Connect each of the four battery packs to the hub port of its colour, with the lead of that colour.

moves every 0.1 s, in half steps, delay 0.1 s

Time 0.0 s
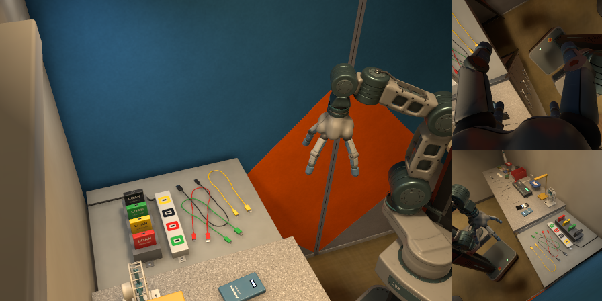C538 R577709504500600500565500424160t500407658i593500658m500593658r407500658e646665494

hold
E492501
E472505
E443509
E412514
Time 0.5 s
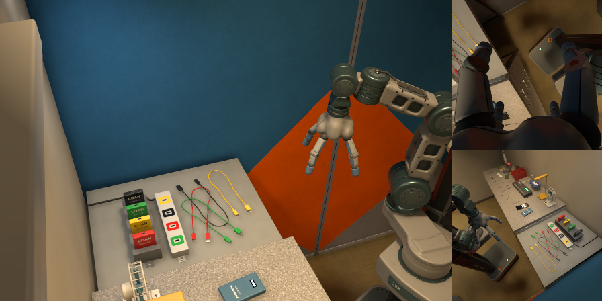C538 R577709504500600500565500424160t500407658i593500658m500593658r407500658e646665494

E384519
E362523
E348525
E344526
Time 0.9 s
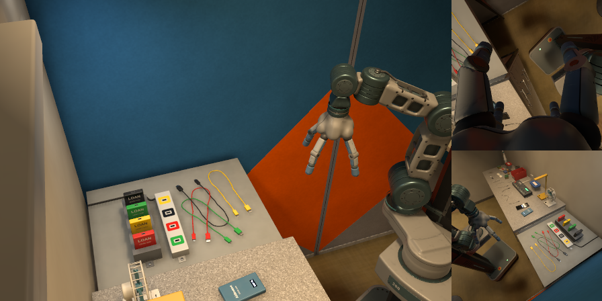C538 R577709504500600500565500424160t500407658i593500658m500593658r407500658e646665494

E350525
E365522
E388518
E419513
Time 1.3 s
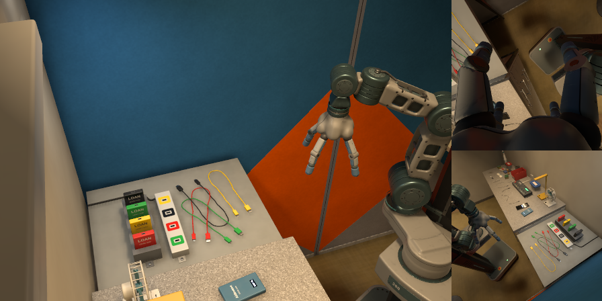C538 R577709504500600500565500424160t500407658i593500658m500593658r407500658e646665494

E452508
hold
hold
hold
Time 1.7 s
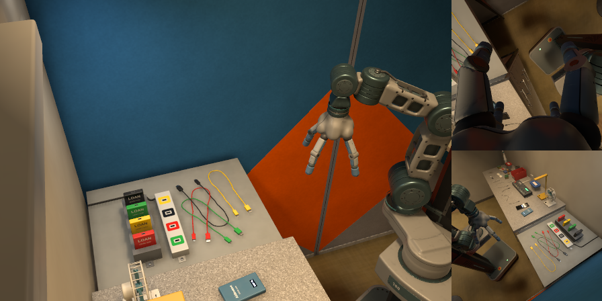C538 R577709504500600500565500424160t500407658i593500658m500593658r407500658e646665494

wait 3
E501500
E511500
E530500
E555500
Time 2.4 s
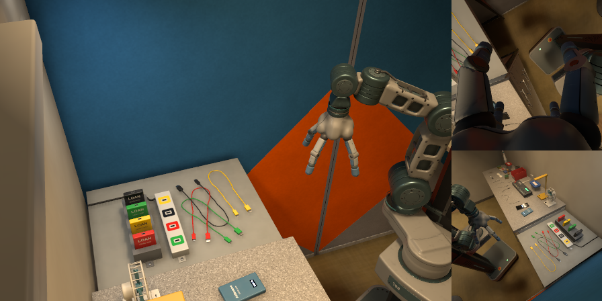C538 R577709504500600500565500424160t500407658i593500658m500593658r407500658e646665494

E582500
E607500
E629500
E647500
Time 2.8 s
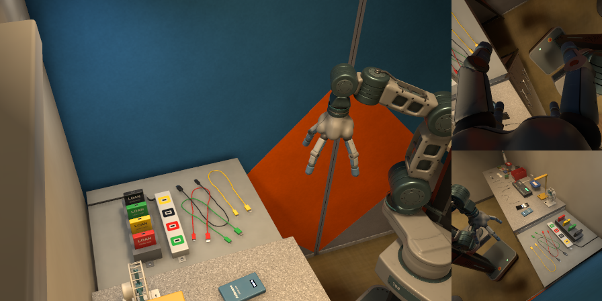C538 R577709504500600500565500424160t500407658i593500658m500593658r407500658e646665494

E661500
E670500
E674500
E673500
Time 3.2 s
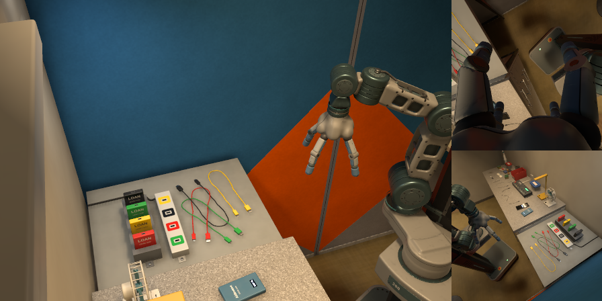C538 R577709504500600500565500424160t500407658i593500658m500593658r407500658e646665494

E666500
E654500
E637500
E617500
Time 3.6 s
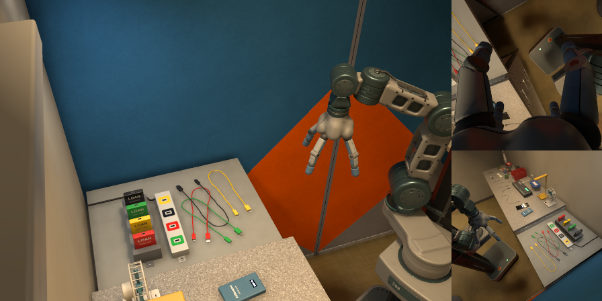C538 R577709504500600500565500424160t500407658i593500658m500593658r407500658e646665494

E593500
E566500
E538500
hold
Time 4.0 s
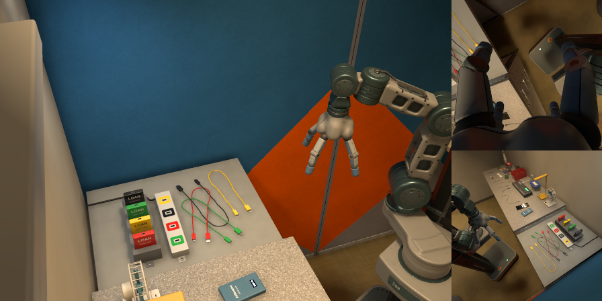C538 R577709504500600500565500424160t500407658i593500658m500593658r407500658e646665494

hold
hold
hold
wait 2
R500504483500514500500
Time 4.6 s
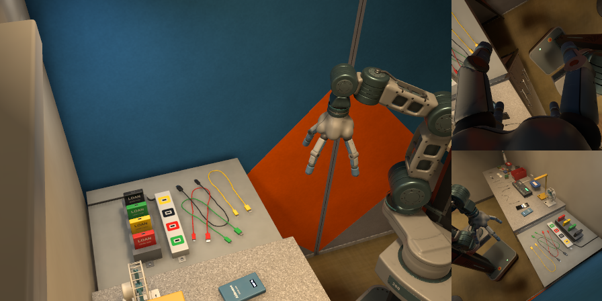C538 R577709504500600500565500424160t500407658i593500658m500593658r407500658e646665494

R503508465500530500500
R502510449500542500500
R504512444500548500500
R504514437500554500500
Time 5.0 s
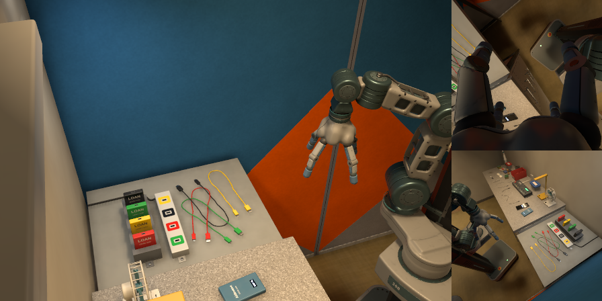C538 R578711496499600500546501411160t500407658i593500658m500593658r407500658e648666494

R504516433500558500500
R502516426498562499500
R503518422498566499500
R504518420498570499500
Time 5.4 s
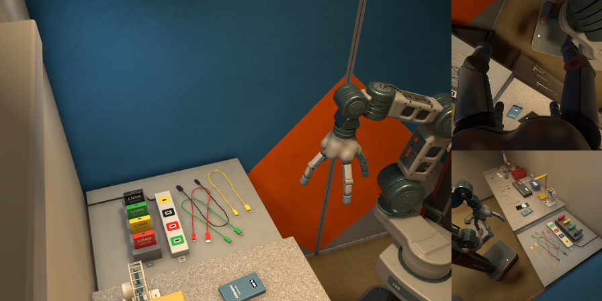C538 R578714483499600501511501401160t500407658i593500658m500593658r407500658e648667494

R503518418500570500500
R502518415500572500500
R503518413498572499500e459498512
R504520414498572499500e456496509
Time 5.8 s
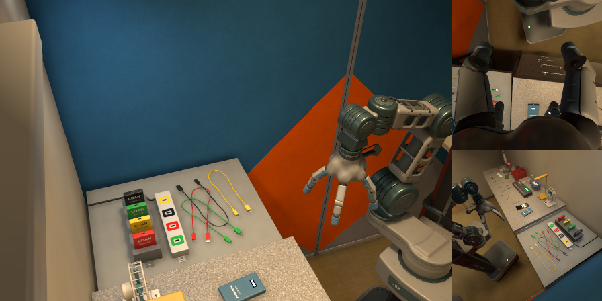C538 R579718464499600501454501411160t500407658i593500658m500593658r407500658e641668496

R505520419498572499500e453500500
R501518417500570500500e452500493
R502518420500568500500e449498487
R505516425499564502500e453496482
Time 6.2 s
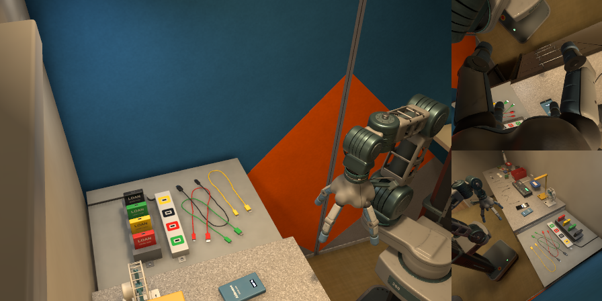C538 R580722446500600500416501445160t500407658i593500658m500593658r407500658e631667494

R505514429499560502500e459498478
R503510435499556502500e465500474
R503510441500550500500e470498472
R502510449500544500500
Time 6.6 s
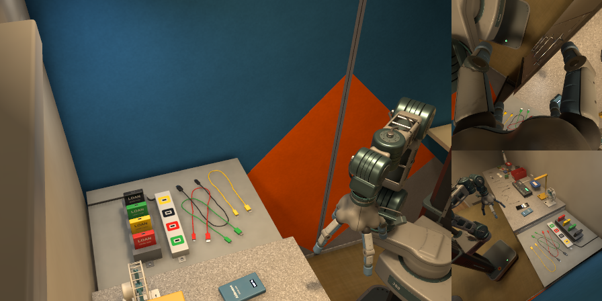C538 R581725433500600500402500482160t500407658i593500658m500593658r407500658e624667491

R501508458498536499500
R501506475497522501500
R501502492
hold
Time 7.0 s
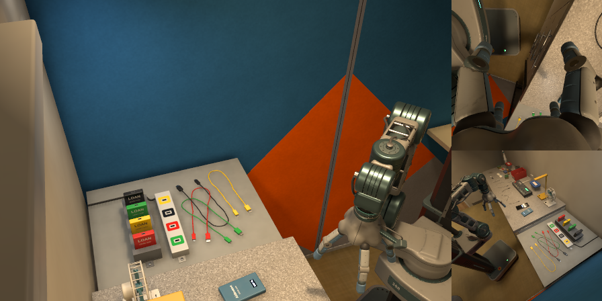C538 R581727424500600500400500508160t500407658i593500658m500593658r407500658e620666486

hold
hold
R500494500
R500482500e501480498
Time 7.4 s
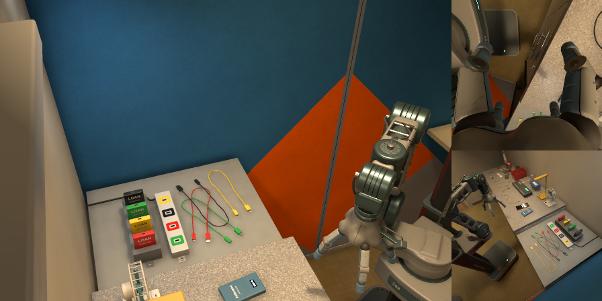C538 R581727424500600500400500508160t500407658i593500658m500593658r407500658e620666486

R500468500e501462498
R500460500e500452500
R500462500e498460499
R500474500e498474499
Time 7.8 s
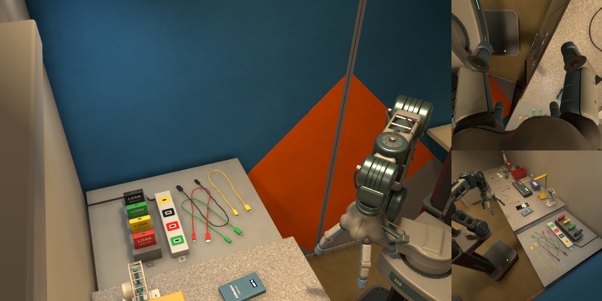C538 R581720424500600500400500508160t500407658i593500658m500593658r407500658e620658486

hold
hold
hold
hold
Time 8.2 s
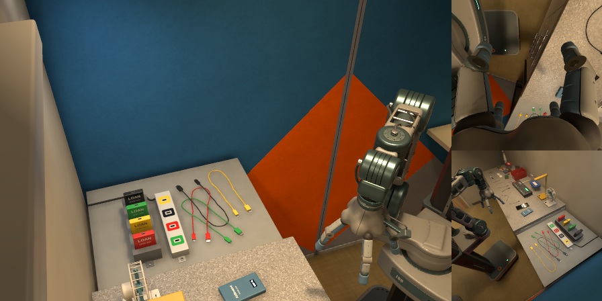C538 R581718424500600500400500508160t500407658i593500658m500593658r407500658e620657486

hold
B496500493
B487500480
B477501463
R502498505500500500500 B469501450
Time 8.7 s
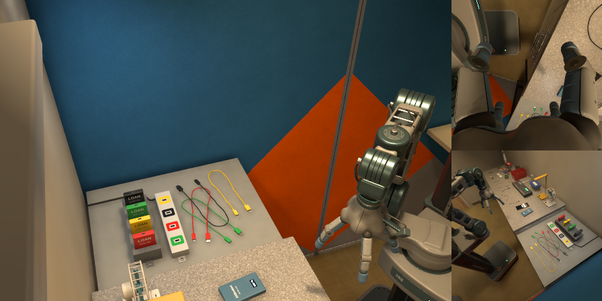C538 R582718429500600500401500511160t500407658i593500658m500593658r407500658e625657491

B462502440
R499500502 B457503433
B455503429
B455503431
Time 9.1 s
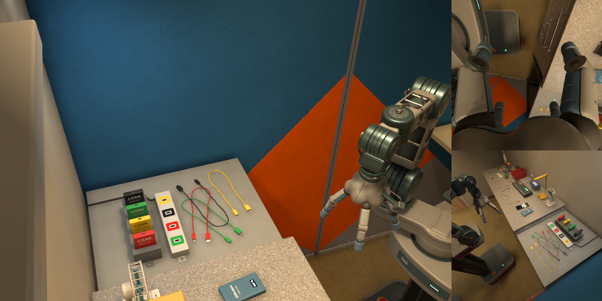C538 R590718452500600500404500528160t500407658i593500658m500593658r407500658e640657504

B457503434
B461502440
B467502451
B476501463
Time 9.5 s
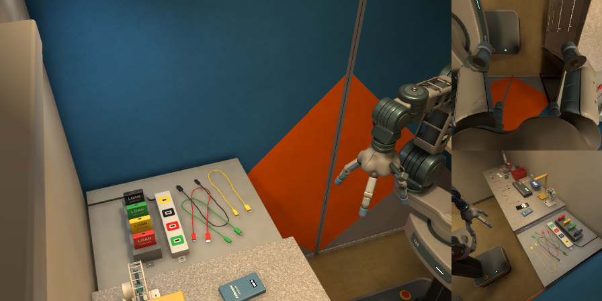C538 R606718480500600500412500548160t500407658i593500658m500593658r407500658e669657520

B485501478
R498500496 B494500492
B501500494
B505500487
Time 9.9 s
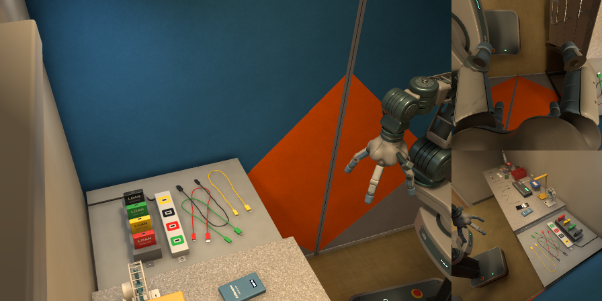C538 R612718486500600500415500553160t500407658i593500658m500593658r407500658e674657522

B508500476
R500500502 B510500467
B513500459
B515500451
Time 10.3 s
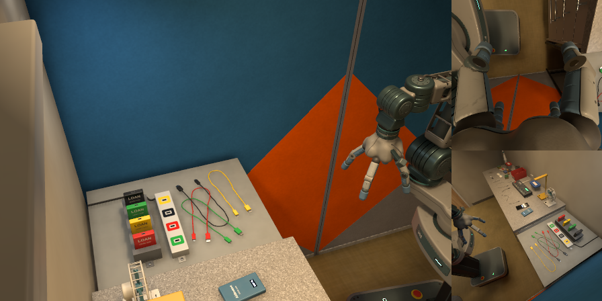C538 R609718491500600500419500558160t500407658i593500658m500593658r407500658e673657523

B518499444
B520499438
B521499433
B522499428
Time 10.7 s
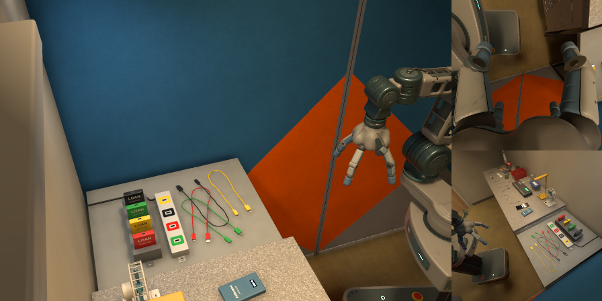C538 R603718506500600500431500572160t500407658i593500658m500593658r407500658e672657526

R501500502 B524499423
B526498420
B526498417
B526498417
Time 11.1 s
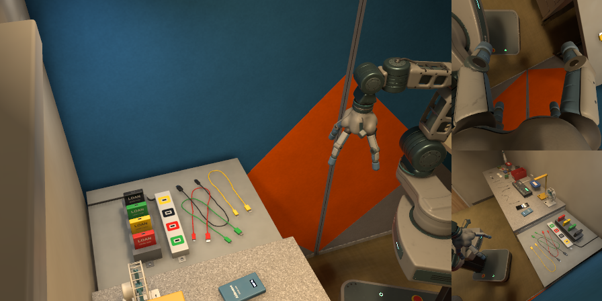C538 R600718527500600500450500586160t500407658i593500658m500593658r407500658e672657530

B526498418
B526498419
B525498421
B524498424
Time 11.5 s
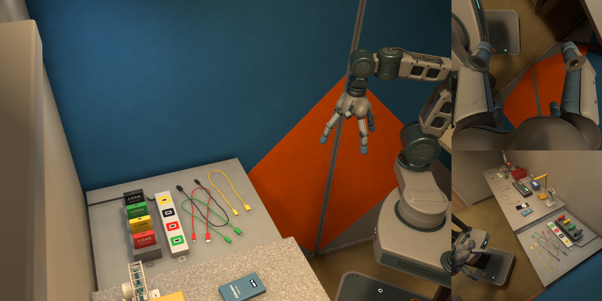C538 R602718549500600500472500596160t500407658i593500658m500593658r407500658e673657535

B523498428
B521498433
B519498440
B518499447
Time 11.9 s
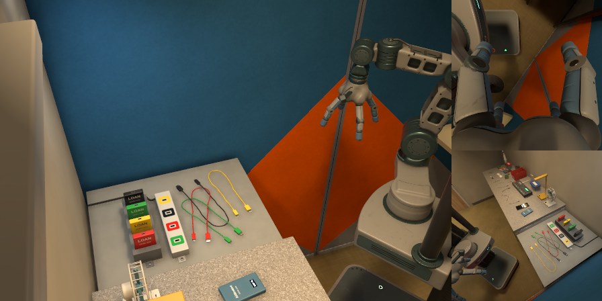C538 R608718565500600500491500600160t500407658i593500658m500593658r407500658e674657537

B516499455
R498500499 B513499462
B509499470
B507499478
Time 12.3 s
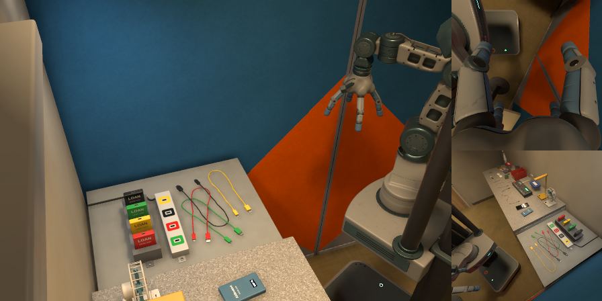C538 R614718578500600500507500600160t500407658i593500658m500593658r407500658e676657540

B504499487
R498500499
B501499505
B504499513
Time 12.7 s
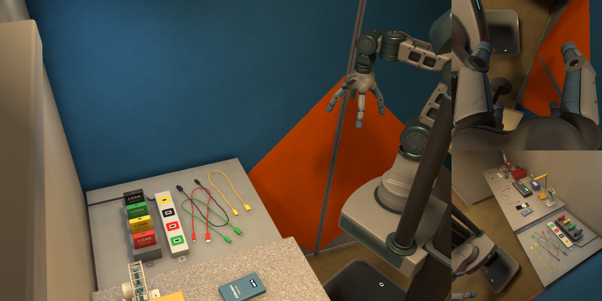C538 R616718580500600500510500599160t500407658i593500658m500593658r407500658e676657540

B506499523
B508500532
B510500540
R498500499 B513500546
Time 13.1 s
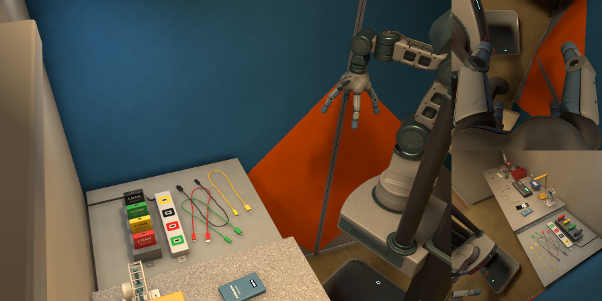C538 R608718579500600500503500600160t500407658i593500658m500593658r407500658e670657544

B515500553
B516500561
B517501568
B519501573
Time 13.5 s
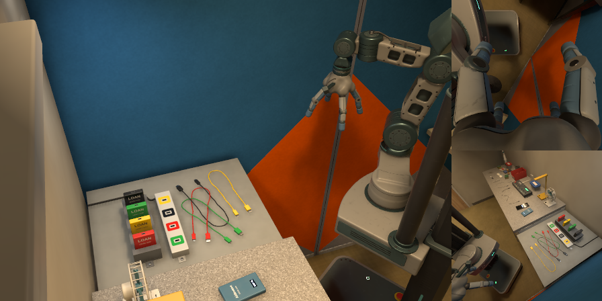C538 R591718575500600500487500599160t500407658i593500658m500593658r407500658e657657552

B521501577
B522501581
R498500499 B522501585
B522502587
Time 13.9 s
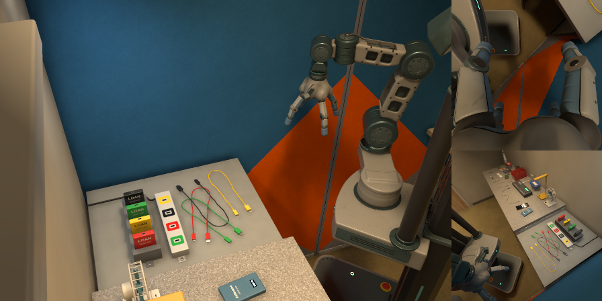C538 R570718566500600500465500594160t500407658i593500658m500593658r407500658e638657558

R499500499500498500500 B523502588
B523502586
R500500500 B523502584
B522502583
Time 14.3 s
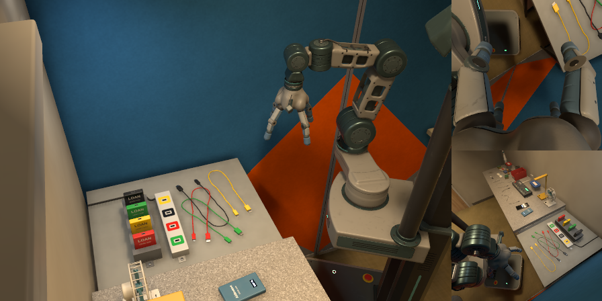C538 R548718550500600500442500581160t500407658i593500658m500593658r407500658e617657559

B521502580
B520502575
B519502569
B518502564
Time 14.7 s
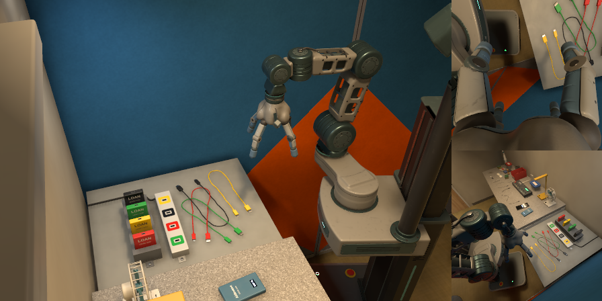C538 R533718531500600500425500566160t500407658i593500658m500593658r407500658e599657556

B516501557
B514501550
B512501542
R500500502 B510501535
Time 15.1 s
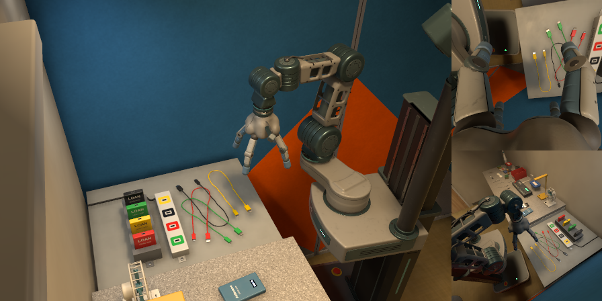C538 R525718515500600500415500552160t500407658i593500658m500593658r407500658e586657551

B507501526
R500500502500502500500 B505501518
B503501510
hold
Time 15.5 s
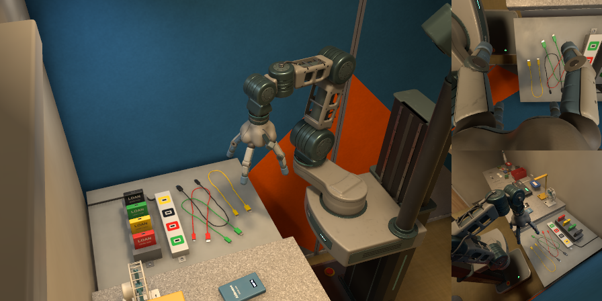C538 R523718507500600500411500546160t500407658i593500658m500593658r407500658e581657548

hold
hold
hold
B500500500
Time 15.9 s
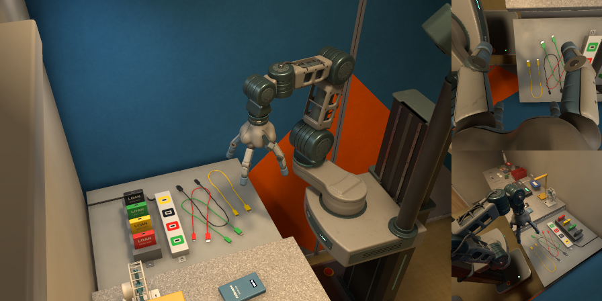C538 R522718507500600500411500546160t500407658i593500658m500593658r407500658e581657548

Ri505500498r495500498
Ri514500493r486500493
Ri520500489r480500489
Ri520500488r480500488
Ri517500488r483500488
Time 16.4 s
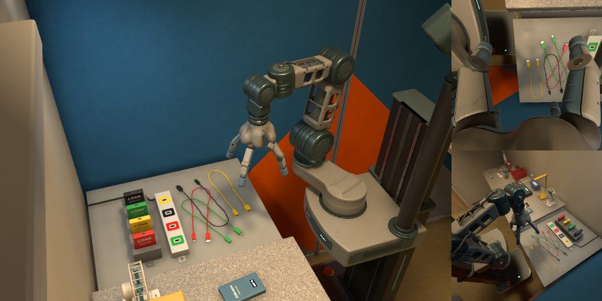C538 R522718507500600500411500546160t500407658i611500648m500593658r389500648e581657548

Ri513500490r487500490
hold
hold
R471526483500494500500t500504500m500496500
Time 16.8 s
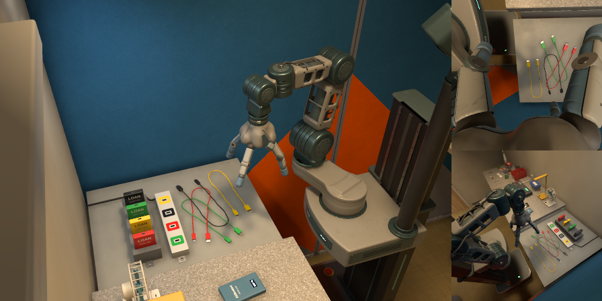C538 R522718507500600500411500546160t500407658i623500639m500593658r377500639e581657548

R441552469500490500500t500512500m500488500
R424564461500488500500t500512500
R424562463500488502500t500511500m500489500
R430566465498488502500t500511500m500490500
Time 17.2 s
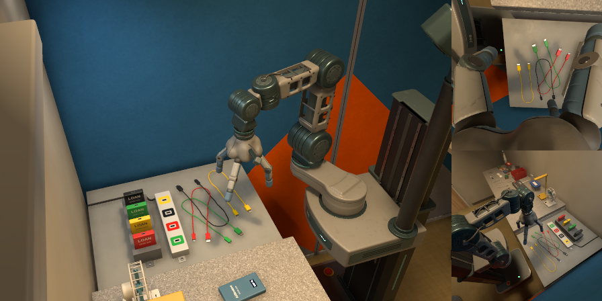C538 R509730500501600500408500539142t500420658i624500638m500581658r376500638e568655539

R432570463498488502500t500511500m500489500
R432572465498488502500t500511500m500490500
R432570465498486504500t500511500m500490500
R430570467498486506500t500511500m500490500
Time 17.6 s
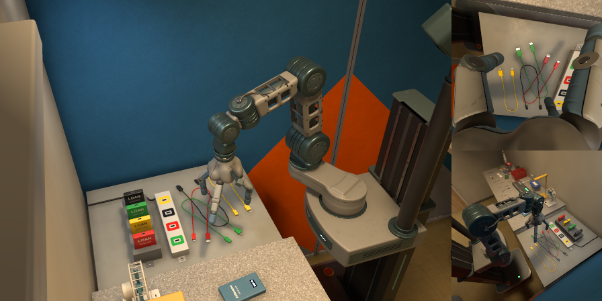C538 R495745493501600500405501530116t500434658i624500638m500569658r376500638e553657529

R433570469496488506500t500511500m500489500
R449574472498488504500t500511500m500489500
R467578475500488502500t500512500m500489500
R483572481502488500500t500512494m500489500
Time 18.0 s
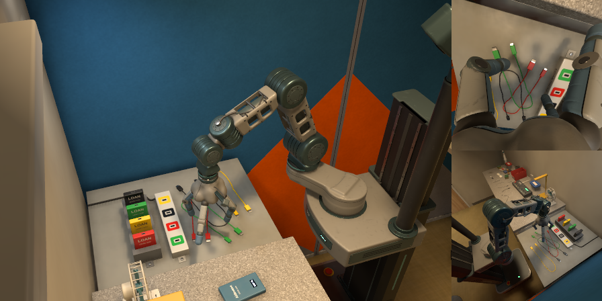C538 R485758488499600499402499522092t500446658i624500638m500558658r376500638e542660522

R493558488502492498500t500513483m500488497
R498534494t500512475m500487487
R500512498500498502500t500512477m500488480
Rt500511486m500487473
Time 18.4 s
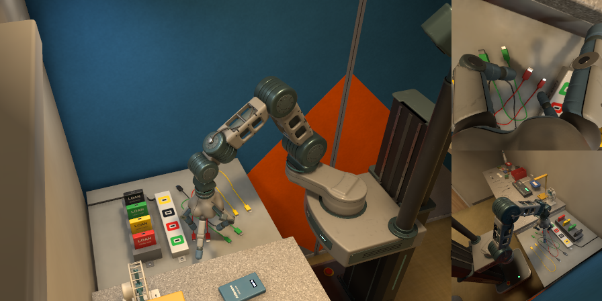C538 R483769485500600500401500517056t500466634i624500638m500541647r376500638e535664516

Rt500503494m500489480
Rt500504498m500490488
Rt500504498m500500502
Rt500509495i497500503m500493493r503500503
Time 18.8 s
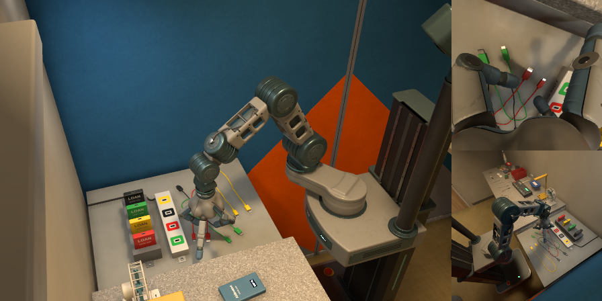C538 R483769485500600500401500517039t500471628i624500638m500529628r376500638e535664516

R500516502500504498500t500502499i499500500m500494496r501500500e494512502
R498548506500508498500t500498501i501500499m500497498r499500499
R498564508500508500500
R498556504i501500499r499500499
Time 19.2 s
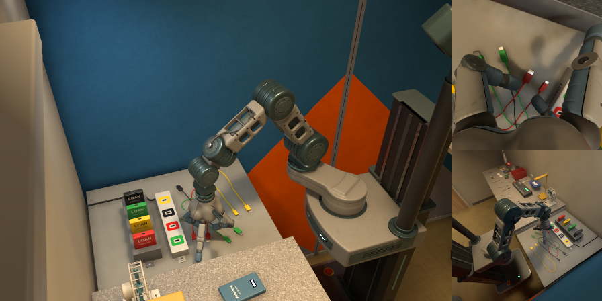C538 R483777486500600500402500521033t500474627i624500638m500526627r376500638e532668515

R500538500
R500524500
R500518500
R500514500
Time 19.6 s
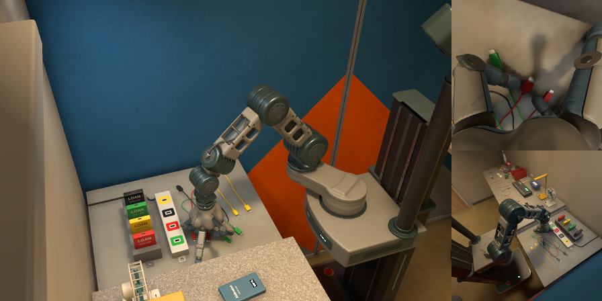C538 R483782486500600500402500521034t500473627i625500637m500526628r375500637e529670514

R500514500
Ri498500502
Ri497500503r503500503
hold
Ri496500504
Rt500505500i497500503m500495500
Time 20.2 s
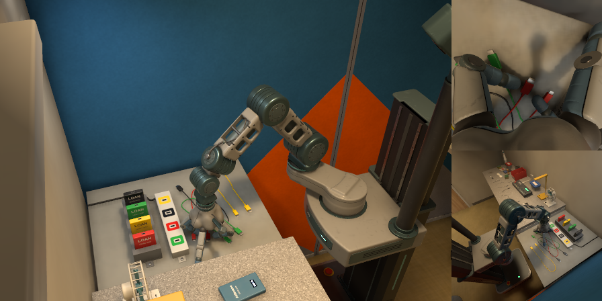C538 R483783486499600500402500521034t500473627i626500636m500526628r373500636e529670514

Rr503500503
Rt500505500i498500502m500495500
Rt500505500m500495500
Rt500505500m500495500
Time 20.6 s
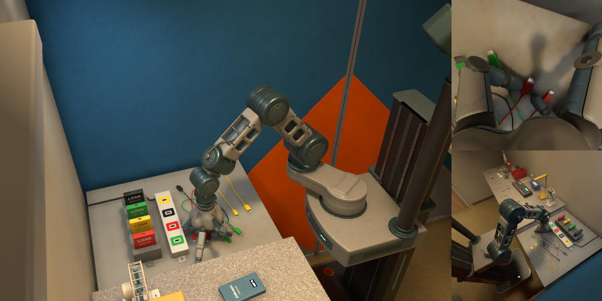C538 R483783486500600500402500521022t500479627i626500636m500521628r373500636e529670514

Rt500505500m500495500
Rt500505500m500495500r502500502
Rt500505500m500495500
Rt500505500m500495500
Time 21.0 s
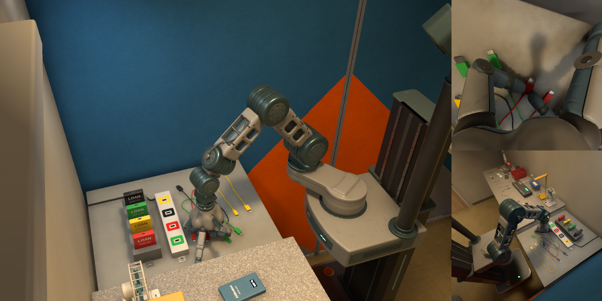C538 R483783486500600500402500521012t500485628i627500636m500515628r373500636e529670514

Rt500500499m500499499r503500503
Rt500501497i495500505m500497496r505500505
Ri493500507r507500507
Rt500502499m500497498
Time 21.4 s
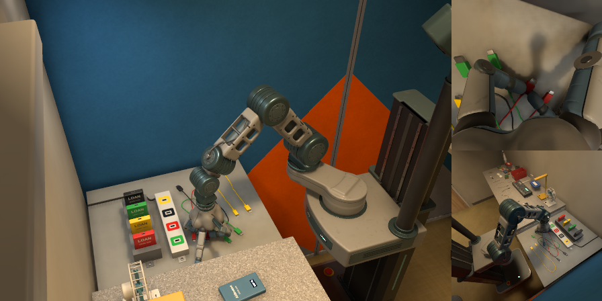C538 R483783486500600500402500521008t500486626i626500636m500514626r374500636e529670514

hold
hold
hold
Rm500498499
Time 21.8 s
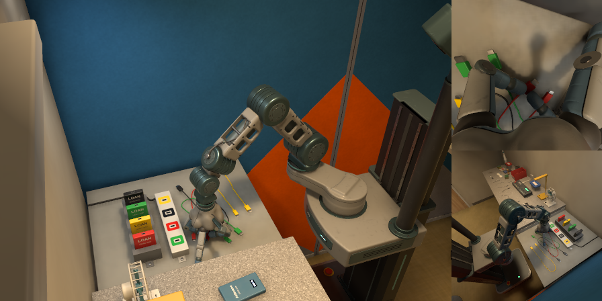C538 R483783486499600500402500521008t500487627i626500636m500513627r374500636e529670514

Ri493500507r507500507
hold
hold
Rt500502499
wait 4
R502504502
R502494502
R502488502
R500482500i493500506m500497498r508500506
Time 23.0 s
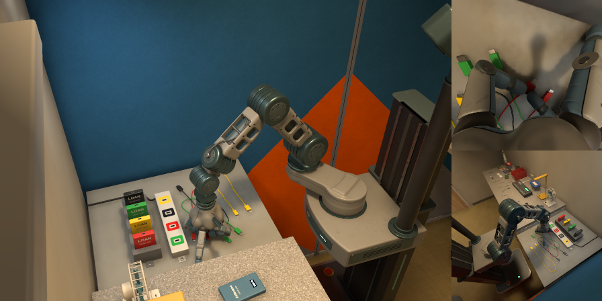C538 R483781486500600500402500521008t500487627i622500640m500514627r379500641e530669514

R500480500i492500506r508500506
R500478500i493500505r507500505
R500474500i493500505r507500505
R500468500i493500505r507500505
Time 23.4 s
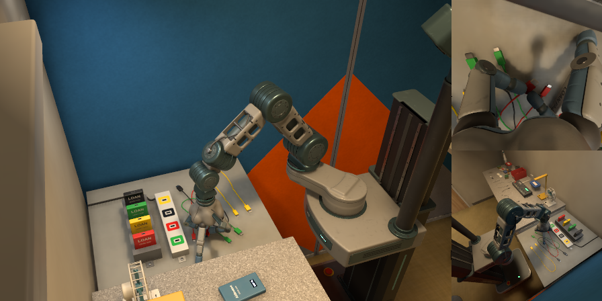C538 R483777486500600500402500521007t500487627i614500646m500513627r386500647e532668515

R500448500i493500505r507500505
R500432500i494500504r506500504
R500450500
R500482500i499500500r501500501
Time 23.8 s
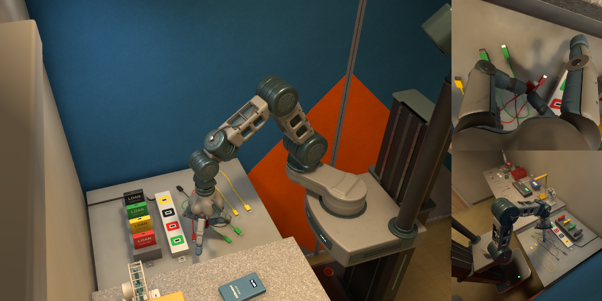C538 R483765486500600500402500521007t500487627i606500652m500513627r395500652e537664518

hold
Ri499500500r499500499
Ri497500502r496500497
R502500494500512500500t500503498i496500502m500495496r497500498
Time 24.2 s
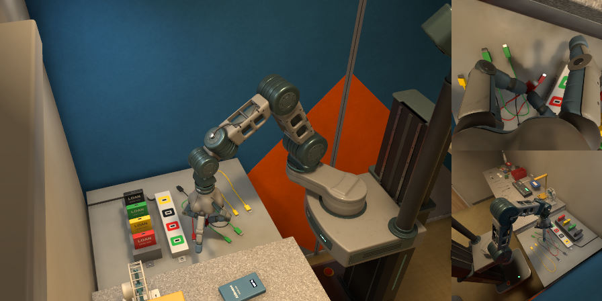C538 R483765486500600500402500521007t500487627i604500652m500513627r394500652e537664518

R503498488498532500500i495500503r502500501
R505496482498546500500r504500502
R507496480498552500500i496500502
R507498480500552500500i498500501r504500502
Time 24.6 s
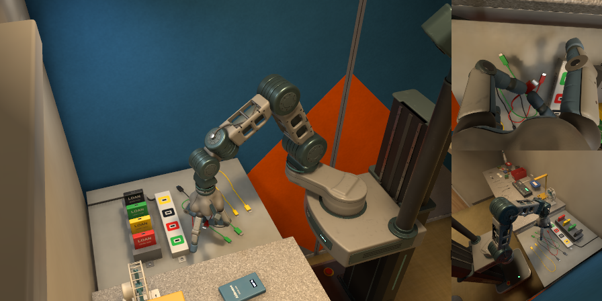C538 R484764484500600499410500544007t500487627i600500655m500513628r395500652e537663517

R505498482500552500500r505500502
R503496482500552502500i499500500r505500503
R503498482498552502500r505500502e502502496
R501498484500552500500e500504496
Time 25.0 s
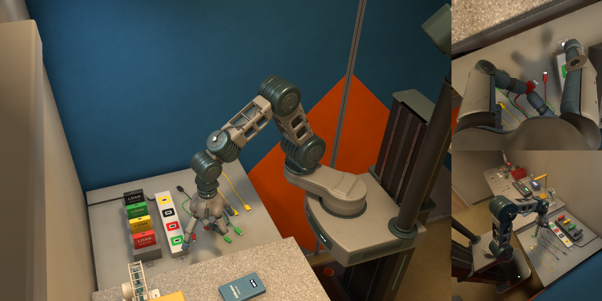C538 R485764480499600499434500575007t500487627i598500656m500513628r400500655e537663515

R499500486500552500500
R497500482500552500500
R497500482500554500500
R495500484500554500500
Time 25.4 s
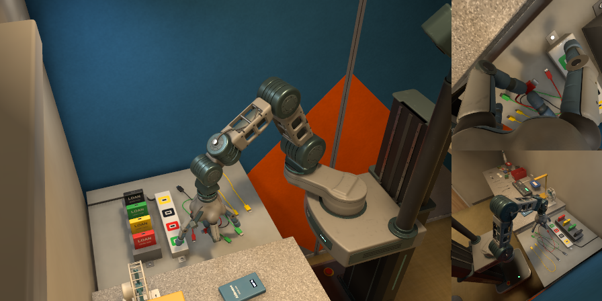C538 R484764476498600499472500596007t500487627i598500656m500513628r403500656e536663513

R491500484500552500500
R483500483500536500500
R471500485500512500500
R467500489500486500500
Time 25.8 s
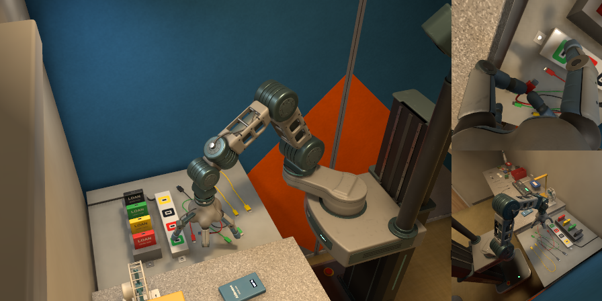C538 R482764473499600500497500600007t500487627i598500656m500513628r403500656e535664510

R470502497500464500500
R474502499498450502500
R474502503498446502500
R468504501500448500500
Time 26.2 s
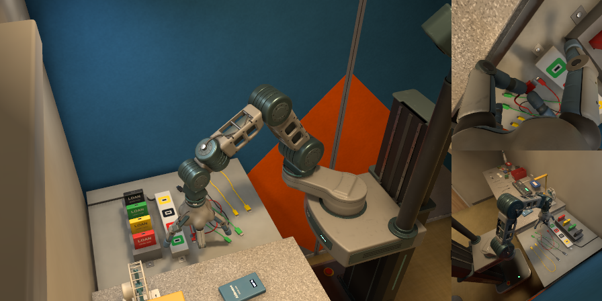C538 R475764472498600499470501596007t500487627i598500656m500513628r403500656e530666508

R456506500500450500500
R448512498500454500500
R446518498500464502500
R456524500500476502500
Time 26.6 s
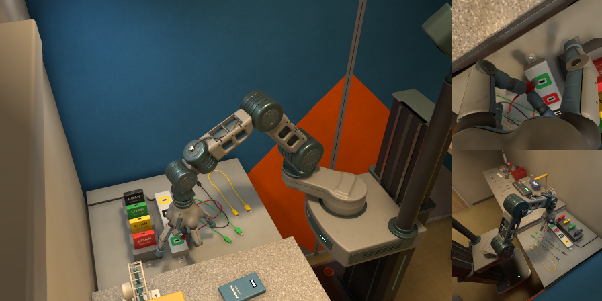C538 R465767472499600499437500578007t500487627i598500656m500513628r403500656e522671506

R476528507500488500500e478526501
R495526514500496500500
R507522516
R511518512
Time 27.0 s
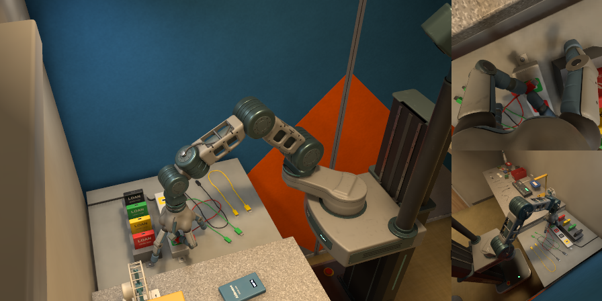C538 R462772474499600499433500574007t500487627i598500656m500513628r403500656e519675506

R510514508
R508510508
hold
hold
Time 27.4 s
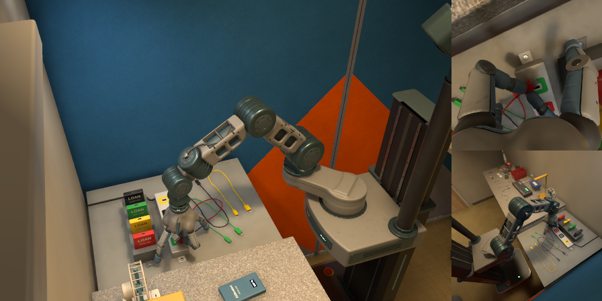C538 R464774475499600499433500574007t500487627i598500656m500513628r403500656e520675507

hold
R500502500
R500506500
hold
hold
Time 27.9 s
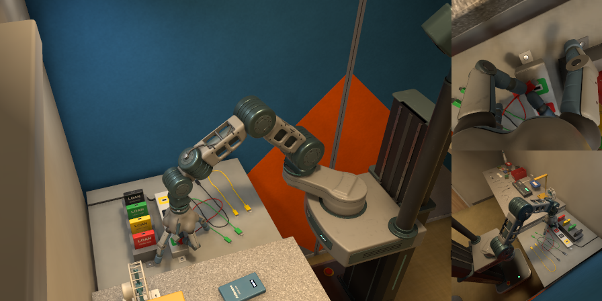C538 R464775475499600499433500574007t500487627i598500656m500513627r403500656e520675507

R502500502
R502498504
R504500504
R504502504
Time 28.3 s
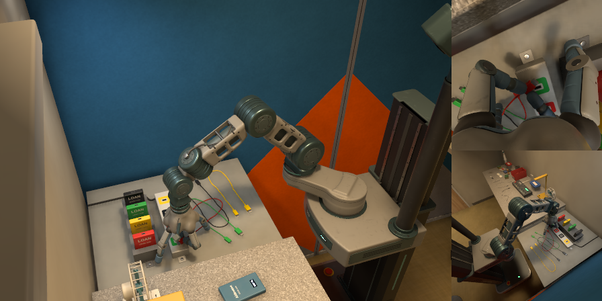C538 R464775476499600499433500574007t500487627i598500656m500513627r403500656e520674507

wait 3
Rt500502498m500498498
Rt500501500m500500501
Rt500498500m500502500
Rt500495500m500505500
Rt500490500i508500496m500510500r492500496
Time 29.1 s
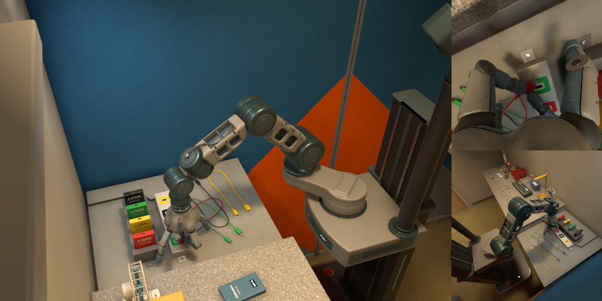C538 R465775476499600499433500574009t500486627i598500656m500514627r403500656e520674507

Rt500492500i515500492m500508500r486500492
Rt500496500i515500491r481500488
Ri514500490m500501500r483500489
Ri512500490r487500491
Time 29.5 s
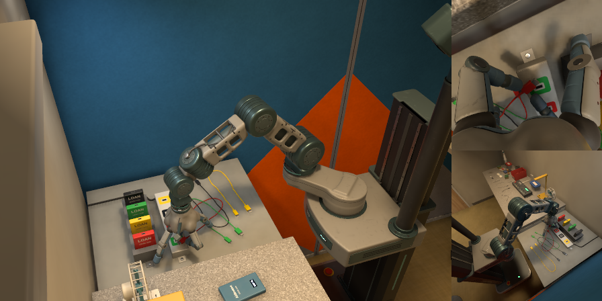C538 R465775476499600499433500574026t500478627i612500648m500523627r388500647e520674507

Ri510500492
Ri506500496r496500496
Ri503500498
R500496500i502500499r498500498
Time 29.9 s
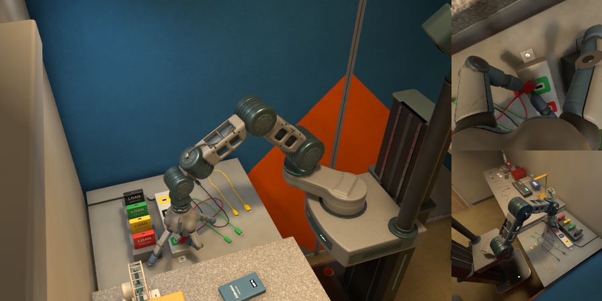C538 R464775476499600499433500574026t500478627i623500639m500522627r378500640e520674507

R500488500
R502474502
R504460504
R510450508
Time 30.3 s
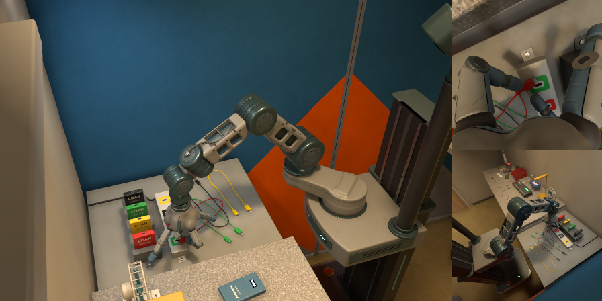C538 R465771477499600499433500574026t500478627i624500638m500522627r376500638e522672509

R517446513
R517456513
R508478508
hold
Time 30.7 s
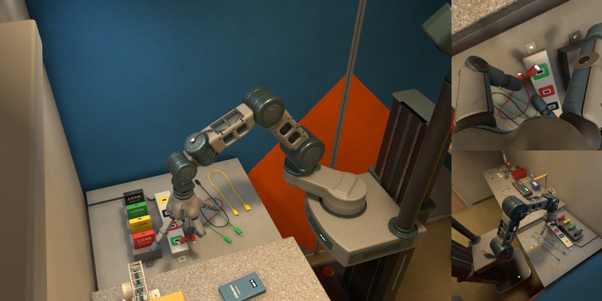C538 R467762479498600498433500574026t500478627i624500638m500522627r376500638e526668511

hold
hold
Rt500500501m500500501
Rt500493511i496500504m500507511r504500504
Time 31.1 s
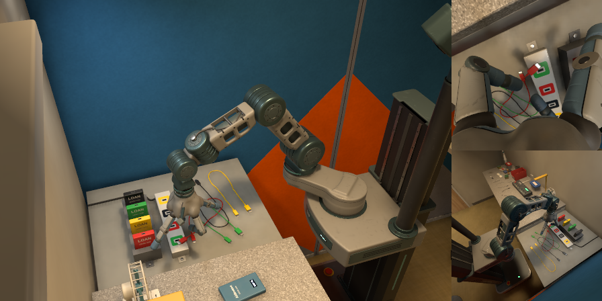C538 R468762479499600499433500574026t500478627i624500638m500522627r376500638e527668511

Rt500474526i487500510m500528527r513500510
Rt500451529i476500516m500554530r524500516
Rt500443518i474500515m500562518r526500515
Rt500456504i481500510r519500510
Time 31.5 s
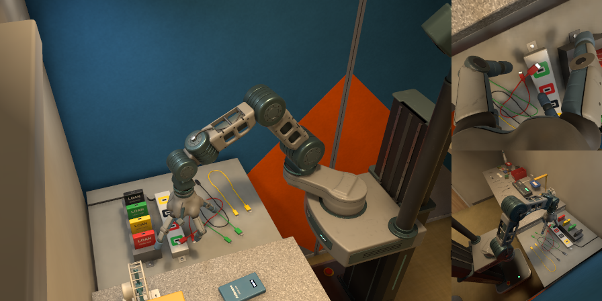C538 R468762479499600499433500574120t500430660i604500653m500569660r396500653e527668511

Rt500477498m500524498
Rt500491498
hold
Rt500505500i500500499m500501499r500500499
Rt500516503i492500502m500491502r508500502
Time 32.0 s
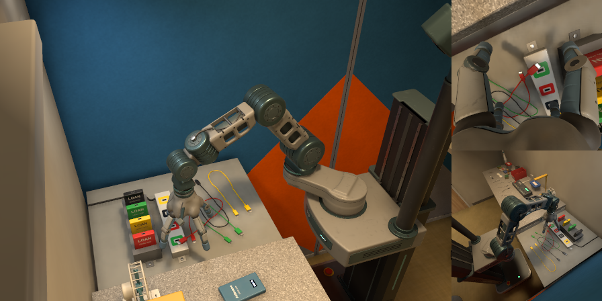C538 R468762479499600499433500574160t500407657i594500657m500593658r406500657e527668511

Rt500537507i480500506m500480506r520500506
Rt500537504i480500506m500480506r520500506
Rt500530500i479500504m500479504r521500504
Rt500518497i479500503m500480503r521500503
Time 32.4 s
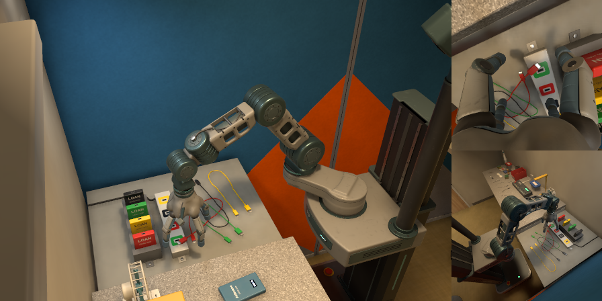C538 R468762479499600499433500574119t500440664i579500662m500578662r421500662e527668511

Rt500514494i482500501m500483501r518500501
Rt500509496i485500500m500487500r515500500
Ri489500499m500491499r511500499
Ri491500499m500493499r509500499
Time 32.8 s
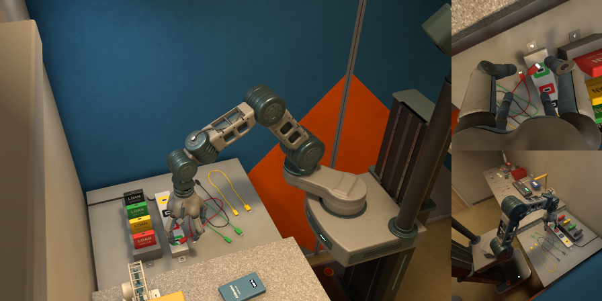C538 R468762479499600499433500574076t500462658i557500664m500557664r443500664e527668511

Rt500501500i492500498m500493498r508500498
Ri493500498m500493498r507500498
Ri494500498m500494498r506500498
Ri494500498m500494498r506500498
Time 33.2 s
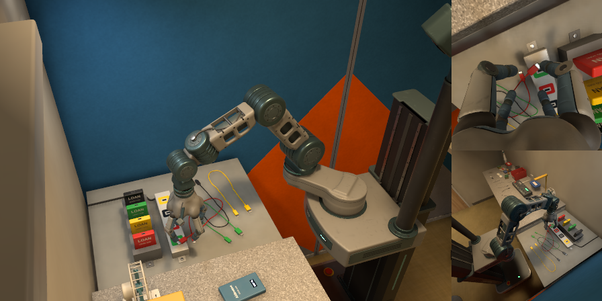C538 R468762479499600499433500574065t500463658i546500662m500547662r454500662e527668511

R502500502496508504500t500506500i482500496m500481496r518500496
R504500502487524513500m500482496
R506500506481532519500t500506500
R508502506477532521500i496500498m500495498r504500498
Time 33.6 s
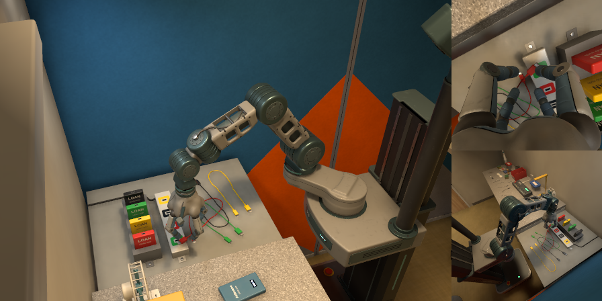C538 R468762479493599493442501581043t500468658i530500658m500531659r470500658e531666516

R508502506475530519500t500505498i491500497m500491497r509500497
R508502508475528519500t500501500i499500500m500499500r501500500
R508504510473528517500t500505499i493500498m500493498r507500498
R510504508473528517500t500508497i489500495m500489495r511500495
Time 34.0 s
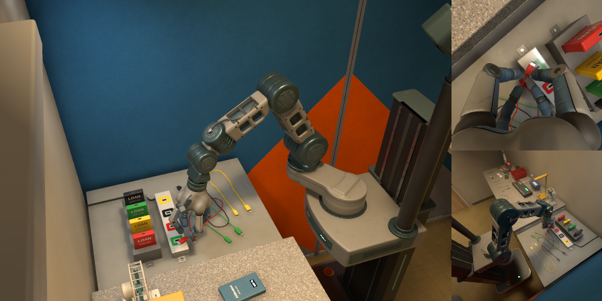C538 R469762480475595480460509591033t500472657i525500657m500525657r475500657e540662523

R510504508471526515500t500500501i503500501m500503501r497500501
R510504508471524515500t500497501
R510506510469524513500
R510506510469524513500
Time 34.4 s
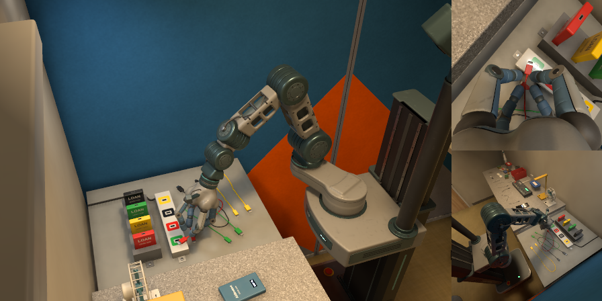C538 R470763481462587468474523594030t500474657i523500656m500523656r477500656e545661528

R512506509466524512500
R511506512464522512500
R511508512466518512500
R512508509471510515500e497520520
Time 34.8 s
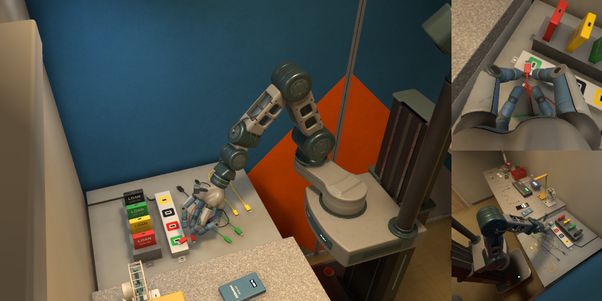C538 R473764483447572455488547588035t500473657i527500657m500527658r473500657e547661533

R510506508481506515500e495516512
Re496506504
R500500500498500502500
R498500498
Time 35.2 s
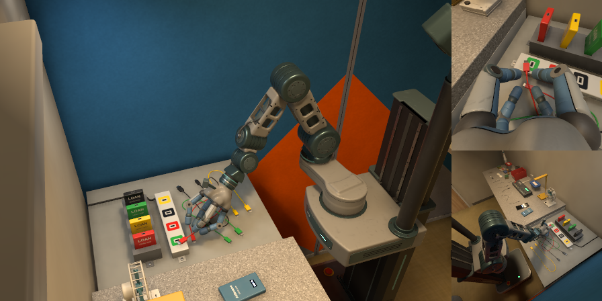C538 R474764485440562450488556582035t500473657i527500657m500527658r473500657e547663535

hold
R498502498
R492510494500498500500
R483518489
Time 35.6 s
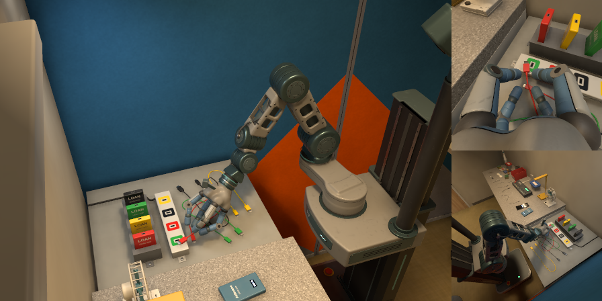C538 R474765484440562449488556582035t500473657i527500657m500527658r473500657e546664535

R479524487500496500500
R481524485
R485518489
R490512492
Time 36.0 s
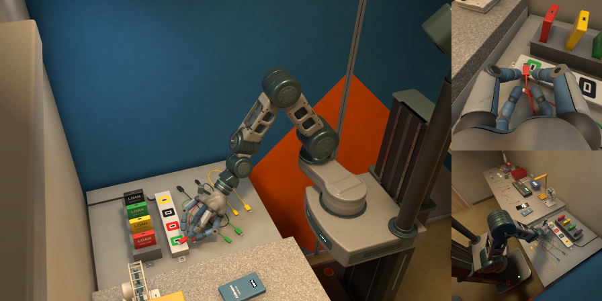C538 R470770481441562448486556582035t500473657i527500657m500527658r473500657e539668532

R492506494
hold
R498500498
hold
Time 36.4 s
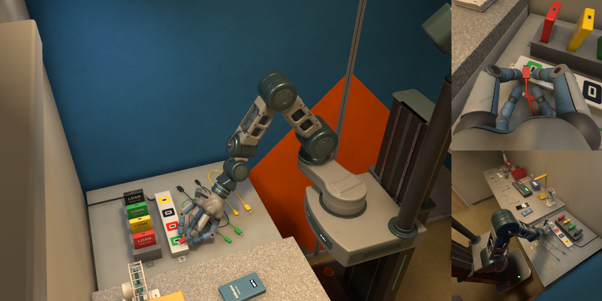C538 R468771480441562448486556582035t500473657i527500657m500527658r473500657e538668531

hold
Rt500504500i495500500m500495500r505500500
hold
Rt500504500i495500500m500495500r505500500
Rt500504501i495500500m500494500r505500500
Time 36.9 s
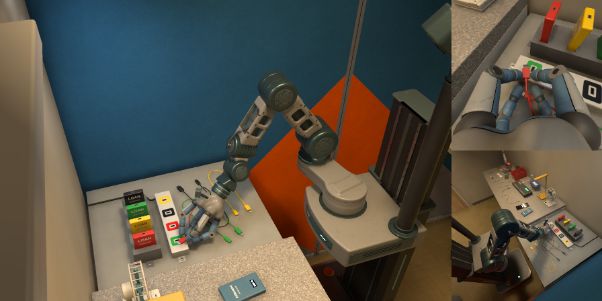C538 R469771480441562448486556582028t500477657i523500658m500524658r477500658e538668531

Rt500504500i495500500m500494499r505500500
Rt500505500i495500500m500493499r505500500
Rt500506500i495500500m500493499r505500500
Rt500500499i499500500r505500500
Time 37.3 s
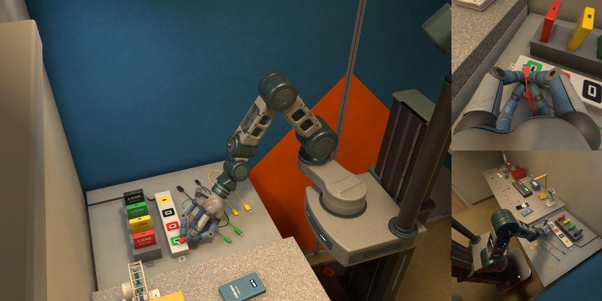C538 R469771481441562448486556582019t500481658i518500658m500519658r483500658e538668531

Rt500499500m500494500r505500500
Ri500500499m500494499r505500500
Rm500494499r505500500
Rm500493499r506500500
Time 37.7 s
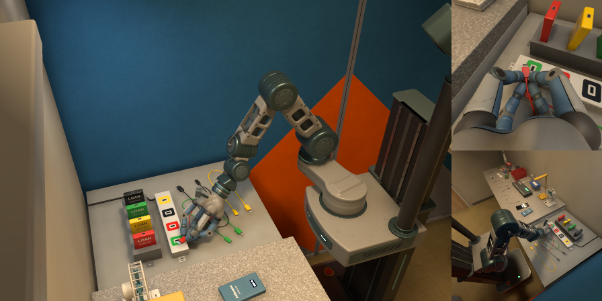C538 R469771481441562448487555582016t500480658i518500658m500515658r488500658e538668531

Rr506500500
Rm500493499r506500499
Rm500492499r507500499
Rm500492498r508500498
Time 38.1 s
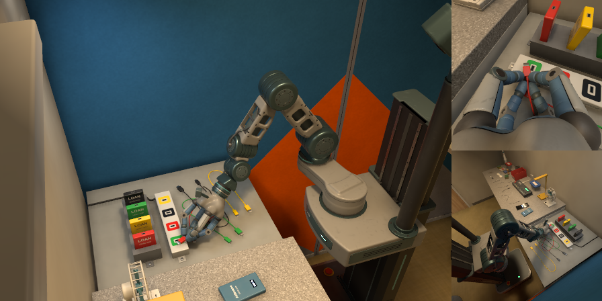C538 R469771481441562449487555582014t500480658i518500657m500513660r491500659e538668531

Rm500490498
Rm500489497
Rm500489497r507500497
Rt500513493i482500491m500476485r524500485
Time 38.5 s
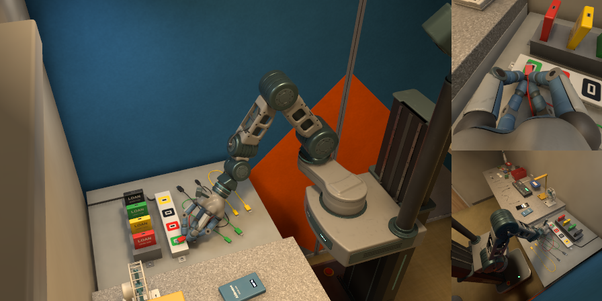C538 R469771481441562449487555582013t500480658i518500657m500512661r492500660e538668531

Rt500525485i466500477m500460468r540500468
Ri466500477m500459468r541500468
Rt500512493i476500484m500465474r535500474
Rm500464474r535500474
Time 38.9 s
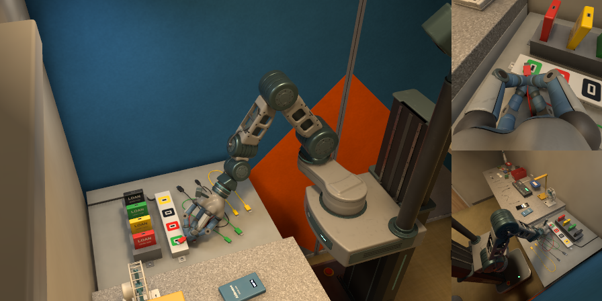C538 R469771481441562449487555582002t500490653i510500654m500511660r493500659e538668531

Rt500496505i507500504m500495498r504500498
hold
Rt500498504
Rt500503501
Rt500505500
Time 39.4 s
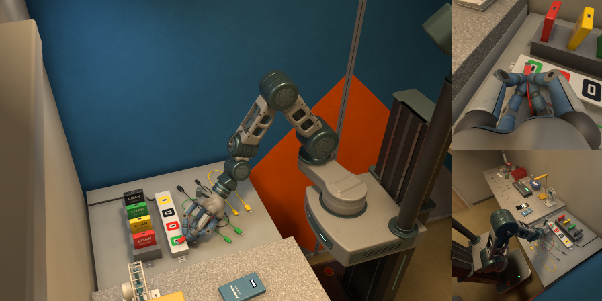C538 R469770481441562448487555582006t500487658i514500657m500512660r491500660e538668531

Rt500506500
Rt500504499i499500500m500492496r508500496
Rt500516490i480500489m500472483r528500482
Rt500527480i464500474m500456466r544500465
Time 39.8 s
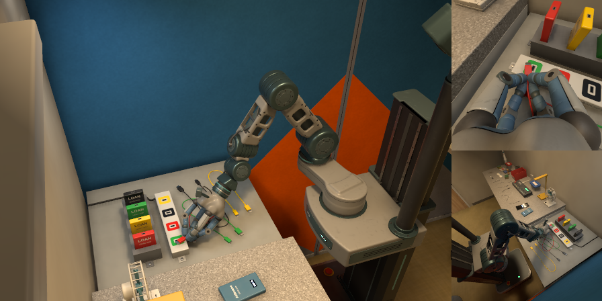C538 R469771481441562449487555582003t500489658i513500656m500511660r492500660e538668531

Rt500533474i458500464m500449453r551500452
Rt500528479i464500470m500453459r548500457
Rt500525483i471500477m500457465r544500464
Rt500521486i476500482m500461471r539500470
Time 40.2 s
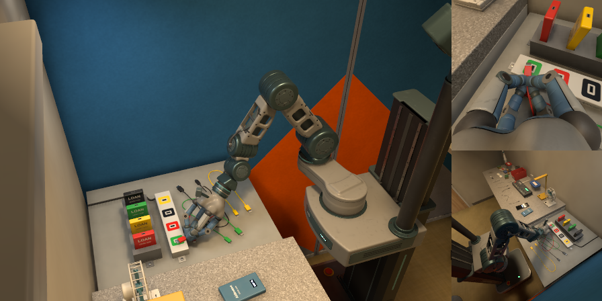C538 R469771481441562449487556582000t500491657i507500654m500510660r492500660e538668531

Rt500518489i481500487m500466477r535500476
Rt500515492i486500491m500471482r529500481
Rt500511494i491500495m500477487r524500486
R494500496t500507496i497500498m500483491r518500490
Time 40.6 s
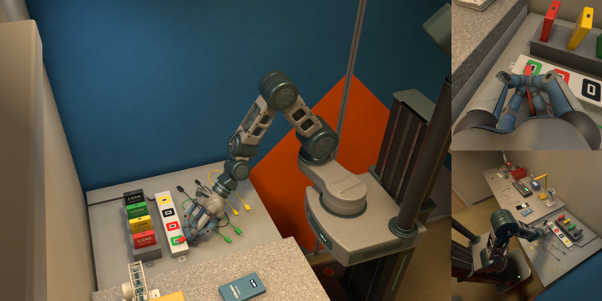C538 R469770481441562448487556582001t500491657i508500654m500510660r492500660e538668531

R496498498t500505498i499500500m500485493r515500492
R498490500
R500478502t500507497i497500499m500483492r517500491
R504466506t500508496i496500498m500482490r518500490
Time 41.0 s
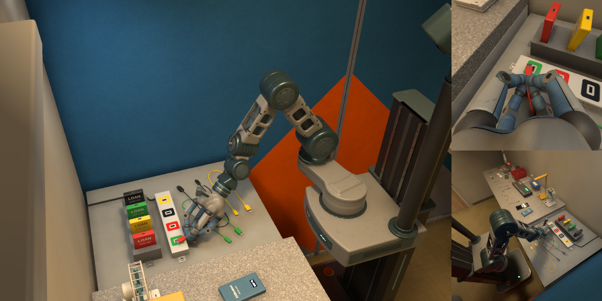C538 R469768481441562448486556582003t500489658i509500654m500511661r491500661e540667532

R508456508t500509495i494500497m500481489r520500489
R508462508t500510494m500479488r521500488
R504480504t500511494i492500496m500478488r522500487
Rt500512494i491500495m500477487r523500486
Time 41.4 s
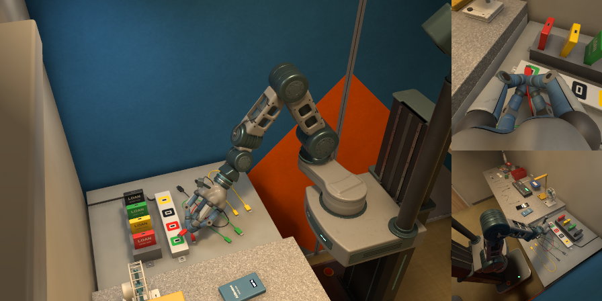C538 R471761482441562448486555582003t500489658i509500654m500511661r491500661e546663534

Ri490500495m500476486r524500486
Rt500513493i489500494m500475485r526500485
R500498500502498500500t500514492i488500493m500474484r527500483
R500494500512490501500t500515491i487500492m500473483r528500482
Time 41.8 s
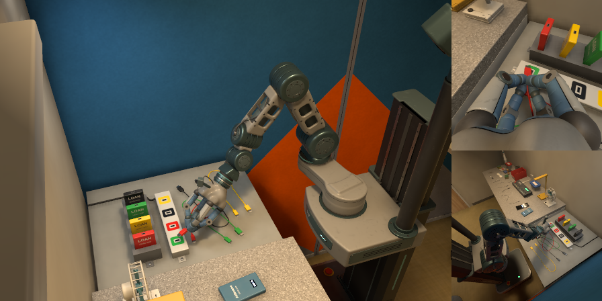C538 R471761482441562448486555582002t500489658i509500654m500511661r492500661e546663535

R498490500524482501500i486500491m500472482r529500481
R496488500532478501500t500516491i485500491m500471481r530500480
R494488502534478500500t500517490i484500490m500470480r531500479
R490488504532478501500i483500489m500469479r532500478
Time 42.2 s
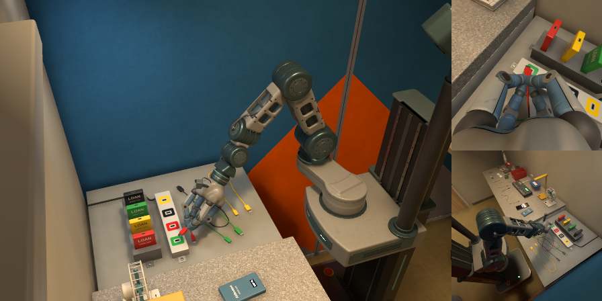C538 R470759483448572454473537589002t500490658i508500654m500510660r492500661e549661534

R484488507532480501500t500518489i482500488m500467478r533500477
R478490507534480500500i481500487m500466477r534500476
R476490505534480500500t500519488i480500487m500466476r535500475
R474490503534482500500t500520488i479500486m500465475r536500474
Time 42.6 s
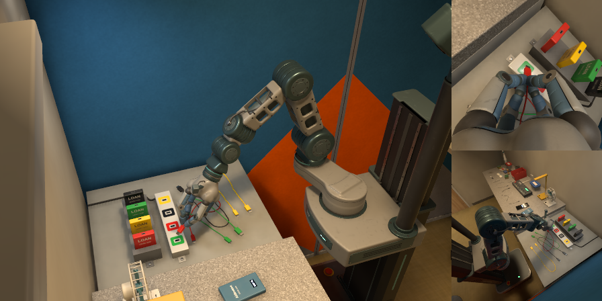C538 R467758484453580463461518590001t500490657i508500654m500510660r492500661e549660532

R472488503534482498500t500521487i478500485m500464474r537500473
R474490503534480498500i477500484m500463473r537500472
R476490505534480498500t500521486i476500483m500462471r538500470
R480490505534480496500i475500482m500461470r539500469
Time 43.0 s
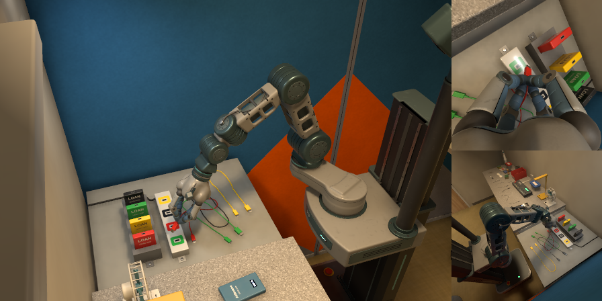C538 R461755486458589479446494584000t500491657i508500654m500510660r492500660e544661526

R482490505532478495500t500523485i474500481m500460469r540500468
R484492507532478495500i473500480m500459468r541500467
R488492509532478493500t500524484i472500479m500458467r542500466
R490492508532478491500t500525483i472500478m500457465r543500464
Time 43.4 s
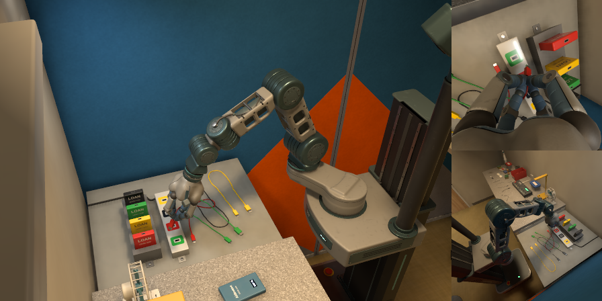C538 R458754488464593493435480573000t500491657i508500654m500510660r492500660e540661522

R490494508530478491500i471500477r544500463
R488494509530478489500t500526482i470500476m500456463r545500462
R488494505530480489500t500527481i469500475m500455462r545500461
R488496503531480487500m500454461r546500460
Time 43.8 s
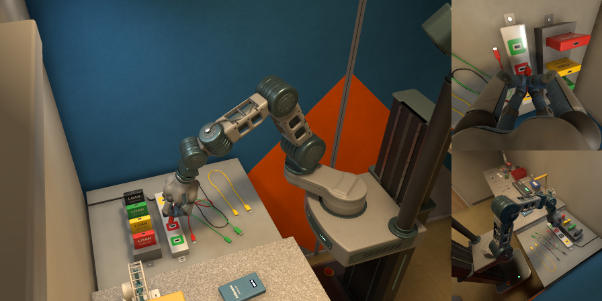C538 R456752490472596510421471554000t500491657i508500654m500510660r492500660e534664513

R488496501531478485500t500528480i468500473m500454460r547500458
R490498500529478485500t500528479i467500472m500453458r548500457
R492498502527478485500t500529478i466500471m500452457r548500455
R496498502527478483500m500452456r549500454
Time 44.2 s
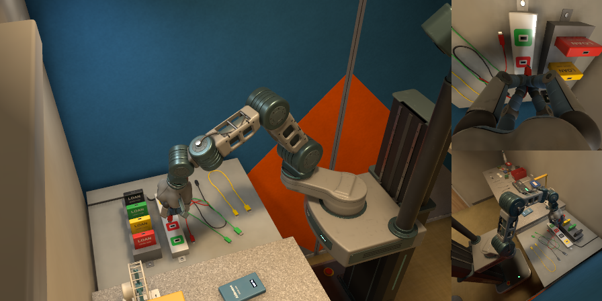C538 R454752491479595524411471537000t500491657i508500654m500510660r492500660e528666505

R500498502525480481500t500530478i465500470m500451455r550500453
R502500500515488487500t500531477i464500469m500450454r550500452
Ri464500468m500450453
Rt500529478i466500471m500452457r548500455
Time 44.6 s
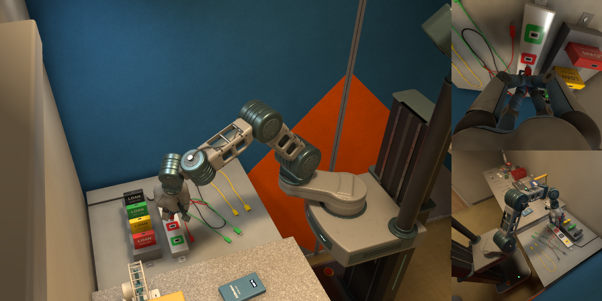C538 R455751491486593534405477522000t500491657i508500654m500510660r492500660e523670495

R500500500502500500500t500524483i472500479m500458466r543500465
Rt500519488i479500486m500465475r536500474
Rt500515491i485500491m500471481r530500480
hold
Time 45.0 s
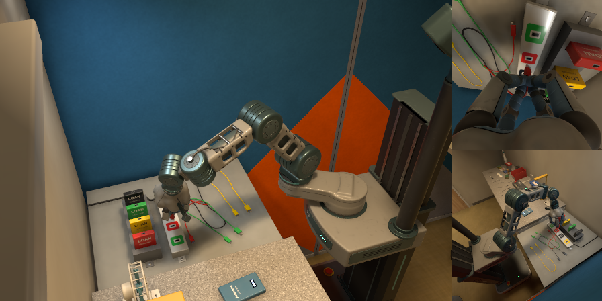C538 R455751491486593535405477522001t500490657i508500654m500510660r492500661e523670494

hold
hold
R500502502498486500500
R500504502498474500500
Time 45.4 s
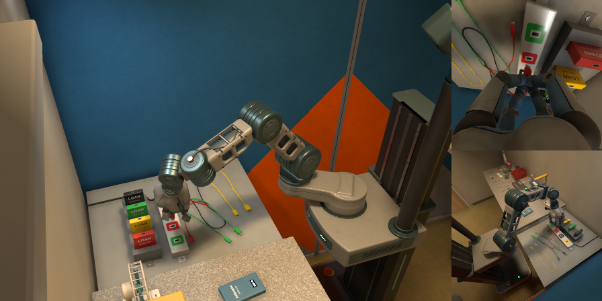C538 R454752491485593534405477519001t500490657i508500654m500510660r492500661e523670495

R500502504498468500500t500518490i482500489m500468479r533500478
R500502500496468498500t500517490i483500489m500469479r532500478
R502504500496470498500t500516491i484500491m500470481r530500480
R502504502496470498500t500518489i482500488m500468478r533500477e516496533
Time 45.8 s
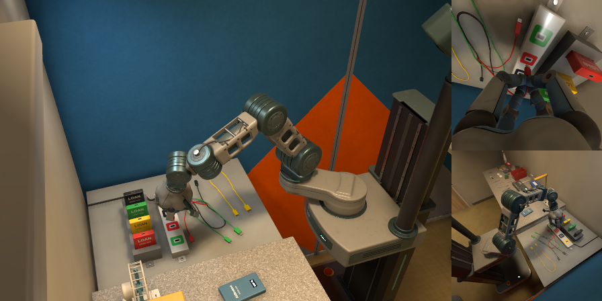C538 R454752491479593529402478500001t500490657i508500654m500510660r492500661e526668499

R500504502496468498500t500516491i484500491m500470481r531500480
R500504504496468498500
R500504502498468498500
R500504500498472498500m500470480
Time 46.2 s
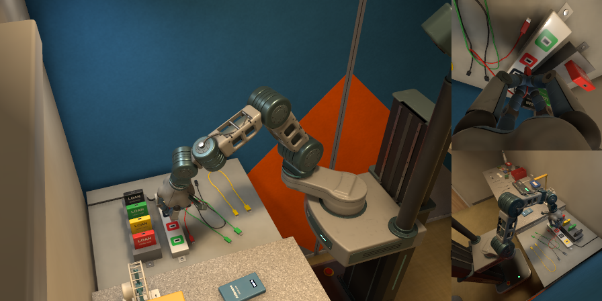C538 R454753492474594521405479475001t500490657i508500654m500510660r492500661e530666507

R500502500498482500500
hold
hold
hold
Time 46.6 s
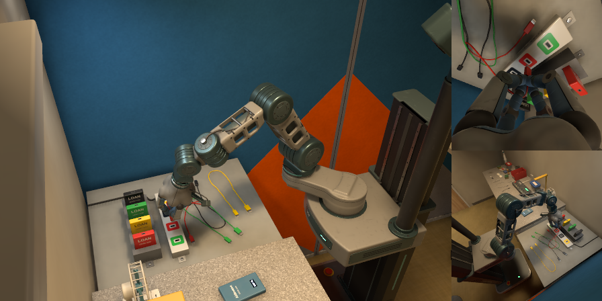C538 R454754491472594518408479468001t500490657i508500654m500510660r492500661e531665509

hold
R504508500502496506500
R510516498505492512500
R512518497507490516500
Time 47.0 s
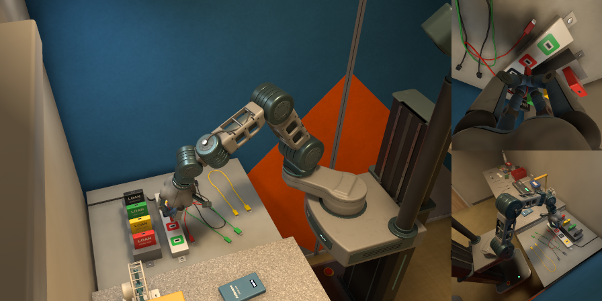C538 R455755491469593518409476466001t500490657i508500654m500510660r492500661e532665509

R512518497507490514500
R504516500504494508500
R496512502
R494506502
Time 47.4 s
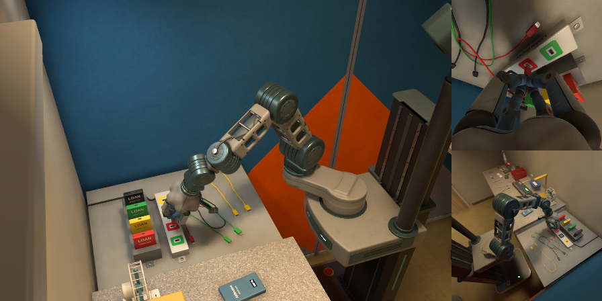C538 R456759491461590520413471460001t500490657i508500654m500510660r492500661e534665508

hold
hold
hold
R498502500
R498502502
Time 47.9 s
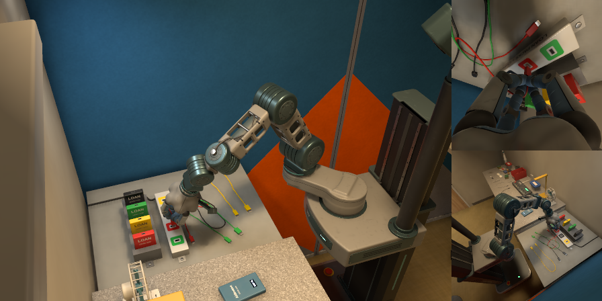C538 R455759491461590520413471460001t500490657i508500654m500510660r492500661e534665508

hold
hold
R500500500
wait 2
R498502500
hold
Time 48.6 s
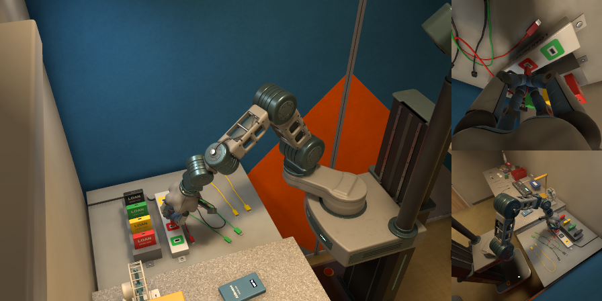C538 R455759492461590520413471460001t500490657i508500654m500510660r492500661e534665508

R498502500
hold
hold
R498500500
R498502502
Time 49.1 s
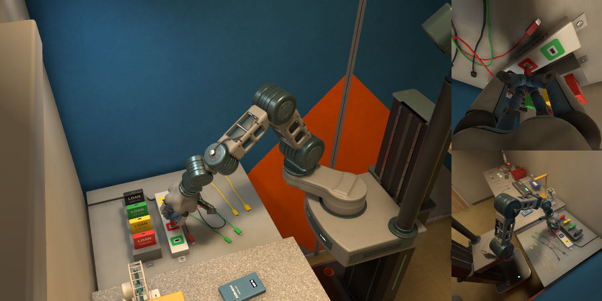C538 R455759492461590520413471460001t500491657i508500654m500510660r492500661e533665508

Ri485500491m500471481r530500480
Rt500511494i490500494m500476485r525500484
Rt500507497i496500498m500482490r519500490
Rt500505498i499500500m500485492r515500492
Rt500507497i497500499m500483491r517500491
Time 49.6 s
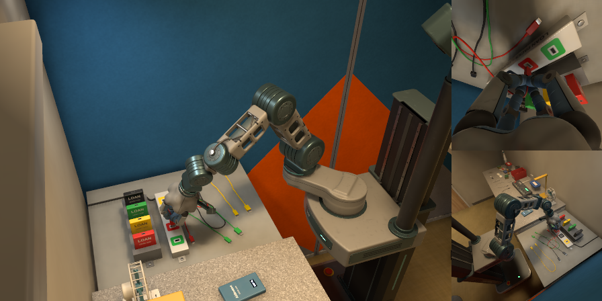C538 R455760492461590520413471460002t500490658i509500655m500511661r491500661e533665508

Rt500508496i495500498m500482490r519500489
Rt500509495i494500497m500480489r520500488
R498502500t500510494i493500496m500479488r522500487
Rt500511494i492500495m500478487r523500486
R496502500i491500495m500477487r524500486
R498502500t500512494i489500495m500476486r525500485
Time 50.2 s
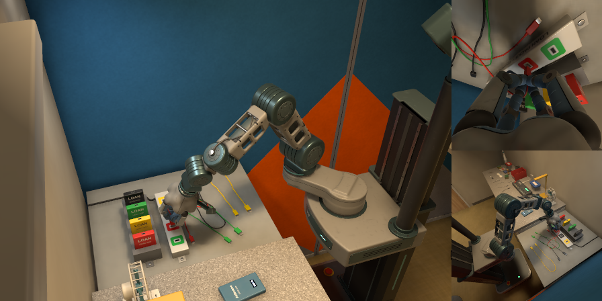C538 R454760492461590520413471460002t500490657i509500654m500511661r491500661e533665508

Rt500513493i488500494m500475485r526500484
Rt500514493i487500493m500474484r527500483
Rt500514492i486500492m500472483r528500482
Rt500515491i485500491m500471482r529500481
Rt500516491m500470481r531500480
R500500498i485500491m500471481r530500480
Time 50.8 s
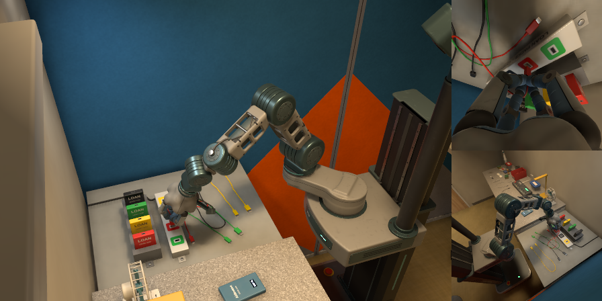C538 R454760492461590520413471460000t500491657i508500654m500510660r491500661e533665508

R502500498t500510495i491500495m500476486r525500485
Rt500507497i497500499m500483491r518500490
R500504500t500505498i499500500m500485493r516500492
R500508500m500485492
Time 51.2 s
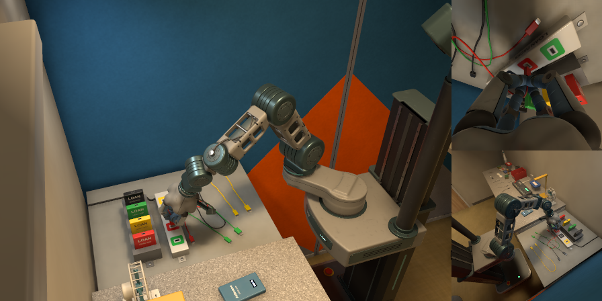C538 R454760492461590520413471460001t500491657i508500654m500511661r491500661e533665508

R500512500r516500491
R500512500
R500510502500500500500
hold
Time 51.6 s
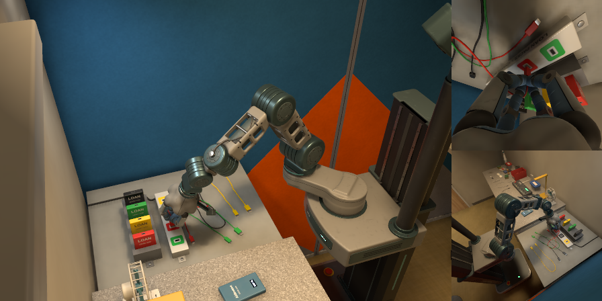C538 R454761492461590520413471460001t500491657i508500654m500511661r491500661e533666508

hold
hold
R498514500
R498518500
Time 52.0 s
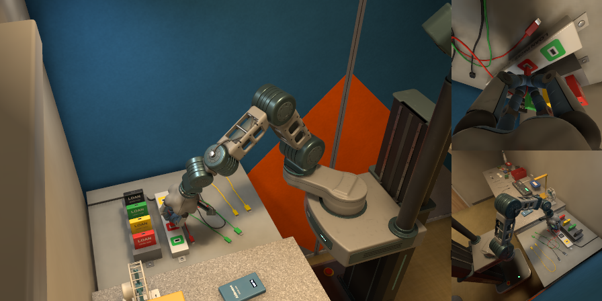C538 R454761492460590520413470460001t500491657i508500654m500511661r491500661e532666508

R500520500
R500524500
R500522500
R498524502
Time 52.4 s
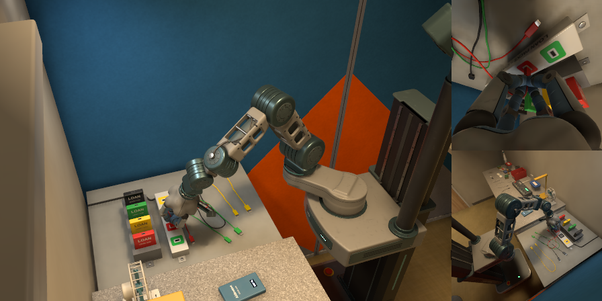C538 R455762492460590520413470461001t500491657i508500654m500511661r491500661e532666507

hold
hold
R496528502
R496530500
hold
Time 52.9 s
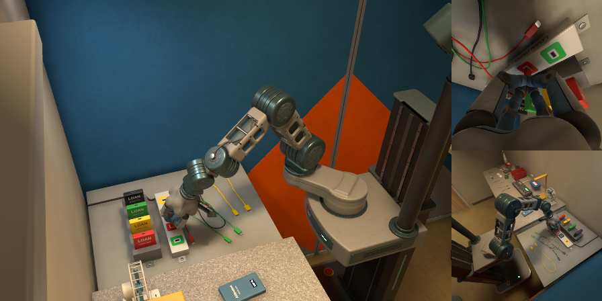C538 R455762492460589520413469461000t500492656i508500654m500511661r491500661e532666507

R496530500
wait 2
R496522502
R496516502
R496506502
R498498502
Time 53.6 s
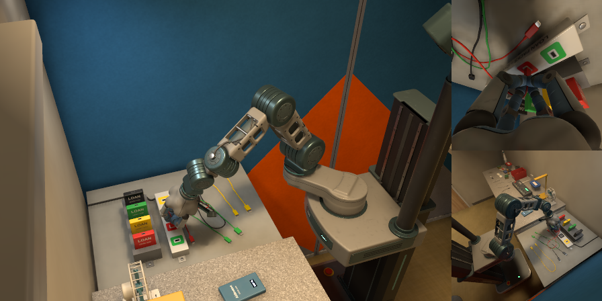C538 R455762492460590520413470461000t500492656i508500654m500511661r491500661e532666507

R498496502
hold
R498498500
Rt500506497i498500499m500484492r517500491
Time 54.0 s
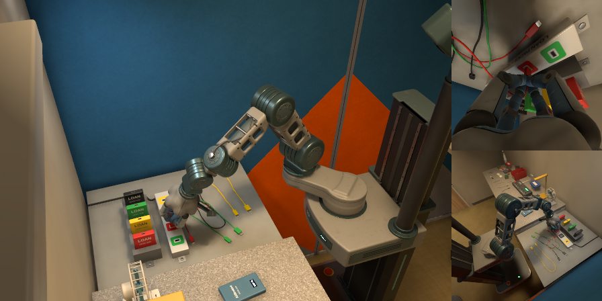C538 R455762492461590520413471460001t500491657i508500654m500511661r491500661e532666507

Rt500505497i499500499m500485492
Rt500503498i501500500m500488493r513500493
Rt500492500i510500502m500501496r498500496
Rt500481500i520500503m500516497r482500497
Rt500479500i522500503m500521497r478500497
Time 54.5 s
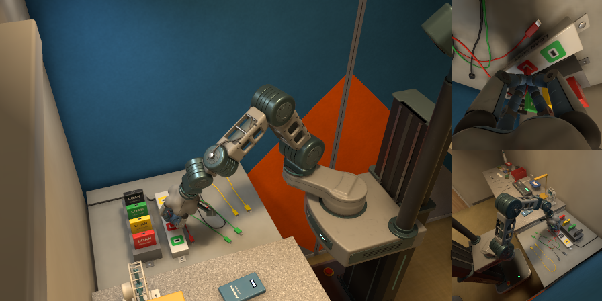C538 R454762492461590520413471460007t500486657i513500655m500513659r489500660e532666507

Rm500518499r477500498
Rr482500498
Rr487500498
Rr491500499
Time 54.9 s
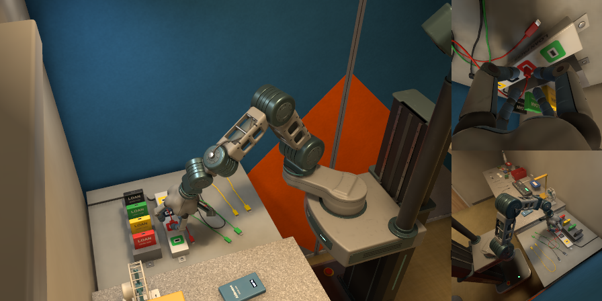C538 R454762492461590520413471460045t500468657i532500657m500532657r465500656e532666507

hold
Rr497500501
Rr499500501
Rr501500502
R500498500r502500502
R502492500r502500502
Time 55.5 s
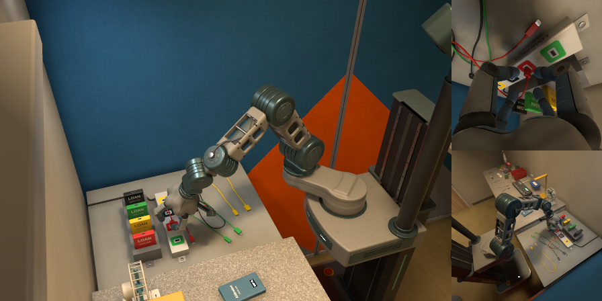C538 R454762492461590520413471460046t500468657i532500657m500533657r463500657e532666507

R504480498r503500501
R508466496
R516456493r502500500
R525450487r501500501
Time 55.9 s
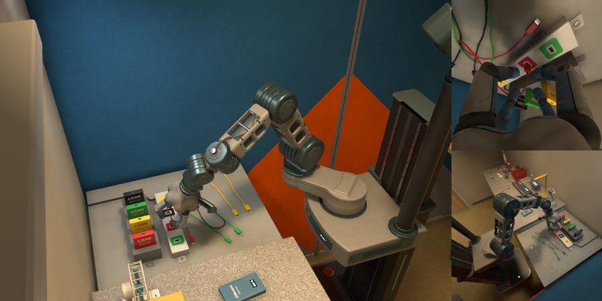C538 R456755491461590520413470460046t500468657i532500657m500533657r467500657e536663509

R535448482
R539448480r501500500
R539448482
R539450484
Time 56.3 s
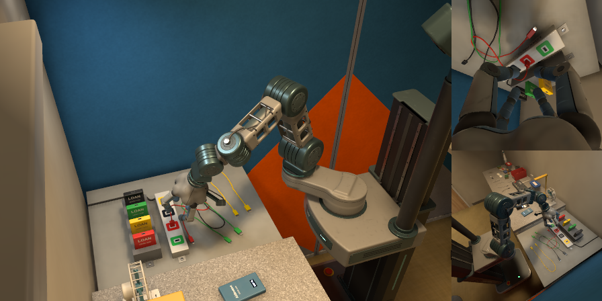C538 R464744487460590520413470460046t500468657i532500657m500533657r468500658e543659511

R529462487
R514480493
R502496498
hold
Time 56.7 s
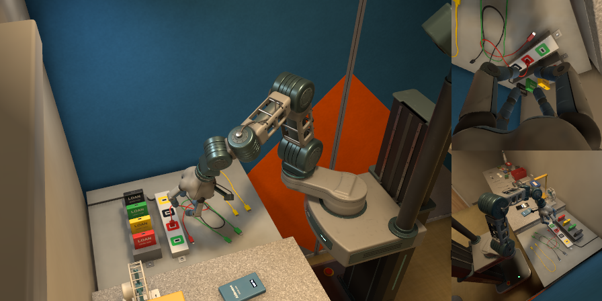C538 R468739485460590520413470460046t500468657i532500657m500533657r468500658e546658512

hold
R494502510494514500500t500504500i495500500m500495500r506500500
R491504522488530501500
R487504529484538503500t500504500i495500500m500495500r506500500
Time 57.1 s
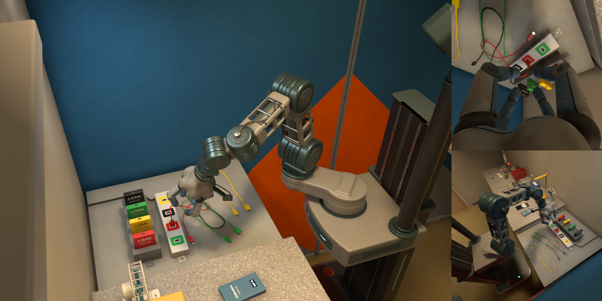C538 R467739487462590520411469467042t500470657i530500657m500531657r470500658e545658512

R487504529484536503500t500504500i495500500m500495500r506500500
R487504531484536501500t500504500i495500500m500495500r506500500
R487502531486536501500t500504500i495500500m500495500r506500500
R487502533486538503500t500504500i495500500m500495500r506500500
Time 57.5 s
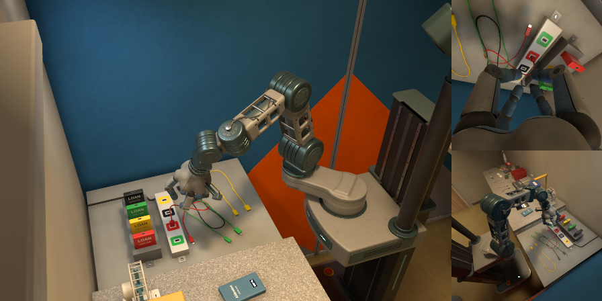C538 R464740494467592519406466500029t500475657i524500657m500524657r478500658e543659514

R487502533486538503500t500504500i495500500m500495500r506500500
R488500535486538503500t500504500i495500500m500495500r506500500
R487500533486536503500t500504500i495500500m500495500r506500500
R487500533486536503500t500504500i495500500m500495500r506500499e493508520
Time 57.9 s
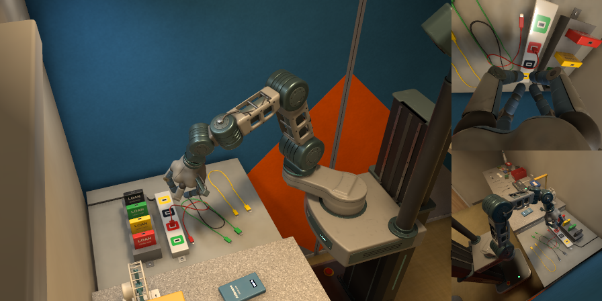C538 R462740501470594519410466529019t500480657i518500658m500518658r485500658e542659517

R488500535486538503500t500504500i495500500m500495500r506500499
R490502535486538503500t500504500i495500500m500495500r506500500
R489504531486536503500t500504500i495500500m500495500
R489504531488536501500t500504500i495500500m500494500r504500500
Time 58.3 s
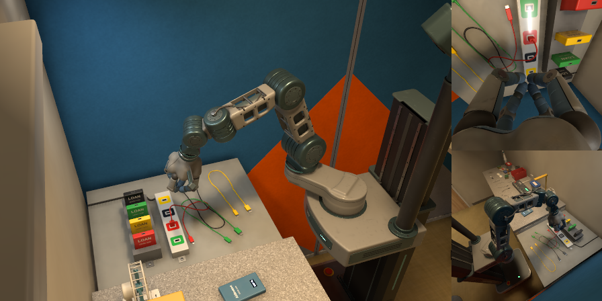C538 R460741508474595517423469555010t500485657i512500658m500514658r491500658e540660521

R491506532488538501500t500505500i495500500m500493499
R493508528488538501500t500505500i494500500m500492499
R493508528488538501500t500506499
R493510530490538500500t500507499
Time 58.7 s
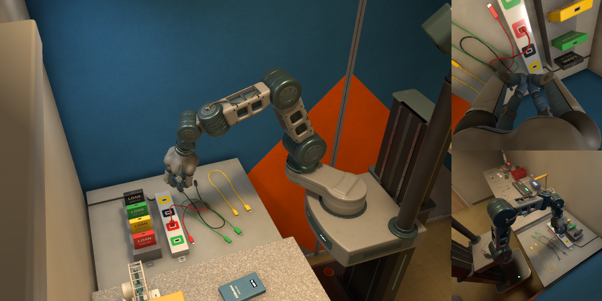C538 R458742513477596515439474575006t500487659i510500659m500512660r490500659e539661522

R493512530490538500500t500506497i492500496m500490495r508500496
R493512532490538498500t500507497i490500495m500488494r509500496
R494514534490538498500
R494516536490538498500
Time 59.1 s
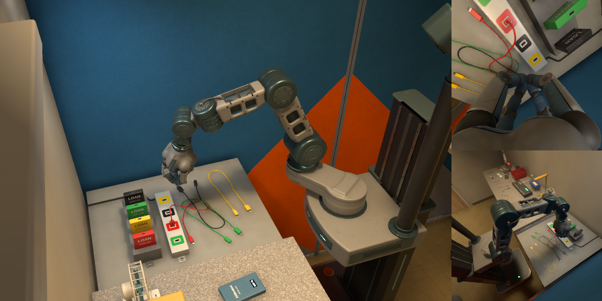C538 R457745520482597514462480591004t500488659i510500660m500512660r491500659e536662525

R496516538490538498500m500490495
R496516542492538498500i491500495
R496518544492538498500
R496520542492540498500t500506496i492500495r508500495
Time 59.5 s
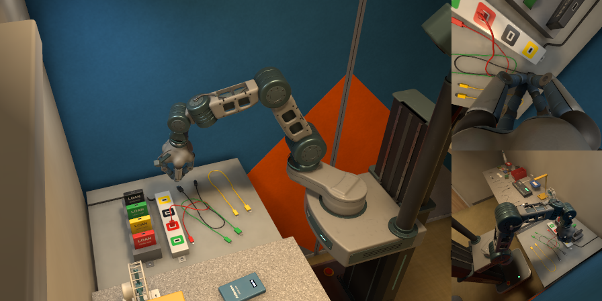C538 R456748528487598512489487599004t500488659i509500659m500512660r491500659e533664528

R498520542492540498500
R498520540492538498500t500505497r507500496
R498522538492538496500m500491495r507500496
R497524532492538496500
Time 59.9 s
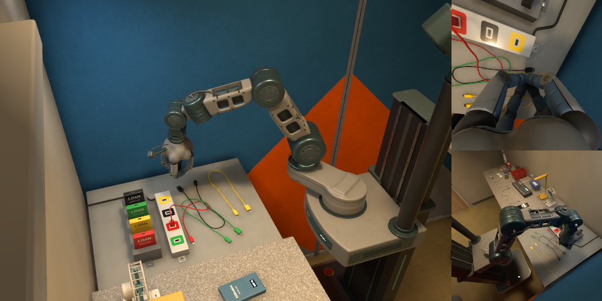C538 R455753538493599508521494598004t500488658i510500659m500512660r491500659e529666533

R497526526492538496500e485518525
R499528520492538496500e485518523
R499530516492538496500m500491495r506500496
R496532508492538494500t500505497i493500496
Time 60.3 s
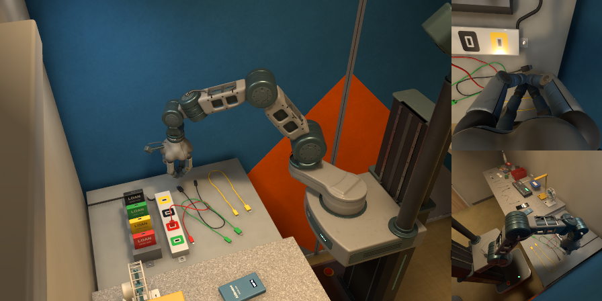C538 R455759542497600503548498588005t500488658i510500659m500512660r491500658e525670538

R498530504494536494500
R500518504496524496500t500504497m500492495
Rt500504498
Rm500492496
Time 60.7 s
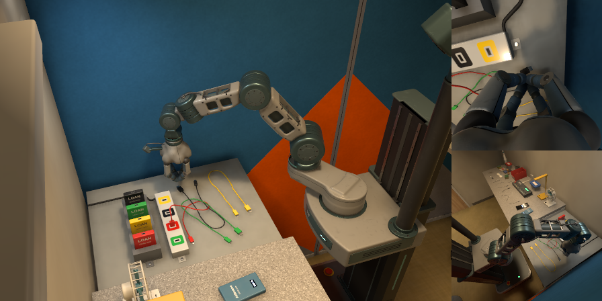C538 R455763543501600500562499578005t500488658i509500658m500512659r491500658e522672539

hold
hold
R502516498
R502532496500500502500m500492496r505500497
R502542494t500504498
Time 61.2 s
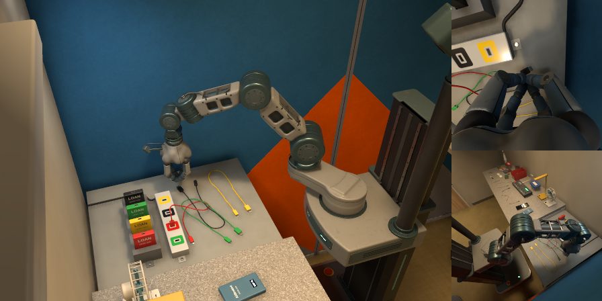C538 R455765543500600500562500578005t500488658i510500658m500512659r491500658e521673539

R502540496i494500496
R502530498
R502520498m500493496
R502512500
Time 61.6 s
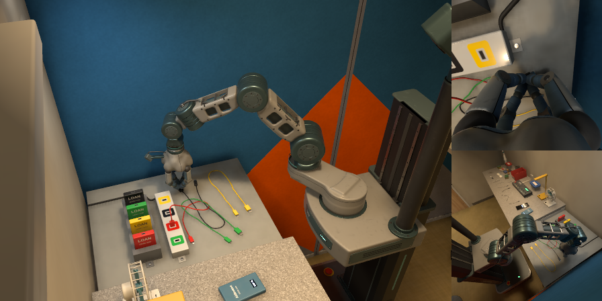C538 R455773542500600500562500578005t500488658i510500658m500512659r491500658e519674539

R500508500
Ri494500497
Rt500503498r505500497
hold
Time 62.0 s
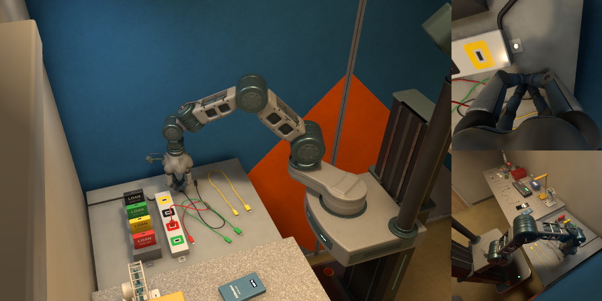C538 R456774542500600500562500578005t500488658i509500657m500512659r491500657e519675539

Rt500502500i499500500m500498499r499500500
Rt500501500
R504502500498496500500m500498499
R512504501498490500500t500503499
R520504503500486500500r501500499
R522504503500484498500i502500499m500501499r497500499
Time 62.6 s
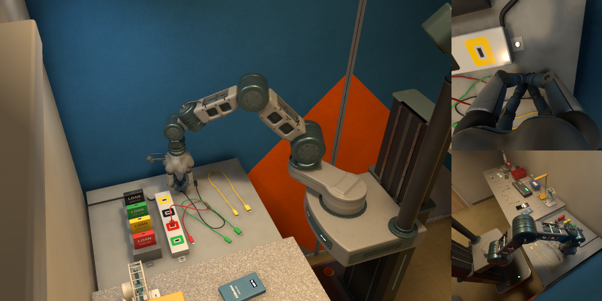C538 R457774542499600500558501582007t500487658i510500658m500513659r489500658e521673539

R520504503500484498500t500504496i493500495m500493494r505500495
R520504503500484500500t500505496i491500495m500490494r508500495
R518498503500488500500t500506496i490500494m500489494r510500495
R510492502i491500495
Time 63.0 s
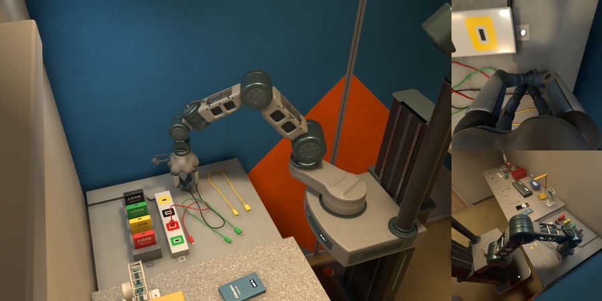C538 R462774543499600500548501587004t500488656i509500656m500512657r490500655e524672540

R500482500t500505498i492500496m500491496r507500497
R500470500t500506498i491500496m500490496r508500497
R500460500t500507497i489500495m500488495r510500496
R500456500t500508497i488500494m500487494r511500495
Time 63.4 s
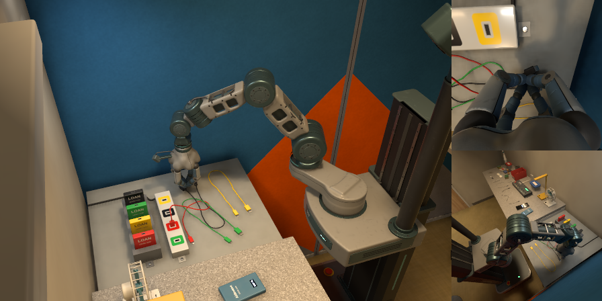C538 R462770543499600500548501588004t500488657i509500657m500512657r490500656e525670540

R500466498t500509496i487500493m500485493r512500494
R500482500t500510495i485500492m500484491r513500493
Rt500504498i494500497m500493496r505500497
Rt500502498i496500498m500495497r503500498
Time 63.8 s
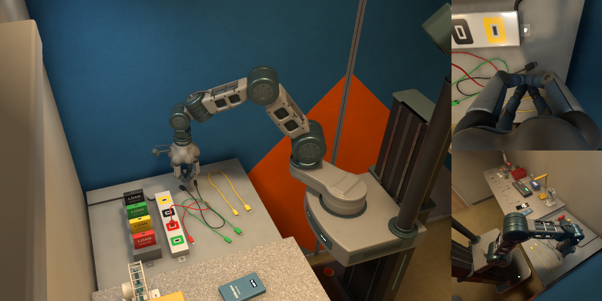C538 R462764543499600500548501588003t500489657i509500657m500511658r491500657e528668540

R500500500500498500500t500502499
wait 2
Rt500502499i498500499m500495498r502500499
Rt500491503i511500503m500507502r490500503
Rt500468507i552500509m500530508r446500509
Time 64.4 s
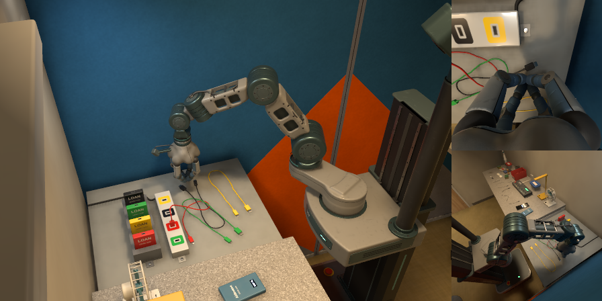C538 R462764543499600500547501588006t500487658i510500658m500512658r489500657e527668540

Rt500444506i593500495m500558505r417500500
Rt500434498i591500484m500573497r407500483
Rt500458496i564500476m500553494
Rt500473493m500532492r467500482
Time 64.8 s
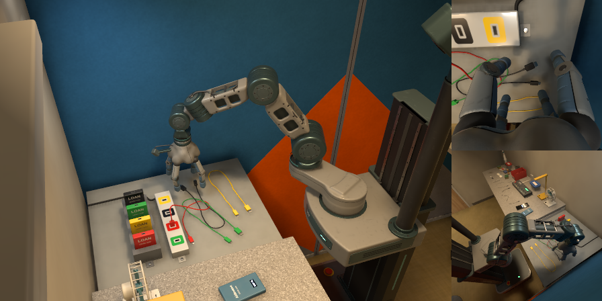C538 R462764543499600500547501588131t500423663i600500656m500574664r403500657e527668540

Rr487500490
Ri506500495m500505498r493500494
Rt500501498i505500496m500504497r492500493
Rt500512502m500493502
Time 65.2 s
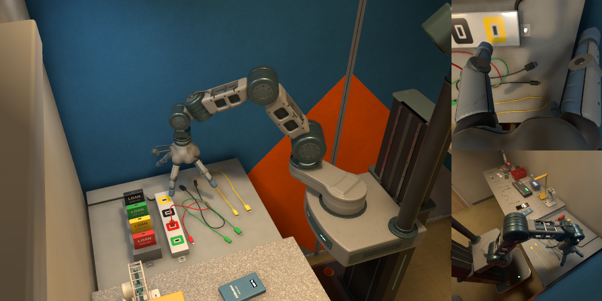C538 R462764543499600500547501588160t500407658i619500643m500594658r381500643e527668540

Rt500534507m500480506
Rt500537505m500480506
Rt500531501m500479505
Rt500519497m500480503
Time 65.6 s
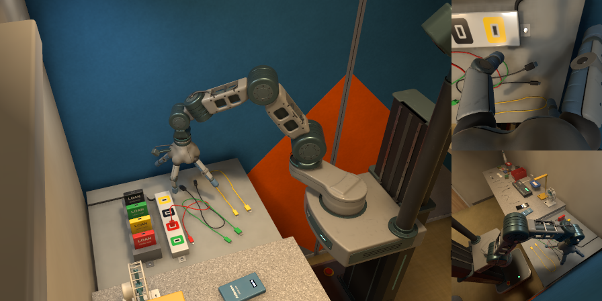C538 R462764543499600500547501588116t500442664i622500640m500577663r376500638e527668540

Rt500515495m500483501
Rt500512495m500487500
Rm500490499
Rm500491499
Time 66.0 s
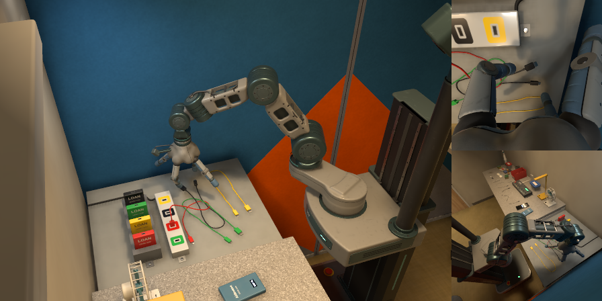C538 R462764543499600500547501588080t500460659i622500640m500559664r376500638e527668540

Rm500492499
Rm500493498
Rm500494498
Rm500494498
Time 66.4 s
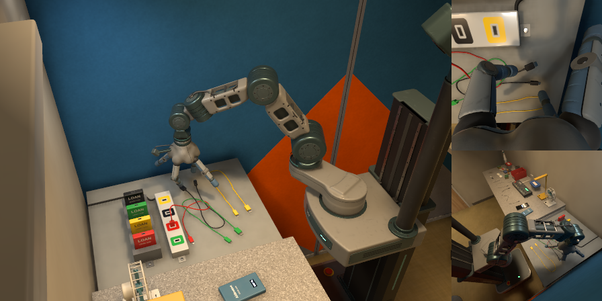C538 R462764543499600500547501588066t500463657i622500640m500548663r376500638e527668540

R496502500500498500500t500499488i502500498m500491479
R490506500500492500500t500504471m500488466
R484508503500488498500i502500498
R482510503502488498500t500506483m500492481
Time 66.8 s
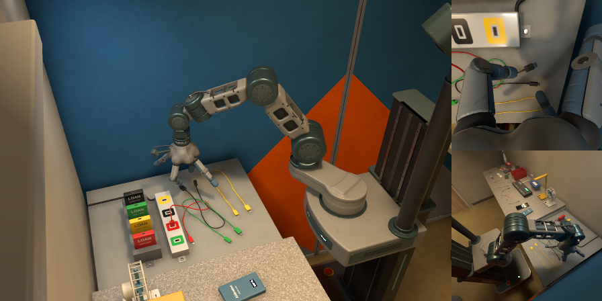C538 R460765543500600500544500590050t500466638i623500639m500535639r376500638e525670540

R486508501502490500500t500499500m500499499
R494504500t500506495i498500502m500491492r503500502
Rt500502498i500500499m500497497r501500500
Rt500509492i498500502m500488490r503500502
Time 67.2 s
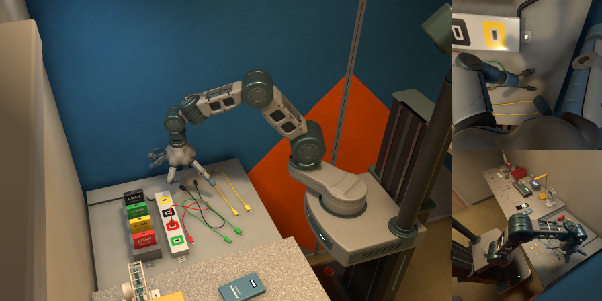C538 R458766543500600501539499592042t500469630i624500639m500530630r376500639e524671539

Rt500501500i501500499m500501501r498500499
Rr499500500
Rr498500499
R500504500m500502502
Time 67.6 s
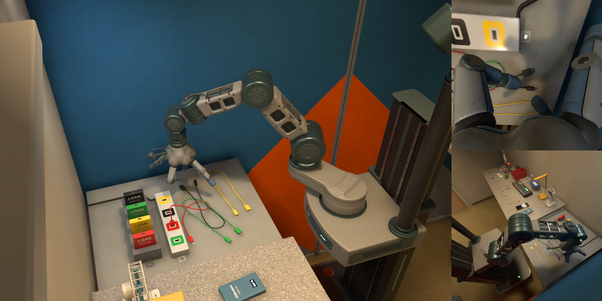C538 R458766543500600501539499592035t500473627i623500639m500527626r377500639e524671539

R500522500e496512506
R500542500498500500500
R502554500
R502556500
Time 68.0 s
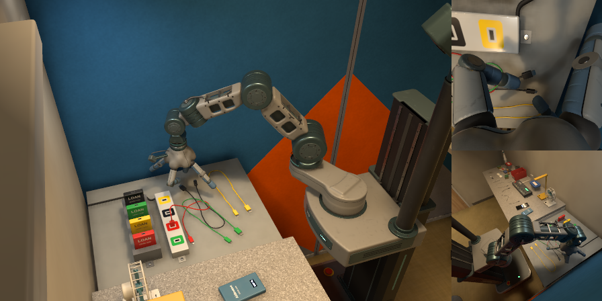C538 R458770543500600500539500592036t500473627i624500638m500528627r376500638e522673540

R500548500
R500540500
R500530500
R500522500
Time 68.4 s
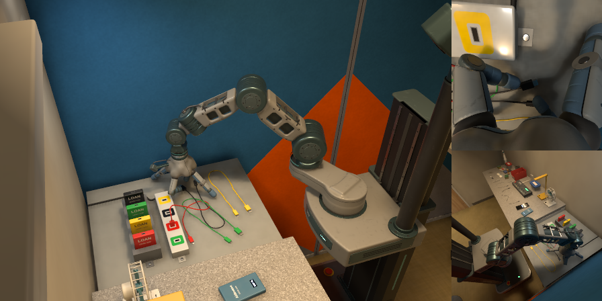C538 R458782543500600500539500592036t500473627i624500638m500528627r376500638e518677540

R502516500
R500518500
Ri499500501
hold
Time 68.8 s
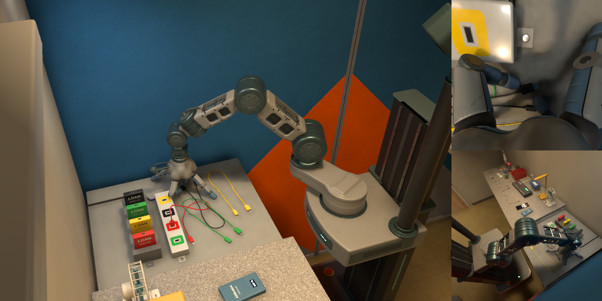C538 R458783543499600500539500592036t500473627i626500636m500528627r374500636e518678541

Ri498500502
Ri497500502r503500503
Ri497500503
Rt500505500i497500503m500495500
Ri497500503r502500502
Rt500505500m500495500
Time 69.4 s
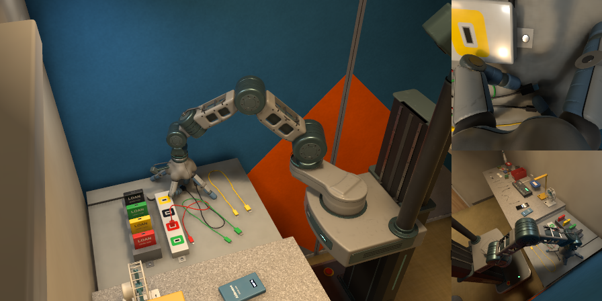C538 R458783543500600500539501592029t500476627i627500635m500525627r374500636e518678541

Rt500505500i497500503m500495500
Rt500505500m500495500
Rt500505500m500495500
Rt500505500m500495500
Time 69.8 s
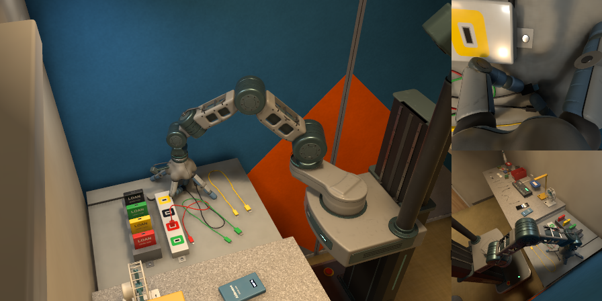C538 R458783543500600500539501592018t500482627i627500635m500519627r373500636e518678541

Rt500505500m500495500
Rt500505500m500495500
Rt500500499m500499499r503500503
Rt500501498i494500505m500498497r505500505
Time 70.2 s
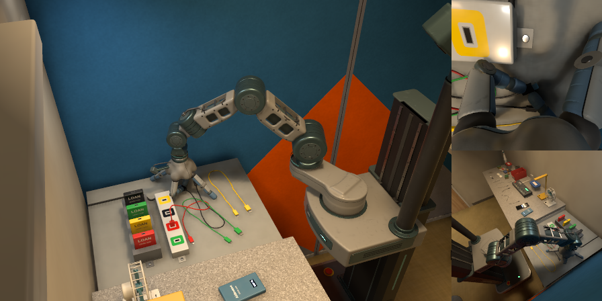C538 R458783543500600500539501592011t500486628i627500635m500516628r373500636e518678541

Ri493500507r507500507
Rt500502499i494500506m500497498
hold
Ri493500507r507500507
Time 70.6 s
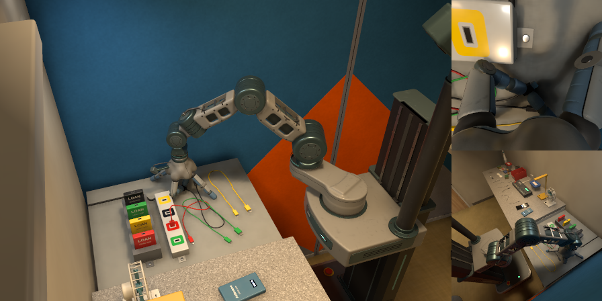C538 R458783543500600500539501592009t500487626i627500635m500514626r374500636e518678541

hold
hold
Ri493500507
hold
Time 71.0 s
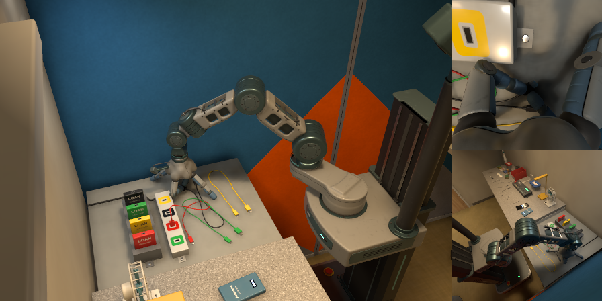C538 R458783543500600500539501592008t500487626i627500636m500514626r374500636e518678541

hold
hold
Rt500501499
hold
hold
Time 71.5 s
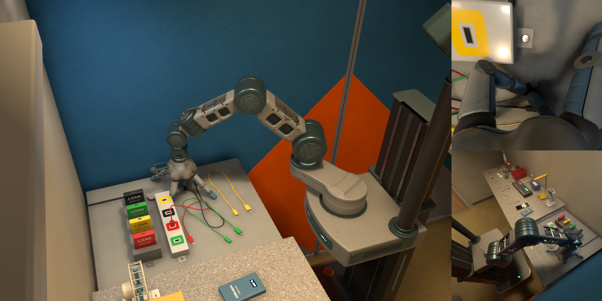C538 R458783543500600500539501592008t500487626i627500636m500514626r374500636e518678541

R502510500
R502502500
R502494500
R502488500i493500507r507500507
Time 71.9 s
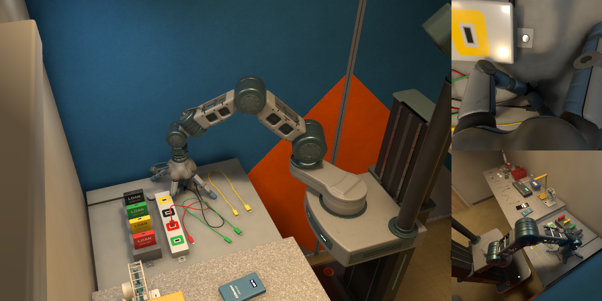C538 R458782543500600500539500592008t500487626i625500637m500514626r376500638e518677540

R502482500i493500506r508500506
R502480500i492500506r508500506
R500476500i493500505r507500505
R500472500i493500505r507500505
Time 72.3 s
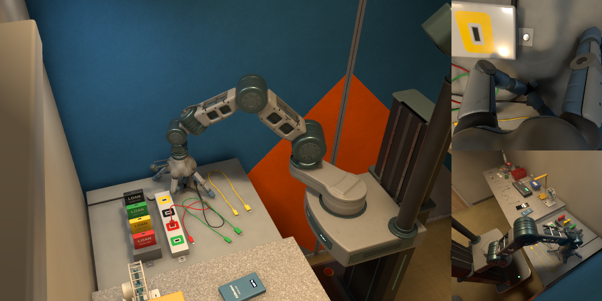C538 R458778543500600500539500592008t500487626i616500645m500514626r385500646e520675540

R500458500i493500505r507500505
R500436500i493500505r507500505
R500438500i493500504r506500503
R500466500i496500502r503500501
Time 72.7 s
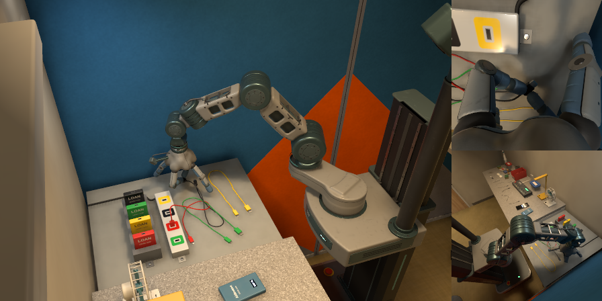C538 R458768543500600500539500592008t500487626i608500651m500514626r393500651e524671540

Ri497500501
Ri497500502r503500501
hold
R498502494500498500500t500502499m500498499
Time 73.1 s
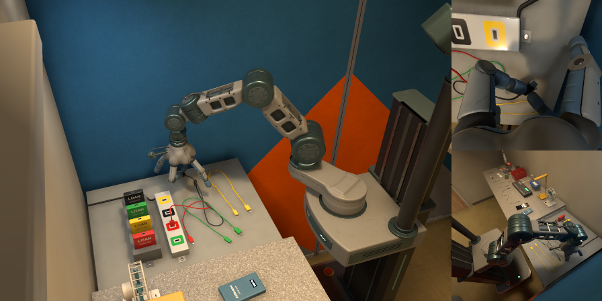C538 R458765543500600500539500592008t500487626i604500653m500514626r397500652e524671540

R481504471500482502500i497500501m500497498r503500502
R462508448500466502500i498500501r503500502
R451512442502468502500i498500501m500496497r503500502e465528472
R452516452502482502500t500502498i497500501r503500502
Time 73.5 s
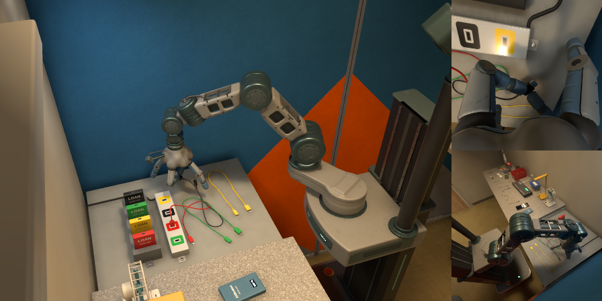C538 R453767536499600500524500597008t500487626i601500654m500514626r400500654e519674535

R462518466500492502500
R473522471
R489524482500504500500
R506524494500510500500
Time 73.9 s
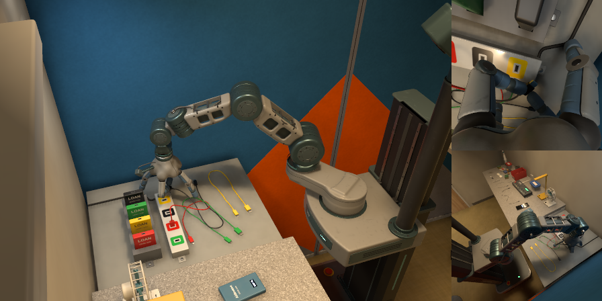C538 R446771529499600500519500598008t500487626i598500655m500514626r402500656e513679532

R512520497500512502500
R510514498500510502500
R506508498
hold
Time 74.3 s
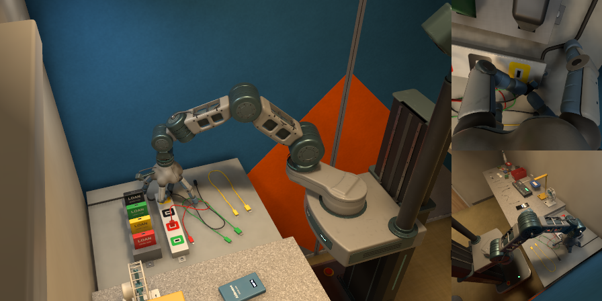C538 R447774528498600500526500597008t500487626i598500655m500514626r402500656e514678531

hold
hold
R500502500
R500504500
R500504500
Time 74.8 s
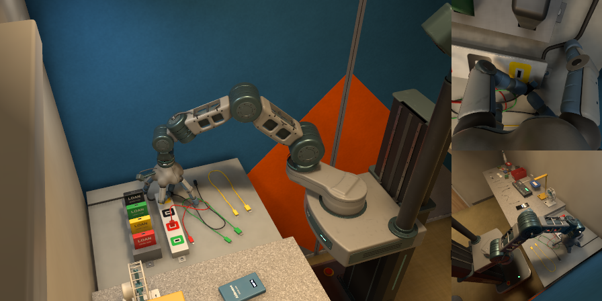C538 R448775528498600500526500597008t500487626i598500655m500514626r402500656e514678531

hold
hold
Rt500501500m500498499
Rt500500501m500500501
Rt500498500m500502500
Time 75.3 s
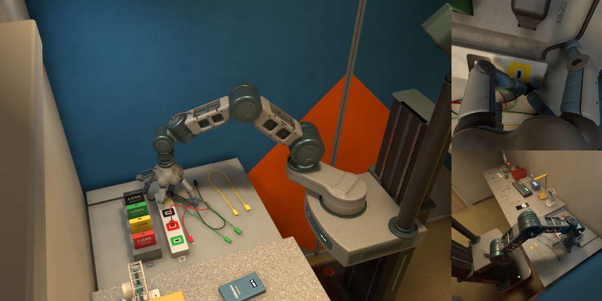C538 R448775528498600500526500597008t500487627i598500655m500514626r402500656e514679531

Rt500495500m500505500
Rt500491500i508500496m500509500r492500496
Ri517500491m500507501r485500491
Rt500496501i518500489r482500488
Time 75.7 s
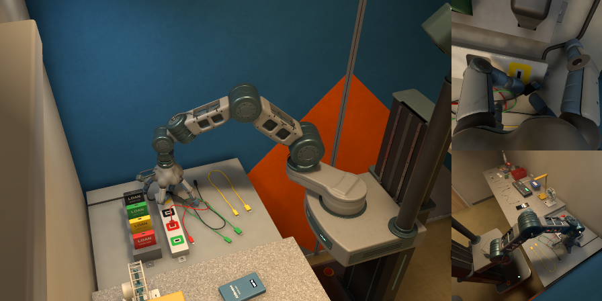C538 R448775528498600500526500597023t500479627i605500652m500521627r396500653e514679531

Ri515500489r483500488
Rt500499501i509500493r488500491
Ri506500495r492500494
Ri505500495r496500496
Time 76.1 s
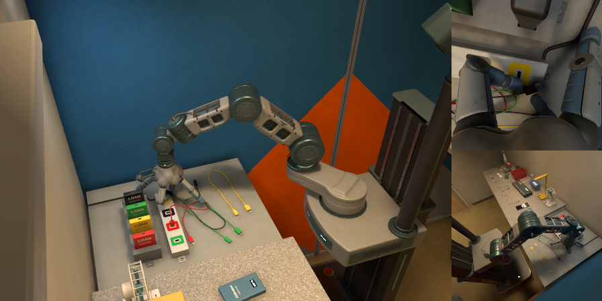C538 R448775528498600500526500597026t500478628i620500642m500522627r379500641e514679531

hold
R500496500r499500499
R500488500r499500499
R502476500i501500499
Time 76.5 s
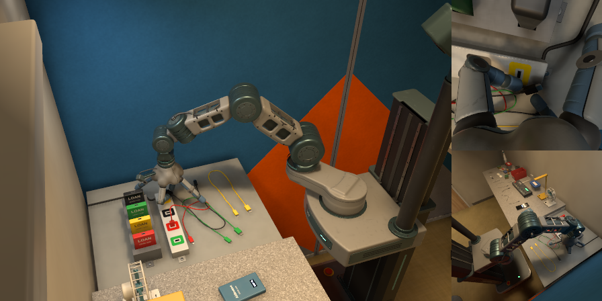C538 R448775528498600500526500597026t500477628i623500639m500522627r376500639e514679531

R506460498
R514450495
R522446493
R520456495
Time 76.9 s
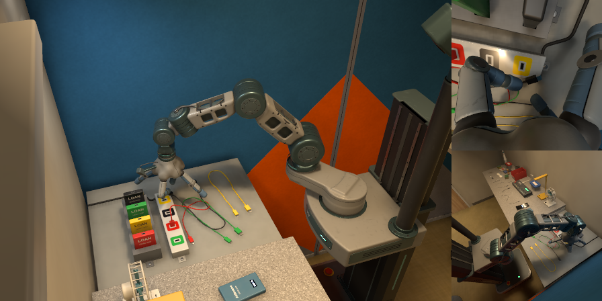C538 R450765527498600500526500597026t500477628i624500638m500522627r376500638e519673531

R510478498
R502496500
hold
hold
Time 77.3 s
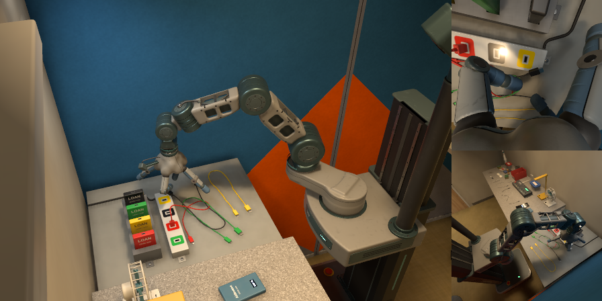C538 R452762527498600500526500597026t500477628i624500638m500522627r376500638e520672531

Rm500500501
Rt500493511i496500504m500507511r504500504
Rt500474526i487500511m500528527r514500511
Rt500451529i477500516m500554530r524500516
Rt500444517i474500515m500562518r526500515
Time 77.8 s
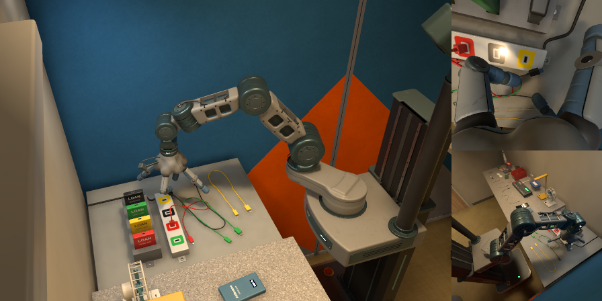C538 R452762527498600500526500597043t500468641i620500642m500530639r380500642e520672531

Rt500456504i481500510m500545505
Rm500524498
Rr504500502
hold
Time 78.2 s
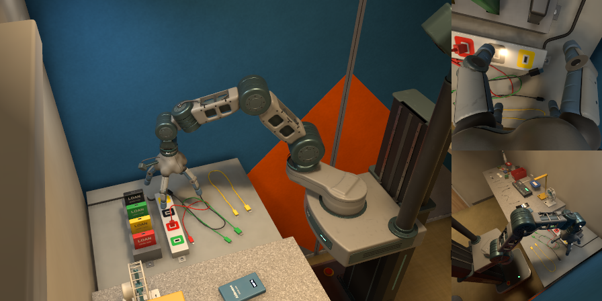C538 R452762527498600500526500597160t500409658i595500657m500590658r405500656e520672531

Rt500505500i500500499m500501498r501500499
Rt500516503i492500502m500491502r508500502
Rt500537506i480500506m500480506r520500506
Rt500537504i480500506m500480506r520500506
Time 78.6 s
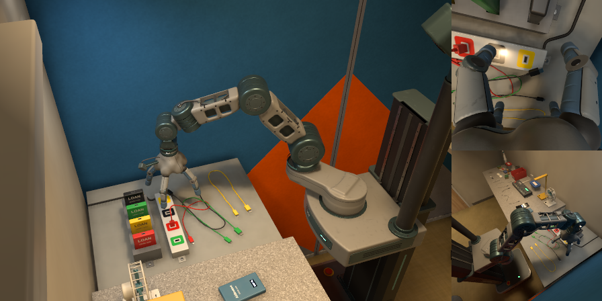C538 R452762527498600500526500597151t500418660i590500658m500589658r410500658e520672531

Rt500531499i479500504m500479504r521500504
Rt500519496i479500503m500479503r521500503
Rt500514495i482500501m500482501r518500501
Ri485500500m500486500r515500500
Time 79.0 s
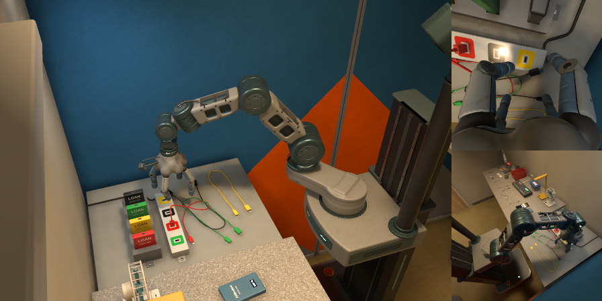C538 R452762527498600500526500597082t500459659i561500664m500560664r439500664e520672531

Ri489500499m500491499r510500499
Ri491500498m500492498r509500498
Ri492500498m500493498r508500498
Ri493500498m500493498r507500498
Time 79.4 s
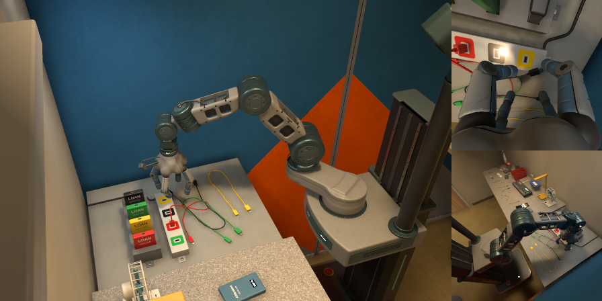C538 R452762527498600500526500597067t500463658i549500662m500549663r451500662e520672531

Ri493500498m500493498r507500498
Ri493500497m500493497r507500497
R502500500500506506500t500505500i483500496m500482496r517500496
R504500500503518518500i486500497m500485497r514500497
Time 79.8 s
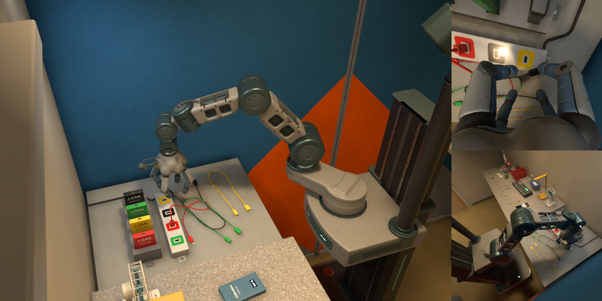C538 R451762527497600501528500596055t500464658i539500659m500539660r461500659e521671531

R508500498505526526500t500505500
R510500498503528530500t500505500i494500499m500495499r506500499
R510502498503528532500t500502499i496500498m500495498r504500498
R512504499501528532500t500509496i485500494m500485494r515500494
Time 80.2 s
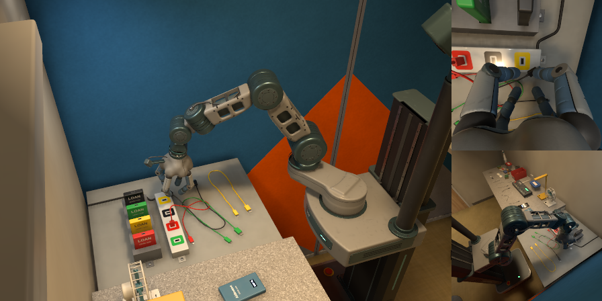C538 R452762527480598505543505590039t500470658i529500657m500528658r472500657e528667531

R512504497499528532500t500503499i495500498m500495498r505500498
R512504497497528532500t500508498i489500496m500489496r511500496e540490500
R512504497495526532500t500511496i485500493m500485493r515500493
R514506497495526532500t500498501i503500502m500504502r497500502
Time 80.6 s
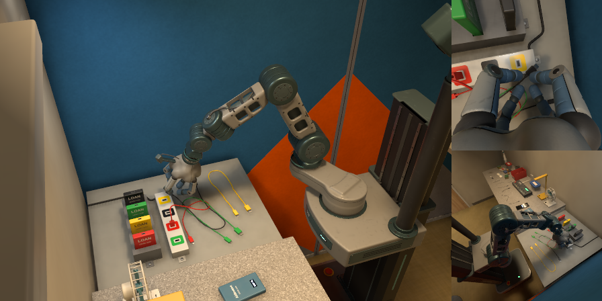C538 R454763527459591510558517579020t500478655i518500653m500517654r482500653e538663531

R514506495493526532500t500493503i512500505m500513505r488500505
R514506495493524532500t500491504
R514506497492522534500
R516508495492522534500
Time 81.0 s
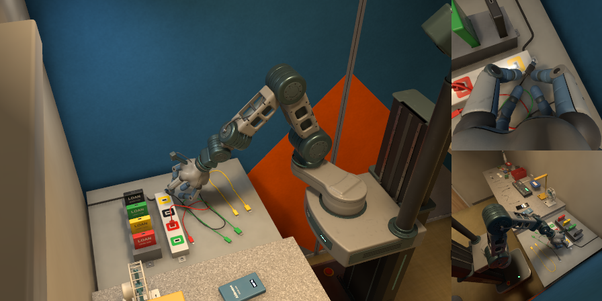C538 R457764526438577516565539565034t500473657i526500657m500526657r475500657e544661528

R510506500491518530500e507516486
R506504500497510522500
R510504502501506516500
R508504494501502514500e560560509
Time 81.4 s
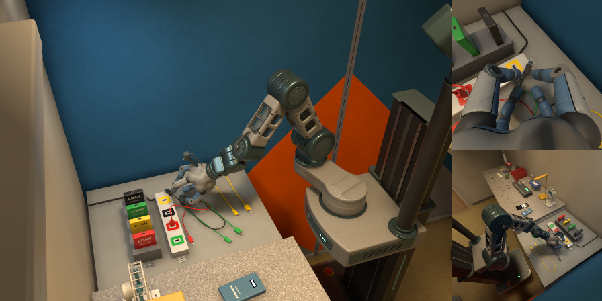C538 R459765526428567519563551558035t500473657i527500657m500527657r474500657e544664526

R514504495501502512500e560556503
R510502496500500508500e532530497
hold
hold
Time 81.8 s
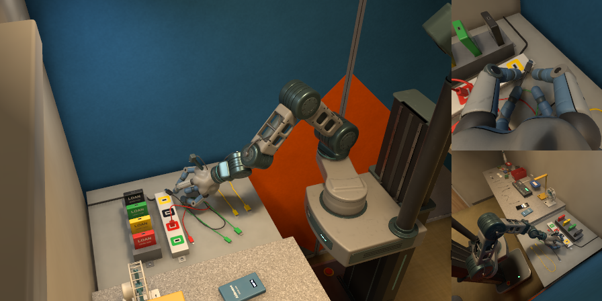C538 R460765525424562520560555557035t500473657i527500657m500527657r474500657e554673526

hold
R490506496500508500500e500522490
R480516495500518500500e501548478
R478520495500522500500e497560472
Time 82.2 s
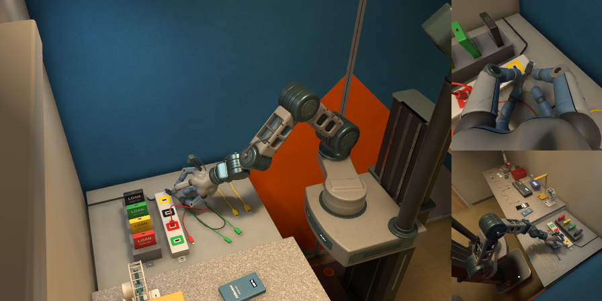C538 R458767525425562525564556553035t500473657i527500657m500527657r474500657e554678524

R480518497500522500500e495556474
R486520499e493544482
R492518500e494526492
R498512502
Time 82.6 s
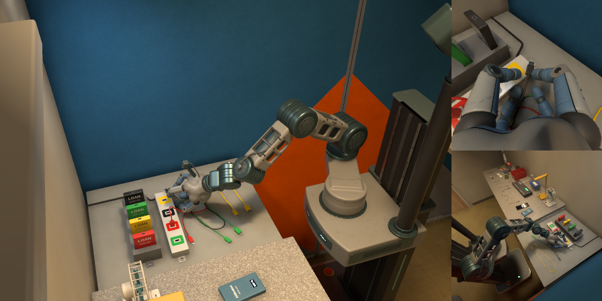C538 R455771525428562532569555547035t500473657i527500657m500527657r474500657e552687520

hold
Rr498500501
hold
hold
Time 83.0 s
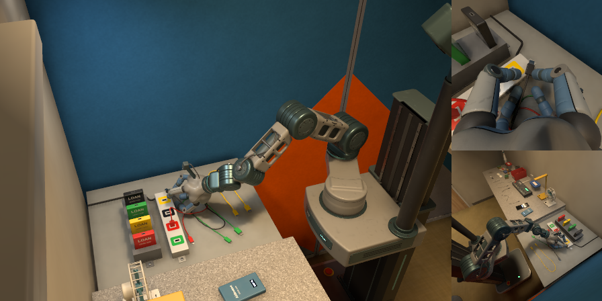C538 R455771525428562532569556547035t500473657i527500657m500527657r474500657e552687520

Rr498500501
R498500500t500505500i496500500m500496500r503500500
R496502500r504500500
R494502502t500505500m500495500
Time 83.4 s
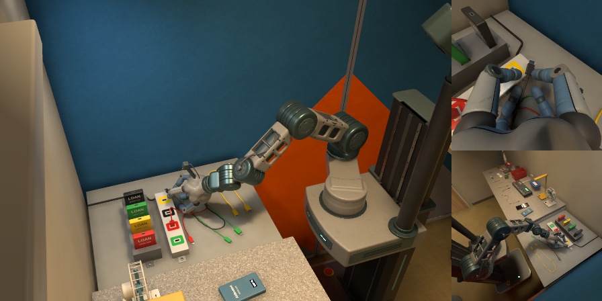C538 R455771525428562532569555547029t500476657i524500657m500524657r476500657e552687520

R494500504t500505500i496500500m500495500r504500500
R494498504500502502500t500505500i496500500m500496500
Rt500505500i496500500m500495500r503500501
Rt500505500i496500500m500495500r503500501
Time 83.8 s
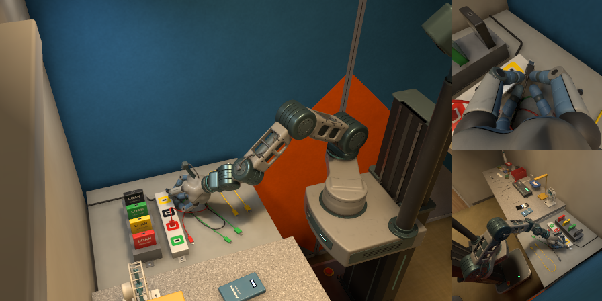C538 R454772526428562532569556547018t500482657i520500657m500519657r480500657e552688521

R494498500t500505500i496500500m500495500r503500500
Rt500505500i496500500m500495500r504500500
Rt500505500i496500500m500495500r505500500
Rt500499500i501500500m500495500
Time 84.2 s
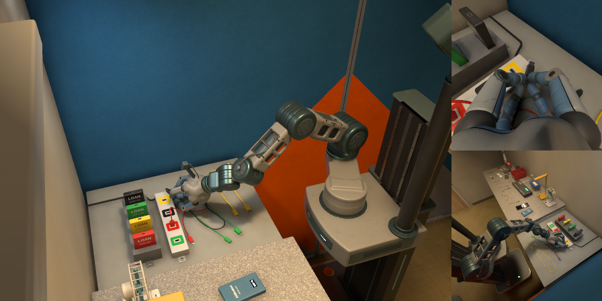C538 R454771526428562532569555547009t500486658i517500657m500514657r482500657e552688521

Rt500499499m500495500r505500500
Rm500495500r505500500
R496496500m500494500r505500500
R498488500m500493499r506500499
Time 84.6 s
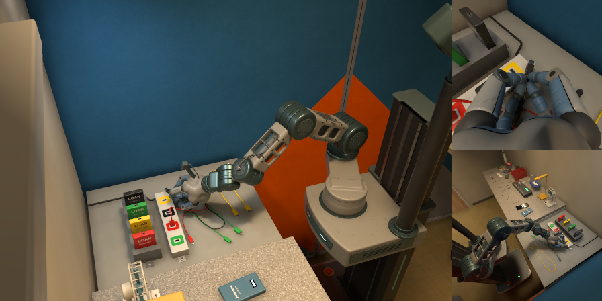C538 R454771526428562532569555547005t500486657i518500657m500511659r485500659e552687521

R500476498m500492499r508500499
R504464496m500497498r509500498
R506454494r510500498
R506462498t500506497i491500496m500484492r515500492
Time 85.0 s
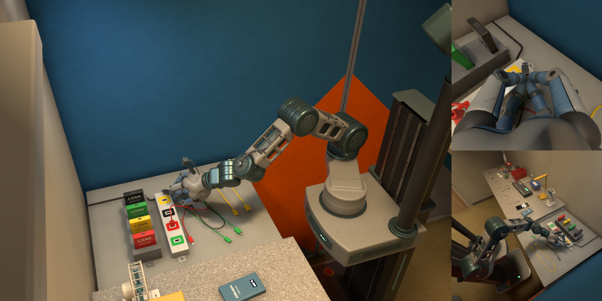C538 R455766525428561532569556547005t500486657i518500657m500510660r486500660e554685521

R504478500t500517490i473500484m500466478r532500478
R500494500t500503501i497500501m500493498r506500497
Ri501500503m500496498
Rt500501503i500500503
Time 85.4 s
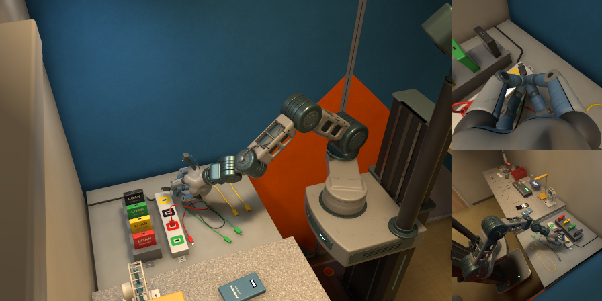C538 R455762525428561532569556547001t500490657i513500657m500510660r487500660e556682522

Rt500504500i496500500
Rt500506499i494500499m500495497
Rt500507499i493500499
Rt500507499i493500499
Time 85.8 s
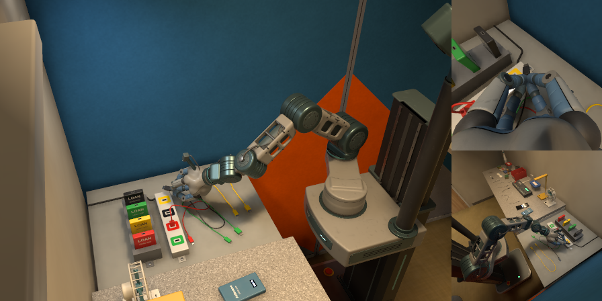C538 R455762525428561532569556547000t500491659i513500659m500511660r487500660e555682522

Rt500507498i492500498
Ri490500498
Ri489500497
Rt500515492i480500489m500480489r521500489
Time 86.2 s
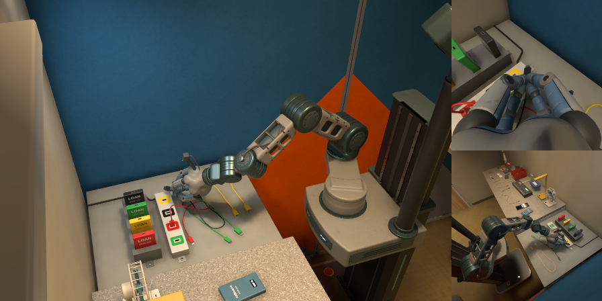C538 R455762525428561532569556547000t500492660i512500661m500511660r487500660e555682522

Rt500527482i463500472m500463473r538500473
Rt500537471i451500454m500451455r550500455
Rt500537471i451500453m500451454r550500454
Ri452500454m500452455
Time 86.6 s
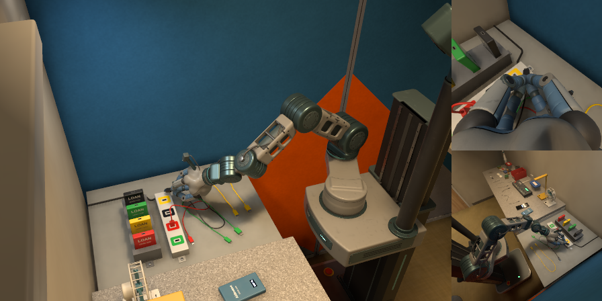C538 R455762525428561532569556547000t500493659i510500660m500508659r489500659e555682522

Rr549500455
hold
hold
R498494492492506494500
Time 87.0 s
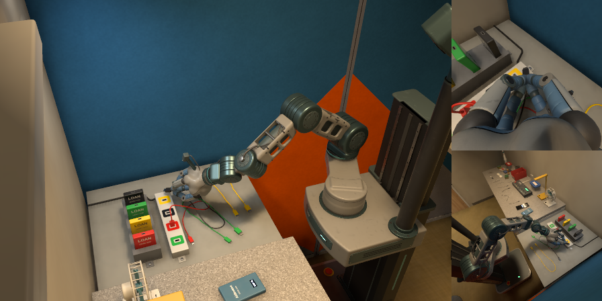C538 R455762525428561532569556547000t500493659i510500660m500508659r489500659e555682522

R495488484483516487500
R495484480479520483500
R495484478479520481500e484506501
R493482480479522481500e480516499
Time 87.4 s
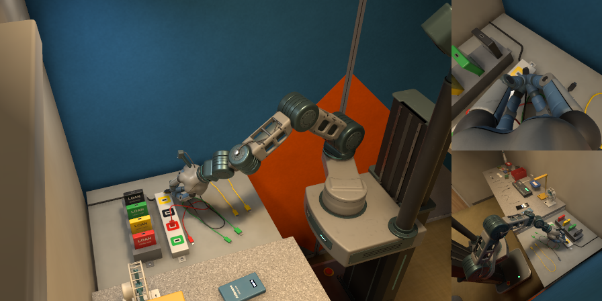C538 R455759521439573532579553530000t500493659i510500660m500508659r489500659e553682522

R493484482479522481500e476526497
R491486482477522483500e472528497
R493486484477522483500e466528498
R493486484479520483500e464528498
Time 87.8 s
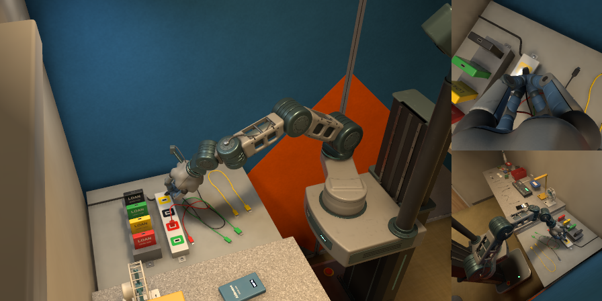C538 R454756517455585527589545508000t500493659i510500660m500508659r489500659e547687522

R491490484479520483500e456530496
R491490484477520483500e452528498
R491490486477522481500e450526500
R491490488479522481500e448526498
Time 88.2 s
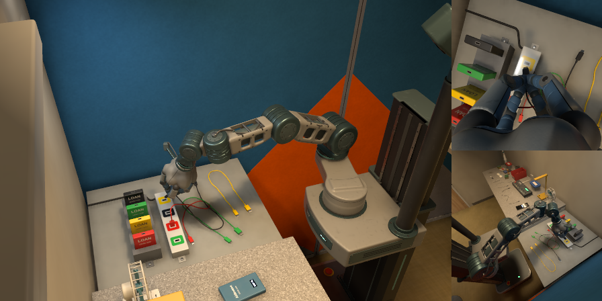C538 R453754514470593519594533488000t500493659i510500660m500508659r489500659e537693521

R491492488479520483500e446526496
R491494488479520483500e446526496
R492494490479522481500e448520502
R490496490479522481500e448518502
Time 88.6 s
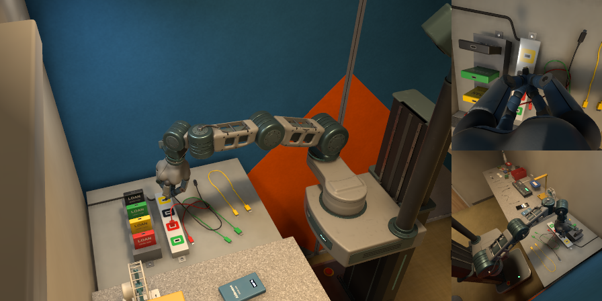C538 R451753511484598507594517470000t500493659i510500660m500508659r489500659e526698521

R492496492479522483500e450522502
R492498492479520483500e450524502
R492498492477520481500e448522504
R492500494477520481500e448522504
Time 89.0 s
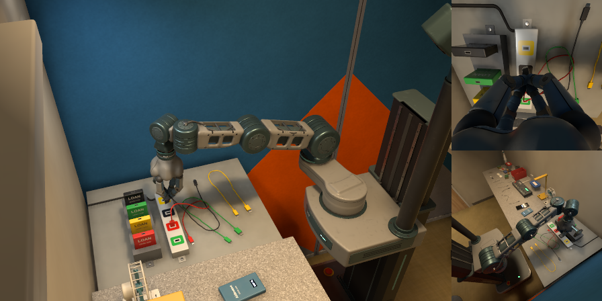C538 R450752510496600495590502456000t500493659i510500660m500508659r489500659e518701521

R494500494479522483500e454518502
R494502494479522483500
R494504494479520483500e460516504
R496502498485514487500
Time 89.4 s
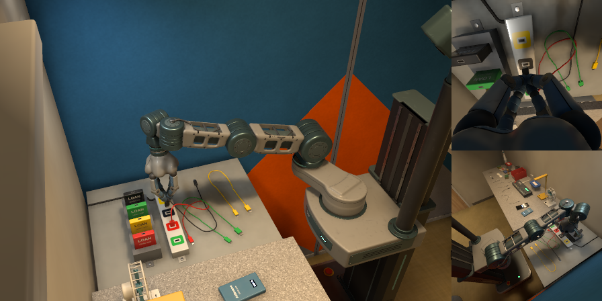C538 R449753508508597477580480443000t500493659i510500660m500508659r489500659e506706522

hold
hold
R500500500
hold
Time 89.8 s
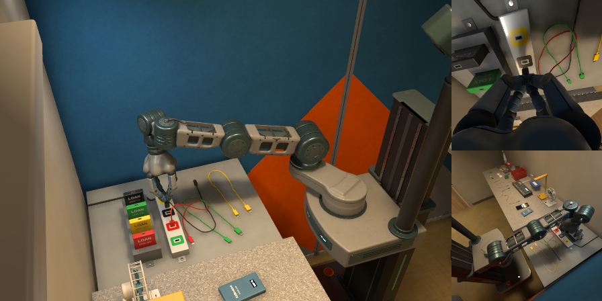C538 R449753507510596474577477441000t500493659i510500660m500508659r489500659e505706522

R500508502
R498524508498500498500
R496532508496500496500e484520501
R498526502e486508495
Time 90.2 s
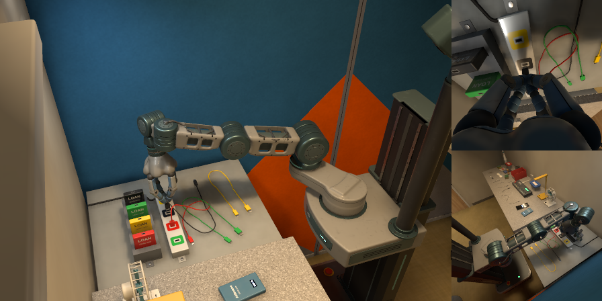C538 R448757509511596473577475442000t500493659i510500660m500508659r489500659e503709523

R502514494500500498500
hold
hold
hold
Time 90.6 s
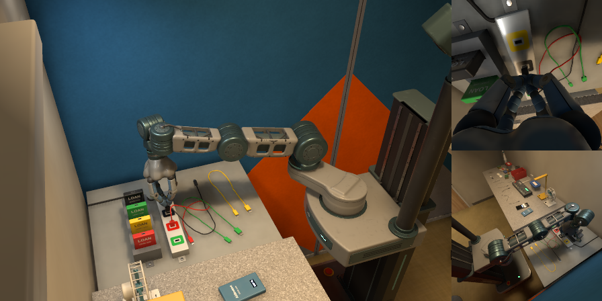C538 R448758508512596473577474442000t500493659i510500660m500508659r489500659e502709522

hold
R500504498
R500506498
hold
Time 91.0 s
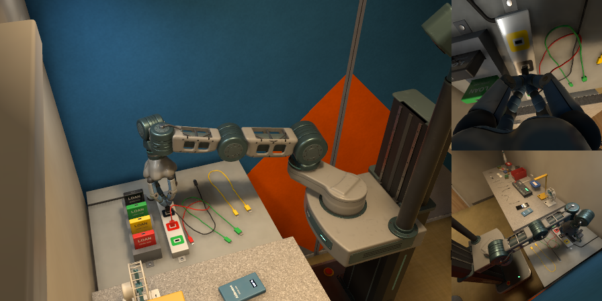C538 R448758508512596473577474442000t500493659i510500660m500508659r489500659e502709521

hold
hold
R500502500500506500500
R502502500500510500500
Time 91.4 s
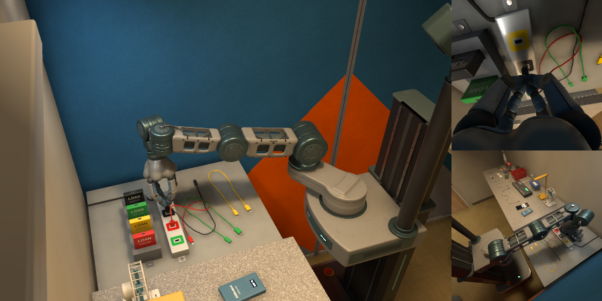C538 R448758507511595472576474441000t500493659i510500660m500508659r489500659e502709521

R502502500500512500500
R502502500502512500500
hold
R502502500
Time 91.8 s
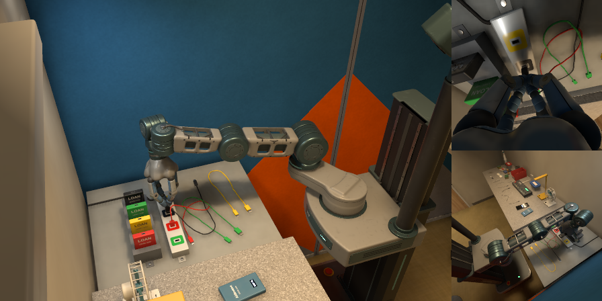C538 R449758507509596472572474435000t500493659i510500660m500508659r489500659e503709521

hold
R500502500
hold
R500500500
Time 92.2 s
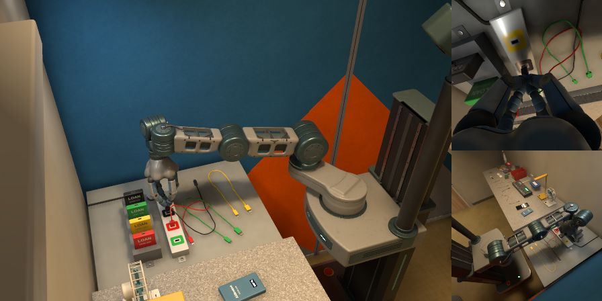C538 R449758507509596472572474435000t500493659i510500660m500508659r489500659e503709521

R500496500
R500496500
R500496500
hold
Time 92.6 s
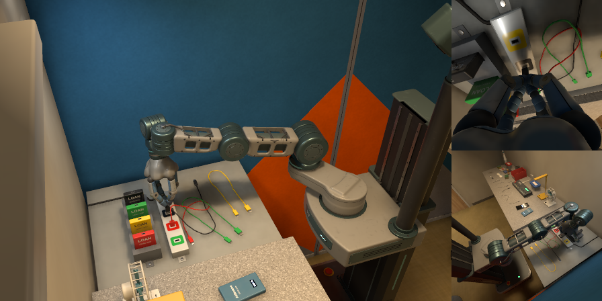C538 R449758507509596472572474435000t500493659i510500660m500508659r489500659e503708521

hold
hold
hold
hold
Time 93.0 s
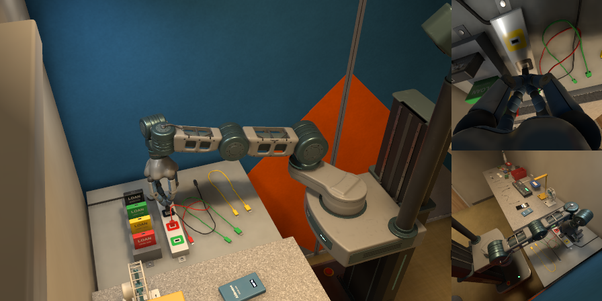C538 R449758507509596472572474435000t500493659i510500660m500508659r489500659e503708521

hold
hold
R498500502500496500500
R498500504500492500500
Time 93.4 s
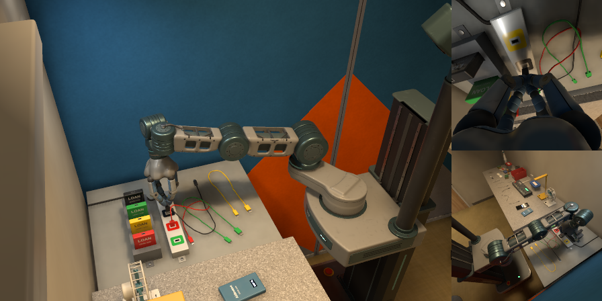C538 R449758507509596473572474436000t500493659i510500660m500508659r489500659e503708521

R498500504500490500500
R498500504498490500500e494496500
hold
R498500500500498500500
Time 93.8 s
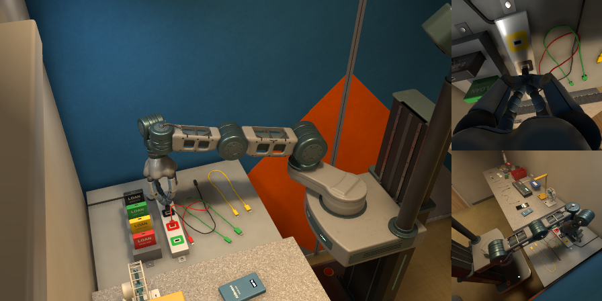C538 R448758508511595472576474440000t500493659i510500660m500508659r489500659e502708522

R500500500
R500502498
Re496494494
R502502498
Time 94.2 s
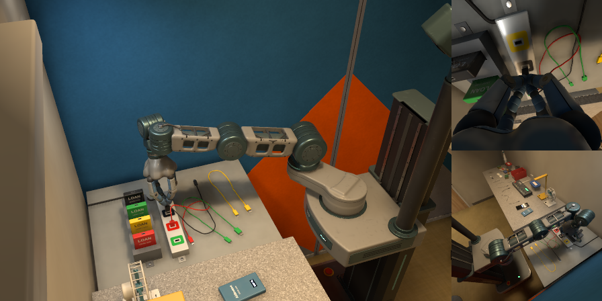C538 R448758508511596473576474441000t500493659i510500660m500508659r489500659e502707521

hold
hold
R500500500
hold
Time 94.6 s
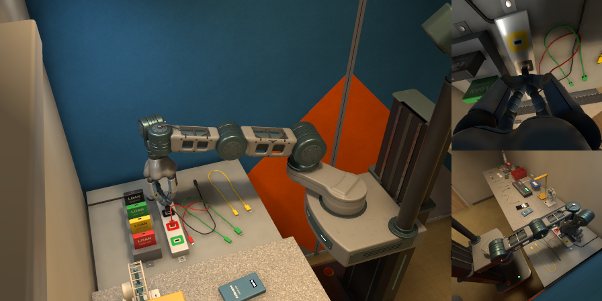C538 R448758508511596473576474441000t500493659i510500660m500508659r489500659e501707521

hold
hold
R500502500
hold
R500504500
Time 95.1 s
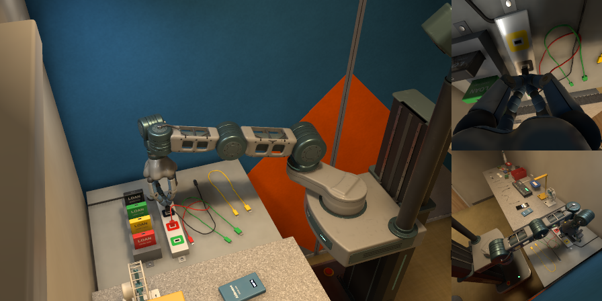C538 R448758508511596473576474441000t500493659i510500660m500508659r489500659e501707521

hold
R500506500
hold
R500506500
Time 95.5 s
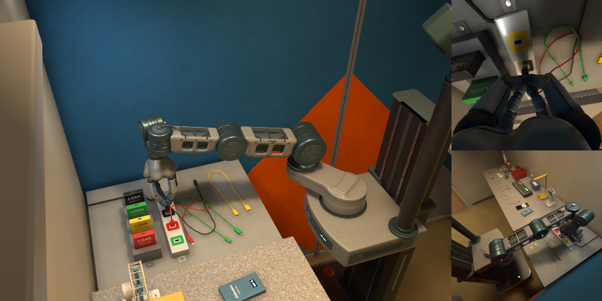C538 R449759508511596473576474441000t500493659i510500660m500508659r489500659e501707521

hold
hold
hold
R500502502
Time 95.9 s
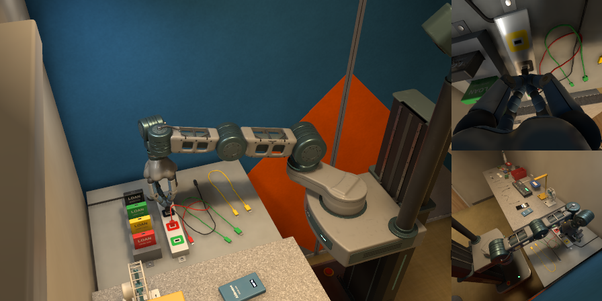C538 R449759508511595472576474441000t500493659i510500660m500508659r489500659e501708521

R500498502
R500498502500504500500
R500498502500506500500
hold
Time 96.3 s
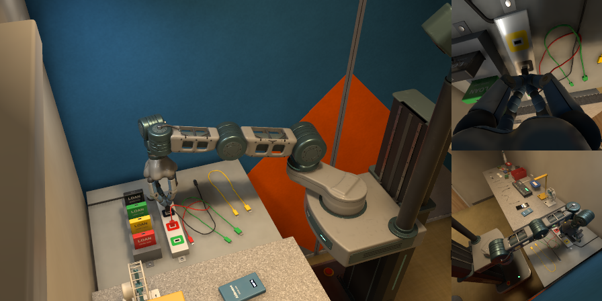C538 R449758508511595472575474439000t500493659i510500660m500508659r489500659e502707521

R500500500502502500500
hold
hold
hold
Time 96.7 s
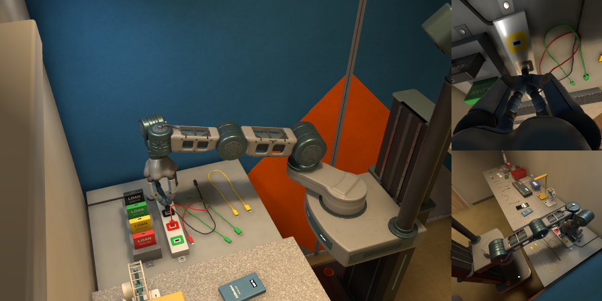C538 R449758508510596473574474438000t500493659i510500660m500508659r489500659e502707521

R500498502496500500500
R500496504492500500500
R498496508492500498500
R498498506492500498500
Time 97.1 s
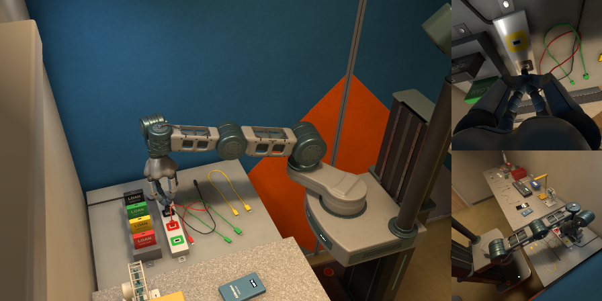C538 R449758509510595470574472439000t500493659i510500660m500508659r489500659e501708522

R500500504492500500500
R500502506492500500500
hold
hold
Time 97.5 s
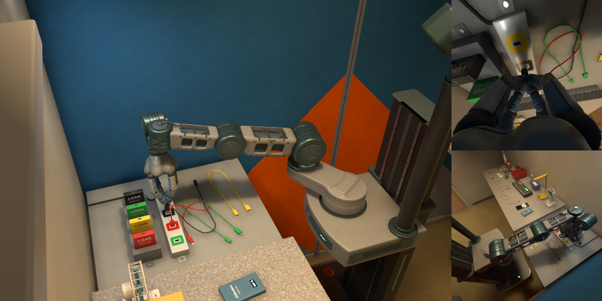C538 R448758510511593464574469441000t500493659i510500660m500508659r489500659e501709524

hold
hold
hold
hold
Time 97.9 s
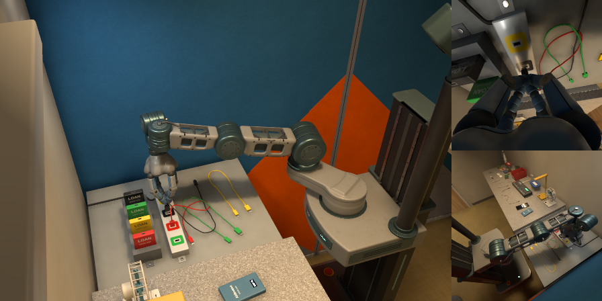C538 R448758510511593464574469441000t500493659i510500660m500508659r489500659e501709524

R500498498512494503500
R500496498526488507500
R502492496532486509500
R502492498532486509500
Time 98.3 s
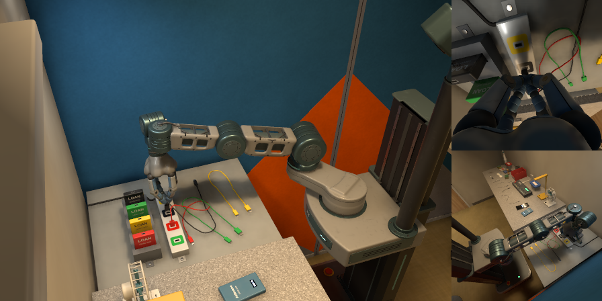C538 R448757510510597476578478442000t500493659i510500660m500508659r489500659e503704520

R500494500532486509500
R500496500532484509500
R500498500531484511500
R502498502531484513500e529478475
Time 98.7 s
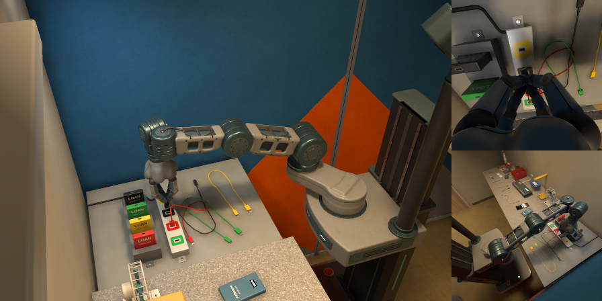C538 R448756510505600499585496448000t500493659i510500660m500508659r489500659e507698513

R502498504531484513500
R502498504531482513500
R502502506529482513500
R502502506529482513500e535492486
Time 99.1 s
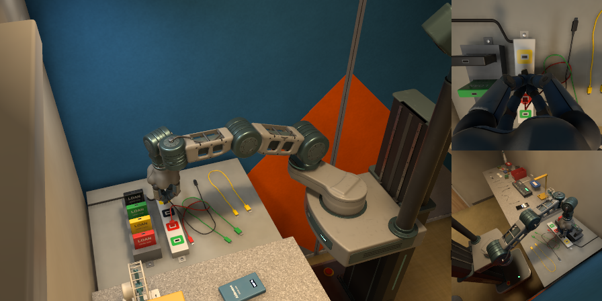C538 R448756512494598521590514460000t500493659i510500660m500508659r489500659e513696508

R502500508529482513500
R502500508527480515500
R502502508525480515500
R505502512525480517500
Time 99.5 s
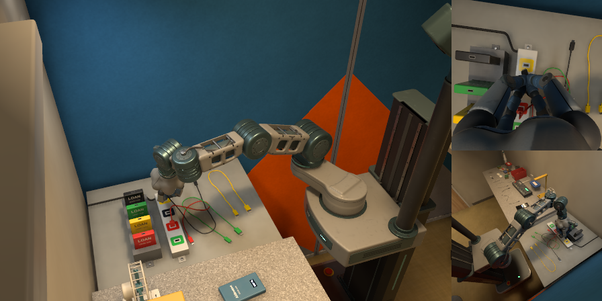C538 R448756513482592536593528474000t500493659i510500660m500508659r489500659e519695507

R503502512525478517500
R503504514523478517500
R505506520521478517500
R507508524521476519500
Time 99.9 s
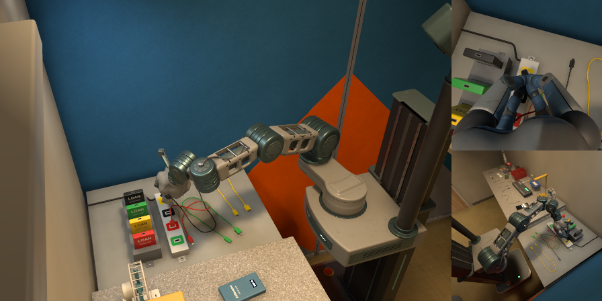C538 R448756517463580548590543497000t500493659i510500660m500508659r489500659e531700508

R507510526519476519500e573532523
R509512526519474519500
R511514526517472517500
R513512519517472515500e571466523
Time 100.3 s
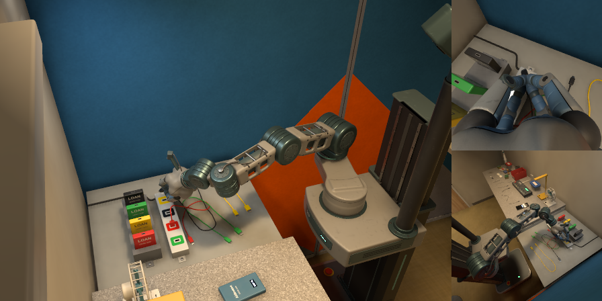C538 R449758522444566550582554520000t500493659i510500660m500508659r489500659e547705513

R515514513511470512500e553424528
R516520509506466508500e541416532
R521526511502464504500e534432537
R520528509500466504500e530450535
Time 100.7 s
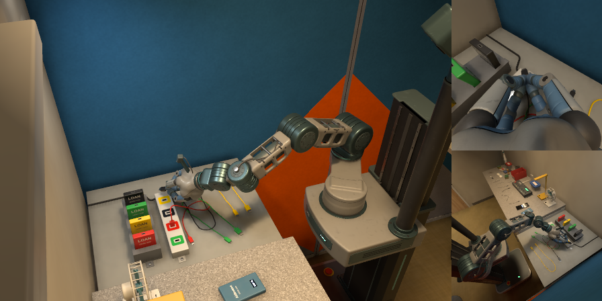C538 R452762525429557540570558542000t500493659i510500660m500508659r489500659e556691518

R516532507500476502500e511472524
R512532501500488502500e494488508
R506528500500496500500e488498501
R504522498e490504496
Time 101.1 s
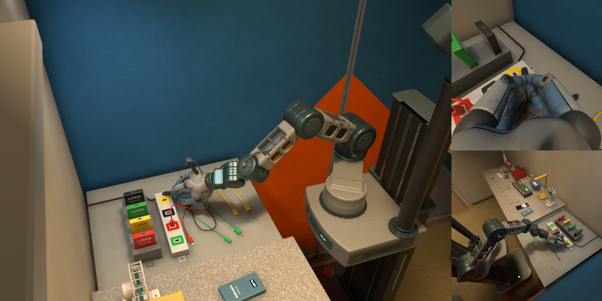C538 R455768525422556529562559552000t500493659i510500660m500508659r489500659e557687521

R502512500
hold
hold
R500500500
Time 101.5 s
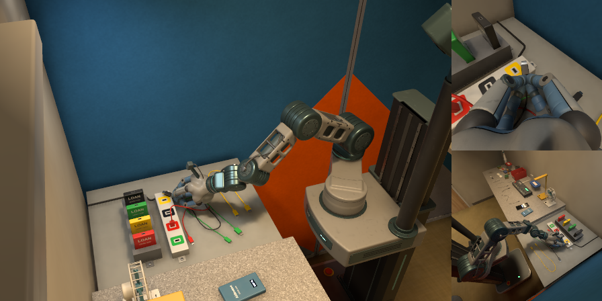C538 R455770525423556529562559552000t500493659i510500660m500508659r489500659e556688521

hold
hold
hold
R504498500
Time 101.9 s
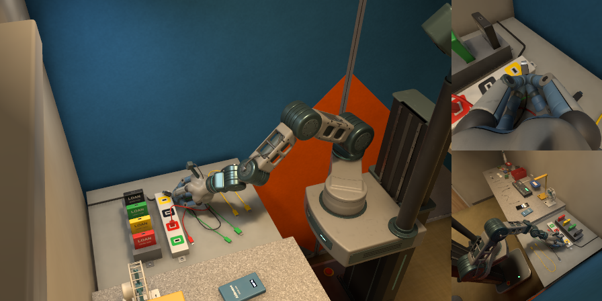C538 R455770525423556529562559552000t500493659i510500660m500508659r489500659e556688521

R508496498
R508496498
hold
hold
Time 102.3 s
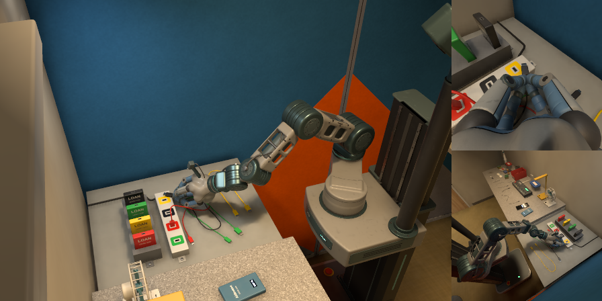C538 R457769525423556529562559552000t500493659i510500660m500508659r489500659e557687521

hold
Rt500533475i456500460m500457461r545500461
Rt500516487i474500479m500475480r527500479
Rt500496496i499500494m500501495r502500494
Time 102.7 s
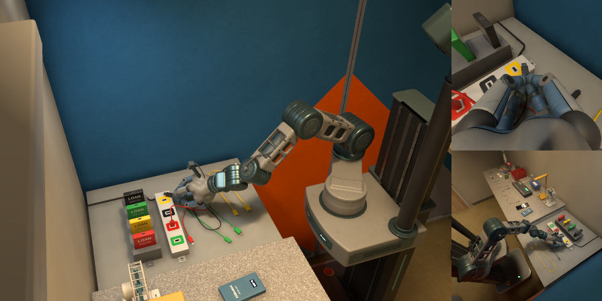C538 R457769525423556529562559552000t500493659i510500659m500508659r489500659e557687520

Rt500488498i509500498m500511499r492500498
Rt500487500m500512500r491500499
Rt500492501m500510500r492500500
Rm500504501r497500501
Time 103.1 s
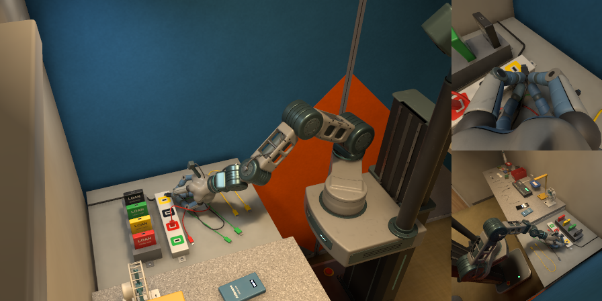C538 R457770525423556529562559552020t500480657i518500657m500519657r481500657e557687520

Rm500500501
Rm500498500
Rr501500500
R500502500
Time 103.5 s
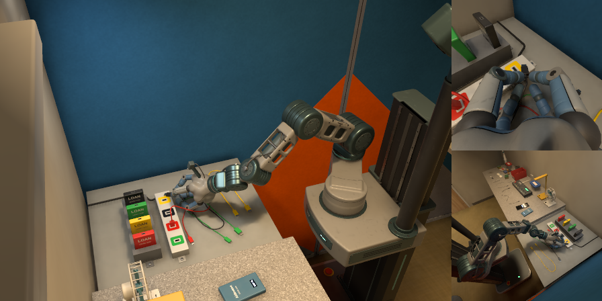C538 R457769525423556529562559552020t500481657i519500657m500519658r480500658e557687520

R500504500
R500506500
R498508500
R496508500
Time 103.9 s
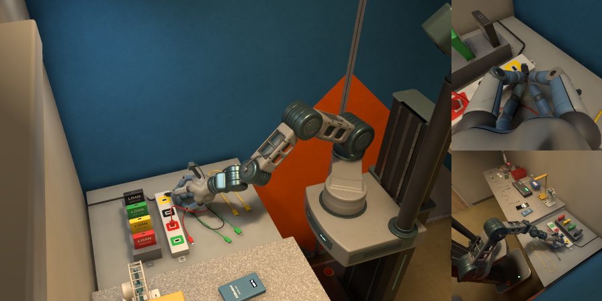C538 R457771525423556529562559552019t500481657i519500657m500519657r481500658e556688520

R496508500
R496506500
hold
hold
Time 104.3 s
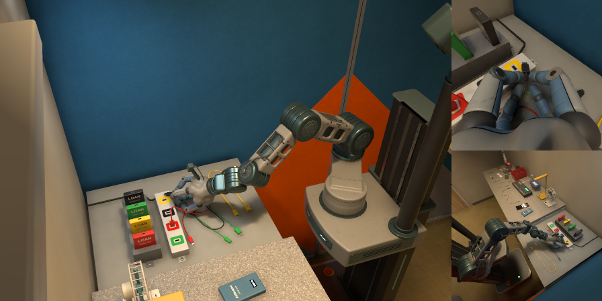C538 R456772525423556529562559552019t500481657i519500657m500519657r481500658e555689520

hold
R498494502
R496488502
R494486502
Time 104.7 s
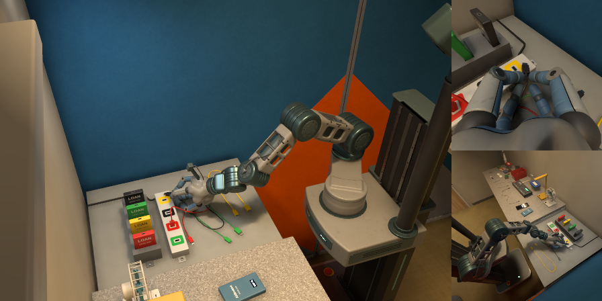C538 R455771525423556529562559552019t500481657i519500657m500519657r481500658e555688520

R494490500
hold
R500498500
R500498500
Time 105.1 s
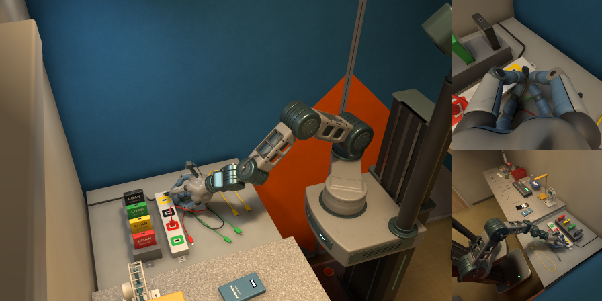C538 R455770525423556529562559552019t500481657i519500657m500519657r481500658e555688521

hold
hold
hold
hold
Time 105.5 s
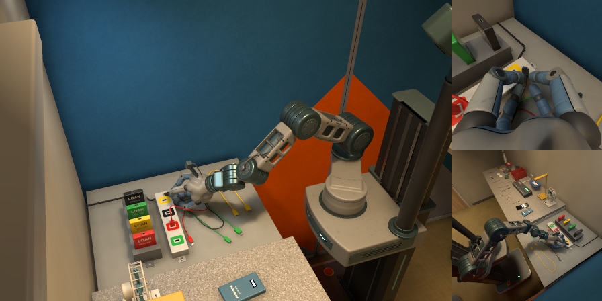C538 R455769525423556529562559552019t500481657i519500657m500519657r481500658e555688521

hold
hold
R494496500t500504500i495500500m500495500r505500500
R490492498
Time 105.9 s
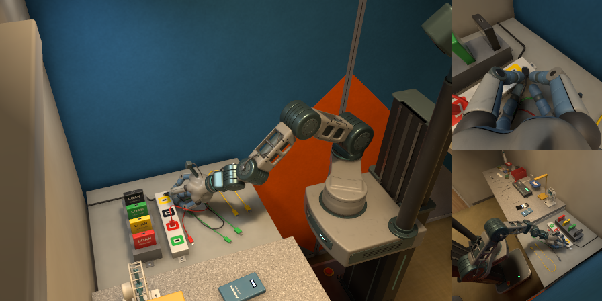C538 R455769525423557529562558552018t500481657i518500657m500518657r482500657e555688521

Rt500504500i495500500r505500500
Rt500504500i495500500m500495500r505500500
Rt500504500i495500500m500495500r505500500
Rt500504500i495500500m500495500r505500500
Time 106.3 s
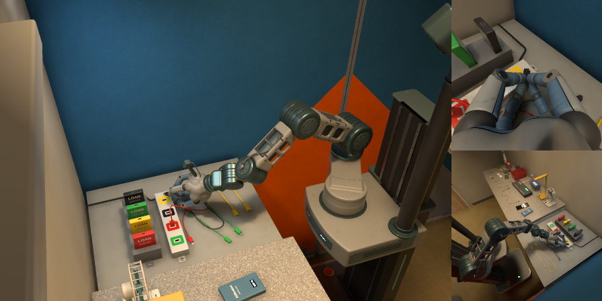C538 R453768525423556529562558552007t500487657i512500658m500513658r488500658e555688521

Rt500505500i494500500m500495500r505500500
Rt500505500i493500499m500494499r506500499
Rt500506500i498500499m500492499r507500499
Rt500507499m500491498r508500498
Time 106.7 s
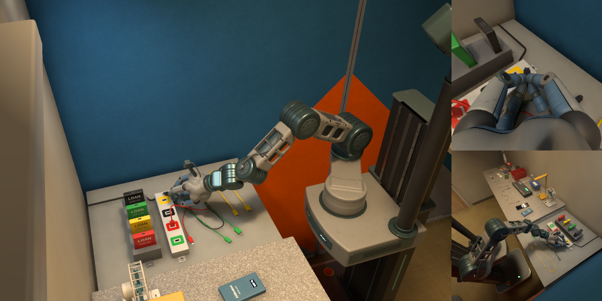C538 R454768525423556529562559552004t500489659i512500660m500512660r489500659e555688521

R500498500t500509498m500490498r509500498
R500494500t500510495i486500494m500486493r514500493
R502486500t500511494m500485492
R504478500i485500494m500485492r515500492
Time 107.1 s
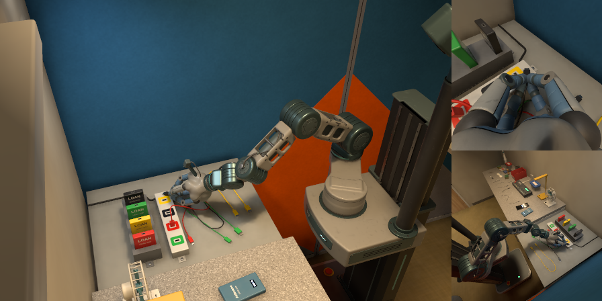C538 R454767525423556529562559552001t500490660i510500659m500510661r490500660e556687521

R506472498
R506470498
R504480498i488500494
hold
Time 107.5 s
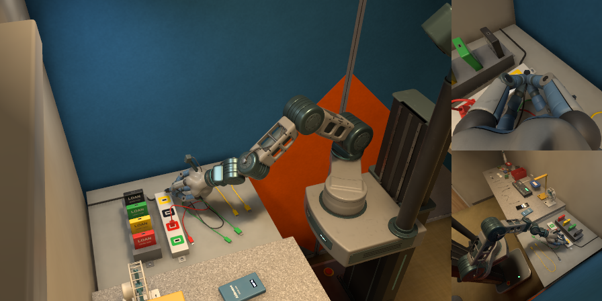C538 R455761525423556529562559552001t500490660i509500659m500510660r490500660e558683522

hold
R498492490492508492500
R495484480481518483500
R493480476477522479500
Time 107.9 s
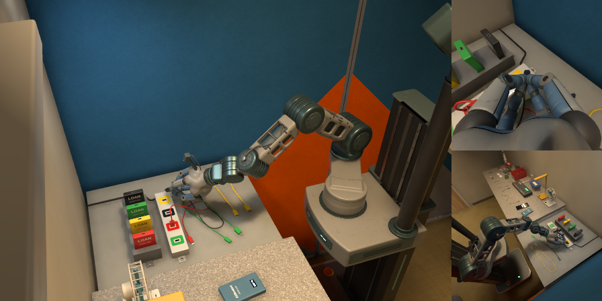C538 R455760523428562530568558544001t500490660i509500659m500510660r490500660e557682522

R493484478477522479500
R493484478477522479500
R491484478477522477500e470510501
R491486480479522477500e468524497
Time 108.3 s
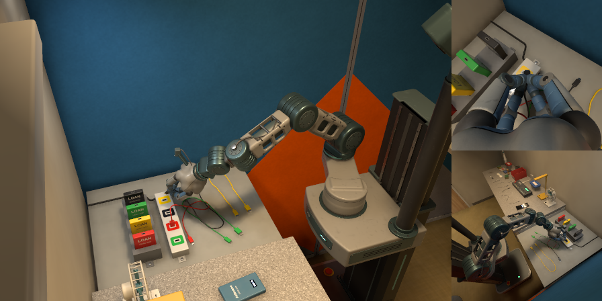C538 R453757518443578528582552523001t500490660i509500659m500510660r490500660e551682522

R491488482479520479500e464534496
R491490482477520479500e460536498
R491490484477522479500e452536496
R491492484477522479500e448536496
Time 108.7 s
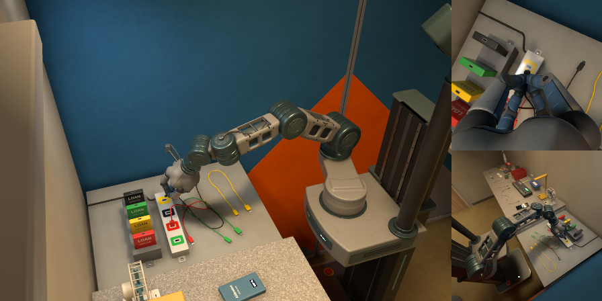C538 R452755514461589522592540502001t500490660i509500659m500510660r490500660e543690522

R491494484477522479500e444534497
R491494488479522479500e440532495
R489496488479522479500e440528497
R489498486477522479500e440528499
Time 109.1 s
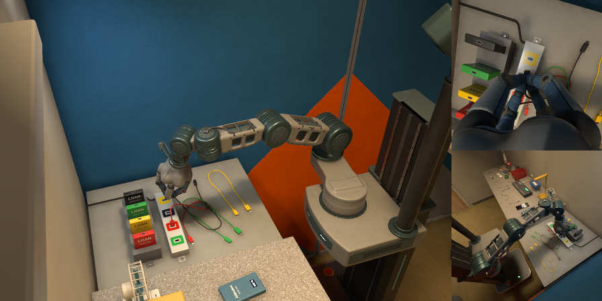C538 R451754512475596514595527484001t500490660i509500659m500510660r490500660e534695521

R491498488477522479500e440528499
R492500490477522479500e440526499
R492502490477522477500e440528503
R492504490477522477500e442528503
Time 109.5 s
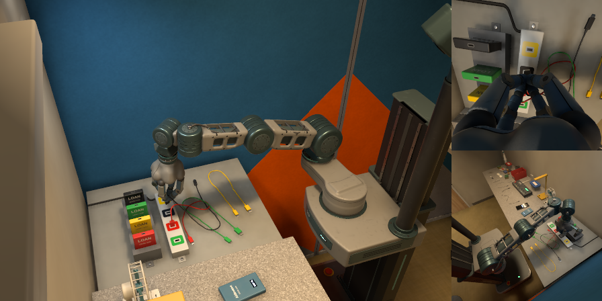C538 R449754508494600498593505464001t500490660i509500659m500510660r490500660e518702521

R492504492479520481500e448526500
R496502494487512489500
hold
hold
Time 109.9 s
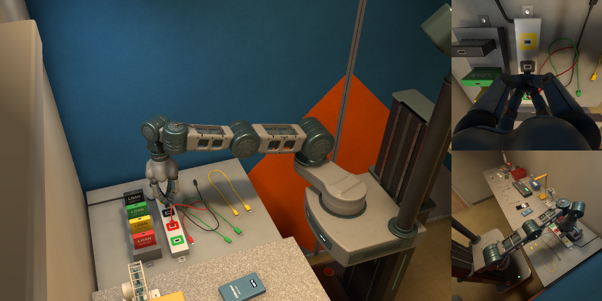C538 R449754507502599488589492455001t500490660i509500659m500510660r490500660e511705521

hold
hold
R498508502500504500500
R498516504500506498500
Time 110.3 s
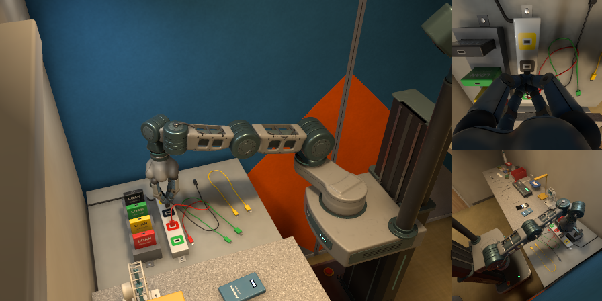C538 R449755507502599488589492454001t500490660i509500659m500510660r490500660e511706521

R496520504498508498500
R498518504498508500500e492514496
R500512502500506500500
R500508498
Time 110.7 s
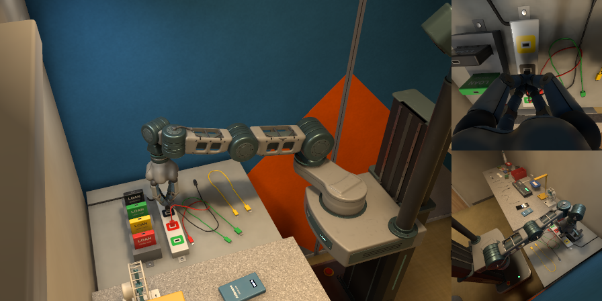C538 R448758508502599487586491450001t500490660i509500659m500510660r490500660e510709520

R500506496
hold
R502502498e494498492
R502502498
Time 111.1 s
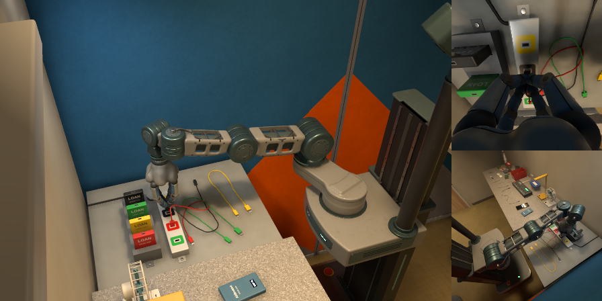C538 R448759507503599487586491449001t500490660i509500659m500510660r490500660e509709520

R500502498
hold
hold
R500502498
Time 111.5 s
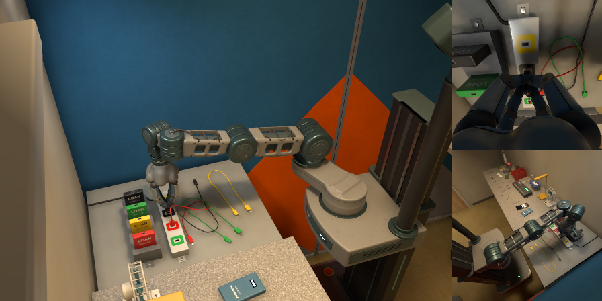C538 R448759507503599487586491450001t500490660i509500659m500510660r490500660e509709519

hold
R500504500e496500496
R500506500e492500492
R500508500
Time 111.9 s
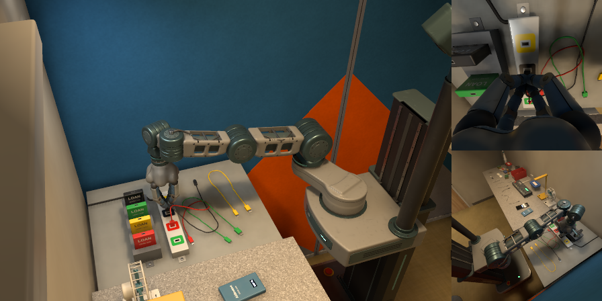C538 R448760507502599487586491450001t500490660i509500659m500510660r490500660e508708518

R500508500
R498510502
R498512502
hold
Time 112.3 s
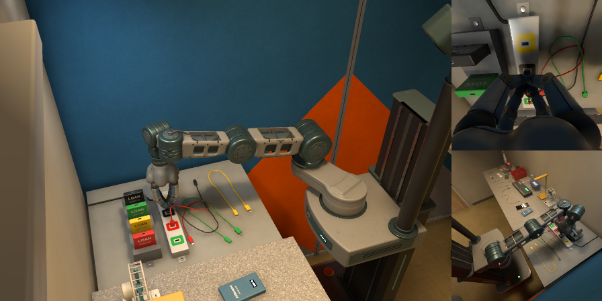C538 R448760507502599487586491450000t500490660i509500659m500510660r490500660e508708518

hold
R498516502
R498518502
R498520502
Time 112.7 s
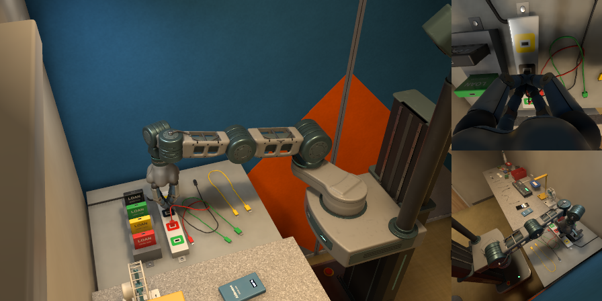C538 R449760507502599487586491450000t500491660i509500659m500510660r490500660e508709518

R496524500
R496526500
R496528502
R496528502
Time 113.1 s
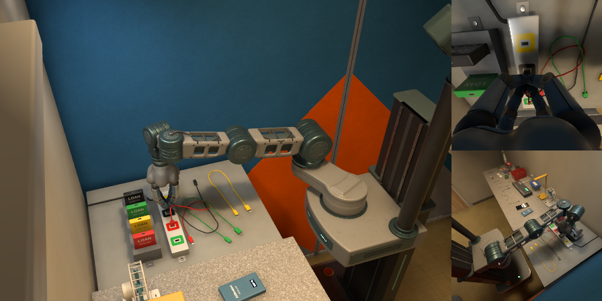C538 R448762507503599487586491450000t500490660i509500659m500510660r490500660e507710518

hold
hold
hold
R500516500
R500520500
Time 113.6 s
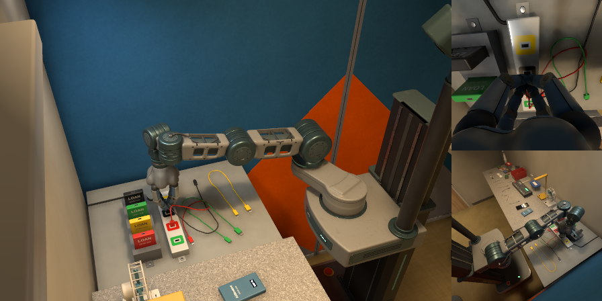C538 R448762507502599487586491449000t500490660i509500659m500510660r490500660e507711518

R498522498i487500494m500485492
R498526498t500512494i486500493m500484491r516500492
R498528498i484500492m500482490r517500491
R498528498t500513493i483500491m500481489r518500490
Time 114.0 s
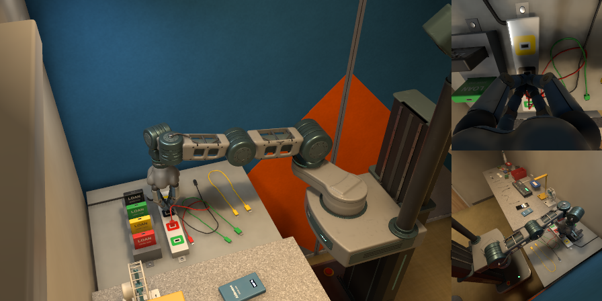C538 R449763507502599487586492449000t500491660i509500659m500510660r490500660e507711518

R498528498t500514493i482500491m500480489r520500489
Rt500515492i481500490m500478488r521500488
Ri480500489m500477487r522500487
Rt500516491i479500488m500476486r523500486
Rt500517490i477500487m500475485r524500485
Rt500518490i476500486m500474484r526500484
Rt500519489i475500485m500473483r527500483
R498524498i474500484m500472482
R498518498t500520488i473500483m500471481r529500481
R498510498t500521487i472500482m500469480r530500480
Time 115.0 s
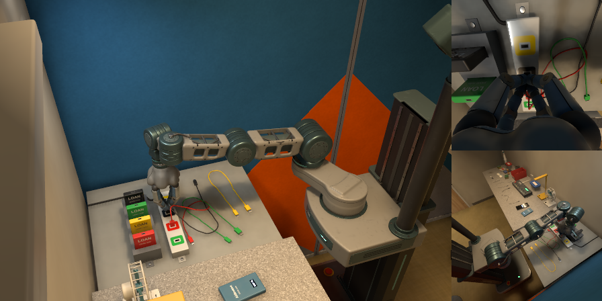C538 R449763508502599487586492449000t500491659i509500659m500510660r491500660e507711518

R498502498t500522487i471500481m500468479r531500479
R498498498t500522486i470500480m500467478r532500478
R498498498t500520489i474500484m500472482r528500482
Rt500516492i480500489m500478487r522500487
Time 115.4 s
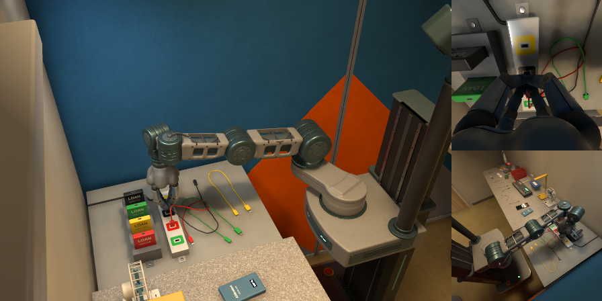C538 R448762507503599487586491449000t500491659i509500659m500510660r491500660e507710518

Rt500511494i486500493m500484491r516500492
Rt500510495i488500494m500486492r514500493
hold
R500498498
R500496498
hold
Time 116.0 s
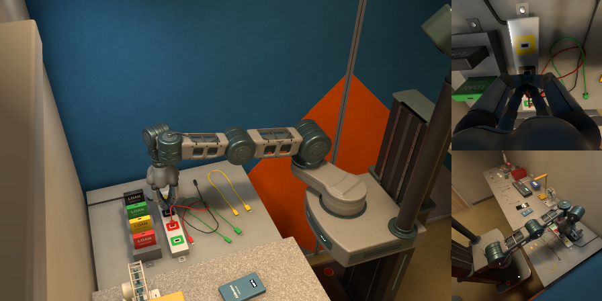C538 R448762507503599487586491449000t500491660i510500659m500510660r490500660e508709518

hold
Rt500507496i491500495m500489494r511500494
Rt500495498i504500498m500502497r497500497
Rt500482499i518500499m500517498r483500498
Rt500478499i522500499m500522498r478500498
R500500500t500483499i519500499r482500499
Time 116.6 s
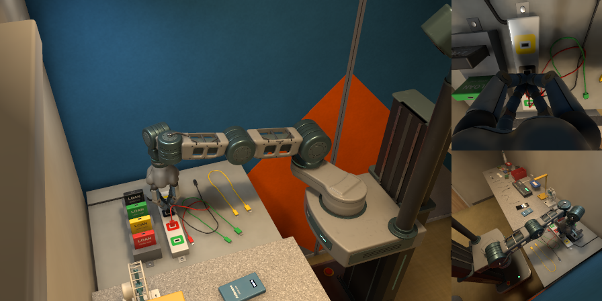C538 R448761507503599487586491450019t500480659i519500658m500518658r482500659e508709518

hold
Ri504500500
R500500500
hold
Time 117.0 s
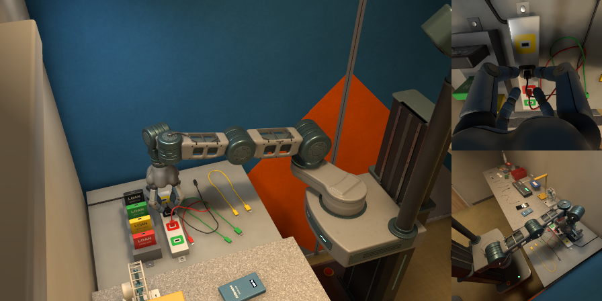C538 R448761507503599487586491450046t500468657i533500658m500533658r468500658e507709518

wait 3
R500498500
R500492500
R500480502
R500464502
R506452502
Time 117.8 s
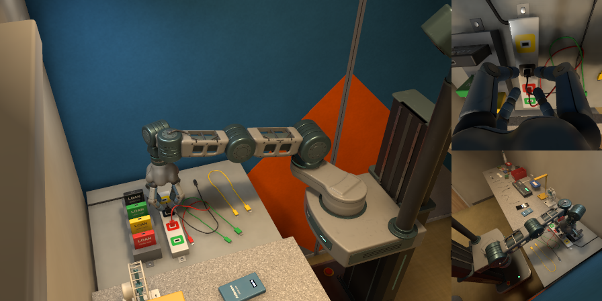C538 R448757508503599487586491450046t500468657i533500658m500533658r468500658e508705518

R516444497
R524440499
R526438499
R526438497
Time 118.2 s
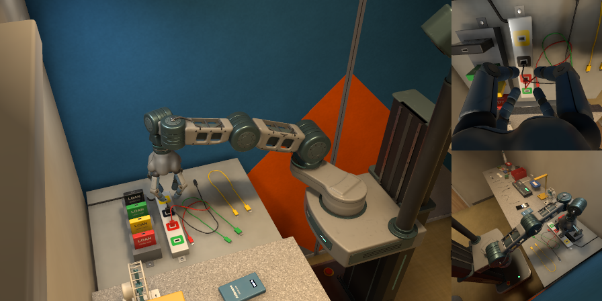C538 R452745507502599487586492449046t500468657i533500658m500533658r468500658e512693519

R526438495
R522452497
hold
R502496500
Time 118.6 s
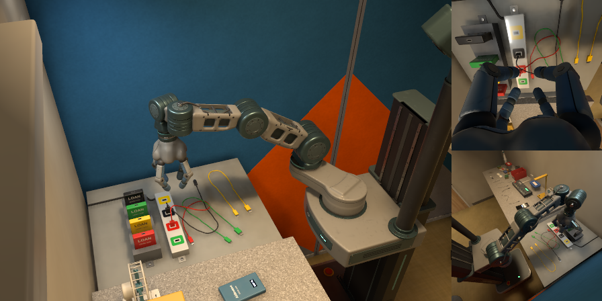C538 R457735507502599487586492450046t500468657i533500658m500533658r468500658e516685519

hold
R500500500
Rt500499500i501500500r499500500
Rt500491503i513500503m500509503r487500503
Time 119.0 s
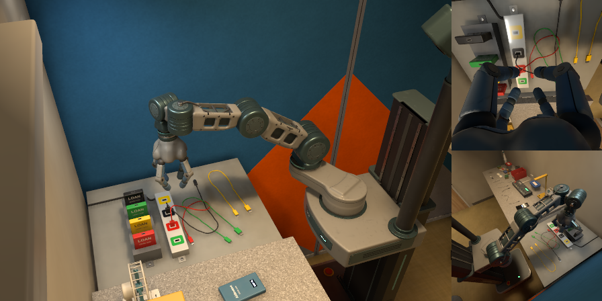C538 R457735507503599487586491450046t500468657i533500658m500533658r468500658e516684519

Rt500472506i543500504m500528506r457500504
Rt500454503i572500492m500547503r427500492
Rt500453497i575500479m500550497r425500479
Rt500467494m500536494
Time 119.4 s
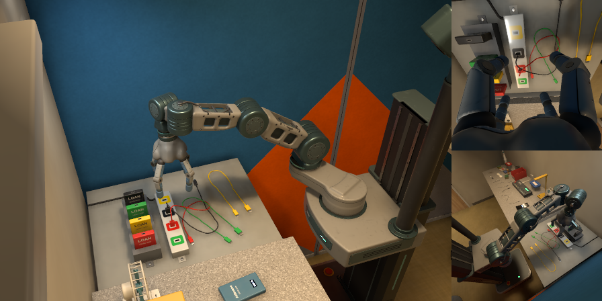C538 R457735507503599487586491450132t500423662i597500656m500574663r403500656e516684519

hold
Ri510500491r489500491
hold
R502500500500496500500t500505500m500495500
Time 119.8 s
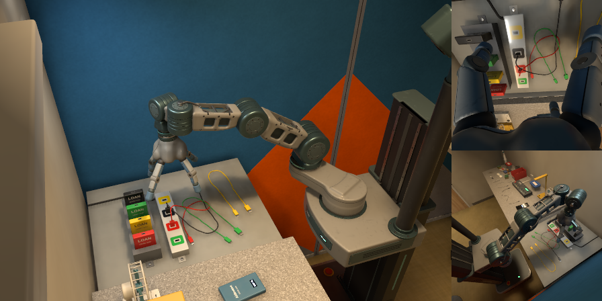C538 R457735507503599487586491450160t500407657i623500639m500593658r377500639e516684519

R510500498500478500500t500512500m500489500
R518500495500460500500t500512500m500489500
R522500493500450502500t500511499m500490499
R524500493502446502500t500511500m500490500
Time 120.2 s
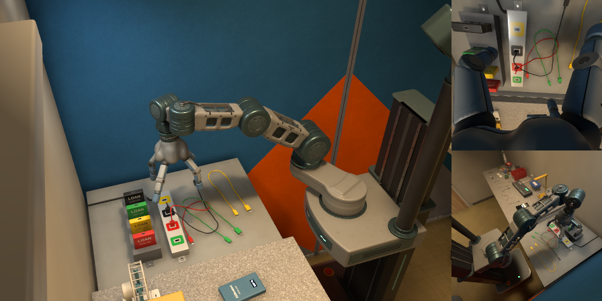C538 R460735506505599488596492472141t500421658i624500638m500581658r376500638e519683520

R524500493502446500500t500512500m500489500
R524502493500448500500t500512500m500489500
R522502493500448502500t500512500m500489500
R522502495500448502500t500512500m500489500
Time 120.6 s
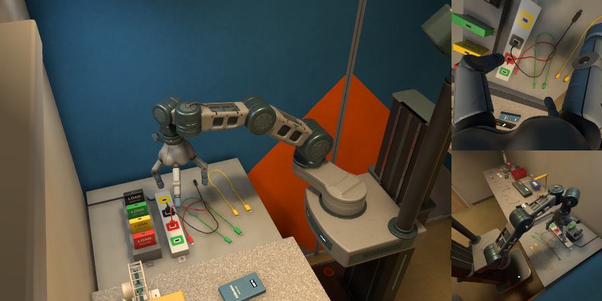C538 R465736504508599492599493511113t500436657i624500638m500568658r376500638e523682520

R524502493502448500500t500512500m500489500
R524504493502448500500t500512500m500489500
R522504495500450502500t500512497m500489499
R522502495498450502500t500512487m500488499
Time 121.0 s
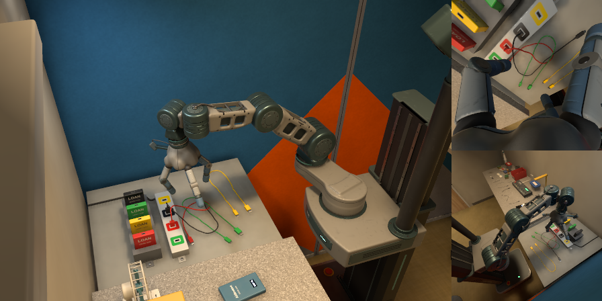C538 R469737503510599496590493543088t500449657i624500638m500557658r376500638e527680520

R522502493500448502500t500511481m500488494
R522504493500448500500t500512475m500488486
R524504493500448500500t500511482m500487474
R522504495500448502500t500510490m500488476
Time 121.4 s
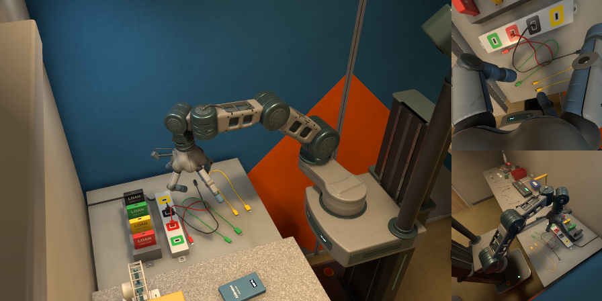C538 R473737502510600500567494574056t500466634i624500638m500541649r376500638e532679521

R522504493500448502500t500502497m500489483
R522504493498448502500t500502498m500499499
R522506495498448500500t500507495i498500502m500493496r504500504
R522504495500450500500t500503500i500500499m500495498r499500500
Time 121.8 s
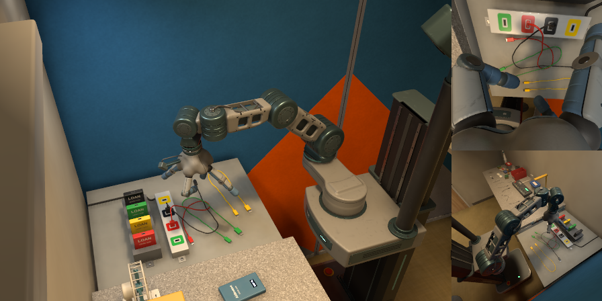C538 R479738501507600503529495595039t500473627i624500639m500531631r377500639e539678522

R522504493500450502500t500504497i499500501m500489490r502500502
R522506493498448502500t500498501i501500499m500499499r498500498
R522504495498448500500m500501501r499500499
R520504495498448500500e527488513
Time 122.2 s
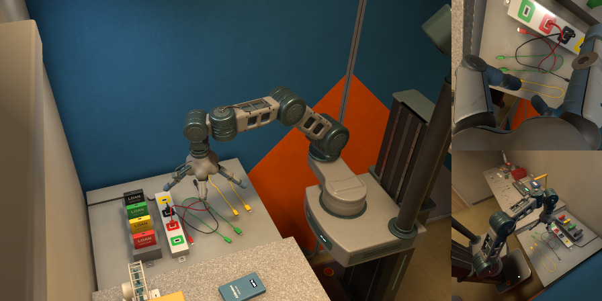C538 R483739500505600505496495600030t500475627i623500639m500524625r377500639e543677523

R520506493498448500500
R524506493498448500500
R524506493498448500500
R522508493498450500500
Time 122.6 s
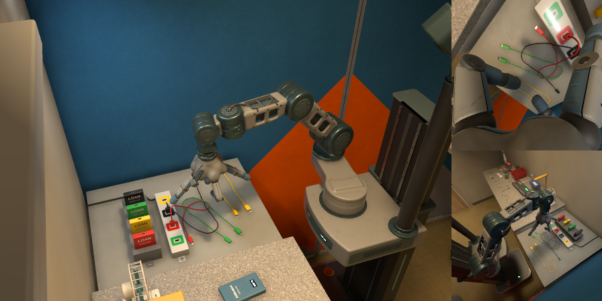C538 R488741498502600506454496589033t500474627i624500638m500526628r376500638e550673526

R524508493498450500500
R524508493498448500500
R524510493498448500500
R524510493498448500500
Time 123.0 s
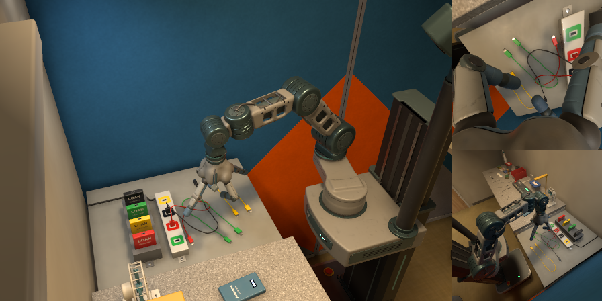C538 R493743496500600505424497565033t500474627i624500638m500526628r376500638e555670527

R522510493498448500500
R522512493498448498500
R522514493498448498500e518498503
R522512493498448498500e518498503
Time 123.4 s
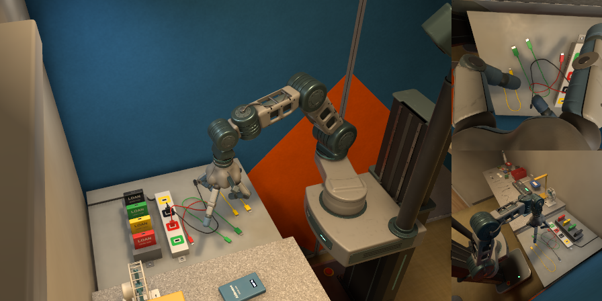C538 R497745495499600504407498536033t500474627i624500638m500526628r376500638e558668528

R520512495498450500500e516496503
R518514495498450500500
R518514495500448498500
R518514495500448498500
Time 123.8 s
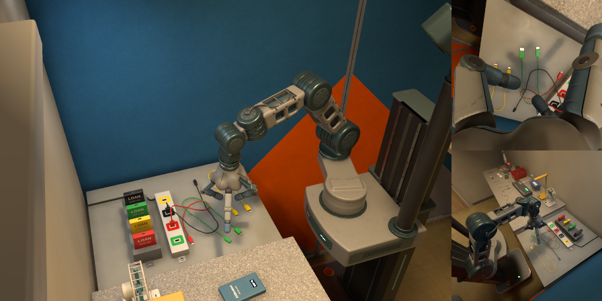C538 R502748494498600502400498494033t500474627i624500638m500526628r376500638e562667529

R514514495498448498500
R512514495498448498500
R510516498500448498500
R510516498500448498500
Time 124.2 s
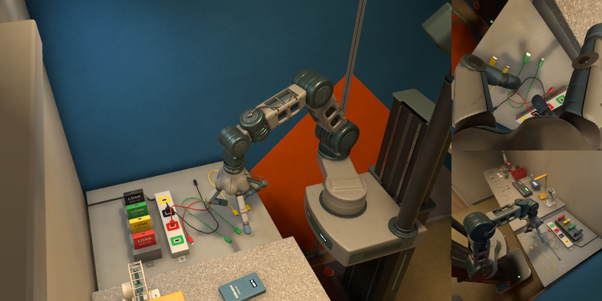C538 R504752493499600501410499457033t500474627i624500638m500526628r376500638e563666530

R508516498500448498500
R506516498500448498500
R506518498500448498500
R506522500500452500500
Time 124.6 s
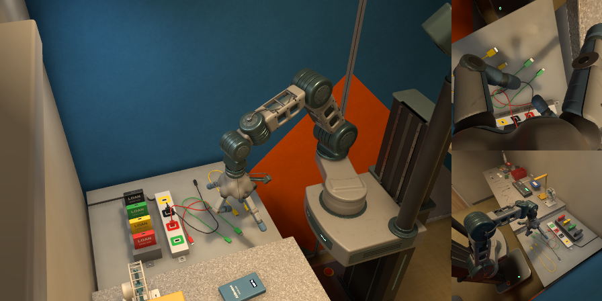C538 R506755492500600500433500426033t500474627i624500638m500526628r376500638e562665530

R508536500500468500500
R510552498500486500500
R508554498500496500500
R504546500
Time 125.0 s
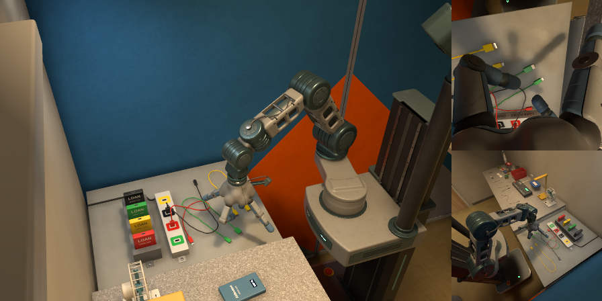C538 R507764492500600500445500417033t500474627i624500638m500526628r376500638e561666529

R502526500
hold
hold
hold
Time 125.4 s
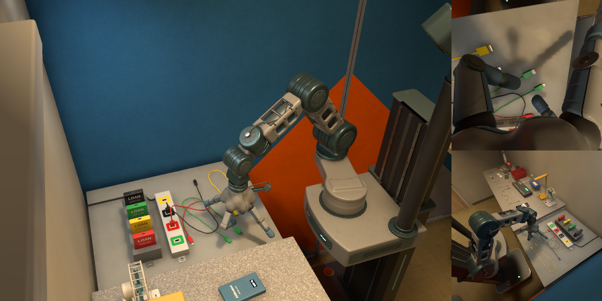C538 R508768492500600500445500417033t500474627i624500638m500526628r376500638e560668527

hold
R498518500
R498536500
R498546498498500498500
R500544500
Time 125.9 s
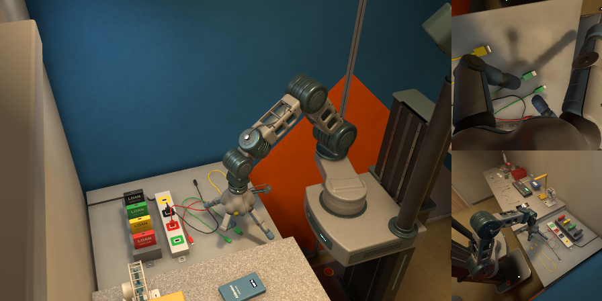C538 R507772492500600500445500417033t500474627i624500638m500526628r376500638e558669526

R500542500
R500538500
R500530500
R500522500
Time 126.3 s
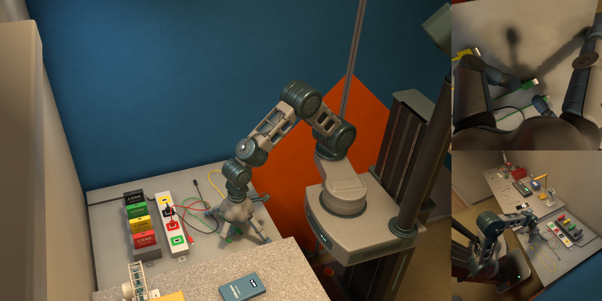C538 R507781492501600500445500417033t500474627i624500638m500526628r376500638e554672524

R500516500i501500499
R500518502i501500499
Rr503500503
Ri499500501
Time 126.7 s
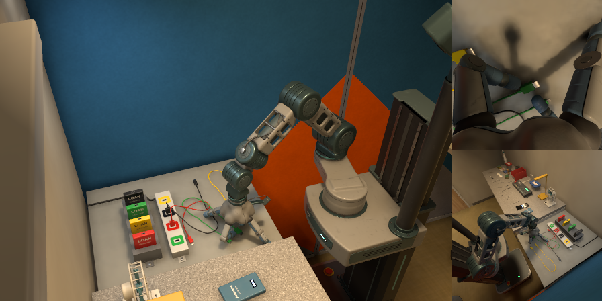C538 R507783492500600499445499417033t500474627i627500635m500526628r373500635e554673524

Ri498500502
Ri497500503r506500505
Ri496500504r506500506
Rt500505500m500495500r504500504
Rr503500503
Rt500505500m500495500
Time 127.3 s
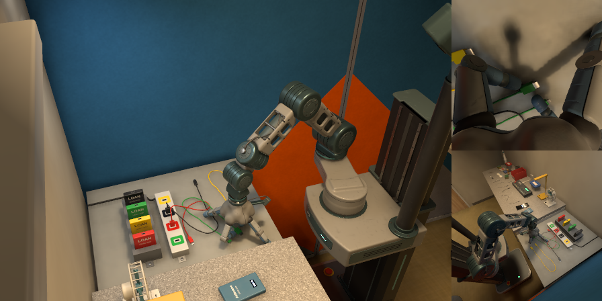C538 R507783492499600500445499417027t500477627i628500634m500523628r373500635e554673524

Rt500505500m500495500
Rt500505500m500495500
Rt500505500m500495500
Rt500505500m500495500
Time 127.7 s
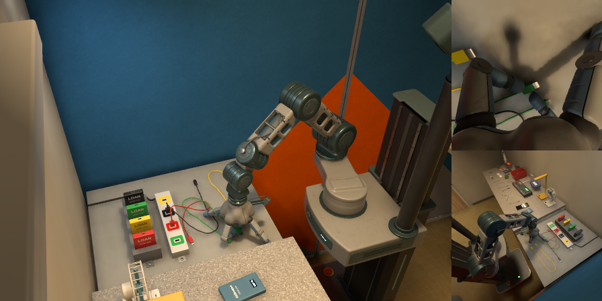C538 R507783492499600500445499417015t500483627i628500634m500517628r373500635e554673524

Rt500505500m500495500
Rt500501500m500499500
Rt500500499i495500505m500498498r504500504
Rt500501497i493500506m500497496r507500507
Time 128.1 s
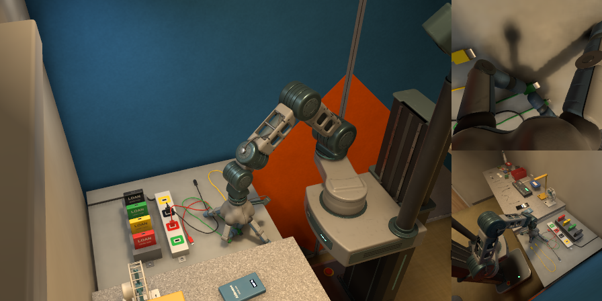C538 R507783492499600499445499417011t500485628i628500634m500515628r373500635e554673524

Rt500501498i493500507
Rt500502499i494500506m500497498
hold
Ri493500507m500499500r507500507
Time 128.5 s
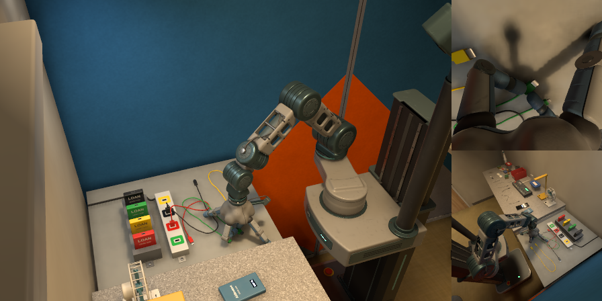C538 R507783492499600499445499417008t500486626i627500635m500513626r373500635e554673524

Rm500498499
Ri493500507
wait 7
R502510502
R502502502
R502494502i493500507
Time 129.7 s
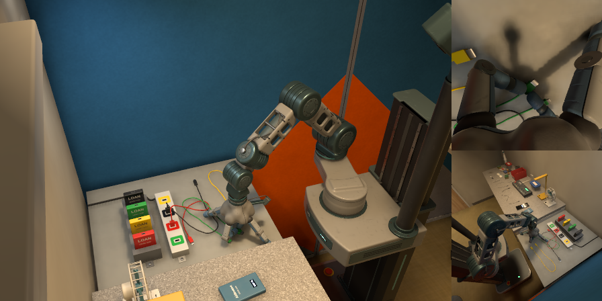C538 R507782492500600500445499417008t500486626i626500636m500513626r374500636e554672524

R500486500i493500507r507500507
R500482500i493500506r507500507
R500480500i492500506r508500506
R500476500i493500505r508500506
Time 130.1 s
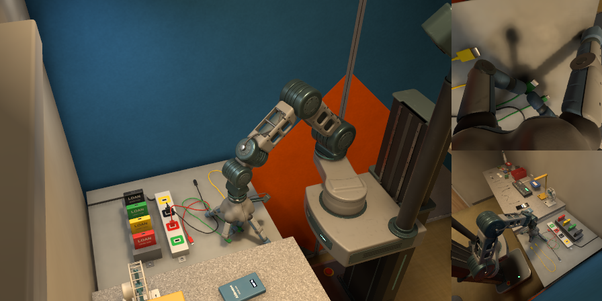C538 R507780492500600500445500417008t500486627i619500643m500513626r381500643e555672525

R500472500i493500505r507500505
R500458500i493500505r507500505
R500436500i493500505r507500505
R500438500i493500504r506500504
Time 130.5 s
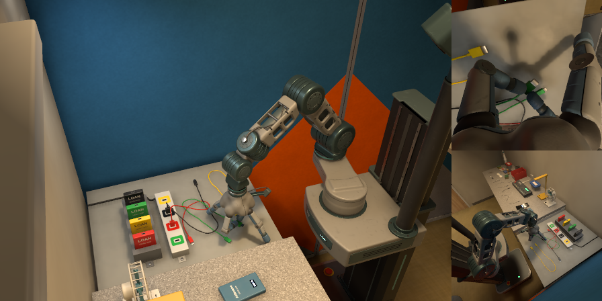C538 R507770492500600499445500417008t500486627i609500650m500513626r391500650e558667527

R500468500t500502499r503500502
hold
Ri497500502
Ri498500501
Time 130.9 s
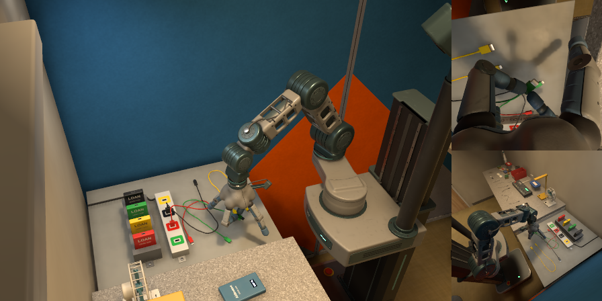C538 R507766492500600499445500417008t500487627i604500652m500513626r394500652e559666528

R500496502500504500500m500497498
R494474510496514492500t500503498i497500501m500496497r501500500e503504514
R489452523489526486500i497500502r502500501
R485444529487534485500i496500502m500495497r503500501
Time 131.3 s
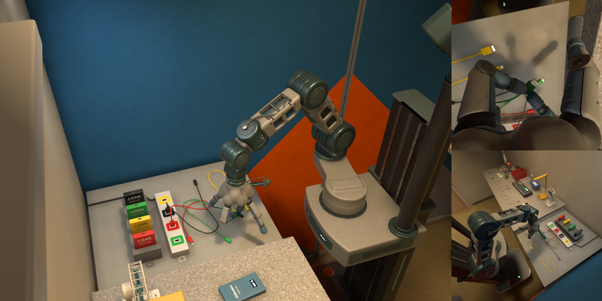C538 R507761494505600496437500422008t500487627i601500654m500513627r395500652e559666531

R485444527485536485500r505500502
R487448523485536487500m500495496r505500502
R489452523485536489500r505500503
R489454519485536489500
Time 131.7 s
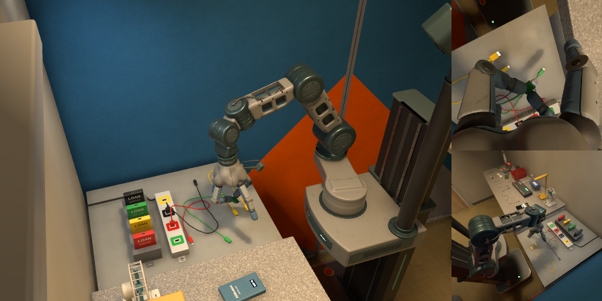C538 R504751498511598485421499439007t500487627i598500656m500513627r400500654e558665537

R489458517486538491500
R491462514488538493500
R492466510488538493500
R492470508488538495500
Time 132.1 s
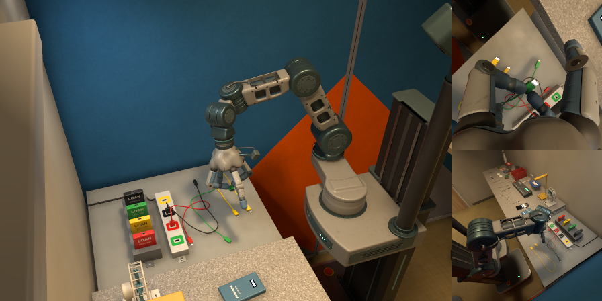C538 R502741501510595471406500466007t500487627i598500656m500513627r402500656e557663544

R490474506488538497500
R494474506488538499500
R494476506490538498500
R492476506490540498500
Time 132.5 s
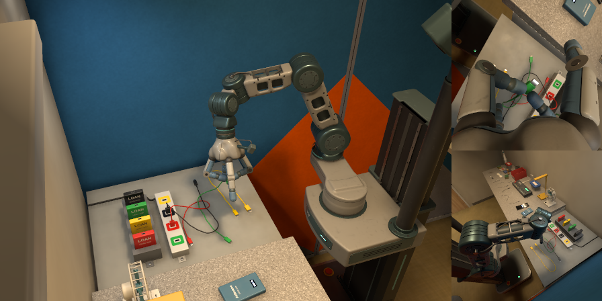C538 R500735502502592462400500494007t500487627i598500656m500513627r402500656e561661547

R492476504490540500500
R492476504490538502500
R494476504490538502500
R492476504490538502500
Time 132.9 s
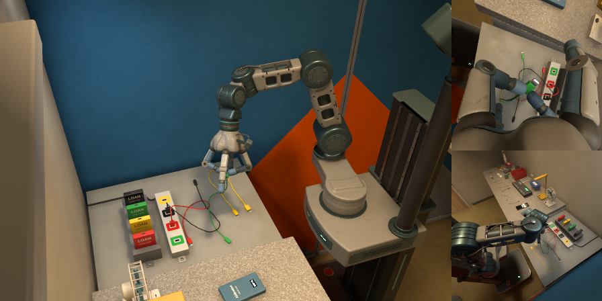C538 R498730503490589456403500523007t500487627i598500656m500513627r402500656e569658548

R490476504490540502500
R490474504490538504500
R490470504490538504500
R486464509490538506500
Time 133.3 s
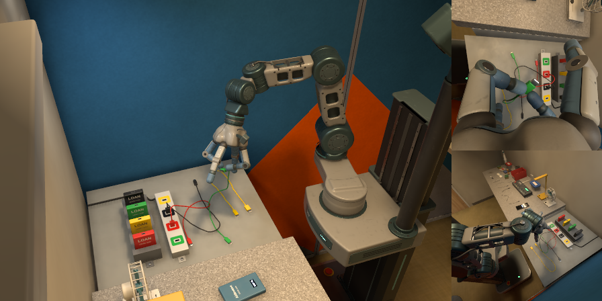C538 R496724504475586455413501549007t500487627i598500656m500513627r402500656e578656549

R482458509488538509500
R475448513487536513500
R465436518487534515500
R457432522487528515500
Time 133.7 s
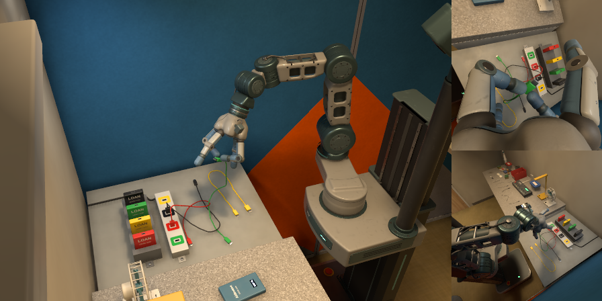C538 R490713507457579456429500571007t500487627i598500656m500513627r402500656e586655549

R451432522487524515500
R451432524489522515500
R453430526489522515500
R459428530489520515500m500494494r499500499
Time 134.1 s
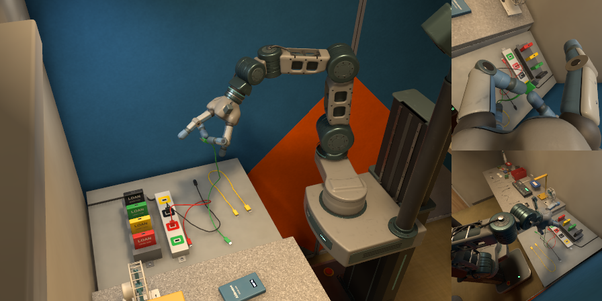C538 R480698512442570458442500581007t500487627i598500656m500513627r402500656e587655549

R466428536491518516500
R474430543491516516500
R482430547491514518500r501500500
R484432553491512518500
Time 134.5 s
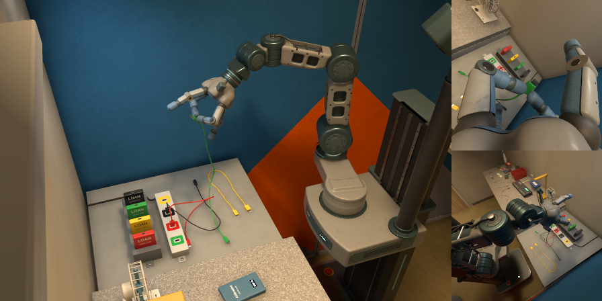C538 R473683521429559461452500588007t500487627i598500656m500513627r402500655e588655550

R485434557491510516500e503504512
R485436557493510516500e497506514
R488434555493510516500
R494428544495512514500
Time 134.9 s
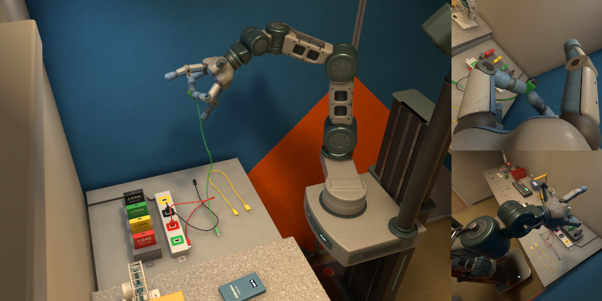C538 R471670531421550463458500591007t500487627i598500656m500513627r403500656e588656552

R500424534496516510500
R517422523498524504500
R535424516500530502500
R545438512500530500500m500495496
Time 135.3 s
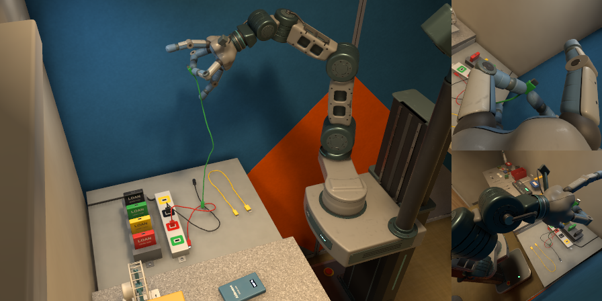C538 R472654539414544474471500596007t500487627i598500656m500513627r403500656e589656551

R545450512500526500500
R537464510500522500500
R530472509500518500500
R518484503500512500500
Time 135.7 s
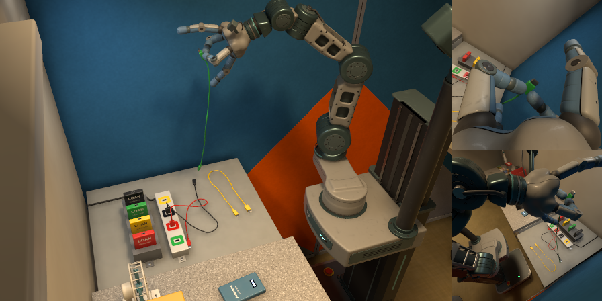C538 R481645541411544489488501599007t500487627i598500656m500513627r403500656e597656548

hold
R498502502
R500500502502500500500
hold
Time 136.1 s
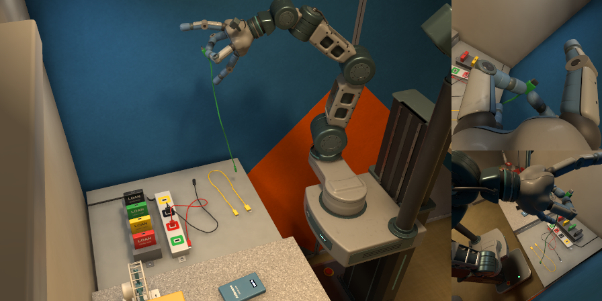C538 R482643542410544493492501600007t500487627i598500656m500513627r403500656e599657548

hold
hold
hold
hold
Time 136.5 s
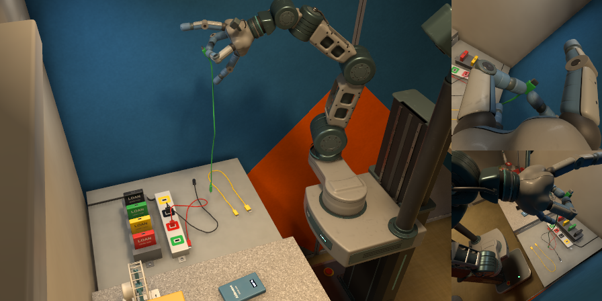C538 R482643542410544493492500600007t500487627i598500656m500513627r403500656e599657548

hold
hold
hold
hold
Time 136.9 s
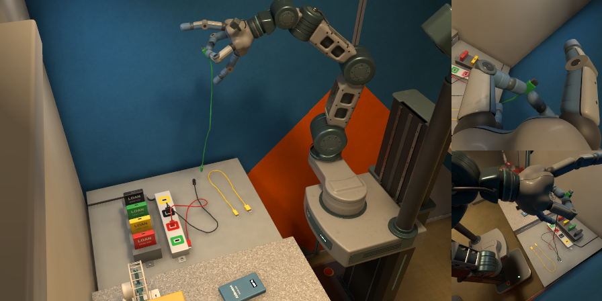C538 R482643542410544493492500600007t500487627i598500656m500513627r403500656e599657548

hold
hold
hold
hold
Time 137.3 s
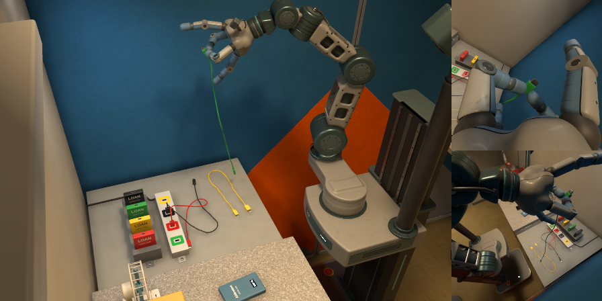C538 R482643542410544493492500600007t500487627i598500656m500513627r403500656e599657548

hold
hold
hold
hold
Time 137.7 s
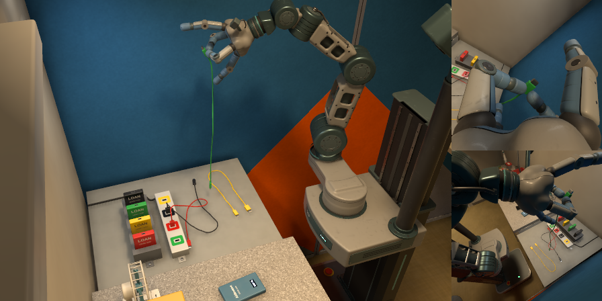C538 R482643542410544493492500600007t500487627i598500656m500513627r403500656e599657548

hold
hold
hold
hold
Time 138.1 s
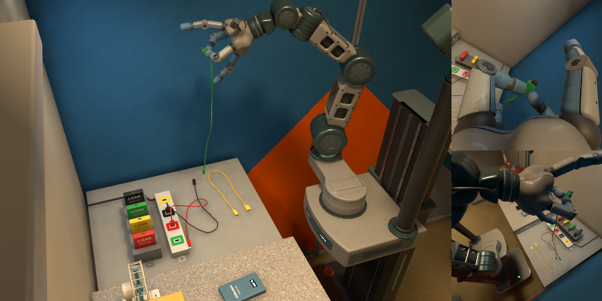C538 R482643542410544493492500600007t500487627i598500656m500513627r403500656e599657548

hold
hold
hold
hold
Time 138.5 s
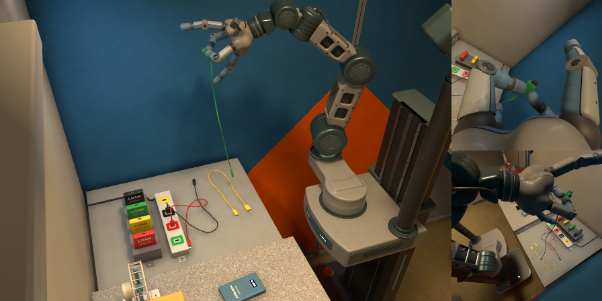C538 R482643542410544493492500600007t500487627i598500656m500513627r403500656e599657548

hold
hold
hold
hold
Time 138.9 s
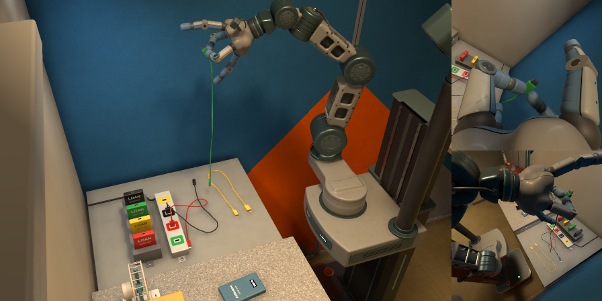C538 R482643542410544493492500600007t500487627i598500656m500513627r403500656e599657548

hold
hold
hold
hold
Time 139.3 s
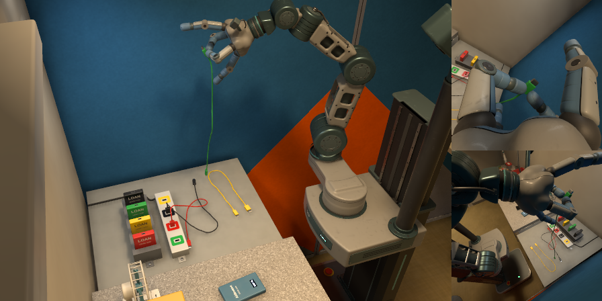C538 R482643542410544493492500600007t500487627i598500656m500513627r403500656e599657548

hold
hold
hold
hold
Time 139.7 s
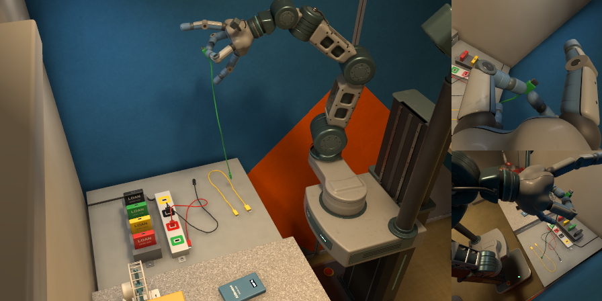C538 R482643542410544493492500600007t500487627i598500656m500513627r403500656e599657548

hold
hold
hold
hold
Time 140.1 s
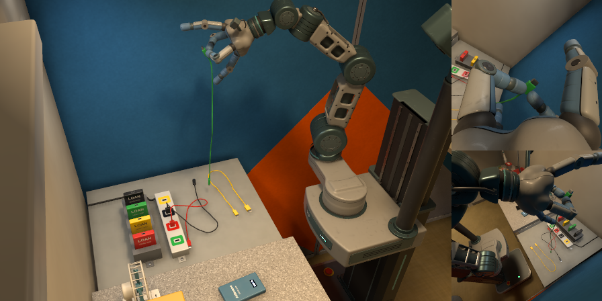C538 R482643542410544493492500600007t500487627i598500656m500513627r403500656e599657548

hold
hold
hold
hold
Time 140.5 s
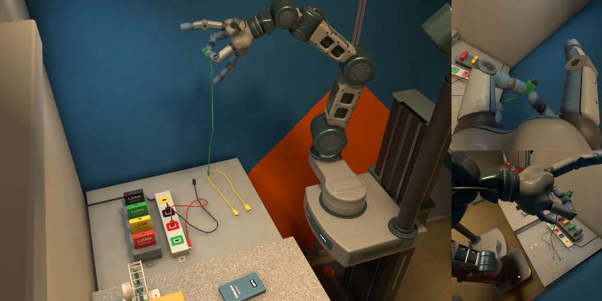C538 R482643542410544493492500600007t500487627i598500656m500513627r403500656e599657548

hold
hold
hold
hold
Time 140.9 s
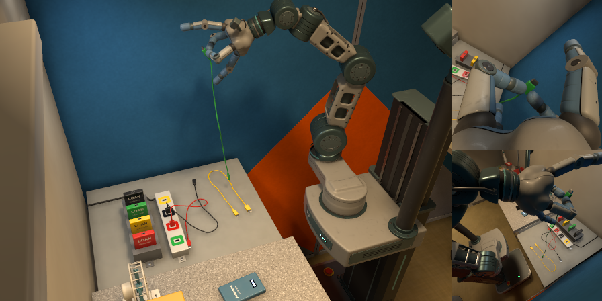C538 R482643542410544493492500600007t500487627i598500656m500513627r403500656e599657548

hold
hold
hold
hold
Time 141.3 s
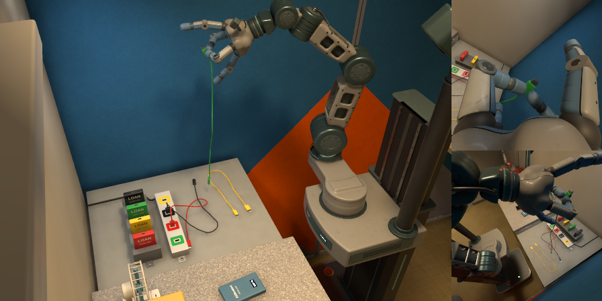C538 R482643542410544493492500600007t500487627i598500656m500513627r403500656e599657548

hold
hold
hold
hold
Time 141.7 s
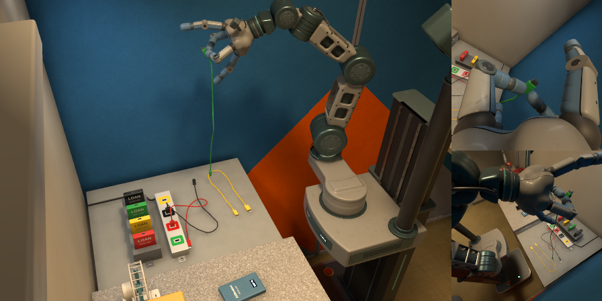C538 R482643542410544493492500600007t500487627i598500656m500513627r403500656e599657548

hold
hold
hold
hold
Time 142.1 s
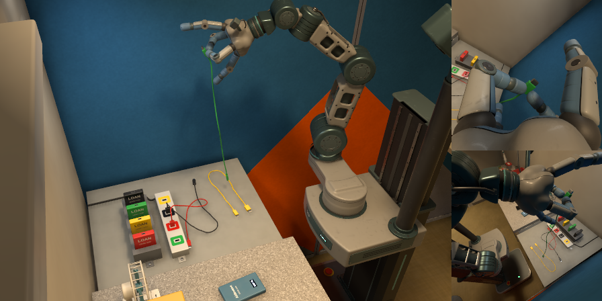C538 R482643542410544493492500600007t500487627i598500656m500513627r403500656e599657548

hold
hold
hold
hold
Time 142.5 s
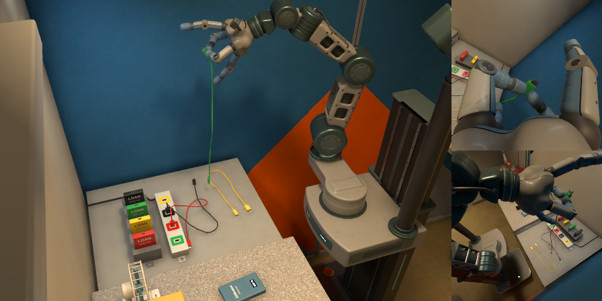C538 R482643542410544493492500600007t500487627i598500656m500513627r403500656e599657548

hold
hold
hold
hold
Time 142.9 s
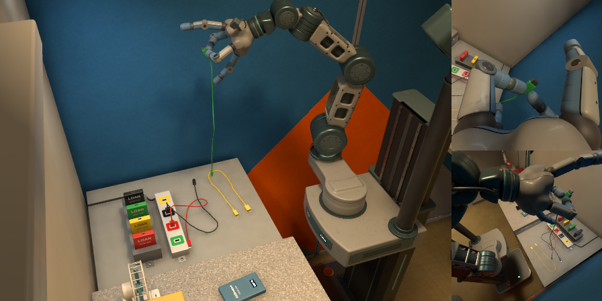C538 R482643542410544493492500600007t500487627i598500656m500513627r403500656e599657548

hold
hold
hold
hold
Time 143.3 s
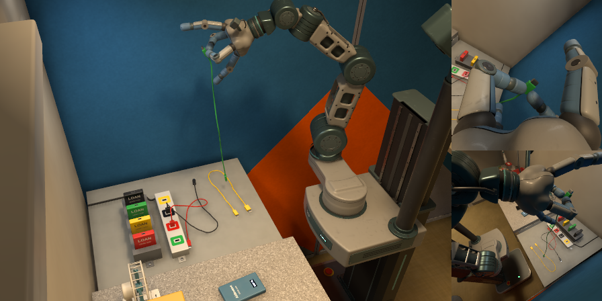C538 R482643542410544493492500600007t500487627i598500656m500513627r403500656e599657548

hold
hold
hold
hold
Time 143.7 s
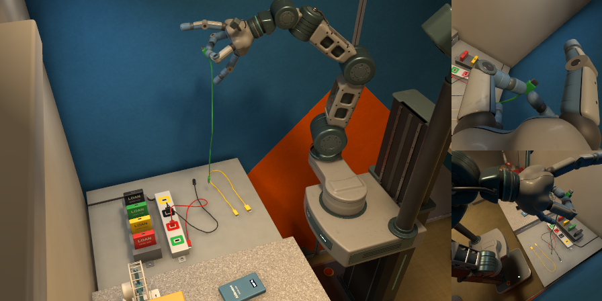C538 R482643542410544493492500600007t500487627i598500656m500513627r403500656e599657548

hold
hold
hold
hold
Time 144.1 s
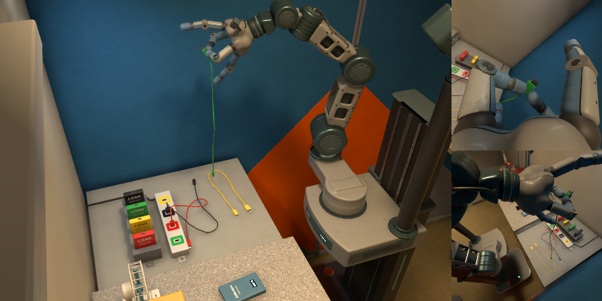C538 R482643542410544493492500600007t500487627i598500656m500513627r403500656e599657548

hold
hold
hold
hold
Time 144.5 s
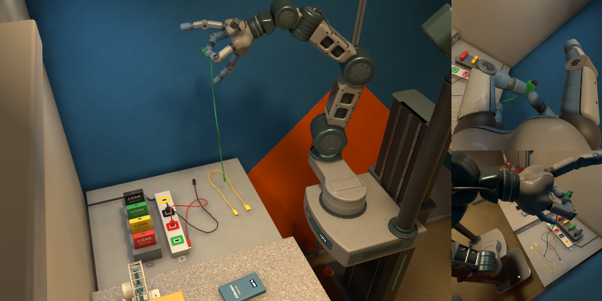C538 R482643542410544493492500600007t500487627i598500656m500513627r403500656e599657548

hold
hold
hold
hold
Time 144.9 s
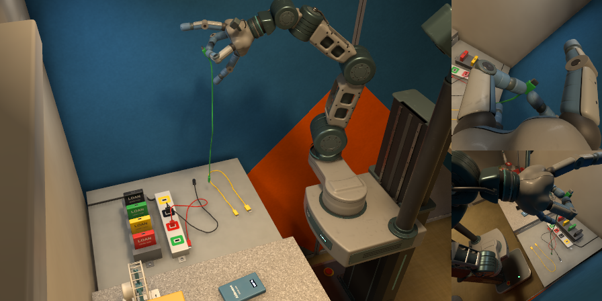C538 R482643542410544493492500600007t500487627i598500656m500513627r403500656e599657548

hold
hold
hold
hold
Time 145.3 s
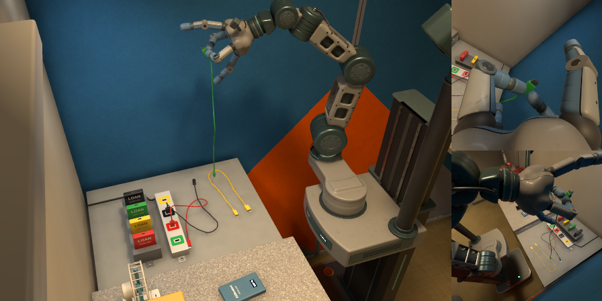C538 R482643542410544493492500600007t500487627i598500656m500513627r403500656e599657548

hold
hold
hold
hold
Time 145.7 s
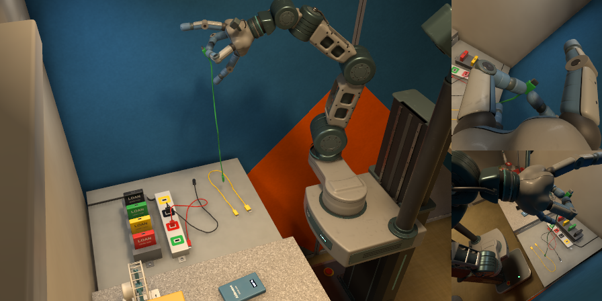C538 R482643542410544493492500600007t500487627i598500656m500513627r403500656e599657548

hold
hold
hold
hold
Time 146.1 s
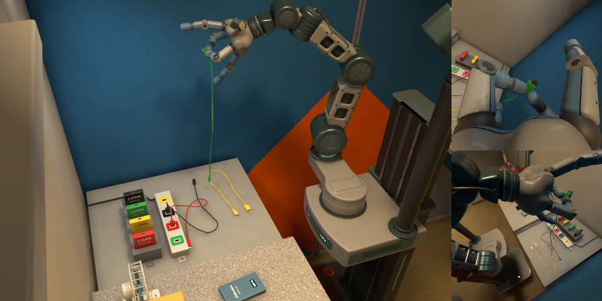C538 R482643542410544493492500600007t500487627i598500656m500513627r403500656e599657548

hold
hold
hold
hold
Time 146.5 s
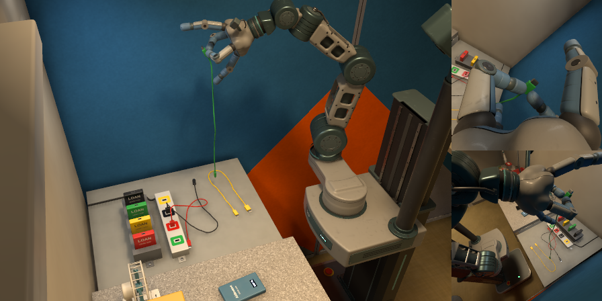C538 R482643542410544493492500600007t500487627i598500656m500513627r403500656e599657548

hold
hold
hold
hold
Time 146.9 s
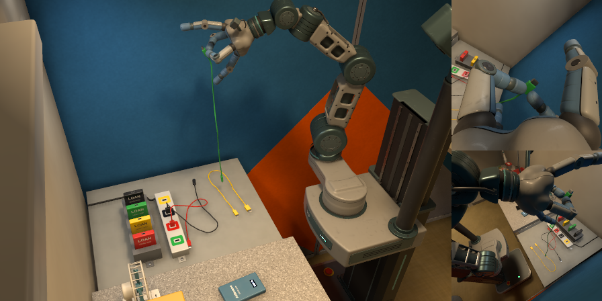C538 R482643542410544493492500600007t500487627i598500656m500513627r403500656e599657548

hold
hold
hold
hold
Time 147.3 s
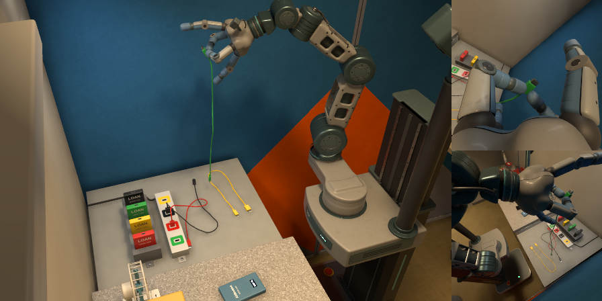C538 R482643542410544493492500600007t500487627i598500656m500513627r403500656e599657548

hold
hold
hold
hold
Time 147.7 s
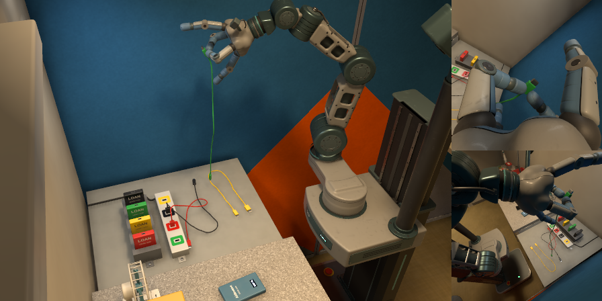C538 R482643542410544493492500600007t500487627i598500656m500513627r403500656e599657548

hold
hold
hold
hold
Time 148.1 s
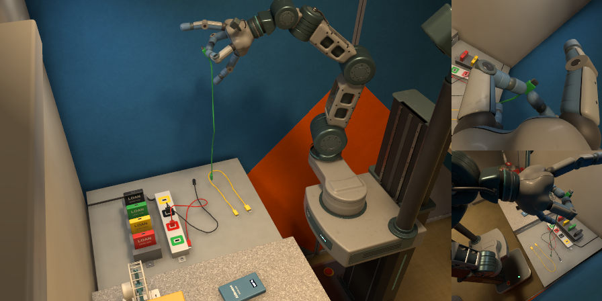C538 R482643542410544493492500600007t500487627i598500656m500513627r403500656e599657548

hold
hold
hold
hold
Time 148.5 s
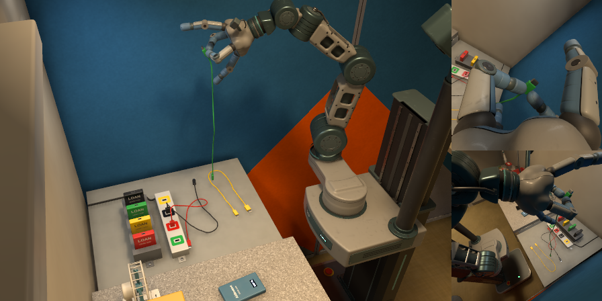C538 R482643542410544493492500600007t500487627i598500656m500513627r403500656e599657548

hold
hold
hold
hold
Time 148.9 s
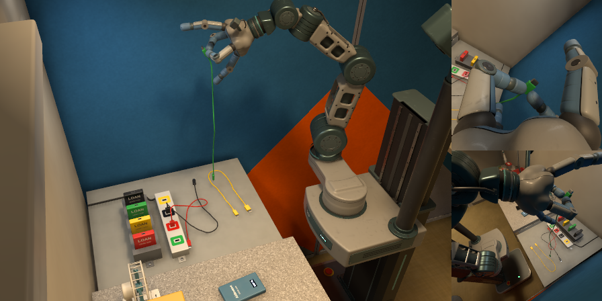C538 R482643542410544493492500600007t500487627i598500656m500513627r403500656e599657548

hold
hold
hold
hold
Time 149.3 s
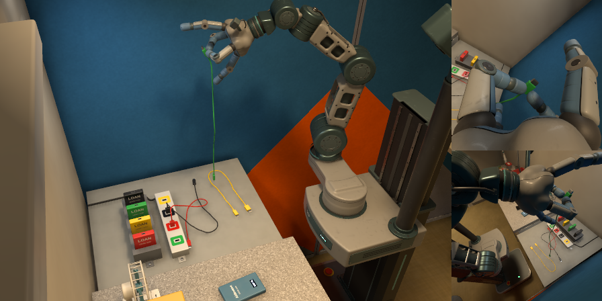C538 R482643542410544493492500600007t500487627i598500656m500513627r403500656e599657548

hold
R500500500500502500500
R508498502500508500500e504508506
R518500507500514500500e504522498
R526504509500518500500e493538478
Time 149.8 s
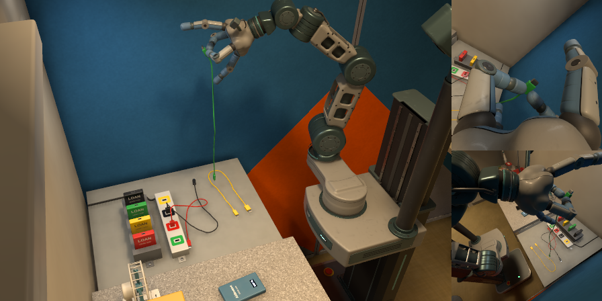C538 R483643542410544495494500600007t500487627i598500656m500513627r403500656e599657548

R526508509500518500500
R528512505500522500500
R534512506502528500500e495542394
R536514500502530500500
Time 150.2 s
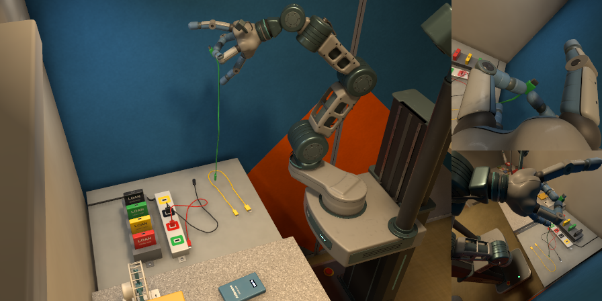C538 R489645545410542508510501600007t500487627i598500656m500513627r403500656e599667535

R530518497500534498500
R528524495500538498500
R523536481500538496500
R521546469500538496500
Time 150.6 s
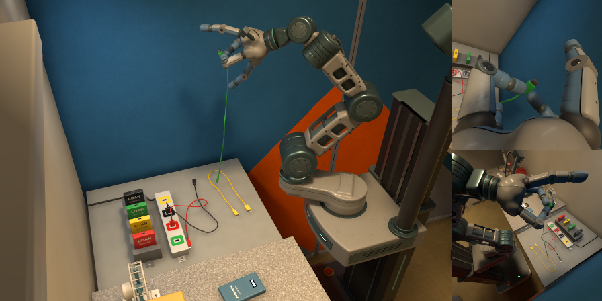C538 R496649544415543530533501594007t500487627i598500656m500513627r403500656e599672507

R520554463498538494500
R522562455496536494500
R522568451496534492500
R524570453496534492500
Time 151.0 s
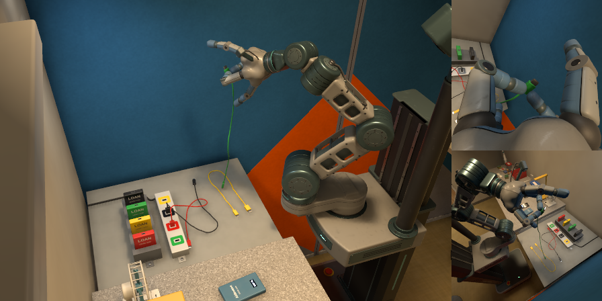C538 R500661536427546550557501583007t500487627i598500656m500513627r403500656e601670478

R524570455494530492500
R522570455494528492500
R518570457494526492500
R516572457494524492500
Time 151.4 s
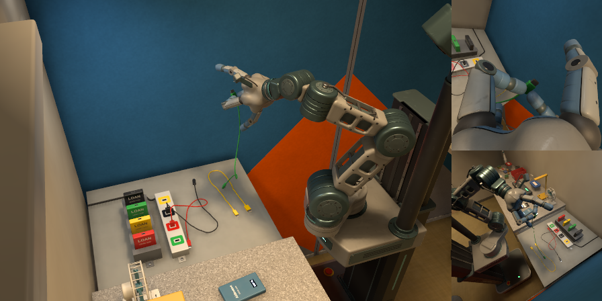C538 R505676527441552562573501569007t500487627i598500656m500513627r403500656e605661473

R514574459492520492500
R510576463490518490500
R508576466490516490500
R506578466490514490500
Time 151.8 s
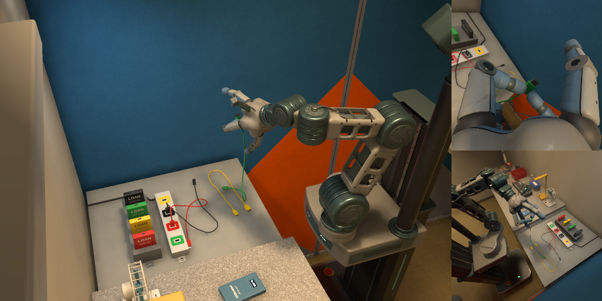C538 R508692519453559566582501557007t500487627i598500656m500513627r403500656e601658473

R505578468488512493500
R503580474486512493500
R499582480486510491500
R493584486484508491500
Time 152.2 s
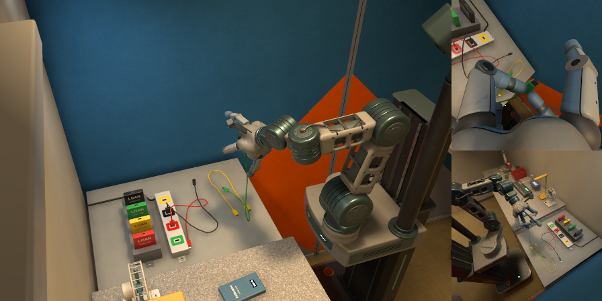C538 R509709512463567564587501550007t500487627i598500656m500513627r403500656e596656472

R490584492482506491500
R488582495481504489500
R486582497479502489500
R482582497477502489500
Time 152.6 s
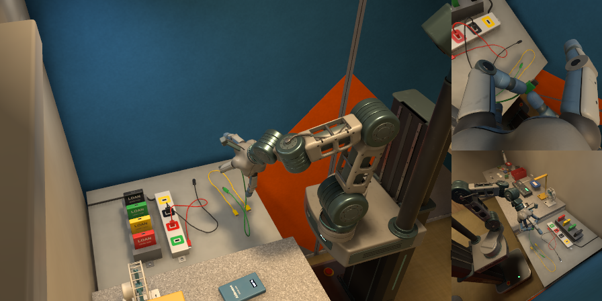C538 R507727510471577557589500546007t500487627i598500656m500513627r403500656e588656472

R480580499477502489500
R478580499475500489500
R478580505475500489500
R474578511473500489500
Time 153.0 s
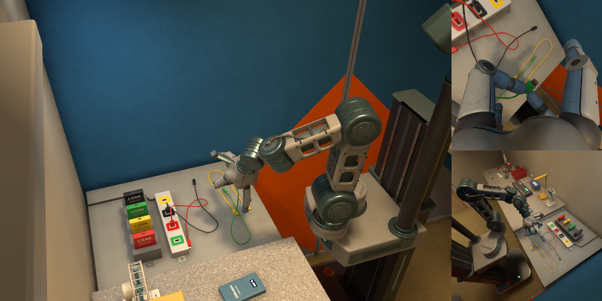C538 R504743510478586546590499544007t500487627i598500656m500513627r403500656e580655473

R471578517471498487500
R469576523471498487500
R469572527471500487500
R469570529469500487500
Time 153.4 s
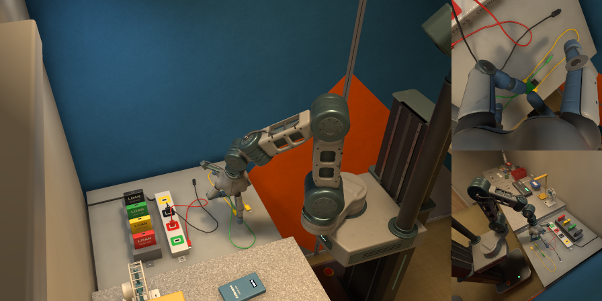C538 R498762513488596526590499544007t500487627i598500656m500513627r403500656e557656481

R473562529469498487500
R477554529473498489500
R483544523482500493500
R487536517486500495500
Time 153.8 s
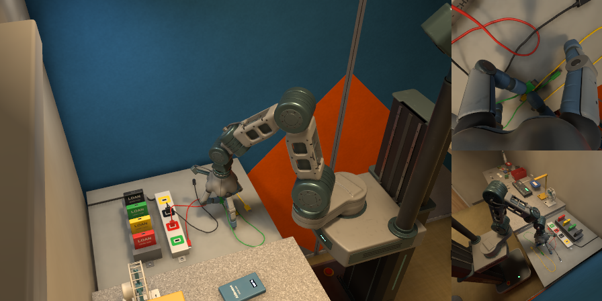C538 R493773518496600508590499545007t500487627i598500656m500513627r403500656e543659491

R490528510490500496500
R494528508494500498500
R496528504498500500500
R496534504
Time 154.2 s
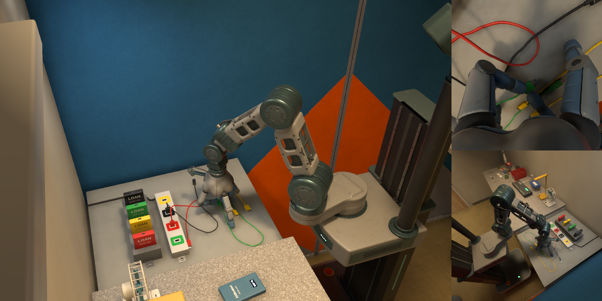C538 R491778520499600501590500545007t500487627i598500655m500513627r398500653e536661498

R496536502
Rr505500503
hold
hold
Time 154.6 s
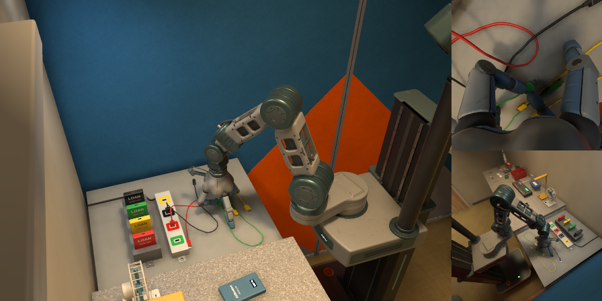C538 R491778520498600502590501545007t500487627i597500656m500513627r396500652e536661498

hold
hold
hold
Ri501500500m500496497r504500502
Rt500501498i509500496m500498498r496500498
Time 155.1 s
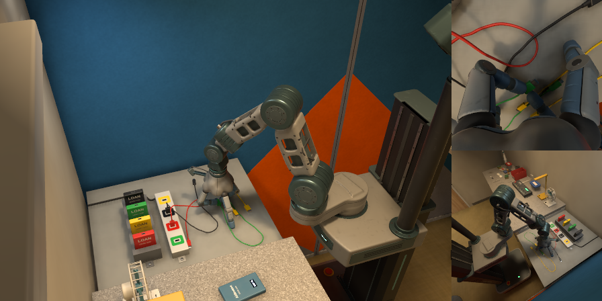C538 R491778520498600502590501545007t500487627i596500656m500513627r395500652e536661498

Rt500499500i520500489m500501500r491500494
Rt500497500m500503500r487500491
Ri516500490m500503501r486500490
Ri509500493r488500491
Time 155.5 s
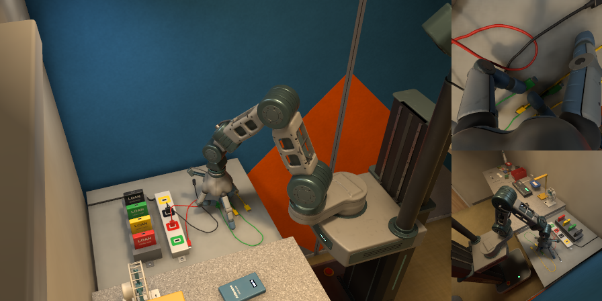C538 R491781520499600500590500545012t500484627i617500644m500515627r382500643e535662499

Ri509500492r492500494
Ri509500492
Ri507500493r496500497
hold
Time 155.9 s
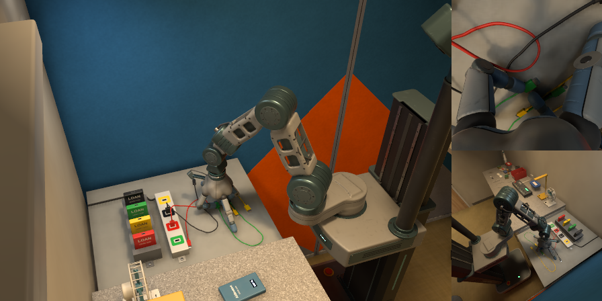C538 R491783520500600500590500544013t500484627i628500634m500516628r373500636e534663500

Rr498500498
Ri498500502r500500499
Ri495500505r501500501
Rr503500503
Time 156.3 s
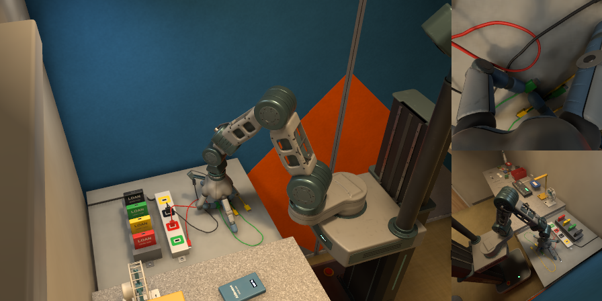C538 R491783520500600500590500545013t500484627i628500634m500516628r372500634e533663500

Ri496500504
Rt500496501i496500504m500504500
Rt500493501i495500505m500508500r504500503
Rt500494500i495500505m500507500r504500504
Ri494500505
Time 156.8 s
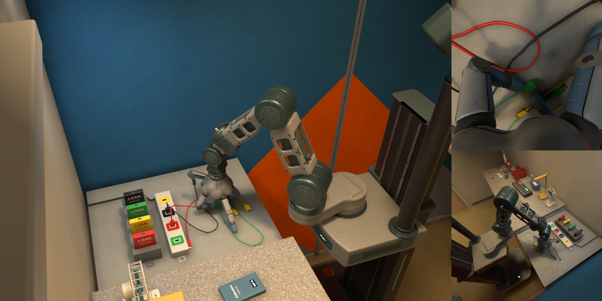C538 R491782520500600500590500545025t500478628i626500636m500522628r374500636e534663500

Ri494500505
Ri495500505r505500504
Ri494500505r503500503
Rr505500504
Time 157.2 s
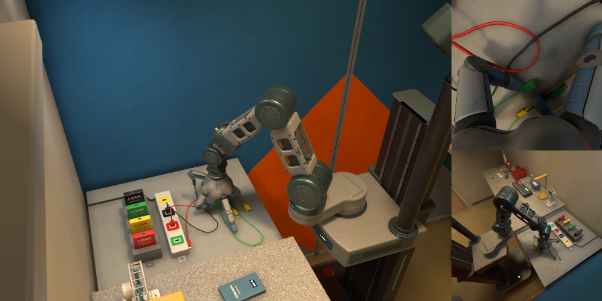C538 R491782520500600500590500545028t500477627i626500636m500524628r374500636e534663500

Ri494500506r505500505
R500498500i494500506
R500490500i493500506r506500505
R500474500r505500504
R500460500r502500501
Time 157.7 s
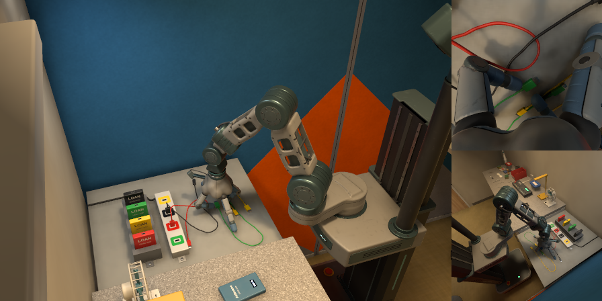C538 R491781520500600500590500545028t500477627i621500641m500524628r379500640e535662499

R500442500i503500498r497500498
R500430500i505500496r496500497
R500420500
R500414500i502500498
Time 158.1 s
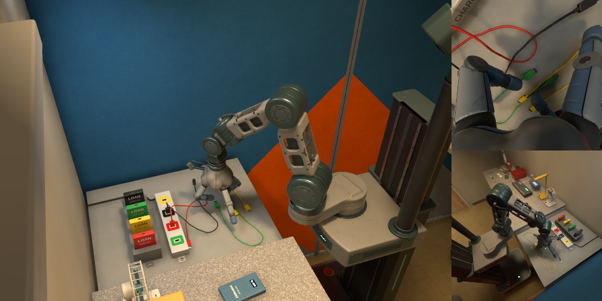C538 R491768520500600500590500545028t500477627i623500639m500524628r377500639e544658495

R500422500
R500434502
R500460502
hold
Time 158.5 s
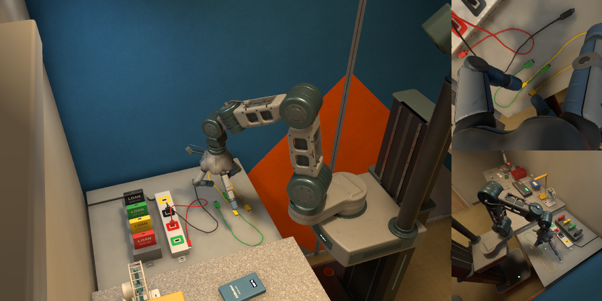C538 R491753520499600500589500545028t500477627i624500638m500524628r376500638e550656492

R498498500
hold
hold
Rt500498503m500501502r501500501
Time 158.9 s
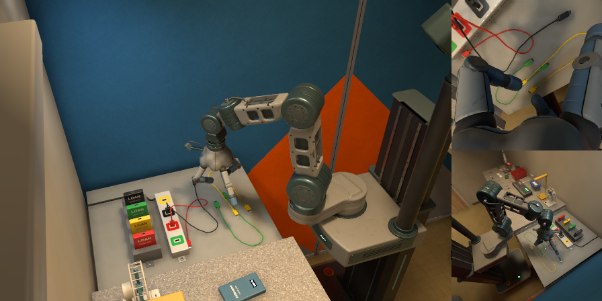C538 R491751520500600500590500545028t500477627i624500638m500524628r376500638e550656492

Rt500488515i494500505m500511515r507500505
Rt500467528i483500512m500536529r517500512
Rt500446527i475500516m500558527r525500516
Rt500447514i476500514m500553516r524500514
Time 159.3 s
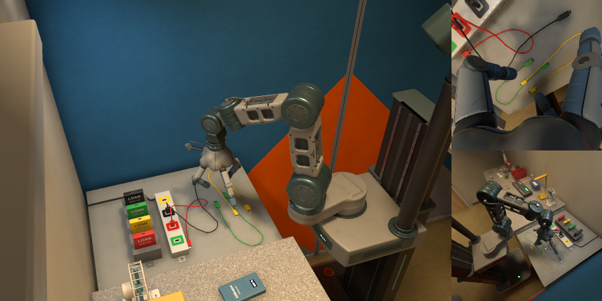C538 R491751520500600500590500545092t500444656i610500649m500554655r391500649e550656492

hold
Rt500483498m500519498r508500504
hold
Rt500497499
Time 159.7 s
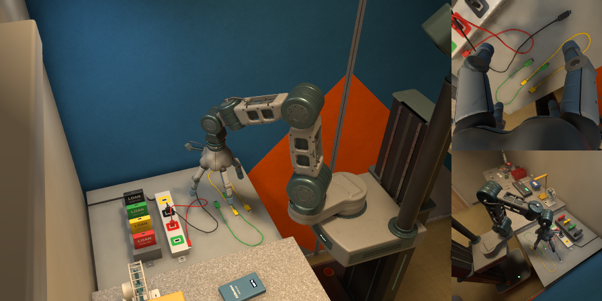C538 R491751520500600500590500545160t500407658i595500657m500591658r406500657e550656492

Rt500505499i500500498m500500498r499500498
Rt500520504i487500504m500482505r513500504
Rt500537507i480500506m500480506r520500506
Rt500537504i480500506m500480505r520500506
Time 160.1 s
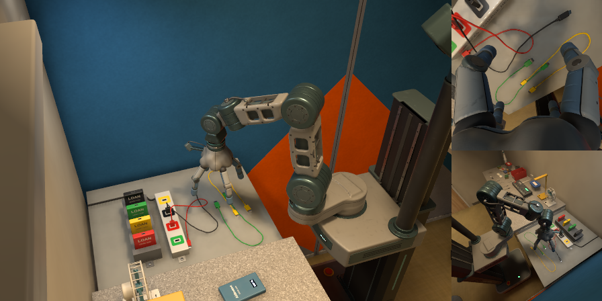C538 R491751520500600500590500545134t500427662i585500660m500580661r416500660e550656492

Rt500528499i479500504m500479503r521500504
Rt500517497i479500503m500482502r520500503
Rt500514494i482500501m500484500r517500501
Rt500509496i486500500m500489499r513500500
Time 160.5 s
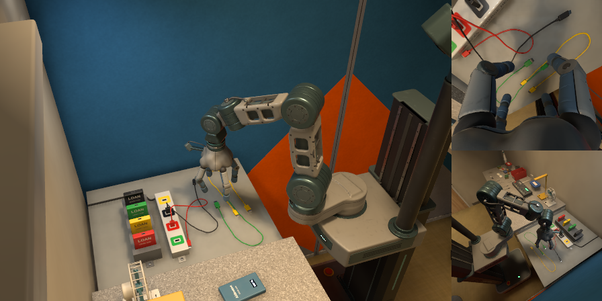C538 R491751520500600500590500545081t500458660i560500664m500558664r439500665e550656492

Ri491500499m500492499r509500499
Ri492500498m500492498r507500498
Ri493500498m500492498r507500498
Ri493500498m500493498r507500498
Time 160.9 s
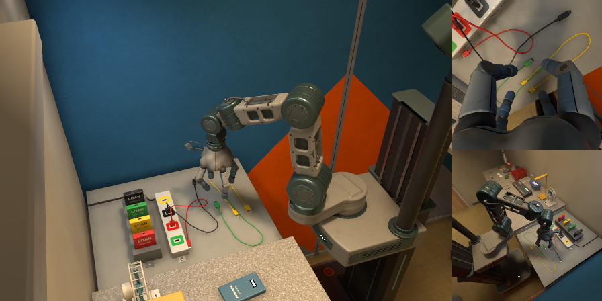C538 R491751520500600500590500545066t500463658i549500663m500548662r450500663e550656492

Ri493500498m500493498r507500498
Ri493500497m500494497r507500497
Ri494500497m500494497r506500497 B497500505
Ri494500497m500495497r506500497 B492500516
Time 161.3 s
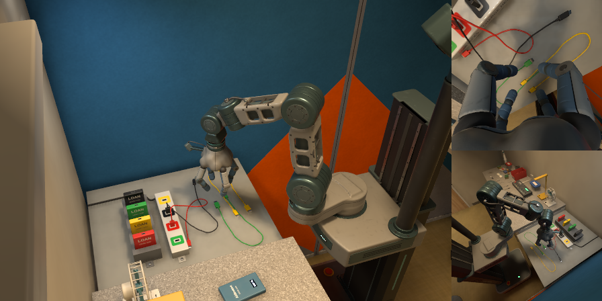C538 R491751520500600500589500545059t500463658i542500660m500541660r457500660e550656492

Rr505500498 B486500531
R502500498m500498499 B479499544
R502500498r502500499 B474499555
B470498562
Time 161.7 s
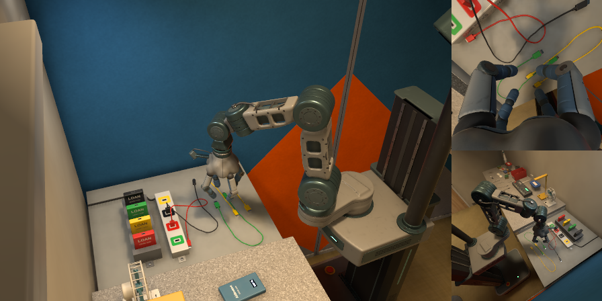C538 R499752508500600500583500556055t500463658i538500658m500537658r463500658e562656488

B466498568
R500500498 B464498572
B464497573
B464497573
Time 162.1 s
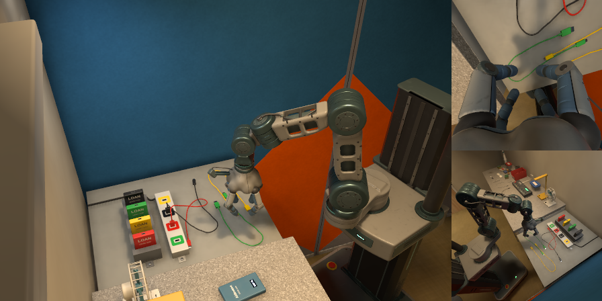C538 R517752490500600500569500572055t500463658i537500658m500537658r463500657e583656484

B466498568
B469498560
B473498554
B478499544
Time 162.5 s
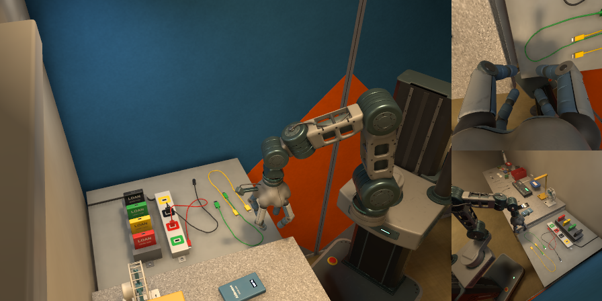C538 R534752479500600500555500583055t500463658i537500658m500537658r463500657e598656484

R499500502 B485499531
B491499518
R497502501 B497499505
R497500501 B500499492
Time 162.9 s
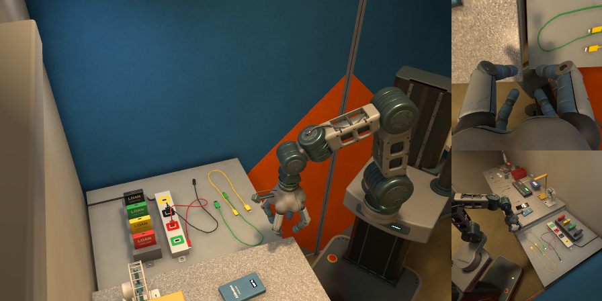C538 R543751475500600500548500588055t500463658i537500658m500537658r463500657e608656485

B500499479
R499500502 B500499466
R500500504 B500499454
B500499444
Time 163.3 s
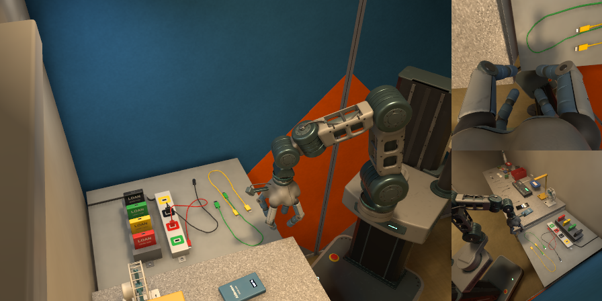C538 R537752485500600500556500583055t500463658i537500658m500537658r463500657e603656489

B500499437
B500499431
B500499427
R499500502 B500499424
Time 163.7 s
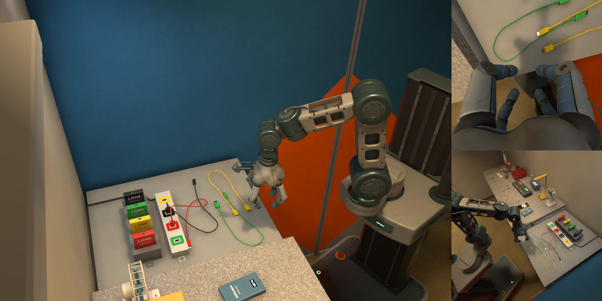C538 R530752505500600500570500571055t500463658i537500658m500537658r463500657e596656496

B500499425
B499499428
B499499434
B499499441
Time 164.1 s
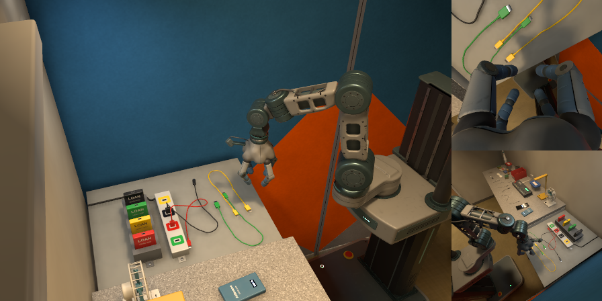C538 R525752532500600500584500554055t500463658i537500658m500537658r463500657e588656508

R500500498 B500499450
B500499461
B499499473
B499499487
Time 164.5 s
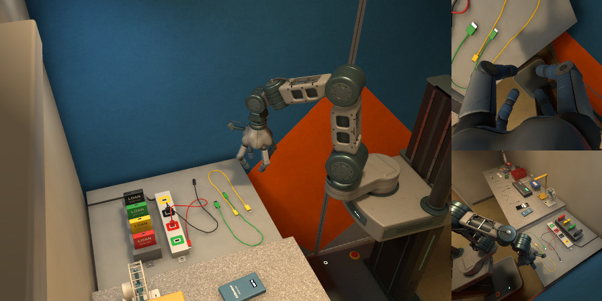C538 R526752550500600500591500541055t500463658i537500658m500537658r463500657e584656519

R502498496 B503499497
R500500496 B514499503
B528499508
B542500516
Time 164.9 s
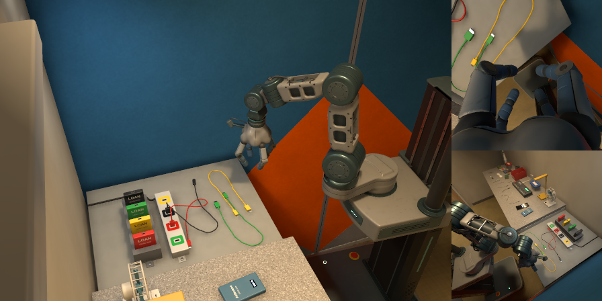C538 R523751551500600500592500539055t500463658i537500658m500537658r463500657e581656519

B551501522
R498500498 B556502523
B557502521
B553502518
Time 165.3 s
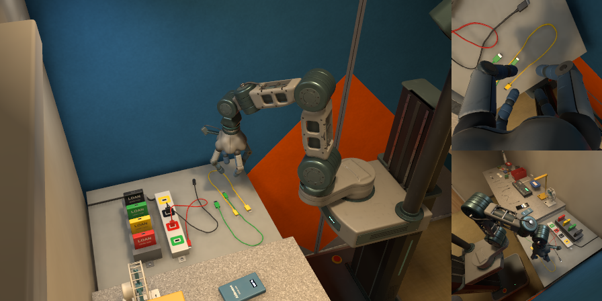C538 R500752540500600500591500542055t500463658i537500658m500537658r463500657e561656512

B545502514
B533502512
B519502507
hold
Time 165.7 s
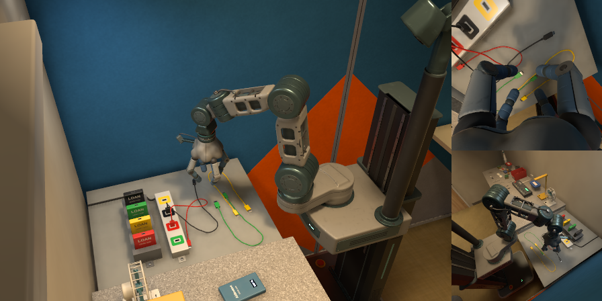C538 R482752530500600500589500546055t500463658i537500658m500537658r463500657e542656503

hold
hold
hold
R489512516500488500500t500505500i494500500m500495500r505500500 B500500500
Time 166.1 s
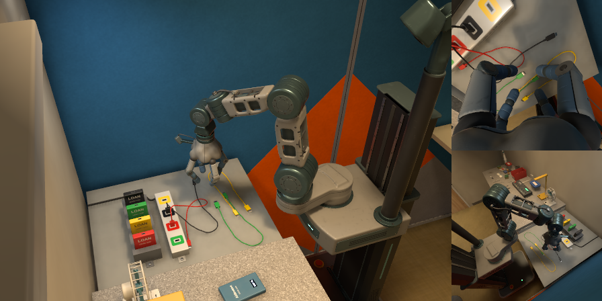C538 R482752530500600500589500546055t500463658i537500658m500537658r463500657e542656503

R477522535500474500500
R469530545500470500500t500505500i494500500m500495500r505500500
R471530545500470500500t500505500i495500500m500495500r505500500
R473528543500468500500t500504499i494500498m500494498r506500498
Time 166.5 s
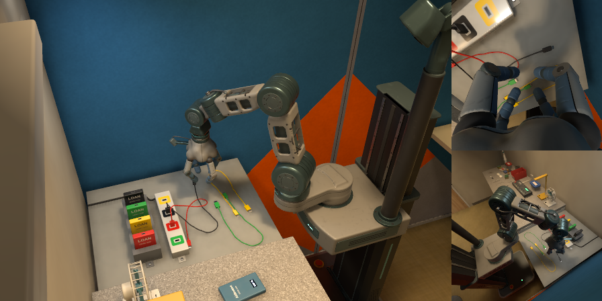C538 R477757538500600500578500562043t500469658i531500658m500531658r469500657e533658510

R471528543500468500500t500511495i482500492m500483493r517500493
R471528543500470502500t500504499i493500498m500494498r506500498
R473528541500472502500t500507498i489500496m500489496r511500496
R475524539500482502500t500495503i509500504m500508504r492500504
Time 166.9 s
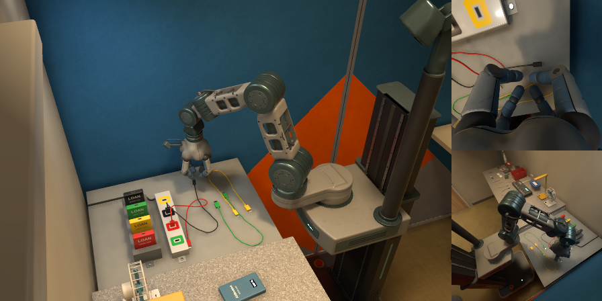C538 R471763547500600500562500578024t500477655i519500654m500520654r480500654e525661518

R477522533500492500500
R487512520
hold
R500500500
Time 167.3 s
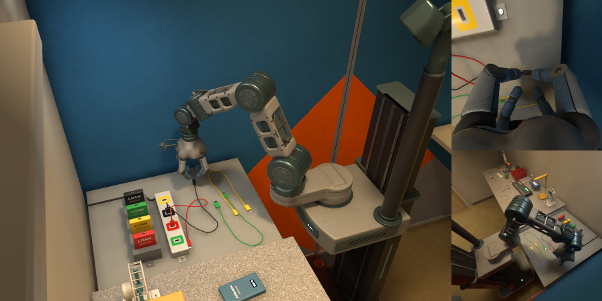C538 R468766552501600500559500581036t500472657i527500657m500528657r473500657e521663522

hold
hold
R502524500
R504546500500498502500
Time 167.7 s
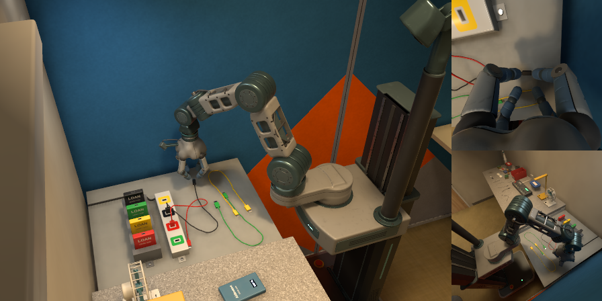C538 R468768552500600500559500581037t500472657i528500657m500528657r472500657e520664522

R502548500
R500534500
R500522500
R500514500
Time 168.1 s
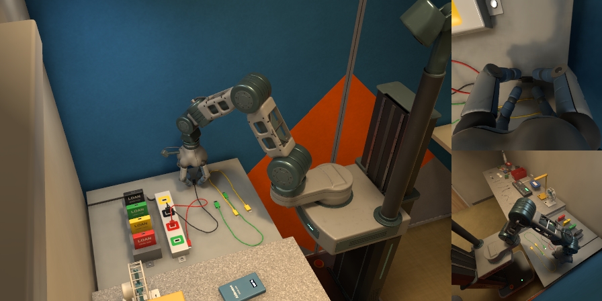C538 R468776552500600500559500581037t500472657i528500657m500528657r472500657e517666524

R500506500
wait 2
Rt500505500i496500500m500495500r505500500
hold
Rt500505500i495500500
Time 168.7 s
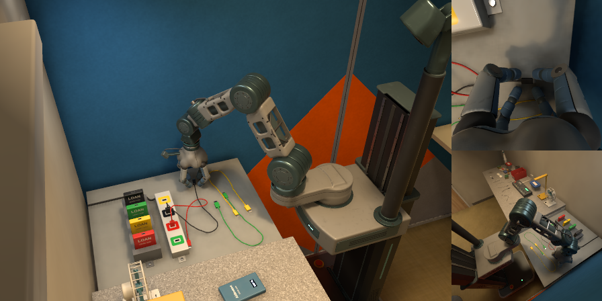C538 R468776552500600500559500581036t500473657i527500657m500528657r473500657e517666524

Rt500505500i495500500m500495500r505500500
Rt500505500i495500500m500495500r505500500
Rt500505500i495500500r505500500
Rt500505500i495500500m500495500r505500500
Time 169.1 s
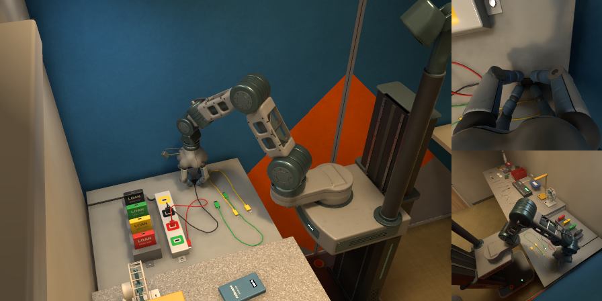C538 R468776552499600500559500581021t500480657i521500657m500521657r480500657e517666524

Rt500501500i495500500m500495500r505500500
Rt500502498i497500498m500497498r503500498
Rt500505497i493500496m500493496r507500496
hold
hold
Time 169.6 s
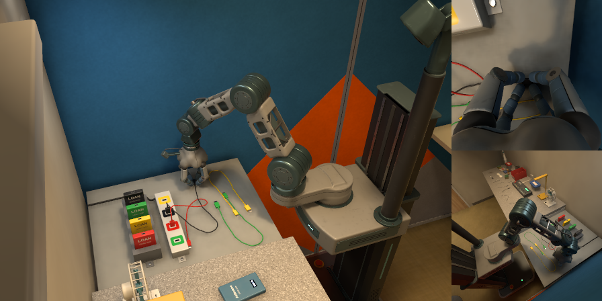C538 R468776552500600500559500581016t500483657i518500657m500518657r482500657e517666524

hold
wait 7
R502502490500486500500
R503502480500472500500
R503502472500466500500
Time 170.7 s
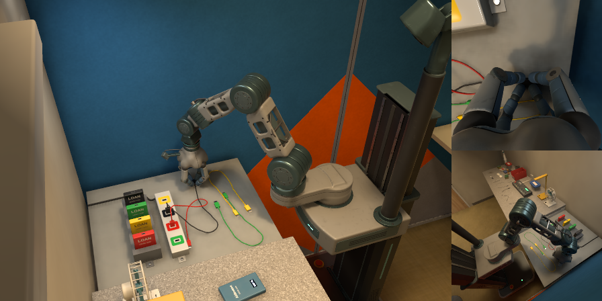C538 R468776550499600500551500586016t500483657i518500657m500518657r482500657e518665523

R501502472500466500500
R499502474500466498500
R497502474500466498500
R495502472500466500500
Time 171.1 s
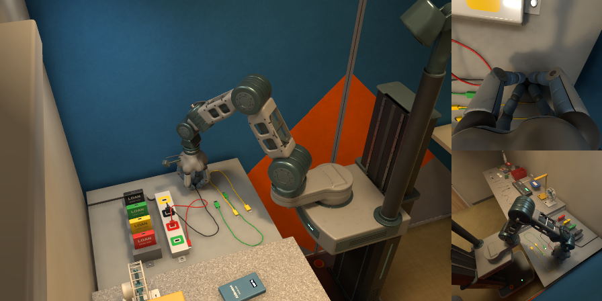C538 R468776545500600501529500596016t500483656i518500656m500518657r482500657e518665521

R493502472498464500500
R491502472498464500500
R489502474500466500500
R487502476500468500500
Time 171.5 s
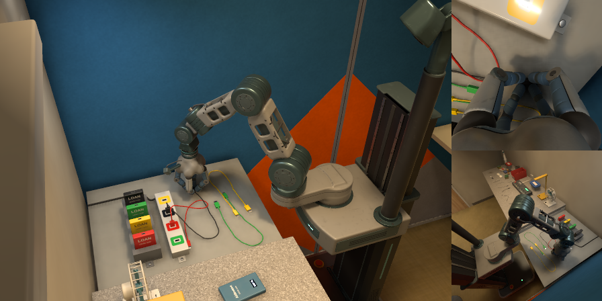C538 R466776540499600500504500600016t500483656i517500656m500518657r482500657e518665518

R487500478500472500500
R492498488500482500500
R496492494
R498486498t500502500i497500499m499495498
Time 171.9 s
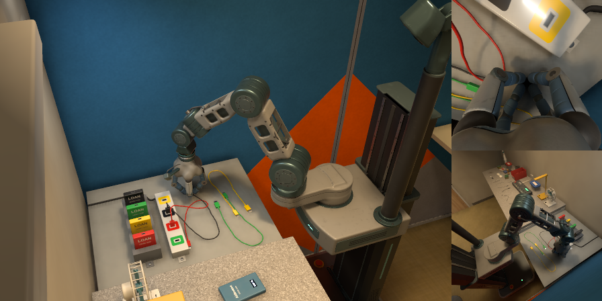C538 R465776537499600500491499600011t500486656i514500655m500515655r485500655e517664517

R500480500m500498499r502500499
R500470500
R500466500t500500499i498500499
R500478500t500501499i497500499m500498499r501500500
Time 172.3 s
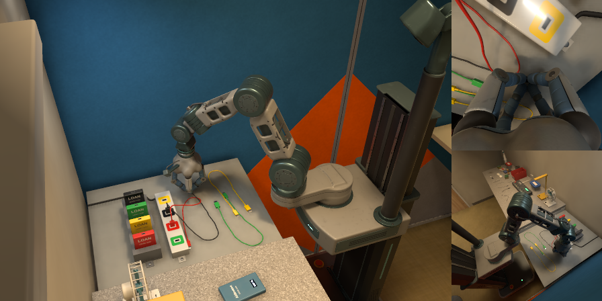C538 R465770537499600500491500600010t500486656i515500656m500515655r487500654e520663516

Ri497500498
hold
hold
hold
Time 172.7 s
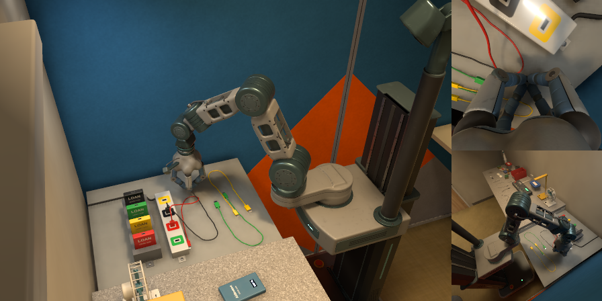C538 R465769537499600500491500600009t500486655i515500655m500515655r488500654e520663516

Ri497500499
hold
hold
hold
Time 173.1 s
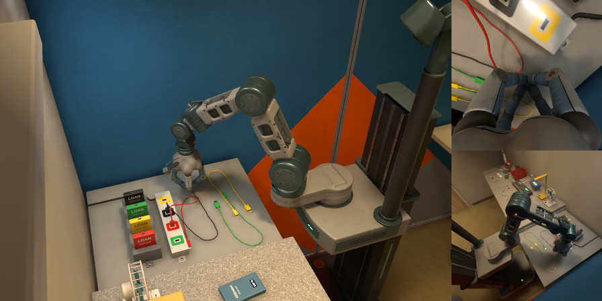C538 R465769537499600500491500600009t500486655i515500655m500515655r488500655e520663516

hold
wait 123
R500492502500516500500t500499500i499500499m500499499r499500500
R502484502500530500500t500493501i505500500m500506501r492500501
R502482502500536500500t500486502i513500502m500513502r484500503
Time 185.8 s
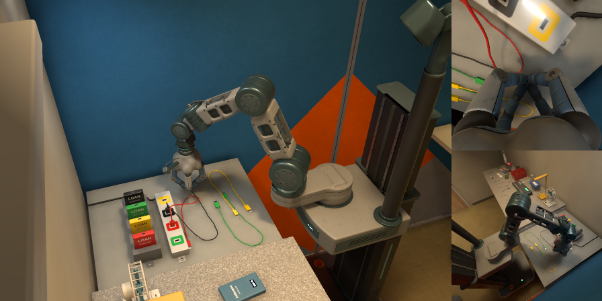C538 R465769537499600500495500600009t500486655i515500655m500515655r488500655e521662516

R502484502500536498500t500485502i515500503m500515503r483500503
R502484504498536498500i511500502
R502484504498536500500
R502482502500536500500r498500500
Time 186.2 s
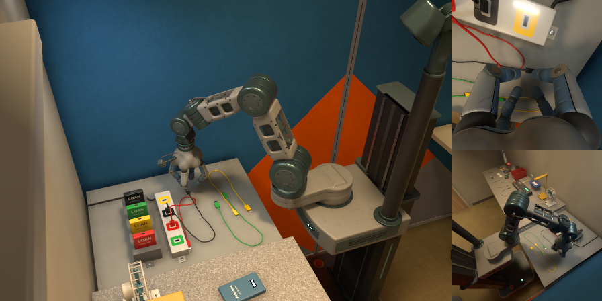C538 R465765538500600500521500598038t500471658i528500658m500528657r471500658e522662515

R502482500500536500500m500501500
R502484502500536500500
R504484504500536500500
R504484502500534500500
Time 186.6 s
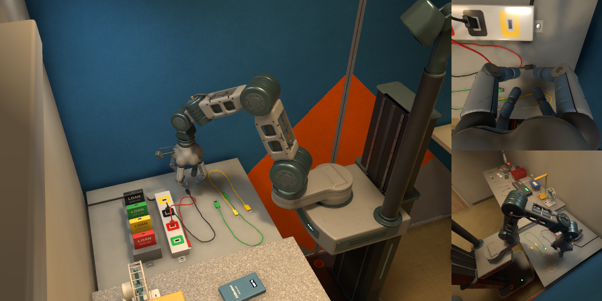C538 R466761538500600500549501587042t500470658i530500658m500530658r470500658e525661514

R502484502500534500500
R502482502500536500500
R502484502500534498500
R500490502500520498500
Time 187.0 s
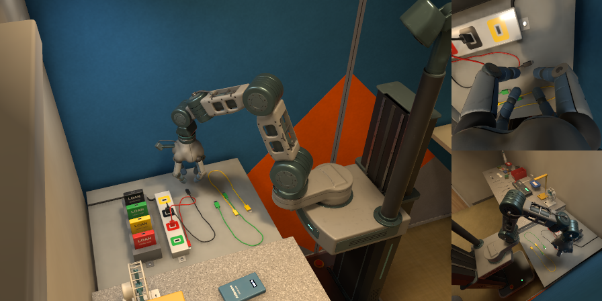C538 R466757539499600500570501571042t500470658i530500658m500530658r470500658e526660513

R500498502500508500500
hold
hold
hold
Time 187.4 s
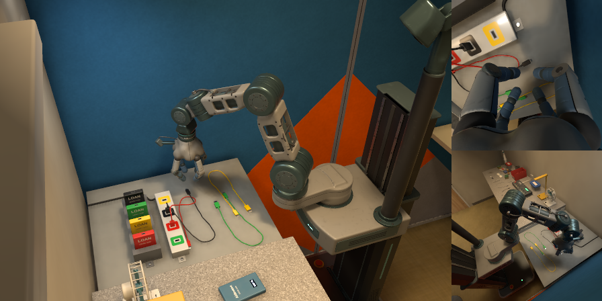C538 R466757539500600500575501567042t500470658i530500658m500530658r470500658e526660513

Rt500497501i505500501m500503501r495500502
Rt500482505i520500504m500518505r479500504
Rt500463505i554500502m500541505r446500502
Rt500451501i575500489m500554500r426500489
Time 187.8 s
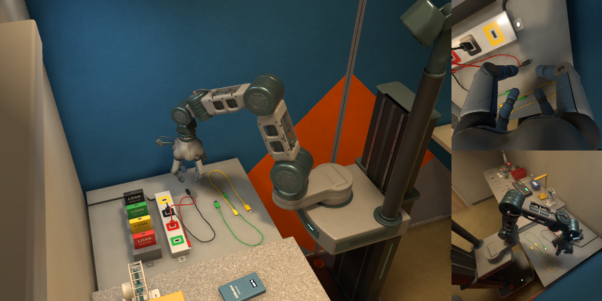C538 R466757539500600500574501567077t500451663i551500662m500547662r448500662e526660513

Rt500457495i566500482m500546495r434500481
Rt500473494i540500482m500528494r460500482
Ri516500490r481500488
Ri512500490r489500491
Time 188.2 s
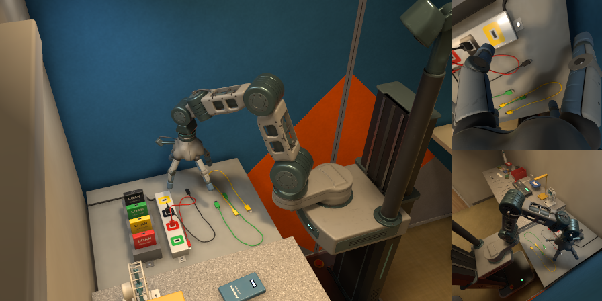C538 R466757539500600500574501567160t500408658i615500646m500592658r384500645e526660513

Ri509500492r492500493
Rt500509501i507500494m500500499
Rt500528506m500480506
Rt500537506
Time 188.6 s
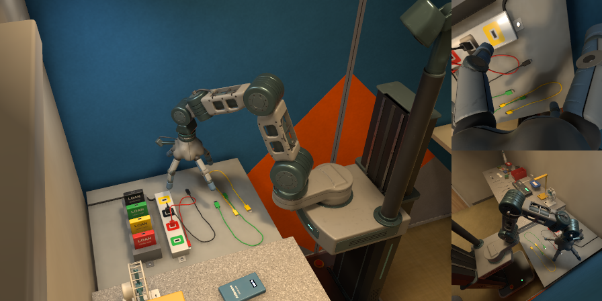C538 R466757539500600500574501567152t500418660i624500638m500589659r377500638e526660513

Rt500535502m500479505
Rt500524498m500480503
Rt500516496m500484502
Rt500512495m500486500
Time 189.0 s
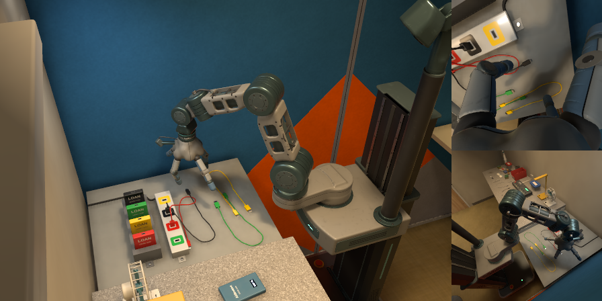C538 R466757539500600500574501567093t500454662i624500638m500566664r377500638e526660513

Rm500490499
Rm500492499
Rm500492499
Rm500493498
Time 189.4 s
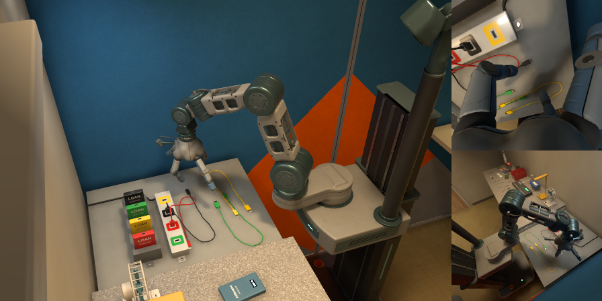C538 R466757539500600500574501567070t500463657i624500638m500552664r377500638e526660513

Rm500494498
Rm500494498
R500502500t500497495m500494490
R498510498500496500500t500501480m500487466
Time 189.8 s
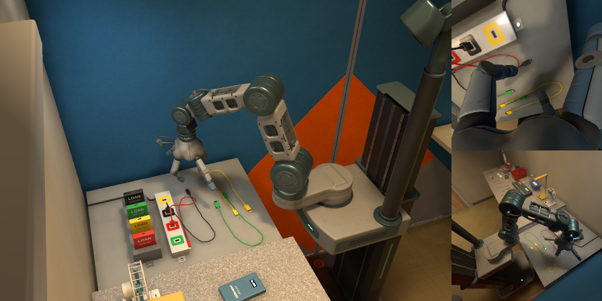C538 R466757539500600500574501567062t500463656i624500638m500544660r377500638e526660513

R494520498500494500500t500504472
R492524500500492500500t500506478m500492476
R492524500500492500500t500508488m500491490
R494524500500492500500t500499500i499500501m500499499
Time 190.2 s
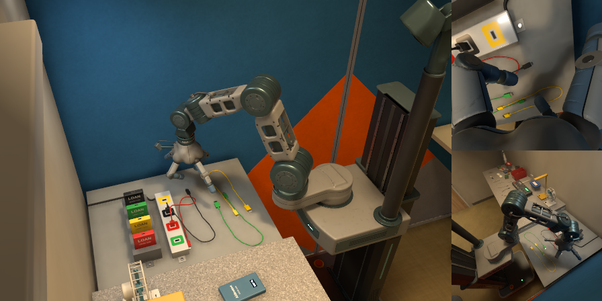C538 R465761539500600499571500571042t500469629i624500638m500531629r377500638e523662514

R492524498502492500500t500507495i495500504m500489492r502500502
R494526498502492500500t500503498i499500501m500496497r500500501
R494524498500494500500t500508494i496500504m500490493r502500502
R496514500500496500500t500501499i502500499m500499501r499500500
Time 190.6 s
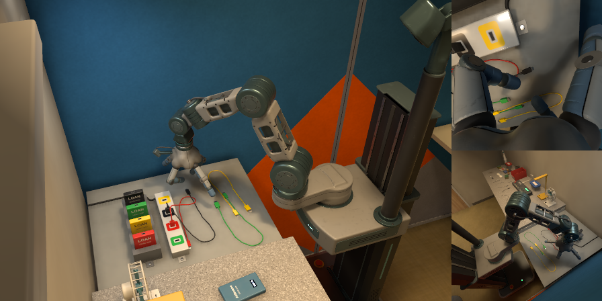C538 R464766539500600500567500574031t500474627i622500640m500524625r377500639e521663515

Rt500505497i496500503m500495498r504500504
Rt500499501i503500497m500504504r498500498
Rr498500498
hold
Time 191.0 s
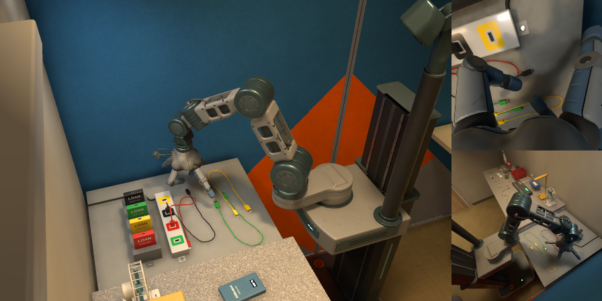C538 R463767539500600500566500575027t500476626i621500640m500522625r378500640e520664515

R500512500500504500500
R500530502500512500500m500501501
R500546502500518500500
R500550504500520500500
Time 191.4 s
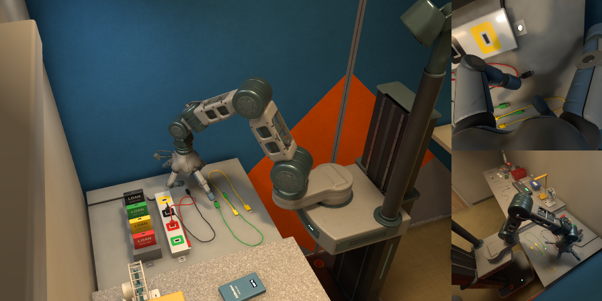C538 R463773539500600500572500570032t500474627i624500638m500525627r376500638e517665516

R500546502500516500500
R500542502
R500534500
R500526500
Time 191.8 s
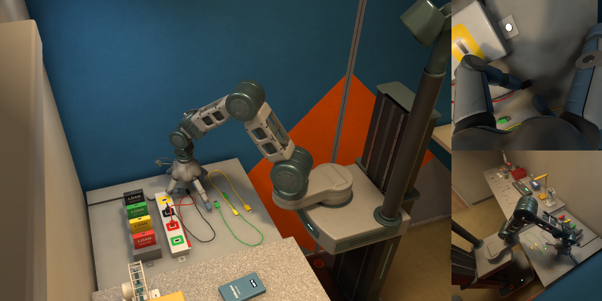C538 R463782539501600500577500564032t500474627i624500638m500525627r376500638e513669518

R500518500
R500516500
R500518500t500501500i498500502r502500502
hold
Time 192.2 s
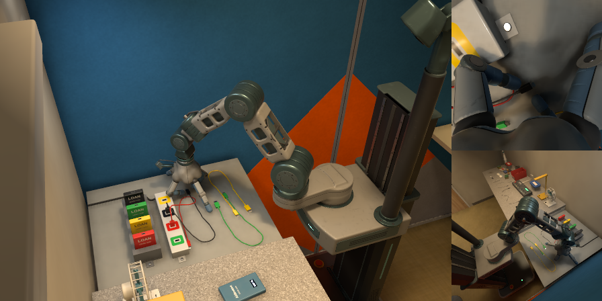C538 R463783539499600500576501564032t500474627i626500636m500525627r374500636e512669519

R500516500500500498500r504500503
Ri496500504r504500504
Rt500501501r505500505
Rt500505500i496500504m500495500r504500504
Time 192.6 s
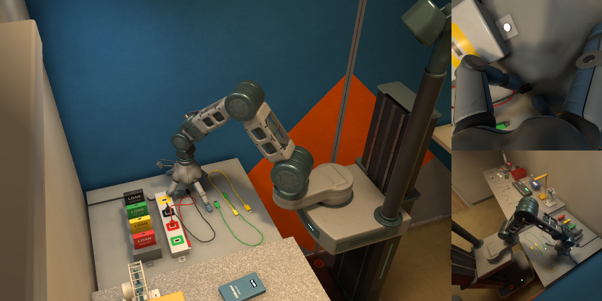C538 R463783540498600499576502564031t500475627i626500636m500525627r373500635e513669519

Rt500505500i497500502r503500503
Rt500505500i498500502m500495500
R502516498t500505500m500495500
Rt500505500m500495500
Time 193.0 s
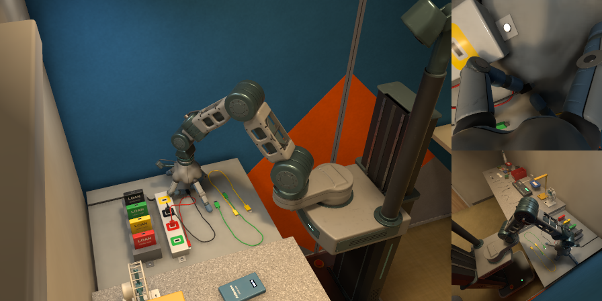C538 R463783540498600499576502565020t500480628i627500636m500520627r373500635e513669519

Rt500505500m500495500
Rt500505500m500495500
Rt500506499m500495500
Rt500506499m500495500
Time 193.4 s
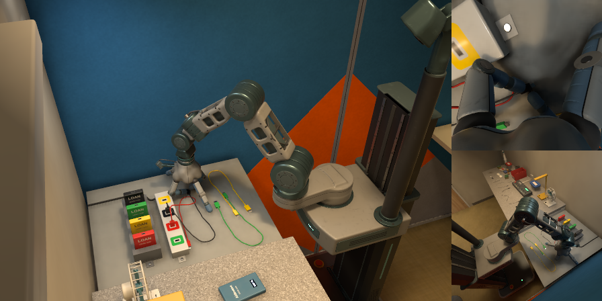C538 R463783540498600499576502565009t500485628i627500635m500514627r373500635e513669519

Rt500506499m500495500
Rt500501499m500499499
Rt500501497i496500504m500498497r505500505
Rt500502497i493500507m500497496r507500506
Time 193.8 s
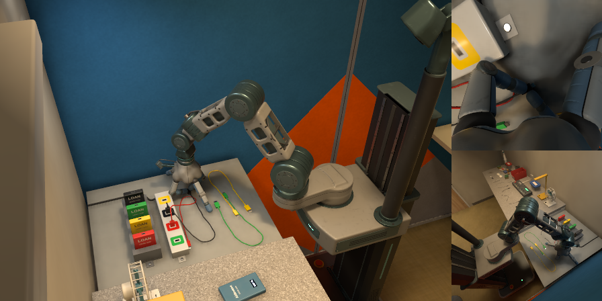C538 R463783540498600499576502565005t500488628i627500636m500512628r373500635e513669519

Rm500496497r507500507
Rm500497498
Ri493500507r506500506
Rr507500507
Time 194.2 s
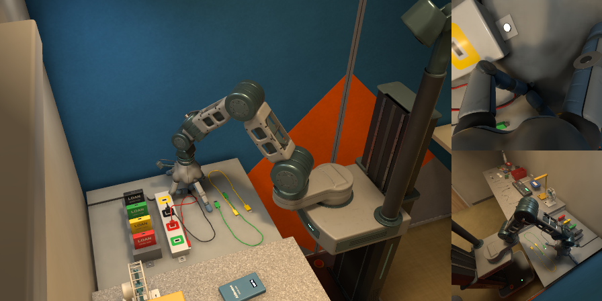C538 R463783540498600499576502565004t500488627i626500636m500511627r373500635e513669519

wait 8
R502508498
R502498498
R500492498
R500486498i493500507r507500507
R500480500i492500506r508500506
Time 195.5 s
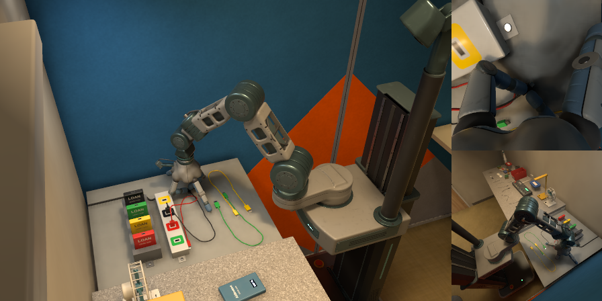C538 R463781539499600500576501564004t500488627i622500640m500511627r378500640e514668518

R500478500i492500506r508500506
R500474500i493500505r507500505
R500470500i493500505r507500505
R500464500i493500505r507500505
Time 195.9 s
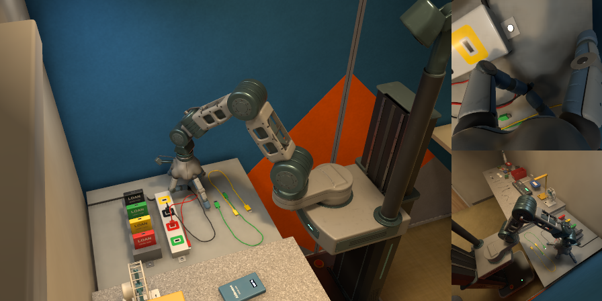C538 R463776539500600500576500564004t500488627i613500647m500511627r387500647e516666517

R500464500i493500505r507500505
R500476500
hold
Ri501500499r500500499
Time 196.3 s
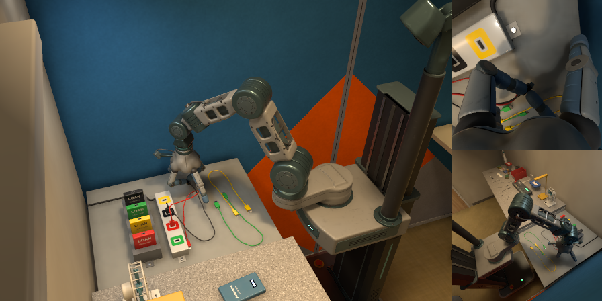C538 R463770539500600500576500564004t500488627i606500652m500511627r394500652e518665516

R500500500
hold
R498500492500492500500t500503498i498500501m500496497r505500502
R491500480502478500500i496500502r506500503
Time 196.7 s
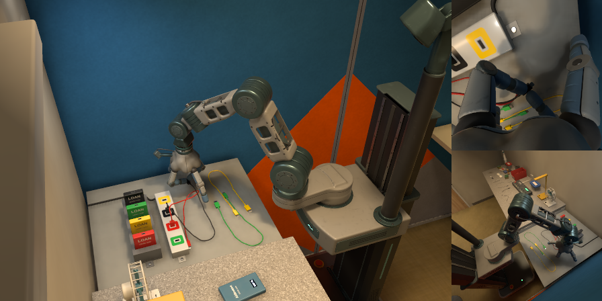C538 R463770539500600500576500565004t500488627i607500651m500511627r394500651e518665516

R485498470502466500500i495500503m500495496
R481498469502464502500i495500503r504500502
R479498473500464502500i495500502r504500502
R475500477500464502500t500503497i497500501
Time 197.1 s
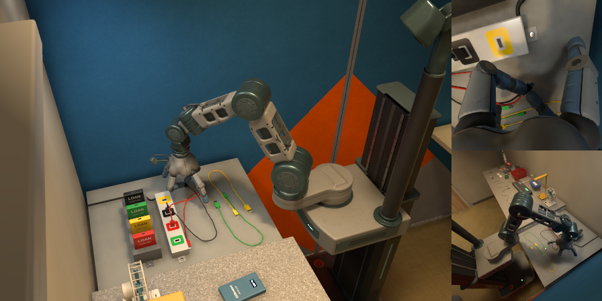C538 R460770534499600501562500579004t500488627i602500654m500511627r400500654e518665514

R469500481500462500500
R464502485500462500500i498500501
R456502493500464500500
R450504502500466500500
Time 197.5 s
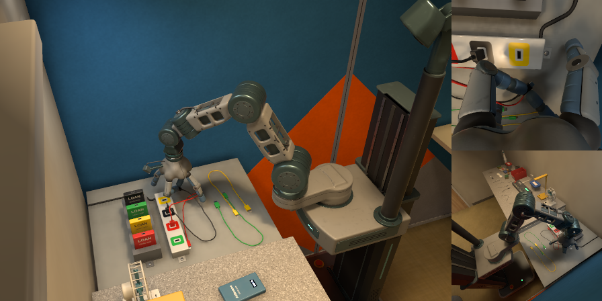C538 R453770530499600501535500594004t500488627i599500655m500511627r402500655e512667513

R450508508498470502500
R458512509498476502500
R476514507
R498514500500502500500
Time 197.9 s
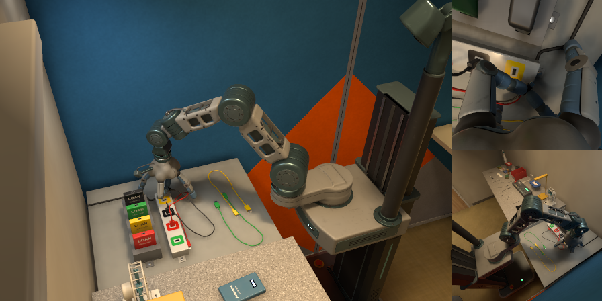C538 R444772531498600500515500599004t500488627i598500656m500511627r402500655e506672516

R514514498500512500500
R516512498500514502500
R512508498500510502500
hold
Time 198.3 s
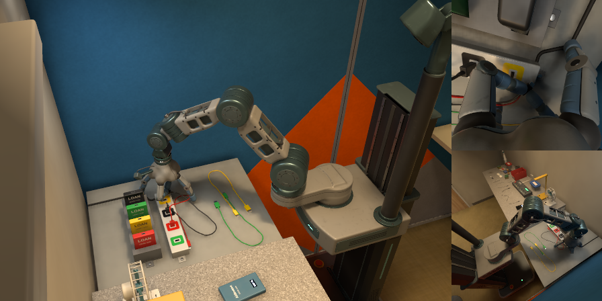C538 R446775531498600500522500598004t500488627i597500656m500511627r402500655e507671516

hold
hold
R500504500
R500506500
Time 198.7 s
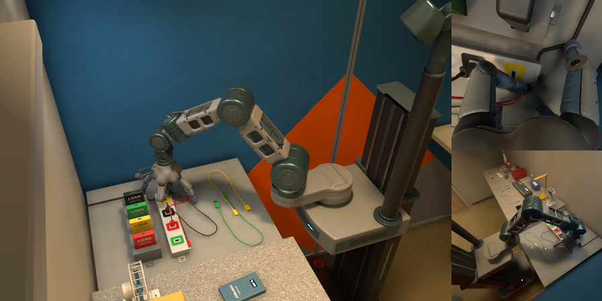C538 R446775530498600500523500597004t500488627i597500656m500511627r402500655e507671516

hold
hold
hold
Rt500500499i507500496m500499498r493500497
Rt500495500i517500490m500505500r486500492
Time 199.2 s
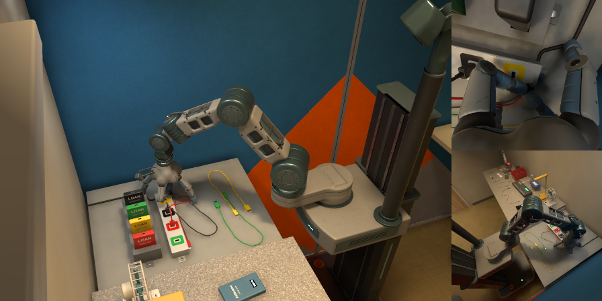C538 R446775530498600500523500597004t500488627i599500655m500511627r401500655e507672516

Rt500492501i520500488m500509501r481500488
Ri515500490r485500490
Ri513500490r489500492
Rr493500494
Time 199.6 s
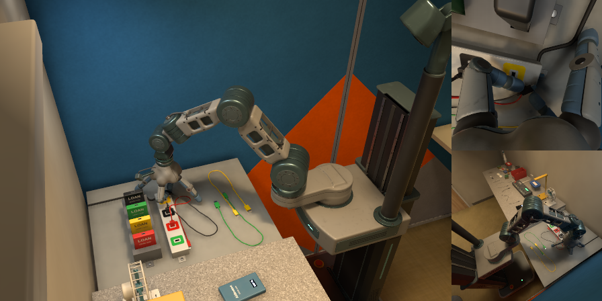C538 R446776530498600500523500597020t500480628i619500643m500519628r383500643e506672516

Rr494500495
hold
hold
Rr498500499
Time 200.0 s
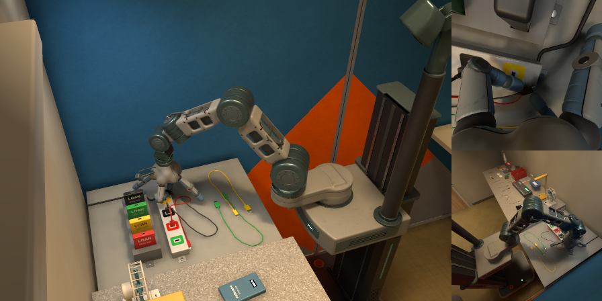C538 R446776530498600500523500597021t500480628i624500638m500520628r377500639e506672516

hold
hold
R500492500
R502482500
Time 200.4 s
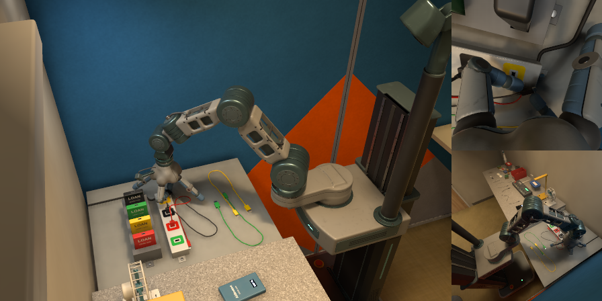C538 R446775530498600500523500597021t500480628i624500638m500520628r376500638e507671516

R504468500
R510456498
R516446496
R522448493
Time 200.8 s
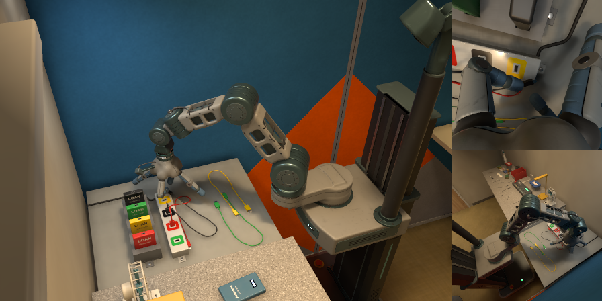C538 R447768530498600500523500597021t500480628i624500638m500520628r376500638e510669515

R516466496500500498500
hold
hold
hold
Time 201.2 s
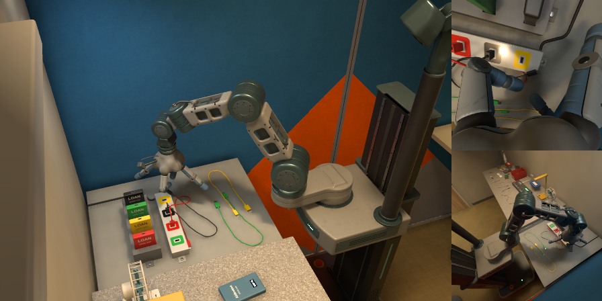C538 R450762529498600500523500597021t500480628i624500638m500520628r376500638e514666513

hold
Rt500497504i499500501m500503504r502500502
Rt500484519i492500507m500516519r509500507
Rt500461530i481500514m500543531r519500514
Rt500439524i474500516m500560525r526500516
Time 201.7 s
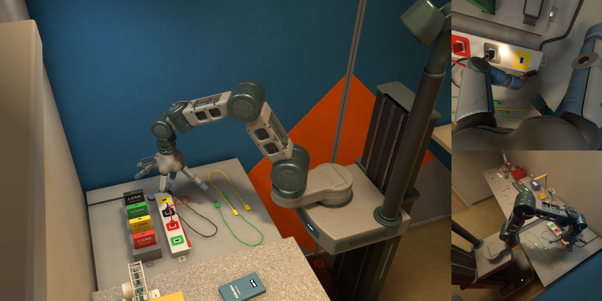C538 R450762529498600500523500597030t500475635i622500640m500524634r378500640e514666513

Rt500447510i477500513m500553512r523500513
hold
Rt500486497m500519497
hold
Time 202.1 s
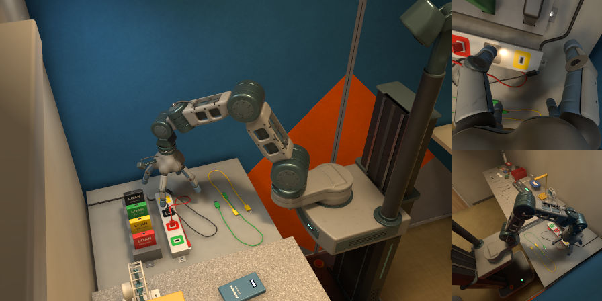C538 R450762529498600500523500597156t500411658i595500657m500586659r405500657e514666513

hold
Rt500511501i500500499m500495501r501500499
Rt500531507i482500506m500480506r519500506
Rt500537506i480500506m500480506r520500506
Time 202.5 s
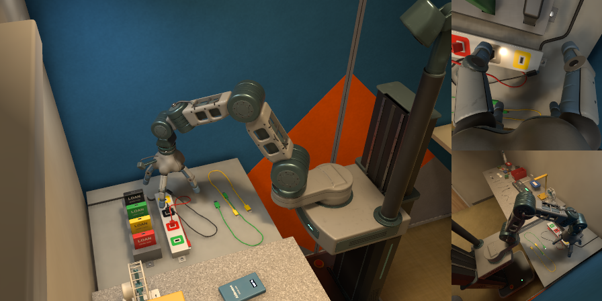C538 R450762529498600500523500597160t500409658i594500657m500592658r407500657e514666513

Rt500534501i480500505m500479504r520500505
Rt500522498i479500504m500479503r521500504
Rt500516495i482500502m500483501r518500502
Rt500511496i485500501m500486500r515500501
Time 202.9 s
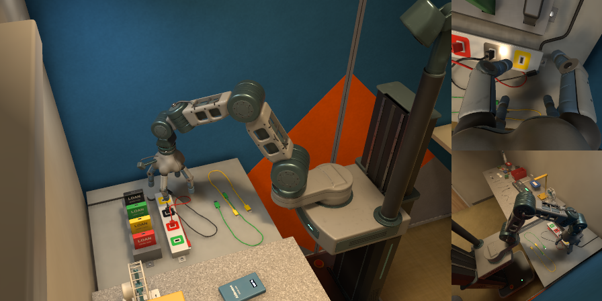C538 R450762529498600500523500597091t500454661i568500664m500564664r433500664e514666513

Ri490500500m500490499r509500500
Ri492500499m500492499r507500499
Ri494500498m500492498r506500498
Ri494500498m500493498r506500498
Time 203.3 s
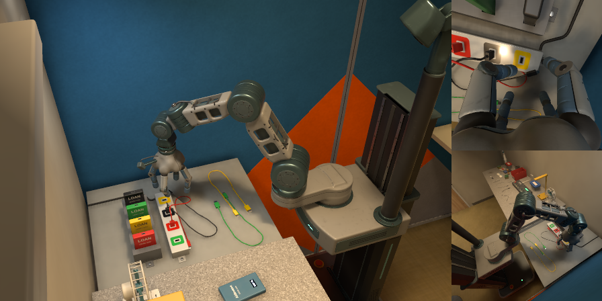C538 R450762529498600500523500597071t500462658i556500665m500552664r445500665e514666513

Ri494500498m500494498r506500498
Ri493500498m500494498r507500498
R502500500502512506500t500506500i477500495m500481496r522500495
R504500498505530518500m500483496
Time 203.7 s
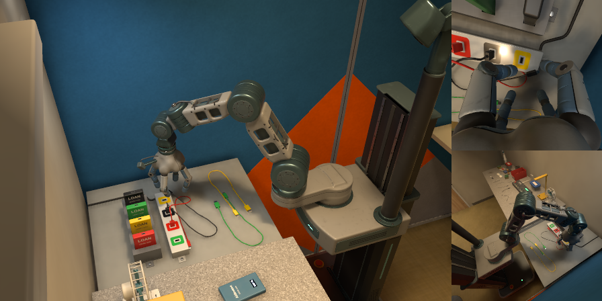C538 R450762529498600500524500597061t500463658i546500662m500543661r454500662e515665513

R508500496505538526500t500506499m500487497
R510502496505536530500i494500498m500496498
R510504498505532530500t500506498i491500496m500491497r509500496
R512502496503530530500t500504500i499500499m500499500r501500499
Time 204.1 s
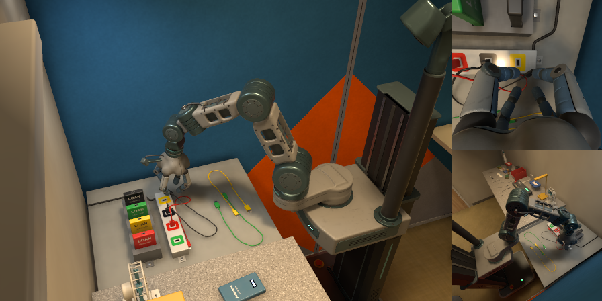C538 R451763529480598506547504588039t500470657i527500658m500528657r472500658e524661508

R512502496501528532500t500503499i493500497m500493498r507500497
R512504496499526532500t500500501i503500501m500503501r497500501
R514506496499526532500
R514506496497526532500
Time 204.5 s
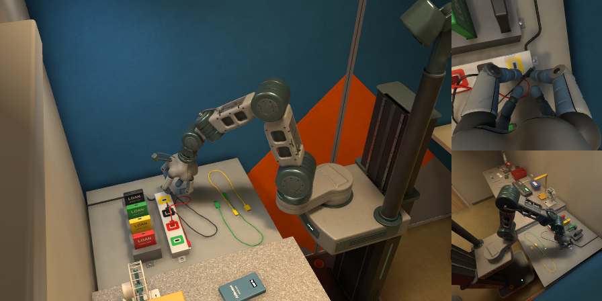C538 R453763528460591512562517577032t500473657i524500656m500524656r476500656e533659503

R516504496495526534500i502500501r498500501
R516506496493524534500
R516506494493522534500e517504479
R514506494493522534500e511510480
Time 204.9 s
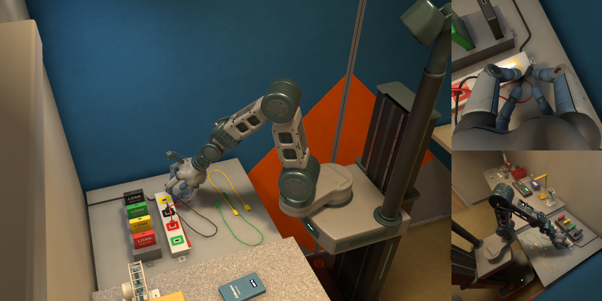C538 R455764528444581517569533565035t500473657i527500657m500527657r473500657e538658501

R516506494495518534500e506512490
R516508496499512532500e498514498
R512506498501506524500e494514504
R508502498500502512500e496506506
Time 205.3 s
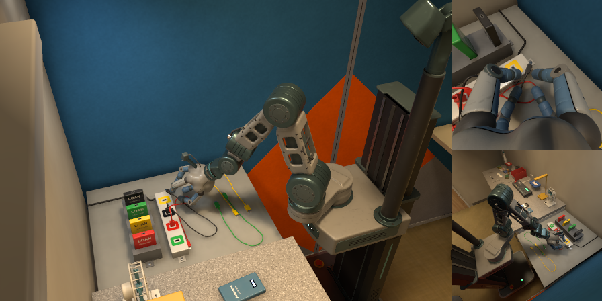C538 R458765527429566522566552554035t500473657i527500657m500527657r473500657e539660498

Re498504504
hold
hold
hold
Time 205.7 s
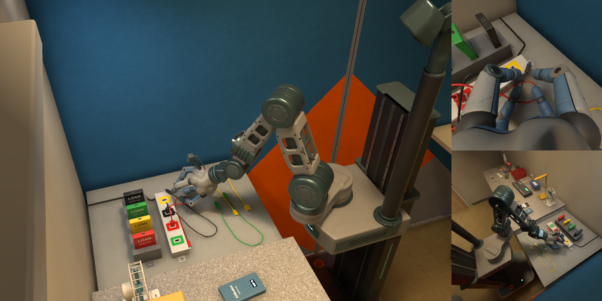C538 R459765526425562523563556554035t500473657i527500657m500527657r473500657e538661499

hold
R494512498504508508500
R488522494508516516500e469536471
R484528491509518518500e467550459
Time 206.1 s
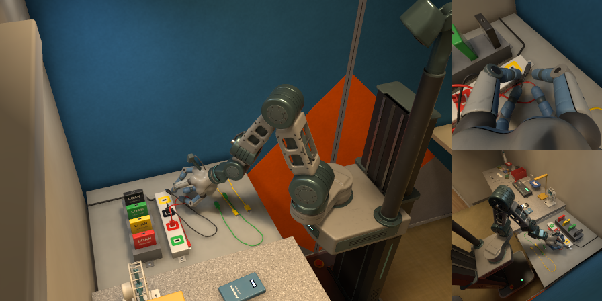C538 R458767526424559527563557552035t500473657i527500657m500527657r473500657e535664497

R488524492509518518500e469554453
R490522498506512512500
R494518500
R498510502
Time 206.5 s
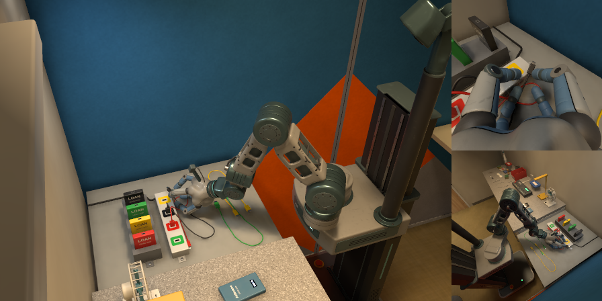C538 R455771525422550537562561549035t500473657i527500657m500527657r474500657e530672491

R498506502
hold
Rr498500501
Rr497500501
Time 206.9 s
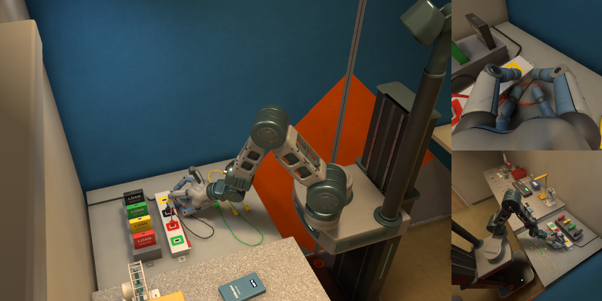C538 R455772525422550537562561549035t500473657i527500657m500527657r475500657e529673491

hold
hold
Rr496500501
Rr496500502
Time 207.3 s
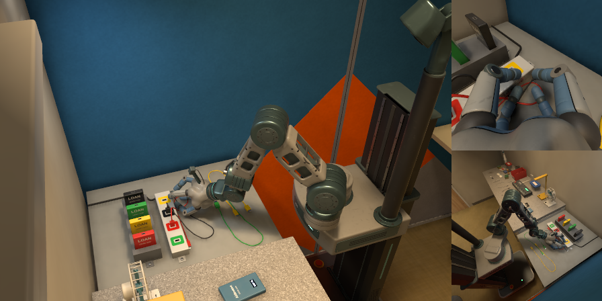C538 R455772525422550537562561549035t500473657i527500657m500527657r474500657e529673491

hold
Rr496500502
hold
hold
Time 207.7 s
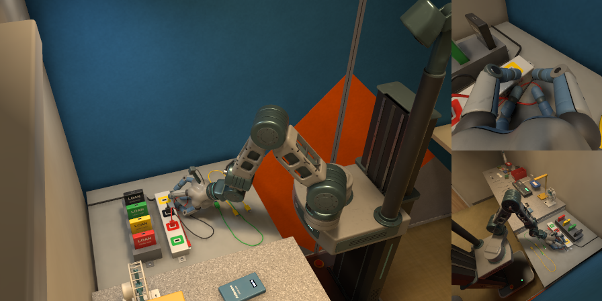C538 R455772526422550537562561549035t500473657i527500657m500527657r474500657e529673491

Rr495500501
hold
hold
R502474510500498498500r495500502
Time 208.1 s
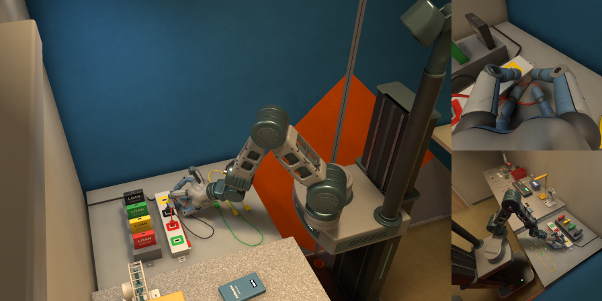C538 R455772526422550537562561549035t500473657i527500657m500527657r474500657e529673491

R509448518500496492500
R509450522497490480500
R504468516497484470500r502500499
R496480512495480466500r503500499
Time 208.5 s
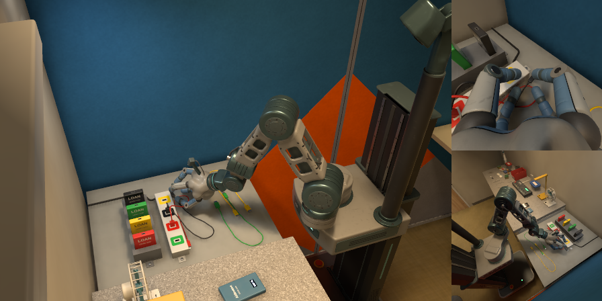C538 R457764529426558533566555552035t500473657i527500657m500527657r469500659e539663494

R496484510495478464500r503500499
R498486508495478464500
R498490510495478464500
R496492512495480466500
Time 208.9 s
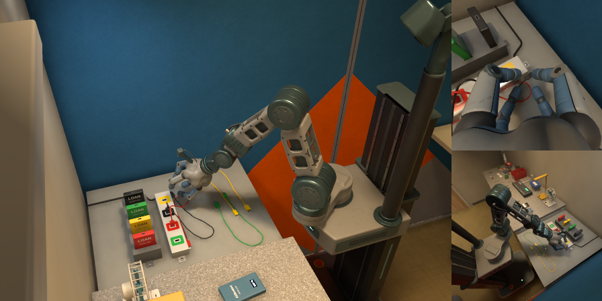C538 R457762530439576521569539561035t500473657i527500657m500527657r472500658e542659497

R496494512495480466500
R496494512497480464500
R494496512497480464500
R494496512495480464500
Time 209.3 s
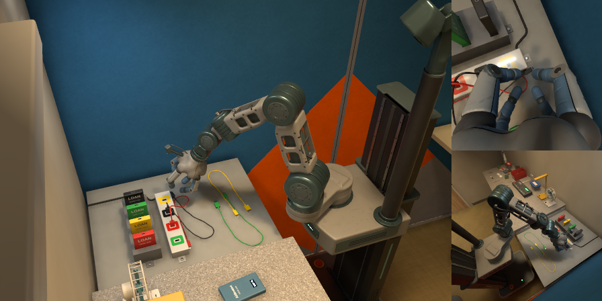C538 R456761532458590511567523570035t500473657i527500657m500527657r472500658e536660502

R494498512495480464500
R494498512495480464500
R492498510495480466500
R492498512497480466500
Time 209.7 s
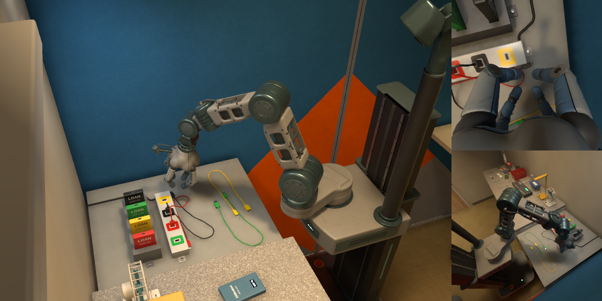C538 R456760535478598504561510578035t500473657i527500657m500527657r472500658e528662506

R492500512497482466500
R496500506497488478500
hold
hold
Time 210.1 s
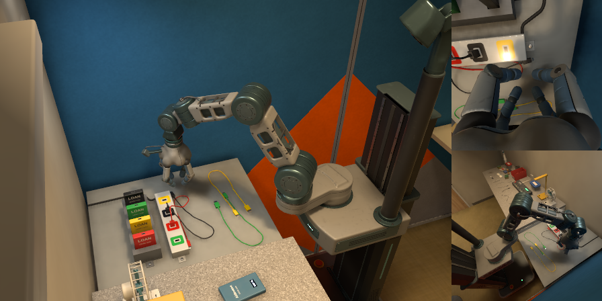C538 R455760537500600500552500585035t500473657i527500657m500527657r472500658e517667512

R500500500
hold
hold
R504498494504510500500
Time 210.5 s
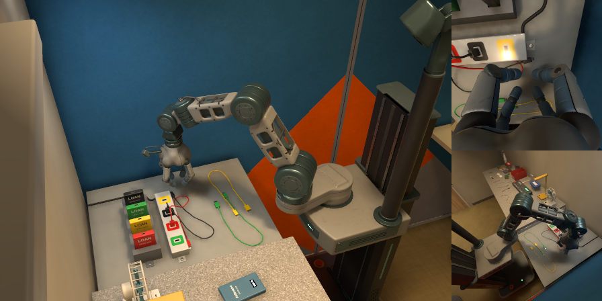C538 R455760537500600500552500585035t500473657i527500657m500527657r472500658e517667512

R508498488506520502500
R511496484508526502500
R512496486508526502500
R510496486508524500500
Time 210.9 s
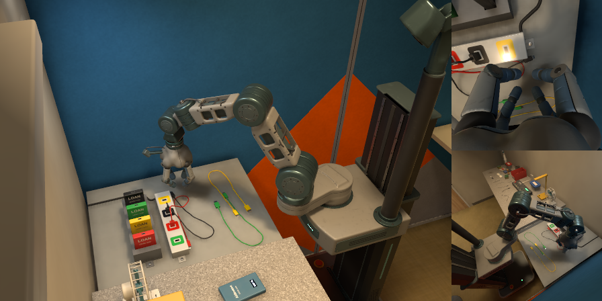C538 R457760534499600505564497577035t500473657i527500657m500527657r472500658e520666508

R509498484508524500500
R509498484510526500500
R509498484510526500500
R509498484508524498500
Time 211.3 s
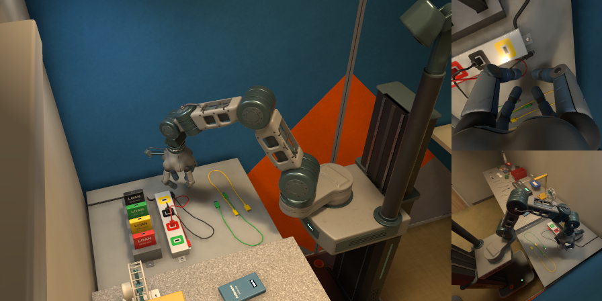C538 R459759531500599511577493563035t500473657i527500657m500527657r472500658e521666503

R509500484508524498500
R508500486508524498500
R508500484508524498500
R507502484508524498500
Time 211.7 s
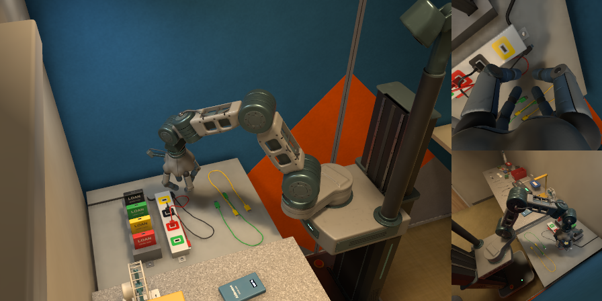C538 R461759528504599516587489548035t500473657i527500657m500527657r472500658e521666499

R508502484508524496500
R507502484508524496500
R507502484508524496500
R511504480508522496500
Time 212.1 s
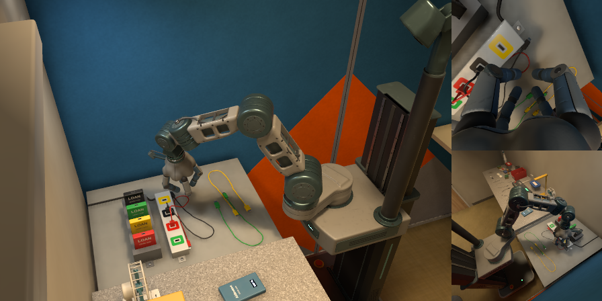C538 R462759525509598520593485533035t500473657i527500657m500527657r472500658e519667497

R513508474506516498500
R509506480502508500500
hold
hold
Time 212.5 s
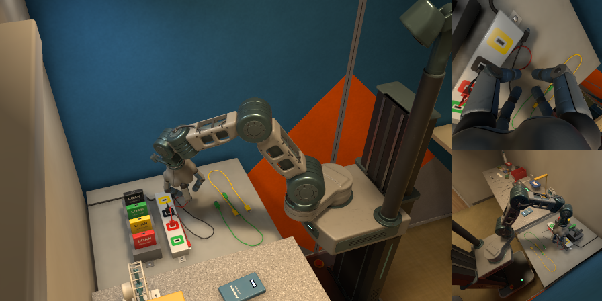C538 R465760521513597522596482521035t500473657i527500657m500527657r472500658e519668493

hold
hold
R498516504498498500500
R494534510496496502500
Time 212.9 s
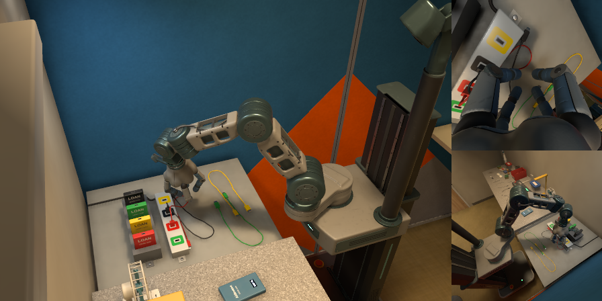C538 R465760521513597522596482521035t500473657i527500657m500527657r472500658e519668493

R494544512494494502500
R496542512494494502500
R496532508
R498522504498500502500
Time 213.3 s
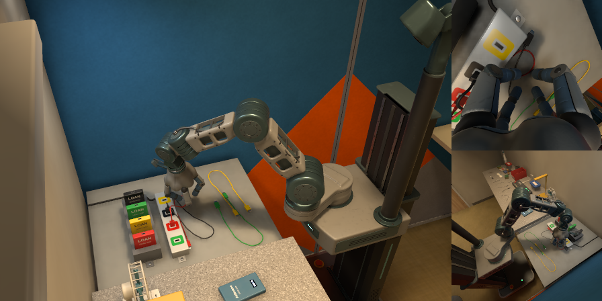C538 R464769523511598519595484526035t500473657i527500657m500527657r472500658e516671496

R500512500
hold
hold
hold
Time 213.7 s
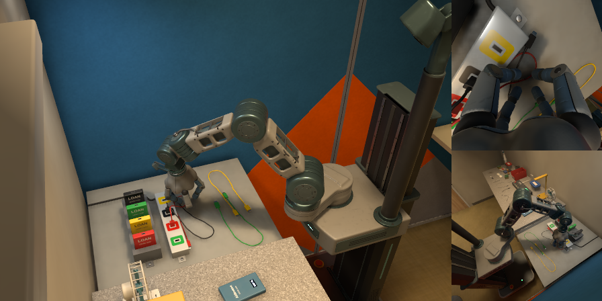C538 R464772523511598518596485525035t500473657i527500657m500527657r472500658e516671497

R494490494486502508500t500502499i497500499m500497499r504500498
R486482486474506515500t500507497i489500496m500490496r512500495
R481484483469508519500t500503499i496500499m500496499r505500498
R481494477469506519500t500507498i490500496m500490496r511500496
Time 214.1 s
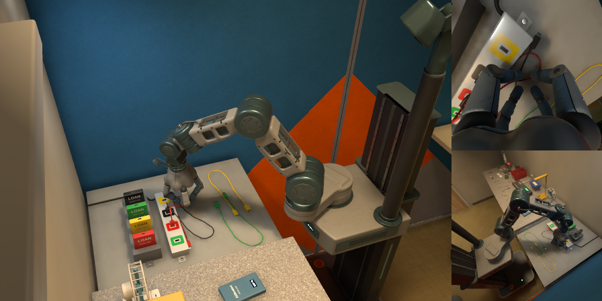C538 R461769521502600504597497524025t500477656i521500655m500521655r480500655e520669501

R481500473473506517500t500496502i504500502m500505502r495500502
R483500475476506515500t500501500i496500499m500497499r503500500
R492500484t500496502i507500503m500506503r493500503
Ri505500502
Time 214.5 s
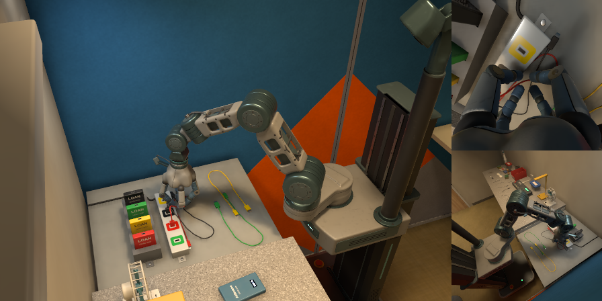C538 R457769515493599489598509520025t500477656i520500655m500521655r480500655e521668504

Rr495500502
hold
hold
hold
Rt500511500i490500500m500490500r510500500
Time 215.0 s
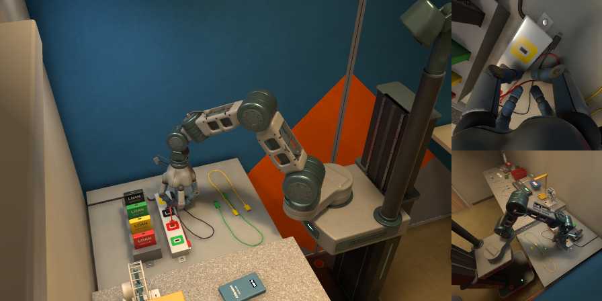C538 R458769515492599489598510520030t500475657i525500657m500525657r475500657e521668505

Rt500503499i496500499m500496499r504500499
Rt500506498i491500497m500492497r508500497
Rt500505498i492500497m500492497r508500497
hold
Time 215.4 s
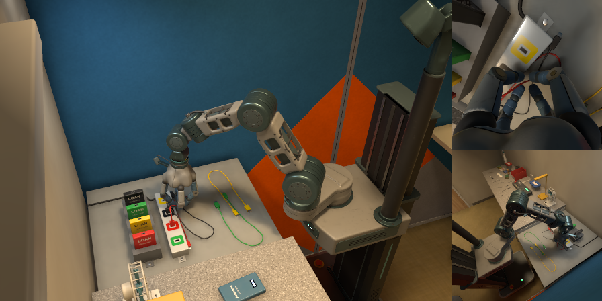C538 R458769515492599489598510520019t500481657i519500656m500519656r481500656e521668505

Rt500501501i500500502m500500502r500500502
Ri503500503
Rt500501500i499500500m500500501r501500500
Rt500504498i494500497m500495497r506500497
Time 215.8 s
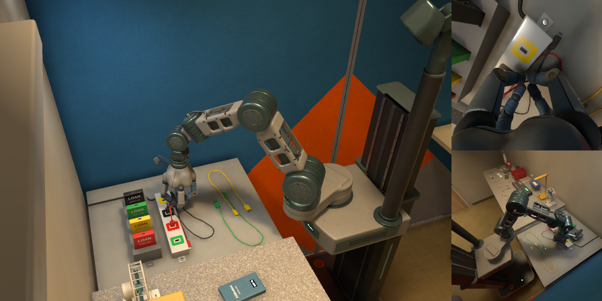C538 R458769515492599489598510520012t500484657i515500657m500515657r484500657e521668505

Rm500494497
R500498502504496498500t500503499
R500496506510490494500
R502496508516486492500
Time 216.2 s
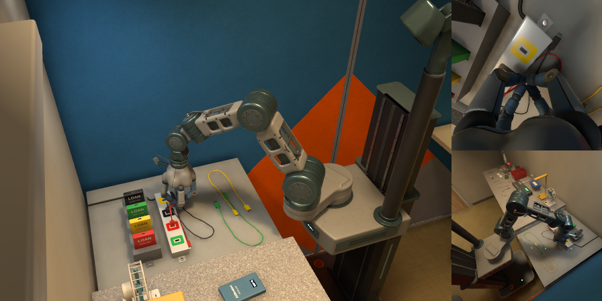C538 R458769516495600492597507523006t500487656i511500655m500512655r487500656e521668504

R502496510520486489500
R502494510520484489500
R502494510520484489500
R502494508516488492500e491510476
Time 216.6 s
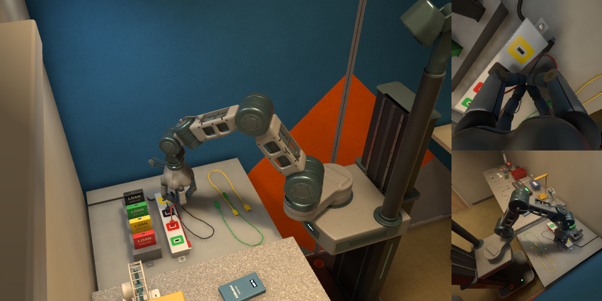C538 R458768519502600505594496534006t500487656i511500655m500512655r487500656e519669500

hold
hold
hold
hold
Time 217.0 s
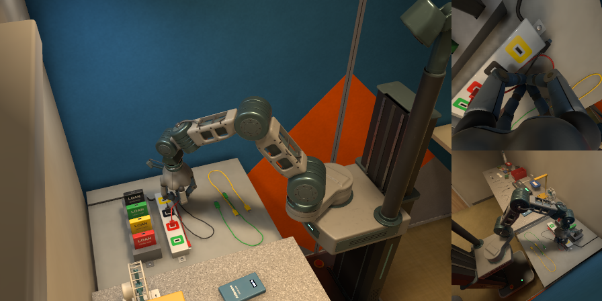C538 R459767519504600509593493536006t500487656i511500655m500512655r487500656e518670498

R500498504512494496500
R500496510524488491500
R500494510528484489500
R500494510530484491500
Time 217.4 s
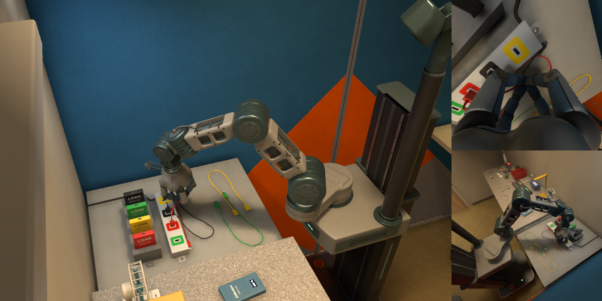C538 R459767521508597521590484541006t500487656i511500655m500512655r487500656e516671494

R500492514530484491500
R500492514530484491500
R500490514530484493500
R500490516530484495500
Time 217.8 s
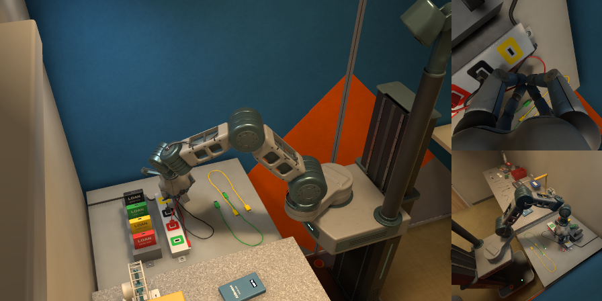C538 R459765523510591540584471546006t500487656i511500655m500512655r487500656e513673489

R500488516530484495500
R501488520530484495500
R501486520530484495500
R501486520528486497500
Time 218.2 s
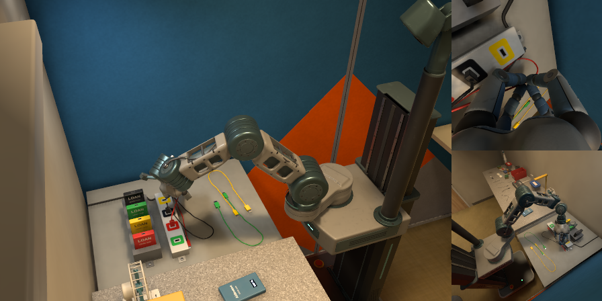C538 R459761527506579561576457549006t500487656i511500655m500512655r487500655e511676482

R500492514518492499500
R500498508508496500500
R500500506
hold
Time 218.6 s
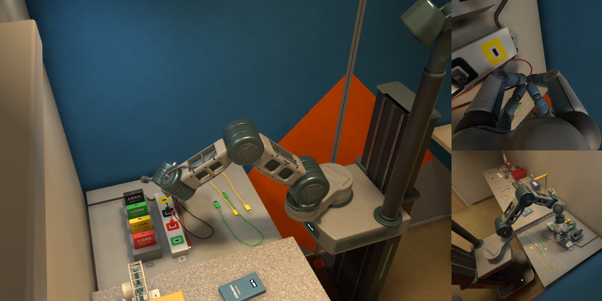C538 R458760529503574567573452549006t500487656i511500655m500512655r487500655e511677480

hold
hold
hold
hold
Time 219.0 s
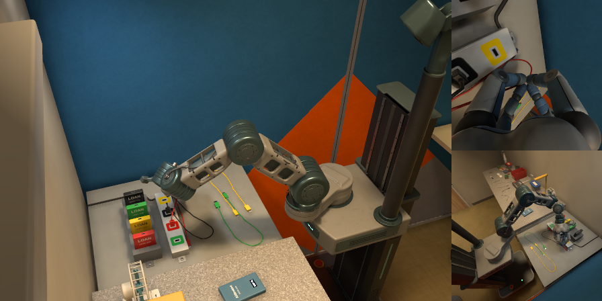C538 R458760529503574567573452549006t500487656i511500655m500512655r487500655e511677480

hold
hold
hold
hold
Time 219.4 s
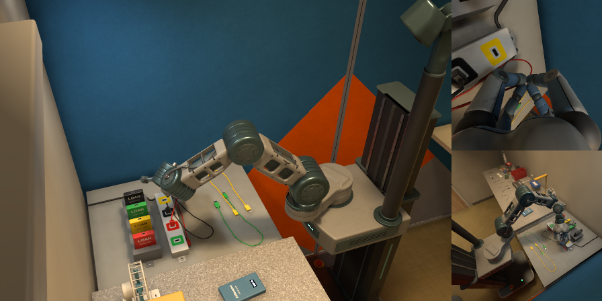C538 R458760529503574567573452549006t500487656i511500655m500512655r487500655e511677480

hold
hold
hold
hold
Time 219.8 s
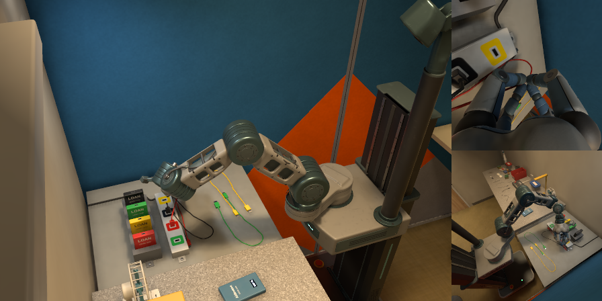C538 R458760529503574567573452549006t500487656i511500655m500512655r487500655e511677480

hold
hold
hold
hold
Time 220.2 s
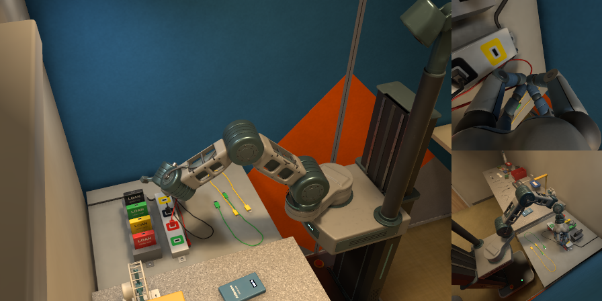C538 R458760529503574567573452549006t500487656i511500655m500512655r487500655e511677480

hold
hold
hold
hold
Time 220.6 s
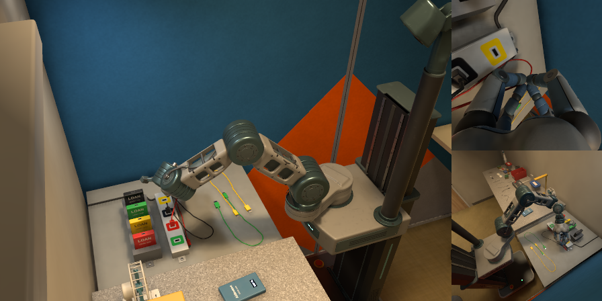C538 R458760529503574567573452549006t500487656i511500655m500512655r487500655e511677480

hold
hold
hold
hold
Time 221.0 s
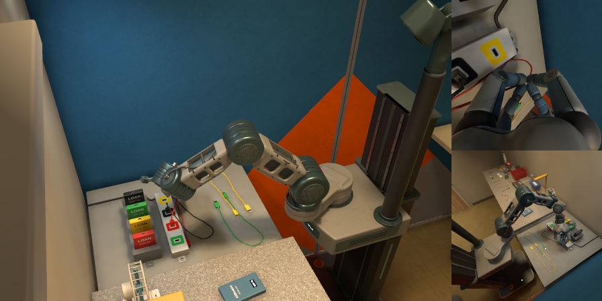C538 R458760529503574567573452549006t500487656i511500655m500512655r487500655e511677480

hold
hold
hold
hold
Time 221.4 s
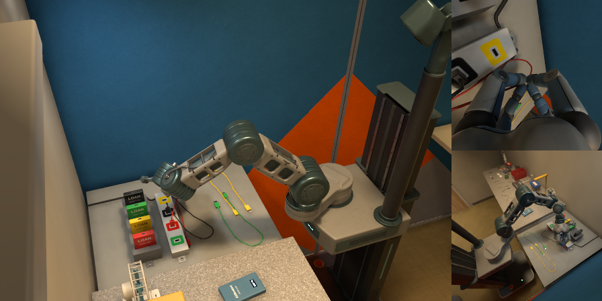C538 R458760529503574567573452549006t500487656i511500655m500512655r487500655e511677480

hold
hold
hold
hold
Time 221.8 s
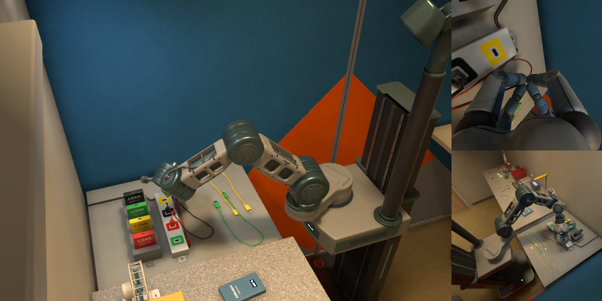C538 R458760529503574567573452549006t500487656i511500655m500512655r487500655e511677480

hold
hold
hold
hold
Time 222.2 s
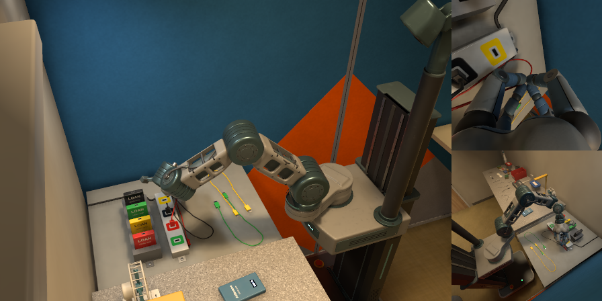C538 R458760529503574567573452549006t500487656i511500655m500512655r487500655e511677480

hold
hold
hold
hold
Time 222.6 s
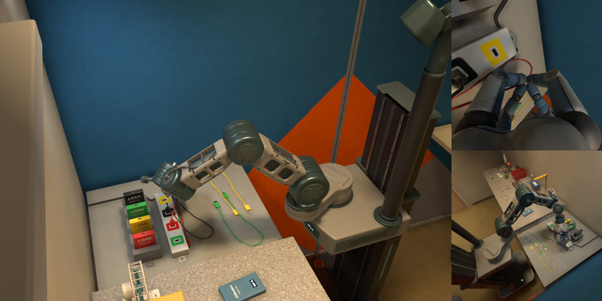C538 R458760529503574567573452549006t500487656i511500655m500512655r487500655e511677480

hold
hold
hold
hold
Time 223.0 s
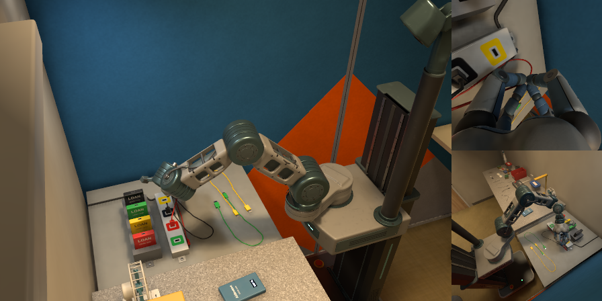C538 R458760529503574567573452549006t500487656i511500655m500512655r487500655e511677480

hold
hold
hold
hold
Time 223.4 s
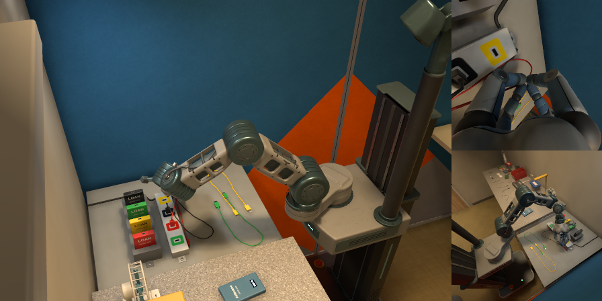C538 R458760529503574567573452549006t500487656i511500655m500512655r487500655e511677480

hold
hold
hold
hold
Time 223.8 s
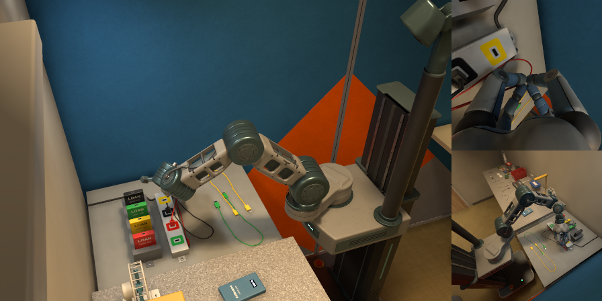C538 R458760529503574567573452549006t500487656i511500655m500512655r487500655e511677480

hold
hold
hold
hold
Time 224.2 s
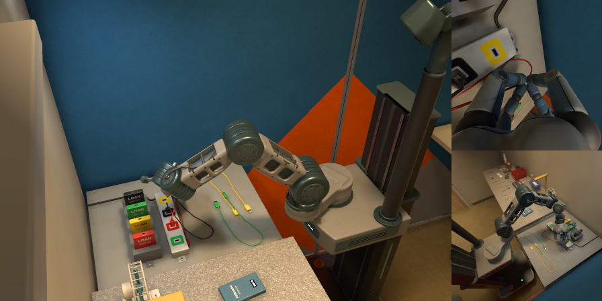C538 R458760529503574567573452549006t500487656i511500655m500512655r487500655e511677480

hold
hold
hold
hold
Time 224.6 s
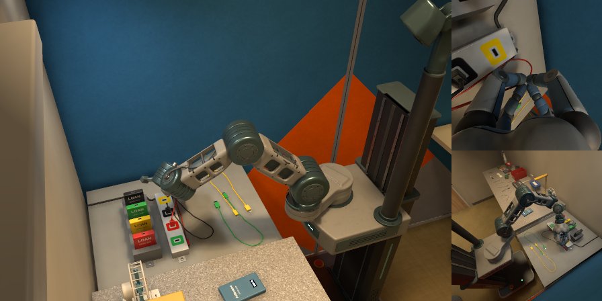C538 R458760529503574567573452549006t500487656i511500655m500512655r487500655e511677480

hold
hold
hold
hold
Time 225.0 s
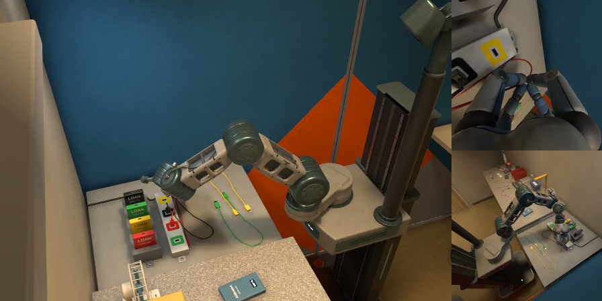C538 R458760529503574567573452549006t500487656i511500655m500512655r487500655e511677480

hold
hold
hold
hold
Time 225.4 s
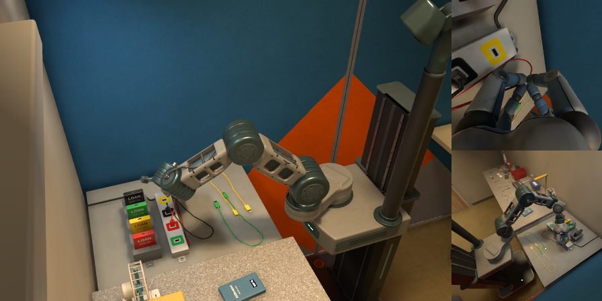C538 R458760529503574567573452549006t500487656i511500655m500512655r487500655e511677480

R500502502i498500499m500498499
R500502498t500498500i502500500m500502500r499500500
R500504498t500493501i509500502m500508502r493500501
R500506498t500491501i512500502m500511502r490500502
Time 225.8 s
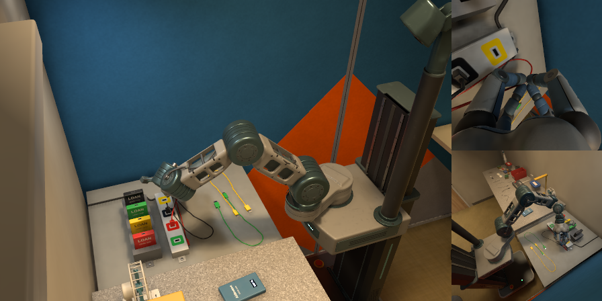C538 R458760528503574567573452548009t500485656i512500655m500513655r486500656e510677480

R500508496t500492501r491500502
R500510494t500496501i505500501r495500501
R500510494
R500510498
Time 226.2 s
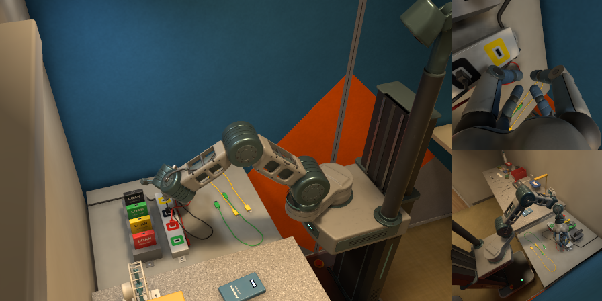C538 R458762528504574567574452548027t500476657i523500657m500523657r477500657e510678479

hold
R500502500
hold
hold
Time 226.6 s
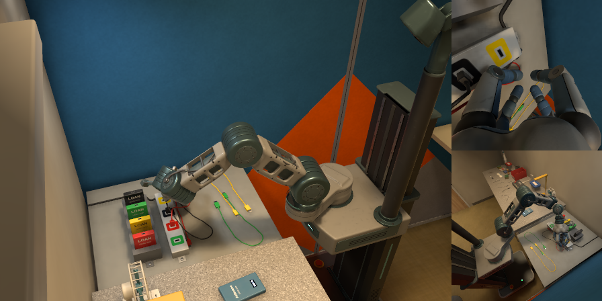C538 R458763527504574567574452548028t500476658i523500657m500523657r477500657e510678479

hold
hold
hold
hold
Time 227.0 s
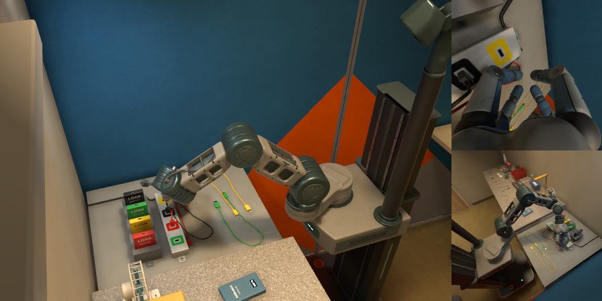C538 R458763527503574567573453548028t500476658i523500657m500523657r477500657e510678479

hold
hold
hold
hold
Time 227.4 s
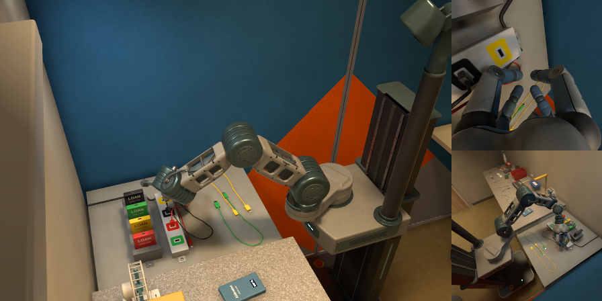C538 R458763527503574567573453548028t500476658i523500657m500523657r477500657e510678479

hold
hold
hold
R502500494486510502500
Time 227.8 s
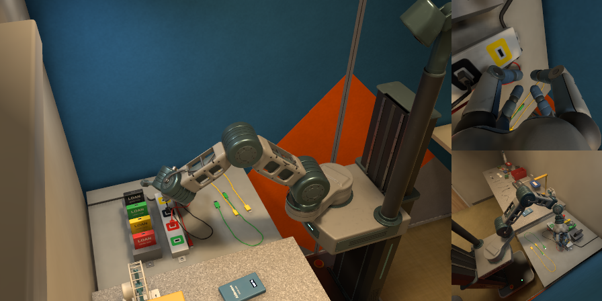C538 R458763527503574567574453548028t500476658i523500657m500523657r477500657e510678479

R504498488474518503500
R504496486468522505500
R506498486468522507500
R506498486468522509500
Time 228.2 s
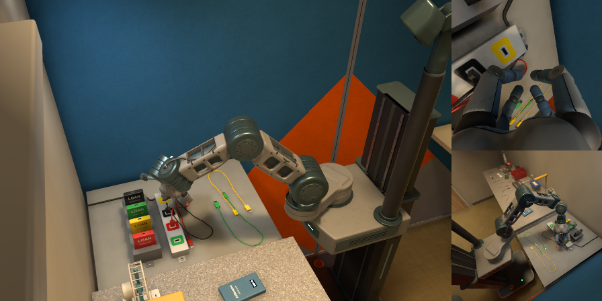C538 R459763524509586550582465546028t500476658i523500657m500523657r477500657e512675484

R506500486470520509500
R504500486470520511500
R504500486470522513500
R506500488472524515500
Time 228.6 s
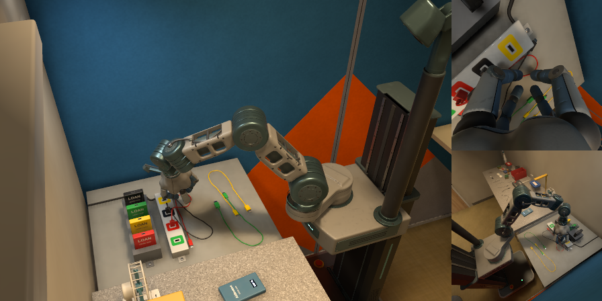C538 R460763521508594532589479539028t500476658i523500657m500523657r477500657e516672488

R504502490472522515500
R502504488473522517500
R498506488475522519500
R496510484477524519500
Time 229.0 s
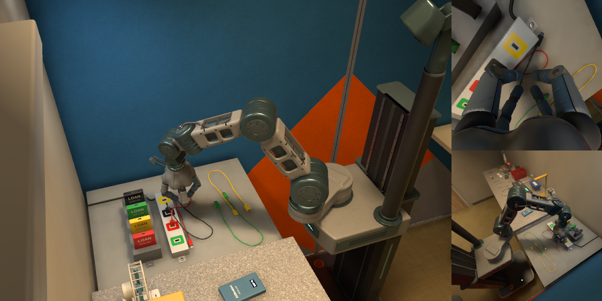C538 R460764517500599511597498525028t500476658i523500657m500523657r477500657e523667495

R491512480477522519500
R489516480480518515500
R492518484486512510500
R494512490494506504500
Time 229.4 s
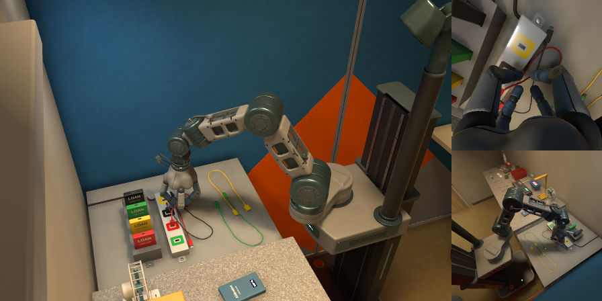C538 R459767513491600499599510512028t500476658i523500657m500523657r477500657e526667497

R498504496498502502500
R498500500
hold
hold
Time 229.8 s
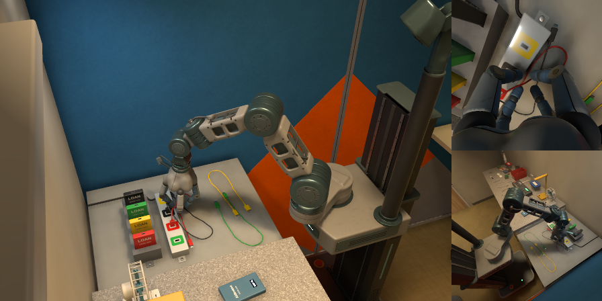C538 R458768513489599497599511510028t500476658i523500657m500523657r477500657e525667498

R498506498500502500500t500503499i497500499m500497499r504500499
R498512498500504500500t500509496i487500494m500488495r513500494
R498510498t500504498i495500498m500495498r505500498
Rt500509496i487500494m500487494r513500494
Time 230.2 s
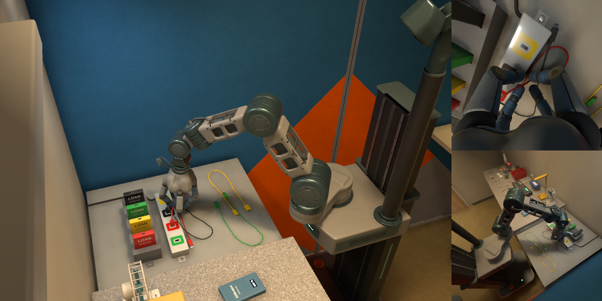C538 R457769512489599497599511508014t500483655i515500654m500516654r484500654e525668498

Rt500498501i502500501m500502501r498500501
Rt500504498i493500497m500493497r507500497
Rt500496502i504500502m500504502r497500502
Rt500503499i496500498m500495498r505500498
Rt500506497i490500495m500491495r510500495
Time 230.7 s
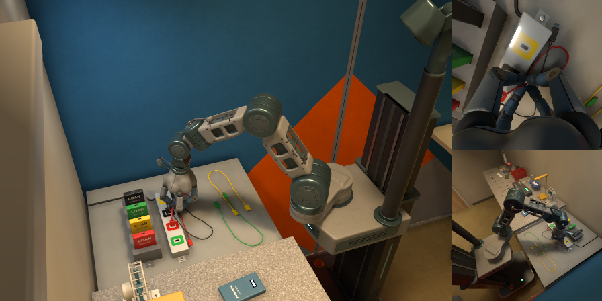C538 R457769512489599497599511508010t500484655i513500653m500513653r487500654e525668498

Rt500495502i507500503m500507503r494500503
Rt500493504i511500506m500509505r489500506
Rt500492504i512500506r487500506
Rt500498502i505500503r494500503
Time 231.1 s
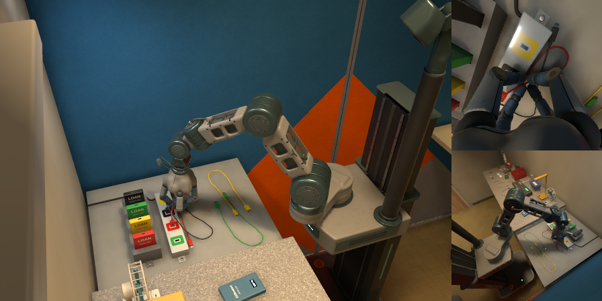C538 R457769512489599498599511508016t500481656i516500655m500516655r484500656e525668498

Ri501500500r498500500
Rt500505500i493500499m500496500r506500500
Rt500506499m500495500
hold
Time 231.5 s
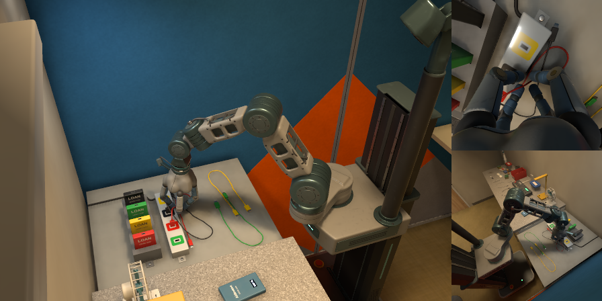C538 R457769512489599498599512508015t500483658i517500657m500517657r483500658e525667498

Rt500504498i495500498m500495498r505500497
Rt500503499i496500498m500495498r505500497
hold
hold
R502498508506490490500t500499500i500500501m500500501r499500500
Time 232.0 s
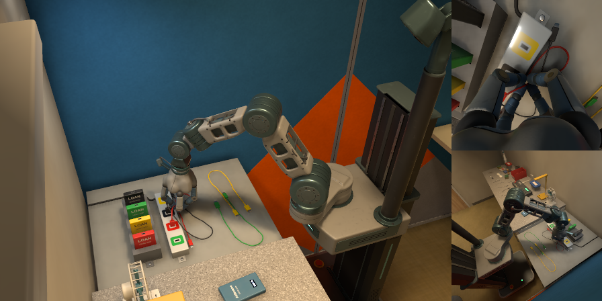C538 R457769512489599497599511508007t500487656i513500656m500513656r487500656e525668498

R504496514513480480500t500501500i498500499m500498499r502500499
R503494518517476477500
R502492516517476477500t500501500
R503492518521476479500t500498501i502500502m500502502r498500502
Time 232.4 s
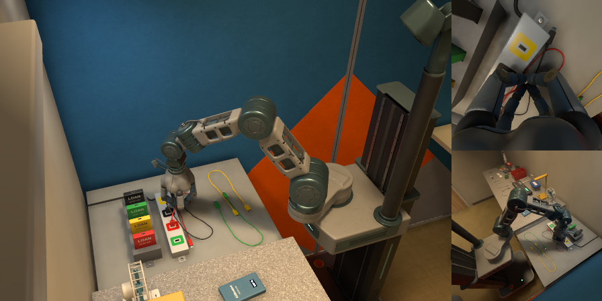C538 R458769515500600504598500520006t500487656i513500656m500513656r487500656e520669497

R503494520523476481500i503500502m500503502
R503492520526476487500r498500502
R502492516528476489500i501500500r499500500
R500492516530476491500r501500500
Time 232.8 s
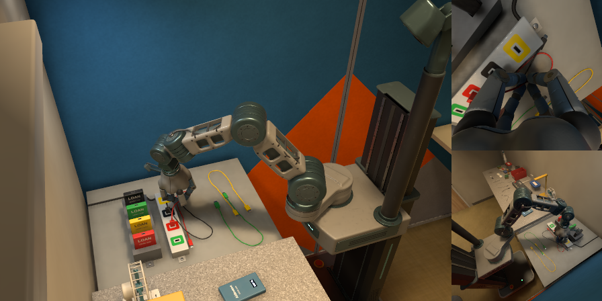C538 R459767520510597523591481537010t500485657i515500658m500515658r484500658e514672492

R498492516532476493500r501500499
R501488518532476493500
R501486518532478493500
R499486522532480493500
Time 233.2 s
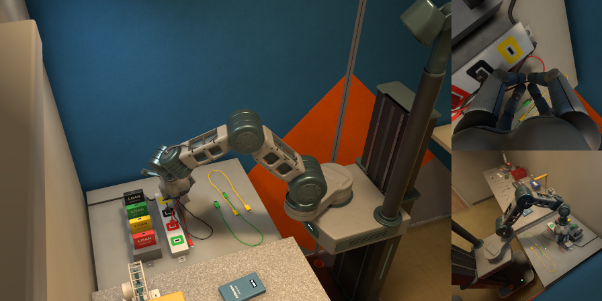C538 R459764524509589545582467546011t500485657i515500657m500515658r485500658e512674485

R497484524532480495500r501500500
R497482522532480497500
R499482520530480499500
R498488512520488499500
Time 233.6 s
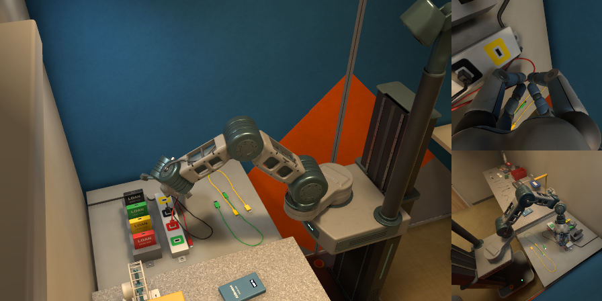C538 R458760529504576565574454549011t500485657i515500657m500515658r485500658e511676481

R498494504508496500500
hold
hold
hold
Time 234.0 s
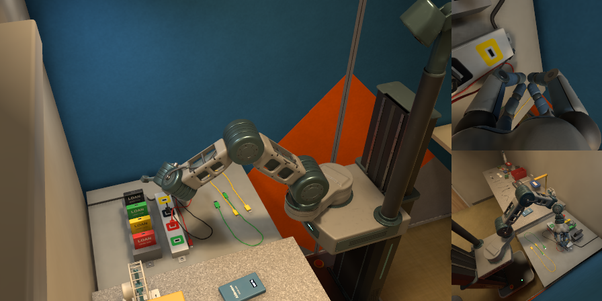C538 R458759530502572570572451549011t500485657i515500657m500515658r485500658e511676480

R504502492488508500500t500493500i507500500m500508500r492500500
R505504484476516503500
R505504482472520503500t500494500
R505506482472520505500
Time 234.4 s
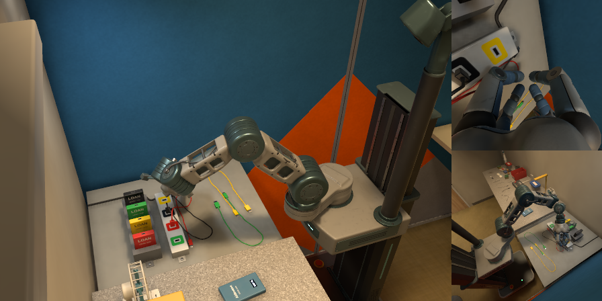C538 R459760528506579561576457548023t500479657i521500657m500521658r479500658e511675481

R505506480472520505500
R505506482472520507500
R504506484472520509500
R504506484472520511500
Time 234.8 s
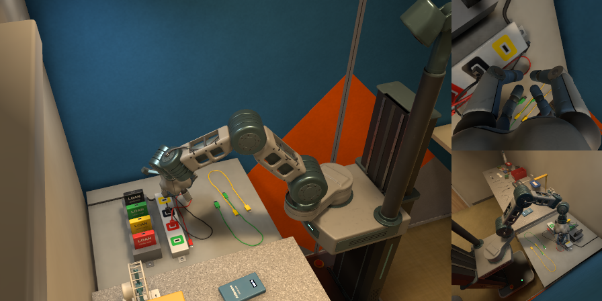C538 R460762523510591541586471543026t500478657i522500657m500523658r478500658e514672487

R506506484472520511500
R506506484474520511500
R504506486474520513500
R502506488476520515500
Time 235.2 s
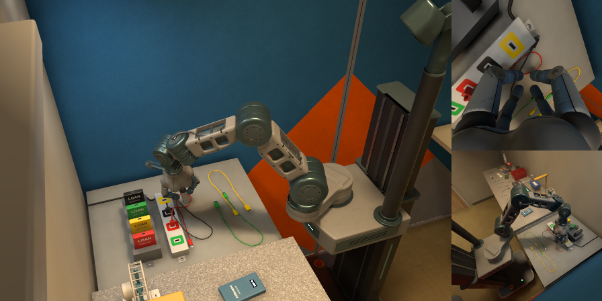C538 R461763519506597523593486534026t500478657i522500657m500523658r478500658e519669492

R500506490477520517500
R498506488477520517500
R496508486477520519500
R494510486479522519500
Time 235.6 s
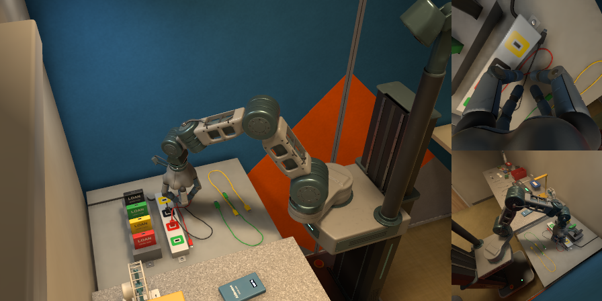C538 R460765516496600506598502521026t500478657i522500657m500523658r478500658e525667496

R492514484482520515500
R490518484488516508500
R492520488494510504500
R494516492
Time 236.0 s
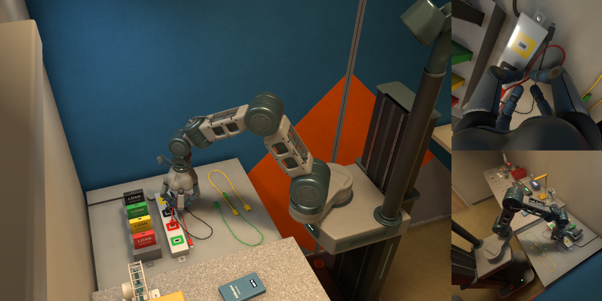C538 R458768512490599498599510508026t500478657i522500657m500523658r478500658e525667498

R496508498
hold
hold
R500500500
hold
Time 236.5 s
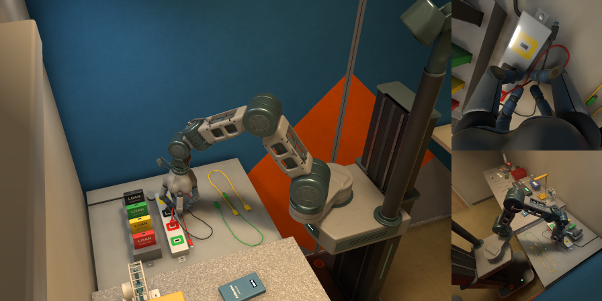C538 R458769512489599498599511508026t500478657i522500657m500523658r478500658e525667498

Rt500510500i490500500m500494500r505500500
hold
Rt500505500i495500500m500494500r505500500
Rt500503500i496500500m500494500r505500500
Ri498500500m500495500r505500500
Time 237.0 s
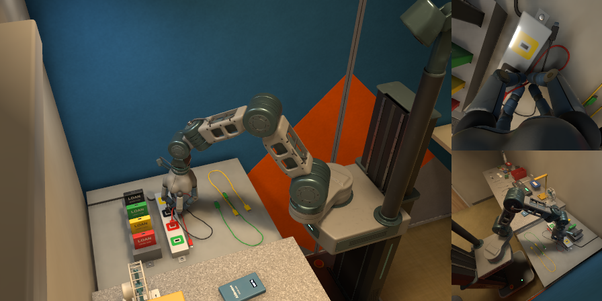C538 R458769512489599498599511508012t500486658i514500658m500517658r482500658e525667498

Rt500503499i496500498m500496498r503500498
Rt500506498i493500497m500494497r506500497
Rt500501500i499500500m500499500r502500500
hold
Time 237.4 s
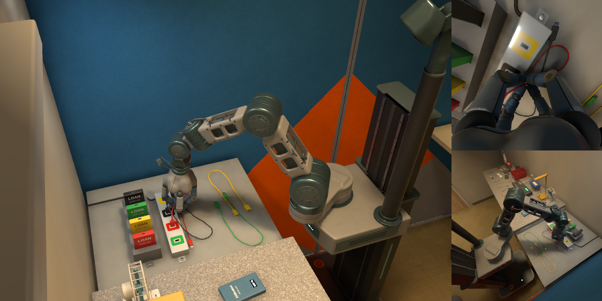C538 R458769512489599498599511508005t500488657i512500657m500513657r487500657e525667498

Ri501500500
Rm500499500
Rt500499500r502500500
Ri499500500
R500502502500498498500
R500500506506490492500
R500500512511482484500
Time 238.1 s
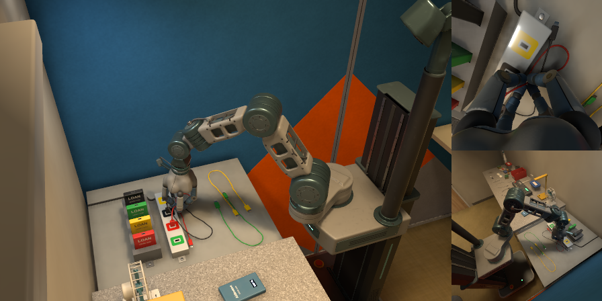C538 R458769512492600499599508511006t500487657i513500658m500513658r487500658e524667498

R500498516517480477500r502500499
R499496518519478477500
R500496516519478479500
R500496516519480481500
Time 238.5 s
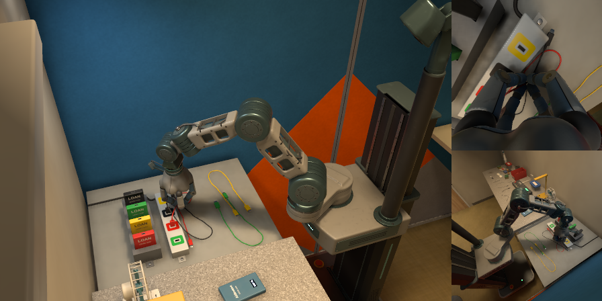C538 R458769516505599510597493525007t500487658i513500658m500513658r487500658e519670496

R500494516523480483500t500501500
R500494514526478487500
R502494512528478489500r503500499
R502494514528480491500r503500498
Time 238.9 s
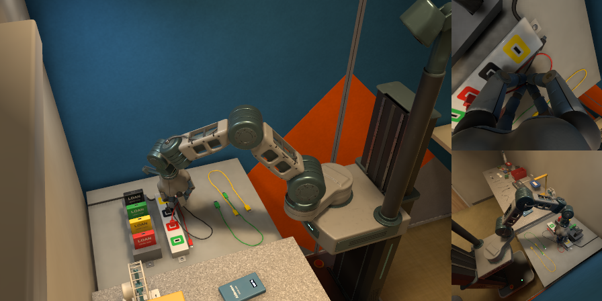C538 R459767520513595530589476538006t500487658i513500658m500513658r487500658e512674490

R500492516530480493500r502500499
R500492516530480493500
R500490516530480495500
R499490520530480495500
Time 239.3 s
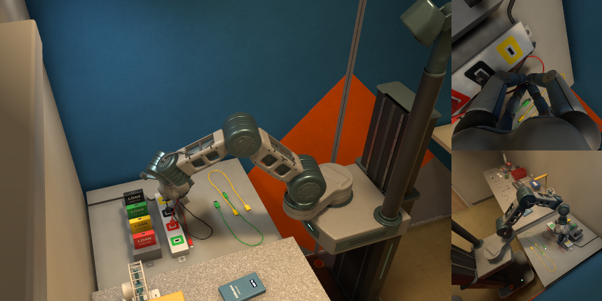C538 R459765523511586550582463544006t500487658i513500658m500513658r488500658e510676484

R499486520530480495500r502500499
R499484520530482495500
R499482520530482497500t500501499
R497482520528482497500
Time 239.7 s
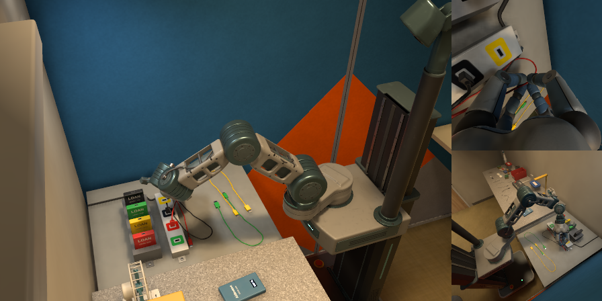C538 R458761528505573568574451546006t500487658i513500658m500513658r488500658e508678480

R498490514518488499500
hold
hold
R500500500
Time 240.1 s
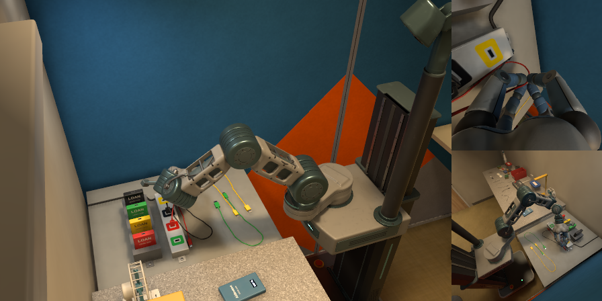C538 R458760530502567574572447546006t500487657i513500658m500513658r488500658e509679478

hold
Rt500501500r501500498
Rr500500499
hold
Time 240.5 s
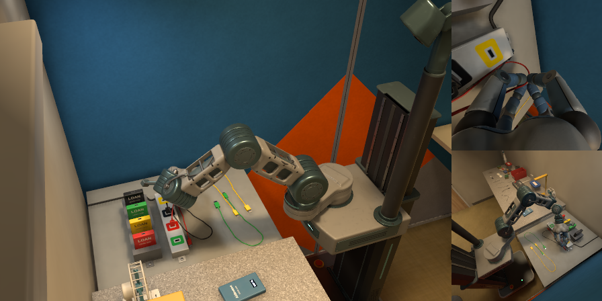C538 R458760530502567574572447546006t500487658i513500658m500513658r488500657e509679478

Rr500500501
hold
Rr501500500
hold
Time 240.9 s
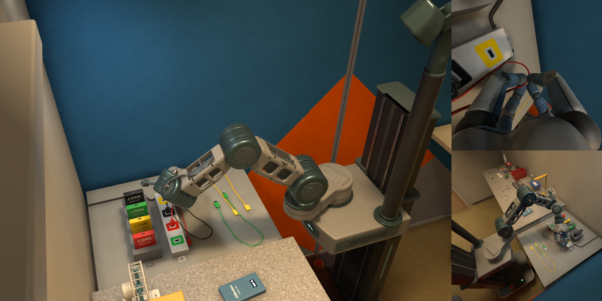C538 R458760530502567574572448546006t500488658i513500658m500513658r487500658e509679478

hold
hold
hold
hold
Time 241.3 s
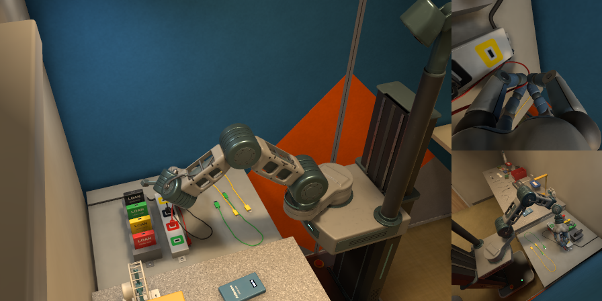C538 R458760530502567574572448546006t500488658i513500658m500513658r487500658e509679478

hold
hold
hold
hold
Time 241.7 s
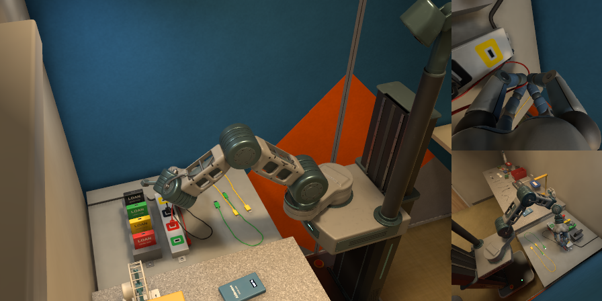C538 R458760530502567574572448546006t500488658i513500658m500513658r487500658e509679478

hold
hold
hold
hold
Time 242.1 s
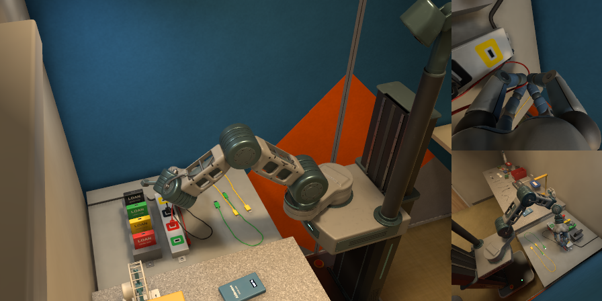C538 R458760530502567574572448546006t500488658i513500658m500513658r487500658e509679478

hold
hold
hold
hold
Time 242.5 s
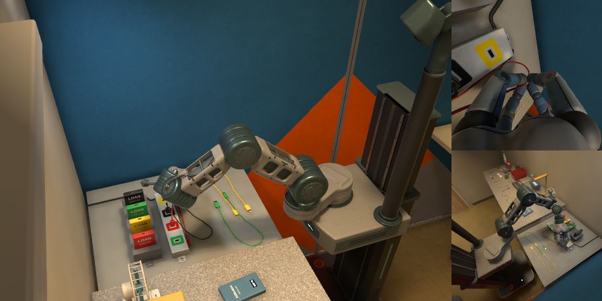C538 R458760530502567574572448546006t500488658i513500658m500513658r487500658e509679478

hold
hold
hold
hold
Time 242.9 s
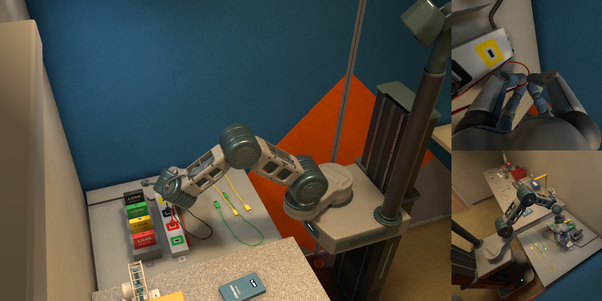C538 R458760530502567574572448546006t500488658i513500658m500513658r487500658e509679478

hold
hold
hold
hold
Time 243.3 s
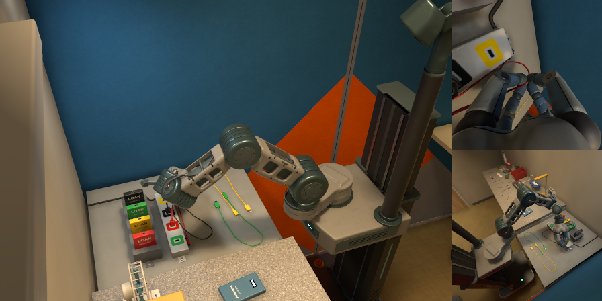C538 R458760530502567574572448546006t500488658i513500658m500513658r487500658e509679478

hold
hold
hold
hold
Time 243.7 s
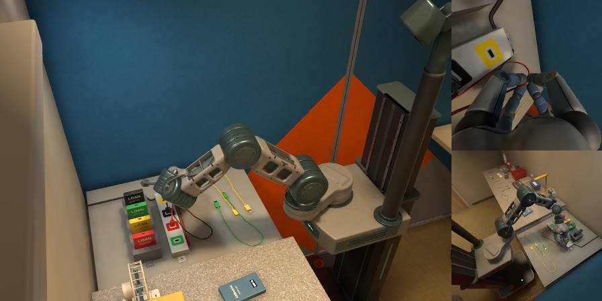C538 R458760530502567574572448546006t500488658i513500658m500513658r487500658e509679478

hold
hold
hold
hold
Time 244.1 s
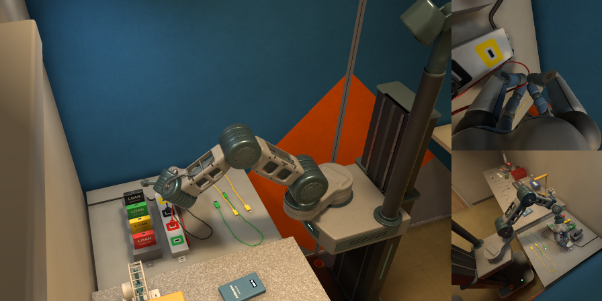C538 R458760530502567574572448546006t500488658i513500658m500513658r487500658e509679478

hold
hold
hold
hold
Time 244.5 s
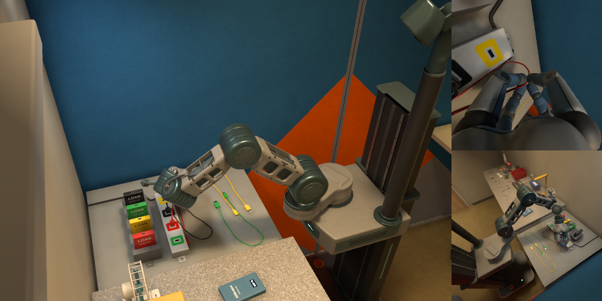C538 R458760530502567574572448546006t500488658i513500658m500513658r487500658e509679478

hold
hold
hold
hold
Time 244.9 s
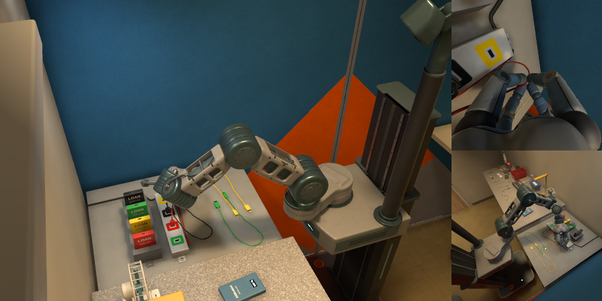C538 R458760530502567574572448546006t500488658i513500658m500513658r487500658e509679478

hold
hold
R496486508508498510500
R493472518517496521500
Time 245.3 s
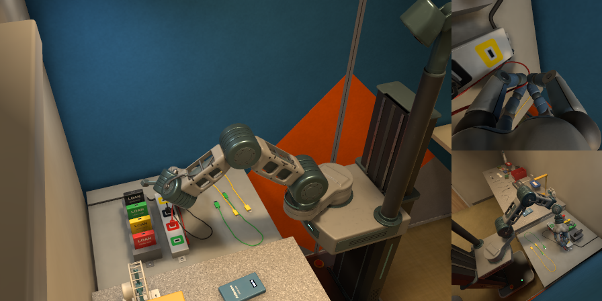C538 R458760530501567575572448546006t500488658i513500658m500513658r487500658e509679478

R493466522521494525500
R493464522521494527500
R493464522521492527500
R495462522521490525500
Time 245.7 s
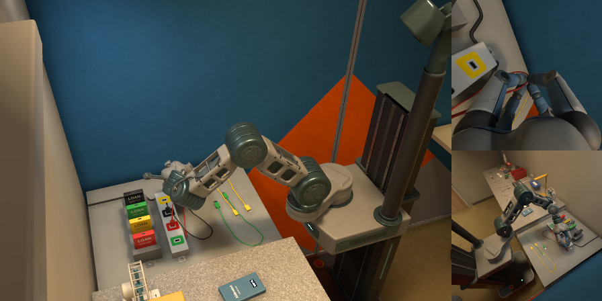C538 R456752535487554583579456542006t500488658i513500658m500513658r487500658e512676476

R493458522519490525500
R493458522519490525500
R493456522519488523500
R495456522519486521500
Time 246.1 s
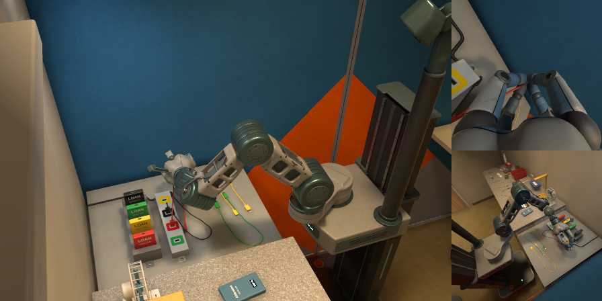C538 R454743540472538588584465542006t500487658i513500658m500513658r487500658e516674476

R495456522517486521500
R495454520515486522500
R495454518515484520500r502500499
R497454520515484518500r503500499
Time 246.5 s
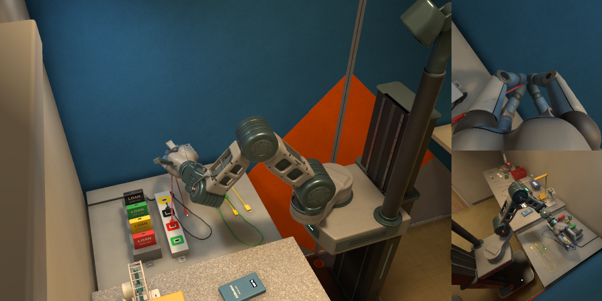C538 R452733543457523587584473548006t500487658i513500658m500513658r486500658e519672477

R497458520512486516500
R496466516510488512500
R498482506506492506500r501500500
R500494502
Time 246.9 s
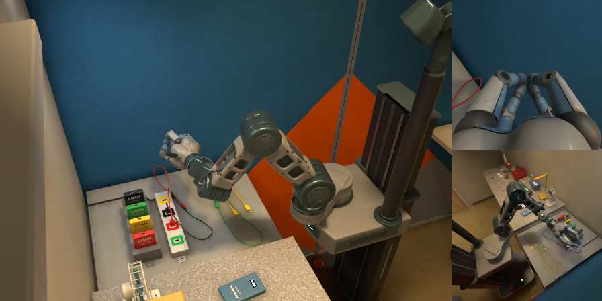C538 R451725547447511584581477554006t500488658i513500658m500513658r487500658e522670479

hold
R500500500
hold
hold
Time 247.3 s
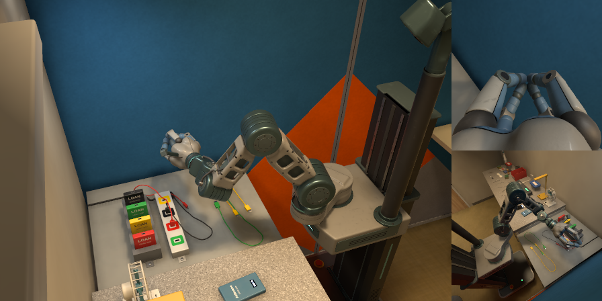C538 R451725547447511584581477554006t500488658i513500658m500513658r487500658e522669480

hold
hold
hold
hold
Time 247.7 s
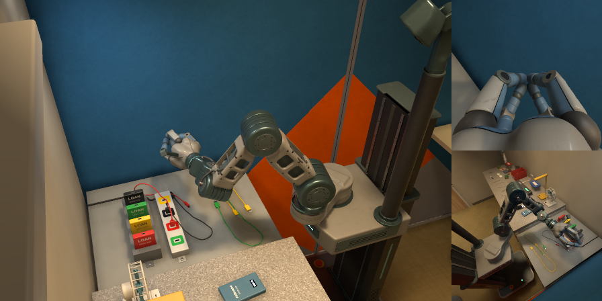C538 R451725546447511584581477554006t500488658i513500658m500513658r487500658e522669480

hold
hold
hold
hold
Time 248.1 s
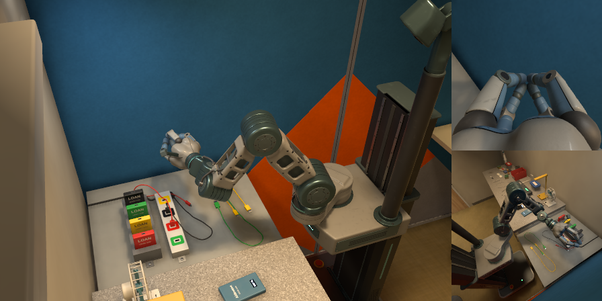C538 R451725546447511584581477554006t500488658i513500658m500513658r487500658e522669480

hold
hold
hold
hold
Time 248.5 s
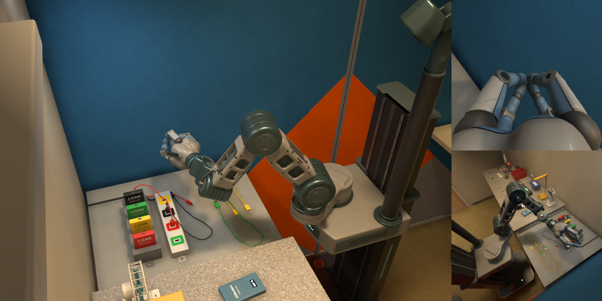C538 R451725546447511584581477554006t500488658i513500658m500513658r487500658e522669480

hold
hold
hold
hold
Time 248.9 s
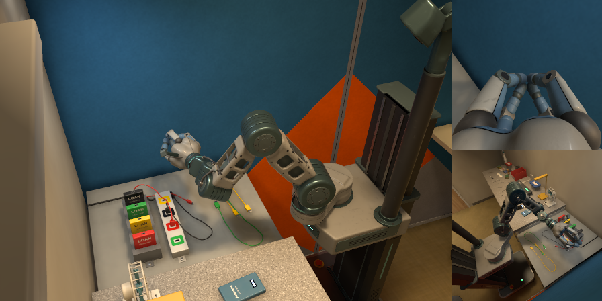C538 R451725546447511584581477554006t500488658i513500658m500513658r487500658e522669480

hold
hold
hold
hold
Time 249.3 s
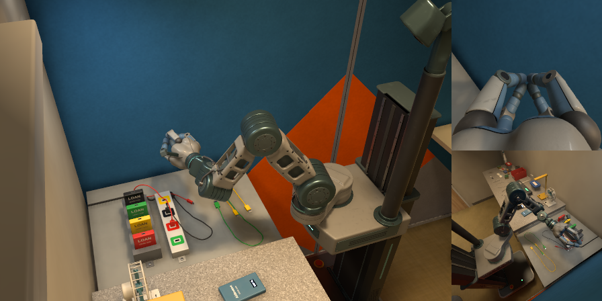C538 R451725546447511584581477554006t500488658i513500658m500513658r487500658e522669480

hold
R506504496505496470500t500497500i503500500m500503500r497500500
R512510490510490440500t500485500i515500500m500515500r485500500
R516512488510486428500t500485500i515500500
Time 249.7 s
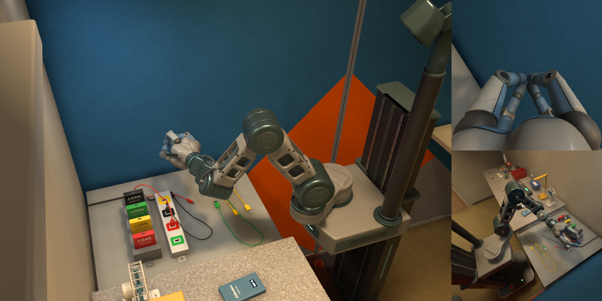C538 R452725546447516583576465555009t500486658i514500658m500514658r486500658e524668480

R514514488510482426500
R512514488510478426500
R514514490510474428500
R514514490508470430500t500499500
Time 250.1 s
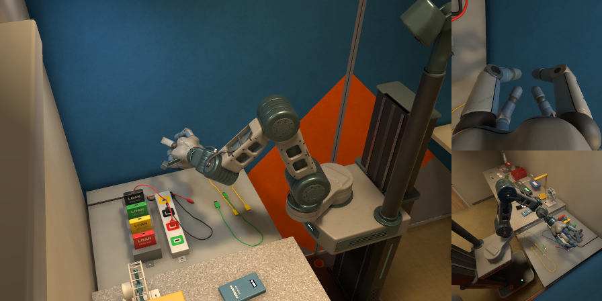C538 R455729543451540577532426559036t500472658i528500658m500527658r473500658e535659485

R512514488506468432500
R510514488506464432500e533490519
R510514488506460434500
R510514488504458436500
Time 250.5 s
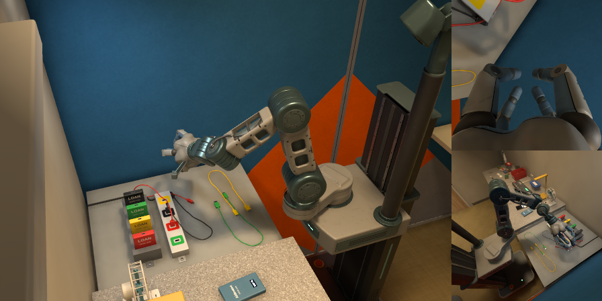C538 R458733540456557569485419557037t500471658i528500658m500528658r472500658e541657489

R508514490502454438500
R508516490502452442500
R508516490500450444500
R508516488498446446500
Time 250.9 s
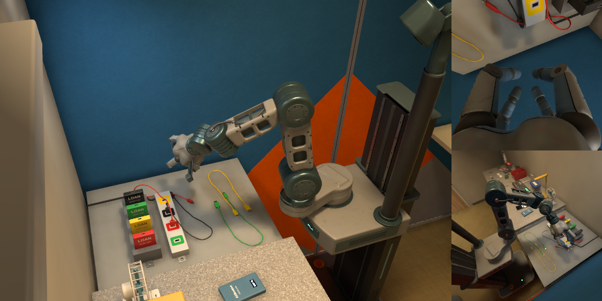C538 R460737537464575555430439538037t500471658i528500658m500528658r472500658e544656495

R506516490496444448500
R506516490494442450500
R506516488493440452500
R508516488491438456500
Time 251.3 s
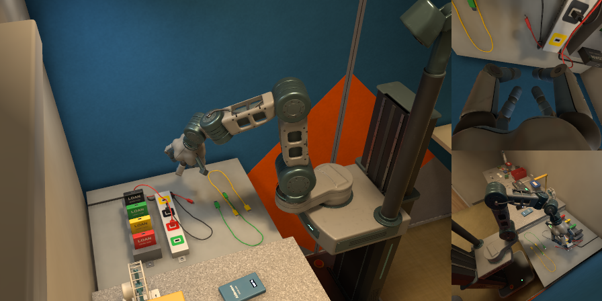C538 R461740534473587542406467509037t500471658i528500658m500528658r472500658e543656499

R508518490489436460500
R506518490487434464500
R506518490487432466500
R506518490485432468500
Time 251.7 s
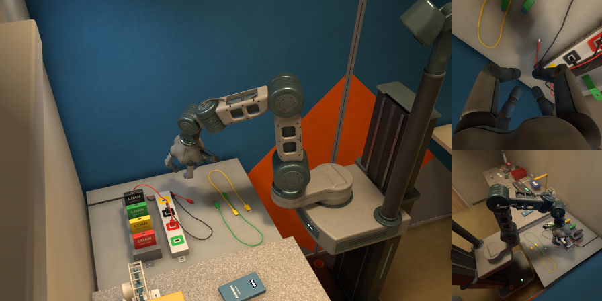C538 R463744531485596522409496459037t500471658i528500658m500528658r472500658e539656506

R506520490481432471500
R504520490479432475500
R504520490477434481500
R506524484484454487500
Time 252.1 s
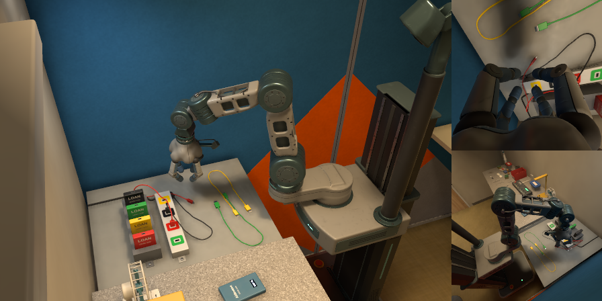C538 R465749528497600505440502420037t500471658i528500658m500528658r472500658e533657514

R507528482490476492500
R506520486496490498500
R504508496
hold
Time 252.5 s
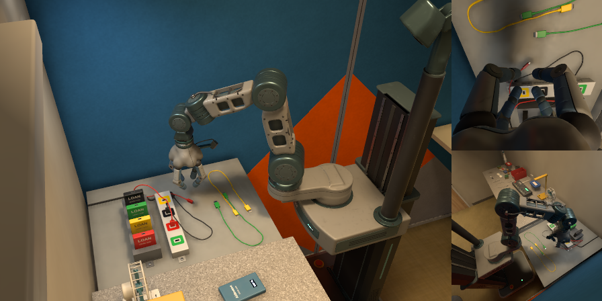C538 R466753525500600500450500414037t500471658i528500658m500528658r472500658e530657515

R500500500
hold
R498502500500524500500t500502500i498500500m500499500r501500500
R498508502500566500500
R498512502500596500500
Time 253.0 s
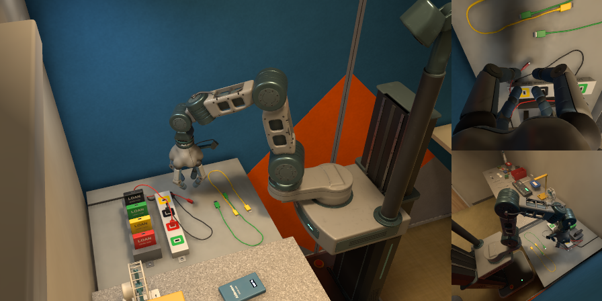C538 R466753526500600500444500417037t500472658i528500658m500528658r472500658e530657515

R498514502500606500500
R498514502500606500500
R498514502502606500500
R498512502502606500500
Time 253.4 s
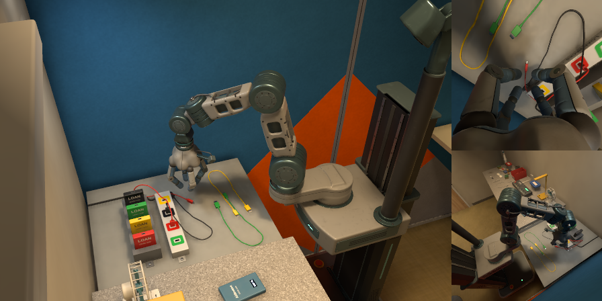C538 R465756526500600500401500485034t500473658i526500658m500527658r473500658e528658512

R498512502500606500500
R498514502500608502500
R498514502500608500500
R498514500500606500500
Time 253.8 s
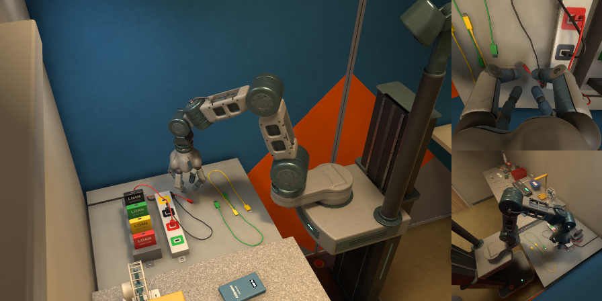C538 R465759526500600500419500559034t500473658i526500658m500527658r473500658e526660510

R498514502500606500500
R498514502502606500500
R498512502502606500500
R496512502502608500500
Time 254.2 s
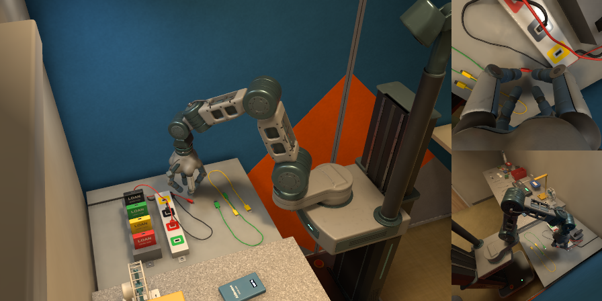C538 R465762527500600500483500599034t500473658i526500658m500527658r473500658e524661509

R498512502500608502500
R498514502500606502500
R498514502500606500500
R496514502500606500500
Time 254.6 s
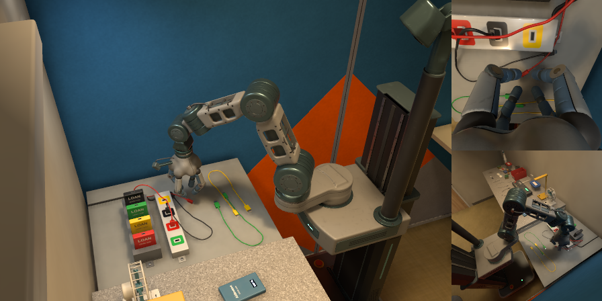C538 R464764527500600500550500587034t500473658i526500658m500527658r473500658e523662508

R496514502502606500500
R498516500500586500500
R496520502500550500500
R496518502500522500500
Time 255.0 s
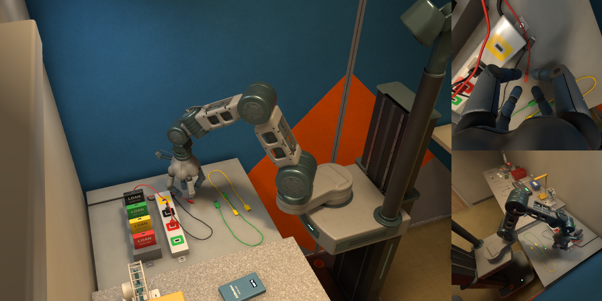C538 R463768528500600500596500528034t500473658i526500658m500527658r473500658e520665508

R496510502
R500502500
hold
hold
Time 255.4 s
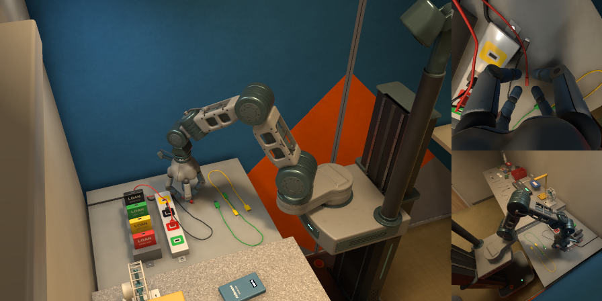C538 R463770528500600500597500523034t500473658i526500658m500527658r473500658e520665509

R502512498t500502499i499500499m500498499r502500499
R504524498t500506497i490500496m500490496r511500496
R502528498t500504500i497500500m500496500r504500500
R500524500t500507497i488500495m500488495r512500495
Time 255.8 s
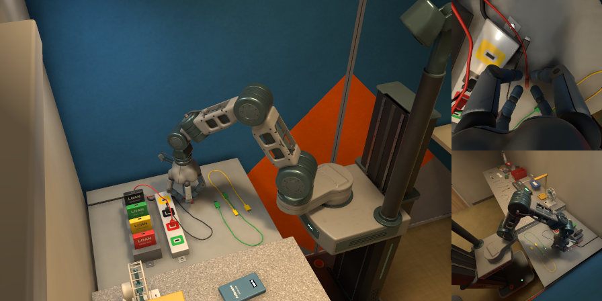C538 R463774528500600500597500523024t500478656i521500656m500521656r479500656e518666509

R500518500t500514493i478500488m500478488r522500488
R500512500t500501500i498500499m500497499r503500499
Rt500498501i502500501m500500501r501500500
Rt500491505i512500506m500511505r489500505
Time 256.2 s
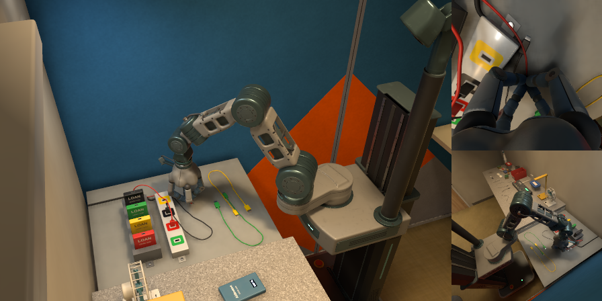C538 R463776528500600500597500523012t500483654i513500653m500514653r487500653e517667509

Rt500495503i509500505m500511506r488500506
Rm500512506r487500506
Rm500505502r495500502
R502502500
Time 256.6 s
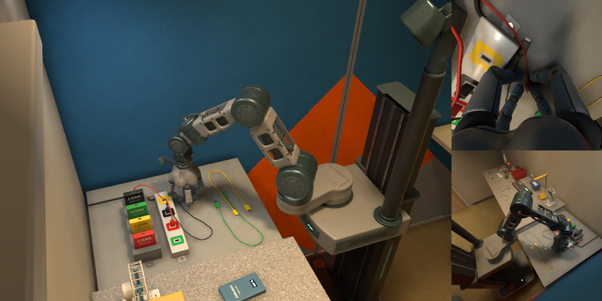C538 R463776528500600500597500523025t500478657i521500657m500522658r477500658e517667509

hold
hold
Rt500505500i495500500m500495500r505500500
hold
Rt500505500i495500500m500494500r506500500
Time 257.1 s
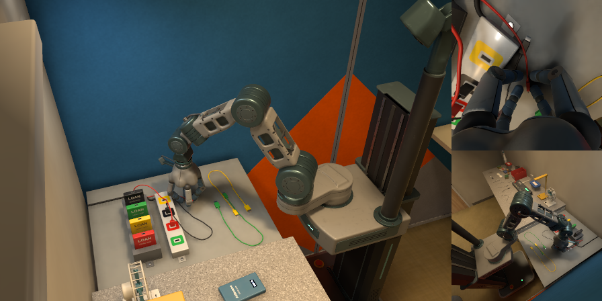C538 R463776528500600500597500523022t500480658i520500658m500522658r479500658e517667509

Rt500505500i495500500m500494500r506500500
Rt500505500i495500500m500494500r505500500
Rt500505500i495500500m500499500r501500500
Rt500501500i499500500m500498499r502500499
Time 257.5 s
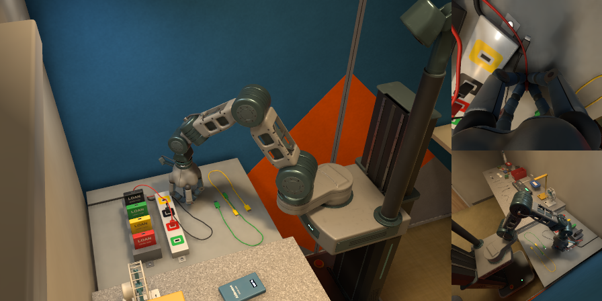C538 R463776528500600500597500523012t500486658i515500658m500517658r484500658e517667509

Rt500504498i494500497m500492497r508500497
Rt500507496i489500494m500487494r513500494
Rt500509496i486500493m500484493r515500493
Rt500509496
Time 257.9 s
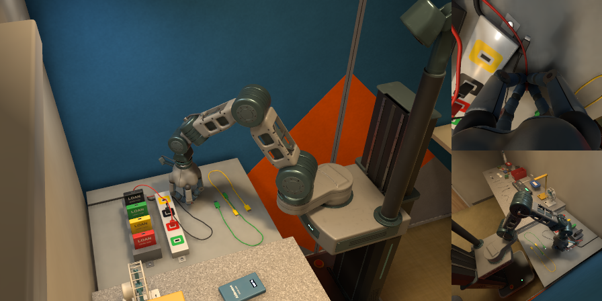C538 R463776528500600500597500523010t500487657i514500658m500516658r485500658e517667509

Rt500508496
hold
Rr514500493
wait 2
R498498500
R498490500
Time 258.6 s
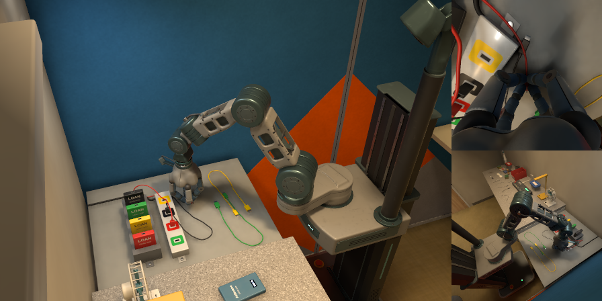C538 R463776528501600500597500523009t500488657i513500657m500515658r485500658e517667509

R500480500t500507496i489500494m500487493r512500494
R500472500t500505497i491500495m500489494r510500495
R500468500
R498466500m500489495
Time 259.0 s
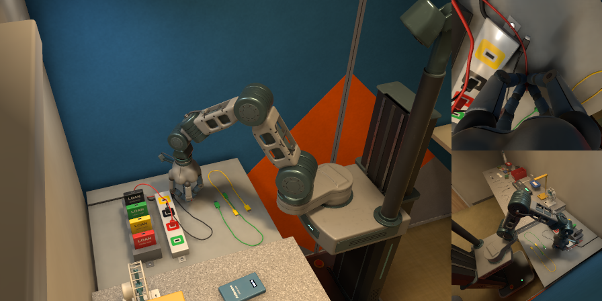C538 R463771528500600500597500523009t500487657i513500657m500516658r485500658e520665508

R500478500
hold
hold
Rt500508496i488500494m500486493r514500493
Rt500515492i478500487m500475486r524500486
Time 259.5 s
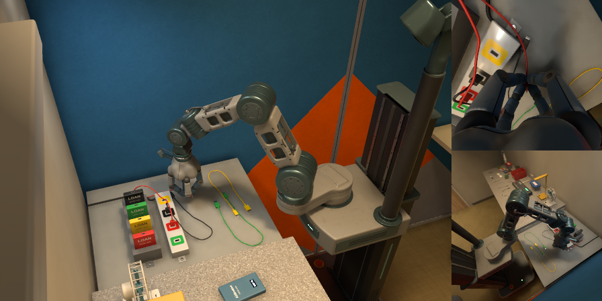C538 R463768527500600500597500523009t500488657i513500657m500515658r485500658e521664508

Rt500522486i467500477m500465476r534500476
Rt500522486i467500476m500465475r535500475
Rm500465475
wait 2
R506480490504494508500
R513458480508486516500
R519440469511482520500
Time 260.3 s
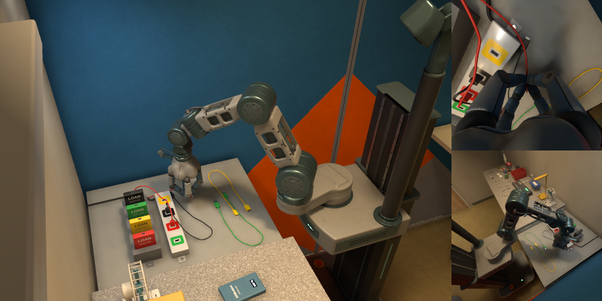C538 R464766526497600502597503526006t500489656i511500657m500514658r486500657e527662505

R519436465513480522500
R517434465513478524500
R517434463511478524500
R515434462509478524500
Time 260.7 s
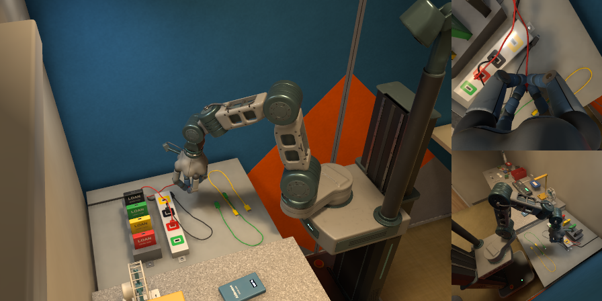C538 R467752519479597509590516541006t500489656i511500657m500514658r486500657e546656495

R511436460507478526500
R509436456507478526500
R505436452507478526500
R496438448505478526500
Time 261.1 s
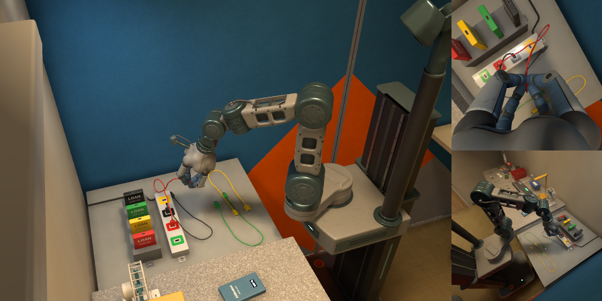C538 R469738510459591509578529556006t500489656i511500657m500514658r486500657e564655489

R492440442503478526500e559504474
R486442438503480526500
R480444435501480526500
R474448435501480526500
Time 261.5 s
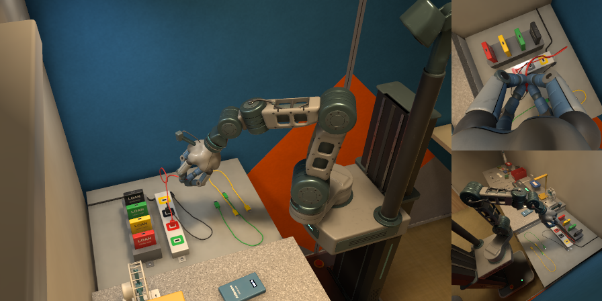C538 R466725498442581504561541567006t500489656i511500657m500514658r486500657e575656485

R470452433499482524500t500523485i466500474m500463473r536500473
R468454431499484524500t500521486i468500476m500465475r534500475
R466456431499484522500
R464460431499484522500t500523485i466500474m500464473r536500473
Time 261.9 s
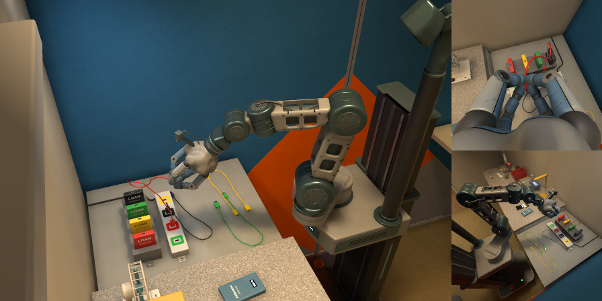C538 R460714483429570495544550574006t500489656i511500657m500514658r486500657e577656485

R462462431497484522500t500522486i467500475m500464474r535500474
R464466433497484520500t500524484i464500472m500462470r538500471
R464466439497486518500t500527481i461500467m500458465r541500466
R468472447496488514500t500529479i458500463m500455461r544500462
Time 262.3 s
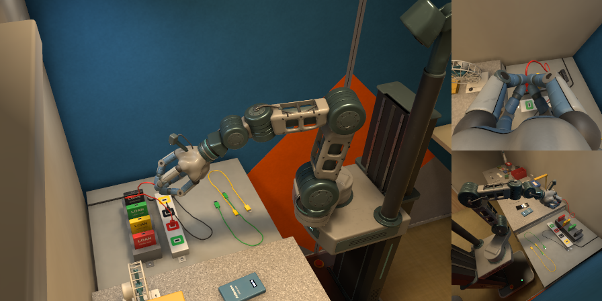C538 R452706469420559486528557578006t500489656i511500657m500514658r486500657e574656485

R475478457496492512500
R487488476t500526481i461500467m500459466r541500466
R498494492498498504500t500522486i467500475m500464474r535500474
Rt500521487i469500477m500466476r534500476
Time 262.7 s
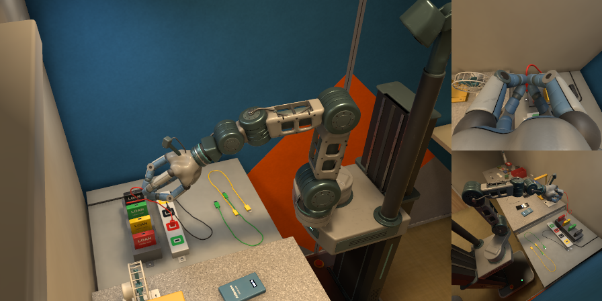C538 R447702461417553481520560578006t500489656i511500657m500514658r486500657e571655485

hold
Rm500466475
hold
R492510504498498504500
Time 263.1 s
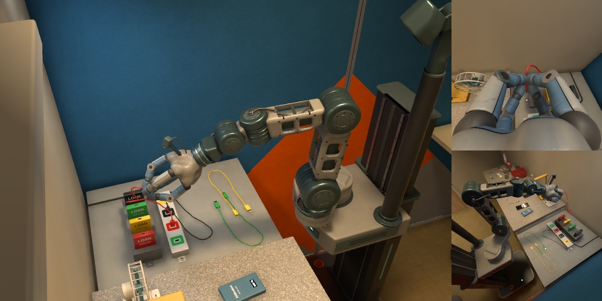C538 R447702461417552480520560577006t500489656i511500657m500514658r486500657e572655485

R480528511496496514500
R471544517495494522500
R467556519493492528500t500522485i466500474m500464473r536500473
R467562521491492530500t500525483i463500470m500460469r540500469
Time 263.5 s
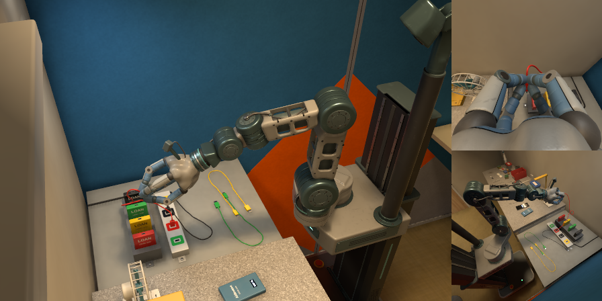C538 R443708463413542476510564576006t500489656i511500657m500514658r486500657e565655486

R469568523491492532500t500528480i460500465m500457464r543500464
R475570521491494530500t500529478i458500462m500455461r544500461
R482572515491494528500i458500463e349526551
R490566510491494526500t500529479r544500462e322548572
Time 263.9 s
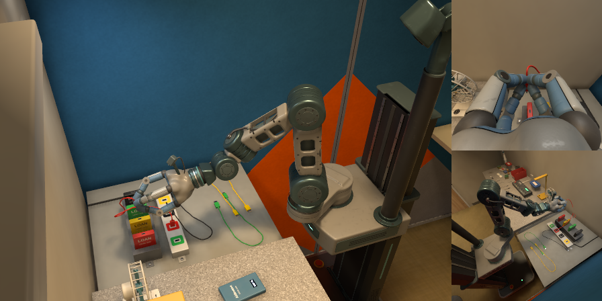C538 R437722467407521470492569572005t500489656i511500656m500514658r486500657e540658493

R494548512493498518500e342558573
R498530512494500510500e382560558
R502520504496498508500
R500520500498498508500e453566521
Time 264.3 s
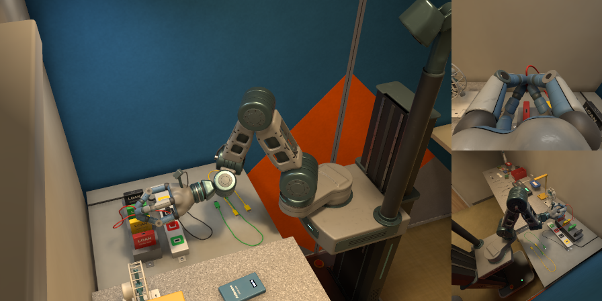C538 R437732469406510469484571569005t500489656i511500656m500514658r486500657e514669505

R498522502498498510500e504558496
R508528498498498510500e532562487
R516536501496500508500e536566487
R512538506496500508500t500527481i460500466m500457464r542500465
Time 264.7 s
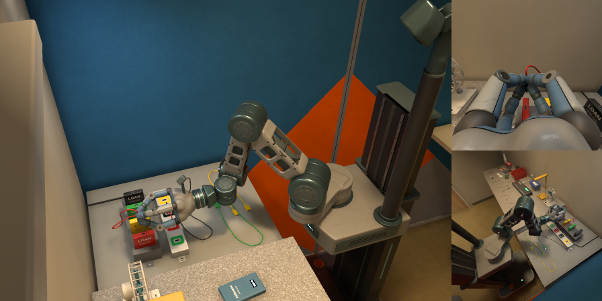C538 R438738469405504468480570568005t500489656i511500656m500514658r486500657e518682503

R510530506498500506500t500522485i466500474m500463472r536500473
R506520504t500520487i469500477m500466475r534500476
Re516506496
hold
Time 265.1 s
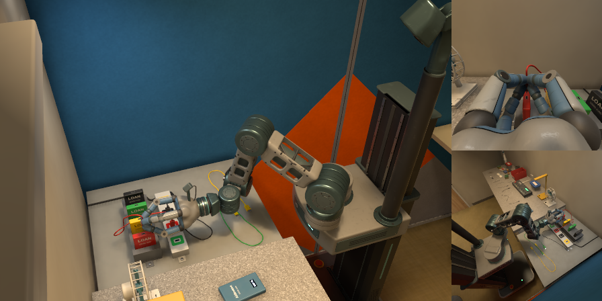C538 R439743470405500468477571567006t500489656i511500657m500514658r486500657e521689503

R502498500
hold
hold
hold
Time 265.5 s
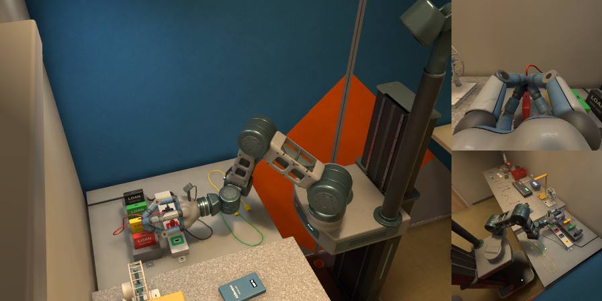C538 R439743471405500468478571567006t500489656i511500657m500514658r486500657e522689503

hold
hold
R500508498
R498516498
R498520498500502500500e502520496
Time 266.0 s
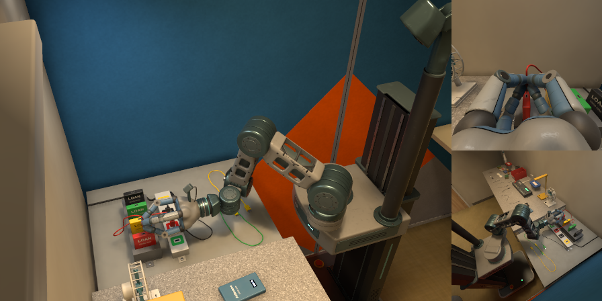C538 R439745470405501468478571567006t500489656i511500657m500514658r486500657e521691503

R500518500e508520496
R500510500e510512496
R496506500e508506496
Re504504496
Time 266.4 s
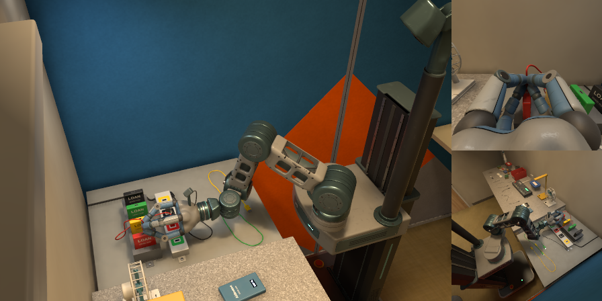C538 R439747470405500469478571567006t500489656i511500657m500514658r486500657e523693502

R498502498
R496502498e506502496
R496504498e508502494
hold
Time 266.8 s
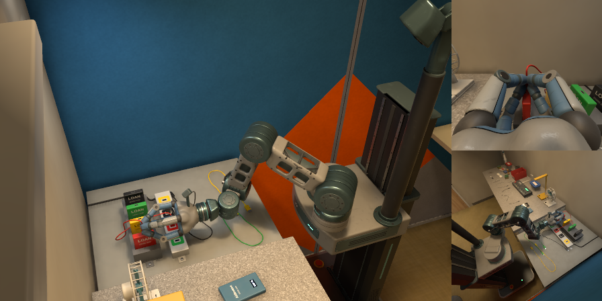C538 R438748470405500468478571567006t500489656i511500657m500514658r486500657e524693501

hold
hold
hold
hold
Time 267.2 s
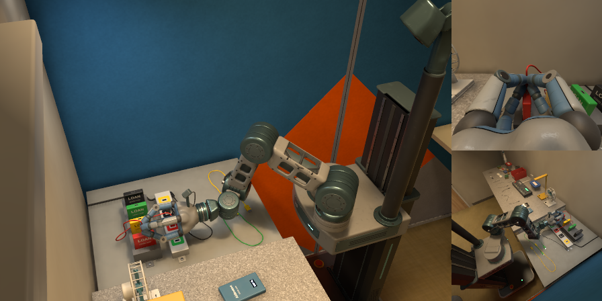C538 R438748470405500469478571567006t500489656i511500657m500514658r486500657e524693501

R498502500e508504498
R498504500e510508498
R500504500e510506498
Rt500522485i467500474m500464473r536500473e508504498
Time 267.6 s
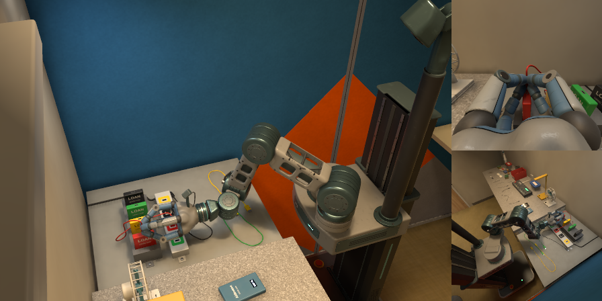C538 R438748470405500468478571567006t500489656i511500657m500514658r486500657e525694500

R500506500t500525483i463500470m500460468r540500469
Rt500527480i460500465m500457463r543500464
Rt500529479i458500463m500456461r544500462
hold
hold
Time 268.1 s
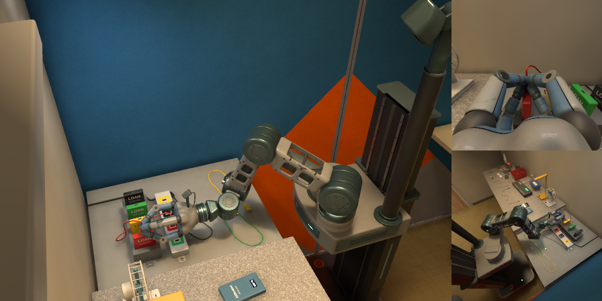C538 R438748470405500469478571567005t500489656i511500656m500514657r487500657e525694500

Re510504498
R500506502e512504498
R500508502e512506498
Re510506498
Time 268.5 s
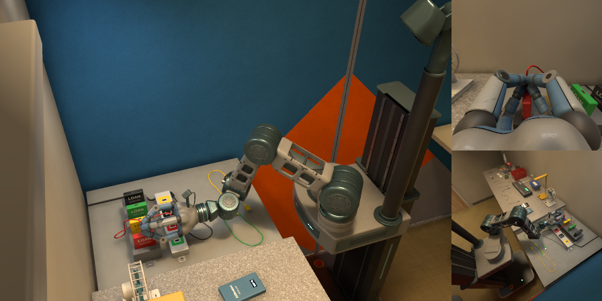C538 R438749470405500468477571567005t500489656i511500656m500514657r487500657e527695499

R500508500
hold
hold
hold
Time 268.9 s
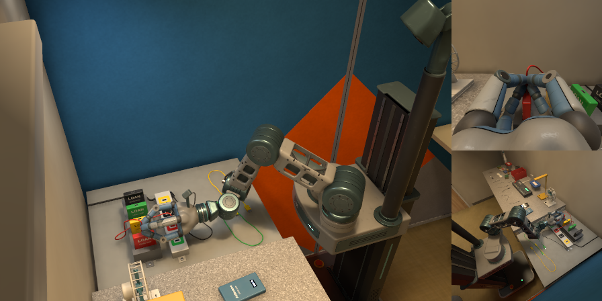C538 R438749470405500469477571567005t500489656i511500656m500514657r487500657e528695499

hold
R500510502
hold
R500512500
R500512500500500498500
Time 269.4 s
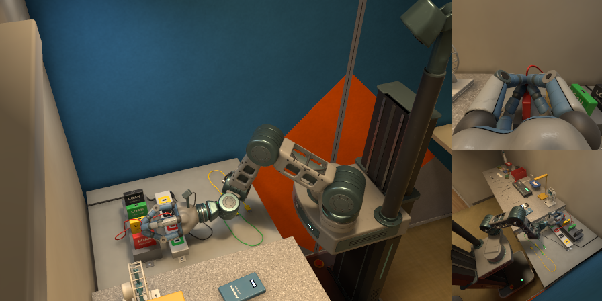C538 R438749470405499469477571567005t500489656i511500656m500514657r487500657e528695499

hold
hold
R500514500e506504498
Re508506498
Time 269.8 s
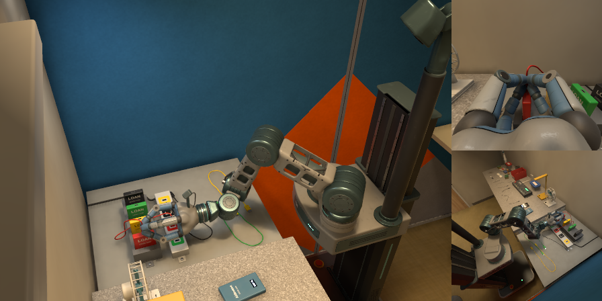C538 R438749470405499469477571567005t500489656i511500656m500514657r487500657e528695499

R500516500
hold
hold
hold
R500516500
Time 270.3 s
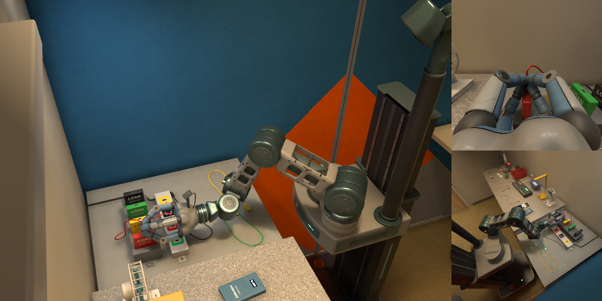C538 R438749470405499468477571567005t500489656i511500656m500514657r487500657e529696499

R500518500
hold
R500520500
hold
hold
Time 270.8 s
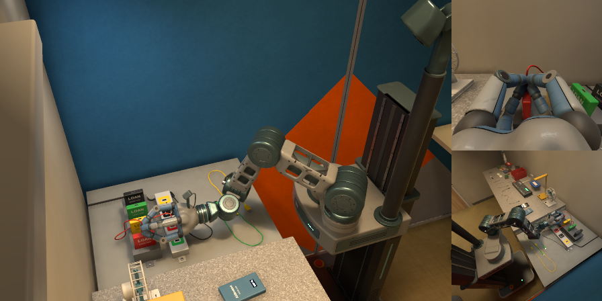C538 R438749470405498468477571567005t500489656i511500657m500514657r487500657e528697499

R500518500502504496500
R500518498502508496500
R500518498502508496500
R500518500502508496500
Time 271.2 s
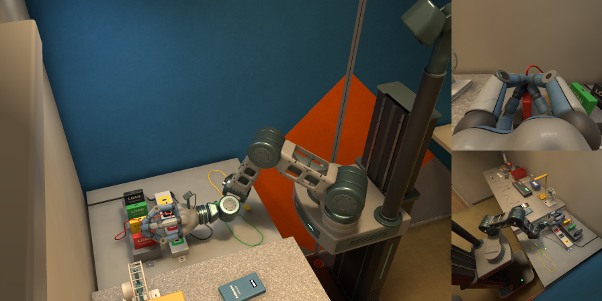C538 R438749470404498472479571567005t500489656i511500657m500514657r487500657e528696497

hold
hold
R500518500
hold
hold
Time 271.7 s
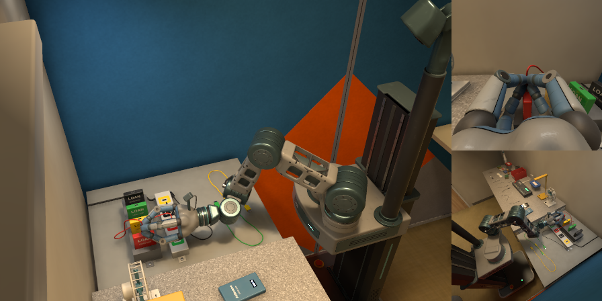C538 R438749470403498474480571568005t500489656i511500657m500514657r487500657e528696497

R500514500
R500510500
R500506500
R500504500
hold
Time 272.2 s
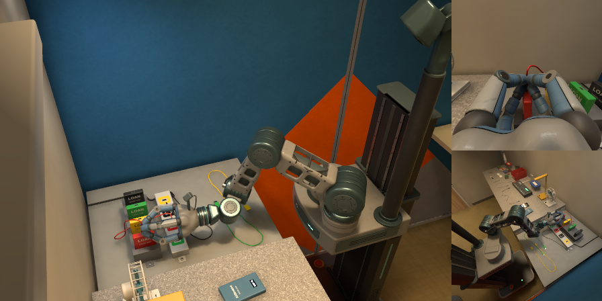C538 R438749470403499474481571568005t500489656i511500656m500514657r487500657e528694496

R500504502
hold
hold
hold
R500506500500500500500
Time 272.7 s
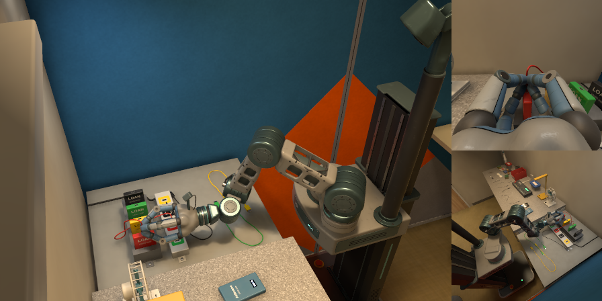C538 R438749470403500474481571568005t500489656i511500656m500514657r487500657e528694496

R502510502498498502500
R502512502498498504500
R502514502498498506500e508536506
R502516502498498506500e510534504
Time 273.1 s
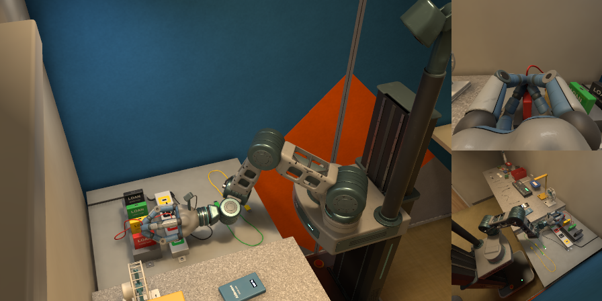C538 R438749470404495473478571567005t500489656i511500656m500514657r487500657e529699497

R502516502498498504500e510530504
R500516500
hold
hold
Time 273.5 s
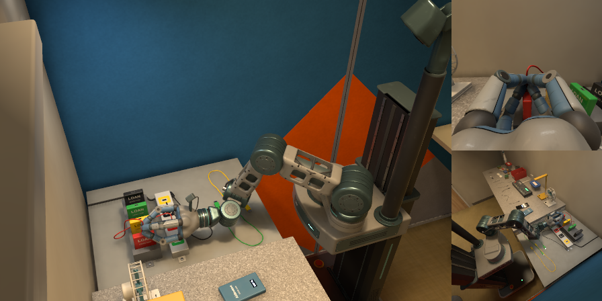C538 R438749470404492472475571566005t500489656i511500656m500514657r487500657e530702497

R500516500502500496500
R500518500502498494500
R500520500
R498522500504498494500
hold
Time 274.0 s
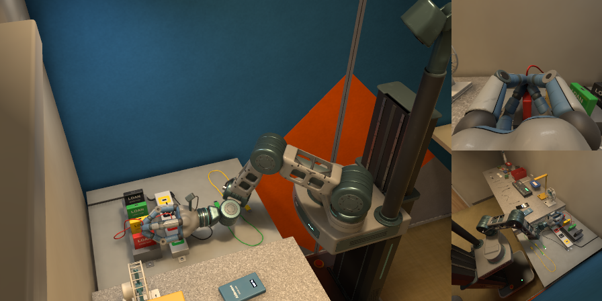C538 R438750470405492471475571565005t500489656i511500657m500514657r487500657e530702498

hold
hold
hold
hold
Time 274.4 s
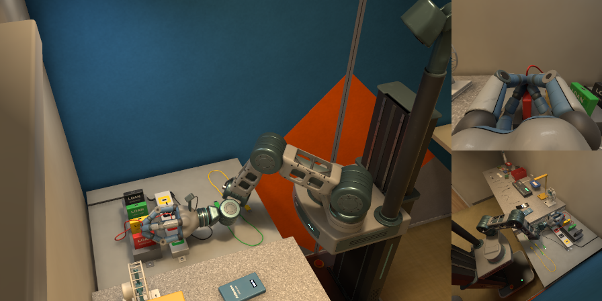C538 R438750470405493471475571566005t500489656i511500657m500514657r487500657e530701498

R500518500
R500520500
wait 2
R500514500
R500508500
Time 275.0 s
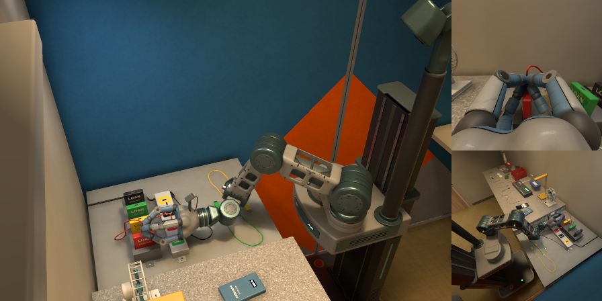C538 R438750470405493471475571566005t500489656i511500657m500514657r487500657e530702498

R500502500
R500498500
R500498500500500498500
Rt500527481i461500466m500458465r542500465
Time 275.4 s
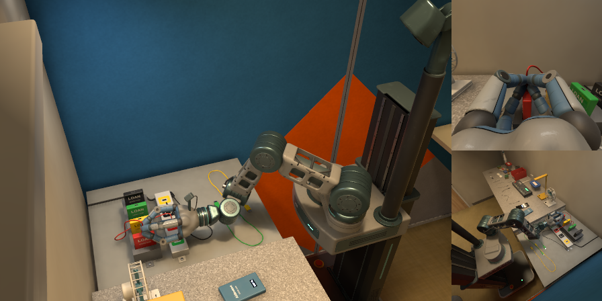C538 R438750470405495471476571566005t500490656i511500656m500514657r487500657e530700498

R500498502t500522485i467500474m500464473r536500473
Rt500520487i469500477m500466475r534500476
hold
Rt500518489i472500480m500469479r531500479
Rt500509495i485500490m500481489r518500489
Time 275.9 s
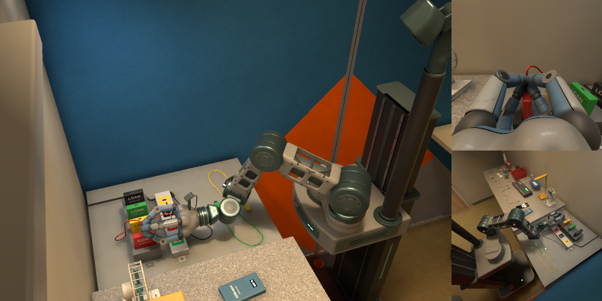C538 R438750470405495471476571566006t500489656i511500657m500514658r486500657e530699498

Rt500497500i501500499m500498498r502500498
Rt500493501i507500501m500503500r496500500
Rt500493501i507500501m500503499
Rt500494502i507500502r497500500
Rt500498501i502500501m500501500
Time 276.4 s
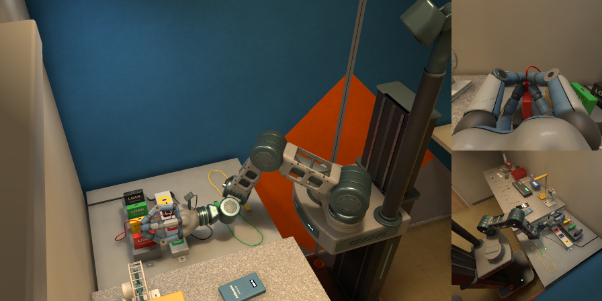C538 R438749470405495471476571566016t500482657i517500657m500518658r482500658e530699498

hold
Rt500501500r501500500
R500498500m500499500
R502496500
R508496502
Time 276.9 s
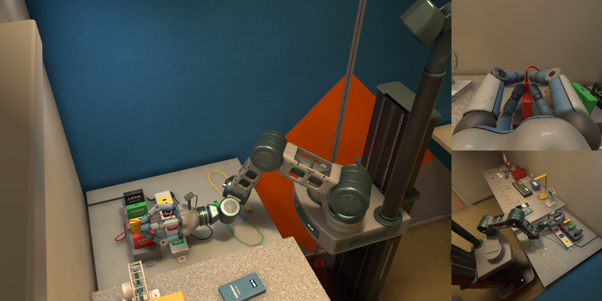C538 R438749470405495471476571566017t500482658i518500658m500518658r482500658e531699498

R514496506
R522494507
R530484511504500492500
R539468517511498480500
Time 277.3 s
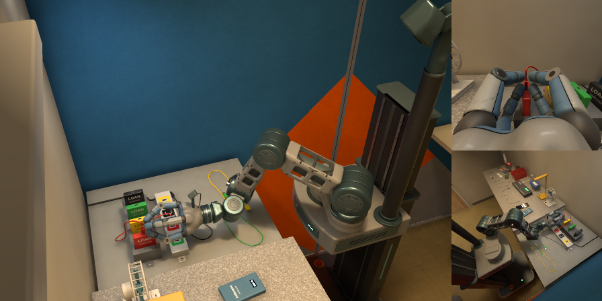C538 R443748471404498471478571567017t500482658i518500658m500518658r482500658e534695499

R545462523517498469500
R547468525519498465500
R545476529519496463500
R545484535519496463500
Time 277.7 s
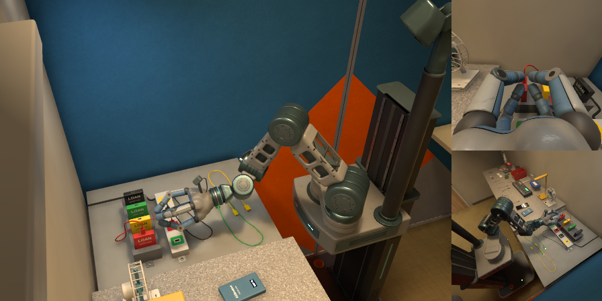C538 R452741476407522470491565575017t500482658i518500658m500518658r482500658e547670497

R543488545519496463500
R542490551519496463500
R536490557519496463500
R532492559519496463500
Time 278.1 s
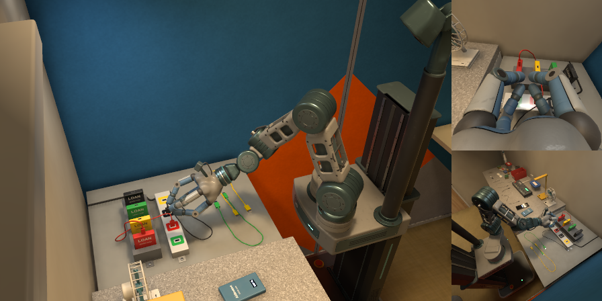C538 R460740485416546472503556582017t500482658i518500658m500518658r482500658e558661492

R524494559519494463500
R516496556519494463500
R508500556517494463500
R502506558517494463500
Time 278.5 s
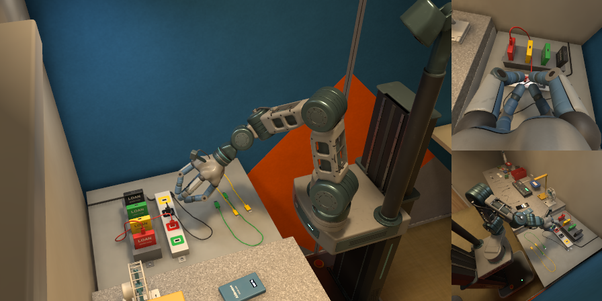C538 R466740497431569476512543589017t500482658i518500658m500518658r482500658e564657489

R496516560517494463500
R492524560515492464500e449516528
R492530558515492464500
R492536554515492466500
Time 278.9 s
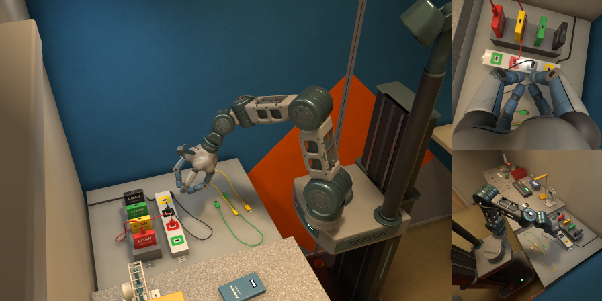C538 R465744509453587482517529594017t500482658i518500658m500518658r482500658e556659493

R487540546515492466500
R487542536513492464500
R489544526513492466500
R489550520513492470500
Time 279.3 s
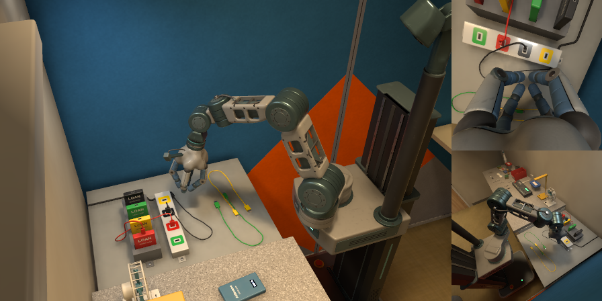C538 R464754519481598490516513598017t500482658i518500658m500518658r482500658e538665499

R488554514509494478500
R490554508
R494540506502500498500
R498518502
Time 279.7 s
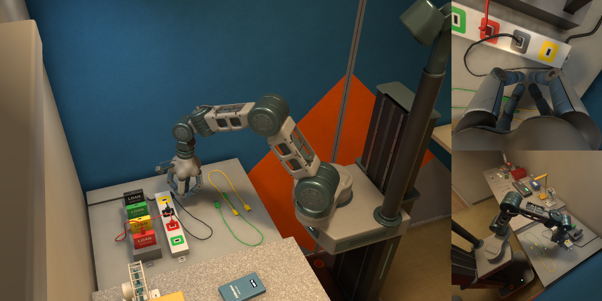C538 R462764522492599493514508599017t500482658i518500658m500518658r482500658e529669501

R500504500
R500500500500500500500
hold
R500502498t500506500i494500500m500495500r505500500
R498518494500498500500
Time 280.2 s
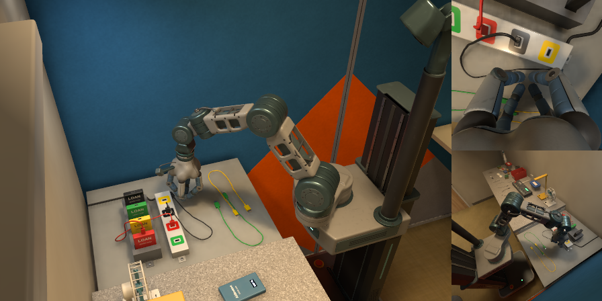C538 R462765522492599494515507599015t500483658i517500658m500517658r483500658e528670501

R496534492t500506500i494500500m500495500r505500500
R492542490500498500500t500506500i494500500m500494500r506500500
R494540488500496500500t500506500i494500500m500494500r506500500
R494530492t500506499i493500499m500494499r506500499
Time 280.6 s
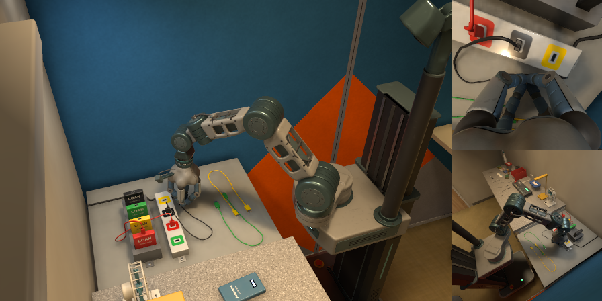C538 R461773520492599493513507599003t500489659i512500659m500512659r488500659e525673502

R496522496t500504498i494500497m500495498r505500498
R496514500t500507496i490500495m500491496r509500496
R500510500
R498510500t500507497m500492496
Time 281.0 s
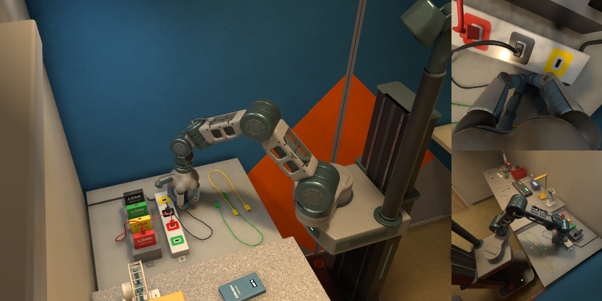C538 R460776519492599494512507599002t500490659i511500659m500511659r489500659e523674502

Rr508500496
Ri491500496
Rr507500496
Rt500506496i492500495
R498508498m500493496
R500504498t500505497i492500496
R506502504i493500496
R520502513r506500497
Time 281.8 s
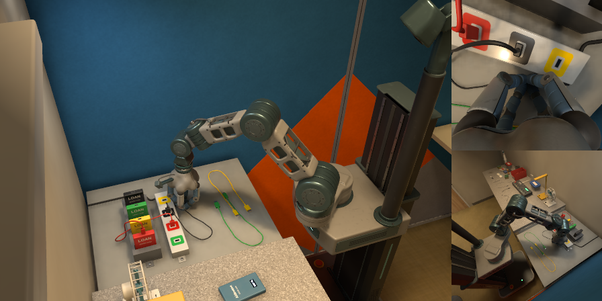C538 R460776519492599494512507599001t500490658i511500659m500510658r489500658e524674502

R531502523m500494497e522496505
R537502527t500511494i484500491m500486492r514500492
R537502527t500523486i467500477m500469478r531500478
R535502527t500532476i455500460m500456461r544500461
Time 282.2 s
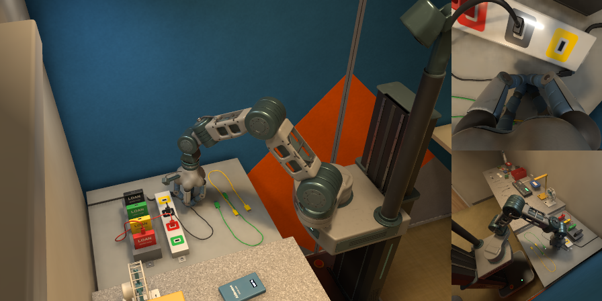C538 R467776524492599494512507599000t500491658i510500658m500509657r490500658e528673503

R535500527t500533475i454500458m500455459r545500459
R535500525i454500458
R535500525
R535500525i454500458
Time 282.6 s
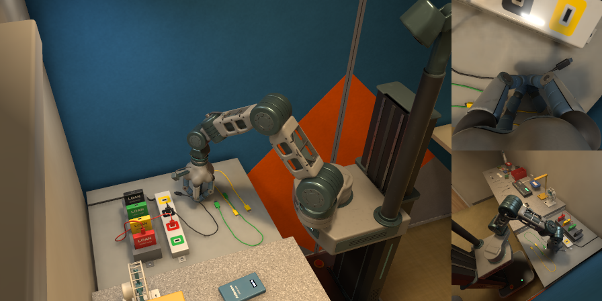C538 R474776529492599493512508599000t500492657i509500658m500508657r491500657e531671505

R527496521r545500460
R512492512
R498480504502506498500
R488464504504516494500
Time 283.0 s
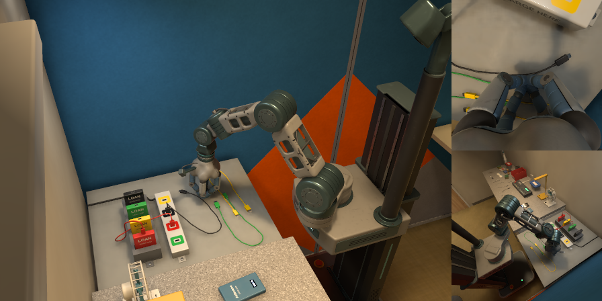C538 R478774533492600494514507599000t500492657i509500658m500508657r491500657e534669506

R476456509506522490500t500533475r545500459
R463458517506524490500
R453460521504522492500t500530477i456500461m500459463r542500462
R451462524504520492500t500525483i463500471m500465472r536500472
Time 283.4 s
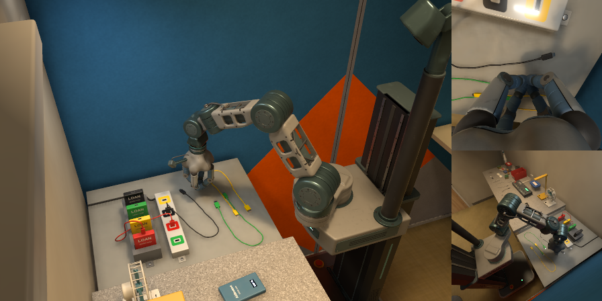C538 R472766535497600498528503596000t500492657i509500658m500508657r491500657e532669505

R463470517504516494500t500520488i470500479m500472480r528500480
Rt500514492i479500486m500481487r520500487
R496496502t500508495i488500492m500489493r511500493
Rt500503498i495500497m500497498r504500498
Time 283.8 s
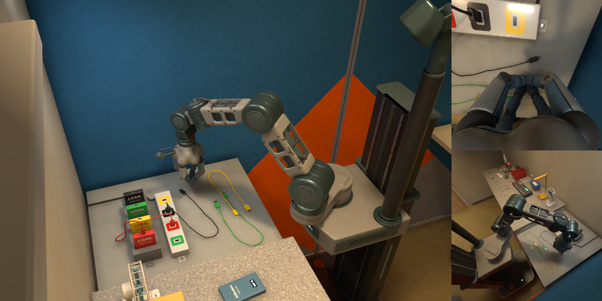C538 R466761538501600500537500593000t500491658i510500658m500510657r490500658e525671506

R500500500t500503498r504500497
Rt500503498i499500499r500500499
Rt500491503i509500502m500508503r488500504
Rt500464509i551500509m500532508r451500509
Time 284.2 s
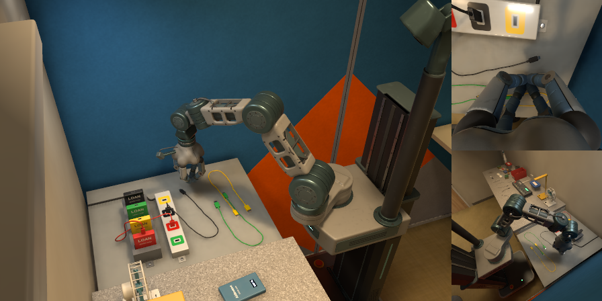C538 R466761538500600500536500593002t500490658i512500659m500511658r487500658e526671506

Rt500440507i585500497m500560507r411500495
Rt500433497i590500483m500571498r405500478
Rt500454493i568500472m500552494r433500473
Ri535500480m500531492r468500481
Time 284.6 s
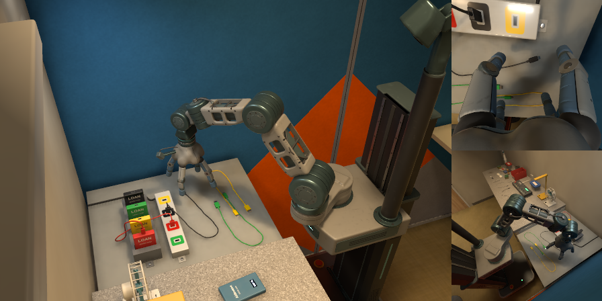C538 R466761538500600500536500593144t500417662i606500652m500580663r390500649e526670506

Rt500489496i517500487m500515495r487500490
Rt500494497i509500493m500507497r493500494
Rt500496496m500508495
Rt500510502m500496501r498500498
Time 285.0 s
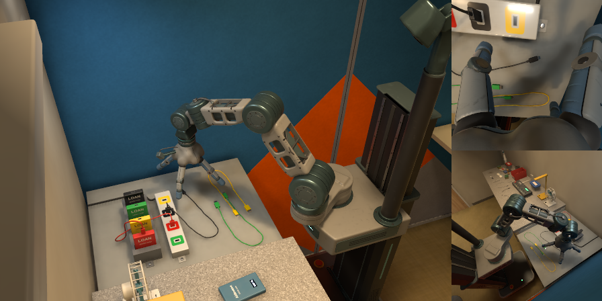C538 R466761538500600500536500593160t500406658i623500639m500594658r377500639e526670506

Rt500534508i501500499m500480507
Rt500537507m500480507
Rt500530502m500479505
Rt500518498m500483503
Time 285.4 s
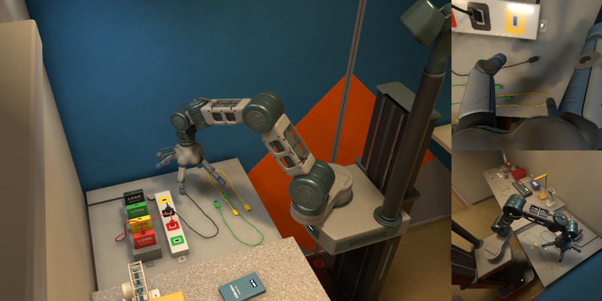C538 R466761538500600500536500593120t500440665i625500638m500579663r376500638e526670506

Rt500514496m500485502
Rt500513495m500487501
Rt500511495m500491500
Rm500493499
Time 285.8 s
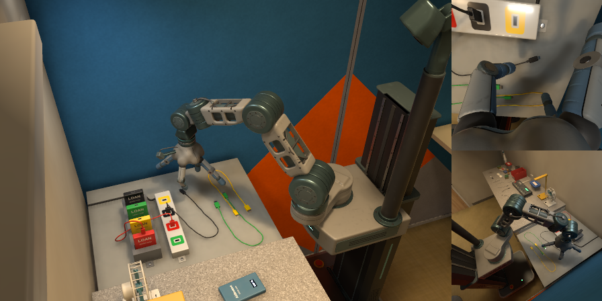C538 R466761538500600500536500593080t500461659i625500638m500560665r376500638e526670506

Rm500494499
Rm500494499
Rm500494498
Rm500494498
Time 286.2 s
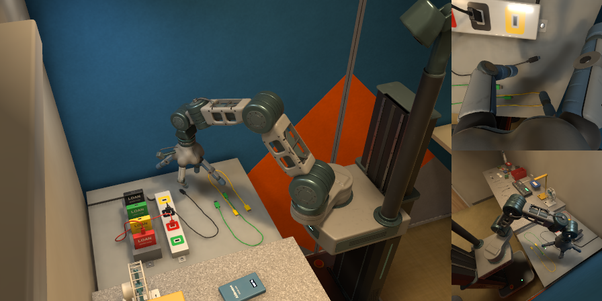C538 R466761538500600500536500593070t500463657i625500638m500553664r376500638e526670506

R494504502500506500500t500499488m500522494
R484508502500518500500t500503471m500515494
R476510503500526500500t500504473m500499495
R474512503500528500500t500506483m500497497
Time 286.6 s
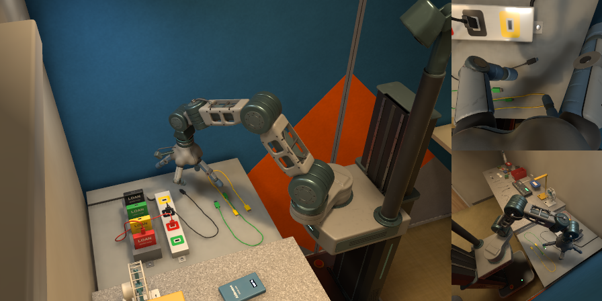C538 R463762539501600500546500589077t500467633i625500638m500563658r376500638e523672507

R474512503500530502500t500509495m500490499
R476512503500530502500t500505499m500488500
R480508503500522500500t500505500m500488500
R490504500500510500500t500503500m500488492
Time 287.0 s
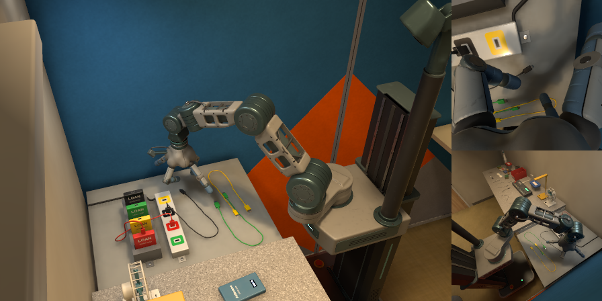C538 R459764539500600500562500579059t500474628i625500638m500552658r376500638e520674509

Rm500488481
Rm500486472
Rm500488477
Rm500490487
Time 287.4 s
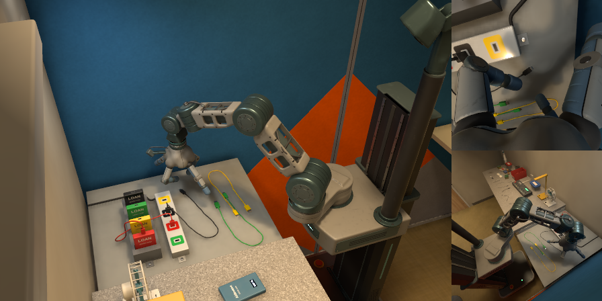C538 R458765539500600500564500577037t500477628i625500638m500533633r376500638e519675509

Rm500491495
Rt500502499i499500501m500498497r501500501
R500502500500498500500t500499500m500496499r500500501
R500512500500486500500e500510498
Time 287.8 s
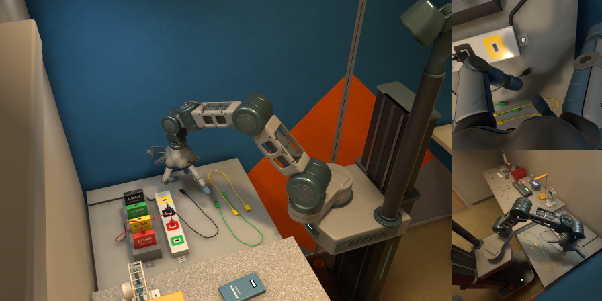C538 R458765539500600500563500577030t500477627i624500638m500527627r376500638e519675509

R500522500500472500500
R502528500500466500500
R500528502500464500500
R500528500500464500500i500500499
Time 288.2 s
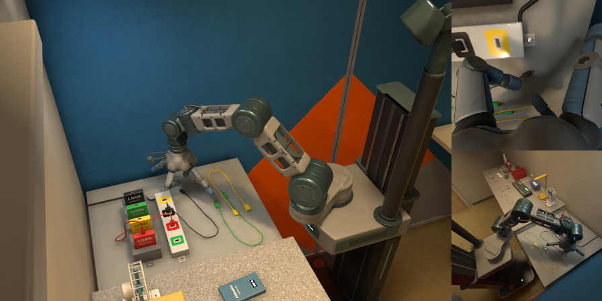C538 R458770539500600500544500590030t500476628i624500639m500524627r376500638e518677509

R500528500500464500500
R500528500500464502500
R500530500500468502500
R502534498500480500500i501500500
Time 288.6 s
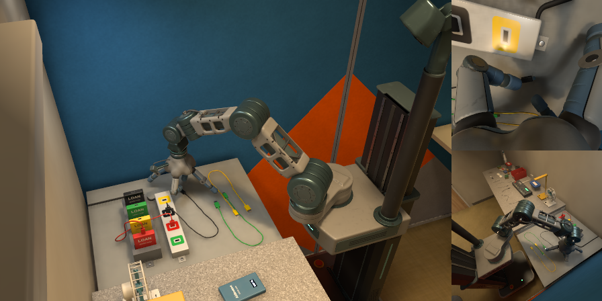C538 R458776539500600500520500598030t500476628i623500638m500524627r376500638e516679510

R500538498
R500532500
R500526502
R500518500r499500499
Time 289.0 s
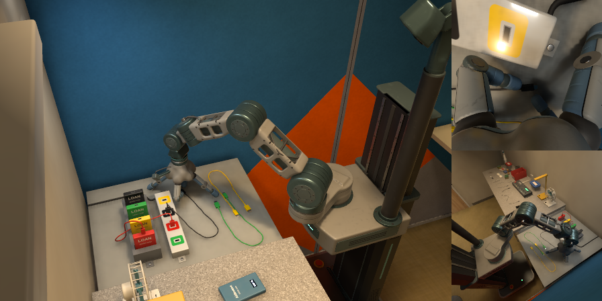C538 R458782539500600500516500599030t500476628i626500636m500524627r375500637e514681511

R500518500r499500499
R502518500i498500502
Rr501500501
Ri497500503r503500503
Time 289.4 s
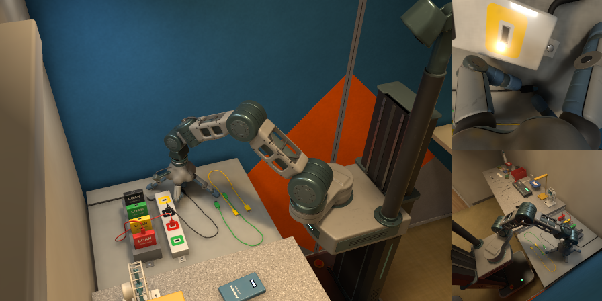C538 R458783539499600500516500599030t500476628i627500635m500524627r372500634e514682511

Ri496500503
Ri496500504r504500504
Rt500505500i497500503m500495500
Ri497500503
Rt500505500m500495500
Rt500505500m500495500
Rt500505500m500495500
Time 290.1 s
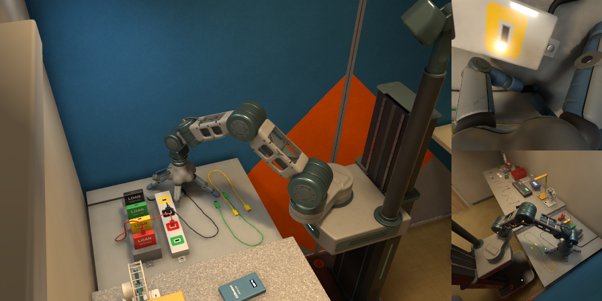C538 R458783539499600500516500599019t500481628i627500635m500519627r372500634e514682511

Rt500505500m500495500
Rt500505500m500495500
Rt500505500m500495500
Rt500500499m500499499
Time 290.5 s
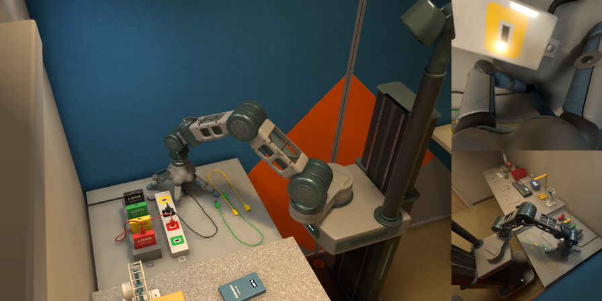C538 R458783539499600500516500599008t500487628i627500635m500514628r372500634e514682511

Rt500501498i495500505m500498497r506500505
Rt500501497i493500507r507500506
Rt500502499m500497498r506500506
Rm500498499r508500507
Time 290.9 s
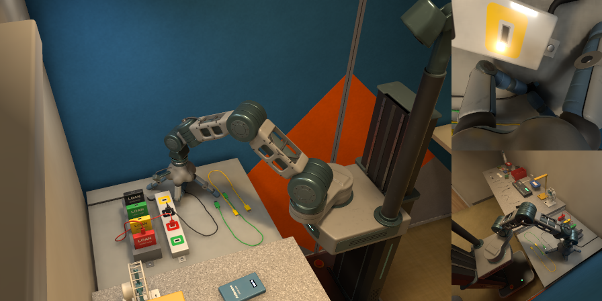C538 R458783539499600500516500599005t500488626i627500635m500513626r372500634e514682511

Rm500498499r507500507
R502516500500500498500t500502499i493500507r506500506
hold
hold
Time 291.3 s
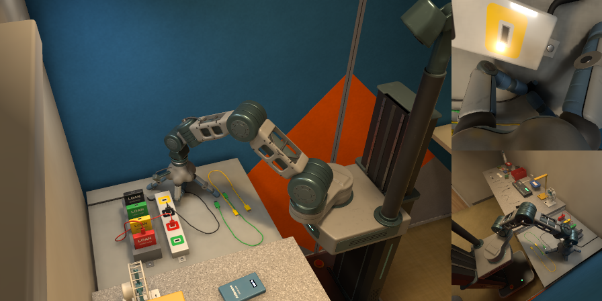C538 R458783539499600501516500599004t500489627i626500636m500512626r372500634e514682511

Rr507500507
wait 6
R502510500
R504502500
R502494500
R502488500i493500507m500497498r507500507
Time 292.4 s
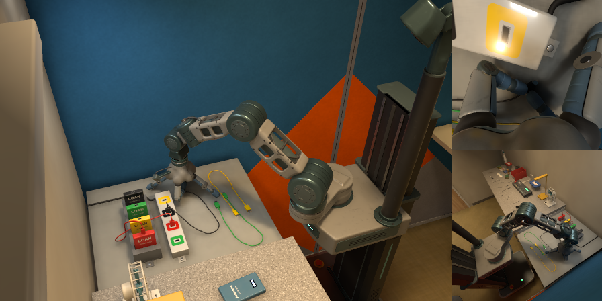C538 R458782539499600500516500599004t500489627i625500637m500512627r374500636e515681511

R502482500i493500507r507500507
R506478498i492500506r508500506
R508474498i492500506r508500506
R510470500i494500505r507500505
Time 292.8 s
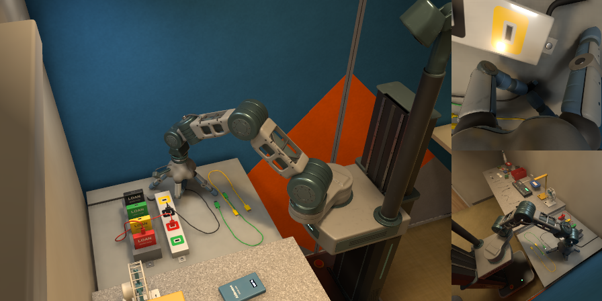C538 R459779539500600500516500599004t500489627i617500644m500512627r382500643e516679510

R512464500i493500505r507500505
R516458500r507500505
R512464500i498500501r507500505
R506482500i499500501r505500503
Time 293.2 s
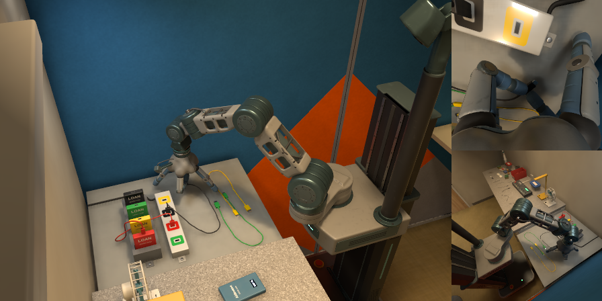C538 R462770539499600500516500599004t500489627i609500650m500512627r391500650e521674508

Ri498500501r502500501
hold
Ri500500499r501500500
R504500500500496500500i499500501m500496497r502500501e506508496
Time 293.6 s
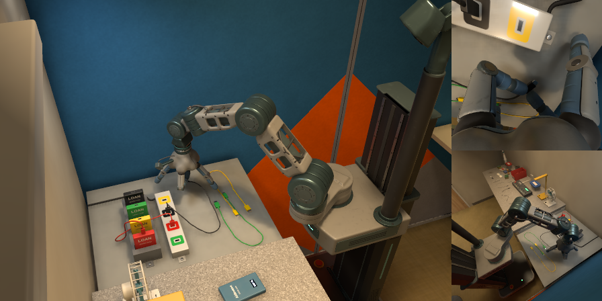C538 R462769539500600500516500599004t500489627i607500651m500512627r395500652e521674508

R522494503500480500500t500503498i496500502r504500502e518494495
R540484503500460502500i494500503r505500502e532484493
R548480499500450502500i498500501m500495496r505500502
R540482487500454502500i497500502r504500502
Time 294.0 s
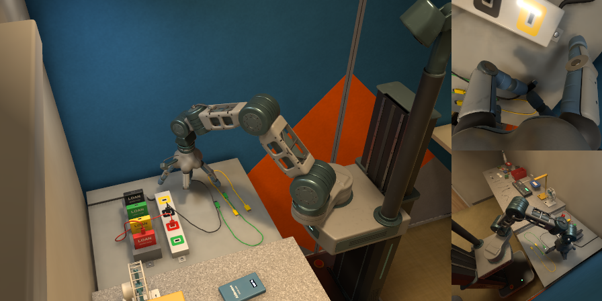C538 R466768539499600500502500600004t500489627i604500653m500512627r398500654e524673507

R505490464500480500500i496500502
R468500449500512500500i497500501
R443510454500534498500
R435516470500544500500i498500501
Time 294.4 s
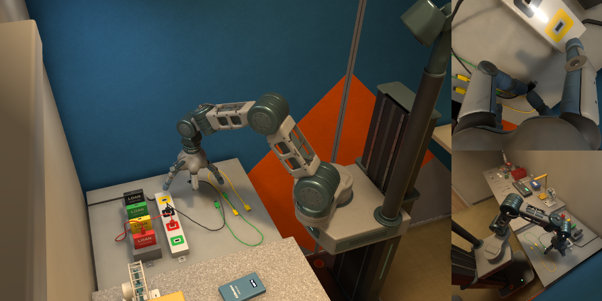C538 R467766531498600500490500599004t500489627i600500655m500512627r402500656e526672503

R437522482498538500500
R446524488498524500500
R456522491500512500500
R464520497
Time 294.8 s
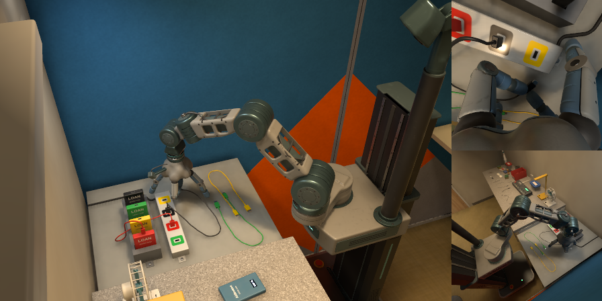C538 R455770528499600500512500599004t500489627i598500656m500512627r402500656e518676504

R474518501500502502500
R478516501
R482512503
R488510500
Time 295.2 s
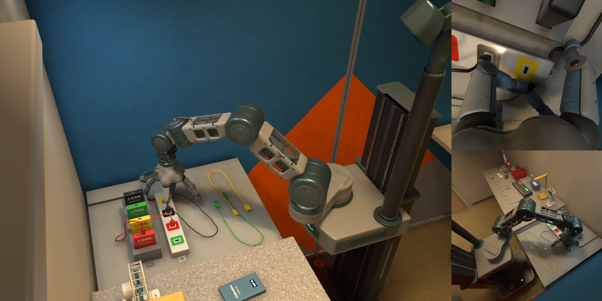C538 R449774527499600500515500599004t500489627i598500656m500512627r402500656e512680505

R494506500500500502500
hold
hold
R500504500
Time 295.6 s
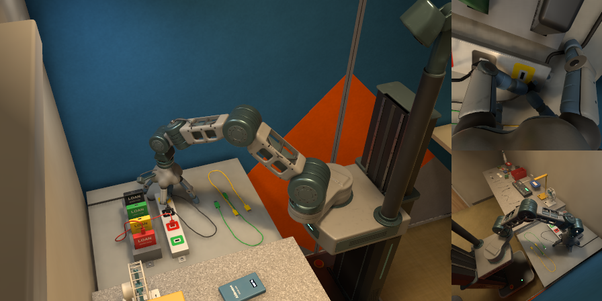C538 R447775527498600500515500599004t500489627i598500656m500512627r402500656e511682505

R500506500
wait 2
Rt500502499m500497498
Rt500500501m500500501
Rt500498500m500502500
Rt500495500m500505500
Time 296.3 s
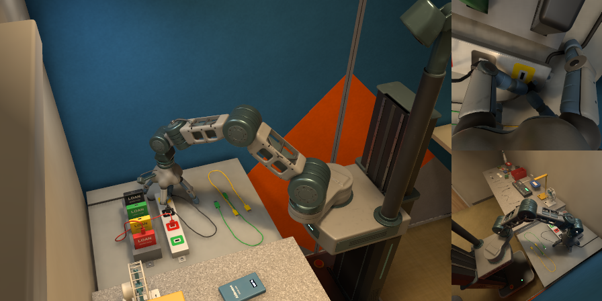C538 R447775527498600500515500599004t500489627i598500656m500512627r402500656e511682505

Rt500489500i507500496m500510500r493500496
Rt500491500i515500491r485500491
Rt500495500i515500491m500505500r485500491
Ri514500490r486500491
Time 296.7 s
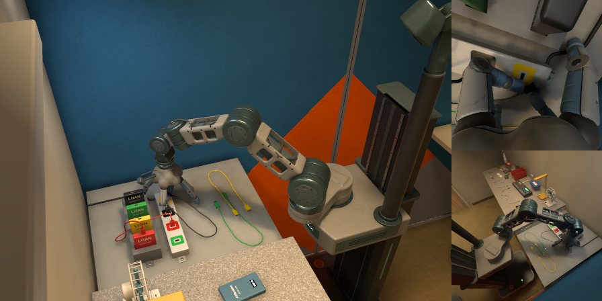C538 R447776527498600500515500599023t500479627i607500651m500521627r393500651e511682505

Ri512500491r489500492
Ri510500492r490500493
Rr493500494
Ri504500497
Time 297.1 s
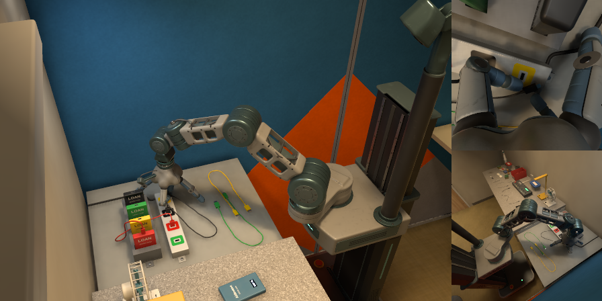C538 R447776527498600500515500599024t500478627i620500642m500522627r381500642e511682505

R500496500r498500498
R500490500i501500499
R500488500
hold
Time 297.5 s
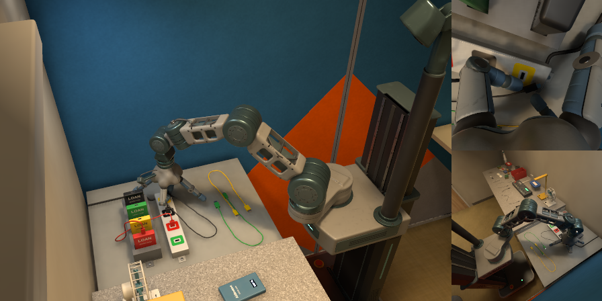C538 R447774527498600500515500599024t500478627i624500638m500522627r376500639e511681505

hold
hold
R498500502500516500500
R494502504500530500500
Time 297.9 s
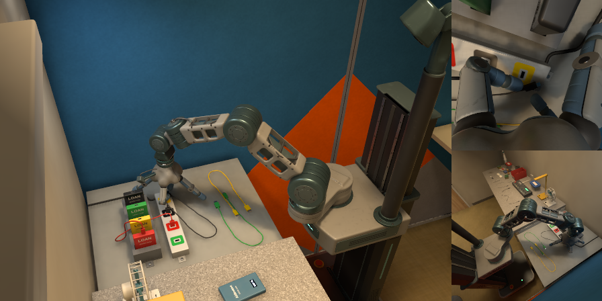C538 R447774527498600500515500599024t500478627i624500638m500522627r376500638e511681505

R494502504500536500500
R494504504500536498500
R498504502500522500500
R498506500500508500500
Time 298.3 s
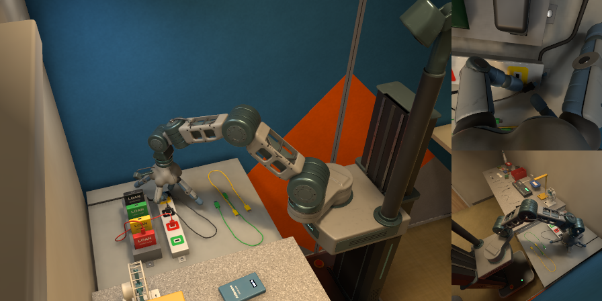C538 R446775528499600500540500592024t500478627i624500638m500522627r376500638e510682506

hold
R500502500
hold
hold
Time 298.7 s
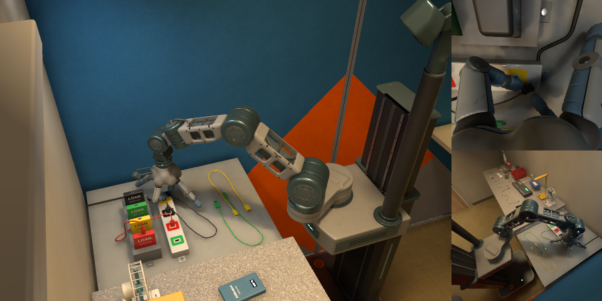C538 R446775528499600500541500591024t500478627i624500638m500522627r376500638e510682506

hold
Rt500505500m500495500
hold
Rt500505500m500495500
Rt500505500m500495500
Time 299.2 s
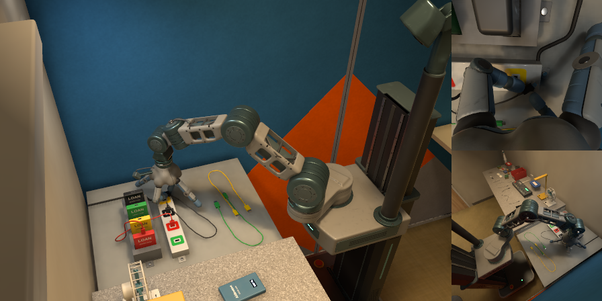C538 R446775528499600500541500591015t500483627i624500638m500517627r376500638e510682506

Rt500505500m500495500
Rt500505500m500495500
Rt500505500m500495500
Rt500505500m500495500
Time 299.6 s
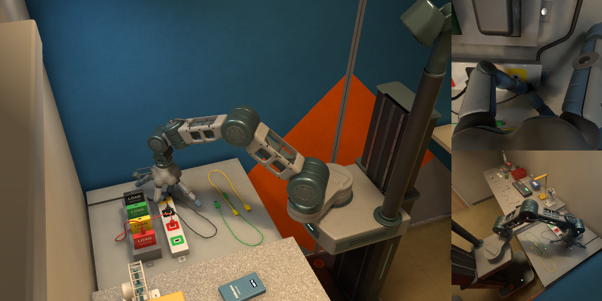C538 R446775528499600500541500591004t500489628i624500638m500512628r376500638e510682506

Rt500500499m500499499
Rt500501497i497500503m500497496r503500503
Ri493500506r507500506
Rt500503498i493500506m500496497r507500506
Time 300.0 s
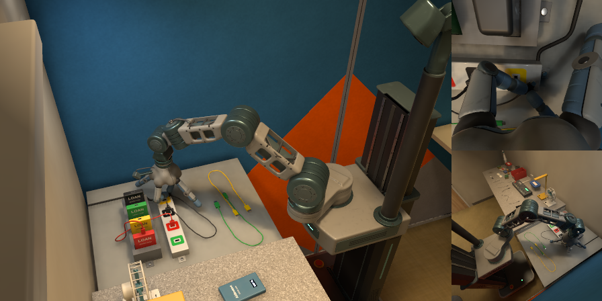C538 R446775528499600500541500591004t500489627i621500641m500512627r379500641e510682506

Ri493500505r507500506
Ri493500505r507500505
Ri493500505r506500504
Ri493500505r504500503
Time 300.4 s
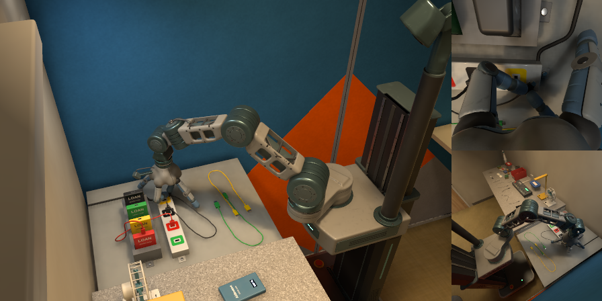C538 R446775528499600500541500591004t500489628i614500646m500512628r387500647e510682506

Ri493500505r506500504
Ri494500504
R502500498r502500501
R504500498i499500501r501500501
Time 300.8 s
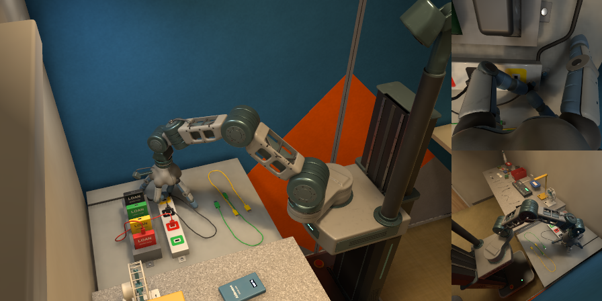C538 R446775528499600500541500591004t500489628i606500652m500512628r393500651e510682506

R506500496r502500501
R506500496
R506502498i504500497r499500499
Ri505500496r501500500
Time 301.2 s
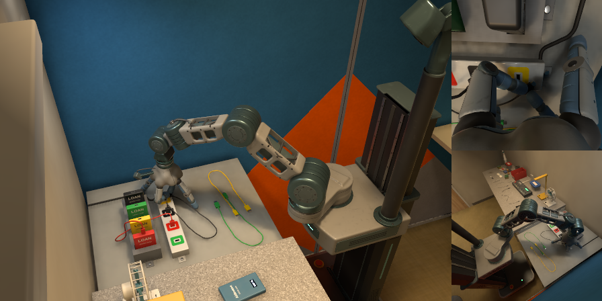C538 R447775527499600500541500591004t500489628i606500652m500512628r394500652e511682505

hold
Ri498500501r503500502
Ri494500503r503500502
hold
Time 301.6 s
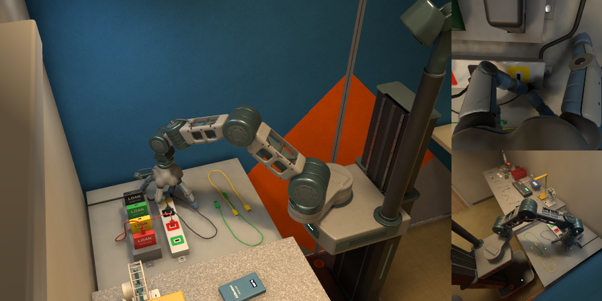C538 R447775527499600500541500591004t500489628i608500651m500512628r396500653e511682505

Ri495500503r501500500
Rt500502498i498500501m500497497
Rt500501499i501500500m500499499
Rt500499500i502500499m500501500
R500502500t500496500m500504500
Rt500494500i501500499m500506500
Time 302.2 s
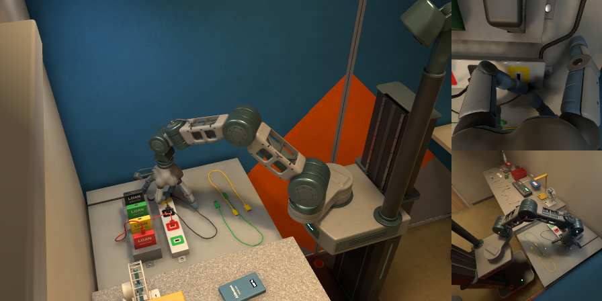C538 R447775527499600500541500591006t500488628i605500652m500513628r397500653e511682505

Rt500489500i510500494m500509500r490500494
Rt500492500i514500491r484500490
Rt500496500i514500490m500504500r484500489
Rr488500491
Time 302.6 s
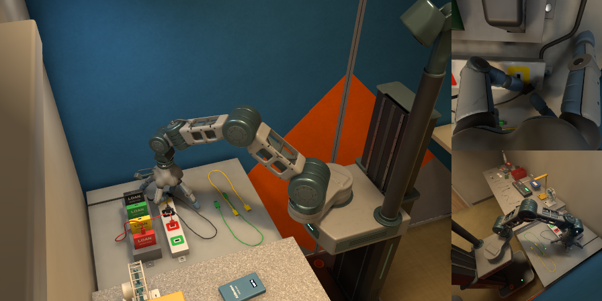C538 R447775527499600500541500591024t500478628i617500644m500521628r384500645e511682505

Ri506500495r493500494
Ri504500496r496500496
hold
R500498500
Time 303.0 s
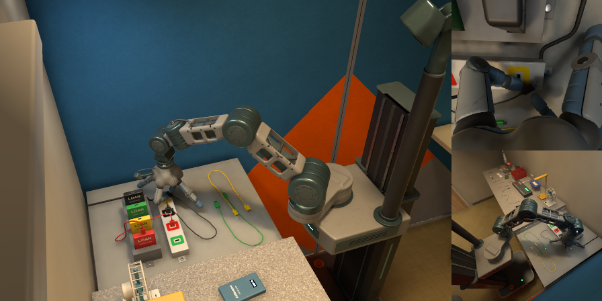C538 R447775527499600500541500591024t500478628i623500639m500522628r377500639e511682505

R500492500i501500499r499500499
R500488500
R500490500
hold
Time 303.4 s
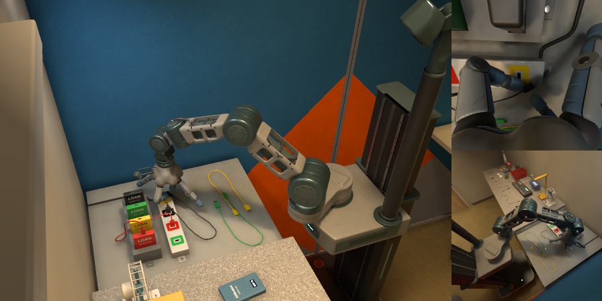C538 R447774527499600500541500591024t500478628i624500639m500522628r376500638e511681505

hold
hold
R504478500
R508456498e520486491
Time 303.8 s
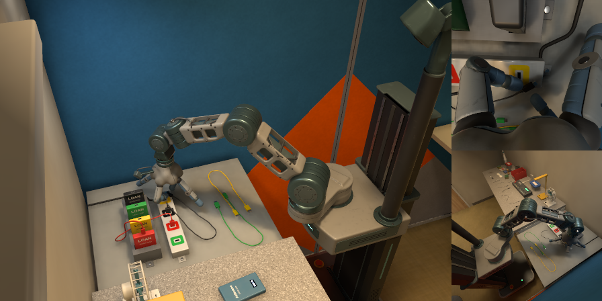C538 R447772527499600500541500591024t500478628i624500638m500522628r376500638e512680505

R516444494
R522448489
R516468492
R506488498
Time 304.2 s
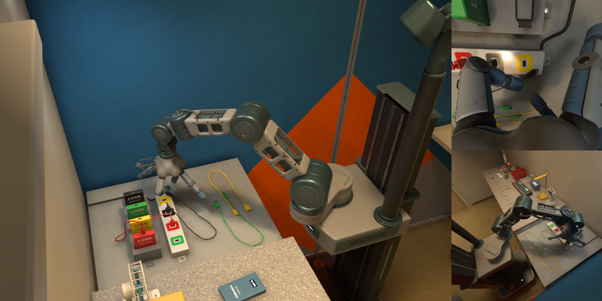C538 R451762526498600501541500591024t500478628i624500638m500522628r376500638e517676503

hold
hold
hold
hold
Rt500493510i496500503m500507510r504500503
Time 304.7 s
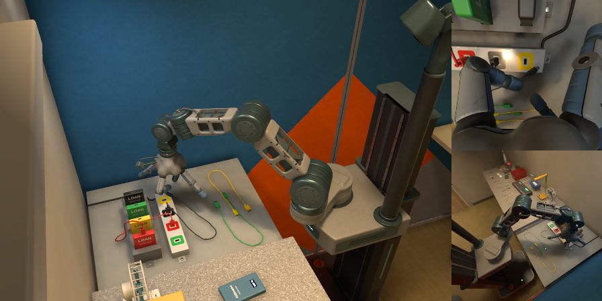C538 R451762526499600500541500591024t500478628i624500638m500522628r376500638e517676503

Rt500474526i487500510m500528527r513500510
Rt500450530i477500516m500555531r523500516
Rt500442518i475500515m500563518r525500515
Rt500455504i481500510m500546505r519500510
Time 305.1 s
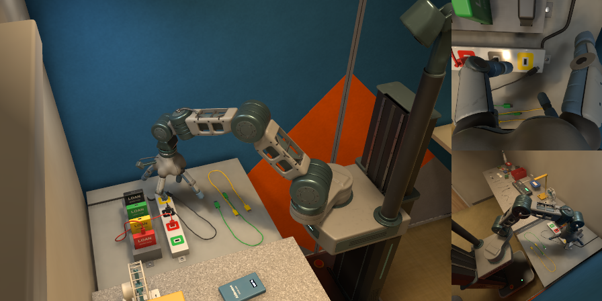C538 R451762526499600500541500591120t500430660i604500653m500569660r396500653e517676503

Rm500525498
Rt500491498m500509498
hold
Rt500505499i500500499m500503497r501500499
Rt500516503i491500502m500492502r509500502
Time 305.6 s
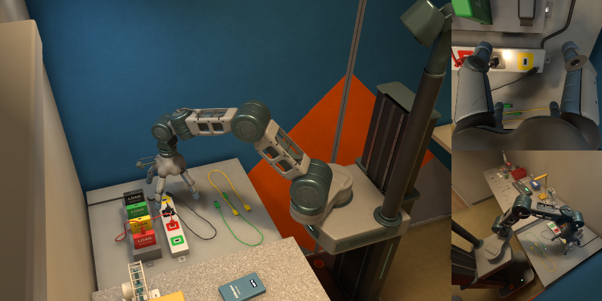C538 R451762526499600500541500591160t500408658i594500657m500593657r406500657e517676503

Rt500537507i480500506m500480506r520500506
Rt500536504i480500506m500480506r520500506
Rt500531500i479500504m500479504r521500504
Rt500519497i479500503m500479503r521500503
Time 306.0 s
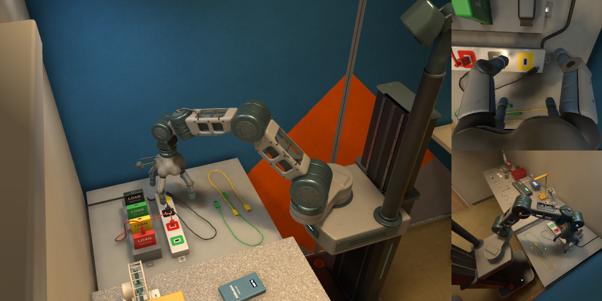C538 R451762526499600500541500591112t500445663i576500662m500576662r424500662e517676503

Rt500515495i481500502m500481502r519500502
Ri485500500m500485500r516500500
Ri490500499m500490499
Ri493500498m500493498r507500498
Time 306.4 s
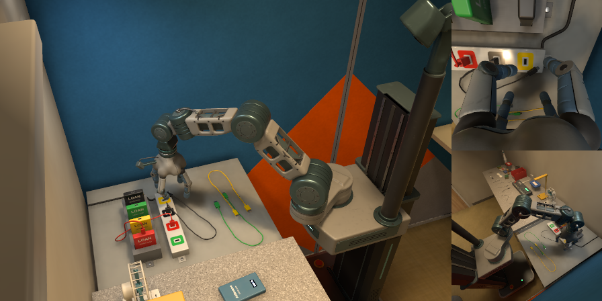C538 R451762526499600500541500591071t500463658i553500664m500554664r447500664e517676503

Ri493500498m500493498r507500498
Ri493500498m500493498r507500498
Ri493500498m500493498r507500498
Ri493500498m500493498r507500498
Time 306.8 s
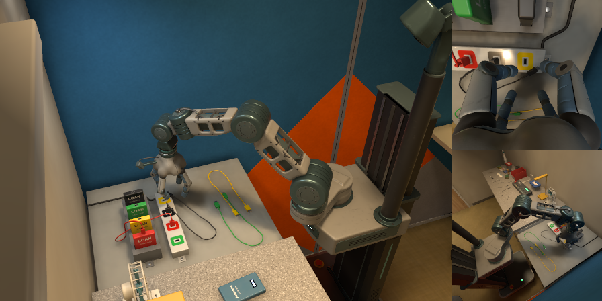C538 R451762526499600500541500591064t500463658i546500662m500547662r454500662e517676503

R504500500500504508500t500505500i482500496m500482496r518500496
R510498500501508522500
R516498500499512532500t500505500m500488497
R516498500499514534500t500505500
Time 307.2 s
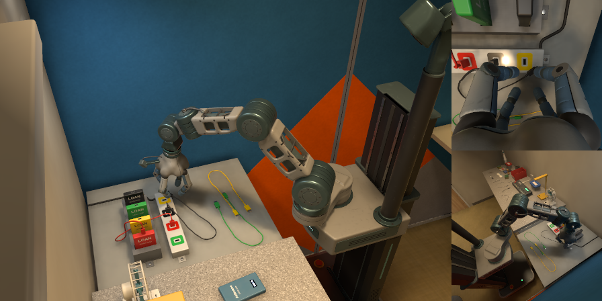C538 R452762526489599501545504589044t500468658i530500658m500531658r470500658e521674502

R514500500497516534500t500503499i494500498m500494498r505500498
R514500500497516534500t500508497i487500495m500486495r513500495
R516502500495514536500t500503499i495500499m500496499r505500499
R514504500495512536500t500506498i492500497m500493497r508500497
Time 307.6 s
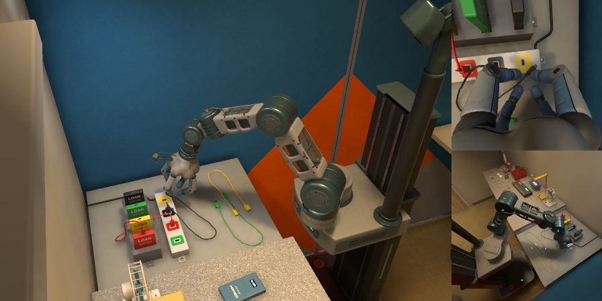C538 R454762526464593502552518584027t500474656i521500655m500521655r479500655e535669499

R512506500493512534500t500498502i507500503m500507503r493500503
R512506500493512534500
R512508502493512536500
R512510500491512536500
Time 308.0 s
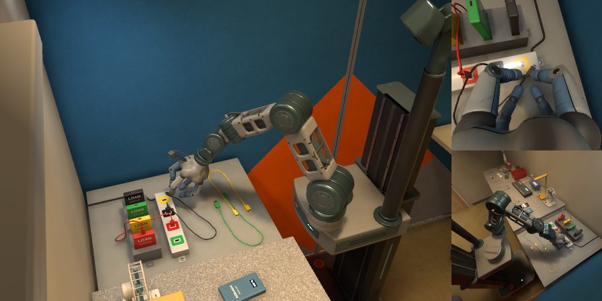C538 R457763526439579502551538577033t500474657i526500657m500525657r475500657e546666500

R510512500491512534500e521514517
R510514502489510534500i501500500m500501500r499500500
R510510500491508528500
hold
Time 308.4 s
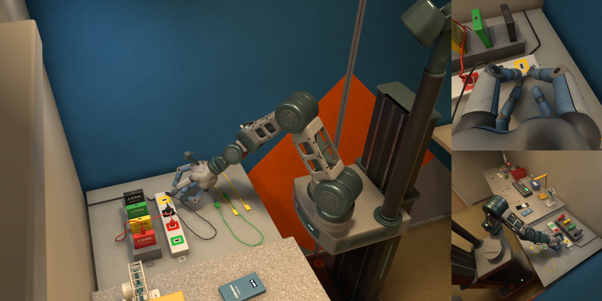C538 R458765526424565502547553571034t500473658i527500658m500527658r473500658e549668503

hold
hold
hold
R488504494500514494500
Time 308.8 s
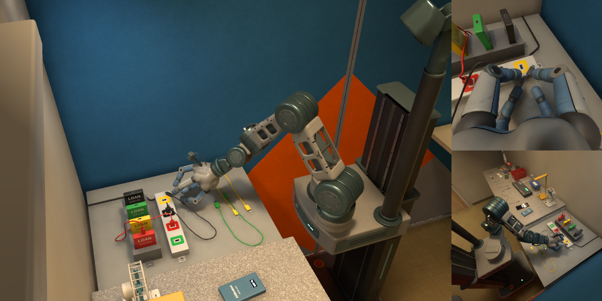C538 R458765526421562502546556569035t500473658i527500658m500527658r473500658e549669504

R480508489500526490500
R478512487500526490500
R486516494500518494500
R492520500500510498500
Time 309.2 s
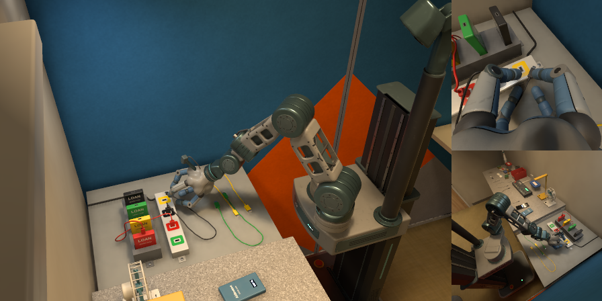C538 R455767524426566513558553562035t500473658i527500658m500527658r473500658e546668499

R494520500
R496516500
R498512500
R498508500
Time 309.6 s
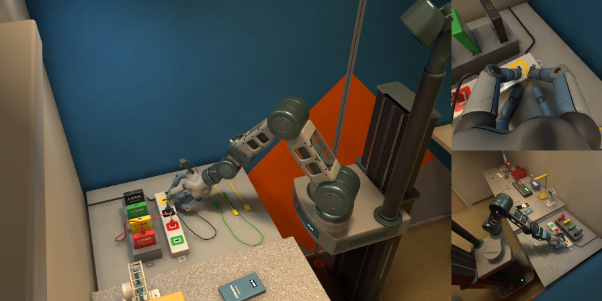C538 R454771524427567515560553560035t500473658i527500658m500527658r473500658e542671498

hold
hold
R496500502500498500500t500505500i494500500m500495500r505500500
R494500504500496500500
R494500506500496500500t500505500i497500500m500495500
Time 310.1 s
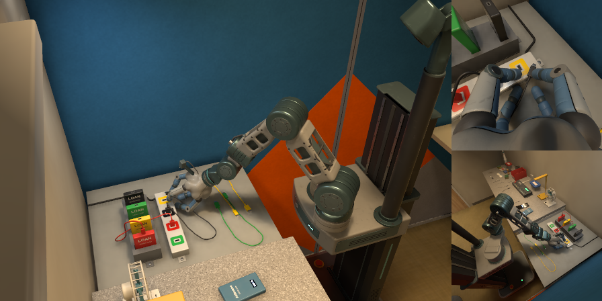C538 R454772524427567514560553561030t500476658i525500658m500525658r474500658e542671499

R492500504500496500500t500505500i501500500m500495500r506500500
R492500504500496500500t500505500m500495500r506500500
R492500506500496502500t500505500m500495500r507500500
R490500506500496502500t500506500m500495500r508500499
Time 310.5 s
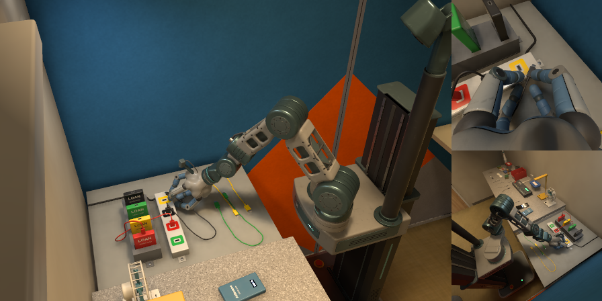C538 R454772525427567512558552563018t500482658i525500658m500519658r477500659e541671501

R490500504500496502500t500501500m500495500r508500499
R490500504m500495500r509500498
R490500504m500494500r511500498
Rm500494500
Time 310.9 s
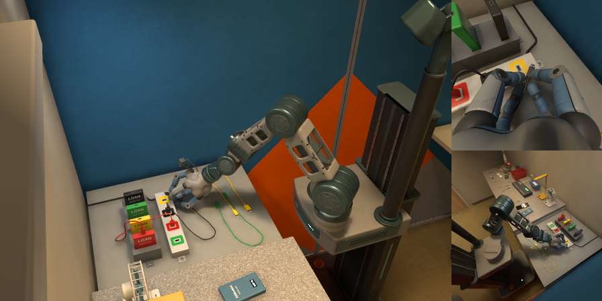C538 R454771525427567509556552564012t500483658i525500658m500513658r479500660e541671502

R490496502m500494500r511500498
R490492502m500494499r511500497
R492488502m500494499r512500497
R494480502m500494499r512500497
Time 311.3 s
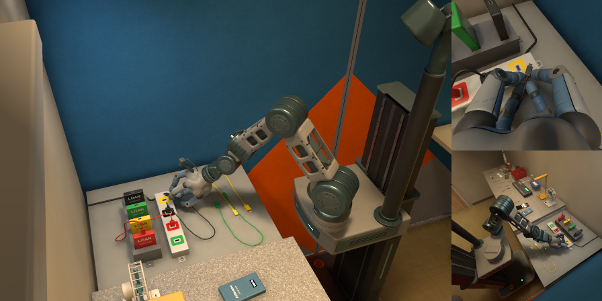C538 R454771526427568510556552564005t500483658i525500658m500508658r483500660e542671502

R496470502500500502500m500495500
R498456500498496498500r511500497
R500450502498494494500r512500497
R504466504t500508497i488500496m500487493r517500491
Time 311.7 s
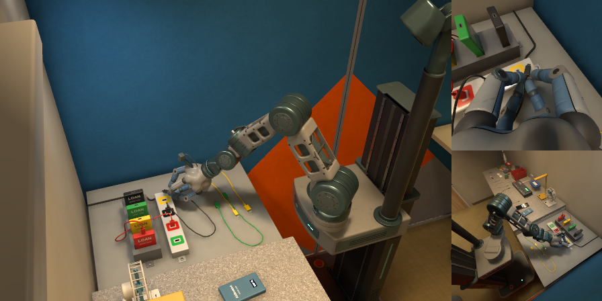C538 R453765526427568509556552565003t500483658i525500658m500505659r486500661e545668500

R502486500500498498500t500520489i470500484m500469478r535500476
Rt500529480i458500470m500456460r549500457
Rt500525484i472500480m500460466r544500465
Rt500519488i483500489m500467475r537500473
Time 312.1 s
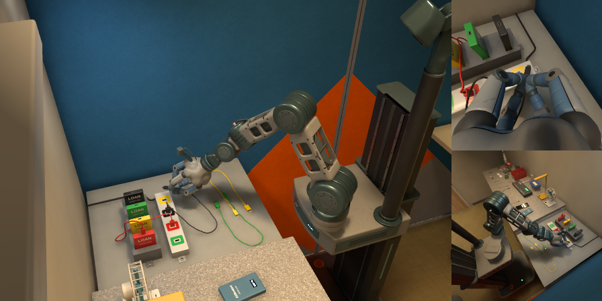C538 R454761526429570507556551566000t500486657i510500652m500504659r489500660e547666499

R500500504510492496500t500514492i491500495m500474482r529500481
R500500508530480487500t500511495i496500498m500480487r524500486
R498498510543472481500t500507497i501500501m500486492r518500490
R498496508547468477500t500505498i503500502m500489494r515500492
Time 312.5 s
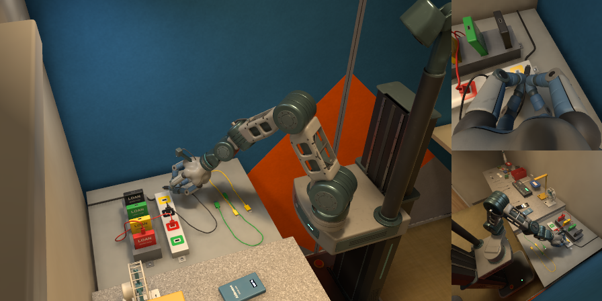C538 R454761527432573510552538577000t500486657i512500653m500505659r488500661e546666497

R496494508547466475500
R496494510547466473500
R494494508545464471500e491508480
R492494506541464471500
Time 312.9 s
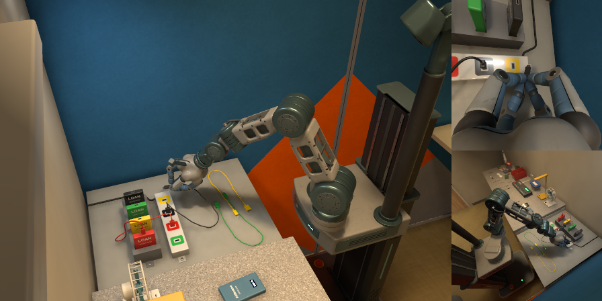C538 R454760530443579521533499594000t500486657i515500655m500505659r487500661e544666493

R492492504539464469500
R490494504539464467500
R488494502537462467500
R486494500535462465500
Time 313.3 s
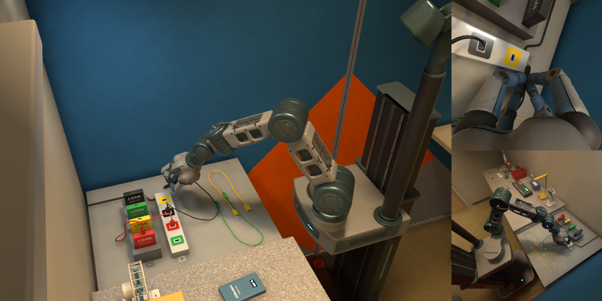C538 R452759531453583529508471595000t500486657i515500655m500505659r487500661e541667491

R484494500533462463500
R482496499531460461500
R482496497529460461500
R482498495527460459500
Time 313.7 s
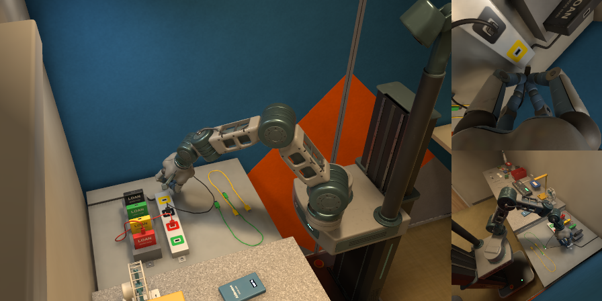C538 R449758531468586539466451580000t500486657i515500655m500505659r487500661e530671487

R480500495525460457500
R478502495523460457500
R478502493521460457500
R478502491519460455500
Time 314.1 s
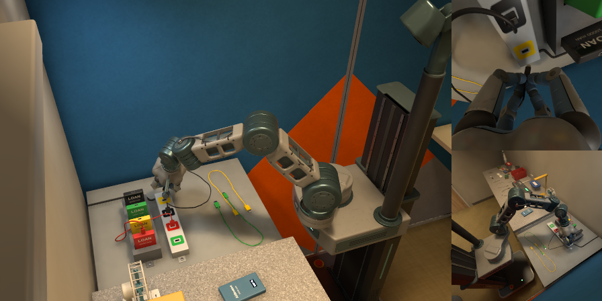C538 R446758530480587546435453560000t500486657i515500655m500505659r487500661e521674486

R480506491515458458500
R482508493511452462500
R488506496507458474500
R494502498504478488500
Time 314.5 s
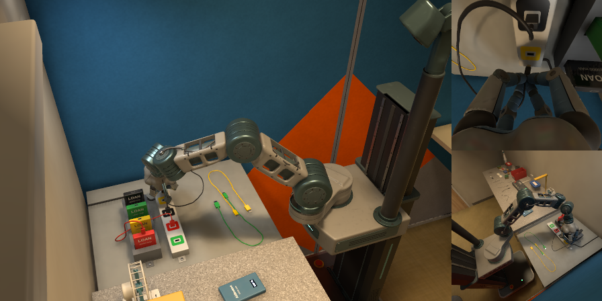C538 R441759528491585551407474526000t500486657i515500655m500505659r487500661e510679485

hold
hold
hold
hold
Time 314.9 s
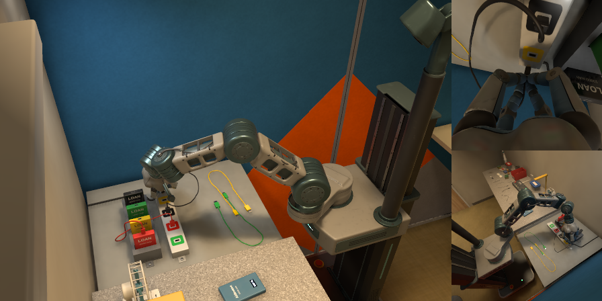C538 R441759528491585552405477521000t500486657i515500655m500505659r487500661e509679485

hold
hold
R500504500
R500510500
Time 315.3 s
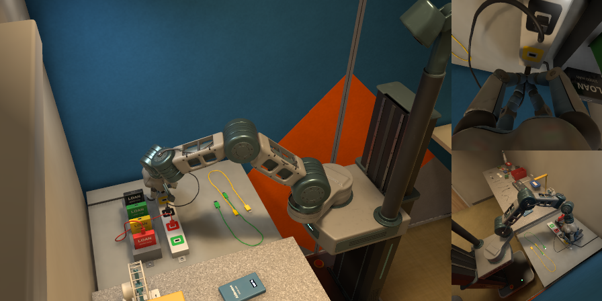C538 R441759528490585552405477521000t500486657i515500655m500505659r487500661e509680485

R500510500
R500508500
R502506500
R502506500
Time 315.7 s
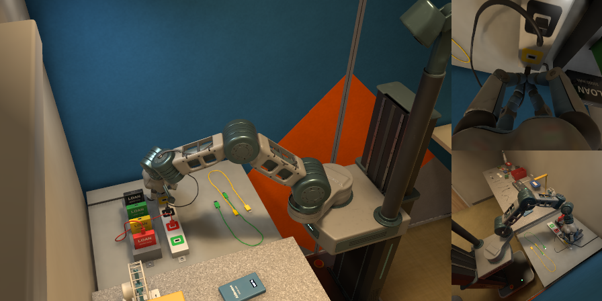C538 R441761528490585552405476521000t500486657i515500655m500505659r487500661e509680485

hold
hold
R500504502i499500500m500490494r515500492
R500502502t500503499i499500501m500497496r508500494
Rt500501500i498500502m500506498r501500496
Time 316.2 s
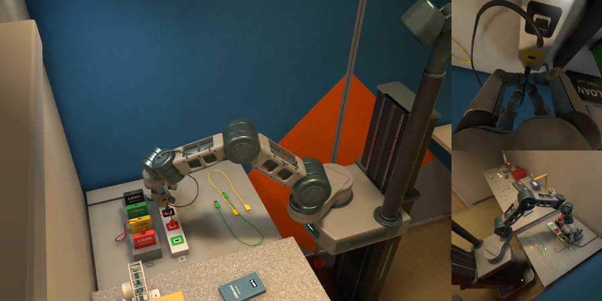C538 R441761528490585552405476521000t500486657i515500655m500505659r487500661e509680485

Rt500500501i498500502m500508498r499500497
R502500500m500507499
R502500500498500500500t500499500
R500500502488500496500i500500501m500501500
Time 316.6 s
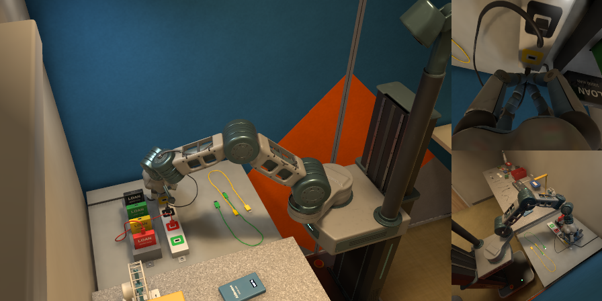C538 R441761528490585552405477521008t500486658i514500657m500514657r486500658e509680485

R500500504476500495500
R500500508470500495500
R502500506470500495500
R500500504470500495500
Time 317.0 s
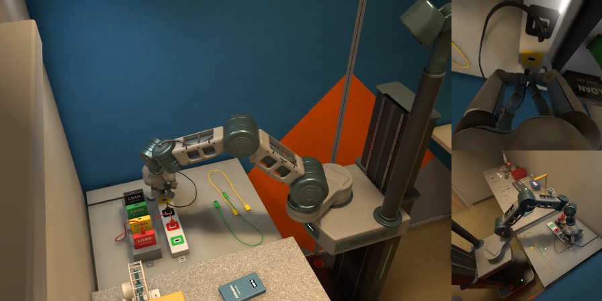C538 R442761529493593537404484524009t500486657i514500658m500514657r486500658e510677492

R498502504470500495500e501502538
R500502506468500495500
R500502504468500493500
R500502508470500495500
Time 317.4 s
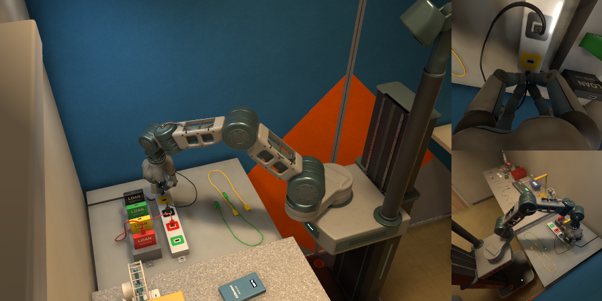C538 R442762528497599516404493527009t500486657i514500658m500514657r486500658e509678501

R500504506472500495500
R502502504480500497500
hold
R500500500
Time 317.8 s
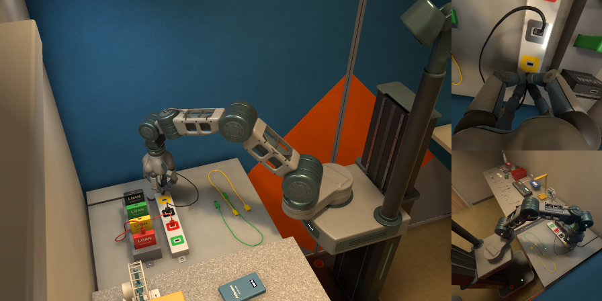C538 R442762529501600500404501527009t500486657i514500658m500514657r486500658e508679508

hold
hold
hold
hold
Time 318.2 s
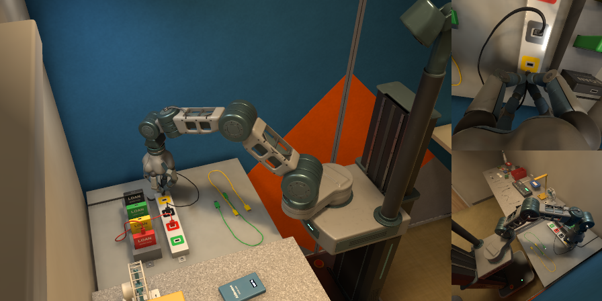C538 R442762529501600500404501527009t500486657i514500658m500514657r486500658e508679508

hold
hold
hold
hold
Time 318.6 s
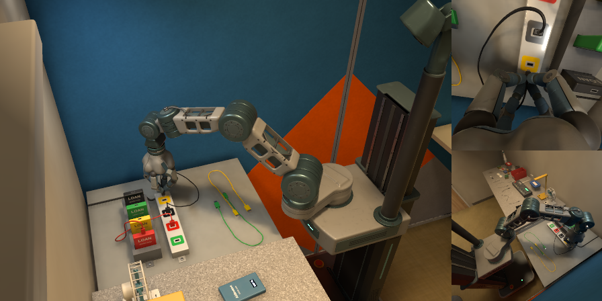C538 R442762529501600500404501527009t500486657i514500658m500514657r486500658e508679508

hold
R500500496512500504500
R502500494524500509500
R504498488532498511500
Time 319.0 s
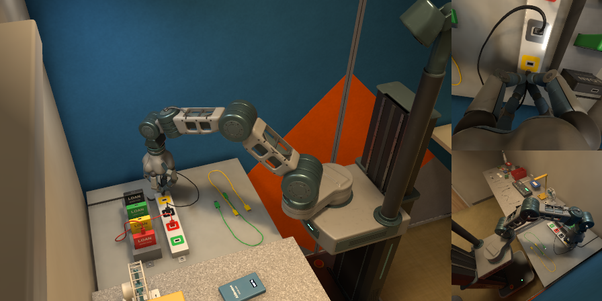C538 R442763529499600505404497527009t500486657i514500658m500514657r486500658e510678504

R504496492532500511500
R502498494532500509500
R502500494530500509500
R502500494520500505500
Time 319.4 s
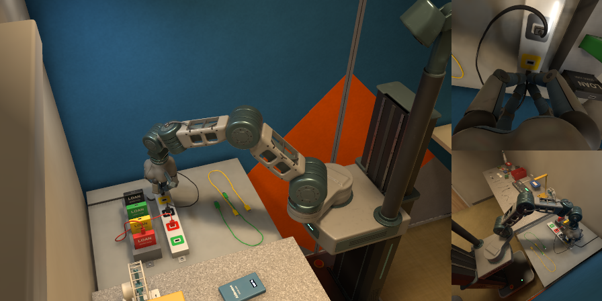C538 R442762528492597524404486526009t500486657i514500658m500514657r486500658e512677496

R502502496510500502500
R500504500
R500504500
hold
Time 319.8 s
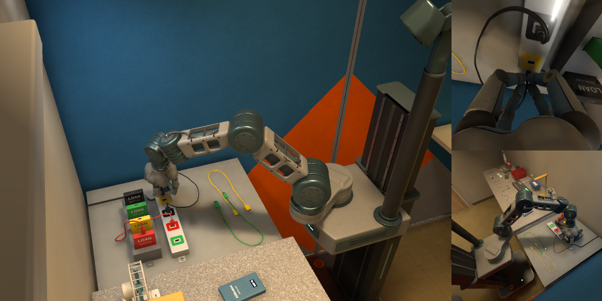C538 R442762528490594533405481524009t500486657i514500658m500514657r486500658e513677491

hold
hold
hold
R500502500
R500502500498500500500
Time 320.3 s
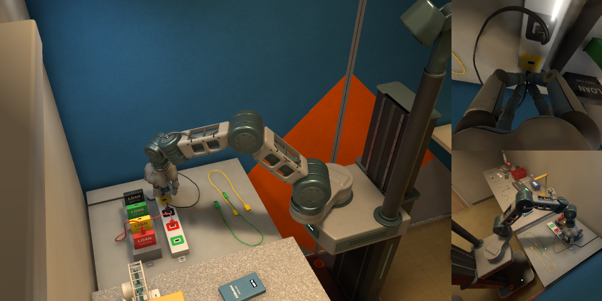C538 R442763528490594533405481524009t500486657i514500658m500514657r486500658e513677491

R500502500490500498500
R498502502482500495500
R496500504478500493500m500499500
R498500502476500493500r501500499
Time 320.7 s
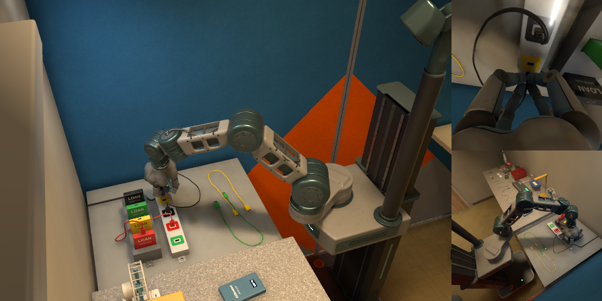C538 R442763528492597525404486526009t500486657i514500658m500514657r486500658e512677496

R498500500476500493500
R500502502476500491500
R498502502476500491500
R498502502478500493500
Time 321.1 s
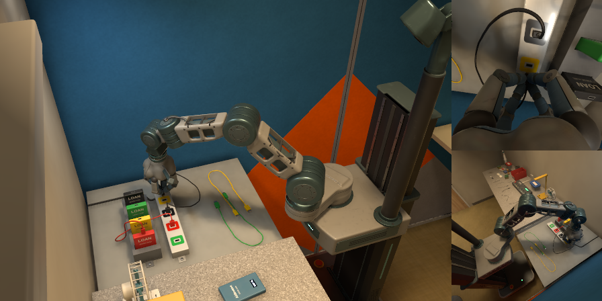C538 R442763528498600508404496527009t500486657i514500658m500514658r486500657e509678504

R500502502486500496500
Rr500500501
hold
hold
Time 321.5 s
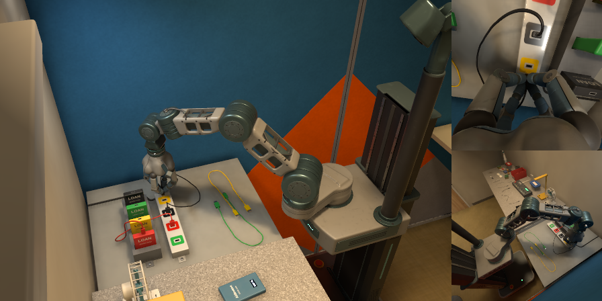C538 R442763528500600500404500527009t500486657i514500658m500514658r486500658e508678507

hold
hold
Rt500501500r500500499
R498504500
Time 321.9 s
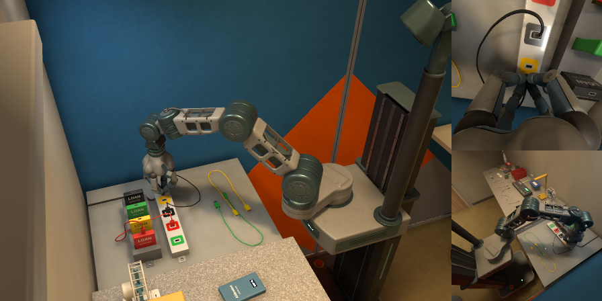C538 R442763528500600500404500527009t500486657i514500658m500514658r486500658e508678507

R496504504
R496502504
Rr501500500
R500502500
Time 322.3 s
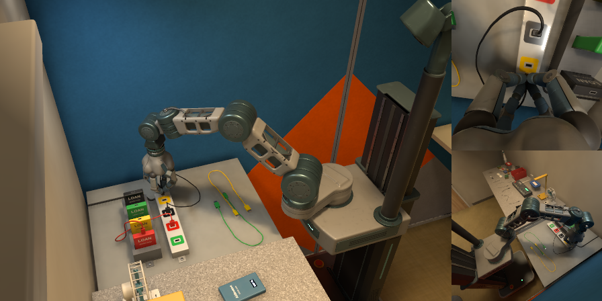C538 R441763528500600500404500527009t500486658i514500658m500514658r486500657e508679508

hold
hold
hold
hold
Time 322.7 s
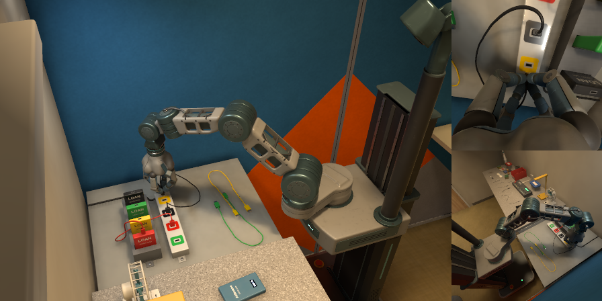C538 R441763528500600500404500527009t500486658i514500658m500514658r486500658e508679508

R500500500i494500500
hold
R500498500i494500500
Rt500501499i497500498m500498499r502500499
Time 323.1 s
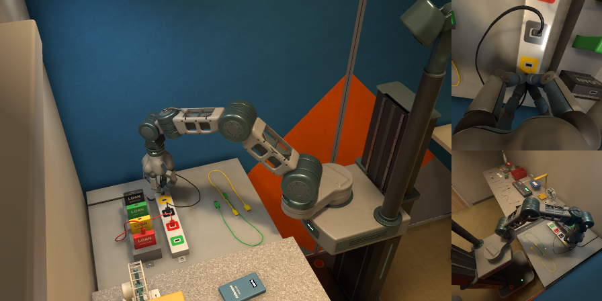C538 R441763528500600500404500527009t500486658i511500659m500514658r486500658e508679508

R500498500t500506497i490500494m500490496r509500496
R500498500t500507497i488500493m500489495r511500495
Rt500507496i488500493m500489494r511500494
R500498500t500507497i488500493m500489494r511500494
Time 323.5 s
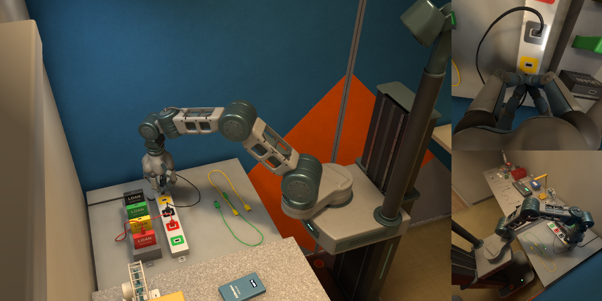C538 R441763528500600500404500527005t500488657i509500657m500512657r488500657e508679508

R500492500t500508496i487500492m500488493r513500493
R500486500t500508496i486500492m500487493
R500476500t500509495i485500491m500486492r515500492
R500470500t500510495i484500490m500484491r516500491
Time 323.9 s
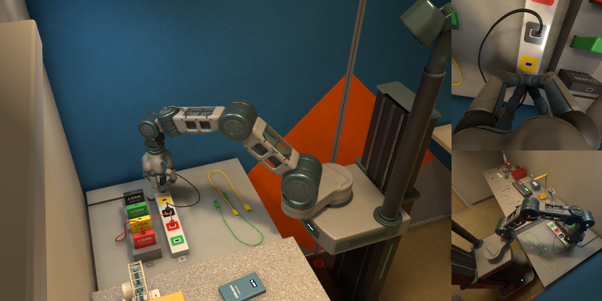C538 R441761528500600500404500527004t500488657i508500657m500512657r488500657e508678508

R500478500i483500489m500483490r517500490
Rt500511494i482500488r518500489
Rt500512494i481500488m500481489r519500489
Rt500512493i480500487m500480488r520500488
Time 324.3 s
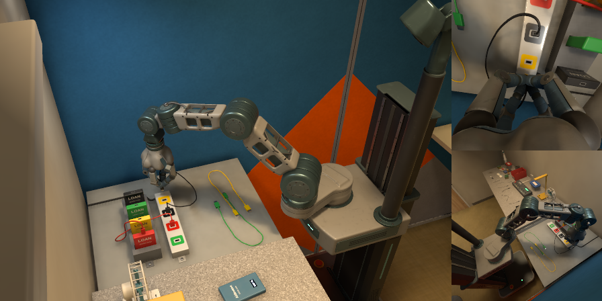C538 R441757528500600500404500527003t500489656i508500657m500511657r488500657e509677508

Rt500513493i479500486m500479487r521500487
R496486502500498500500t500514492i478500485m500479486r522500486
R490464502500494500500i477500484m500478485r523500485e502504498
R486448500502490502500t500515491i476500483m500477484r524500484e498500496
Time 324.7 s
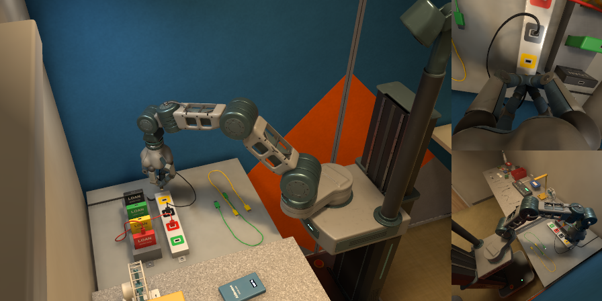C538 R440754529500600500403500526002t500489656i508500657m500511656r489500657e509677508

R482446497502490502500t500516491i475500483m500476484r525500484
R476448491502488502500t500516490i474500482m500475483r526500483
R470454487502488504500t500517490i473500481m500474483r527500482
R463462477504486504500t500517489i472500479m500473481r527500481
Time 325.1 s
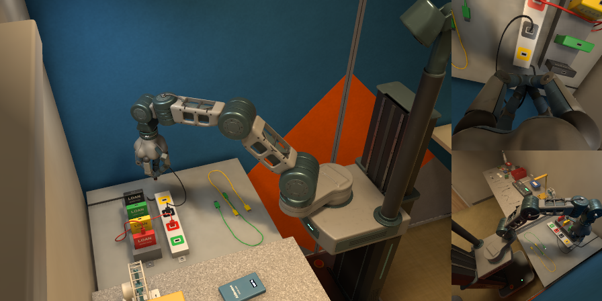C538 R435743527498600502402497517001t500490656i508500657m500510656r489500656e507677507

R459472471504486504500t500518489i471500478m500472480r528500480
R455486467502486504500i470500477r529500479
R457498463502488502500t500519488i469500476m500471478r530500478
R457506461502490502500i468500475m500470477r531500477
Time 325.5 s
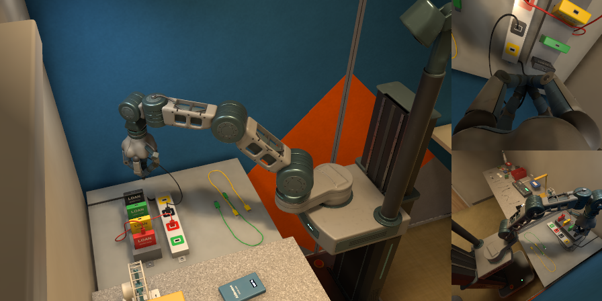C538 R427739520495600504400495507001t500490655i508500657m500510656r489500656e500679506

R457514459502490504500
R467512469502492504500m500470478
R485506482i469500476
hold
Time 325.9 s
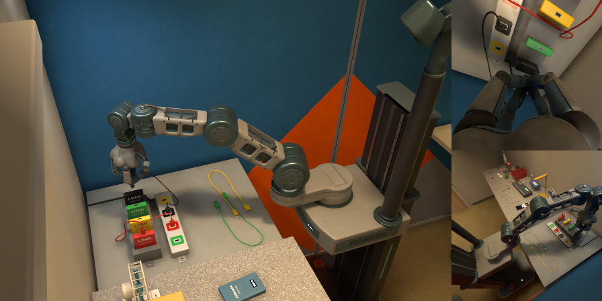C538 R420741514494600505400493502000t500493654i507500656m500509656r489500656e495682505

hold
hold
hold
hold
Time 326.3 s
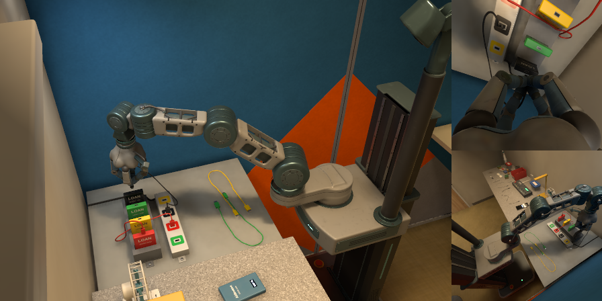C538 R420741514493600505400493502000t500493654i507500656m500509656r489500656e495682505

hold
R498504498496500498500
R498510500492500494500
R500512500490500492500
R502512500490498494500t500518488i467500474m500468476r533500475
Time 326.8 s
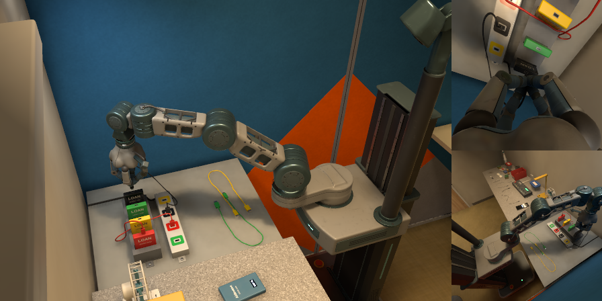C538 R420742514495600502400495502000t500493654i507500656m500509656r489500656e494686505

R502510500492498496500t500520485i463500469m500465471r536500470
R500506502t500523483i460500464m500462467r540500466
R498504504t500524481i459500461m500460464r541500463
R498504502
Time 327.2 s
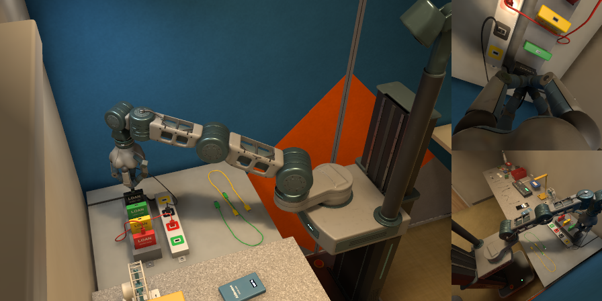C538 R420744514498600496400498502000t500493654i506500656m500509656r489500656e490696505

R498506500t500524482i459500462
hold
hold
hold
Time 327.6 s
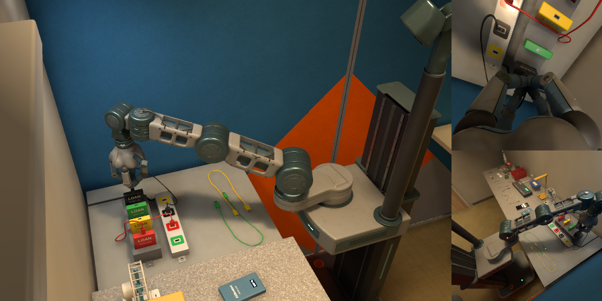C538 R420745514498600496400498502000t500493654i506500656m500509655r489500656e489697505

hold
R500500500
R500500498
hold
R502502498
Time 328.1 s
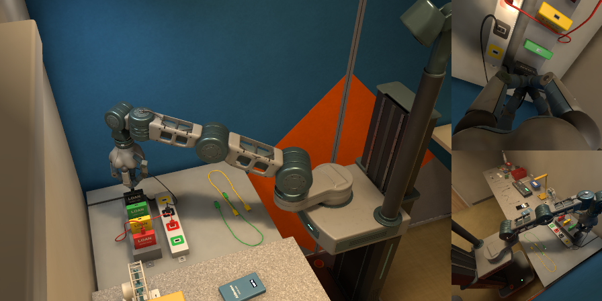C538 R420745514498600496400498502000t500493654i506500656m500509655r489500656e489697505

R500504500
R500506500
R500508500
hold
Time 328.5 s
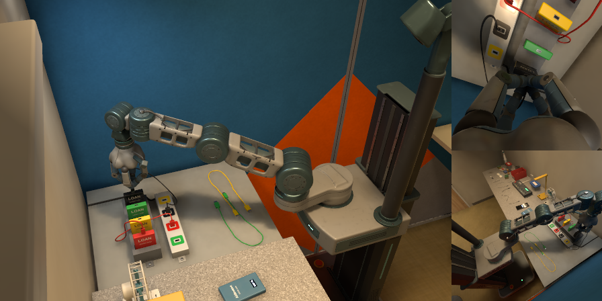C538 R420745514498600496400498502000t500493654i506500656m500509655r489500656e490697505

hold
hold
R500508500
R500512500
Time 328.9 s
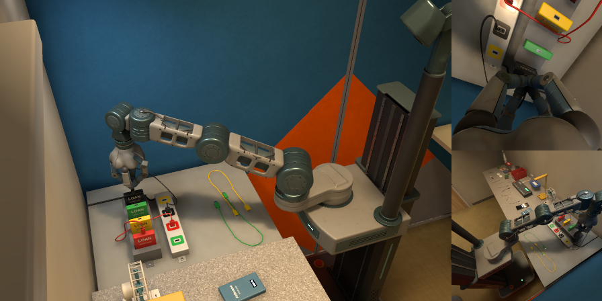C538 R420745514498600497400498502000t500493654i506500656m500509655r489500656e490697505

R500516500
R500518500
hold
hold
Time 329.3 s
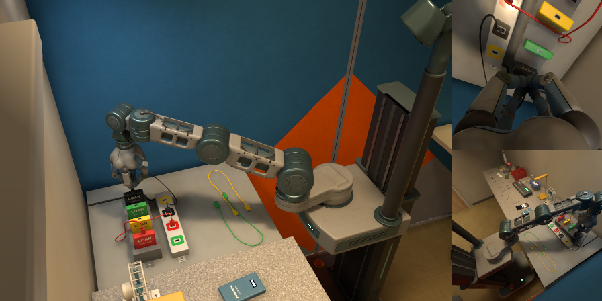C538 R420746514497600497400497502000t500493654i506500656m500509655r489500656e490697504

hold
R498516500
R498520500
R500522500
R500522500
hold
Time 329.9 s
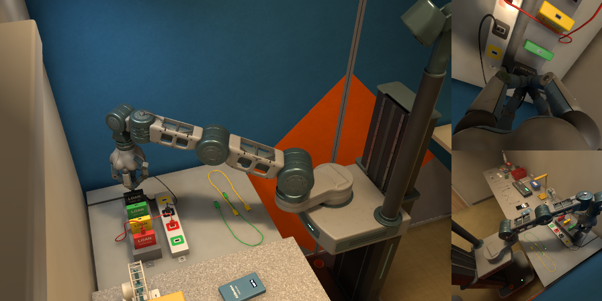C538 R420746514497600497400497502000t500493654i506500656m500509655r489500656e490698504

R498520500
hold
hold
R498522500
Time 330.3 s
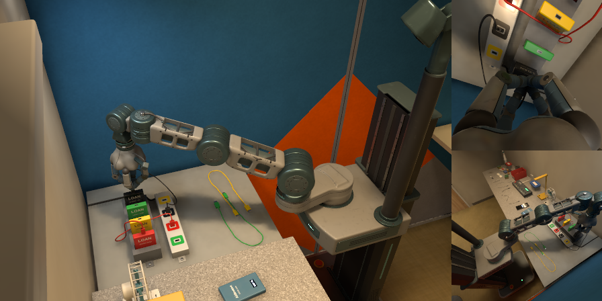C538 R420746514497600497400497502000t500493654i506500656m500509655r489500656e490698504

R498524500
R498526500
R498528500
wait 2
R498520500
R498514500
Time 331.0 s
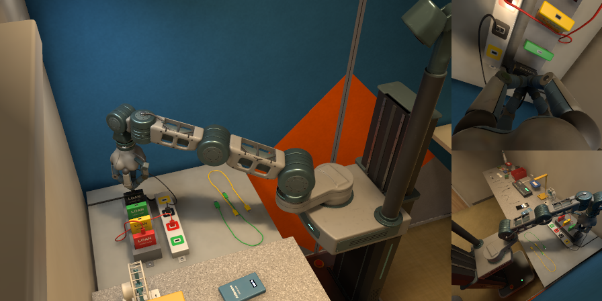C538 R420746514497600497400497502000t500493654i506500656m500509655r489500656e490698504

R498508502
R498502502
R500500500
R500496500
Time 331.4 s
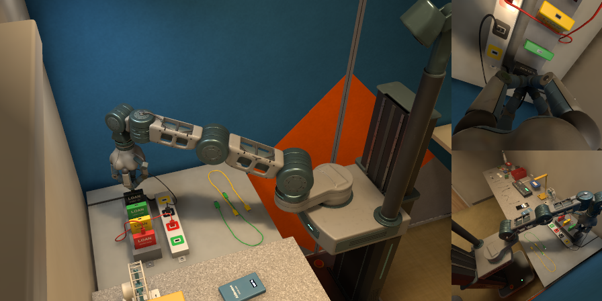C538 R420746514498600497400498502000t500493654i506500656m500509655r489500656e490697504

hold
hold
hold
hold
R500506500
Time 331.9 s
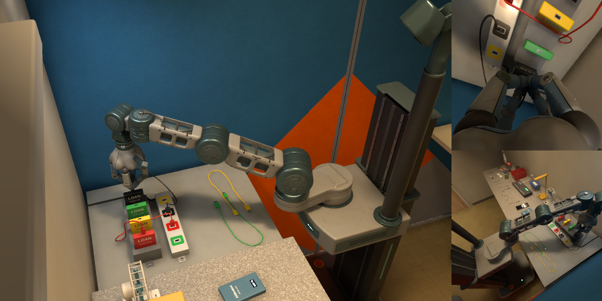C538 R420746514498600497400498502000t500493654i506500656m500509655r489500656e490697505

R500514500
R500518500
R500526500
R498528500
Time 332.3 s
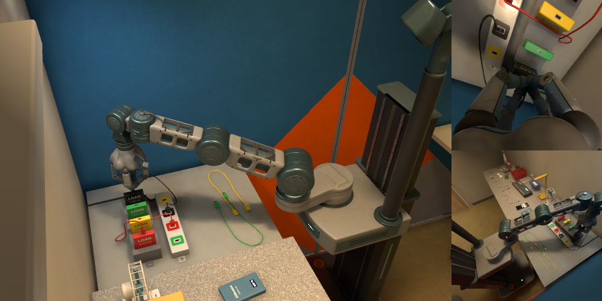C538 R420746514497600497400497502000t500493654i506500656m500509655r489500656e490698504

R498532500
hold
R498534500
hold
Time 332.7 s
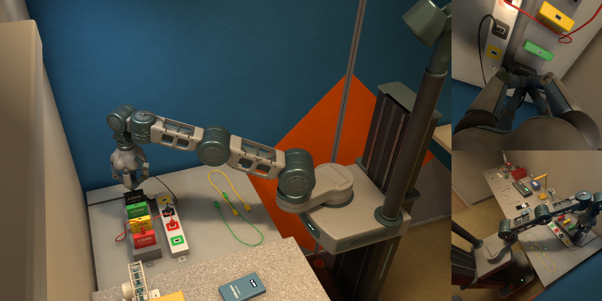C538 R420746514496600497400496502000t500493654i506500656m500509655r489500656e490698504

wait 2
R498526502
R498518502
R498510502
R498502500
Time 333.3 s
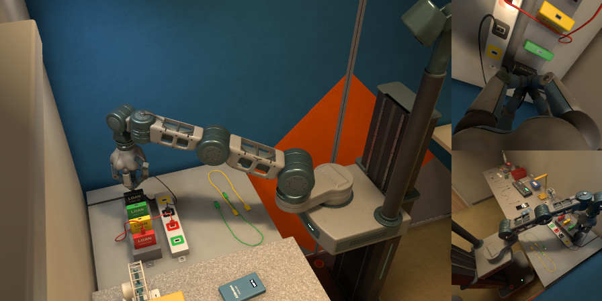C538 R420746514497600497400497502000t500493654i506500656m500509655r489500656e490698504

R500498500
R500494498
hold
R500496500
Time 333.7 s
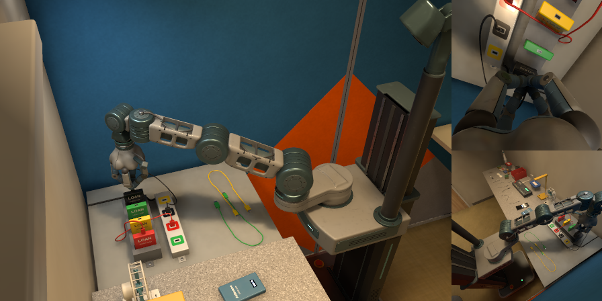C538 R420746514498600497400498502000t500493654i506500656m500509655r489500656e490697505

hold
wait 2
Rt500520485i464500467m500465470r537500469
Rt500503495i486500486m500485487r516500486
Rt500482502i515500499m500513500r489500499
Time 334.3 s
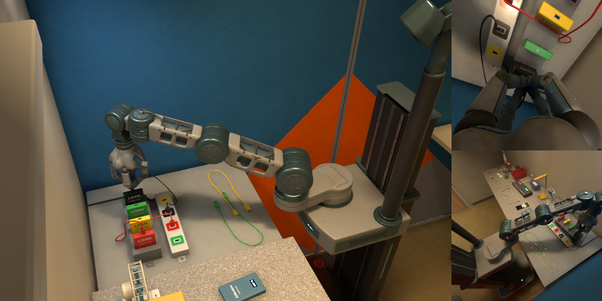C538 R420746514498600497400498502000t500492653i507500656m500510655r489500656e490697505

Rt500477504i526500502m500523503r478500502
Rt500474505i529500503m500525503r476500503
Rt500488502i518500502m500516502r484500502
Ri506500501m500505501r495500501
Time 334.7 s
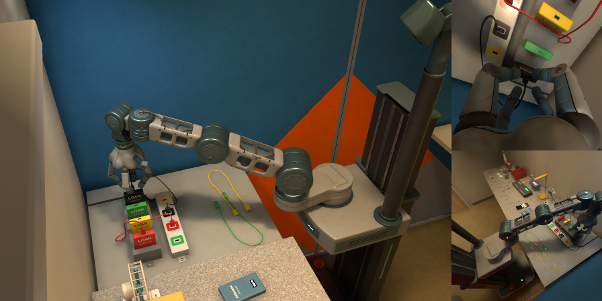C538 R420745514498600497400498502047t500467657i533500657m500533657r467500657e490697505

hold
Rt500501500i499500500m500499500r501500500
Ri499500500
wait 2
R500496500
R500492500
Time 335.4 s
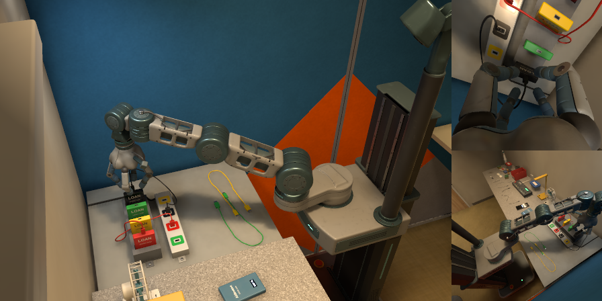C538 R420745514498600497400498502046t500467657i533500658m500532657r468500657e490697505

R500480500
R502466500
R506456498
R516454488
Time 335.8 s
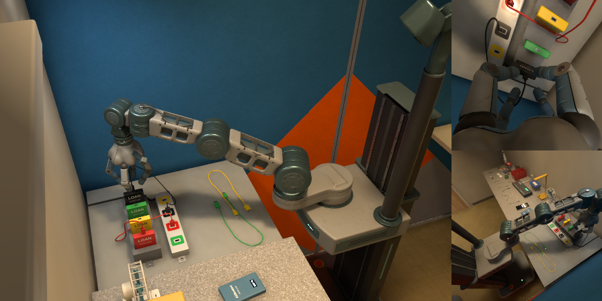C538 R420740514498600497400498502046t500467657i533500658m500532657r468500657e490694506

R523456479500500500500
R525456477
R519466483
R510484494
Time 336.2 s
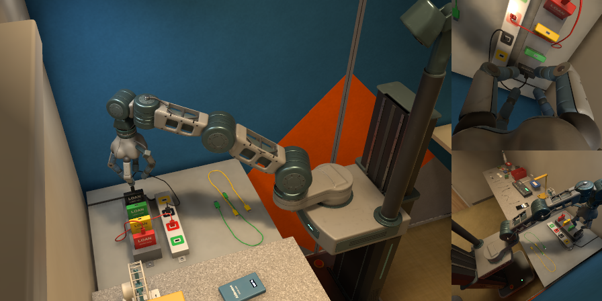C538 R425730510498600497400498502046t500467657i533500658m500532657r468500657e495685504

hold
hold
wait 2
Rr499500500
Rt500491503i512500503m500509503r486500504
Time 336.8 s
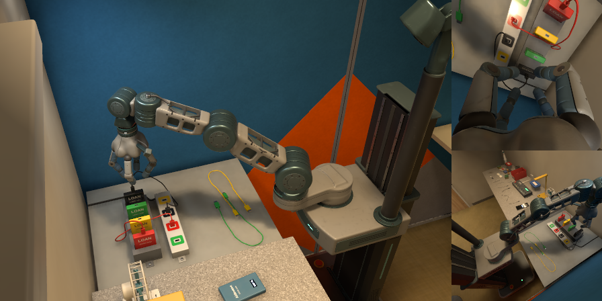C538 R425730510498600497400498502046t500467657i533500658m500532657r467500657e495685504

Rt500471506i537500505m500529506r463500506
Rt500453503i566500496m500547503r434500496
Rt500453497i570500484m500550497r431500484
Rt500467494i551500481m500536494r450500481
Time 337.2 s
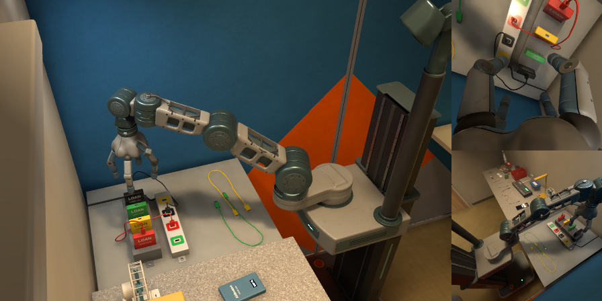C538 R425730510498600497400498502133t500422662i591500658m500574662r409500658e495685504

hold
Ri514500490r486500490
Ri510500492r489500491
Rt500505500m500500499
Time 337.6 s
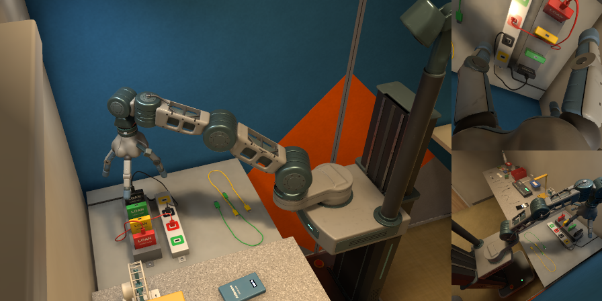C538 R425730510498600497400498502160t500407657i618500643m500593657r382500643e495685504

Rt500516503m500489503
Rt500537507m500480506
Rt500537504m500480505
Rt500530500m500479504
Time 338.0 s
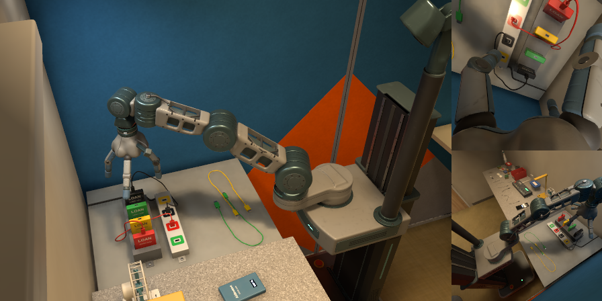C538 R425730510498600497400498502128t500433663i624500639m500580661r376500638e495685504

Rt500519496m500479502
Rt500515495m500481501
Rm500486500
Rm500489499
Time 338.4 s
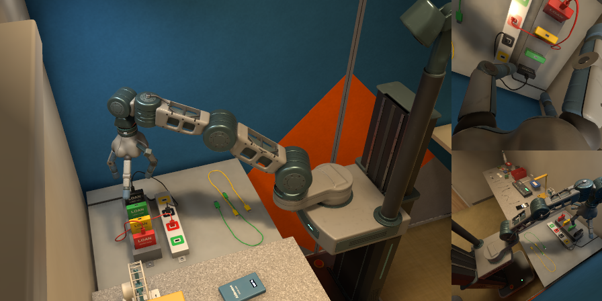C538 R425730510498600497400498502074t500462658i624500639m500555664r376500638e495685504

Rm500492498
Rm500493498
Rm500494498
Rm500494498
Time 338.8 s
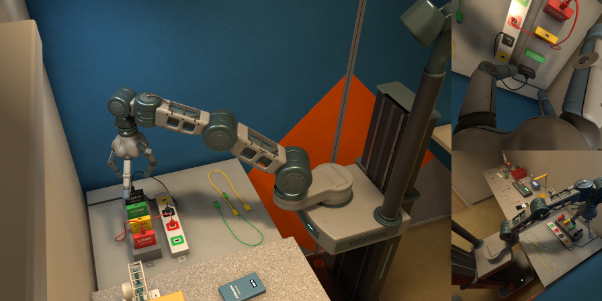C538 R425730510498600497400498502063t500463658i624500639m500546662r376500638e495685504

Rm500494497
R502500500502500498500t500499487m500493478
R504498502506500496500t500503470m500491467
R518498507506500498500t500504473
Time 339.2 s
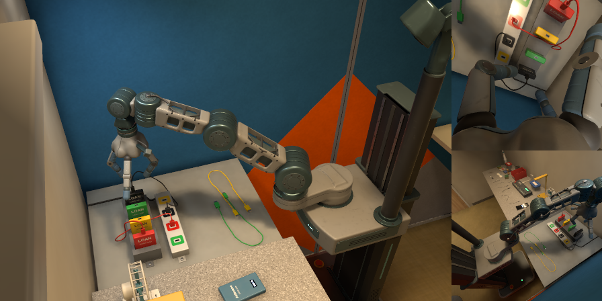C538 R426730509499600498400499502054t500464650i624500639m500537651r376500638e495684505

R540502513t500507483m500493483e550448494
R565504516t500509495m500491494e574432488
R585508525t500505499m500490499e590430491
R587512531500516500500t500505500m500495500e586442491
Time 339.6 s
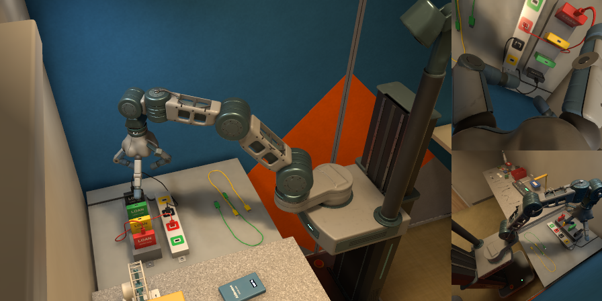C538 R438731514499600500400499502033t500474628i624500639m500526628r376500638e510671504

R575512526500544498500t500501499m500499499
R561514518500564498500t500504498i499500501m500496497r501500501
R555518518500572498500t500501500i500500499m500499500r500500499
R555518518500572498500t500503498i499500501m500495497r501500501
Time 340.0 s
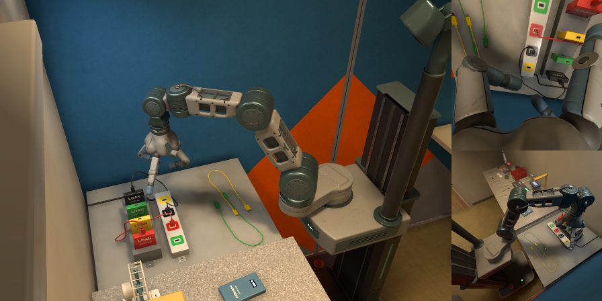C538 R452734518499600500409499541026t500477626i623500639m500522626r377500639e522664502

R555520518500572498500t500505497i495500504m500492495r505500505
R553522518502572498500t500501500i501500500m500499500r500500501
R551524518502572498500t500499502i502500498m500503503r499500499
R551524518500572500500r497500497
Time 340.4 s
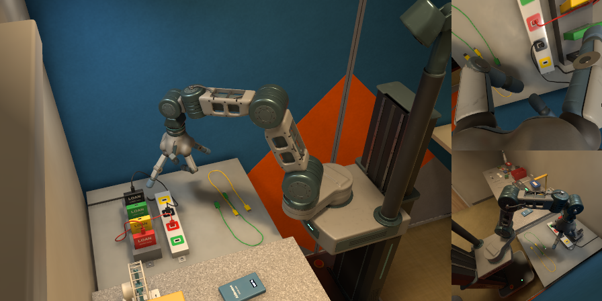C538 R463739522500600500442500582021t500479626i623500639m500519625r378500640e531661500

R549524519500572500500
R549526517500570500500
R547528517500570498500
R547528519500572498500
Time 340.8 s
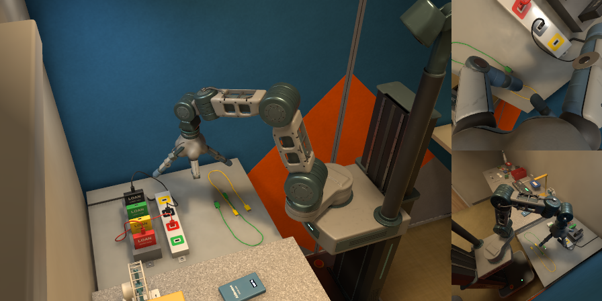C538 R472744525500600500484500599025t500478627i624500638m500522627r376500638e536660499

R545528519500572500500
R545532517502572500500
R542534515502572500500
R543536517500572498500
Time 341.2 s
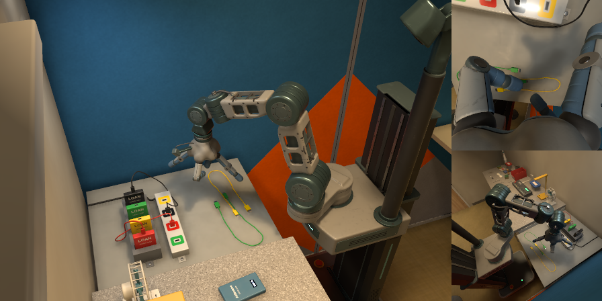C538 R483751529500600500543500590025t500478627i624500638m500522627r376500638e542659498

R543536517500572500500
R543538517500572500500
R540540515500570500500
R538542515500558498500
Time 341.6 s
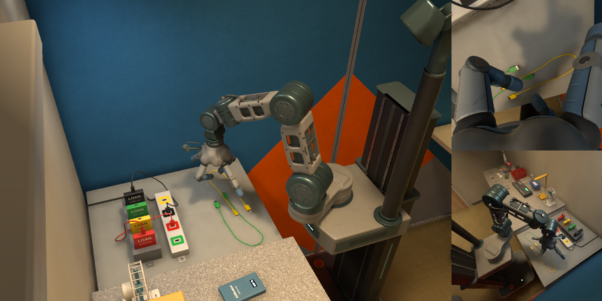C538 R491759533500600500583501556025t500478627i624500638m500522627r376500638e544658499

R534542515500536500500
R526530511502516500500
R514514506
R504504500500500500500
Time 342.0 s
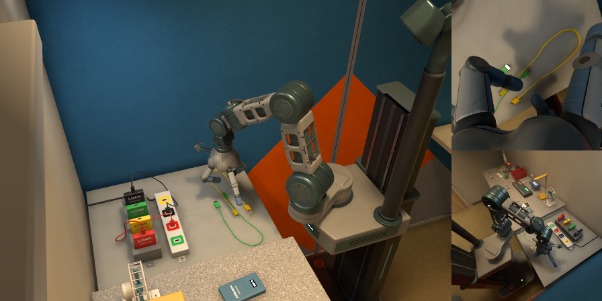C538 R497766535500600500591500541025t500478627i624500638m500522627r376500638e544659500

hold
hold
R513504476496498496500
R526510451492498494500
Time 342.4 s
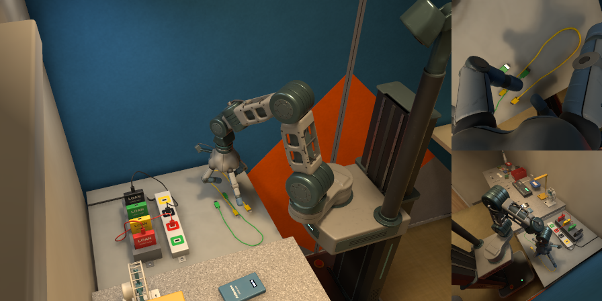C538 R497766535500600500591500541025t500478627i624500638m500522627r376500638e544659500

R534514439490498494500
R534514439488498494500
R534514441488498494500
R532516443488498494500
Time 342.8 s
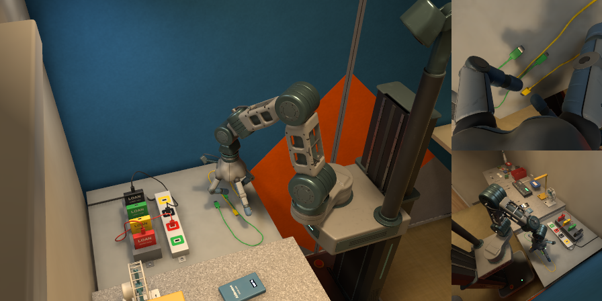C538 R505769520505599491590500543025t500478627i624500638m500522627r376500638e548658496

R523526459
R509536480e488510504
R502532494e484512508
R498522496e486508506
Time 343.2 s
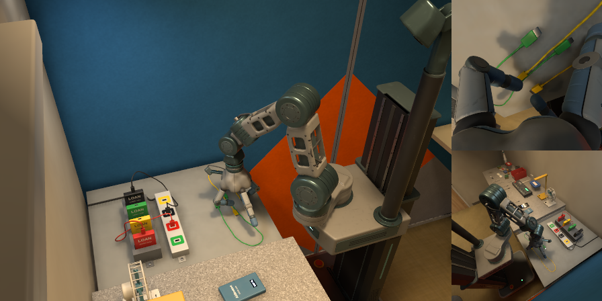C538 R508776514507599488590499543025t500478627i624500638m500522627r376500638e547659497

R486510494e486508502
R476504491
R468500487
R464500485
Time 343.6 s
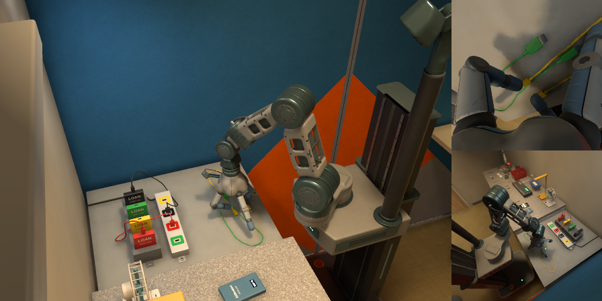C538 R504777513507599488590499543025t500478627i624500638m500522627r376500638e544661497

R464500485
R470498487
R484486493
R496474504
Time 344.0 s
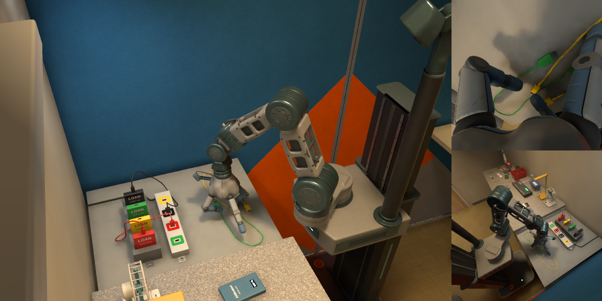C538 R498776510507599488590499543025t500478627i624500638m500522627r376500638e541661497

R501474532504500502500
R500482558508500504500
R498488570510500506500
R498486572512500506500
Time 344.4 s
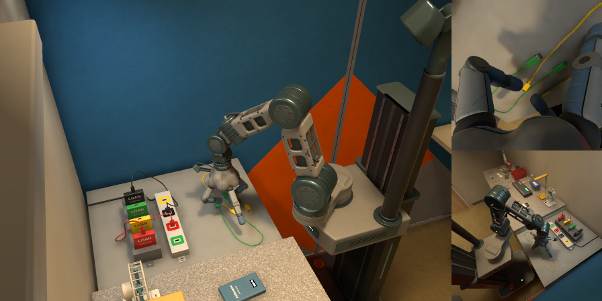C538 R498772520504600492590500544025t500478627i624500638m500522627r376500638e543660498

R500486572512500506500
R498488566512500506500
R497492544
hold
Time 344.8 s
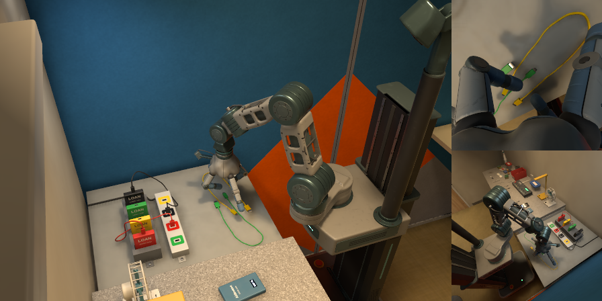C538 R497769533500600500590500543025t500478627i624500638m500522627r376500638e543660500

hold
hold
hold
R502516500m500499499
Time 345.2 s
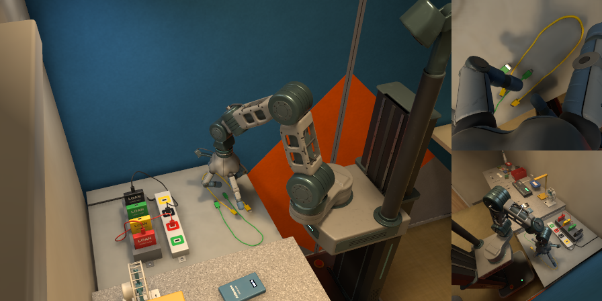C538 R497769533500600500590500543025t500478627i624500638m500522627r376500638e543660500

R502530500500502500500m500499500
R502536500500504500500
R500536498500504502500
R500538498
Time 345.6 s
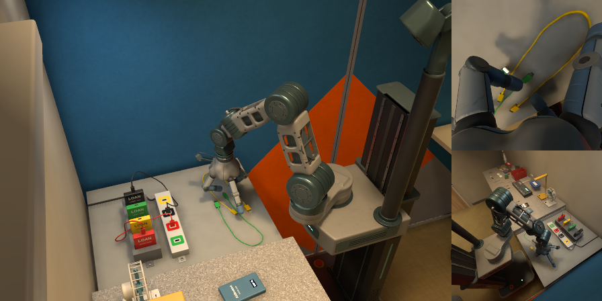C538 R497776533500600500591500542024t500478627i624500638m500521627r376500638e540661503

R500540500
R500534500
R500524500
R500516500r499500499
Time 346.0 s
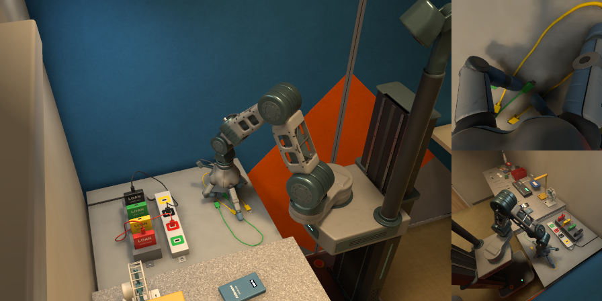C538 R497782533500600500591500541024t500478627i625500637m500521627r375500637e537663505

R500518500
R502518498
Ri497500503
Rr503500503
R502514498500500498500i496500504r504500504
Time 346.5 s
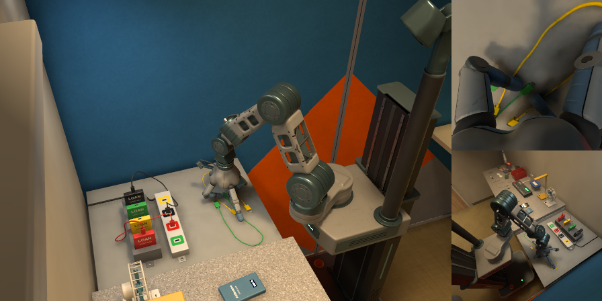C538 R497783534499600500591501541024t500478627i627500635m500521627r372500634e536663506

Ri495500504r505500505
Ri495500505r506500506
Rt500505500i496500503m500495500r505500505
Rr504500504
Rt500505500m500495500
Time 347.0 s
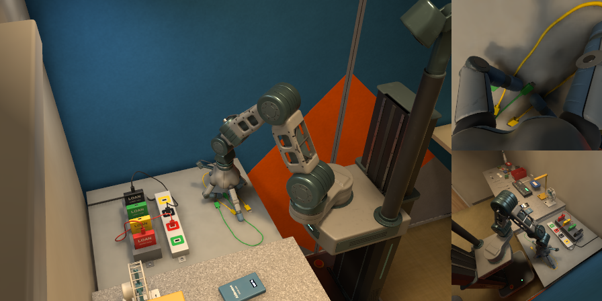C538 R497783534499600500591500541019t500481627i628500635m500519627r372500634e536664506

Rt500505500m500495500
Rt500505500m500495500
Rt500505500m500495500
Rt500505500m500495500
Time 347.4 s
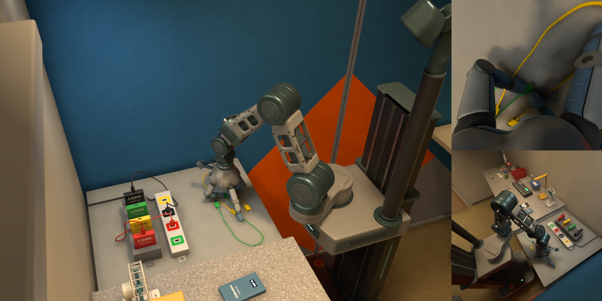C538 R497783534499600500591500541009t500486627i627500635m500514627r372500634e536664506

Rt500499500m500500499
Rt500501499i495500505m500498498r505500505
Rt500501498i493500507m500497497r507500507
hold
hold
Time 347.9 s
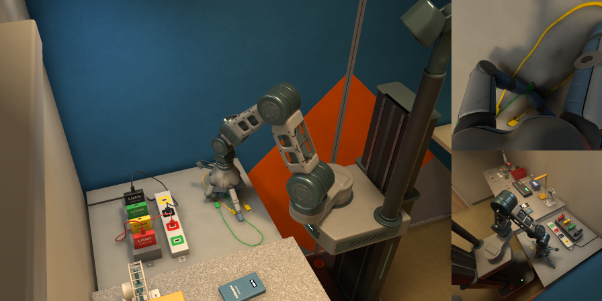C538 R497783534499600500591500541004t500488627i627500635m500512627r372500634e536663506

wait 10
R502510498
R502502498
R502494498
R502486498i493500507r507500507
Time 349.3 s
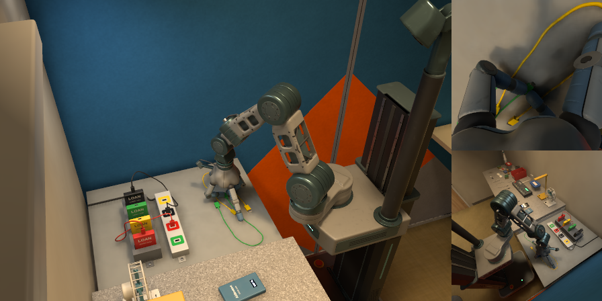C538 R497782533500600500591500541004t500488627i625500637m500512627r375500637e537663505

R500482496i493500507r507500507
R500478492i492500506r508500506
R500474490i492500506r508500506
R498470488i493500505r507500505
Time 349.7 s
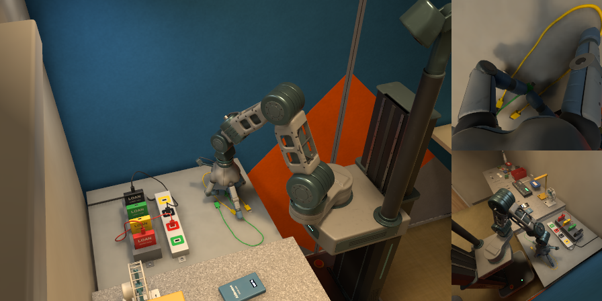C538 R497778532500600500591500541004t500488627i616500645m500512627r383500644e539662504

R498464484i493500505r507500505
R497458480i493500505r507500505
R500464484i494500504r507500505
hold
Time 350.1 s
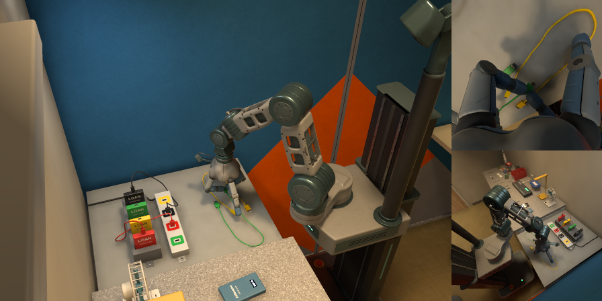C538 R497770529500600500591500541004t500488627i608500651m500512627r391500650e543660499

Ri499500500r502500501
Ri499500500r499500499
R500500500
R498498496500496500500t500502499i496500502m500497498r501500500
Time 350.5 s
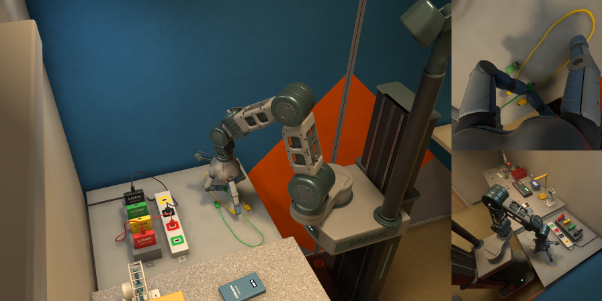C538 R497769528500600500591500541004t500488627i605500652m500512627r393500651e545659498

R491490482500476500500t500503498i495500503m500496497r504500502
R487484466500454500500i494500503r505500503
R485480458500442500500i495500502m500495496r506500503
R483482457500442500500
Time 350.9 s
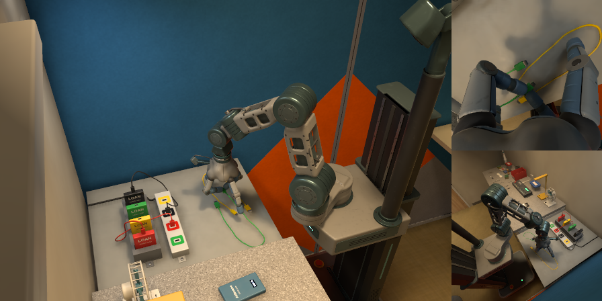C538 R495766523500600501576500565004t500488627i599500655m500512627r398500654e546658495

R483484457500442502500i498500501
R483486455500440502500r503500501
R483490455500440500500
R481496455500442500500
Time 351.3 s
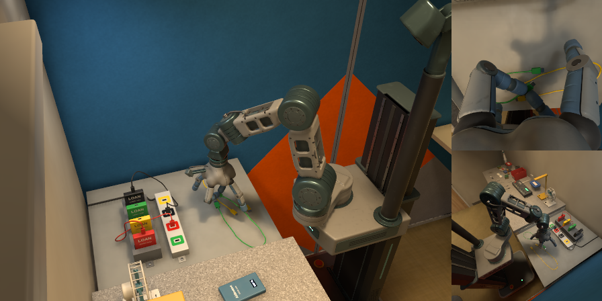C538 R491763513499600501541500591004t500488627i598500656m500512627r402500656e548658491

R483500457500442500500
R485500458498442500500e500506484
R485502458498442500500
R487504458500442502500
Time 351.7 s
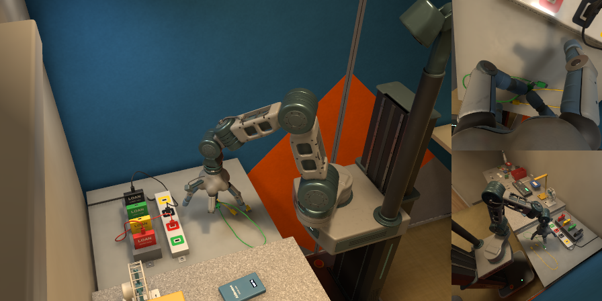C538 R488763505499600500505500600004t500488627i598500656m500512627r403500656e547659489

R485504458500442502500
R483504457500442500500
R479506453500442500500
R472508445500442500500
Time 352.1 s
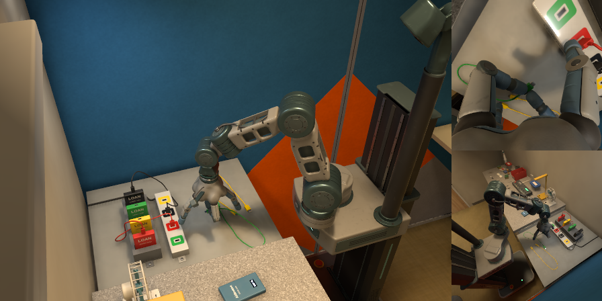C538 R484764494499600500458500591004t500488627i598500656m500512627r403500656e545660486

R460512435498450500500
R448520428498460500500
R438524428500472500500
R436524434500484502500
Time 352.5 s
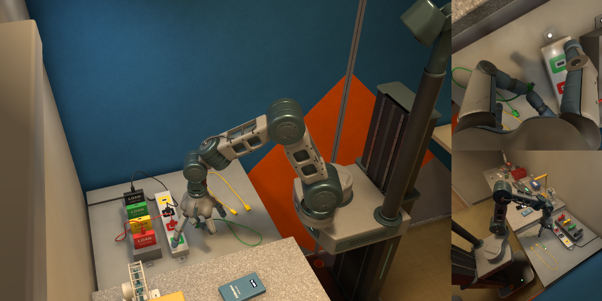C538 R473768480499600499432500574004t500488627i598500656m500512627r403500656e535664482

R442518446
R451512458498504502500
R463512471
R480516485500504500500
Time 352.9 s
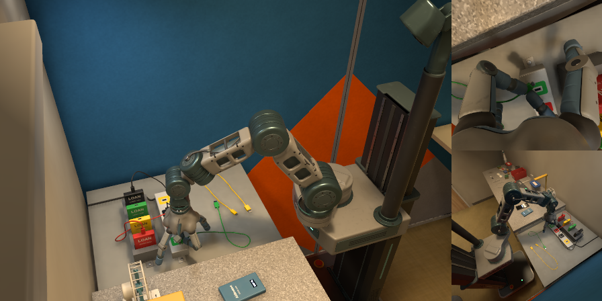C538 R463771470499600499432500573004t500488627i598500656m500512627r403500656e526670479

R496516500
R510514510
R514510514
R512506512
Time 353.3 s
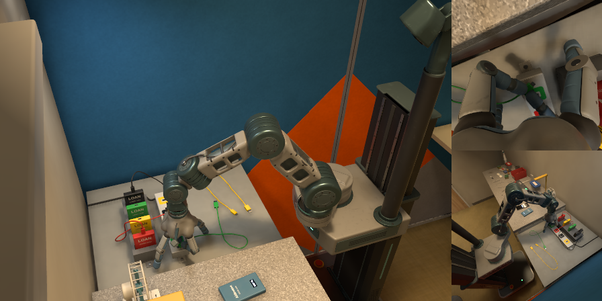C538 R464774471499600499432500574004t500488627i598500656m500512627r403500656e524671479

R506504508
R502502502
hold
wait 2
R500502500
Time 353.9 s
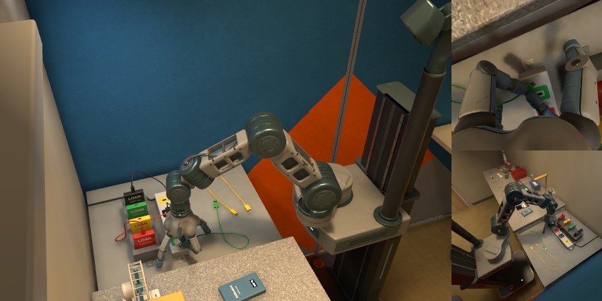C538 R465775472499600499432500574004t500488627i598500656m500512627r403500656e525670479

R500504500
R500504500
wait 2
Rt500501499m500498498
Rt500500501m500500501
Rt500498500m500502500
Rt500495500m500505500
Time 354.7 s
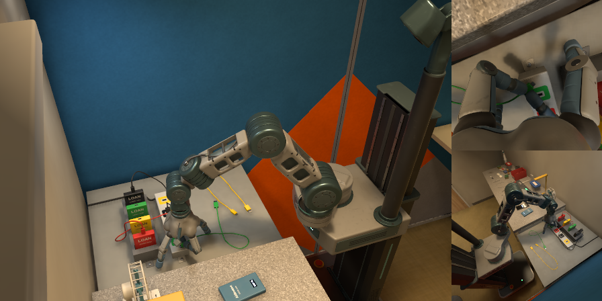C538 R465775472499600499432500574005t500488627i598500656m500512627r403500656e525670479

Rt500490500i508500496m500510500r492500496
Ri517500490r486500492
Rt500496500i518500489r485500491
Ri516500489r483500489
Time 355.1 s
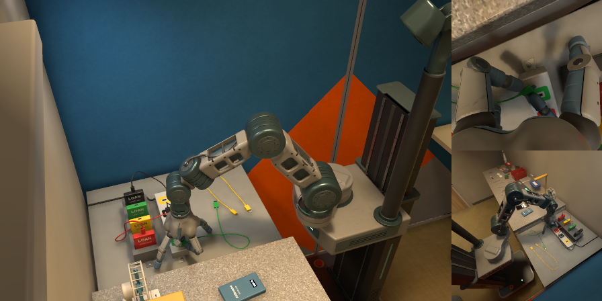C538 R465776472499600499432500574023t500479627i611500648m500521627r392500650e525671479

Ri511500491r487500490
Ri508500493r490500492
Rr494500495
Rt500500501
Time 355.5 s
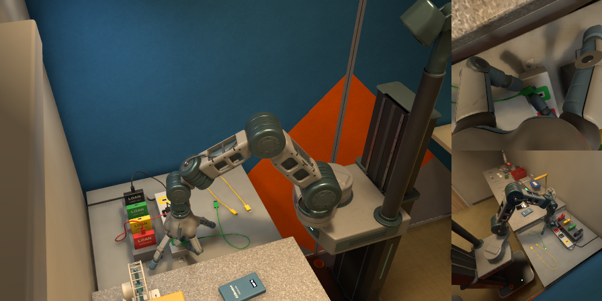C538 R465776472499600499432500574024t500479627i622500640m500522627r379500640e525671479

hold
R500498502i501500499
R500494502
R500490500
R500490500
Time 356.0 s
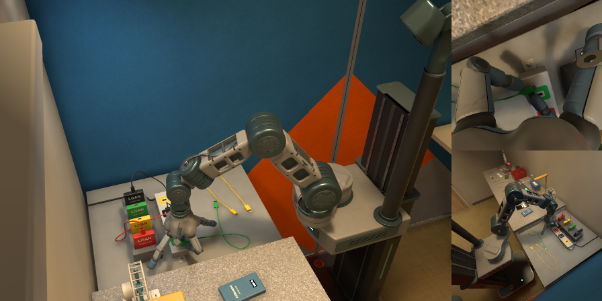C538 R465775472499600499432500574024t500479628i624500638m500522627r376500638e526670479

hold
hold
hold
R504480502
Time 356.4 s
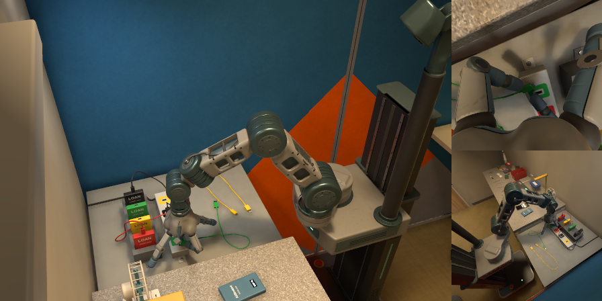C538 R465774472499600499432500574024t500479628i624500638m500522627r376500638e526670479

R510456506
R522442509
R532442511
R538450513
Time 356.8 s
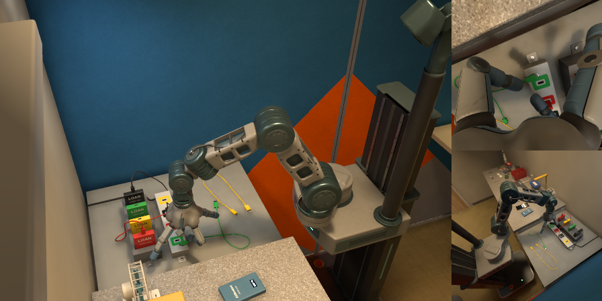C538 R469763474499600499432500574024t500479628i624500638m500522627r376500638e533665480

R540460513
R526478507
R510492502
hold
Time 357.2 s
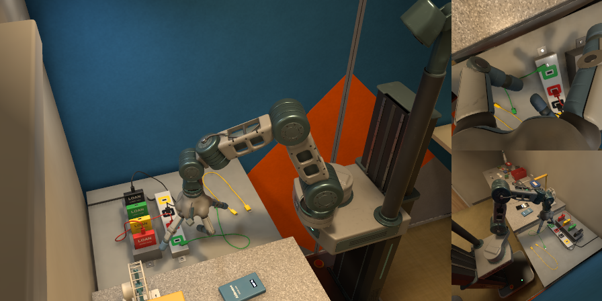C538 R475758475499600499432500574024t500479628i624500638m500522627r376500638e540662481

hold
Rt500498503i499500501m500502504r501500501
Rt500484519i492500507m500516520r508500507
Rt500462529i481500514m500542531r519500513
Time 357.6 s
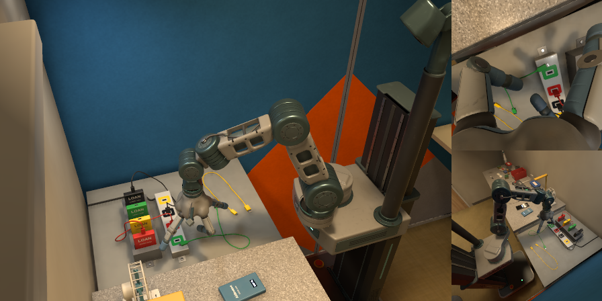C538 R474758475499600499432500574032t500475635i622500640m500525633r378500640e540662481

Rt500440525i474500517m500559526r526500516
Rt500448511i477500514m500552513r523500513
Rt500469500i485500507
Rt500486497i493500503m500518497
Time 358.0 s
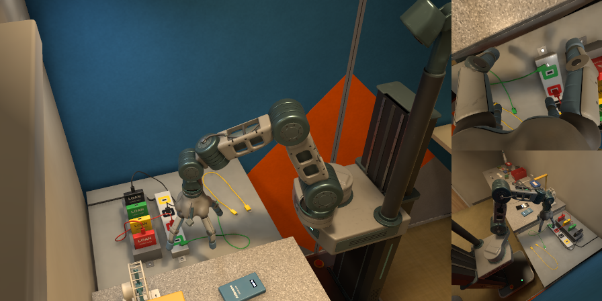C538 R474758475499600499432500574153t500412659i596500657m500585660r404500656e540662481

hold
hold
Rt500510501i499500499m500496500r500500499
Rt500531507i481500506m500480506r518500506
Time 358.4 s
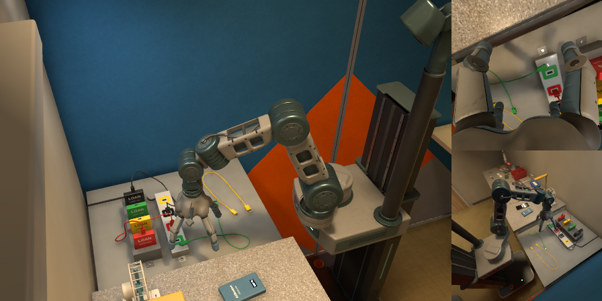C538 R474758475499600499432500574160t500409658i593500657m500592658r406500657e540662481

Rt500537506i480500506m500480506r520500506
Rt500534502i480500505m500479504r520500505
Rt500522498i479500504m500479503r521500504
Rt500516496i481500502m500482502r518500502
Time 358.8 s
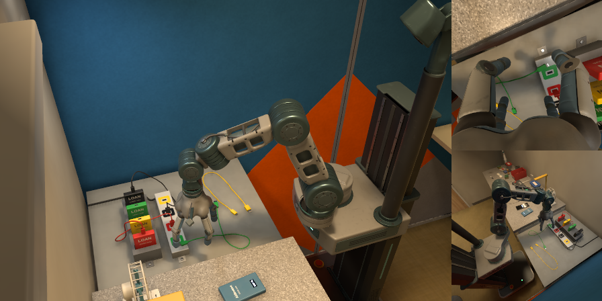C538 R474758475499600499432500574096t500451663i570500664m500567664r429500664e540662481

Rt500512495i485500501m500485500r515500501
Ri490500499r510500499
Ri493500499m500493499r508500499
Ri493500498m500493498r507500498
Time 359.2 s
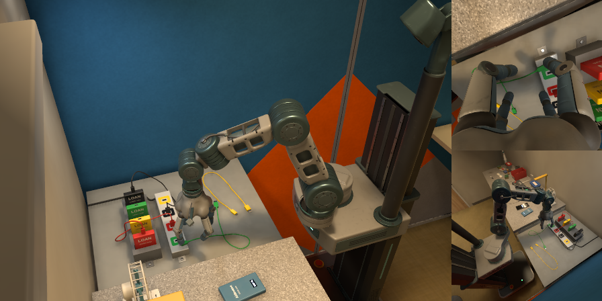C538 R474758475499600499432500574070t500463658i554500664m500552664r445500664e540662481

Ri493500498m500494498r507500498
Ri493500498m500494498r507500498
Ri493500498m500494498r507500498
R502500502496506504500t500505500i479500495m500481495r522500495
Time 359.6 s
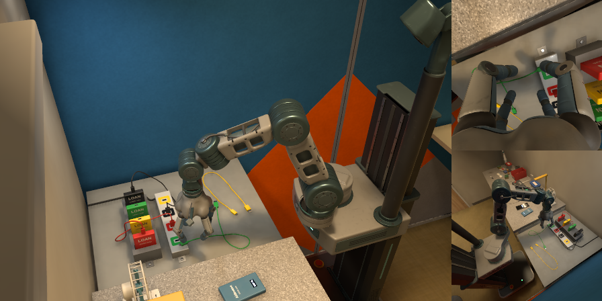C538 R474758475499600499432500574062t500463658i546500662m500545661r453500662e540662481

R504502504492518512500m500482496
R506504506489526518500t500505500
R508504506487528520500t500505500
R508506506485530520500t500503499i494500498m500495498r506500498
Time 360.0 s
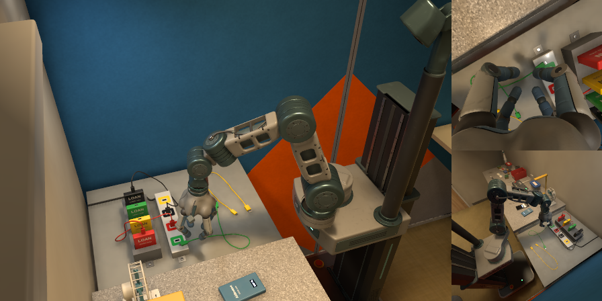C538 R475759476489599494443499582040t500469658i528500658m500528658r472500658e544660482

R506506506485530520500t500508497i487500495m500487495r513500495
R504506504483528519500t500502500i501500500m500501500r499500500
R502506504481526519500m500504501
R502506504481526517500
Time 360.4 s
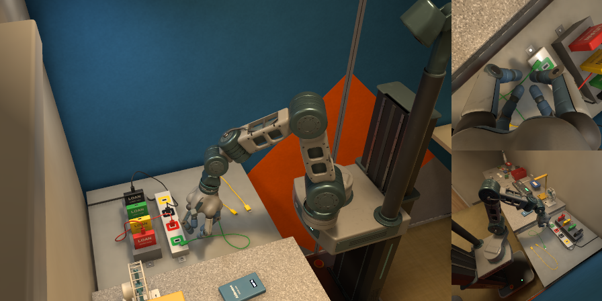C538 R476760477471595485464504593032t500474657i524500656m500524656r476500656e553658484

R502506502481528517500i503500501m500503501r497500501
R500508502479526517500
R500508504477526517500
R502508504476524515500
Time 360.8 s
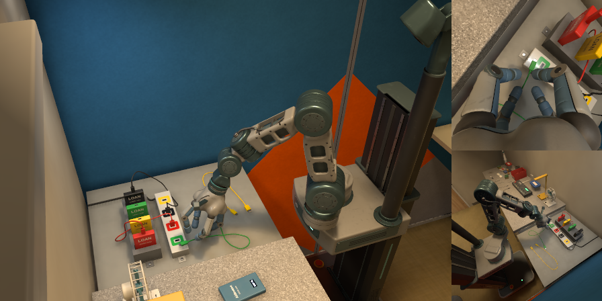C538 R475761477456587478481515597035t500473657i527500657m500527657r473500657e557657485

R502508502476524515500
R502510502474524515500e500508510
R500510504472524513500e500512516
R502508502472522513500e491518522
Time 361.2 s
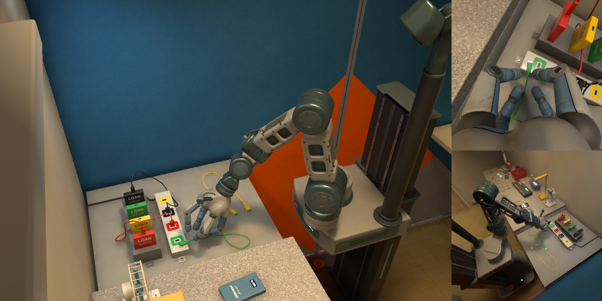C538 R475763478443577471496532595035t500473657i527500657m500527657r473500657e557659488

R502508502472520513500e487516528
R500512502472520513500e483524533
R500510502470520513500e485528536
R502508502476514511500
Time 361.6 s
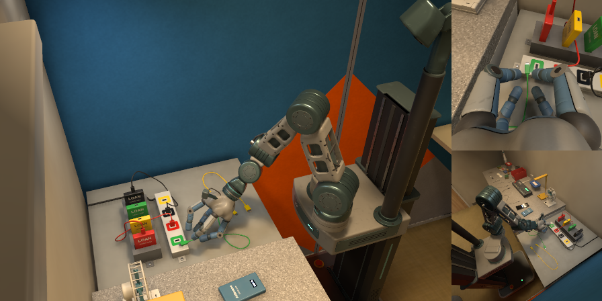C538 R475765478432565466506551586035t500473657i527500657m500527657r473500657e554663494

R500504502488506504500
hold
R500500498500500500500
hold
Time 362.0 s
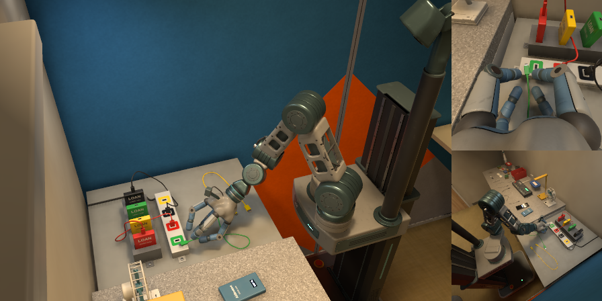C538 R475765478430561465507556583035t500473657i527500657m500527657r473500657e552664497

hold
R490512500498496504500
R480522499494494510500
R480526497494494510500
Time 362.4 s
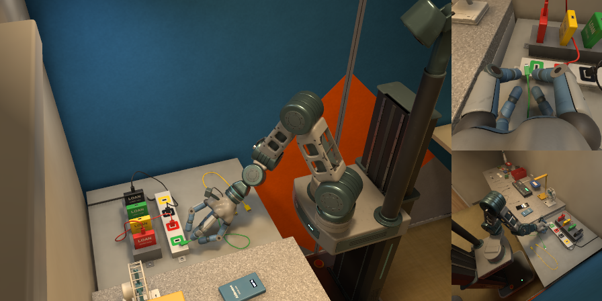C538 R473767478428559462504557582035t500473657i527500657m500527657r473500657e548668500

R488524496496494510500
R496518496498496506500
R496514498
hold
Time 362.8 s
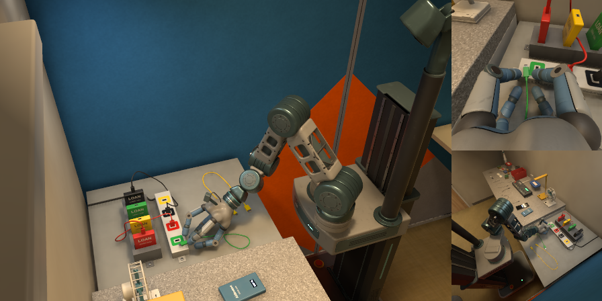C538 R471771477427555459499559581035t500473657i527500657m500527657r473500657e543673505

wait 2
R500500500
hold
Rt500505500i496500500m500496500r504500500
R498500500
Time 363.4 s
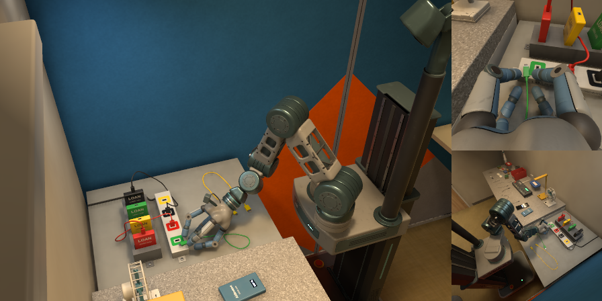C538 R471772477427555459499559581035t500473657i527500657m500527657r473500657e543674505

R498500498t500505500i496500500m500496500r505500500
R496500498t500505500i496500500m500496500r505500500
Rt500505500i496500500m500496500r505500500
R498500500t500505500i496500500m500496500r505500500
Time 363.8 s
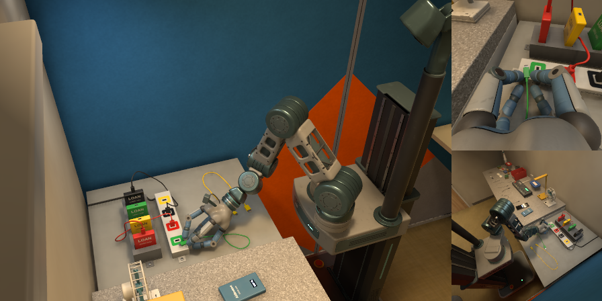C538 R470772476427555459499559581021t500481657i521500657m500522657r480500657e542674504

R498500498t500505500i496500500m500496500r505500500
Rt500500499i496500500m500496500r505500500
Rt500499500i496500500m500496500r505500500
R498500500i501500500m500495500r505500500
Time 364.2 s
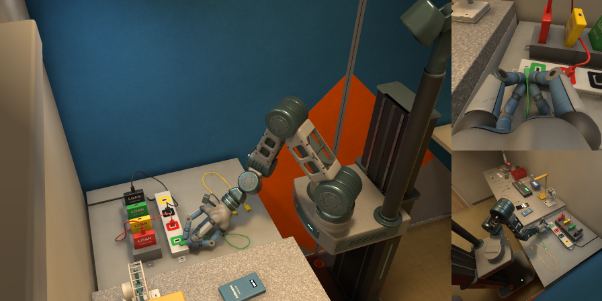C538 R470771476427555459499559581015t500483657i518500658m500517657r485500657e542674504

R500498500i501500500m500495500r505500500
R500498500m500495500r505500500
R500494500m500495500r505500500
R500490500m500495500r506500500
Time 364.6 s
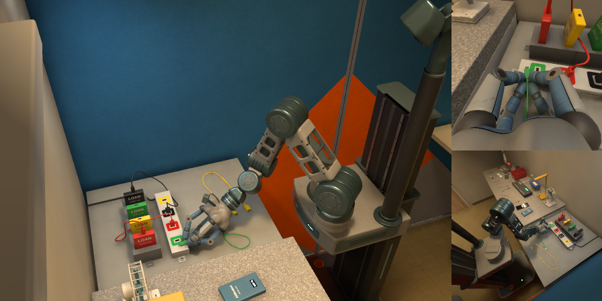C538 R470771476427555459499559581012t500482658i519500658m500513658r490500658e543673504

R500484500500500498500m500494499r506500499
R498476500502498496500m500492499r508500499
R496464498506492492500m500491498
R496450498510486486500m500490498
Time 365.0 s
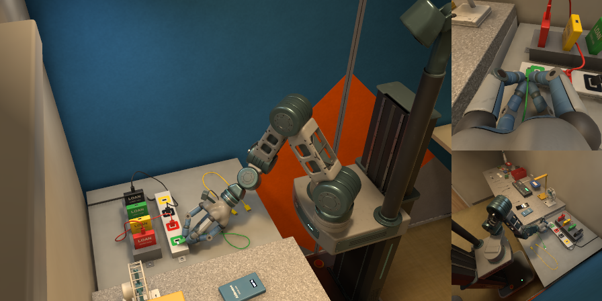C538 R470767476429557459499558581011t500482658i519500658m500512660r491500660e545670502

R498456502509486484500t500506497i492500496m500486492r514500492
R498476502t500518490i473500485m500468478r533500477
Rt500504501i496500501m500490497r507500497
Rt500500502i507500503m500496498r505500498
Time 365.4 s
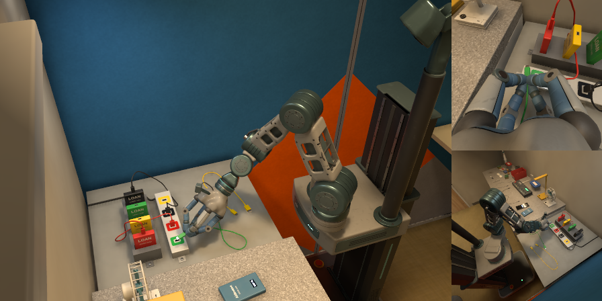C538 R470760476437564457498554584002t500488656i510500654m500509660r493500660e550663496

Rt500501502r505500498
Rt500505500
Ri502500501
Rt500506499
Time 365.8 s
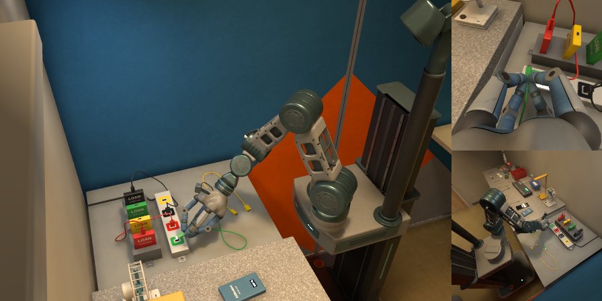C538 R470760476437564457498554584004t500488659i517500657m500512660r491500661e550663496

Rt500507499
Rt500508499
R500500500504498500500t500509498
R502498500522492501500t500513493i487500494m500481490r520500489
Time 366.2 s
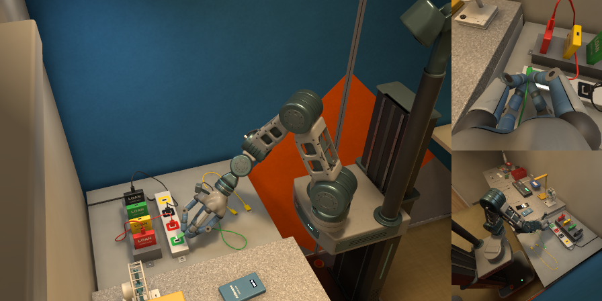C538 R470760476437565457497553585002t500490660i518500658m500512660r490500661e550663496

R506496500544484505500t500525483i469500481m500463475r538500473
R506492500554480504500t500535473i458500467m500451457r551500454
R504492500556478502500t500533475i463500470r550500455
R502492500556478498500t500529479i468500475m500457465r546500461
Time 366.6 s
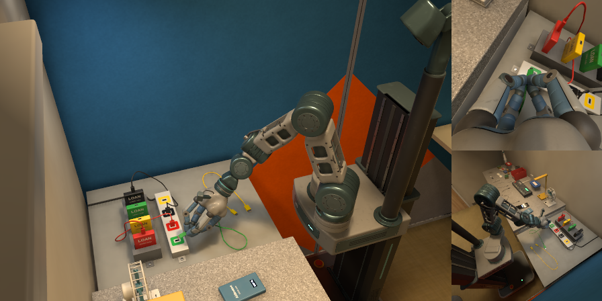C538 R471760477440575473484521596000t500492659i510500655m500509659r491500661e559660486

R502490498554476496500t500526483i473500481m500462471r541500468
R500490496554474492500t500522486i478500485m500467477r537500474
R498494496554474490500t500519489i483500489m500472482r531500479
R494494494552474488500t500515491i488500493m500477486r526500484
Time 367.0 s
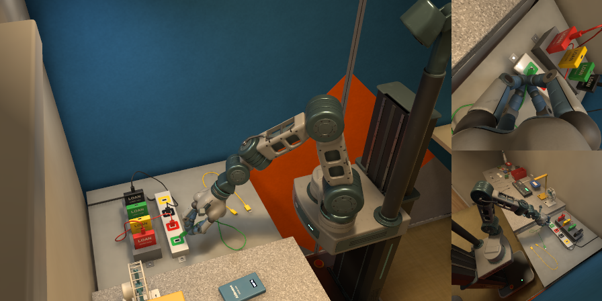C538 R471758477447584494466485593000t500492659i510500655m500509659r491500661e563659479

R494494492550472486500t500511494i494500497m500483491r520500489
R490496490549472482500t500509495i497500498m500486493r516500491
R488496488549472480500
R486498488547472477500t500510495
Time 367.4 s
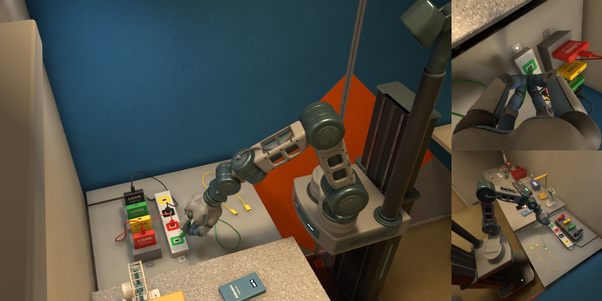C538 R470757475455588513447462576000t500491659i511500655m500510660r490500661e560660475

R486500488545470475500e455530457
R484502487543470473500i497500499
R483504483541470471500
R478506485541472469500
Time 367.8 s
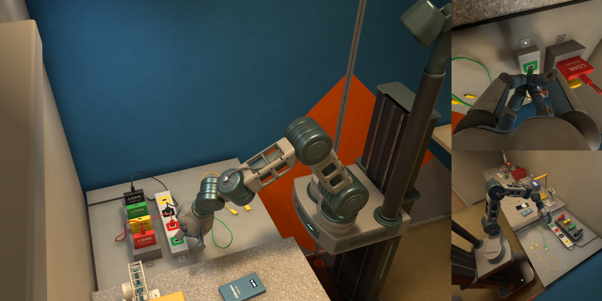C538 R467757473468588535423454544000t500491659i511500655m500510660r490500661e547667464

R478508487539472467500
R480510489531464469500
R482510493521460471500
R490510498511472482500
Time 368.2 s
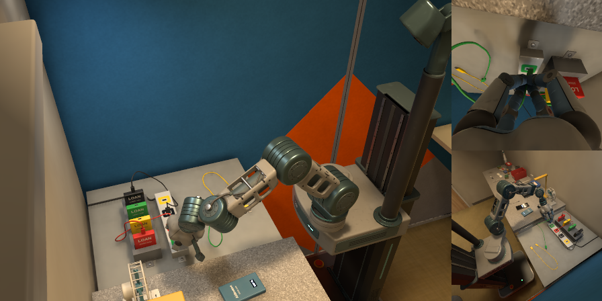C538 R462759471477585548407467513000t500491659i511500655m500510660r490500661e535674457

R496510500
R500508500
R500506500
hold
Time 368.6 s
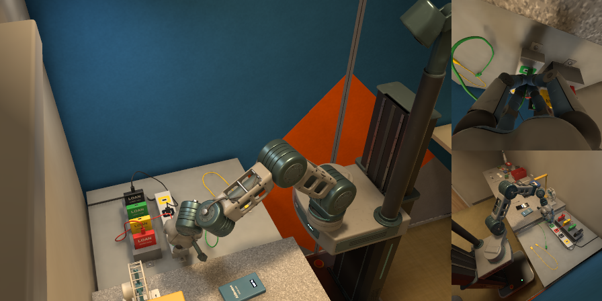C538 R462761471477584548405470508000t500491659i511500655m500510660r490500661e534675456

hold
hold
hold
hold
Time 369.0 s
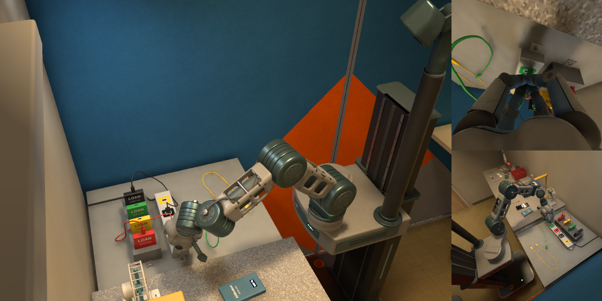C538 R462761470477584548405470508000t500491659i511500655m500510660r490500661e534675456

hold
hold
hold
hold
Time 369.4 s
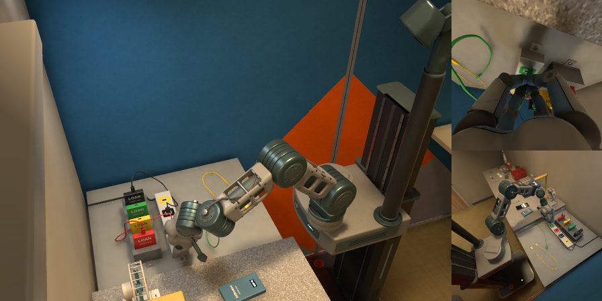C538 R462761470477584548405470508000t500491659i511500655m500510660r490500661e534675456

hold
hold
hold
hold
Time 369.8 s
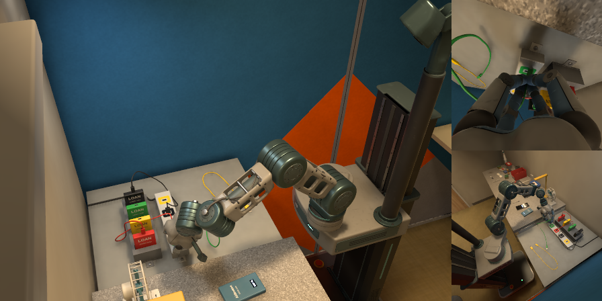C538 R462761470477584548405470508000t500491659i511500655m500510660r490500661e534675456

hold
hold
hold
hold
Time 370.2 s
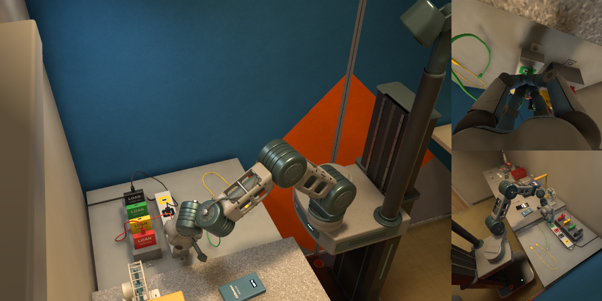C538 R462761470477584548405470508000t500491659i511500655m500510660r490500661e534675456

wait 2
Rt500509496m500486493r516500492
Rt500505497i499500500m500492495r510500494
Rt500499498i501500502m500499497r501500496
Rt500496498i503500502m500503497r497500496
Rt500496498m500503497r497500496
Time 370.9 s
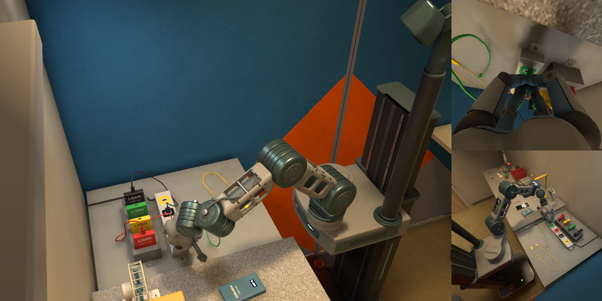C538 R462761470477584548405470508004t500489658i511500656m500512659r488500660e534675456

Ri504500502m500503498r498500497
Rt500499500i504500502m500501500
Ri505500502
Ri505500502
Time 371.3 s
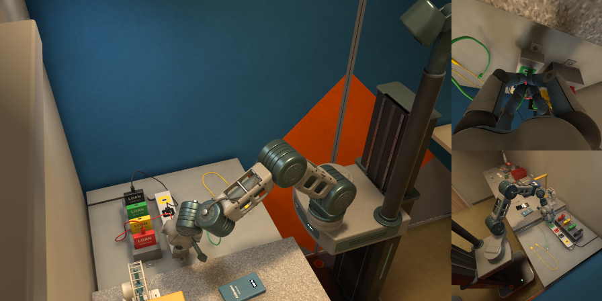C538 R462761470477584548405470508009t500486657i512500656m500514657r486500657e534675456

Ri505500503r500500501
R500502502498500500500
R496502502492500496500i505500503
R494504504486500492500
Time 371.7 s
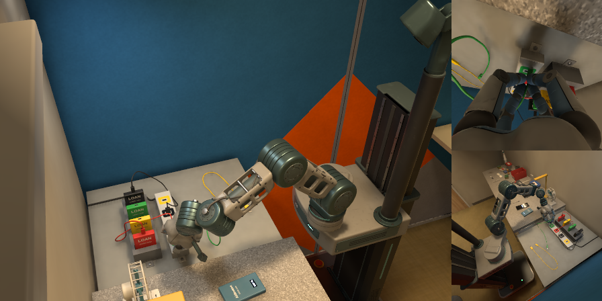C538 R462761470478586546405470509009t500486657i512500657m500514658r486500657e534675457

R492504506484500490500i506500502
R494504506484500490500i506500503
R494506504484500492500i507500503m500499499
R494506504484502492500
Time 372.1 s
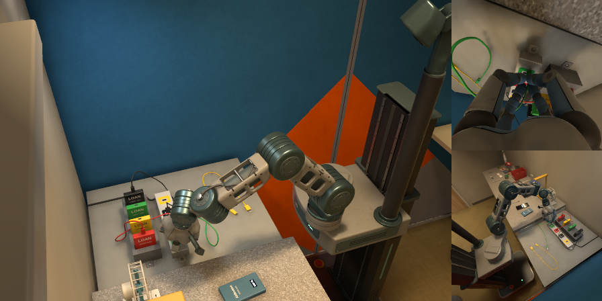C538 R461761471482591538403477511009t500486657i514500658m500514658r486500658e533673461

R496504502i501500500
R498504502i497500499
R500506500i496500498
R500504500
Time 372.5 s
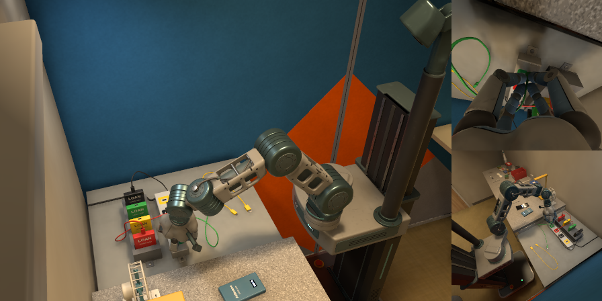C538 R460763471485593533403480513008t500486657i516500659m500513657r486500658e532673464

Rm500500501
hold
hold
R500502500m500501500
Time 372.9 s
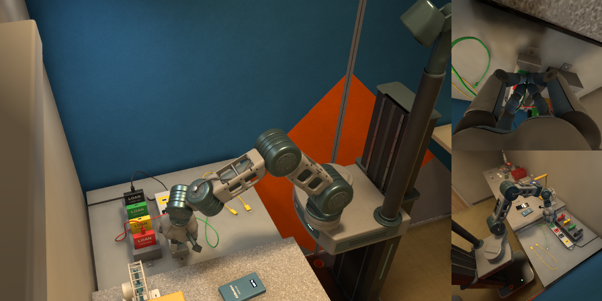C538 R460763471485593532403480513008t500486657i515500658m500513658r486500658e532673464

R500504500498498500500i498500499
R498504502490498496500
R496502506482500491500
R494500510478502489500
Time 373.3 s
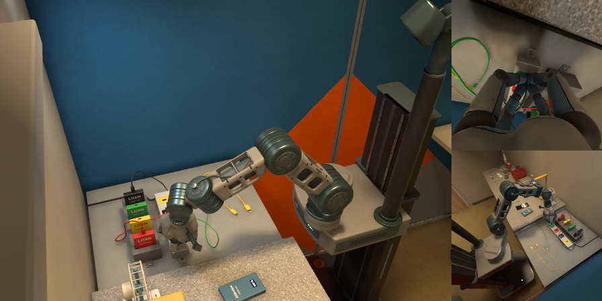C538 R460763471486595528403482513009t500486657i514500657m500514657r486500658e532672465

R494500508478500489500
R496502506478500489500
R496502508476500489500
R494502508476500489500m500499500r501500499
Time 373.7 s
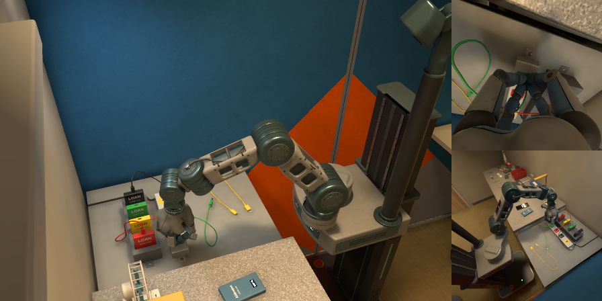C538 R459763472495599511402493516009t500486657i514500657m500514657r486500658e528671474

R496502508478500489500
R498502504486500492500
Rr501500500
hold
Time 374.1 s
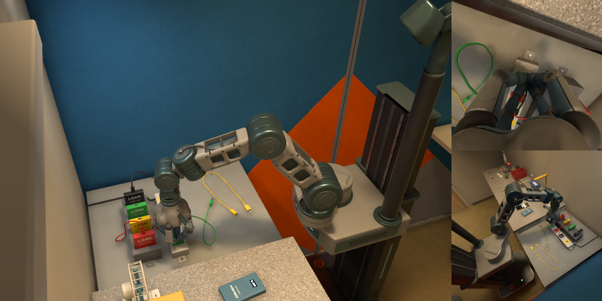C538 R459763473500600501401500517009t500486657i514500657m500514658r486500657e525671479

hold
hold
R500500500t500505500i499500500
R500498500i499500500r500500499
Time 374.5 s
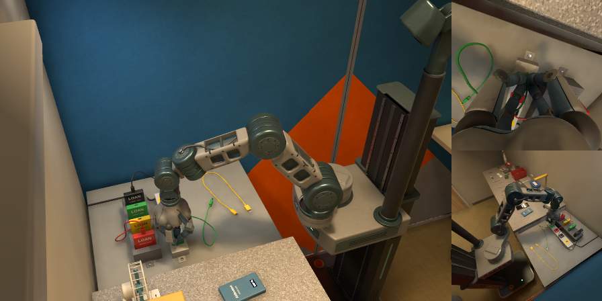C538 R459763473500600500401500516008t500487658i514500657m500514658r486500658e525671479

R500496500t500505500i500500499r500500499
Rt500506500i500500499
R500496500t500506500r500500501
Rt500507496i491500496m500490495r508500496
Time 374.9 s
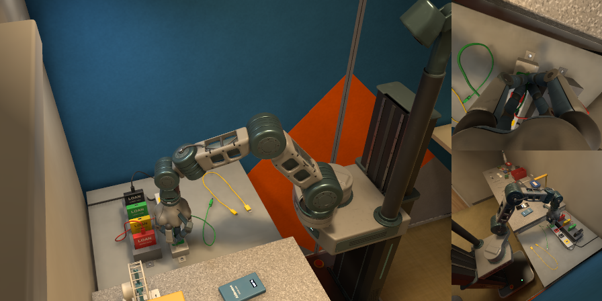C538 R459763473500600500401500516004t500492659i515500657m500515658r485500657e526671479

Rt500519487i472500483m500471482r527500483
R500498500t500529477i458500467m500457466r541500467
R500492500t500531475i457500463m500456461r542500464
R500482500
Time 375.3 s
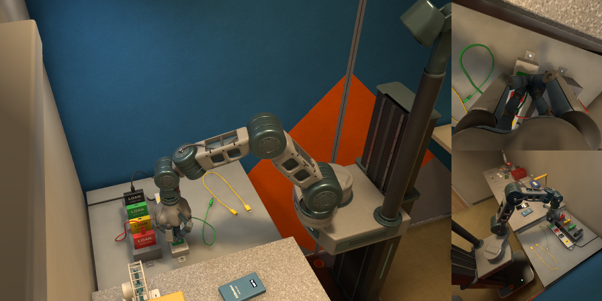C538 R459762473500600500401500516000t500494657i510500656m500511657r492500655e526671479

R502470504t500526481i467500473m500461469r533500473
R506462510t500522485i472500480m500467476r528500480
R510460516
R513464520i472500479r528500479
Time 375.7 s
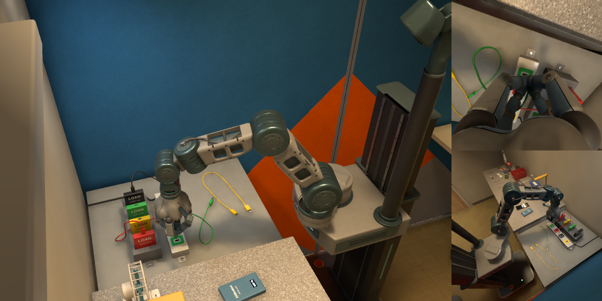C538 R460756474500600500401500516000t500494657i508500655m500512657r492500655e528669480

R508478514t500523484i471500478m500465475
Ri470500478m500465474r529500478
Rt500524483i469500477m500464473r530500477
Ri469500476m500463472r531500476
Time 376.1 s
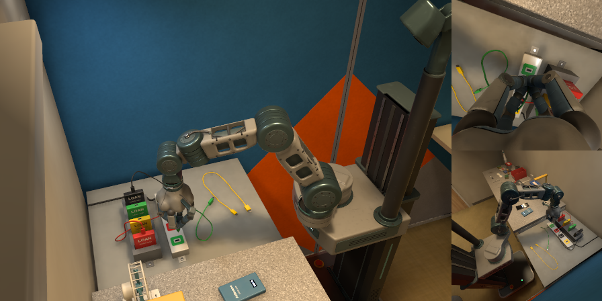C538 R461752476500600500401500516000t500494657i508500655m500512657r492500655e530667481

Rt500525482i468500475m500462471r532500475
Ri467500474m500462470r532500474
Rt500526481i467500473m500461469r533500473
Ri466500472m500460468r534500472
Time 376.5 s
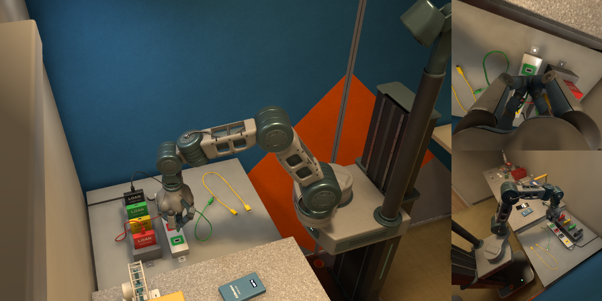C538 R461752476500600500401500516000t500494657i508500655m500512657r492500655e530667481

R505492518500508500500t500527480i465500471m500459467r535500471
R512478552498522500500t500527479i464500470m500459466r535500470
R512470580498534500500t500528479i464500469m500458465r536500469
R509468592500536500500t500528478i463500468m500458464r537500468e515490530
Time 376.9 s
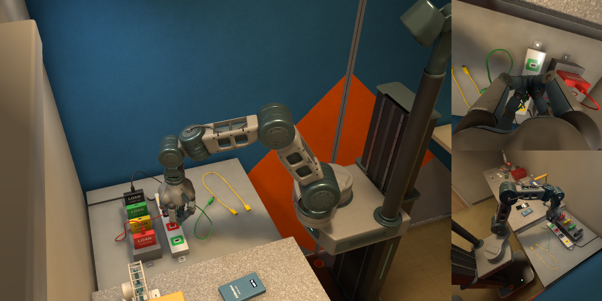C538 R463748485500600499405500530000t500494657i508500655m500512657r492500655e533665485

R503474590500532500500t500529477i463500467m500457462r537500467e507498528
R495478588500528502500t500530476i461500465m500456461r538500465
R483482591500526500500
R471484591500526500500
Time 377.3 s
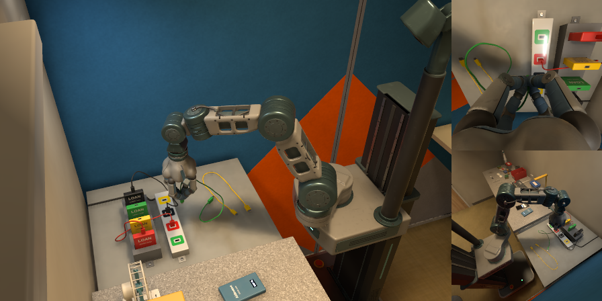C538 R462743505499600499413499550000t500494657i508500655m500512657r492500655e532664492

R458482581500524500500
R446478570500524502500
R432474552500522502500
R421468530500520502500
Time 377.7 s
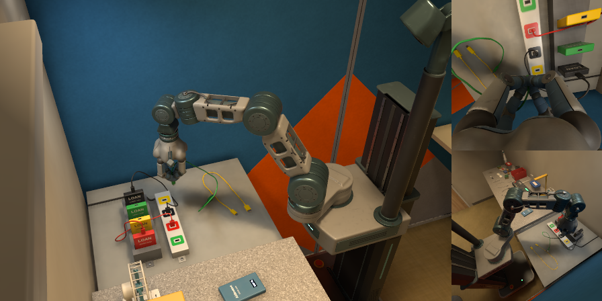C538 R451738519498600499424499564000t500494657i508500655m500512657r492500655e521668501

R416468505500518502500
R417474483500516502500
R425486462500514502500
R436506442498512502500
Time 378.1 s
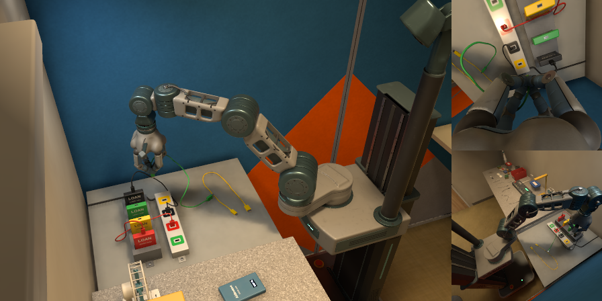C538 R434733517498600500432499573000t500495657i508500655m500512657r492500655e506675507

R452522429498510502500
R470532431498508502500
R482534437500506502500
R490530448
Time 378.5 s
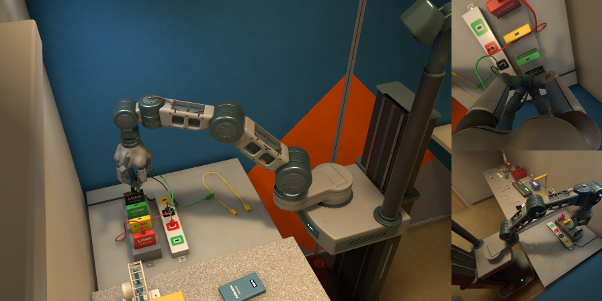C538 R426738503497600499437499578000t500495657i507500655m500512657r492500655e500679503

R493522466500502502500
hold
R500502496
hold
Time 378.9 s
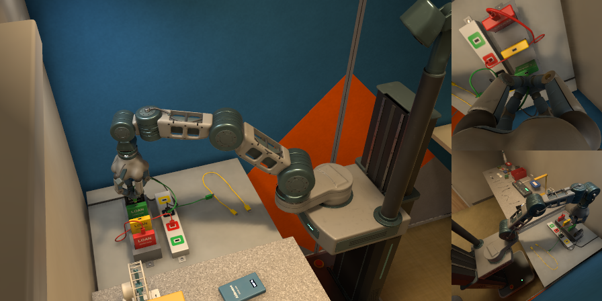C538 R425741499496600499438498578000t500495657i507500655m500512657r492500655e500680500

hold
hold
hold
hold
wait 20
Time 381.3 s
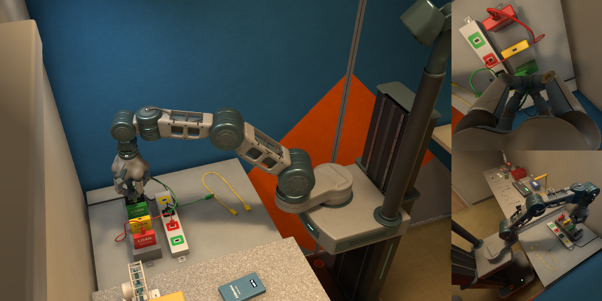C538 R425741499496600499438498578000t500495656i507500655m500512657r492500655e500680500

hold
hold
hold
hold
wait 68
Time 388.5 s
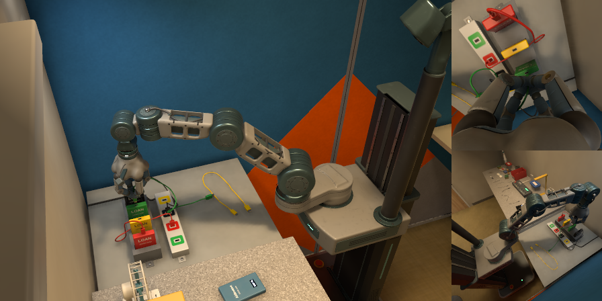C538 R425741499496600499438498578000t500495656i507500655m500512657r492500655e500680500

hold
hold
hold
hold
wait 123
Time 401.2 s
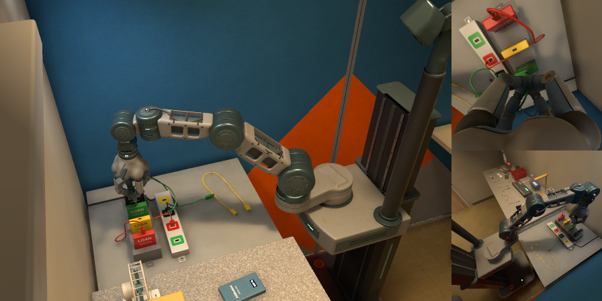C538 R425741499496600499438498578000t500495656i507500655m500512657r492500655e500680500

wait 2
R496510498502500498500
R498518496506500496500e489524470
R500516494e493520470
R504508496e500508484
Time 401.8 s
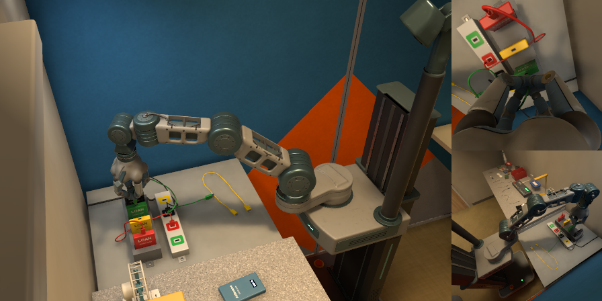C538 R425744499498600501438498578000t500495656i507500655m500512657r492500655e498683498

R504504504
R500504504
R500504500
hold
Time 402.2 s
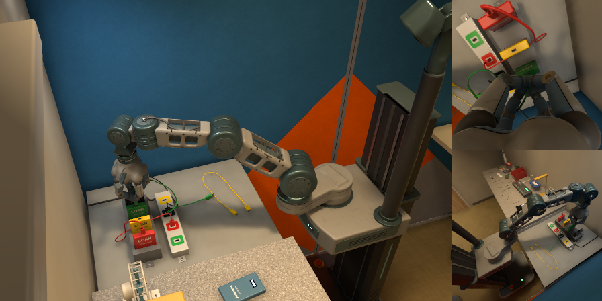C538 R425744499498600502438497578000t500495656i507500655m500512657r492500655e498684496

R500502502
hold
hold
R500502500
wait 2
R500500500
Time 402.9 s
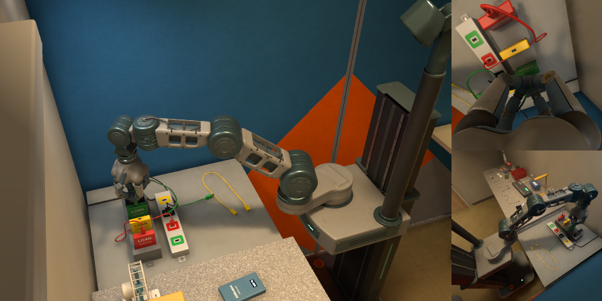C538 R425745499498600502438497578000t500495656i507500655m500512657r492500655e498684496

hold
R500500498
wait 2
R500504500
hold
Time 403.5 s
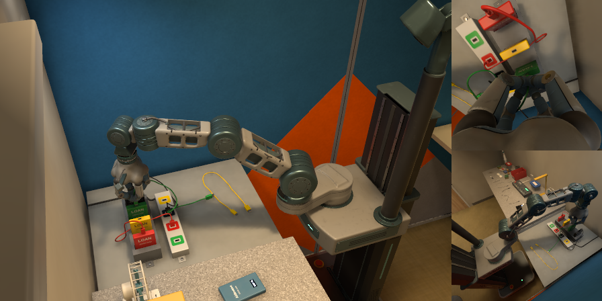C538 R425745499498600502438497578000t500495656i507500655m500512657r492500655e498684495

R500506500
hold
hold
hold
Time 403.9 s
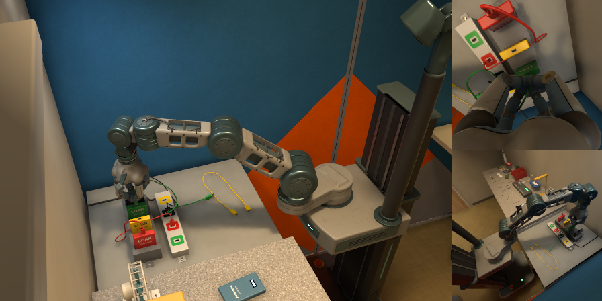C538 R425745499498600502438497578000t500495656i507500655m500512657r492500655e498684495

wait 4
R500508500
R500512500
R500514500
R500516500
R500518500
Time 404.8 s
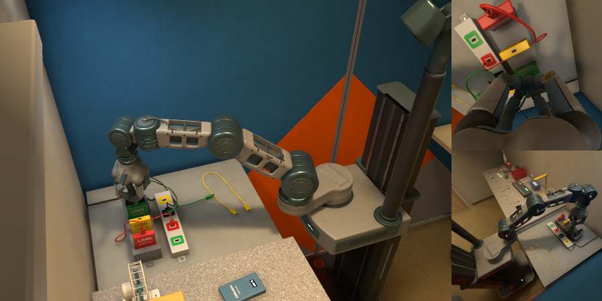C538 R425745499497600502438497578000t500495656i507500655m500512657r492500655e499684495

R500520500
hold
hold
hold
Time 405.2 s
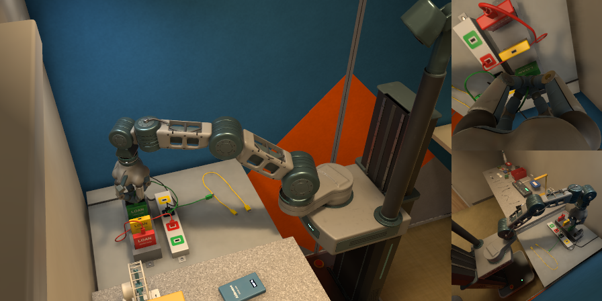C538 R425746498497600502437497578000t500495656i507500655m500512657r492500655e499685495

hold
hold
Rt500529477
hold
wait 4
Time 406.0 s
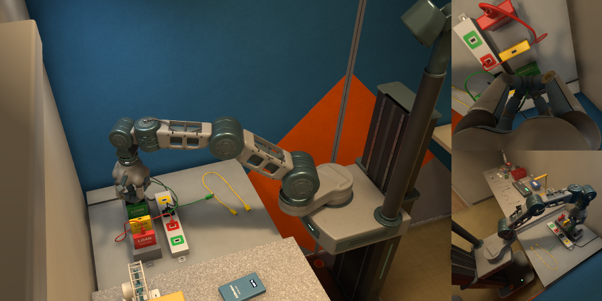C538 R425746498497600502437497578000t500495656i507500655m500512657r492500655e499685495

hold
hold
hold
hold
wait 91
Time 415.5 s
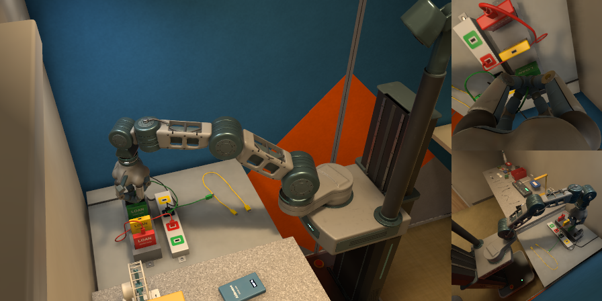C538 R425746498497600502437497578000t500495656i507500655m500512657r492500655e499685495

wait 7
R498518500
R498522500
R498524500
R498528500r538500466
hold
hold
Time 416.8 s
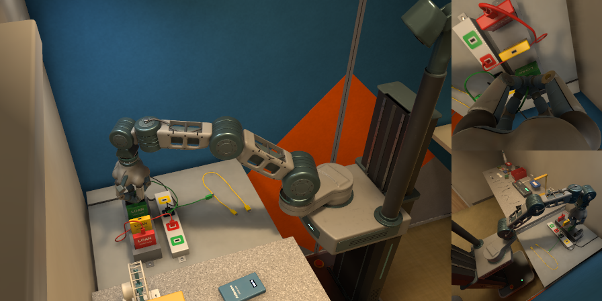C538 R426746498497600502438496578000t500495656i507500655m500512657r492500655e499685495

hold
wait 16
R498520502
R498514502
R498506502
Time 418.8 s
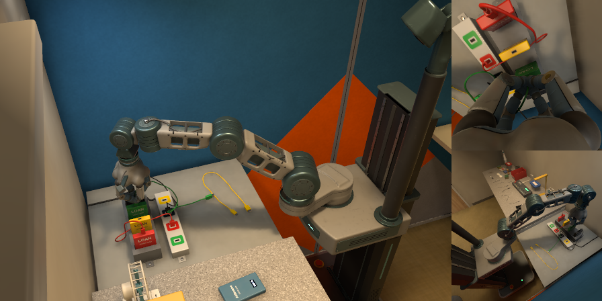C538 R425746498497600502437496578000t500495656i507500655m500512657r492500655e499685495

R498500500
R498498500
R500496500
R500496500
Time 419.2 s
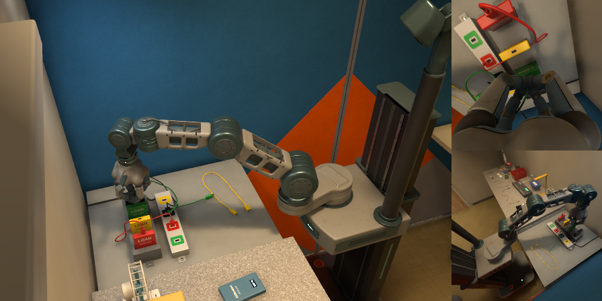C538 R425746498498600502438497578000t500495656i507500655m500512657r492500655e498685495

hold
hold
hold
hold
Rt500525480i466500471m500460466r534500471
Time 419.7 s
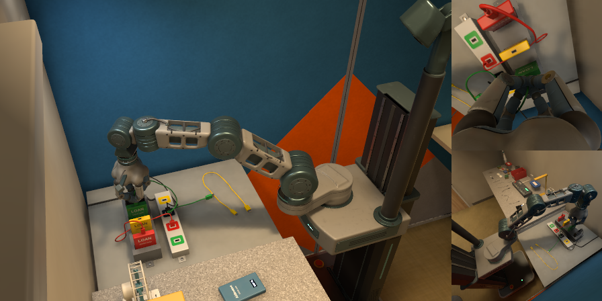C538 R425746498498600502438497578000t500495656i507500655m500512657r492500655e498684495

Rt500505492i487500488m500481485r514500488
Rt500483500i515500500m500509497r486500500
Rt500478501i525500503m500520500r476500503
Rt500477503i527500504m500523501r474500504
Ri516500503m500516502r484500503
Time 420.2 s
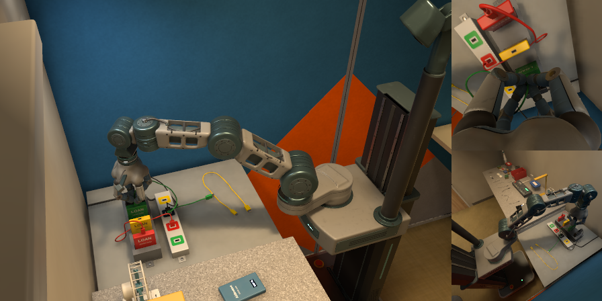C538 R425746498498600502438497578018t500481656i518500654m500518655r482500655e498684495

Ri505500501m500506501r495500501
hold
hold
Rm500499500
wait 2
R500496500498500500500
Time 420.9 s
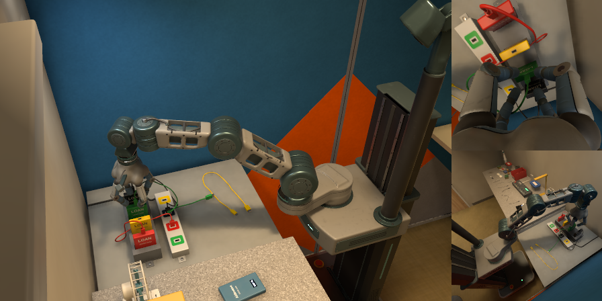C538 R425746498498600502438497578046t500467657i533500657m500533657r467500658e498684495

R500490500496500498500e492524500
R500480500496500496500e488516504
R498468500e490490514
R500456496e499462528
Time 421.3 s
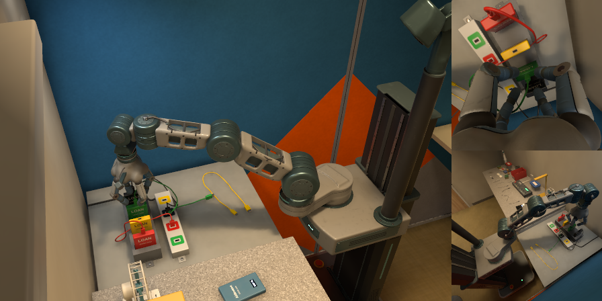C538 R425742498500600500438500578046t500467657i533500657m500533657r467500658e497686496

R506448488e505454536
R509444480
R507442476
R503454478
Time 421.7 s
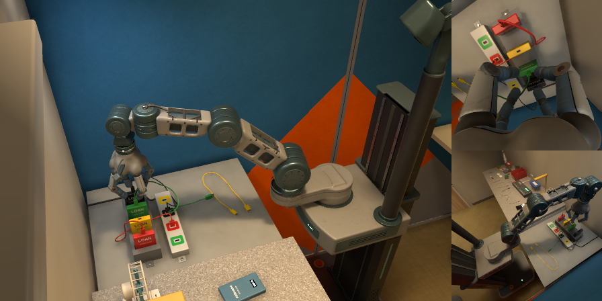C538 R427732496499600500438500578046t500467657i533500657m500533657r467500658e498679502

R502480490
hold
hold
hold
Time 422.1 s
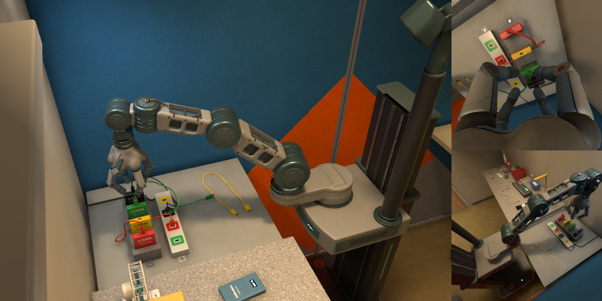C538 R427727493500600500438500578046t500467657i533500657m500533657r467500658e497680501

R528500501
R556500506
R566496504e573448476
R556500504e561476468
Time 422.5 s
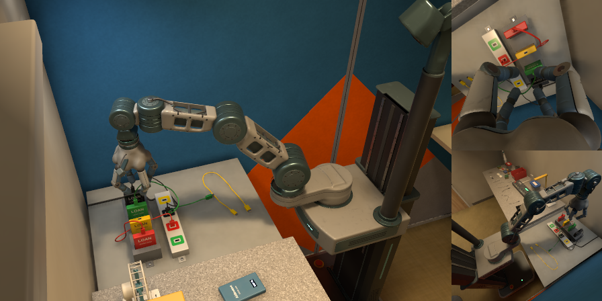C538 R434727494500600500438500578046t500467657i533500657m500533657r467500658e507671499

R550504504
R550500506e549494466
R556498512500492500500
R564502508500480498500
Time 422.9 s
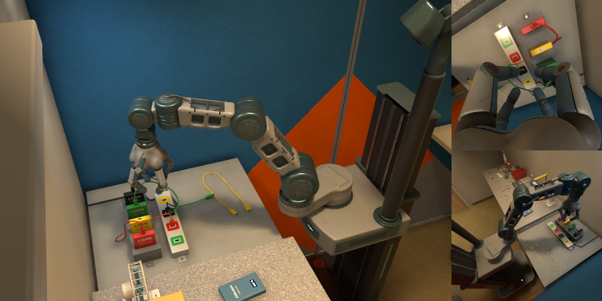C538 R445727496499600500437500578046t500467657i533500657m500533657r467500658e519669493

R562506512500472498500e557492472
R555508516500468500500e551506470
R554512506500464500500
R552516510500462498500
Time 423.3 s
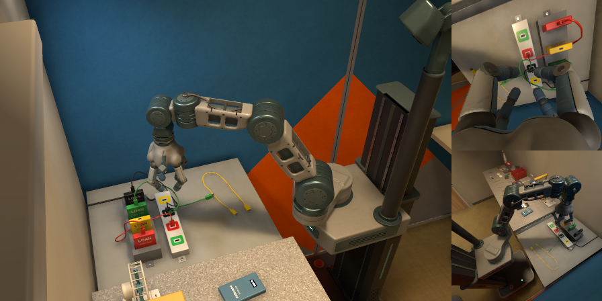C538 R456729498499600500424500566046t500467657i533500657m500533657r467500658e528667489

R548518515502464498500
R548520511502464500500
R550520510500462500500
R548522514500462498500
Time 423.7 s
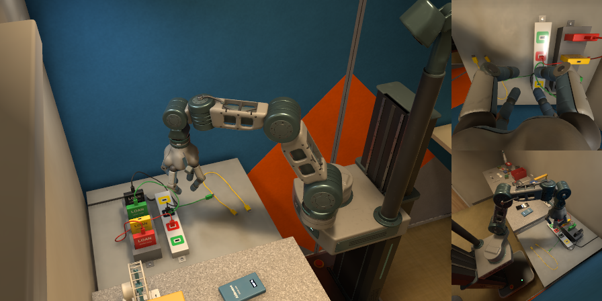C538 R467732500499600500410499543046t500467657i533500657m500533657r467500658e538664488

R546522513500464498500
R546522511502464500500
R546522515502464500500
R545524517500464500500
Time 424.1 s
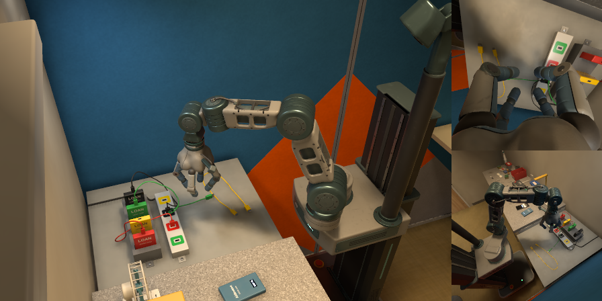C538 R478738503499600500401499513046t500467657i533500657m500533657r467500658e549661487

R542524515500464500500
R544526515500462498500
R544526515500462498500
R541528517500464500500
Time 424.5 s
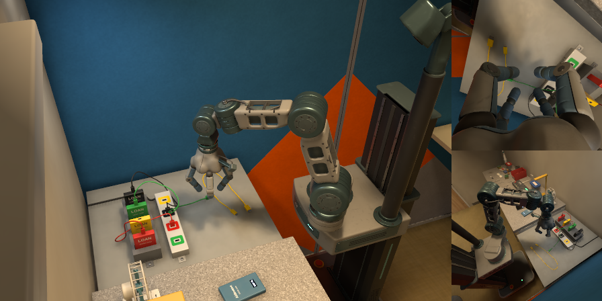C538 R488743506500600500401500486046t500467657i533500657m500533657r467500658e555659486

R541528517500464500500
R542530515502464500500
R540532515502464500500
R539532517500464498500
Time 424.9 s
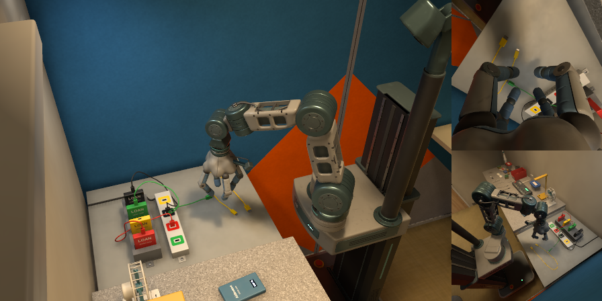C538 R496749510499600500408499460046t500467657i533500657m500533657r467500658e560658486

R539532519500474498500
R537532517500486500500
R524522509502494500500
R510510504
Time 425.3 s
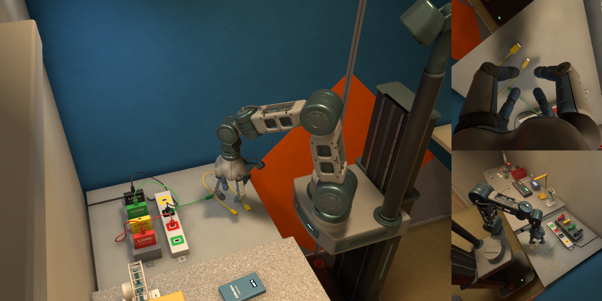C538 R504756513499600500416499446046t500467657i533500657m500533657r467500658e563658487

hold
hold
hold
Rt500498501i502500501m500502501r497500501
Rt500486504i521500505m500514504r481500504
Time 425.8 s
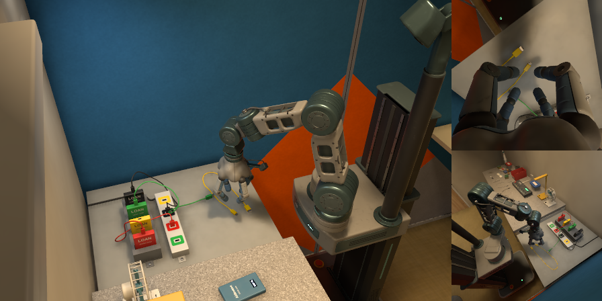C538 R505757513500600501416500446046t500467657i533500657m500533657r467500658e563658487

Rt500465505i550500503m500535505r449500502
Rt500451501i573500489m500551501r422500486
Rt500455496i564500482m500547496r436500482
Ri541500482r462500483
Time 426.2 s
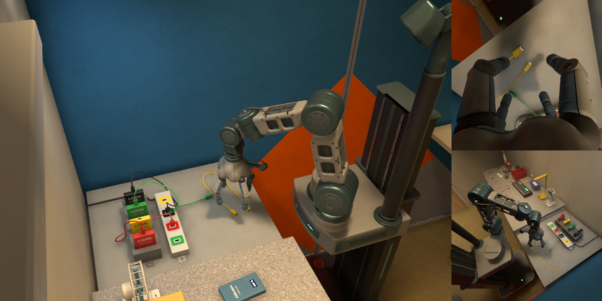C538 R505757513500600501416500446128t500425662i590500658m500572662r408500657e563658487

Ri519500488r484500490
Ri513500490r491500494
Rr493500495
Rt500505499m500499499r495500496
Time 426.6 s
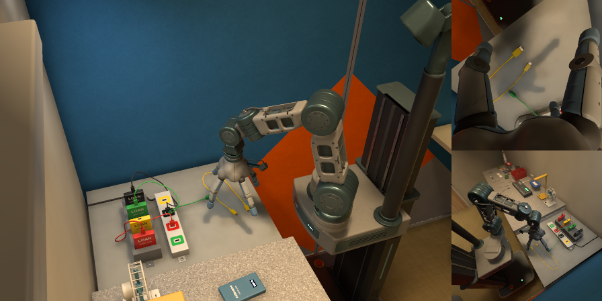C538 R505757513500600501416500446160t500407658i621500641m500593657r381500643e563658487

Rt500520504m500482505
Rt500536507m500480506
Rt500537504m500480505
Rt500528499m500479503
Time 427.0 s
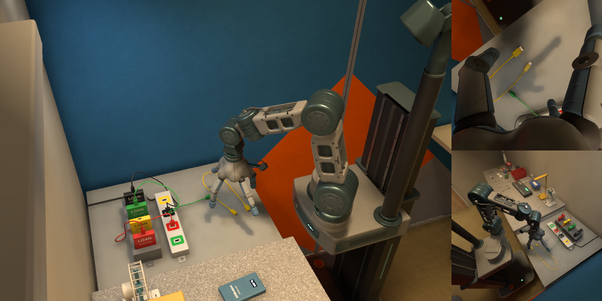C538 R505757513500600501416500446134t500427662i624500638m500580661r378500640e563658487

Rt500517497m500480502
Rt500514495m500483501
Rt500509496m500488499
Rm500492499
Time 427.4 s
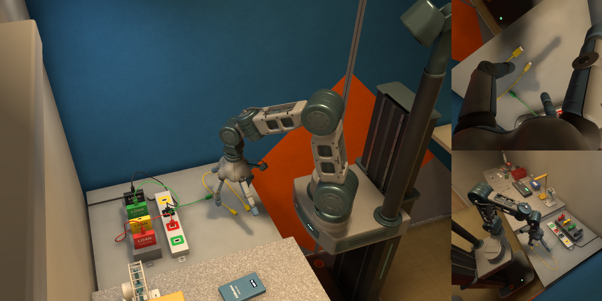C538 R505757513500600501416500446080t500458660i624500638m500558664r377500640e563658487

Rm500493498
Rm500493498
Rm500494498
Rm500494498
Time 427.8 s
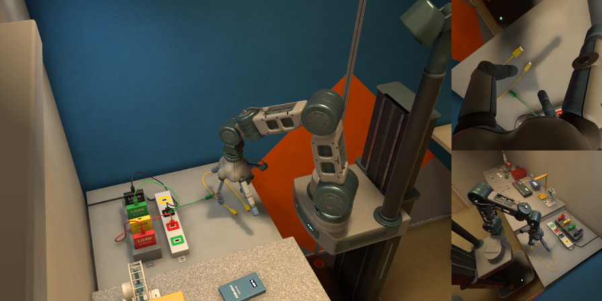C538 R505757513500600501416500446065t500463658i624500638m500547662r377500640e563658487

Rt500497497m500496493r498500498
R500508500498502500500t500501483m500490470
R498520502498504500500t500504472m500491468r499500499
R498526502500506500500t500506476m500493475
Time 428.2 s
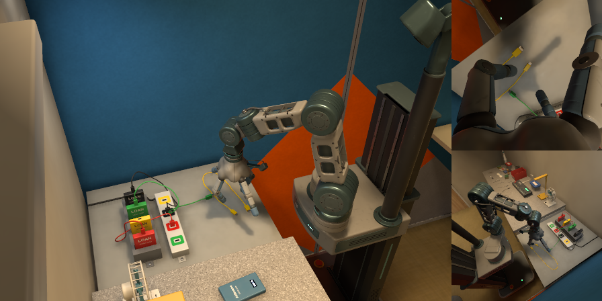C538 R505758513500600500415500447054t500464647i624500638m500537646r376500638e562658487

R498526500500506500500t500507486m500492488e492510508
R500526500500508500500t500506497m500494497
R500526502500508500500t500504496i499500501m500493495r502500501
R498528502500506500500t500503499i500500499m500497499r500500499
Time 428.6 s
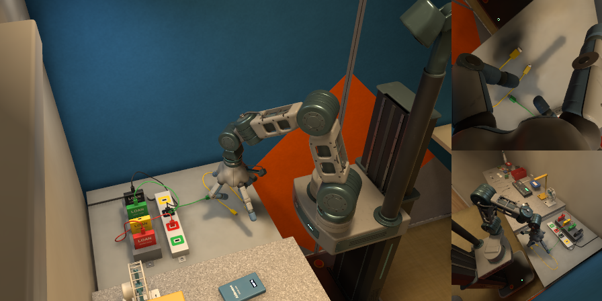C538 R505764514500600500413500451037t500472628i624500638m500528628r376500638e559660489

R498526500500506500500t500504497i499500500m500495496r501500501
R500516500t500502500i501500499m500499501r498500499
Rt500502499i499500501m500496498r500500501
Rt500501501i501500500m500500502r499500499
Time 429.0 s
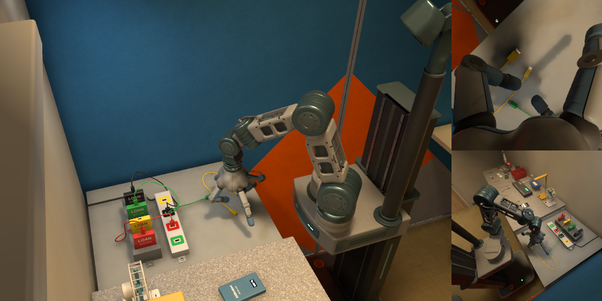C538 R504768514500600500411500454030t500475626i623500638m500524625r377500639e557661490

R500500500t500502499i498500502m500497499r502500501
Rt500500501i501500499m500501502r499500499
R500506500m500500501r500500499
R500522500t500501499i498500501m500498499r502500502
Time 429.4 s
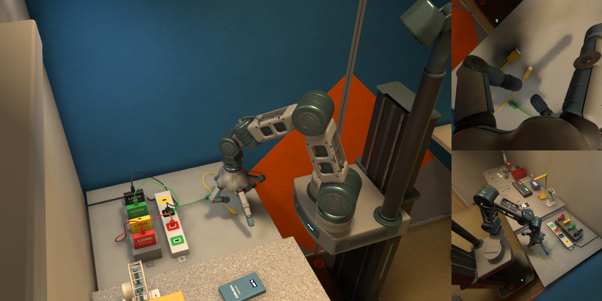C538 R504768514500600500411500454027t500476627i623500639m500523626r377500639e557661490

R500536500t500501500i501500500m500499500r499500500
R502542500t500502499i498500502m500497498r502500502
R502540500t500503498i495500504m500495497r507500506
R502540500502498502500t500500501i501500499m500501501r499500499
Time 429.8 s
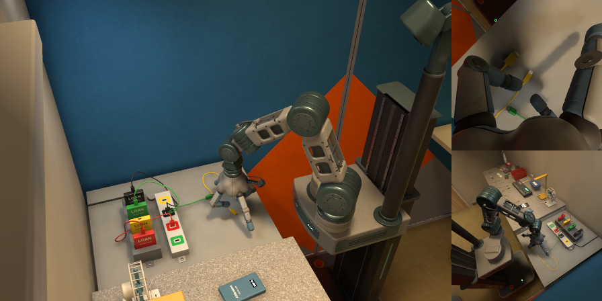C538 R504776514500600499411500454024t500478626i623500639m500521626r378500640e553663492

R500538500
R500530500500500500500m500503503
R500522500
R500518500
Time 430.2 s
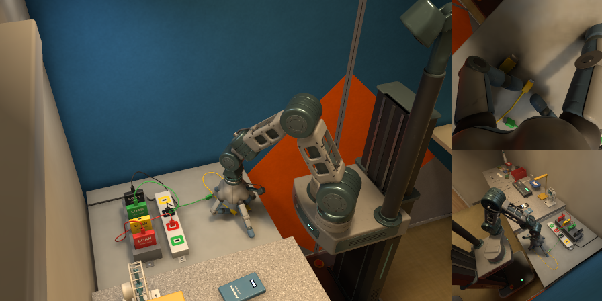C538 R504782514500600500412500453025t500478627i625500637m500522627r375500637e549665493

R500518500
hold
R502516498i497500503r504500504
Ri496500504
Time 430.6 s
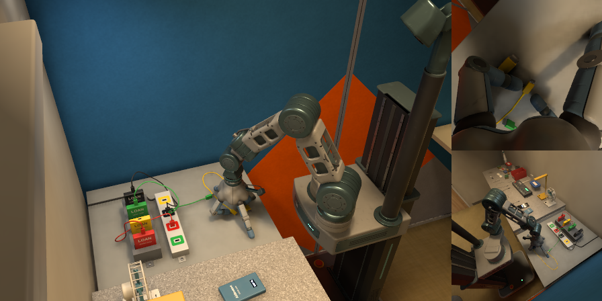C538 R504783514499600500412500453025t500478627i628500634m500522628r372500634e549665493

Ri495500505r506500505
Rt500503500m500496500r506500505
Rt500505500i496500504m500495500r504500504
Rt500505500m500495500
Rt500505500m500495500
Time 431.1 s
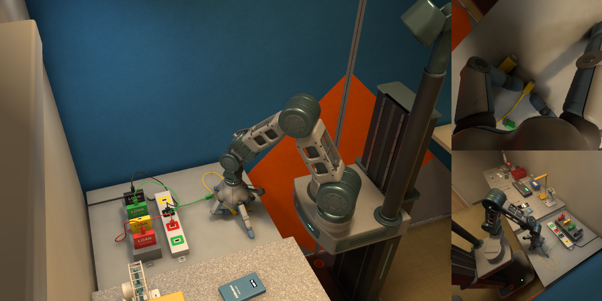C538 R504783514499600500412500453018t500481627i628500634m500519628r372500634e549665493

Rt500505500m500495500r504500504
Rt500505500m500495500
Rt500505500m500495500
Rt500501500m500499500
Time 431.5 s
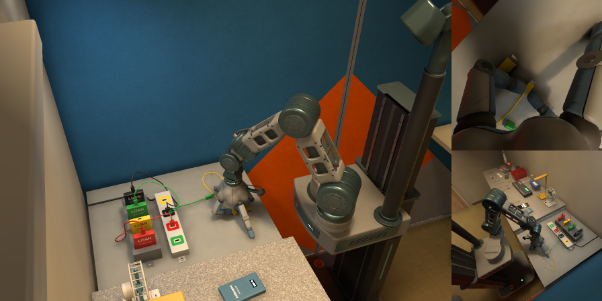C538 R504783514499600500412500453007t500487628i628500634m500513628r372500634e549665493

Rt500500499i494500506m500498498r506500506
Rt500501498m500497497
Rm500497497
Rt500502499i493500507m500497498r507500507
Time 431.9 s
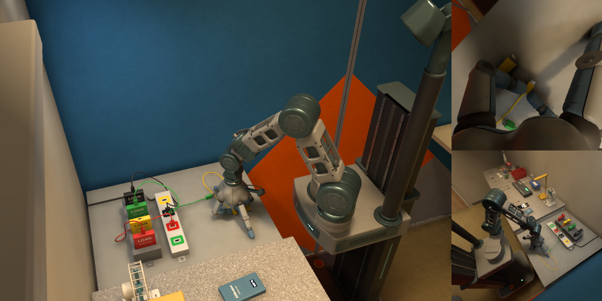C538 R504783514499600500412500453006t500487627i628500634m500513627r372500634e549665493

hold
hold
Rr507500507
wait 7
R502514498
R502506498
R502498498
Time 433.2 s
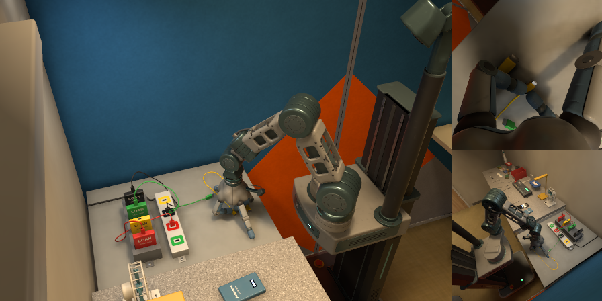C538 R504783514499600500412500453004t500488627i628500634m500512627r372500634e549665493

R502492498t500502499i493500507r507500507
R500484500i493500507r507500507
R500480500i493500507m500497498r507500507
R500478498i492500506r508500506
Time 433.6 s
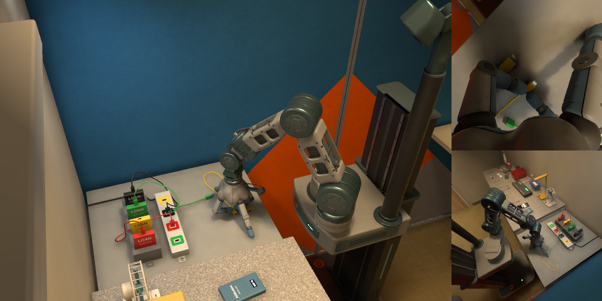C538 R504780514500600500412500453004t500488627i621500641m500512627r379500641e551664492

R502474496i492500506r508500506
R502468494i494500505r507500505
R502462492i493500505r507500505
R502458492r507500505
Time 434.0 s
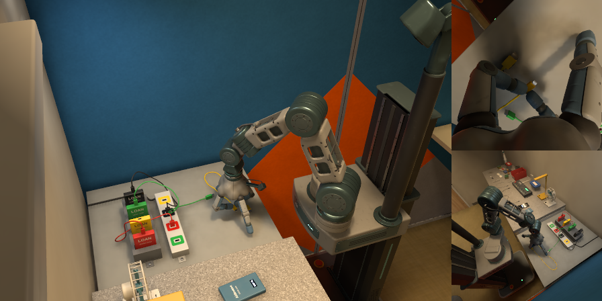C538 R505775513500600500411500454004t500488627i613500647m500512627r387500647e554662491

R502470496i498500501r506500504
R502488498i499500501
Ri498500501r501500501
hold
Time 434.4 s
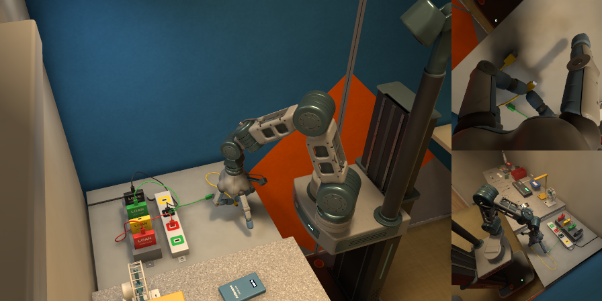C538 R505769512500600500411500453004t500488627i609500650m500512627r394500652e558660489

Ri500500499r500500499
R500498500500508500500t500503498i498500501m500496497r497500498
R500492496500530500500i495500503m500495496r498500499
R502486492498550500500i493500504r503500502
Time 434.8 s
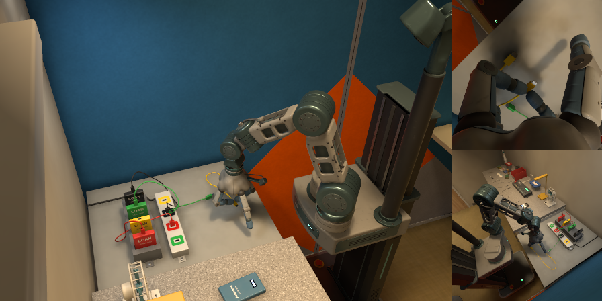C538 R505769512500600500411500455004t500488627i607500651m500512627r393500651e558660489

R502484490498558500500t500503497r502500501
R502486488498560500500r500500499
R500488486498558500500i497500501r501500500
R499490482498558500500i497500501r504500502
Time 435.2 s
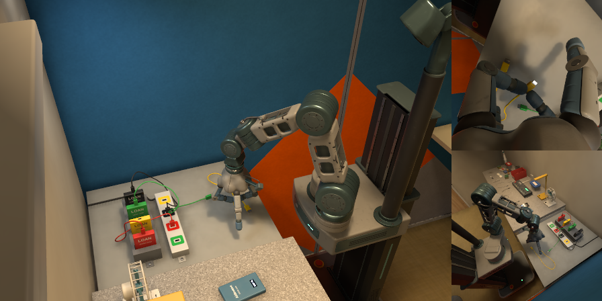C538 R505766509499600499400499499004t500488627i601500655m500512627r394500651e560659487

R497494476500558500500i497500501r507500504
R495496468500558500500
R491498458500558500500
R486500450500558500500
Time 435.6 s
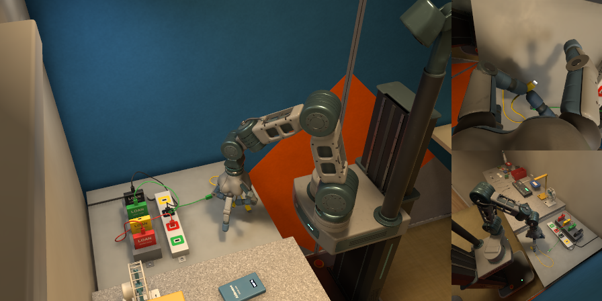C538 R505765503499600499408499540004t500488627i597500656m500512627r399500655e561658485

R482500441500558500500
R478500435498558500500
R476498435498558500500
R476498439500558500500e493512480
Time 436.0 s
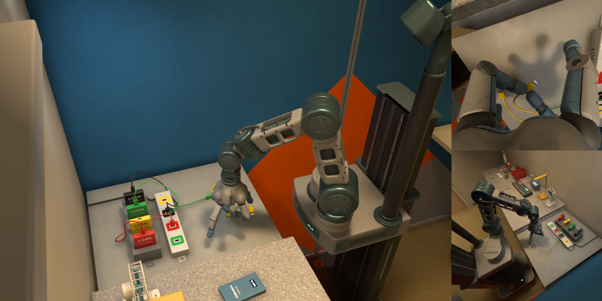C538 R500764491499600499433500574004t500488627i597500656m500512627r400500655e560659482

R478498443500558500500
R482496451500560502500
R485490460500560502500
R485484464500556500500
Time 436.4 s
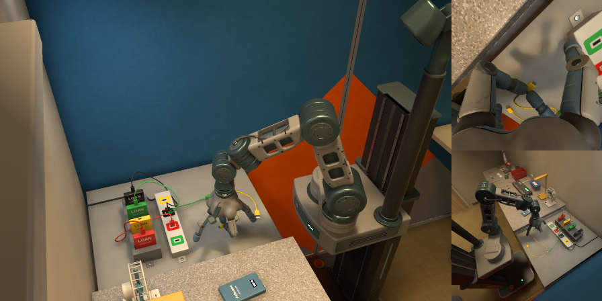C538 R496764479498600500471499596004t500488627i597500656m500512627r400500655e559661478

R477482465498552500500
R459488467498536500500
R431502472500502502500
R413518479500470500500
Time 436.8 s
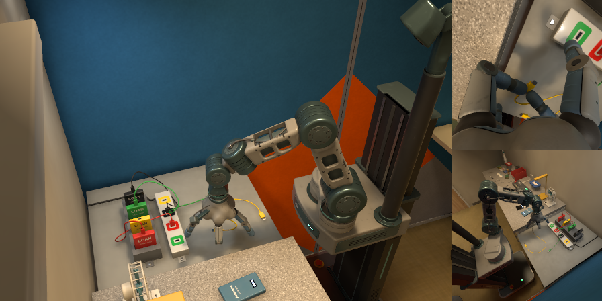C538 R490761472499600500501500600004t500488627i597500656m500512627r400500655e552663476

R407528483498452500500
R416530489498446500500
R430530494498444502500
R446530500500446502500
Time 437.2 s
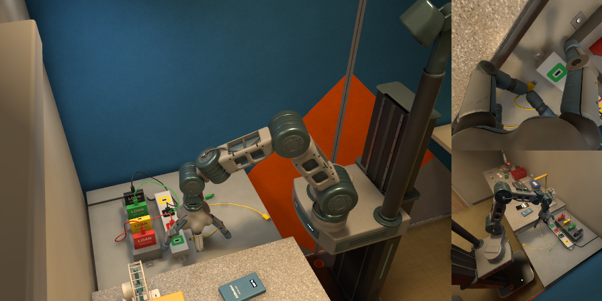C538 R471766469499600500468500595004t500488627i597500656m500512627r400500655e534670476

R462530507500448502500
R478528513498452502500e474520507
R491522516498460502500e488512508
R501516518500470502500e496506506
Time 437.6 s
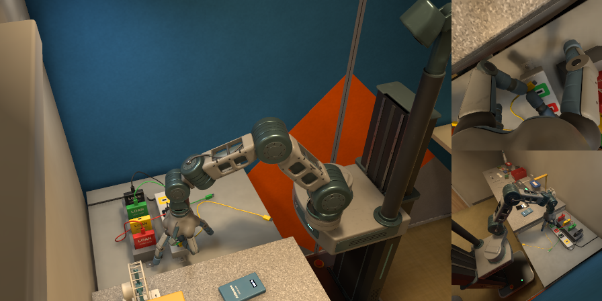C538 R464773470499600499436500577004t500488627i597500656m500512627r400500655e528674477

R502512516500478500500
R504510512500486500500
R502506506500494500500
hold
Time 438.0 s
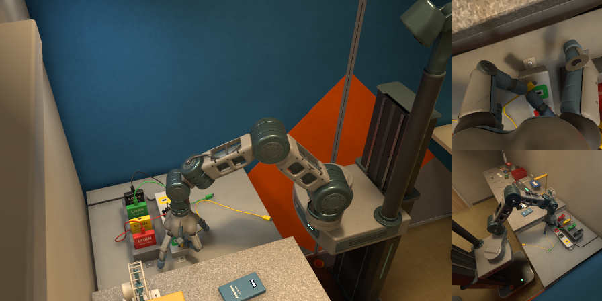C538 R465775473499600499425500566004t500488627i597500656m500512627r400500655e528674478

Rt500503499m500494495r501500500
hold
Rt500503498r502500501
R500502502
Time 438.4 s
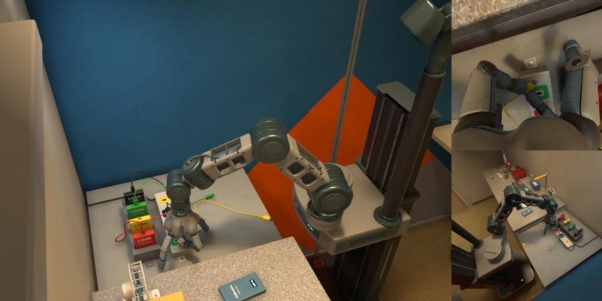C538 R465775473499600499425500566004t500488628i597500656m500511627r401500655e528674478

R500504502
hold
R500504500
hold
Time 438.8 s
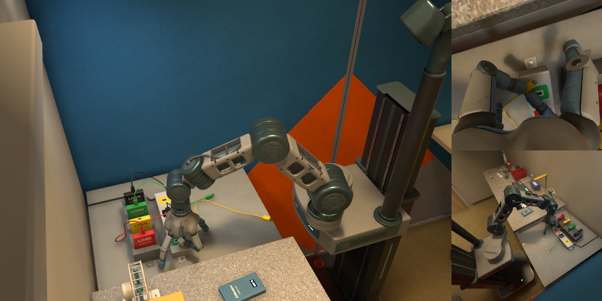C538 R465775473499600499425500566004t500488628i597500656m500511627r402500656e528674478

hold
Rt500502499m500497497
Rt500501500m500499500
Rt500498500m500502500
Rt500496500m500504500
Rt500491500i505500498m500509500r495500498
Rt500491500i516500491m500510500r485500491
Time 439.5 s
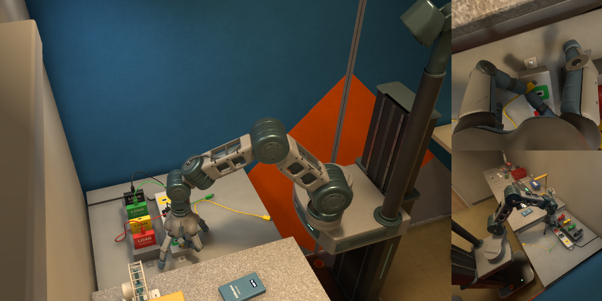C538 R465776473499600499425500566007t500487627i597500656m500513627r403500656e528674478

Rt500494500i518500489m500506500r481500488
Rt500498500i517500489r483500488
Ri513500490r487500490
Ri509500493r492500493
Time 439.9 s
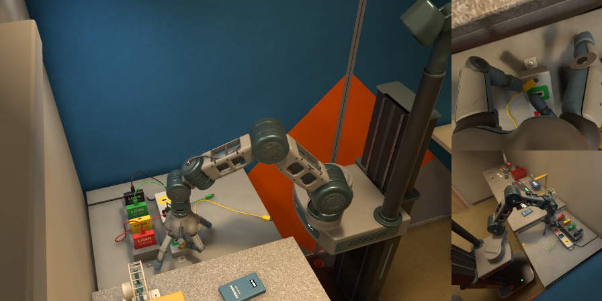C538 R465776473499600499425500566024t500478627i614500646m500521627r385500646e528674478

Rr495500495
Ri503500497r497500497
hold
R500498500
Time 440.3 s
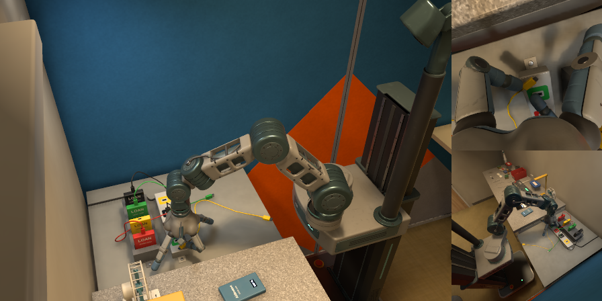C538 R465776473499600499425500566024t500478627i623500639m500521627r377500638e528674478

hold
R500496500
hold
hold
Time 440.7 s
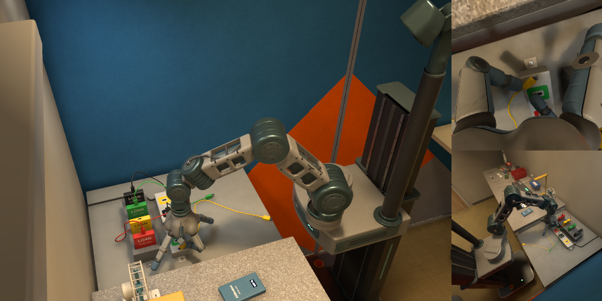C538 R465775473499600499425500566024t500478627i624500638m500521627r376500638e528674478

hold
R498502490t500505500m500495500
R495502480500502500500
R495502482t500505500m500495500
R498502492t500505500m500495500
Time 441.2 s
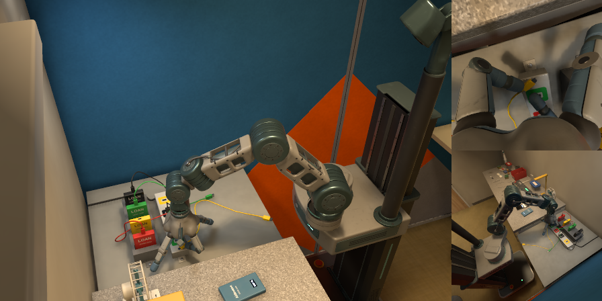C538 R464775471499600499426500567017t500482627i624500638m500518627r376500638e527674477

Rt500505500m500495500
Rt500505500m500495500
Rm500495500
Rt500500499m500499499r501500501
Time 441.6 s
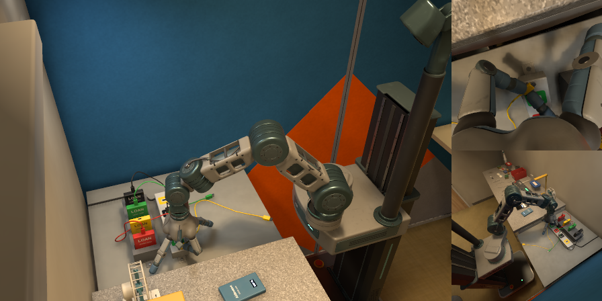C538 R464776470499600499426500567006t500488628i624500638m500513628r376500638e527675476

Rt500501497i496500503m500498496r503500503
Rt500501498i493500506r505500505
Rt500502499m500497498r507500505
Ri493500505m500497499r507500505
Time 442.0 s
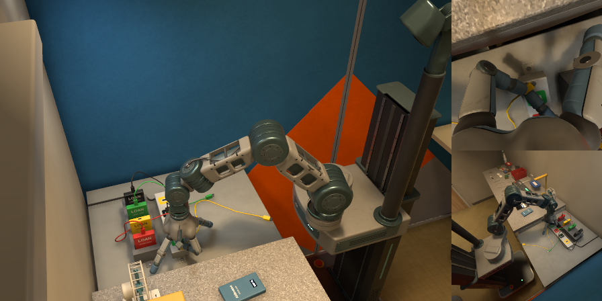C538 R464776470499600499426500567005t500488626i619500642m500512626r380500641e527675477

Ri493500505r507500505
R500500502i493500505r507500505
R502494504500502500500i493500505r506500504
R502488510500506500500i493500505r507500504
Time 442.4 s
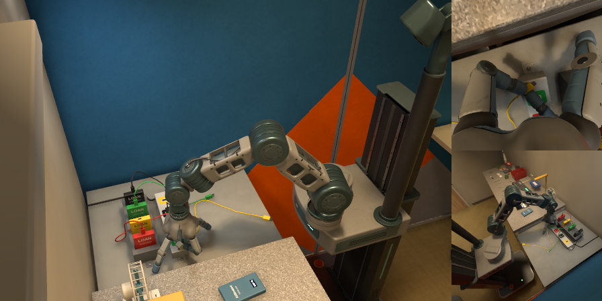C538 R464775470499600499426500567004t500488627i611500648m500512627r388500647e528674477

R509488522500512500500i493500504r506500504
R513492532500516500500
R511494524500512500500r504500503
R504498510500506500500i498500501r504500502
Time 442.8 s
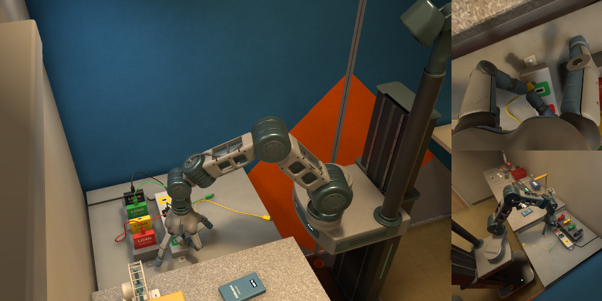C538 R466773475498600499432500573004t500488627i604500653m500512627r394500652e530672479

R498504492
R495508482500498500500
R497510482
R500508488
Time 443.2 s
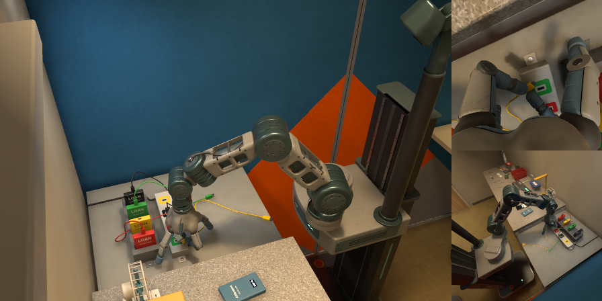C538 R466774473498600499432500574004t500488627i603500653m500512627r398500653e529673478

R498506496
R498504500
hold
hold
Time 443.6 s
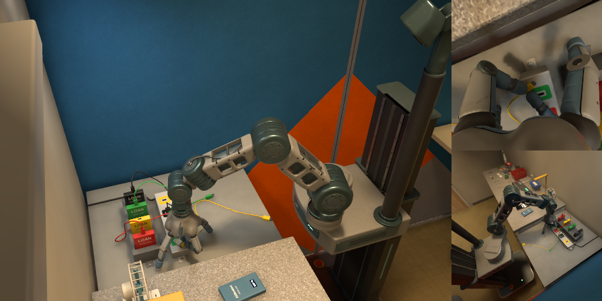C538 R465775472498600499432500574004t500488627i603500653m500512627r398500653e529674477

Rt500501499
Rt500501500m500499499
Rt500499500m500501500
Rt500497500m500504500
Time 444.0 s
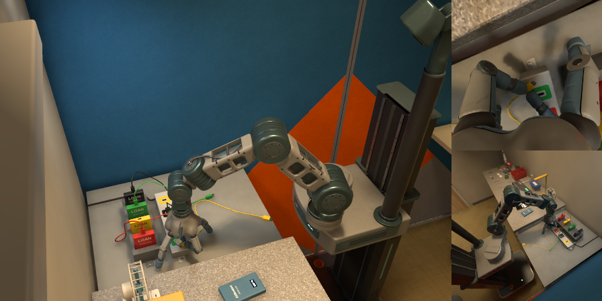C538 R465775472498600499432500574004t500488627i603500653m500512627r398500653e529674477

Rt500494500m500506500
Rt500491500i510500494m500509500r489500494
Ri514500491r484500490
Ri516500489r483500489
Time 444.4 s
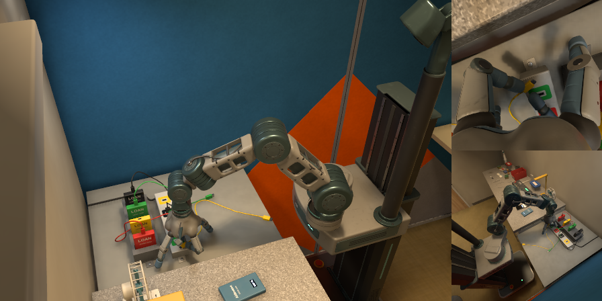C538 R465775472498600499432500574021t500480627i610500649m500520627r390500649e529674477

Ri513500490r488500491
Rr492500494
Ri505500496
Rr497500497
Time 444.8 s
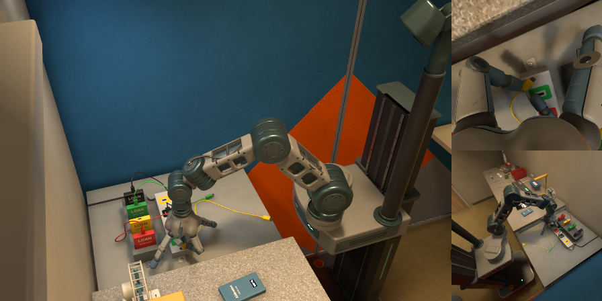C538 R465775472498600499432500574024t500478627i622500640m500522627r378500640e529674477

hold
Ri501500499
R500498500
hold
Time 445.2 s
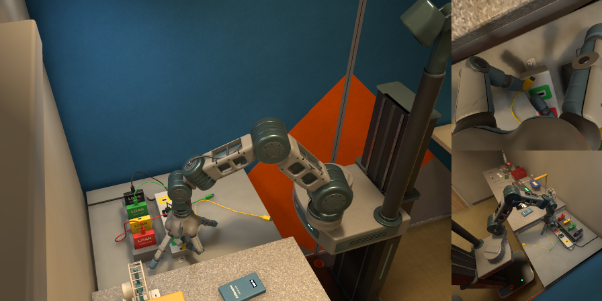C538 R465775472498600499432500574024t500478627i624500638m500522627r376500638e529674477

R500498500
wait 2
R500500496500496498500t500505500m500495500
R502502492500492498500
Rt500505500m500495500
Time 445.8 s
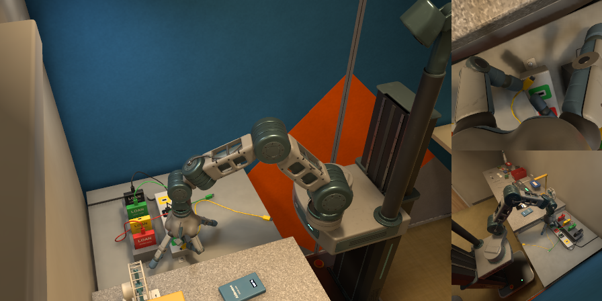C538 R465775472499600499431500572020t500481627i624500638m500519627r376500638e528674477

Rt500505500m500495500
Rt500505500m500495500
Rt500505500m500495500
Rt500505500m500495500
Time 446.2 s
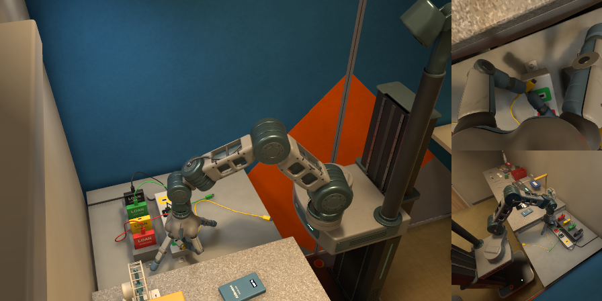C538 R466775471499600499430500571007t500487627i624500638m500514627r376500638e528674477

Rt500503500m500495500
R500502500t500500499m500499498r501500500
Rt500501497i496500503m500497496r504500503
Rt500502497i493500506r507500506
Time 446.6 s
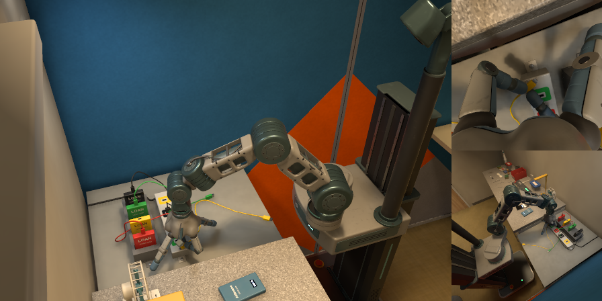C538 R466775471499600499430500571005t500488628i624500638m500512628r377500639e528674477

Rt500503498r507500505
Ri493500505m500497498r507500505
R500500500i493500505r507500505
R500494502i493500505r506500504
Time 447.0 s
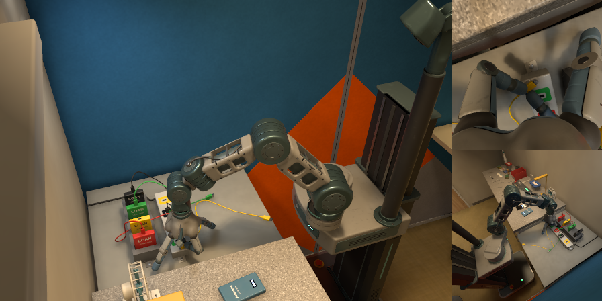C538 R466775471499600499430500571004t500489627i617500644m500512627r384500644e528674477

R500488502i493500505m500496498r505500504
R502480502i493500505m500496497r505500504
R504476500i493500504r505500503
R510468498r507500504
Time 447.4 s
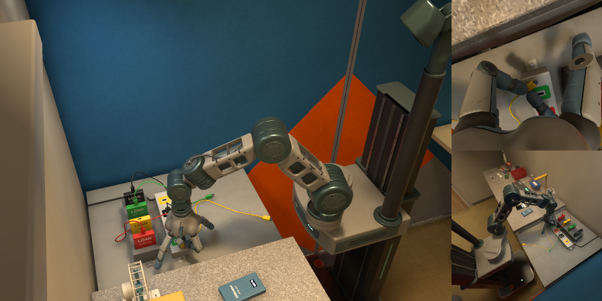C538 R466772471499600499430500571004t500489627i607500651m500512628r391500650e530672477

R512466498
R508476498t500502499i498500501r504500502
hold
hold
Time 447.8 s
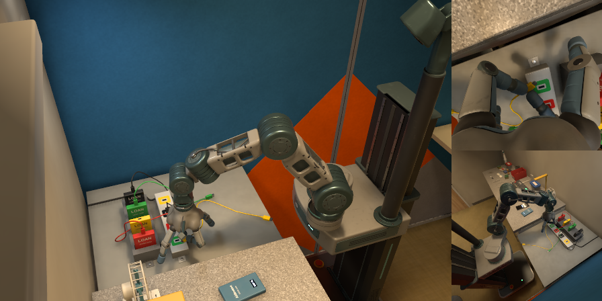C538 R468767471499600499430500571004t500489627i603500653m500512628r397500653e533670477

hold
hold
hold
hold
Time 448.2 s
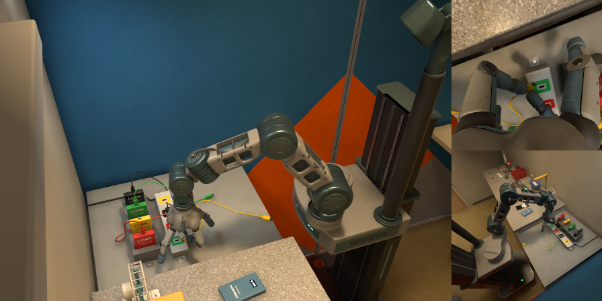C538 R468767471499600499430500571004t500489628i603500653m500512628r398500653e533670477

hold
hold
hold
hold
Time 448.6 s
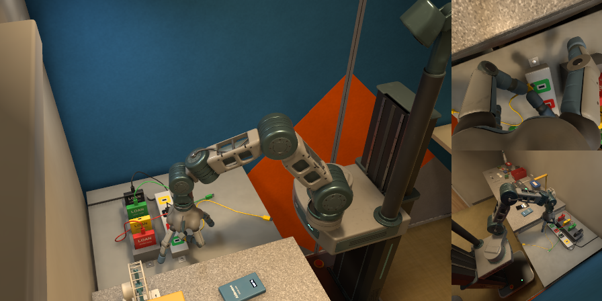C538 R468767471499600499430500571004t500489628i603500653m500512628r398500653e533670477

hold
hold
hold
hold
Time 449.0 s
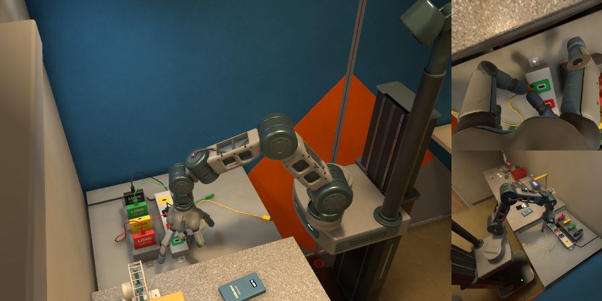C538 R468767471499600499430500571004t500489628i603500653m500512628r398500653e533670477

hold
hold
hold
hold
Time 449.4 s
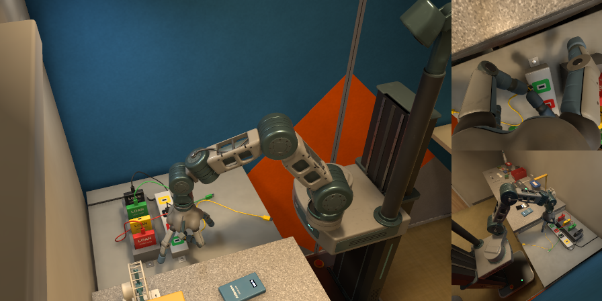C538 R468767471499600499430500571004t500489628i603500653m500512628r398500653e533670477

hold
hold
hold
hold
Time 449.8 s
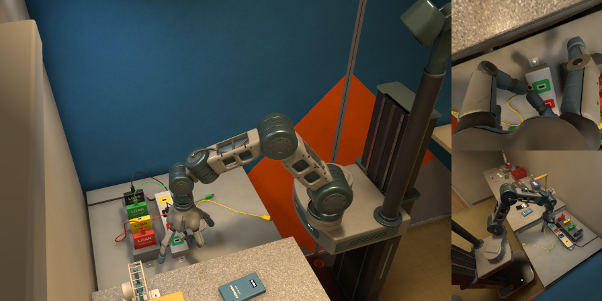C538 R468767471499600499430500571004t500489628i603500653m500512628r398500653e533670477

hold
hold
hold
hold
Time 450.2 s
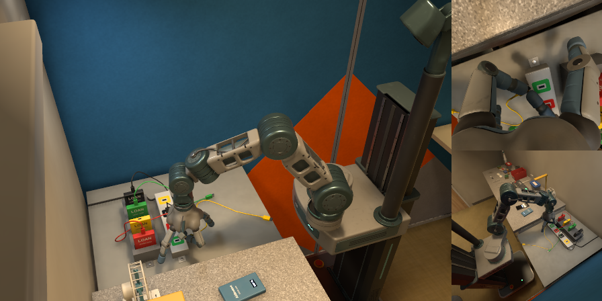C538 R468767471499600499430500571004t500489628i603500653m500512628r398500653e533670477

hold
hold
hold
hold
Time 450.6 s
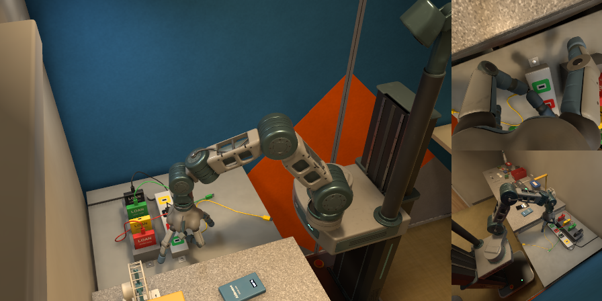C538 R468767471499600499430500571004t500489628i603500653m500512628r398500653e533670477

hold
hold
R490506500500498500500
R482512501500496500500
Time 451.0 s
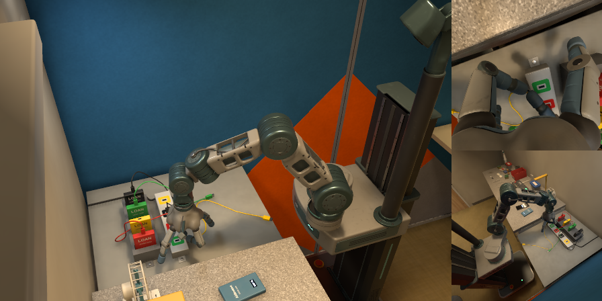C538 R468767471499600499430500571004t500489628i603500653m500512628r398500653e532670477

R476516501500492500500
R476516499500492500500
R480518499500492502500
R484518498
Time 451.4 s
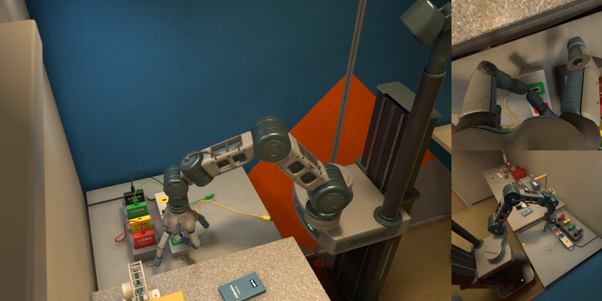C538 R463770471500600499426500567004t500489628i603500653m500512628r398500653e527673477

R490516498500498500500
R496514498
R498514500
R500510502m500495496
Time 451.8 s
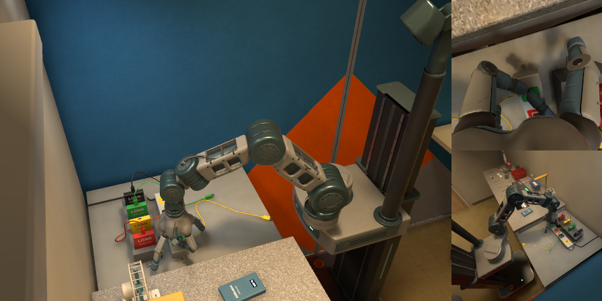C538 R461774470500600499425500566004t500489628i603500653m500512628r398500653e525675477

R500506502
R500504500
hold
hold
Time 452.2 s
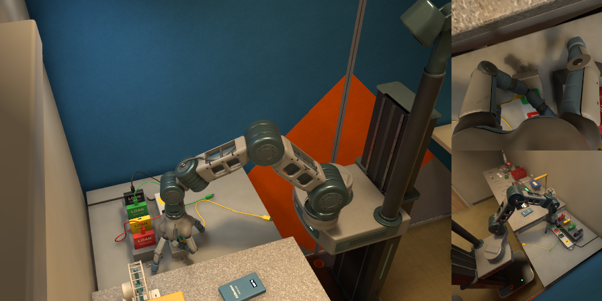C538 R461775471499600499425500566004t500489628i603500653m500512628r398500653e524675477

hold
Rt500501498i502500499m500497497r498500499
Rt500497499i510500494m500502499r491500495
Rt500492499i514500491m500508499r481500487
Rt500490500i514500490m500510500r482500488
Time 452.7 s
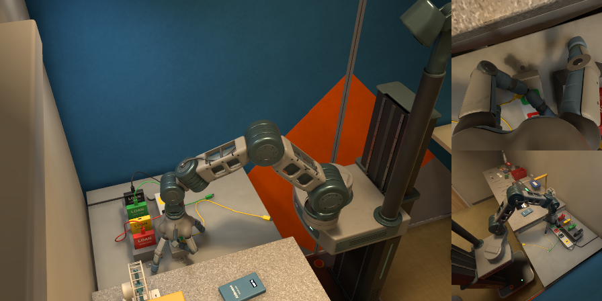C538 R461775471499600499425500566006t500487627i608500650m500512627r393500651e524675477

Ri513500490r486500489
Ri509500492
hold
Rr499500499
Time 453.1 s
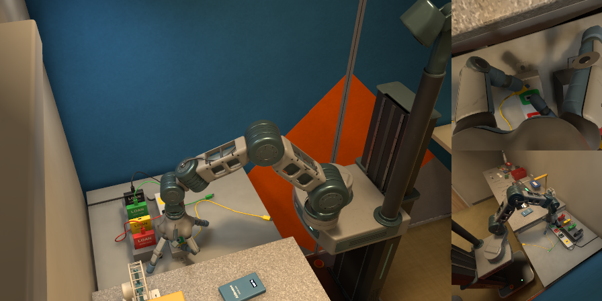C538 R461775471499600499425500566024t500478627i622500639m500521627r376500639e524675477

hold
hold
Ri500500501
hold
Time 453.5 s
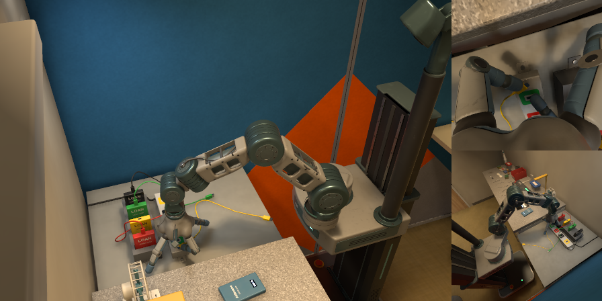C538 R461775471499600499425500566024t500478627i624500638m500522627r376500638e524675477

Ri501500500
hold
R500498500
hold
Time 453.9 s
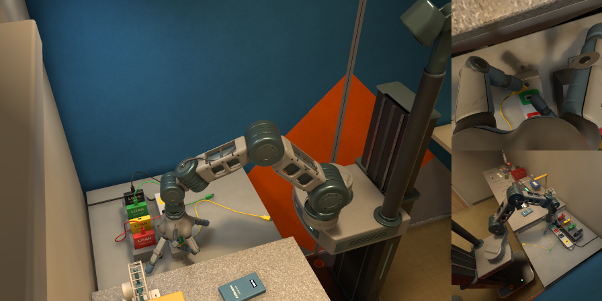C538 R461775471499600499425500566024t500478627i625500638m500522627r376500638e524675477

hold
hold
R504500504
R506500508500504500500
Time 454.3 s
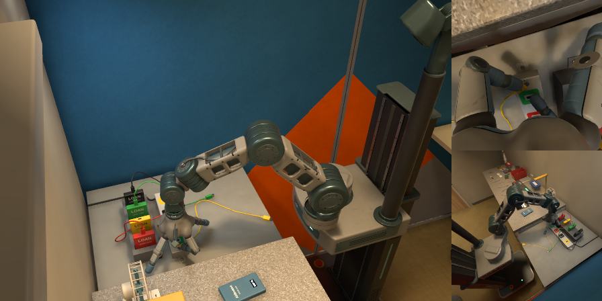C538 R461775471499600499425500566024t500478627i625500638m500522627r376500638e525675477

R508500508
R508500506500504500500
R506500504
hold
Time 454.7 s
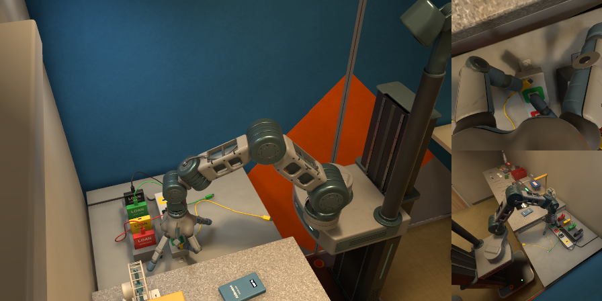C538 R463775472499600499427500568024t500478627i625500638m500522627r376500638e526674478

hold
hold
R502500496500502500500
R504500494
R504500494
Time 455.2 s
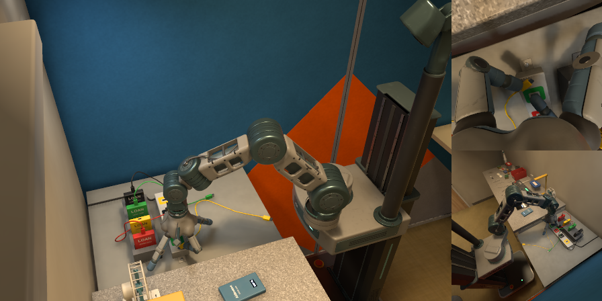C538 R463775472499600499428500569024t500478627i625500638m500522627r376500638e526674478

hold
hold
hold
R504500500500502500500t500505500m500495500
R506502498500504500500
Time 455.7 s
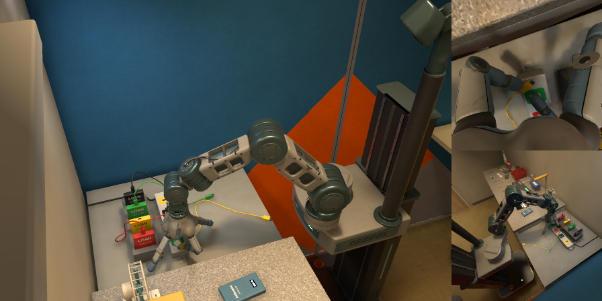C538 R463775471499600499428500569024t500478627i625500638m500522627r376500638e526674477

Rt500505500m500495500
Rt500505500m500495500
Rt500505500m500495500
Rt500505500m500495500
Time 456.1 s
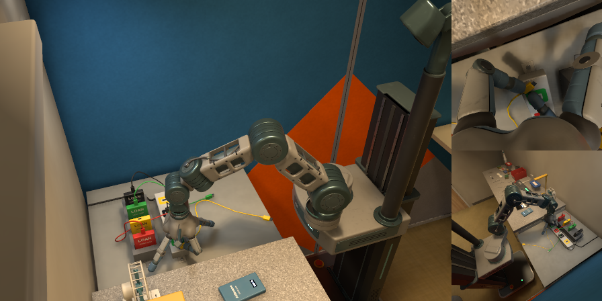C538 R464775471499600499429500570009t500486627i625500638m500514627r376500638e527674477

Rt500505500m500495500
Rt500503500m500495500
Rt500500499i499500501m500499499r501500501
Rt500501497i496500503m500497496r504500504
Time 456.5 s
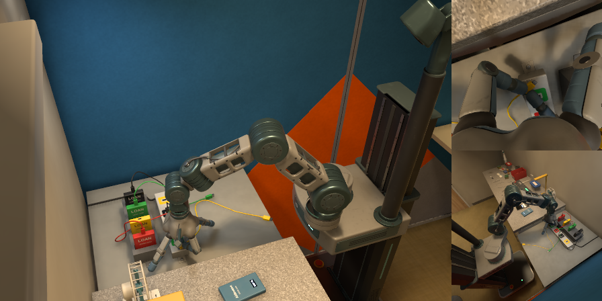C538 R464775471499600499429500570004t500489629i625500638m500512629r376500638e527674477

Rt500502497i493500506r507500506
Rt500503498i493500506m500497497r507500506
Ri493500505r507500505
Ri493500505r507500505
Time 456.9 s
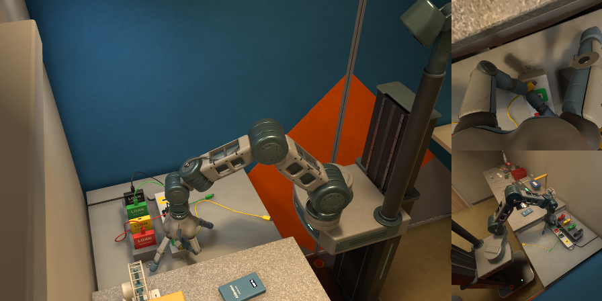C538 R464775471499600499429500570004t500489627i618500643m500512627r382500644e527674477

R502498504500504500500i493500505r507500505
R502496510500506500500i493500505r507500505
R504496516500508500500i493500505r507500505
R505498518500508500500i493500504
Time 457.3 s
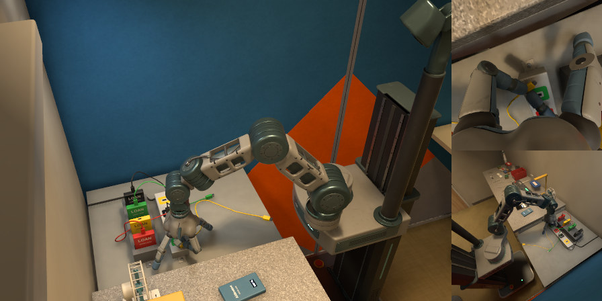C538 R465775473499600499432500573004t500489627i609500650m500512627r392500650e527673478

R504500514500506500500
R502504508r500500499
Ri498500501r499500499
Ri498500501r500500499
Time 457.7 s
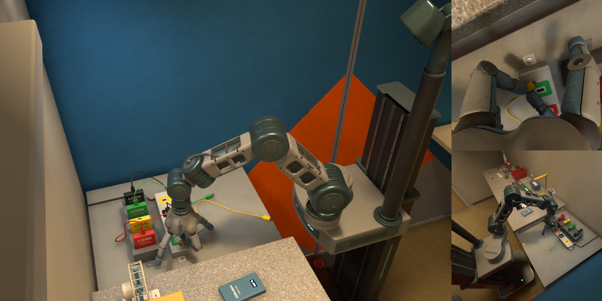C538 R465775474499600499433500575004t500489627i604500653m500512627r394500652e528673479

Rr504500502
hold
hold
R500500502t500501499m500498499r501500500
R502500502t500500501m500499500r498500499
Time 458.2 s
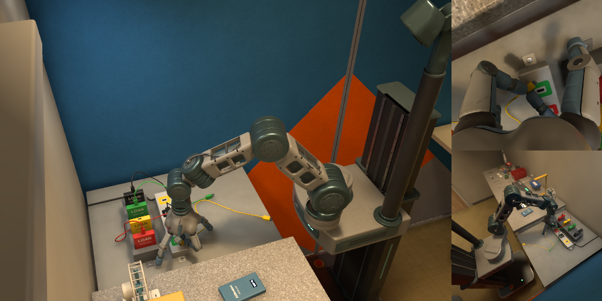C538 R465775475499600499433500575004t500489627i602500653m500512627r398500653e528673479

Rt500498500m500502500
Rt500495500m500505500
Rt500489500i506500496m500511500r494500496
Rt500491500i513500492m500508500r488500492
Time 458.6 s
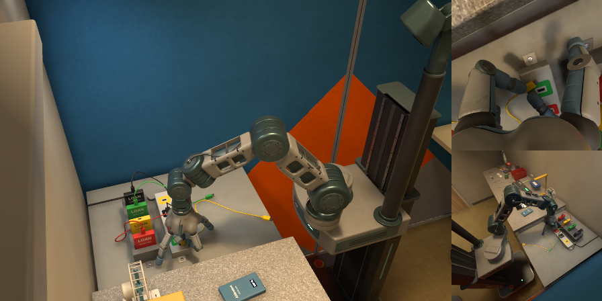C538 R465775475499600499433500575014t500483628i603500653m500517627r394500651e528673479

Ri517500489r487500491
R500498500i514500490r489500492
Ri510500492r492500493
R500496500r494500495
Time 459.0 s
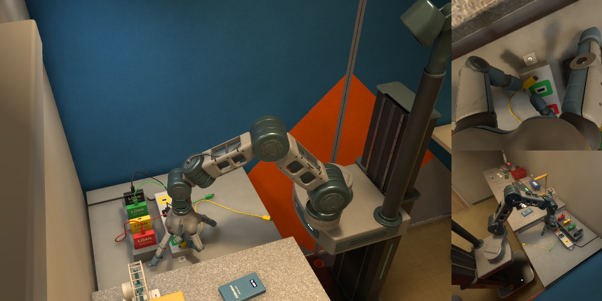C538 R465775475499600499433500575025t500478628i621500641m500522628r381500642e528673479

Ri503500497
hold
Rr499500499
Ri501500499
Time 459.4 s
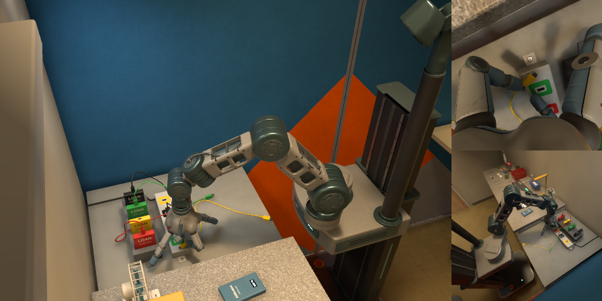C538 R465775475499600499433500575025t500478628i623500639m500522628r377500639e528673479

hold
hold
hold
R504500498
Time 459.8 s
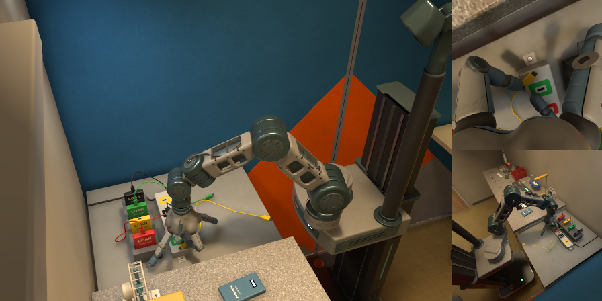C538 R465775475499600499433500575025t500478628i624500638m500522628r376500638e528673479

R508500496
hold
hold
hold
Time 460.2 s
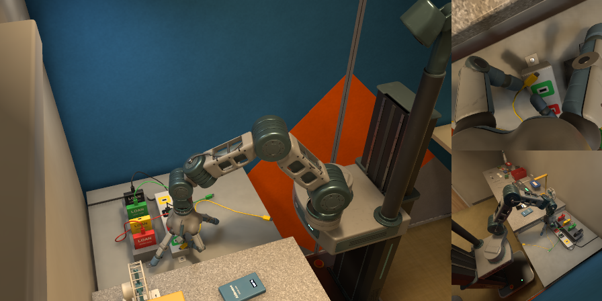C538 R466775474499600499433500575025t500478628i624500638m500522628r376500638e529673478

R504478504e514496500
R508456508e528488501
R516442513
R525442519
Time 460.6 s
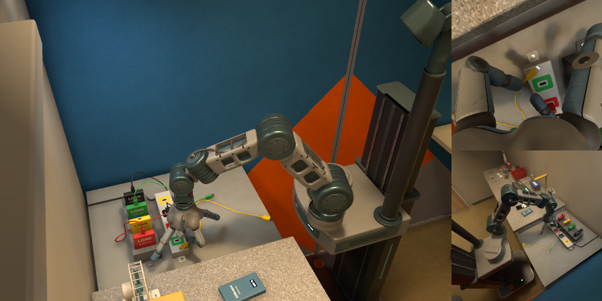C538 R468769475499600499433500575025t500478628i624500638m500522628r376500638e532671478

R531450523
R533460525
R520478515
R506492506
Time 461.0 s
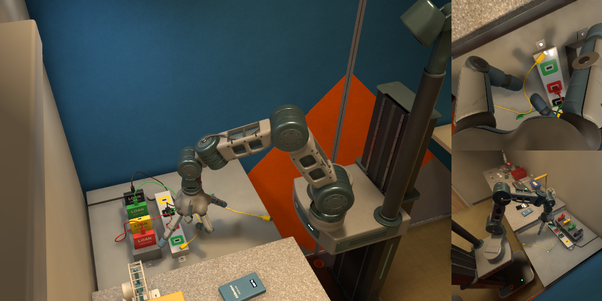C538 R474759480499600499433500575025t500478628i624500638m500522628r376500638e541665480

hold
hold
hold
Rt500498504i499500501m500503504r501500501
Rt500485519i492500507m500516519r508500507
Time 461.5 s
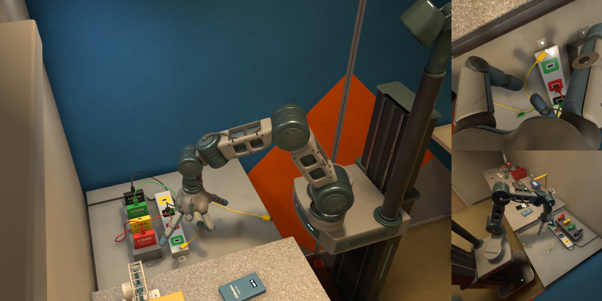C538 R474759480499600499433500575025t500478628i624500638m500522628r376500638e541665480

Rt500462530i481500514m500543531r519500514
Rt500441525i474500517m500559526r526500517
Rt500448510i477500513m500552512r523500513
Rm500531501
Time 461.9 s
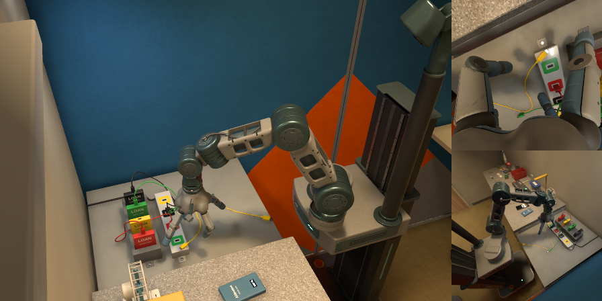C538 R474759480499600499433500575099t500440659i608500651m500558658r392500650e541665480

Rt500487497m500518497
Rm500509498
hold
Rt500499500
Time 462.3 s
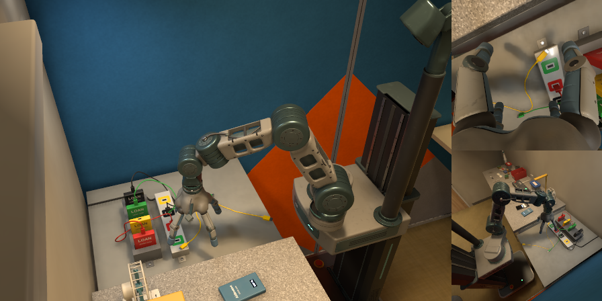C538 R474759480499600499433500575160t500407657i594500657m500593658r406500657e541665480

Rt500511501i500500498m500498499r502500499
Rt500531507i482500506m500480506r520500506
Rt500537506i480500506m500480506r520500506
Rt500534502i480500506m500480505r520500505
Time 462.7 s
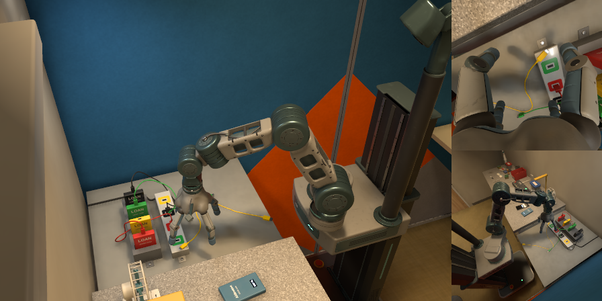C538 R474759480499600499433500575137t500427662i586500660m500583660r416500660e541665480

Rt500522498i479500504m500479503r521500503
Rt500515496i482500502m500482502r519500502
Rt500511495i486500501m500485501r516500501
Ri490500499m500490499r512500499
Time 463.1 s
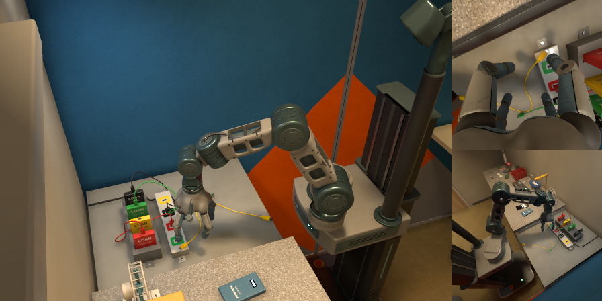C538 R474759480499600499433500575083t500458661i562500665m500560665r440500664e541665480

Ri492500499m500493499r508500499
Ri493500498m500494498r507500498
Ri493500498m500494498r507500498
Ri493500498m500494498r506500498
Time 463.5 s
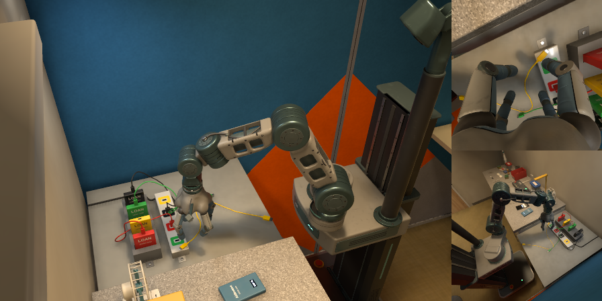C538 R474759480499600499433500575068t500463658i552500663m500550663r450500663e541665480

Ri492500498m500493498r506500498
R502500500498502502500t500505500i478500495m500480495r519500495
R502502502490510508500r518500496
R506504504482518515500t500505500
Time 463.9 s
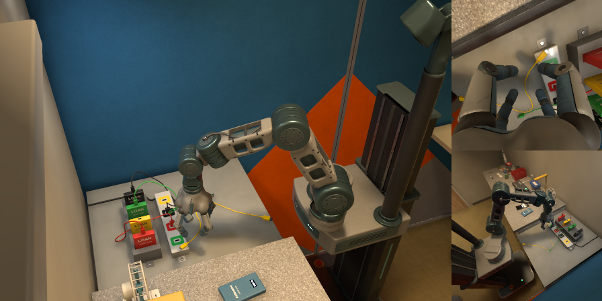C538 R474759480497600497436500577047t500467658i533500659m500533659r467500659e542665481

R506506504477522519500t500505500
R506508502475524519500t500501500i497500499
R504508502473524517500t500505498i490500497m500491497r509500497
R502508504473522517500t500501500i499500500m500499500r501500500
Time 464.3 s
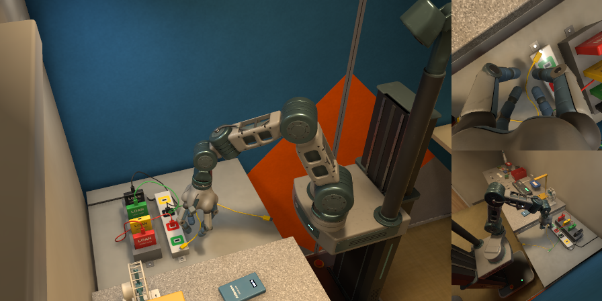C538 R475760480482597481449507586037t500471657i525500657m500526657r474500657e548662486

R502508504472522515500t500505498i494500497m500494497r507500497
R502508502470522515500t500509497i490500495m500489495r511500495
R500508502470522515500t500500501i504500501m500503501r496500501
R500508502468520513500r493500503
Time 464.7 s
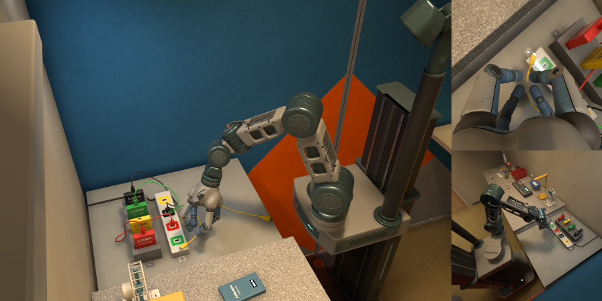C538 R475762480467588466462521590022t500478655i518500654m500519654r482500654e550662490

R500508502468520511500
R500510502468520511500
R500510502468518511500
R498510502466516509500
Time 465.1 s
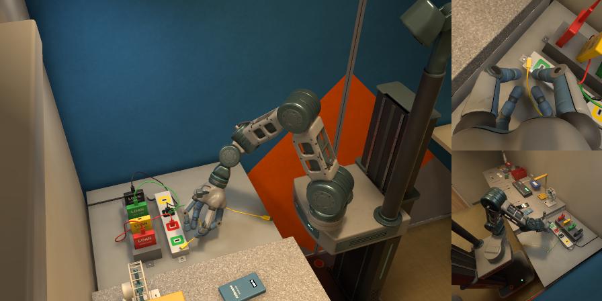C538 R474763480456577454471536589034t500473658i527500657m500526657r474500657e549663496

R496510500466516509500
R496510500468516507500
R500506500478510505500
hold
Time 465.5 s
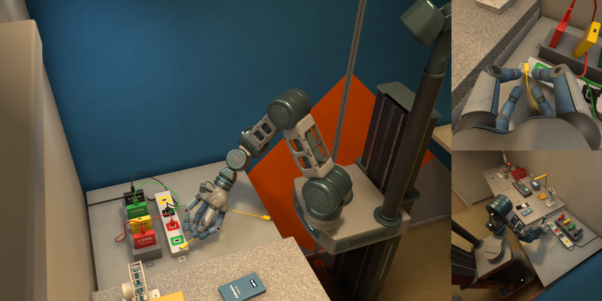C538 R473765480446562443479555580035t500473658i527500657m500527657r473500658e543668507

hold
hold
hold
R490510490
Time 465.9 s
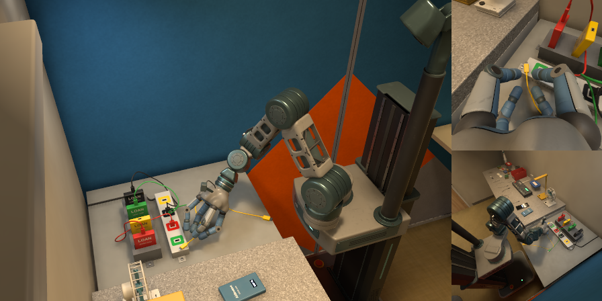C538 R474765480446561443479556580035t500473658i527500657m500527657r473500658e543668508

R483520481
R483524481
R492522488502502500500e492512494
R496518496502504500500e498514496
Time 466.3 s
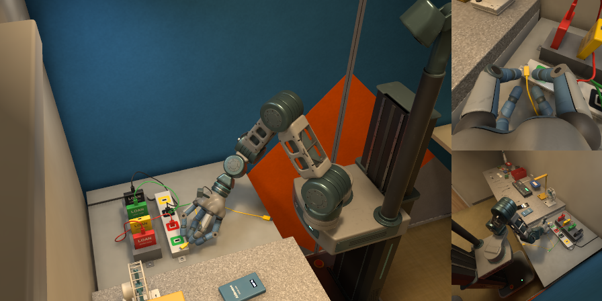C538 R471769477446561443479556580035t500473658i527500657m500527657r473500658e539671507

R498514496500506500500
hold
hold
hold
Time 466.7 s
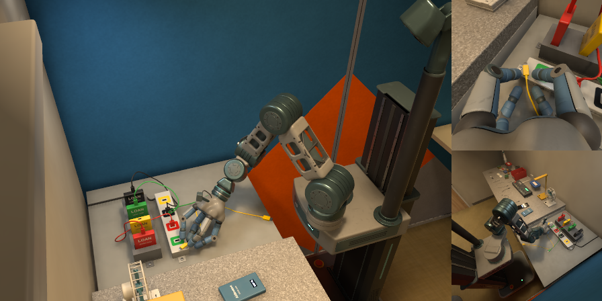C538 R470771476444562445481556581035t500473658i527500657m500527657r473500658e539673507

Rt500505500i496500500m500496500r505500500
R498500498
Rt500506500i496500500r505500500
R498500498500502500500t500506500i496500500m500496500r505500500
Rt500506500i496500500m500496500r505500500
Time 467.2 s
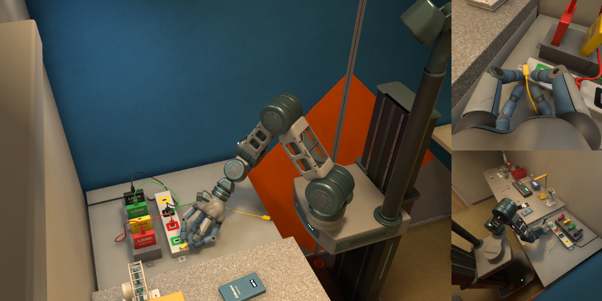C538 R470771476444562445481556581027t500478658i523500657m500524657r478500658e539672507

R498498496500502500500t500506500i496500500m500495500r505500500
Rt500506500i496500500m500495500r505500500
Rt500506500i496500500m500494500r505500500
R496500496t500506500i496500501m500493500r505500500
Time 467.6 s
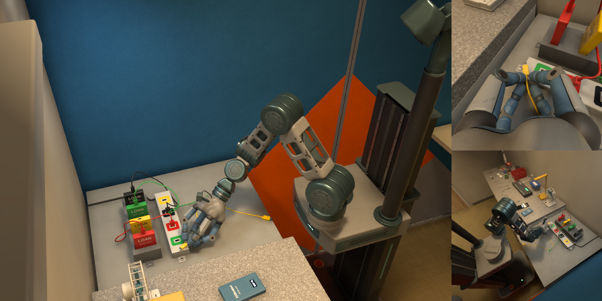C538 R470771476443562446483556581017t500486658i518500657m500522658r484500658e539672506

Rt500500499i496500500m500493499r506500500
R496498494i495500500m500492499r506500500
R496494494i494500500m500492499r506500500
R496490494i495500500m500491498r507500499
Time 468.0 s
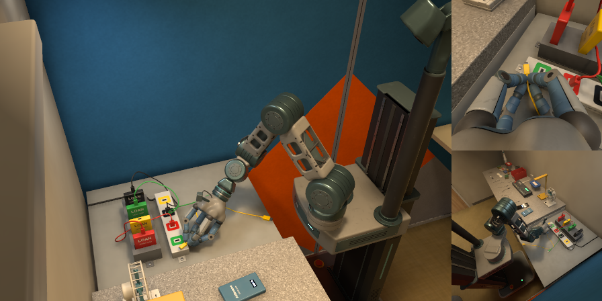C538 R470771476443562446484555582013t500487657i513500658m500519659r489500659e539672506

R496486496i494500500m500491498r508500499
R494478498500498502500i493500499m500491498r508500498
R494470498502498500500i492500499m500491498
R492456498506496496500i491500498m500491498r505500497
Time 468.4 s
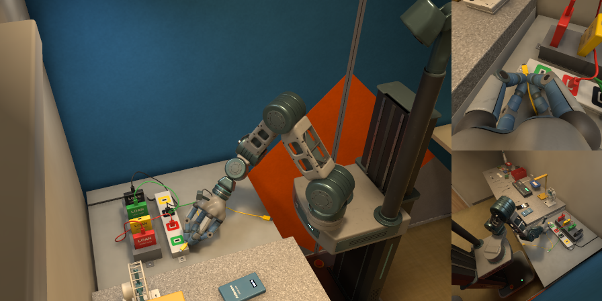C538 R470767476444562446483555582009t500486657i511500660m500514660r491500660e542669504

R496452500508494492500i491500498m500490498
R498464500506494496500m500489497r506500497
Ri493500497m500492497r508500497
Rt500513493i474500484m500475484r526500484
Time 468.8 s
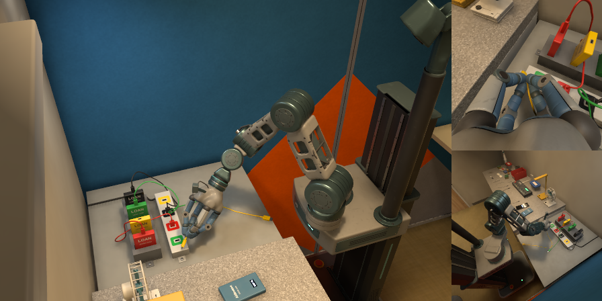C538 R470760476448567447482552583007t500486658i509500661m500512661r490500661e545665499

R500500500500500500500t500524485i458500467m500459468r542500468
Rt500530478i449500451m500450453r551500452
hold
hold
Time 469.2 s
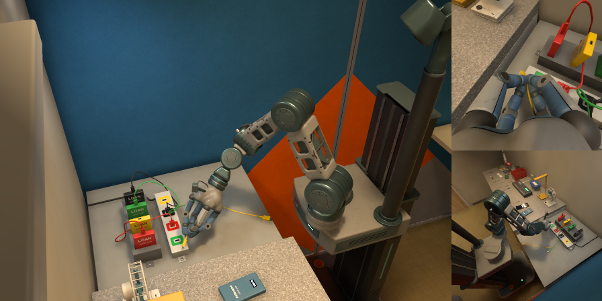C538 R470760476448567447482552583000t500492654i508500660m500510660r491500660e545665499

Rt500525482
hold
hold
R496492500512492504500
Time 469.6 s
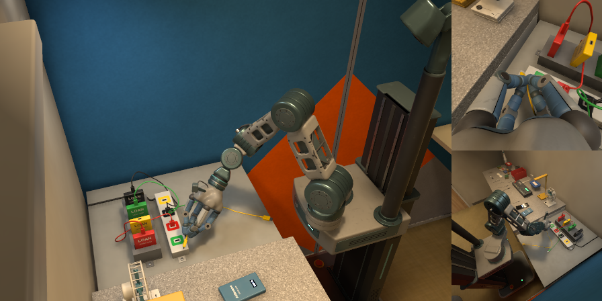C538 R470760476448567447482552583000t500492654i508500660m500510660r491500660e545665500

R492486500524484505500
R490482498530482507500
R492484498532482507500
R492486498532480507500
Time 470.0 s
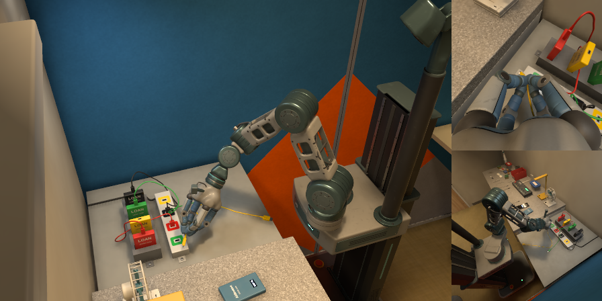C538 R468758476450573453471537588000t500492654i508500660m500510660r491500660e549662494

R492488498530478505500
R492490498530478505500
R492490496530478505500
R492492494528478503500
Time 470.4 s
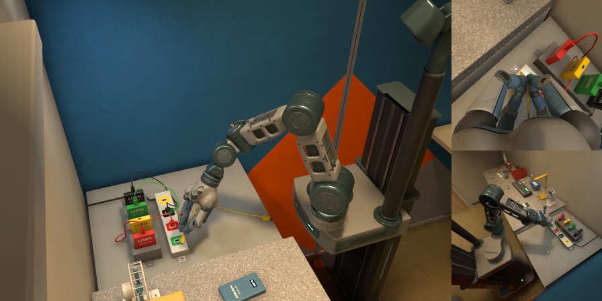C538 R467755476454581463456515588000t500492654i508500660m500510660r491500660e552661489

R492494494528478501500
R492498494528476501500
R492498492528476501500
R492500492528476499500
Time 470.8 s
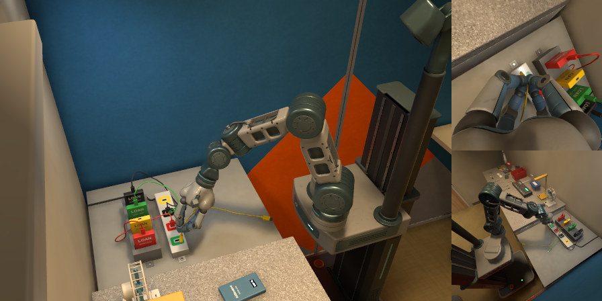C538 R465755475458587473441497581000t500492654i508500660m500510660r491500660e552661485

R492502492528476499500
R494506492526474499500
R494506490526474497500
R492508490526474495500
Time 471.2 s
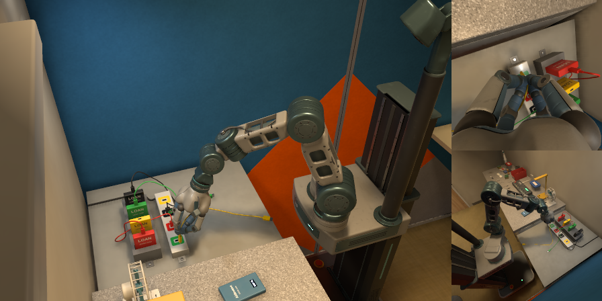C538 R464756473463591483427483567000t500492654i508500660m500510660r491500660e550661482

R492508490526474495500
R494510494522472499500
R498510496516470502500
R500512498508480502500
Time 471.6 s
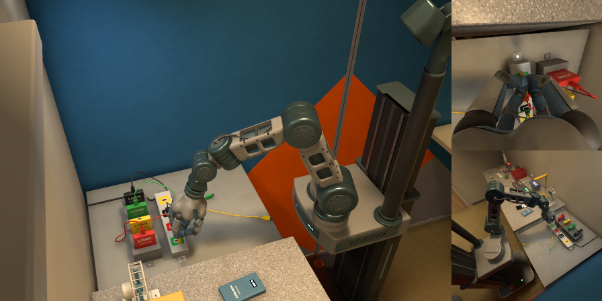C538 R462757472467594492415474547000t500492654i508500660m500510660r491500660e548663479

R500510500
hold
hold
R500504500
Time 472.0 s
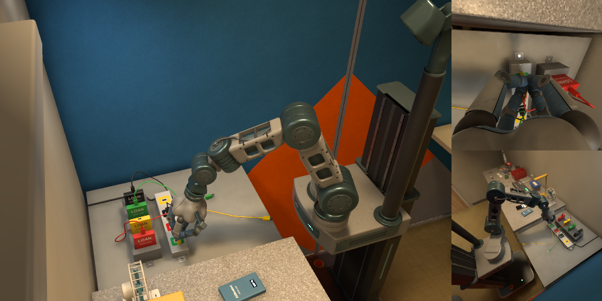C538 R462758472467594492413473541000t500492654i508500660m500511660r491500660e547663479

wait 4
Rt500523483i452500455m500453457r548500455
Rt500514491i466500473m500466474r534500473
Rt500501500i491500491m500490491r509500491
Rt500494503i505500497m500503497r496500497
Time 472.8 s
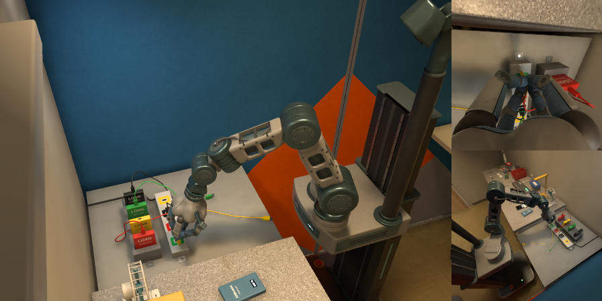C538 R462759472467594492413473541000t500492654i509500660m500511660r491500660e547663479

R500504500i505500497m500503498r495500498
Ri504500498
Ri501500499
hold
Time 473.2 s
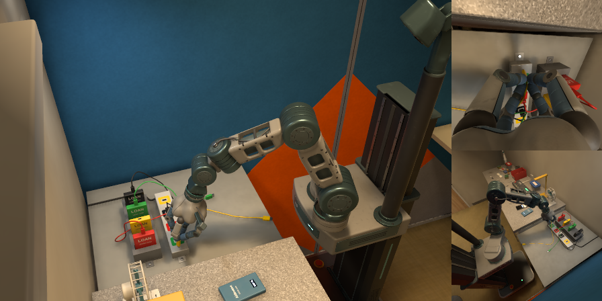C538 R462759472467594492413473541008t500487657i514500657m500514657r486500657e547663479

R500500500500500498500r501500500
R498502500502500492500r501500500
R496506502504500486500
R494508502504500484500e474518497
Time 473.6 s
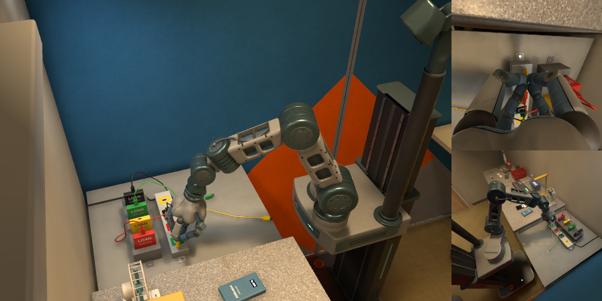C538 R462760472471595493412476541009t500486657i514500657m500514657r486500657e544664479

R496508500504500486500
R498508500504500486500
R496508500504500488500
R496508502502500492500
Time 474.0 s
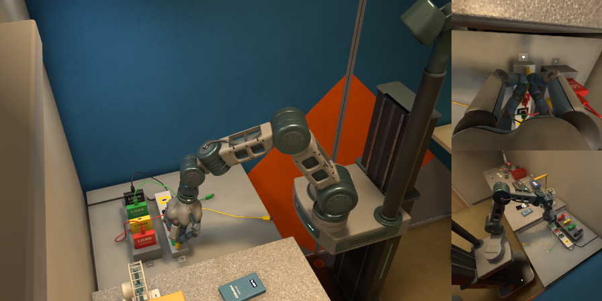C538 R462761472481598496410485540009t500486657i514500657m500514657r486500657e539667478

R500506500
R500506500
hold
R500502500i500500501
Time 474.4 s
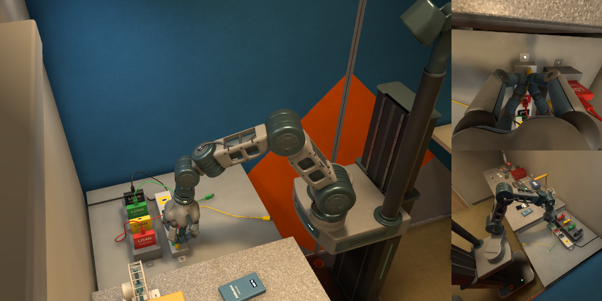C538 R461763472484599496409486540009t500486657i514500657m500514657r486500657e537668478

hold
hold
hold
hold
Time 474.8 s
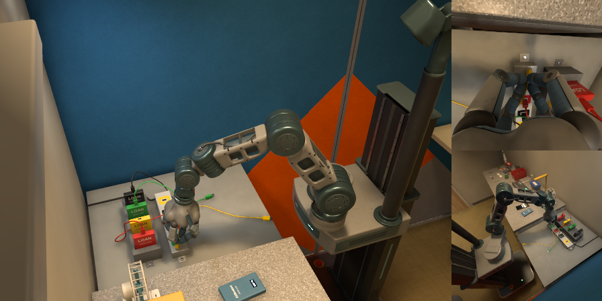C538 R461763472483599496409486540009t500486657i514500658m500514657r486500657e537668478

hold
hold
R500498498508508498500
R502496498516518496500
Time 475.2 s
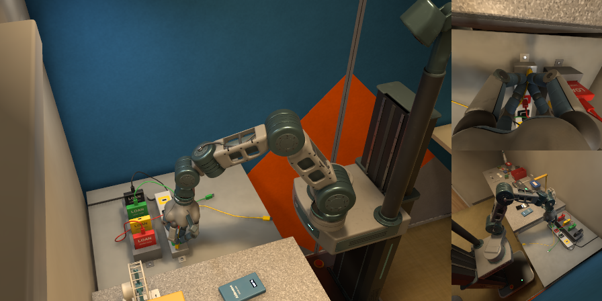C538 R461763472484599497410486541009t500486657i514500658m500514657r486500657e537668477

R502494496520522493500
R502494496522522493500
R502496498522522493500
R502498498522522493500
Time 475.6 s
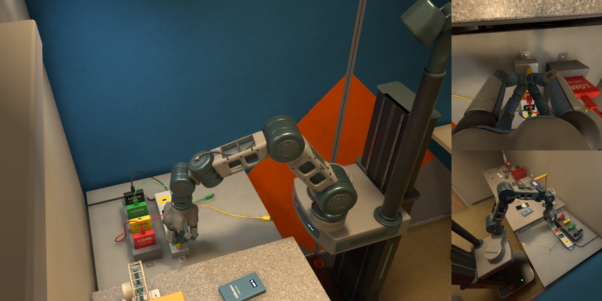C538 R462762472488599510415484551009t500486657i514500658m500514657r486500657e536670473

R502498498522522493500
R502498496522520493500
R502500496522520493500
R502500498520520495500
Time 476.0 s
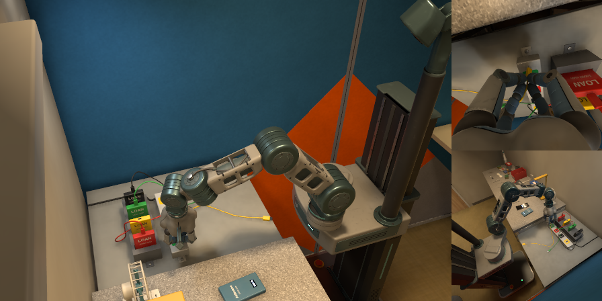C538 R463761472496596527423480561009t500486657i514500658m500514657r486500657e530674466

R502502500512514498500
R502500500
hold
hold
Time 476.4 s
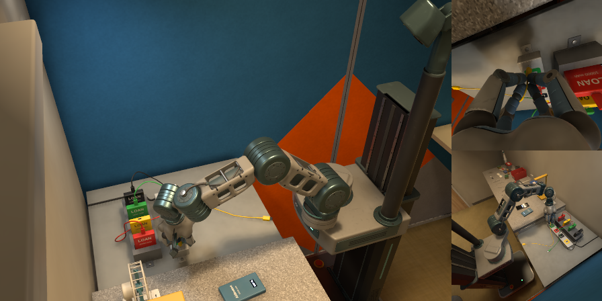C538 R463761472501594535429476566009t500486657i514500658m500514657r486500657e525678462

hold
hold
hold
R498502500
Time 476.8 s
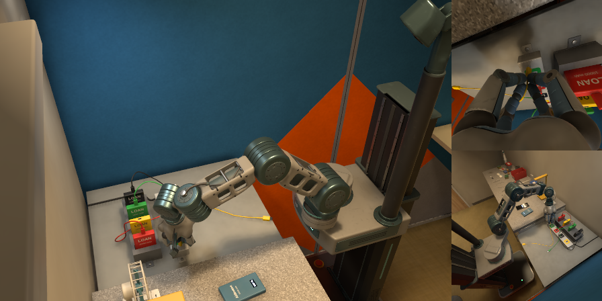C538 R463761472501594535429476566009t500486657i514500658m500514657r486500657e525678462

R498504500
R498506498
R498506496
R498506496
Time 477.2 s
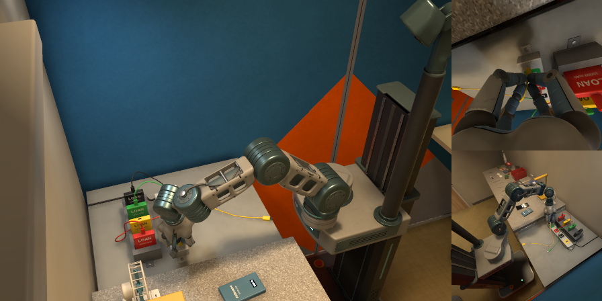C538 R463762472501594535429476566009t500486657i514500658m500514657r486500657e525678461

R498504496
R498504498
R498502498
Rm500499500
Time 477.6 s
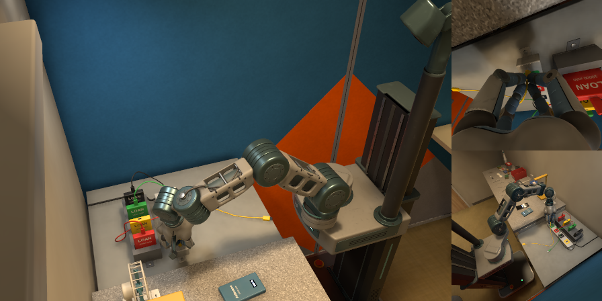C538 R462763471501594535429476566009t500486657i514500658m500514657r486500657e524679461

hold
hold
R500502500
R500504500t500500501
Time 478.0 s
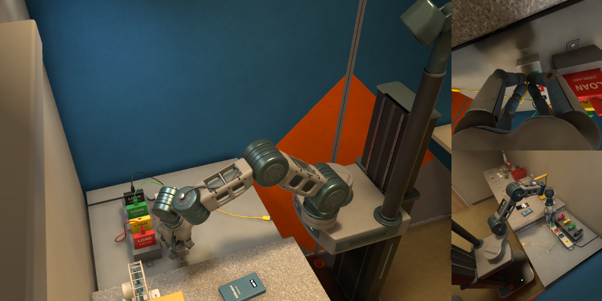C538 R462763471501594535429476566009t500486657i514500658m500514658r486500657e524679461

R498504502490498498500
R498502504480496499500
R500498506476496501500
R500498504474494501500
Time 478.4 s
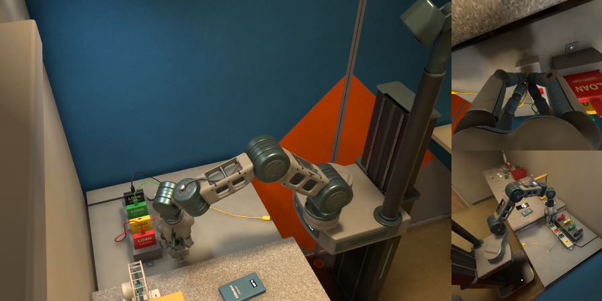C538 R462763471501597525427483567009t500486658i514500658m500514658r486500657e527677465

R498500504474494499500t500501499
R498500506474496499500m500498499
R498498506474496501500
R498498504476496501500
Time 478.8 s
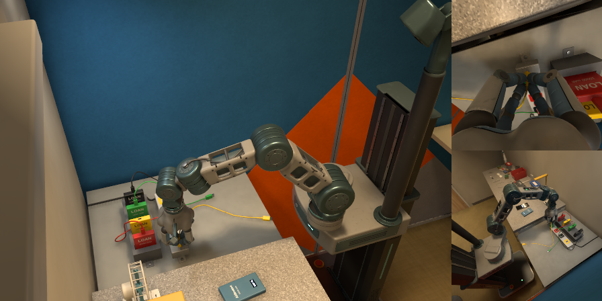C538 R462764471500600509425494566009t500486658i514500658m500514658r486500657e529675471

R498498504484498500500
hold
hold
hold
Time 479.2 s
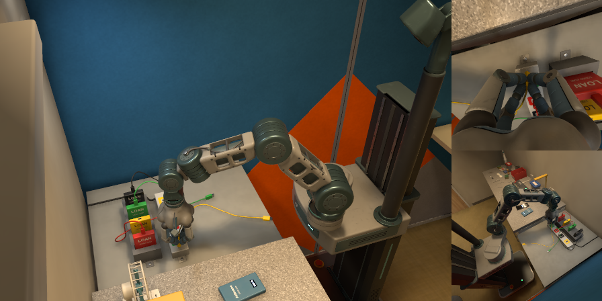C538 R462763471500600500424500565009t500486658i514500658m500514658r486500657e529673477

hold
R500500498i494500500m500499500r505500500
R502500496
R502498494i496500500r501500500
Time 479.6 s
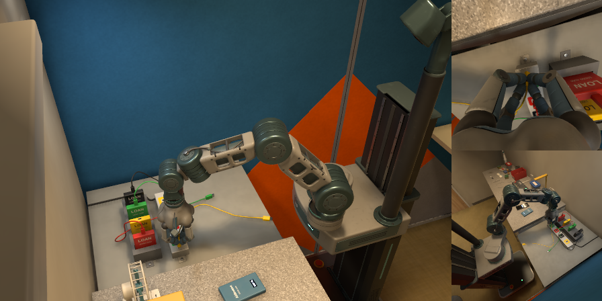C538 R462763471500600500424500565009t500486658i512500659m500514658r488500658e529673476

R500496494t500513493i481500488m500481489r518500489
R500496494t500524485i465500473m500465475r534500474
Rt500531478i456500459m500456461r544500460
R500498498t500529479m500457462r543500461
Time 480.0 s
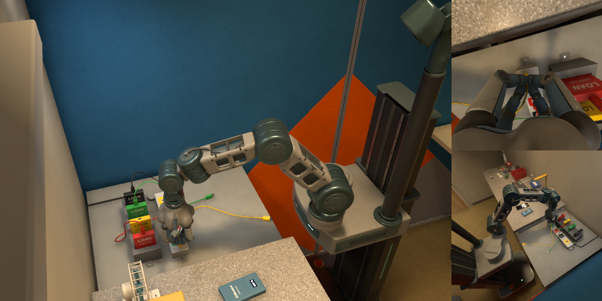C538 R462763470500600500424500565000t500494654i507500656m500510656r490500657e530673476

R500496498t500523482i460500462m500459463r542500462
R500490498m500461465
R500482500
R502472506
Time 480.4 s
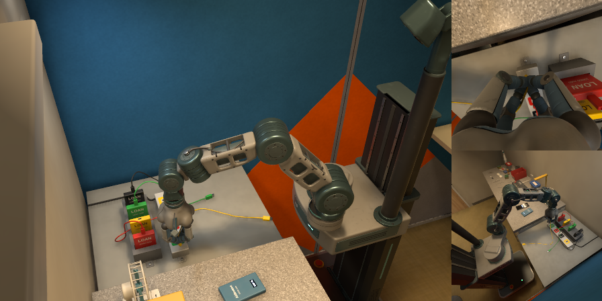C538 R462761470500600500424500565000t500495653i507500656m500508655r490500657e530673476

R506462514
R511460520
R513464522
R508478516
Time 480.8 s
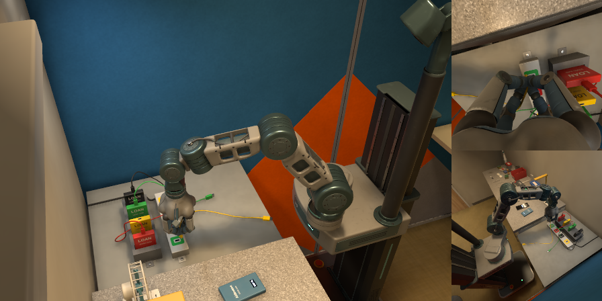C538 R463754472500600500424500565000t500495653i507500656m500508655r490500657e533670477

R502492506500500498500
hold
hold
hold
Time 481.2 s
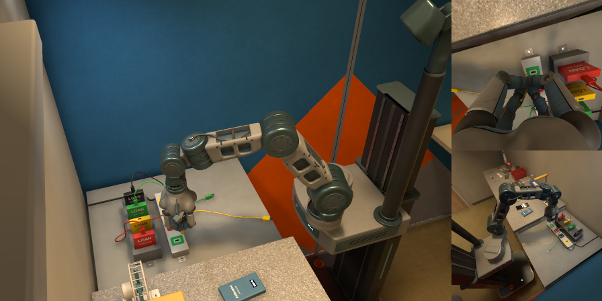C538 R464752474500600500424500565000t500495653i507500656m500508655r490500657e534669478

R496490504500516500500
R490480506500532500500e498506502
R486474506500538502500
R486474506500538502500
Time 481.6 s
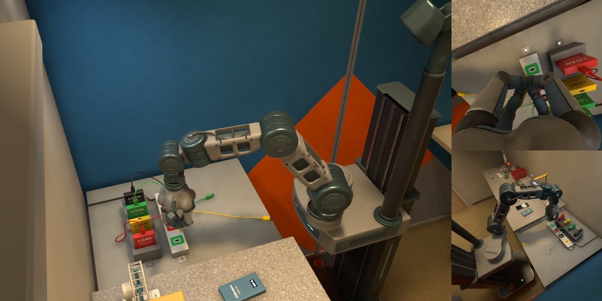C538 R463749475500600500435500576000t500495653i507500656m500508655r490500657e533669478

R486476506500540500500
R484476506500540500500
R484478506500538500500
R484478506500538502500
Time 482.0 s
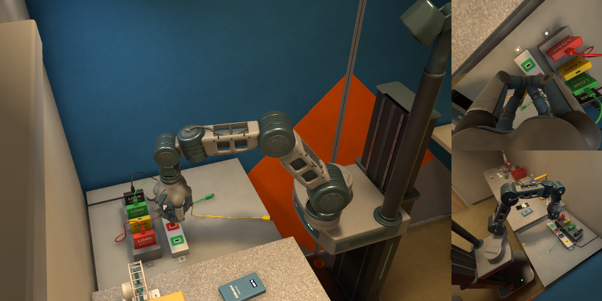C538 R459743476500600500462500592000t500495653i507500656m500508655r490500657e531670479

R484478508502540502500
R482478509502540500500
R480480507500538500500
R478482509500538500500
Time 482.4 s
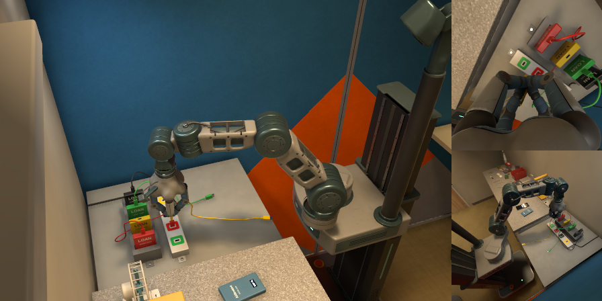C538 R455739478499600501490499599000t500495653i507500656m500508655r490500657e528671480

R478482509500538502500
R478484509500538500500
R476486509500538500500
R474486509500540500500
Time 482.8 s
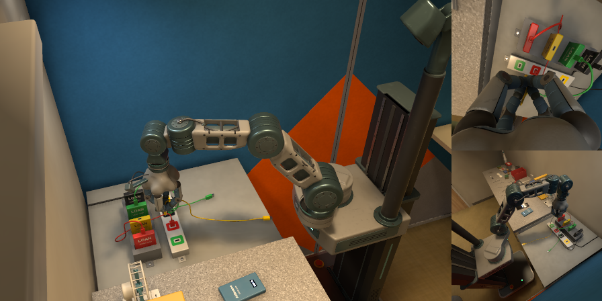C538 R451735480499600501518499598000t500495653i507500656m500508655r490500657e523672481

R474488509502540502500
R472492509502538502500
R472494509500538500500
R472496509500538500500
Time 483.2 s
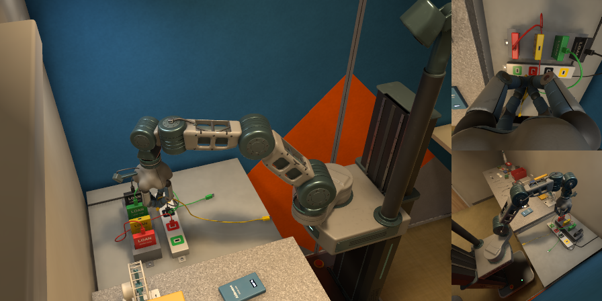C538 R446733481499600502542499591000t500495653i507500656m500508655r490500657e519673481

R472498507500538502500
R474502507500538502500
R474504505500540500500
R474506505502540500500
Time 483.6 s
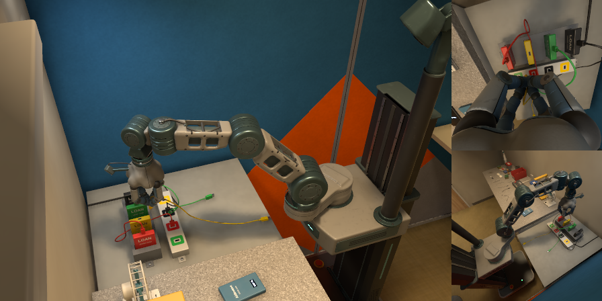C538 R440733482499600502566499575000t500495653i507500656m500508655r490500657e512675483

R474510507502538500500
R476512505500538502500
R476514501500538502500
R476516499500538502500
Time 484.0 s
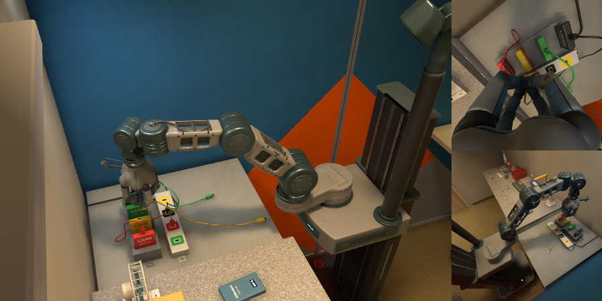C538 R434736483499600503587499550000t500495653i507500656m500508655r490500657e504677488

R476516505500538502500
R478516503500536500500e477514527
R486510498500524500500e485506526
hold
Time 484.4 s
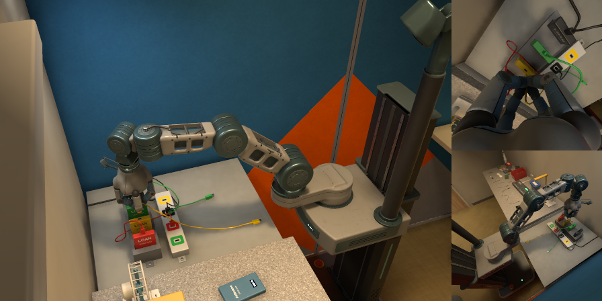C538 R431740484500600504596499529000t500495653i507500656m500508655r490500657e500679491

hold
hold
hold
hold
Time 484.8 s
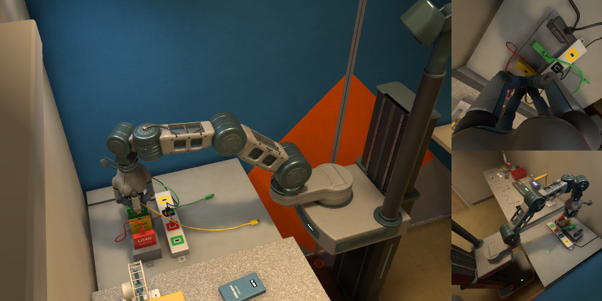C538 R430740484500600503596499527000t500495653i507500656m500508655r490500657e499679493

hold
R498508500498498498500e490514486
R496516502496498496500
R494522498496498496500
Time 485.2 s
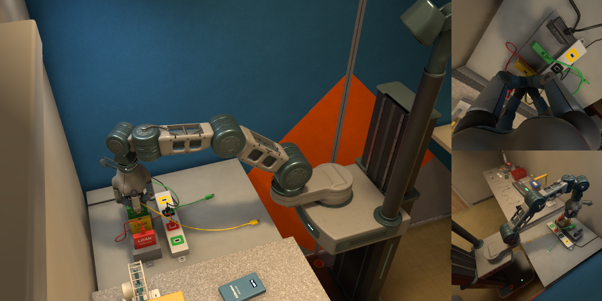C538 R430741484501600502596498528000t500495653i507500656m500508655r490500657e497682490

R496522500496498496500
R500514502
R502506500
R502502498
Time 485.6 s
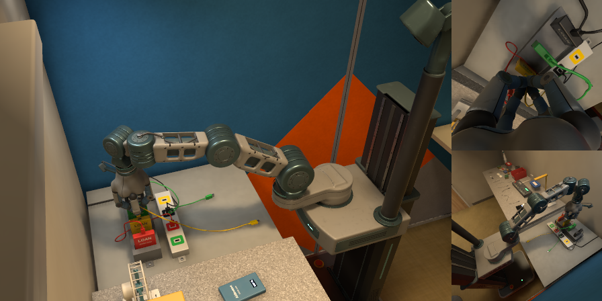C538 R429744484503600500596497529000t500495653i507500656m500508655r490500657e495687489

R502502500
R502504500
hold
hold
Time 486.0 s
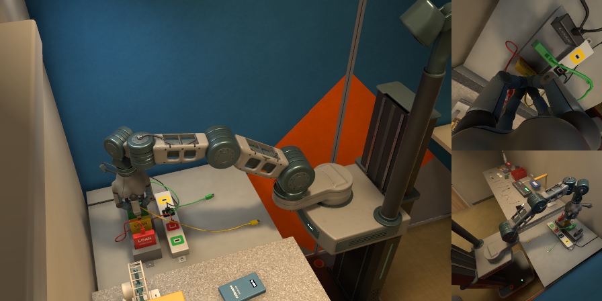C538 R430745484503600500596497529000t500495653i507500656m500508655r490500657e495687488

hold
hold
hold
hold
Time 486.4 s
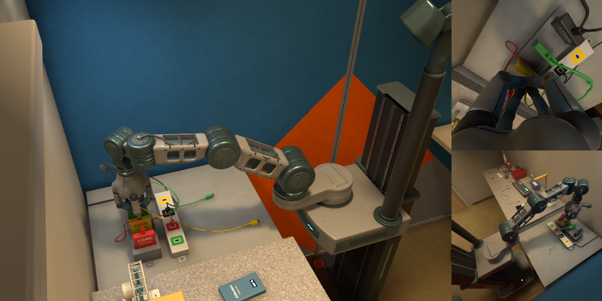C538 R430745484503600500596497529000t500495653i507500656m500508655r490500657e495687488

hold
hold
hold
hold
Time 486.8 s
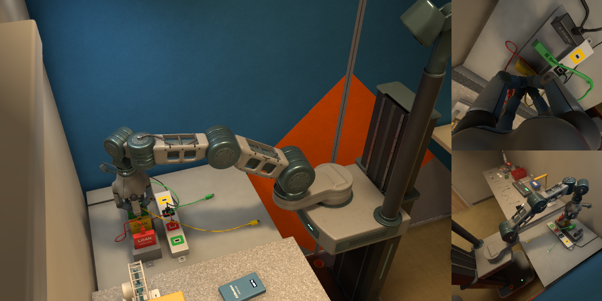C538 R430745484503600500596497529000t500495653i507500656m500508655r490500657e495687488

hold
hold
R500502500
R500504500
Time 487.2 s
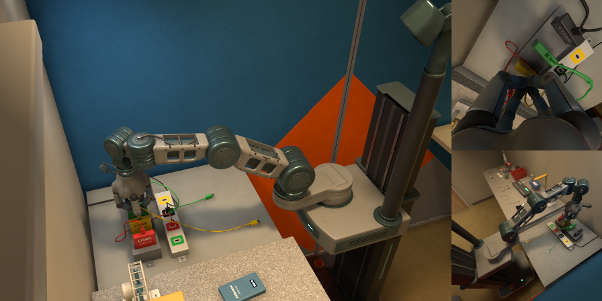C538 R430745484503600500596497529000t500495653i507500656m500508655r490500657e495687488

R500504500
R500506500
hold
hold
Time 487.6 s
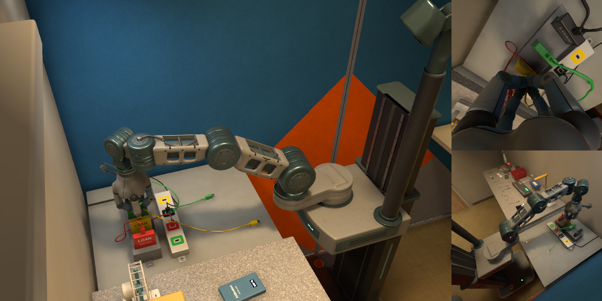C538 R430745484503600500596498529000t500495653i507500656m500508655r490500657e495688487

hold
hold
R500504498
hold
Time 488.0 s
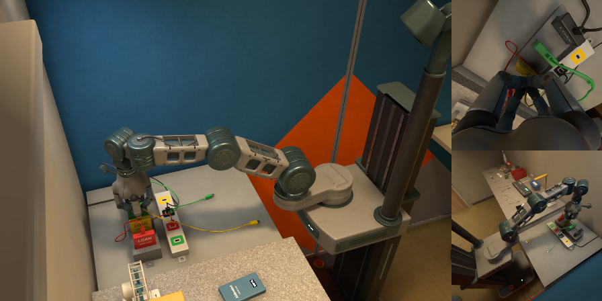C538 R430745484503600500596498529000t500495653i507500656m500508655r490500657e495688487

R500506498
R500508498
R500508500
hold
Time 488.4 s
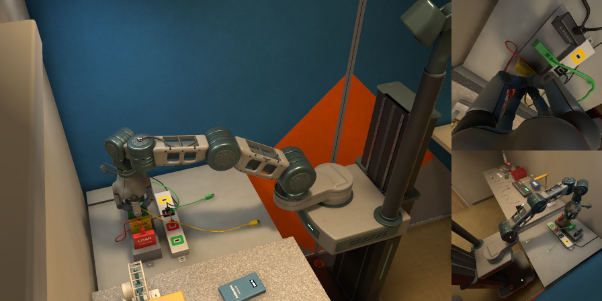C538 R430745484502600500596498529000t500495653i507500656m500508655r490500657e495688487

hold
R500506500
R500502500
R500500500
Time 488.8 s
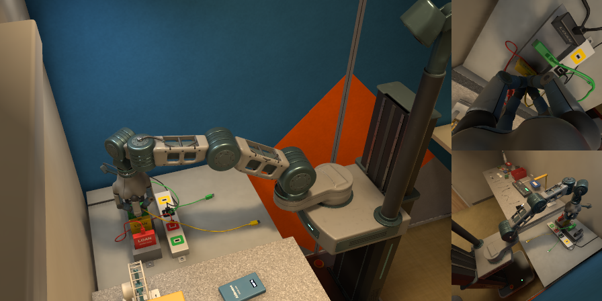C538 R430745484502600500596498529000t500495653i507500656m500508655r490500657e495688487

R500496500
hold
hold
R502502498
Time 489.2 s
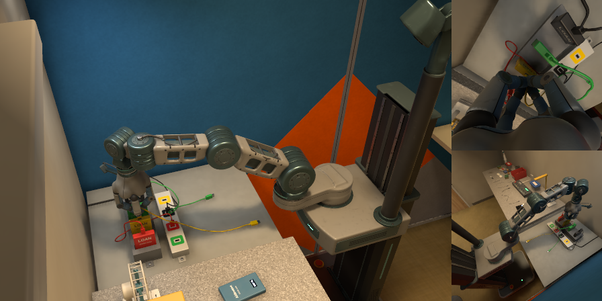C538 R430745484503600500596497529000t500495653i507500656m500508655r490500657e495687488

hold
R500504500
hold
R500502500
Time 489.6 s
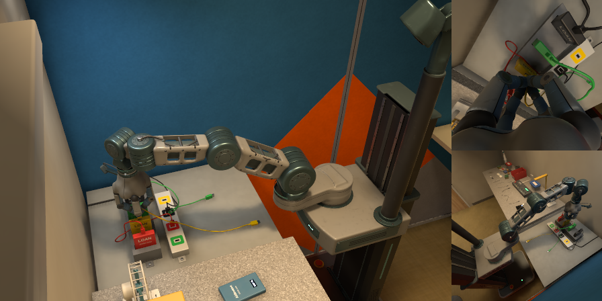C538 R430745484503600500596497529000t500495653i507500656m500508655r490500657e495688487

hold
hold
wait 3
R500504500
R498506500
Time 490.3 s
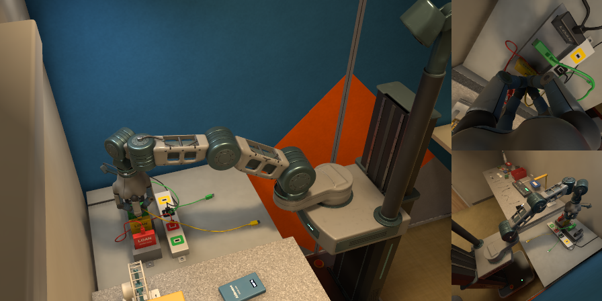C538 R430745484503600500596497529000t500495653i507500656m500508655r490500657e495688487

R498508498
hold
hold
hold
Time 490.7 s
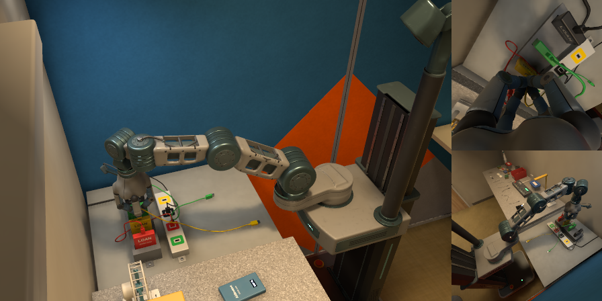C538 R430745483503600500596498529000t500495653i507500656m500508655r490500657e495688487

hold
hold
R498510500
R498512500
R498514500
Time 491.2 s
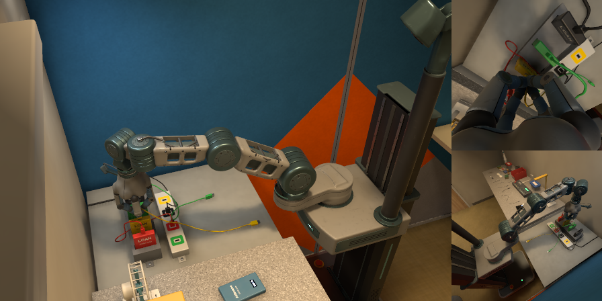C538 R430745484502600500596498529000t500495653i507500656m500508655r490500657e495688487

R498516500
hold
hold
R498518498
R498522498
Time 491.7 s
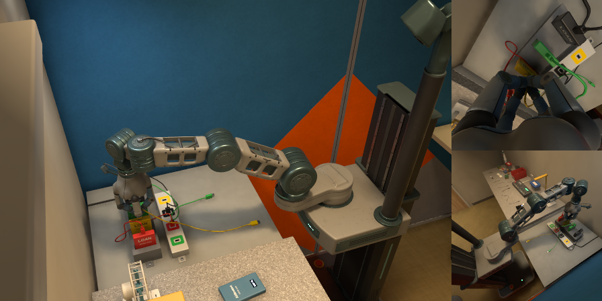C538 R430746484502600500596498529000t500495653i507500656m500508655r490500657e495689486

R498524498
R498526498
hold
hold
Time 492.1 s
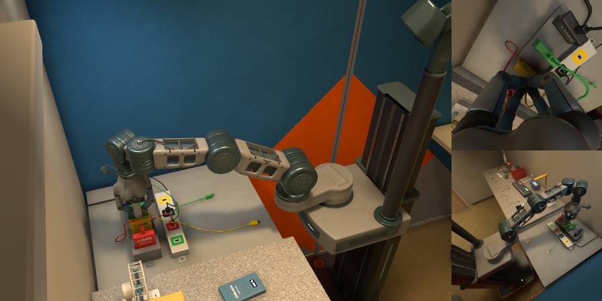C538 R430747484502600500596498529000t500494653i507500656m500508655r490500657e495690486

R498524498
R498526498
R498528498
R498530498
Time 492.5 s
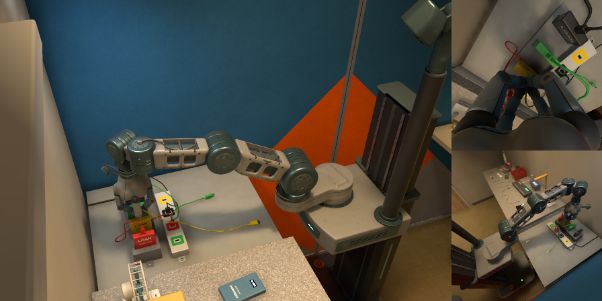C538 R430747484501600500596499529000t500494653i507500656m500508655r490500657e495690485

hold
R498530496
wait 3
R498522498
R498514500
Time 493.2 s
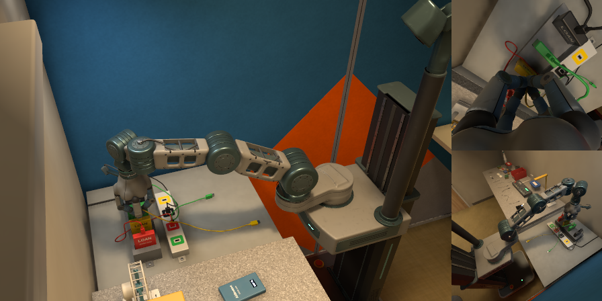C538 R430747484501600500596499529000t500494653i507500656m500508654r490500657e495690485

R498506500
R500500500
R500496500
R500494500
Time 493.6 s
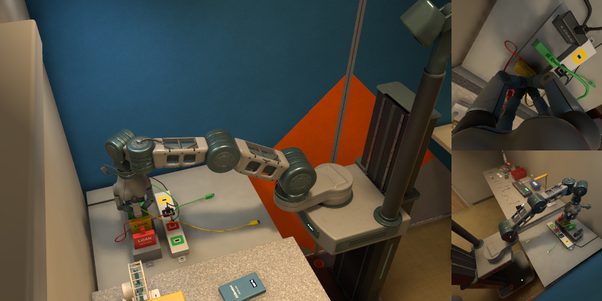C538 R430747484503600500596497529000t500494653i507500656m500508655r490500657e495689486

hold
hold
hold
Rt500522483i461500464m500462467r541500463
R500498500t500512491i473500477m500474479r529500476
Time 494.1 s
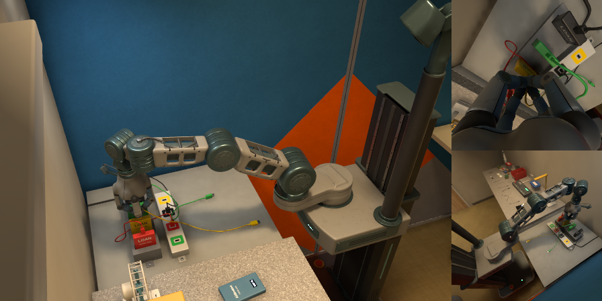C538 R430746484503600500596497529000t500494653i507500656m500508655r490500657e495688487

Rt500491500i501500495m500501496r501500494
Rt500475504i523500501m500522502r480500500
Rt500474505i527500502m500526504r476500502
Rt500480504i525500503m500524504r477500503
Rt500493501i511500502m500510502r490500502
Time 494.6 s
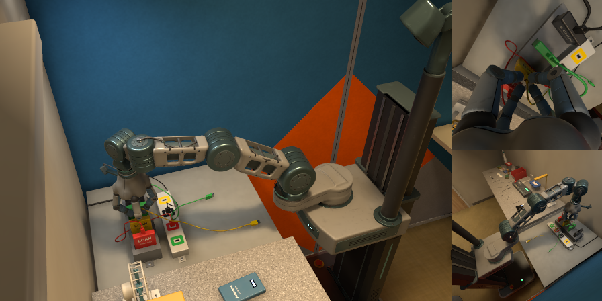C538 R430746484503600500596497529038t500471657i527500657m500528657r472500657e495688487

Ri502500500m500502500r498500500
Ri499500500r501500500
Rt500501500
Rm500499500
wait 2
R500494500500500504500
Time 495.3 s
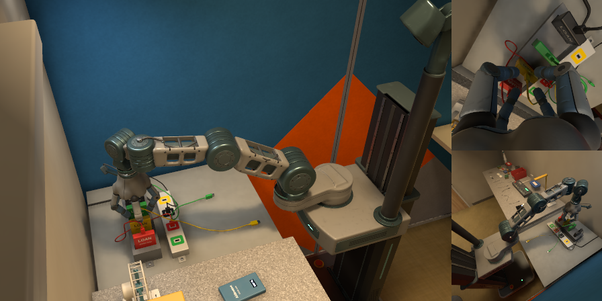C538 R430746484503600500596497529046t500468657i533500657m500533657r467500657e495688487

R500486500500500506500
R500472498
R500462502
R496460506
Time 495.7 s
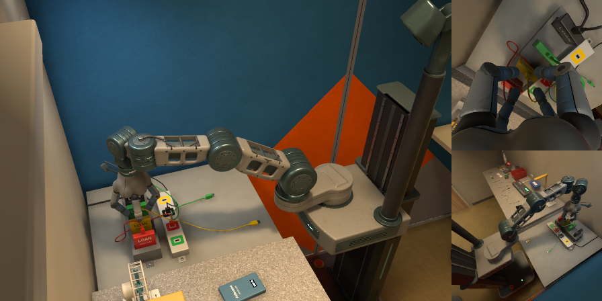C538 R430742483500600500596500529046t500468657i533500657m500533657r467500657e497684488

R492464506
R490466504
R488462506498500500500
R484450508e478528509
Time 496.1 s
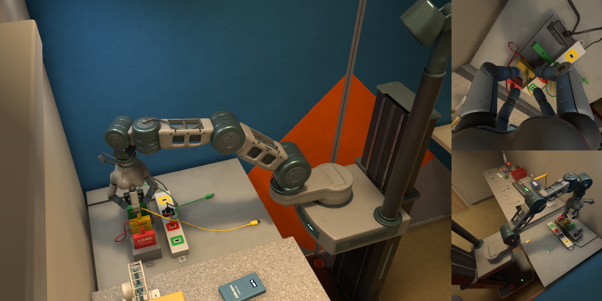C538 R429735485500600500596500529046t500468657i533500657m500533657r467500657e499678498

R482452511e468548495
R490476504e478534493
R498494502e494510498
Re500502500
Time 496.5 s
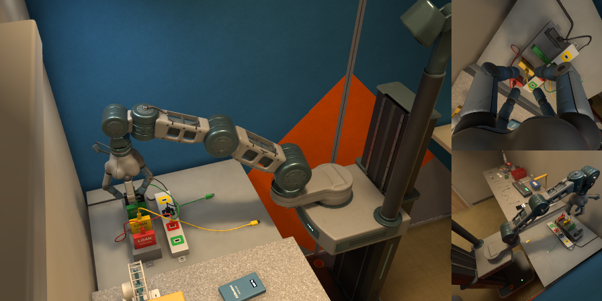C538 R426727486500600500596500529046t500468657i533500657m500533657r467500657e495684497

hold
hold
R522496503500468500500
R544492507500438500500
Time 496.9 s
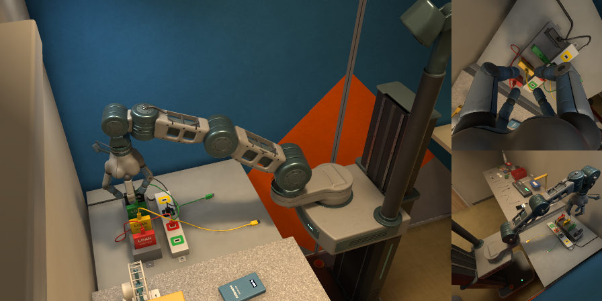C538 R427727486500600500596500529046t500468657i533500657m500533657r467500657e494684497

R558488506500424502500
R556490508500424502500
R554494510500424500500
R554494508500426498500
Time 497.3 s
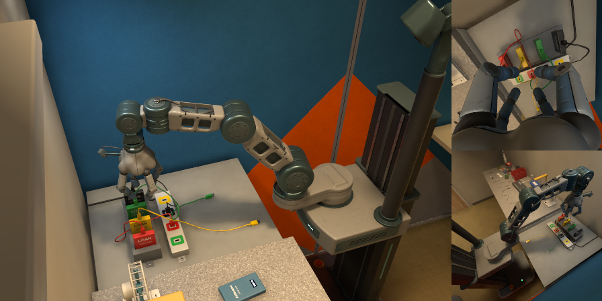C538 R438725488499600500565501576046t500468657i533500657m500533657r467500657e511668498

R554496506500426498500
R554498508500424500500
R554500508500424500500
R554500508500424500500
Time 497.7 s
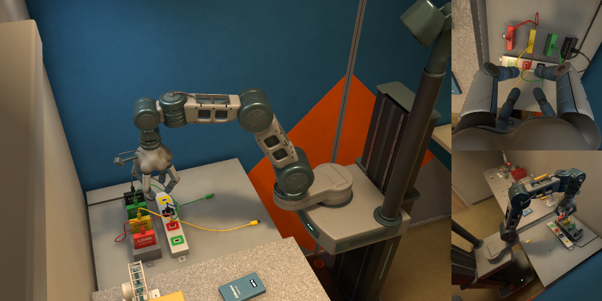C538 R450725489499600499516501599046t500468657i533500657m500533657r467500657e523661499

R554500508500424498500
R554502508500424498500
R552504508500424500500
R552506508500424500500
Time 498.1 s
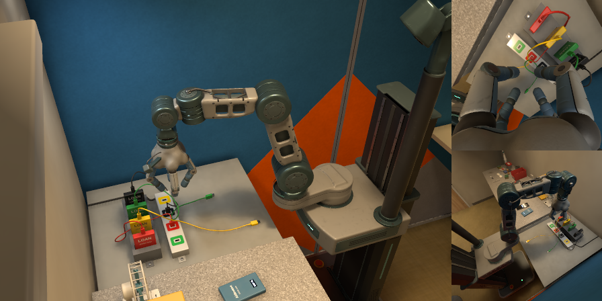C538 R460725491500600499468501595046t500468657i533500657m500533657r467500657e531658501

R554508506500424500500
R554510508502426498500
R554512506502426498500
R552514506500424498500
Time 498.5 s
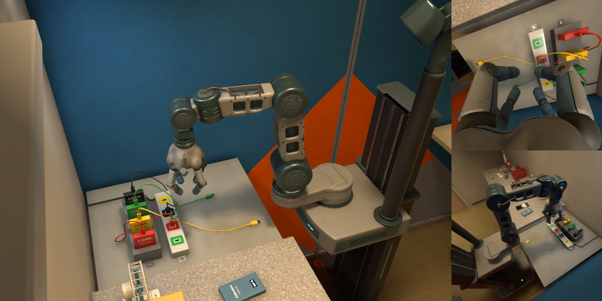C538 R472727493499600500419500558046t500468657i533500657m500533657r467500657e545655505

R552514508500424498500
R552514508500424500500
R552516506500424500500
R552516508500424498500
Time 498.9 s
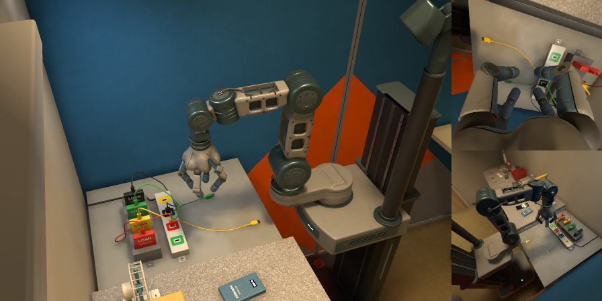C538 R484730494499600500400499506046t500468657i533500657m500533657r467500657e555656510

R550516508500424498500
R548518509500426498500
R548518507500426498500
R548520507500424498500
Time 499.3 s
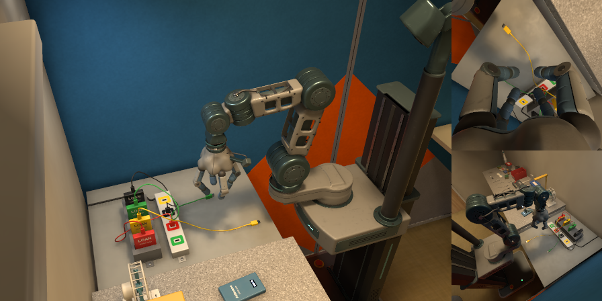C538 R494734496500600500412500453046t500468657i533500657m500533657r467500657e564657516

R546522509500424500500
R546524509500424500500
R546526509500424498500
R544528507500428498500
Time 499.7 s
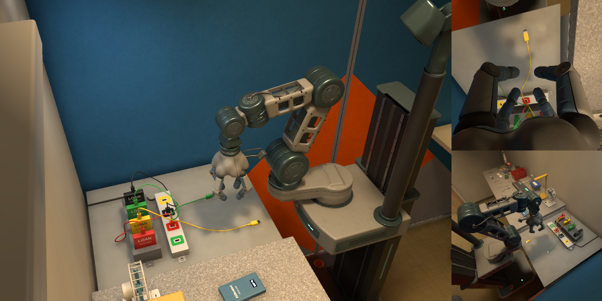C538 R504739497500600500450500413046t500468657i533500657m500533657r467500657e571661525

R534524505500444500500
R524516505500460500500
R520512503500466498500
R518514503500468498500e495504532
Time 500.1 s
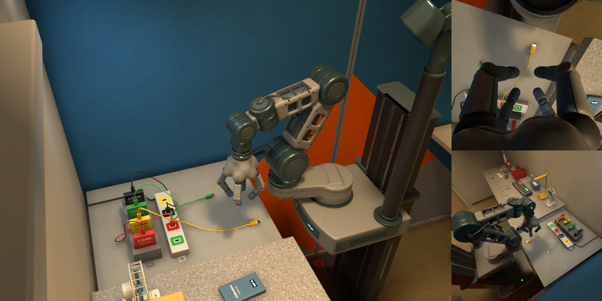C538 R511743498500600500483500401046t500468657i533500657m500533657r467500657e574663530

R518516503500466500500e472496567
R522518505500460500500e457488585
R526520507500454500500e456484575
R532524505500456500500e462484559
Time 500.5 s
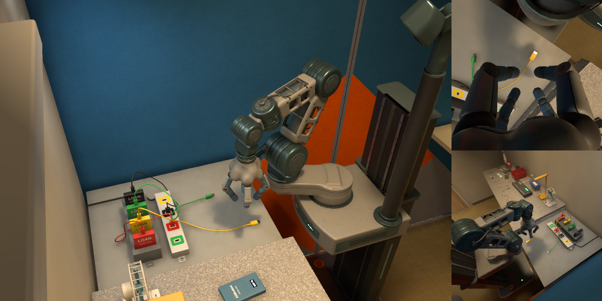C538 R515747499500600500510500400046t500468657i533500657m500533657r467500657e569662542

R536530505500472500500e466482549
R536530505498486498500e475484533
R524518503e489490516
hold
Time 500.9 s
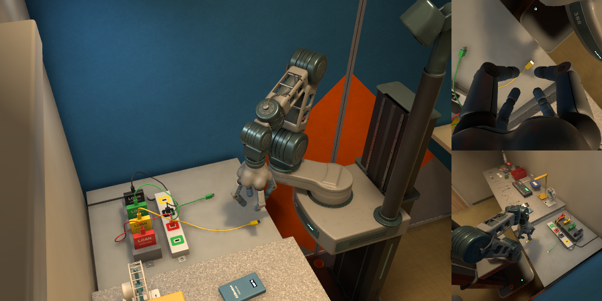C538 R522753501500600500532500405046t500468657i533500657m500533657r467500657e562658553

R500500498500500500500
hold
hold
R479500517500492500500
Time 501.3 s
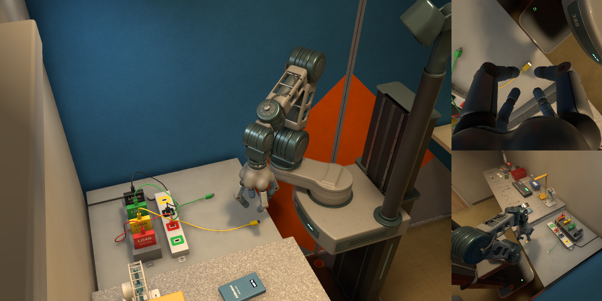C538 R523753500500600500532500405046t500468657i533500657m500533657r467500657e562658553

R453502535500484500500e500486488
R436506550500480500500e490482484
R430510556500476500500e481488483
R426514556500474502500
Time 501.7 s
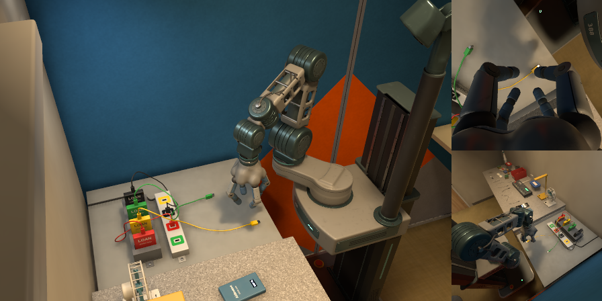C538 R513754508501600500543500410046t500468657i533500657m500533657r467500657e560655549

R422516556500472502500
R424522558500472502500
R426526558500474502500
R432530554500476502500
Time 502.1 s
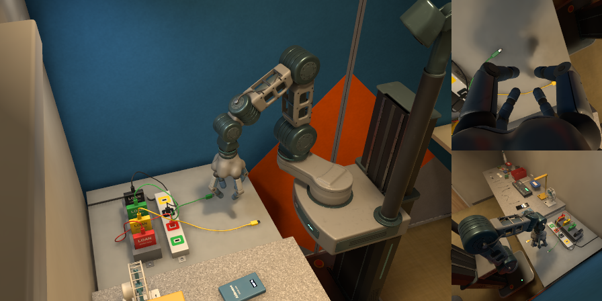C538 R497758520501600500560500420046t500468657i533500657m500533657r467500657e551656546

R439532548500478502500
R449528540500484502500
R461524531500490502500
R477514517
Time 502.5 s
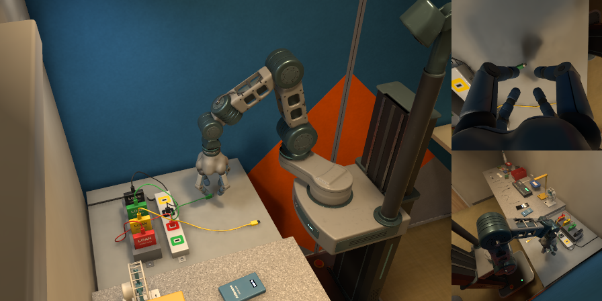C538 R485764530501600500571499429046t500468657i533500657m500533657r467500657e541658545

hold
hold
hold
hold
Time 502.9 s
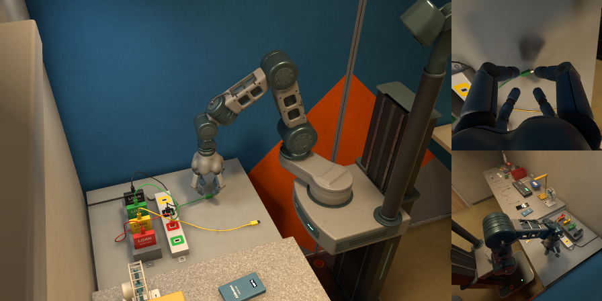C538 R483766531500600500571500430046t500468657i533500657m500533657r467500657e540658545

Rt500497501i504500502m500503501r496500502
Rt500482505i522500505m500518505r478500505
Rt500463505i553500502m500539505r447500502
Rt500451500i576500486m500552500r423500486
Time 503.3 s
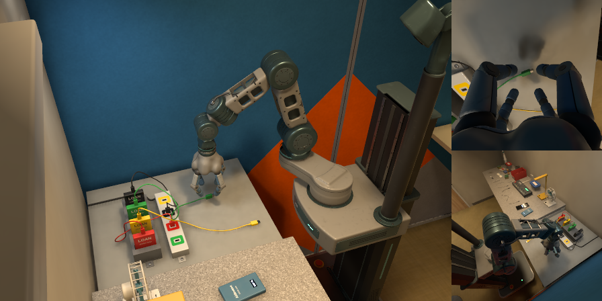C538 R483766531500600500571500430081t500449662i554500662m500549662r446500663e540658545

Rt500458495i562500482m500544495r438500482
Rr466500484
Ri517500489r485500489
Rt500497499i512500491r490500492
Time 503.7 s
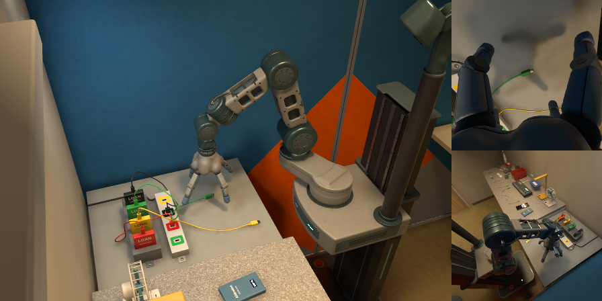C538 R483766531500600500571500430160t500408658i614500646m500590658r387500647e540658545

Rm500502500r490500492
Rt500509500m500496500
Rt500528506i502500498m500480506
Rt500537506m500480506
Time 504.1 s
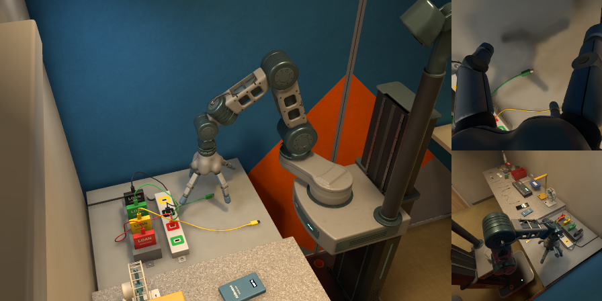C538 R483766531500600500571500430149t500418660i623500639m500587659r376500638e540658545

Rt500536502m500479505
Rt500524498m500479503
Rt500516496m500482502
Rt500511495m500486500
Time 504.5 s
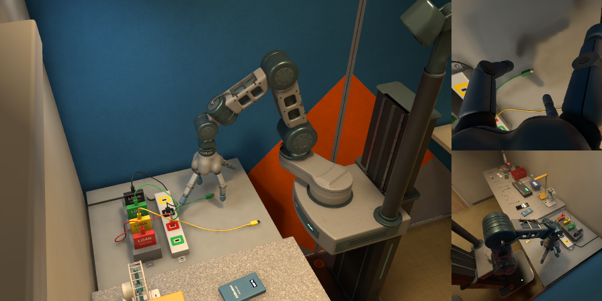C538 R483766531500600500571500430086t500456661i624500639m500561664r376500638e540658545

Rm500490499
Rm500493498
Rt500501500m500493498
Rm500493498
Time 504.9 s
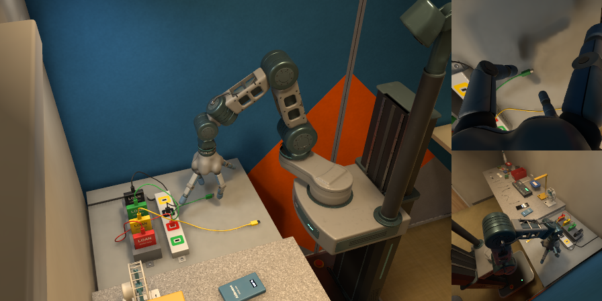C538 R483766531500600500571500430068t500463657i624500639m500550663r376500638e540658545

Rm500493498
Rm500493498
R500500500500498500500t500497494m500495489
R500504500t500501479m500489466
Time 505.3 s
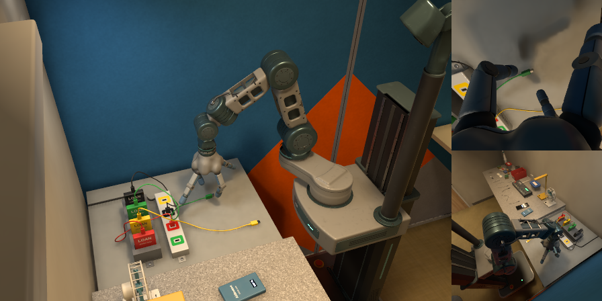C538 R483766531500600500571500430061t500463657i624500639m500543661r376500638e540658545

R500508500t500504472
R500512500t500506478m500492477
R500512500t500508489m500491491
R498512500t500507497m500494498
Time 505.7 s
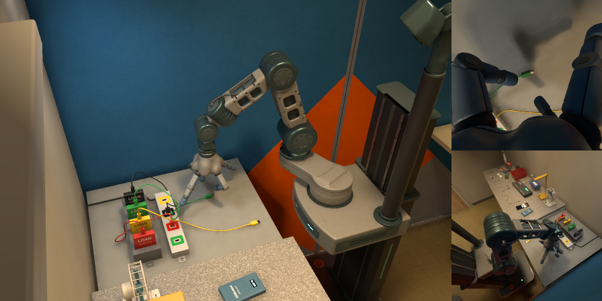C538 R483768531500600500572500430044t500468629i624500639m500532629r376500638e539659545

R498512500t500504497i499500501m500493496r501500501
R500512500t500504500i501500499m500496500r500500499
R500510500500498500500t500504497i499500501m500493496r501500501
R500510500t500502501i501500499m500499501r499500499
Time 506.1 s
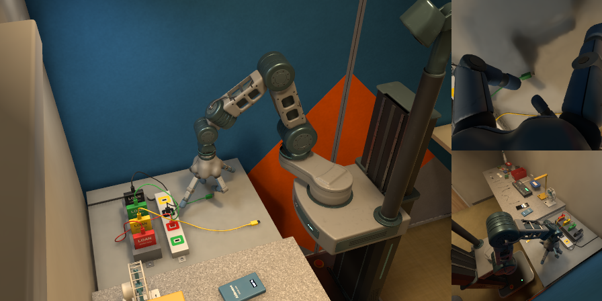C538 R483770531500600500572500431028t500476627i623500639m500523626r376500638e537659545

R498510500t500503498i499500501m500495497r502500502
Rt500500501i501500499m500502502r500500499
R500502500
Rr499500499
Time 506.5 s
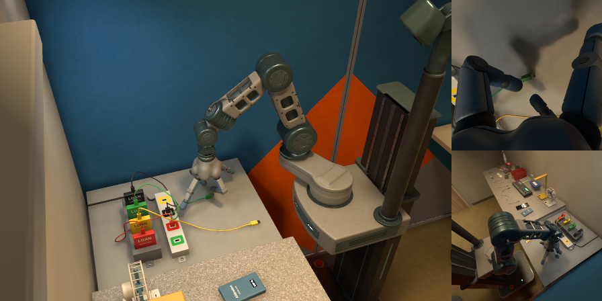C538 R482772531500600500572500431025t500477626i623500639m500522626r377500639e536660544

Rm500501501
Rr500500501
R500510500r499500500
R498530498502502500500
R496542498
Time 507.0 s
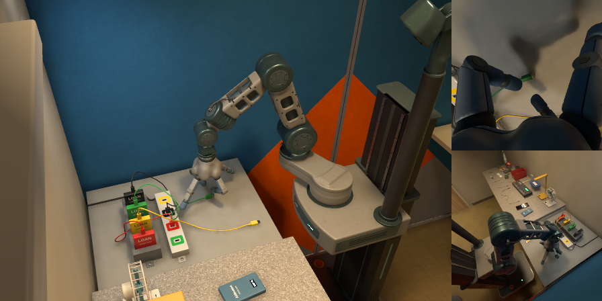C538 R483773531500600500572500431028t500477627i624500638m500523627r376500638e534661544

R498544500
R500538500
R500530500
R500520500
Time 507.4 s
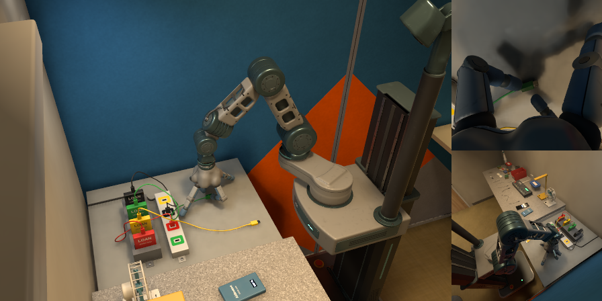C538 R482782531500600501572500430028t500477627i624500638m500523627r375500637e528663542

R500516500r501500500
R500518500
hold
Ri497500503r503500503
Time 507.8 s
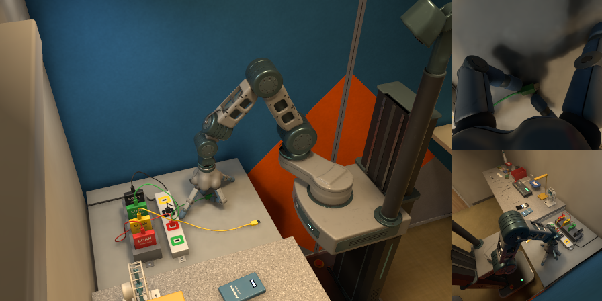C538 R482783531499600500572501430028t500477627i627500635m500523627r373500635e528663542

Ri496500504
Ri495500504r504500504
Rt500505500i496500504m500495500r505500505
R502516502i497500503r504500504
R502518502m500495500
Rt500505500m500495500
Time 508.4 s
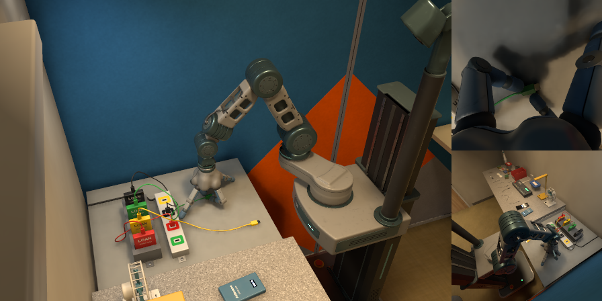C538 R482783531499600500572501430019t500481627i628500634m500519627r372500634e528664542

Rm500495500
Rt500505500m500495500r504500504
Rt500505500m500495500
Rt500505500m500495500
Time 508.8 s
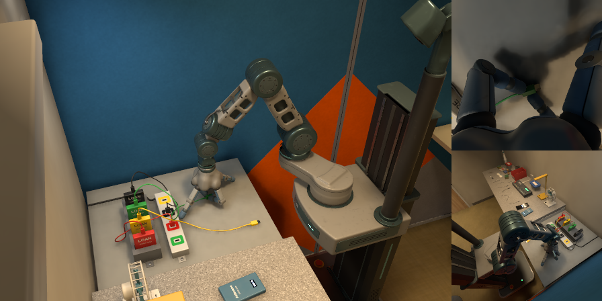C538 R482783531499600500572501430008t500487627i628500634m500514628r372500634e528664542

Rt500500499m500499499
Rt500500498i493500506m500498497r507500506
Ri493500507r507500507
Rt500502499i494500506m500497497r506500506
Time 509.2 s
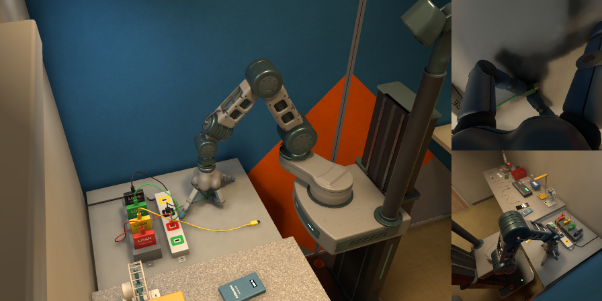C538 R482783531499600500572501430007t500487626i628500634m500513627r372500634e528664542

hold
Ri493500507r507500507
R502514502
R502508502
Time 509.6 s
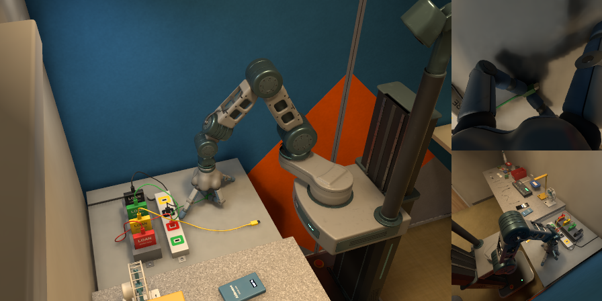C538 R482783531499600500572501430006t500488627i628500635m500513627r372500634e528663542

R502500502i493500507r507500507
R502492500i493500507
R502486500
R502478498i493500506r507500507
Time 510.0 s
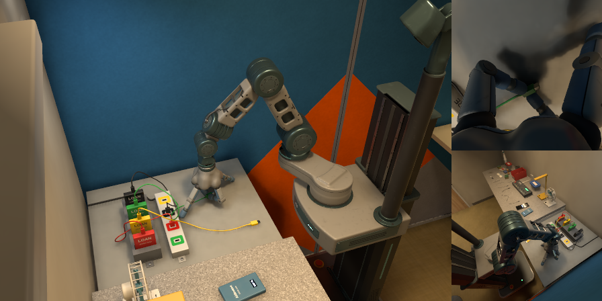C538 R482781531500600501572501430006t500488627i622500640m500513627r377500639e529663542

R502472498i492500506r508500506
R502468496i493500505r508500506
R502464494i493500505r507500505
R504460492i493500505r507500505
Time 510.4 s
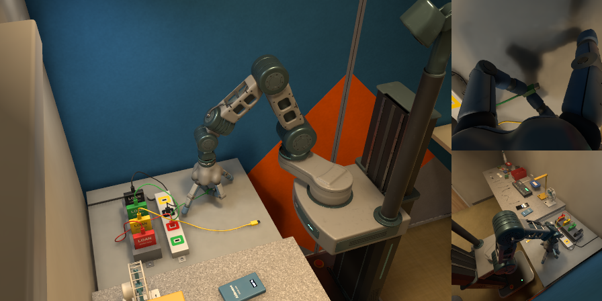C538 R482776530500600501572501430006t500488627i614500646m500513627r385500645e533661543

R504462494i493500505r507500505
R502476496i493500505r507500505
hold
R500500500
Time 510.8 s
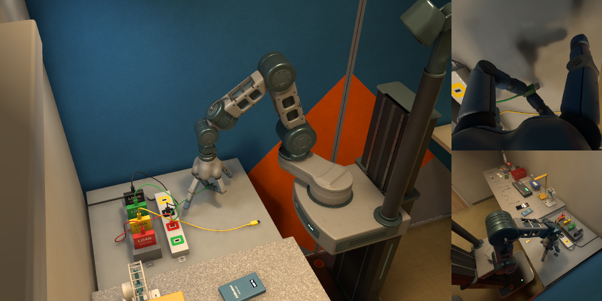C538 R483769529500600501572501430006t500488627i606500652m500513627r393500652e538659543

Ri501500499r501500500
hold
R506488492500510500500t500502498m500496497r501500500
R511466478498528500500t500503498i497500501m500495497r504500502
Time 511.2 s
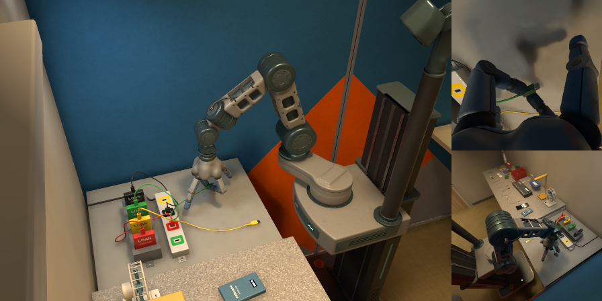C538 R483768529500600501570500428006t500488627i606500652m500512627r395500652e538659543

R519448463498542500500i495500502r506500503
R521446457500552500500i494500503r506500503
R519456455500558498500i494500503r505500502
R517468455500560498500
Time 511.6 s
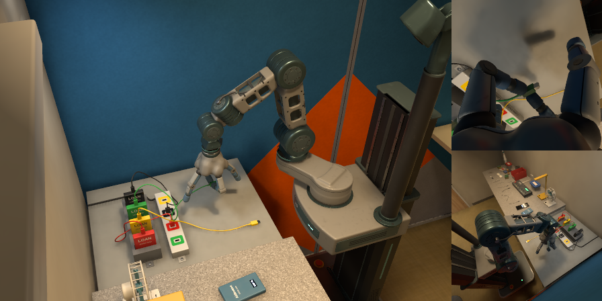C538 R487758520500600500540500408005t500488627i600500654m500512627r401500655e546656543

R515476456500558498500e510498496
R515482456500558500500
R513486458500560500500
R511488456500560500500
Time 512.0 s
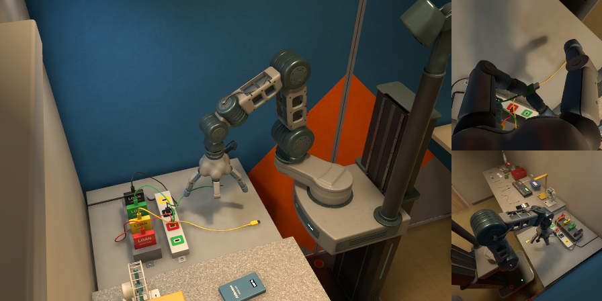C538 R490754511500600500498500400005t500488627i598500656m500512627r403500655e548656541

R509490458500558498500
R509492462500558500500
R509494462500558500500
R509498464498558500500
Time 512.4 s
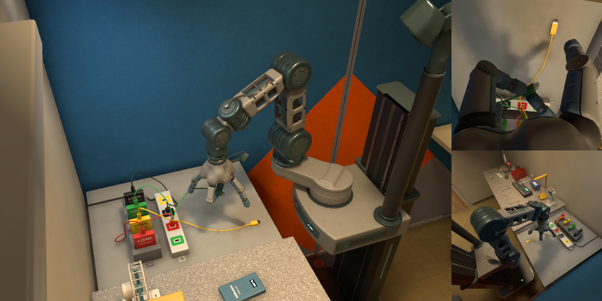C538 R492752504500600500461500408005t500488627i598500656m500512627r403500655e547656538

R507502464498558500500
R503504466500560500500
R499504466500560500500
R497506466500558500500
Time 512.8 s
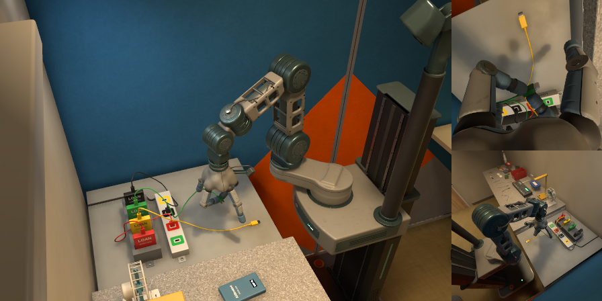C538 R493752495500600500422500437005t500488627i598500656m500512627r403500655e546655534

R495508466498558500500
R491510464498558500500
R489512464500558500500
R485512466500560500500
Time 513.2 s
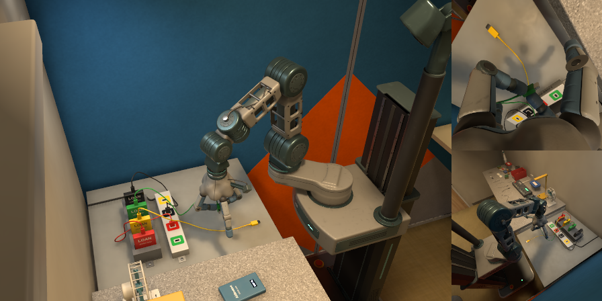C538 R492754488500600500403500474005t500488627i598500656m500512627r403500655e542656528

R481514467500560500500e471506473
R477516469500558500500
R471520471500558500500
R463522469500560502500
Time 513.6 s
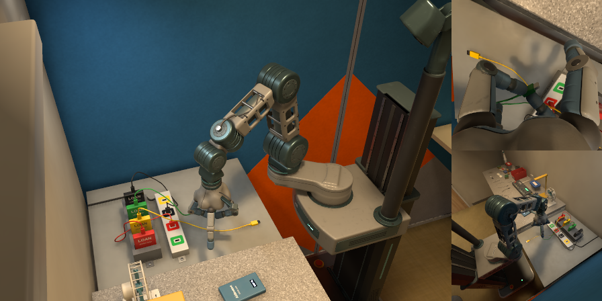C538 R487758481500600500402500518005t500488627i598500656m500512627r403500656e535657521

R455528469500558502500
R445534470500554502500
R439536472498540502500
R443534478498522502500
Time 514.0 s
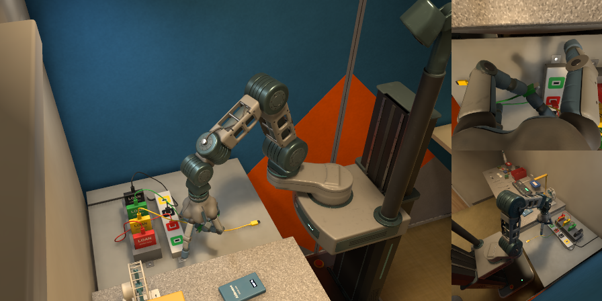C538 R476765475500600500415500553005t500488627i598500656m500512627r403500656e525661511

R452530487
R460526495496500504500
R470522499
R480520503496496504500
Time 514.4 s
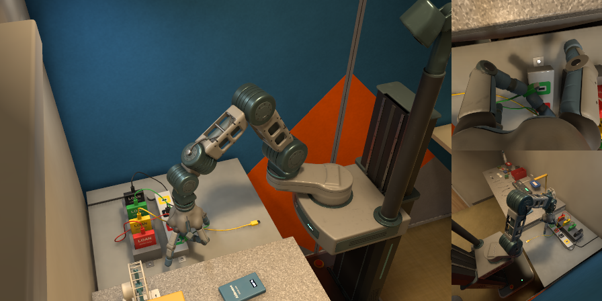C538 R467770473499600499417500556005t500488627i598500656m500512627r403500655e518665507

R488520502
R494518502500496502500
R498512500
hold
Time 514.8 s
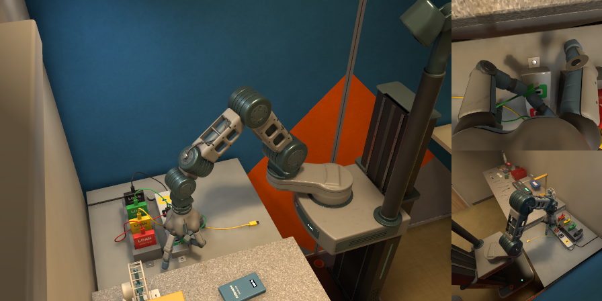C538 R465774473497600498416499554005t500488627i598500656m500512627r403500655e516667506

R500502500
hold
hold
R504484502508504490500
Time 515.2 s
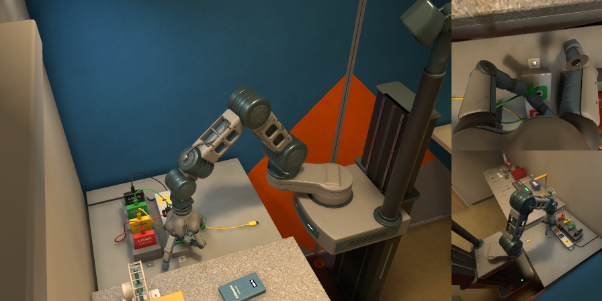C538 R465774473497600498416499554005t500488627i598500656m500512627r403500655e516667506

R508468506515508482500
R510462506517508479500
R512464506517508481500
R514466506517508481500
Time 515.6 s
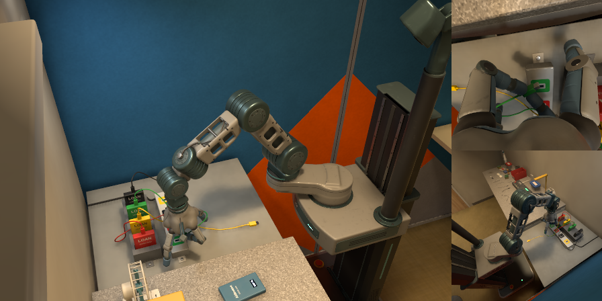C538 R467767475510599509419503558005t500488627i598500656m500512627r403500655e514668503

R514470506515508482500
R512470506515506484500
R512472506515504484500
R514474506515504482500
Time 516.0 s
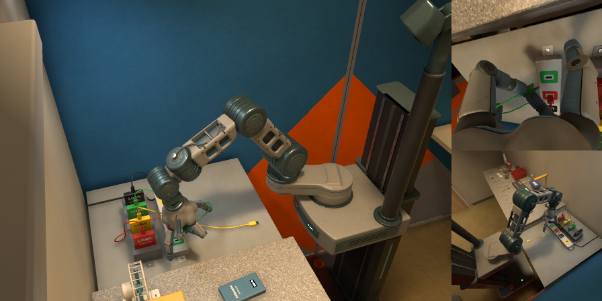C538 R470761476522596518422506562005t500488627i598500656m500512627r403500655e512669499

R514476506515504482500
R510486504
R506496500504502496500
R502500500
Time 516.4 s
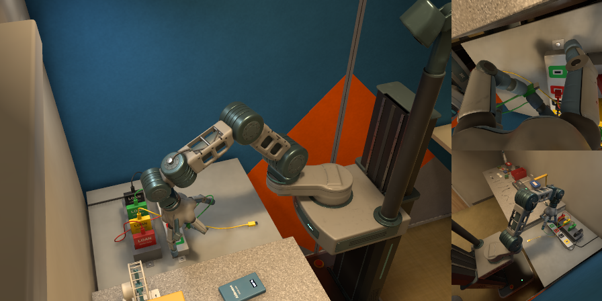C538 R473757477532592525424509565005t500488627i598500656m500512627r403500655e510672495

hold
hold
hold
R502492502500478500500
R506484502502456502500
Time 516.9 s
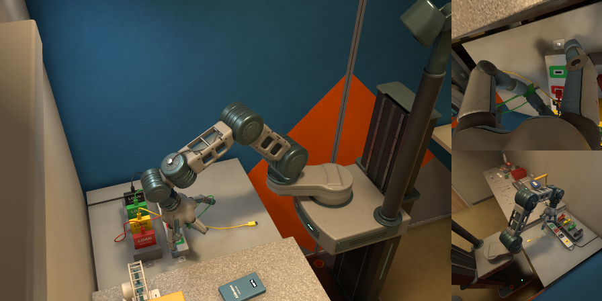C538 R473757477532591525425509565005t500488627i598500656m500512627r403500655e510672495

R514480502502448502500
R516480501502446500500
R512484506502446500500
R510484506502446500500
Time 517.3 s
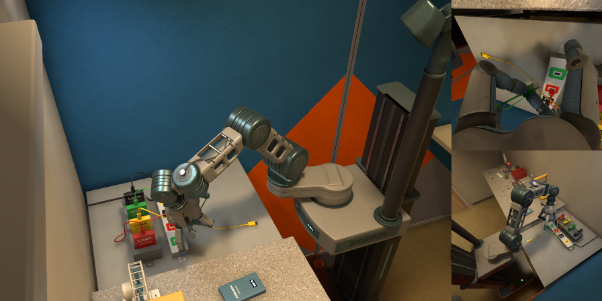C538 R474753478521592534407508536005t500488627i598500656m500512627r403500655e515671488

R510484502502448500500
R510484502502448500500
R510486504502448500500
R510486504502448500500
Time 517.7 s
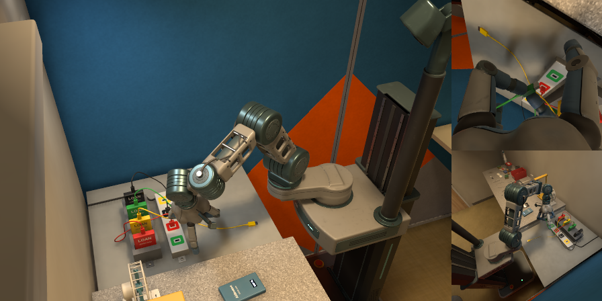C538 R476750479505592540401508494005t500488627i598500656m500512627r403500655e524665488

R508484502504448500500
R508484502504450502500
R508486500504450502500
R508486502504450502500
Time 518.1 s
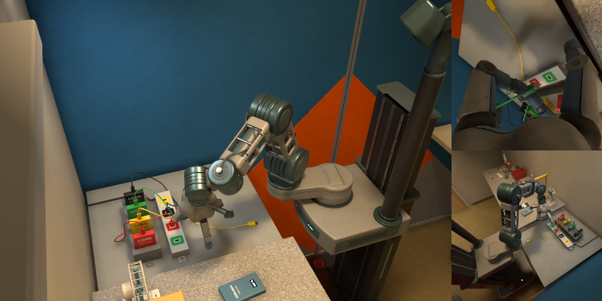C538 R477746479489591541410508457005t500488627i598500656m500512627r403500655e532661493

R508488502504450502500
R508488500504450502500
R510488500504448502500
R508488500504452502500
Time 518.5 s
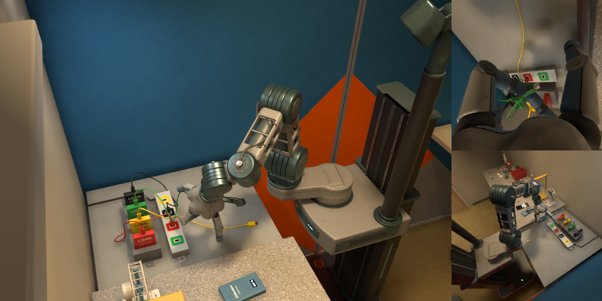C538 R478744479473589536432509428005t500488627i598500656m500512627r403500655e539657501

R506492500502470502500
hold
hold
hold
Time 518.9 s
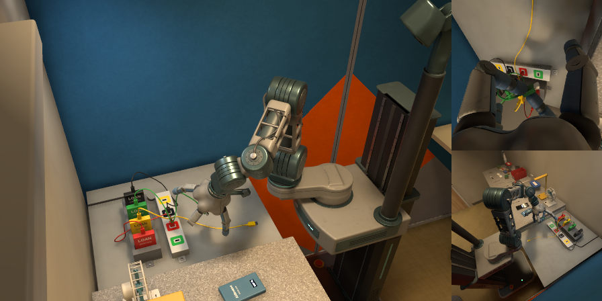C538 R479742479465588532446509416005t500488627i598500656m500512627r403500655e541656505

hold
R498504502500522498500
R496508502500544498500
R494510500498552498500
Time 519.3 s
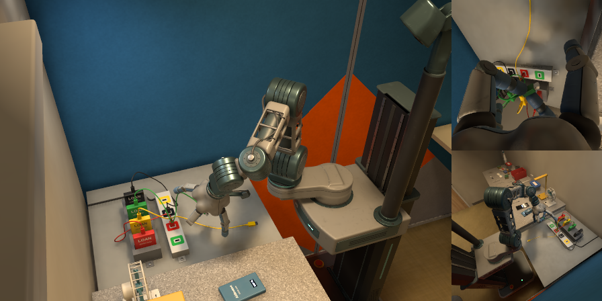C538 R479743479472589537434509426005t500488627i598500656m500512627r403500655e539657500

R496510500498552500500
R496512502498554500500
R494514500498554498500
R492514498496552498500
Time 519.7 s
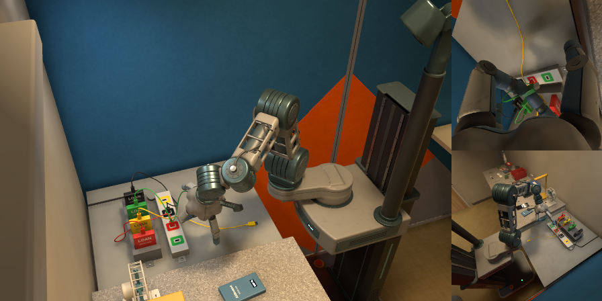C538 R479745479486589543413509452005t500488627i598500656m500512627r403500655e534660493

R492514498496552500500
R492516498496552500500e462524489
R492518496494552500500e462522497
R492518498494552500500
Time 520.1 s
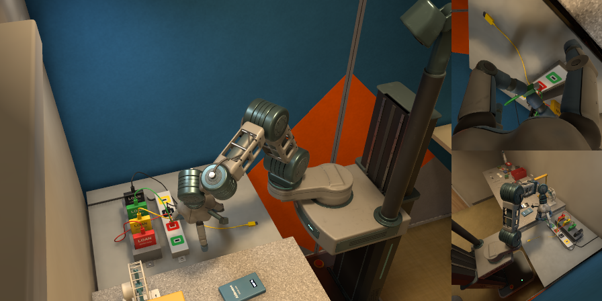C538 R477749479505591541401508493005t500488627i598500656m500512627r403500655e524665488

R492518496494552502500
R492520494496552502500
R490520498496552502500
R490520496494552502500
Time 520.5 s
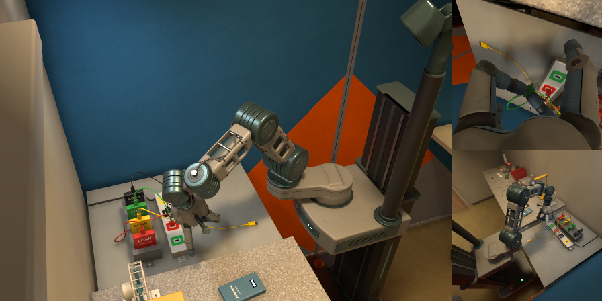C538 R476754478518592535405507531005t500488627i598500656m500512627r403500655e518668489

R488522494492552504500
R482532495490548506500
R476540493486542510500
R472544491479520521500
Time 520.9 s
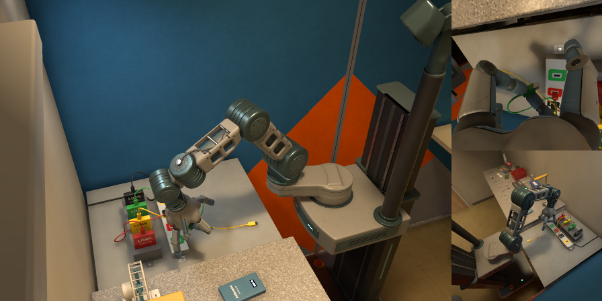C538 R473759476524594524419506558005t500488627i598500656m500512627r403500655e514669495

R470544491471498531500
R474540493469486531500
R480534495473486527500
R486530496481492519500
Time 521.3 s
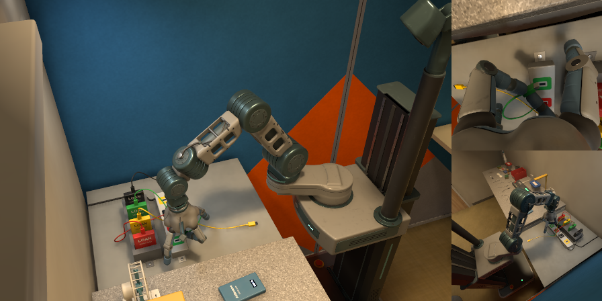C538 R467768474506600506419502558005t500488627i598500656m500512627r403500655e515667502

R492524498488496512500
R496520498492498508500
R498516498
R500510500
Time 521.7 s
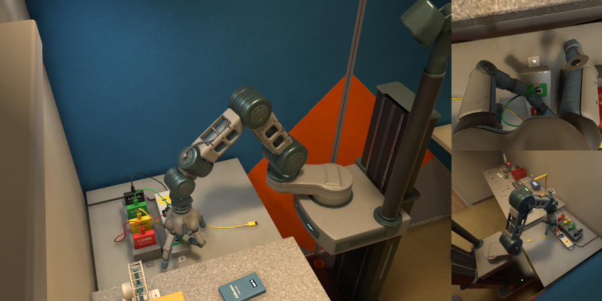C538 R465773473498600498417499556005t500488627i598500656m500512627r403500655e516666505

hold
hold
hold
hold
R500504500
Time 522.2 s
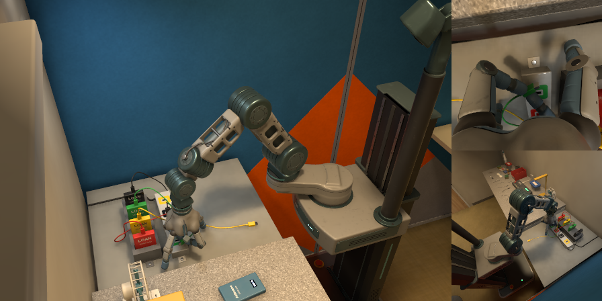C538 R465774473498600498417499556005t500488627i598500656m500512627r403500655e516666505

R500506500
R500506500
hold
R500502500
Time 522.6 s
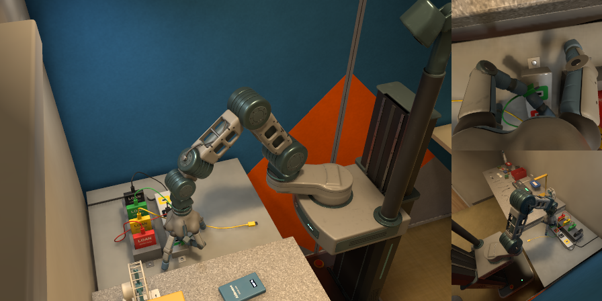C538 R465775473498600498417499556005t500488627i598500656m500512627r403500655e515666505

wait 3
Rt500502498i502500499m500497497r497500499
Rt500497500i512500493m500502499r489500495
Rt500493500i519500489m500507500r481500489
Rt500492501i516500490m500509501r481500487
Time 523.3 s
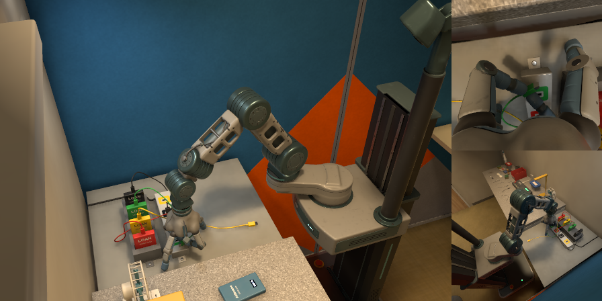C538 R465775473498600498417499556008t500486627i604500652m500513627r396500653e515666505

Rt500494501i514500490r483500487
Ri509500492
hold
Ri504500496
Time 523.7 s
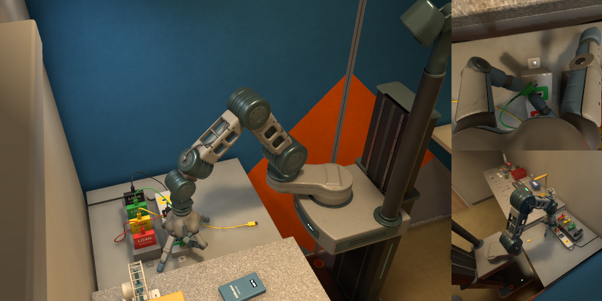C538 R465775473498600498417499556022t500479628i620500642m500521628r378500640e515666505

hold
hold
hold
hold
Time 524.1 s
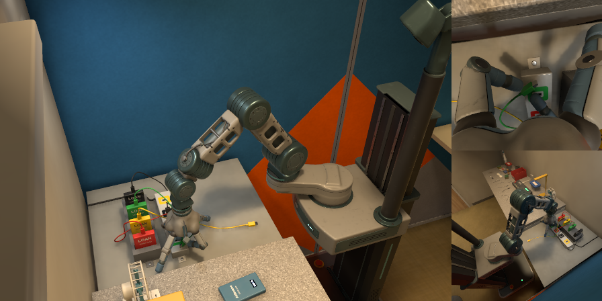C538 R465775473498600498417499556023t500479628i624500638m500521628r376500638e515666505

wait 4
R500478500
R506456504
R524438511
R545432517e555470542
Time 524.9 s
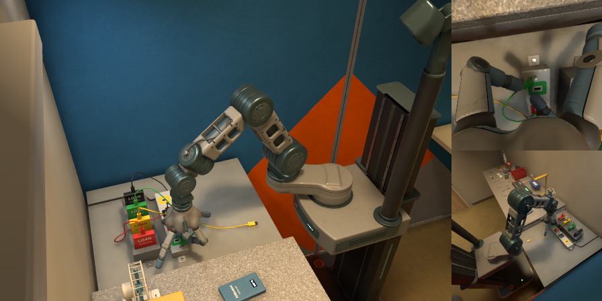C538 R466769474498600498417499556023t500479628i624500638m500521628r376500638e518665506

R562438514
R570452508
R562470500
R546482499
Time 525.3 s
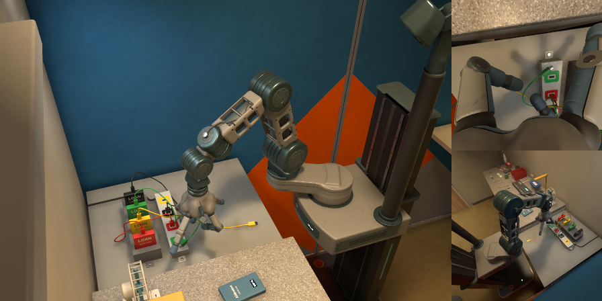C538 R480757476497600497417499556023t500479628i624500638m500521628r376500638e533658515

R524492501
R508498500
hold
hold
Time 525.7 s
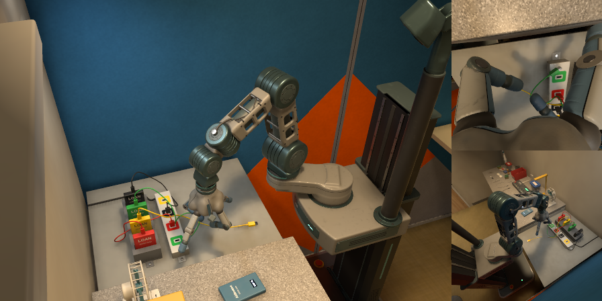C538 R483756476498600498417499556023t500479628i624500638m500521628r376500638e535657517

hold
Rt500498504i499500502m500502504r502500502
Rt500484519i492500507m500516519r509500507
Rt500462530i481500514m500543531r519500514
Rt500439524i474500516m500559525r526500516
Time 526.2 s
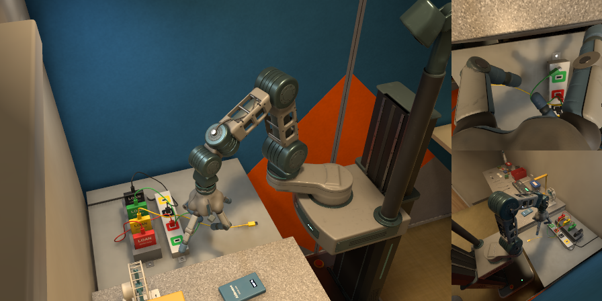C538 R483756476498600498417499556055t500462648i617500644m500536647r384500645e535657516

Rt500447510i477500513m500552512r523500513
hold
Rt500487498m500518498
Rt500495499r502500501
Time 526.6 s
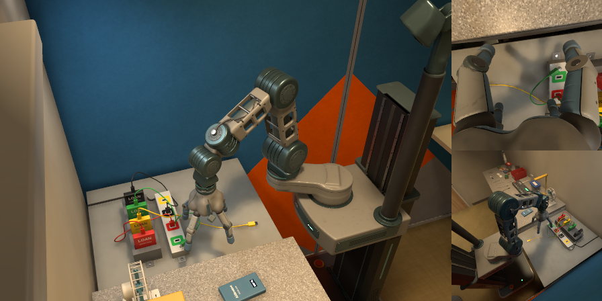C538 R483756476498600498417499556157t500410658i595500657m500586659r405500657e535657516

hold
Rt500509501i499500499m500497500r500500499
Rt500529506i481500506m500480506r519500506
Rt500536506i480500506m500480506r520500506
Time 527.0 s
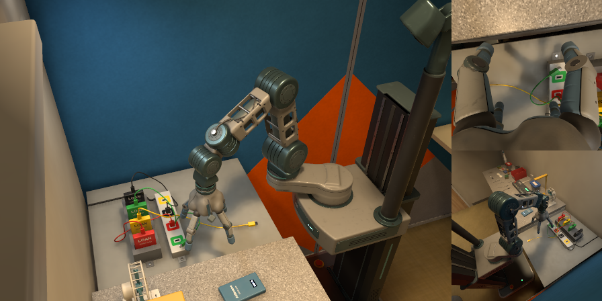C538 R483756476498600498417499556158t500413659i593500657m500590658r407500657e535657516

Rt500534502i480500505m500479504r520500505
Rt500523498i479500504m500481503r521500504
Rt500516496i481500502m500484501r518500502
Rt500512495i485500501m500486500r515500501
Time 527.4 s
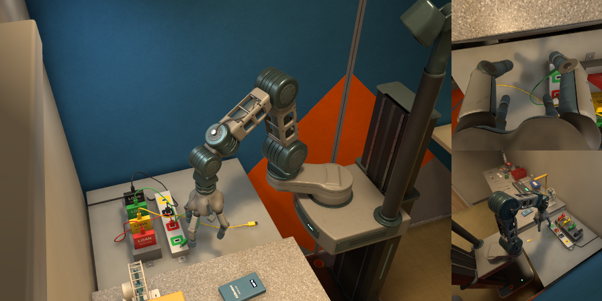C538 R483756476498600498417499556088t500455661i564500665m500563665r436500665e535657516

Ri490500499m500490499r509500499
Rt500504498i492500499m500492499r507500499
Ri493500498m500492498r507500498
Ri493500498m500493498r507500498
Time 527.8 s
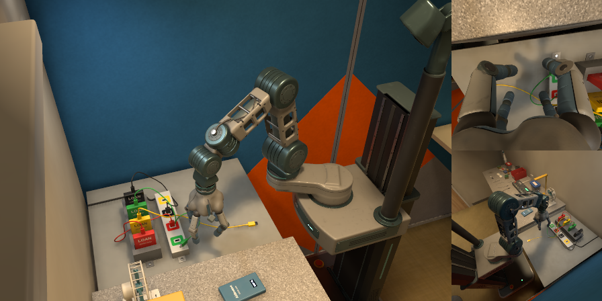C538 R483756476498600498417499556071t500463658i553500664m500553664r446500664e535657516

Ri493500498m500493498r507500498
Ri493500498m500493498r507500498
R500500502498502502500t500506500i479500495m500480495r522500495
R496502506488512506500m500482496
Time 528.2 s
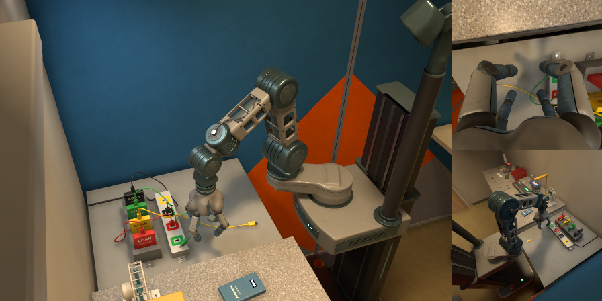C538 R483756476498600498417499556061t500463658i545500661m500544661r455500662e535657516

R490504510478520511500t500506500
R488504512474526513500t500506500
R488504512472526513500t500505498i491500497m500491497r509500497
R488506512470526513500t500503500i499500500m500499500r501500500
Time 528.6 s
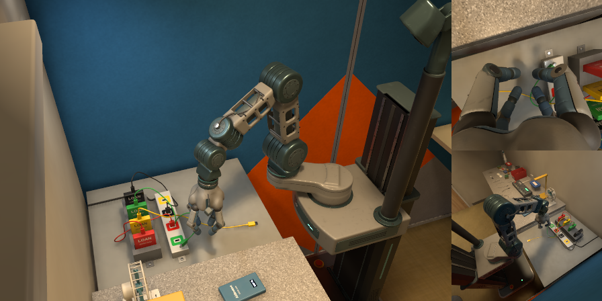C538 R481757478487597482428503569035t500472657i526500657m500526657r474500657e540656524

R488506514470526511500
R488508512470526509500
R488508510468524509500
R488510512468524507500r499500500e501500534
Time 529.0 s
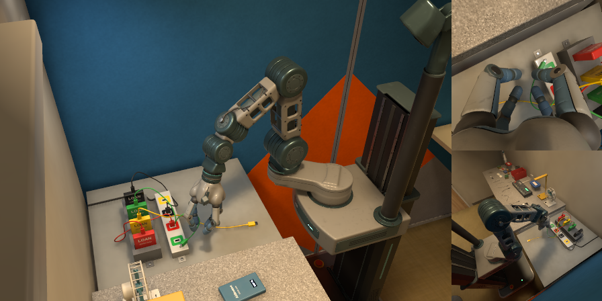C538 R478758480475590465441515580034t500473658i526500657m500526658r474500658e543655531

R490510512468524505500e491502536
R490512512466522505500e485506534
R490512510466522505500e479508533
R490514510466520503500e471514529
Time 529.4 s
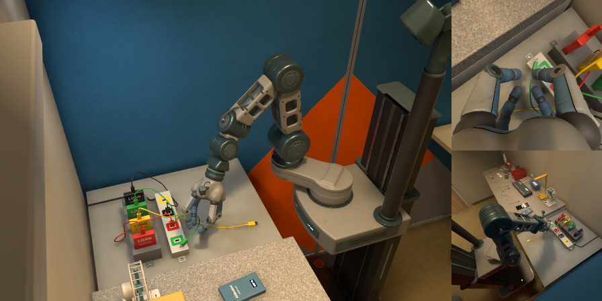C538 R476760482466580451453530583034t500473658i527500657m500527658r473500657e542656536

R490514510464520501500e465520527
R490518508464518501500e459528527
R492514508466516501500e459532527
R496510506478510501500e473524517
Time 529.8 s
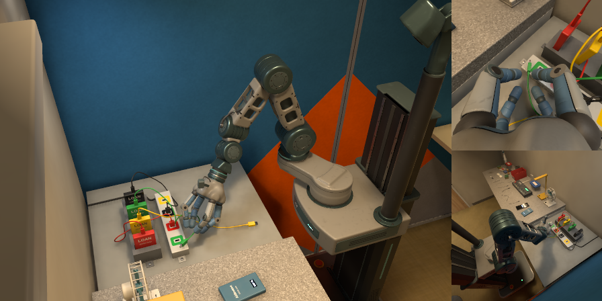C538 R473763483456564437465553577034t500473658i527500657m500527658r473500657e533661543

hold
hold
hold
hold
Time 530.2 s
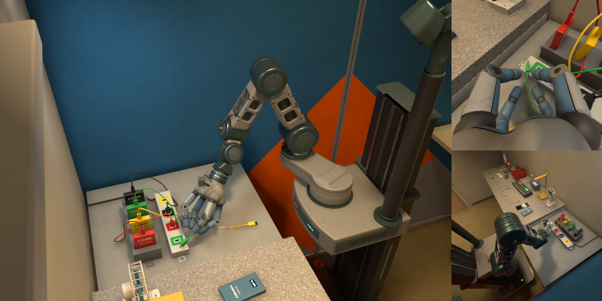C538 R473764484455561435466556576034t500473658i527500657m500527658r473500657e532663544

R494508494
R490518488
R488524484e478518489
R490522484e482518489
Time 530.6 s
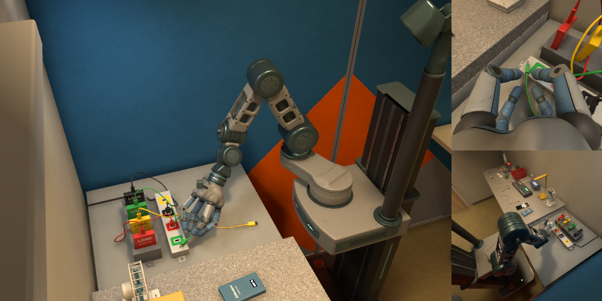C538 R471767481455562435466556576034t500473658i527500657m500527658r473500657e528665542

R494518490498500502500
R494516494
R496510498498500502500
hold
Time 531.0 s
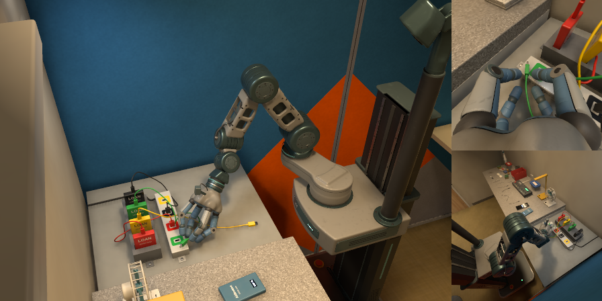C538 R470770480455561434466556575034t500473658i527500657m500527658r473500657e525668541

hold
hold
R500498498t500506500i495500500m500495500r505500500
R502498496
R500500496t500506500i495500500m500495500r505500500
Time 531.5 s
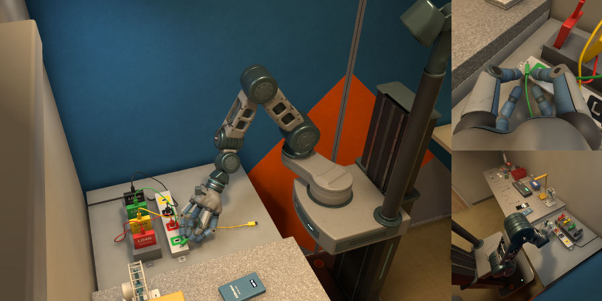C538 R470770480455560434465556575029t500476658i525500658m500525658r475500658e525668541

Rt500506500i495500500m500495500r505500500
Rt500506500i495500500m500495500r505500500
R500500498t500506500i495500500m500495500r505500500
Rt500506500i495500500m500494500r505500500
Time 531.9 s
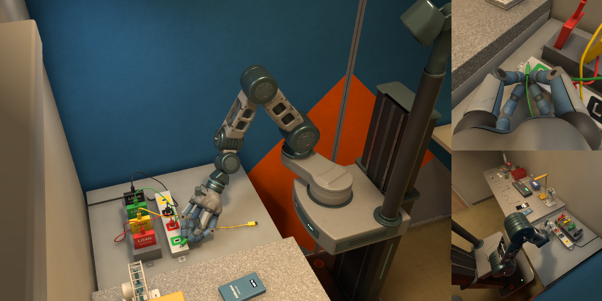C538 R470770479455560434465556575016t500484658i519500658m500519658r481500658e524668540

Rt500506500i495500500m500495500r505500500
R498498500t500506500i495500500m500494500r505500500
Rt500506500i495500500m500494500r505500500
Rt500505499i494500500m500494500r506500500
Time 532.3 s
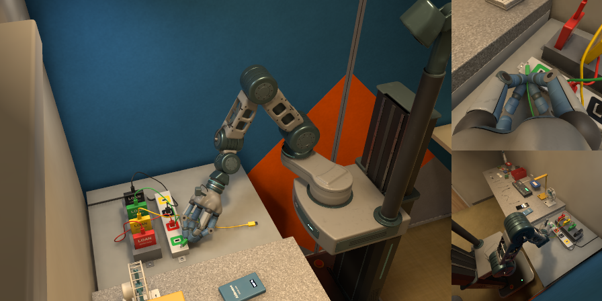C538 R470770479455560434465556575004t500490659i514500658m500513658r486500658e524668540

R500498500t500502498i498500499m500493499r506500499
R500494498t500501498m500492499r507500499
R500488498m500491498r508500498
R498480500502500498500i499500499m500491498r509500498
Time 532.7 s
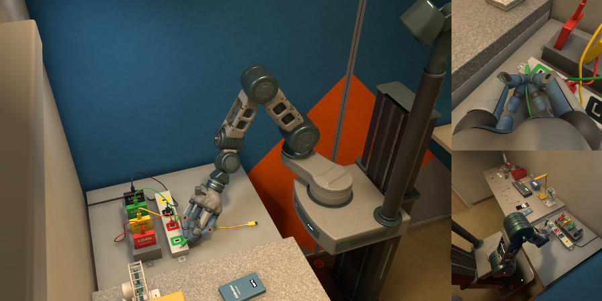C538 R470769479455560434465556575002t500489659i513500658m500511660r488500660e526667541

R498472500508500494500r510500498
R496458494514500492500t500509496i489500495m500484492r515500492
R496454492516500490500t500521487i471500481m500466476r533500476
R496468494512500492500t500531478i458500466m500453458r547500459
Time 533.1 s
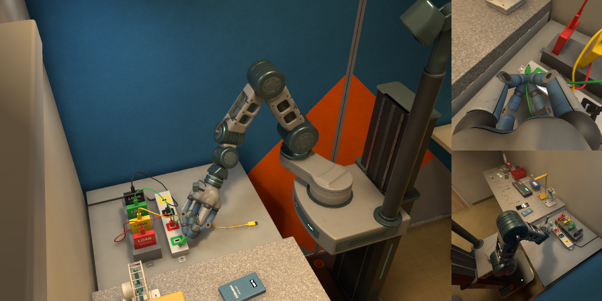C538 R470763479457565437467554578001t500490658i513500658m500510661r489500661e531663540

R498488498t500533475i456500461m500450452r549500454
hold
hold
hold
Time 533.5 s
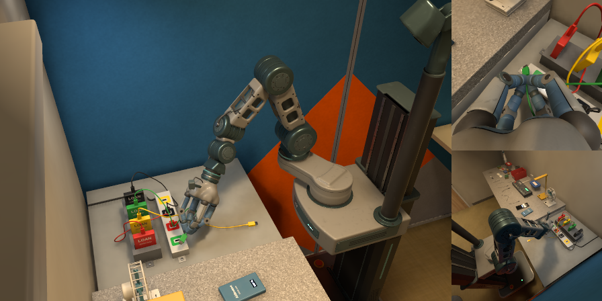C538 R469759478460570441469551581000t500491658i509500656m500508660r490500660e535660540

hold
hold
R496492500512498494500
R492484502526496487500
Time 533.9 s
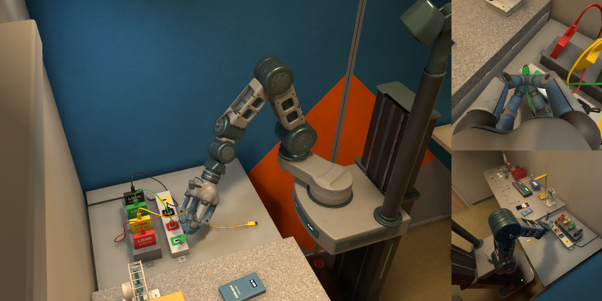C538 R469759478460570441469550581000t500491658i509500656m500508660r490500660e536660540

R488480500534496485500
R488482500534496485500
R486486498533496483500
R486488498533496483500
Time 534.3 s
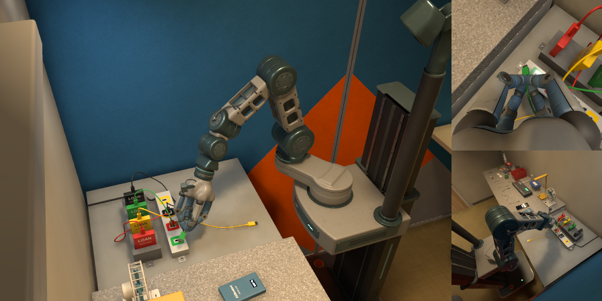C538 R467756479470586458471534589000t500491658i509500656m500508660r490500660e536658535

R486488496534496485500
R488490494534494485500
R488492494533494483500
R486496492533496483500
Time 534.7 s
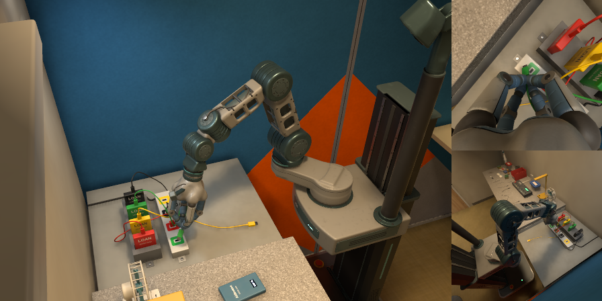C538 R465754479482596479470515594000t500491658i509500656m500508660r490500660e530660526

R486496492534496485500
R486498492534494485500
R486502492534494485500
R486504492534494485500
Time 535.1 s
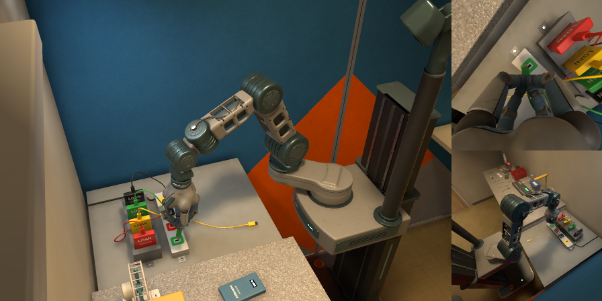C538 R463753478493600499468499595000t500491658i509500656m500508660r490500660e523663516

R486506490536494485500
R486508490534496485500
R490510490530496487500
R488510492526496489500
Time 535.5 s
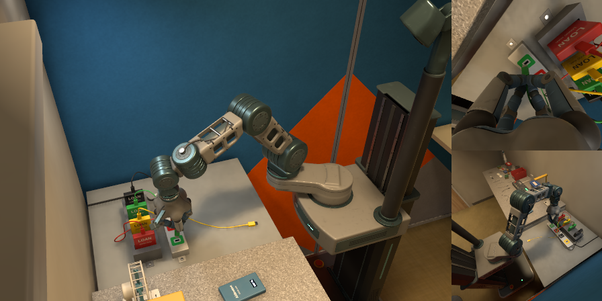C538 R459754477505597524463479591000t500491658i509500656m500508660r490500660e513672493

R494510492524496491500
R500508494516496494500
R506504500
hold
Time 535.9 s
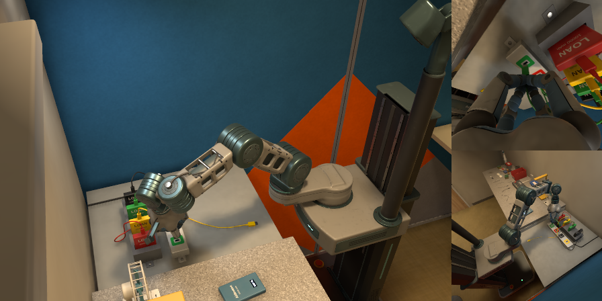C538 R458755475510593535460471587000t500491658i509500656m500508660r491500660e509679476

R500502506504500502500
hold
hold
hold
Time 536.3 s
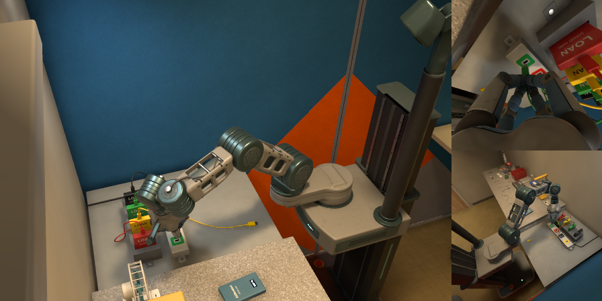C538 R459755476510592537460470586000t500491658i509500656m500508660r491500660e509679475

hold
hold
hold
R500502500500488500500
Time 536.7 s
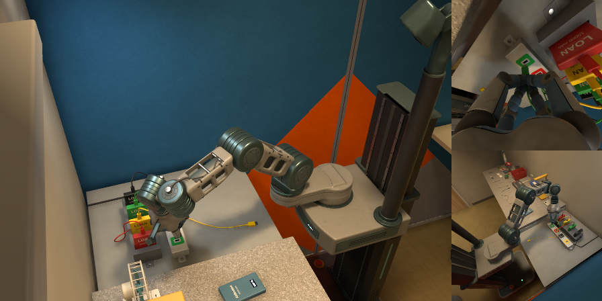C538 R459755476510592537460469586000t500491658i509500656m500508660r491500660e509679475

R502504498502476502500
R504504498502472502500
R502504496502472502500
R502504496504472502500
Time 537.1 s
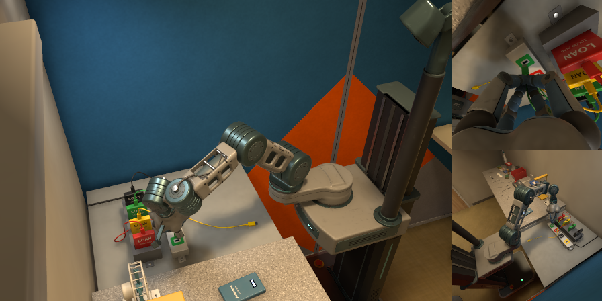C538 R459756476503592540447468578000t500491658i509500656m500508660r491500660e512675479

R502504498504472504500
R502504498502472504500
R502506500502472502500
R502506498502472502500
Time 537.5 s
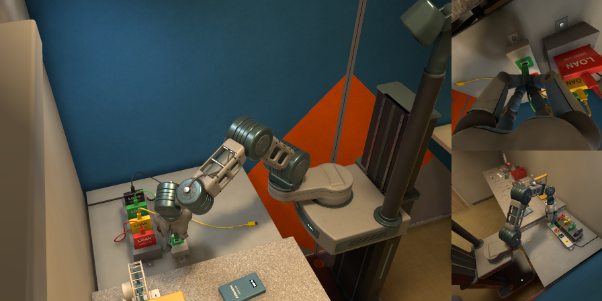C538 R459757475492591541433465565000t500491658i509500656m500508660r491500660e516672481

R504504498502474502500
R504502498502484502500
R500500500500494500500
hold
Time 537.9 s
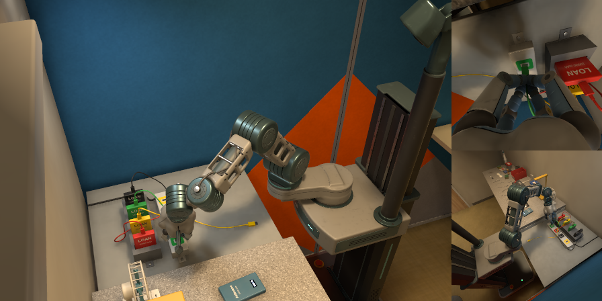C538 R459758475485590541424463554000t500491658i509500656m500508660r491500660e519670482

hold
hold
R502502502502496502500
R502502502504492502500
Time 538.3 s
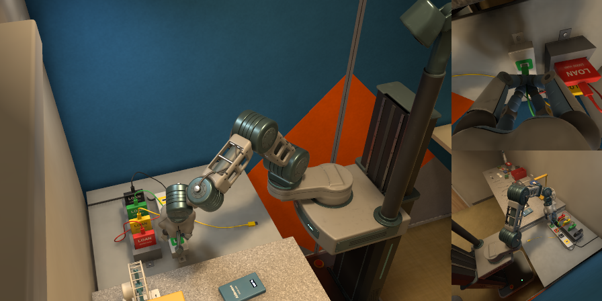C538 R459758475485590541424463554000t500491658i509500656m500508660r491500660e519670483

R502502504504490502500
R502504502504488504500
hold
R500500500
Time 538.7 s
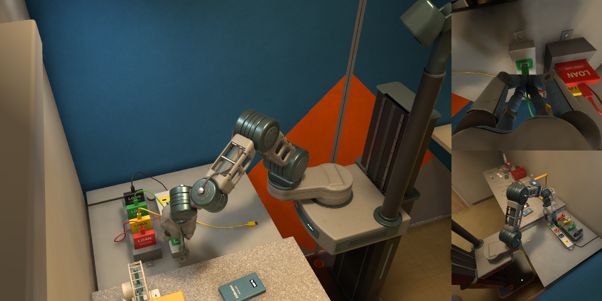C538 R460759475480588542421460546000t500491658i509500656m500508660r491500660e520669483

hold
hold
hold
R502500500500488500500
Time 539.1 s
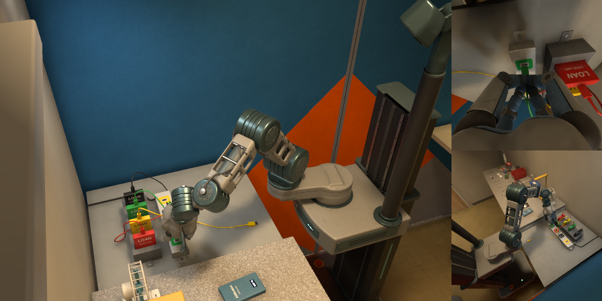C538 R459759475480588542421460546000t500491658i509500656m500508660r491500660e520669483

R502500500500478500500
R500500502500484500500
hold
R498502502
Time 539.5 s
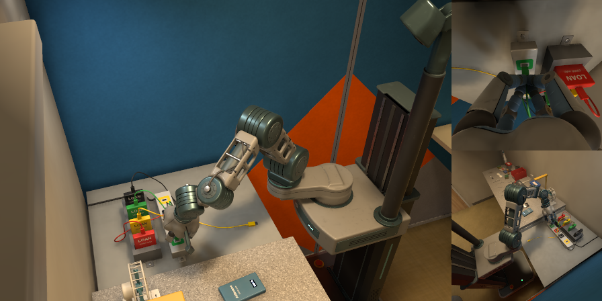C538 R460759476476588540417460538000t500491658i509500656m500508660r491500660e522668485

hold
hold
hold
R500500500
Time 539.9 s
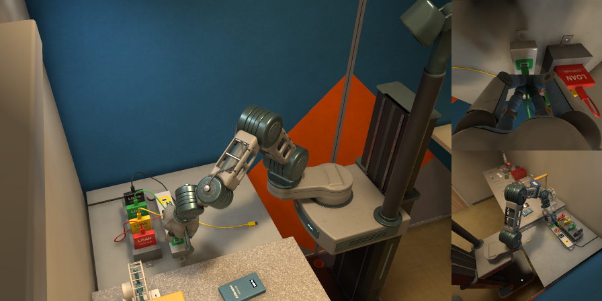C538 R459759476476588540417460538000t500491658i509500656m500508660r491500660e522668485

R500498500500498500500
R500498498
R500498498500496500500
R500500498
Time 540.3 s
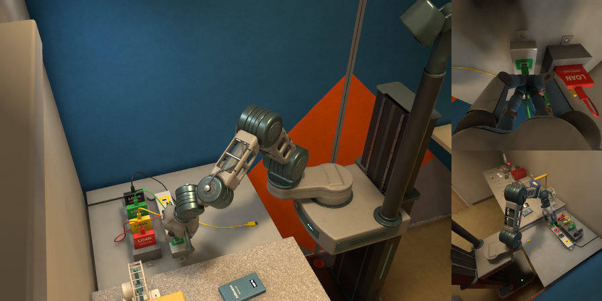C538 R459759476475588540416460537000t500491658i509500656m500508660r491500660e522668485

hold
R500502500
R500504500
hold
hold
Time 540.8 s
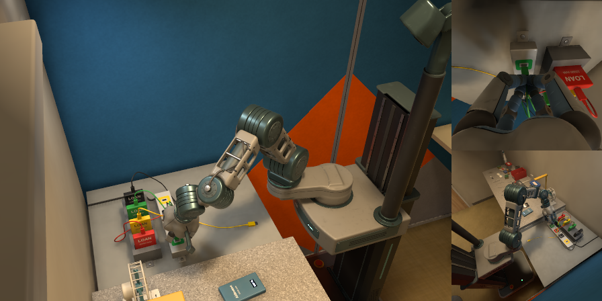C538 R459759475475588540416460536000t500491658i509500656m500508660r491500660e522668485

hold
R500502500
R500504500e496506506
R500506500
R500506502
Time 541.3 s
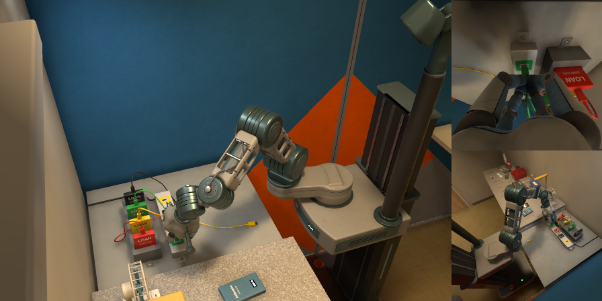C538 R459760475475588540416460536000t500491658i509500656m500508660r491500660e522668486

R500508500
R500508500
hold
hold
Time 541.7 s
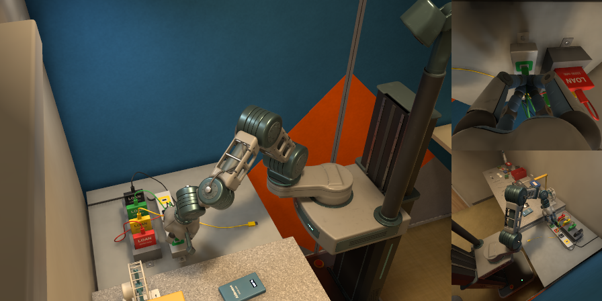C538 R459760475474588540416459536000t500491658i509500656m500508660r491500660e522668486

hold
R500508502
R500512502
R500514502
R498514502t500530478i462500467m500454458r545500460
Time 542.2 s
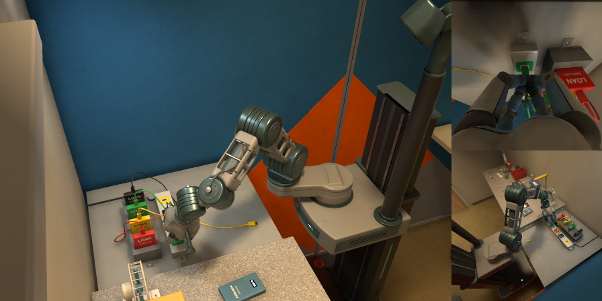C538 R460761475474588540416459536000t500491658i509500656m500508660r491500660e522669486

R498514502t500527482i466500473m500458465r541500466
R498514502t500523485i470500478m500462471r537500472
Rt500520488i475500483m500467477r532500478
Rt500516491i480500488m500472482r527500483
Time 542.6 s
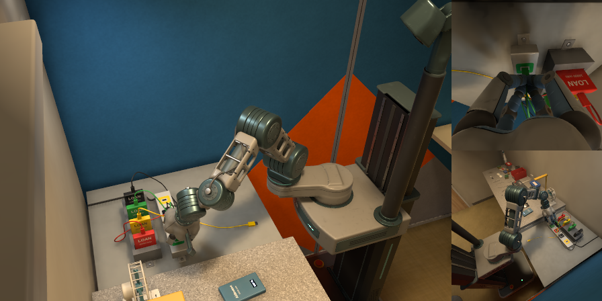C538 R460762475474588540416459536000t500491658i509500656m500509660r490500660e521669486

Rt500512494i486500492m500478487r521500488
Rt500508496i491500495m500484491r515500491
Rt500507497i493500496m500486492r513500493
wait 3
R498512502
R498516502
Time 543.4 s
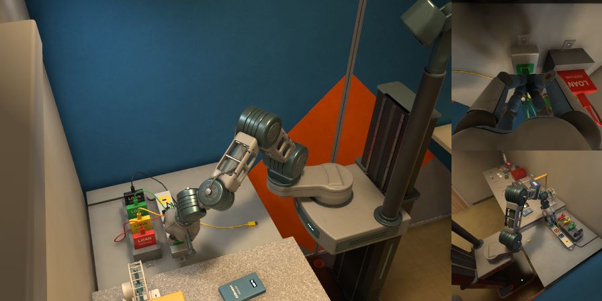C538 R460762475474588540416459536000t500491658i511500657m500510660r489500660e521669486

R498520502
R498522502
R496526502
R496528502
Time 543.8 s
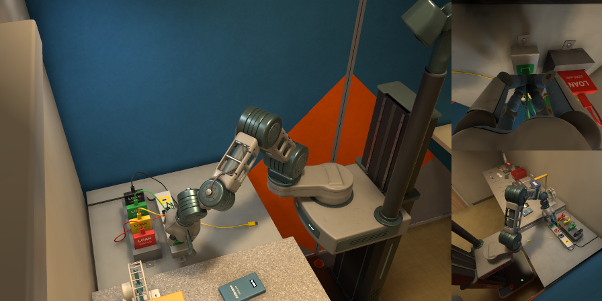C538 R460762475474588540416459536000t500492657i511500657m500510660r490500660e521669485

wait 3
R496520504
R496514504
R496504504
R496494504
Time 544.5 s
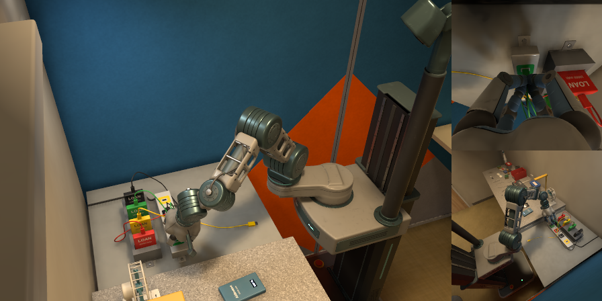C538 R460762475474588540416459536000t500492657i511500657m500510660r490500660e521669486

R496494502
hold
hold
hold
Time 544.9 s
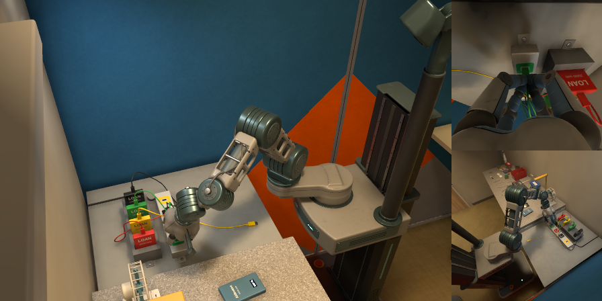C538 R460762475475588540416460536001t500491658i511500657m500510660r490500660e521669486

hold
hold
R500498500
R500496500
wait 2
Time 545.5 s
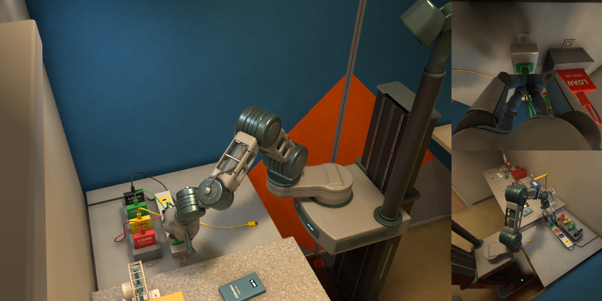C538 R459761475475588540416460536001t500490658i511500657m500510660r490500660e521669486

Rt500507496i492500496r513500493
Rt500500498i499500498m500494495r505500495
Rt500487499i512500500m500510497r489500497
Rt500482500i520500501m500521498r480500498
Rt500480500i519500501m500521499r480500499
Rt500488500
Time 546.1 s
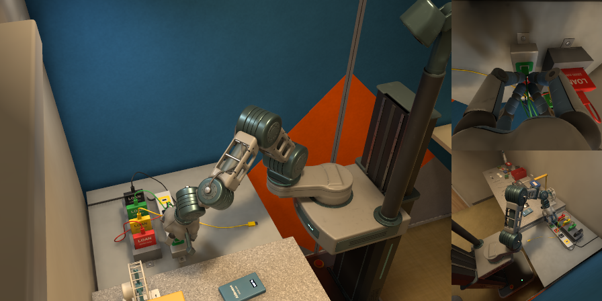C538 R459761475475588540416460536027t500476658i524500658m500523658r477500658e521669486

hold
hold
hold
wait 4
R502496498
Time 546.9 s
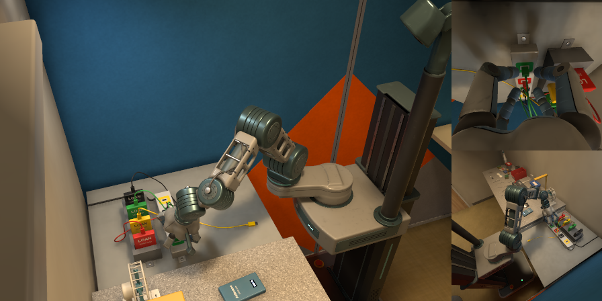C538 R459761475475588540416460536046t500468658i532500658m500533658r468500657e521669486

R504488496
R506476490
R509466484498500498500
R517452479488500494500
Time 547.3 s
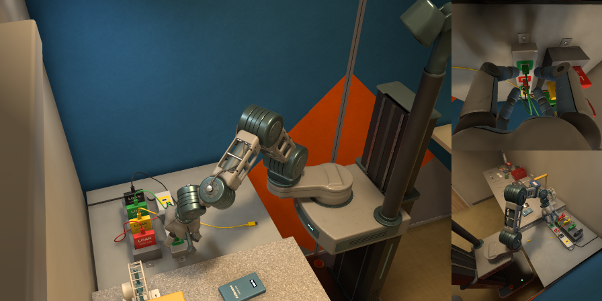C538 R461756473475589539416460536046t500468658i533500658m500533658r468500657e523667486

R521446479478500493500
R516460488482500495500
hold
hold
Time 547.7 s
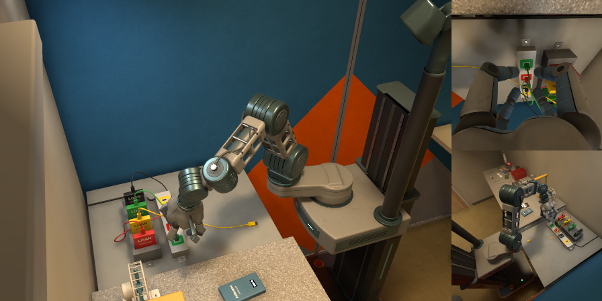C538 R464749470478593529414467540046t500467658i533500658m500533658r468500657e527663492

hold
hold
R528488505492512500500
R558478510486524500500
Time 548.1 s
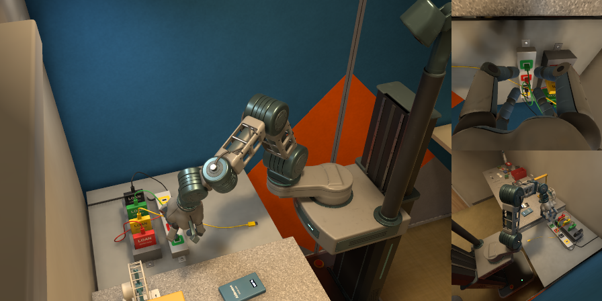C538 R466748470479594528416468543046t500467658i533500658m500533658r468500657e528662494

R573476520484530500500
R571488522484530498500
R569500526484530497500
R571504532484532496500
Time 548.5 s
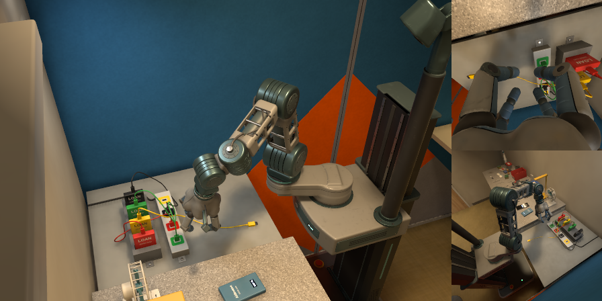C538 R479745473483596522426473561046t500467658i533500658m500533658r468500657e535658504

R571508538486532496500
R569512538486532496500
R567516538486530494500
R565516538486532494500
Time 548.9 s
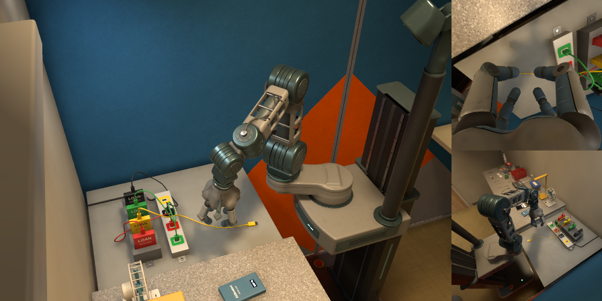C538 R494747481489598514441482579046t500467658i533500658m500533658r468500657e543655519

R561520538486532494500
R557526536486532494500e530504559
R553534538488530492500e520504555
R549540538488530492500e516502550
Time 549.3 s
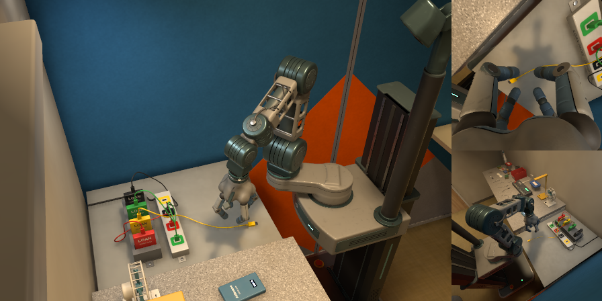C538 R507752488494600506461492592046t500467658i533500658m500533658r468500657e551656532

R545544539490528492500e511500542
R543546537492522492500e507498532
R535544533496512494500e503498522
R527538525498504498500e498498512
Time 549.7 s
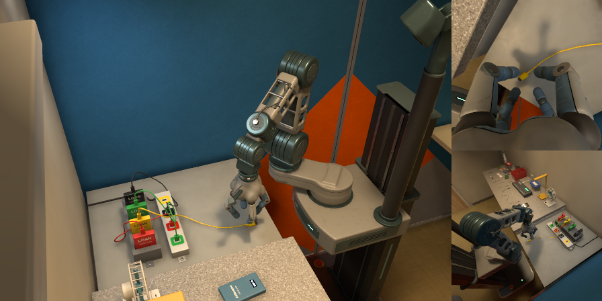C538 R517763497500600500478500598046t500467658i533500658m500533658r468500657e554656542

R514522514
R506508506
hold
hold
hold
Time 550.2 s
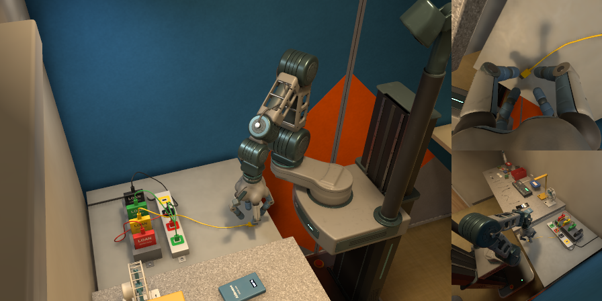C538 R519766498500600500478500598046t500467658i533500658m500533658r468500657e554655543

hold
Rt500497501i505500501m500503501r495500502
Rt500482504i521500504m500517504r479500504
Rt500463505i553500502m500539505r446500502
Rt500451500i577500486m500552500r423500486
Rt500458495i563500482m500545495r437500482
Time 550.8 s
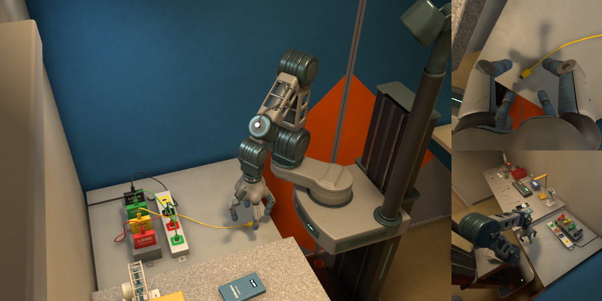C538 R519766498500600500478500598116t500431663i580500661m500566663r420500661e554655543

Ri536500483m500527494r465500484
Ri514500491r486500490
Ri511500491r488500490
Rt500499500
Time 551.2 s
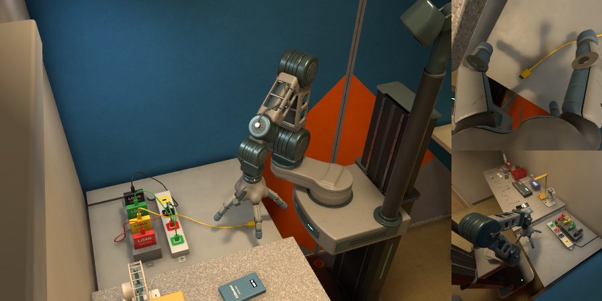C538 R519766498500600500478500598160t500407657i617500644m500593658r383500643e554655543

Rt500512501i506500495m500499499
Rt500532506m500480506
Rt500537506m500480506
Rt500535501m500479505
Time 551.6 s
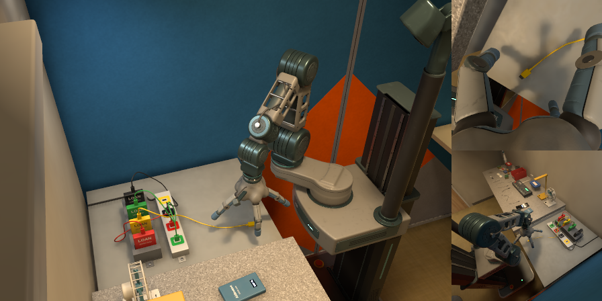C538 R519766498500600500478500598126t500435663i623500639m500580662r376500638e554655543

Rt500524497m500479503
Rt500516495m500483501
Rt500509496m500486500
Rm500489499
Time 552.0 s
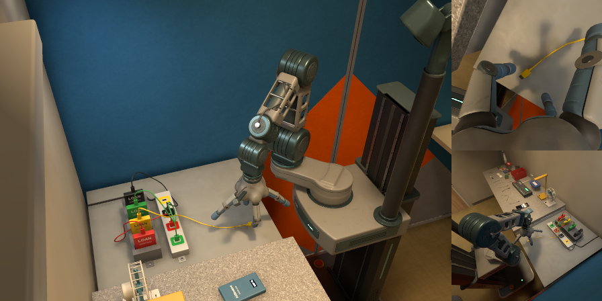C538 R519766498500600500478500598079t500461659i623500639m500559664r376500638e554655543

Rt500502499m500491499
Rm500491499
Rm500492498
Rm500494498
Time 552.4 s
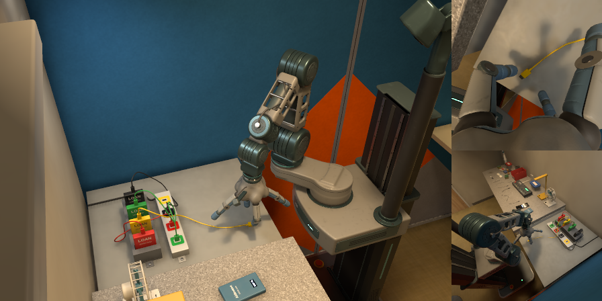C538 R519766498500600500478500598066t500463658i623500639m500548663r376500638e554655543

Rm500495498
Rt500497494i501500499m500496489
R500506500500498500500t500502479m500489466
R500510500500494500500t500504472
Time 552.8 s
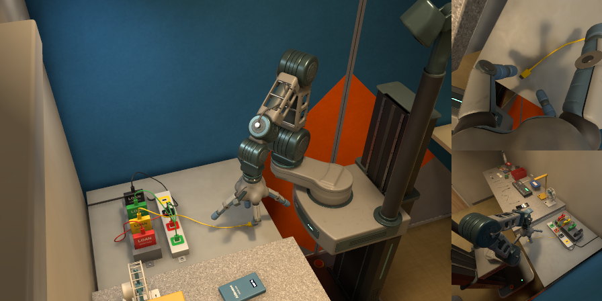C538 R519766498500600500478500597057t500463650i624500638m500539651r376500638e553655542

R500514500500494500500t500507478m500492477
R502514500500494500500t500508489m500491491
R502514500500494500500t500501500m500500499
R502514500500492500500t500504497i497500503m500492495r502500502
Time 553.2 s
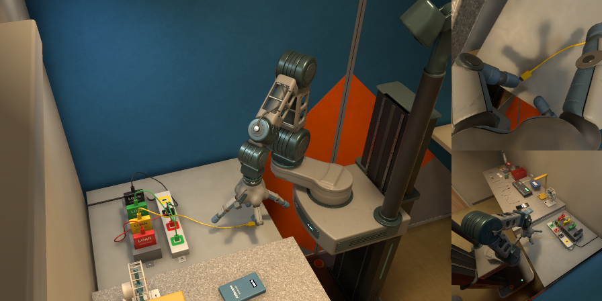C538 R519769498500600500473500596039t500471629i624500638m500529628r376500638e552655540

R502514500500492500500t500505499i500500501m500495499r499500500
R502512500500494500500t500506495i498500502m500492494r502500502
Rt500503500i501500499m500498501r499500499
R500502500t500503498i499500501m500495497r502500502
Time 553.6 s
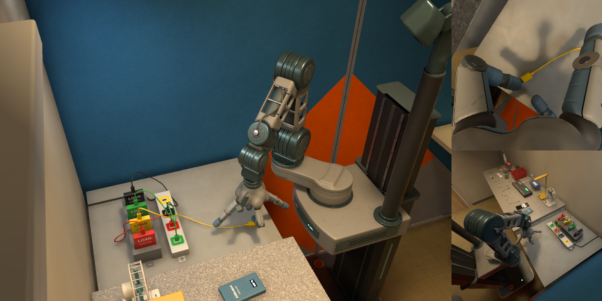C538 R520771498500600500469500595029t500476626i623500639m500523625r377500639e551655539

Rt500499501i501500499m500502502r499500499
Rt500499501i501500499m500501502r499500499
hold
R500512500t500500501m500501502
R502530502
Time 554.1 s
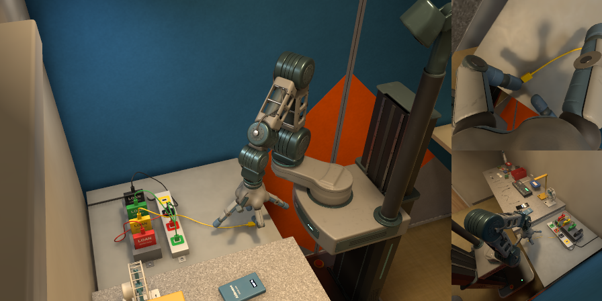C538 R520772498500600500469500595029t500476627i624500638m500524627r376500638e550655538

R502542502e477508477
R502544502e479512477
R500536502
R500526498
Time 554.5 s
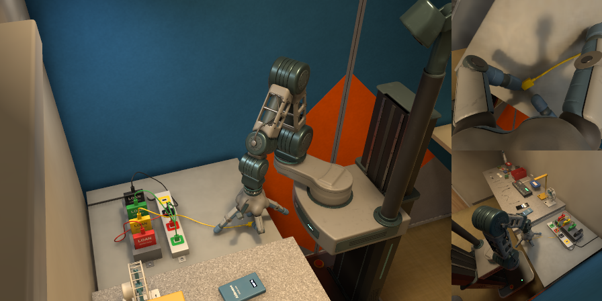C538 R520781499500600500469500595029t500476628i624500638m500524628r376500638e545658532

R500518498e496508490
R500514502e498508496
R498512500i498500502e496508494
R498510498i497500503
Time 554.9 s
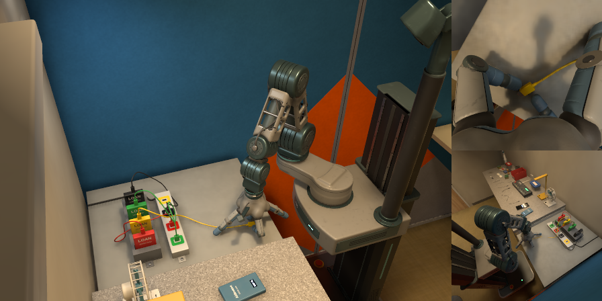C538 R520783499498600499469500595029t500476628i627500635m500524628r376500638e545659531

Ri496500504
hold
hold
R500506500t500505500m500495500
Ri497500503
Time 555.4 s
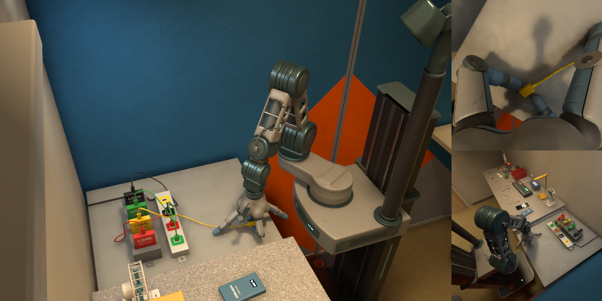C538 R520784498497600499469500595029t500476628i627500635m500524628r376500638e546659532

Rt500505500m500495500
R500506500t500505500m500495500
Rt500505500m500495500
Rt500505500m500495500
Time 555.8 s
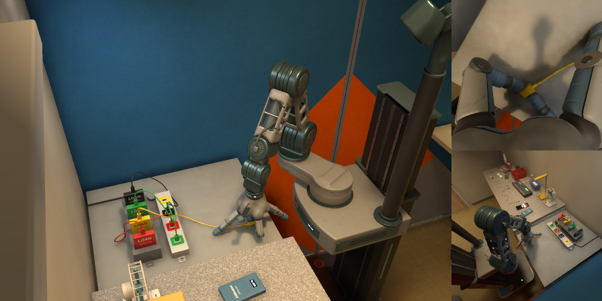C538 R520784498497600499469500595017t500482628i627500635m500518628r376500638e546659532

Rt500500499m500499499
Rt500501498i495500504m500498497r503500502
Ri493500507m500497497r507500506
Rt500502498i494500506
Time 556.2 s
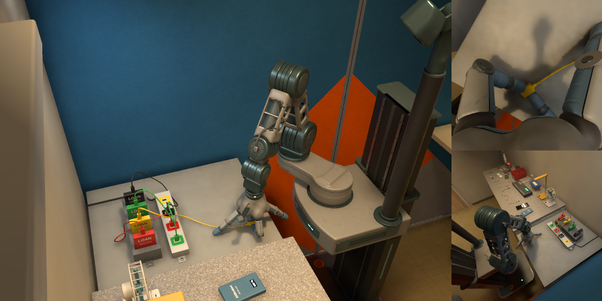C538 R520784498497600499469500595013t500484627i627500635m500516627r378500639e546659531

R500506500t500502499r507500505
Ri493500506r507500505
Ri493500507r507500505
R500504500i493500506r506500504
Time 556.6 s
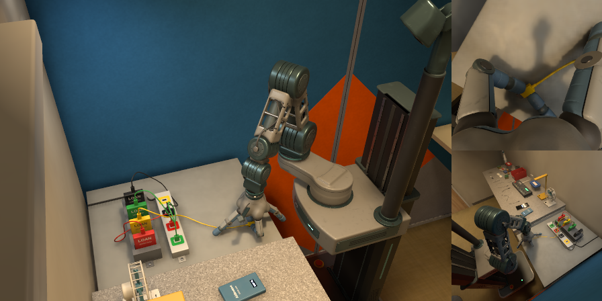C538 R520784498496600499469500595012t500485627i627500635m500516627r386500646e546659532

R500498500r506500504
R500490500i493500507r506500504e504504508
R502484502i493500507r505500503
R504480502i493500507r505500503
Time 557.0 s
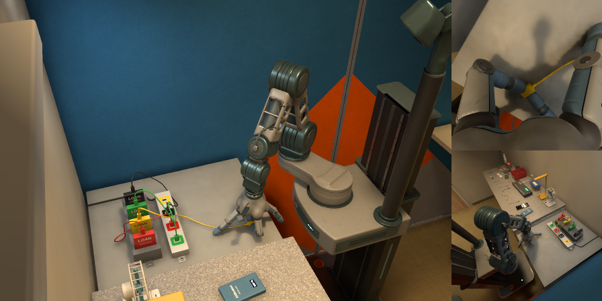C538 R519782498498600499469500595012t500485627i624500639m500516627r393500651e547659533

R500476500i492500506r504500502
R496474500i492500506
R496468504
R496464504i493500505
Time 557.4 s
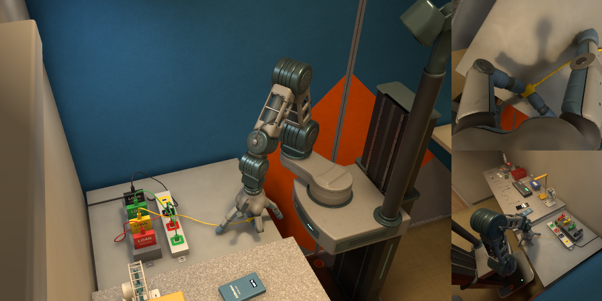C538 R519777499500600500469500595012t500485627i614500646m500516627r397500653e550658537

R496460504i493500505
R496462504
R496476502
hold
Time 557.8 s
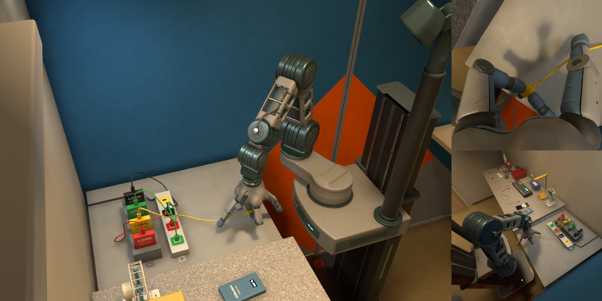C538 R519769500500600500469500595012t500485627i607500651m500516627r398500653e553656542

Ri501500499
R500500500
hold
R500490486500506498500t500503498i497500501m500496497r501500501
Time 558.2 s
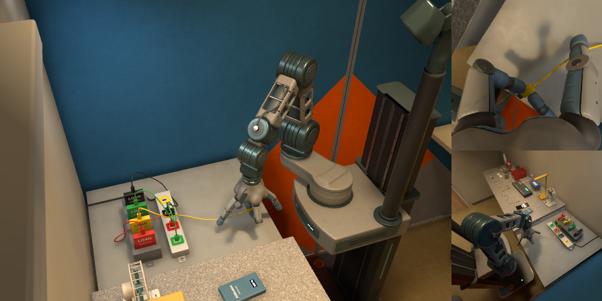C538 R519769500500600500469500595012t500485627i607500651m500516627r398500653e553656542

R501476464500520496500i495500503m500495497r503500502
R498464444500530494500i494500503r504500502
R494462432502536492500i494500503
R486468430502538490500t500503498
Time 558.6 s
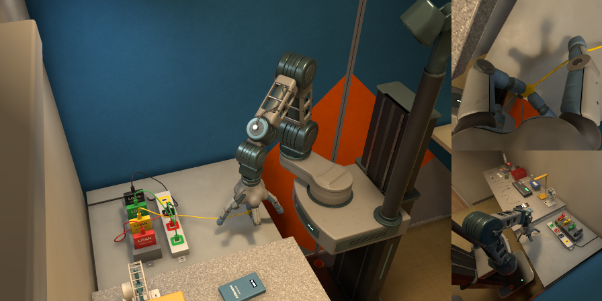C538 R519764493503600500481501598011t500485627i603500653m500515627r400500655e552656540

R482478431500538488500i496500502m500495496r501500501e465516457
R474488433498538486500
R464496435496538484500
R460502441496532486500
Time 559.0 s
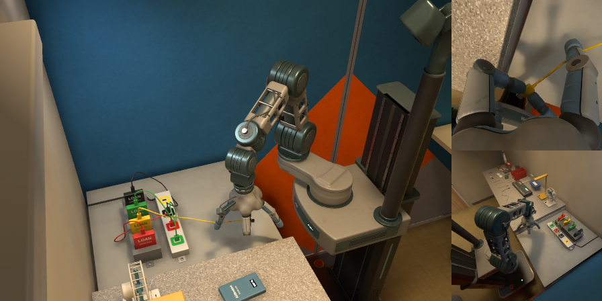C538 R515759479511599498509501600011t500485627i598500655m500515627r402500656e544659531

R465504457496524490500
R473502469496518492500
R471500475496516492500e467502477
R471502471496516492500e469486465
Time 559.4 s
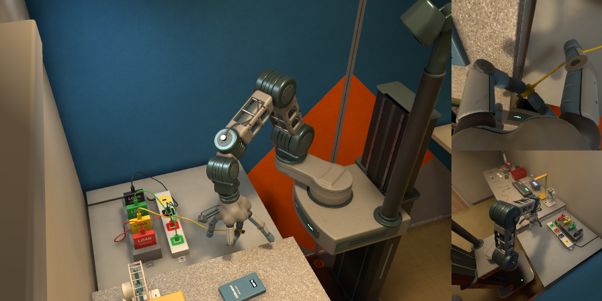C538 R507759468519598493529502596011t500485627i598500656m500515627r402500656e532663522

R473504463494518492500e474480449
R475506459494520492500e480484439
R481510461496520494500e490490440
R493516466498518496500e498492446
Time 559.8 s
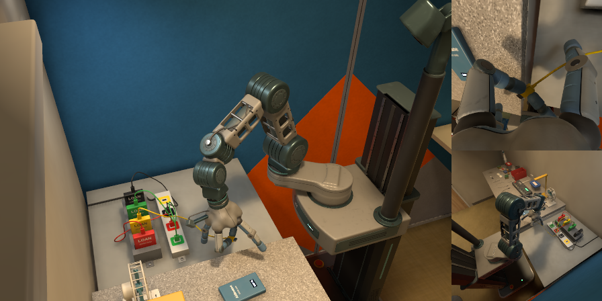C538 R502760460524596486542503591011t500485627i598500656m500515627r402500656e528659510

R503520476500514498500e503496460
R508522486500508500500e503498476
R508520496500504502500e502500486
R508516498
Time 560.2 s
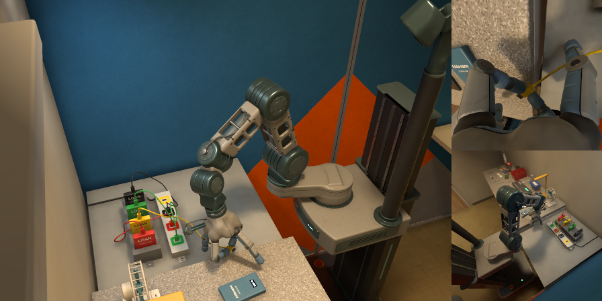C538 R502764455524596483549503587011t500485627i598500656m500515627r402500656e528659505

R508510498500502500500
R504506500
hold
hold
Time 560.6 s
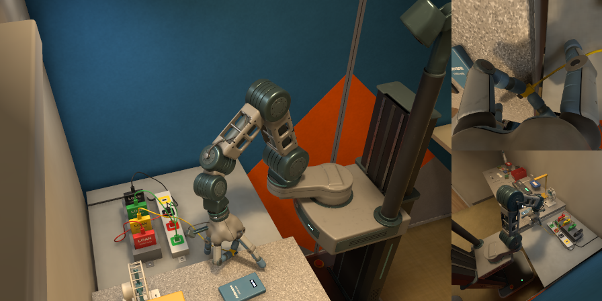C538 R504767455524596483551503586011t500485627i598500656m500515627r402500656e528659504

hold
R500502500
R500506500
R500506500
R500506500
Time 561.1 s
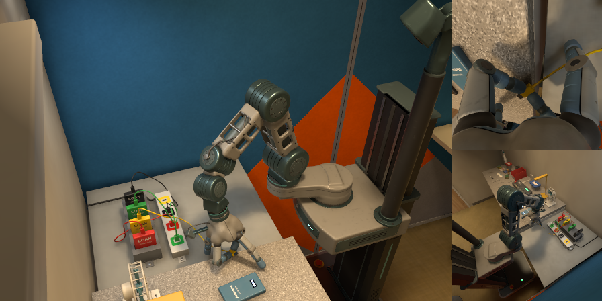C538 R504768455524596483551503586011t500485627i598500656m500515627r402500656e528659503

hold
hold
hold
Rt500501499m500497498
Rt500500499m500500499
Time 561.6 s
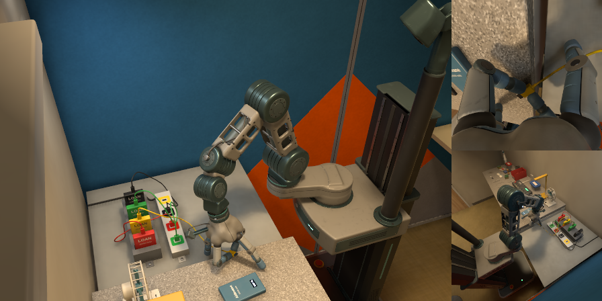C538 R504768455524596483551503586011t500485627i598500656m500515627r402500656e527659503

Rt500498500m500502500
Rt500496500m500504500
Rt500492500i508500496m500508500r493500496
Rt500492500i515500491m500508500r485500491
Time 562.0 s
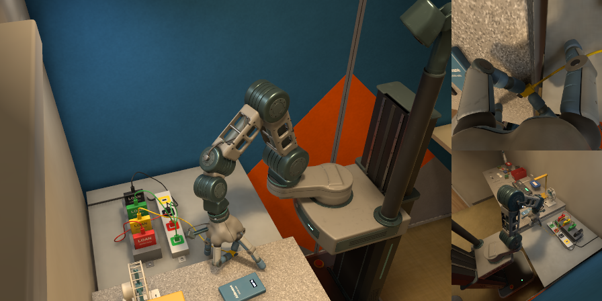C538 R504768455524596483551503586017t500482627i598500656m500518627r402500656e527659503

Rt500496500i518500489m500505500r482500488
Ri514500490r486500490
Ri512500491r489500491
Ri509500493r493500495
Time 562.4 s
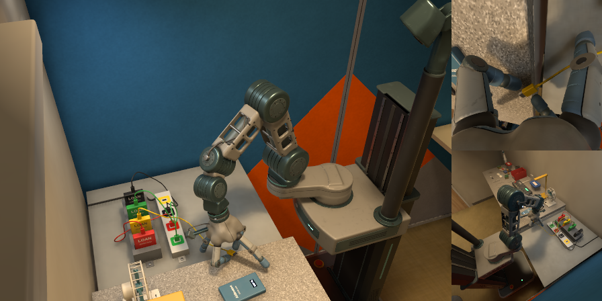C538 R504768455524596483551503586029t500476627i615500646m500524627r386500646e527659503

Ri506500495
Rr497500497
Ri501500499r497500498
hold
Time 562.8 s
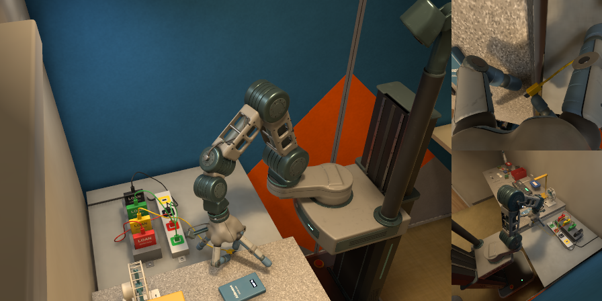C538 R504768455524596483551503586029t500476627i623500639m500524627r378500640e527659503

hold
hold
hold
R502500502
R502500504
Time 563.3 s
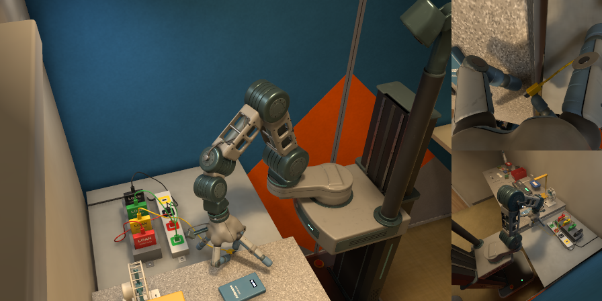C538 R504768455524596483551503586029t500476627i624500638m500524627r376500638e528659503

R502500506
R502500504
hold
hold
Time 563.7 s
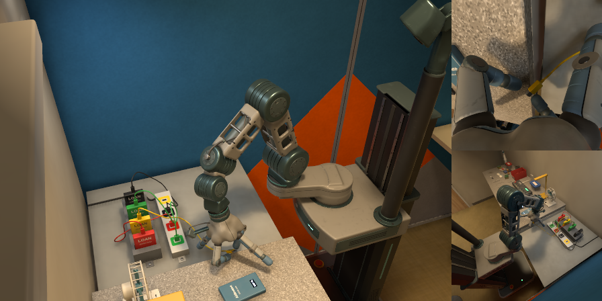C538 R504768456524596483551503586029t500476627i624500638m500524627r376500638e528659504

hold
hold
hold
hold
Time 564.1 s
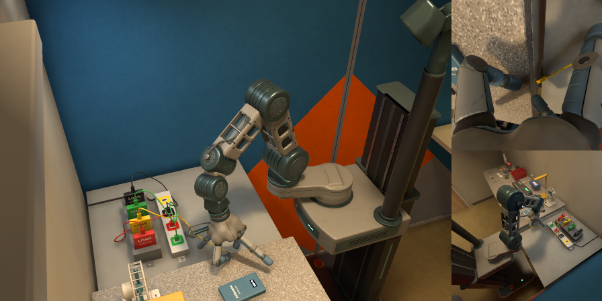C538 R504768456524596483551503586029t500476627i624500638m500524627r376500638e528659504

hold
hold
hold
hold
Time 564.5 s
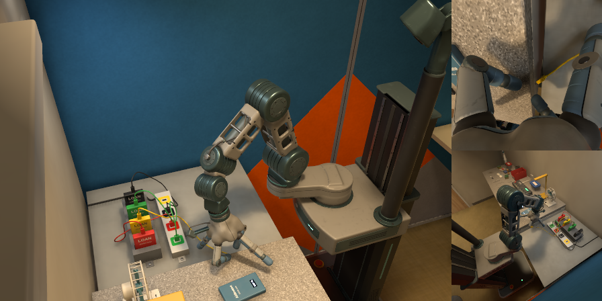C538 R504768456524596483551503586029t500476627i624500638m500524627r376500638e528659504

hold
R500484500
R500466502502500502500
R496452512506500508500
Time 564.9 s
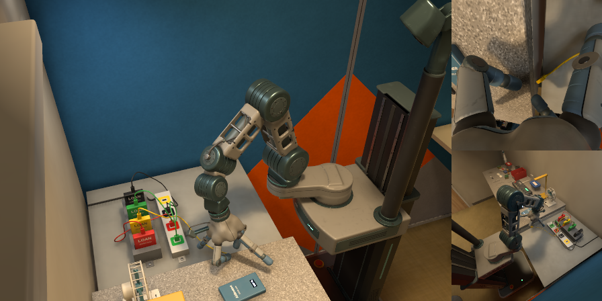C538 R504766456523596483551503586029t500476627i624500638m500524627r376500638e530658505

R493446526510500516500
R493448544513500518500
R496458554515500518500
R497476538
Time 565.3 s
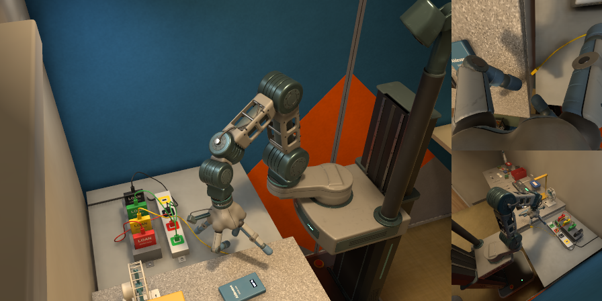C538 R503755463513599490551502586029t500476627i624500638m500524627r376500638e541655513

R498492514504500504500
hold
hold
R500500500
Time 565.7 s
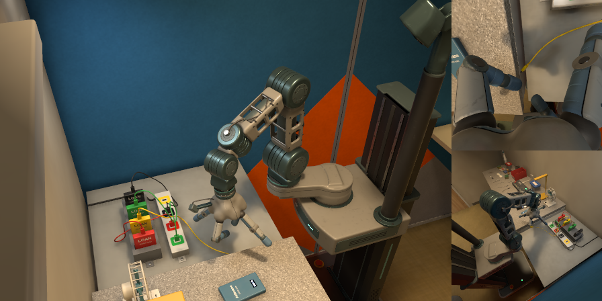C538 R502753466510599493550501586029t500476627i624500638m500524627r376500638e543655514

Rt500498504i499500501m500502504r501500501
Rt500485520i492500507m500515519r508500507
Rt500463530i481500514m500541531r519500514
Rt500443525i474500517m500556526r526500517
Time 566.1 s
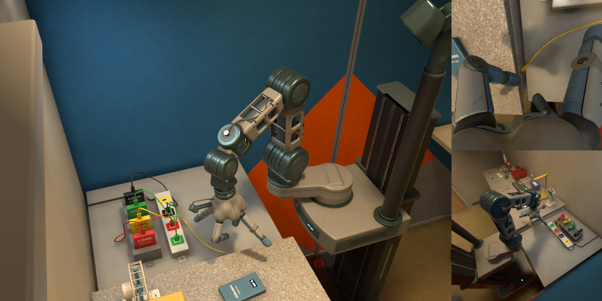C538 R502753466510599493550501586046t500467641i620500642m500532639r380500642e543655514

Rt500451511i477500513m500549513r523500513
hold
Rt500486497m500517497
hold
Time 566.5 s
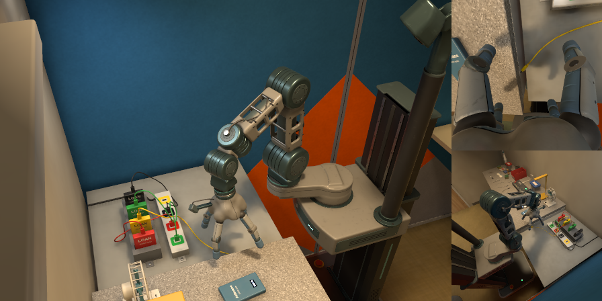C538 R502753466510599493550501586159t500410659i595500657m500588659r405500657e543655514

hold
Rt500510501i501500499m500496500r500500499
Rt500531507i482500506m500480506r518500506
Rt500537506i480500506m500480505r520500506
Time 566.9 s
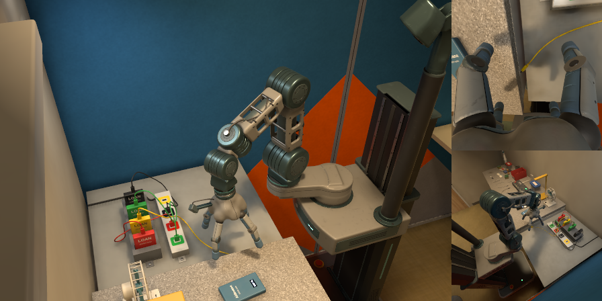C538 R502753466510599493550501586148t500419660i591500658m500586659r409500658e543655514

Rt500537502i480500506m500479505r520500506
Rt500530498i479500504m500479503r521500504
Rt500523495i479500503m500479502r521500503
Rt500515495i479500502m500479501r521500502
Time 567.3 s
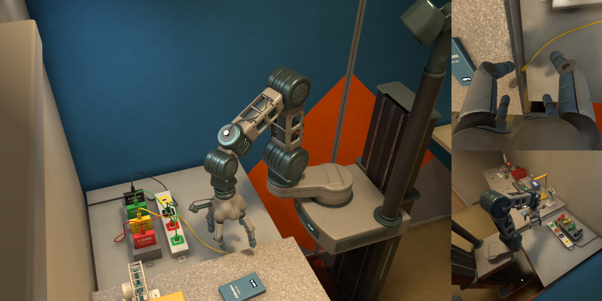C538 R502753466510599493550501586079t500462661i564500665m500560664r436500665e543655514

Ri485500500m500483499r516500500
Ri489500499m500487498r511500499
Ri493500499m500491498r507500499
Ri493500498m500493497r507500498
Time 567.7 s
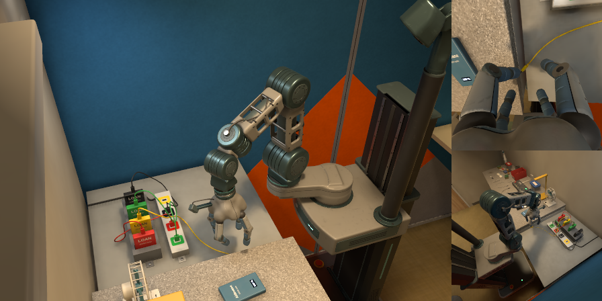C538 R502753466510599493550501586054t500469658i549500665m500542663r452500665e543655514

Ri494500498m500493497r506500498
Ri494500498m500494497r506500498
R498504502496486498500t500506500i478500494m500484496r522500494
R494508506488464494500i479500494m500486497r520500494
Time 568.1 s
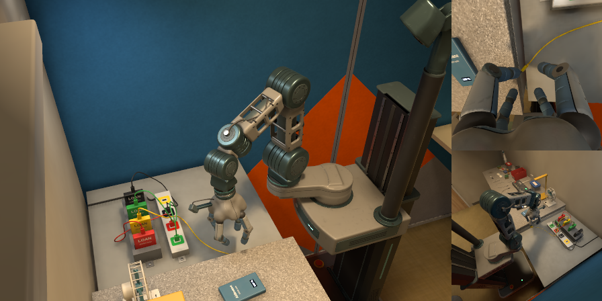C538 R502754466510599492547502588043t500471658i538500662m500533660r462500662e542655514

R490512510480448493500t500506500
R490512512478444493500t500502499i490500496m500495498r509500496
R492512510476442493500t500506497i488500495m500490495r512500495
R492514508474444495500t500502500i499500500m500499500r501500500
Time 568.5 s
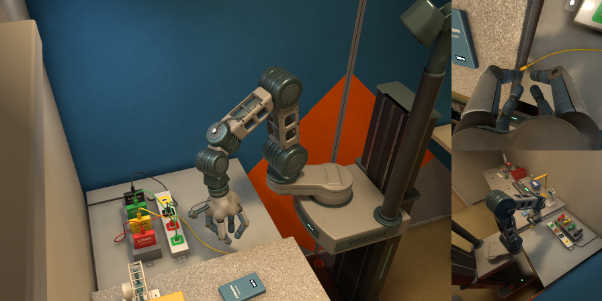C538 R501756468519597485515513598027t500476657i521500657m500522657r479500657e538656515

R492516508472446495500i503500501
R494514506470446497500r495500502
R494514502468446499500
R494514500466446501500
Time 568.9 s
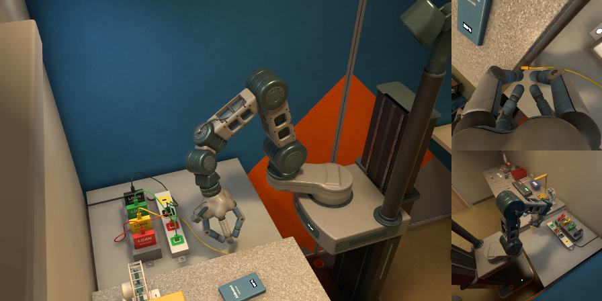C538 R500759469529592475476533592024t500478657i521500657m500521657r479500657e529658517

R496516500466448501500
R496516500464450503500
R496516500462450505500
R496516500460450505500
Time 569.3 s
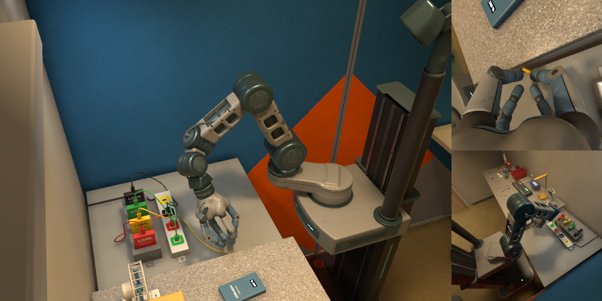C538 R499762468540584464442554561025t500478657i522500657m500522657r478500657e516664520

R498516500460452507500
R498516500458454509500
R498516500458456509500
R496518500456458509500
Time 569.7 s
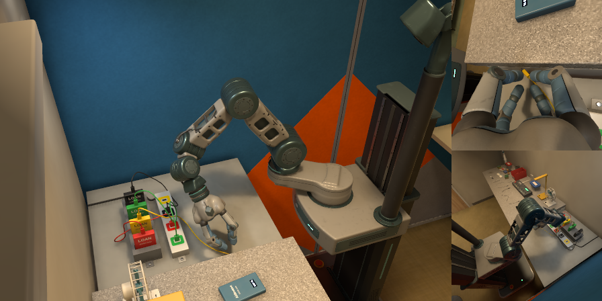C538 R499765468549575456424562520025t500478657i522500657m500522657r478500657e507671522

R496518498456458511500
R498518498454460513500
R500514498464470511500e468546515
R500508500482486505500e484526510
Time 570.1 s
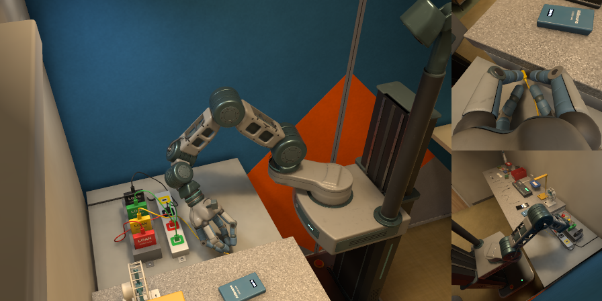C538 R498768468556566450419556483025t500478657i522500657m500522657r478500657e500677524

hold
R500500498500500500500
hold
R500502500
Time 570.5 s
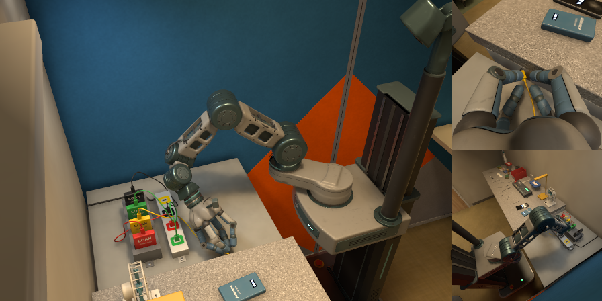C538 R498769468557564449419554477025t500478657i522500657m500522657r478500657e498681525

R504512496500496500500
R506522492500492500500
R506524492
R506520494
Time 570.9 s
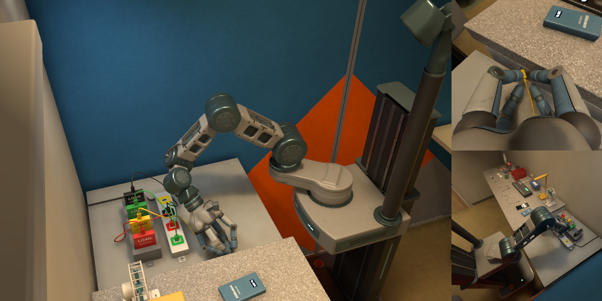C538 R499772466559564451420554474025t500478657i522500657m500522657r478500657e496683523

R504514498
R502512498
hold
hold
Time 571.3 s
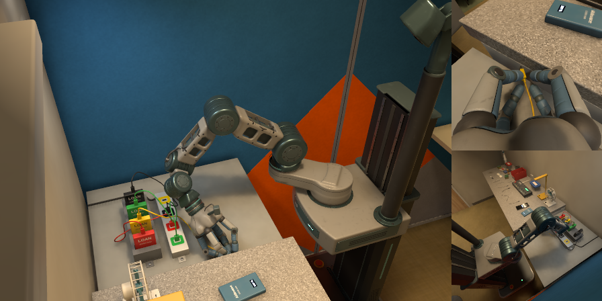C538 R500774466559564451420554474023t500478657i522500657m500520656r480500656e496684523

Rm500503501
Rr497500501
Rr496500502
Rt500505500i496500500m500498501r502500501
R500504500
Rt500505500i496500500m500497501r503500501
Rt500505500i495500500m500497501r503500501
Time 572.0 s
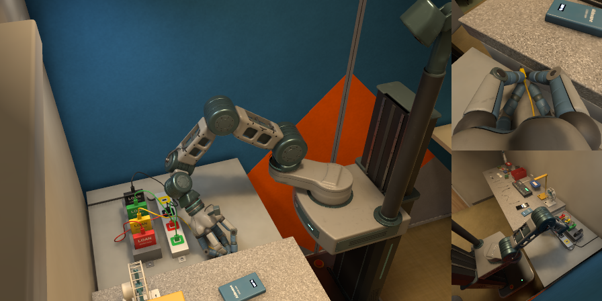C538 R500775466559564451420554474016t500482658i519500657m500517657r483500657e496684523

Rt500505500m500497501r503500501
Rt500505500i495500500m500496500r504500500
Rt500505500i495500500m500495500r505500500
Rt500505500i495500500m500495500r505500500
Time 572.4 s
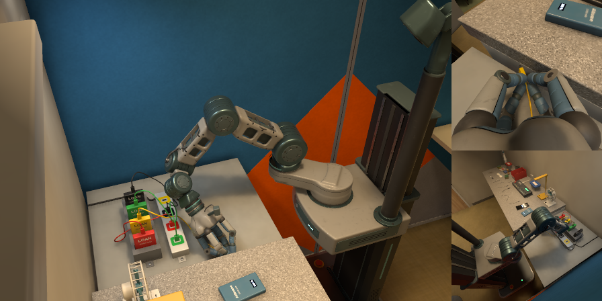C538 R500775466559564451420554474007t500488658i513500657m500514658r486500658e495684523

Rt500501499i495500500m500494499r506500499
Rt500500499i494500500m500493499r508500499
Ri493500499m500492499r508500499
Ri492500498m500497498r509500498
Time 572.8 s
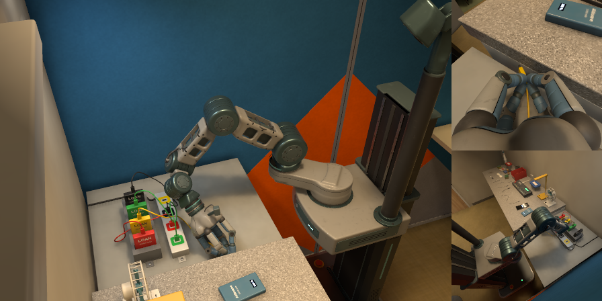C538 R500775466559564451420554474005t500488658i511500659m500513659r488500660e495684523

Ri491500498r504500497
R502504498t500504498i493500496m500491495r509500495
Rt500508496i486500492m500483492r516500491
R500502500t500513492i479500486m500476487r524500486
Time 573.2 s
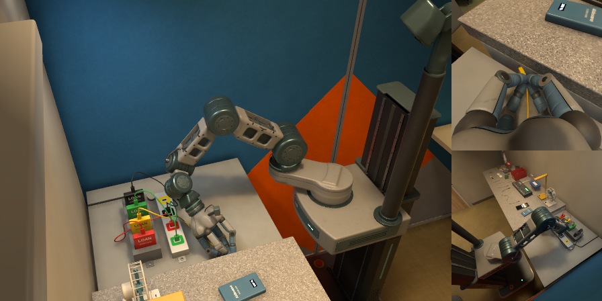C538 R500775466559564451420554474004t500488658i509500659m500512659r489500659e495684523

Rt500516491i474500483m500472484r528500483
Rm500472483
R498498500r528500483
R496494502
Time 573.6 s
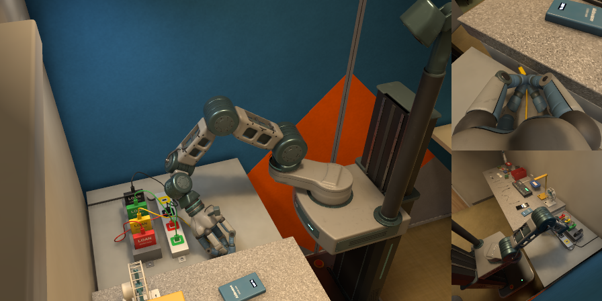C538 R500775466559564451420554474002t500490657i508500659m500511659r490500659e495684523

R490490508
R481488517
R481478525
R489464532
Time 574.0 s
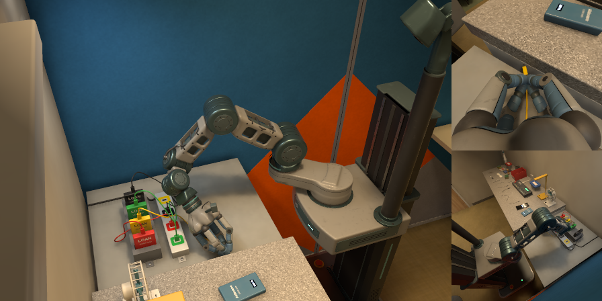C538 R497772469559564451420554474002t500490657i508500659m500511659r490500659e495684525

R499464528
R502480514
hold
hold
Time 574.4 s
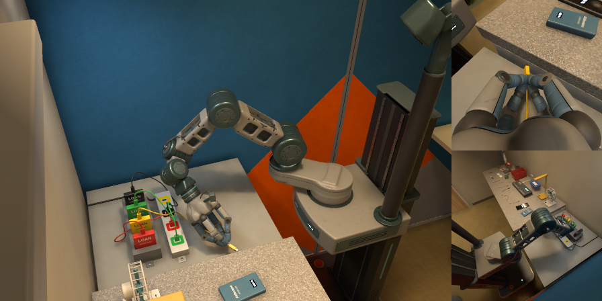C538 R496767473559564451420554474002t500490657i508500659m500511659r490500659e497681528

hold
hold
hold
hold
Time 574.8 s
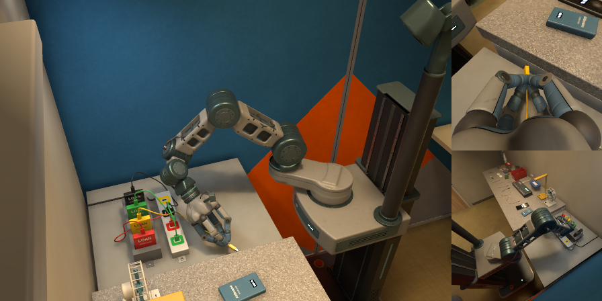C538 R496767473559564451420554474002t500490657i508500659m500511659r490500659e497681528

hold
R511484520508482512500
R523470539517466523500
R528464549519456531500
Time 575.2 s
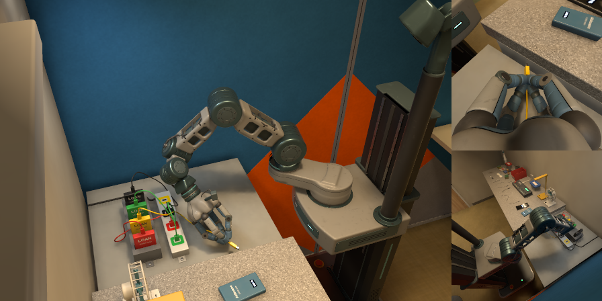C538 R498766476559569458419550470002t500490657i508500659m500511659r490500659e498680527

R526466553517450533500
R518468555515446532500
R512472558511444530500
R504476558507442528500
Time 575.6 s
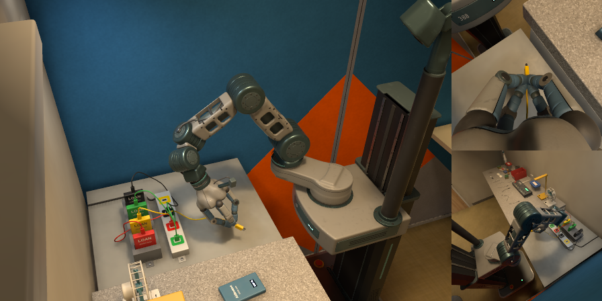C538 R502759489549587490426535442002t500490657i508500659m500511659r490500659e517667528

R500478560503442526500e571484532
R498480562499440526500e573490536
R496482562499440524500
R492486560497440518500
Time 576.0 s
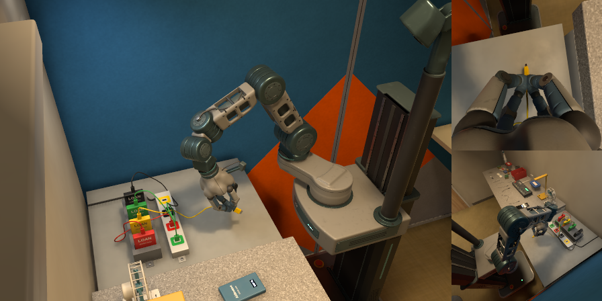C538 R501755502532594507451523416002t500490657i508500659m500511659r490500659e532664535

R488490558496438512500
R482496557498436506500
R478498553502436502500
R474502551504436500500
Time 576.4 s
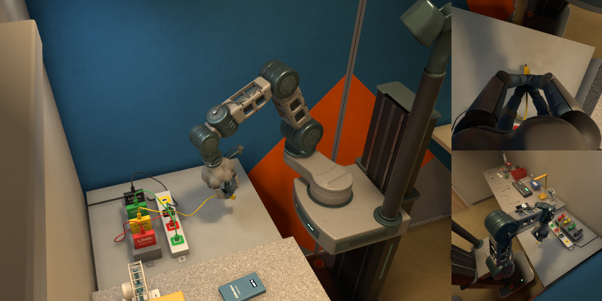C538 R497754515522596517492519402002t500490657i508500659m500511659r490500659e539662538

R472502549504436500500
R469502547504436500500
R467502541506436500500
R467502535506436500500
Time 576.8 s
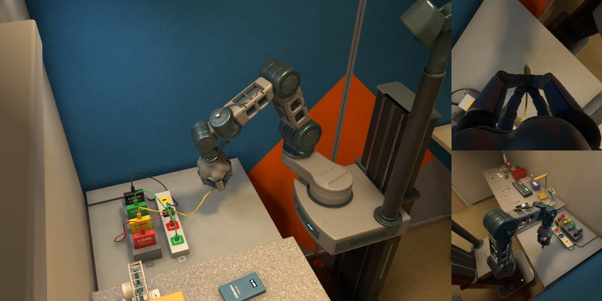C538 R491754525512596527537521409002t500490657i508500659m500511659r490500659e539661537

R467502527508436500500
R469504521510436500500
R468506515514438500500
R466508511518438501500
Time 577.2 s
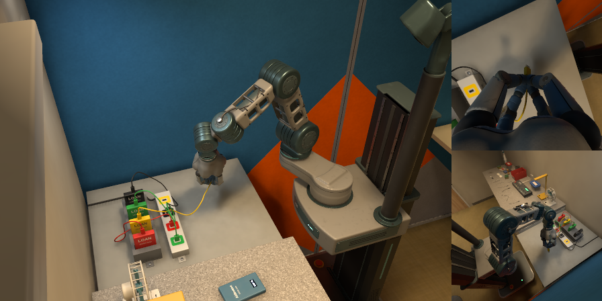C538 R484755530499593536573525436002t500490657i508500659m500511659r490500659e539661534

R466508507522440505500
R466510501526442509500
R464512499526442511500
R464514497526442513500
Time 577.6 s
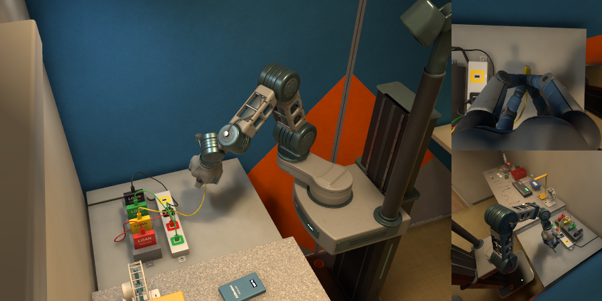C538 R476757531477586546590536478002t500490657i508500659m500511659r490500659e538661529

R464514493525444517500e509508482
R462516487521442519500e510514486
R459518483519442521500
R457518479515446522500
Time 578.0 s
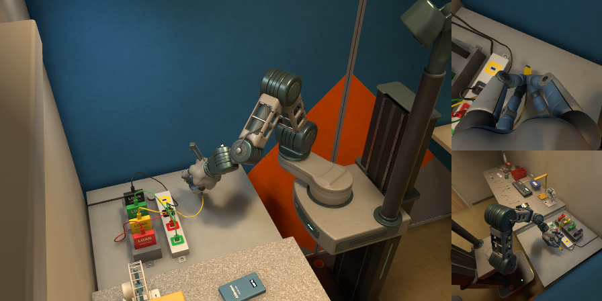C538 R468759529452575545587546516002t500490657i508500659m500511659r490500659e540662527

R455520475513450520500
R461520479508460516500
R470520485504470512500
R478520491500480506500
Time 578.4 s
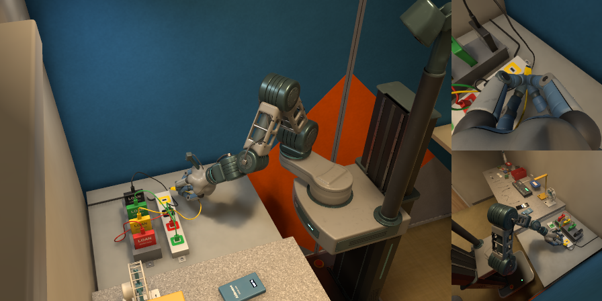C538 R459762524430564532570554547002t500490657i508500659m500511659r490500659e538665523

R484520496498486502500
R488518500498492500500
R492514502500494500500
R496508500
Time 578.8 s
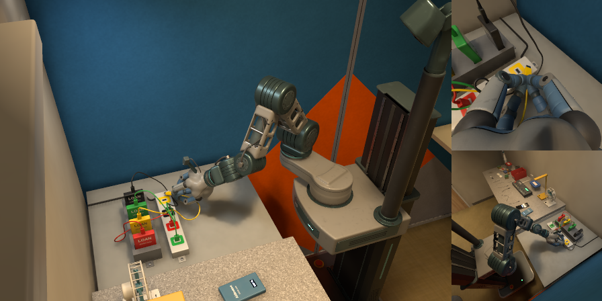C538 R456766524426563525565555553002t500490657i508500659m500511659r490500659e535667523

hold
R500500500
hold
hold
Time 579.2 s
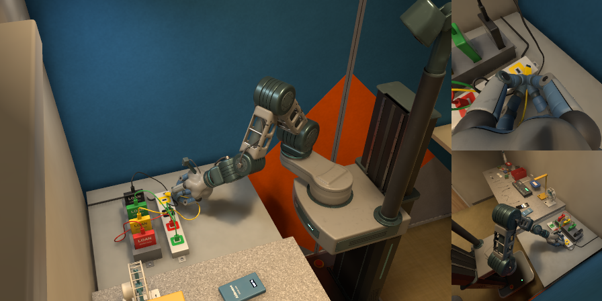C538 R455767524426563524564555553002t500490657i508500659m500511659r490500659e535667522

hold
R498506500
R496510500
R496512500
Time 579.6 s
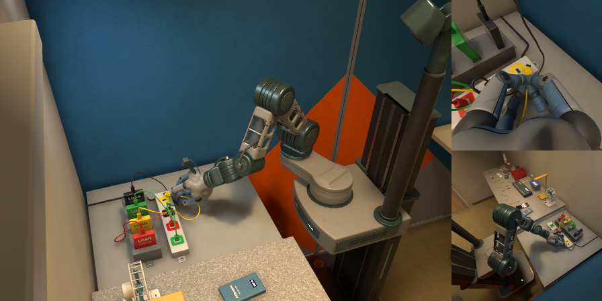C538 R455768524426563524564555553002t500490657i508500659m500511659r490500659e534668522

R498510500
hold
hold
hold
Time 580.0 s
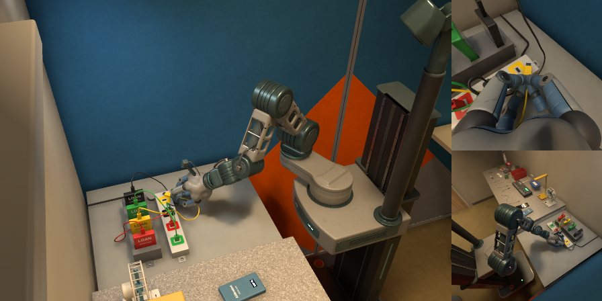C538 R455769524426563524564555553002t500490657i508500659m500511659r490500659e533669521

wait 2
Rt500514492i476500484m500473483r527500483
Rt500509494i483500488m500480487r519500487
Rt500500498i498500495m500495494r504500494
Rt500494501i508500499m500505498r494500498
Rt500493501i508500500m500507499r492500499
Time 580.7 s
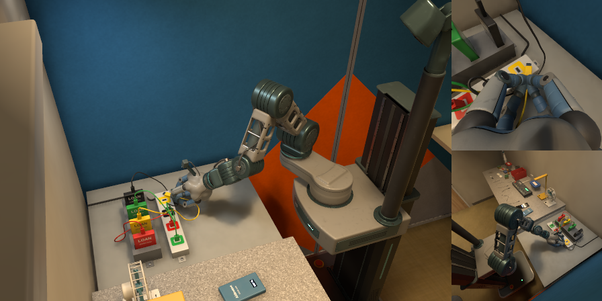C538 R455769524426563524564555553005t500488656i510500657m500512658r489500658e533669521

Rt500495501r493500499
Rm500504500r495500500
Rm500501500r498500500
Rr500500501
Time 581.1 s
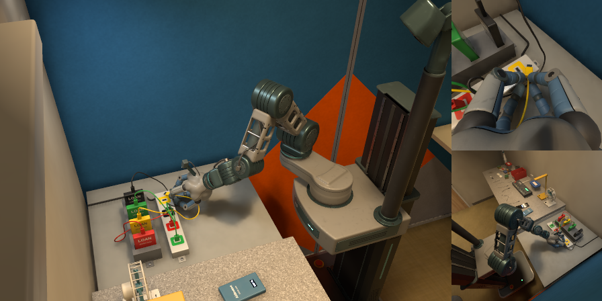C538 R455769524426563524564555553016t500483657i517500658m500518657r482500657e533669521

Rm500499500
Rr501500500
Rr501500500
hold
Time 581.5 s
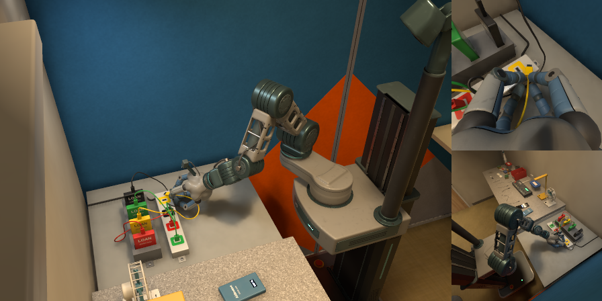C538 R455769524426563524564555553016t500483657i517500658m500518657r482500658e533669521

hold
R500500502t500505500i494500500m500495500r505500500
R500498502500502502500
R500498504t500505500i494500500m500495500r505500500
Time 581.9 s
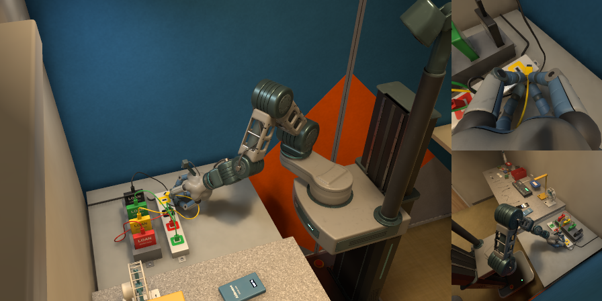C538 R455769524426563524564555553012t500485657i515500658m500516657r484500658e533669521

Rt500505500i494500499m500495500r505500500
Rt500505500i499500499m500495500r505500500
R500498500t500506500m500495500r506500500
Rt500507499m500493499r507500499
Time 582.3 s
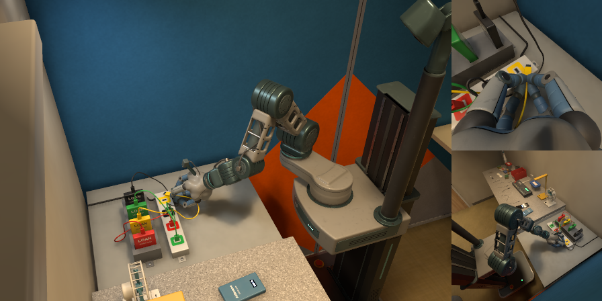C538 R455769524426562525564555553004t500489659i512500658m500512659r488500659e533669521

Rt500508498m500492498r509500498
Rt500509498m500491498r510500498
Rm500490498
R500498500t500516491i481500490m500478487r523500486
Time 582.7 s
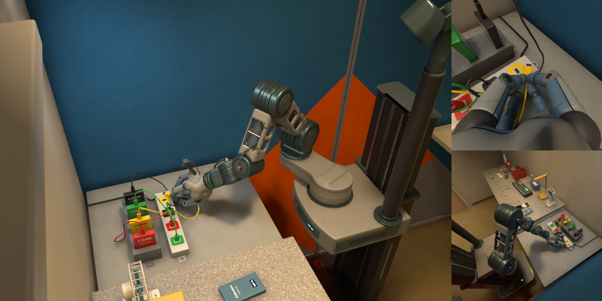C538 R455769524426562525564555553001t500491661i514500658m500511661r489500661e533669521

Rt500528481i465500477m500462472r540500471
R500496500t500533477i460500470m500456464r545500463
R500492500500504500500t500528482i469500479m500463473r538500472
R500484498498512498500t500522487i477500486m500470481r531500480
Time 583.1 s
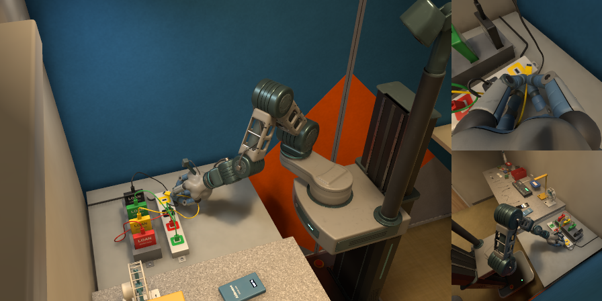C538 R455768524426562525564555553000t500491660i509500657m500510660r490500661e534668521

R498474498498522496500
R496464496498528492500
R494462494496530490500
R496474494496520492500t500526484i472500481m500466476r536500475
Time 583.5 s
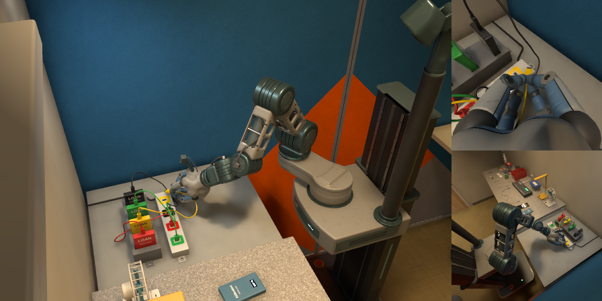C538 R455762524433566535574553540000t500491660i510500657m500510660r490500661e534666521

Rt500523487i476500485m500470481r531500480
hold
hold
R500500498m500470480
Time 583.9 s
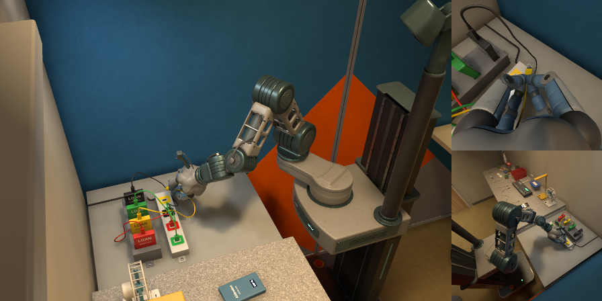C538 R454760524438568538578552535000t500491660i509500657m500510660r490500661e534665521

hold
hold
hold
R496492498490508494500
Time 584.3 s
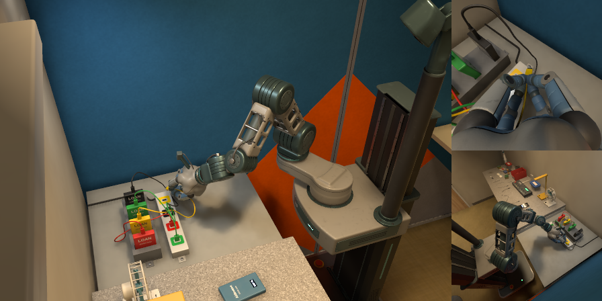C538 R454760523437568538578552535000t500491660i510500657m500510660r490500661e534665521

R490486496478516487500
R486482496473518483500t500524485i474500483m500468478r534500477
R486484496473518483500t500522486i476500485m500470480r531500479
R486484494474518485500
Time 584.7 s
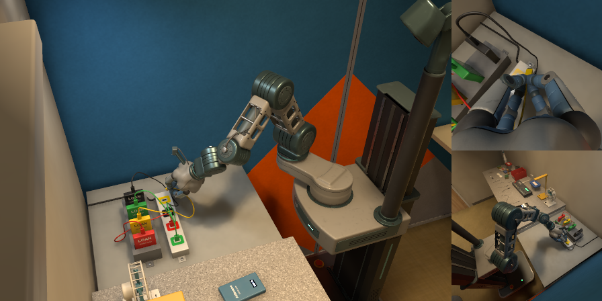C538 R453758523446577535584549522000t500491660i509500657m500510660r490500661e534664526

R486486496472518485500t500524485i474500483m500468478r533500477
R486488498471518483500t500523487i476500485m500470481r531500480
R486488500473518483500
R486490500474516485500
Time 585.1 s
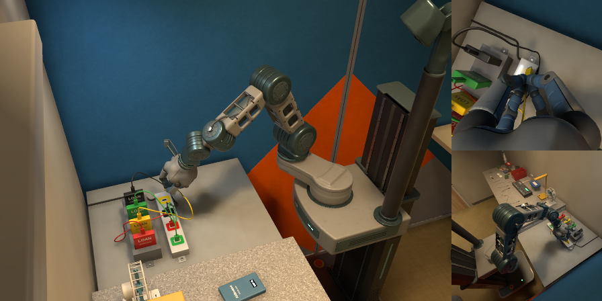C538 R450755521462590523592540498000t500491660i509500657m500510660r490500661e531663532

R486492502474516485500
R486494504471518483500t500526484i472500481m500465476r536500475
R486496502471518483500t500529481i468500477m500461471r540500470e477516529
R486496504474518485500t500526484i472500481m500466476r536500475
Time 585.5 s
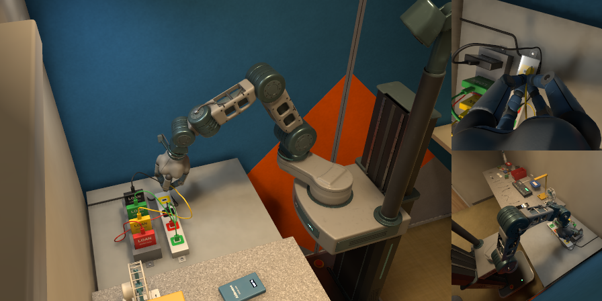C538 R447754521475596509594526480000t500491660i509500657m500510660r490500661e527665537

R488498506474518485500t500529481i468500477m500461471r540500470
R486500504471518483500t500532478i464500472m500458466r544500465
R486502506471518483500t500534475i461500468m500454461r547500460
R488504508474518485500t500537471i458500462m500451455r550500454
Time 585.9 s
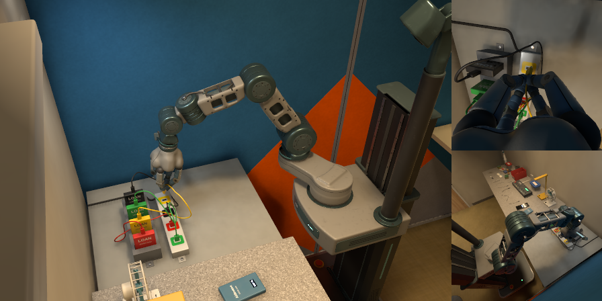C538 R445753522485599494593512466000t500491660i509500657m500510660r490500661e522667541

R490504506476516485500t500538470i457500460m500450453r551500452
R494504502484510491500
R498502500492504496500
Rt500536473i459500464m500452457r549500456
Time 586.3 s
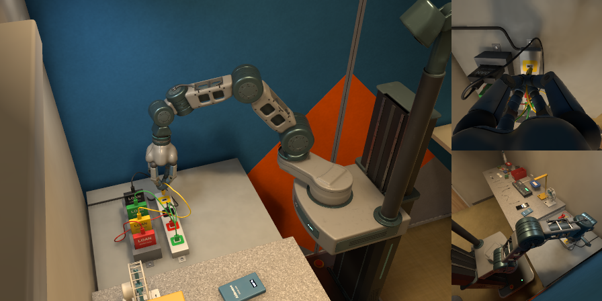C538 R443754523494598480589496455000t500491660i508500657m500509660r490500660e515671547

Rt500532478i465500473m500458466r543500465
Rt500526483i472500480m500465475r536500474
Rt500522487i478500486m500470481r531500480
R500500500
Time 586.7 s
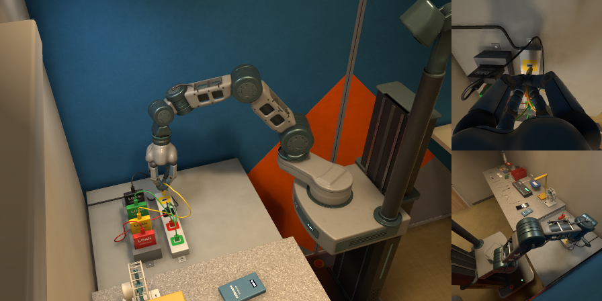C538 R444754523494598479589496455000t500491660i509500657m500510660r490500661e515671547

hold
Ri477500485
hold
R500500500500506500500
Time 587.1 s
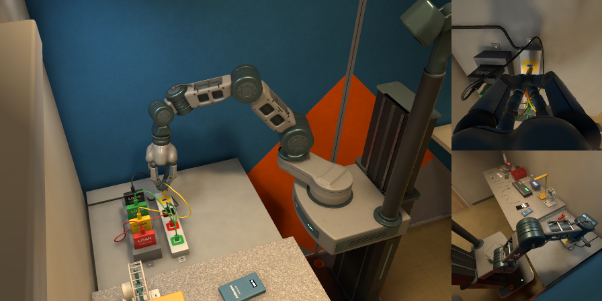C538 R444754523494598479589496455000t500491660i509500657m500510660r490500661e515671547

R502502500498520502500
R504502500496532504500
R504502502496536504500
R504502502496536504500t500524486i475500484m500468479r533500478
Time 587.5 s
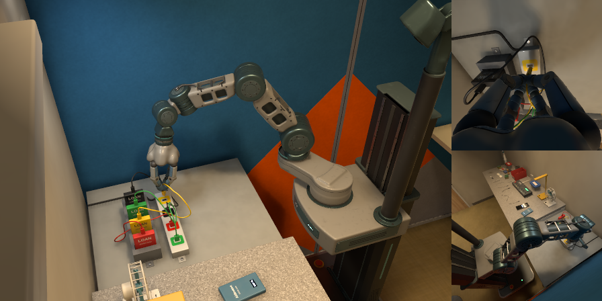C538 R444754523487597479579497438000t500491660i509500657m500510660r490500661e519669547

R502504500498536504500t500527483i471500480m500464474r537500473
R504502500498536504500t500524485i475500483m500468478r533500477
R504504500496536502500t500527482i471500479m500464474r537500473
R502502502496538504500t500530480i467500475m500459469r542500468
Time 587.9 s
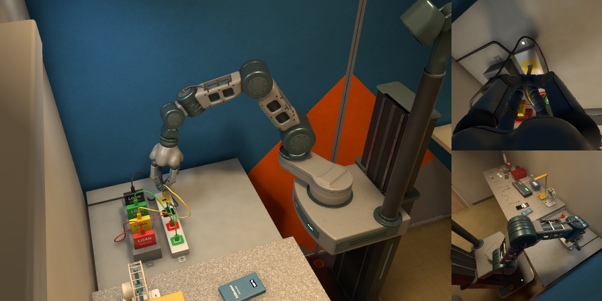C538 R444755523480596480562497422000t500491660i509500657m500510660r490500661e522667547

R504504500496536504500t500533476i463500470m500456463r545500462
R504502498498536504500t500536473i460500465m500453458r548500457
R504502498498536502500t500532477i464500471m500457465r544500464
R504502498496536504500t500530480i467500475m500460469r541500468
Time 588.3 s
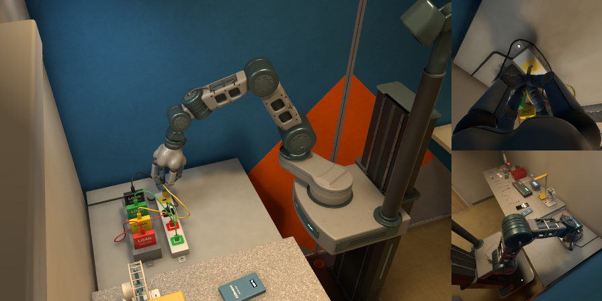C538 R445756523473595485536496407000t500491660i508500657m500510660r490500661e527664545

R504504500496536504500t500533477i464500471m500456464r545500463
R504504500498536504500t500536473i460500465m500453458r548500457
R504504498498536502500t500538470i457500461m500450453r551500452
R504502498498532502500
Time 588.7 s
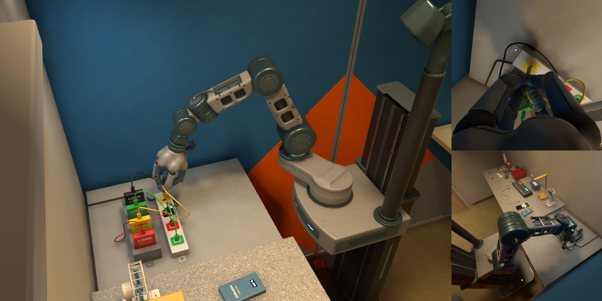C538 R446757523467594491511494401000t500491660i508500657m500509660r490500661e530662543

R502500500498518502500
Rt500535474i461500467m500454460r547500459
R500500500t500530480i467500475m500460469r541500468
Rt500525485i475500483m500467478r534500477
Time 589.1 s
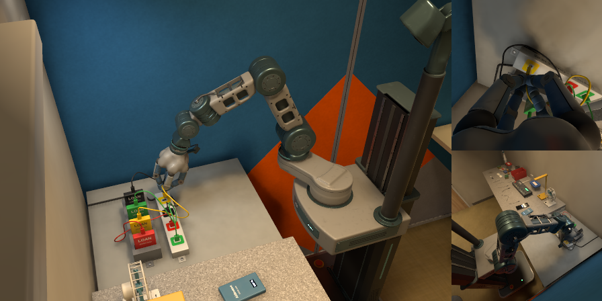C538 R446757523465593493503493400000t500491660i508500657m500510660r490500661e530662542

Rt500522487i478500486m500470481r531500480
hold
hold
R500500498500516500500e502504498
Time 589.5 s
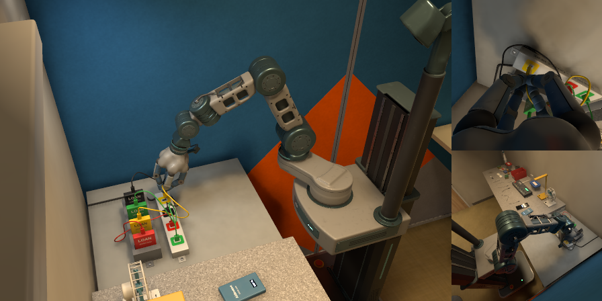C538 R446757523465593492503493400000t500491660i509500657m500510660r490500661e530662542

R500500496500532500500
R502500496498538500500
R500500494498538500500t500526484i473500481m500465476r536500475
R500500496500538502500t500529481i469500477m500461471r540500470
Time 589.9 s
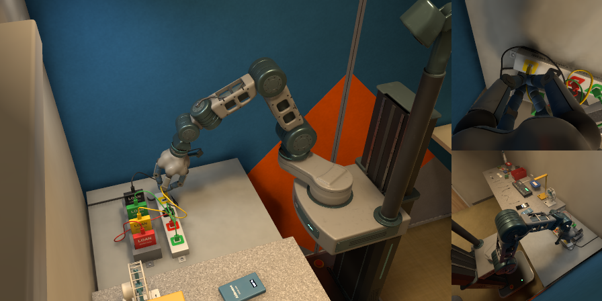C538 R446757522464593500478492403000t500491660i509500657m500510660r490500661e530662540

R500500496500538502500t500532478i465500473m500458466r544500465
R500500496500538500500t500527483i471500480m500464474r537500473
R500500496500538500500t500523487i478500486m500470481r531500480
R500500494500538500500
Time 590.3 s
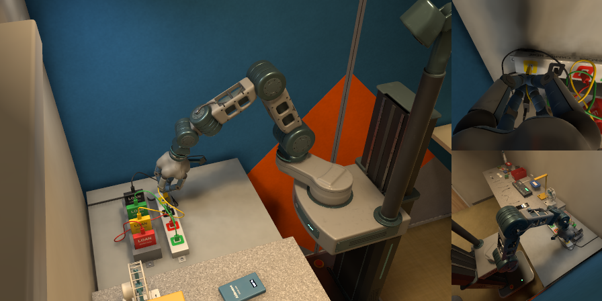C538 R446757522465593510452491413000t500491660i509500657m500510660r490500661e529662535

R500500496500538502500
R500500496498536502500m500470480
R500500496498536500500
R500500496500538500500
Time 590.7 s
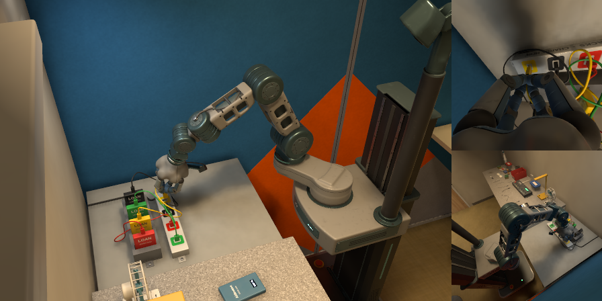C538 R446757521467593517433490427000t500491661i509500657m500510660r490500661e527663531

R498502494500536500500
R500502498500522500500
hold
hold
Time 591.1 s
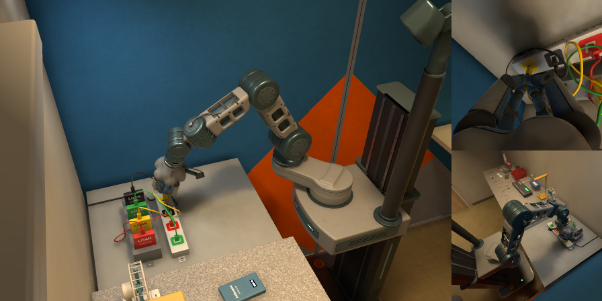C538 R446757521472593523419490442000t500491661i509500657m500510660r490500661e524664527

R500500498500500500500
hold
hold
hold
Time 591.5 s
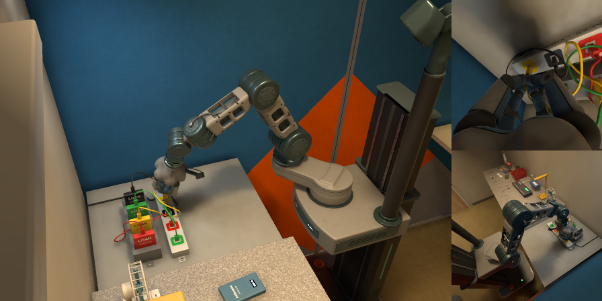C538 R446757521472593523419490442000t500491661i509500657m500510660r490500661e523664527

R498500504500486500500
R498502506498472500500
R498502508496466498500
R498502508498470498500t500524485i475500483m500468478r533500477
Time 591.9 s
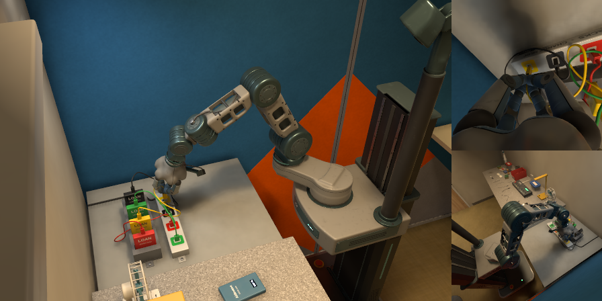C538 R446757522469594517429489430000t500491661i509500657m500510660r490500661e525663530

R498502504498480500500t500527482i471500479m500463473r538500472
Ri472500480m500464474r537500473
Rt500523486i477500485m500470480r531500479
Rr531500480
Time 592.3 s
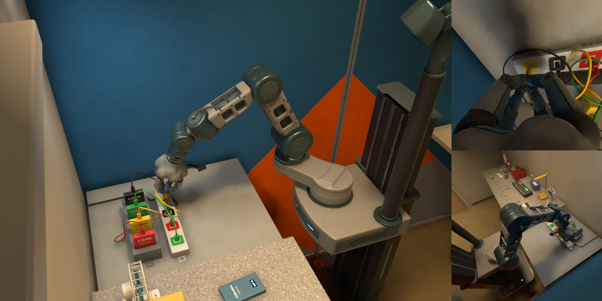C538 R445758522468594513436489424000t500491660i509500657m500510660r490500661e526663532

hold
hold
R498500500
R496502500
R496502500
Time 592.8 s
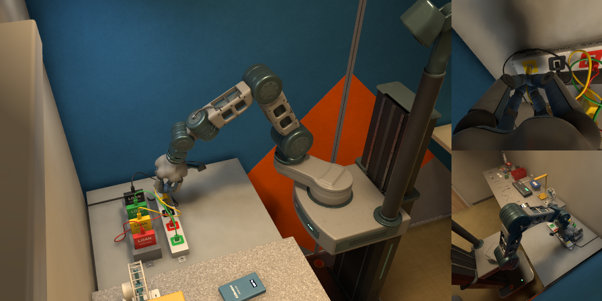C538 R445758522468594513436489424000t500491660i509500657m500510660r490500661e526663532

R496502500
R498502500
hold
hold
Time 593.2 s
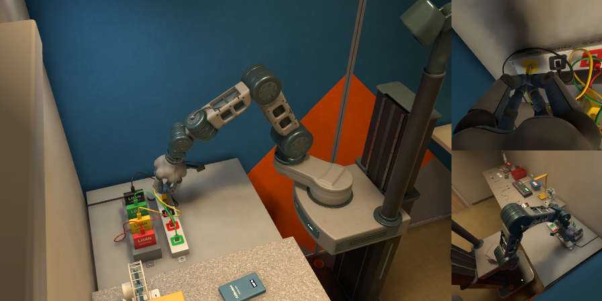C538 R444758522468594513436489424000t500491660i509500657m500510660r490500661e525663532

hold
hold
R500500498
R500502498
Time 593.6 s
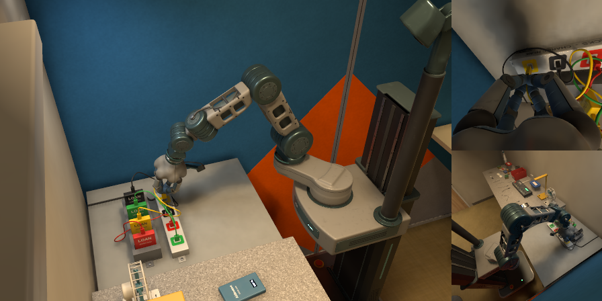C538 R444758522468594513436489424000t500491660i509500657m500510660r490500661e525663532

hold
R500504500
hold
Rt500524485i475500483m500468478r533500477
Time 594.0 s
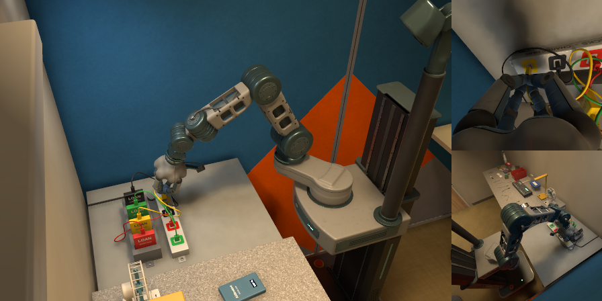C538 R444758522467594513436489424000t500491660i509500657m500510660r490500661e525663532

Rt500527482i471500479m500463473r538500472
Rt500530480i467500475m500459469r542500468
Rt500533476i463500470m500456463r545500462
Rt500537471i459500463m500451455r550500454
R500498502t500538470i457500461m500450453r551500452
hold
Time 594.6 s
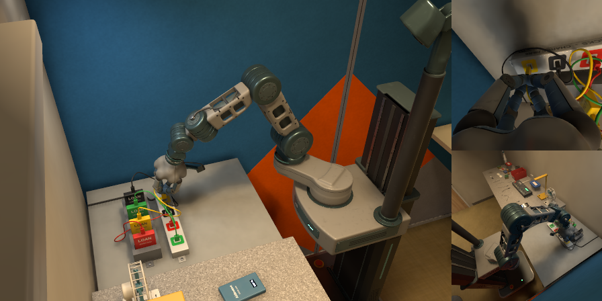C538 R444758522468594513436489424000t500491660i508500657m500509660r490500661e525663532

R500498500
Rt500534476i462500469m500455462r546500461
Rt500529481i469500477m500461471r540500470
Rt500524486i476500484m500469479r532500478
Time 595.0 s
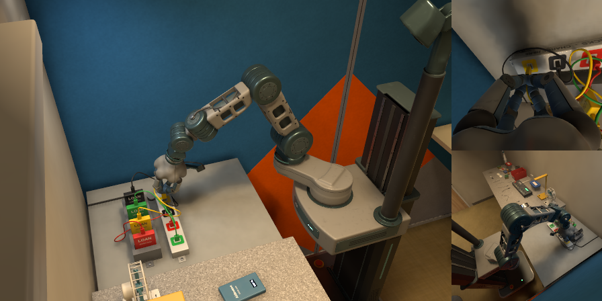C538 R444758522468594513436489424000t500491660i508500657m500510660r490500661e525663532

R500502500t500523487i478500486m500470481r531500480
hold
R500504500
Rm500470480
hold
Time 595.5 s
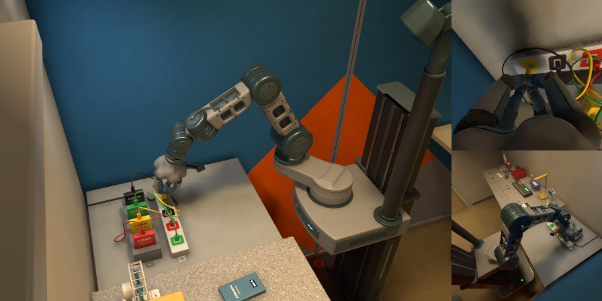C538 R444758522467594513436489424000t500491661i509500657m500510660r490500661e525663532

Rt500526484i473500482m500465476r536500475
Rt500529481i469500477m500461471r540500470
Rt500532478i465500473m500457466r544500465
Rt500536473i460500465m500453458r549500457
R500500500t500538470i457500461m500450453r551500452
R500498500
R502496498
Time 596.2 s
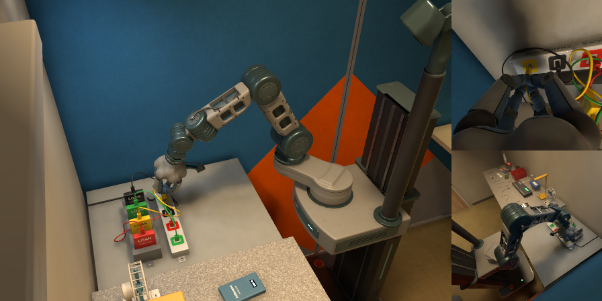C538 R444758522468594513436489424000t500491660i508500657m500509660r490500661e525663532

Rt500534475i463500468m500455461r546500460
Rt500529481i469500477m500461471r540500470
Rt500524486i476500485m500469479r532500478
Rt500523487i478500486m500470481r531500480
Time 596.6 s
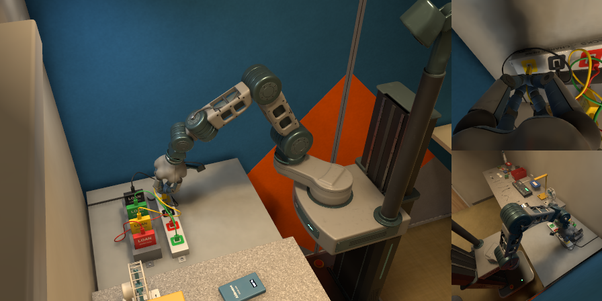C538 R445758522468594513436489424000t500491660i508500657m500510660r490500661e526663532

hold
Rt500523486m500470480
hold
hold
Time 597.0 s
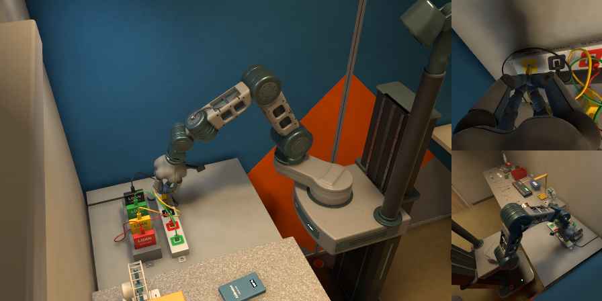C538 R445758522468594513436489424000t500491661i509500657m500510660r490500661e526663532

hold
R500502502
hold
R500500500
hold
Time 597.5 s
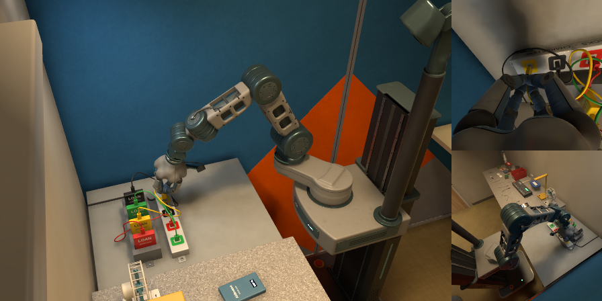C538 R445758522468594513436489424000t500491661i509500657m500510660r490500661e525663532

hold
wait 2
R498500502
hold
hold
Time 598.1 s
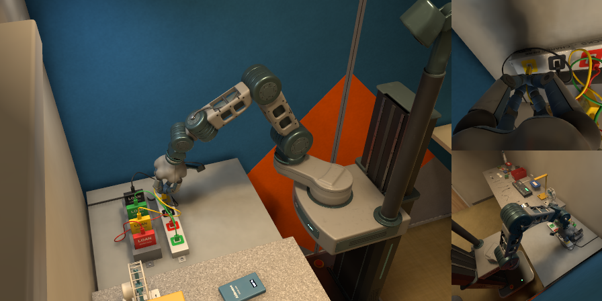C538 R444758522468594513436489424000t500491661i509500657m500510660r490500661e525663532

hold
R500502500
R500504500
hold
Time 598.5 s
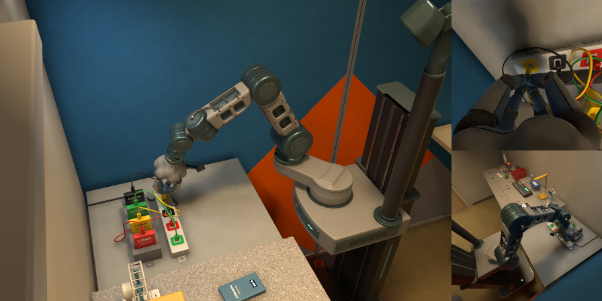C538 R444758522468594513436489424000t500491661i509500657m500510660r490500661e525663532

hold
R500502500
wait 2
Rt500524485i475500483m500468478r533500477
R500502500t500529481i469500477m500461471r540500470
R500504500t500532478i465500473m500457466r544500465
R500506500t500529481i469500477m500461471r540500470
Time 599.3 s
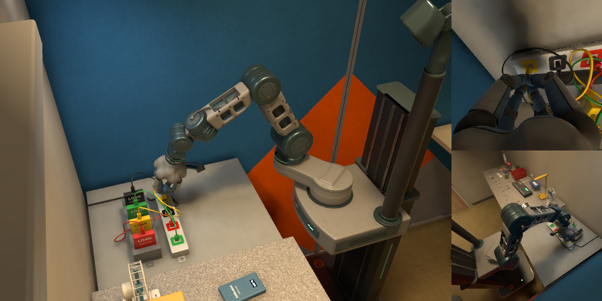C538 R444759522468594513436489424000t500491660i508500657m500510660r490500661e525663532

R500506500t500532478i465500473m500458466r543500465
R502506500t500535475i462500468m500454461r547500460
R502508500t500537471i459500463m500451455r550500454
R500508500t500538470i457500461m500450453r551500452
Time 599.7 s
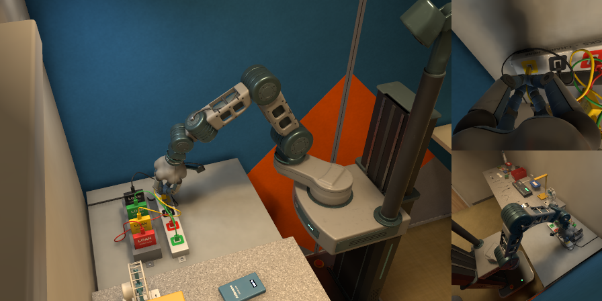C538 R444759522467594513436488424000t500491660i508500657m500510660r490500661e525663532

hold
R500506500
hold
hold
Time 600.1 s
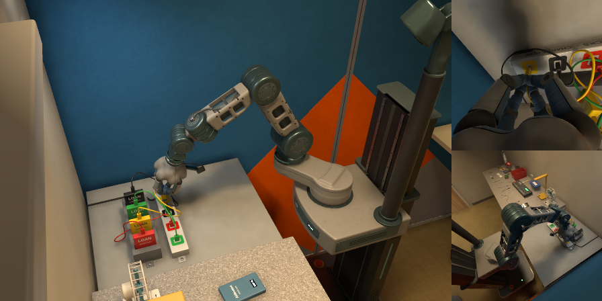C538 R444760522467594513436488424000t500491660i508500657m500509660r491500661e525663532

R500508500
R500510500t500537472i459500463m500451455r550500454
R500512500t500534475i462500468m500455461r546500460
R500514500t500531479i466500474m500459467r542500466
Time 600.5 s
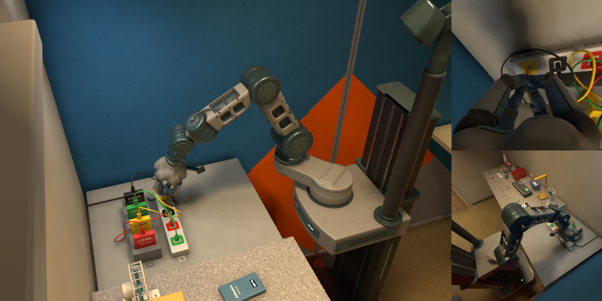C538 R444760522467593513436488424000t500491660i508500657m500510660r491500661e525664532

R500516500t500528482i471500479m500463473r538500472
R502516500t500525485i475500483m500467478r534500477
Rt500521488i480500488m500472483r529500482
Rt500517491i486500492m500478488r523500487
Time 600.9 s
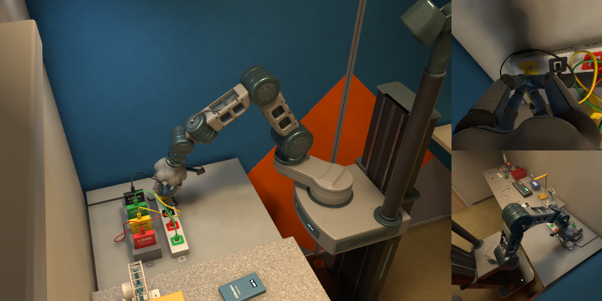C538 R444761521467593513436488424000t500491660i508500657m500510660r490500661e524664531

Rt500513494i491500496m500484492r517500491
Rt500512494i492500496m500485492r515500492
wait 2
R500514502
R500518504
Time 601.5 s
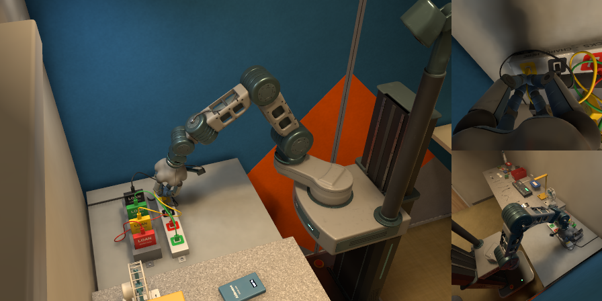C538 R444761521467593513436488424001t500491661i510500658m500511661r490500661e524664531

R502520504
R502524504r516500492
R500526502
R498528502
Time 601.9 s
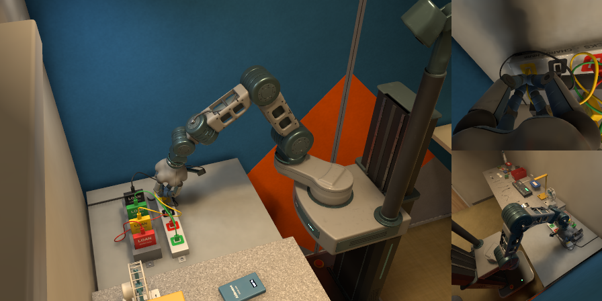C538 R445762522467593513436488424001t500491661i510500658m500511661r490500661e524664531

hold
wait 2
R498530502
R498532502
R498532502
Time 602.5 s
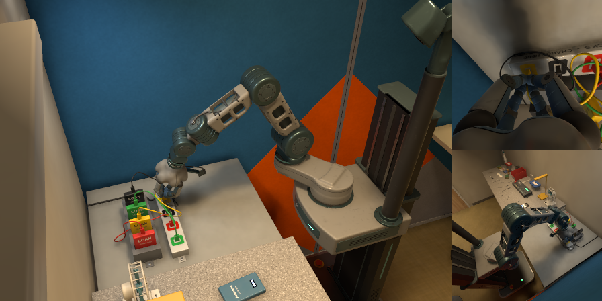C538 R445762522466593513436487424001t500491661i510500657m500511661r490500661e524664531

hold
R498532502
hold
hold
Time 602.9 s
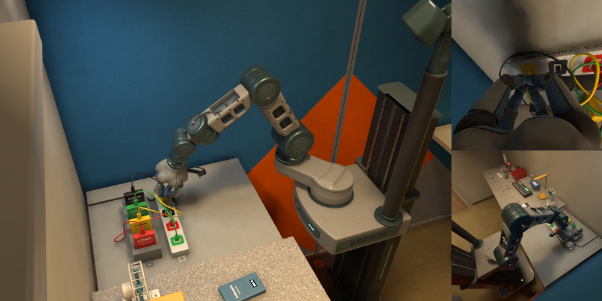C538 R445762522466593514436487424001t500491661i510500657m500511661r490500661e524664531

R498524502
R498516502
R498506504
R498496504500500496500
R498496504
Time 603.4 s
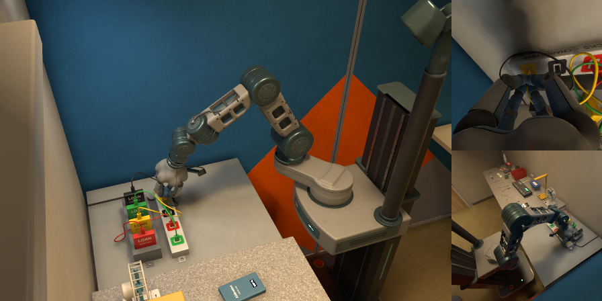C538 R445761521467593513436488424001t500491661i510500657m500511661r490500661e524664531

hold
R498502502t500514493i490500495m500483491r517500491
Ri489500494m500482490r518500490
Rt500515492i487500493m500481489r520500489
Rt500516491i486500492m500479488r521500488
R500500502t500517491i485500492m500478488r522500488
R498498502t500518490i484500491m500477486r523500486
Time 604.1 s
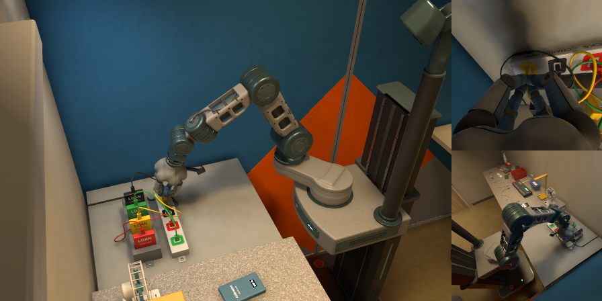C538 R445761522468594513436489424001t500491661i510500657m500511661r490500661e524664531

R498496502t500519490i483500491m500476486r525500486
Rt500519489i482500489m500475484r526500484
R500496500t500520489i481500489m500473484r527500484
Rt500521488i480500488m500472483r528500483
R500498500i478500487m500471482r529500482
Rt500523487i477500486m500470481r530500481
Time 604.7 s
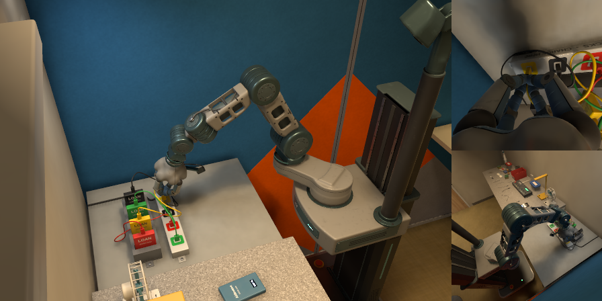C538 R445760522468594513436489424001t500491661i509500657m500511661r490500661e524664532

Rt500522487
Rt500512491i488500491m500482487r518500487
Rt500492497i508500498m500504495r495500495
Rt500480498i522500500m500521497r479500497
Rt500478499i524500501m500523498r477500498
Ri517500502m500522499r482500500
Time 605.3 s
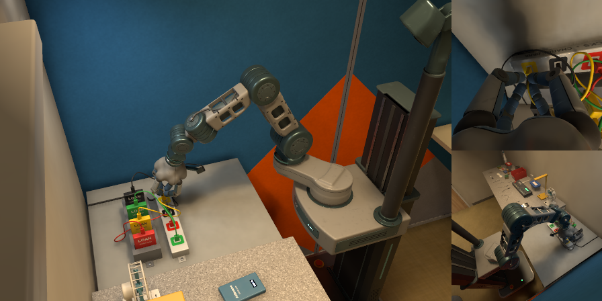C538 R444760522468594513436489424023t500478658i521500656m500520657r480500657e524664532

Rm500515498r492500500
Rm500510499
hold
Rm500503501
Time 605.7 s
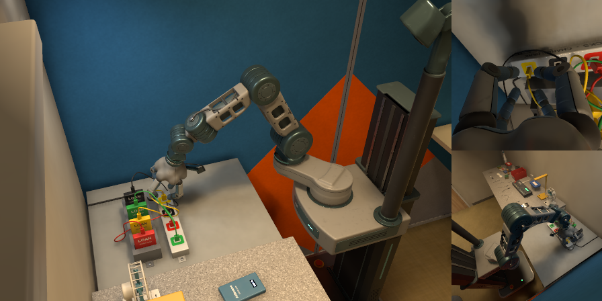C538 R445760522468594514436489424052t500467658i532500658m500538656r467500657e525663532

Rm500500501
Rm500498501
Rm500497501
Rm500496501
Rm500496501
R500494500m500496500
R502488500
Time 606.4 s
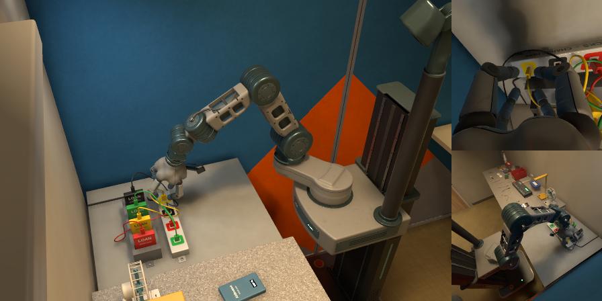C538 R445760522468594513436489424048t500467658i533500658m500535658r467500657e525663532

R504476498500492500500
R506466498500484500500
R508454498500476500500
R510448498500470500500
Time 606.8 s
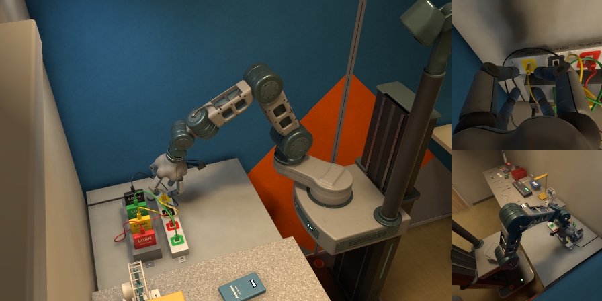C538 R445754521467594511442489419046t500467658i533500658m500533657r467500657e529661534

R510444498500464500500
R510446500500466500500
R506464500500478500500
hold
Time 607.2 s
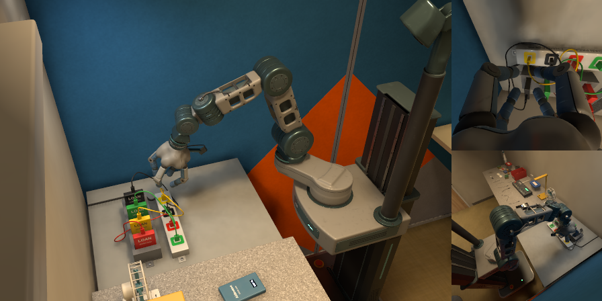C538 R447743521465594503462489408046t500467658i533500658m500533657r467500657e536659539

hold
hold
hold
R504474498498500496500t500489500i511500500m500512500r488500500
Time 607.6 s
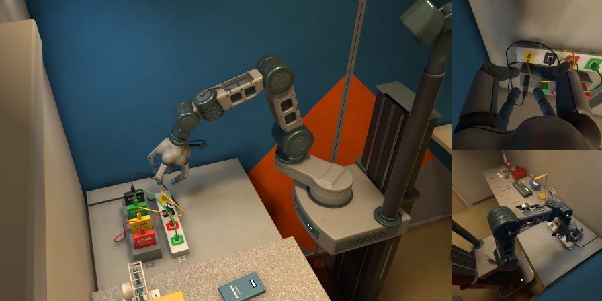C538 R448742521465594503464489407046t500467658i533500658m500533657r467500657e536659539

R510448498496502492500t500477500i523500500m500523500r477500500e510498512
R516436496494504492500t500467500i533500500m500533500r467500500
R520440491494504492500t500464499i538500499m500537500r463500500
R523444481494502490500t500463499i539500499m500539500r461500500
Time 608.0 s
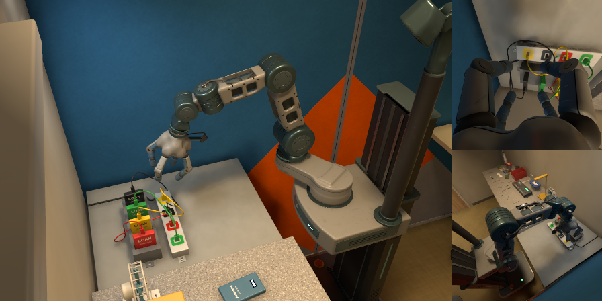C538 R450734520469595501462488408088t500445658i552500658m500552658r447500658e537658540

R527448473494502490500t500473499i529500499r472500500
R531454469494502490500i517500499m500517499r483500499
R533462463494504490500m500507499
R535472457494504490500
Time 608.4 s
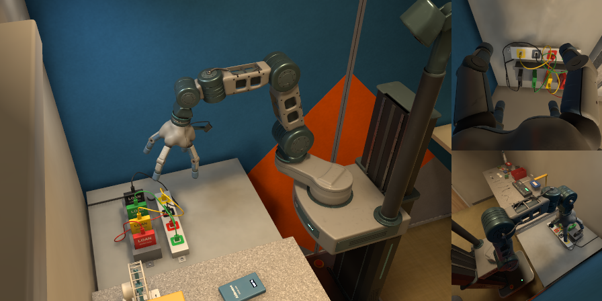C538 R456722514476597496459486410160t500406657i592500658m500592658r408500658e541657540

R533480455494502490500
R521488471
R508496490
hold
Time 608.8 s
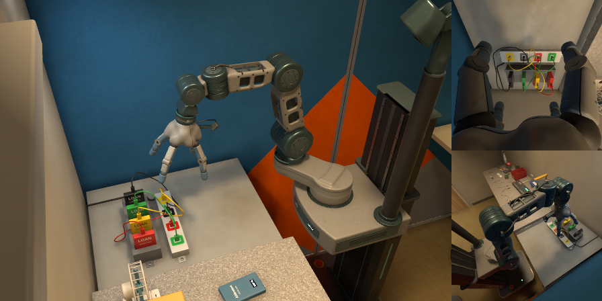C538 R462718507480598494457485411160t500406657i593500657m500593657r407500658e541656539

hold
hold
hold
hold
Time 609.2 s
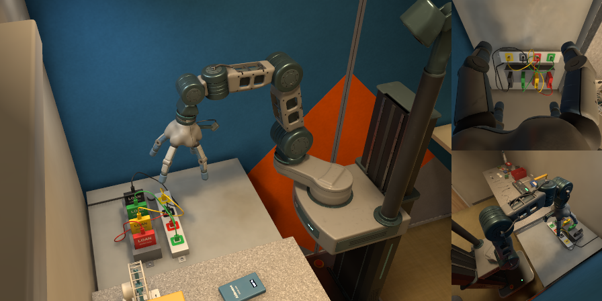C538 R462718507480598493457485411160t500406657i593500657m500593657r407500658e541657539

hold
hold
hold
hold
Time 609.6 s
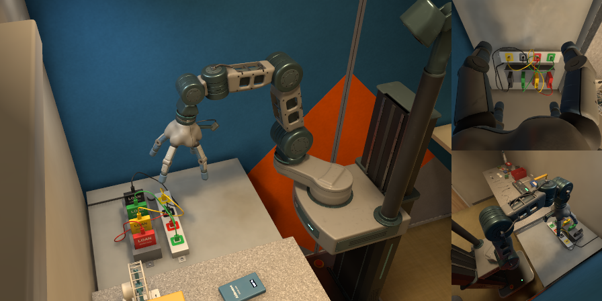C538 R462718507480598493457485411160t500406657i593500657m500593657r407500658e541657539

done
